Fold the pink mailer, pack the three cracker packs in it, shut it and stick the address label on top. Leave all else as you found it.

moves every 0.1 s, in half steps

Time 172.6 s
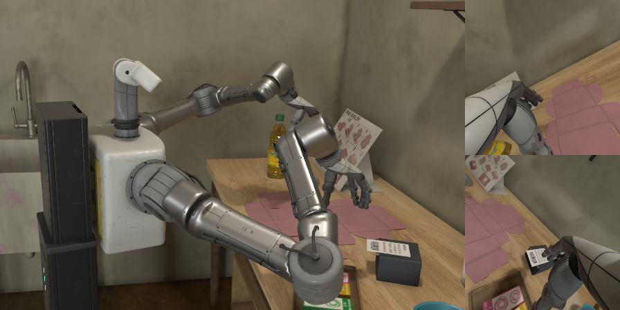C516 R574615547500600500590500545104t509490633i525612635m507613635r489613631e544614462 L564596650500600500411500455104t509510633i525388635m506387635r489387631e477577694

R497498499 L497498502
R498496501 L496496500
R497488502e502492503 L497488499e502494499
R496480500e502484503 L498480501e502484499
R497470499e501474502 L497472502e502474499
R497464499e502468503 L496464500e502468499
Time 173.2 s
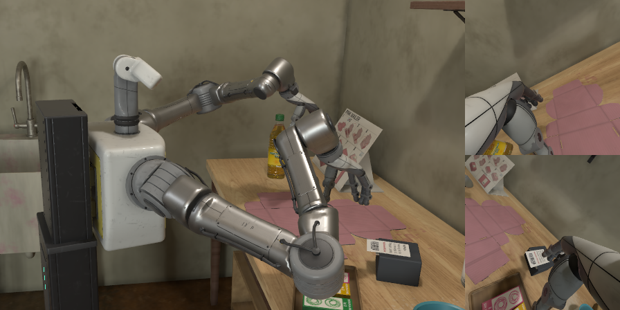C516 R574612547500600500590500545104t509490633i525612635m507613635r489613631e544611462 L564593650500600500410500455104t509510633i525388635m506387635r489387631e477573694

R497456502e503462505 L496456500e503464498
R497448502e503456505 L497450499e503458498
R498446501e503452505 L498448501e503454498
R497450499e502456503 L497450502e502456499
R496456500e501460502 L496456500e502460499
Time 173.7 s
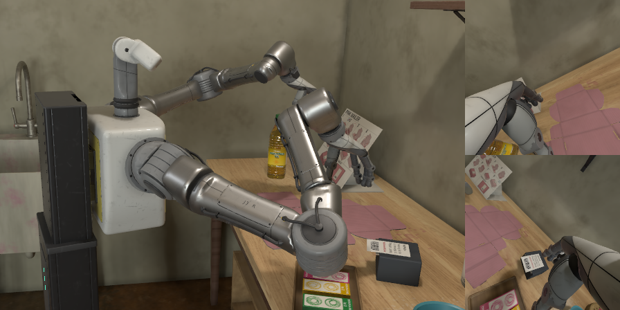C516 R574598547500600500590500545104t509490633i525612635m507613635r489613631e544598463 L564579650500600500410500455104t509510633i525388635m506387635r489387631e478561694

R496458500e501460502 L496458500e502462499
R498460501e502462503 L498460501e502464499
R498460501e502466503 L498462501e502466499
R496460500e502466503 L496462500e502466499
R496460500e502466503 L496460500e502466499
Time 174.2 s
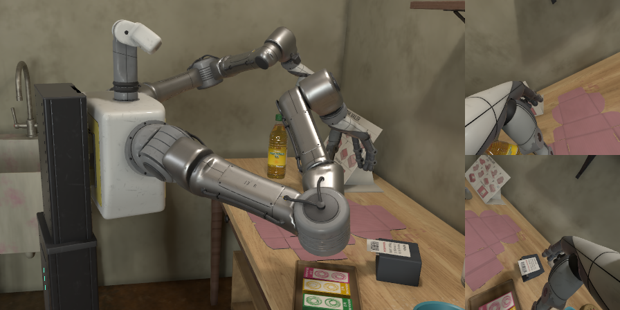C516 R574588547500600500590500545104t509490633i525612635m507613635r489613631e544588463 L564569650500600500410500455104t509510633i525388635m506387635r489387631e478550694

R496464500e501468502 L497464502e502468499
R497464502e502468503 L497464502e502468499
R498466501e502468503 L497466502e502470499
R498466501e502470503 L496466500e502470499
R496468500e501472502 L497468499e503472498
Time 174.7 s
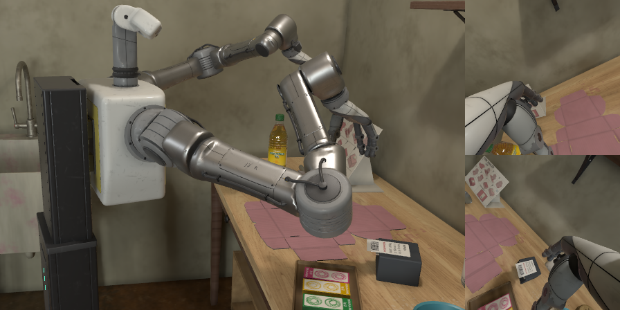C516 R574579547500600500590500545104t509490633i525612635m507613635r489613631e544579463 L564561650500600500410500455104t509510633i525388635m506387635r489387631e477541694

R496466500e502472503 L497468499e504472500
R496460500e502466503 L496462500e502466499
R497462502e502466503 L497462502e502466499
R496464500e501466502 L497464502e502468499
R497464499e502468503 L496464500e502468499
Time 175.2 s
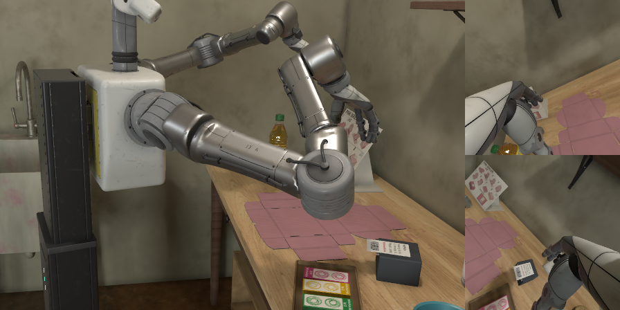C516 R574569547500600500590500545104t509490633i525612635m507613635r489613631e544569463 L564551650500600500410500455104t509510633i525388635m506387635r489387631e477532694

R498466501e502470503 L496466500e502470499
R497466502e502470503 L496466500e503472498
R496464500e502470503 L497466502e503470498
R496464500e502470503 L497466502e502470499
R496468500e502472503 L496468500e503470501
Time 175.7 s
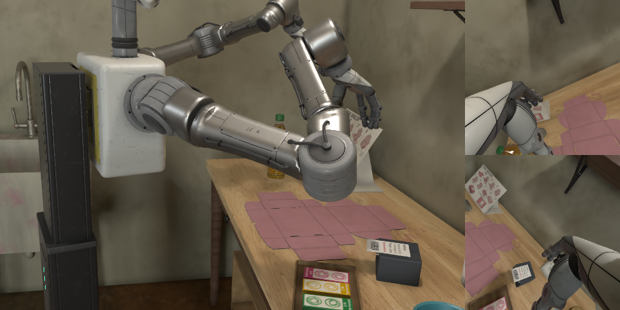C516 R574560547500600500590500545104t509490633i525612635m507613635r489613631e544560463 L564542650500600500410500455104t509510633i525388635m506387635r489387631e477523694

R497464502e500468504 L496464500e504468500
R498458501e502460503 L497458499e503462498
R497460499e501462502 L497460502e503464498
R496460500e502466503 L497462502e502466499
R496464500e502468503 L496464500e502466499
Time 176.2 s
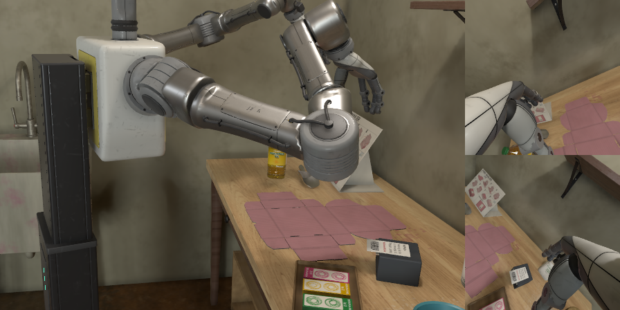C516 R574550547500600500590500545104t509490633i525612635m507613635r489613631e544550462 L564532650500600500410500455104t509510633i525388635m506387635r489387631e477513694

R497470502e499472503 L496472500e503472501
R497480502e498480501 L496480500e503480501
R496490500
L497496502
R498496501
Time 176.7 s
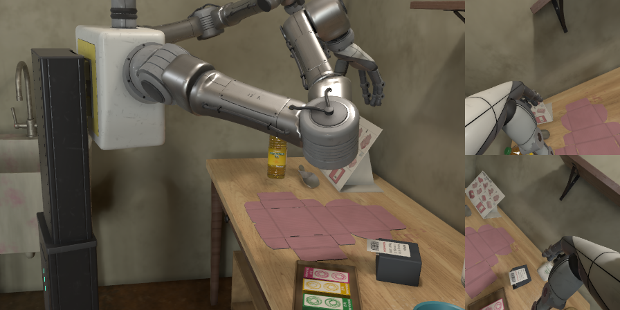C516 R574547547500600500590500545104t509490633i525612635m507613635r489613631e544546462 L564528650500600500410500455104t509510633i525388635m506387635r489387631e477509694

hold
hold
hold
B500505499
B501517496
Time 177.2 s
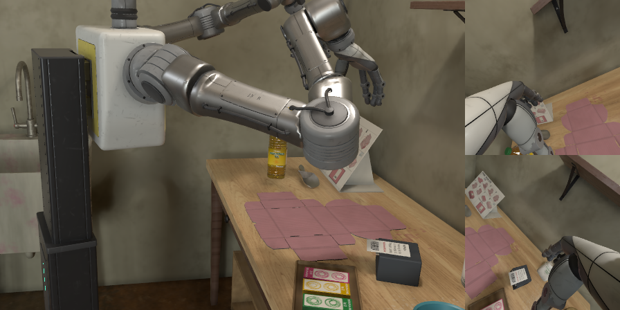C516 R574547547500600500590500544104t509490633i525612635m507613635r489613631e543546463 L564528650500600500410500456104t509510633i525388635m506387635r489387631e477508695

B502532492
B504545489
B504553488
B504557487
B504557487
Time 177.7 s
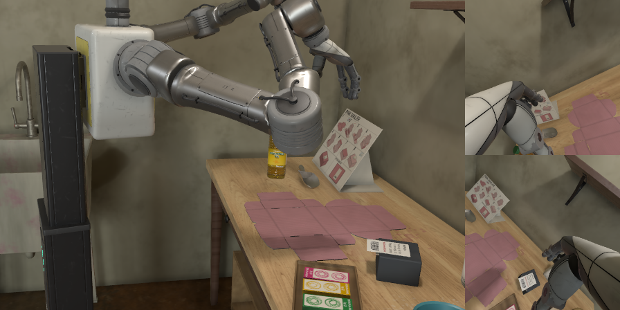C516 R564546565500600500591500541104t509490633i525612635m507613635r489613631e531546481 L558528668500600500409500459104t509510633i525388635m506387635r489387631e473509715

B504551488
B503541491
B502527494
B501512497
hold
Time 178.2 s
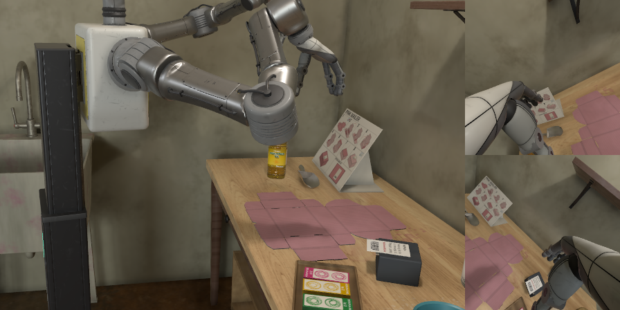C516 R557546578500600499592500538104t509490633i525612635m507613635r489613631e521546494 L554528682500600500408500462104t509510633i525388635m506387635r489387631e471508730

hold
hold
hold
hold
R494496506
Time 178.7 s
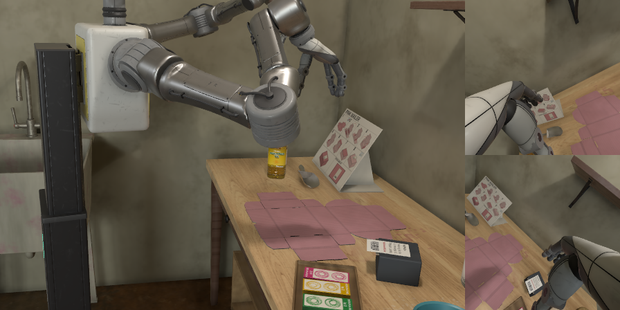C516 R557546577500600500592500538104t509490633i525612635m507613635r489613631e521546494 L555528680500600500408500462104t509510633i525388635m506387635r489387631e471508730

L497498499
hold
hold
hold
R498502508500496500500
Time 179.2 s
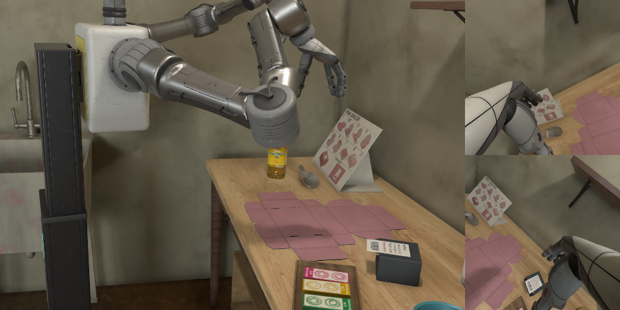C516 R557546577500600500592500538104t509490633i525612635m507613635r489613631e521546494 L555528680500600500408500462104t509510633i525388635m506387635r489387631e471508730

R504518524498488504500e508506512
R509540544497476507500e511508517
R515564564499462510500e513512520
R522588581500450512500e516518525
R521608591501444509500e519520533
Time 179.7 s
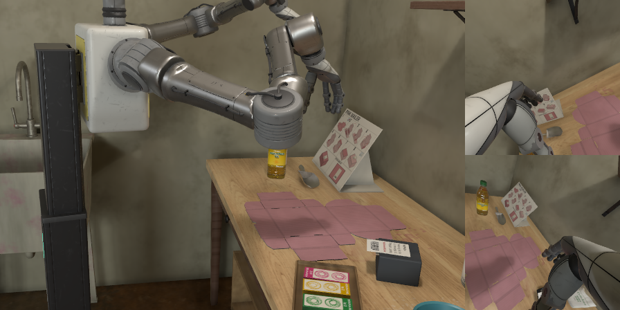C516 R561560590492600497578508562104t509490633i525612635m506613635r489613631e524548499 L555528680500600500408500462104t509510633i525388635m506387635r489387631e471508730

R519626595504442507500e519524537
R514638591508442502500e517522534
R510644582509446496500e516524535
R506642565510450493500e513520532
R504632550511456491500e512518530
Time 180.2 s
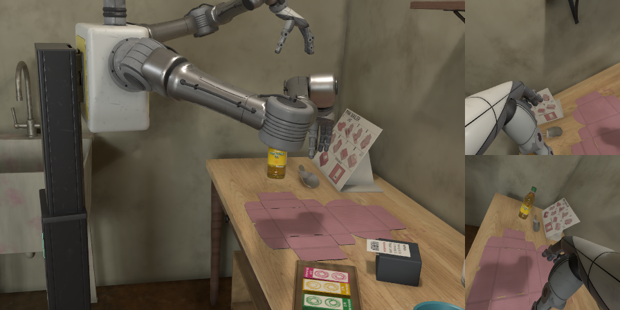C516 R566601613493600496533506594104t509490633i525612635m506613635r489613631e529553508 L555528680500600500408500462104t509510633i525388635m506387635r489387631e471508730

R501616535510466489500e510516527
R500590522507474488500e507514522
R499560513505482490500e505508516
R499532506
hold
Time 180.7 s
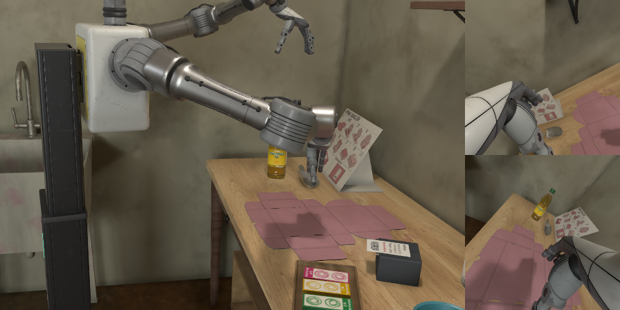C516 R567619618500600500516500599104t509490633i525612635m506613635r489613631e531555513 L555528680500600500408500462104t509510633i525388635m506387635r489387631e471508730

hold
R497498499500498500500
hold
L496502500
L492512498499504498500
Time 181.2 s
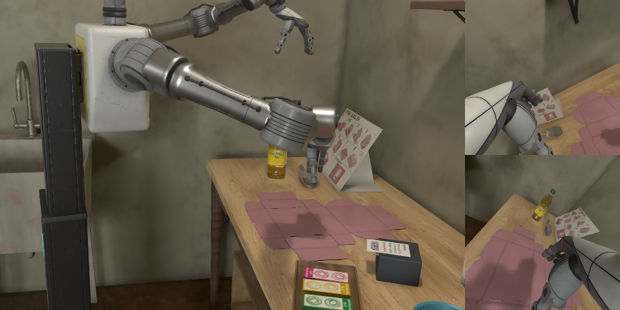C516 R567619618500600500515500599104t509490633i525612635m506613635r489613631e531555513 L555528680500600500407500462104t509510633i525388635m506387635r489387631e471508730

L486526497499506498500
L481544496496510498500
R497498502 L474562493495514496500
L470578491495518496500
L466590488493520497500
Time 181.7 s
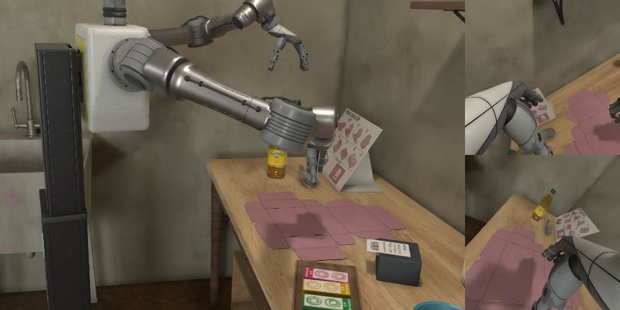C516 R567619618500600500515500599104t509490633i525612635m506613635r489613631e531555513 L549544677503600497403502474104t509510633i525388635m506387635r489387631e467519736

L464594488492522495500
L462594486492522495500e462568529
L464594488492520495500
L465594487492520495500
L465594487494522494500
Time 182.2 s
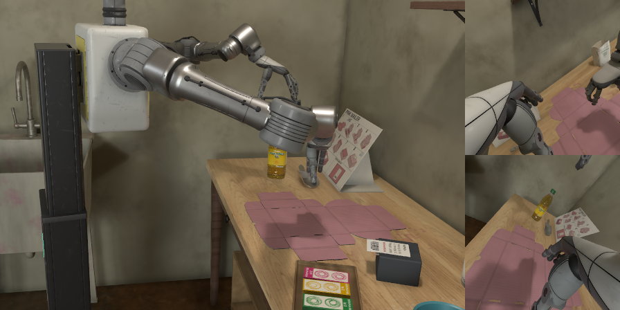C516 R567619618500600500515500599104t509490633i525612635m506613635r489613631e531555513 L540570673506599490400506494104t509510633i525388635m506387635r489387631e456538744

L465594487495522496500
L465594487492520495500
L465594487492520495500
L465594487492522495500e451564505
L465594487492522495500e451554505
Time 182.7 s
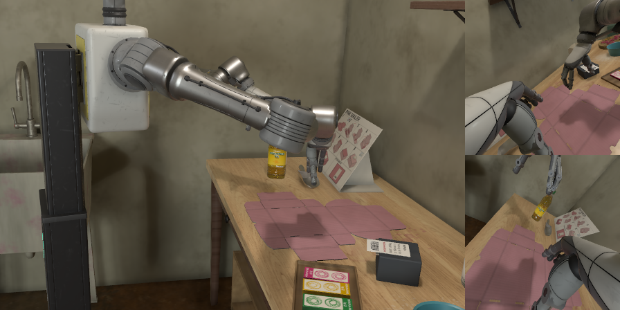C516 R567619618500600500515500599104t509490633i525612635m506613635r489613631e531555513 L533593670508598484401510512104t509510633i525388635m506387635r489387631e443557747

L465594487494520494500
L469588489494518494500
L472576490495516496500
L477560491496514498500
L484542494496510498500
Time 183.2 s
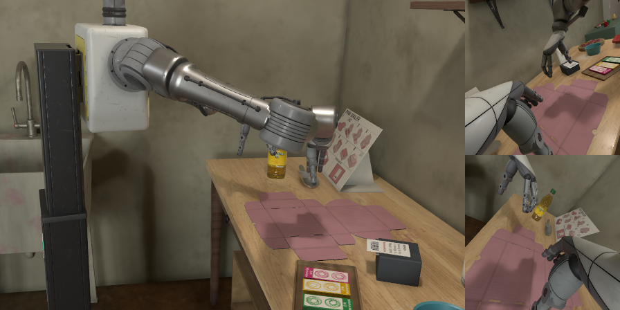C516 R567619618500600500515500599104t509490633i525612635m506613635r489613631e531555513 L525616667508597478405514528104t509510633i525388635m506387635r489387631e433570746

L491522497
L494510499
L497500499500500500500
L497498499
hold
hold
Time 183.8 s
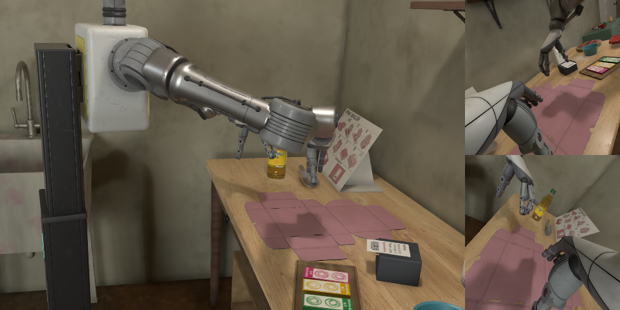C516 R567619618500600500515500599104t509490633i525612635m506613635r489613631e531555513 L524619666508597477406515530104t509510633i525388635m506387635r489387631e431572746

hold
L497496499
hold
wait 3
Li498500500m499514500r500505501
Li495500500m498542489r499529498
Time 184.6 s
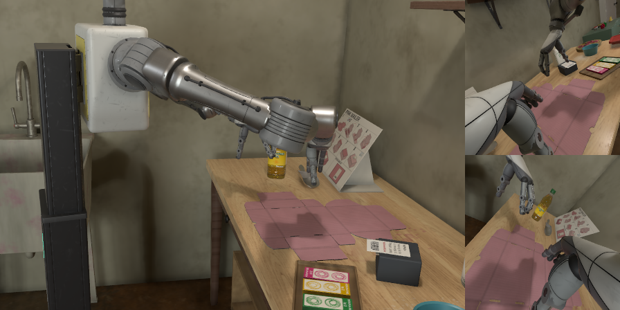C516 R567619618500600500515500599104t509490633i525612635m506613635r489613631e531555513 L524618666508597477406515530104t509510633i524388635m506391635r489388632e431571746

Li493500500m499559463r499563474
Li494500500m501547448r501561447
Lm502521459r505533448
Lm501505481r502508471
Lr500502491
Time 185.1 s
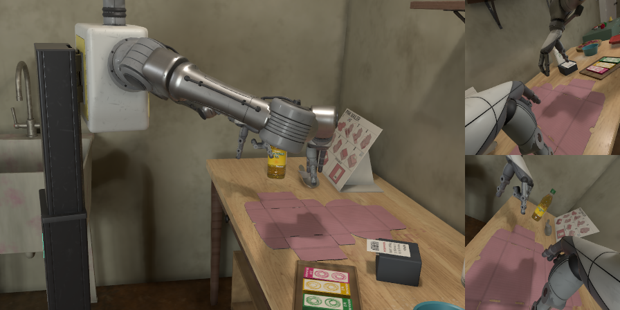C516 R567619618500600500515500599104t509490633i525612635m506613635r489613631e531555513 L524618666508597477406515530073t509510633i517388634m507453582r489457577e431572746

Lm500500499r500500495
hold
hold
R496510505t500501500i500499500m500499500r500499500 L497508495t500497501i499506501r500500499
R495524510500496500500t501505501i500495501m500495500r500495500 L497518488498502501500t501493501i499509501
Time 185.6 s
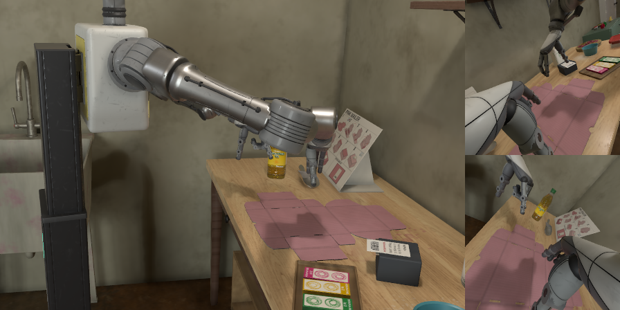C516 R567621619500600500515500599104t509491633i525611635m506612635r489612631e531556513 L524620665508597477406515530070t509509633i516392635m507453581r490457572e431572746

R494542516500492500500t501506500i500495500m500492500r500492500 L497534481496502500500t502490501i500511501
R494558523501490497500t501506500i500495500m500495500r500495500 L498548471496500500500t502490500i500510500
R492578532501488497500t501504500i500496500m500495500r500495500 L497562462496500500500t501491500i500510498
R491586534502486499500i500499500m500499500r500496500 L498572456494502502500t502491497i500511494
R490582533500488500500t500509501i500495501m500496500 L497578454494502502500t502490494i500510491
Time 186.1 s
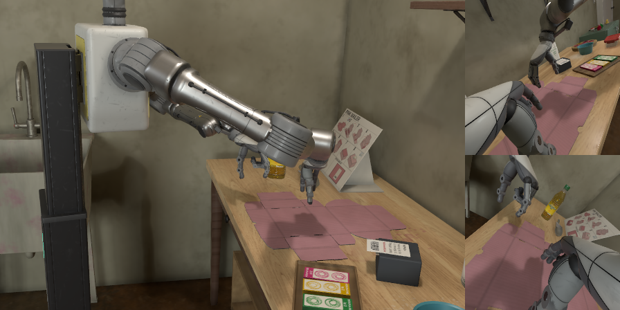C516 R565638625500600500505500600090t510498634i525604636m506604635r489604631e531566522 L524634657506596472406515530047t511494634i516409633m507453581r490457571e431584738

R490568528499490498500t500502500i500499500m500499500r500499500 L497578454494500502500t502490491i500508492
R491548520501492497500t500503500i500499500m500499500 L494568458496500500500i500504495e499548458
R494528513502494499500t500497499i500500499m500499500 L495554467496500500500t501496495i500503497e500536467
R496512505t500498500 L498536478t501497496e501526476
L497524485497500499500t500498499i500501500e501518483
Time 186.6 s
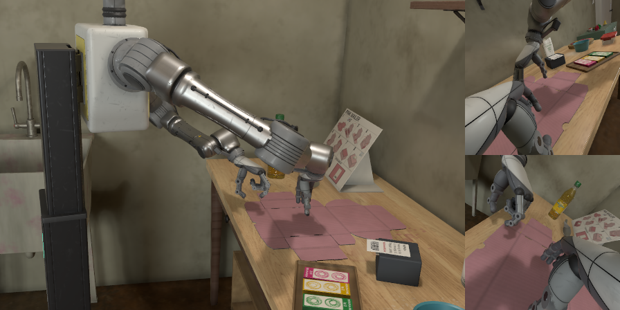C516 R564650630500600500498500600085t510500634i525602635m506602635r489603631e531572530 L523651647504595468406515530031t514482623i516418624m507453581r490457571e431596728

L499510491t500496502i501505499m500500498r500500499e502508492
R498498501 L498502497t500501502i500500499m500500499r499500500e502502496
Lt500499499i500500499e503498501
Lt500500497i499497500m500500501
hold
Lt500500499r501500500
R497496499
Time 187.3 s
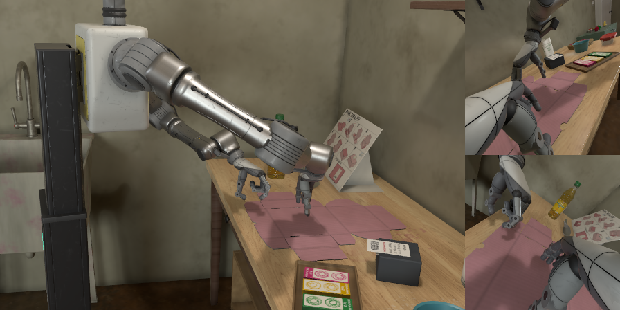C516 R564650630500600500499500600086t510500634i525602635m506602635r489603631e531572530 L523652646505594467406515530029t515481622i516418623m507453580r489457571e430597727

R494496499
hold
R497498499
hold
hold
R504510502 L498504501
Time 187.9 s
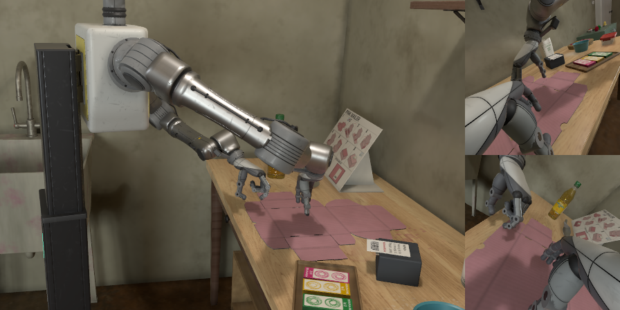C516 R564650630500600500499500600086t510500634i525602635m506602635r489603631e531572530 L523652646505594467406515530029t515481622i516418623m507453580r490457571e430597727

R509524503 L498512501
R512542504 L497524499
R515554505 L497532499
R511552502 L498536501
R504542502 L498534501
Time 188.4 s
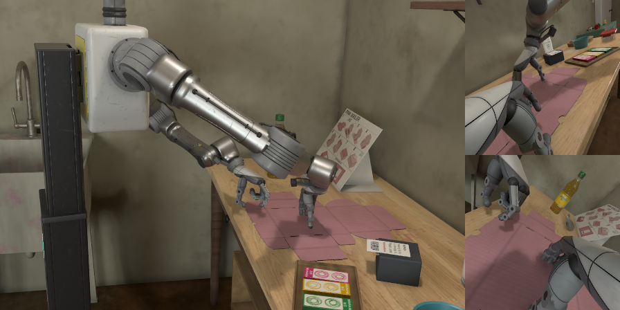C516 R568661631500600500499500600086t510500634i525602635m506602635r489603631e530577536 L523659647504594467406515530029t515481622i516418623m507453580r490457571e429600725

R498530501e496512519 L497526499
R497522499e498508516 L496516500
R497514499e498506511 L497508499
R496510498
hold
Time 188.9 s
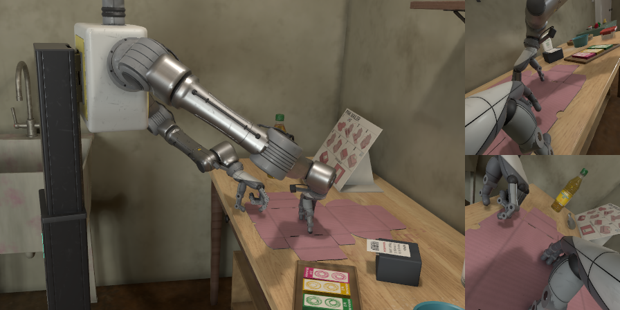C516 R568666632501600501499499600085t510500634i525602635m506601635r489603631e529579539 L523663647505594467406515530029t515481622i516418623m507453580r490457571e429602723

R498510497m500502501
L500498500
Rt500501500
Rm500503501
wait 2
Rm500504502 L500500500
hold
Rt500501500m499504502
L500498500
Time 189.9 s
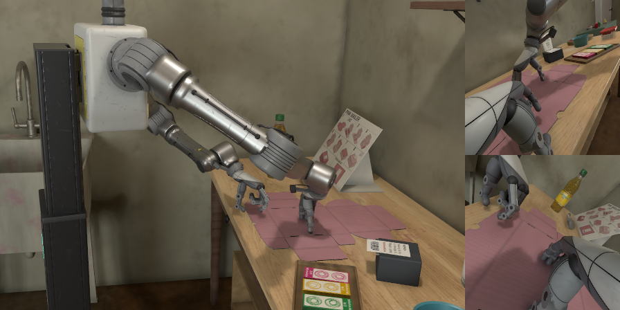C516 R568666632501600502499498600085t510500634i525602635m507601635r489603631e529579538 L523663647505594467406515530029t515481622i516418623m507453580r490457571e429602723

Rt500501500m499505501
R496514498
R496518498t500502500
R496520498m499506501
hold
hold
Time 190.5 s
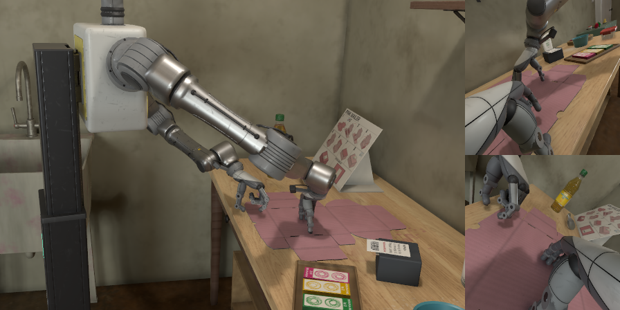C516 R568666632501600502499498600086t510499633i525602635m507600635r489603631e529580539 L523663647505594467406515530029t515481622i516418623m507453580r490457571e429602723

Rm499507501 L504508500
L504516500
Rt500503501m499508501 L507522500
L508522502
Rt501504501 L513516501
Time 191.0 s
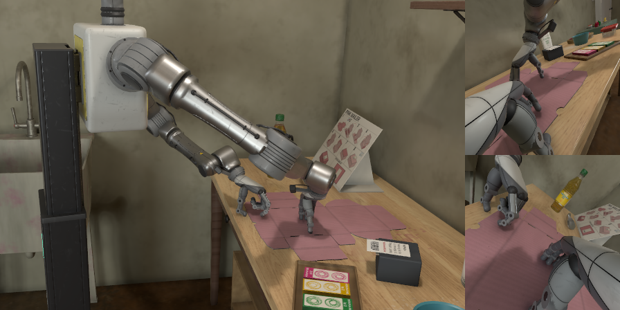C516 R568666632501600501499499600085t510499634i525602635m507600635r489603631e529579539 L525668647505594467406515530029t515481622i516418623m507453580r490457571e430603721

Rm498509501 L517508504
L519504504
L519504504
Rm499509501 L515504505
L510504505t500497501
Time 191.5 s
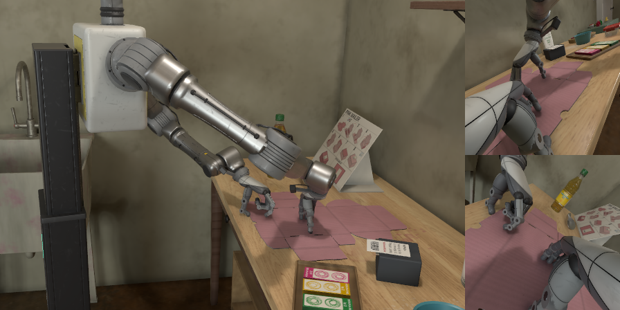C516 R568666632501600501499499600088t510500634i525602635m505606635r489603631e529579539 L529668647504594467406515530033t514485621i516418623m507453580r490457571e433602720

Rm500504501 L508494505t501496501
Rm500503501 L505484504t501494501
Rm501502501 L507476503
Rm501501501 L508472502t501493500
L511470502t501492499
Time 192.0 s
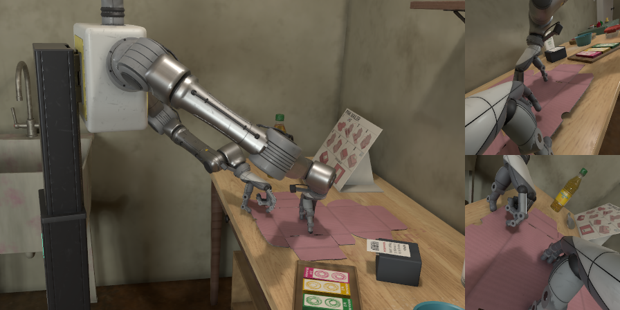C516 R569666632501600501499499600088t510500634i525602635m505606635r489603631e529580539 L530664648505594467406515530034t514485624i516418623m507453580r490457571e434600722

Rm501500501 L514470503500500500500t502491499
Rm502499502 L518470502t502490498
Rt501504501m502498502 L520472501t502489498
Rm502497502 L521474503t502488497
L521478503t503486497
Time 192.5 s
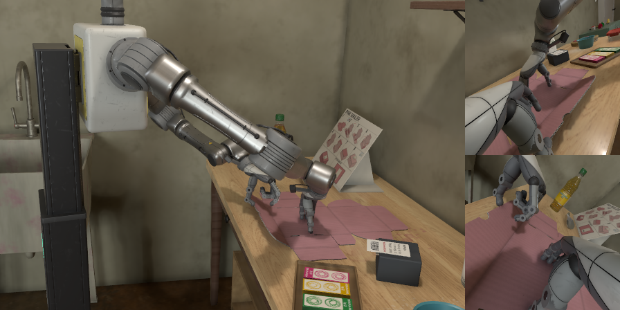C516 R569666632501600501500499600088t510500634i525602635m505606636r489603631e529580539 L533658648504594467406515529035t514486623i516418623m507453580r490457571e437597724

Ri500498500m502499500 L514486503t503486497
Rt500509501i500495501m501498500 L504490500t503485497
Rt500516501i500492501m501496500 L488488496
Rt500517501i500493501 L475488490t502487498e484500508
Rt500515501i500494501 L465508490e475512502
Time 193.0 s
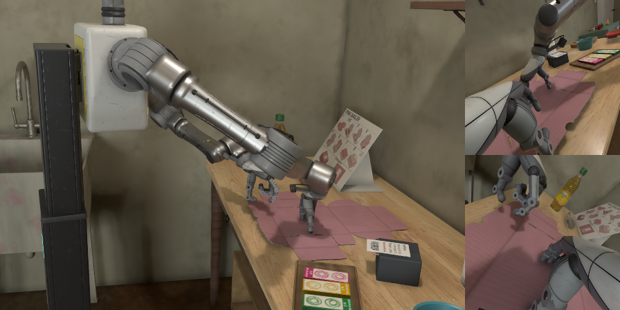C516 R569666632501600501500499600086t510500634i525599636m505606635r489603631e529579539 L531655648505594467406515530021t516473620i516418623m507453580r490457571e436596725

Rt500514501 L461532492503496501500t499504501e464528488
Rt500513501i500495501 L472536497509486499500t498510502
Rt500514500 L486530500515478497500
Rt500515500i500494500 L491526501517470496500
Rt500516500m501496500 L494522502519468497500t500502500
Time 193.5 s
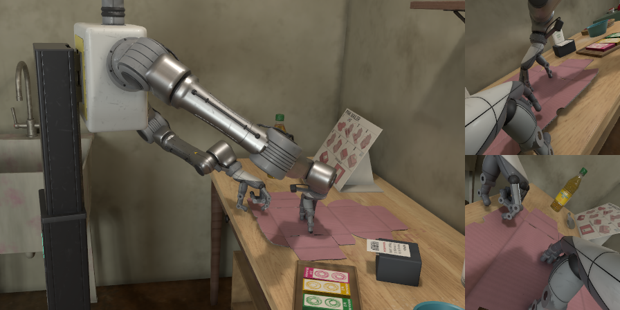C516 R569666632501600501499499600084t511502634i525599636m506605635r489603631e529579539 L525664648511597479402514514028t515480622i516418623m507453580r490457571e425608716

Rt500514500 L494520502519470497500
Rt500510501i500497501 L497516502515476497500t500501500
Rt500507501i500498501 L498510501509486499500
Rt500504500i500499500 L500502500504494500500
Rt500503500i500501500m500499501 L500500500502498499500
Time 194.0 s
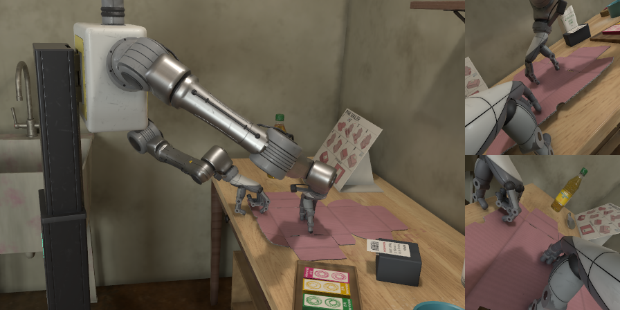C516 R569666632501600501499499600082t511502634i524598636m507602635r489603631e529579539 L524666649514598490401514501030t515481622i516418623m507453580r490457571e420616705

Rt500502500m500500501 L500500500
Rt500501500i500502500
hold
Rm500501500
Rt500500501
Ri501503499 L500502500
hold
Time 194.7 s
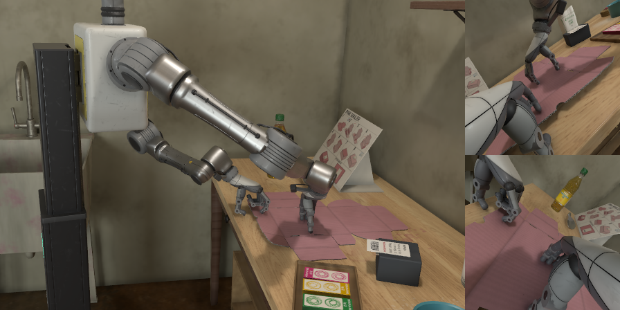C516 R569666632501600501499499600082t511502634i524599635m506602635r489603631e529579540 L524667649515598490401515500030t515481622i516418623m507453580r490457571e420616705

Rt500499500
hold
hold
L507502503500502500500
L513504508500504500500
L519504511
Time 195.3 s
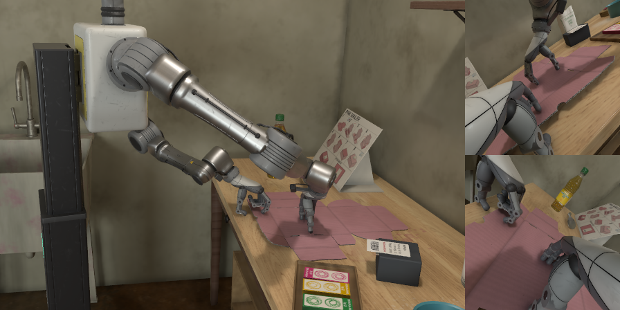C516 R569666632501600500499500600083t510501634i525600635m506601634r489603631e529579540 L526667649515598490401515502030t515481622i516418623m507453580r490457571e421615706

L525504510500502500500
L528502506
L527500504
L524498504e525492503
L518498502
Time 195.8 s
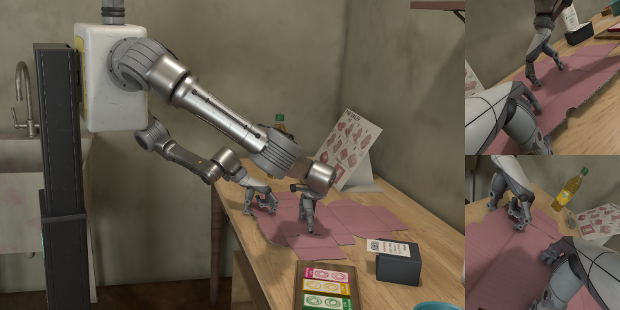C516 R569666632501600500499500600083t510501634i525600635m506601634r489603631e529579540 L532668651514598489401515503030t514481622i516418623m507453580r490457571e427614706

L511498502
hold
L500500500
hold
L500498500t500499500
L503490501
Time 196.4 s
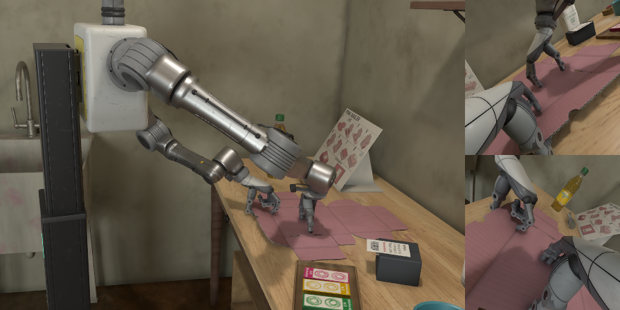C516 R569666632501600500499500600083t510501634i525600635m506601634r489603631e529579540 L534668651515598489401515503030t514482622i516418623m507453580r490457571e428613706

L508478502
L518464502
L529456505
L543456508503500501500
L553462508504500500500t501496499
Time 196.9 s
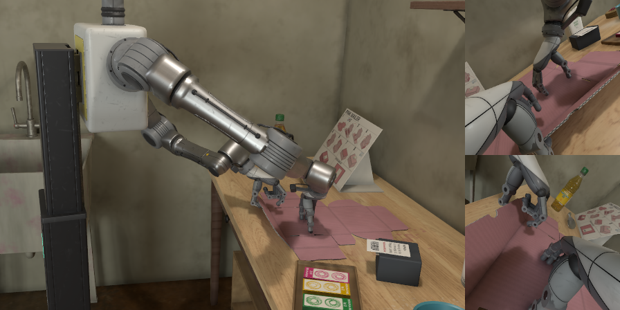C516 R569666632501600500499500600084t510501634i525601635m506602634r489603631e529579540 L540660653515598490401515503033t514485623i516418623m507453580r490457571e434610708

L558474508508498502500
L561488510512494504500t501493499e565478482
L563504512513488506500t501492499e563480471
L558514512509486506500t501492499e555486464
L543516511505488504500t502491499e540492469
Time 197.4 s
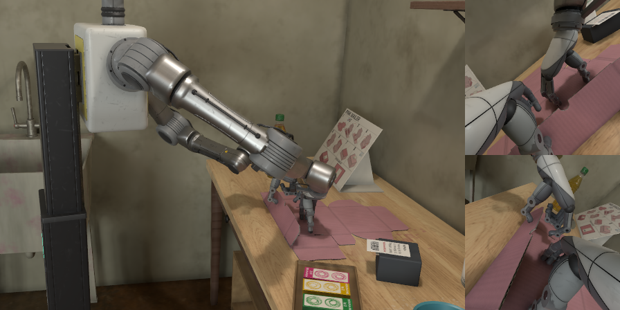C516 R569666632501600500499500600084t511501634i525601635m506602634r489603631e529579540 L555658656511599499401511497033t514485622i516418623m507453580r490457571e449605702

L526514507502492503500
L514508503t501492499
L507504503t502491499
Lt502490500
hold
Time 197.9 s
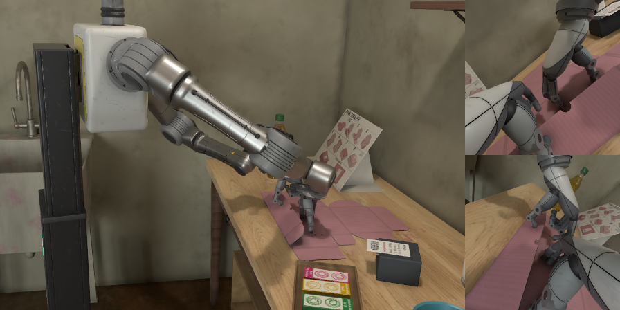C516 R569666632501600500499500600084t511502634i525601635m505602634r489603631e529579540 L558660656509600500401509493032t514484622i516418623m507453580r490457571e452605699

Lt502489500
hold
Lt502489499
Lt502488499
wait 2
Lt502488499
hold
Lt502487498
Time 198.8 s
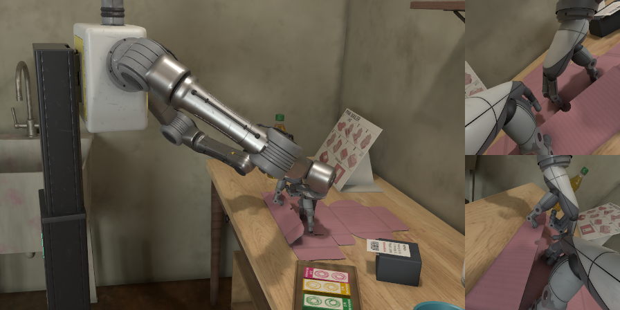C516 R569666632501600500499500600084t511501634i525601635m505602634r489603631e529579540 L558660656509600501401509493031t514482622i516418623m507453580r490457571e452605699

hold
R500500500500500500500
hold
hold
Lt500497500
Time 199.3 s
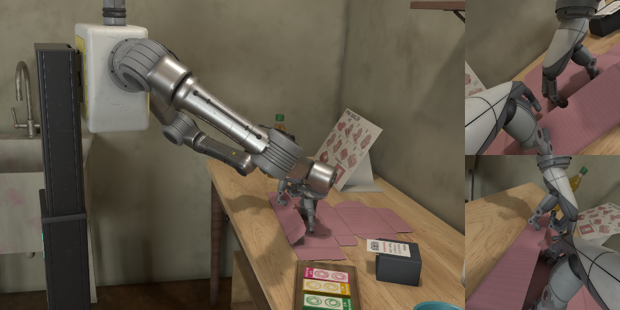C516 R570666633501600500499500600085t510501634i525601635m506603635r489603631e529579539 L559660657509600501401509493022t516473621i516418623m507453580r490457571e452605699

Lt500499501
R497496499500500500500 Lt500501501
Lt499503501
R498498501 Lt499505501
Lt499505501
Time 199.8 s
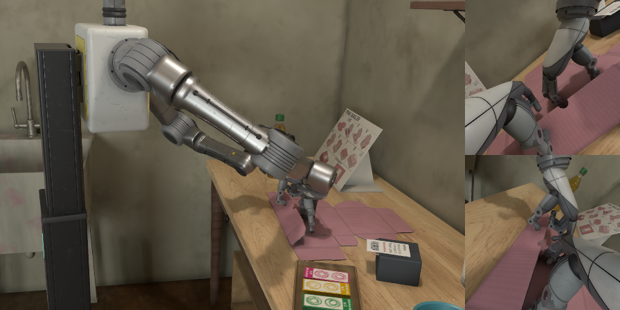C516 R569666632501600501499499600085t510501634i525601635m506603635r489603631e529579539 L559660657509600501401509493024t515476621i516418623m507453580r490457571e452605699

Lt500500501i500501500
Rt500499500i500501501r500501500 L493502497499498498500t500500501i501505501
Rt500498499i500503500m500501500r500502500 L489502490501496497500
Rt499497499i500503500m500502500r500503500 L484504482501494497500i501505500
L478506476502492499500i500505500
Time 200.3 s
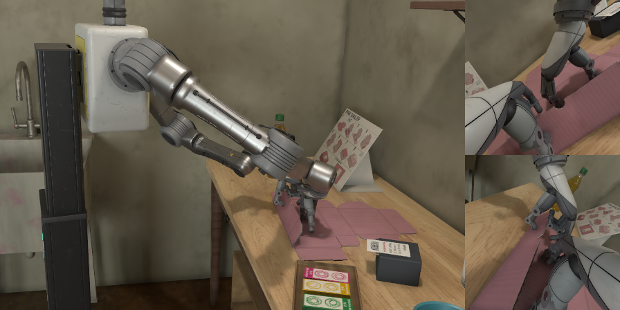C516 R569666633501600501499499600088t510499634i525604635m506604635r489604631e529579539 L557660655511599501401511491025t515479623i517423624m507452580r490457571e451606698

L475506473501490497500t500499500i500505500
L473506472499490498500i500505500
L474500479501492497500i501505500
L474494486501496494500i501505500
L475490490501498494500i501505500
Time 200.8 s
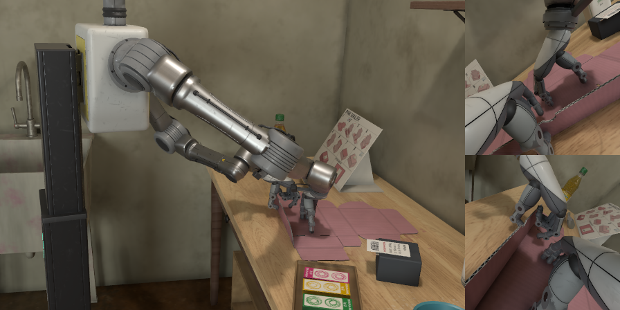C516 R569666632501600501499499600091t510498633i525604635m506605635r489606631e529579539 L551660649513599502402514484020t515478623i518430624m507453580r490457571e446611693

L473488496501500494500i500505500
L475488497501500494500i500505500e485504510
L476492496500500496500i500505500
R493506497 L476494496500500496500i501506500
R490508495498500501500 L476496496501500494500i501506500
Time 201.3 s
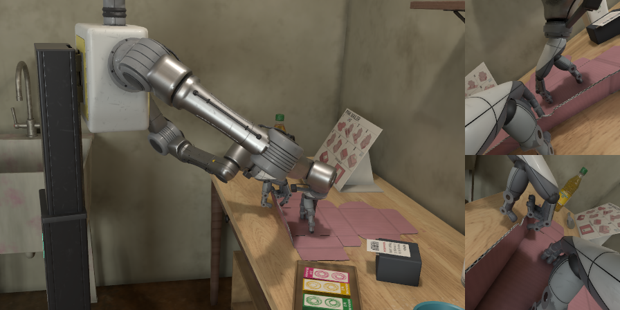C516 R569666632501600501499499600091t510498633i525604635m506605635r489606631e529579539 L545658648518598503403518483016t515478623i519437624m507453580r490457571e440613695

R490496499 L479498497501500494500i501506500
R494482509498498501500m501499501 L480500499502500496500t500497499i500502498
R497476535499494498500 L483500499501500497500t501490498i501507495m500500498r500500498
R496478560499490498500 L484498498500500496500t501483496i502513491m500500496r500500497
R492486584500486500500 L487500499t502480494i504517489r500500497
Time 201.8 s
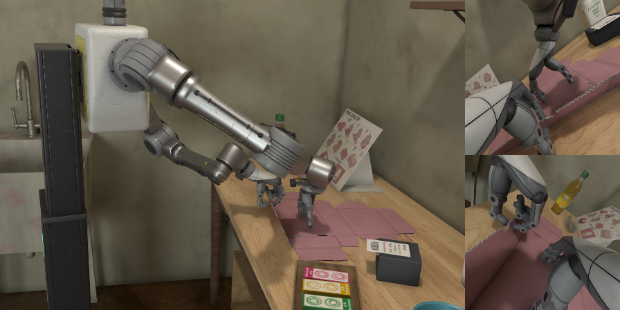C516 R568663637501600500496500600091t510498633i525604635m506605635r489606631e530578544 L541657647522598504404522483007t516472621i520444621m507453579r490457570e435616695

R490494592498484501500 L488500500501500497500t501483495i502515492m500500497r500500497
R490496576498486501500 L490502499501500497500t501485496m500500497r500500497
R492494550500490500500 L488502500t500485496i502513494m500500497r500500497
R496496524 L485502503t501484495m500500497r500500497
L480502506500498500500t501484494i503513492m500500497r500499497
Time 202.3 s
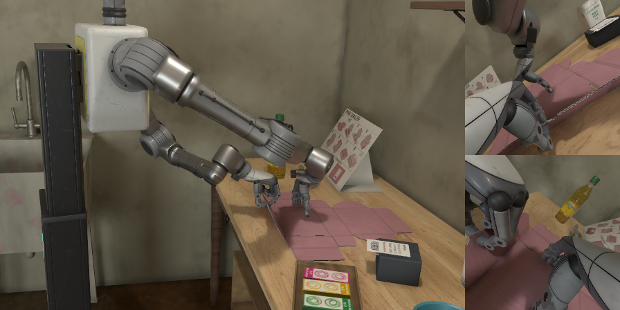C516 R567662655500600500485500599091t510498633i525604635m506605635r489606631e531578562 L539657647524597504404525484000t517466621i521450620m507453573r490457565e432616696

L470502510500496500500t501483494m500500497r500499497
L464502514500496500500t501483494i503513491m500500497e477504515
L460502519500496500500t501483494m500499497r500499498e473502520
L458502520501496502500t501483493
L457502518501494502500t501483493r499499499
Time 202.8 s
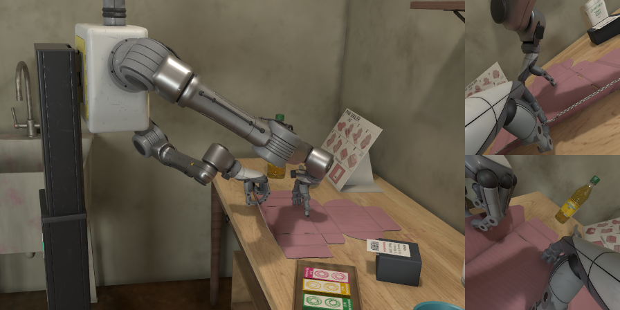C516 R567662656500600500485500599091t510498633i525604635m506605635r489606631e531579562 L530657651525597505405525481000t517466621i521451620m507452568r490455561e424618699

L457502518t501483493r499498499
L457502518501496502500t501483494
L457502518501494502500t501483494
L459502517498494501500t501483494
L463502517498496501500t501483494
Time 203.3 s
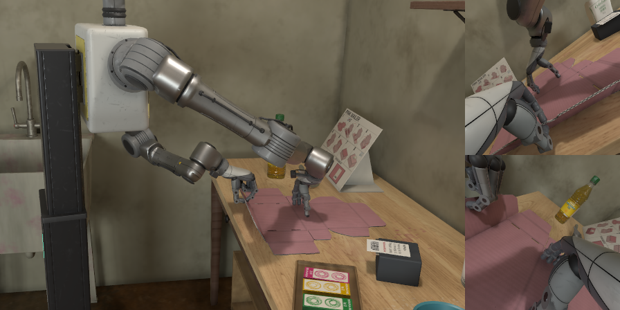C516 R567662656500600500485500599091t510498633i525604635m506605635r489606631e531579562 L519657655525597506406525476000t517466621i521451620m507452568r489453560e414619702

L471502514501498502500t501483493e481496515
L479504509t501483493
L489504505t500483493
Lt500483494
L496502500498502501500t500483494
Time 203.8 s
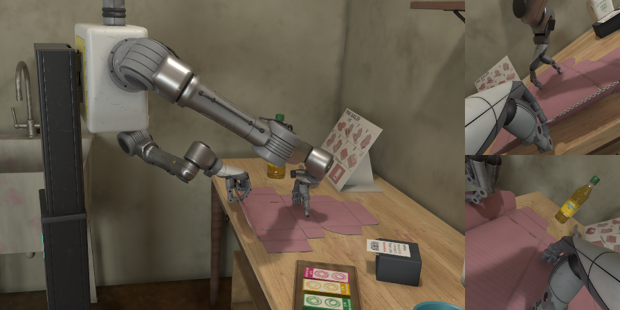C516 R567662656500600500485500599091t510498633i525604635m506605635r489606631e531579562 L515657657524597506406525476000t517467621i521451620m507452568r489453560e410618704

Lt500483494
Lt500483494
L497502499501500502500t500483493
Lt500483493
Lt500483494
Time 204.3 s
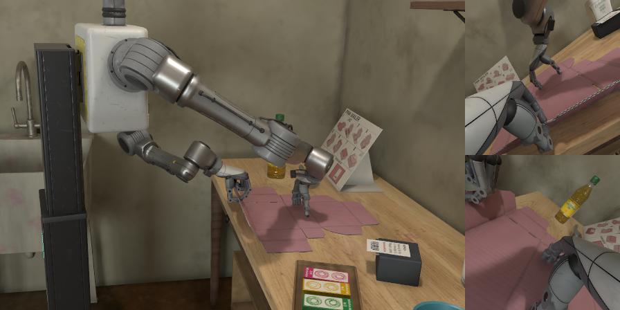C516 R567662656500600500485500599091t510498633i525604635m506605635r489606631e531579562 L514657657524597506406525477000t517467621i521451620m507452568r489453560e410618705

Lt500483494
R500498493500504500500 Lt500483494
R504500483500510500500 Lt500483494
R506508480500512500500 Lt500483494
R506514480500512500500e497504488 Lt500483493
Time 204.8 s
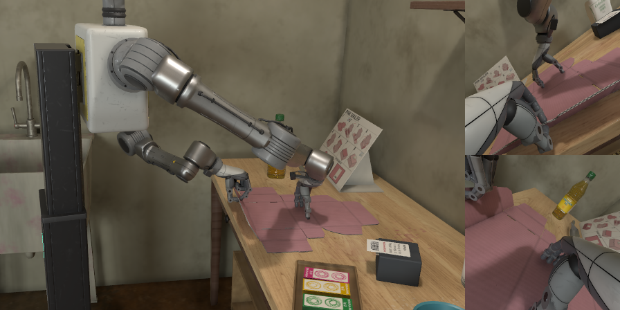C516 R568663653500600500490500600091t510498633i525604635m506605635r489606631e531579559 L514657657524597506406525477000t517467622i521451620m507452568r489453560e410618705

R503518486501510502500e496506498 Lt500483493
R500518493 Lt500483493
R496514498 Lt500483494
R496512498 Lt500483494
Lt500483494
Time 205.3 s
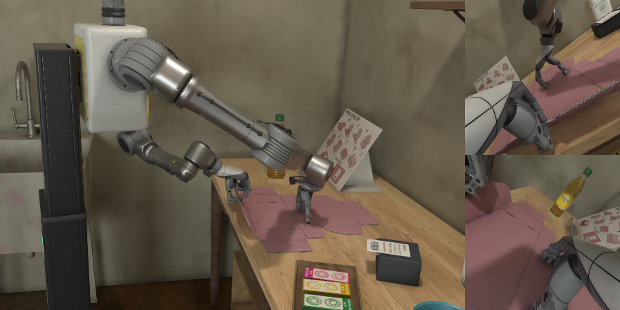C516 R569666651500600501495499600091t510497633i525604635m507604635r489606631e530581558 L514657657524597506406525477000t517467622i521451620m507452568r489453560e410618705

R496510498497500499500m500501501 L500502500t500483493
Rt500499501 Lt500483493
R498510497 Lt500483493
L500500500t500483494
Rm500502501 L506492501498504504500t500483494
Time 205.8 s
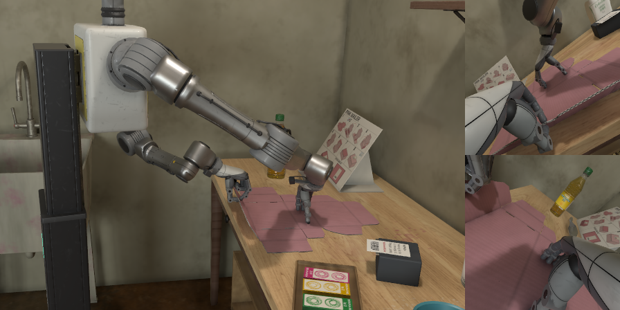C516 R569666652500600501495499600091t510497634i525604635m507604635r489606631e530581558 L514657657524597506406525477000t517467621i521451620m507452568r489453560e410618705

Rm499503501 L517478504498508508500t499483494
L528460506498510516500t499483493
Rt500499499 L536444508497512521500t500480493i504517489e574468533
L541434509496510524500t500481493e587460532
Rm499503501 L543432508495506525500t500481493i504517488e591460519
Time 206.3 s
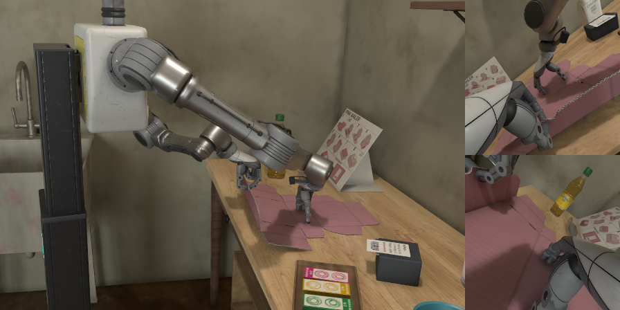C516 R569666652500600501495499600091t510497634i525604635m506605635r489606631e530581558 L522647659511599502402511485000t517465621i521451621m507452568r489453560e424612711

L547434506496502527500t499481493i504517487
Rm500503502 L549436506496500527500t499481492
Rm500504502 L555438507496500527500t499481492
L560442509497502525500t499481492
L566450510497502525500t499481492
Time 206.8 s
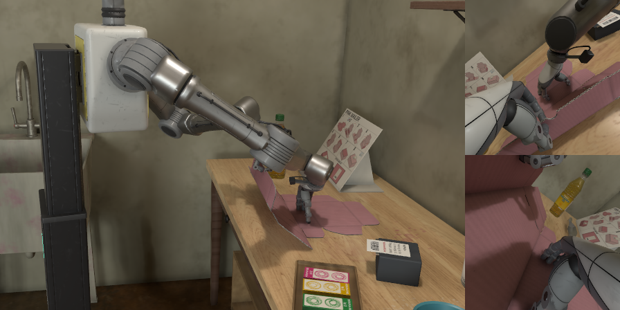C516 R569666651501600502495498600091t510497633i525604635m507605636r489606631e530581558 L536630661483599498402483486000t517465622i521451621m507452568r489453560e448601711

L568456509496500524500t499481492i504517486
L566464510495500522500t499481492
Rm499504500 L560470509496500519500t499481492
L542480506499500513500t499481492
L524488504499500506500t499481493
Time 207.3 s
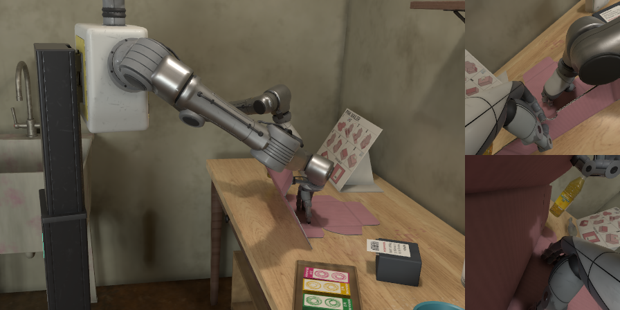C516 R569666651500600502495498600092t510497633i525604635m505605635r489606631e530581558 L550623663465594495407465486000t517465622i521452621m507452568r489453560e468588705

L512492500t499480492
Rm501503501 L502496499t499480492
Rm502503501 L491500497501502494500t499480492
L477506494503500491500t499480492e478514514
L456516491504500483500t499480492
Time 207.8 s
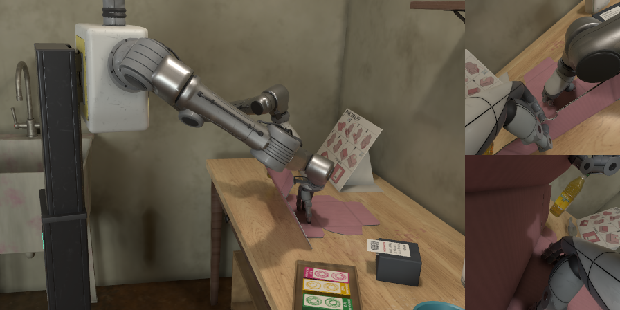C516 R569666651500600502495498600092t510497633i525604635m506605635r489606631e530581558 L547624663469595496406469486000t517465622i521452621m507452568r489453560e467589706

Rt500499501m502503501 L439524490502500477500t499480492
L430534488503500475500t499480492
L430540488503500475500t499480492
R493512497 L433548489503502475500t499480492
Rt500501500i499499501m501500500 L439552490503502475500t499480492
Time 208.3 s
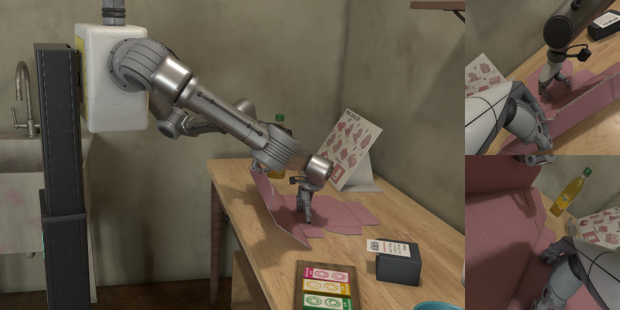C516 R569666652501600502495498600092t510497635i525604635m506605635r489606631e530581558 L531634660492600499401492486000t517465622i521452621m507452568r489453560e446602711

Rt500506501i499496501m500498500 L443556489503500475500t499480492
Rt500511501i499493501m500496500 L449556490504500476500t498480492
Rt500514502i500493501 L461546492504502481500t498480492e435524502
Rt500513502 L474532493501502487500t498480492e456514502
Rt500510501i500496501 L485518495500500493500t498480492e477508501
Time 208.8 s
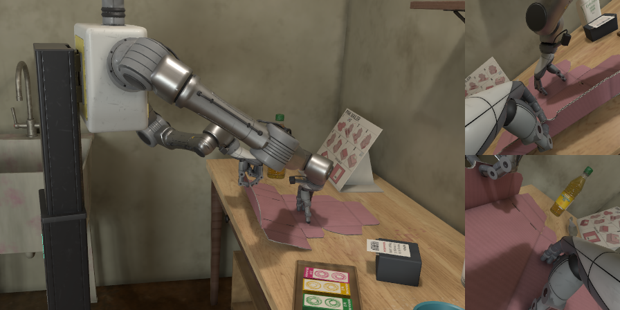C516 R569666652500600501495499600087t510500635i524601636m506604635r489606631e530580558 L522645659508600501401509486000t517465622i521452621m507452568r489453560e427610712

Rt500508500 Lt498480492
Rt499509500 L498500497t498480492
Rt499509501 Lt498480492
R495510496t499505501i500499500m500498501 Lt498480492
R495498496t499503500i500500499m500499500 Lt498480492
R495482496500500500500t499502500 Lt498480492
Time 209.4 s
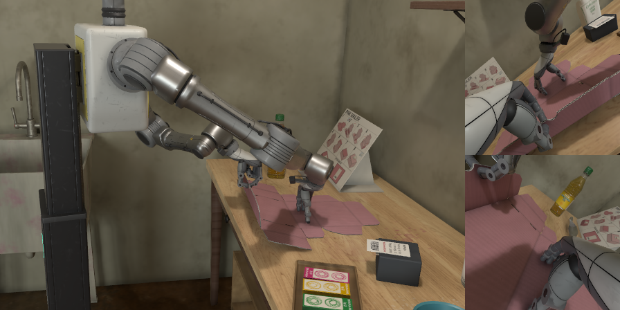C516 R569666651500600500495500600083t511502635i524600636m506604635r489606631e530580558 L522645659509600502401509486000t517465622i521452621m507452568r489453560e426611712

R494456487t499501500i500501500m500499500 Lt498480492
R490432473502502499500t499494499i500505500m500502500 L494500499t498480492
R485430455500504500500 L491506497500500496500t498481493i504517486
R487458461 L492508498t498481493
Lt498480493
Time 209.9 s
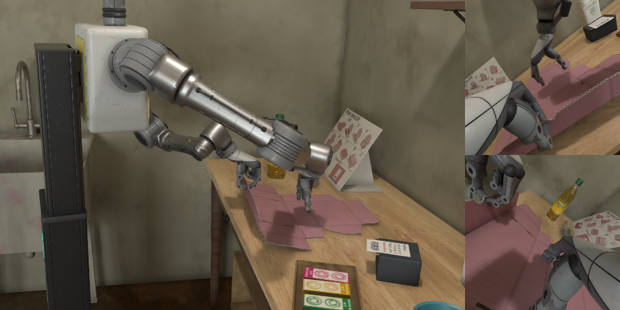C516 R567653645501600501497499600090t510498634i524605636m506605635r489606631e533575544 L521647658511599501402511485000t517465622i521452621m507452568r489453560e424612712

Lt498480493
R498500501500500500500 L499498503t498480493
R497498499 Lt497481493
R496496498 Lt497481493
R493488490 L496500498t497481493
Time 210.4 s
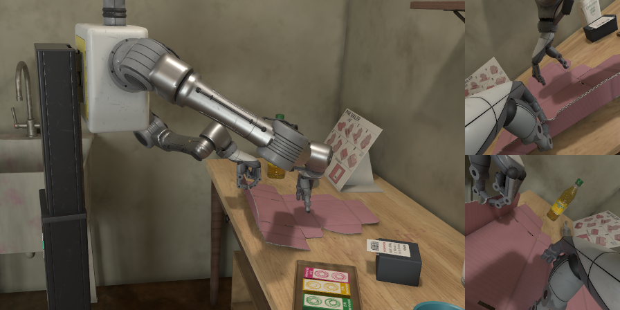C516 R567653644501600501497499600091t510497634i524605636m506605635r489606631e533575544 L521647659511599501402511485000t517465622i521452621m507452568r489453560e424612712

R491478479498502501500 L494506499501500497500t497481493
R491464456498504501500 L489514498501502494500t497481493
R489452436500506500500 L482522498502502492500t497481493
R502458422501510497500 L482524498501500490500t497481493
R523474418501514497500 L483526496501500490500t497481493
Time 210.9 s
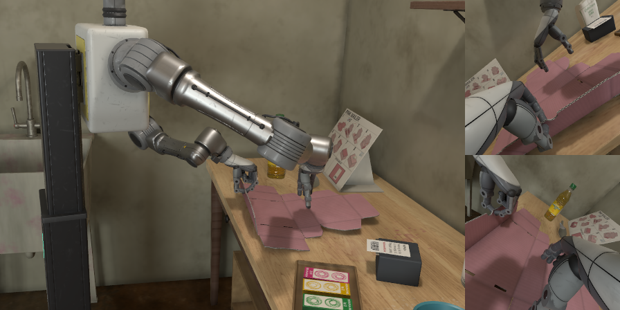C516 R565644633501600501501499600092t510497634i524605636m506605635r489606631e532570528 L519650659515599502402516486000t517465622i521452621m507452568r489453560e418614711

R544488421502518496500 L486528497502500492500t497481492
R557496423503520493500 L487526499502500492500t497481492
R561500422502520492500 L487520499502496492500t497481493
R559498426502520492500 L486516497501490494500t497481493
R546500439503516493500 L486516493501482497500t497480493e489518469
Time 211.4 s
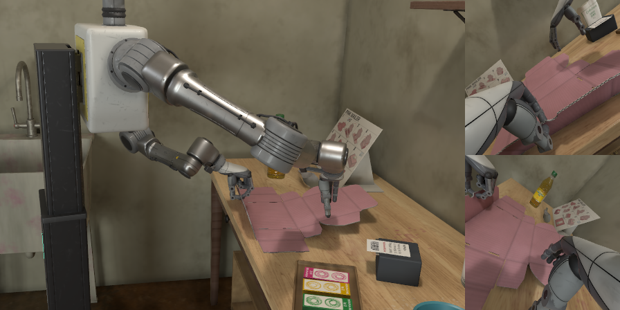C516 R581642610508600502520496598092t510497634i524605636m506605635r489606631e527567514 L516656658524597504404524483000t517467622i521453620m507452568r489453560e411617707

R534498457502512496500 L488512489499476498500t497480493i504516488
R518500476501506497500 L492508491500482500500t497479492
L493506493t497478491
R498498501 L495506496500500500500t497478491
L497504499500504500500t497478492
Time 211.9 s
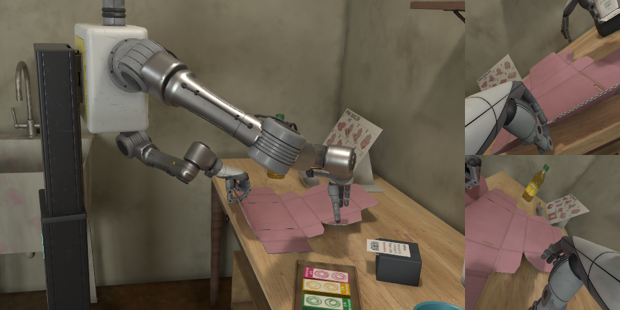C516 R586642604510599503525495597092t510497634i524605636m506605635r489606631e526566511 L514657656524597507407525472000t517468622i521453620m507452568r489453560e409620701

Lt497478491
L498502501498502501500t497478491i503515488
Lt497478491
Lt497478491
L497502499501500502500t497478491i503515489
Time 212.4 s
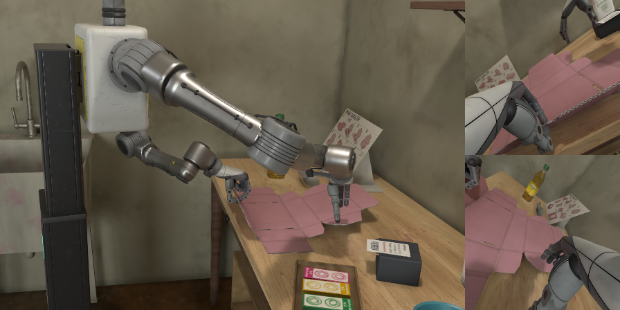C516 R586642604510599503525495597092t510497634i524605636m506605635r489606631e526566511 L514657656524597506407525474000t517468622i521453619m507452568r489453560e409619702

Rt501506501i501505498m500502500 Lt497478491
Rt504529503i502517494m500514500r499506499 L500502500t497477491
Rt510562497i503537481m499533495r498516497 Lt497478491
Rt516585478i503537478m499544487r495536486 Lt497478491
Rt515575468i502530476m498542477r494540479 Lt497478491
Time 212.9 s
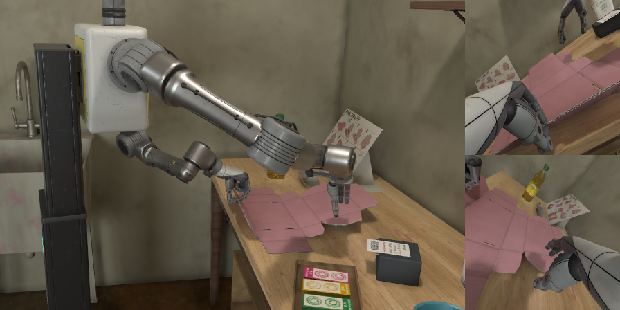C516 R586642604510599503525495597067t520556633i527640619m506638631r486625627e526566511 L514657656524597506406525475000t517468622i521453619m507452568r489453560e410619702

Rm499522485r495525484 Lt497478491
Rt504518486m499511490r497511491 Lt497478491
Rt502509491m500506494r499507493 Lt497478491
Lt497478491
R501506497500502500500 L497502499500498500500t497478491
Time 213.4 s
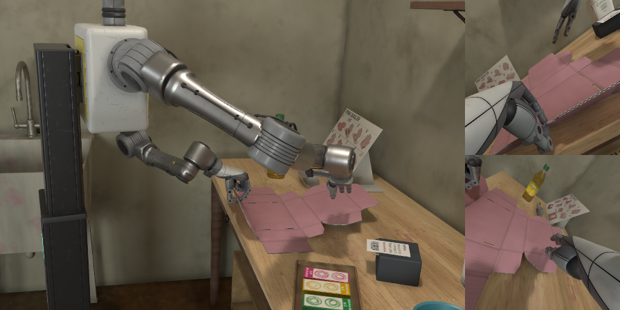C516 R586642604510599503525495597041t530603603i528654605m505665611r481655606e526566511 L514657656524597506406525475000t517468622i521453619m507452568r489453560e410619702

R503514491499506503500 L496502498500494500500t497478491
R511530481500508504500t500501499 L493502497500488500500t497477491i503515490
R519546471502512506500e499512510 L492500495498486501500t497477491
R520556465503514508500 L493502497499488503500t497478491
R520556465503514508500 L494504499501492502500t497477491i503515489
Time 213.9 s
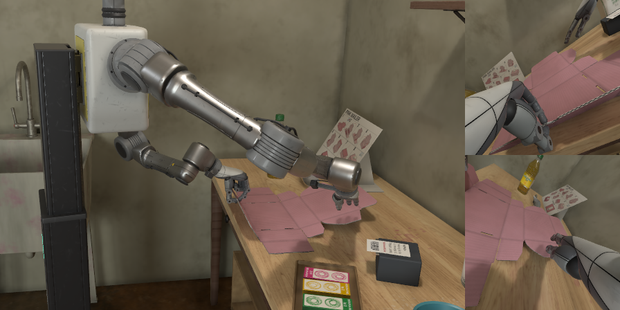C516 R590652598505600503534495594039t530605601i528654605m505666610r481656605e525569512 L513657655523597508409525467000t517468622i521452620m507452568r489453560e409621697

R516546473503510505500 Lt497477491
R511530481502508503500 Lt497477491
R503514491 Lt497477490
Lt497477490
Lt497477490
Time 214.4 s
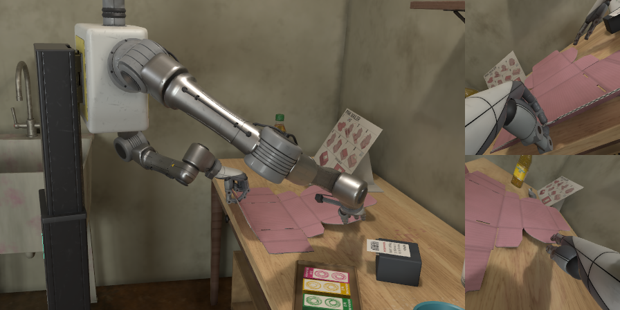C516 R592660593502600505539495592039t530605601i528654605m505666610r481656605e524573514 L513657655523597509410525466000t517468622i521452620m507452568r489453560e409622696

Lt497477491
R498498501 Lt497478491
R497504499 Lt497477491
R494512499498502501500 Lt497477491i503514490
R488524496496506500500 Lt497477491
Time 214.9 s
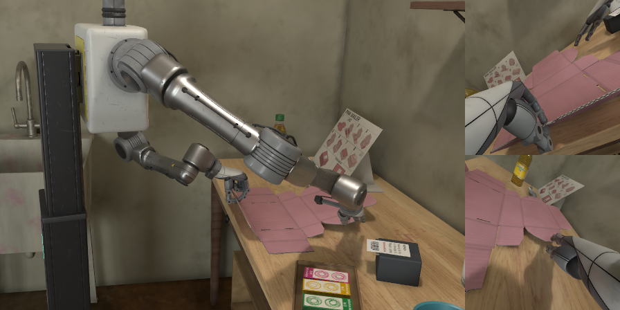C516 R592662593502600504541496591039t530605601i528654605m505666610r481656605e524573515 L513657655523597509410525466000t517468623i521452620m507452568r489453560e409622696

R482536495494508502500 Lt497477491
R482542498494508502500 Lt497477490
R484540501496506500500 Lt497477490
R490528511 Lt497477490
R496516524498498501500 Lt497477491
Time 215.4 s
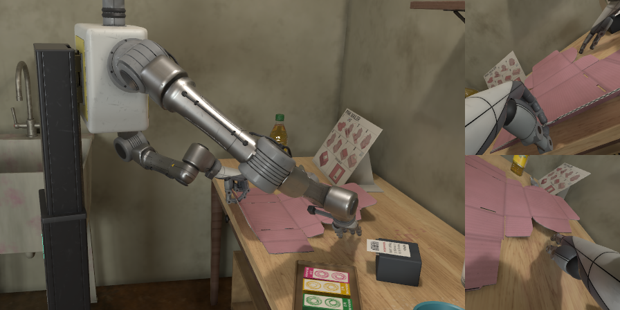C516 R589672593500600500545500589039t530605601i528654605m505666610r481656605e522579517 L513657655523597509410525466000t517468622i521452620m507452568r489453560e409622696

R502506532498494501500 Lt497477491
R505500533499492498500 Lt497477490
R504498528499494498500 Lt497477490
R501498521500496500500i500500501 Lt497477490
R499496513 Lt497477490
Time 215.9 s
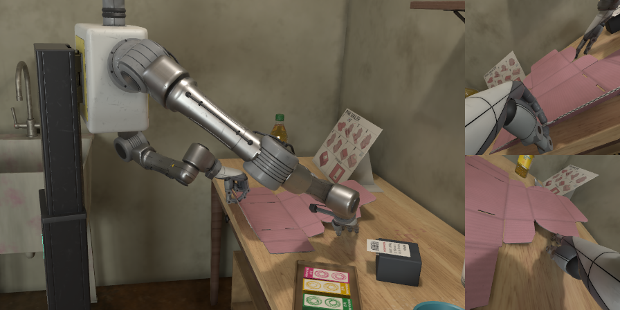C516 R590673600500600500540500592039t530605601i528654605m505666610r481656605e524580525 L513657655523597509410525466000t517468622i521452620m507452568r489453560e409622696

Ri501500500 Lt497478490
Ri501500499 Lt497478491
Ri500500499 Lt497478491
Ri500501498 Lt497477491
Ri500501499 Lt498484494i502511493
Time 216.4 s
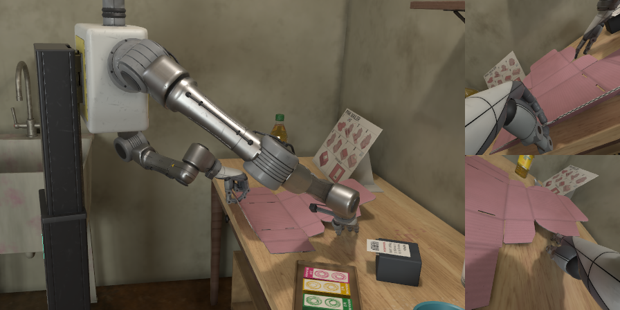C516 R590673600500600500540500592039t530605601i529654605m505666610r481656605e525580525 L513657655523597509410525465000t517468622i521452620m507452568r489453560e409622696

R498496501i500500501 Lt498490497i501506497
Ri500500501 Lt500500499i500500501
Ri500501500 Lt500501500i500499500
hold
Ri500500499 Lt500501500i500499500
Ri500500499 Li500498501
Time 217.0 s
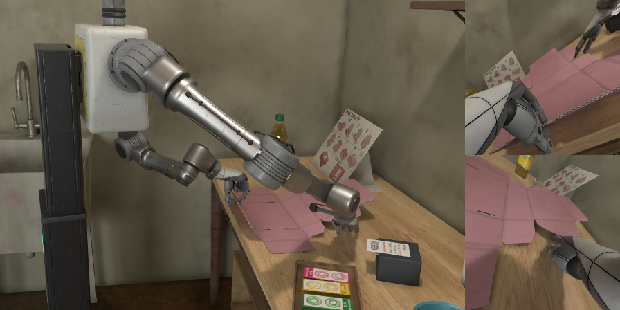C516 R590673601500600500540500592040t530605601i529655604m505666610r481656605e525580525 L513658655523597509409525465002t516470622i521451620m507452568r489453560e409622696

Ri500499500 Lt499505500i498492502m500500502r500501502
Ri500501500 Lt499508500i498486503m500501506r500502505
Lt498510500i497479503m500501505r500501506
Lt498511503i497480501m500503505r500501506
Ri500499501 Lt497513507i498487500m500502505r501501505
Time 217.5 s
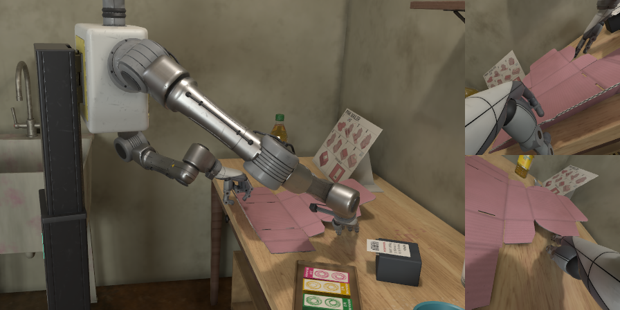C516 R590673600500600500540500592040t530605601i529656604m505666610r481656605e525580525 L513658655523597509409525465020t515479623i519433624m507453573r489455565e409622696

Lt497514509i498487501m500500506r501502504
L501500502498502504500t497512507i499487505r500501503
Ri500499500 L504502502497506509500t498508504i499490507
L509506503495510518500t499508502i500488510r500500501
Ri500499500 L512508504494514523500t498511500e541484523
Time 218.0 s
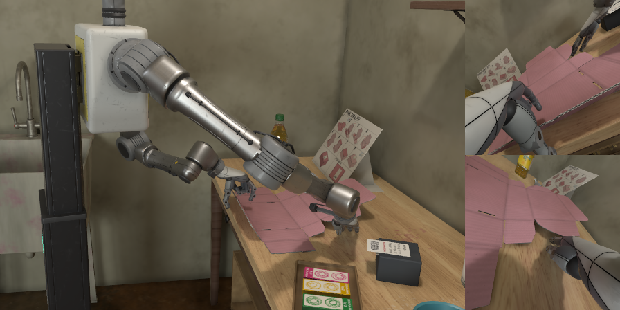C516 R590673600500600500540500592037t530605601i528651610m505666610r481656605e525580525 L514659655516599506407517469051t511499634i516410632m507453580r489456571e412621698

Ri500504494 L515506505493516526500t499509500i501492503e549480528
L515506505493516526500t499507500i500492501e549480523
L514508503493514522500i500490501e542484518
L508512502494510516500t500502500i500488500e532486513
L504516502497506509500t500501500i500492499
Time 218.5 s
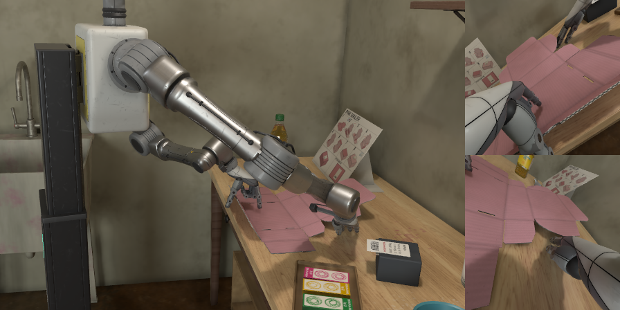C516 R590673601500600500540500592038t530605601i528652609m505666610r481656605e525580525 L517662656495600499402495481070t509509633i516393636m507453580r489457571e422617703

L501518502499502506500i500495499
Ri500499500 L498520501
Ri501503496 L498520501
L498516501
L497516502
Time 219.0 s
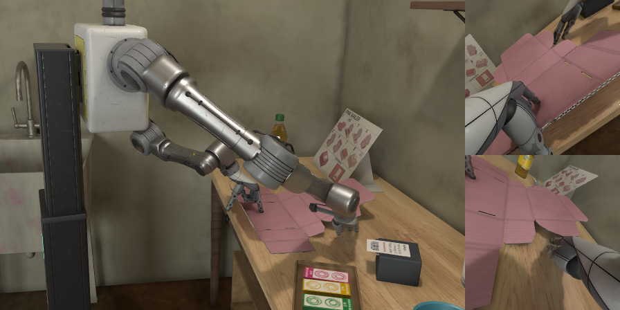C516 R590672600500600500540500592037t530605601i529651610m505666610r481656605e525580525 L518666656494600499402494482073t509511633i516389635m507453580r489457571e423616703

L497516502
Li501498499
hold
Li502498500
R499498503502498499500
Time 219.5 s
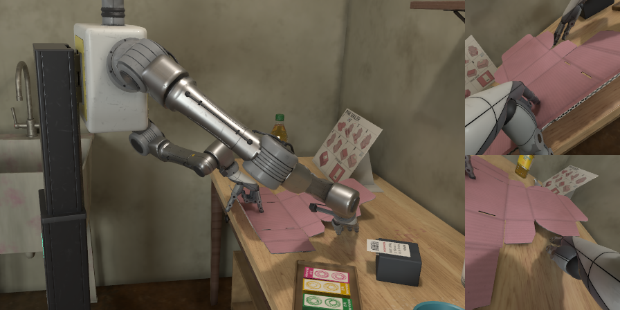C516 R590673600500600500540500592038t530605601i529652609m505666610r481656605e525580525 L518666656496600499402495482074t509512633i515389634m507453580r489457571e422617703

R498500508506498498500 Lt500498501i502497499
R498502516511496495500 Lt500497501
R499506524521494491500 Li502498500
R499506532527494490500
R500500536528492489500 Li502502501
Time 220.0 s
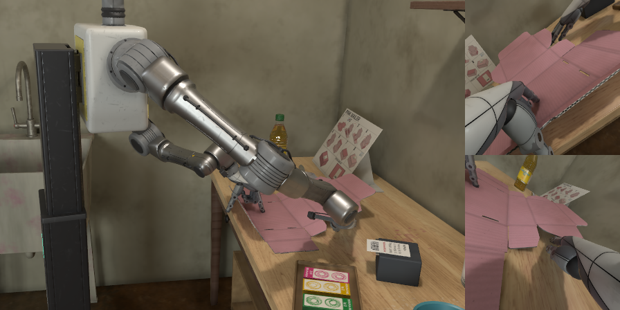C516 R590674607506598517535482592038t530605601i529652609m504665610r481656605e523584526 L518666656495600499402495482075t509510633i516384633m507453580r489457571e422617702

R496492538525488491500 Li503503502
R487478539516484495500 Li503504502
R481464536508478497500 Li503506502
R475456524502472499500 Li503507503
R470456512500468500500i501504494 Li504509504
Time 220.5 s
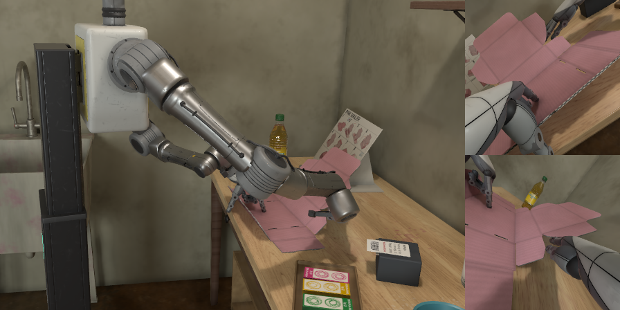C516 R586667615505596529516471594037t530605601i527651610m505666610r481656605e521587528 L518667656495600500402495481075t509509633i515381632m507453580r489457571e422617702

R466460506496466500500i502505493e518476498 Lt500501500i504511505
R460466504493464500500i502506492e520474501 Li505512505
R457470504486466500500i503506491 Li505512505
R457474504481468500500i503506490 Li504511504
R453484504480470499500
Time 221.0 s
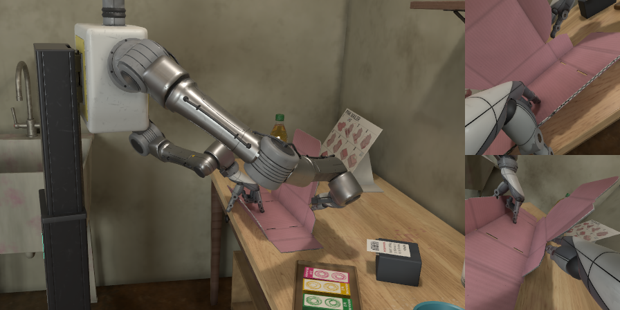C516 R577660615498598521490479597039t530605601i527654606m505666610r481656605e525581527 L518666656496600500402496481073t509510633i517388634m507453580r489457571e422617702

R451496498480474499500i503503493
R448508493484480498500i503502496
R445520493492486498500i502501498
R444532491494492499500i499498504
R450536492i498497505 Li503507502
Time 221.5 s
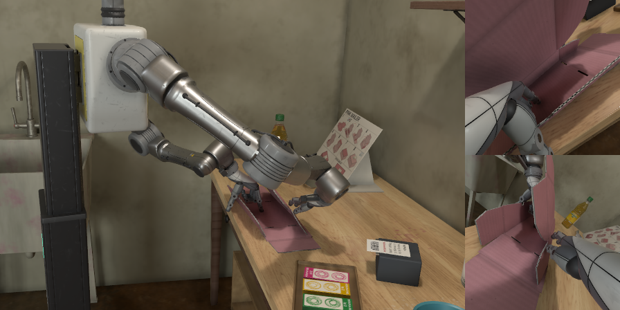C516 R563663613497599510475489596039t531606600i530656601m505666610r481656605e525579524 L518666656497600499402497481071t509510633i517391636m507453580r489457571e422617703

R466528496t499498502i498497506
R484514498e499500498 Li502503501
R488510500t499497503i500500501 Li502500500
Li502498500
Rt499496505i500501499 Li501497499
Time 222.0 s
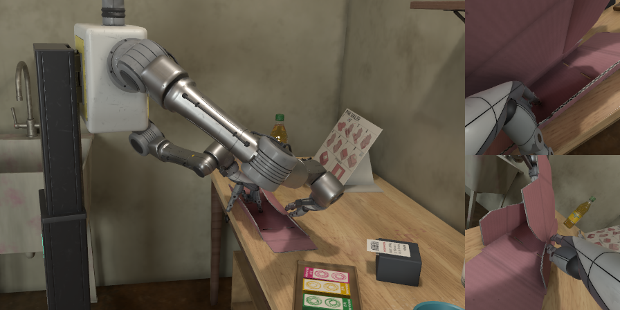C516 R561665613497599511475489596038t531606599i529655605m505666610r481656605e524580522 L518666656497600499402497482070t509510633i517393636m507453580r489457571e422617703

Li501496499
Li501496499
Li501495498
Rt499496505 Li502495498
Li502494498
Rt499497504 Li502493498
Rt499496505
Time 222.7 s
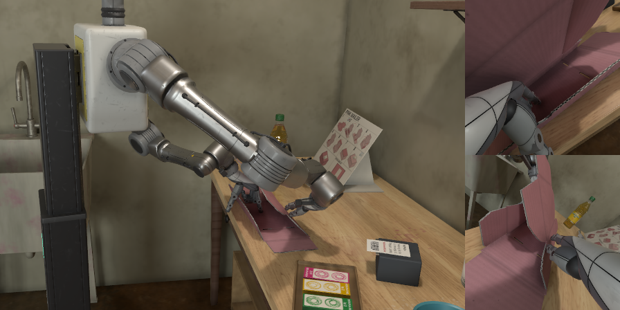C516 R561665613497599511476489596038t531606599i529655604m505666610r481656605e523580522 L518666656496600499402496482071t509510633i516391635m507453580r489457571e422617703

Li502492497
Rt499495506
Li502493497
Rt498494506 Li502492497
Rt498494507 Li502491497
Li502491496
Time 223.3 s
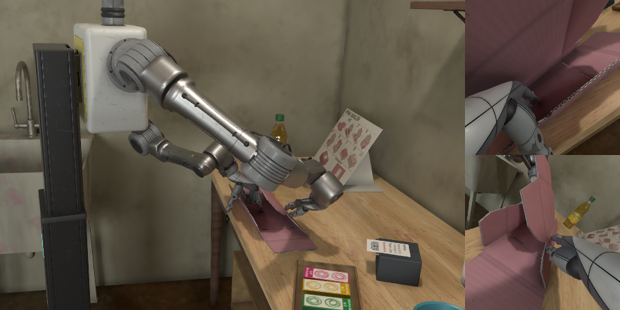C516 R561664613497599511475488596039t531606600i529655604m505666610r481656605e524580522 L518666656496600499402496482072t509510633i516390635m507453580r489457571e422617703

Rt499496505
Rt498494507 Li502491496
R493508497496498498500
R498498497496504498500 Li502490496
R509486492496510498500t498493507
R526472481496518498500 Li501490496
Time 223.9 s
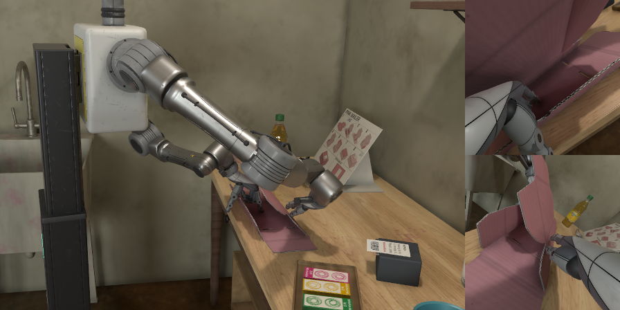C516 R561664613497599511478489597040t530604602i529655604m505666610r481656605e523579520 L518666656496600499402496482073t509510633i517388634m507453580r489457571e422617703

R537462469499526498500 Li501490496
R541464457499532498500t500500501 Li501491496
R537474447499534498500t501503498
R530482440499534498500
R522488435502532499500t501503496 Li501496498
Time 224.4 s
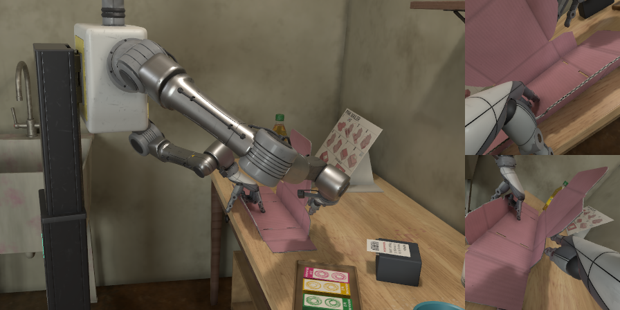C516 R572655600500600509508491599043t530601605i529655604m505666610r481656605e521572508 L518666656496600499402496482075t509510633i517383632m507453580r489457571e422617703

R513492432502530499500t501503497
R497494433500530500500t500502498 Li500497498
R473490451502530499500t501505495 Li500497498
R451488472503530498500t500500499 Li501497499
R433486489505532497500t500499500 Li501498499
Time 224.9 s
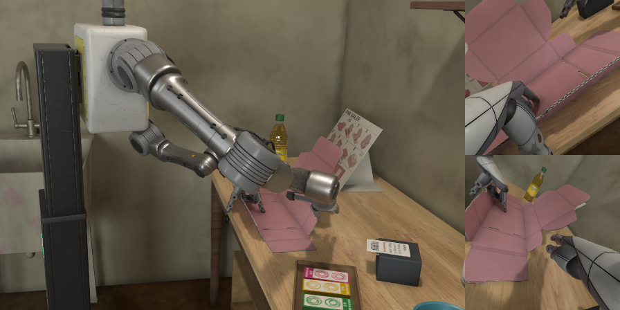C516 R570653585503599510534489594039t531606600i529655604m505666610r481656605e509572493 L518666656496600499402495482075t509510633i516384633m507453580r489457571e422617703

R423484500505532497500t500499502
R424484504504532495500 Li501500500
R433484503504532495500 Li501502501
R449488502505524497500 Li501504502
R467494500503516498500 Li500505502
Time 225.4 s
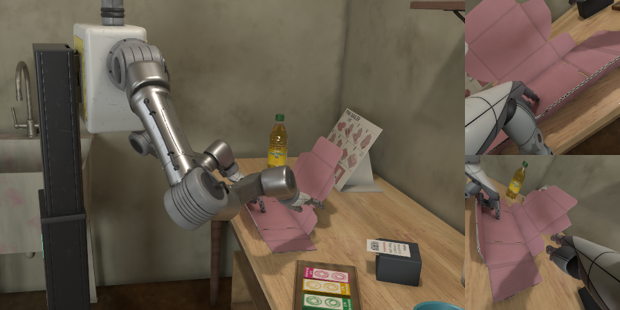C516 R551648585510599514560483578040t530604601i529655604m505666610r481656605e483590486 L518666656496600499402495482076t509510633i517382632m507453580r489457571e422617703

R484498501 Li500506502
Li500506502
Li500507503
Li501507503
Li501508503
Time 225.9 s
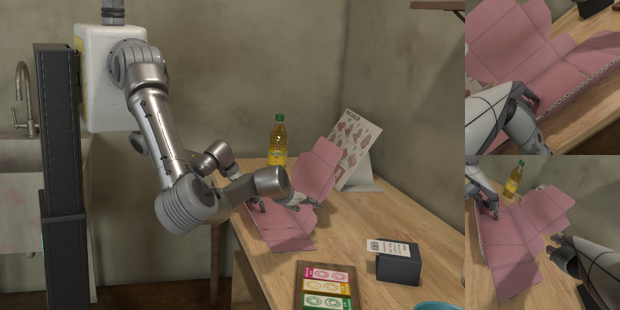C516 R549648585511598514563482576040t530604601i529655604m505666610r481656605e479592486 L518666656496600499402496482075t509510633i516384633m507453580r489457571e422617703

Li501508503
R497500502 Li501509503
R498502504
Li500510503
hold
Li500511503
hold
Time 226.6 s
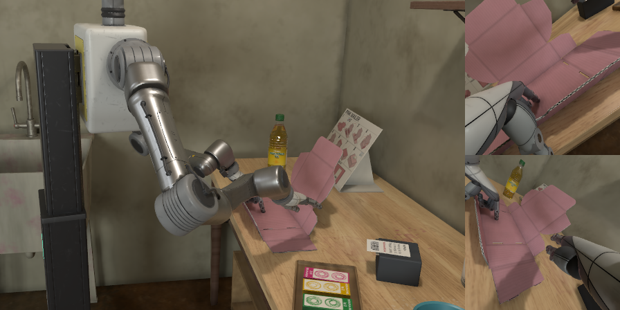C516 R549648585511598514563482576040t530604601i529655604m505666610r481656605e479593487 L518666656496600499402496482074t509510633i516385633m507453580r489457571e422617703

Rt499497504i499497503m500498502 Li501512504
Rt494474522i495488513m499475518r500488511
Rt486438535i491478520m499418521r502446525 Li501513504
Rt482404528i490469522m501391483r506401503
Rt485416512i493470517m503416451r508405460
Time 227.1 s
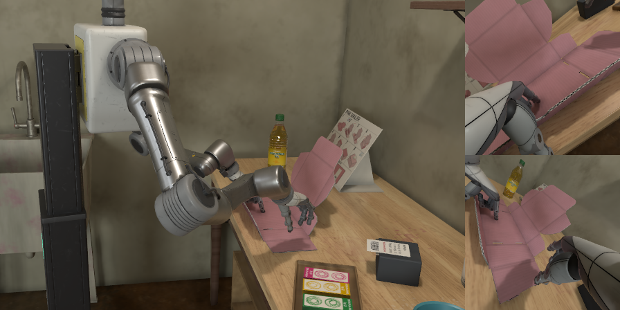C516 R549648585511598514563483576044t518547636i520633624m504582629r484597630e479593487 L518666656496600499402496482074t509510633i517386634m507453580r489457571e422617703

Ri497479510m502465452r506446443 Li500513504
Rt496475495i499490504r502487462
Rm500499494
Rt500496499r500500496
R498498504500504500500t501503500i500498501
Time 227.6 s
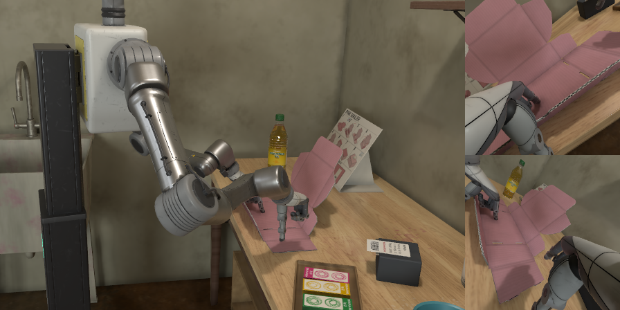C516 R549648585511598514563483576071t509491633i517610635m506547581r489543572e479593487 L519666656496600499402496482073t509510633i516388634m507453580r489457571e423617703

R495498508498508501500t501506500i500496500r500500499
R495498515499516503500t501505500
R496496524499524506500t501504500i500495500
R496496527500530507500t500504501i500496501
R497496528500532507500t500514501i500486502m501500497r500501498
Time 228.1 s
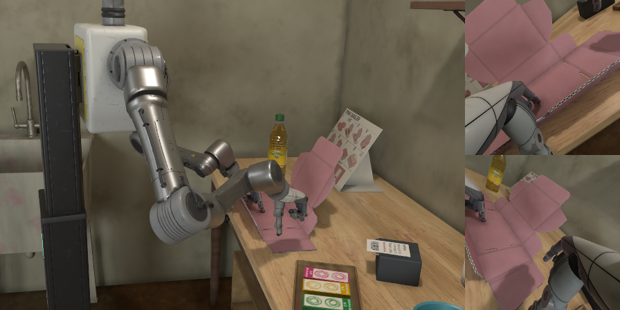C516 R548648590508599512578486562059t510500634i517602636m506547580r489543571e475602494 L519666656496600499402496482073t509510633i516388634m507453580r489457571e423617703

R495498529500532507500t500502500i500497500m501500500r500501500 Li501512503
R496496531500534507500t500509500i500491500m500500498r500500499
R495498529498534508500t499494499i499506499m500500501r500499501
R495498529497532507500
R498496530499532506500i500507499r500500501 Li501508502
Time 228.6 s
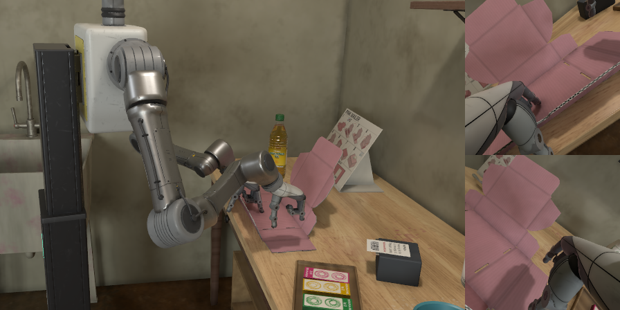C516 R548648596505599510592492538054t511503634i516600636m507547579r489543571e471615511 L519666656496600499402496482071t509510633i516391635m507453580r489457571e423617703

R497496528499530506500m500500501 Li501507502
R496498524499526506500 Li501506501
R496498517499518506500
R498498511499510503500 Li500505501
Li500504501
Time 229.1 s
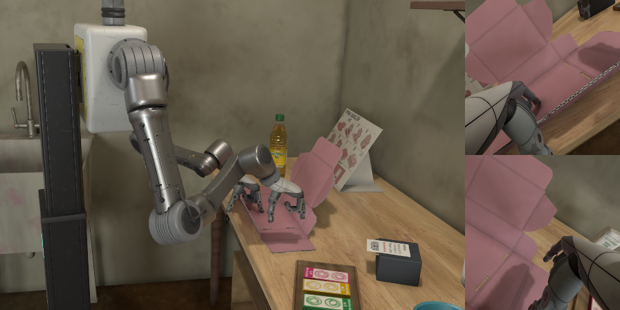C516 R547647601502600509598497518058t510500634i516602635m507547580r489543571e470620524 L519666656496600499402496482071t509510633i517391635m507453580r489457571e423617703

R498500501 Li500503500
Li500502500
Li500501500
Li501501500
Li501500500
R500498500 Li501500499
R502498499 Li501499499
hold
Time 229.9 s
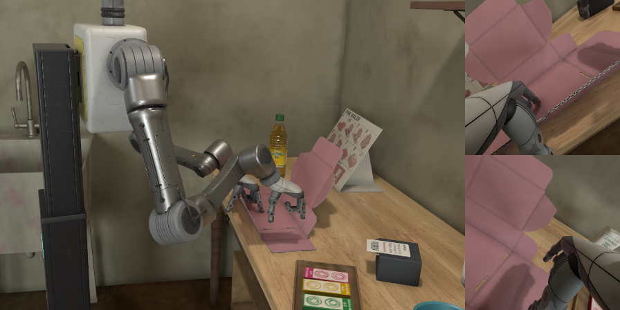C516 R548647601502600509598497518058t510500634i516602635m507547580r489543571e470620524 L518666656496600499402496482073t509510633i516388634m507453580r489457571e422617703

Li500498499
hold
R504502502t500498500i500502500 Li500497499
R528514510t500497500i500503500
R554528517500498500500 Li501497499
R575538523e552490526 Li501498499
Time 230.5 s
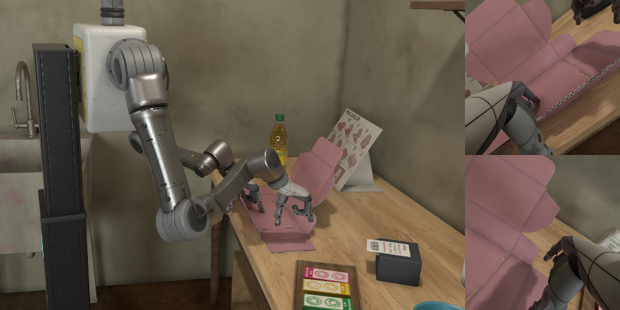C516 R556652604501600509598497519062t510498634i516605635m507547580r489543571e474620526 L518666656496600499402496482074t509510633i516386634m507453580r489457571e422617703

R576540529500498500500t500499500
R548528541
R508514549
R475506542
R455500527 Li501496498
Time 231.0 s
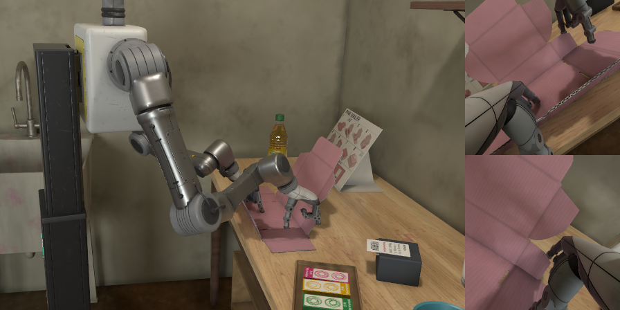C516 R561658614501600509598497519063t510497634i516606635m507547580r489543571e481620536 L518666656496600499402496482073t509510633i516387634m507453580r489457571e422617703

R442498509
R435500499
R438500497 Li501496498
R446498502i501498501e471506488
R454498511 Li501496498
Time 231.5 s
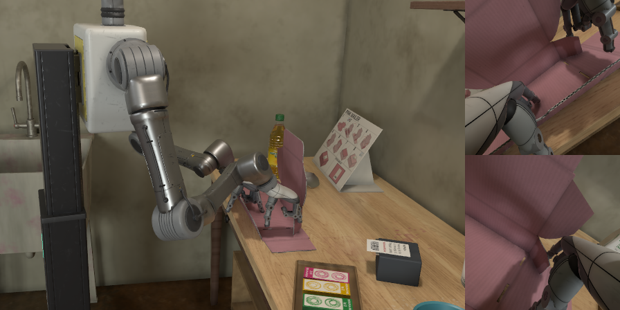C516 R546657615502600509598496519064t510497634i516607635m507547580r489543571e470623534 L518666656496600499402496482074t509510633i516386634m507453580r489457571e422617703

R463496519i501497501
R472498537
R484498553 Li501496498
R501498561 Li501496498
R514498551 Li501496498
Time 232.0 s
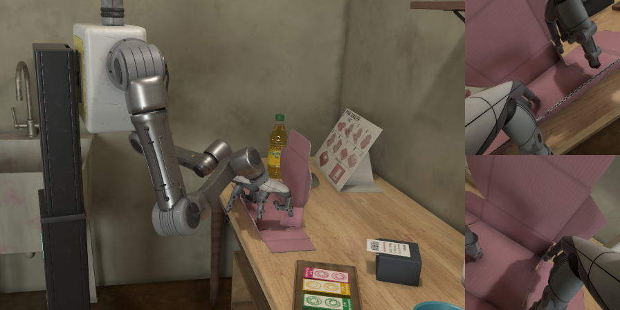C516 R542656626502600509598497519063t510497634i516604636m507547580r489543571e469624543 L518666656496600499402496482074t509510633i517386634m507453580r489457571e422617703

R515498505
R513498454500500500500
R511500421499508503500i500501499e494494447
R511504414498516508500e493494452
R511510417497524514500 Li500495498
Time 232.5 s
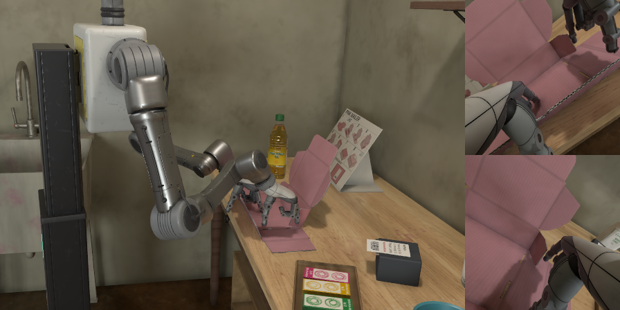C516 R545657612498600508599501511063t510497634i517604635m507547580r489543571e469623536 L518666656496600499402496482074t509510633i516386633m507453580r489457571e422617703

R507512426495530515500
R488512437494530513500
R466508448495528510500
R445506471495522508500
R438504497498516504500e458510508 Li501497498
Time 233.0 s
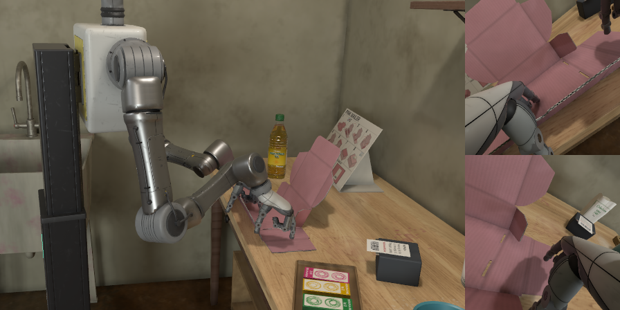C516 R537659598490599507599511487063t510497634i517605635m507547580r489543571e460625534 L518666656496600499402496482074t509510633i516385633m507453580r489457571e422617703

R461502532
R495500551
R529500545
R548500531 Li501497498
R557498522
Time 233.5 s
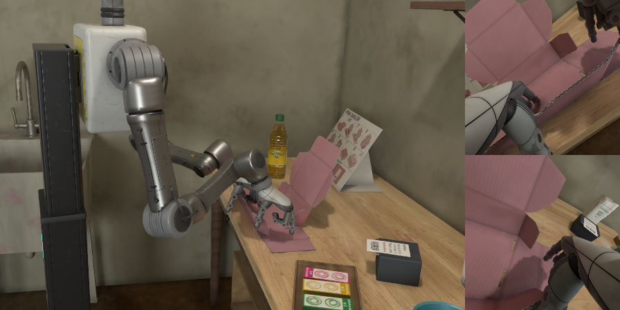C516 R541660608490599507598511485064t510495633i517605635m507547580r489543571e463626543 L518666656496600499402496482074t509510633i516386634m507453580r489456571e422617703

R558498520
R550498518t500503500
R541498519e540490517
R532496527499494498500t500502501
R520496535501488497500t500501501
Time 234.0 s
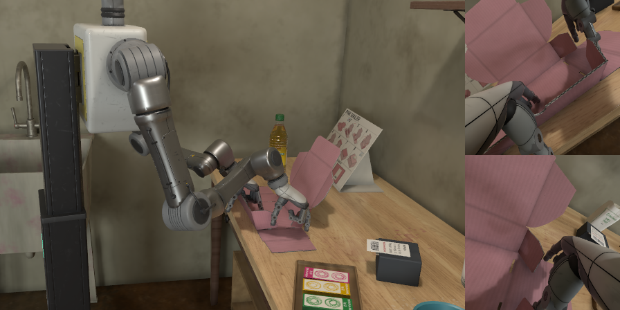C516 R553659614489599506599511488062t510497634i517605635m507547580r489543571e475623549 L518666656496600499402496482074t509510633i516386634m507453580r489456571e422617703

R503496546503482498500 Li500495498
R489496553503476498500
R475498554503474498500
R467498552502474496500e502498503
R466498551504478495500e508496495
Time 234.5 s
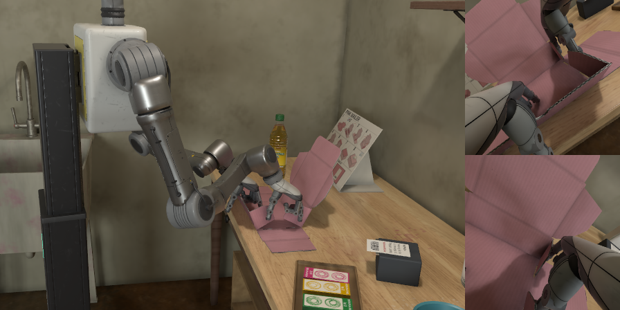C516 R549659627490599506599509508061t510498634i516605635m507547580r489543571e477623551 L518666656496600499402496482074t509510633i516385633m507453580r489456571e422617703

R468496547503482493500t500499499e508498497 Li501497498
R475496538504486495500t500498499i501500501
R481496529502490496500 Li502498499
Li502498499
Rt500498499i501501500
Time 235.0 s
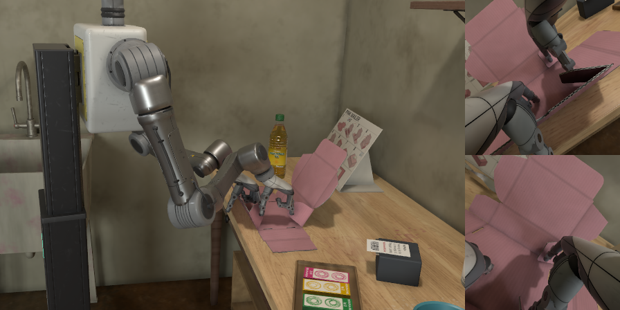C516 R543658635494600507598504520062t510498634i516605636m507547580r489543571e478623552 L518666656496600499402496482075t509510633i516385633m507453580r489456571e422617703

Rt500498500 Li501498499
R500500496 Li501499499
R502500484
R506500465
R511500440
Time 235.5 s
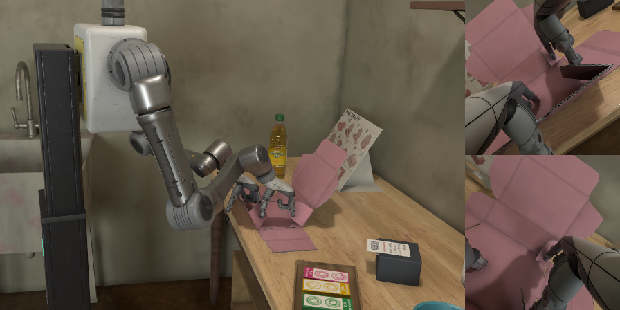C516 R544658630494600507598505520063t510497634i517605636m507547580r489543571e477623549 L518666656496600499402496482074t509510633i516385633m507453580r489456571e422617703

R515498421502498499500
R518494417501494502500e503488424
R518490421499490503500t500501500e513482425
R517484441500482504500i499500500
R512482459500480504500
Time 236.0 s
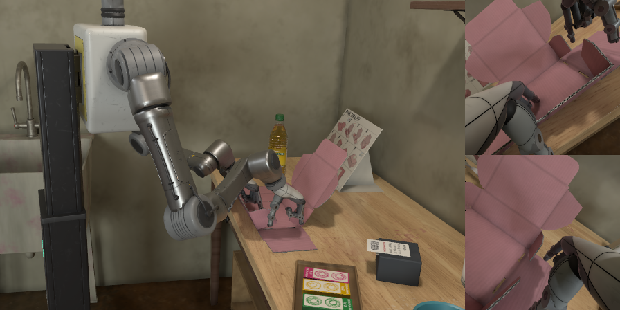C516 R548656612492599507596506528063t510497634i517606636m507547580r489543571e478619530 L518666656496600499402496482074t509510633i516385633m507453580r489456571e422617703

R507486478500488504500
hold
R500498500500500500500 Li502498499
hold
R498500501500498500500t500502500i500499500
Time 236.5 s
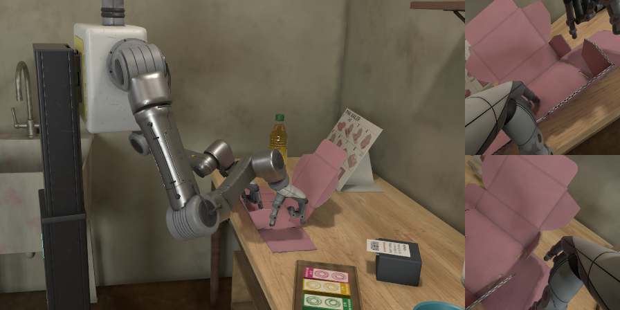C516 R549655609490599507594507533063t510497634i516606636m507547580r489543571e480618526 L518666656496600499402496482074t509510633i516385633m507453580r489456571e422617703

R501498497501494497500t501505500i500495500
R503498491501490494500t501508500i500492500
R505498482505482492500t502510498i500491499
R508496476505474490500t502511495i500490496
R510494472506470487500t502510491i500490492
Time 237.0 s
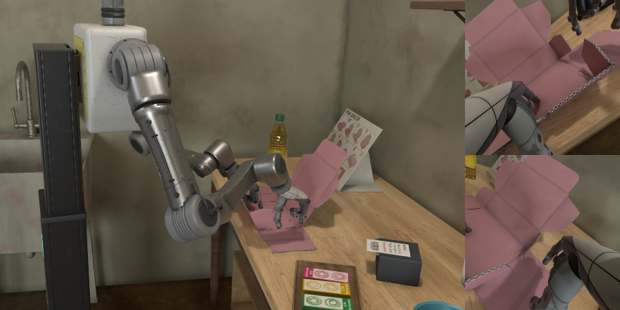C516 R551654606495600508589501546044t512510632i516593634m507547580r489543571e481615519 L518666656496600499402496482074t509510633i516385633m507453580r489456571e422617703

R510496472506470487500t502509491i500490490
R510496472507470488500t501503495i500496495
R509496470507468488500t501503497i501497496
R509496470508468487500t500501502i501498500
R510496472508470487500t500509501i501490498m500500497r500500497
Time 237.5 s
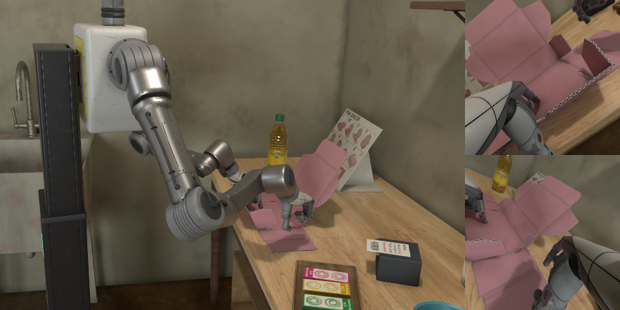C516 R554653598505599514569487571030t514518624i517583625m507547580r489543571e483605503 L518666656496600499402496482074t509510633i516385633m507453580r489456571e422617703

R510496472507470488500t500500499i499499499m499500500r500500499
R510498472507468488500t500501500i500498499
R511502474507470488500t500497498i500505499m500500502r500500502
R511510476505474490500
R507520481505482492500
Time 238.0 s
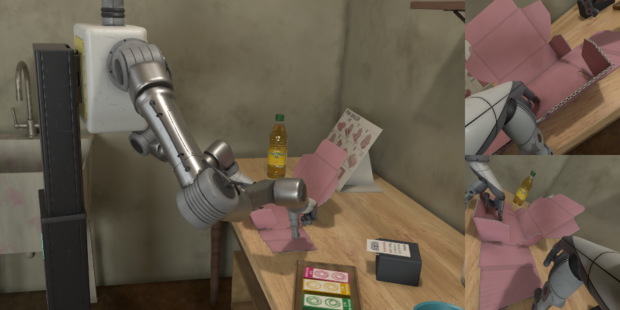C516 R557654591510597520548478585028t515520623i517582623m507547580r489543571e490591492 L518666656496600499402496482074t509510633i516385633m507453580r489456571e422617703

R502526489502490496500 Li502498499
R500522496
R500512500
hold
hold
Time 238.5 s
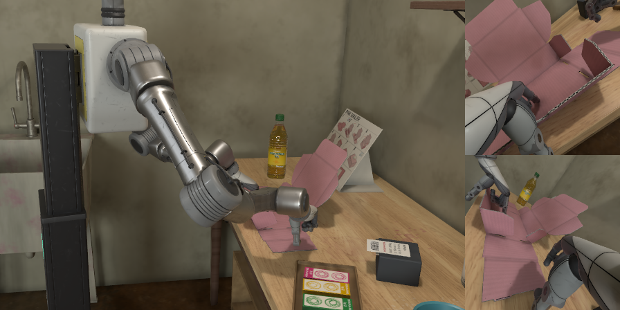C516 R558659590511597522544476587029t515520622i517583623m507547581r489543572e492589491 L518666656496600499402496482074t509510633i516385633m507453580r489456571e422617703

R497502502
R498516504 Li503498499
R498530504
R499534506
R498530508
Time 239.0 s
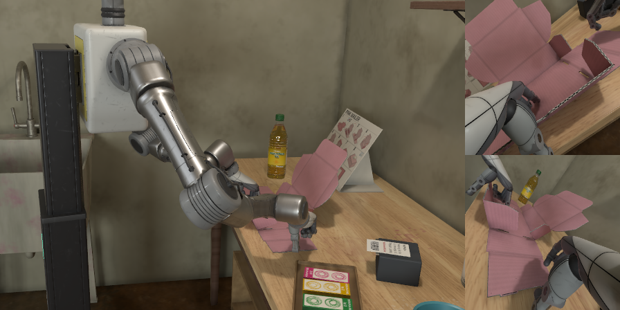C516 R558665591511597522544476587029t515520622i517583623m507547581r489543572e491592493 L518666656496600499402496482074t509510633i517385633m507453580r489456571e422617703

R498522511
R495514515
R495508518 Li502498499
R495502518
R496500512t500499500
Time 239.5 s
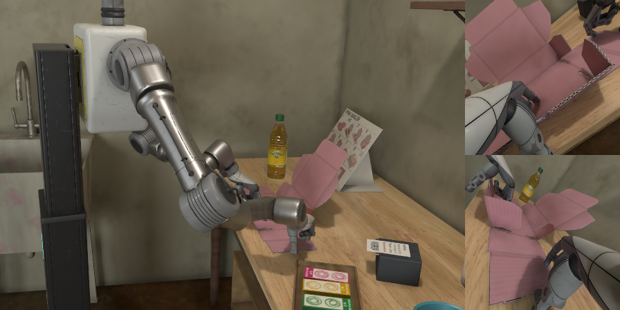C516 R558668594511597521544476587031t514518622i517583623m507547581r489543572e491595497 L518666656496600499402496482074t509510633i516385633m507453580r489456571e422617703

R495498508
R494490506502500499500
R494482506t500503500
R495476508
R495474510t501505500
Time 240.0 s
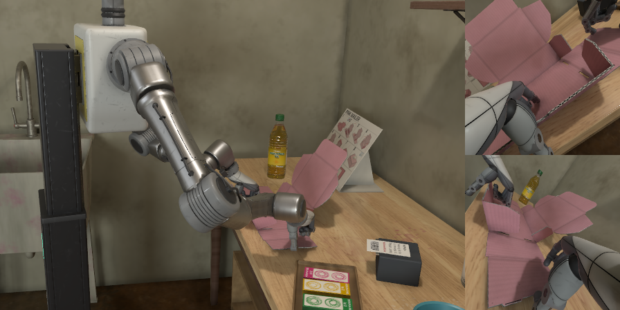C516 R557664595512597521543476587033t514515622i517583623m507547581r489543572e491595496 L518666656496600499402496482074t509510633i516386633m507453580r489456571e422617703

R494474513
R494476513t501507500
R494476516
R493476519t502509499
R494478520
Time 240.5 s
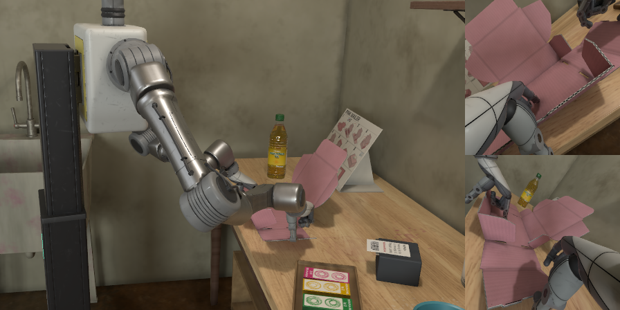C516 R557659597511597521543476587034t514515623i517583623m507547581r489543572e491594496 L518666656496600500402496481074t509510633i516386633m507453580r489456571e422617703

R495480522t502510498
R494482523 Li503498499
R493484522t502510499
R494488513
R498494504t502509500 Li504498499
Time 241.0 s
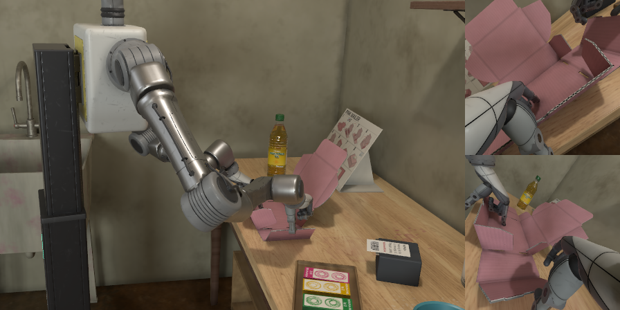C516 R556654600511597521543476587029t515520622i517583623m507547581r489543572e492595497 L518666656496600499402496481074t509510633i516385633m507453580r489456571e422617703

R500496488500496500500
R499500479497488499500
R492518477494478499500 Li503499499
R487534480493468497500t500501500
R485540481492466495500t500499500
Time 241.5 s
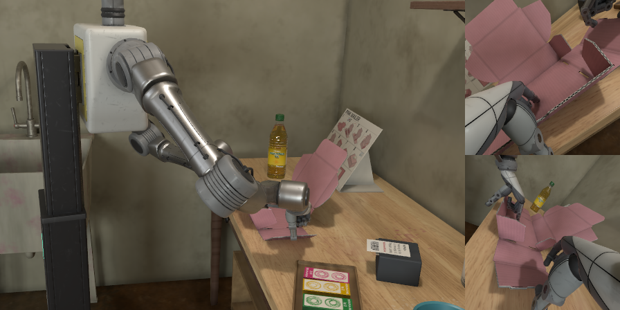C516 R554659595510598519525479595024t515525622i517583623m507547581r489543572e500584493 L518666656496600500402496481074t509510633i516385633m507453580r489456571e422617703

R488538482492466495500t500498500
R489536483495464496500t500498500
R492532488495468496500t499496500e581424536
R494520502496480498500t499496500e544468531
R490508521497490499500e514506522
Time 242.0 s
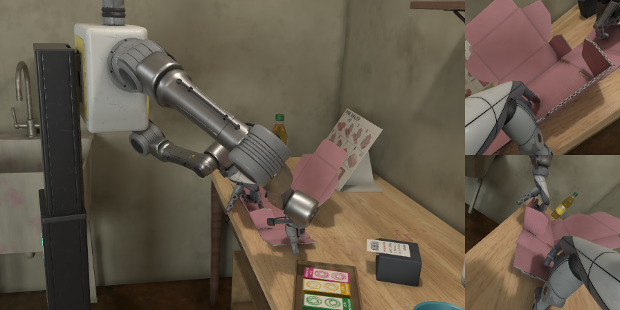C516 R552667593509598518500482598028t515520622i517583623m507547581r489544572e516568498 L518666656496600500402496481074t509510633i516386633m507453580r489456571e422617702

R489498531e504518517
R490492533e499520513
R494478530e496514505
R494466528e496508500
R494460528e497506499
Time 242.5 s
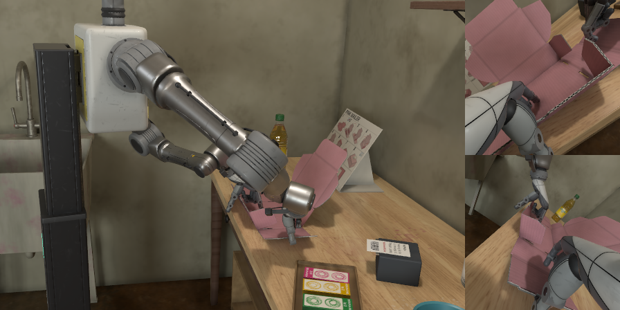C516 R550662601509598517499483599030t515519622i517583623m507547581r489543572e515572500 L518666656496600499402496481074t509510633i516385633m507453580r489456571e422617702

R491462530e498506501
R491470530e499508506
R492478529e501510509
R496486519e501508509
R497494509t500502501e500504504
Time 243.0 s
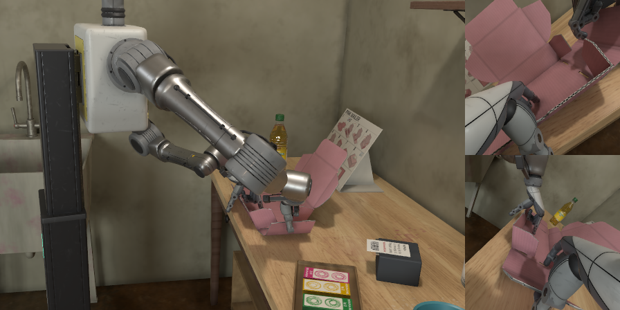C516 R549656606509598517499483599032t514517622i517583623m507547581r489543572e515574501 L518666656496600499402496481074t509510633i516385633m507453580r489456571e422617702

Rt500503501e502500503
hold
R499498503502498499500t501502500i500498500 Li504499500
R500498500503496501500t500501500i500495501
R500496496506494501500
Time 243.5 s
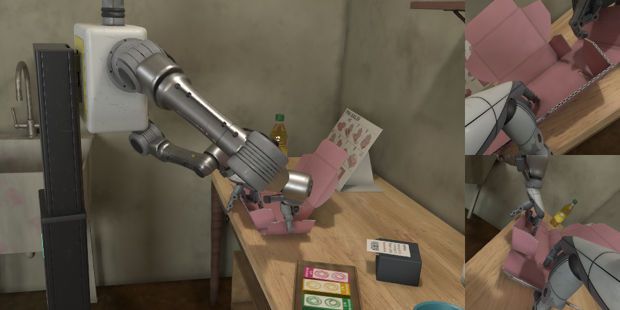C516 R549656606508598519497481598030t514517623i517580624m507547581r489544572e516573501 L518666656496600500402496481074t509510633i516385633m507453580r489456571e422617702

R502492492509490503500i500495500e527458504
R505488485512488504500i500495500e533446507
R505488485514488503500i501495500e518466502
R504486488514488503500i501495500e494504494 Li503500500
R501488490512488504500i501495500e476534489
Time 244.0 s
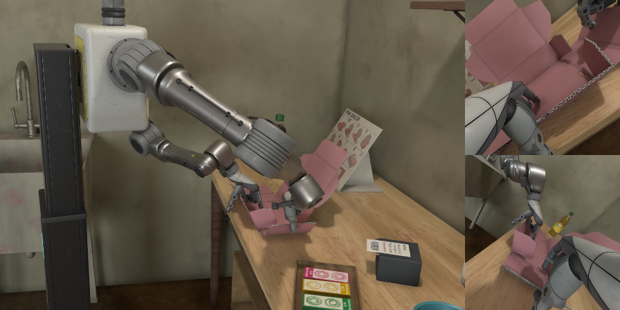C516 R550654604504595530488471595027t514517623i518573624m507547581r489544572e519565500 L518666656496600499402496481074t509510633i516385633m507453580r489456571e422617702

R501490490514488503500i500495500e470544491
R500496493516490502500i500495500
R501498494516492502500i500495500
R501502497516492502500i501495500
R501502497516494502500i501494500
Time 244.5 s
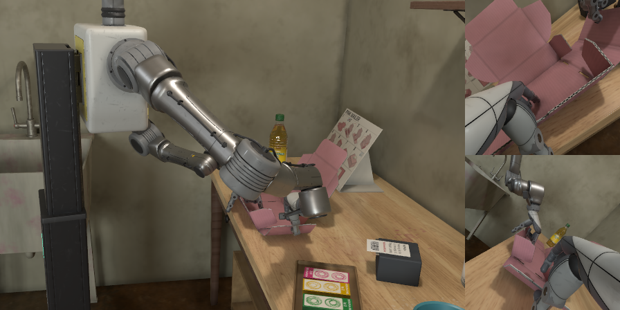C516 R550653602499590543481457588023t514517623i518566624m507547580r489543572e512576499 L518666656496600499402496481074t509510633i516385633m507453580r489456571e422617702

R499502498513494501500i501494500
R499500498510496501500i500494500
R499500498i500494500
R501500497t500502499i500499499
R500500496500498500500t501508499i501495497m500500499r500500499
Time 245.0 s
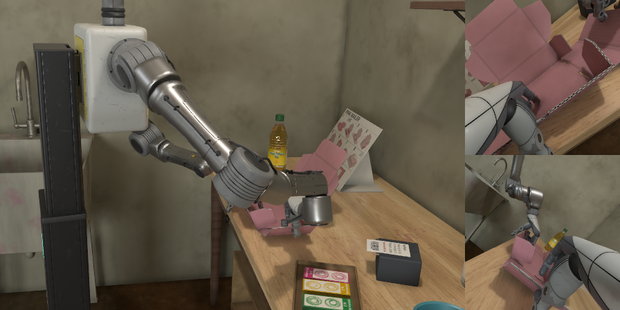C516 R550653601498587550479451584019t514517623i519558624m507547580r489543572e508581499 L518666656496600499402496481074t509510633i516385633m507453580r489456571e422617702

Rt501515497i502490493m500500497r500500497
R499500498t502521495i504484489m500500496
Rt501518495i503487491m500500496r500500497
R498500501t501516496i502489495m500500497r500500497
Rt501517495i502487494m500500497r500500497
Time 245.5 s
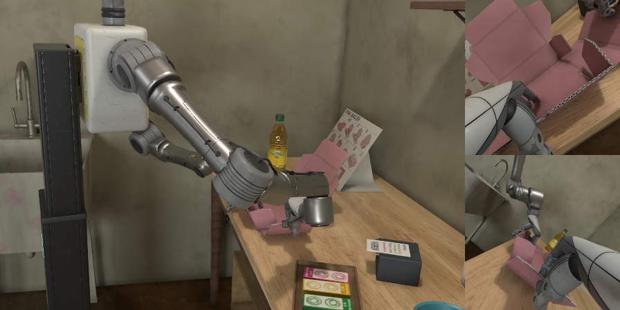C516 R550653601497586550478450584000t517531621i522546618m507547575r489544567e508581499 L518666656496600499402496481074t509510633i516386633m507453580r489456571e422617702

Rt501518495m500500497r500500497
R498498504494502499500t502519494m500500497r500501497
R498498511483502496500t502519493i503488491m500500497r500501497
R495496518472502494500t502519493m500500497r500501497
R494496523467502493500t502519493m500500497e560426516
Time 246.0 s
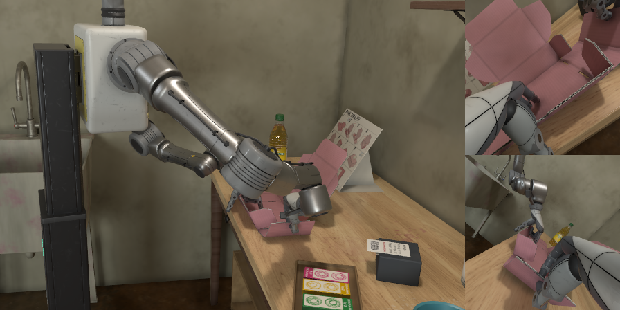C516 R550654602500593538478463590000t517531622i522546619m507547570r489545562e513576500 L518666656496600500402496481074t509510633i516385633m507453580r489456571e422617702

R492496529464502492500t502519493m500501498r500501498
R492496532464504492500t502519493m500501498
R492496532464504492500t501519494r500502499
R489500531466502491500t501519494m500501499
R491502530468502492500t501519494
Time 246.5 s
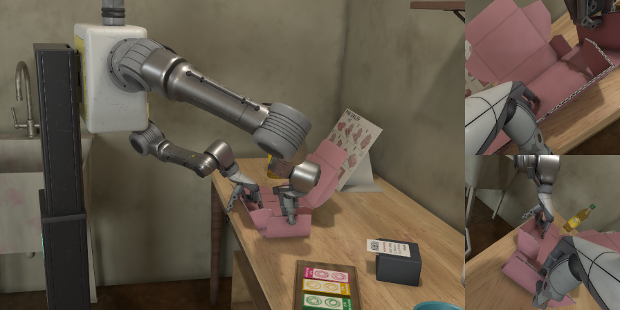C516 R549654609507600506479496598000t517532622i522546619m507549568r489547560e528558510 L518666656496600500402496481074t509510633i516386633m507453580r489456571e422617702

R493500522474502493500t501519493 Li503499499
R494492513480502494500t501519493i503487490
R497478509482502495500t501519493
R496466512481502496500t501519493
R492458524t501519493
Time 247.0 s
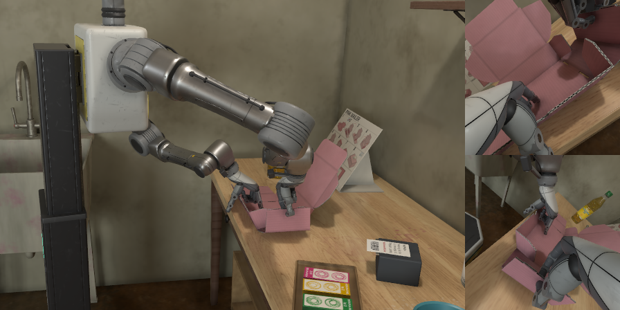C516 R548649612511599488481514597000t517532622i522546619m507549568r489547560e531559516 L518666656496600500402496481074t509510633i516385633m507453580r489456571e422617702

R490454540493500497500t501518494
R488458551491500497500t501518494
R486468559484502498500t501518494
R484480567478502495500t501518493
R484490570475502495500t501518494
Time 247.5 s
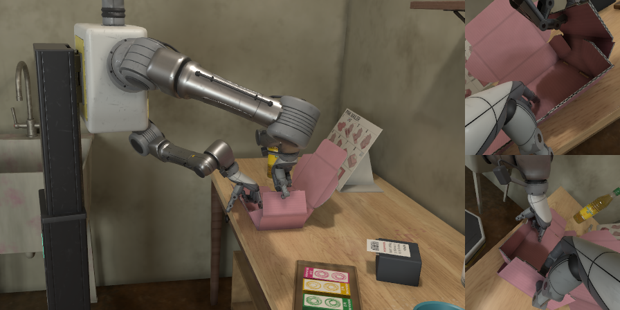C516 R545641625514596474483528595000t517532622i521546619m507549568r489547560e537557530 L518666656496600500402496481074t509510633i516385633m507453580r489456571e422617702

R485500565475502495500t501519494i503486489 Li503498499
R488504551478500495500t501519494
R494504523490500499500t501519494
R500500493506498501500t501519494i503486488
R507498462522498505500t501519494
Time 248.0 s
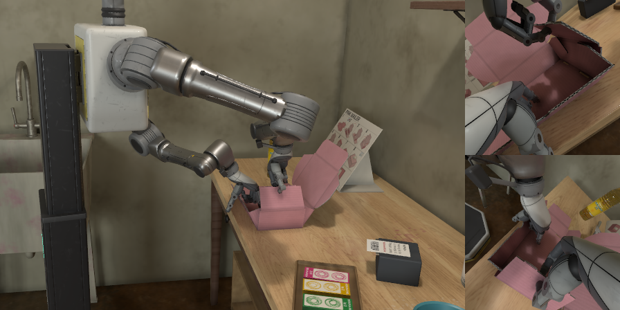C516 R544640632516593466485536592000t517531622i521546620m507549568r489547560e540558544 L518666656496600499402496482074t509510633i517385633m507453580r489456571e422617702

R511498440532496508500t501519494 Li502499499
R513502432536496508500t501519494
R512508435536496508500t501519494e469494396
R510510449530496509500t501518494
R506508465522498507500t501518494
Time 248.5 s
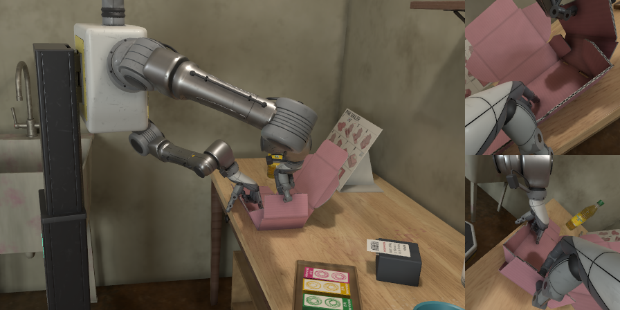C516 R547641618510599494480508598000t517532622i522546619m507549568r489547560e533556519 L518666656496600499402496481074t509510633i516385633m507453580r489456571e422617702

R502504482512500504500t501518494i503486488
Rt501518494
Rt501518494
R498500501t501518494
Rt500515495i503489491
Rt500513498i501494499m500498504r500499501
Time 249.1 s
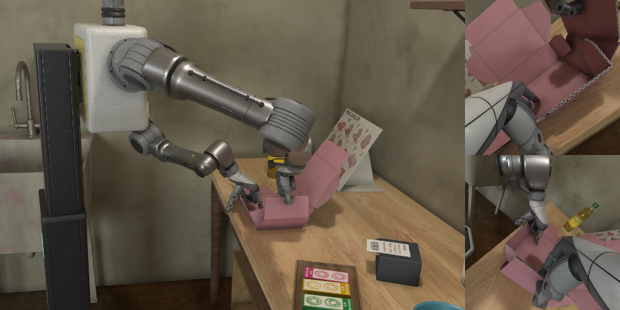C516 R547641616509600498481504598000t517532622i521546619m507549568r489547560e532556515 L518666656496600499402496481074t509510633i516385633m507453580r489456571e422617702

Rt497499509i498516514m499497524r500494513
Rt494475514i499544519m498516553r499501546
Rt493465510i501555512m498550560r498537567
Rt495470503i504542502m500558540r497568554 Li503499500
Rt497480498i505525497r500558524
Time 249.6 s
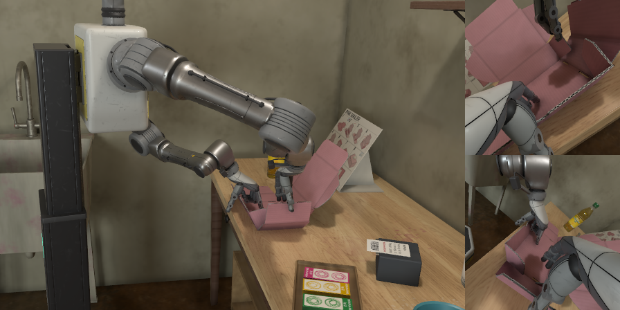C516 R547642616509600498480504598084t510499635i522604637m505596635r487591633e532556515 L518666656496600499402496481074t509510633i516385633m507453580r489456571e422617702

Rm501518501r502529502
Rt499493498i502506499m501513500r502513498
Li503500500
Rr500506499 Li503501500
Rt500499500m500501500
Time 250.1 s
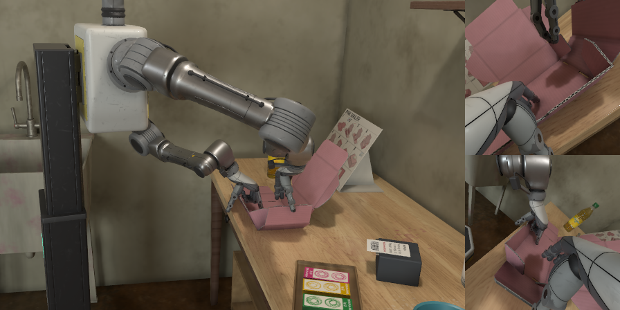C516 R547641616509600498480504598104t509490633i525611635m507613636r489613631e532556515 L518666656496600499402496481074t509510633i516385633m507453580r489456571e422617702

Lt500497501i502502501
R498488501 L494500499t501494501i501506502
R496474505500502500500 L496484500t501494501i500510502
R486466516497508502500 L498458501499500503500t501496500i500512502
R476466530494516506500 L498430501t500497500i499502500
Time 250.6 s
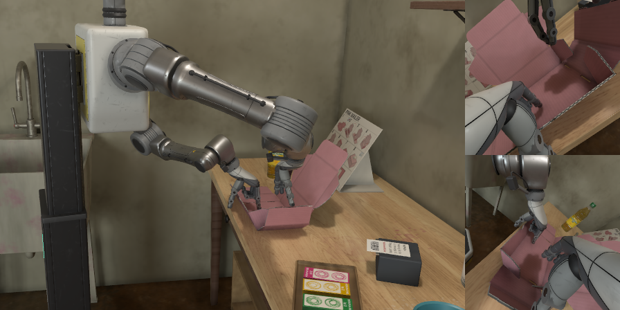C516 R546636618507600496485505599104t509490633i525610635m507613636r489613631e532555515 L518660656495600499402495481060t510503634i516401638m507453580r489456571e423616703

R464476544493526507500 L498418504500500500500t501497499e524484518
R457490554493532507500 L498418508499500498500e525482520
R460504552491536508500 L500430526498500497500t500498500e513482527
R467510545493536507500 L498446549498500497500i500495498
R472516537492536505500 L496466574497498495500i500494498
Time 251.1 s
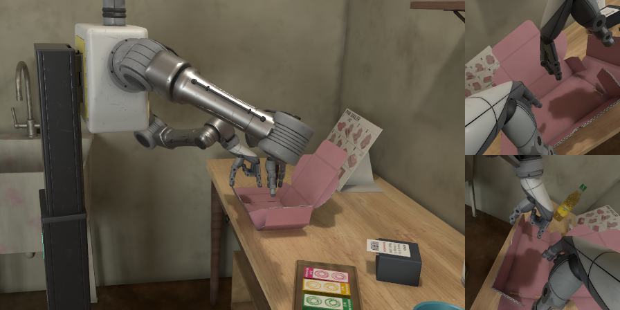C516 R537636630498599488512512599104t509490633i525610635m507613636r489613631e532566524 L518643662497600498402497481057t510500634i516399637m507453580r489456571e425612710

R474520529492536503500 L494478594495498492500t500493501i500497500r500500499
R476522525492536503500 L495486603495498492500t500501500i500491498r499500500
R477524524492536503500 L497490602495498492500t500502499i500496498r500500501e452464562
R480524525492536503500 L508502597494498494500i500501499r500500501
R482524524491536504500 L523514590497498495500t500501500i500504500
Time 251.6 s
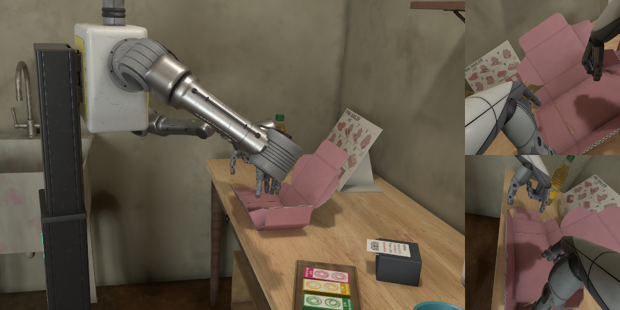C516 R530642638488598483547521586104t509490633i525610635m507613636r489613631e528579535 L519641690504600492402502480059t510500633i516396635m507453580r489457572e413604726

R481522522491536504500 L534526583t500495501i500504501
R481522522492536503500 L541534578t500500501i500502500
R480526520492534503500 L536530560t500501500
R481532519492532503500 L525520539
R485546514494524502500e482528535 L512508518
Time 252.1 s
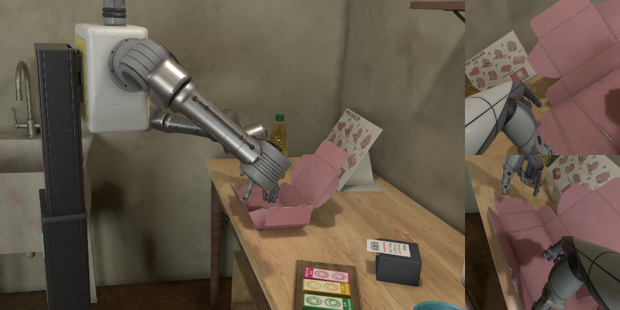C516 R526650644478596481570529565104t509490633i525610635m507613636r489613631e523589546 L528648707505600492402503479058t510500634i516398636m507453580r489457572e415600730

R490560507497512499500 L503502505
R494558502499506498500
R496546498
R499534498t501505502 L498500497500500500500
R501520497
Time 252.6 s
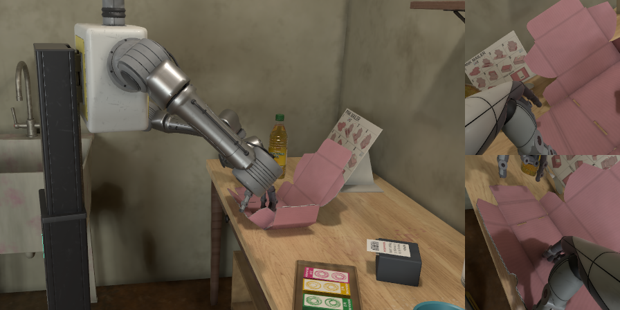C516 R525661645478596480574530561104t508485631i525610636m506611635r489613631e519595550 L528648707505600492402503479058t510500634i516398636m507453580r489457572e415600730

R500514496t501507502
R500514496t501509503m501502500
Rt501511503m501503500
Rt502512504
Rt502514504m501504501
Rt502515505
Rt502517505m501505501
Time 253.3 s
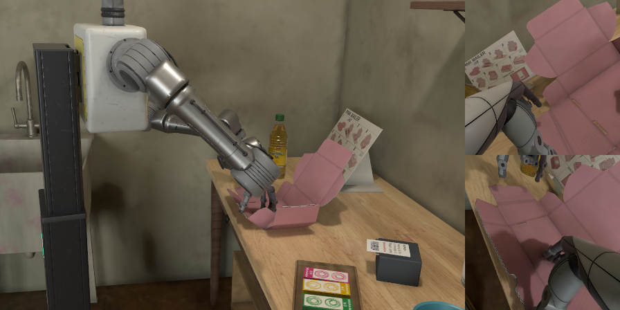C516 R525662645479596481574528561104t508484631i525610636m506611634r489613631e518596550 L528648707505600492402503479058t510500634i516398636m507453580r489457572e416600730

Rt502517505m501505501 L502498499
Rt502518505
Rt503519505m501505501 L501498497
Rt503520505
Rt503521505m501506501
Rt503521505 L511504502t499503500i500496500
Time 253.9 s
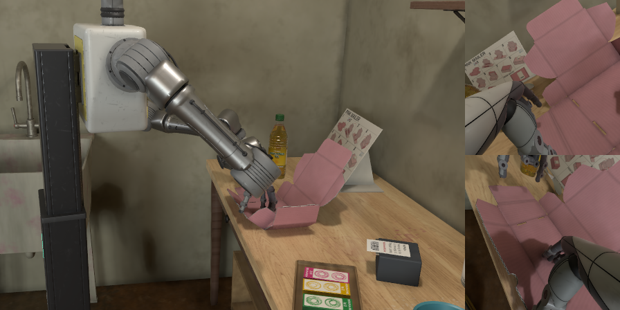C516 R524662645479596481574528561104t508486632i525610636m506612635r489613631e518596550 L528648707505600492402503479058t510500634i516398636m507453580r489457572e416600730

Rt503522505 L535518510500498500500t499506500i500494500
Rt503522505 L560530519500494500500
L579538523500492500500
L577538512500494500500
Rt503521505 L553524482
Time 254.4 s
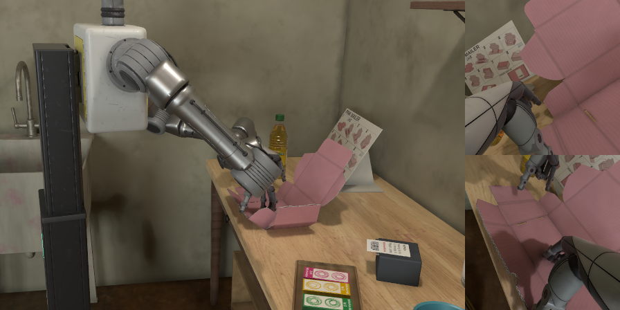C516 R525661645480596482574527561104t508487632i525610635m506613635r489613631e518595550 L545657710504600492403502475067t509506634i516392636m507453580r489457572e430601724

L522510457501498497500e523514473
Rt503520505m501504501 L491504453e495518482
Rt503520505 L468502459e474518489
Rt503520505 L451502465e459518496
Rt503521505m502503500 L443506468i504506502e452516500
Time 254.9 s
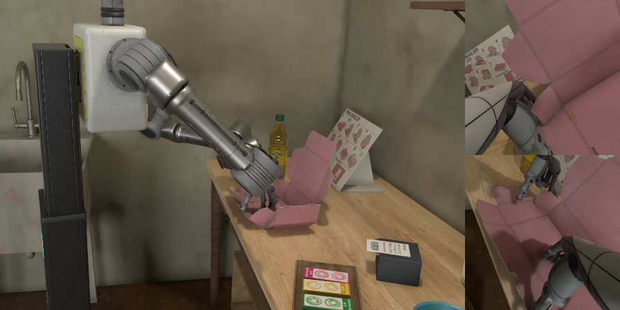C516 R525661645480596482574527561104t509488632i525610635m506614636r489613631e518595550 L539657700506599492404504474068t509506634i515390635m507453580r489457572e427605719

L448502474i503506502
Rt503521505m502502500 L457498473
Rt503521505 L468498469i501503501
R501514497m501501501 L481498460
Rt503522505m501500501 L496498450
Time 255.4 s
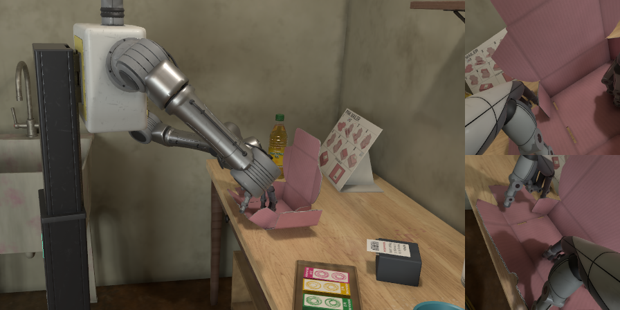C516 R525661645480596482574527561104t509489632i525610635m507615635r489613631e518596550 L530657691506599492403504474066t509506634i517394636m507453580r489457572e419609718

L510498446
L526498448
Rm501499501 L524498470
L500498522i500499500e499490517
L480500565501496502500e476482540
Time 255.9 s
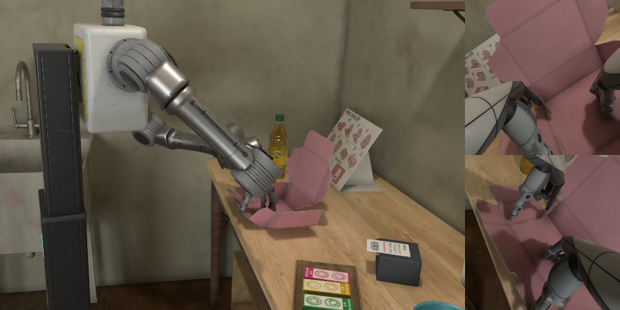C516 R525661644479596482574528561104t509489633i525610635m507615635r489613631e518596550 L533656687505600493404503474066t509506634i517393636m507453580r489457572e423611713

Rt503521504m501498501 L472504582499488506500i500499500
Rm501497502 L474508581496480512500i499499500
Rt503520504 L481510577496472517500
L476512566498470516500
Rm501497502 L454510544499472513500
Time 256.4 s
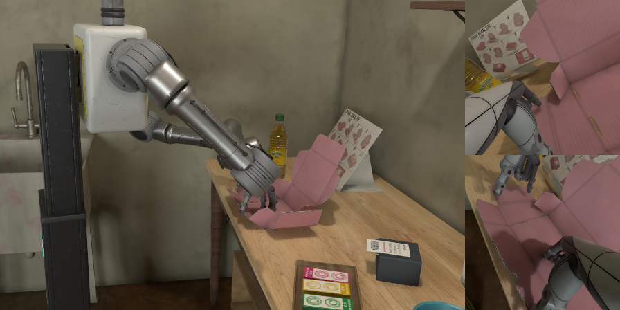C516 R525661645480596482574527561104t509488632i525610635m507614635r489613631e518596550 L525659707496599490412492453066t509506634i516394636m507453580r489457572e418608719

Rm501497502 L438508519499476510500
Rt503522505m501496502 L439504490502482506500e460512493
L458502468502488503500
L494502454501494502500
Rm501495501 L527502457
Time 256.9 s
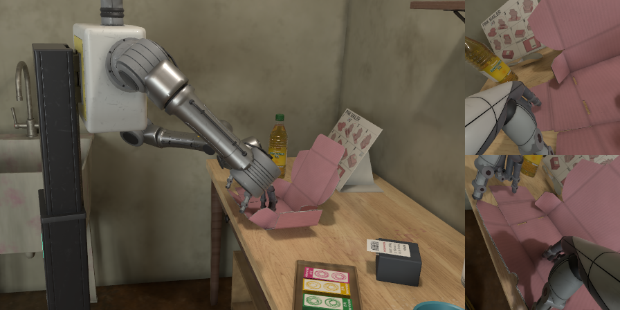C516 R525661645480596482574527561104t509489633i525610635m506614636r489613631e518596550 L516660701494599489419489443067t509507634i516394636m507453580r489457572e411612716

Rt503522504 L550502477
L564500496t501495501
Rt503520504m502494502 L566500503t501491502
L558498505t500496500
Rt503519504 L551496505
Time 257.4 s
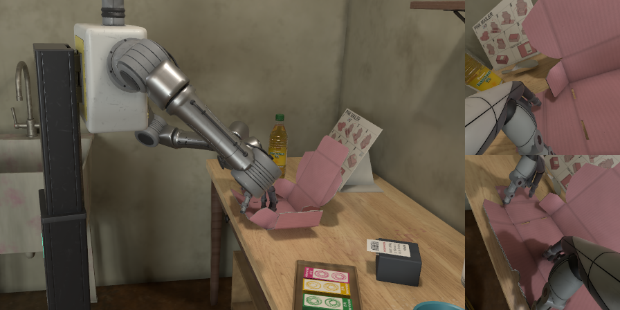C516 R525662645480596482575527561104t509492634i525610635m506613635r489613631e518596550 L531660701493599489419488443064t510504634i516394636m507453580r489457572e425611713

Rt503518504 L544496498501502497500t500501500e543488496
L539496487501508497500
Rt502517503 L530498473499514498500
Rm502494501 L521498455499520498500
Rt502516503 L513496446500524496500
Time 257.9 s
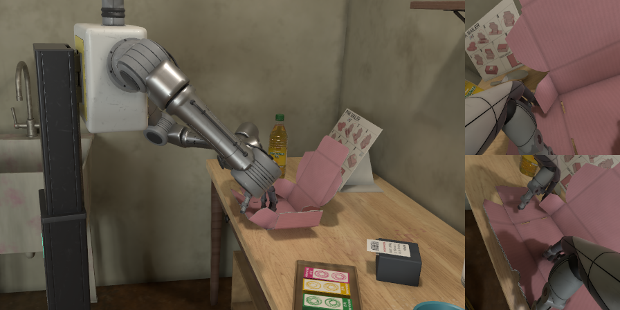C516 R525662645480596482575527561104t509492634i525610635m506614635r489613631e518596550 L539659694493599489412489454065t509505634i516394636m507453580r489457572e434609711

L504496440500526496500
Rt502516503m502494502 L497498437498526497500
Rt502515503m502494502 L494496442498522497500
L493496449498516497500i501497499
Rm502494502 L494496458498512497500e499502498
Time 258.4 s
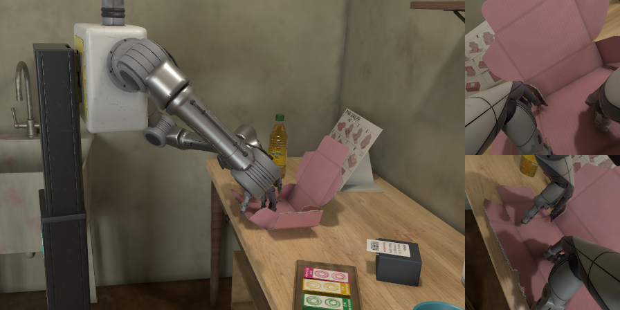C516 R525662645480596482575527561104t509492634i525610635m507613635r489613631e518596550 L539658679495599490404492472065t509505634i516395636m507453580r489457572e434610709

Rt502514503 L496496472498508497500
L497498488499504498500i501495498
Rt502513503 Li501494497
Li501493497
Rt502513503 L499500506i500491496
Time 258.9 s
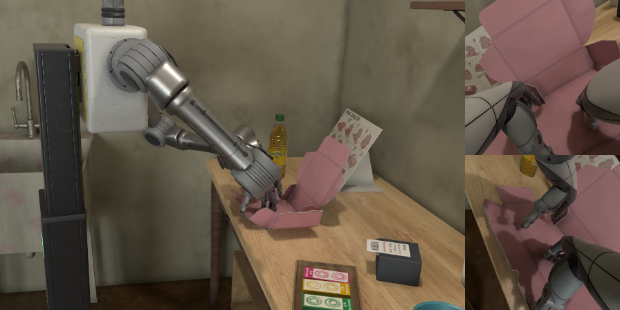C516 R525662645480596482575527561104t509491633i525610635m507612635r489613631e518596550 L538658676495599489404493474065t509505634i517395636m507453580r489457572e434610709

L496500519i500490496
Rt502513503m501495502 L490500540i500490495
L482500564i500490495
Rt502512503m501496502 L479498578500502500500i500493496
L480494582500506500500i500502501
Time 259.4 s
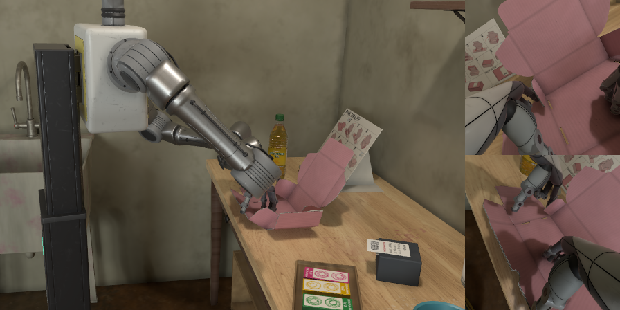C516 R525662645480596482575527561104t509491633i525610635m507612635r489613631e518596550 L534658691495599489403493475071t509505634i516382631m507453580r489457572e428608716

L483490573500512500500i500508504e479464556
Rt502512503 L491482556498518501500i500509504
Rt502511503 L496480538498518501500
L499488520498512501500i500503501
L500496504
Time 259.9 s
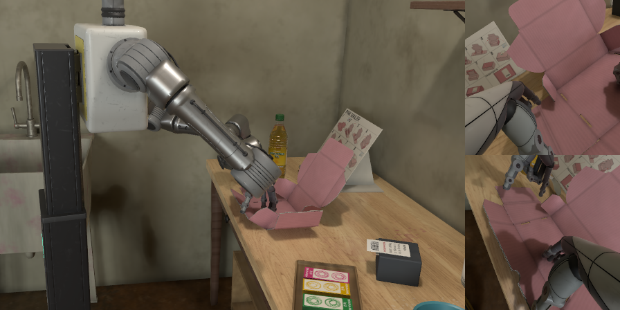C516 R525662645480596482575527561104t509491633i525610635m506612635r489613631e518596550 L533655703494599489401492488066t509505634i517392635m507453580r489457572e425599728

Rm502497502
hold
Rt501511503m502498502
hold
Rt501510502
L499502498
Rm501499501
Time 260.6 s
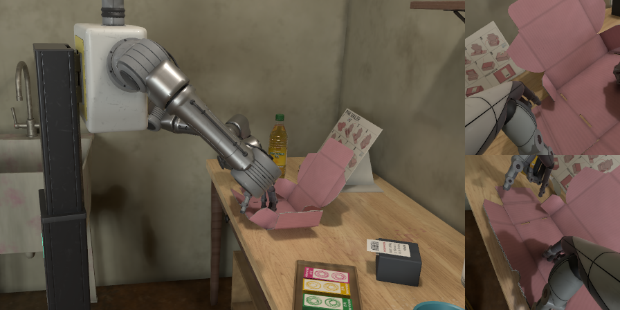C516 R525662645480596482575527561104t509491633i525610635m507612636r489613631e518596550 L532655702493599489401492488066t509505634i517392635m507453580r489457572e425599728

L500500500
Rt501509503
Lt500501500i500499500
R497514495497498507500 L499502506500492500500
Rm502500500 L497508514501480502500
Rt501509502 L494512520502472503500
L493514526503466505500
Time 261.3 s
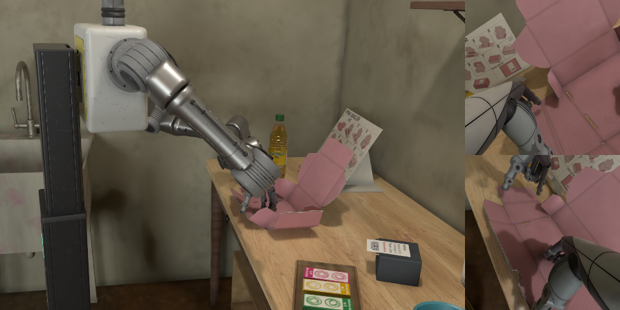C516 R525662645480596482574527561104t509491633i525610635m506612635r489613631e518596549 L532657705494599489403491476068t509506634i517391635m507453580r489457572e424601726

L489514526505464504500
Rt501508502 L482514524505466504500
L455510508502474503500
Rm502500502 L422506493501482502500
L407504482503488501500e423516500
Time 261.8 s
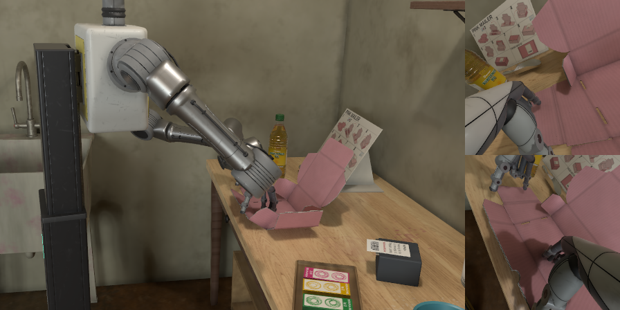C516 R525662645480596482574527561104t509490633i525610635m507612635r489613631e518596550 L522660709494599489414489450068t509506634i517391635m507453580r489457572e416607721

L410502475501490502500
Rm501501502 L447502463501494502500
L493502449
L528500455
Rt501507501m502501501 L547500477499500503500
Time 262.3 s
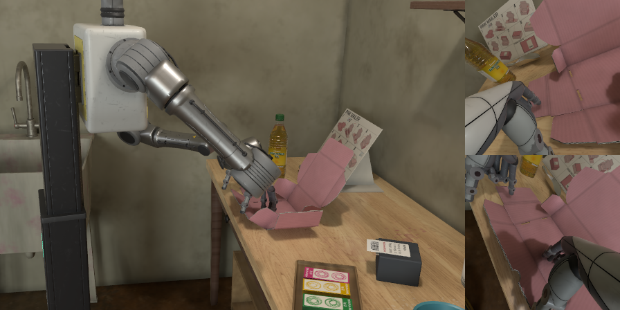C516 R525662645480596482574527561104t509491633i525610635m506612636r489613631e518596549 L513660700494599489416489446068t509506634i517391635m507453580r489457572e409611717

L557500496
L564498506
L568498509t501494501
L569500508t502489503e563486495
Rt500502500m504499501 L566500503t502484504
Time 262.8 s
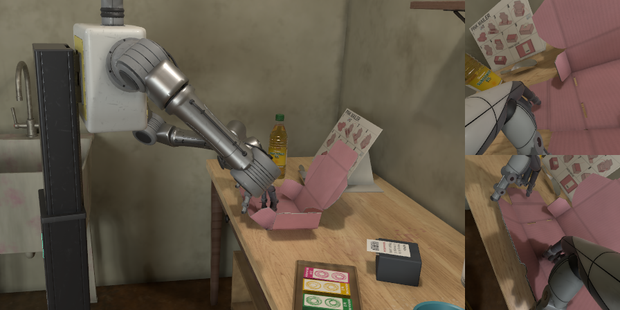C516 R525662645480596482575527561101t510495634i525610635m504614635r489613631e518596550 L527660702492599489416487447078t508517630i517391635m507453580r489457572e425609716

Rt499495499m505498501 L559502500t502484504
Rt499493499 L552502495t503482504
L548502493502498496500t503482504
Rm506498502 L542502477501504494500t503482504
L534502461501512494500
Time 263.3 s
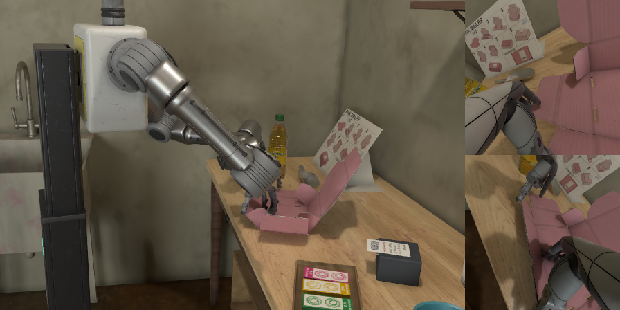C516 R526662645481597482575526561104t509490633i525611635m505612635r489613631e518596549 L542659701492599489415487450068t509506633i517391635m507453580r489457572e437606713

L519502445501518494500t502487502
Rm505500501 L504498440498522494500t501495501
Ri501502499 L492496441498524494500t500500501
Rm504501501 L486496442500522496500t500503500e494502499
Rm504501501 L484496446500518496500t500505499
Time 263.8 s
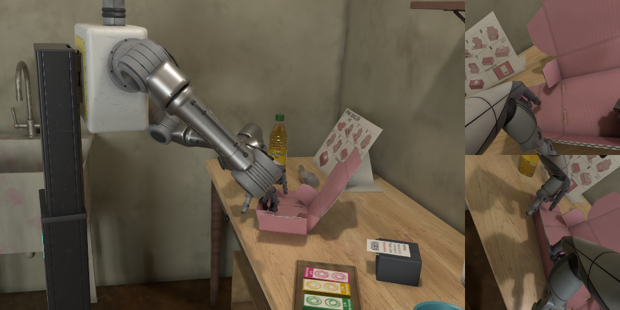C516 R526662644481597482575526561104t509490633i524612635m507611635r489613631e518596549 L543659686493599490406491468058t511497636i517391635m507453580r489457572e438607711

R490512499i502501500m504502501 L482496450498516497500t499505498
L483498459498512497500t499506498
Ri502502499 L489496472499508498500t499506499
L493498485
Rm503502501
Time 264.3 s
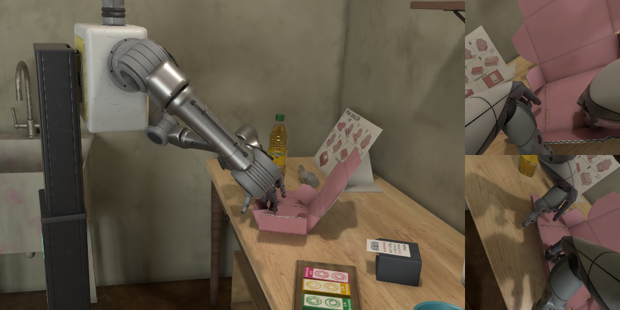C516 R526662644481596482575526561104t509490633i525611635m507612635r489613631e518596549 L540658676495599490403493478067t509505634i517391635m507453580r489457572e436609710

Rm503503501 L498500501
Ri501503499
Rm503504501 L497498514
L492498532
Ri501503499 L485500555
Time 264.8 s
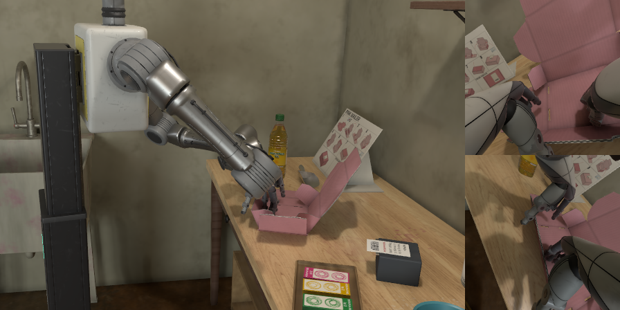C516 R526662644481597482575526561104t509490633i525612635m507612636r489613631e518596549 L540658678495599490403493478067t509506634i517391635m507453580r489457572e434608711

Rm503504500 L481500574
L482496583499504498500
Rm503505500 L488492581499510498500e482466557
L499486568498516501500
Ri501500500m504505501 L507480551498520501500
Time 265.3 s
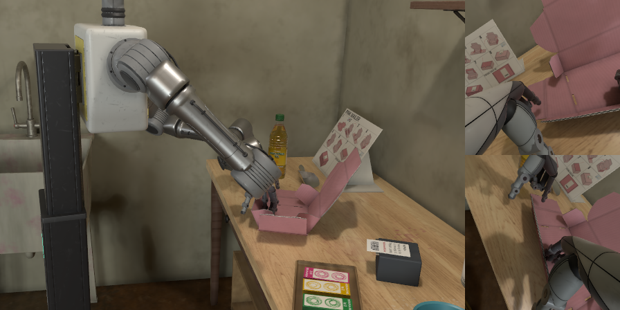C516 R526662644481596482575526561104t509490633i525614634m506612635r489613631e518596549 L536657699494599490401493485067t509506634i517391635m507453580r489457572e429601725

Ri500499500 L509484528498516501500
L503492512
hold
hold
Ri501501499m504506500
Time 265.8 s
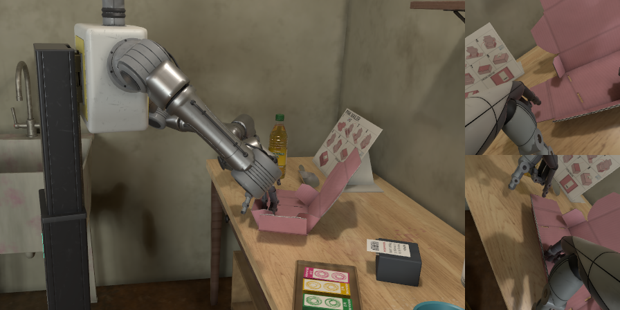C516 R526662645481596482575526561104t509490633i525612635m506611636r489613631e518596549 L537655703493599489401492492067t509506634i517391635m507453580r489457572e430597728

Rm504507500
L511502498t500499500i499501500
L538508499503500501500t500498500i500501500r500500499
Ri501502499m505507500 L567512500504500502500t500488501i500510502m500500498r500500498
Ri501503499 L588516500503498505500t500500499i500501500m500500501r500500499
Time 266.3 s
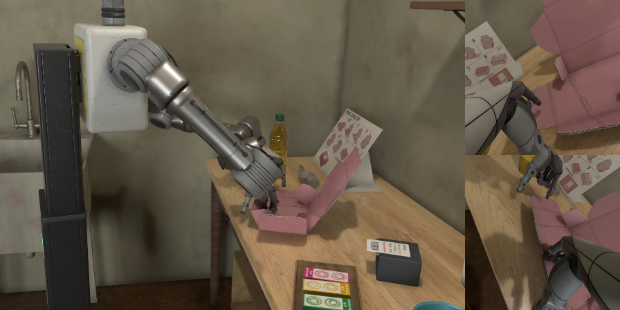C516 R526662645481596482575526561104t509490633i525612635m506612635r489613631e518596549 L543656703492599490401492492065t510504634i516393636m507453580r489457571e438596725

Ri501503498 L573516503505496504500t500502499m500500501r500500501
Ri501504498m505508500 L514512510504490502500t499506499r500500501
L463508512504488500500
Ri500505498m504509499 L449504495502488499500
L462502475500492500500
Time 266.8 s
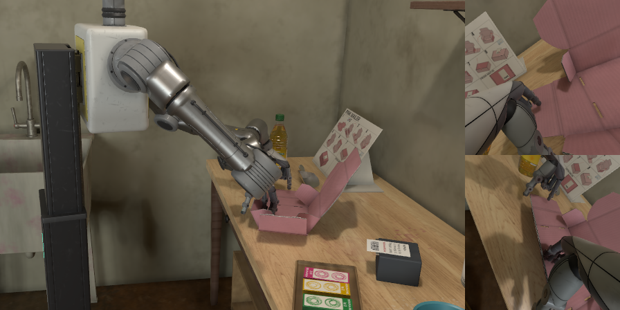C516 R526662644481597482575526561104t509490633i525613635m507612635r489613631e518596549 L548660704490599492402489483065t510505634i516394636m507453580r489457571e441598721

Ri500505498m504508499 L491502456
Ri500504498 L518500455
L543500467
L557500477
Ri501504498 L563500483t500498501
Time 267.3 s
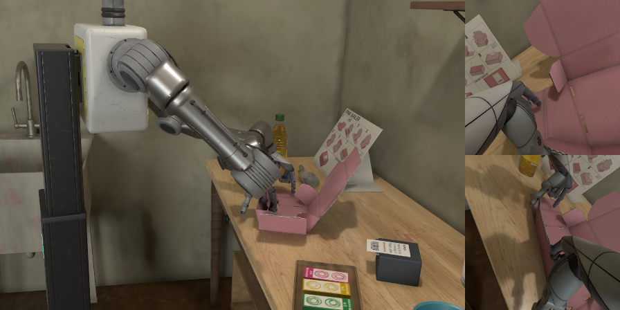C516 R526662644481596482575526561104t509490633i524615634m507613635r489613631e518596549 L554660695490599492402488482066t509506633i516394636m507453580r489457571e448599715

Rm503508500 L560500485e562478467
Ri502504498 L552498485t500497501
L544496483
Ri503504498 L537496481502500499500t500498500
L529496474502506499500
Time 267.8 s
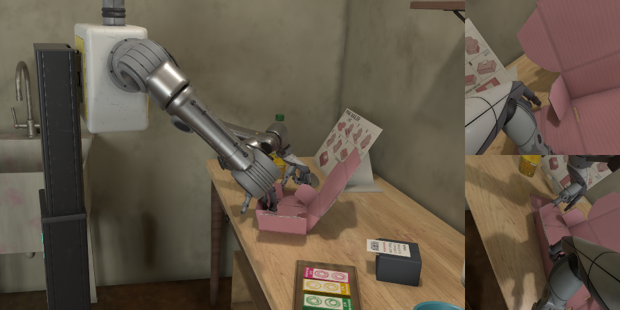C516 R526662644480596482575526561104t509490633i525615634m507613635r489613631e518596549 L567660691489599492402488482064t510504634i516394636m507453580r489457571e461594706

Ri502504498m502508500 L514496462501514497500
L497496454498520497500
L475498454496522498500
L460500457496522498500t500502499
L456498457498522497500t500503499
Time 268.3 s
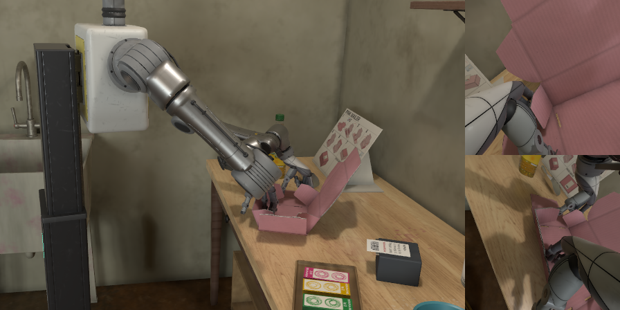C516 R525662644480596482575526561104t509490633i526614634m507613635r489613631e518596549 L565659679490599493400490500063t510502634i516394636m507453580r489457571e460595706

L458498458498520497500
L465496456496518498500
Rm503508500 L471498459496514498500t500502500
Ri500504498 L480498470497510499500i502500500
L488500482498508501500t500502500e500496504
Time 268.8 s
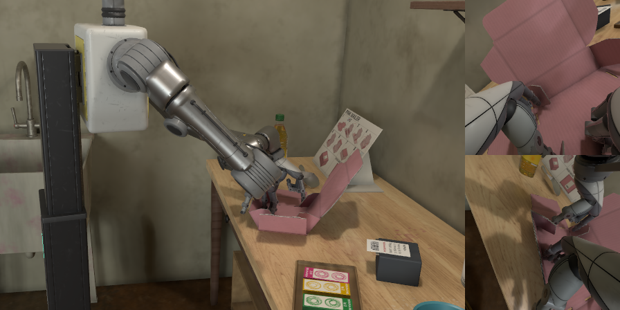C516 R525662644480596482575526561104t509490633i526614634m506613635r489613631e518596549 L557659669492599493401493514064t510504634i515394636m507453580r489457571e454599708

L495498492i502499500e505494504
Ri500502499 Le503496501
Ri499499500
L502500506i501498500
Rm503509500 L502500522i500498499
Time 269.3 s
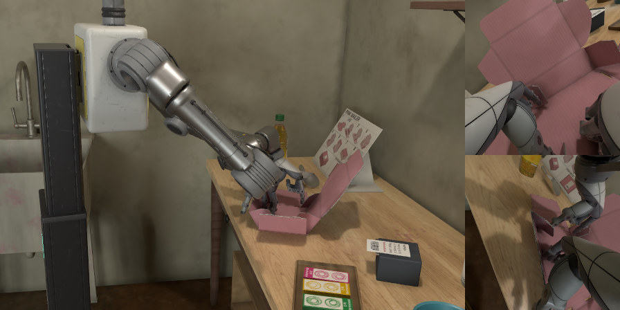C516 R525662645480596482575526561104t509490633i525612635m506613635r489613631e518596549 L556658668491599492402493517065t510505634i517394636m507453580r489457571e454598709

Ri501501500 L505500544
Ri501502499 L510500567
Rm503509500 L514498581
L514492581499506498500t500499500i499500500
L513488572500512500500i499501500
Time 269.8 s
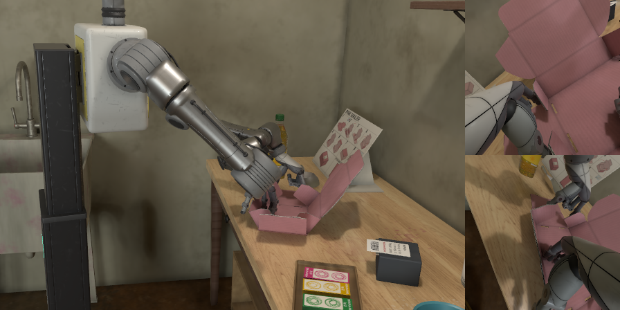C516 R526662645481597482575526561104t509490633i524611635m506612636r489613631e518596549 L559658685491599492402493519066t509505634i517392635m507453580r489457571e455593716

Ri501503499 L513482556498518501500
Ri501504499 L510480537498520501500
L506488517
Ri501503499 L500496504
Ri501500500
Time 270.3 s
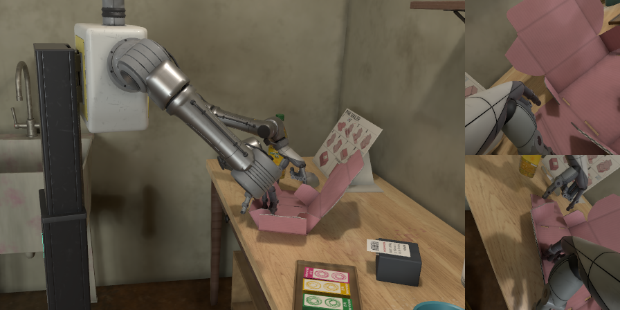C516 R525662645481597482575526561104t509490633i525614634m506612636r489613631e518596549 L562655694490599493405493530065t510504634i516393635m507453580r489457571e458586720

Ri500499500 Li500500501
Ri499498501
Rm503510499
Lt500501500i501500500m500500502
Lt500502500i504498500m499497519r500502510
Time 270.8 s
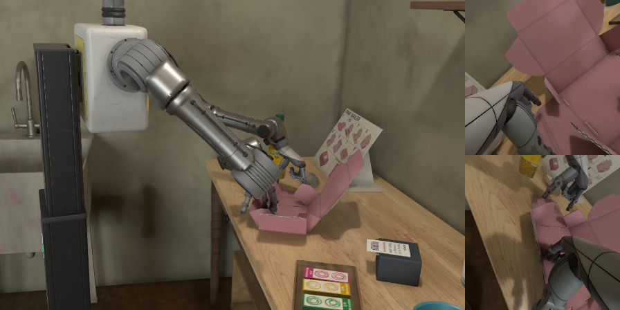C516 R525662645481597482575526561104t509490633i525613635m506613636r489613631e518596549 L561655694490599493405492530065t510504634i516393636m507453581r489457571e458586720

Rm504510499 Lt499504500i506496499m498477543r499495535
Lt499505499i507495499m499454547r498460556
Lm501440532r497431546
Rm504509498 Li503496499r500438522
Lt500501500m501479502r502474503
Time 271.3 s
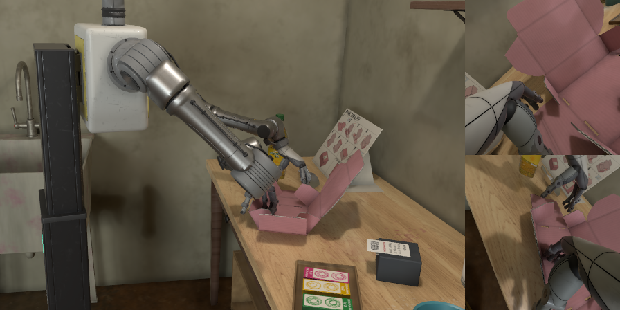C516 R525662644481597482575526561104t509490633i525613635m506613636r489613631e518596549 L561655694490599493405492530098t509510633i524390636m506400635r487406632e458586720

Lm500493500r502490499
hold
Ri501500500 L497502499502498499500r500495499
Rm503509500 L494508499504494495500
L491516494506488491500
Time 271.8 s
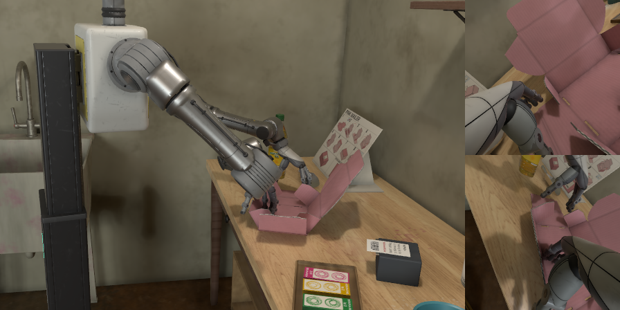C516 R525662644480596482575527561104t509490633i525613635m507613634r489613631e518596549 L561656694491599494404493528104t509510633i525388635m506388635r489387632e457587720

L488524493510484489500
Ri500499500 L488532493510486489500
Rm503509500 L492536495506488491500
L495536496
Ri500497501 L497530499
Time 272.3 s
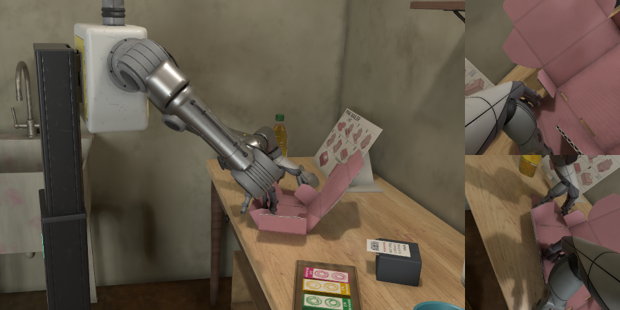C516 R525662644480596482575526561104t509490633i525613634m507613635r489613631e518596549 L560664692499600499401499517104t509510633i525388635m506388635r489387631e451596715

Ri500496502m503509500 L498520501502500499500
L498512501
Ri501498501 L497512499
Ri501499500 Lm500499501
Rm503508500 L498510501
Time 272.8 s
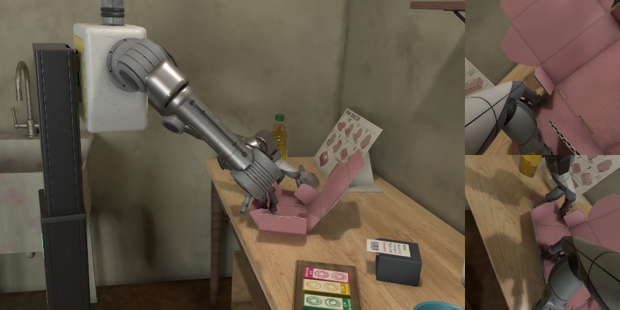C516 R525662644481596482575526561104t509490633i525612635m507613635r489613631e518596549 L560666693502600500401502517104t509511633i525388635m507388635r489387631e450597714

Lm500498501
hold
R494510499i501501499
R494506499497498507500i501502499 Lm499497501
R497498499498498504500 L492510503499498506500e505496504
R497490499498498501500 L485510503499494506500m499496501e496500505
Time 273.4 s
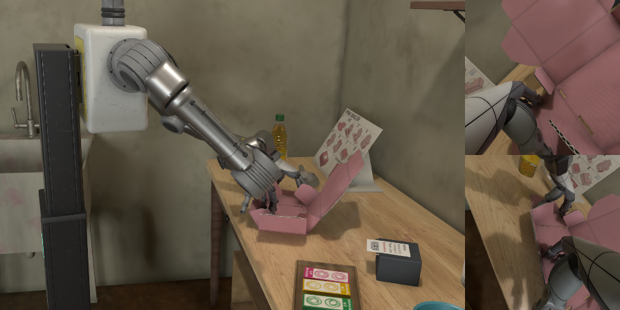C516 R525661644481596482575526561104t509490633i525610635m508616636r489613631e518596549 L560666693502600500401502516104t509511633i525388635m507388635r489387631e450598715

R498486501i501503499 L467508507500488504500
R498486501500500500500m498496500 L447508513500482504500
R498490501m497493500 L433506517500476504500m498504501
Ri500503499m498493500 L426506515499472506500m499506501
Rm499496500 L425506513499472506500m499508501
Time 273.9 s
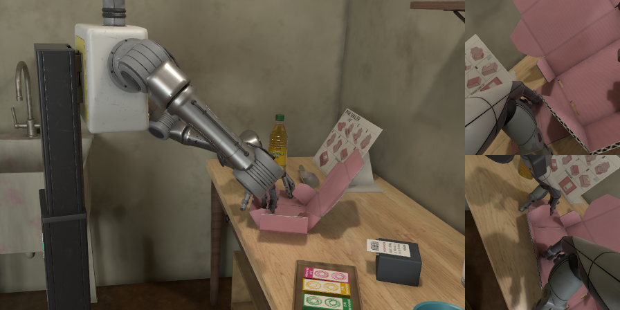C516 R525659645481596482575526561104t509490633i525610636m507614635r489613631e519595549 L545666696502600500400502496104t509510633i525388635m506381635r489387631e435604717

L426506510500472504500m499509501
L428506506500472504500m499509501
L429506505500474504500m500509501
L443506504499480506500m500508502
L459506503499484506500m500508502
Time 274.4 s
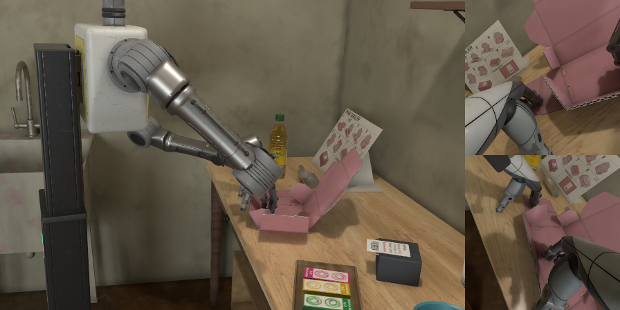C516 R525659645481596482575526561104t509490633i525610636m507613635r489613631e519595549 L530666698502600500403502476104t509510633i525388635m506386635r489387631e418612714

R499500498 L477506501
L488506500
hold
hold
R502498499500504500500 Lm499508501
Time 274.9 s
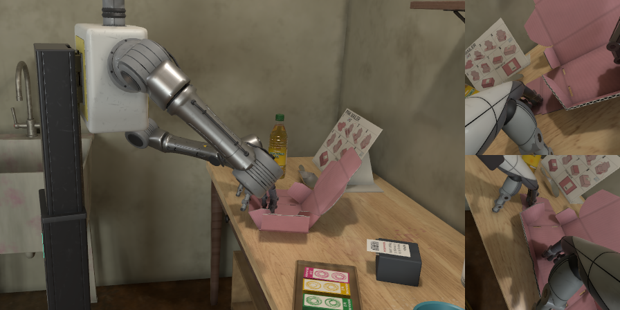C516 R525659644481596482575526560104t509490633i525610636m507613635r489613631e519595549 L527666698502600500404502473104t509510633i525388635m507386635r489387631e416613713

R506498501500510500500
R511498502499520503500
R514498503499526503500
R517498504499530503500e495504515 Lm499508502
R517500504499532503500
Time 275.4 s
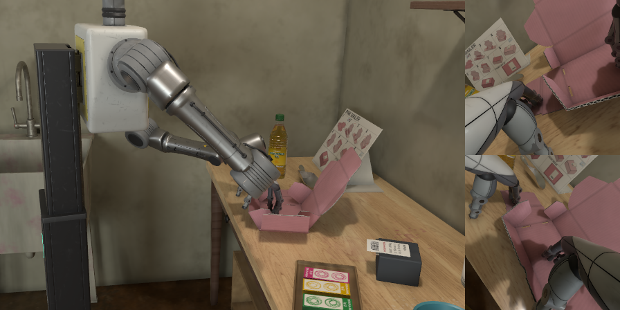C516 R529659646475596487586529542104t509490633i525610636m507613635r489613631e518597551 L527666698502600500404502473104t509510633i525388635m507387635r489387631e416613713

R514502503499528503500
R511506502498522501500
R507514500500514500500
R503518501
R502516499
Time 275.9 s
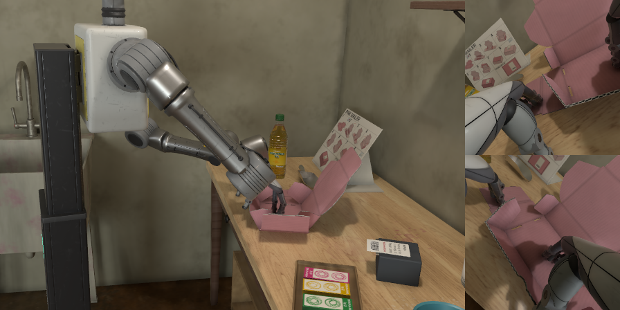C516 R531661647472595491591530530104t508485631i525610636m506612635r489613631e515599554 L527666698502600500404502473104t509510633i525388635m507387635r489387631e416612713

R501514497499500498500
R501514497t501507502
Rt501509503
Rt501511503
Rt502512504m501503501 Lm499508501
Rt502513504 L497506499t501496501i500501501m499506501r500502500
R500512496t502514504 L497494499t501493501i500505501m500507500r500505500
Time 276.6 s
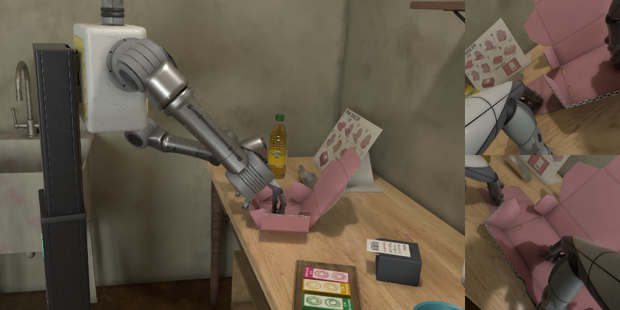C516 R531661647473596490591528529104t508484631i525610635m506611635r489613631e515599555 L527666698502600500404502473104t509509633i525388635m506387635r489387631e416612713

Rt502515504m501503500 L497476499499500503500t502490500i500508500m500509500r500508500
Rt502515504 L506454501499504498500t502490500i500509500m500509500r500510500e506484524
Rt502516504m501504500 L510442501500510496500t502490500i500510500m500509500r500511500
L516450499501520494500t502490500i500510500m500510500r500511500
L523464499500528493500t502489500i500510500m500511500r500510500
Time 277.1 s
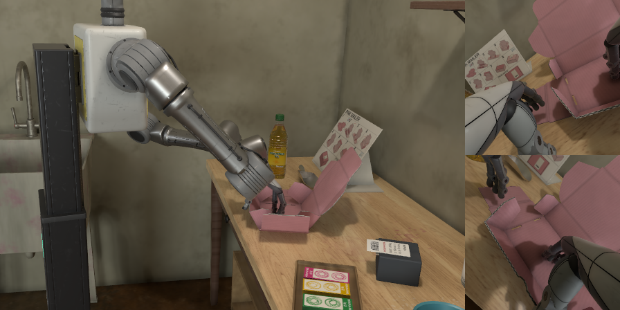C516 R531661647473596490591529529104t508487632i525611635m506612635r489613631e515599555 L528655698504600500402504480074t511493634i525403636m506403636r489403631e417608719

Rt502513503 L528472499501534490500t502489500i500510500m500511500r500510500
L529476500501536490500t502490500i500510500m500511500r500511500
Rt502511503 L531476499501536490500t502491501i500511500m500511500r500511500
L529476498499536491500t501491501i500511500m500511500r500511500
Rt501509502m501504500 L528478499499536491500t500499500i500502500m500501500r500506500
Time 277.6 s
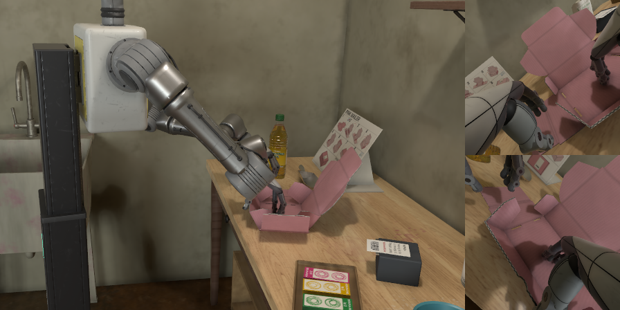C516 R531661647473596490591529529104t508487632i525611635m506612635r489613631e515599555 L537649697513599499402513513041t514478635i525420636m506420636r489420631e422599729

Rt501508502 L529478500501534490500t501487497i499508498m500505498r500505500
Rm501505500 L529478500501534490500t500499500i500503500m500503500r500502500
L531476499501536490500t500497500i500503500m500502500
L531476499501536490500t501488497i500508499m500504499
L529476500499536491500t500499500i500501500m500501500
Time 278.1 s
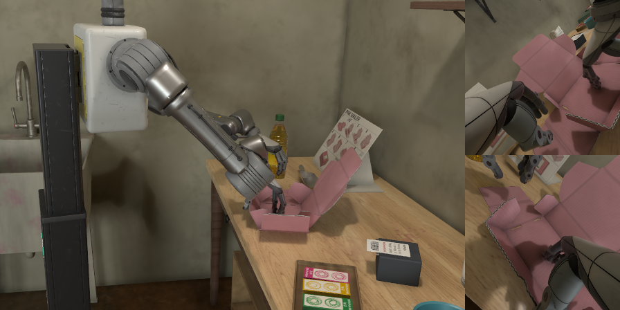C516 R531661647473596490591528529104t509488632i525611635m506612635r489613631e515599555 L545643697521598495413521544028t515470633i525427635m506424635r489424631e431584739

L526480500501536490500t499504501i500498501
Rm501505500 L523482499502534489500i500495501e557410525
Rm501506500 L516486499504534488500e550418518
L511490498507532488500t500501500e540442507
L506494494510532489500
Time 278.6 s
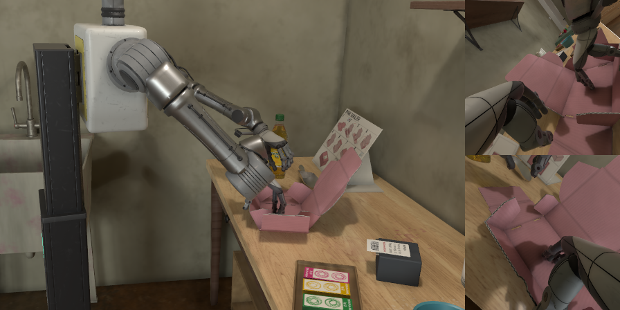C516 R531661647473596490591528529104t509488632i525611635m506612635r489613631e515599555 L550639697529595490434527570032t515474634i524425636m506425635r489424631e443564744

L502496492511532488500
L501498490510534486500
L501500490508534487500
Rm501507500 L502498492510532489500
L502500492511532488500
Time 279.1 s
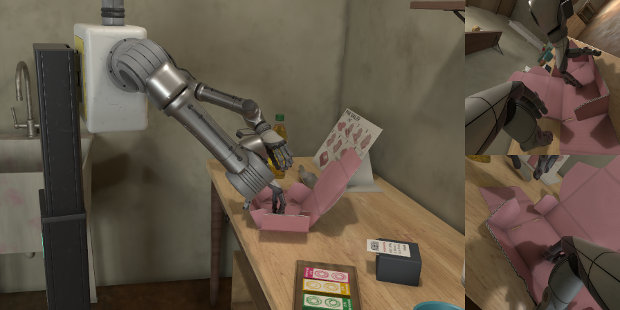C516 R531661647473596490591528529104t509488632i525611635m506612635r489613631e515599555 L551638695537592489459527587032t515473634i524425636m506425635r489424631e445568742

L503500493510532486500
L502498492510532486500
L503498493511532488500
L502500492511532488500e523502485
Rm501508500 L503500493510532486500
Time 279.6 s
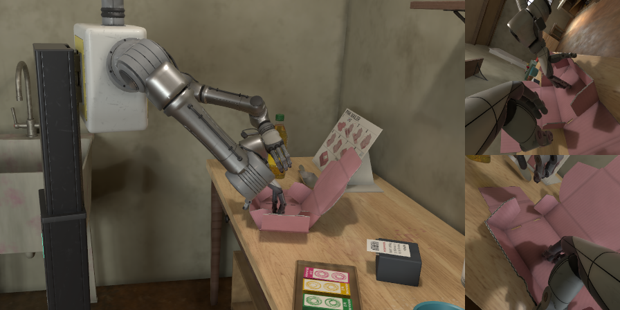C516 R531661647473596490591528529104t509488632i525611635m506612636r489613631e515599555 L552637693545588486491521597032t515473634i524425636m506425635r489424631e449571738

L503500493510532486500
L508510490510528489500
Rm501508499 L515520486509524492500
L522536479506514494500
Rm501509499 L526544478503506498500
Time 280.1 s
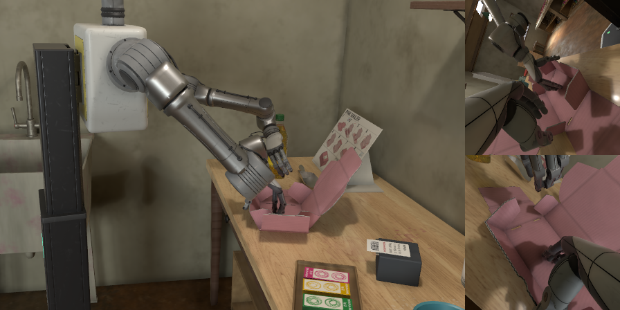C516 R531661647474596490591528529104t509488632i525611635m506612636r489613631e515599555 L555642690551584480519512597032t515474634i524425636m506425635r489424631e456574731

Rm501509499 L519532485
L510514493
L503504498
hold
Rm501509498
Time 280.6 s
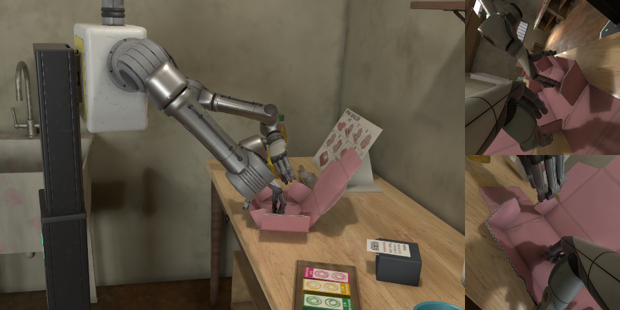C516 R531661647474596490591528529104t509488632i525611635m506612636r489613631e515599555 L558646688550584480520511597032t515474634i524425636m506425635r489424631e459576727

hold
hold
hold
L507514493
L517528486499500503500
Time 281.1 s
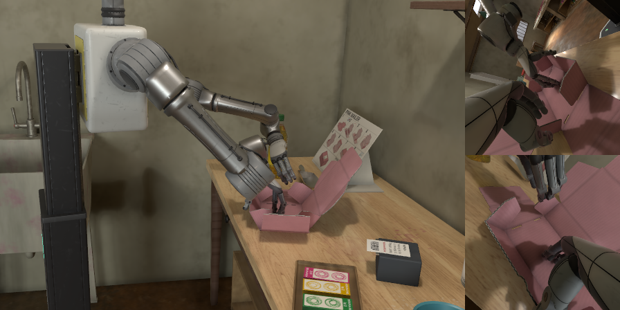C516 R531661647473596490591528529104t509489632i525611635m506613635r489613631e515599555 L558648688550584480520511597032t515474634i524425636m506425635r489424631e460577726

L526538481500500504500
Rm501508500 L532542479503500505500
L526542481
L518534484501500502500
L514524489
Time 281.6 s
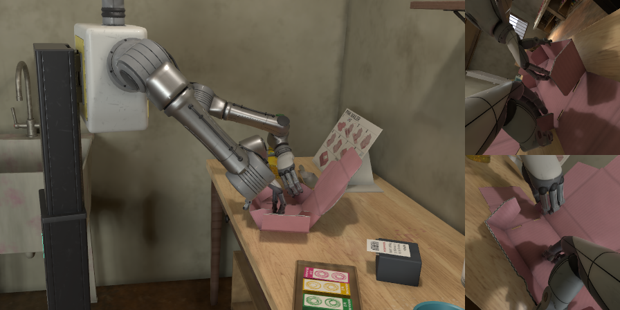C516 R531661647474596490591528529104t509489632i525611635m507613635r489613631e515599555 L565658683547586480520512597032t515474634i524425636m506425635r489424631e471579710

L509518492
L504510495
L502502499
Rm501508500
hold
hold
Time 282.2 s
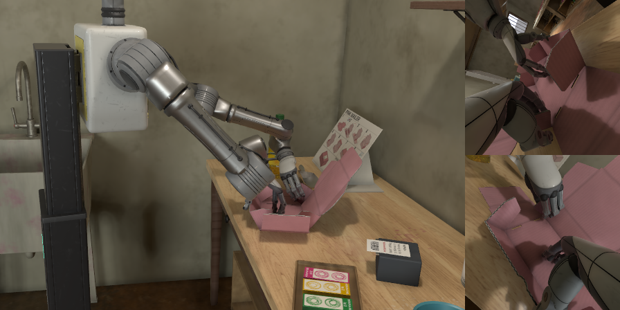C516 R531661647474596491592528529104t509489632i525611635m507613636r489613631e515599555 L566661682547586481520511597032t515474634i524425636m506425635r489424631e475579705

Rm501508499
L497498499
hold
L497498499
hold
hold
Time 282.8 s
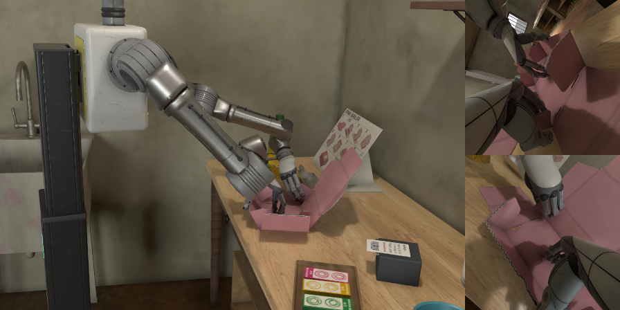C516 R531661647474596491592528529104t509489632i525611635m507613635r489613631e515599555 L566661682547586481520511597032t515474634i524425636m506425635r489424631e474579706

Lt501496500i500504500m500503500r500504500
Lt501495500i500505500m500505500r500505500
Lt501495500i500506500m500505500r500505500
Lt501496500i500506500m500505500r500505500
Lt501496500i500506500m500505500r500505500
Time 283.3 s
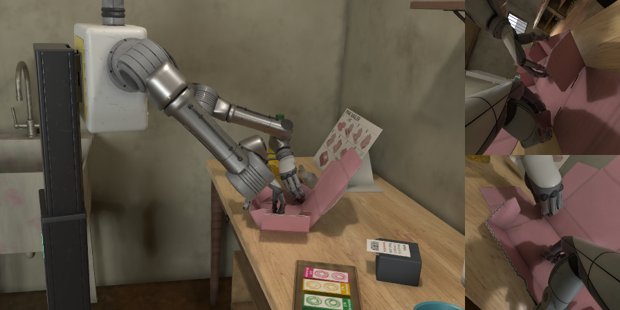C516 R531661647474596491592528529104t509489632i525611635m507613635r489613631e515599555 L566661682547586481520511597019t516467634i524432636m506432635r489431631e474579706

Lt501496500i500506500m500505500r500505500
Lt501496500i500506500m500505500r500505500
Lt501496500i500506500m500505500r500505500
Lt501496500i500506500m500505500r500505500
Lt501496500i500506500m500505500r500506500
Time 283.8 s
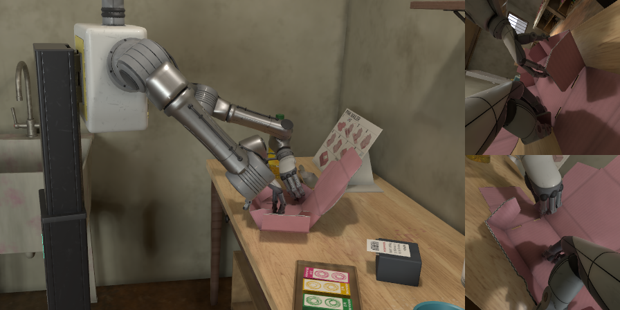C516 R531661647474596491592528529104t509489632i525611635m507613635r489613631e515599555 L566661682547586481520511597004t517461634i525442636m506440635r489439632e474579706

Lt501496500m500505500r500506500
Lt501496500i500503499m500505500
Lt501489496i499507497m500502498r500503499
Rm500507499 Lt502478491i498512495m500504497r500505498
Lt504469485i496516492m500507495r500506497
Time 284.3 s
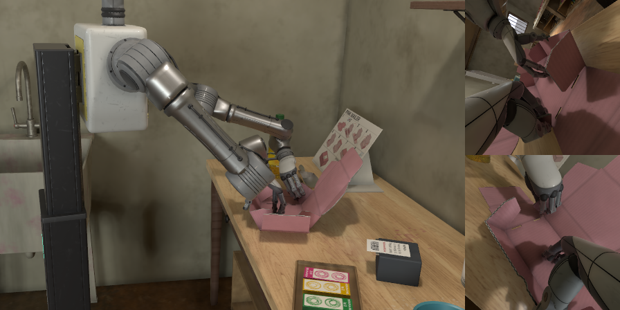C516 R531661647474596491592528529104t509489632i525611635m507613635r489613631e515599555 L566661682547586481520511597000t517459634i526445635m506442635r489442632e474579706

Lt503471486
Rm500507499 Lt503471486i494516492m499508496
L497498499t504470486i492515494
Lt504470486i493516493
Lt503471487i497518492
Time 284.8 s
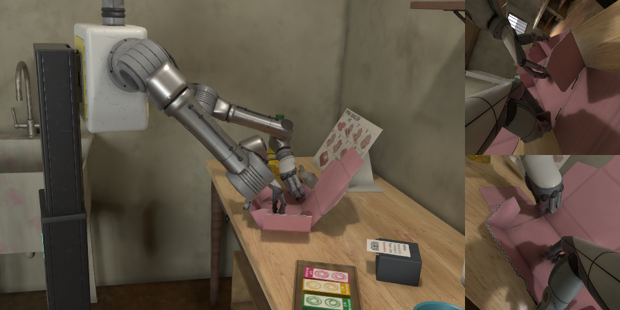C516 R531662647474596491591528529104t509489632i525611635m507614634r489613631e515599555 L566661682547586480520511597000t517458633i522445636m506443635r488443632e474579706

R500512493499492506500m500505500 Lt503472487i500519491
R502510489497482507500t501506502 Lt503472487
R505510485498474508500m501504500 L497500499t503471487
R504510483498470508500 L494500499501500497500t503472487
R501510483497474509500m501503501 L492502495501500494500t503472487e488504518
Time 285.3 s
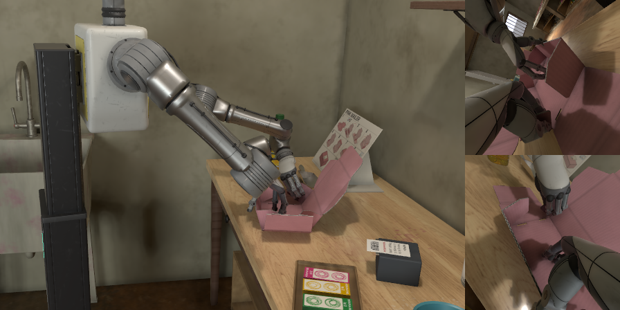C516 R533661644474595484584531545103t509494634i525611635m506615634r489613631e518596552 L566661682548585481520511597000t517458634i523445636m506443634r488443631e473580707

R500508488495480510500t500502500m501503501e518480495 L491504497503500493500t502472487m500507497e486506519
R499508491495484510500 L489504498501500494500t502472487
R502508492496486512500m501502501 L488506496500500493500t502472487
R502508492494486513500t500499499m501501501 L488506496502500492500t502472487
R499508491493486512500 L488508496501496490500t502472487m500506497r500503499
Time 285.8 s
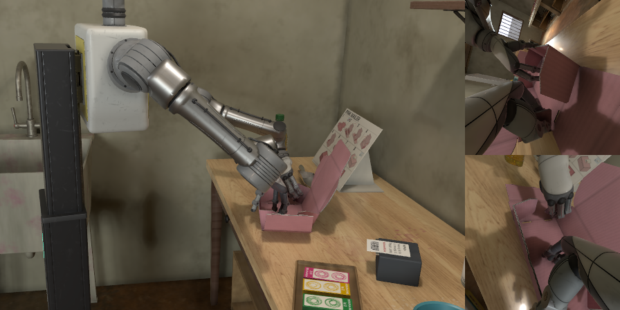C516 R534660643472594479576535554101t510495633i525611635m506614635r489613631e522592551 L565662681554582482521507598000t517458634i523445636m506444634r488444631e468582713

R497508492492488510500t500502501m501502501 L487508494501492487500t502472487
R497510492492490510500 L487510494502490484500t502472487
Rt500501501m501501502 L487510494502490484500t502472487
R496510493495496508500t500500499 L487510494501490483500t501472487
L488510493500490486500t501472487
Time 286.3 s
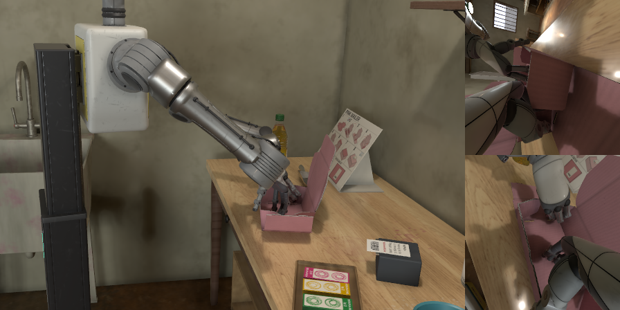C516 R535660642471592474571539558102t509494633i525611635m507614636r489613631e523590552 L563663680568572489512503599000t517458633i523445636m506444634r488444631e457588719

L489510498500492488500t501472487
Rt500498501m501501501 L491508497500494493500t501472487
Rt499496501 Lt501472487
Rt499497500 Lt501472487
Lt501472487
Lt501472487
Rm500500501 Lt500472487
Rm500500501 Lt500472487
Rm500500501 Lt500472487
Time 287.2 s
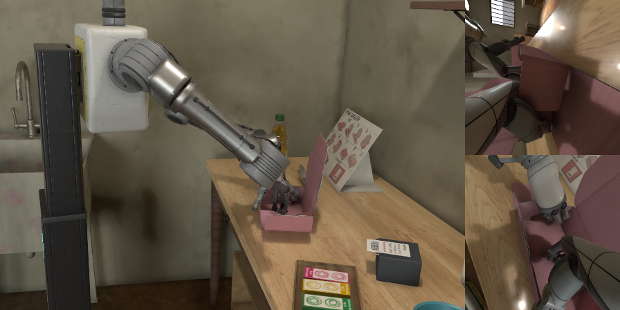C516 R535660642471592474571539558104t509489633i525611635m507613636r489613631e523590552 L562664680572569492509502600000t517458633i523445636m506444634r488444631e452590721

Rm501500500 L494504499t500472487
Rt500502500m501500500 L493506500t500472487
Rm500499500 L493506500500500500500t500472487m500505498
Rt500503501m500500501 L493506500499500498500t500472487
L493508500498500494500t500472487
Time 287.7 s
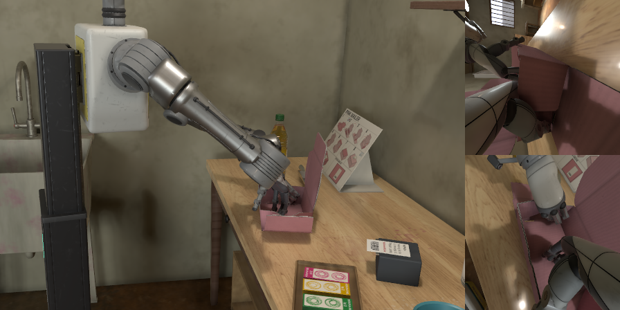C516 R535660642470592474571539558104t509489633i525611635m507613635r489613631e523590552 L562664680574567492509503600000t517458633i523445636m507444635r488444631e451591721

Rt500502500m500499501 L493508500499500491500t499472487
Rm500499501 L493506500500500493500t499472487
Rt500503500 L494506499500500493500t499472487m499506497
Lt499472487
Rt500500501m500499502 Lt499472487
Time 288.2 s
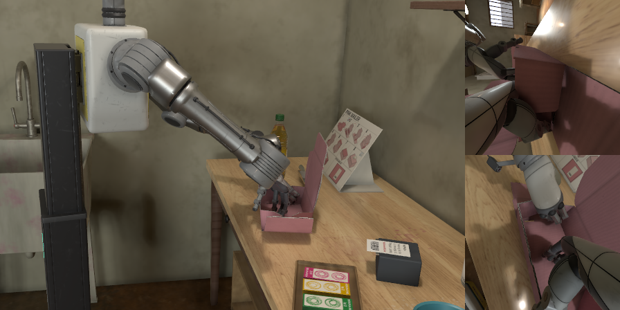C516 R534660642470592474571539558104t509492633i525611635m507613635r489613631e523590552 L562664680576564492509502600000t517458633i523445636m506444635r488444631e450593720

Rt500498501 Lt499472487
Lt499472487
R495506496t500503501i500498500m500495501r500496500 Lt499472487r501504498
R498496497498500504500i500495500m500492500r500493500 Lt498472487
R501472497501502502500i500493500m500488500r500490500 Lt498472487
R506440498502502499500t500501500i500495498m500489499r500490500 Lt498472487
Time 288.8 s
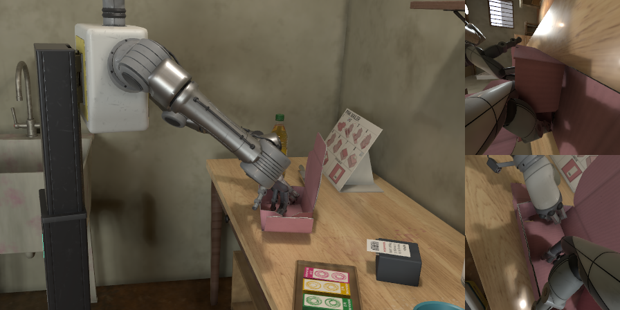C516 R534659642470592474571540558098t509491633i525604637m507607635r489608631e524589551 L562664680576564492509502600000t517458633i523445636m506444635r489444631e450593720

R506428494505498497500i500497498m500490500r500489500 Lt498472487
R502434489507490493500i500496499m500490500r500489500e519468471 Lt498472487
R503448479512482490500t500499500i500493500m500494500r500495500 Lt498472487
R503464472516476487500i500490500m500495500r500495500 Lt498472487
R502476466518474484500t500504501i500501500m500500501 Lt498472487
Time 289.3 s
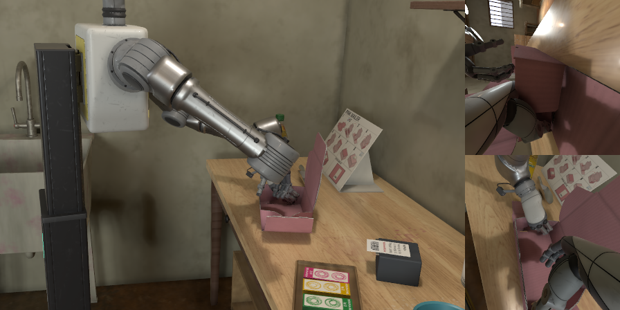C516 R536642638480596481567528569086t509491633i525593636m507592635r489593631e527583541 L562664680576564492509502600000t517458633i523445636m506444635r489444631e450593720

R503478465520474483500t501517503i500497501m500497500r500497500 Lt498472487m500505497
R503480465518474484500t500502500i500498500m500499500 Lt498472487
R504480466518474484500t500500499i500497500m500497500r500498500 Lt497472487
R503480467521474484500t500499498i500498499m500498500 Lt497472487
R503480465521472484500t501506500i500498500r500499500 Lt497473487
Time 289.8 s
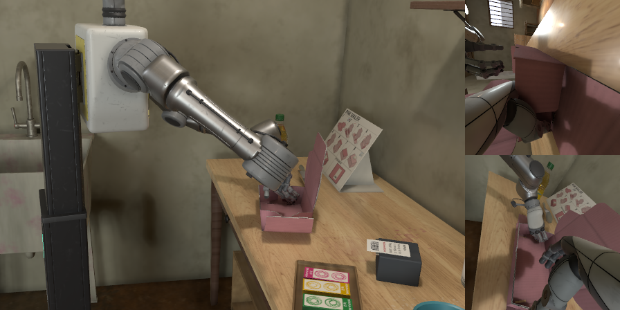C516 R539637630499600496550504586076t510498634i525591636m506589636r489589631e523580521 L562664680576564492509502600000t517458633i523444636m507444634r489444631e450593720

R506482458517472482500t502509500 Lt497473488
R510486446514474481500t502510500 Lt497473488
R514494429510474482500t502510500 Lt497473488
R519500411502474482500t500508500i500494499m500497499 Lt497473488
R522504402499474479500t501519499i499487499m500494499 Lt497473488
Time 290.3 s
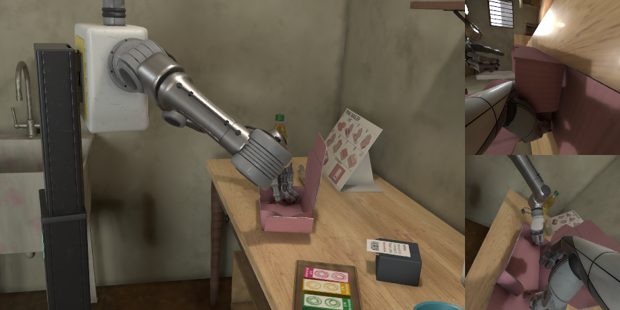C516 R542633616515599508528488595062t512511634i525589636m506588635r489589631e516570500 L562664680576564492509502600000t517457633i523444636m507444634r489444631e450593720

R524506397499474479500t500501500i500501500m500501500 Lt497473488
R524506397499476479500 Lt497473488
R525508398499476479500 Lt497473487m499505498
R524522408499480479500 Lt497473487
R522544424501486480500 Lt496473487
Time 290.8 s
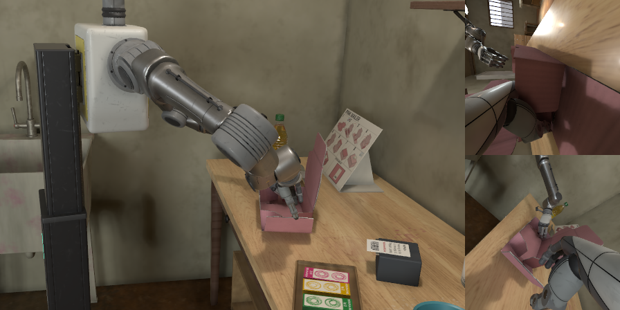C516 R550636586534593513501486599059t512513634i525588636m506589635r489589631e506555482 L562664680576564492509502600000t517457633i523444636m506444635r489444631e450593720

R516554444501492483500 Lt496473488
R510548465501496487500 Lt496473488
R506532484502498492500 Lt496473488
Lt496473488
R498502501 Lt496473488
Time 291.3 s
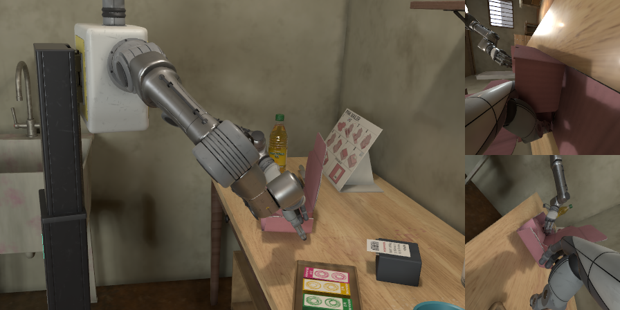C516 R554646577542589517495484599059t512513634i525588636m506589635r489589631e498562479 L562664680576564492509502600000t517457633i523444636m506444635r489444631e450593720

Lt496473488
Lt496473488
R498498501 Lt496473488
Lt495473487
R498496504 Lt495473487
Lt495473487
Lt495473488
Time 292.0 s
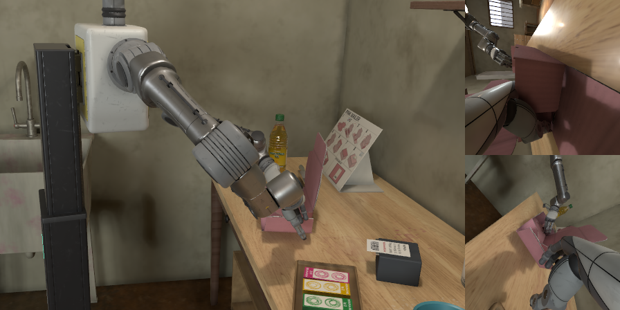C516 R554646578542589516495484599059t512513634i525588636m506589635r489589631e498562479 L562664680576564492509502600000t517457633i523444636m506444635r489444631e450593720

Lt495473488
Lt495473488
R498502501 Lt495473488
R499516503502500499500 Lt495473487
R499534506503498501500 Lt495473487
R497548507504498500500 Lt494473487
R497556509506498498500 Lt494473488
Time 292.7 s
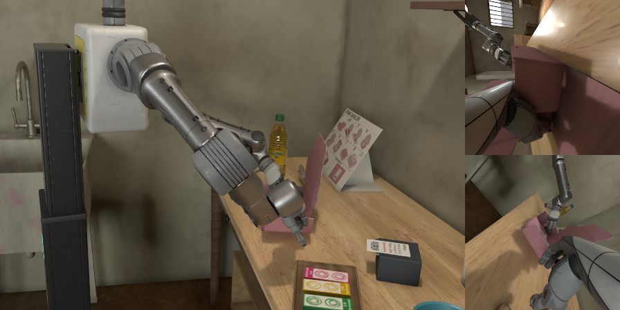C516 R554653578542589519494482598059t512513634i525588636m506589635r489589631e497568481 L562664680576564492509502600000t517457633i523444636m506444635r489444631e450593720

R495550518509496499500 Lt494473488
R493536526514494500500 Lt494473488
R490518535519492500500 Lt494473488
R487502542521490499500 Lt494473487r499503499
R489494538518492498500 Lt494473487
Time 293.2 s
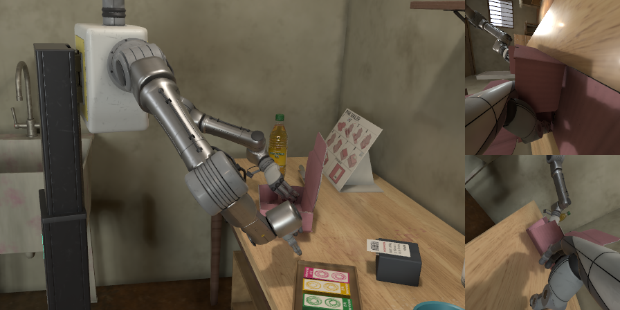C516 R552661585541586532489470595059t512513634i525588636m506589635r489589631e494581486 L562664680576564492509502600000t517458633i523444636m506444635r489444631e450593720

R491492530514494500500 L494508499t494473487
R495492525512494500500 Lt494473488m500504498
R496488524513494499500 Lt494473488
R498482523513494499500 Lt493473488r501504498
R499480524514494500500 Lt493473488
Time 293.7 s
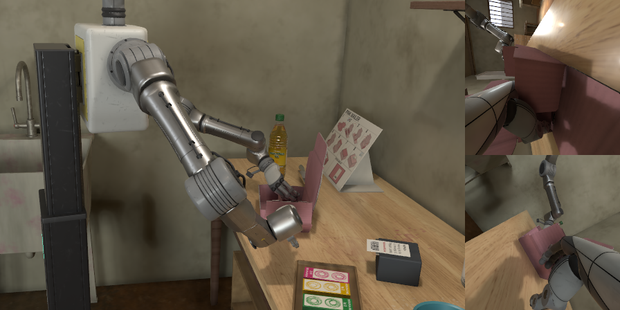C516 R551658594539579547482457588059t512513634i525588636m506588635r489589631e494584489 L562664680576564492509502600000t517458633i523444636m506444635r488444631e450593720

R501478528514492500500 Lt493473488
R501476531514492500500 Lt493473487
R503474538513494499500m500500501 Lt493473487
R502476544513494499500 Lt493473488
R500480548512494500500 Lt493473488
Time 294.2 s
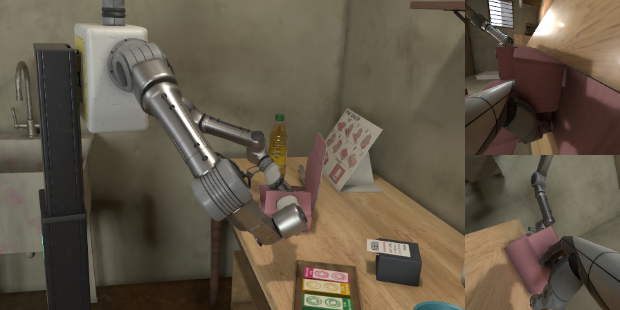C516 R552652603535572560476445580058t512513634i525587636m506588636r489589631e497586493 L562664680576564492509502600000t517458633i523444636m506444634r489445631e450593720

R500486548512494500500 Lt493473488
R498490544510496501500m500500499 Lt493473488r500503499
R497492540509496499500i501503500 Lt493473488
R497494533 Lt493473488
R499498524i501505500 Lt493473488
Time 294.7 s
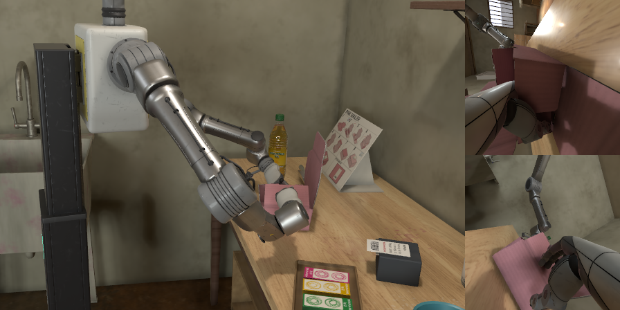C516 R552649614533567567473439574056t512513634i525582635m506588635r489589631e500590500 L562664680576564492509502600000t517458633i523444636m506444634r489445631e449593720

R499500517500500500500i500509500 Lt493473488
Ri500510500 Lt493473488
Ri500512501 Lt493473488
Ri500512501 Lt493473488
R499500506i500513501 Lt493473488
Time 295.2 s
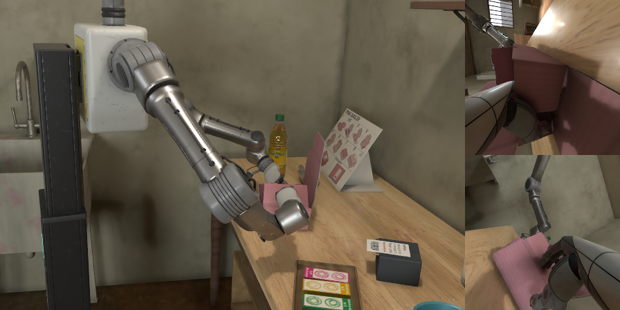C516 R552649615532566567473438574057t512513634i525584635m506588635r489589631e501591501 L562664680577564492509502600000t517458633i523444636m506445634r489446631e449593720

R501498502502500503500i501513501 Lt493473488m500503499
R502494496505500508500 Lt492473488
R503492493508498512500i501511500 Lt492473488
R502492492508498512500 Lt492473488
R503492493507498510500i500502500 Lt492474488
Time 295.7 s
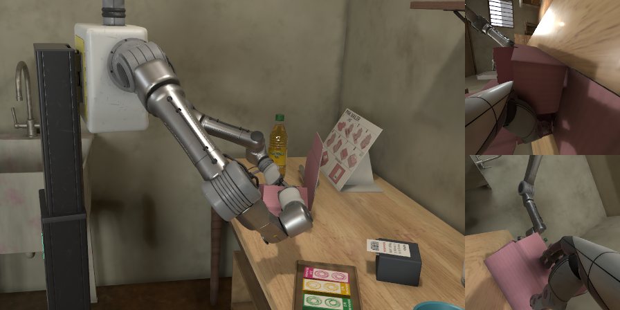C516 R552648614526565572476432570063t512513634i525597635m506588635r489589631e502589501 L562664680577564492509502600000t517457633i523444636m506444635r489446631e449593720

R502492496507498510500i500498500 Lt492474488
R502492499505498508500i499496500 Lt492474488
R501494502503498505500i499496500 Lt492474488
R499496503i500496500 Lt492474488
Ri500496500 Lt492474488m499504498
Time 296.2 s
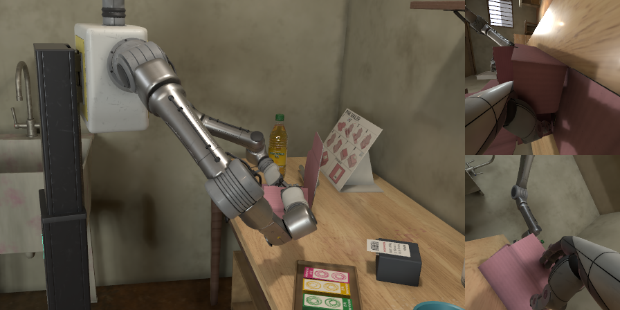C516 R553646614521563575479428566061t512513634i525593636m506588635r489589631e504589502 L562664680577564492509502600000t517457633i523444636m506444635r489446631e449593720

Ri500496500 Lt492474488
Lt492474488
Ri500497500 Lt492474488
Lt492474488
Lt492474488
R498500501 Lt492474488
Lt492474488
R498500501 Lt492474488
Lt492474488
Ri500500499 Lt492474488
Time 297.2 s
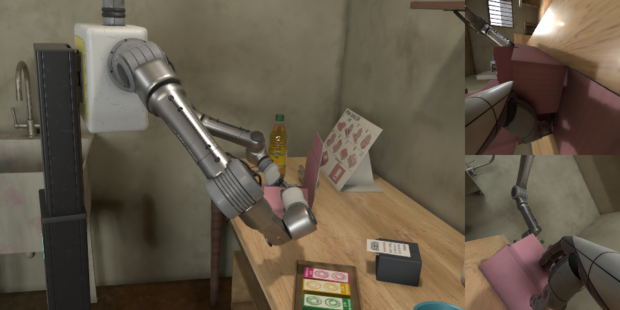C516 R552646614521563575479428566059t512513634i525587635m506588635r489589631e504589501 L562664680577564492509502600000t517457633i523444636m506444635r489446631e449593720

R496500505500502500500 Lt493474488
R492502510i500501500 Lt493474488
R491504515499504498500 Lt493474488
R491504523 Lt493474488
R493502526498504497500 Lt493474488
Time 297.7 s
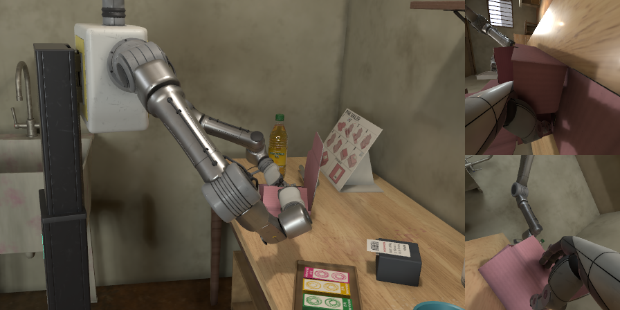C516 R551647616523563574480428567059t512513634i525588635m506588635r489589631e502591502 L562664680577564492509502600000t517457633i523444636m506444635r489446631e449593720

R497502528494504494500 Lt493474488
R497502528490504492500 Lt493474488
R495504529489504486500 Lt493474488i497520490
R494506528489504486500i501501501 Lt493474488
R495506525490504488500 L496506498499500498500t493474488i497519491
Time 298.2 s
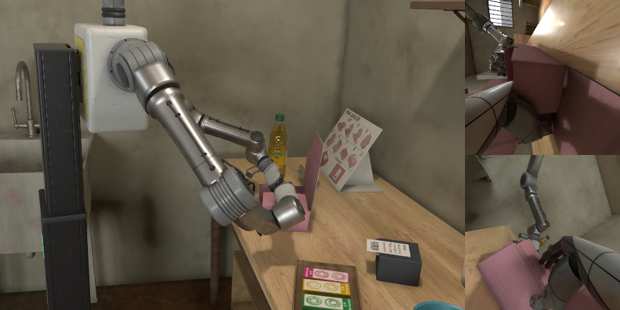C516 R551649624532567567477437574059t512513634i525589636m506588635r489589631e501595505 L562664680577563492509502600000t517458633i527445636m506445634r489446631e449593720

R496506517492504491500 Lt493473488i495515494m500503499
Lt493473488i496516493
Lt493474488i497520491
Ri500499499 Lt493474488i495515493
L494508499t493473488i494512495
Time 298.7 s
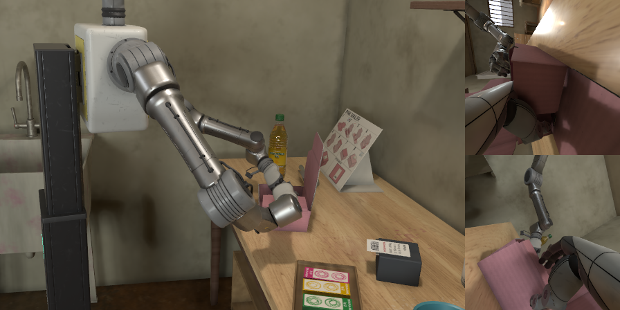C516 R551649625535567565476439576060t512513634i525590636m506588635r489589631e500596506 L562664680577563492508502600000t517458633i525444636m506445635r489446631e449593720

Lt493474488i496518492
Ri500498500 Lt493474488
R498498501 Lt493474489i496519491
R499500503496500500500t500503500i499496500m500498500r500497500 Lt493474489i497521490
R500502504488504500500t501506500i499493500m500494500r500494500 Lt493474489
R503504508479508501500t501509500i500490500m500491500r500491500 Lt493474488i496519491
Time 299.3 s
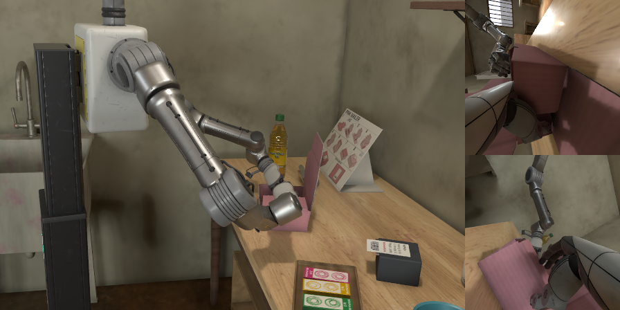C516 R551650626535569564476441577058t513514634i525589635m506587635r489587631e500595506 L562664680577564492509502600000t517458633i525444636m506444635r489446631e449593720

R502506511472512501500t502510500i500488500m500489500r500490500 Lt493474488i495517492
R502508511467514500500t500501500i500499500m500501500r500497500 Lt493474488
R501508509467516500500t500504499i499500500m500503500 Lt493474488i495515493
R504510509468516502500t500504499 Lt494471488i493508497
R503512508468514502500t500508499i500494500m500496500r500497500 Lt494471488i494509497
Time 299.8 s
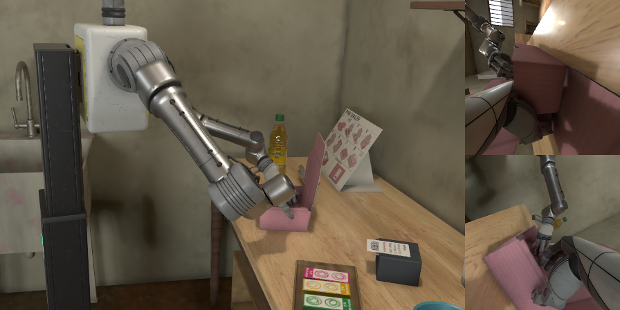C516 R552653627541584535489466594045t514522634i524584635m506582635r489580631e506592509 L562664680577563492508502600000t517459633i527445636m506445635r489446631e449593720

R505512504469514501500t500506499r500496500 Lt494472488i494514494
R507518503474512500500t500505499i500494499 Lt493475488i494519491r500502499
R507522503478508500500t500504499i500495499m500497499r500497500 Lt493474488i495520491
R506522501484506501500t499504500 Lt493474488i495518492
R504518500491504501500t499505500i500497500 Lt494472488i493511495
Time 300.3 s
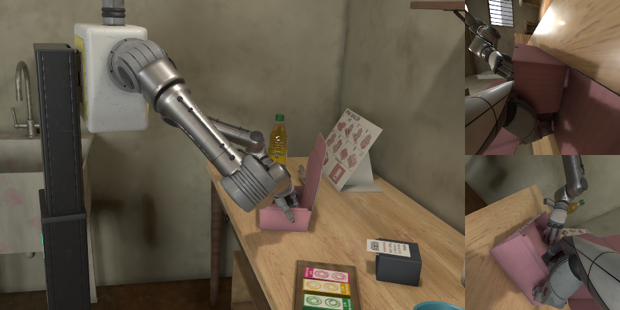C516 R554658626543590512498488599035t515526633i525579635m506576634r489575631e512590515 L562664680577563492508502600000t517459633i525445636m506445635r489446630e449593720

R501514497t499506499i500496500m500499500r500499500 Lt493473488i496518492r500501500
R500512496t500508498i500495499m500498500r500499500 Lt493474488i498523488
Rt499509498i500494499 Lt493474489i497522490
Rt499509498i500493499m500498500 Lt493474488i497520490r500502499
Rt499510498 Lt493473488i496517492
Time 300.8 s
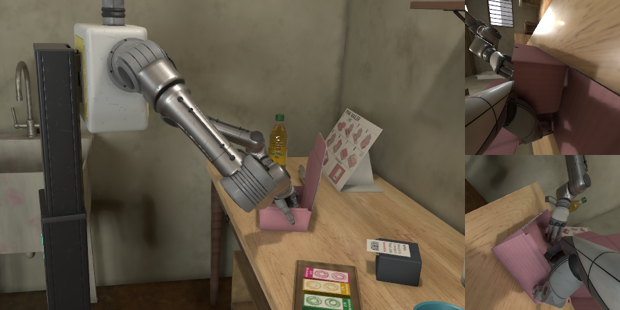C516 R554659626543590511499489599033t515528633i524579635m506575634r489573631e512591516 L562664680577563492508502600000t517458633i525445636m506445635r489445631e449593720

Rt499511498i500492499m500497499 Lt493473488i496518492
R499508498t499512497 Lt493473488i496519491
R499510498t499513497i500491499m500496499 Lt493474488i497521489
R498512497t499514497 Lt493474488i496519491
R500514496496502500500t499515496i499490498 Lt493473488i495515493
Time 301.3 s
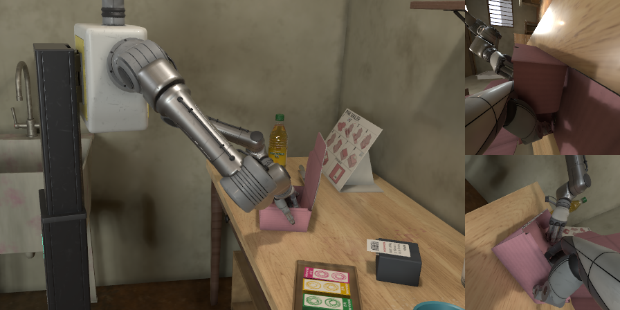C516 R554659626543590511499489599031t515529633i525578635m506575634r489573631e512591516 L562664680577563492508502600000t517459633i527446635m506445635r489446631e449593720

R498516494t499516496m500496499 Lt493472488i495514494
R498518494t499516496i499489498m500495499 Lt493472488i494513494
R500522493t499517495 Lt493472488i494512495
R499524491496502500500t501519495i499488498 Lt493472488i494514494
R499524491494502502500t501520494 Lt493473488i494516492
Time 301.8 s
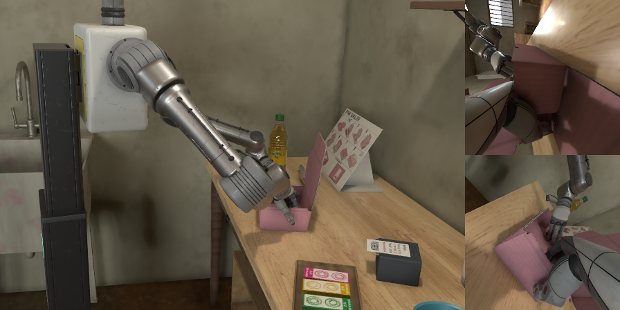C516 R554659626543590509500490599030t515530633i524578635m506575634r489573631e512591516 L562664680577563492508502600000t517458633i526444636m506445635r489445631e449593720

R499526491t501520494i499487498 Lt493473488i494518491
R501526490t501521493i500486497m500494498 Lt493474488i495519491
R500526488497500502500t501522493m500493498 Lt493473488i494518492
R500526488501500502500t502522492i500485497 Lt493473488i494516493
R500524488506498501500t502523492i499484497 Lt493473488
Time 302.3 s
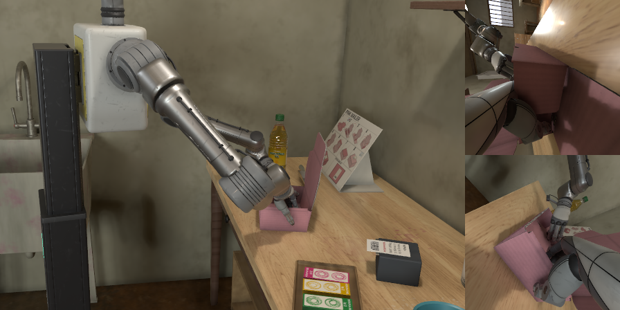C516 R554660625543590510499489599029t516532632i524578634m506576634r489573631e511591515 L562663680577563492508502600000t517459634i529446635m506445635r489446631e449593720

R500522488508494502500t502523492m500492498 Lt494472488i493513494
R500522488510494501500t501522493 Lt493471488m501500500r500503499
R499520491512494500500t501521493 Lt493471488
R499518491510494501500t501521493 Lt493472488i493515493
R497518492506496501500t501520493 Lt492472488i493517492m500502499
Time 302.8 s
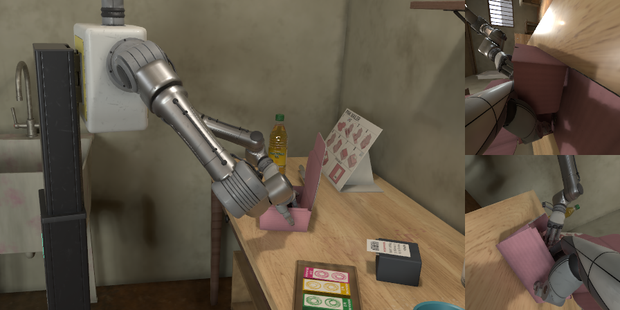C516 R554660625543588522494479598028t516534632i524580635m506577635r489573631e507593512 L562664680577563492508502600000t517459634i527445636m507445635r489446631e449593720

R498518494t501520493 Lt492473488i494519491
Rt501519494 Lt492474488i496521490
Rt501519494 Lt492473488i494519491
Rt501519494 Lt492473488i494518491r500504498
Rt501519494 Lt492473488
Rt501519494 Lt492473488
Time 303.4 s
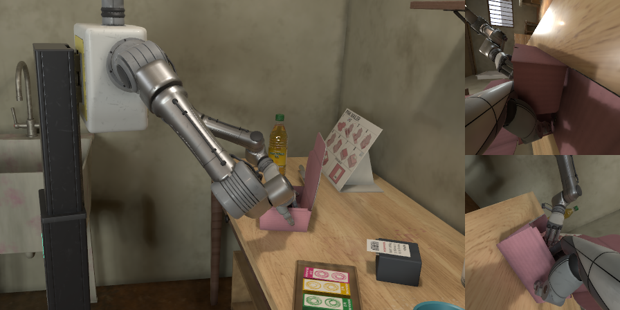C516 R554660624543587524493477597028t516535631i524581636m506578635r489574631e507593511 L562664680577563492509502600000t517459633i525445636m507445635r488446631e449593720

Rt501519494 Lt492473488i495519491
Rt501519494 Lt492473488
Rt501519494 Lt492473488
R498516497494502502500t501519493 Lt492473488
R499518498489504502500t501519493 Lt492473488
R497518499487506501500t501519493r500496499 Lt492473488
R497518499485508503500t501519493 Lt492473488
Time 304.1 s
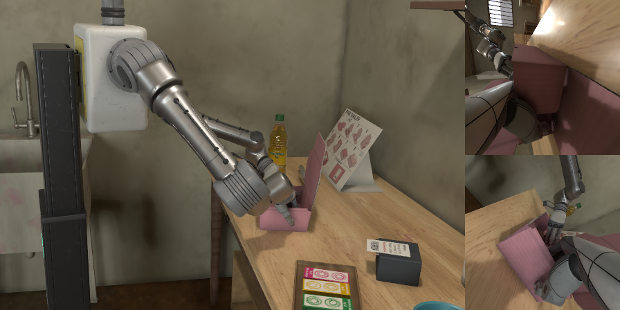C516 R554660624543588520495481598028t516535631i524581635m506577635r489574631e509592513 L562664680577563492508502600000t517459633i526445636m507445635r488446631e449593720

R499520498485508503500t501519494r500496499 Lt492473488
R499522498482506502500t501520493 Lt492473488
R499522498482508502500t501520493r500498500 Lt492473488
R501522497482508502500t501521492r500499500 Lt492473488
R500524496482508502500t501522492r500501500 Lt492473488
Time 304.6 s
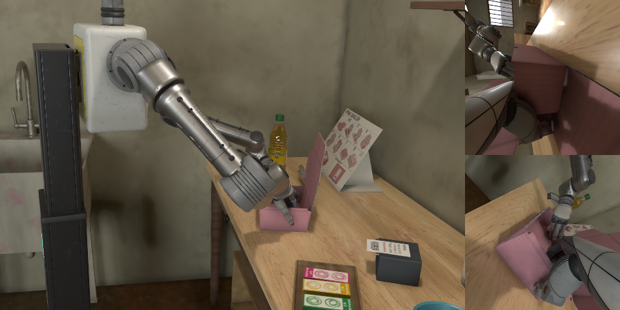C516 R554660625543590505502493600028t516533632i524578634m506576634r489570631e513591517 L562664680577563492509502600000t517459633i526445636m507445635r488446631e449593720

R500524493485506503500t501522492r500502500 Lt492473488r501504498
R500524493492502503500t502523492r500501500 Lt492473488
R501524490501498502500t502523492r500498500 Lt492473488
R500522488508496502500t502523492 Lt492473488
R500520486514494500500t502523492r500499500 Lt492473488
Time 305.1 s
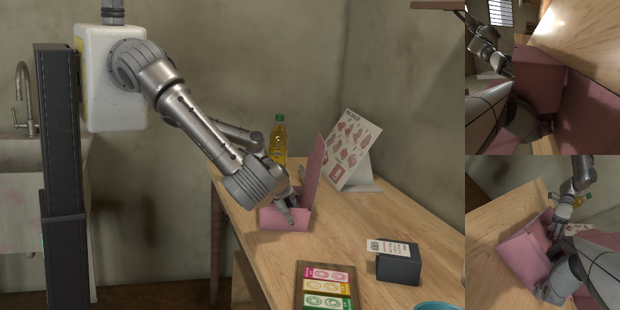C516 R554660625543590507501492600028t516532633i524578634m506575634r489570631e512591517 L562664680577563492509502600000t517459633i526445636m507445635r489446630e449593720

R500520486519490500500t502522492r500502500 Lt492473488m500501499
R500518488517490501500t501521493 Lt492473488
R499516491514492500500t501520493r500499500 Lt492473488
R498516494510496501500t501519493r500496499 Lt492473488
R500514496504498500500t501519494 Lt493473488
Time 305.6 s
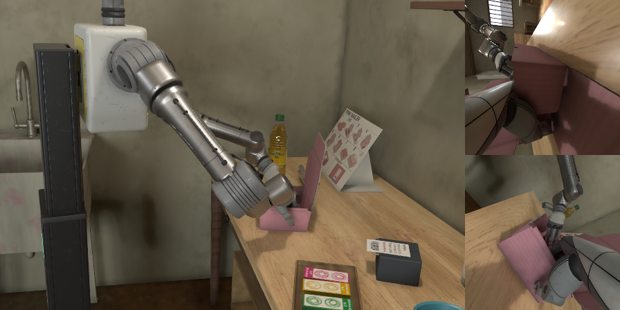C516 R554661624542588523494478597026t516536631i524580635m506577635r489573631e507593512 L562664680577563492508502600000t517459633i526445636m507444635r489446630e449593720

R498514497t501518494r500497499 Lt493473488
R498514497t501518494i499482496 Lt493473488i494520490
Rt501518494 Lt493473488
Rt501518494 Lt493474488
Rt501518494 Lt493474488
Rt500517495 Lt493474488
R499512498498500501500t500516495i500483496 Lt493474488
R497510499496502500500t500515495 Lt493474489
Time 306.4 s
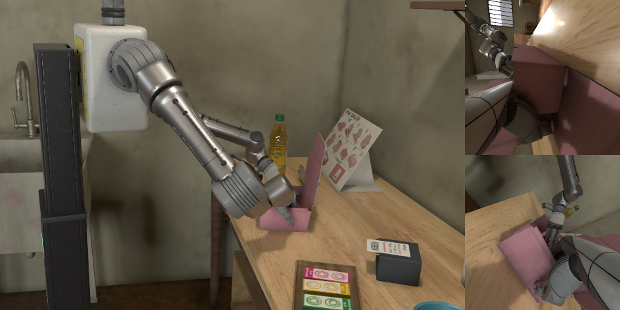C516 R554660624543588523493478597026t516535631i524580635m506577635r489572631e507593512 L562664680577563492509502600000t517459633i525445636m507444635r489446630e449593720

R498508501494504502500t500515496i500484497m500492498 Lt493474489
R498506504492504503500t500515496r500498500 Lt493474489
R499504506491504501500t500515496i499485497m500493498 Lt493474489r500505498
R499502506491504501500t500514496i499487497m500494498r499500500 Lt493473489
R499500506491504501500t501514496i499489498m500496499r500502500e523488516 Lt493473488
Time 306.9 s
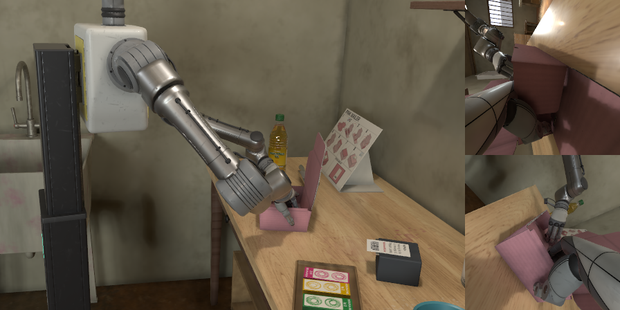C516 R554660625542589514498485599027t516533632i524578635m506575635r488571631e510592514 L562664680577563492509502600000t517459634i525445636m507444635r489447630e449593720

R500500507491502501500t501513496i500490498 Lt493473488
R500498507493502500500t501514496i500491498m500497499r501500500 Lt493473488m500501500
Rt501513496i500492498m500498499r500498500 Lt493473488r500505497
Rt501514496i500493499 Lt493474488
Rt501514496 Lt493474488
Rt501514496r500501500 Lt493474488r500504498
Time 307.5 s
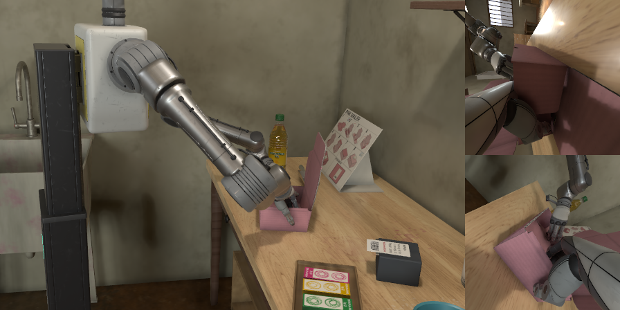C516 R554660625543590510500489599028t516531633i525577635m506574635r489571631e513590515 L562664680577563492509502600000t517459633i525445636m507445635r489447630e449593720

Rt502514496r500502500 Lt493474489
Rt502521493i499489498m500497499 Lt493474489
R499502503t503525491i499487497m500495499r500499500 Lt493474489
R499504503497500499500t504528490i499484497m500493499r500496499 Lt493474489
R498506501t504528490 Lt493474489
R498508501t504527489m500493498r500497499 Lt493474489
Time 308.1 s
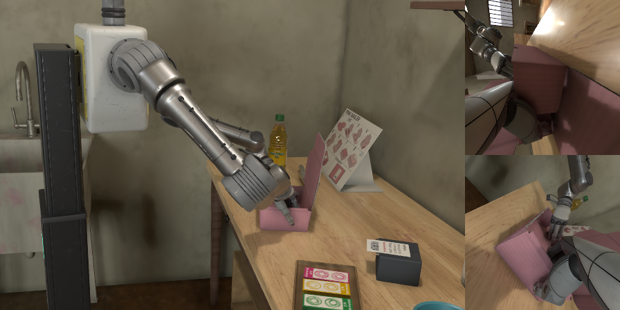C516 R554660625543590509500490599026t516533633i524576635m507574635r489569630e513590516 L562664680577563492509502600000t517459633i525445636m507445635r489447630e449593720

R499512498498500501500t504527489i499485496r500498500 Lt493474489
R499514498t504527490 Lt493474489
R499516498496500500500t504526490 Lt493473489
R498518497t504526490r500498500 Lt493474489
R500520496497502502500t502524491i499483495m500491497 Lt493473489
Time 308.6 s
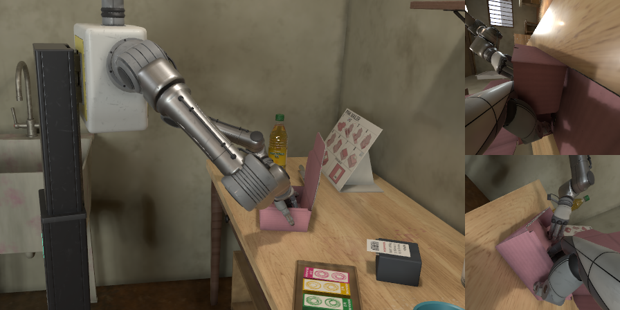C516 R554660625543590508500491600025t516534632i524576635m507574635r489569631e513590516 L562664680577563492509502600000t517459633i525445636m507445635r489447630e449593720

R498522494t502524491r500497499 Lt493474488
R498520494498500501500t502524492i499483496r500498500 Lt493474488
R498520494501498502500t502524491 Lt493474488
R499520491507496503500t502524491 Lt493474489
R499518491511494502500t502524492r500499500 Lt493474489r500505497
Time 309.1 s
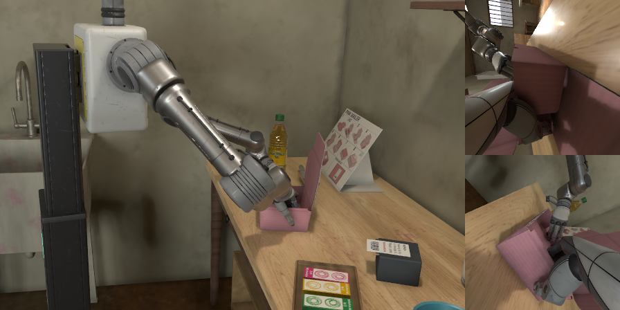C516 R554660625543590512499488599024t516534632i525576635m507574635r489569631e512591515 L562664680577563492509502600000t517459633i525445636m507445635r489447630e449593720

R499518491514494500500t502523492 Lt493474489
R497516492514494500500t502523491 Lt493474489
R497514492510494501500t502522492r500497499 Lt493474489r500504498
R498514494506496501500t501522492 Lt493474489
R497514495503498501500t501521493r500495499 Lt493474489
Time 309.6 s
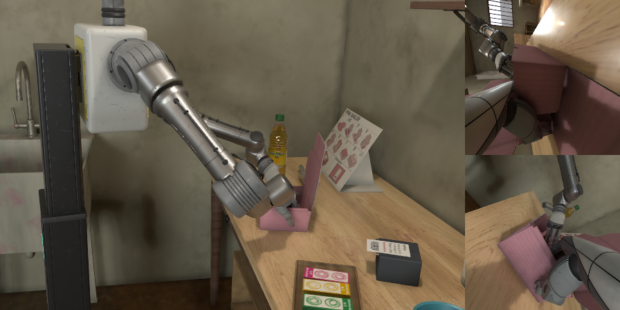C516 R554661624543587523493478597024t516536631i525578636m507575635r488571631e508593512 L562664680577563492509502600000t517459633i525445636m507445635r489447630e449593720

Rt501520493 Lt493474489
R498512497501500502500t501520493r500495498 Lt493474489
Rt501520493r500496499 Lt493474489
Rt501520493 Lt493474489
Rt501520493r500495499 Lt493474489
Rt501520493 Lt493474489
R496514498497502502500t501520493 Lt493474489
R497514499491504501500t501520493 Lt493474489
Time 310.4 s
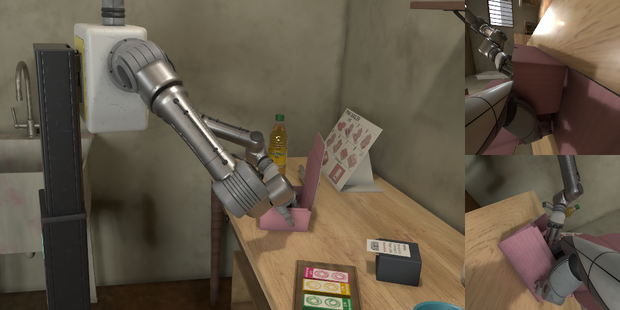C516 R554661624543588522494478597024t516536631i525578636m507575635r488571632e508593512 L562664680577563492509502600000t517459633i525445636m507445635r489446630e449593720

R497514499488506503500t501520493 Lt493474489
R497514499485506503500t501520493 Lt493474489
R498516501485506503500t501520493r500496499 Lt493474489
R497516499485508503500t501521492r500497499 Lt493474489
R497518499485508503500t502522492 Lt493474489
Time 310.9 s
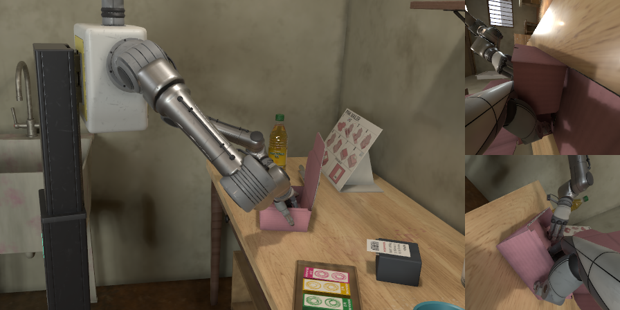C516 R554661625543590508500491600023t516535632i525576635m507573634r488569631e512591515 L562664680577563492509502600000t517459633i525445636m507445635r489446630e449593720

R499518498485506503500t502522492 Lt493474489
R498518497485506503500t502523492 Lt493474489
R498520497487506501500t502523491 Lt493474489
R498520494494502502500t502524491 Lt493474489
R499518491501498502500t502524491 Lt493474489
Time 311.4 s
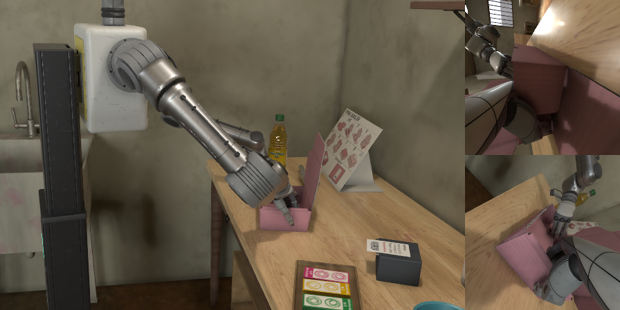C516 R554661625543590501503498600024t516533633i524574634m507572634r488568630e515589519 L562664680577563492509502600000t517459633i525445636m507445635r489446630e449593720

R498518489511494502500t502524491 Lt493474489
R500516488517492501500t502524491 Lt493474489
R499516487519490500500t502524491 Lt493474489
R498514489519490500500t502523492 Lt493474489
R497514492517492501500t501522492 Lt493474489
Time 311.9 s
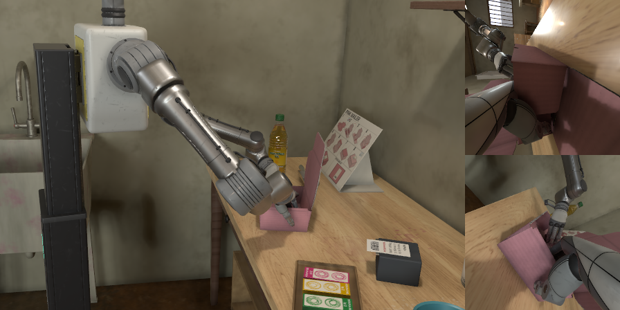C516 R554661624543588520495481598022t516536632i525576635m507573635r488570631e510592513 L562664680577564492509502600000t517459633i525445636m507445635r489446630e449593720

R498512494513496501500t501521492 Lt493474489
R498512497506498501500t501521493m499491497r500496499 Lt493474489
Rt501520493 Lt493474489
Rt501520493 Lt493474489
Rt501520493 Lt493474489
Rt501520493 Lt493474489
Rt501520493 Lt493474489
Rt500514496i499486496m500493498r501496499 Lt493474489
Rt499508498i499489497m500494498r501497499 Lt493474489
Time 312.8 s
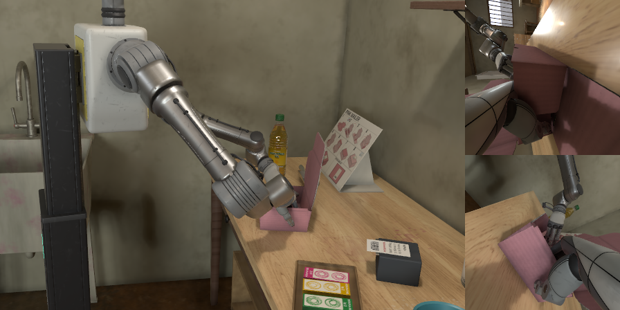C516 R554661624542588523493477597023t516536631i525577636m506574635r489570631e508593512 L562664680577564492509502600000t517459633i525445636m507445635r489447630e449593720

R498512497501500497500t499504500i499492498m500496499r500498499 Lt493474489
R500516496501500490500t499501501i499493499 Lt493474489
R500518496500498481500t499501500i500494499m500497499r500499500 Lt493474489
R501522494498498475500t499500500i500496499m500498499r501500500 Lt493474489
R501526494498500475500t499500500m500499500 Lt493474489
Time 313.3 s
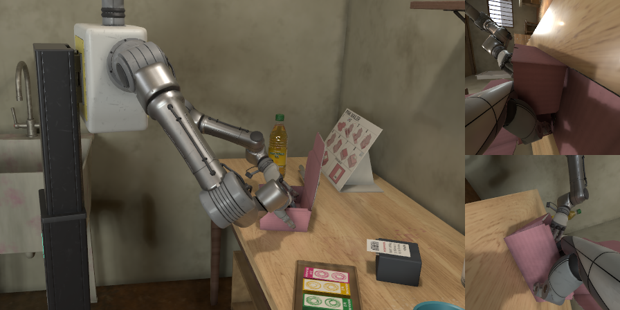C516 R555663625555580524489479597027t516533633i524578635m506575635r489570631e500600512 L562664680577564492509502600000t517459633i525445636m507445635r489446630e449593720

R500524493499500479500t499500500i500496499 Lt493474489
R499518491499500484500t499500500r499500500 Lt493474489
Rr499500500 Lt493474489
Rt499500500 Lt493474489
Lt493474489
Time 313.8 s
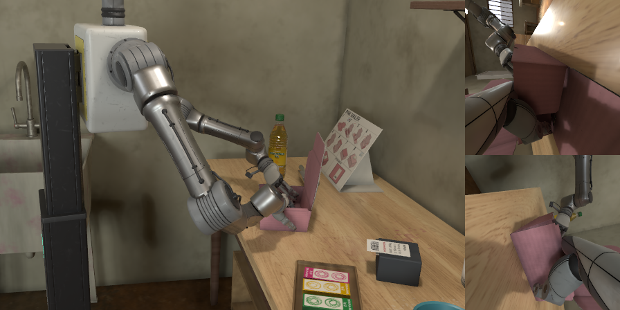C516 R555664625560576524487479597030t515531633i524580635m506576636r488571631e493605513 L562664680577564492509502600000t517459633i525445636m507445635r489446630e449593720

Lt493474489
R500514493 Lt493474489
Rt499499500 Lt493474489
Ri499503500m500501500r500501500 Lt494474489
Lt494474489
Ri499503500m499501500 Lt494474489
Ri500503500m499501499r501501500 Lt494474489i495520490
R500514493498500494500i501503500 Lt494474489
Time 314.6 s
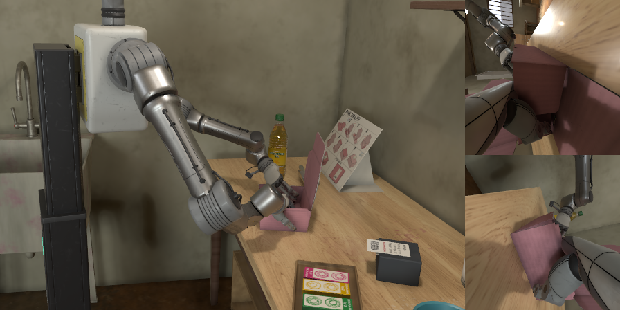C516 R555664624560577524488479597034t515530633i523583635m506578636r488573631e494605513 L562664680577564492509502600000t517459633i525445636m507445635r489446630e449593720

Ri501503500m501501500r500501500 Lt494474489
Lt494474489
Lt494474489
Lt494474489
Lt494474489m499502499
Lt494474489
Lt494474489
Lt494474490m500501500
Lt494474490
L496508498t494474489
Lt494474489m500501499e501502494
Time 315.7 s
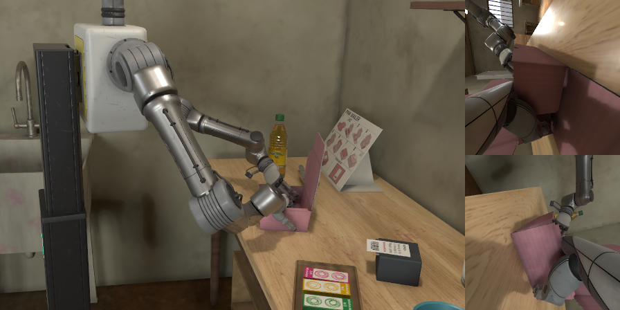C516 R555664624560577523488480597037t515530633i524587635m506580636r488575632e494605513 L562664680577564492509502600000t517459634i525445636m506445635r489446630e449593720

R500514496 L495510496t493474489
R501514497 L493512497t493474489
R499516498m500502500r500501500 L493512497t493474489
R500516500501500490500 L493512497t493474489
R500516500 Lt493474489
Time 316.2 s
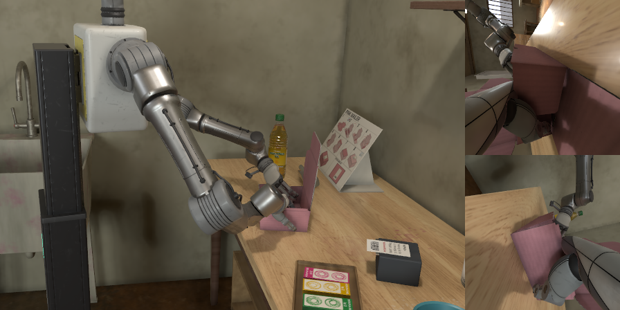C516 R555664624560577523488480597038t515530633i524587635m506582636r488576632e494605514 L561664680576564492509502600000t517459634i525445636m506445635r489447629e450593720

R500518500i500499500m500502500r500501500 Lt493474489
Rr500501500 Lt493474489
Ri500498500 Lt493474489
Rr500501500 Lt493474489
Rr500501500 Lt493474489
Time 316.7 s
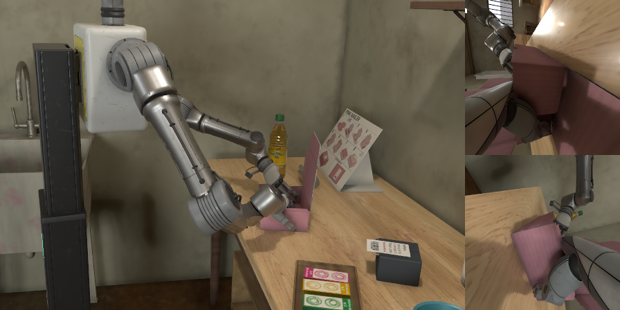C516 R555664625560577523488480597039t515530633i524586635m506584636r488577632e494605514 L561664680576564492509502600000t517459634i524445636m506445635r489447629e450592720

Lt493474489
Lt493474489
Ri500501500 Lt493474489
Lt493474489
Lt493474489
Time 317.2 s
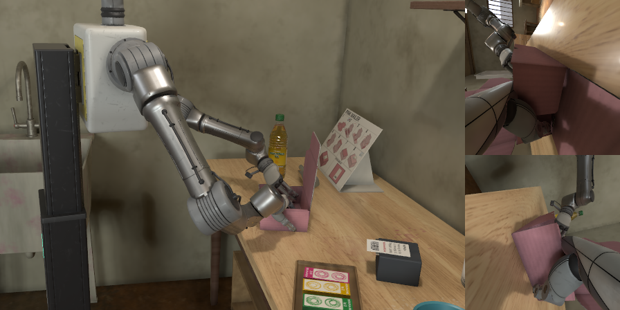C516 R555665625560576523488480597039t515530633i524587635m506584636r488578632e493606514 L561664680576564492509502600000t517459634i524445636m506445635r489447629e450592720

Lt493474489
R499512498499498491500i500499500 Lt493474489
Lt493474489
Rt499497501m500499500r500498500 Lt493474489
Rt500500501i501496500m500495500r500495500 Lt493474489
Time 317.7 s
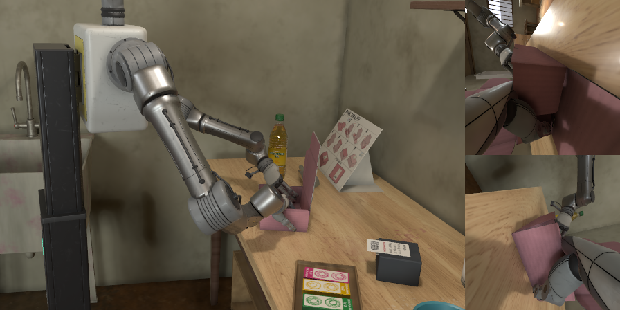C516 R555665625560576523488480597039t515529634i524586635m506584636r488577632e494605514 L561664680576564492509502600000t517459634i524445636m506445635r489447629e450592720

Rt500502501i501495500m500494500r500494500 Lt493474489
Ri500499500m500494499r500494500 Lt493474489
R500510496t501504500i500502500m500494500r500494500 Lt493474489
R500508496t500499500m500495500r500499499 Lt493474489
R500506496500500493500m500495500 Lt493474489
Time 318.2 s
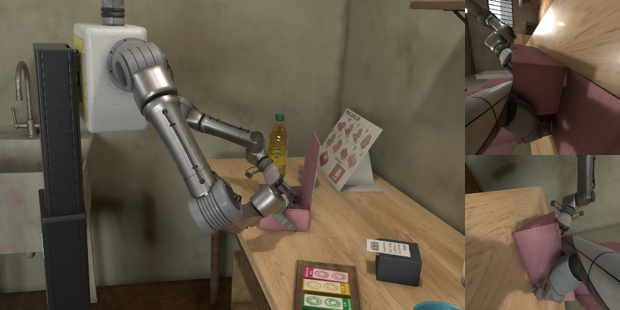C516 R555665625561576523488481597033t515531635i525585635m506575636r488570632e494605514 L561664680576564492509502600000t517459634i524445636m506445635r489447629e450592720

R498504494t500502499i500499500m500499499r500504499 Lt493474489r500503498
R498502494t501515496i499492499m500496498 Lt493474489
R498502494t503525491i499486498m500493497 Lt493474489
R498502494502498496500t503529489i499484497m500490497r501497499 Lt493474489r500503499
R497500495t502527489 Lt493474488
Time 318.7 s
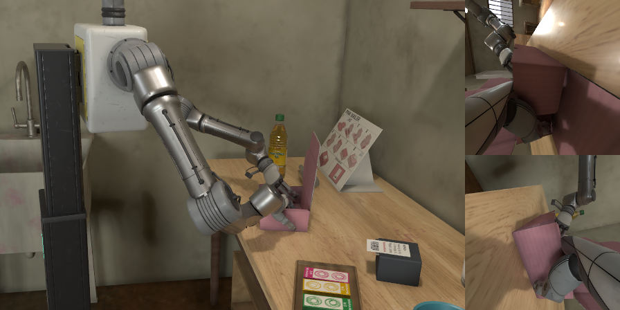C516 R555664624561576521489482598018t517537633i524573634m506570634r488573631e493605514 L561664680576564492508502600000t517459634i524445636m506445635r489446629e449592721

Rt502527489i500493498m500493498 Lt493474488
R497500499t502526489m500493498r500498500 Lt493474488
R497500499t502526489i499494499 Lt493474489i495521490
Rt502527489i499494499m499492498 Lt493474489
R497500499t502527489i499493499r500499500 Lt493474489
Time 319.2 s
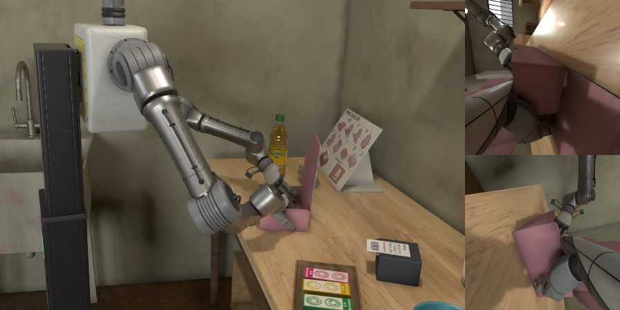C516 R555664623561576521490482598014t517540633i524571633m507569634r489570630e493605513 L561664680576564492509502600000t517459633i525445636m506445635r489447629e449593721

Rt502527488m499491497r500498500 L494512499t493474489i495520490
Rt502528488i500492498m500490497 Lt493474489
Rt502528488 Lt493473488
Rt502528488r500498500 Lt493473488
Rt502528488 Lt493473488
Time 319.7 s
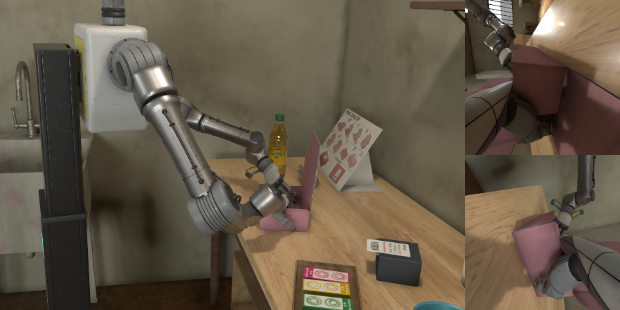C516 R555664623561576521489481598011t517540633i524569634m507567635r489568630e493605513 L561664680576564492508502600000t517459634i524445636m506445635r489447629e449592721

Rt501528488 Lt493474488
Rt501528488r500498500 Lt493474488
Rt501528487 Lt493474488
R498498501503496498500t501528487 Lt493474489
Rt501528487r500497499 Lt493474489
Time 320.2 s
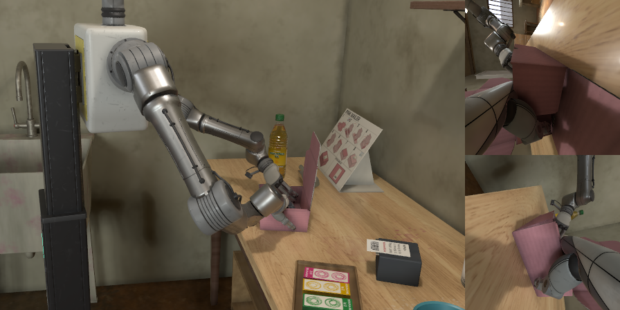C516 R555664623560577522489481598009t517541633i524568633m507566635r489567631e494605513 L561664680576564492509502600000t517459633i524445636m506445635r489447629e450592721

R498496501503498498500t501529487i499493498m499491497 Lt493474489
R498494501502498499500t501529487 Lt493474489
R498494501t501529487m500492497 Lt493473489
Rt501529487 Lt493473489
Rt500529487 Lt493473489
Rt500529487r500498499 Lt493473488
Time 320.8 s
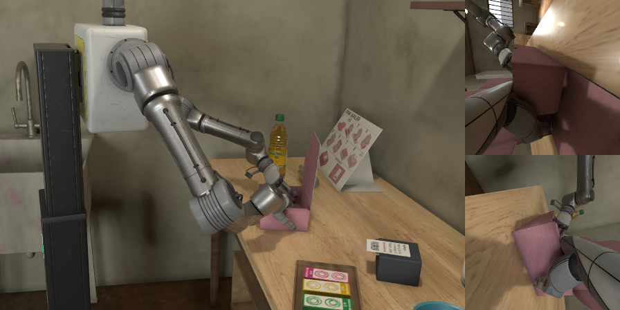C516 R555664623560577521489482598007t517542634i524566633m507564634r489566630e494604512 L561664680576564492509502600000t517459634i524445636m506445635r489447629e449592721

R497496502t500529487 Lt493473488
Rt500529487 Lt493473488
Rt500529487 Lt492473488
Rt500529487i500496499 Lt492473488i495521489
Rt499529486 Lt492473488
Rt499529486 Lt492473488
Rt499527487i500497499 Lt503470487i495517492m500506496r500500501
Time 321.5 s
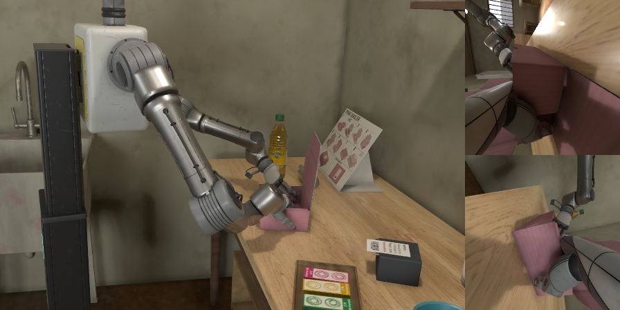C516 R555664623560577521489482598005t517542634i524565633m507563634r489565630e494604512 L562664680577564492508502600000t517459634i525446636m506445634r489447629e449593721

Rt498522490i500501500m499496499r500499500 Lt503470487
R497498502t497518492i500503501m499497499 Lt503470487r500501500
R498502501t496516494i500504502m500498500r500500501 Lt504469487i493516493r500502499
R498506501t496514495i500503501 Lt504469486i493515493
R498510501t495513495m500499500 Lt504469486
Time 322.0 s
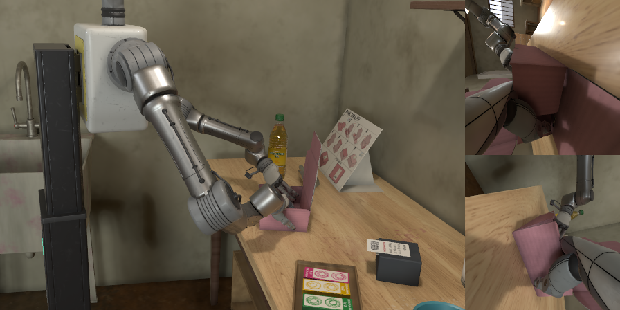C516 R555664623560577522489481598009t517541634i524570634m507563635r489565631e494605513 L561664680577564492508503600000t517458634i521445636m507445634r489446630e449593720

R498516501502498496500t495513496 Lt503471487i497520491m499506497
R499518498503498493500t495512496m500501500r500499500 Lt503472487i500520490
R499522498502498492500t501512496m500498499 Lt502472487
R497524499499496491500t501512496 Lt502472487i497519491
R497524499499496491500t501512496 Lt502471487i495517492
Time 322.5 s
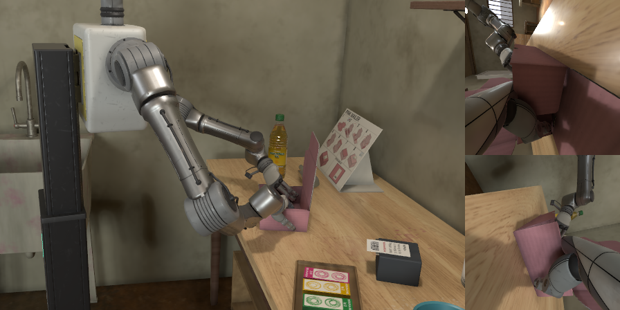C516 R555664623561576522489481597010t517541634i524570634m507563635r489565631e492606513 L561664680577563492508502600000t517459634i526445636m506446633r489447630e449593720

R499524498t501512496 Lt502471487
Rt501512496m500499499 Lt502471487
Rt501511496 Lt502471487i495516493
R499524498t501511496 Lt502471487
Rt501511497 Lt502471487
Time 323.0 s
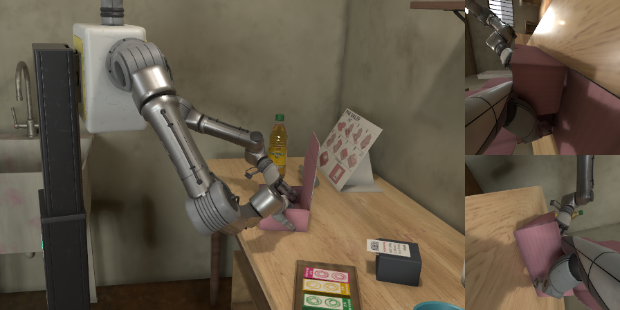C516 R555664623561576522489480597010t517541634i524570634m507563634r489565631e493605513 L561664680577563492508502600000t517459634i526446636m506446633r489446630e449593720

Lt502471487
Rt501512497 Lt502474489i495515493
R499522498t502521492i500495499m500496499r500499500 Lt500488496i498507497m500502499r500501500
R499520498500498493500t503530486i499490496m500493497r500497499 L496510498t500501500i501500500m500500499r500499500
R499514498501498497500t503530486i499490497r500498499 L497506499i502500500m500499500
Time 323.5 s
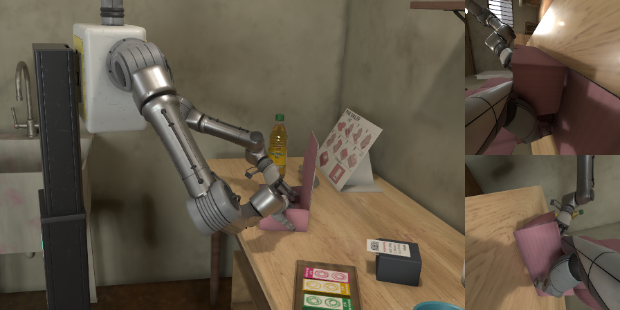C516 R555665623560577522490481598005t517542634i524564632m507563634r489564631e493605513 L561664680577564492508502600000t517461634i525445636m506445633r489446630e450593720

R500506500501498502500t503530486i499493498m499492497r500496499 L497502499i501499500r500499500
R500500500503498508500t503530486r500497499 L497500499499500498500t500499500m500499501r500498500
R500492500503498512500t503529486 L497496499t500501499i501497500m500498500r500497500
R500486500504498514500t503529486 L497494499t499504499i501489501m500494500r500493500
R500482500504498514500t503529487 L497494499t499509500i500489499m500489501r500491500
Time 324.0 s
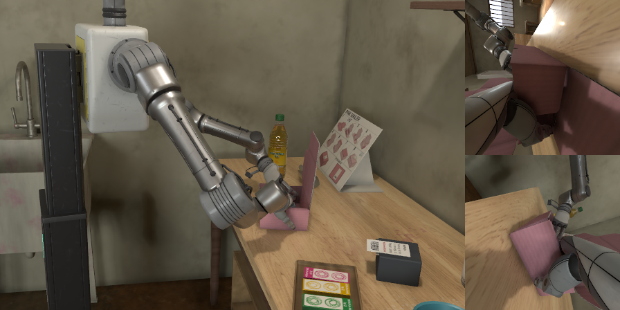C516 R555663623553582522491480598005t517543634i524564633m506564635r489565631e500600511 L561664680577564492508503600006t516463634i526441636m506442633r489442630e449593721

R497484499503500512500t503529487 Lt498513500i499486499m500487502r500491500
R497488499502500511500t503529487 L497496499t498515500i499488500m501487502r500490501
R497492499t503529486 L494496499i499488501m501488501r500489501
Rt503529486 L493492500t499508500i499490500m501488500r500488501
R497498499504500502500t503529486 L484482501t499503501r500488500
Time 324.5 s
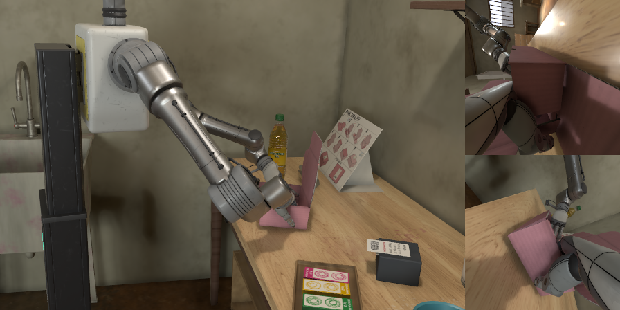C516 R555661623547585522492479598005t517543634i524564633m506564635r489566631e504595511 L561662680577564492509502600043t513481634i525421636m507422636r488425631e448592722

Rt503529487m500491496 L474470500t500500501
Rt503528487i500494498 L468460506498498504500t500499500e479472542
R499498498503500501500t503528487 L468454516495494510500e484460546
Rt503527487i499492497 L469448530492492517500
Rt502527487 L474446541490490525500
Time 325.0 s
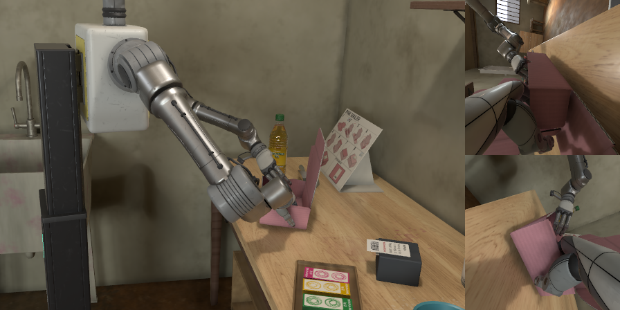C516 R555661623546585523493478597004t517544634i524565633m507564635r489564631e504595510 L552651685571570493503507600047t513481634i525418635m507418635r488417631e442583734

Rt502527487 L474446548487488532500
Rt502527487 L475446550486488533500
Rt502527487 L475446550486488533500
Rt502527487 L477446549487488532500e505448526
Rt502527487 L480456539490490528500
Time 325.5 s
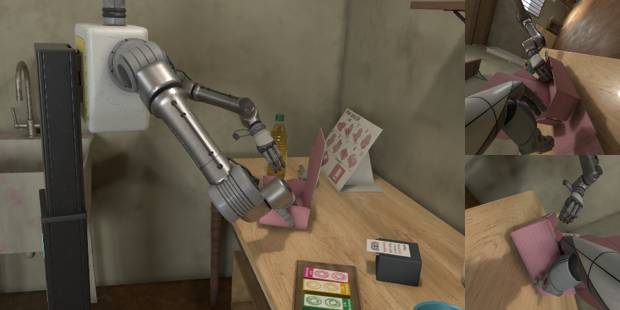C516 R555661623546585523493478597004t517544634i524565633m507564635r489564631e504595510 L545637698548587491487517598047t513481634i525418635m507418635r488417631e440569744

Rt502527487 L487468528491494520500
Rt502527487 L493482514496496512500
Rt502527487 L497492507
Rt502527487
Rt502527487 L497498499
Rt502527487
Rt502527488
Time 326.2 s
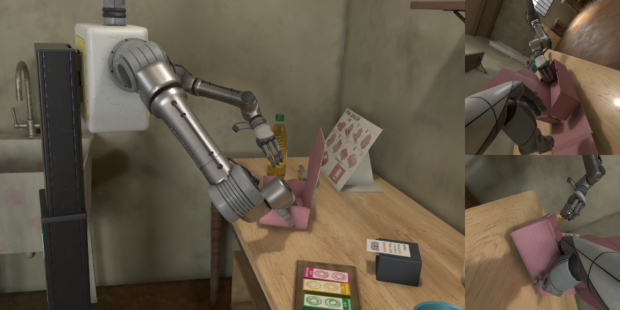C516 R555661623546585523493478597004t517544634i524565633m507564635r489564631e504595510 L544635701541590490484519597047t513481634i525418635m507418635r488417631e440564746

Rt502527488
Rt502527488
Rt502527487
Rt502527487i499491497
Rt502527487
Rt502527487
Rt502526487
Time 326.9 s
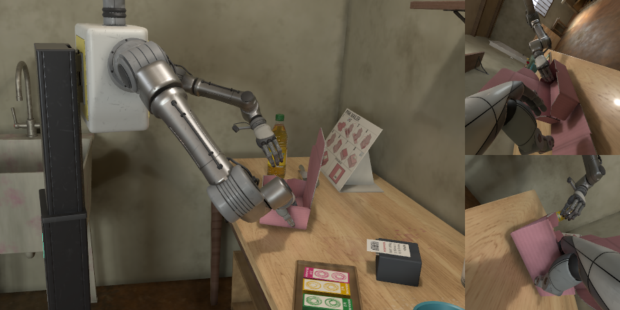C516 R555661623546585523493478597004t517544634i523565633m507564635r489564631e504595510 L544635701541590490484519597047t513481634i525418635m507418635r488417631e440565746

R499498498500496500500t502526487
R502498499500490500500t502526487
R504496500502484499500t502526488m499490496
R504496500502480499500t501526488
R506498501501478502500t501526488
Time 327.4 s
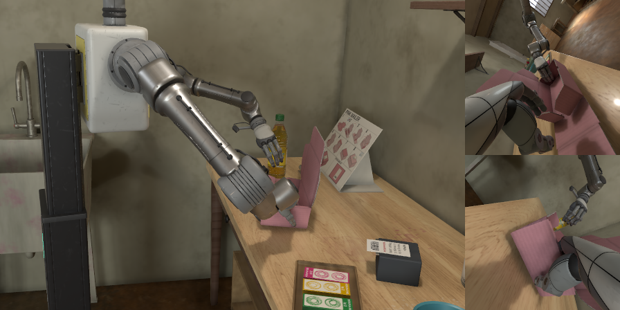C516 R556661623544585529480478595004t518544634i523565633m506564635r489564631e510589510 L544635701541590490484519597047t513481634i525418635m507418635r488417631e440565746

R505498504501478502500t501526488r500498500
R507496503500478500500t501526488
R505496504500476500500t501526488
R505498504501478502500t501526488
R504498502501482502500t501526488
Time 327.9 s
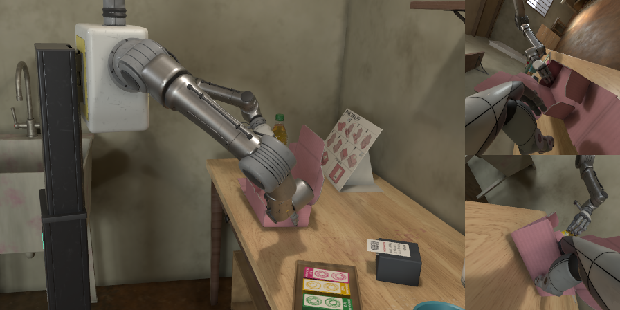C516 R557661625537585537462478590004t517544634i523565633m506564635r489564631e522578515 L544635701541590490484519597047t513481634i525418635m507418635r488417631e440564746

R501498502501486502500t501526488r500499500
R501498502500492500500t501526488
R498498501t501526488
Rt501527488i500489496m500489496r500496499
Rt501527488
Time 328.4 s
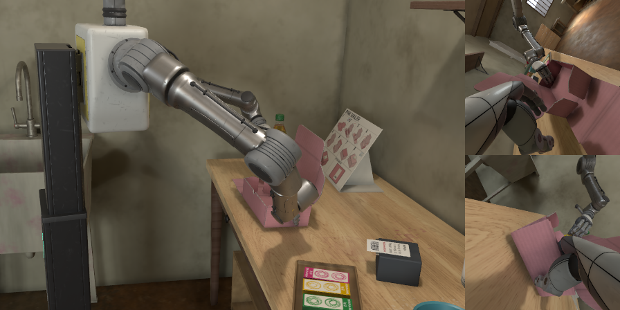C516 R558661625535585539457478587004t517544634i524565633m506563635r489563631e525575518 L544635701541590490484519597047t513481634i525418635m507418635r488417631e440564746

Rt501527487
Rt501528487i499490496m499490495r499498499
Rt501528487
R497498499500500500500t500519492i499493497m500494497r500499500 L493498497500498500500
Rt500504499i500498500m501498500r501500500 L481498493500492500500
R499496498t500499500i500501500m501500500 L462498489500484500500
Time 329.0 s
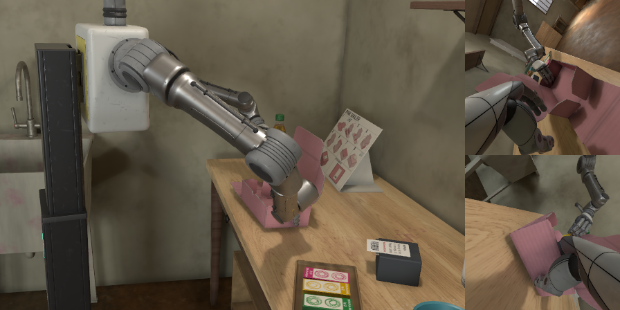C516 R558661625535586539457478587006t517542635i524565633m507564635r489564632e525575518 L541635701542591491479518596047t513481634i525418635m507418635r488417631e438564747

R498494497m500501500r500500499 L438500481502474499500
R496492498t500501499i500502500r500500499 L421500477502468499500
Rt500501499m500501500r500501500 L419496471499470498500e422508520
Rt500499499i500504500m500503500r500503500 L427496469496474498500e407568496
R497498499t499491499i501511501m500507500r500506500 L442500476499476498500
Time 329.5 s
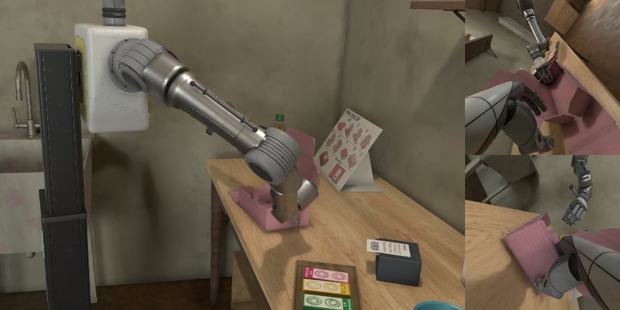C516 R557661625535585539457478587011t517539634i524568633m507566635r489567632e525574518 L524634695542591502457518589047t513481634i525418635m507418635r489417631e418565752

R496496498t497484499i501515502m500510500r500510499 L455500486499480498500
R490488495t497484500i500516502m500511500r500510500 L473500491499488498500
R481476493t498487500i500514501m500511500r500511500
R473462491497500499500r500508500 L497500499502498499500
R467452490496502500500i500503500
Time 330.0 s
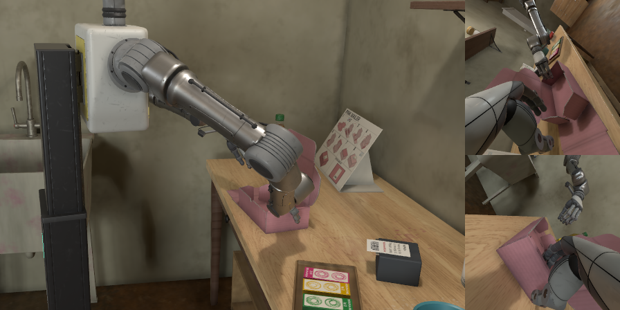C516 R554656624535586538457479588049t514520634i525590635m507582635r489582631e525571514 L518635694542590506449519584047t513481634i525418635m507418635r489417631e408575749

R461442494491504504500
R456436502483508506500i500498500
R464448514480514510500i500498500
R475470528482518516500i500497500
R483486540484520523500i500497500
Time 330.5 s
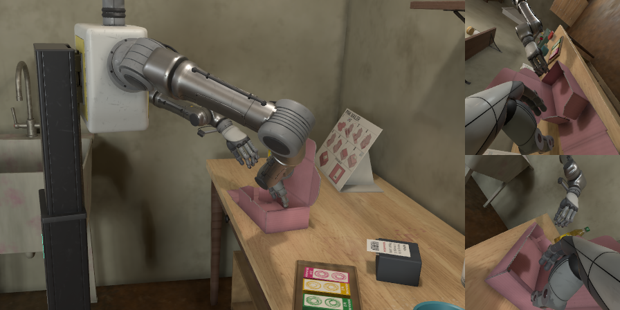C516 R545643625531592522468488594050t513519634i525588635m507583635r489584631e531557515 L518635694543590506449519584047t513481634i525418635m507418635r489417631e408575749

R491494544485520524500i500497500
R492498546485522524500i500497500
R493500545486522523500i500497500
R492498536488518518500
R495498525492512513500
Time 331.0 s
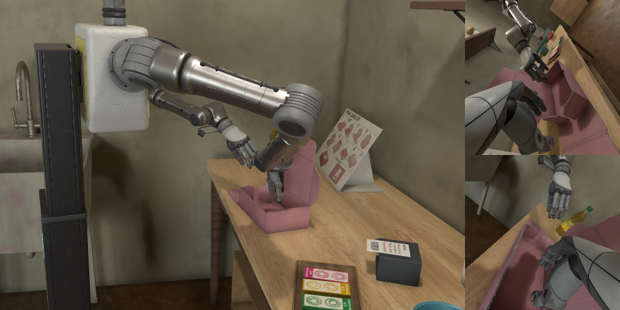C516 R542643637512599504489497599048t513519634i525583635m507583635r489584631e539551533 L518635694543590506449519584047t513481634i525418635m507418635r489417631e408575749

R498498511495508508500
R499498503
hold
hold
hold
Lt500501501i500497501m499502499
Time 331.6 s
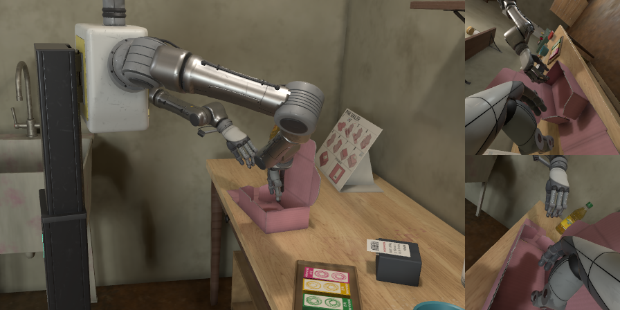C516 R542644638510599503492498600048t513519634i525583635m507583635r489584631e540550536 L518635694543590506449519584047t513481634i525418635m507418635r489417631e408575749

Lt498508501i498489502m499516491r500509497
Lt497519501i495483501m499527475r499525484
Lt496521500i494477499m500530456r500539458
Lt497520498i494484498m500518456r501529451
Li498489498m500507474r502512464
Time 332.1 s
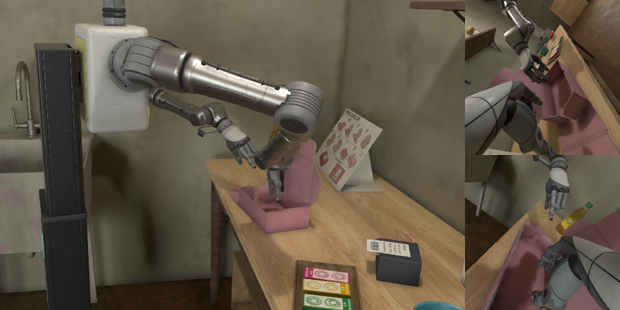C516 R542644638510599503492498600048t513519634i525583635m507583635r489584631e540550536 L518635694543590506449519584066t510505635i518392636m506452591r488457591e408575749

Li498496498m501502492
Li499497499m501500497r500500494
Lm501500498r500499495
hold
Lt500498500i500501500
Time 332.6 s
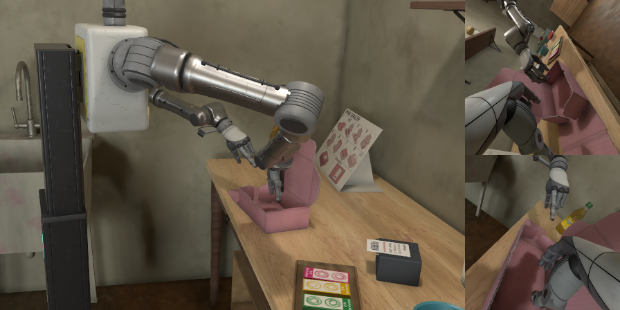C516 R542644638510599503492498600048t513519634i525583635m507583635r489584631e540550536 L518635694543590506449519584073t509510633i516387634m507453580r489457572e408575749

R497510499501498502500 L500502504497496502500t501494500i500504501
R498528497498494504500 L503508515493492504500t502491501i500507501
R498554497497490509500 L505518530487486509500t502490501i500509501
R496576498496488512500 L508528542483480514500t502490500i500510500
R498578497495490510500 L511534550479476516500t502489498i500510500
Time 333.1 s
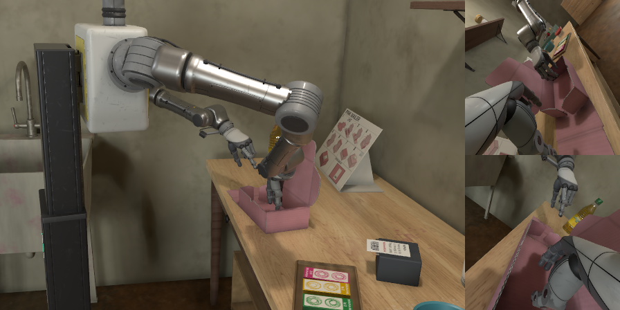C516 R541655638503600501485499599048t513519634i525583635m507583635r489584631e541551543 L519639700536593502439522576055t511497634i517399636m507453580r490457571e408574750

R499566498497494507500 L510534553479474516500t502490494i500510496
R499548498 L508534552479474516500t502491492i499510493
R497532495 L508534549479474516500t502492491i500510490
R497518495 L507544541483478514500t501496495i500504495
R497514495m499501500 L505560530488484510500t501497496i500504495
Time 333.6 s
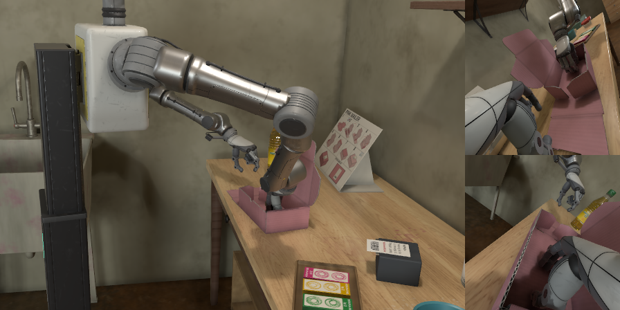C516 R541666638500600501483499598047t513519633i525583635m507582635r489584631e541556550 L521650713523597489420525555032t514482624i516415626m507453580r490457571e412572750

R498516497t500500501 L505562518494490506500t500500501i500501500
L503552505t500494502i501508499m500500498r500500498
R498516494m500501501 L500532500t500501501i500501499m500499500r499500500
Ri500502501m500501501 L499512498500500500500t500499500i500500499m500500501
Lt500501498i499498499m500500501r500500501
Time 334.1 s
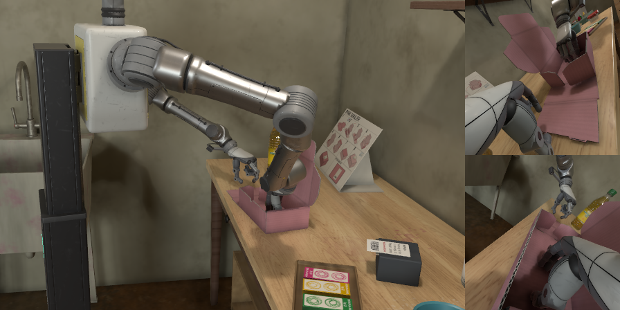C516 R541666638500600500483500598048t513518634i525582635m506583635r489584631e541555551 L522662716521597487417525551029t514481624i517419624m507453580r489457571e416577748

Lt500500498i500499500
Li500499499
Ri501503500m501502500
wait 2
Rm500501501
R497516495500498500500i500503501
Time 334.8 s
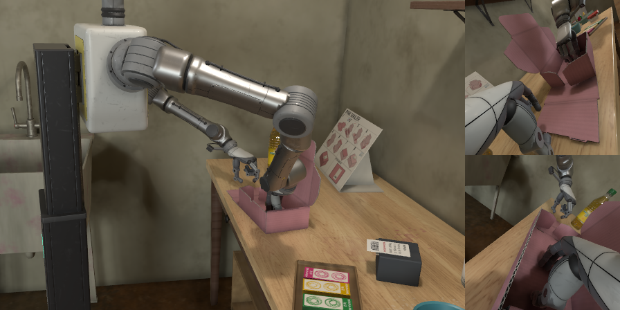C516 R541666638500600500483500599048t513519634i525582635m507583635r489584631e541555550 L522661716521597487417525551030t514481622i516417623m507453580r489457571e416576748

hold
hold
hold
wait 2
L502498499
Ri501504501
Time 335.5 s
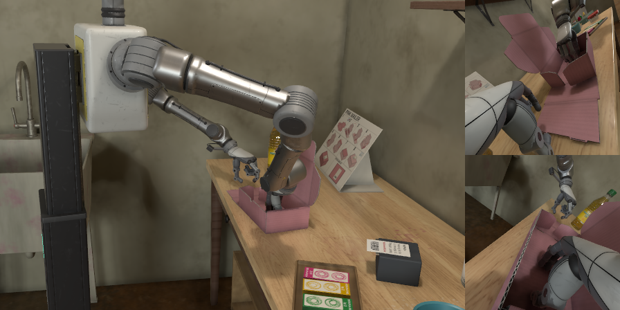C516 R541666638500600500482500598048t513519634i525582635m506583635r489584631e541555551 L522661716521597487417525551030t514481622i516417623m507453580r489457571e416576748

L501498497
hold
hold
Ri501505500 L502514496
L503528493
L503528491
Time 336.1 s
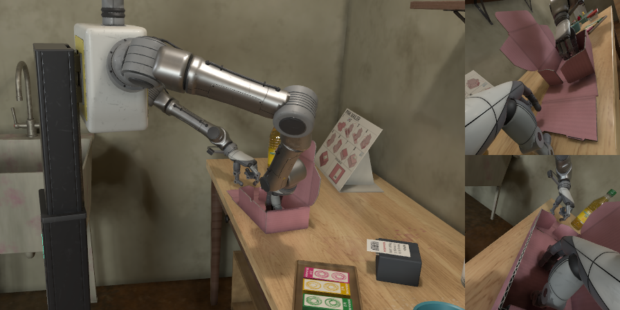C516 R541666638500600500482500598048t513519634i525583635m506583635r489584631e541555551 L522665715521597487417525551030t514481622i516417623m507453580r489457571e417578746

L502522489
L505514485
L507506481
L506502484
L504500488
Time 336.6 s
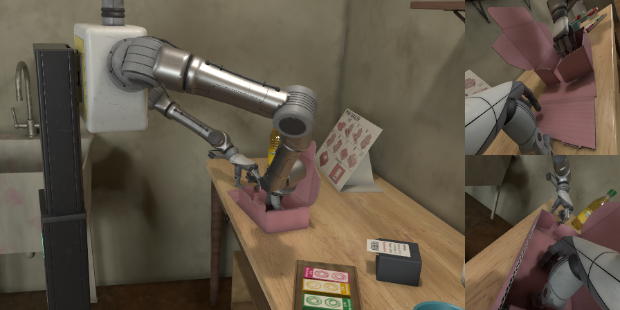C516 R541666638500600500482500598048t513519634i525583635m506583635r489584631e541555551 L523668712521597487417524551031t514483622i516417623m507453580r489457571e418581744

L501496490
L501490490
Ri500504501 L501480490t501497500
L501474490t501495500
L502474489
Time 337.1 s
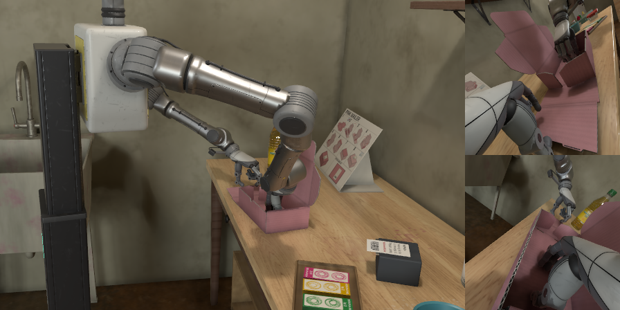C516 R541666638500600500482500598048t513518634i525583635m506583635r489584631e541555551 L524663711521597487418524551033t514485623i516417623m507453580r489457571e417581745

L503476486t501493499
L504476483
Rm501502501 L504478481t502492498
Ri500505500 L506480480t502491498
L506480477t502491499
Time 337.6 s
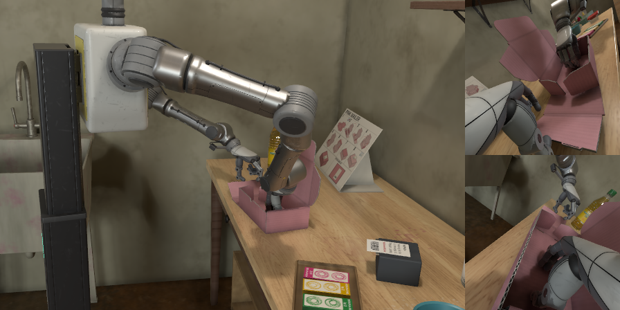C516 R541666638500600500482500598048t513518634i525583635m507583635r489584631e541555551 L525658709521597487418524551032t514484622i516417623m507453580r489457571e416581745

L508480476t502491499
L508482476t502490499
Rt500501500 L506488480
L502494489t502490500
Ri500503501 L497494502499502498500
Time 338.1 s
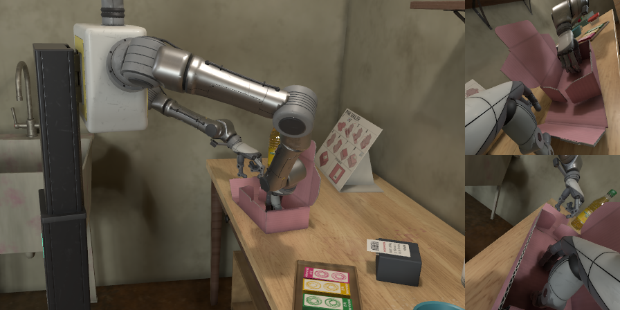C516 R541666638500600500482500598049t513519634i525584635m507583635r489584631e541555551 L525654706520597487418524551028t515479621i516417623m507453580r489457571e415581745

Ri500502501m500502501 L492494513502506499500
L486510516506518501500t501495500
L479532516508528502500t500498500
Ri500501500 L477540512508534502500t500500501
L478540510508536502500t500501501
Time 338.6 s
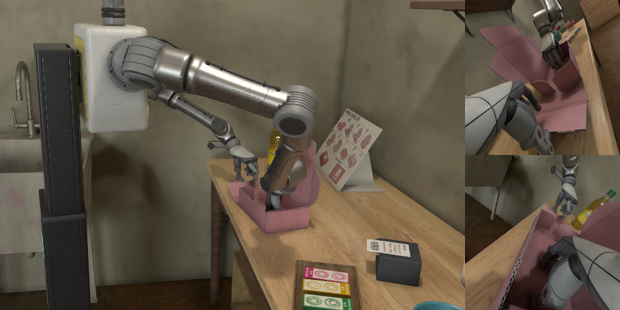C516 R541666638500600500482500598049t513519634i525584636m507583635r489584631e541555550 L520660710518598489431520569024t515475622i516417623m507453580r489457571e421572749

L482538505507536500500t500502500
L487534501506534498500t499504500
L495524492504526500500t499505500
Ri500501500 L504512481503514501500
Ri500500501 L510504472503506501500
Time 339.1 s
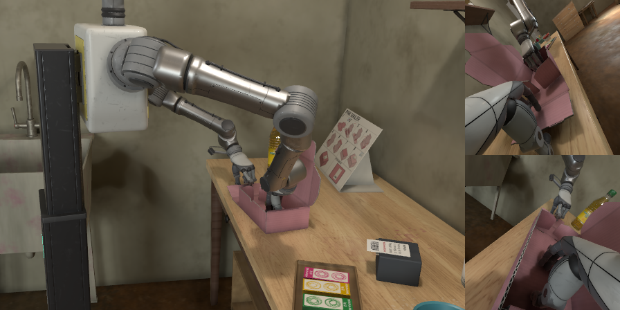C516 R541666638500600500482500598049t513518634i525584635m507583635r489584631e541555551 L519667708517598489449518584029t515480622i516417623m507453580r489457571e425578745

Ri500500501 L512496466
Ri500499500 L509482470500500500500
Rm500503500 L508466476e511478510
L510460475
Rt500501500 L510460472
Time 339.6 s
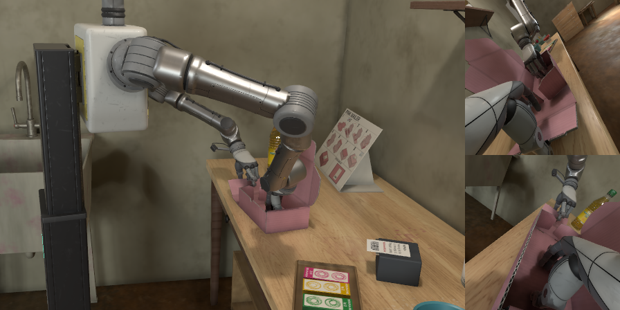C516 R541666638500600500482500598050t513518634i525584635m507584635r489584631e541555551 L521661701516598489449518584031t514483622i516417623m507453580r489457571e427575746

L510466467
L509476470
Ri500499500m500501501 L506488480t501497499
Rt500502500 L503494491
Rt500504500i500498500m500500501
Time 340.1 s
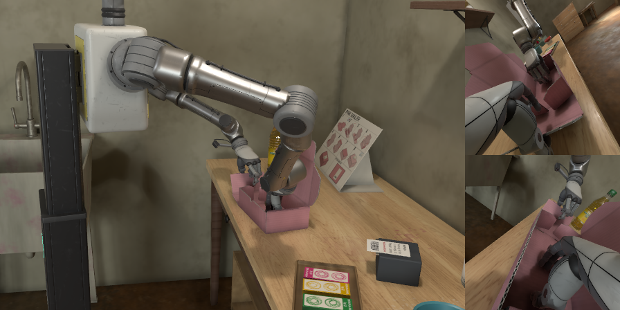C516 R541666638500600500482500598050t513518634i525584635m507584635r489584631e541555551 L523656697516598489449518584031t514483622i516417623m507453580r489457571e429572747

Rt501508499i500496500m500498500 Lt501496500
Rt501511499i500495500
Rt501510499 L504496488497500499500
Rt500508500m500498500 L507492478493500497500t501496500
Rt500505500i500496500 L510492467491502497500
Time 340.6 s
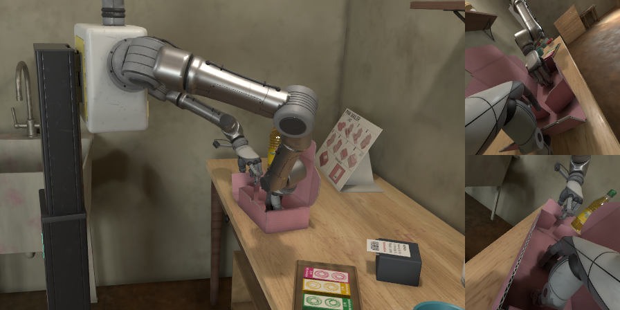C516 R541666638500600500482500598046t514521634i525584635m507582635r489584631e541555551 L524655694518597486449521584031t514482622i516417623m507453580r489457571e429573746

Rt500503500i500497500 L511492462490502495500t501495500
Rt500502500 L512494464490500495500
Rt500501500i500498500m500501500 L509498470491500497500t501495500
hold
Rt499500500 L499502498501500502500t501492499
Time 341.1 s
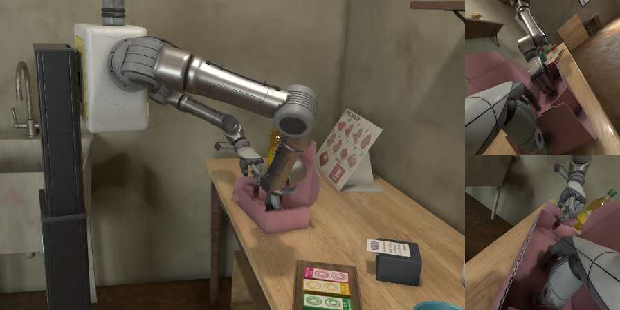C516 R541666638500600500482500598046t514520634i525583635m507582635r489584631e541555551 L526654688520596480451528583033t514484623i516417623m507453580r489456571e430576744

Ri500499500 L493504514507500503500t502491499
L489504526509498503500e499482510
Rt500499500 L486508533509498503500t501494499
L487512535509498503500
L488514529507500503500t500498500
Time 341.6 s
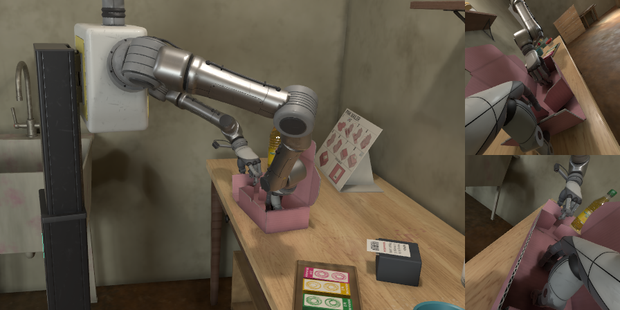C516 R541666638500600500482500598046t514520634i525583635m507582635r489584631e541555551 L523656695517598487449520584025t515477622i516417623m507453580r489457571e429573746

L493510522504500502500t500499500
L495506510t500501500
Lt500502500
Lt500503500
Lt500503500
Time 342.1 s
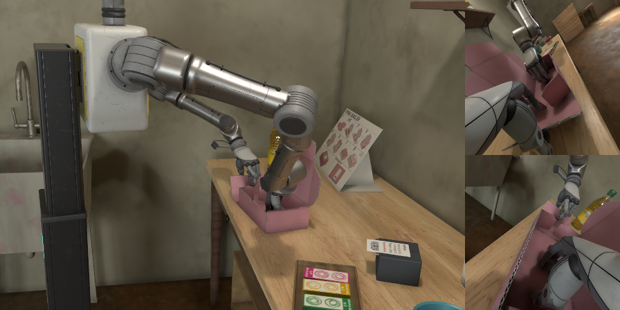C516 R541666638500600500482500598046t514520634i525583635m507582635r489584631e541555551 L522658699516598489449518584027t515479622i516417623m507453580r489457571e428573746

L502498499t500503500
hold
Lt499502502i500496505m500500505r500500501
Lt498510510i502487511m499497522r500502514
Lt496521512i503477511m498474545r498489542
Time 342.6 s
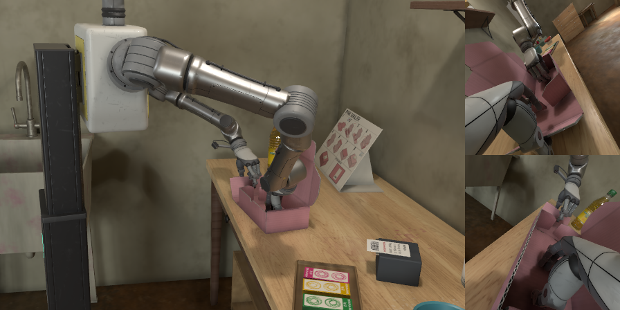C516 R541666638500600500482500598046t514520634i525583635m507582635r489584631e541555551 L522658699516598489449518584041t513487629i517407632m506452596r489459581e428573746

Lt495523508i507477506m499450546r497458556
Lt497518501i506489501m501441529r498432542
Li505495500m502460509r500443517
Li502498500m501480501r502475501
Lt500502500m500494500r502490498
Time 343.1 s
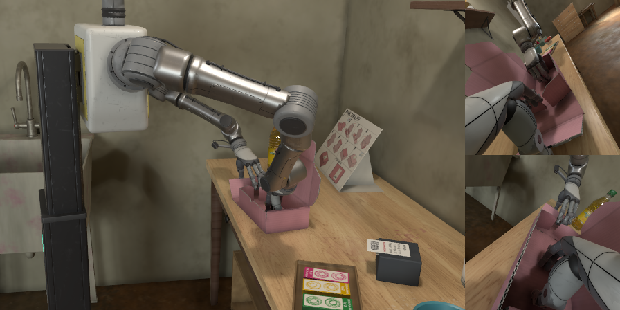C516 R541666638500600500482500598046t514520634i525583635m507582635r489584631e541555551 L522658699516598489449518584104t509509633i525388635m506388635r488392632e428573746

hold
hold
hold
L498498501t500497501m500501500r500501500
L494498506497504499500i500503500m500504500r500505500
L493496514492506498500i500506500m500507500r500508500
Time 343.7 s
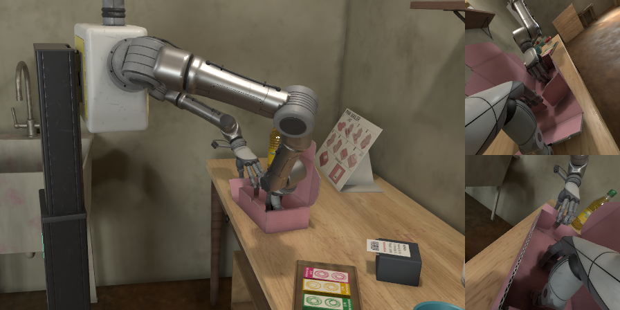C516 R541666638500600500482500598046t514520634i525583635m507582635r489584631e541555551 L522658699517598488450519585103t509509633i524390636m506389635r489389631e427573747

L490494518486508497500i500508500m500510500r500510500
L490492521486510497500i501506499m500511500r500510500
L490492521484510498500i501507499m500511500r500511500
L491492520484510498500i500508500m500510500r500511500e505512492
L490494521484510498500i500510500m500510500r500511500
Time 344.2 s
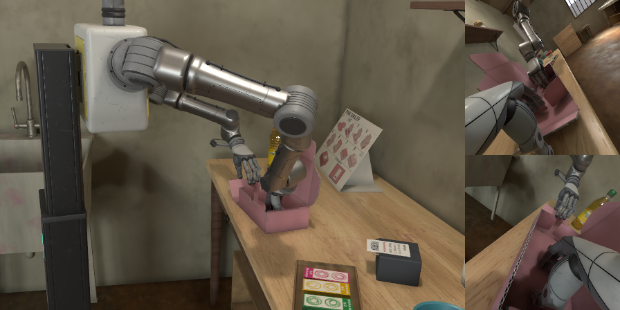C516 R541666638500600500482500598046t514520634i525583635m507582635r489584631e541555551 L519656705518595473458532585087t509508634i525403636m506406635r489406631e425577745

L490494521487510499500t500501500i500510500m500511500r500510500
L489494519487510499500i500511500m500505500r500505500
L491494520486510497500i500504500m500505500r500504500
L492496517484510498500t500501500m500501500
L494500509488508500500t500487503i500506499m500505499
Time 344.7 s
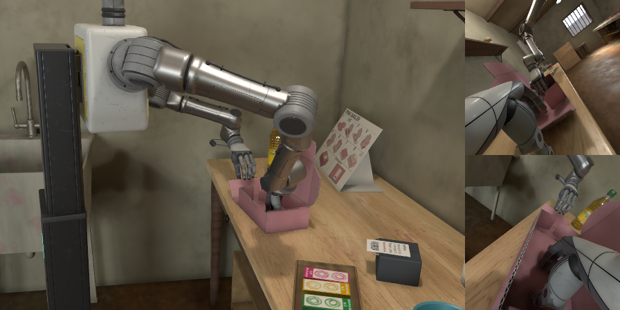C516 R541666638500600500482500598046t514520634i525583635m507582635r489584631e541555551 L516654710517590461466543584077t509509633i525415636m506416635r489415631e426581743

L499506498493506500500t500498500i500502500m500501500
L504514488t501497500i500501500
L507518481t500498498
L509518477t501493499
L507518478t502490500
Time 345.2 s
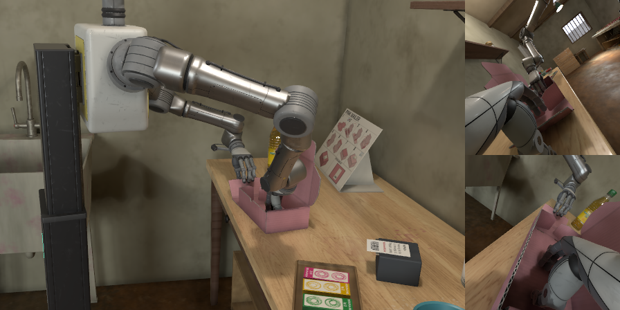C516 R541666638500600500482500598046t514520634i525583635m507582635r489584631e541555551 L517658707516588455470547583066t510500634i525417635m506417635r489416631e430584739

L505514482t502490500
L503510486t502490500
Lt502489500
Lt501494500
Lt501495500
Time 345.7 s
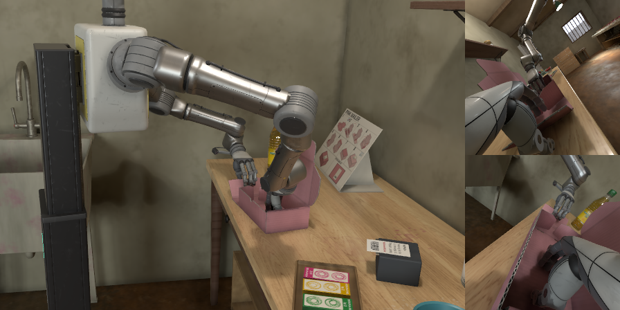C516 R541666638500600500482500598046t514520634i525583635m507582635r489584631e541555551 L518660705516588456470547583051t513484634i525417635m506417635r489416631e431586738

Lt500491499i499506499m500503499
Lt501494500i500491500m500508500r500491500
Lt502486501i499487500m501506502r500487501
Lt502487501i499492501m500512496r500487500
Lt502486501i499498501m500512496r500487499
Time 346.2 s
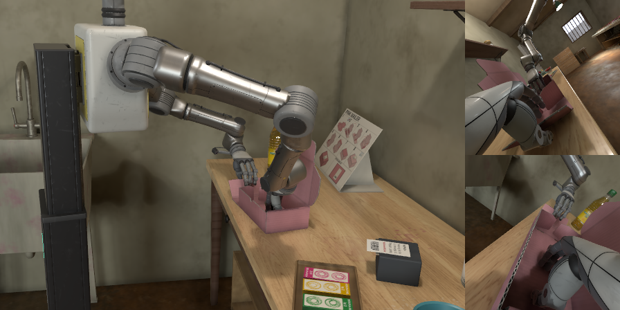C516 R541666638500600500482500598046t514520634i525583635m507582635r489584631e541555551 L518660705516588456470547583041t515473634i524408636m507424636r489406632e431586738

Lt503484499i500499501m499512495r500489499
Lt502487498i500497500m499511494
Lt502491498i500496500m499511494r500495500
Lt502489496m500511493r500496500
Lt502488495m500510493r500496500
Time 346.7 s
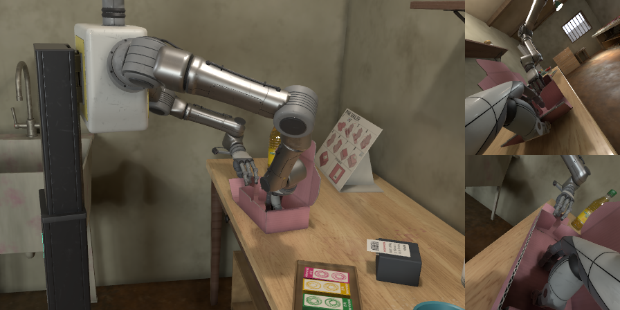C516 R541666638500600500482500598046t514520634i525583635m507582635r489584631e541555551 L518660705516588456470547583017t517456634i524405636m506441628r489391631e431586738

Lt503487495i500498500m500510493r500496500
Lt503485494r500497500
Lt503483494
Lt504482493i500498500
Lt504481493
hold
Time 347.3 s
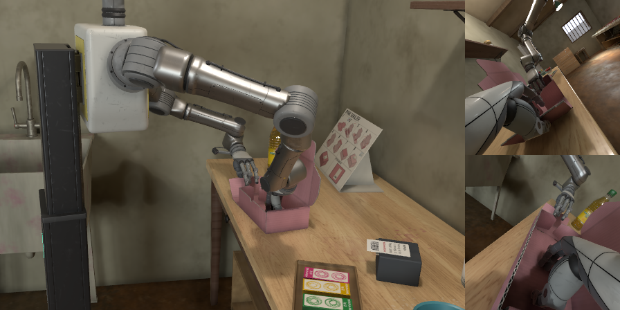C516 R541666638500600500482500598046t514520634i525583635m507582635r489584631e541555551 L518660705516588456470547583017t518454633i524401637m506440628r489387631e431586738

hold
L500498496503500501500
L502494492506500501500
L505486485513500506500
L508480476520500509500e507464522
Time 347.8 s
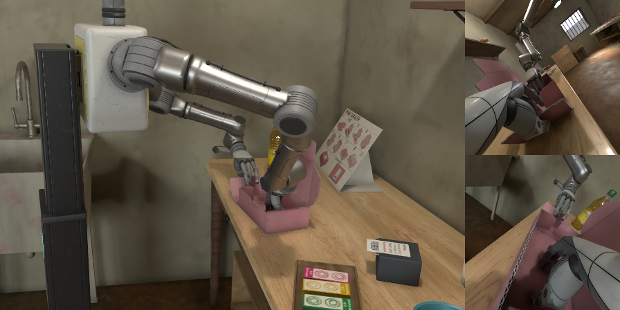C516 R541666638500600500482500598046t514520634i525583635m507582635r489584631e541555551 L518659704514591460469542585017t518453633i524401637m506439628r489387631e430584739

L511476469525498510500
L512476466528498510500
L514482462531500511500
L514488460534500512500
L514492460535500513500
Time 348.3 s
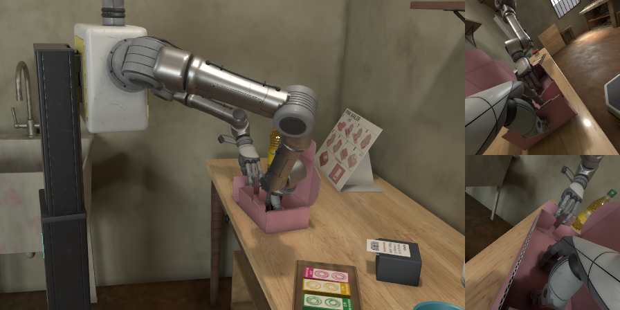C516 R541666638500600500482500598046t514520634i525583635m507582635r489584631e541555551 L521655697506598484466517593017t518453633i524401636m506439628r489387631e436571744

L514492462535500513500t500500499i500499501
L510488467535500510500t500502499
L508482476535498510500t500502499i500498500r500499500e552464488
L507478481536498512500t501495498i501494499r500498501
L509476480535500513500t503486496i501493499
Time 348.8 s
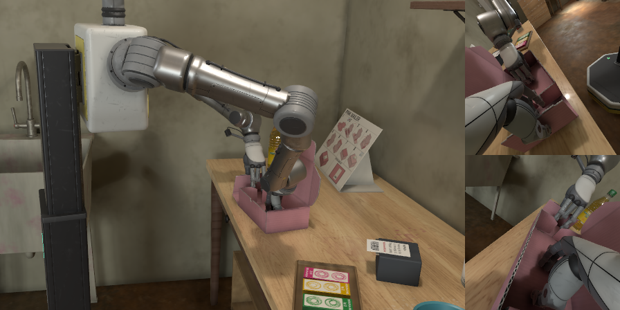C516 R541666638500600500482500598046t514520634i525583635m507582635r489584631e541555551 L522652692492598520466479592023t516462634i524399637m506447624r489386631e450561742

L510474479531500511500t504481494
L510472479526500507500
L509468477508500502500i500496499m500506496r500500499
L510466475488500496500t503485495i500495499r500497498
L510470475473500491500i500495499r500498498
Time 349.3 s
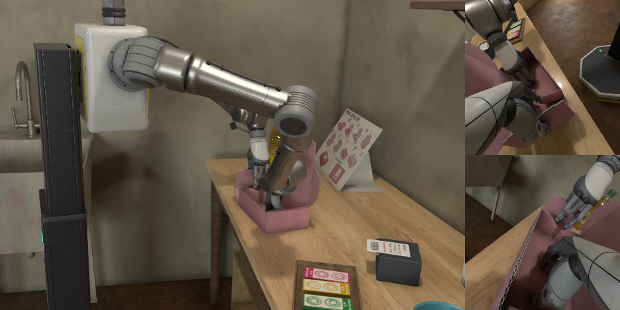C516 R541666638500600500482500598046t514520633i525583635m507582635r489584631e541555551 L524644687488594532467466588025t517459634i525391636m507444625r489385631e457557739

L510478472469500489500i500495498r500501500
L514482462468500487500
L517488453471500488500t503485495i500499500m498508495
L519496452478500493500
L515502457485500495500
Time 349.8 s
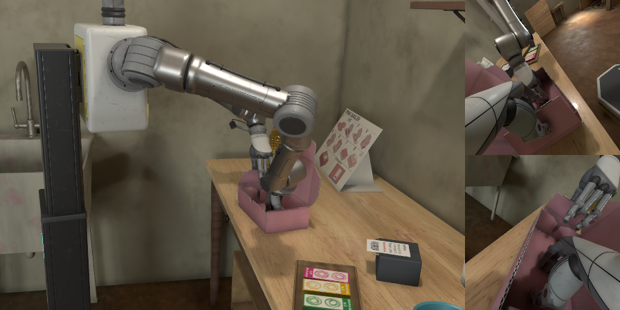C516 R541666638500600500482500598046t514520633i525583635m507582635r489584631e541555551 L528640676497600507466493594030t517460634i525386634m504441627r489386631e453561740

L509502480491500497500
L498504511493498497500
L484506546493498497500
L475510568491498497500e455494529
L476512566491498497500
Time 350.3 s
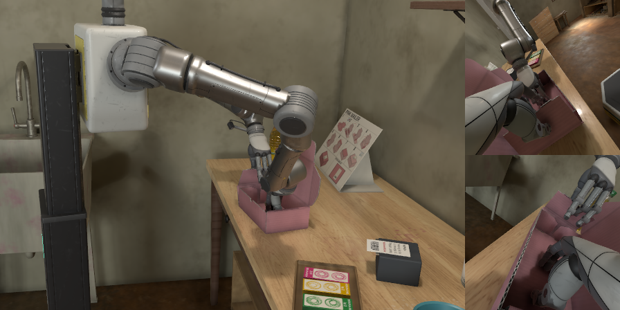C516 R541666638500600500482500598046t514520633i525583635m507582635r489584631e541555551 L526640681500600500466500594029t517460634i525387635m503441627r489386631e447561743

L482512550
L490508525497500499500
L498504508
hold
hold
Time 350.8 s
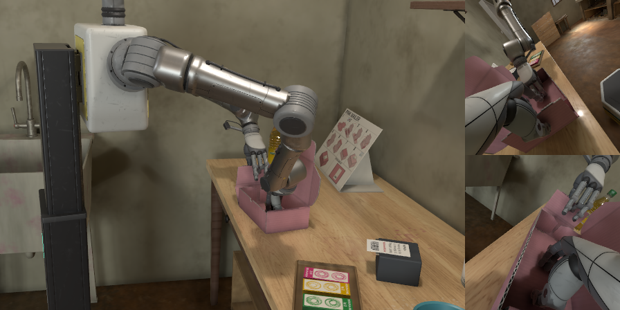C516 R541666638500600500482500598046t514520633i525583635m507582635r489584631e541555551 L524642688501600497466504594027t517459634i525387635m503444625r489386631e443561746

Lt502489496m501506496
Lt501496499m500502499
Lt500501500m500499500
Li500499500
Lt500501500m500499500
Lm500499500
Lt500502500m500497501
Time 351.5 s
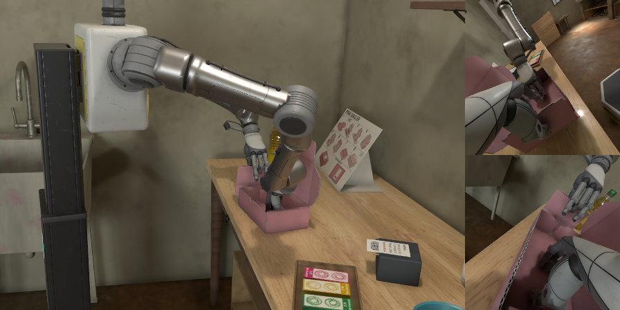C516 R541666638500600500482500598046t514520634i525583635m507582635r489584631e541555551 L524642688501600497466503594030t517461634i525388635m503442625r489386631e443561746

Lt498510500m499488505
Lt497519499i500499500m500482507
Lt497518499m501481507
Lt498514500m502486504
Lt499509500m501488502
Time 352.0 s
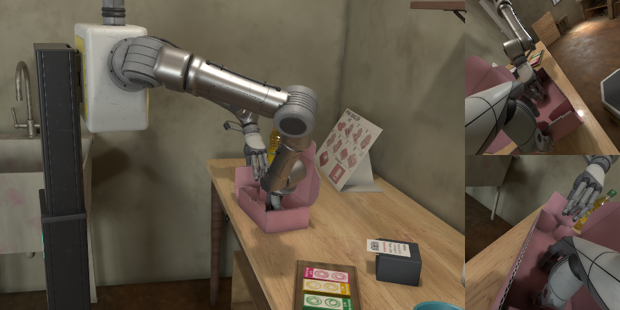C516 R541666638500600500482500598046t514520634i525583635m507582635r489584631e541555551 L524642688501600497466503594064t513483634i525387635m504418634r489386631e443561746

Lm502492501
Li500501500m502495501
hold
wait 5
Li500501501r500501500
Li500502501r500502500
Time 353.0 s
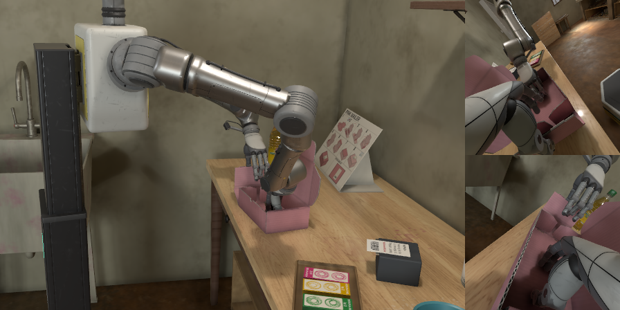C516 R541666638500600500482500598046t514520634i525583635m507582635r489584631e541555551 L524642688501600497466503594071t512487634i525388635m506412635r489387631e443561746

L499498498i500503501r500502500
L499490498i500503500r500502500
L500480500i500503500r500503500
L498460504i500502500r500503500
L497444509500500496500i500502500r500503500
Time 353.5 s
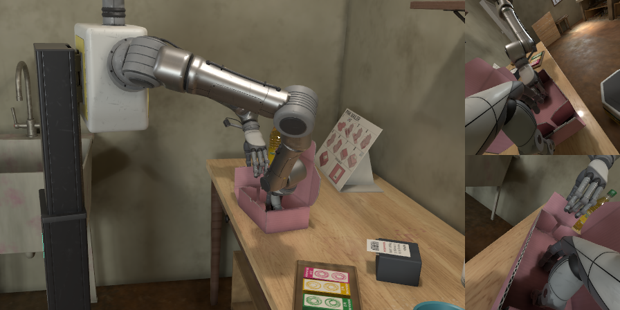C516 R541666638500600500482500598046t514520634i525583635m507582635r489584631e541555551 L524637688501600497466503594068t512487634i525393636m506412635r489391631e442559747

L494448523500502488500i500502500r500503500
L491466537498502482500i500503500r500503500
L489484553498502475500r500503500
L488500563498502468500i500503500
L489510564497502466500r500503500e436510515
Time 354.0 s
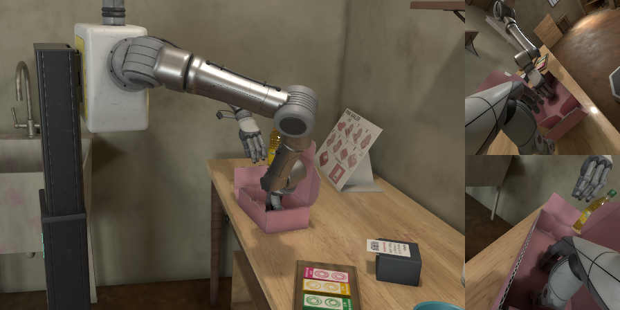C516 R541666638500600500482500598046t514520633i525583635m507582635r489584631e541555551 L522630700521598496469511594066t512487634i525397636m506412635r489395631e428555753

L491518563497502466500i500503500
L495536558495504470500r500503500
L499554550493504474500i500503500r500503500
L502554537494504480500i500503500r500503500
L501540521497502488500i500503500r500503500
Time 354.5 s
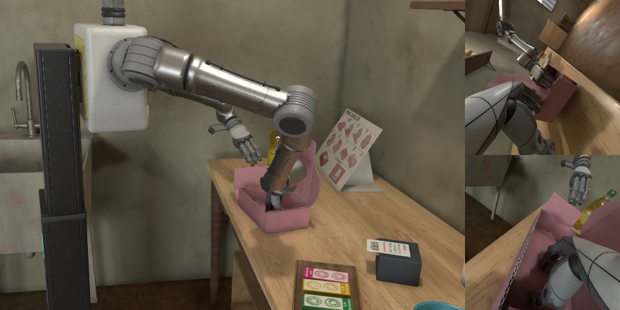C516 R541666638500600500482500598046t514520633i525583635m507582635r489584631e541555551 L522638713544589490475523594064t512487634i525401636m506412635r489399631e416567752

L501520509i500503500r500503500
L501506502502500499500r500503500
Li500503500
Lr500502500
L500500496i500503500r500503500
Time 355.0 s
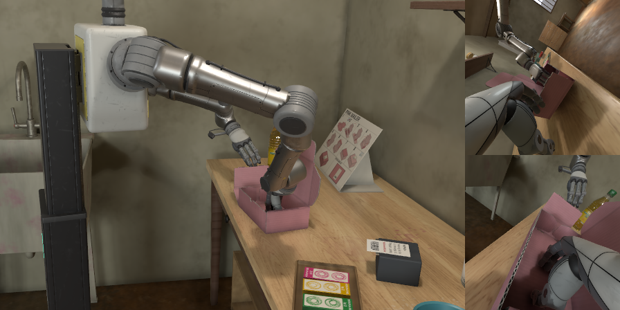C516 R541666638500600500482500598046t514520634i525583635m507582635r489584631e541555551 L523642716547587489477524594062t512487634i525406636m506412635r489404631e416570751

L500510493497502499500i500503500r500503500
L500522486493504497500i500503500r500503500
L500534481492504495500i500503500r500503500
L500542478491504497500i500503500r500503500e512540478
L498544475489506498500r500503500
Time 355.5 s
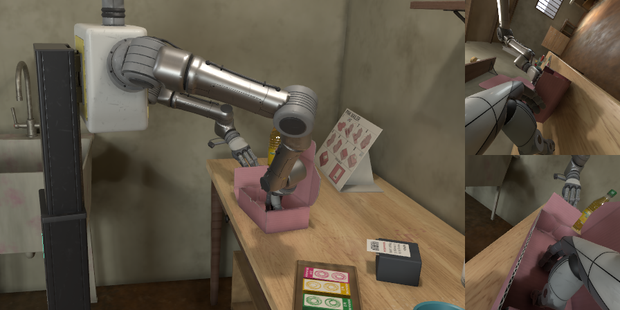C516 R541666638500600500482500598046t514520634i525583635m507582635r489584631e541555551 L523650711549585481481532593059t512487634i525411636m506412635r489409631e417577747

L500540474491506497500r500503500
L500528474491504497500i500501500
L501514476490504495500
L504502476490506495500
L504500476491506497500
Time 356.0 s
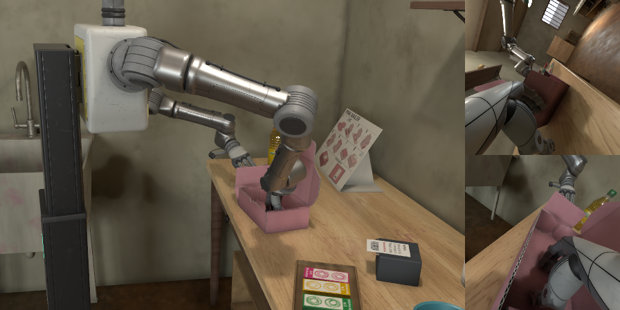C516 R541666638500600500482500598046t514520634i525583635m507582635r489584631e541555551 L523655705551581471487541590059t512487634i525412636m506412635r489411631e419586741

L506494480489506498500m501499500
L507490481489506498500
L510488482490504495500
L510488479490504495500
L511488476488506496500
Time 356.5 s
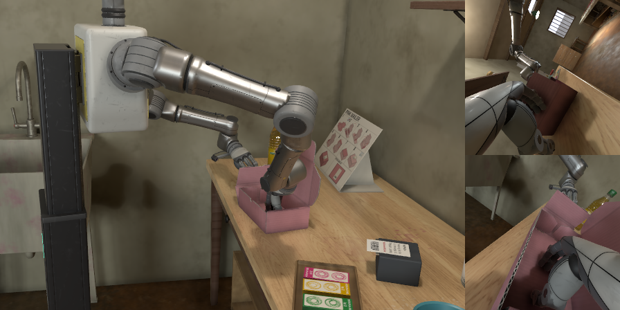C516 R541666638500600500482500598046t514520634i525583635m507582635r489584631e541555551 L525653699553575459493551586058t512487634i525413636m507411635r489411631e422590738

L514486470488506496500e528508484
L514488467489506498500
L513490465491506497500i500498500m499500500
L513492461491504497500
L513492461491504497500
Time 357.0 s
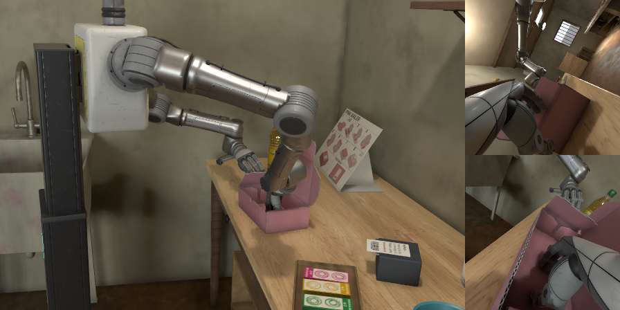C516 R541666638500600500482500598046t514520634i525583635m507582635r489584631e541555551 L528650691552569450499559581058t512487634i525413636m506411635r489411631e427593733

L512496464493504497500i501497500
L512498464496502498500
L510498465
L510498467e513500494
L511498469
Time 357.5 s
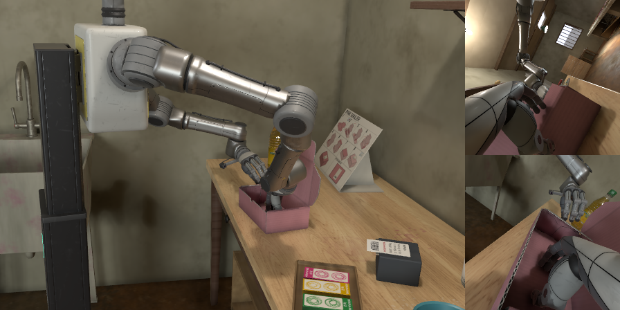C516 R541666638500600500482500598046t514520633i525583635m507582635r489584631e541555551 L532649681553566447502562578060t512487634i525410635m506411635r489411631e430595730

L511498474503500501500
L507500478
L505500482503498501500i500501500
hold
Li500502500
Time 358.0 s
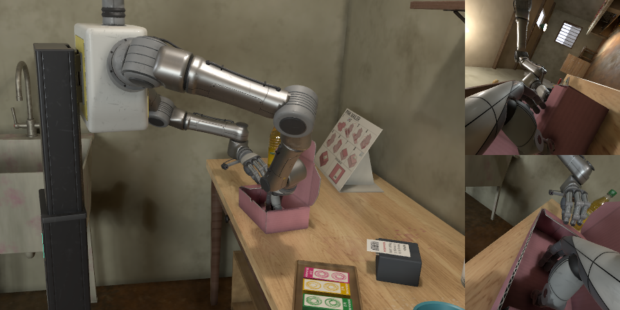C516 R541666638500600500482500598046t514520633i525583635m507582635r489584631e541555551 L533649677553567448501561579060t512487634i525410635m506411635r489411631e431595729

hold
hold
hold
Li500502500
L500502500i499503500
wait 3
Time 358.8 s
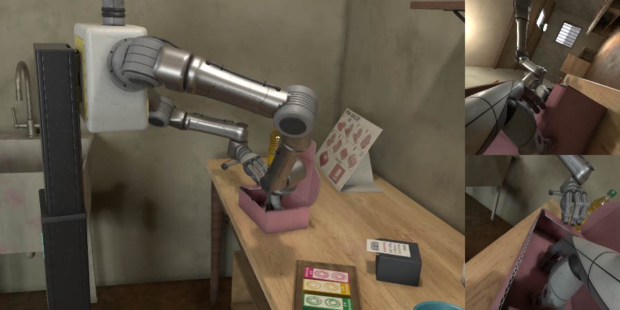C516 R541666638500600500482500598046t514520633i525583635m507582635r489584631e541555551 L533649677553567448501561579059t512487634i524411635m506411635r489411631e431596729

L502500496509496503500t501497500i501504500m500503500r500503500
L503504493518492505500t501493500i501507500m500507500r500507500
L505506492524488508500t502490500i500510500m500510500r500510500
L506508491529486512500t502489500i500508500m500511500r500511500
L507508493532484513500t500497500i500502500m500499500r500503500e524438541
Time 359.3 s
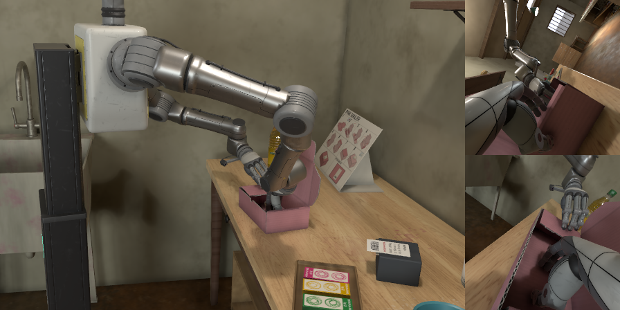C516 R541666638500600500482500598046t514520634i525583635m507582635r489584631e541555551 L534651677552576462492549587046t514480634i525416636m506420635r489419631e431590735

L506510494531484511500t500497499i500501499m500497499e539424542
L506512494531486511500t500493499i499506499m500500499r500499500e554416532
L506512498528486510500t500494499r500504500e555424519
L505512497524488508500t500496500e535464503
L505518497520490506500t499497500i500505500m500502501
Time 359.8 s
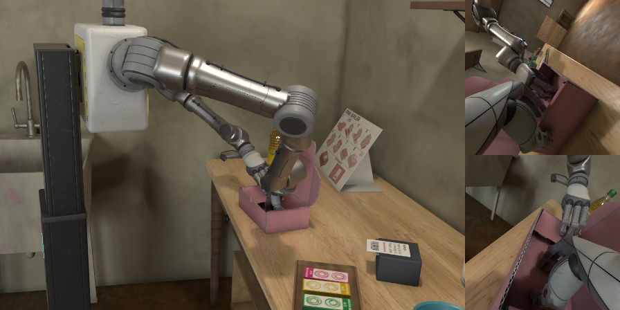C516 R541666638500600500482500598046t514520633i525583635m507582635r489584631e541555551 L536655677546589493475520595037t515474633i524420635m506422634r489425631e442571742

L506522498517492504500t499497500
L506522501511494502500t499495499m500502500r500501500
L504518502506496501500t499494499i500503500m500503500r500502500
L499516503t499493499i500504500r500503500
Lt499493498i500505499m500503499
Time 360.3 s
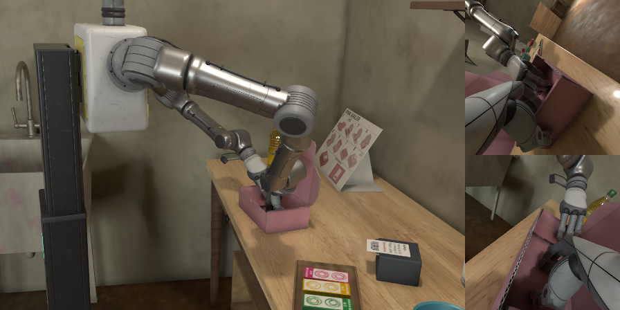C516 R541666638500600500482500598046t514520633i525583635m507582635r489584631e541555551 L537659678544590502471512595031t515472633i524424635m506425635r489427631e440579739

Lt499492498i500506499m500503499r500502500
Lt498491498i500506499m500503499
L499502498501500502500t498490498i500506499
Lt498489498i500506499m500502500r500501500
Lt498488497i499507499m500502500r500502500
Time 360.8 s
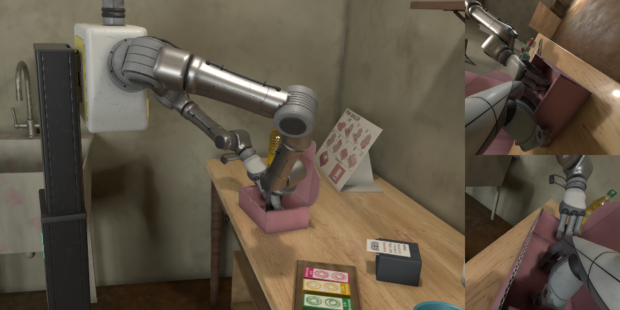C516 R541666638500600500482500598046t514520633i525583635m507582635r489584631e541555551 L537659678544590503471511595026t515470633i525426635m506429634r489429631e440579738

Lt498487497i499508499m500503500
L500502496t497491498i500505499m500501500
Lt498484496i500508498m500503499
L500504496t498483495
L499506498t498481494i499509497m500504499r499502500
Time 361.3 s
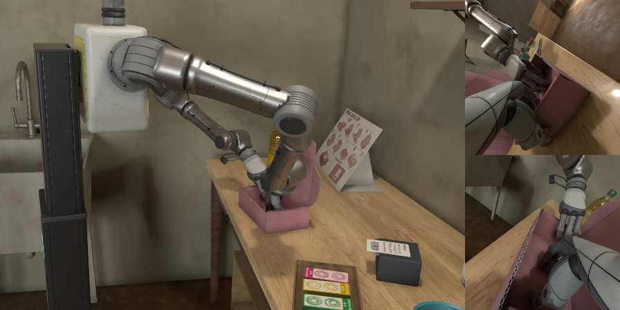C516 R541666638500600500482500598046t514520634i525583635m507582635r489584631e541555551 L537660679544590503470511595020t516467633i525430635m506432634r489431631e440579738

L498508497501498502500t498480494i499509497
L498510497t498481494m500504499r500502500
L498512497501500502500t498480494i498510498
L497516499501500502500t498479493i498511497
L497518499t498478493m500505499
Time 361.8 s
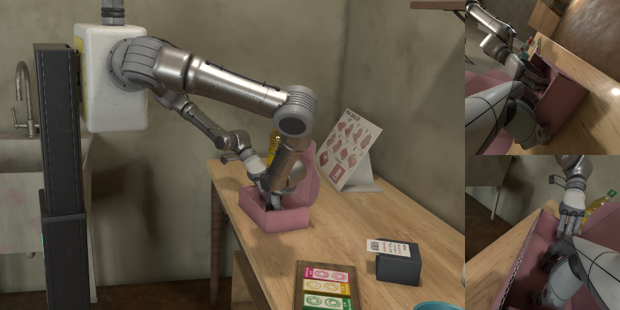C516 R541666638500600500482500598046t514520634i525583635m507582635r489584631e541555551 L537660679544590505470510595018t516465633i525430635m506432634r489433631e439579738

L497520502502498503500t497478492i499512496m500505498
L497522502t502476491i498514495
Lt502475490
L497522502t502474490
L496522500496502500500t502475491m500506499
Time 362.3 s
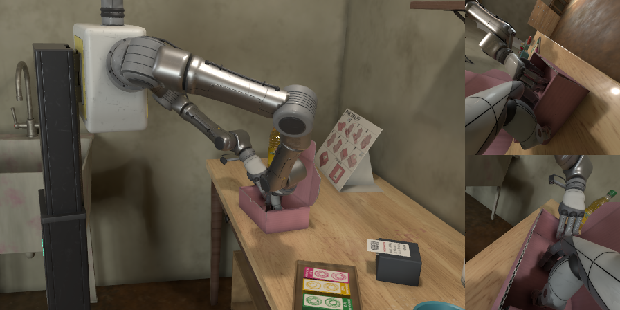C516 R541666638500600500482500598046t514520634i525583635m507582635r489584631e541555551 L537660679544590505470510595017t516465633i524430634m506432633r489433631e439580738

L495520503490506499500t502475491
L495522508487506499500t502475490e533460507
L495520508487506499500t502475490e535462503
L495518503489504498500t502476491m500507498r500504499e523482499
L497516499490504499500t502477491e495522492
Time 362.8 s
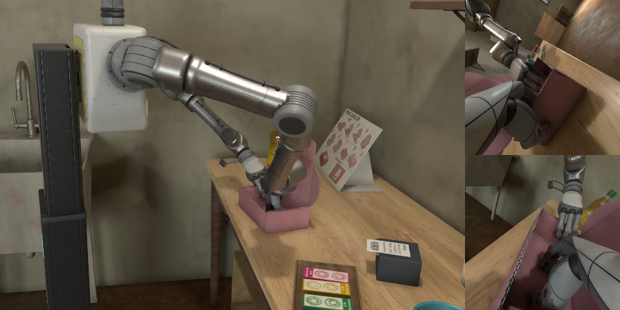C516 R541666638500600500482500598046t514521633i525584635m507582635r489584631e541555551 L536661680548587493476521595016t517462632i524429635m506431634r489433631e445570741

L497514499494504502500t502477491i499516495e478544488
L497514499497502502500t502478491e485534488
Lt502478491
Lt502478491
Lt502478492
Lt502478492
Lt502478492
L496512498t502478491
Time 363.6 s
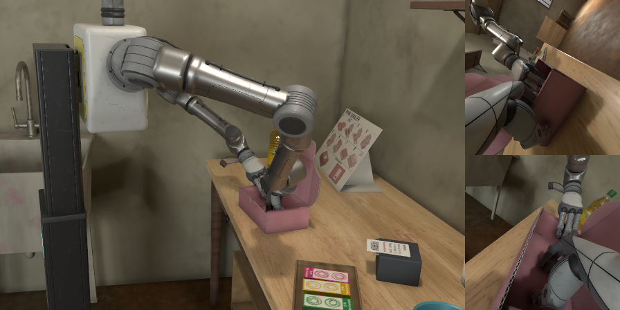C516 R541666638500600500482500598046t514520633i525583635m507582635r489584631e541555551 L536661680548587490477523594016t517462632i524428635m506430635r489433631e442574740

L497510499t502478491
L497506499t502478491
L497502499t502478492
L497500499t502478492r500505498
L498500501t502478492
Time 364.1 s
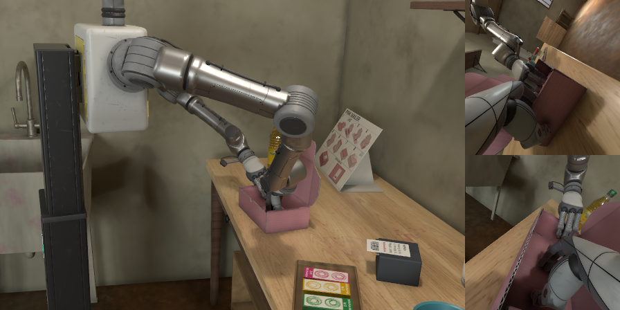C516 R541666638500600500482500598046t514520633i525583635m507582635r489584631e541555551 L536660680548587490477523595016t517462632i525428635m506430635r489432632e442573741

L498498501t502478491i498517495
Lt502478491
L498496501t502479492
Lt502479491
Lt502477491i499519494m500511496
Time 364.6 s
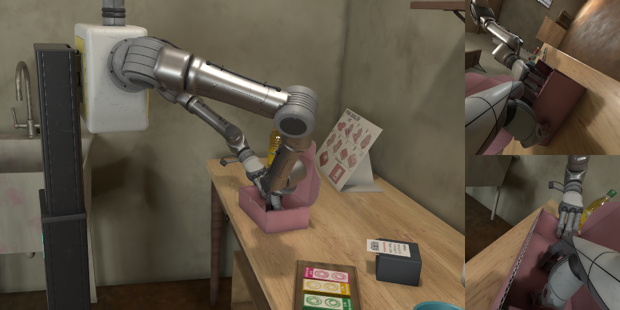C516 R541666638500600500482500598046t514520633i525583635m507582635r489584631e541555551 L536660680547588490477523595016t517461632i525428635m506430635r489433631e442573741

Lt502477491
Lt502477491i498519494
Lt502477491
Lt502477491
Lt502477490
Lt502476490r500504499
L499498498t502477490
Lt502477490
Lt502476490
Lt502476490r500505498
L499498498500500500500t502476490
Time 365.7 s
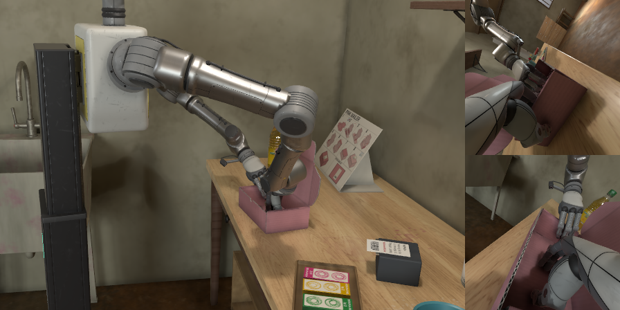C516 R541666638500600500482500598046t514520633i525583635m507582635r489584631e541555551 L536660680547588490477523594015t517462632i525429635m506431635r489433632e442573741

Lt502476490
Lt502476490r500504499
Lt503476490
Lt502482493i499514496m500507498r500503499
L498498501t501494498i500505499m500503499r500501500
Lt500501500i500499500m500499500r500500499
L498498501r500499500
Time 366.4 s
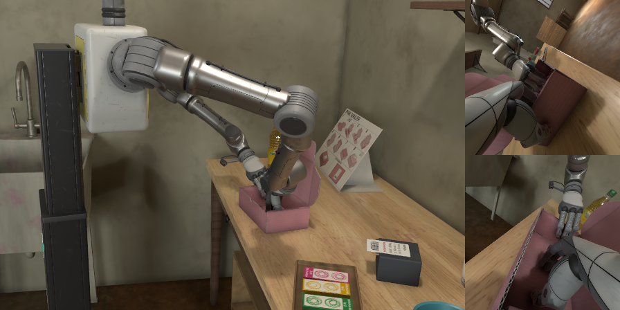C516 R541666638500600500482500598046t514520633i525583635m507582635r489584631e541555551 L536660680547588490477523595018t517462632i525427636m507430636r489432632e442573741

Lt500501500
Lt500501500i500500499m500500499r500499500
Lt500503500i500498499m500498499r500497499
Lt499503500i499497499m500497499r500496499
Li499498500
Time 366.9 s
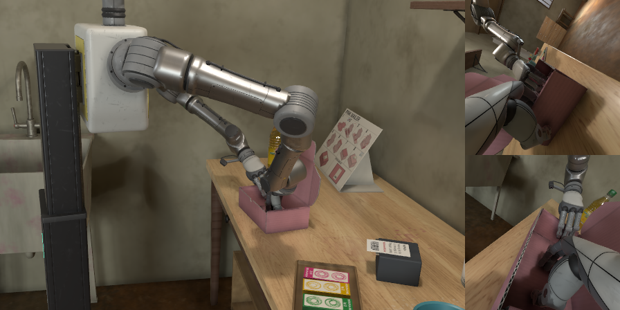C516 R541666638500600500482500598046t514520633i525583635m507582635r489584631e541555551 L536660681547588490477523594025t516465632i525423635m507425635r489428631e442573741

Lm500499500r500499500
hold
L500504493504498502500i500502500m500501500
L502508492506496506500i500503500
L505510492510494508500i500503500m500502500e533476493
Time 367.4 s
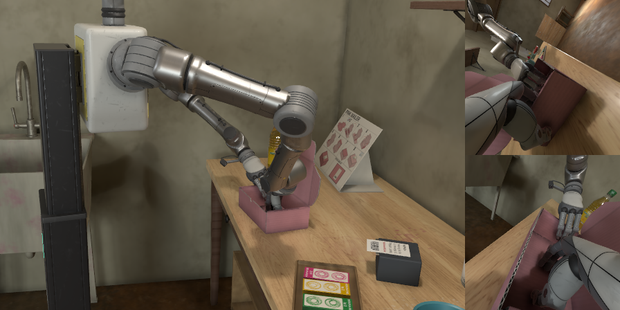C516 R541666638500600500482500598046t514520633i525583635m507582635r489584631e541555551 L536661680546589493475521595027t516466632i524422636m507424635r489427631e446570741

L502510489512494507500i500503500e521494491
L499508484508496505500e502520489
L499510487508496505500i500502500
L499512491508496505500
L500512493507498503500t501496499
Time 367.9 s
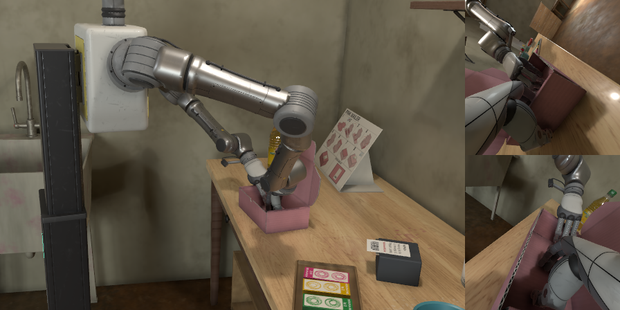C516 R541666638500600500482500598046t514520634i525583635m507582635r489584631e541555551 L537664678541591502470511595029t515470633i524424636m507426635r489427631e445575738

hold
L501504497t501494499i501501499
hold
Lt501493499
Lt500502501m500501500r500501500
Lt499503501i500499500m500505500r500504500
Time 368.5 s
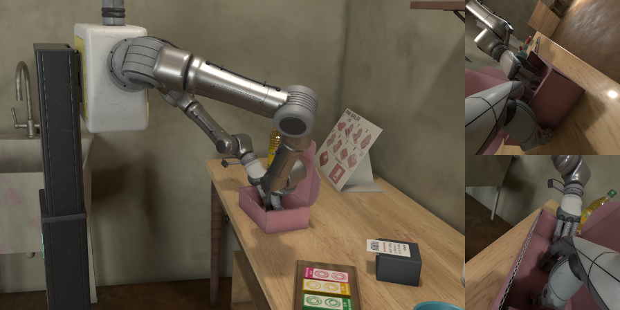C516 R541666638500600500482500598046t514520633i525583635m507582635r489584631e541555551 L537664678540592504470510595029t515470633i525424635m507426635r489427631e445576738

Lt499503501
Lt500499500m500499500r500501500
Lt501486497i499506499m500501499
Lt503475492i498513497m500504498
Lt503469489i498516496m500508497
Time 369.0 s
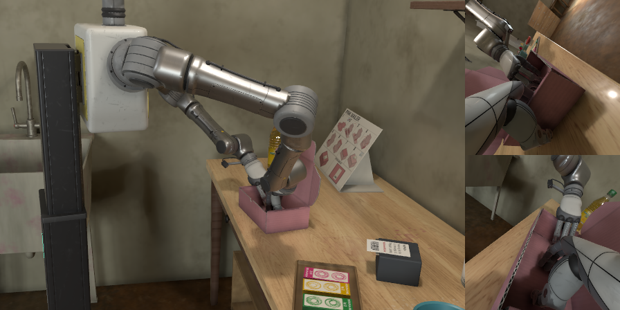C516 R541666638500600500482500598046t514520633i525583635m507582635r489584631e541555551 L537665678540592504470509595025t515469634i524427634m507429635r489430631e445576737

Lt502472490
Lt502472490i499514497m499508498r500502500
L498496494494502499500t502473490
L496498491489504498500t502473490
L495500477486508497500t502472489i499511496e578418492
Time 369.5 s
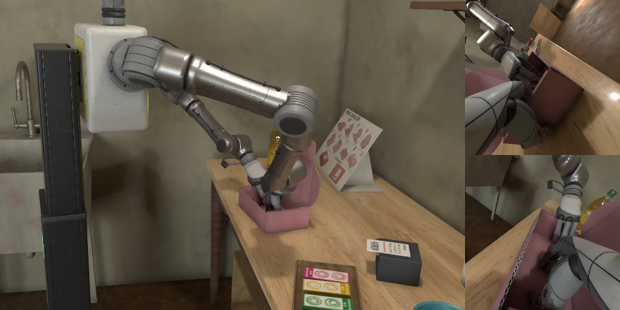C516 R541666638500600500482500598046t514520634i525583635m507582635r489584631e541555551 L537665679541591501471512595020t516467633i524430635m506431634r489431631e447572738

L497498495489504498500t502472489e615378478
Rt500504500 L501494513493500497500t502472489m500504498
Ri500502501 L498492511493502497500t501473490i499513496m500508497
Rt500505500 L496492505493504497500t500477491i499515496m500510497r500505499
Rt500505500i500500501m500499500 L496492505492504498500t500478492m500510497
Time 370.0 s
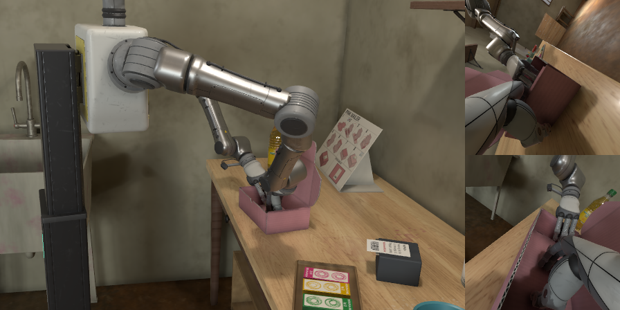C516 R541666638500600500482500598047t513518634i525581635m507582635r489584631e541555550 L536665679544589491475521594011t517460632i525432634m506433634r489432631e463555735

L498490504492504498500t500478491i498514496m500510497
Rt500504500i500501500 L496492500493504497500t499479492m500508498r500503499
Rt500503500i500502500m500501500 L497492502496502498500t499479491
L497492502496500498500t499478491i499511496
Lt499477490m499509496
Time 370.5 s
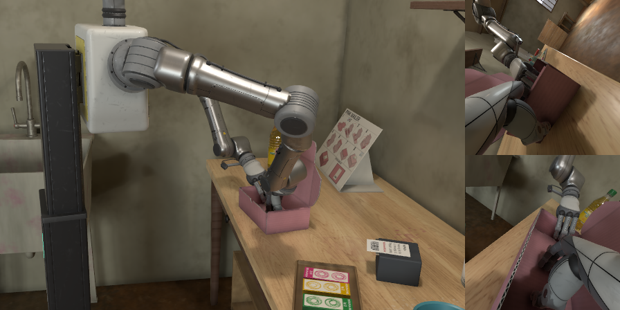C516 R541666638500600500482500598047t513518634i525581635m507582635r489584631e541555551 L536664680545588487477526594004t517458632i524437634m507437635r489435630e465554734

Lt499477490
Lt498477490
Lt498477490
Lt498477490
Lt498477490
L498494501t497480492i499509497m500508497
L500496500500500496500t495485494i499506498m500506497r500501500
L499498498502500492500t495488496i499504499m500505498
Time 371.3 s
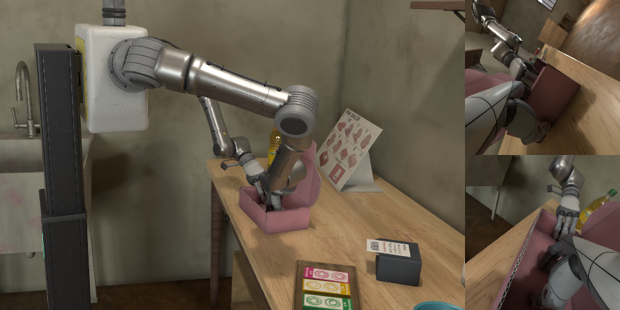C516 R541666638500600500482500598047t513519634i525581635m507582635r489584631e541555551 L536664680546588488477525594005t517458633i524437634m506437635r489435631e464554734

L497502495506500487500t494491497i500503500
L498508494510498482500t494492497i500502500m500504498
L497512495510498479500t494493498i500501500e454552513
L497516495509500477500t495494498m500503499e458552506
L495518496507500478500t495494498e461552502
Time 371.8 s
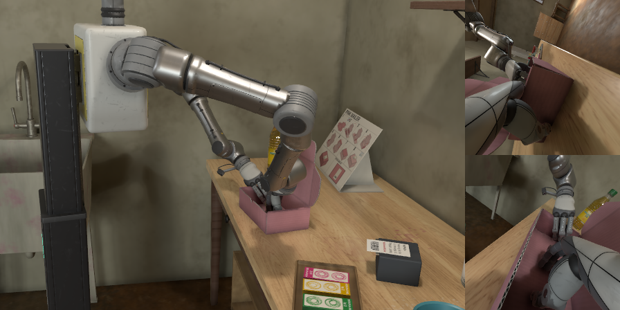C516 R541666638500600500482500598047t513518634i525581635m507582635r489584631e541555551 L537665680559581495479521595006t517460633i524437634m506438634r489436631e453564739

L493518497507500478500t495493498i500499500m500501499e468544499
L493520497507502481500t500492498i500501499m500501499e485530495
L491520497505504485500t500493498
L491522497504504488500t500493498
Lt500493498m500501500
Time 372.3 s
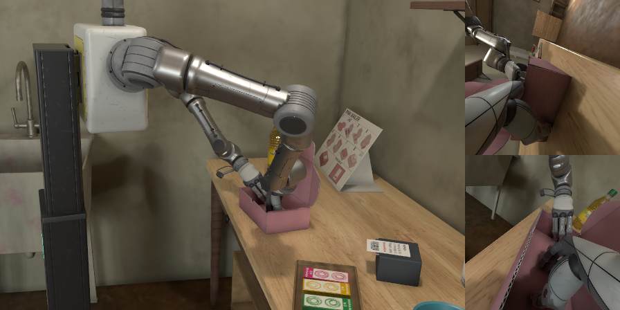C516 R541666638500600500482500598047t513519634i525581635m507583635r489584631e541555551 L537665680564577497480521596007t517461633i524437634m507438634r489436630e450567739

L491522497t500493498
Lt500493498
Lt500493498r500499500
hold
R498514497 Lt500495498
R498504497t499500500i500503501m500502501r500502500 L491520497t500498500r500501500
R497488495t499495500i500507501m500506501r500505500 L491518497t500501500i500499500m500499500r500501500
R496458491501500497500t499492500i500509500m500508500r500507500 L493516497505502490500r500499500
R496428486503500493500t499493500i500507500m500506500 L493512497503502491500i500498500m500498500
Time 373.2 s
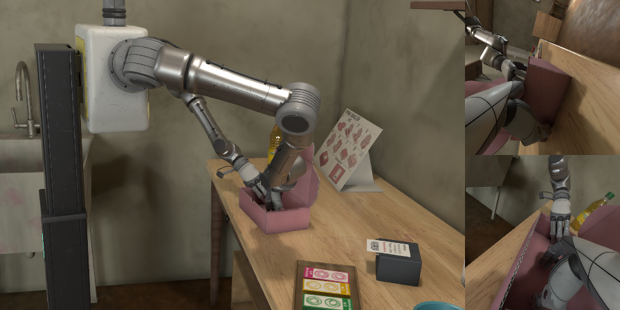C516 R541660637502600500482500598060t512513634i525589635m507589635r489590631e542553548 L537665680564577497480521596010t516463634i524436634m507437635r489435630e450567740

R495412474503500491500 L493508497503500493500t500501500m500498500r500498500
R495410463504500488500 L494506499t500502500i500496500m500497500r500497500
R501416450506496487500 L496502498502500496500t499508500i500491501m500492500r500493500
R507430438504492488500 L496500498t498510500i500486501m500491500r500492501
R516450425500486493500 L497498499501500497500i500487501
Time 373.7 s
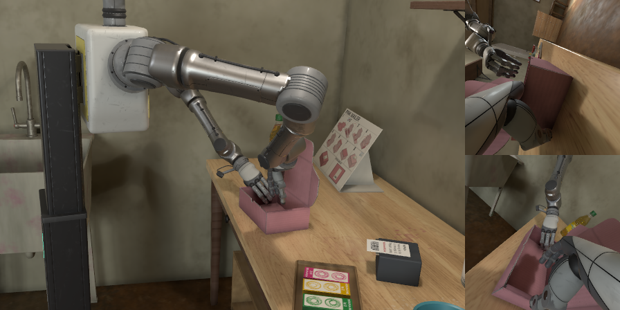C516 R543639624513599504478499598064t512511634i525591636m507591635r489591631e540541528 L537664680564577497480521596029t515471634i524424634m507428635r489427631e450567740

R524468413499482498500 L497498499500500500500i500495501m500496501r500497500
R530480407497486499500 Li500502501
R534488402 L499498498r500499500
R532496398498508501500 L496494498i500504500
R530502399498518501500 L492490495
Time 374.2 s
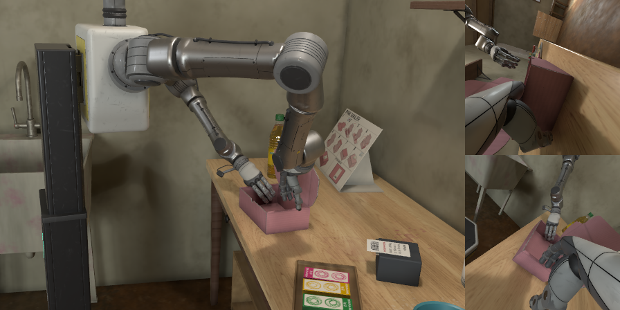C516 R551635598514599504475499597064t512511634i525591636m507591635r489591631e536522517 L537664680564577497480521596033t515474634i524424635m507425635r489425631e450566740

R529506398498524501500 L485480491
R530506399498526501500 L478470488
R528506401498526501500 L474460489500500504500
R528506401499528498500 L470452486499498510500
R528506401499528498500 L469440485502496518500
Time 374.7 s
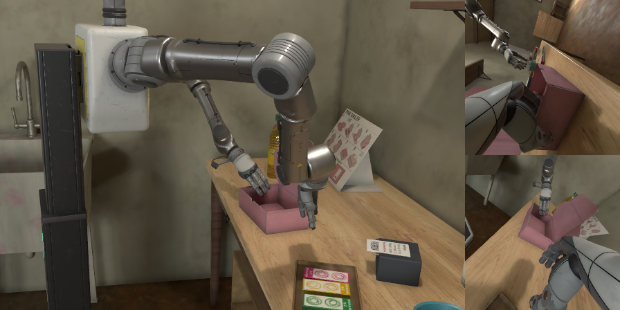C516 R559636574514599501497500600064t512511634i525591636m507591635r489591631e525522498 L532656678562579497478520596032t515474634i524425635m507425635r489425631e455552742

R528506401499528498500 L470434486503496527500
R529508405500526500500 L467432500501492531500
R526514412500524500500 L463436517499490532500
R520526435499518498500 L458442542495486529500
R509540456499514498500 L454448561493484526500
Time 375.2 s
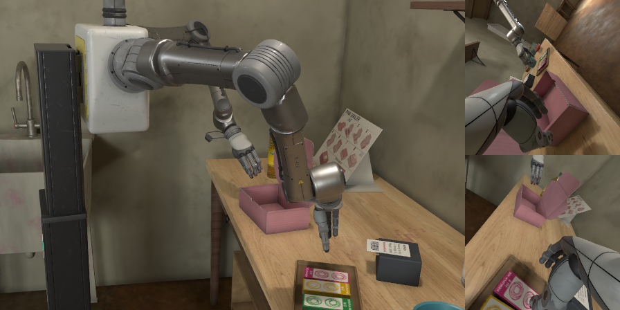C516 R567642548513599497520500598064t512511634i525591636m507591635r489591631e516524487 L520638682539592502464514592032t515474634i524425635m507425636r489425631e462522740

R503542479 L452452569491484523500
R500534493 L455458567491484520500
R500518500 L467470552494488516500
L478480533498492511500
L489490517499496506500
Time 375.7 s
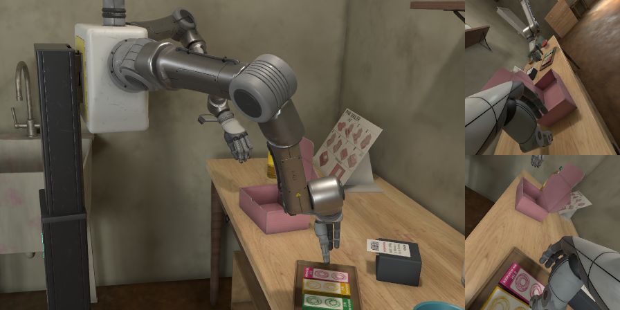C516 R568648546514599497522500597064t512511634i525591636m507591635r489591631e515531486 L511630695526597500453513587032t515474634i524425635m507425636r489425631e449512748

hold
hold
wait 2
L496498500
R495496503 L495496503
hold
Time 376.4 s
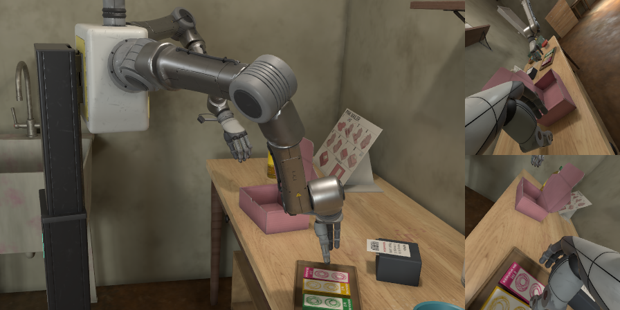C516 R568648546514599497522500597064t512511634i525591636m507591635r489591631e515531485 L511629696525597500452512587032t515474634i524425635m507425636r489425631e448512748

hold
L497500499
hold
R497502502
R497522507504500500500
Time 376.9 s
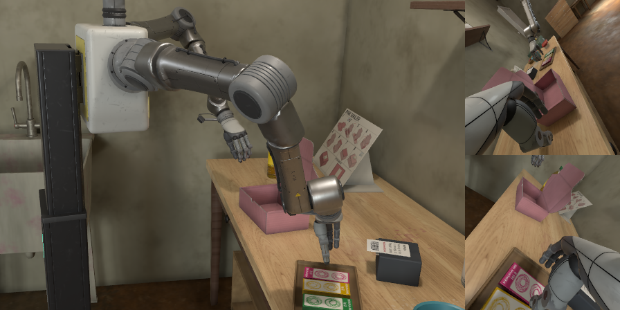C516 R568648547514599497522500598064t512511634i525591636m507591635r489591631e515531485 L511629696525597500452512587032t515474634i524425635m507425636r489425631e447512748

R496544512509502499500
R496552512509502499500
R498550508508500497500
R497536507
R497520502
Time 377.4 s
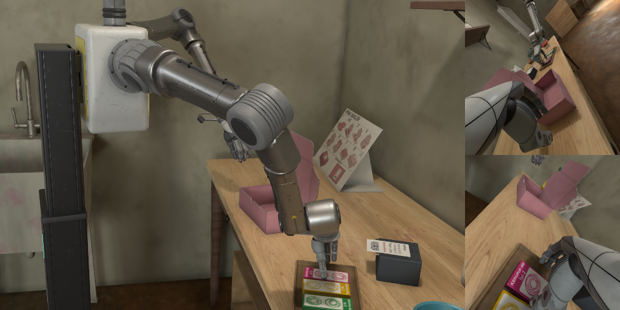C516 R567661549514599504523493597064t512511634i525591636m507591635r489591631e514545486 L511629696525597500452512587032t515474634i524425635m507425636r489425631e447512748

R498508504
R499504506
R499504510
R501504513
R501504516
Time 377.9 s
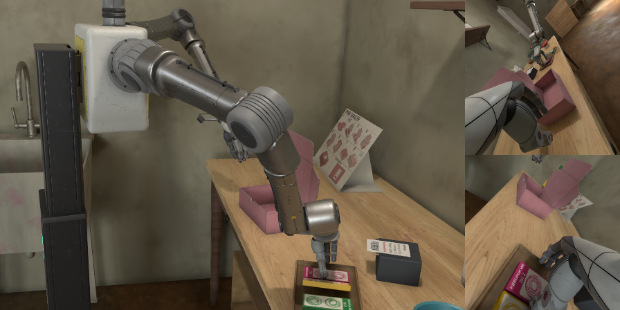C516 R568662552515599503523494597065t512510634i525591636m507591635r489591631e514547487 L511630696525597500452512587032t515474634i524425635m507425636r489425631e448512748

R500500514
R499498510
hold
R498500504t500503501
hold
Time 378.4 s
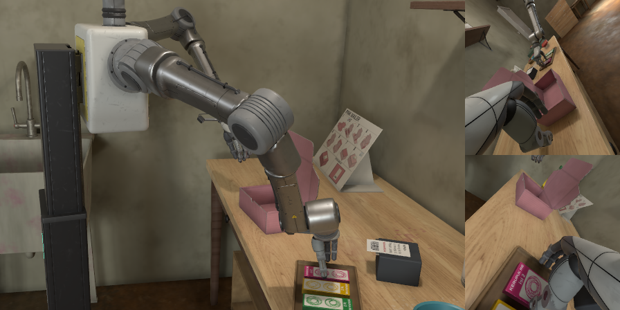C516 R568662553515599503523494597066t512509634i525591636m507591635r489591631e515548488 L511629696525597500452512587032t515474634i524425635m507425636r489425631e448512748

hold
Rt501504500
R497500499
R495496496t501504499
R495494492
R494498487
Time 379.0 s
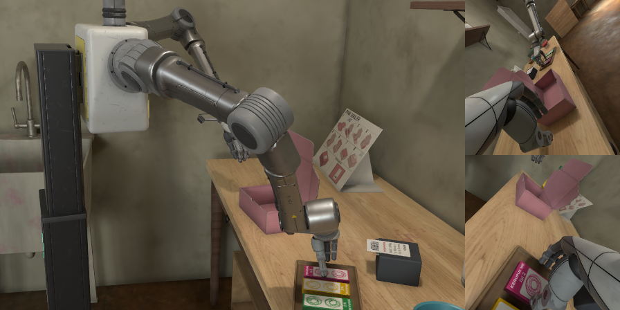C516 R568661552515599503523493597062t512513634i525591636m507591635r489591631e514547487 L511630696525597500452512587032t515474634i524425635m507425636r489425631e447512748

R494502487t500499500
R496504493498500501500t500498500
R498506501496500500500
R499506506494500502500t500498500
R497506507493500500500
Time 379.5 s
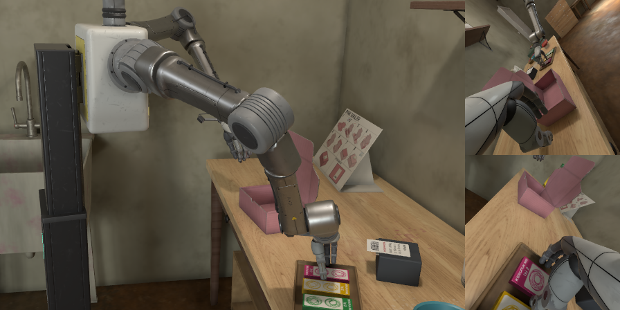C516 R568663551514599501523496597063t512511634i525591636m507591635r489591631e515547488 L511629696525597500452512587032t515474634i524425635m507425636r489425631e447512748

R499506506493500500500
R497508502494500502500
hold
R498500501
hold
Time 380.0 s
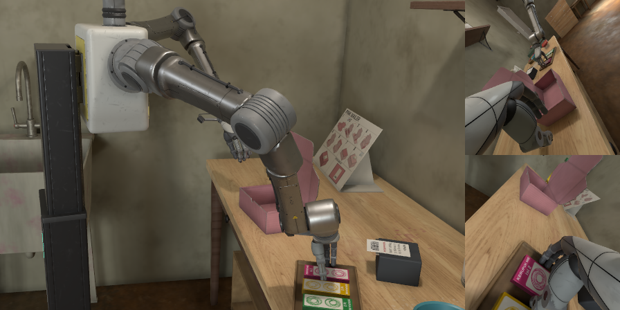C516 R568665551513599497523500597064t512511634i525591636m507591635r489591631e516548489 L511629696525597500452512587032t515474634i524425635m507425636r489425631e448512748

hold
Rt500502501i500499500m500498500r500498500
Rt501506501i500495500m500495500r500495500
Rt501509500i500492500m500491500r500492500
Rt502511500i500489500m500490500r500490500
Rt500499500i500497500m500499500r500495500
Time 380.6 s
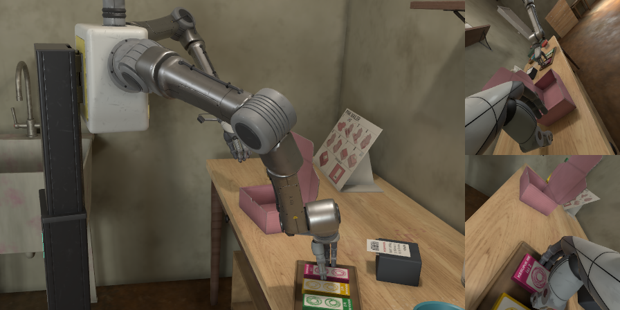C516 R568664552513599497523500597052t513516634i525584636m507584636r489583631e516548489 L511630696525597500452512587032t515474634i524425635m507425636r489425631e447512748

Rt500505499i500501500m500499499r499500500
Rt501512498i500499499m500499499r500499500
Rt501516498i499496500m500497499r500499500
Rt500513498i499495499m500496499
Rt501515498i499492499m500492499
Rt500514498i500492499
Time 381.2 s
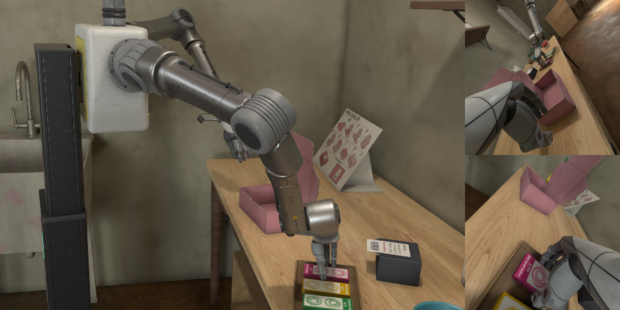C516 R568665551513599497523500597051t513518634i524585635m507586635r489584631e516548489 L511629696525597500452512587032t515474634i524425635m507425636r489425631e448512748

Rt500514498
Rt500514498
R496496500t500515498m500494499
R496490500t500515498
R498476501t500515498r500497499
R498458501t500515498
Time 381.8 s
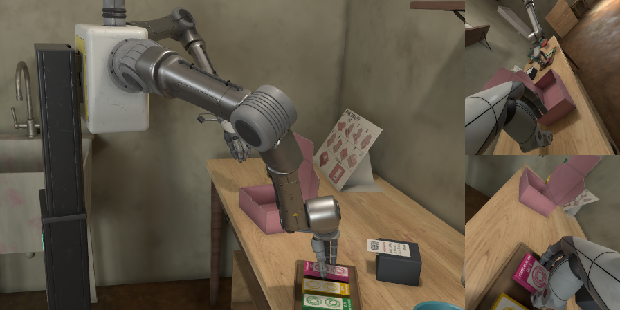C516 R568661551513599497523500597051t513518634i525584635m507585636r489583631e516546488 L511630696525597500452512587032t515474634i524425635m507425636r489425631e447512748

R499436498t500515498
R496422498500498500500t500515498m499493498r500499500
R492418510500494500500t500515498
R488426529500488500500t500515498
R480450558499484503500t500515498
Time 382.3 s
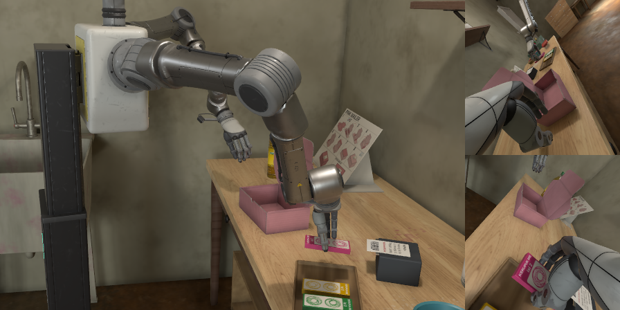C516 R567642555514599498517500599051t513518634i525584635m506585636r489582631e517528488 L511629696525597500452512587032t515474634i524425635m507425636r489425631e447512748

R472472582499480503500t500515498
R468486597500476500500t500515498
R465490604500476500500t500515498
R463492605501476502500t499515498
R463492605501476502500t499515497
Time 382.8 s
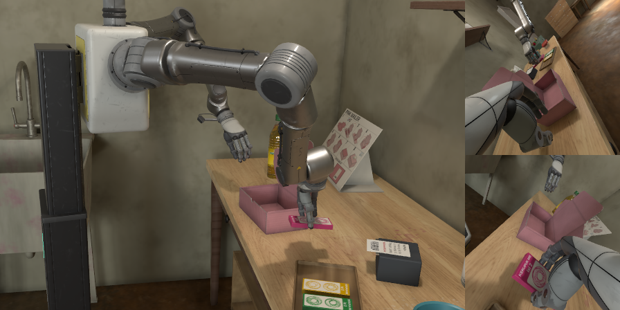C516 R559639582513599500495500600051t513518634i525584635m506585636r489582631e527526500 L511630696525597500452512587032t515474634i524425635m507425636r489425631e448512748

R465492604500476500500t499515497
R465492604500474500500t499515497
R465492604500474500500t499515498m500493498
R465492604500476500500t499515498
R465494604500480500500t499515498
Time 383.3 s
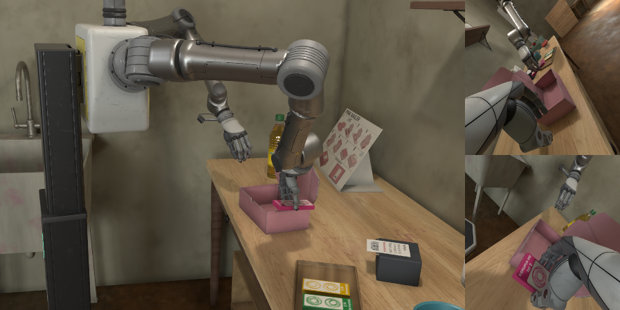C516 R550638610513599503472501596051t513518634i525584635m506585636r489582631e539526522 L511630696525597500452512587032t515474634i524425635m507425636r489425631e448512748

R465498604502484499500t499515498
R466502603502490499500t499515498
R466506603t499515498
R468508604t499515498
R466510603t499515498
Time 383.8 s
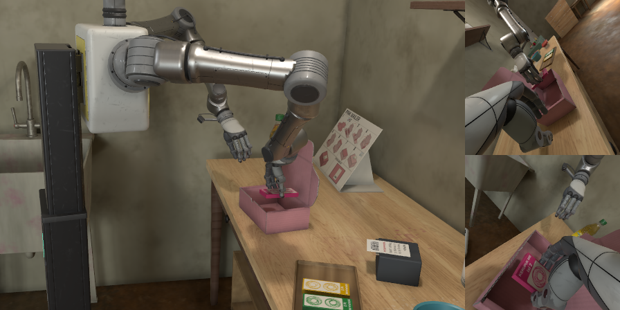C516 R542639636513599504466501594051t513518634i525584635m507585636r489582631e544533544 L511630696525597500452512587032t515474634i524425635m507425636r489425631e448511748

R470508598t498515498
R472508590t498515498
R477506567t498515497
R485502543t498515497
R493500519t498515497
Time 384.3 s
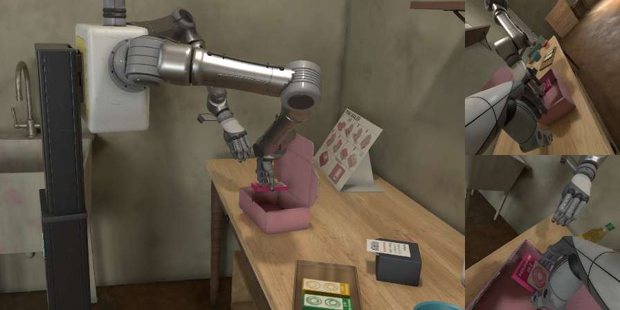C516 R536642658513599504467501594051t513518634i525584635m507585636r489582631e544541561 L511630696525597500452513587032t515474634i524425635m507425636r489425631e448511748

Rt498515498
Rt498515498
Rt498515498
Rt498515498
Rt498515498
R498498497t498515498
R498498494t498515498
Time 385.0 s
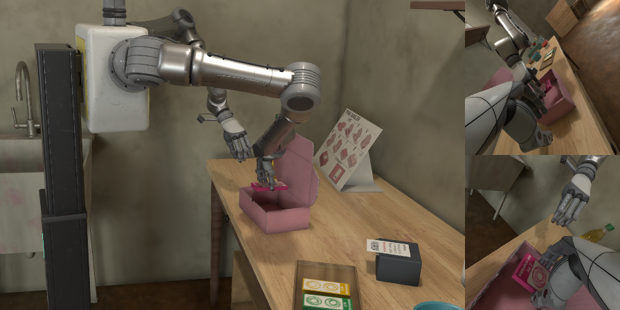C516 R536642658513599504467500594051t513518634i525584635m507585636r489582631e544541561 L511630696525597500452513587032t515474634i524425635m507425636r489425631e447511748

Rt498515497r501500500
Rt497515497
Rt497515497
Rt497514498
R501508497t497514498
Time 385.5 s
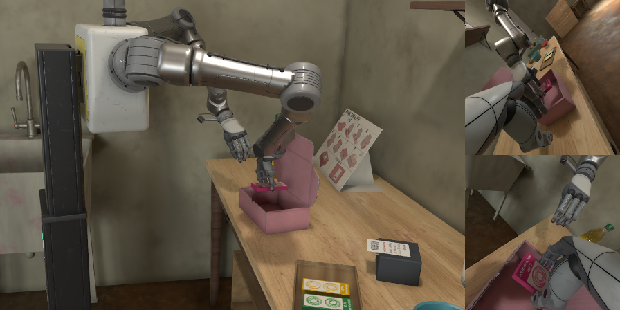C516 R536642657513599504467500594051t513518634i525584635m507585636r489582631e544541560 L511630696525597500452513587032t515474634i524425635m507425636r489425631e447511748

R503520498t497514498
R506540498500498500500t497515498
R506558498t497515498
R504568500t497515498
R502570499t497515498
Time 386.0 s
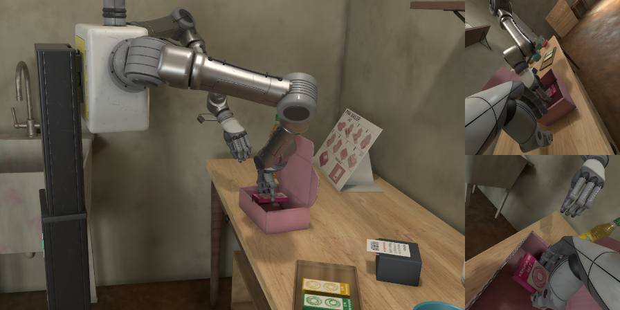C516 R538654658513599504466501594051t513517634i525584635m507585635r489582631e542550563 L511630696525597500452513587032t515474634i524425635m507425636r489425631e447511748

R501558497t497515498
R500542496t497515497
R498526497t497515497
R499514498t497515497
R499506498t497515498
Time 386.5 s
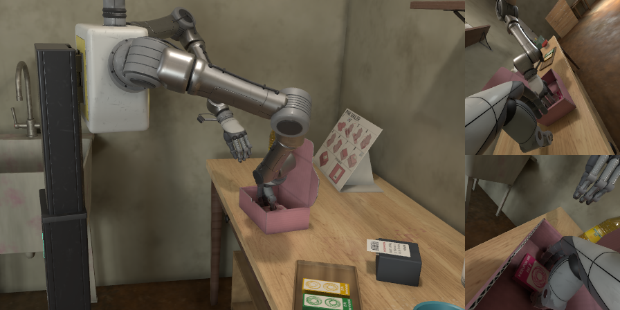C516 R538665658513599504466500594051t513517634i525584635m507585635r489582630e540559565 L511630696525597500452513587032t515474634i524425635m507425636r489425631e447511748

Rt497515498r500500501
Rt497515498i499494499
Rt497515497
Rt497515497
R499498498500500500500t497515498
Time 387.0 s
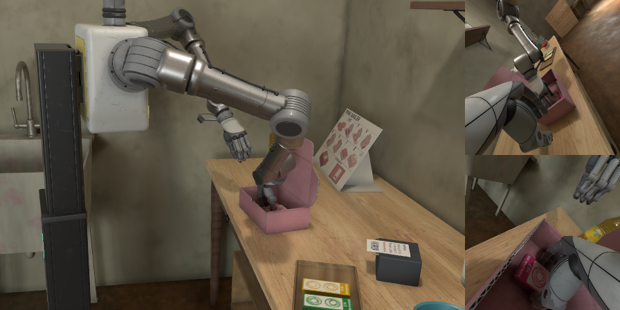C516 R538665658513599505466500594051t513517634i525584635m507584635r489582631e539559565 L511630696525597500452513587032t515474634i524425635m507425636r489425631e447512748

Rt497515498
Rt497515498
Rt497515498
R499498498500500500500t497515498
Rt497515498
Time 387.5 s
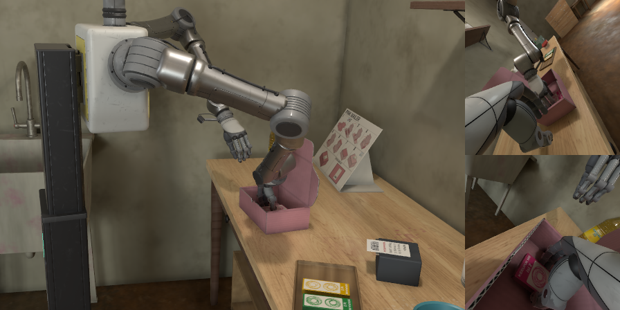C516 R538665658514599505466500594051t513517634i525584635m507584635r489582631e539560564 L511630696525597500452513587032t515474634i524425635m507425636r489425631e447512748

Rt497515497
Rt496515497m500493498
Rt497511499i500496500m500495499
Rt499503500i500499500m500499500
Rt500499500i500501500m500501500
Rr500501500
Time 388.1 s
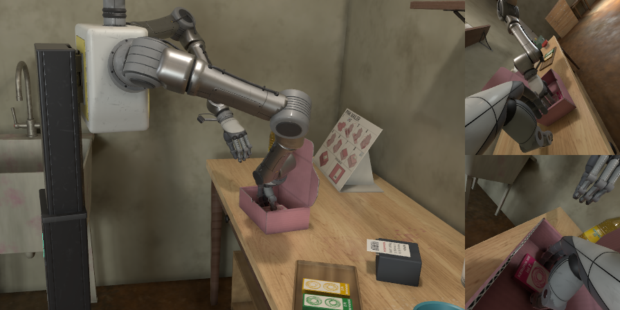C516 R538665658514599505466500594054t513516634i525585635m507586636r489582631e539559564 L511630696525597500452513587032t515474634i524425635m507425636r489425631e447512748

Rt500499500i500501500m500501500r500502500
Ri500501500m500501500
Rt500497500i500503500m500503500r500505500
Rt499495500i500505500m500505500r500509500
Rt499496500m500504500
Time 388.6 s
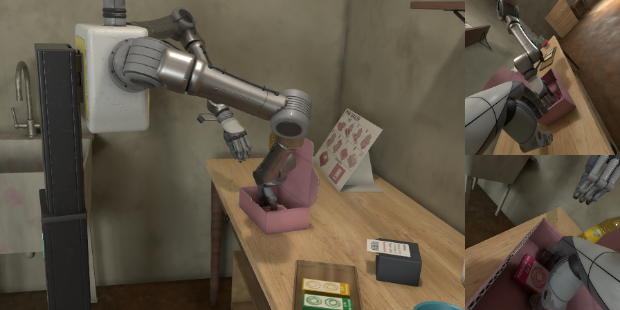C516 R538665658514599505466500594062t512512634i525589635m507590636r489590631e539559565 L511630696525597500452513587032t515474634i524425635m507425636r489425631e447512748

Rr499504500
hold
R496498498
R495496496498500501500
R495484496
R496466498
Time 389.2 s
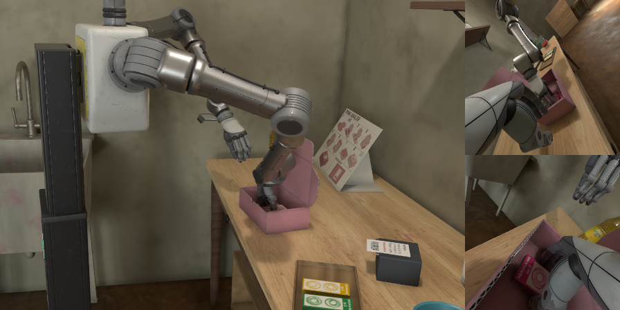C516 R538665658513599504466501594064t512510634i525591635m507591635r488592631e540558565 L511630696525597500452513587032t515474634i524425635m507425636r489425631e447511748

R495442496
R492424491
R491416479
R495422463
R506442436
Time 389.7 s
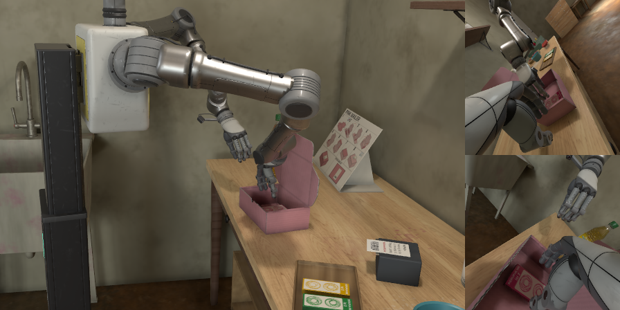C516 R537645654514599504466501594064t512510634i525591635m507591636r488592631e544544557 L511630696525597500452513587032t515474634i524425635m507425636r489425631e447512748

R516464414
R520478399
R523486392
R524488389499502503500
R522490390499504503500
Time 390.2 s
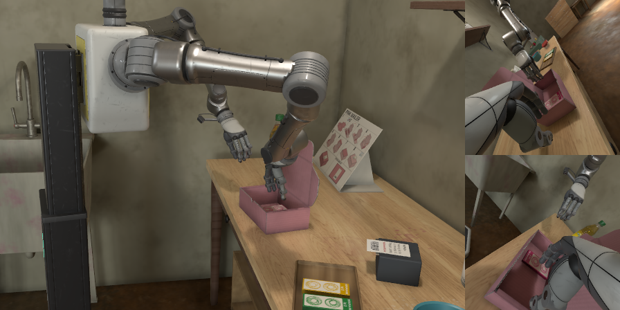C516 R542639631513599505466500594064t512510634i525591635m507591636r488592631e543532535 L511630696525597500452513587032t515474634i524425635m507425636r489425631e447512748

R522494390498508501500
R525498391498512501500
R525502391500516500500
R523504392500518500500
R522506390498518501500
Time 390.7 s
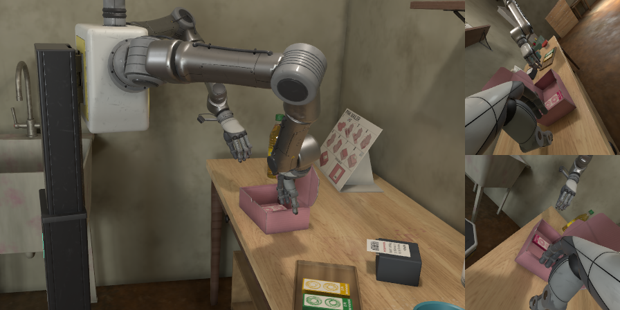C516 R549638599514599503478500597064t512510634i525591635m507591636r488592631e534527512 L511630696525597500452513587032t515474634i524425635m507425636r489425631e447512748

R521504393498520501500
R522504395499520498500
R522504395499520498500
R524504394500518500500
R524504394500518500500
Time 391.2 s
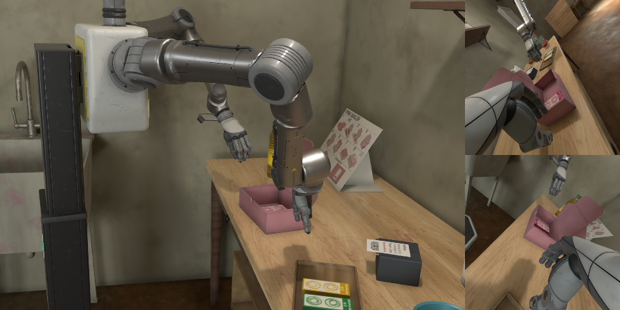C516 R556639569514599501496500600064t512510634i525591635m507591636r488592631e523523494 L511629696525597500452513587032t515474634i524425635m507425636r489425631e447512748

R524504394498520501500
R524504394498520501500
R524502397499518498500
R521506400499518498500
R517520415498516501500
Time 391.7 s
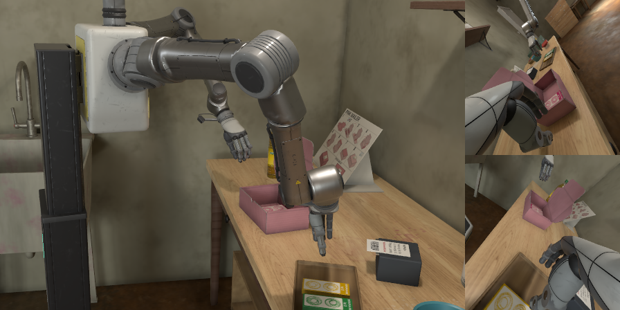C516 R563641541514599498513500599064t512510634i525591635m507591636r488592631e514520486 L511629696525597500452512587032t515474634i524425635m507425636r489425631e447512748

R514532436498512501500
R507534467499506498500
R501528487
R498514497
hold
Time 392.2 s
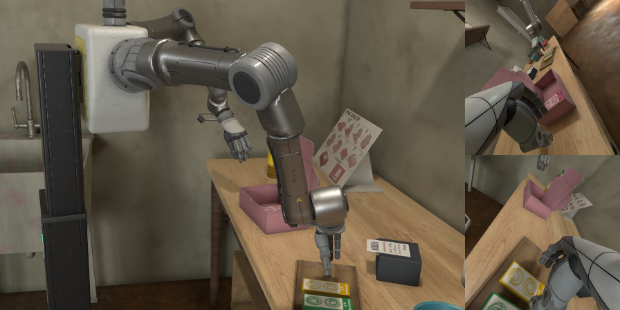C516 R565649531513599497519500598064t512510634i525591635m507591636r488592631e514525485 L511630696525597500452512587032t515474634i524425635m507425636r489425631e447512748

hold
hold
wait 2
R498498504
R497496507
hold
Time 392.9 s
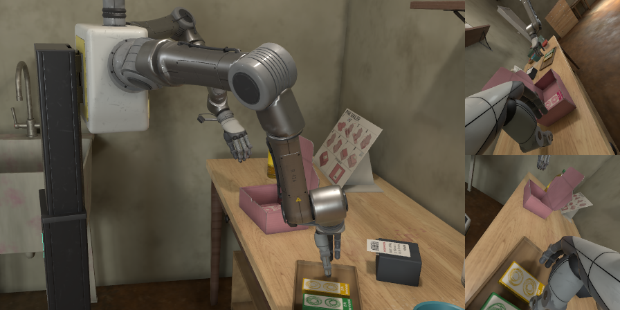C516 R565648532514599497519500598064t512510634i525591635m507591636r488592631e514525485 L511630696525597500452512587032t515474634i524425635m507425636r489425631e448512748

hold
hold
hold
Re492516491
Re481526481 Le503504498
Re480530480
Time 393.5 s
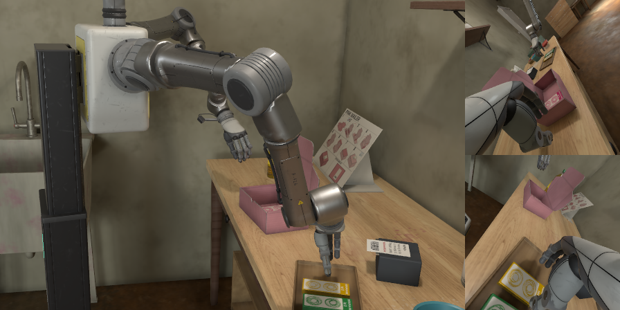C516 R565648532514599497519501598064t512510634i525591635m507591636r488592631e512528483 L511630696525597500452512587032t515474634i524425635m507425636r489425631e448512748

Re482528483 Le503504498
Re484528486 Le503504498
Re485530488
Re482528488
Re483526489
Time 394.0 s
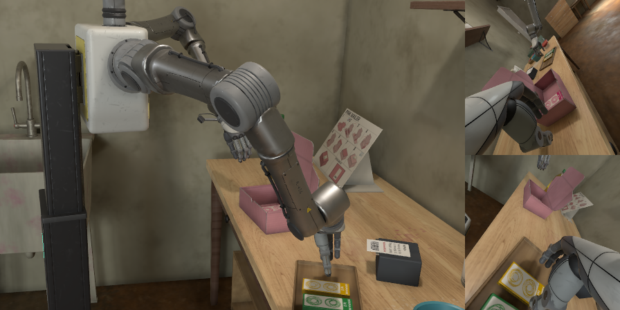C516 R565648532514599497519501598064t512510634i525591635m507591636r488592631e506534478 L511630696525597500452512587032t515474634i524425635m507425636r489425631e448511748

hold
hold
R498498501
hold
hold
R497520502
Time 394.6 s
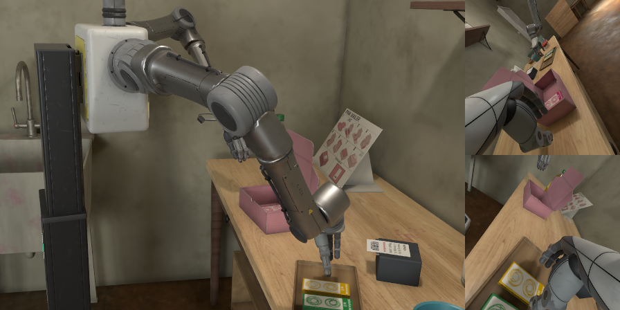C516 R565648532514599497519500598064t512510634i525591635m507591636r488592631e505536477 L511630696525597500452512587032t515474634i524425635m507425636r489425631e448511748

R498542504500502500500
R499554506
R499552506
R496542505
R497526502
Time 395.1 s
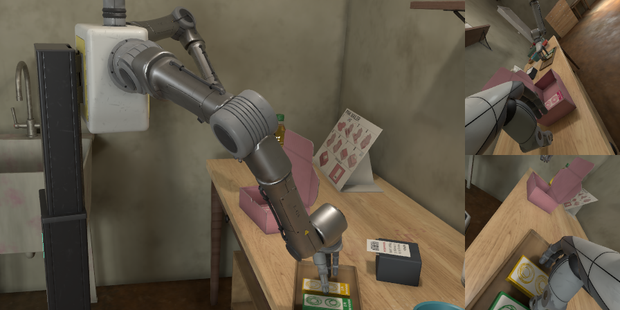C516 R565662533513599497520500598064t512510634i525591635m507591636r488592631e506547480 L511630696525597500452512587032t515474634i524425635m507425636r489425631e448511748

R497516502
R498512501
hold
hold
R496498500
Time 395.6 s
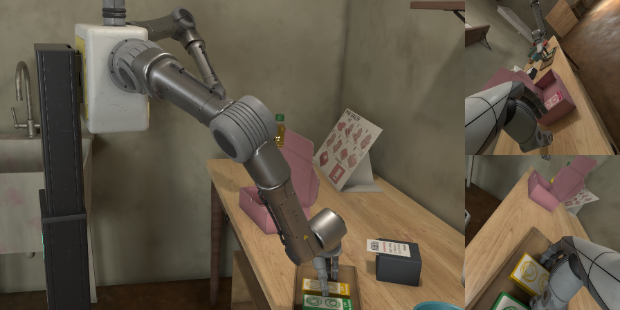C516 R566665533513599497520500598064t512510634i525591635m507591636r488592631e506550480 L511630696525597500452512587032t515474634i524425635m507425636r489425631e448511748

hold
hold
Rt500502500i500498500m500498500r500498500
Rt501506500i500495500m500495500r500494500
Rt501509500i500491500m500491500r500491500
Rt502510500i500489500m500490500r500490500
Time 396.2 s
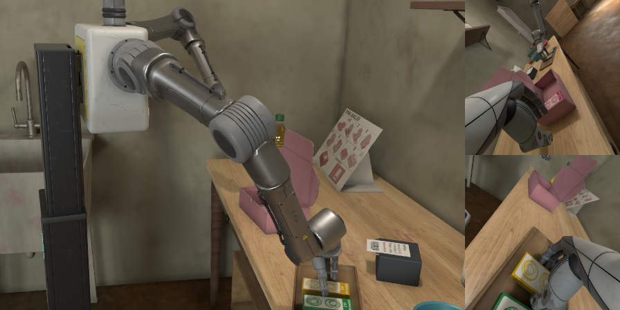C516 R565665533513599497520500598055t513515634i525586635m507586636r488586631e506550480 L511629696525597500452512587032t515474634i524425635m507425636r489425631e448511748

Rt500501500i500499500m500499500r500495500
Rt500507499i500499500m500500499
Rt501514498i499497499m500499499
R498498501t501515498i499494499
Rt501515498i499491499m500494499
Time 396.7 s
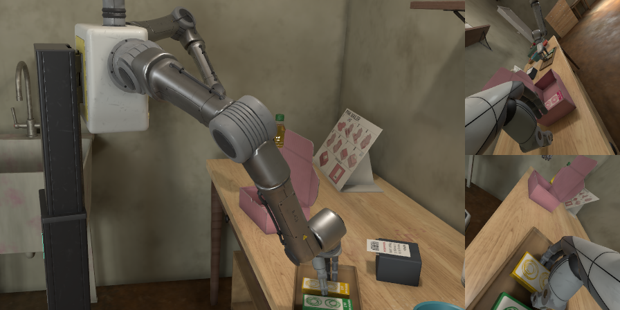C516 R565664533514599497520500598051t513517634i524585635m507585635r488583631e506550480 L511629696525597500452512587032t515474634i524425635m507425636r489425631e448511748

Rt501515498i500491499
Rt501515498
Rt501515498
Rt501515498
R498494501t501515498
R498490501t501515498
R496478500t500515498
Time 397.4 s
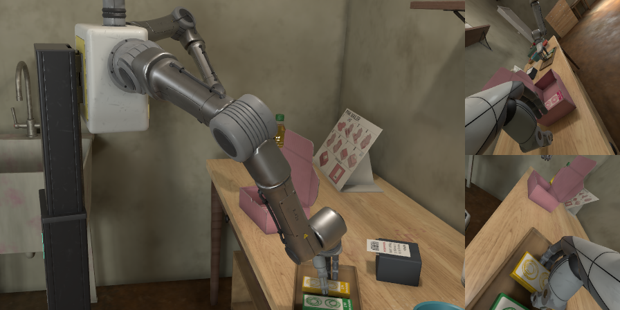C516 R566664533514599497520500598051t513517634i525584635m507585635r488583631e506549480 L511630696525597500452512587032t515474634i524425635m507425636r489425631e448511748

R496462500t500515498
R498440497t500515498
R497424499t500515498
R495418510500498500500t500515498
R490426525500494500500t500515498
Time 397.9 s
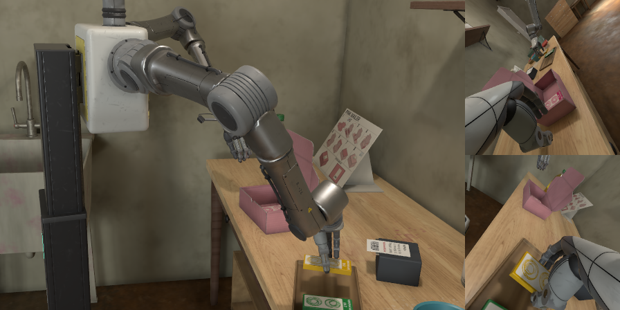C516 R565646534514599497519501598051t513517634i525584635m507585635r488583631e505536477 L511629696525597500452512587032t515474634i524425635m507425636r489425631e448511748

R485446555501488502500t500515498
R481470581501484502500t500515498
R479484597500482500500t500515498
R478490602500482500500t500515498
R476492606501480502500t500515498
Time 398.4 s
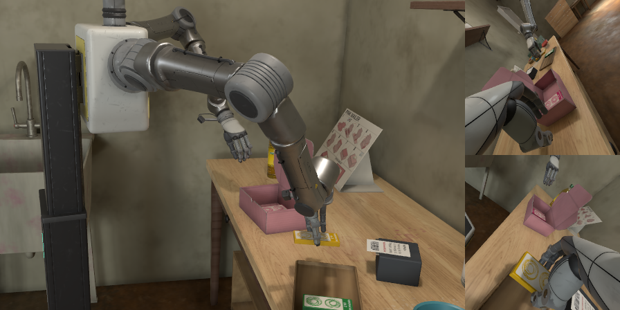C516 R560640557514599499504501600051t513517634i525584635m507585635r488583631e513531483 L511630696525597500452512587032t515474634i524425635m507425636r489425631e448511748

R474494607501480502500t500515498
R476492606500480500500t500515498
R476492606500480500500t500515498
R476492606501480502500t500515498
R476492606501480502500t500515498
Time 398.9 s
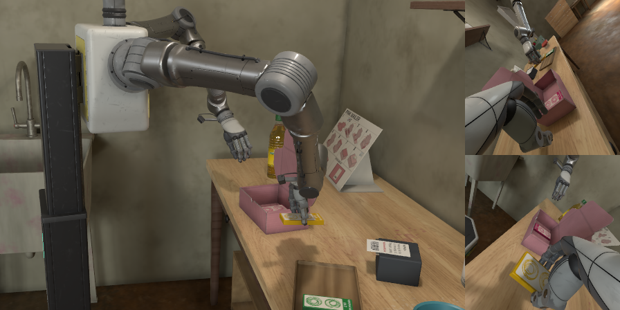C516 R555639583514599502487500599051t513517634i525584635m507585635r488583631e527531500 L511630696525597500452512587032t515474634i524425635m507425636r489425631e448511748

R475492605500482500500t500515498
R475494605500482500500t500515498
R476494606500482500500t500515498
R476496606500482500500t500515498
R478500605502486499500t500515498m499495499
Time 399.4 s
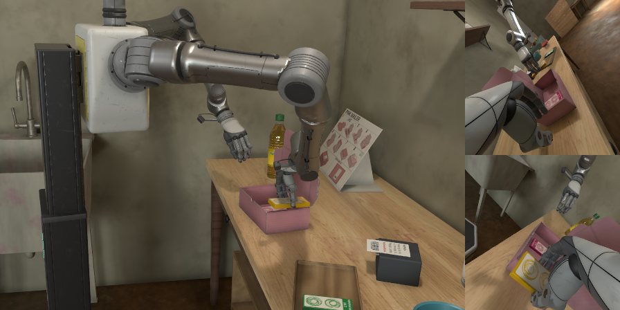C516 R548638615513599504468501595051t513517634i525584635m507585635r488583631e540530524 L511630696525597500452512587032t515474634i524425635m507425636r489425631e448511748

R476506603502492499500t500515498
R478512598t500515498
R479514590t500515498
R483510566t500515498
R489506543t500515498
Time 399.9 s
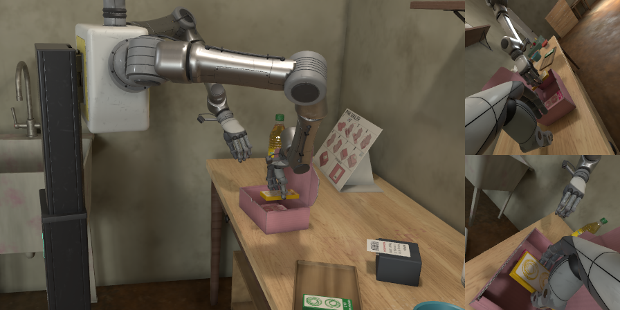C516 R544641637513599504466501594051t513517634i525584635m506585635r488583631e544534548 L511630696525597500452513587032t515474634i524425635m507425636r489425631e448511748

R493502519t500515498r501498500
Rt500515498
Rt500515498
Rt500515498
Rt500515498
Rt500515498
Rt500515498
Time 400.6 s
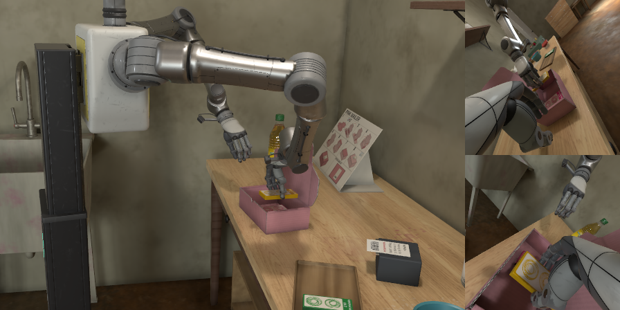C516 R543642640513599504466500594051t513517634i525584635m506585635r489582631e545535550 L511630696525597500452513587032t515474634i524425635m507425636r489425631e448511748

R500498496t500515498
Rt500515498
Rt499515498
Rt499515498m500495499
Rt499515498
R500506500t499515498
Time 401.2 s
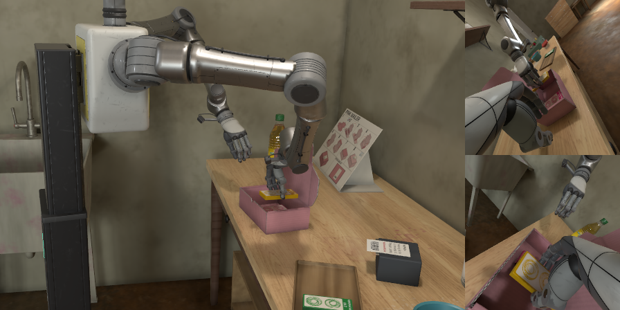C516 R543642639513599504466500594051t513517634i525584635m507585635r489582631e545535549 L511630696525597500452513587032t515474634i524425635m507425636r489425631e448511748

R504520502t499515498r499498500
R507540503t499515498
R506560501t499515498
R503568501t499515498
R502568499t499515498
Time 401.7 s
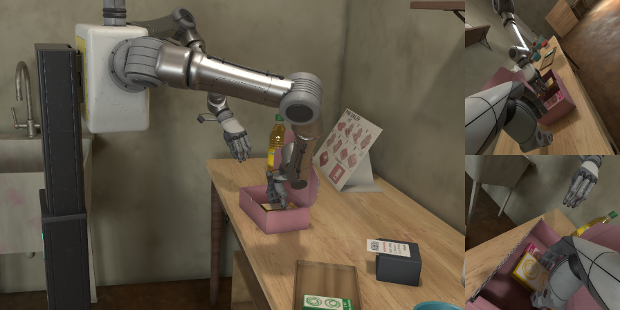C516 R545656640513599504466500594051t513517634i525584635m507585635r488581631e543547551 L511630696525597500452513587032t515474634i524425635m507425636r489425631e448511748

R500558500t499515498
R499544498t499515498
R497526499t499515498
R499514498t499515498
R499506498t499515498
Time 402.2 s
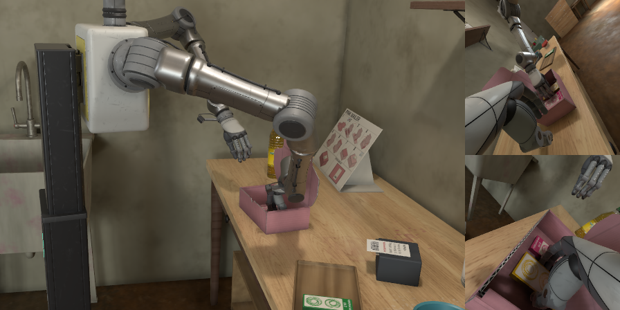C516 R545665640513599505466500594051t513517634i525584635m507584635r488581631e540557552 L511629696525597500452513587032t515474634i524425635m507425636r489425631e448511748

Rt499515498
Rt499515498
Rt499515498r501499500
Rt499515498
R499498498500500500500t499515498
Rt499515497
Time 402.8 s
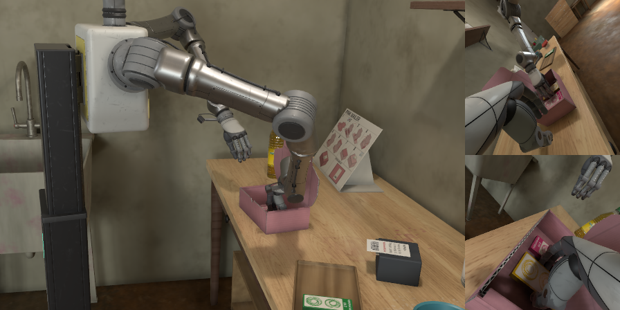C516 R545665640514599505466499594051t513517634i525584635m507584635r489581631e540558551 L511630696525597500452513587032t515474634i524425635m507425636r489425631e448511748

Rt499515498
Rt499515498m500495499r500499500
Rt499509499i499495500m500497500
Rt500502500i500499500m500499500r500499500
Rt500499500i500501500m500501500r500501500
hold
Ri500501500m500501500r500502500
Rt500499500i500501500m500501500r500502500
Rt499496500i500504500m500505500r500505500
Rt499494500i500505500m500507500r500510500
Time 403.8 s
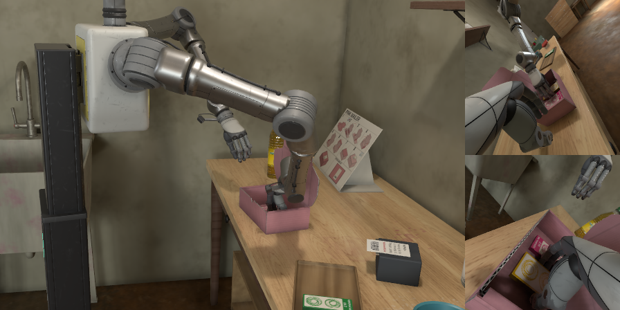C516 R545665640513599505466500594057t513514634i525587635m507587636r489584631e540558551 L511630696525597500452513587032t515474634i524425635m507425636r489425631e448511748

Rt499496500m500507500r500508501
Rt500499500m500502500
hold
Rm500498500
R498494497498500501500
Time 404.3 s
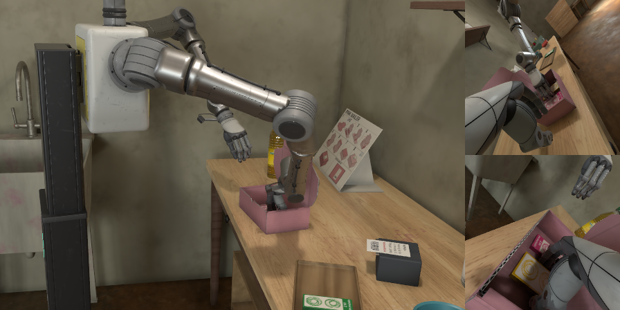C516 R545665640513599505466500594064t512511634i525591635m507592636r489592632e540558551 L511630696525597500452513587032t515474634i524425635m507425636r489425631e448511748

R498482497
R496462498
R493438497
R490420492
R490414478
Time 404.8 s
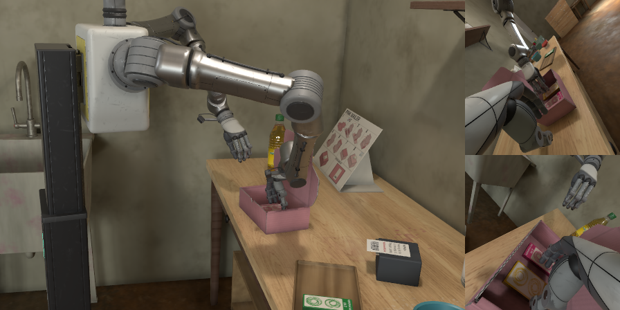C516 R544651639513599505466500594064t512511634i525591635m507591636r489592632e543545550 L511630696525597500452513587032t515474634i524425635m507425636r489425631e448511748

R493420459
R500440433
R504460411
R509474396500502500500
R510486391498506501500
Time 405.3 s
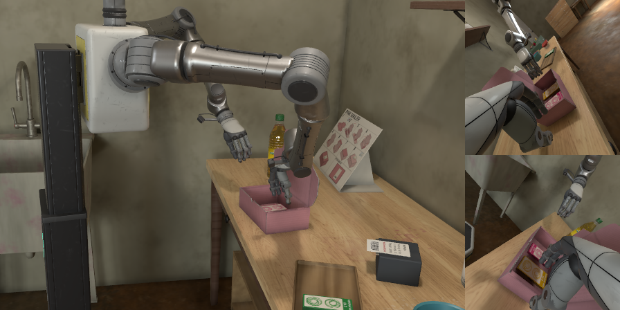C516 R545638621514599505467500594064t512511634i525591635m507591636r489592632e542531532 L511630696525597500452513587032t515474634i524425635m507425636r489425631e448511748

R513496391498510501500
R516500392499514503500
R518502391500514500500
R518502391500514500500
R516504392500516500500
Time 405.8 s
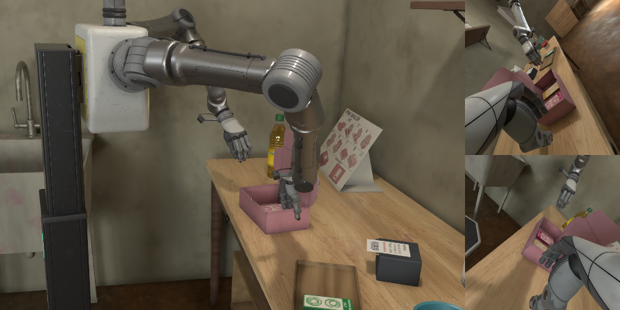C516 R549638592514599503478500598064t512511634i525591635m507591636r489592632e531530506 L511630696525597500452513587032t515474634i524425635m507425636r489425631e448511748

R516504392498516501500
R516504392498516501500
R517502394500516500500
R517502394499514498500
R516504392499514498500
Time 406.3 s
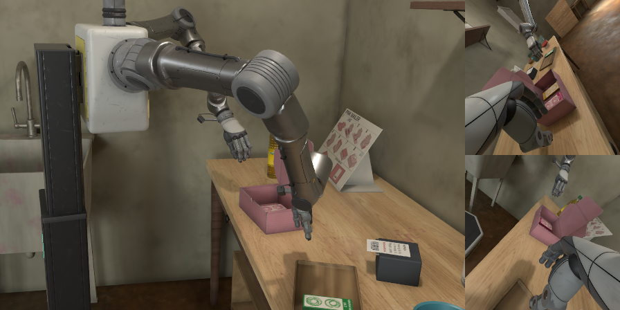C516 R555639559514599501494500600064t512511634i525591635m507591636r489592632e516529486 L511629696525597500452513587032t515474634i524425635m507425636r489425631e448511748

R516504392500516500500
R517502394500516500500
R517502394499516498500
R517502394499516498500
R517504394500514500500
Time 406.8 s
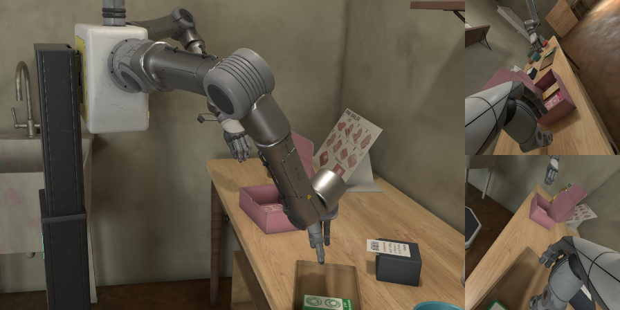C516 R560640530514599499509500600064t512511634i525591635m507591636r489592632e503528476 L511629696525597500452512587032t515474634i524425635m507425636r489425631e448511748

R515510402500514500500
R513520420497512499500
R506530443497508499500
R500534471
R501526490499502498500
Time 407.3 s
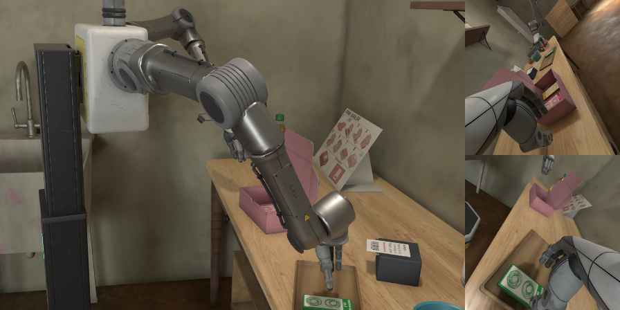C516 R562647514513599498516500599064t512511634i525591635m507591636r489592632e500532474 L511629696525597500452512587032t515474634i524425635m507425636r489425631e448511748

R498512501
hold
hold
R497496499
hold
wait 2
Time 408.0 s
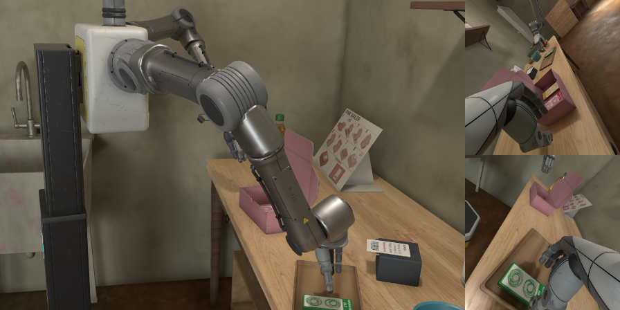C516 R563648513514599498516500599064t512511634i525591635m507591636r489592632e500533474 L511630696525597500452512587032t515474634i524425635m507425636r489425631e448511748

R497496502
hold
hold
hold
R498520501
R498542501
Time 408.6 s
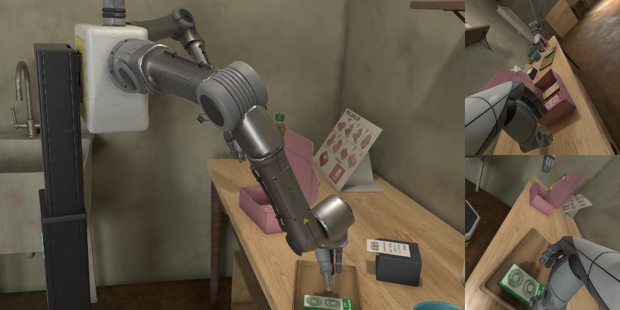C516 R563650513514599497516500599064t512511634i525591635m507591636r489592632e500535474 L511629696525597500452512587032t515474634i524425635m507425636r489425631e448511748

R498554501
R498552501
R497542502
R497528502
R497516502
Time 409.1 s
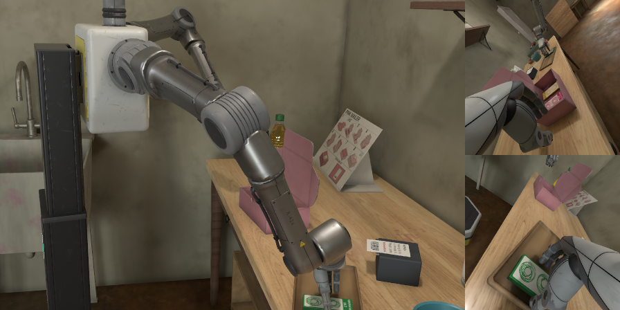C516 R563663514513599498516500599064t512510634i525591635m507591636r489592632e502545476 L511629696525597500452512587032t515474634i524425635m507425636r489425631e448511748

R497510499
R497512499
hold
Rt500501500
hold
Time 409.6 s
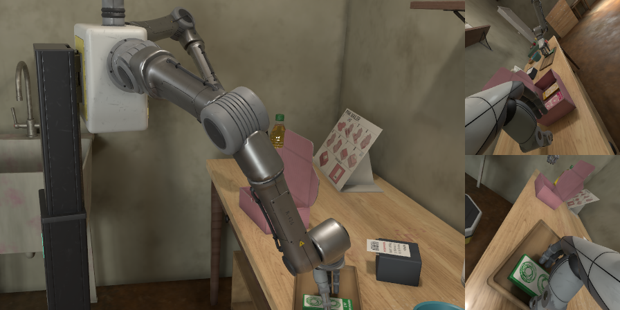C516 R563663514514599496517502599065t512510634i525591635m507591636r489592632e502546477 L511630696525597500452513587032t515474634i524425635m507425636r489425631e448512748

Rt500502500
R498504501
R499500503
R499500506
R499502510
R499506510
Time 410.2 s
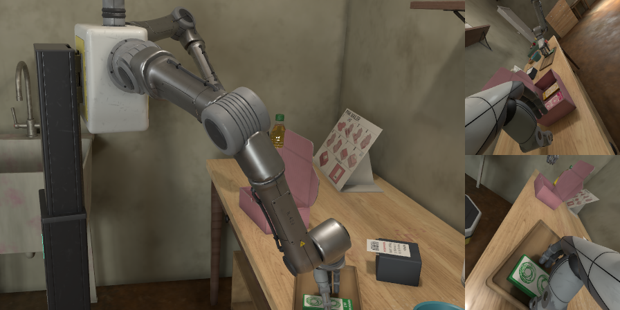C516 R563663514514599496517501599066t512509634i525591635m507591636r489592632e502546477 L511630696525597500452512587032t515474634i524425635m507425636r489425631e448511748

R498508508
hold
Rt500499500
hold
R498498501
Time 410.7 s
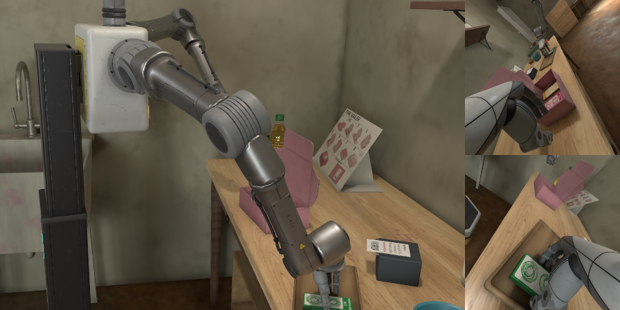C516 R563664516514599497516500599064t512511634i525591635m507591636r489592632e503547477 L511629696525597500452512587032t515474634i524425635m507425636r489425631e448511748

Rt500502500i500498500m500498500r500498500
Rt501506500i500495500m500494500r500495500
Rt501509500i500491500m500491500r500492500
Rt502511501i500489500m500490500r500490500
Rt500499500i500495500m500499499r500495500
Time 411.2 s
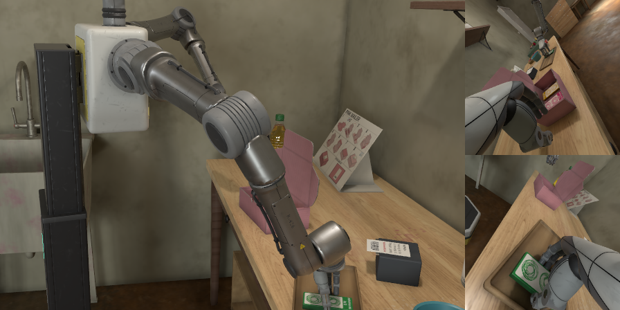C516 R563664516514599498516500599052t513516634i525584636m507584636r489584632e503547477 L511629696525597500452512587032t515474634i524425635m507425636r489425631e448511748

Rt500504500i499499500m500499499r500496500
Rt501511498i499498499m499498499r500499500
Rt501517498i499495499m499496500r500498499
Rt501516498i500494499m500496499
Rt501515498i500491499m500494499
Rt501515498
Rt501515498r500499500
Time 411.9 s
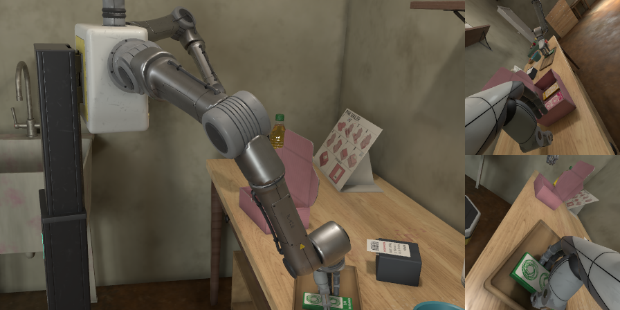C516 R563664516514599498516500599051t513517634i525584635m506584635r489582631e503547477 L511629696525597500452512587032t515474634i524425635m507425636r489425631e448511748

Rt501515498i499492499
R496494500t501515498
R497488499t501515498
R497474499t500515498
R497458499t500515498
R496436498t500515498
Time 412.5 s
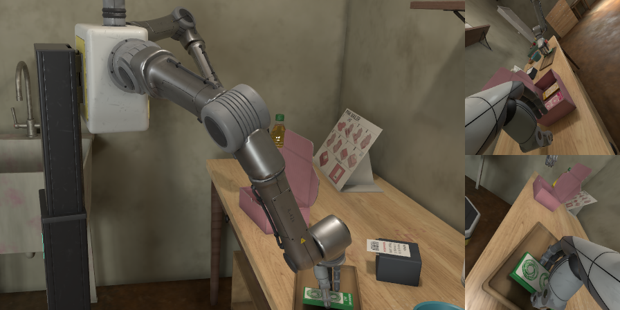C516 R563659515514599497517500599051t513517634i525584635m506584636r489582631e502543476 L511629696525597500452512587032t515474634i524425635m507425636r489425631e448511748

R496422498t500515498
R494420509500498500500t500515498
R490428528501494502500t500515498
R488450558501490502500t500515498
R486474585501488502500t500515498
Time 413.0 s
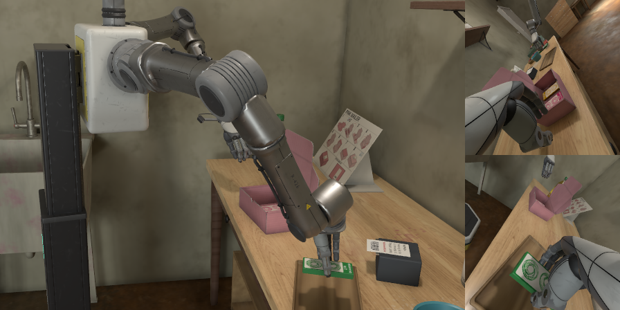C516 R561641521514599498512501599051t513517634i525584635m506584636r489582631e500528474 L511629696525597500452512587032t515474634i524425635m507425636r489425631e448511748

R484488601500486500500t500515498
R481492607500484500500t500515498
R481492610501484502500t500515498e546504534
R481492610501484502500t500515498e552504540
R482494609502484499500t500515498e551506546
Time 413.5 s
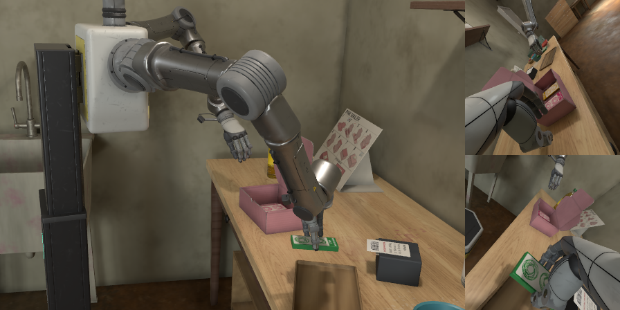C516 R557639550513599499498501600051t513517634i525584635m506584636r489582631e510529481 L511630696525597500452512587032t515474634i524425635m507425636r489425631e448511748

R482494609502484499500t500515498e556508550
R481492610501484502500t500515498
R482494609500484500500t499515498
R482494609500484500500t499515498
R480494608500484500500t499515498
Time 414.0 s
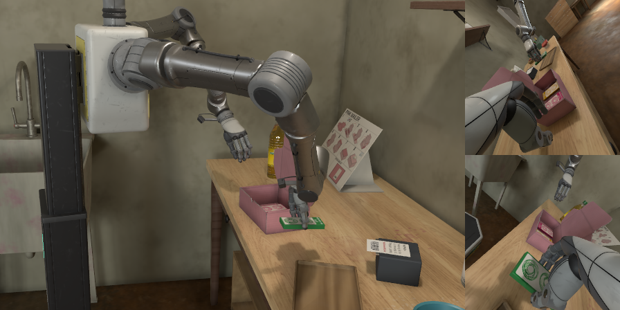C516 R553639579514599502484500599051t513517634i525584635m506584636r489582631e525530497 L511630696525597500452512587032t515474634i524425635m507425636r489425631e448511748

R481492607500486500500t499515498
R481492607500486500500t499515498
R482494609500484500500t499515498
R480494608502484499500t499515498
R480496608502488499500t499515498
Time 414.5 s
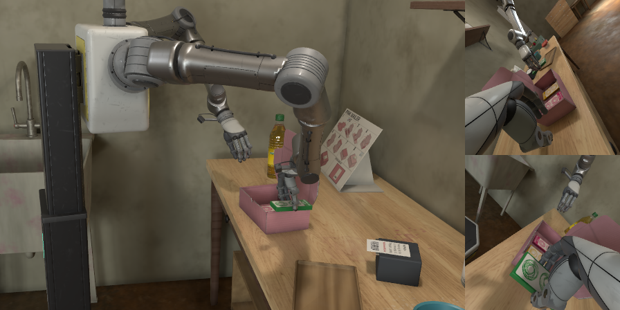C516 R549638609513599504470501595051t513517634i525584635m506584636r489582631e539530521 L511630696525597500452512587032t515474634i524425635m507425636r489425631e448511748

R478502605500492500500t499515498
R475506605t499515498
R472510604502498499500t499515498
R473512601t499515498
R476510592t499515498
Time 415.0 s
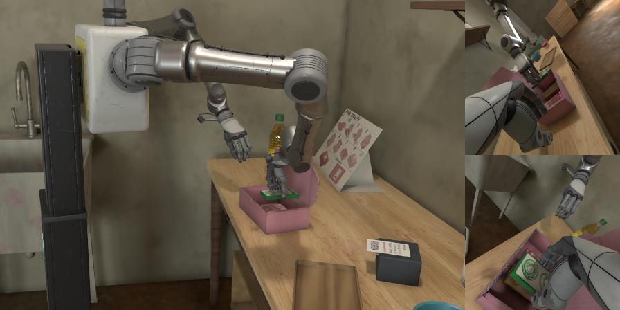C516 R543640635513599504466501594051t513517634i525584635m506584636r489582631e545533548 L511630696525597500452512587032t515474634i524425635m507425636r489425631e448511748

R480508568t499515498
R488504544t498515498
R493500519t498515498
Rt498515498
Rt498515497
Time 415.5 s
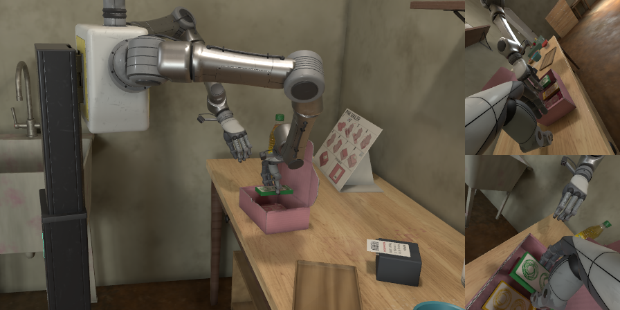C516 R540642649513599504466501594051t513517634i525584635m506584636r489582631e545534559 L511630696525597500452513587032t515474634i524425635m507425636r489425631e448511748

R499498498t498515497
R500500500t498515498
R502510499t498515498
R504524500t498515498
R507544500t498515498
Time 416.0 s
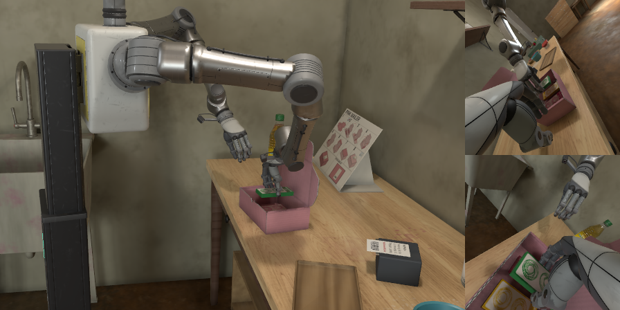C516 R541644649513599504466500594051t513517634i525584635m506584636r489582631e544537559 L511630696525597500452513587032t515474634i524425635m507425636r489425631e448511748

R506558498t498515498
R503560498t498515498
R500554500t498515498
R499542498t498515498
R499528498t498515498
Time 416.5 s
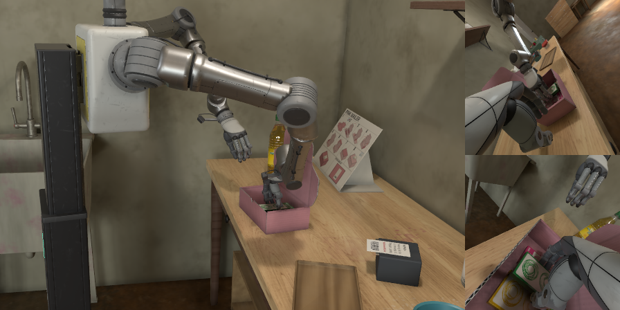C516 R542659649513599504466500594051t513517634i525584635m506584636r489582631e542552560 L511630696525597500452513587032t515474634i524425635m507425636r489425631e448511748

R499514498t497515498
R499508498t497515498
Rt497515498
Rt497515497i500492499
Rt497516497m501495499
Rt497516497
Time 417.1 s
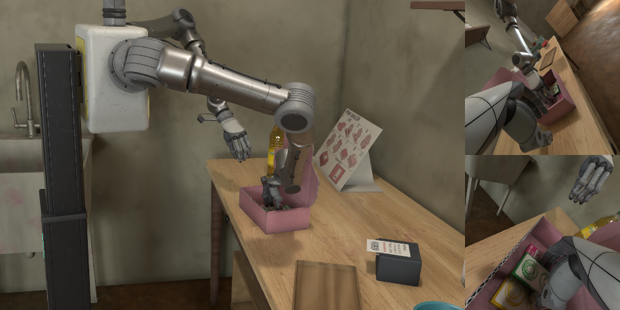C516 R542662649513599505466500594051t513517634i525584635m506584635r489582631e541554560 L511630696525597500452513587032t515474634i524425635m507425636r489425631e448511748

Rt498512498i500494499m500496499
R498500497t499504500i500498500m499499500
Rt500499500i500501500m499500500r500501500
Rm500501500
Ri500501500m500501500r500502500
Rt500499500i500501500m500501500
Rt500498500i500504500m500503500r500504500
Rt499495500i500507500m500506500r500508500
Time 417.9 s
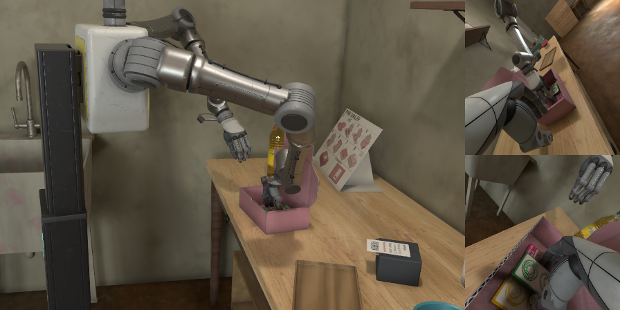C516 R542662649513599505466500594056t513514634i525585635m507586636r489584631e541554560 L511630696525597500452513587032t515474634i524425635m507425636r489425631e448511748

Ri500508500
Rt500498500i499507500
Ri499505500
hold
Ri500502500
R499498498
R499494498i501500500
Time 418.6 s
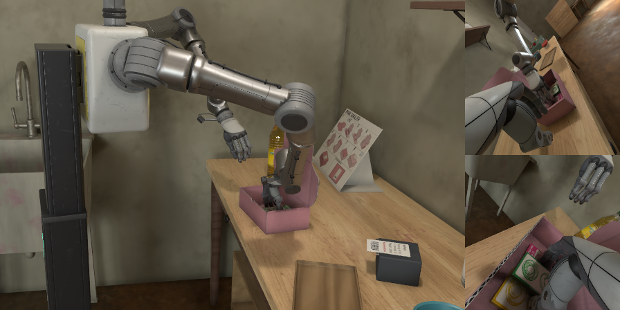C516 R542662649513599505466500594066t512510634i524594635m507591636r489591631e541554560 L511630696525597500452513587032t515474634i524425635m507425636r489425631e448511748

R499484498i501499500
R496472498i500497500
R493450497
R491430494i500498500
R491424479502500499500
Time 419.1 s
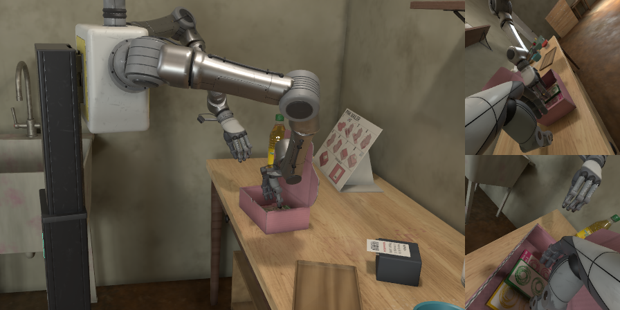C516 R541654649513599505466500594065t512510634i525592635m507591636r489591631e544544559 L511630696525597500452513587032t515474634i524425635m507425636r489425631e448511748

R493430459505498497500
R499450432511498491500
R503472410513498487500
R507486397515498486500
R510488401516498487500
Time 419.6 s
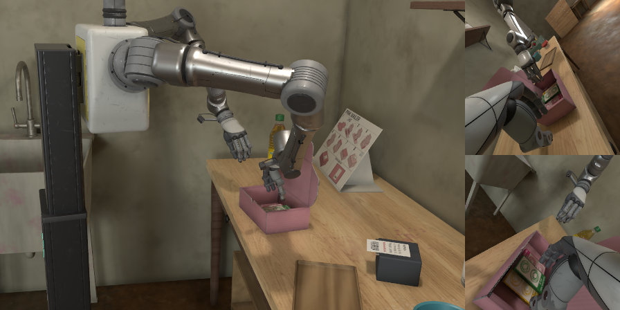C516 R541640634521597513465496593065t512510634i525591635m507591636r489591631e542539533 L511630696525597500452513587032t515474634i524425635m507425636r489425631e448511748

R507492422512498490500
R504496447509498492500
R503500475
hold
hold
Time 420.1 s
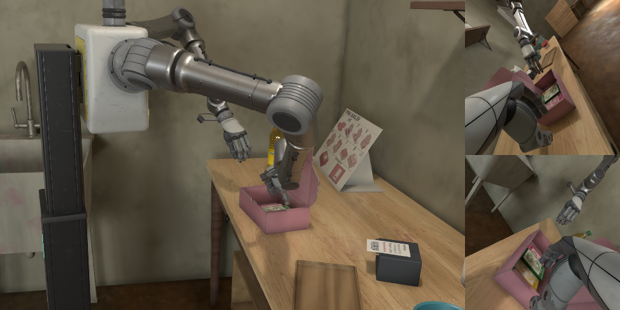C516 R543638619528594521463490592065t512510634i525591635m507591636r489591631e535544515 L511629696525597500452513587032t515474634i524425635m507425636r489425631e448511748

R497498499
L497496499
R498488497e499492503 L497486499e500494500
R499472498e500476504 L497472499e503478501
R498458501e500462504 L499458498e503464501
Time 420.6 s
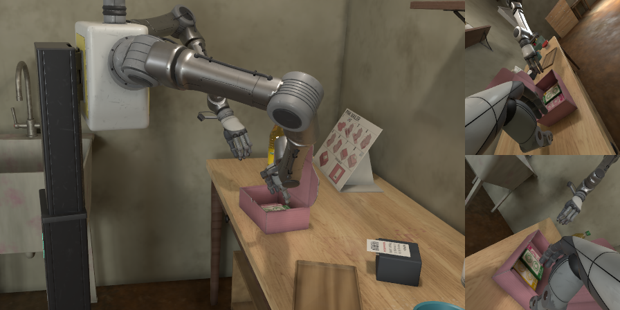C516 R543636619528594521463490592065t512510634i525591635m507591636r489591631e535541515 L511627696525597500452513587032t515474634i524425635m507425636r489425631e448508748

R497452499e500458504 L496454498e503460501
R497456499e502460503 L497456499e502462499
R499466498e502470503 L499466498e502472499
Re500488504 L499482498e501488502
hold
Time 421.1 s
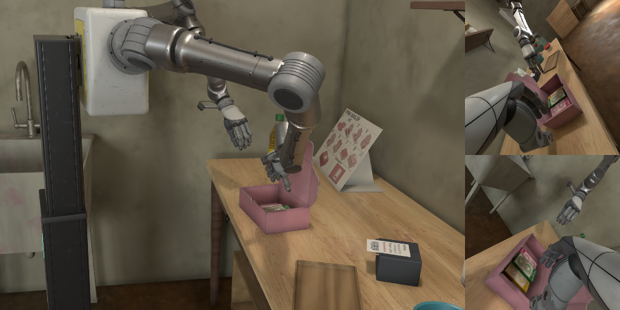C516 R543626619528594521463490592065t512510634i525591635m507591636r489591631e535532515 L511617696525597500452512587032t515474634i524425635m507425636r489425631e448499748

hold
hold
R497496499
hold
L498498497
L497500492498502501500
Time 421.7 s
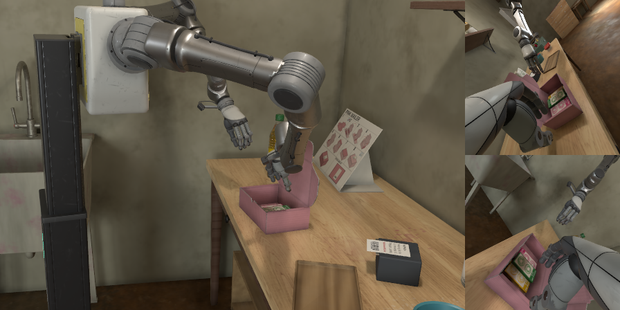C516 R543626619528594521463490592065t512510634i525591635m507591636r489591631e535532515 L511617696525597500452513587032t515474634i524425635m507425636r489425631e448499748

L496502486496504505500
L492504481495506508500
L491504475495506510500
L490506470494508513500e507524500
L490510466494508516500e507530500
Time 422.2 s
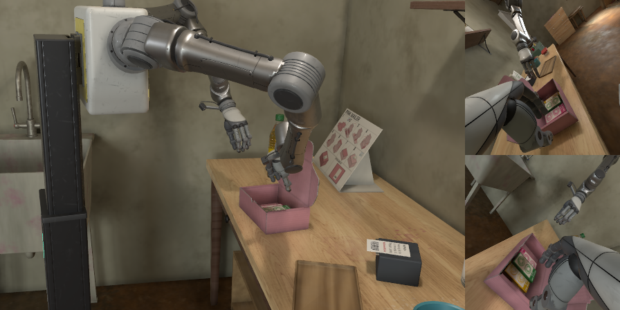C516 R543626619528594521463490592065t512510634i525591635m507591636r489591631e535532515 L509619690517598494456513589032t515474634i524425635m507425636r489425631e449502748

L487512465498508518500e507532500
L487512465500506519500e506536501
L487512465505504518500e504542502
L493512467508502516500e502542503
L497512469511498514500e506548498
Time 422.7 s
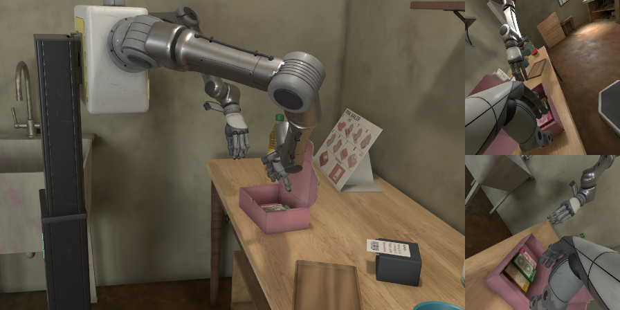C516 R543626619528594521463490592065t512510634i525591635m507591636r489591631e535532515 L506623682499600497460503591032t515474634i524425635m507425636r489425631e452511747

L503512472514492510500e508546497
Re502500503 L510508472515486505500e507542496
L519500474513482499500e508536495
L523498473513480494500e507542493
L528494473511476488500e502540496
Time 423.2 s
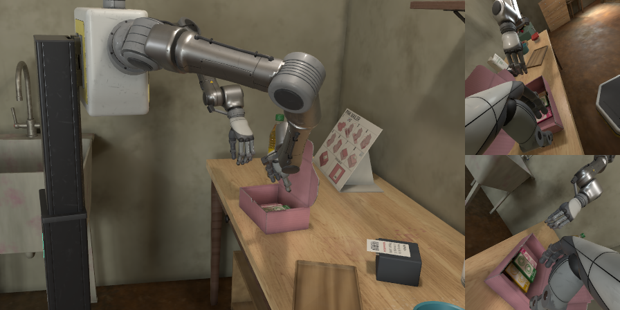C516 R543626619528594521463490592065t512510634i525591635m507591636r489591631e535532515 L510625675494599509448489585032t515474634i524425635m507425636r489425631e453522747

L532488472506474484500e505542492
L534484471502472482500e501542494
L534476471499472479500e501534494
L529474472495476477500e500530496
L526474474493478478500e500528496
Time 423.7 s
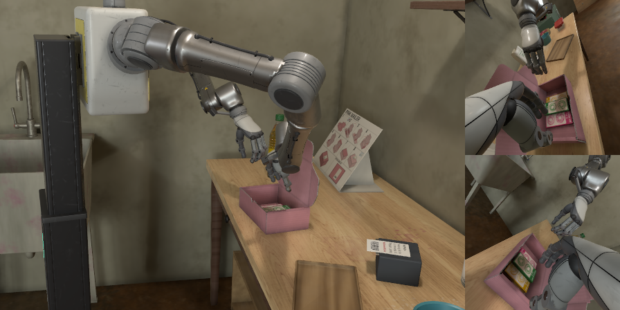C516 R543626619528594521463490592065t512510634i525591635m507591636r489591631e535532515 L520620668508599511427498569032t515474634i524425635m507425636r489425631e453531745

L521476477492480481500e500526496
L516478480492484484500e500522496
L512482485494490487500e500518496
L506488491496494491500e501510497
L501496497e500502500
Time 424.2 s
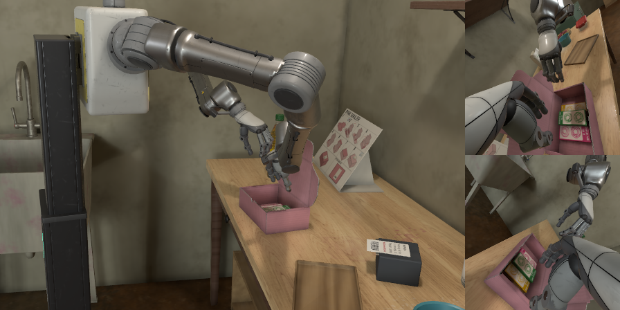C516 R543626619528594521463490592065t512510634i525591635m507591636r489591631e535532515 L525615663519598508420511558032t515474634i524425635m507425636r489425631e453536745

Le502500499
L497498499
hold
hold
hold
R496512500t500503500i500497500m500498500r500498500 L502492499498496501500
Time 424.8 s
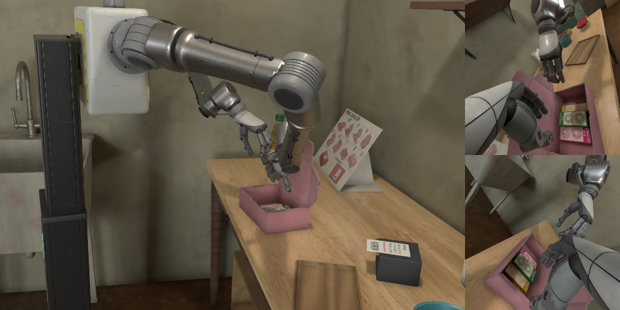C516 R543626619528594521463490592065t512510634i525591635m507591636r489591631e535532515 L525614663520598507419512558032t515474634i524425635m507425636r489425631e453536744

R496528500t501506500i500494500m500494500r500494500 L505484497497490499500
R496546500501500497500t501509500i500491500m500491500r500491500 L510472493498482497500
R494556499t502510500i500490500m500489499r500490500 L516462492495476496500
R494550499t502510500i500489500m500489499r500490500 L521454489494470494500
R496536500t500503500i500498500m500499500r500495500 L522448486494468494500
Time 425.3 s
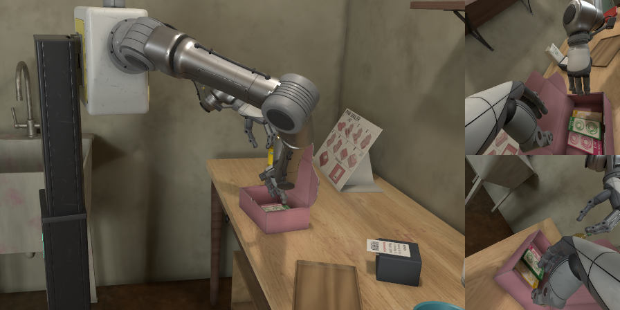C516 R542639619528593521463490592037t514523634i525577635m507577635r489578631e532544516 L530605661521598507409517539032t515474634i524425635m507425636r489425631e455536743

R496518500t501512498i499494499m500497500r500496500 L522446486494466494500
R497504499t500499500i500498500r500499500 L523446488494466494500
Rt500501500m500496500r500499500 L526448488494464494500e538496473
Rt500504500i500497500m500498500 L527448487496464493500e543496467
Rt501518496i499491498m500496499 L538456489496466493500e544498465
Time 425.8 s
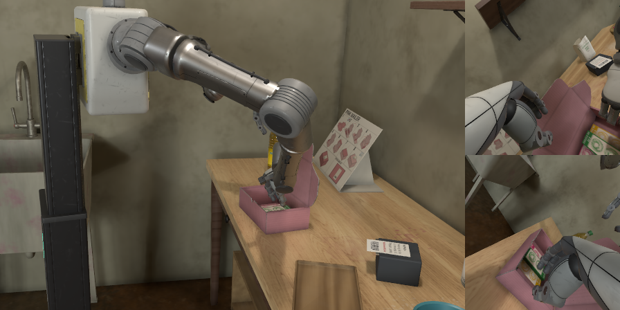C516 R542641619529593521463490592028t515529633i525573635m507575635r489576631e531546516 L538591657523597508403523507032t515474634i524425635m507425636r489425631e464536737

Rt500499500i500501500m500500501 L551468491494466494500e547502458
Rt499494502m500501501 L565478494492466495500e548506452
L573486495492466495500e547510448
Rt499496501 L572490496492468495500e543512448
Rt500499500 L563492497495472496500e538510452
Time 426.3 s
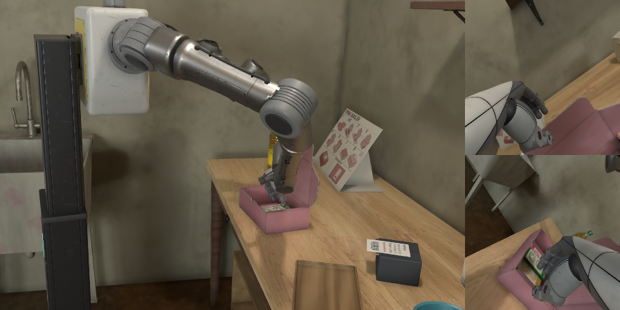C516 R543641619529593521463490592032t515527634i525575635m507575636r489576631e531546516 L556587656523597508406525475032t515474634i524425635m507425636r489425631e475538725

L545494499498480497500e527508464
L529496500498488497500e516504477
L511498502
L501498502
hold
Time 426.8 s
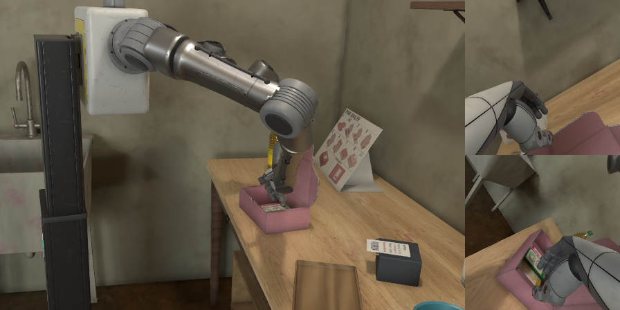C516 R542641619529593521463490592032t515527634i525575635m507575636r489576631e531546516 L562587656524597509409525467032t515474634i524425635m507425636r489425631e479539719

hold
R501508502502500499500 L496506500
R507518503505498497500 L496516500
R512534504508498495500 L493528500
R518546505512498492500 L492538498
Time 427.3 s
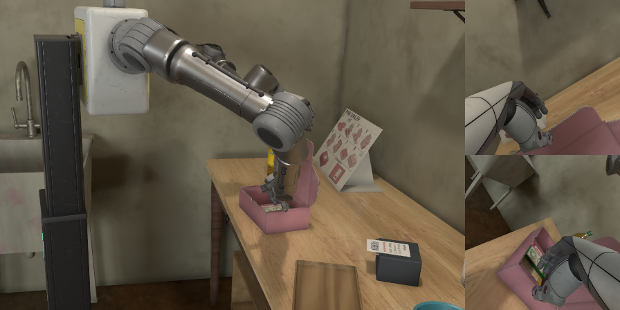C516 R545646620531592526461487591032t515527634i525575635m507575636r489576631e528553514 L562592656524597509409525468032t515474634i524425635m507425636r489425631e479541719

R520548506512496490500e446596494 L492542498
R520544506512496490500e446590502 L491542501
R520540506511496491500e451578508 L493532500
R520536509511498491500 L493520500
R520534509510498489500 L496508500
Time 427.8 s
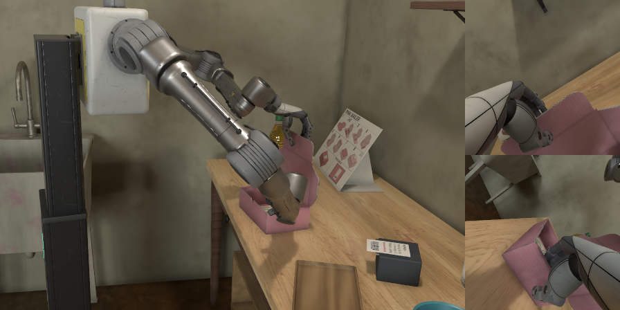C516 R551658622537586537457481588032t515527634i525575635m507575636r489576631e514575514 L561601655524597509409526467032t515474634i524425635m507425636r489425631e477547718

R519532507510498489500
R516528506510498489500
R513524506507498488500
R508518505506500487500
R505514504506500487500
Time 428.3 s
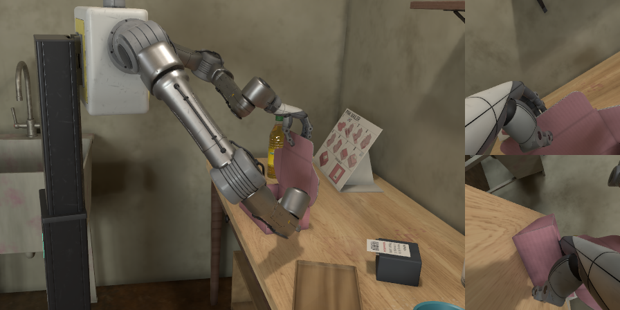C516 R556665623544578543453479586032t515527634i525575635m507575636r489576631e505587519 L561601655524597509409526468032t515474634i524425635m507425636r489425631e477547718

R501512502506500487500
R503512501503500486500 L498498501500498500500
R502516499502500489500
R503518498502500489500
hold
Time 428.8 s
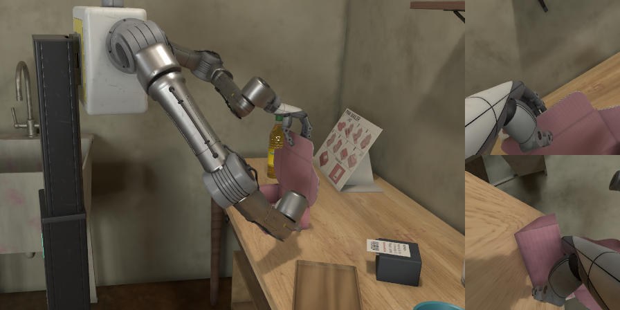C516 R557664624548575546452479585032t515527634i525575635m507575636r489576631e502591520 L560600655524597509409526467032t515474634i524425635m507425636r489425631e478548717

hold
hold
Ri500499501
R502518499
L503500501
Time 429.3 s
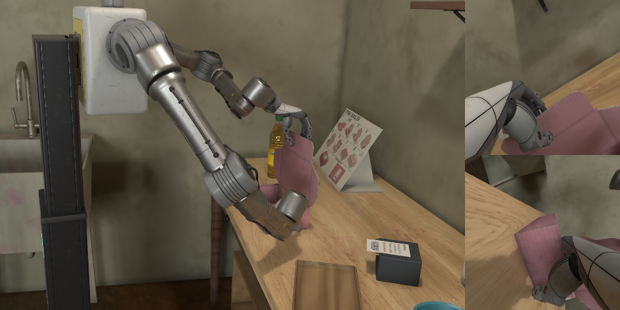C516 R556664624548575545452479585032t515527634i525575636m507575636r489576631e502591520 L560601655524597509409526467032t515474634i524425635m507425636r489425631e478548717

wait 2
L500498500
Ri500500499
Rt501504500i500497499m500496500r500497500 Lt500498500i500503500m500504500r500503500
Rt501505500i500498500m500494500r500496500 Lt501496500i500505500m500505500r500505500
Rt501505500i501500500m500494500r500496500 Lm500506500r500505500
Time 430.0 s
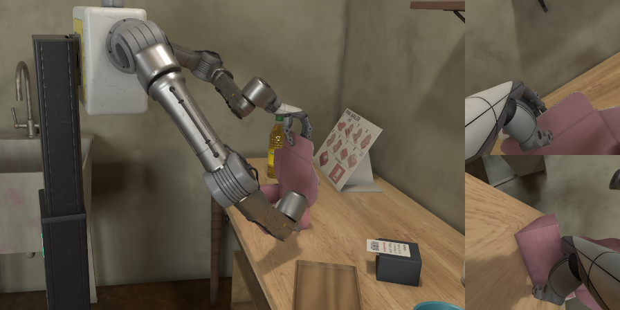C516 R556665624547575545452479585026t515530634i525573635m507572636r489573631e502591520 L561601655524597509409526467028t515472634i524428635m507428636r489427631e478548717

Rt501504500i500501500m500494500r500496500 Lt500497501i500505500m500506500r500505500
Rt501504500m500494500r500496500 Lt500497501i500505500m500506500r500505500
Rt501504500m500494499r500496500 Lt501496500i500505500m500506500r500505500
Rt501504500m500494499r500496500 Lt501494500i500505500m500506500r500505500
Rt501504500m500494500r500496500 Lt501494500i500505500m500506500r500505500
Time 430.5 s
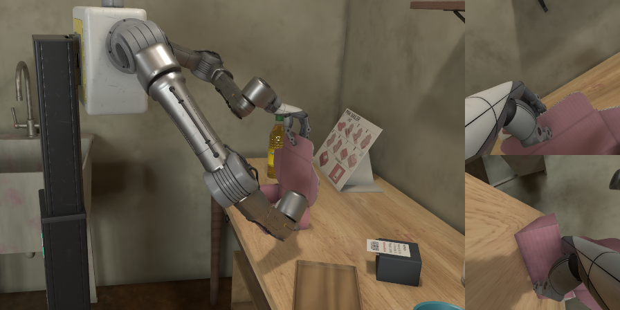C516 R556664624548575545452479585016t516536634i525574635m507562635r489567631e502591520 L561600655524597509409526467013t516466634i525435636m507437636r489435631e478548717

Rt501504500m500495500r500496500 Lt501495500i500505500m500506500r500505500
Rt500502500m500501500r500496500 Lt501495500i500506500m500506500r500505500
Rt501510497i499494499m500496498 Lt501495500i500506500r500505500
Rt502521492i499487497m499493496 Lt501495500i500505500m500502499r500505500
Rt503529487i498483495m499490495r500496499 Lt501489496i499505497m500504497r500506500
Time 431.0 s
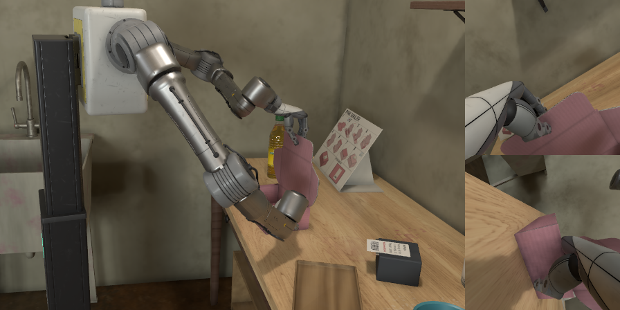C516 R557665624548575545452479585009t517539634i524568634m507561636r489563631e502591520 L561600655524597509409526467001t517460635i525443636m507444636r489442632e478548717

Rt503528487 Lt502478491i498510495m499508496r500504498
Rt503529487i499492497m500489495 Lt504469485i497514492m499510495r500506497
Rt503528487r500496498 Lt503470486r500507497
R502516499t503528487 Lt503471486i497515493m499511494r500506498
R502514499502500492500t503528487 Lt503471487
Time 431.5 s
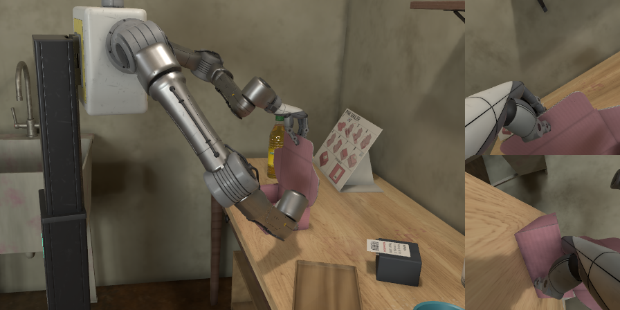C516 R557665624548576544452480586004t517541633i523562633m507561636r489563631e502590520 L561601655524597509409525467000t517458634i524444635m506444635r488443632e478548717

R500512500501500494500t503528487 Lt503471487r501507497
R500508500500500500500t503528487r500496499 Lt503471487m500511495
R500504500499500506500t503528487 Lt503471487
R500498500497500507500t503528487 Lt503471487i498514494
R497496499497500507500t503527487 Lt502471486
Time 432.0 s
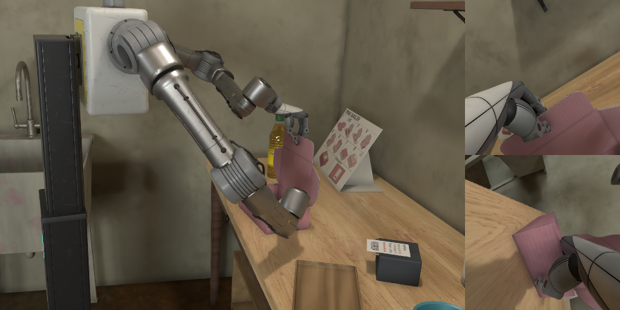C516 R557665624544579542453481586004t517541633i523562633m507561636r488563631e506587520 L561601655524597509409525467000t517458634i525445635m507445636r489444632e478547717

R497494499498500508500t503527487 Lt502471486
Rt503527488 Lt502471486
Rt503527488 Lt502470486
Rt503527488r500495498 Lt502471487
Rt503527487 Lt502471487
Rt503527487 Lt502470487i496513494
Rt503527487 Lt502470487
Rt503527487 Lt502470486
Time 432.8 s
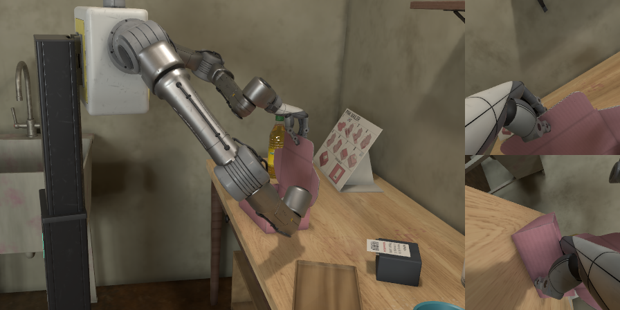C516 R557664623542581541454480586004t517541633i523562633m507561636r488563631e507586520 L561601655524597509409525467000t517458634i525445635m507445636r489444632e478547717

Rt503527488 Lt502471486
Rt503527488 Lt502471486
Rt503527488 Lt502471486
Rt503527488 Lt502471486
Rt503527487 Lt502471487r500507496
Rt503527487 Lt502471487
R497498502t503527487 L494498502t502471487
Rt503527488 Lt502471487r500506497
Rt503527488 Lt502471487
Rt503527488 Lt502471486
Rt503527488 Lt502471486
Rt503527488 Lt502471486
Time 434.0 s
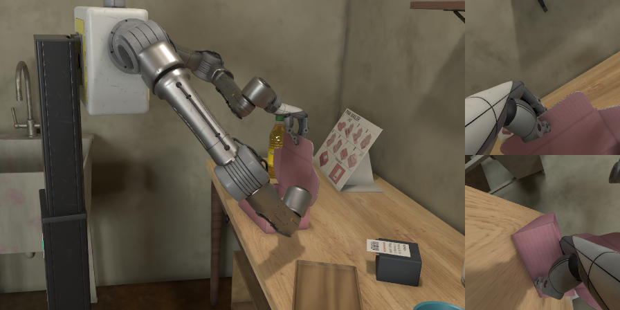C516 R557664624542581541454480586004t517541633i523562633m507561636r488563631e507586520 L561601655524597509409525467000t517458634i525445635m507445636r489444631e477548718

Rt503527488 L497498502501500494500t502471487i497513494
Rt503527488 L497500502504500488500t502471487
Rt503527488 L497500502507498478500t502471487e497516495
Rt503527488 L498502504509498473500t502471487
Rt503527488 L498504504511498469500t502471487
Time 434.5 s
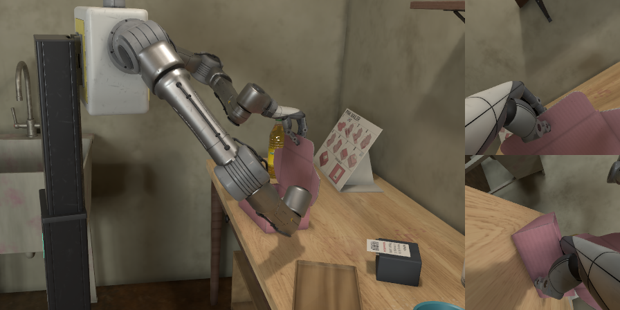C516 R557664624542581541454480586004t517541633i523562633m507561636r488563631e508586520 L561601656534593513413537468000t517458634i525445635m507445636r489443632e476551717

Rt503527488 L498504504513498468500t502471487e493526490
Rt503527488 L502508506512498466500t502471487m499511494r500508496
Rt503527488 L507512507512500466500t502471487
Rt503527488 L510518508513500465500t502471487e500530478
Rt503527488 L513524508513498465500t502471487
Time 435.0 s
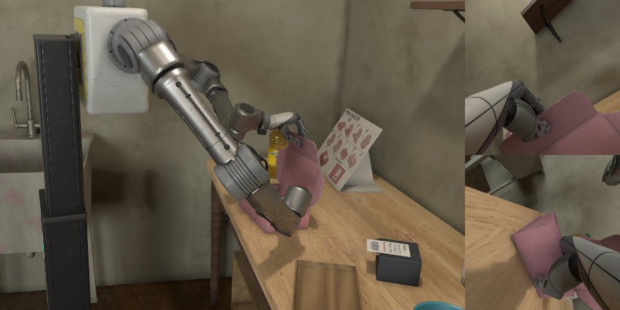C516 R557664624542581541454480587004t517541633i523562633m507561636r488563631e508586520 L564602657562575522430566474000t517458634i525443635m507444636r488443632e475558714

Rt503527488 L513532508513498468500t501472487
R496500500500502500500t503527488 L513540508511500469500t501472488
Rt503527488 L510546508509500473500t501473488
Rt503527488 L507548507507498478500t501473488m498512493e498536463
Rt503527488 L503548505505498482500t501473488e499532462
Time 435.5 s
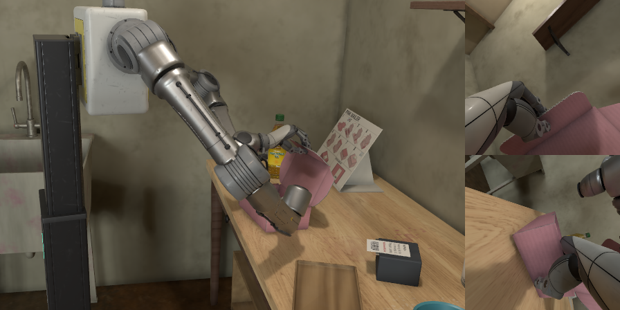C516 R557664624542581540455480587004t517541633i523562633m507561636r488563631e508585520 L568610658579554529449584482000t517457634i525444635m507444636r488444631e474567707

Rt503527488 L503544505505500485500t501473488r501507497
R496500500500500500500t503527488 L500536504t501472487i497513494
Rt503527488 L498526504501500497500t501471487i497512495r500505498
Rt503527488 L498514504t501471487
R497500499t503527488 Lt501471486
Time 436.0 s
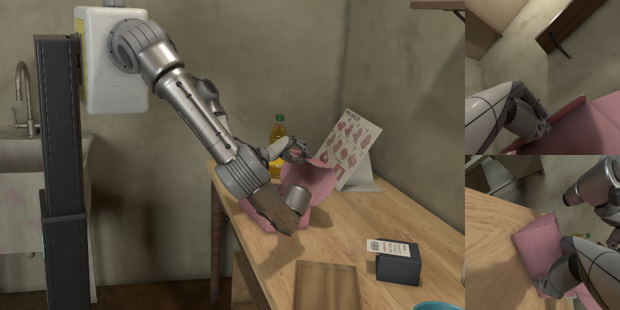C516 R556664624542581540454480587004t517541633i523562633m507561636r488563631e508585520 L569616658583546530457589485000t517458634i524444635m506444635r489445631e473572701

Rt503527488 L498506504t501471487i498513494
Rt503527488 Lt501471487
Rt503527488 Lt500478491i499510496m500509496r500504498
Rt503527488 L495504503498498504500t500492498i500503499m500503499r500501499
Rt503527488 L489504502t500501500i500499500m499500500r500499500
Rt503527488 L485502503m499499500
Rt503527488 L483500504498500504500i499500500r500499500
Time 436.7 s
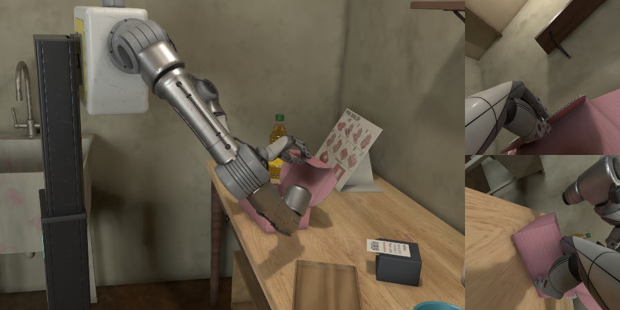C516 R556664624542581540454480587004t517541633i523562633m507561636r488563631e508585520 L568617658583547531456588484001t517460634i524442635m506442636r488443631e473572702

Rt503527488 L482498502t500500499i499500499m500500499
Rt503527488 L482498502498498504500t500503499i499498499m500498499r500497500
Rt503527488 L482500502498498504500t499507500i500493500m500492500r500491500
Rt503527488 L482502502t498510501i501488500m501487500r500485501
Rt503527488 L486504500499500503500t499506501i501489500m501489499r501487500
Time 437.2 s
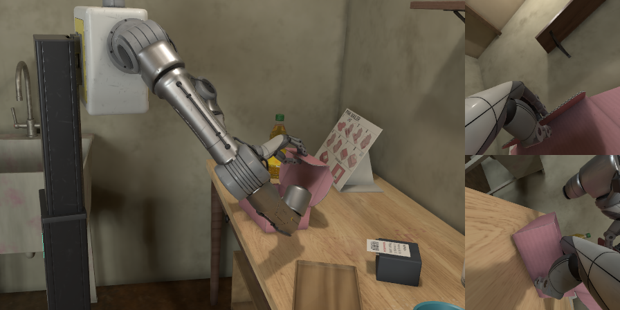C516 R556664624542581540454481587004t517541633i523562633m507561636r488563631e508585520 L563616658582549530454587483013t516465634i524435635m506435636r488436631e471572705

Rt503527488 L491506501t500502500i501493499r501491499
Rt503527488 L491506501r500500499
Rt503527488 L491508501i501501499m500501499r500503500
Rt503527488 L493508500i501503500m500503499r500504501e502502496
Rt503527488 L493508500i500504500m499504499r500504501e504500495
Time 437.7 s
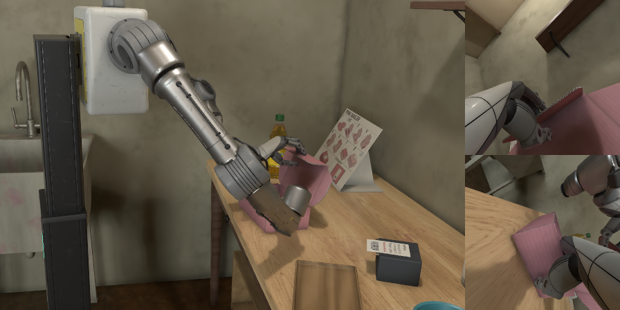C516 R556664624542581540454481587004t517541633i523562633m507561636r488563631e508585520 L561617657581550530453587483027t515468634i526425635m507425635r489427631e471573705

Rt503527488 L493510500i500504500m499505499r500504500
Rt503527488 L494512499i499505500m499505500
Rt503527488 L496514500m500505500r499503499
Rt503527488 L496516500i499505500m500505500
Rt503527488 L497518502m500506499
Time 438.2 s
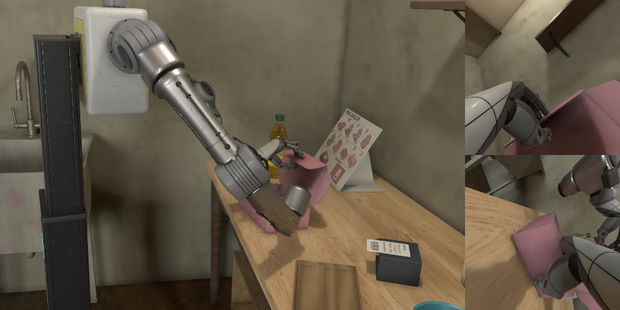C516 R556664624542581540454481587004t517541633i523562633m507561636r488563631e508585520 L560620657581550530454587483024t515468634i525429636m506427636r488431631e470574703

Rt503527488 L498518501i500505499r500499500
Rt503527488 L498514501m500507498
Rt503527488 L497510502m500508498
Rt503527488
Rt503527488 L499506503m500507498
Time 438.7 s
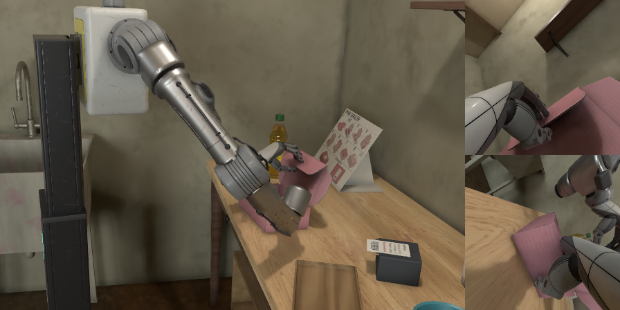C516 R556664624542581540454481587004t517541633i523562633m507561636r488563631e508585520 L560622657582550530454587483021t515468634i525432635m507429636r488430631e470576702

Rt503527488 L499504503i499501500
Rt503527488 Li499500500m500507498
Rt503527488 Li500498500
Rt502527488
Rt502527488
Rt502527488
Rt502527488
Rt502527488 Lm499504498
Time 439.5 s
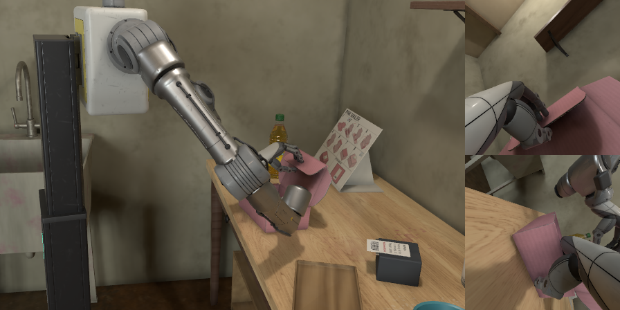C516 R556664624542581540454481587004t517541633i523562633m507561636r488563631e508585520 L560623657581550530453587483021t515468634i525431635m507431635r488430631e470576702

Rt502527488
Rt502527488
Rt502520492i500494498m499492497r500496498 Lt500502500i500497500m500501499r501497500
Rt500507498i500498499m500497499r500499499 L497494502498500504500t499506500i500494500m500496500r501494500
Rt500499500i500501500m500501500r500501500 L494486502t499509500i500491500m500492500r500491500
L491472501497498507500t498510500i500489501m500486501r500490500
Ri500501500r500501500 L490462499496498512500t498509500i500490501m500487501r500490500e508474523
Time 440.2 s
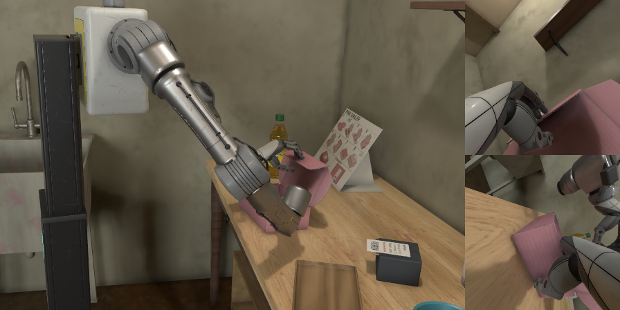C516 R556664624542581540454480587008t517539634i524564633m507563636r488564631e508585520 L559620657580553530451585482038t514477634i525422635m506423635r489421631e470574705

Rt500499500i500501500m500501500r500501500 L492452498494500516500i500494500m501488500r500494500e510464530
Rt500498499i500503500m500503499r500503500 L492446498494500516500m501494500e508464531
R497494502t499491500i500508501m500509499r500507500 L483444496494500516500m501500500e504468528
R493492500t498488500i501513502m500512499r500510500 L477444494495500515500m500503500e503470527
R487486499501500497500t498487501i501516502m499512500r500510500 L468446495494500513500e499474524
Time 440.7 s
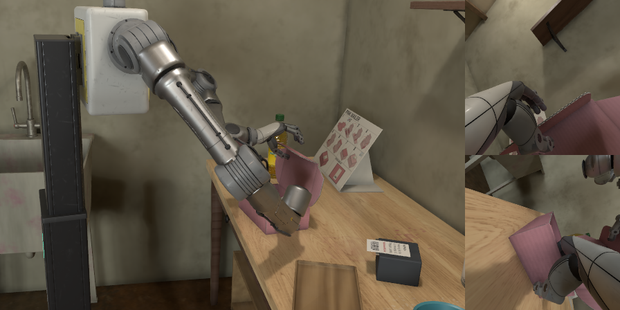C516 R556664624542581541455480587019t516534633i524570634m507569635r488569631e508585519 L556608656572564526440576477052t513483634i525416635m507413635r489415631e471565713

R481480496498502497500t498489500i501515501m499511500r500511500 L457452497496500512500e495480525
R472466494496502498500t498490500i500513500m499509500r500510500 L444460510496500512500e486484533
R464452492494502502500i500507500m500506500 L433472525496500512500e473486543
R457440489488504510500 L422482541496500512500e458488556
R455432486484504515500i500499500 L414490555494498513500e446486564
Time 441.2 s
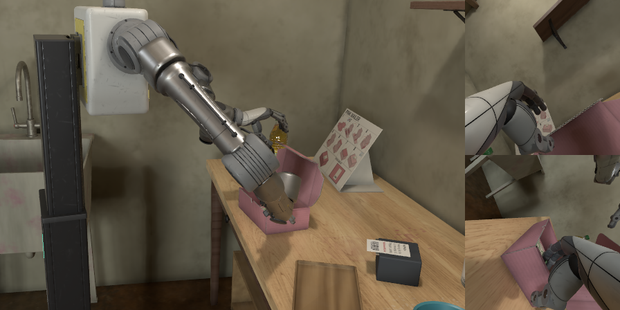C516 R548654621542584535457484589053t513518634i525590635m506584635r488584631e514574512 L539598659563575523430567475051t513483634i525416635m507415635r489415631e465560724

R460430478485506521500i500498500 L412496562494498513500e438484566
R470430469489510524500i500497500 L415498560497500514500e437478565
R489436454500514522500i500497500 L433502551503506515500e445468559
R506442443511518517500i500497500 L452504540506512517500e454458551
R520448435519520511500 L474506529511518517500e470450541
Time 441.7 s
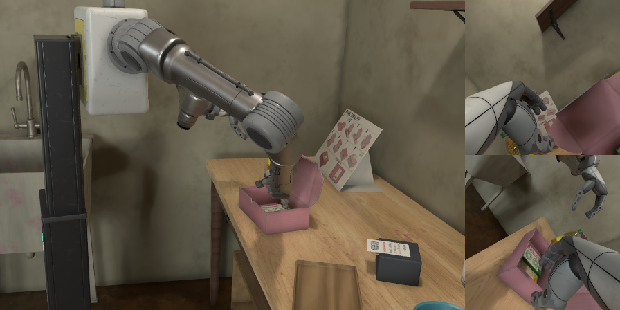C516 R543637611529591528471481594052t513517634i525586635m506585635r488585631e521552501 L520598673553583520420556478051t513483634i525416635m507415635r489415631e450553740

R532454432524520508500 L491508523515522516500e481444534
R537462440521514503500 L501512521518526517500e490440528
R539472458517504496500 L506512520519528519500
R541482483511488491500 L506512520519528519500
R543490501506478487500 L505510518516526518500
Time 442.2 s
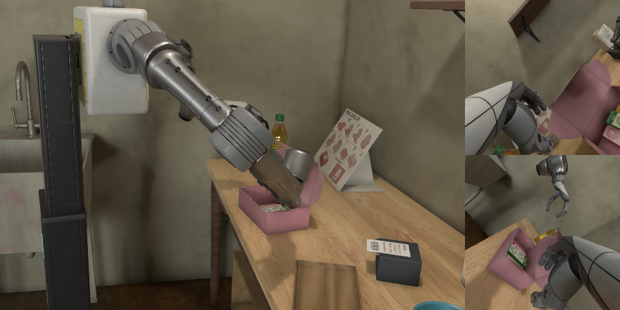C516 R551628599530587539478466592051t513517634i525585635m506585635r488585631e506557488 L520601678545586523411545504051t513483634i525416635m507415635r489415631e447538747

R543496511504472483500 L503510519515528516500
R542496513501468483500 L503512519515530516500
R543496515500468481500 L505510518516530514500e498448508
R541496516500468481500 L506512520515530512500
R540498514498468482500 L508512519513532513500
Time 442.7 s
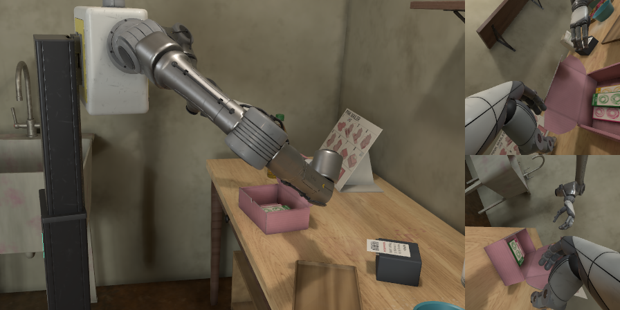C516 R564626603530580551446471579051t513517634i525585635m507585635r488585631e514559498 L522605684539588526412528537051t513483634i525416635m507415635r489415631e445526750

R542496513498468482500 L506512520513532513500
R541496516498468482500 L506512520513532513500
R541496516498468482500 L508512519512532511500
R539496515498470482500 L509512521509534511500
R534496512499474484500 L509514521508536509500
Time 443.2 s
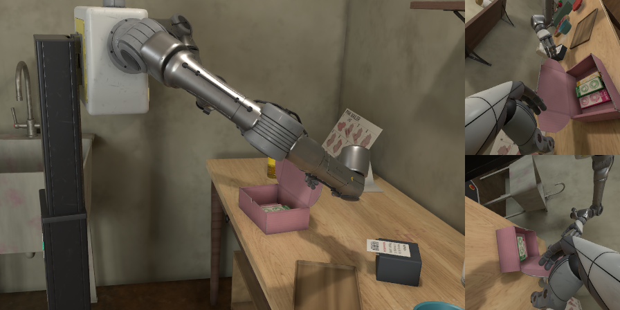C516 R576626607527576559421482558051t513517634i525585635m507585635r488585631e525559513 L525609689537590525425512566051t513483634i525416635m507415635r489415631e444517751

R523496509498482489500 L511514521507536507500
R513496506498488494500 L511514521506536506500
R507498503 L511514521505536504500
L511516521502536503500
R497498499 L514516522501536502500
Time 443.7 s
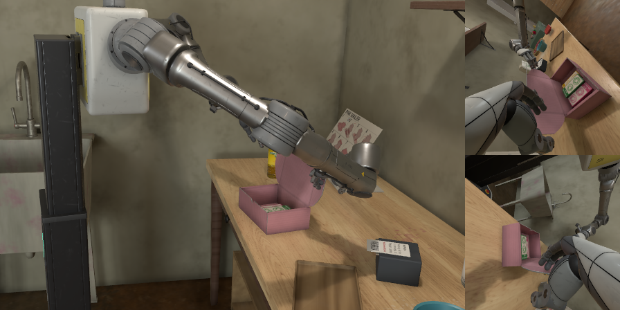C516 R580626609525575562414487550051t513517634i525585635m507585635r488585631e528558520 L528613694540590517452505587051t513483634i525416635m507415635r489415631e442518752

L516516521502536499500
L516516521498536497500
L517518522497536495500
L518518524496534493500
L519518521495534492500
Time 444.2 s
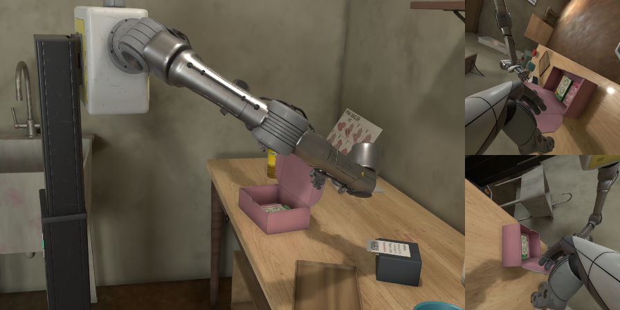C516 R580626608525575561414487550051t513517634i525585635m507585635r488585631e528558519 L534618700546589501484507599051t513483634i525416635m507415635r489415631e439532752

L520518520495534489500
L520518520496532486500
L520518520494532483500
L519518519492530481500
L518518517494528483500
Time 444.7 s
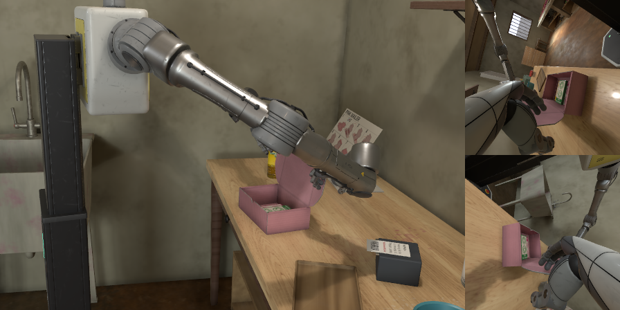C516 R580626608525575561414487550051t513517634i525585635m507585635r488585631e528558519 L539623704554582482514512598051t513483634i525416635m507415635r489415631e443546747

L517516515495524484500
L512512511497518488500
L507506507500510493500
L503500501501504497500
hold
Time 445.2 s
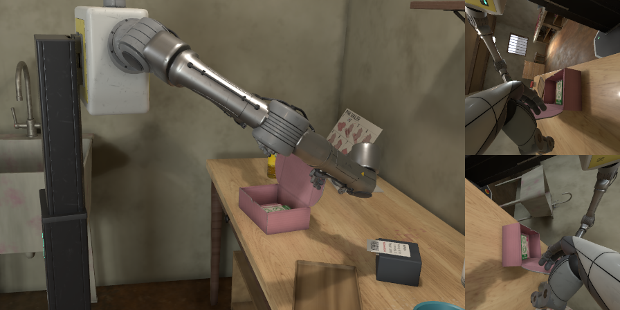C516 R580626608525575561414487550051t513517634i525585635m507585635r488585631e528558519 L543626707559575469532514594051t513483634i525416635m507415635r489415631e448552742

hold
hold
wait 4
R495500508 L500500493
R494502516501500497500 L505502482
R489504531 L511504469501500497500
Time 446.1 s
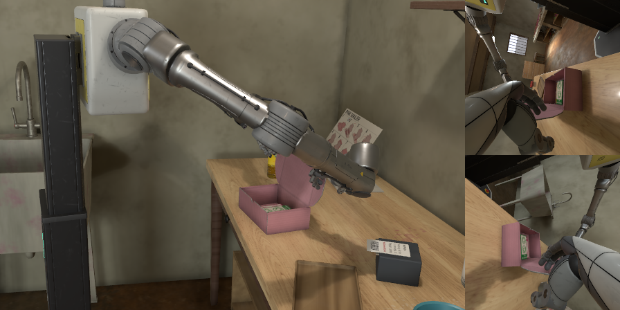C516 R580626610525575562414488550051t513517634i525585635m507585635r488585631e528559520 L544626705559575469532513594051t513483634i525416635m507415635r489415631e449552741

R487506542501498497500 L515506457
R486506548 L516508451501498497500
R484506546501500497500 L517506453501498497500
R487504535501500497500 L511504462
R491502523 L505500475501500497500
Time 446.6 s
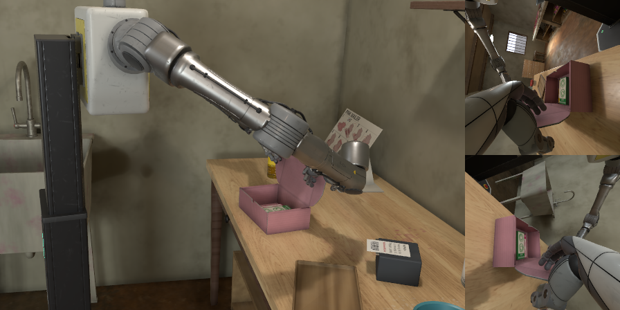C516 R577628622526574562414489549051t513517634i525585635m507585635r488585631e529561526 L549628694560574470532512594051t513483634i525416635m507415635r489415631e452555738

R495498510 L501500487
hold
L497498499
R497498499
Rt500501500i500499500m500498500r500498500 Lt500498500i500501500m500501500r500502500
Rt501505500i500495500m500495500r500495500 Lt501495500i500505500m500504500r500505500
Rm500495500
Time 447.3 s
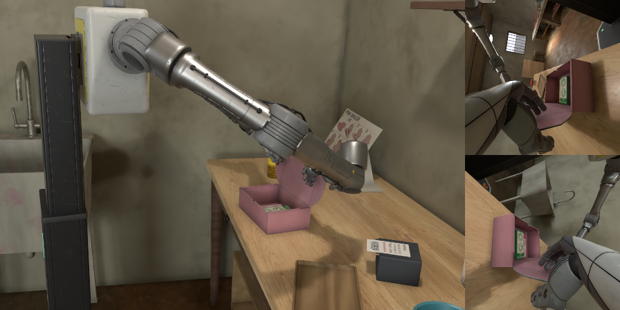C516 R576628623526574562413489549048t513519634i525583635m506582635r488583631e529562527 L550629693561573470532512594048t513481634i525417635m507416635r489417631e453556737

Ri500495500m500495500r500495500 Lt501496500i500505500m500504500r500505500
Rt500503500i500495500m500495500r500495500 Lt501496500i500504500m500504500r500505500
Rt500503500m500495500r500495500 Lt501496500i500504500m500504500r500505500
R497498499t500503500i500496500m500495500r500499500 Lt501496500i500504500m500504500r500505500
Rt500503500i500496500m500495500r500501500 Lt501496500i500504500m500504500r500505500
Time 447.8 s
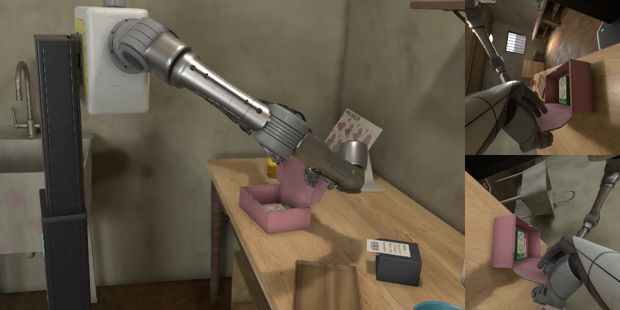C516 R576628623526574562413489549035t514524634i525576635m506574635r488576631e529562527 L550629693561573470532512594035t514475634i525425635m507423635r489424631e453556737

Rt501503500i500496500m500495500 Lt501496500i500504500m500504500r499500500
Rt501503500i500496500m500495500 Lt500501500i500504500m500504500r500499500
Rt501504500i500496500m500495500 Li500504500m500504500
Ri500496500m500501500 Li500504500m500504500
Rt500503500i500495500m500502500 Li500504500m500504500
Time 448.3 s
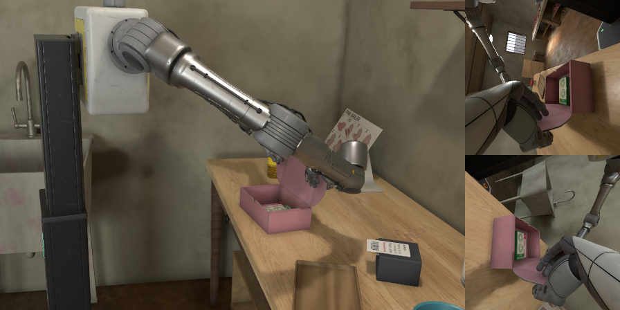C516 R576628623526574562413489549024t515529634i525569635m506568636r488578632e529562527 L550629693561573470532512594028t514475634i525431635m507429635r489424632e453556737

Rt500498500i500495500 Li500504500m500504500
Ri500495500 Li500504500m500504500
Ri500495500 Li500504500m500499500
Ri500495500 Li500505500
Ri500495500 Li500505500
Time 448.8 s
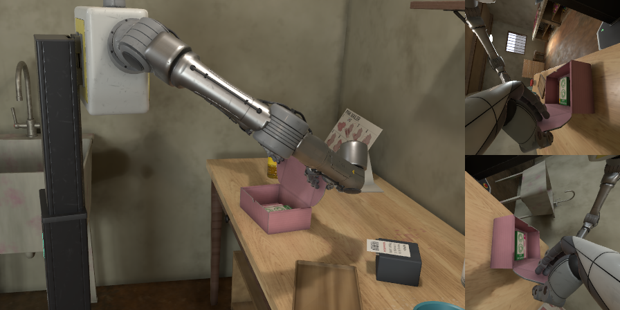C516 R576628623526574562413489549023t515527634i525562635m506570636r488578632e529562527 L550629693561573470532512594025t514475634i525437635m507431635r489424632e453556737

Ri500495500 Li500505500
Ri500495500 Li500505500
Rt500505499i500498499m500498499r500499500 Lt500498500
Rt501508499i499497498m500497499 Lt501489498i499504498m500502499r500502500
Rt501508499m500497499 Lt502482496i498507497m500505499r500503499
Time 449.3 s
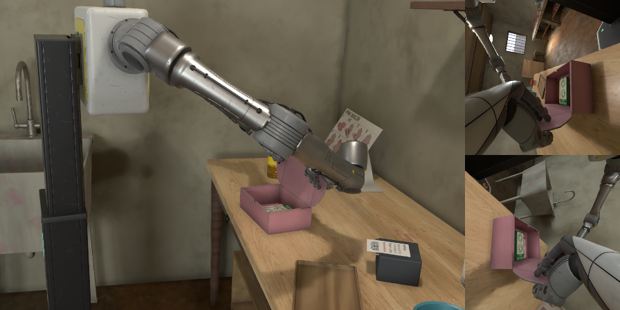C516 R576628623526574562413489549016t515530633i525556635m506569635r488577631e529562527 L550629693561573470532512594018t515472634i525445635m507431635r489424632e453556737

Rt500506499i499497499m500497500r500498500 Lt501483496
Rt500505499i499496499 Lt500488497i499506497m499506498r500502499
Rt499505499i499495499m500498500 Lt499491498i499509496m499506498
R496498500t499506499i499494498m500497499r500498499 L496498498t499491498i498510496r500501500
Rt499507498i499493497m500497499 Lt499489497m500505498
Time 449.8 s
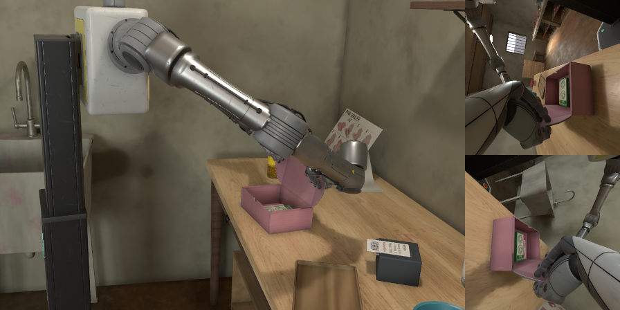C516 R576628623526574562413489549009t516535633i524555635m506565635r488575631e529562527 L549628693561573470532512594007t516464632i524447634m506435634r489427630e453555737

R494498499t499509498i499492497m500497499 Lt499487496i498509496r500501500
Rt499509498 L496500498t500485495i498511495m500506498r500501500
Rt499509498i499492497m500498500 Lt499485495r500501500
R497498499t499510497i498491496m500497499 L496498498t499486495r500501500
R494498499t499510497i498490496 L496498498503496501500t499486495i498512495r500501500
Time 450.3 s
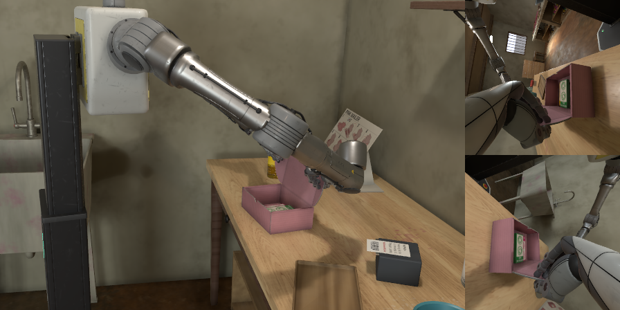C516 R575628623526574563413489549004t517538633i525554635m507563634r488574631e529562526 L549628692561573470532512594004t517463632i524447634m506437634r489428630e452555738

R494498499499502498500t498510497m500497499 L496498498t499486496r500501500
R494498499499504498500t498509498i498491497 L494498499500496500500t498485496r500501500
R494498499500504500500t498507498i498493497m500499500 L494500499500496500500t498485495i497511495r500501500
R494498499500504500500t498509498i498492497m500498500 L494500499502496499500t498484495m500506498r500501500
R494498499499506498500t498509497 L495498496503494501500t498484495i496511495r500501500
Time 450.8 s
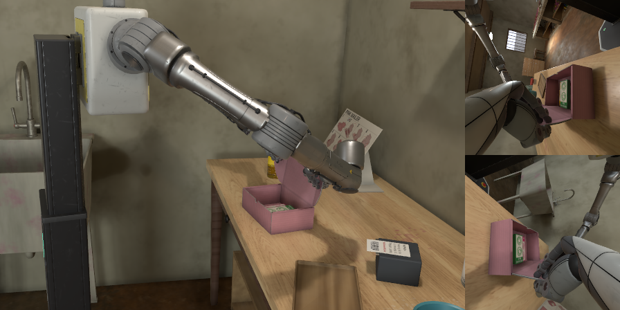C516 R575628623527574562415489551003t516537633i524553635m507562634r488574631e528562524 L548628692562574472529512595004t517463633i525448634m507437634r489430630e450555739

R490498499499510498500t498510497i498491497m500497499 L492498495503490501500t498485495r500501500
R486498500499514498500t498510497i498490496 L490498492503486501500t498485495i497512495
R483496499496518498500t498512497 L488496489503482501500t498485494i498513494r500501500
R481496503496524498500t498511497 L489496486506476501500t498485495
R477496505496528498500t498512496i497492497 L487496484506470501500t497484495m499504499
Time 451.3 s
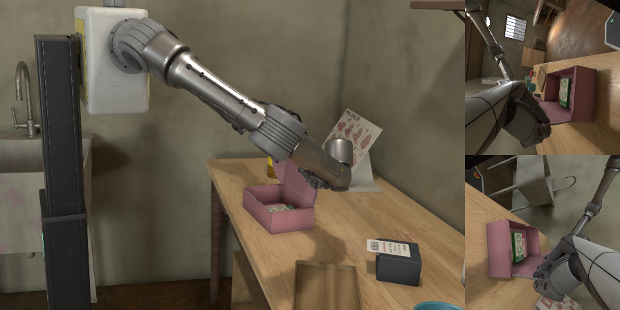C516 R572628623537575555423492563002t516537633i525551635m507561634r488574631e526561518 L546628690564575483515509598003t516464633i519448634m507440633r489431630e445554743

R476494506493532497500t497511496i497493497 L487494480506466501500t497483494i502513494r500501500
R475494509493536497500t498513495i497491496m499497499r500499500 L488494477506464501500t497483494
R476494511495536496500t498515495i497489496 L489494476506466501500t496483494
R478496514495534496500t498518494i497489495m500497499r500499500 L491494475506466501500t496483494r500501500
R479496519494534499500t498518494r500499500 L495494474506464501500t496482494i501513494m500502499
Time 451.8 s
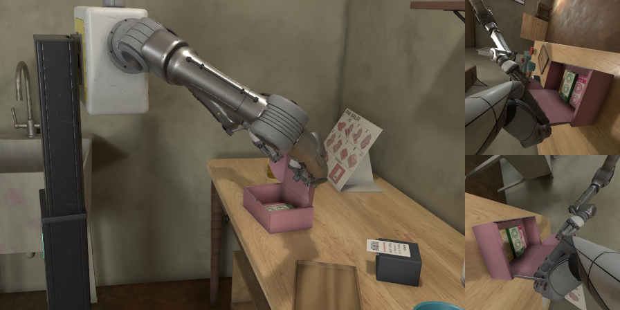C516 R567627625554576536447497585001t516537633i523551634m506559633r488573630e527553513 L544627685564577508483504598002t516464633i519449634m506442633r489432630e443549746

R480496520494534499500t498519493i499489495m500497499 L498496475506464501500t495482494i501514494
R483494521496534498500t498519493r500499500 L501496476507466503500t495482494i499511495r500501500
R487494520493536497500t497518494r500499500 L503496475507466503500t495481494i497506498
R490496518493536497500t497519493i495491496m500498499 L504496476507466503500t495481493i498508496m500501500
R491498515493532497500t497520493r500499500 L505498478507468503500t495482493i499512494r500501500
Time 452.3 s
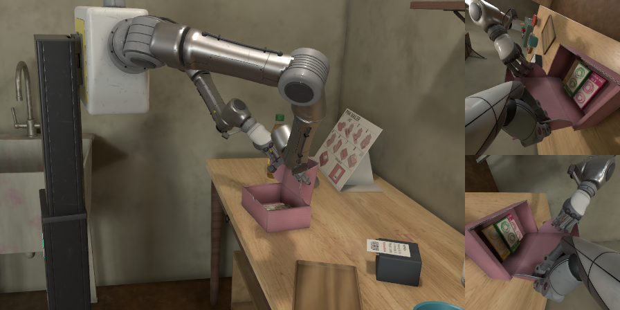C516 R564627629563576514477501597000t516538633i526550634m506557633r488571630e541530532 L544627681555577532452498588000t517462633i524449635m506444632r489434630e455540742

R490498514493524497500t497520493m500497499 L503498479506474501500t494482494i497512495m500502501e547488470
R493498512493518497500t497519493i497487494r500499500 L502498484506484501500t494482493i497510495m500501500e534490478
Rt497519493 L502498492503492501500t494482494i497510496r500501500
Rt496519493r500499500 Lt494480493m500502499
Rt496519493 L498498497t494480493
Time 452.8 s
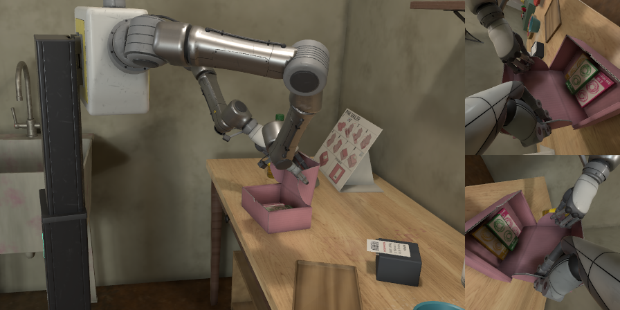C516 R563627630565576502491505599000t517538633i524551635m506556633r488570630e543527541 L545627678549576541440496580000t516463633i526450634m506445633r489435630e462539737

Rt496519493r500499500 Lt494480493i496508496r500501500
Rt496519493 Lt494479493
Rt496519493r500499500 Lt494480493
Rt496519493 Lt494481493i496511495r500501500
Rt495519493i497488495r500499500 Lt494481493
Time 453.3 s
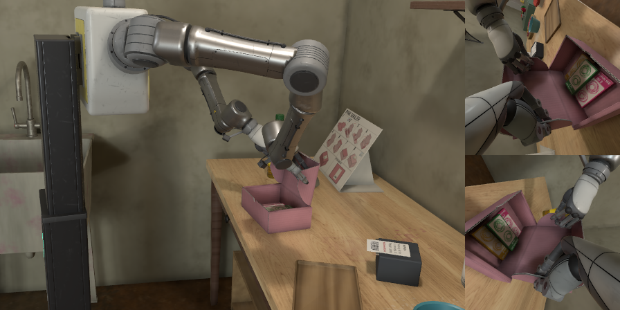C516 R563627631565576502491505599000t517538633i524551635m506556633r488569630e543527542 L545627678550576541440496580000t517462634i525449635m506445633r489436630e462539737

Rt495519493 Lt494481493
R494500499501500494500t495519493i498487494 L497500499502502496500t493482493
R489504498502502489500t494515495i500488495m500499500 L494504499505502492500t494488496i498508496m501500500
R481510496507502481500t494513496i501489496m500501501 L488508500506504487500t494487495i498509496
R471518492510500472500t493515495i500488495e489562498 L484514498507506478500t494484494m500501499
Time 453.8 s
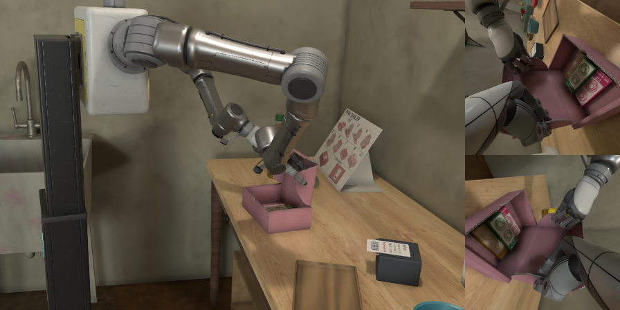C516 R561628630573568505492502600000t516537634i523550634m506556633r488568630e543531541 L544628678556571542442498581000t516463634i525450634m507445633r489437630e460543738

R465526490513500465500t494518494i500490496m500499500e486574500 L476518496510504472500t494481493i497509496m499502499
R464530488514500462500t494521492m500498499r500499500e481582503 L471522492511502469500t495480493i496509496r500501500
R465534487512500464500t494521492e477584505 L470524491513502468500t494480493i496510496
R465538487512500464500t494521492i498494497e472586509 L471524488513502468500t494481493i496511495
R468542487512500464500t494521492r500499500e468588513 L472526490513500468500t494481493i496513494m500503499
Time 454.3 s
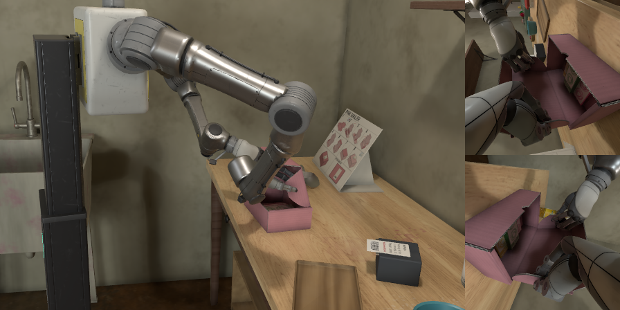C516 R553634627591539511491493599000t516537634i525550634m506555633r488567630e537551541 L537633676574548547444505583000t517462634i523449635m506445633r489438630e450560737

R472546490513500465500t494521492e464584518 L474528489511500469500t494481493
R478540493510500472500t494521492 L477530491511500469500t494481493i498515493r500501500
R484530494506500480500t493521492r500499500 L478530493510500472500t493481492i500516492
R491520497502500489500t493521492 L481524493507498478500t493481492i499515493
Rt493521492 L487516494506498484500t493480493i497509496m500501500
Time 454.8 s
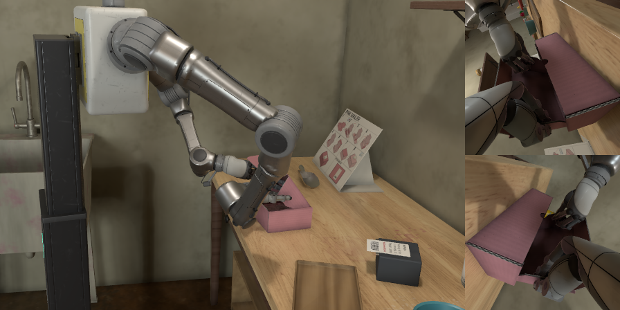C516 R549640626597520513489487599000t516537634i525550634m506555633r488566630e530566544 L532640675583523551446512583000t516463634i524450634m506446632r489439630e444575730

Rt493521492r500499500 L494508494t493479493r500501500
R499502498500500500500t493521492 L499502498502500499500t493479493
Rt493520492 L499500498t492480493i498512495m500502499
Rt493520492r500499500 L499500498500500500500t492481493i498513494
Rt493520492 Lt492481493i497512495
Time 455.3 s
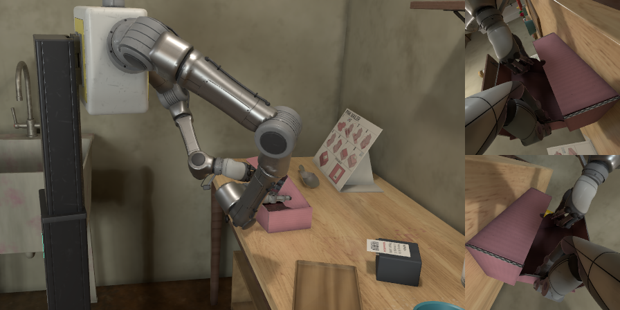C516 R549640626597520514489487599000t516537633i525550634m506555633r488565630e530567544 L532640674584521551446513583000t516463634i524451634m506446633r489439630e444577728

Rt492520492 L499498498t492479492i497508497
Rt492520492r500499500 Lt496481493i499509496m500501499
Rt492520492 Lt496492497i501505498
Rt492520492 Lt500501500i500501500m499500500
Rt492520492r500499500 Li499499500m500499500r500499500
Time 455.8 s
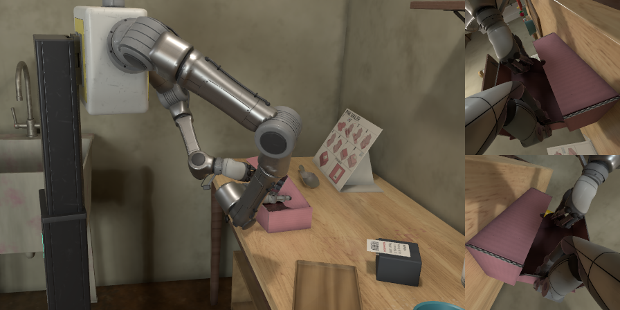C516 R549640626597520514489487599000t516537633i525550634m506555633r489564630e530567544 L532640674584521551446513583001t516466634i523451634m506446632r489439630e444577728

Rt492520492 Lt500499500i500498501
Rt492520493i498494498 Lt500499499i500497501m501498500r500498500
Rt492520493m500498499r500499500 Lt500500499i501492502m500497500r500497500
Rt492520493 Lt500503499i500491501m500493501r500494500
Rt492520492 Lt499506499i500489500m500489502r500490501
Rt492520492i497493497r500499500 Lt499509500i501482501m500486503r500489501
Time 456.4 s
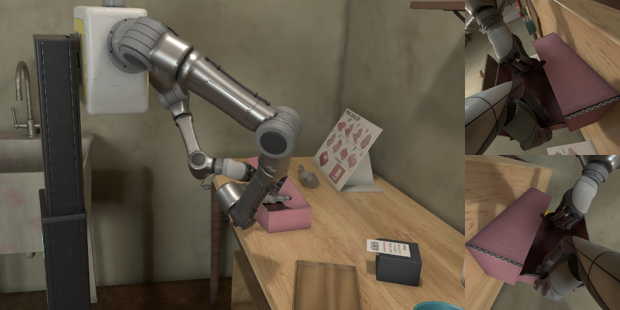C516 R549640626597520514489487599000t517538633i526551635m507555633r489562630e530567544 L532640674583521551446513583011t515470634i523445635m506440633r489434630e444577728

Rt492519493 Lt498510500i501482501m500486502r500489501
Rt492519493 Lt498509501i501482501m500487501r500488500
Rt492519493r500499500 Lt499509500i501486499m500488500r500488500
R499502498t492519493 Lt498509500i501487500m500488500r500488500
Rt492519493 Lt498510500i500488500m500489500r500489500
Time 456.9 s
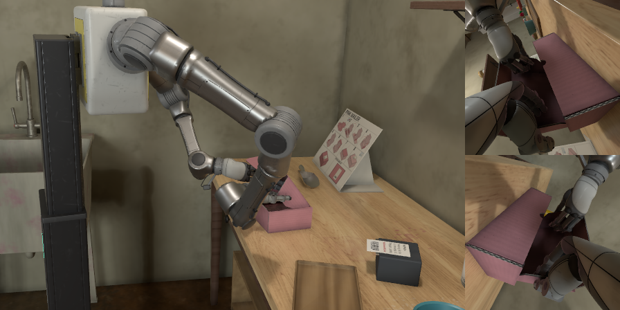C516 R549640626597520514489487599000t517538633i525551635m507555633r489561630e530567544 L532640674583521551446513583052t513485634i525417635m506417635r489413631e444577728

Rt492519493r500499500 Lt499507500i500492500m500492500
Rt492519493 Lt500503500r500497500
Rt492519493 Lt500499500r500501500
Rt492519493r500499500
Rt492519493 Lt500498500
Rt492519492
Rt492519492r500499500 L494498499
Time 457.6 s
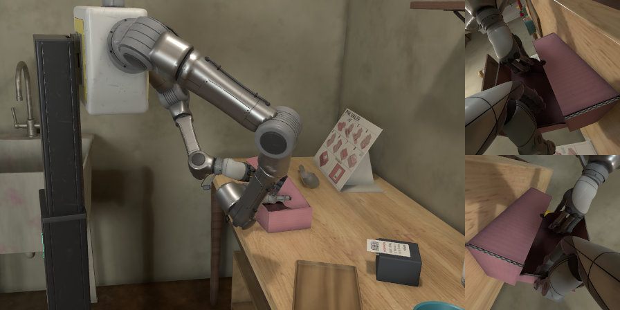C516 R549640626597520514489487599000t517538633i525551635m507555633r489559630e530567544 L532640674583521551446513583064t512489634i525409636m506409635r489408631e444577728

Rt492519492 L490498495
Rt492519493 L475496490500502500500e498498504
Rt492519493r500499500 L459494488
Rt492520493 L444492498500502500500
Rt492520492 L434490509
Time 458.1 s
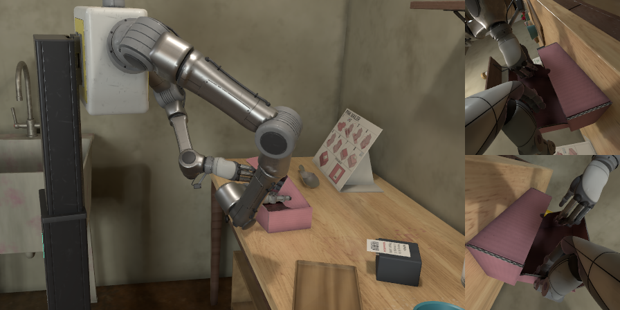C516 R549640626597520514489487599000t517538633i525551635m507555633r489559631e530567544 L522639673584521550447513584064t512489634i525409636m506409635r489408631e440577731

Rt492519492r500498499 L441486519496500500500
Rt492519492 L453482523488496503500e472480530
Rt492519492 L473476520480492506500
Rt492520493r500499500 L489468512473490510500
Rt492519493 L497464507470488512500
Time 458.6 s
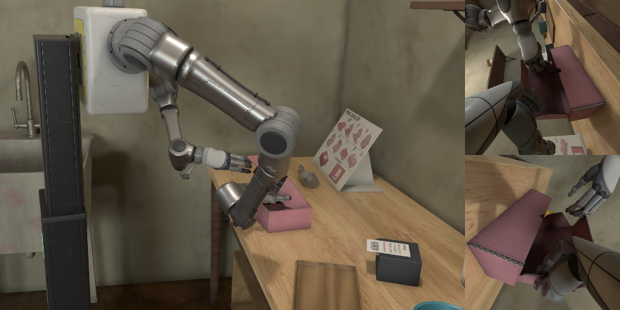C516 R549640626597520514489487599000t517538633i525551635m507555633r489559631e530567544 L513634678579535549441523578064t512489634i525409636m506409635r489408631e432572738

Rt492519493m499497498 L499464506469488511500r499501500
Rt492519493 L498464508467488512500
Rt492520492r500499499 L498462508467488512500e491474520
Rt492520493m500497499 L499462506469488511500
Rt492520493r500499500 L500464507469488511500
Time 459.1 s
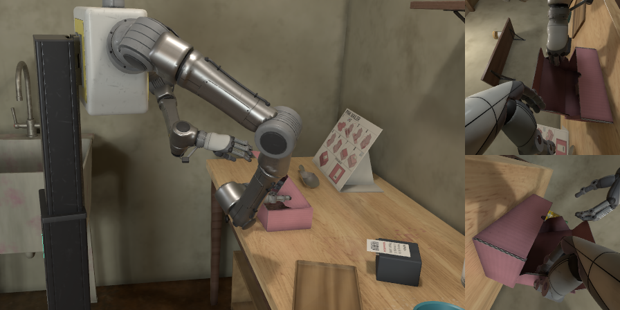C516 R549640626597520514489487599000t517538633i525551635m506555633r489558630e530567544 L512625680568558544430537561064t512489634i525409636m507409635r488409631e428566744

Rt492520493 L500464507467488512500
Rt492520492 L498464508467488512500
Rt492519493r500498499 L498466508469488511500
Rt492519493 L498466508469488511500e491470515
Rt492519493 L498466508468488513500
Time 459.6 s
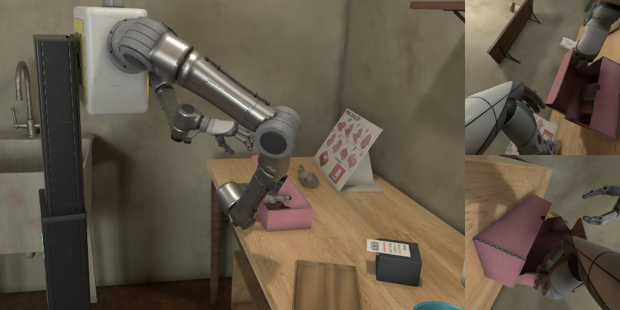C516 R549640626597520514489487599000t517538633i525551635m506555633r489557630e530567544 L512617682556577530419543540064t512489634i525409636m506409635r488409631e424559749

Rt492519493r500499500 L500464507468488513500
Rt492519493 L507470503470486512500
Rt492519493 L517476496473484513500
Rt492519493r500498499 L533486481477480515500
Rt492519493m500496498 L550494467483478518500e578510473
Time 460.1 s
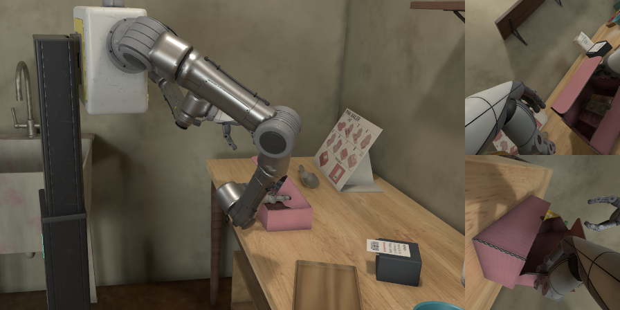C516 R549640626597520514489487599000t517538633i525551635m506555633r489558631e530567544 L515612681543589516410540518064t512489634i525409636m506409635r488409631e426554750

Rt492519493 L563502457487476520500e596514461
Rt492519492 L567504452487474520500e600514452
Rt492519492 L567504452487474520500
Rt492519492 L565504453488476522500
Rt492519493 L566504455486474523500
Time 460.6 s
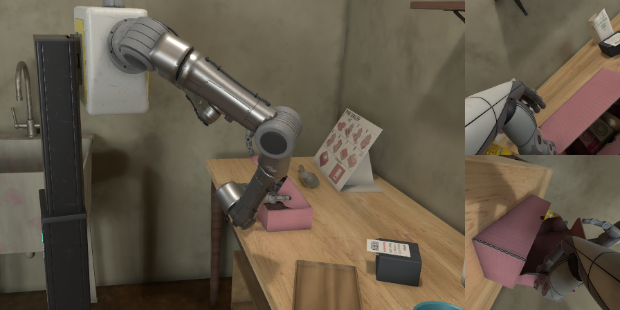C516 R549640626597520514489487599000t517538633i525551635m507555633r488558630e530567544 L532614669521597510403521492064t512489634i525409636m506409635r488409631e451558737

Rt492519493 L566506455485474521500e582504435
Rt492519493i498493497 L562506455487476520500
Rt492519493 L555506460488478522500
Rt492519493 L533508469489484526500
Rt492520493 L506512477490490528500
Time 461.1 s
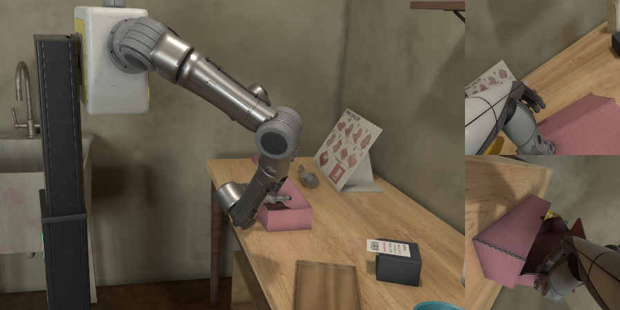C516 R549640626597520514489487599000t517538633i525551635m507555633r488557630e530567544 L546617658493600498405493469064t512489634i525409636m506409635r488409631e468558722

Rt492520493 L486514485488496529500
Rt492520493 L475518490489498531500e513490491
Rt492520492 L471518492491500527500
Rt492520492 L472516490493502522500
Rt492520492 L477514491495500515500
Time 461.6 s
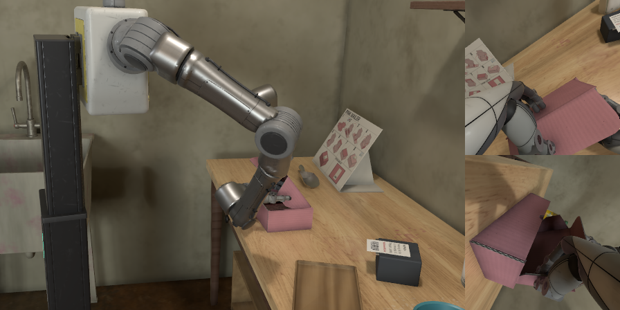C516 R549640626597520514489487599000t517538633i525551635m507555633r488558630e530567544 L539622654471595490410469470064t512489634i525409635m506409635r488409631e471557719

Rt492520492 L485510495
Rt492520492i498494498 L489506498499500503500
Rt492520492 Lm500501500
Rt492520493
Rt492520492
Rt496517494i498495498m500497499 Lm500502501
Rt496508497i499498499m500499499r500499500 Lm500503501
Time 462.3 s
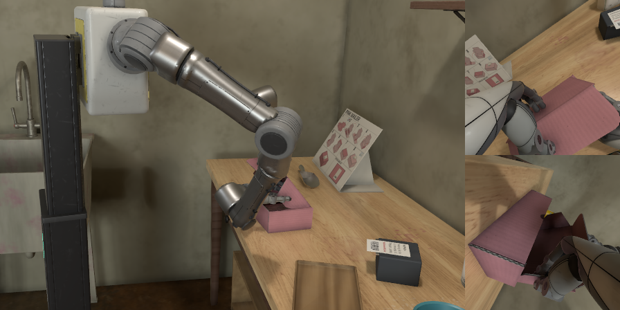C516 R549641626597520514489487599000t517538633i526551635m507555633r488558630e530567544 L538623654468594489411466470065t512489634i525409635m506408635r488409631e471558719

Rt500499500i500501500m499500500r500501500
Rm500501500
Rr500501500
Rt500500499i501502501m500502500r500501500
Rt500499499i501504501m500503500r500503500
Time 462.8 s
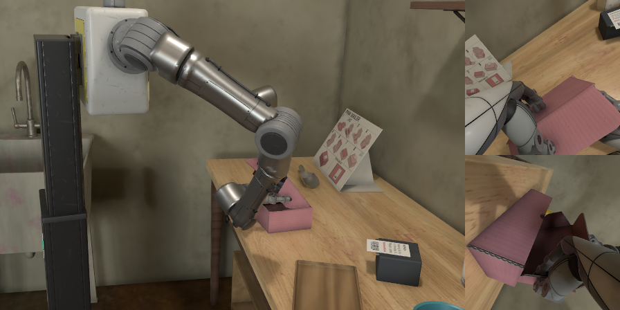C516 R549641626597520513489487599003t516535633i526551635m506557633r488559630e530567544 L538623654468594489411466470064t512489634i525409635m507409635r488409631e471558719

Rt499495500i502509501m500507501r500506500
Rt499494501i500510499m500508502r500507501
Rt499496501i500516499m500507502r500506501
Rt500500501i499511500m500504501
Ri499506501m500503501
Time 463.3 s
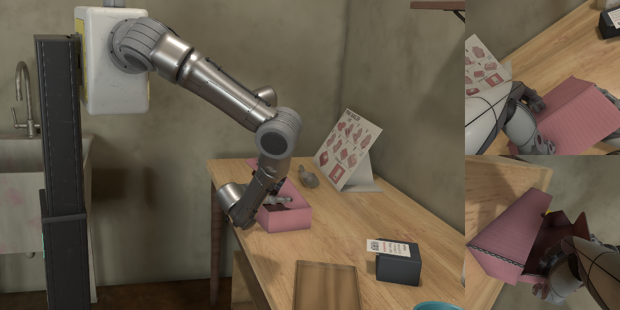C516 R549641626597520513489487599020t515530634i526567635m507566635r488567631e530567544 L537623654467594489411466470063t512489634i525409635m507410636r488409631e471558719

Rt500503500 Lm500499500
hold
Rt500503500
hold
R496498500t500501500
R487498499
R479496497
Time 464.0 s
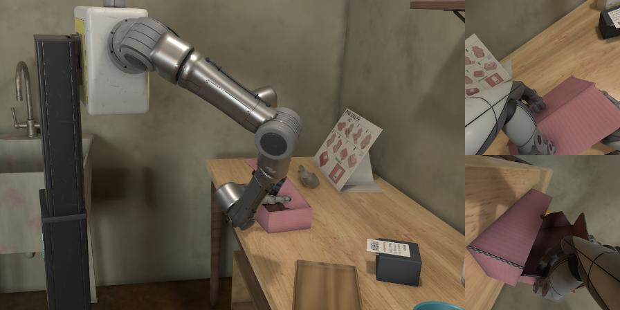C516 R548641626597520513489487599017t516534634i525568635m507567635r488568631e530567544 L537623654467594489411465470064t512489634i525409635m507409636r488409631e471558719

R468494495500502500500
R457494489e493512500 Lm500499500
R451494479499502498500e491512489
R455494467e482518461
R469490449e482510443
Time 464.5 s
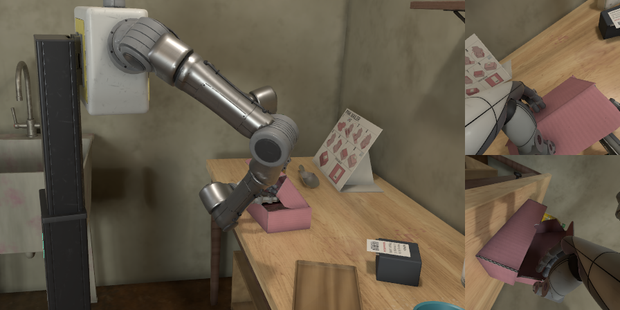C516 R537639620597520512490488599018t516534634i525568635m507567635r488568631e527571540 L537623654467594489411466470064t512489634i525409635m507408635r488409631e471558719

R481488431e492490441
R503482424e504470443
R525476422e500460426
R540470422e497452418 Lm499501499
R544470424e501446432
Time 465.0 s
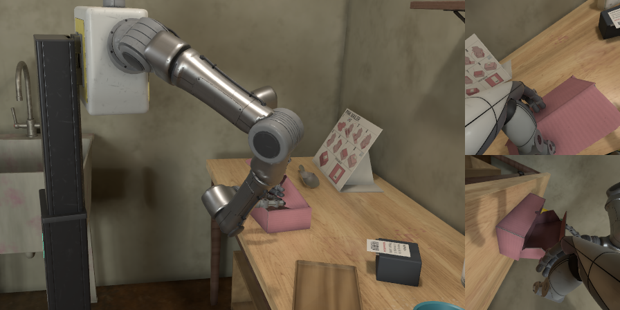C516 R542633599597520512490488599018t516534634i525568635m507567635r488568631e526563520 L537623654467594489411466470065t512489634i525409635m506408635r488409631e471558719

R537474440e504452455 Lm500502500
R526480459e503464472
R513488480
R503496493
hold
hold
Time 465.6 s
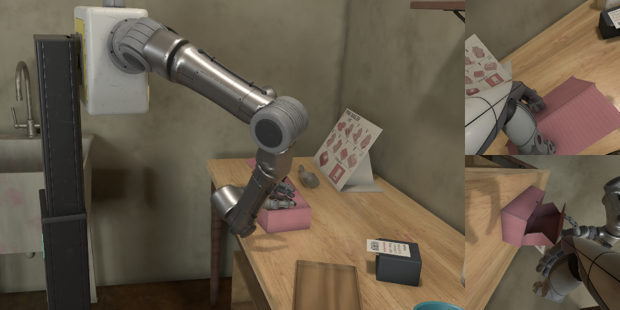C516 R547630591597520512490488599018t516534634i525568635m507567635r488568631e527554513 L538623654467594489411466470064t512489634i525409635m506409635r488409631e471558719

L492506495503500491500r500501500
L488510493507500481500t501496500i500504500r500504500
L486512493509500473500t500501500i500505500m500499500r500505500
L484514494510500467500t500501500i500505500r500505500
L484516494510500465500t500494500i500503500m500502500
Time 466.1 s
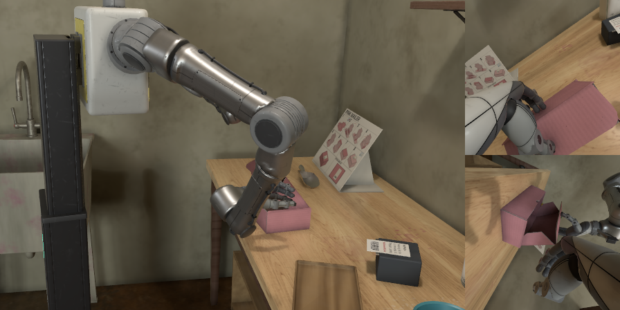C516 R547630591597520512490488599018t516534634i525568635m507567635r488568631e526555513 L536626652486599495406485468062t512489634i525412635m506409635r488414631e467563720

L485516495512500464500t501490500i500501500e476534499
L485520495512500464500t501491499i500501500m500503500e476536496
L485524495510500465500t500494499i500504500m500504500r500503500e473540491
L485530495510500467500t499496500i500506500m500504500r500505500e474540489
L485534495509500473500t499496500i500506500m500504500r500502500
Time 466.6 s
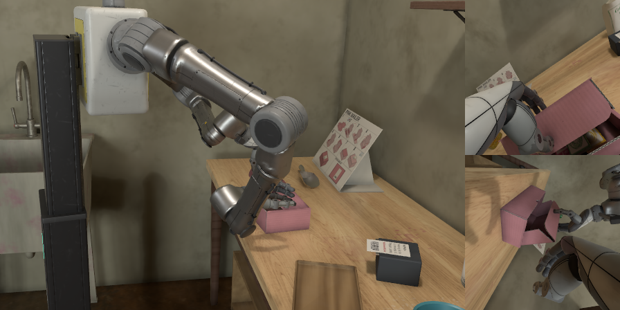C516 R547630591597520512490488599018t516534634i525568635m507567635r488568631e527555513 L535630652515599505407516468052t513482634i525414636m506413635r488416631e460573718

R498498501 L486536497508500476500t499494500m500503500r500501500
L486536497507500474500t499493499i500504500m500503500r500501500
L483536496509500473500t499493499
L482536495509500473500t499494499e481532481
L482530495508502476500t499494499r500501500
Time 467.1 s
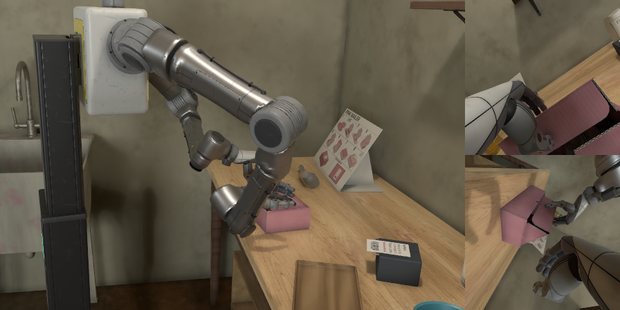C516 R547630591597520512490488599018t516534634i525568635m507567635r488568631e527555513 L532638651539591513414541471047t514480634i525418636m506417635r488419631e454582714

L485524495507502481500t498495499
L491514497502500489500t498496499
Lt498497499i500502499
Lt497499500m500501500
Lt498500500i500501500
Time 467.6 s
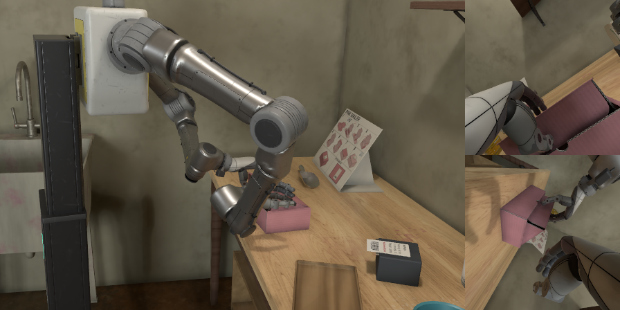C516 R547630591597520512490488599018t516534634i525568635m507567635r488568631e527555513 L530642650550585516419552473047t514480634i525417635m506416635r488419631e452586712

Lt498499500i500502500
Lt497496500i500503500
Lt498496500
L496500500499500503500t499498500i500501500m500501500
L493500500499500506500t500501500i500499500m500499500r500499500
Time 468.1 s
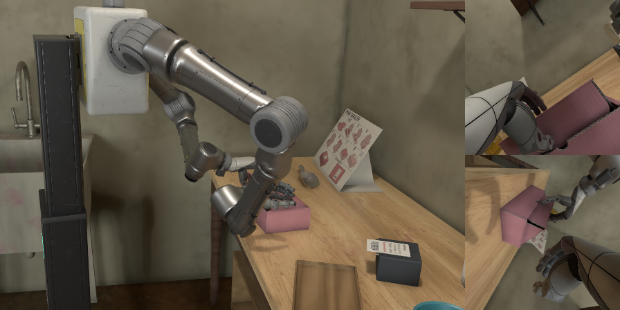C516 R547630591597520512490488599018t516534634i525568635m507567635r488568631e527555513 L530642650548586516418551473048t513480634i525416636m506415636r488419631e452586712

L488502500497502509500
L481500500495502515500t500501500i500499500r500499500
L480500499493502519500t500501500m500500499r500499500
L484500498492502524500t500502500i500499500m500499500r500498500e508484512
L491502501492500529500t499504500i500497500m500497500r500496500e515478512
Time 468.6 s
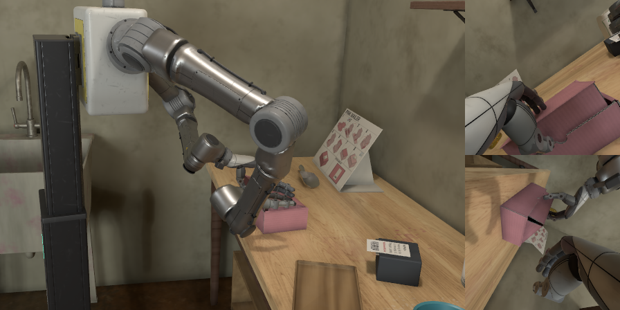C516 R547630591597520512490488599018t516534634i525568635m507567635r488568631e527554513 L526642649533594510411535472055t513483634i525413636m506412635r488416631e452583715

L496502500490500533500r500497500e517478511
L496506500489500531500
L494510499490500525500
L494514499493500519500
L496516500496500512500i500501500m500502500
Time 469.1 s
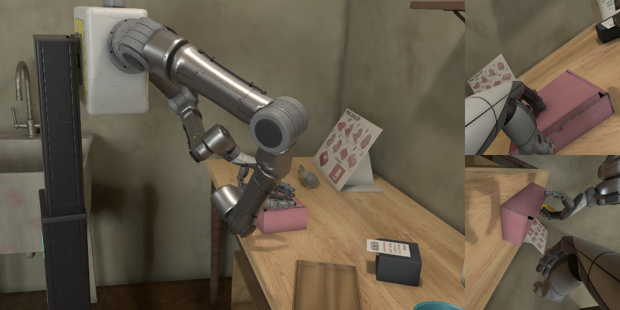C516 R547630591597520512490488599018t516534634i525568635m507567635r488568631e527555513 L524646649511599503405511470060t513486634i525411636m506408636r488414631e454580717

L496514500497500507500m500503500
L496514500m500504500
L496510500
L496506500m500504500
Lm500504500
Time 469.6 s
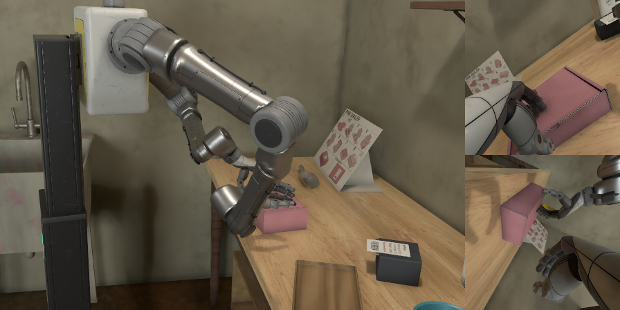C516 R547630591597520512490488599018t516534634i525568635m507567635r488568631e527554513 L524648649509600503405509470059t513486634i525412636m506409635r488414631e454581716

L497502499499500503500m500505500
L498502501
L498500501500500500500
Le506494501
hold
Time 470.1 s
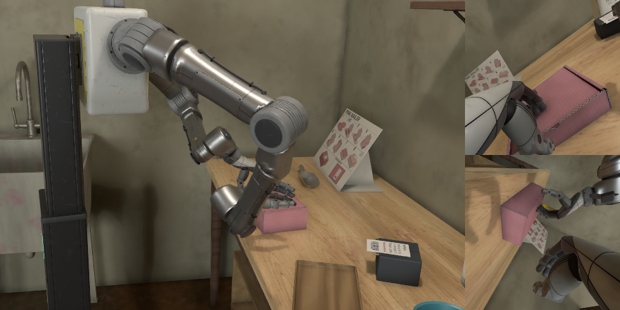C516 R547630591597520512490488599018t516534634i525568635m507567635r488568631e527554513 L524648649508600503405509470058t513486634i525412636m506412635r488414631e454580716

hold
L497490499t500502500i500498500m500499501r500497500
L497480499t500503500i500497500m500497500r500495500
L498464501
L499452503501502502500
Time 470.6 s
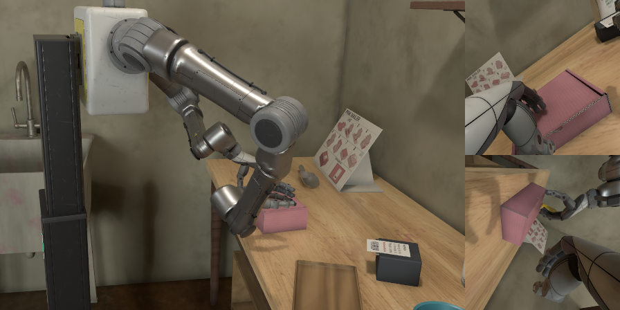C516 R547630591597520512490488599018t516534634i525568635m507567635r488568631e527554513 L524643648508600503405508470063t512488634i525409636m506410636r488409631e455579717

L502452506503508505500t500501500m500499500e521466517
L502462511505514508500m500499500
L503474512508520512500
L504484517510526515500
L504488517511528517500
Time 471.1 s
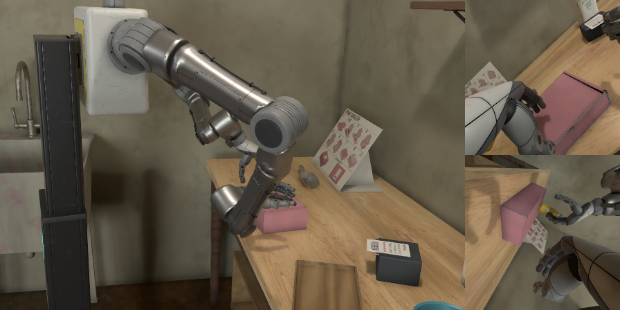C516 R547630591597520512490488599018t516534634i525568635m507567635r488568631e527555513 L525636651500600508401501485064t512489634i525409636m506409635r488409631e460569722

L504490517510528520500
L505490518510530520500e529444512
L506490517511530517500e528444510
L505490518508530516500e526448507
L505490518506530517500
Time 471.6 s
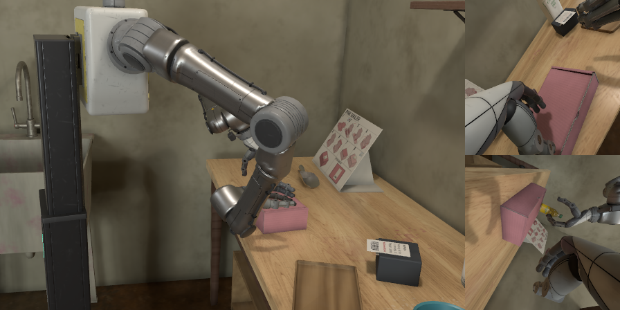C516 R547630591597520512490488599018t516534634i525568635m507567635r488568631e526555513 L526634657486597521403483515064t512489634i525409636m506409635r488409631e467555725

L506488520505530516500
L506488520505530516500
L504490521503530515500
L505490523501532516500
L505490523501532516500
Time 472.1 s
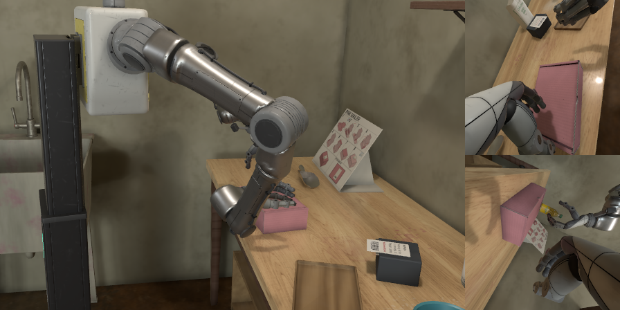C516 R547630591597520512490488599018t516534634i525568635m507567635r488568631e527555513 L528631663480593530415468542064t512489634i525409636m506409635r488409631e471543728

L504490521503532515500
L505490523499532513500
L506488527495532510500e509454503
L505488530492532510500e506454506
L505486530491532508500
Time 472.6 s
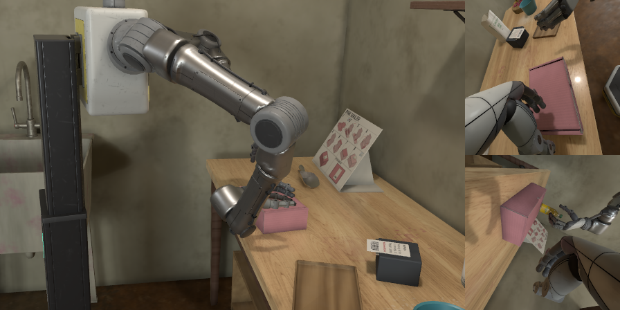C516 R547630591597520512490488599018t516534634i525568635m507567635r488568631e527555513 L530629669479592534433462564064t512489634i525409636m506409635r488409631e474531729

L505486530490532507500
L506486532489532505500
L506486534485530503500
L506484534484530498500
L506484534482528495500
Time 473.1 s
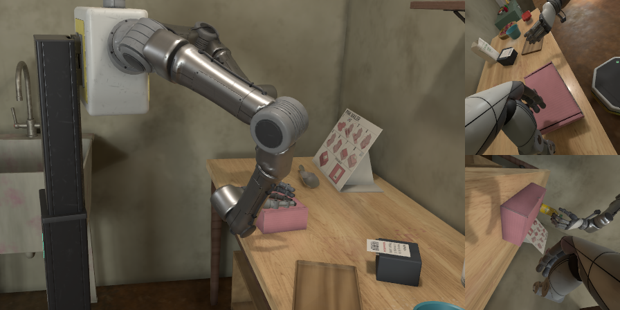C516 R547630591597520512490488599018t516534634i525568635m507567635r488568631e527555513 L532625678487596527459470586064t512489634i525409636m506409635r488409631e471524732

L505488533484524494500
L502490525487518494500
L499494517491512497500
L498496508
L498498501500502500500
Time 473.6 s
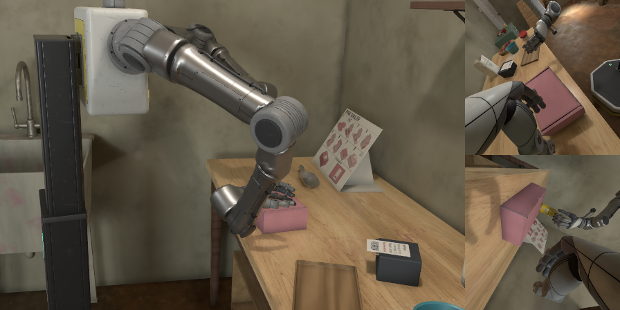C516 R547630591597520512490488599018t516534634i525568635m507567635r488568631e527555513 L534624683494598519469480593064t512489634i525409636m506409635r488409631e467525736

hold
L497498499
hold
R496498505501498502500
R494496513499494503500
R491496523499488506500
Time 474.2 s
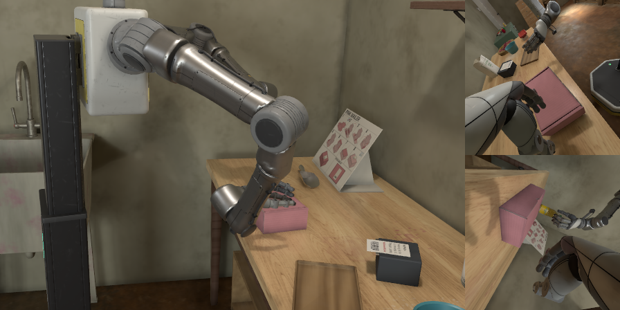C516 R547630592597521514489488599018t516534634i525568635m507567635r488568631e527554513 L534624682493598519469480593064t512489634i525409636m506409635r488409631e467525736

R487496535498480508500e508484505
R482494545495474510500e508480502
R476492551492468513500e514470503
R470492553488462515500e516464502
R464492552484458513500e518460505
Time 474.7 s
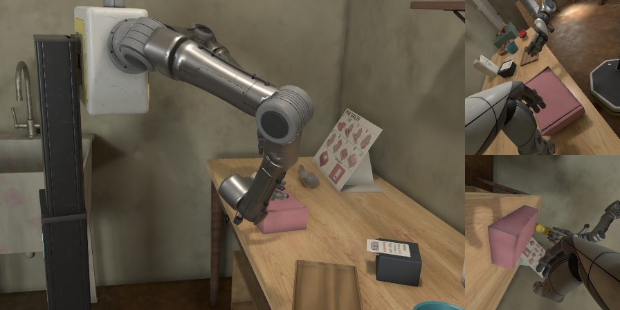C516 R541629605588532536465491593018t516534634i525568635m507567635r488568631e530548513 L534624682493598519469479593064t512489634i525409636m506409635r488409631e467525736

R458494546480454513500e519456507
R456498535473452513500e519450507
R458500520465452508500e517448508
R464502504457454504500e517444508
R477504486452458500500e514446507
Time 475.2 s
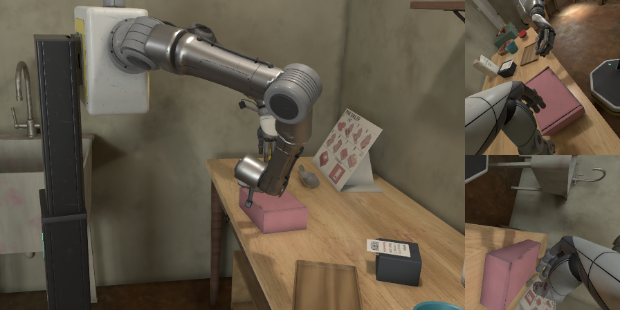C516 R531630614567549556433507574018t516534634i525568635m506567635r488568631e533536514 L534624682493598519469479593064t512489634i525409636m506409635r488409631e467525736

R492504469449464495500e514442507
R511500455445470488500e517440511
R527494447441476483500e514442515
R544488438443482478500e514442517
R560476435444490472500e511444517
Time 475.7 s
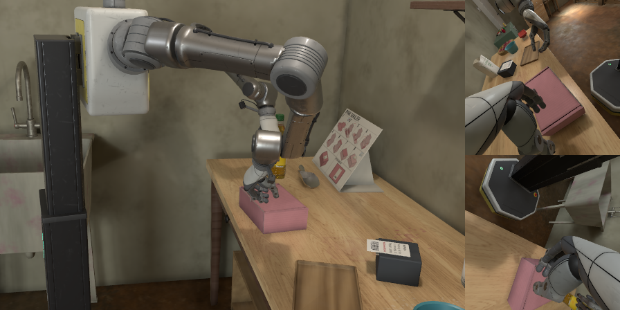C516 R535631600559569542420547536018t516534634i525568635m506567635r488568631e535522514 L534624682493598519469479593064t512489634i525409636m506409635r488409631e467525736

R572464432447496470500
R579454434450502468500
R577448438455506467500
R572440446462508467500
R565440453469510470500
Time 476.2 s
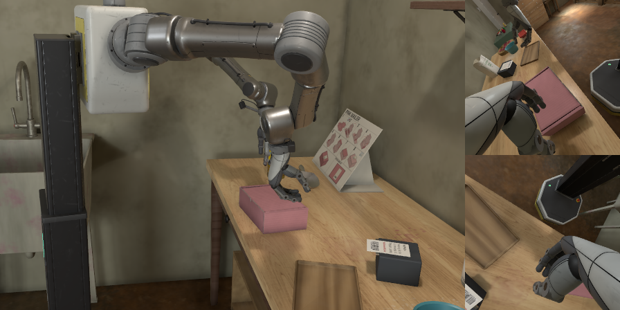C516 R556619582578561514438578510018t516534634i525568635m506567635r488568631e535510514 L534624682493598519469479593064t512489634i525409636m506409635r488409631e467524736

R553446464475510473500
R541454471480508477500e500488504
R527464480486508483500e500496504
R514478489492506491500
R504490495
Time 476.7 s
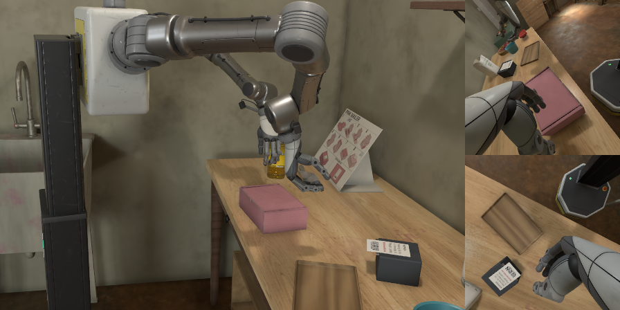C516 R567609575588548501452588501018t516534634i525568635m506567635r488568631e535506514 L534624682493598519469479593064t512489634i525409636m506409635r488409631e467525736

R500496500
R498498501499500498500
hold
R497500499t500498500i500502500m500502500r500502500
R505512497t499495500i500505500m500505500r500506500
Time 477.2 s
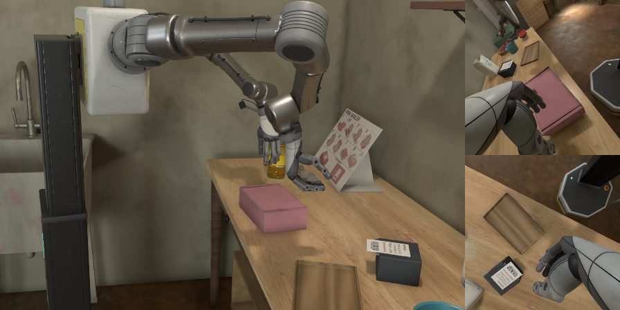C516 R567608574588547500453588500018t516533634i525568635m507568635r488568631e535506514 L534624682493598519469479593064t512489634i525409636m506409635r488409631e467525736

R516530495t499493500i500507500m500507500r500507500
R528556491
R538574489r500503500
R545584485e512554526 Le502506496
R545588485e511558528
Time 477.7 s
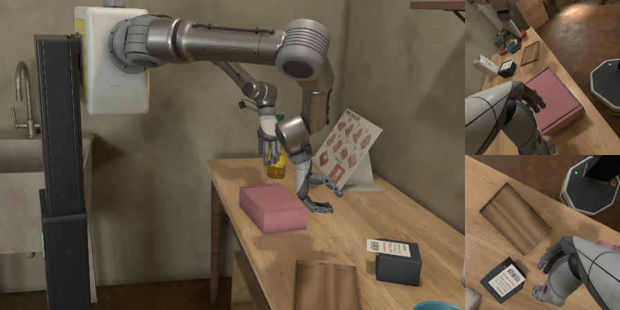C516 R576624572588547500453588500032t515527634i525575635m507575635r488575631e537516518 L534624682493598519469479593064t512489634i525409636m506409635r488409631e467525736

R545588485501498497500e511560528 Le506498494
R548586486e507562529
R550576485e505554530
R550564485
R551542486
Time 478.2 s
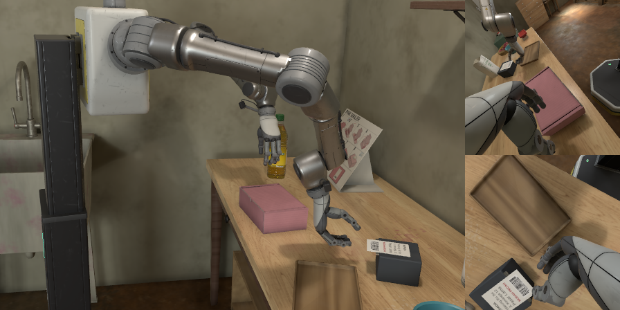C516 R591647568589546500454589500032t515527634i525575635m507575635r488576631e539531525 L534624682493598519469479593064t512489634i525409636m506409635r488409631e467524736

R547524488
R543510489
R537502490
R526496493
R516496495
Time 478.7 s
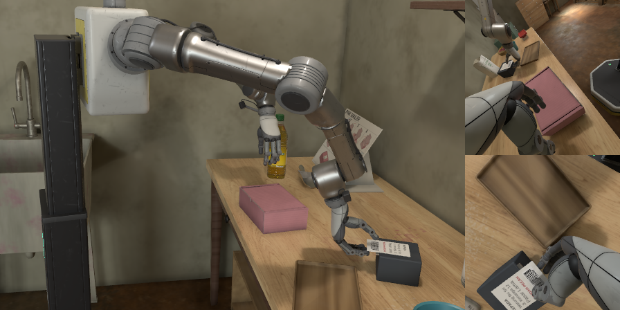C516 R602650565589546500454589500032t515527634i525575635m507575635r488576631e539535528 L534624682493598519469479593064t512489634i525409636m506409635r488409631e467524736

R506498498
R500498500
hold
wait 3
R494496502
hold
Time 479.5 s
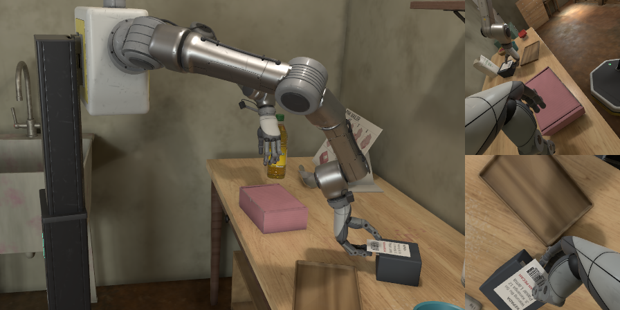C516 R603650564589546501454589500032t515527634i525575635m507575635r488576631e539535528 L534624682493598519469479593064t512489634i525409636m506409635r488409631e467524736

hold
hold
Rt501504500i500497500m500496500r500497500
Rt501506500i500496500m500495500r500495500
Ri500496500m500495500r500495500
Rt501505500i500495500m500495500r500495500
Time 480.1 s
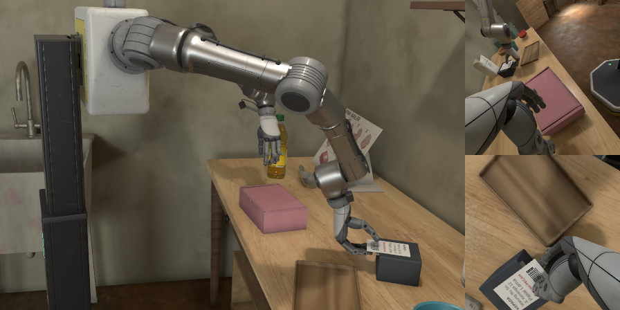C516 R603650564589546501454589500022t516532634i525571635m506570636r488571631e539535528 L534624682493598519469479593064t512489634i525409636m506409635r488409631e467524736

Rt501504500i500495500m500495500r500495500
Rt501504500i500495500m500494500r500495500
Rt501504500i500495500m500494500r500495500
Rt501504500i500495500m500494500r500495500
Rt501504500i500495500m500494500r500495500
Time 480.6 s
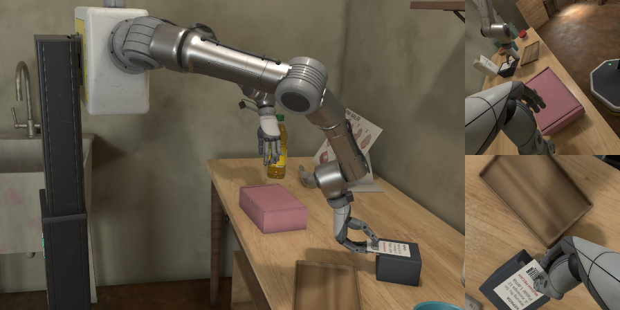C516 R603650564589546501454589500008t516538634i525564635m506561636r488564631e539535528 L534624682493598519469479593064t512489634i525409636m506409635r488409631e467524736

Rt501504500i500495500m500494500r500495500
Rt501504500i500495500m500495500r500495500
Rt501504500i500495500r500495500
Rt500501500i500498500r500496500
Rt500505498i499498498m500497498r500494500
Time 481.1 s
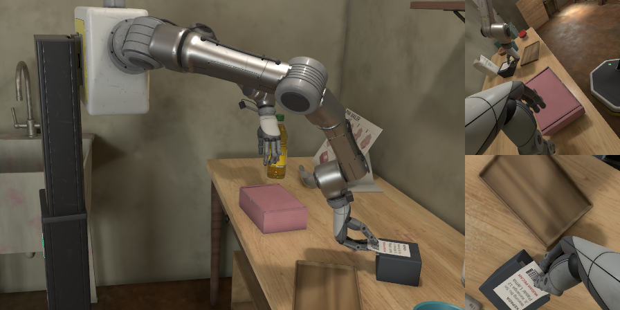C516 R603650564589546501454589500000t517541635i525557636m507556636r488556632e539535528 L534624682493598519469479593064t512489634i525409636m506409635r488409631e467524736

Rt501511496i499496497m500496497
Rt501514494i499494497m500495497
Rt501513495
Rt501512496
Rt501512496
Rt501512496
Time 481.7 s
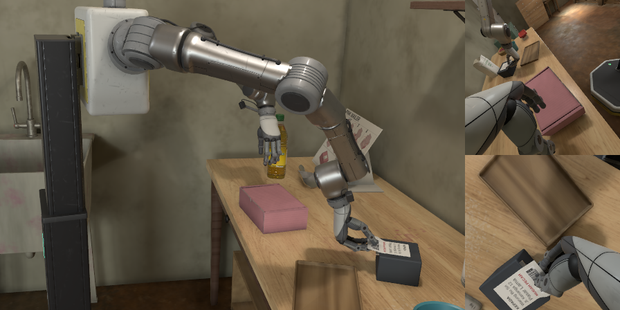C516 R603650565589546501454589500000t517543634i525556634m507555635r488551632e539535528 L534624682493598519469479593064t512489634i525409636m506409635r488409631e467524736

Rt501512496
Rt501512496
Rt501512496m499495498
R493496500t501512496
R488490500t501512496
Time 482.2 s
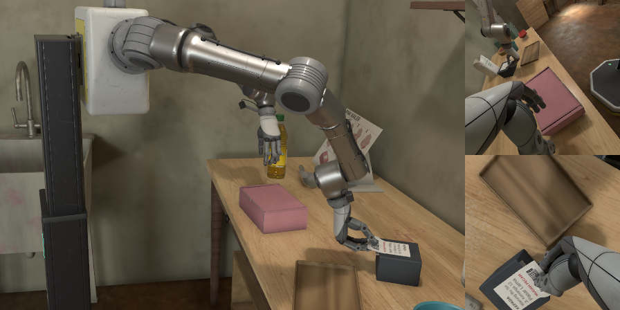C516 R603650565589546501454589500000t517543634i525556634m507555635r488551632e539535528 L534624682493598519469479593064t512489634i525409636m506409635r488409631e467524736

R482484502t501512495e503486505
R477476505t501513495e504478502
R476470506t501513495e502480496
R472466509t501512496
R469462508t500512496
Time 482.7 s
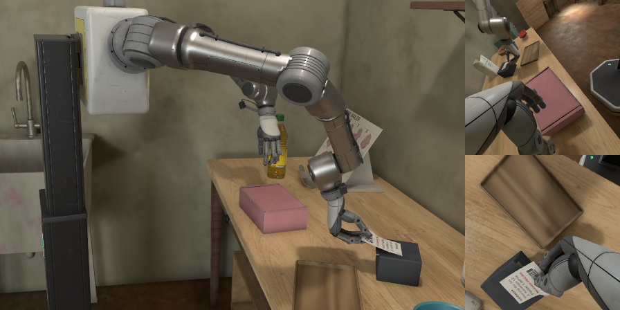C516 R598644566589546501454589500000t517543634i525556634m507555636r488551632e539529526 L534624682493598519469479593064t512489634i525409636m506409635r488409631e467524736

R467452507t500512496
R463438510t500512495
R455430512t500512495
R449426514t500512495m499495497e496450483
R449436514t500512496e496456491
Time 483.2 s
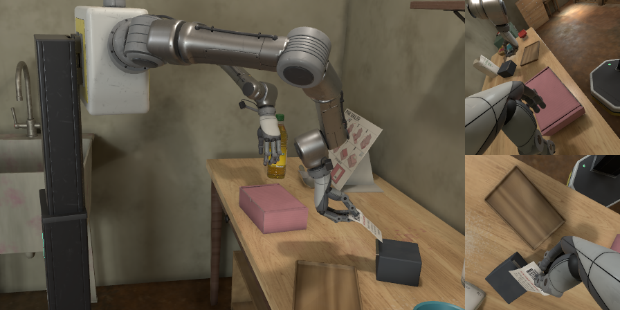C516 R587628568589546501454589500000t517543633i525556634m506555635r488551632e538517519 L534624682493598519469479593064t512489634i525409636m506409635r488409631e467524736

R458454513t500512496
R472472509t500512496m500495498
R486488504t500513496
Rt500513496
Rt500512496
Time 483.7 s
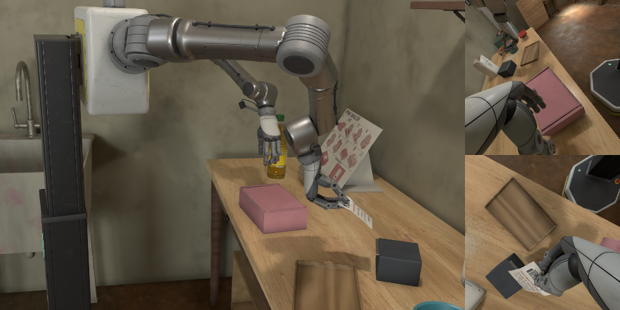C516 R581622570589546501454589500000t517544634i525556634m506555636r488551631e537513517 L534624682493598519469479593064t512489634i525409636m506409635r488409631e467524736

R497498499t500512495
Rt500512495
R497498502t500512495
R492498510500498500500t500512495
R484498520500496500500t500512496
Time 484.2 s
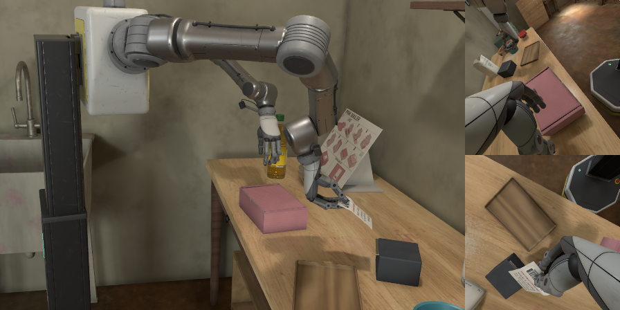C516 R581622571589546501454589499000t517543634i525556634m506555635r488551631e537513518 L534624682493598519469479593064t512489634i525409636m506409635r488409631e467524736

R472498537500492500500t500512496i499495499
R460498552500488500500t499512496
R451498568500484500500t499512495e518510546
R445498576500482500500t500513496e521510555
R442500583500480500500t499513496e521514558
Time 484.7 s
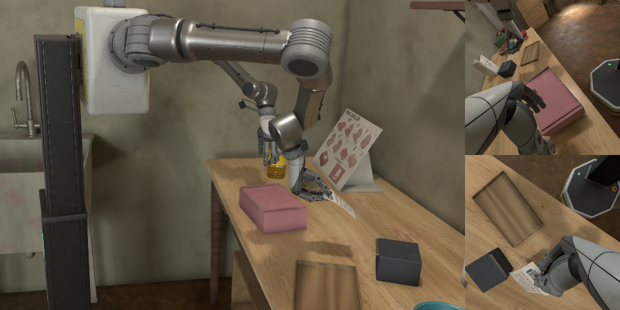C516 R570622586588546512454589494000t517543634i525556635m506555635r488551631e540515526 L534624682493598519469479593064t512489634i525409636m506409635r488409631e467524736

R442500583500480500500t499513496e516520561
R442498583500482500500t499513495e515520564
R442498583500482500500t499513495e513520568
R442500583500480500500t499513495e511518572
R441500581500480500500t499513495e507520574
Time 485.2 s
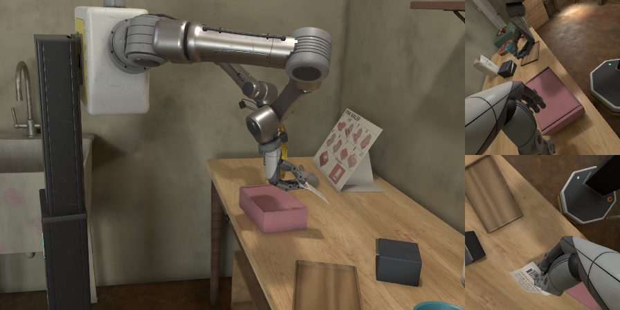C516 R557622607585547526456589486000t517543634i525556635m506555636r488551631e544520543 L534624683493598519469480593064t512489634i525409636m506409635r488409631e467524736

R441500581500480500500t499513495e505520573
R442498583500480500500t499513495e501520575
R443498582500480500500t499513495e498516578
R444500579500482500500t499513495e494520575
R450498570500484500500t499513495i498494497e493514566
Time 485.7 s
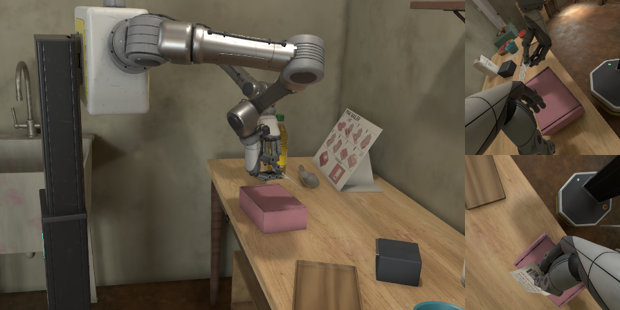C516 R540622633578547542459589477000t517543634i525556635m506555636r488551631e544525564 L534624683493598519469480593064t512489634i525409636m506409635r488409631e467524736

R458500556500486500500t499513495e493512552
R471500540500490500500t499513495e495506537
R480500525502492499500t499513495i499494498
R489498512t499512495
R496498500t498512496
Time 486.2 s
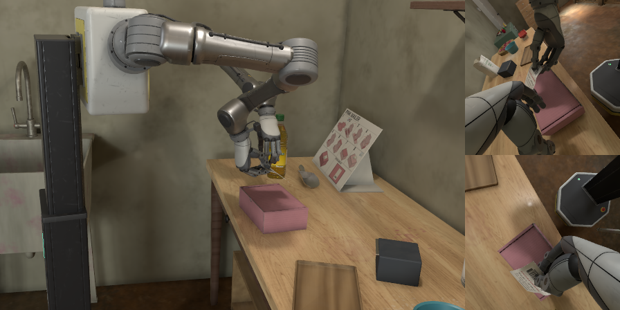C516 R533622643574546549462589474000t517543634i524556635m506555635r488551631e543527573 L534624683493598519469480593064t512489634i525409636m506409635r488409631e467524736

Rt498513496
Rt498513496
Rt498513495
Rt498513495
Rt498513495
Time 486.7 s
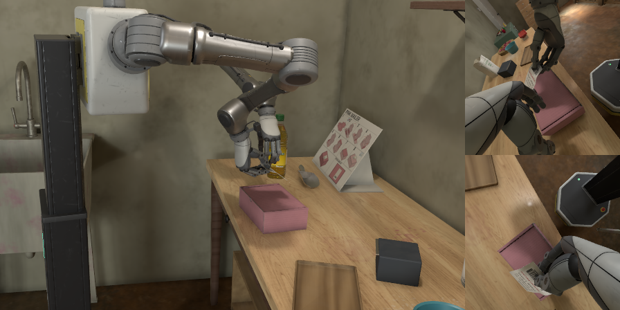C516 R533622643574546549462589474000t517543634i525556635m506555636r488551631e543527573 L534624683493598519469480593064t512489634i525409636m506409635r488409631e467524736

R500500496t498513495
Rt498513495
Rt498513495
R499498498t498513495
Rt498513495
R499504498t498513495
R499512498t498513495
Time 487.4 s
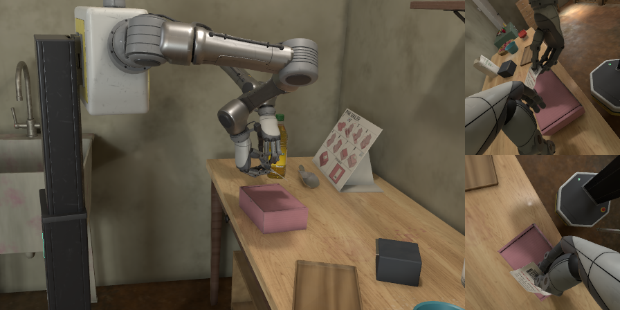C516 R533623643574546549462589474000t517543634i525556635m506555636r488551631e543527573 L534624683493598519469480593064t512489634i525409636m506409635r488409631e467524736

R501526497t497513495 L498500497
R502542499t497513496 L501500494
R499548498t497513496i499495498e493534507 L505506482
R499544498t497513495 L514514462
R500536496t497513495 L524524442
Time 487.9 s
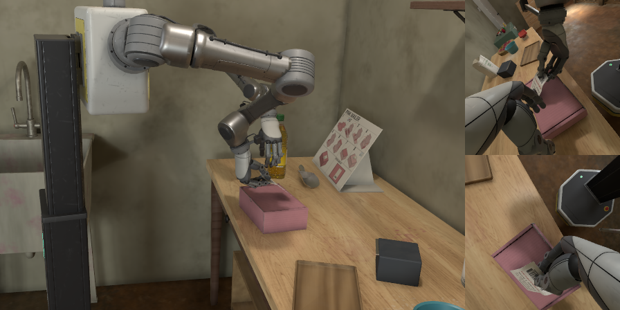C516 R533634643574546548462589474000t517544634i525556635m506555636r488551631e541535574 L535626679493598519469480593064t512489634i525409636m506409635r488409631e470526733

R497528495t497512495 L533530422
R495522496t497512495 L534534416
R491522497t497512495 L533536422e550538430
R491520497t497512495 L525538439
R491520497t497513495 L513540461
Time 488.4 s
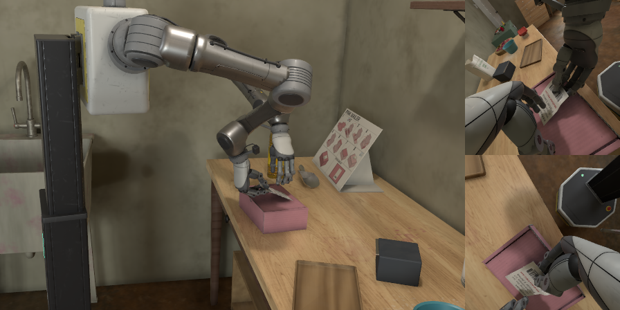C516 R532640642574546549462589474000t517543634i525556635m506555636r488551631e540541574 L544634661493598519470479593064t512489634i525409636m506409635r488409631e482535717

R492516498t497513496 L504542481
R494510499t497513496 L501536494
R494506499t497513495 L497528499
Rt496513495 L496524500
Rt496512495 L497518499
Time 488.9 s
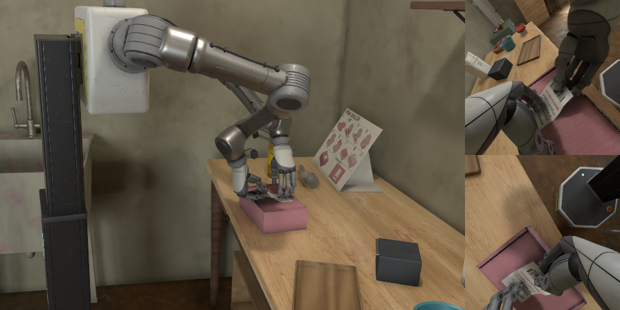C516 R531644642574546549462589474000t517544634i525556635m506555636r488551631e539544574 L545645657493598519469480593064t512489634i525409635m506409635r488409631e482543713

R499498498t496512495 L496514500
Rt496512495 L494514502
Rt496512495
Rt496512496 Li500497500m500497501
Rt496512496
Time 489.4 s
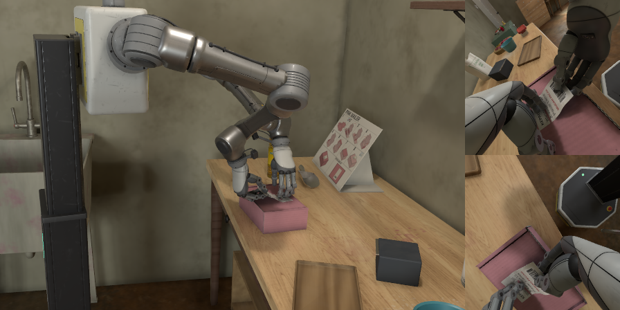C516 R531644642574546549462589474000t517543634i525556635m506555636r488551631e539544574 L546645657494598518469481593062t512489634i525411635m506411635r488409631e482544713

Rt496512496 Li500496500
Rt496512495 Lm501496502
Rt496512495 Li501495501
Rt498506498i500497499m500497499 Lm501495502
Rt500500501i500501500m500499500
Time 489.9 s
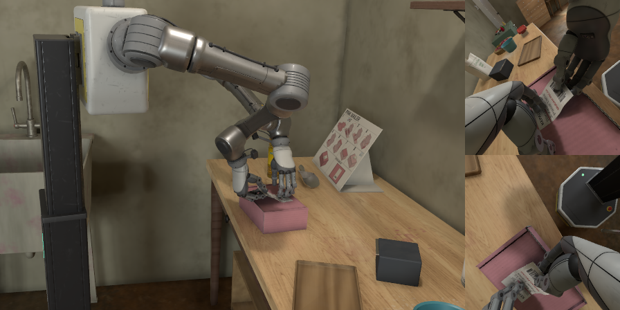C516 R531644642574546549462589474000t517543634i525556635m506555636r488551631e539544574 L546645657495598518469482593062t512489634i525411635m507410635r488409631e482544713

Rt500499500m500501500r500501500 Li500494500
Lm500495501
Rt500499499i500501500m500501499r500502500 Li500494500
Rt500499500i500502500m500501500r500502500 Lm500494502
Rt499495500i500506500m500506500r500506500 Li500493500
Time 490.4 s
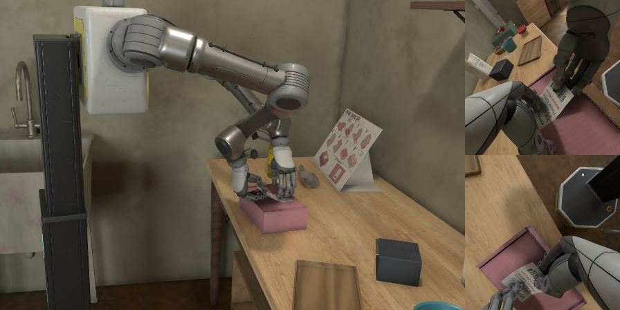C516 R531644642574546549462589474001t517541634i525559635m507557636r488554631e539544574 L545645657495598518469482593063t512489634i525410635m506410635r488409631e482544713

Rt499492500i500511500m500511500r500508500
Ri500511499m500510499r500512500
Rt499497500i500507500m500509500r500508500 Li501493500m500494502
Ri500500501m500509500r500507500
Rm500510501 Lm500493502
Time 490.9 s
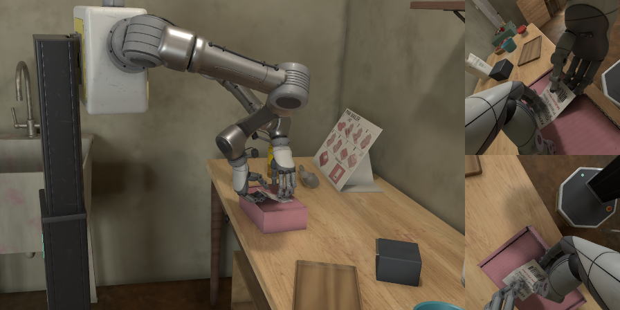C516 R532643642574546549461589474016t516534634i525569636m506563634r488567631e539543574 L545645657495598518469482593063t512489634i525410635m506410635r488409631e482544713

R496504498500500500500i500497500m500511501
Rm500511502
Rm500512503 Li501493500
Rm500512503
Rm500513503 Li501492500
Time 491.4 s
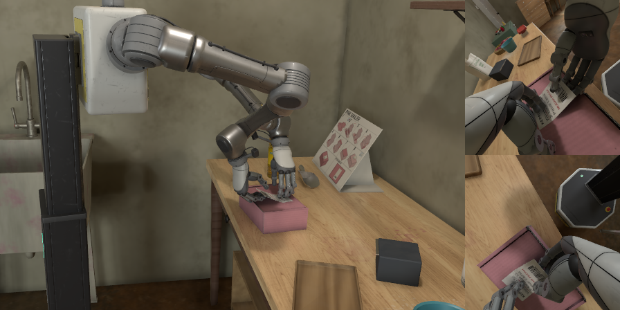C516 R532643642574547548461588474015t516534634i525567635m506564634r488568631e539543574 L545645657495598518469482593063t512489634i525410635m506410635r488409631e482544713

R498502497m500513503 Lm501493502
R498498497m500514503e500496507 Lm501492502
R499496498m500513503
R499494498
R498494497m500509503
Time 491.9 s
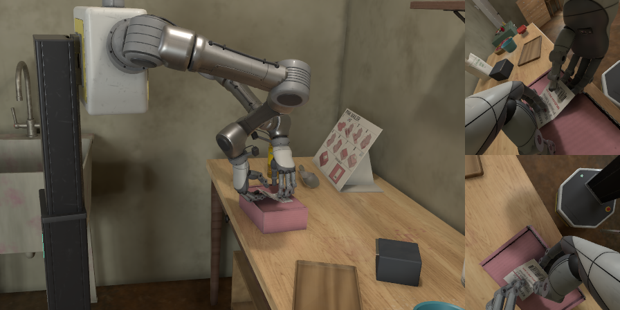C516 R532642642574547548461588474020t516534634i525568636m506573636r488568631e540541575 L545645657495598518469482593064t512489634i525409636m507409635r488409631e482544714

Rm500506502 Lm500493502
R496498498m500503501
Rm501500500
Rm501499500
Rm500497499
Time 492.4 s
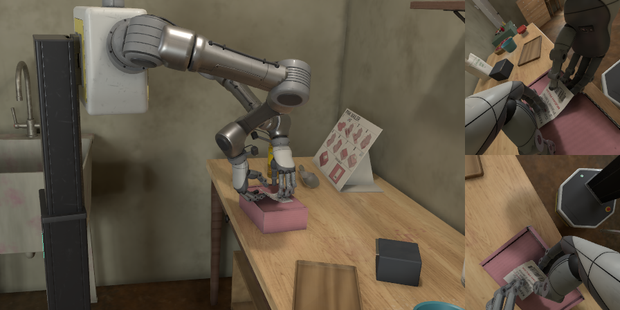C516 R531641642574546549461589474020t516534634i525567635m507574637r488568631e540541575 L545645657495598518469482593064t512489634i525409636m507409635r488409631e482544714

Rm500495499 Lm500492502
R502500499m500494498
Lm499492502
R502500499 Li500493499
hold
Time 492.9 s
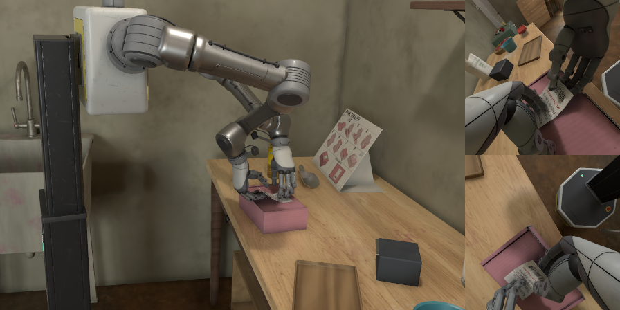C516 R532641642574546549462589474017t516534634i525567635m507568635r488568631e540541575 L545645657495598518469482593065t512489634i525407635m506409635r488409631e482544714

R500500500
Li501496500
Li501497500m500492502
R496500498
R493500497 Li501498500
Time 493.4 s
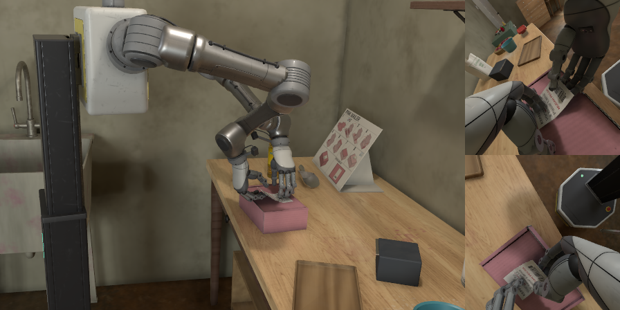C516 R531641642574546549462589474017t516534634i525567635m507568635r488568631e540541575 L545645657495598518469482593065t512489634i525406635m507409635r488409631e482544714

R490498495 Li501499501
R484498494
R482500495 Li501500501m500491502
R482500495 L496514500
R483498492 Li501501500
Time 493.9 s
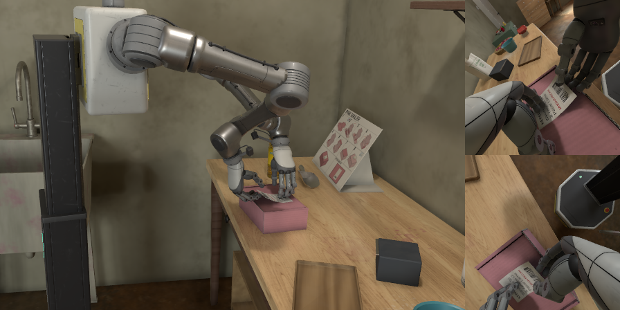C516 R527641641574546549462589474017t516534634i525567635m507568635r488568631e539543575 L546645657495598517469482593065t512489634i525407636m507410635r488409631e482544713

R481498493
R476498492 Li501501500
R472500490e497506507 Li501502500m499490502
R469500489e497506509
R469498489
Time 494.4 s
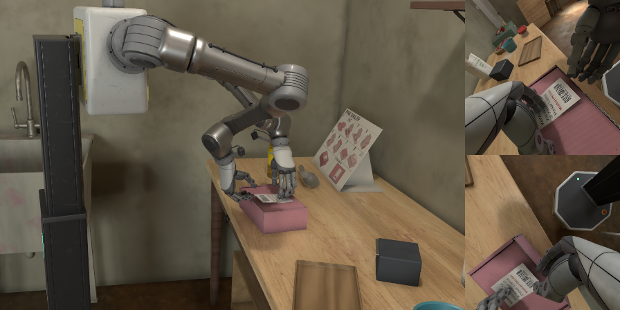C516 R521641639574546549462589474017t516534634i525567635m507568635r488568631e539544576 L546645657495598517469482593064t512489634i525408635m506410635r488409631e482544713

R472498490 Lm499489502
R480498491 Li500502501
R491498497
Lm500488502
R500500500 Li500503500m500488501
hold
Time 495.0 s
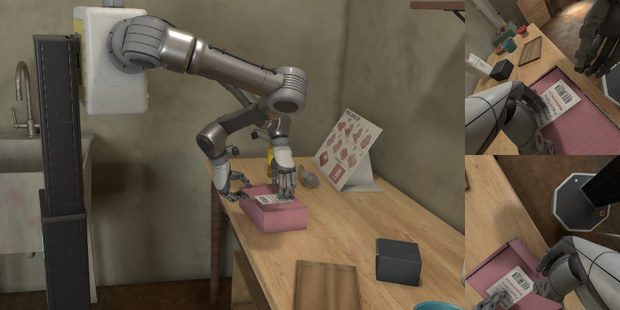C516 R517641637574546549461589474017t516534634i525567635m507568635r488568631e538546576 L546645657495598517469482593064t512489634i525408636m506410636r488409631e482544713

R500498496t499497500i500503500m500502500r500502500 L495512503
R502488477t499494500i500506500m500506500r500506500 L495502503
R504478455t498491500i500509500m500509500r500509500 L491488501e508484497
R505468435t498489500i500510500m500510500r500511500 L472478490i500500499m501491501e506474506
R505462420t498489500i500511500m500510500r500511500 L451476479i500499500m501499500e498474516
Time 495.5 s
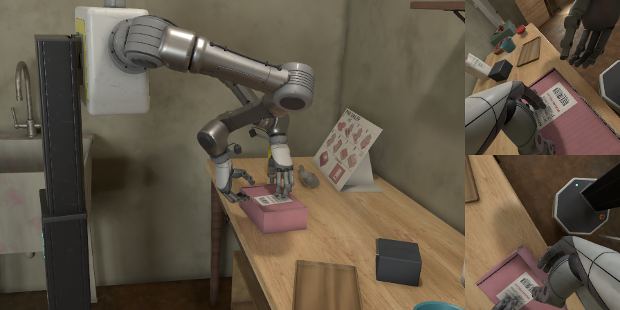C516 R518636626574547549461588474039t514523634i525578635m507578635r488579631e540542569 L542643656494598519469480593068t512489634i525411635m506398636r488409631e482540715

R504460414t498489500i500511500m500511500r500511500 L450494482i500498500m500508499e494492513
R502460415t498489500i500511500m499511500r500511500e515456431 L465518490m500510499
R504460419498502501500e511452429 L481526496
R509462422m500504500e506452425 L494520499
R508468431e501458432 L499504498
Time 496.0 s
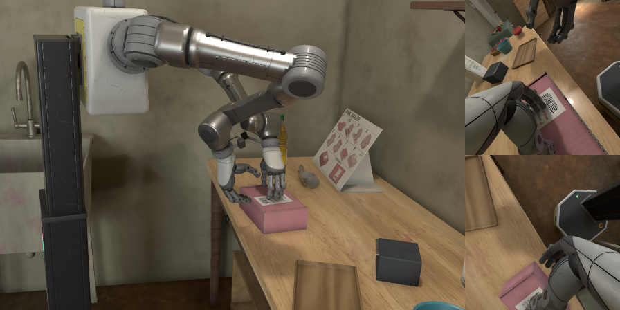C516 R520625604574547548460588474064t512511634i525591635m506591635r488592631e544530549 L536645654494598519469480593063t512489634i525410635m507410635r488409631e480541717

R503474446e498468446 L493492500
R500484471e499480469 L475478495
R499494491e499494491 L459472488
Re501496502 L457492489
L466516491
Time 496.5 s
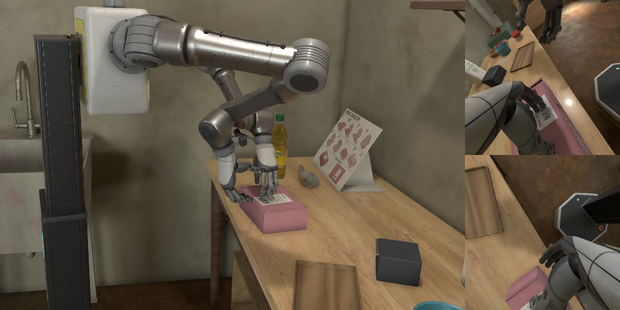C516 R520622599574547548461588474064t512511634i525591635m507591635r488592631e543526541 L529643652494598520469479593064t512489634i525409636m507409635r488409631e478539721

L481524496
L492524498
R497500499 L497514499
hold
hold
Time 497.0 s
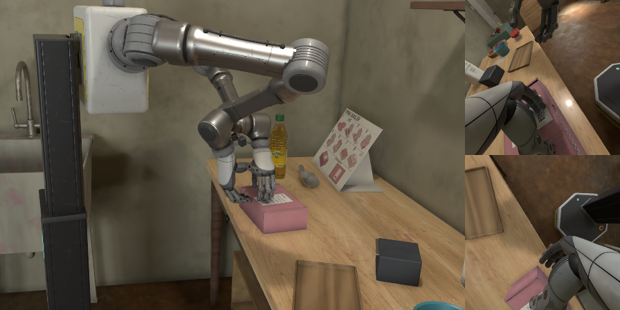C516 R520622598574547548461588474064t512511634i525591635m507591635r488592631e543526541 L527646651494598519469481593062t512489634i525410635m507411635r488409631e477542720

L497506502m500497501
Li500498500
Li500497500
Lm500496501
hold
R498498501 Li499497500
Lm500496501
Li499496500m500495501
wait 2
L498496501
L497482502m500494502
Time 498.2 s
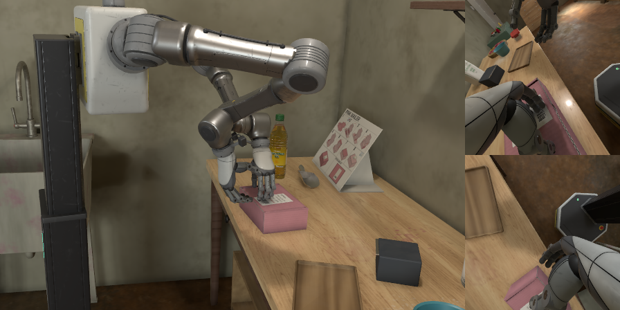C516 R520623599574547548460588474064t512511634i525591635m507591635r488592631e543526541 L527645651494598519469480593066t512489634i524407635m506407636r488409631e477542721

R497498499 L496458505i501500500
L491440515499498498500i501502500m500502500
L479448542495496492500m500504499
L472464571490494485500
L465478589488492482500i500501500m500502499
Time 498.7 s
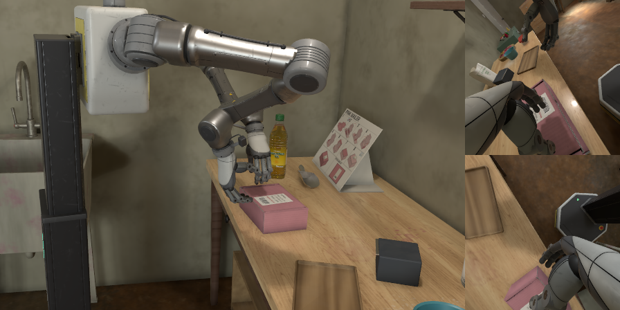C516 R520622598574547548460588474064t512511634i525591635m507591635r488592631e543526541 L524633662501599514465487593065t512489634i525408635m506408636r488409631e469535733

L460486597488492482500
L460490600487492480500
L460490597487492480500
L460490597487492480500
L463490593487492480500
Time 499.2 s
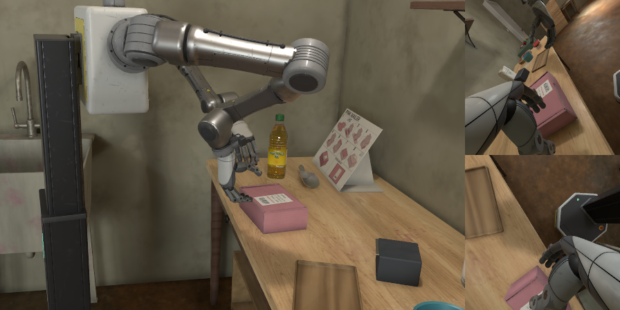C516 R520622599574547548461588474064t512511634i525591635m507591635r488592631e543526541 L515630688519598503457505590064t512489634i525409635m506409635r488409631e440534751

L470492574490494485500
L477496553493496490500
R499500498 L489498526497498495500
L495498508499498498500
hold
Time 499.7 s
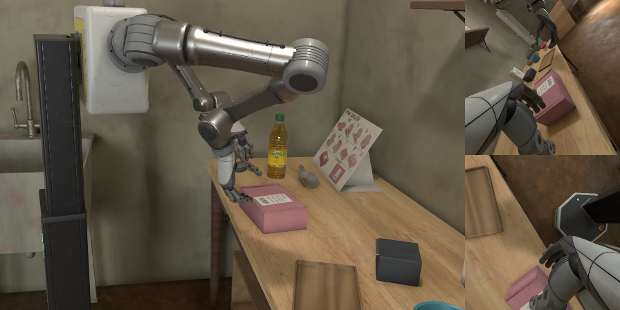C516 R520622599574547548461588474064t512511634i525591635m507591635r488592631e543526542 L511629698526597499455513588064t512489634i525409635m506409635r488409631e430529756

hold
L498500497
hold
hold
hold
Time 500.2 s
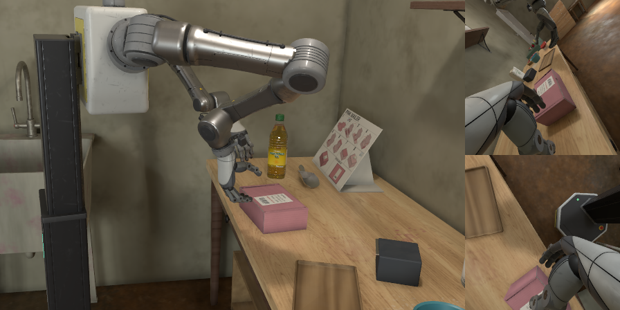C516 R520622599574547548461588474064t512511634i525591635m507591635r488592631e543526542 L511629698525597499455513588064t512489634i525409635m506409635r488409631e430529756

hold
hold
hold
hold
hold
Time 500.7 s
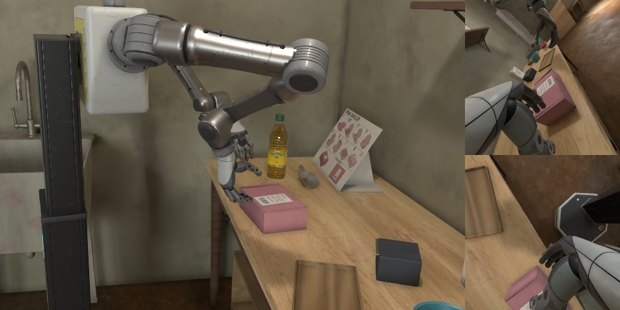C516 R520622599574547548461588474064t512511634i525591635m507591635r488592631e543526542 L511629698525597499455513588064t512489634i525409635m506409635r488409631e430529756

done
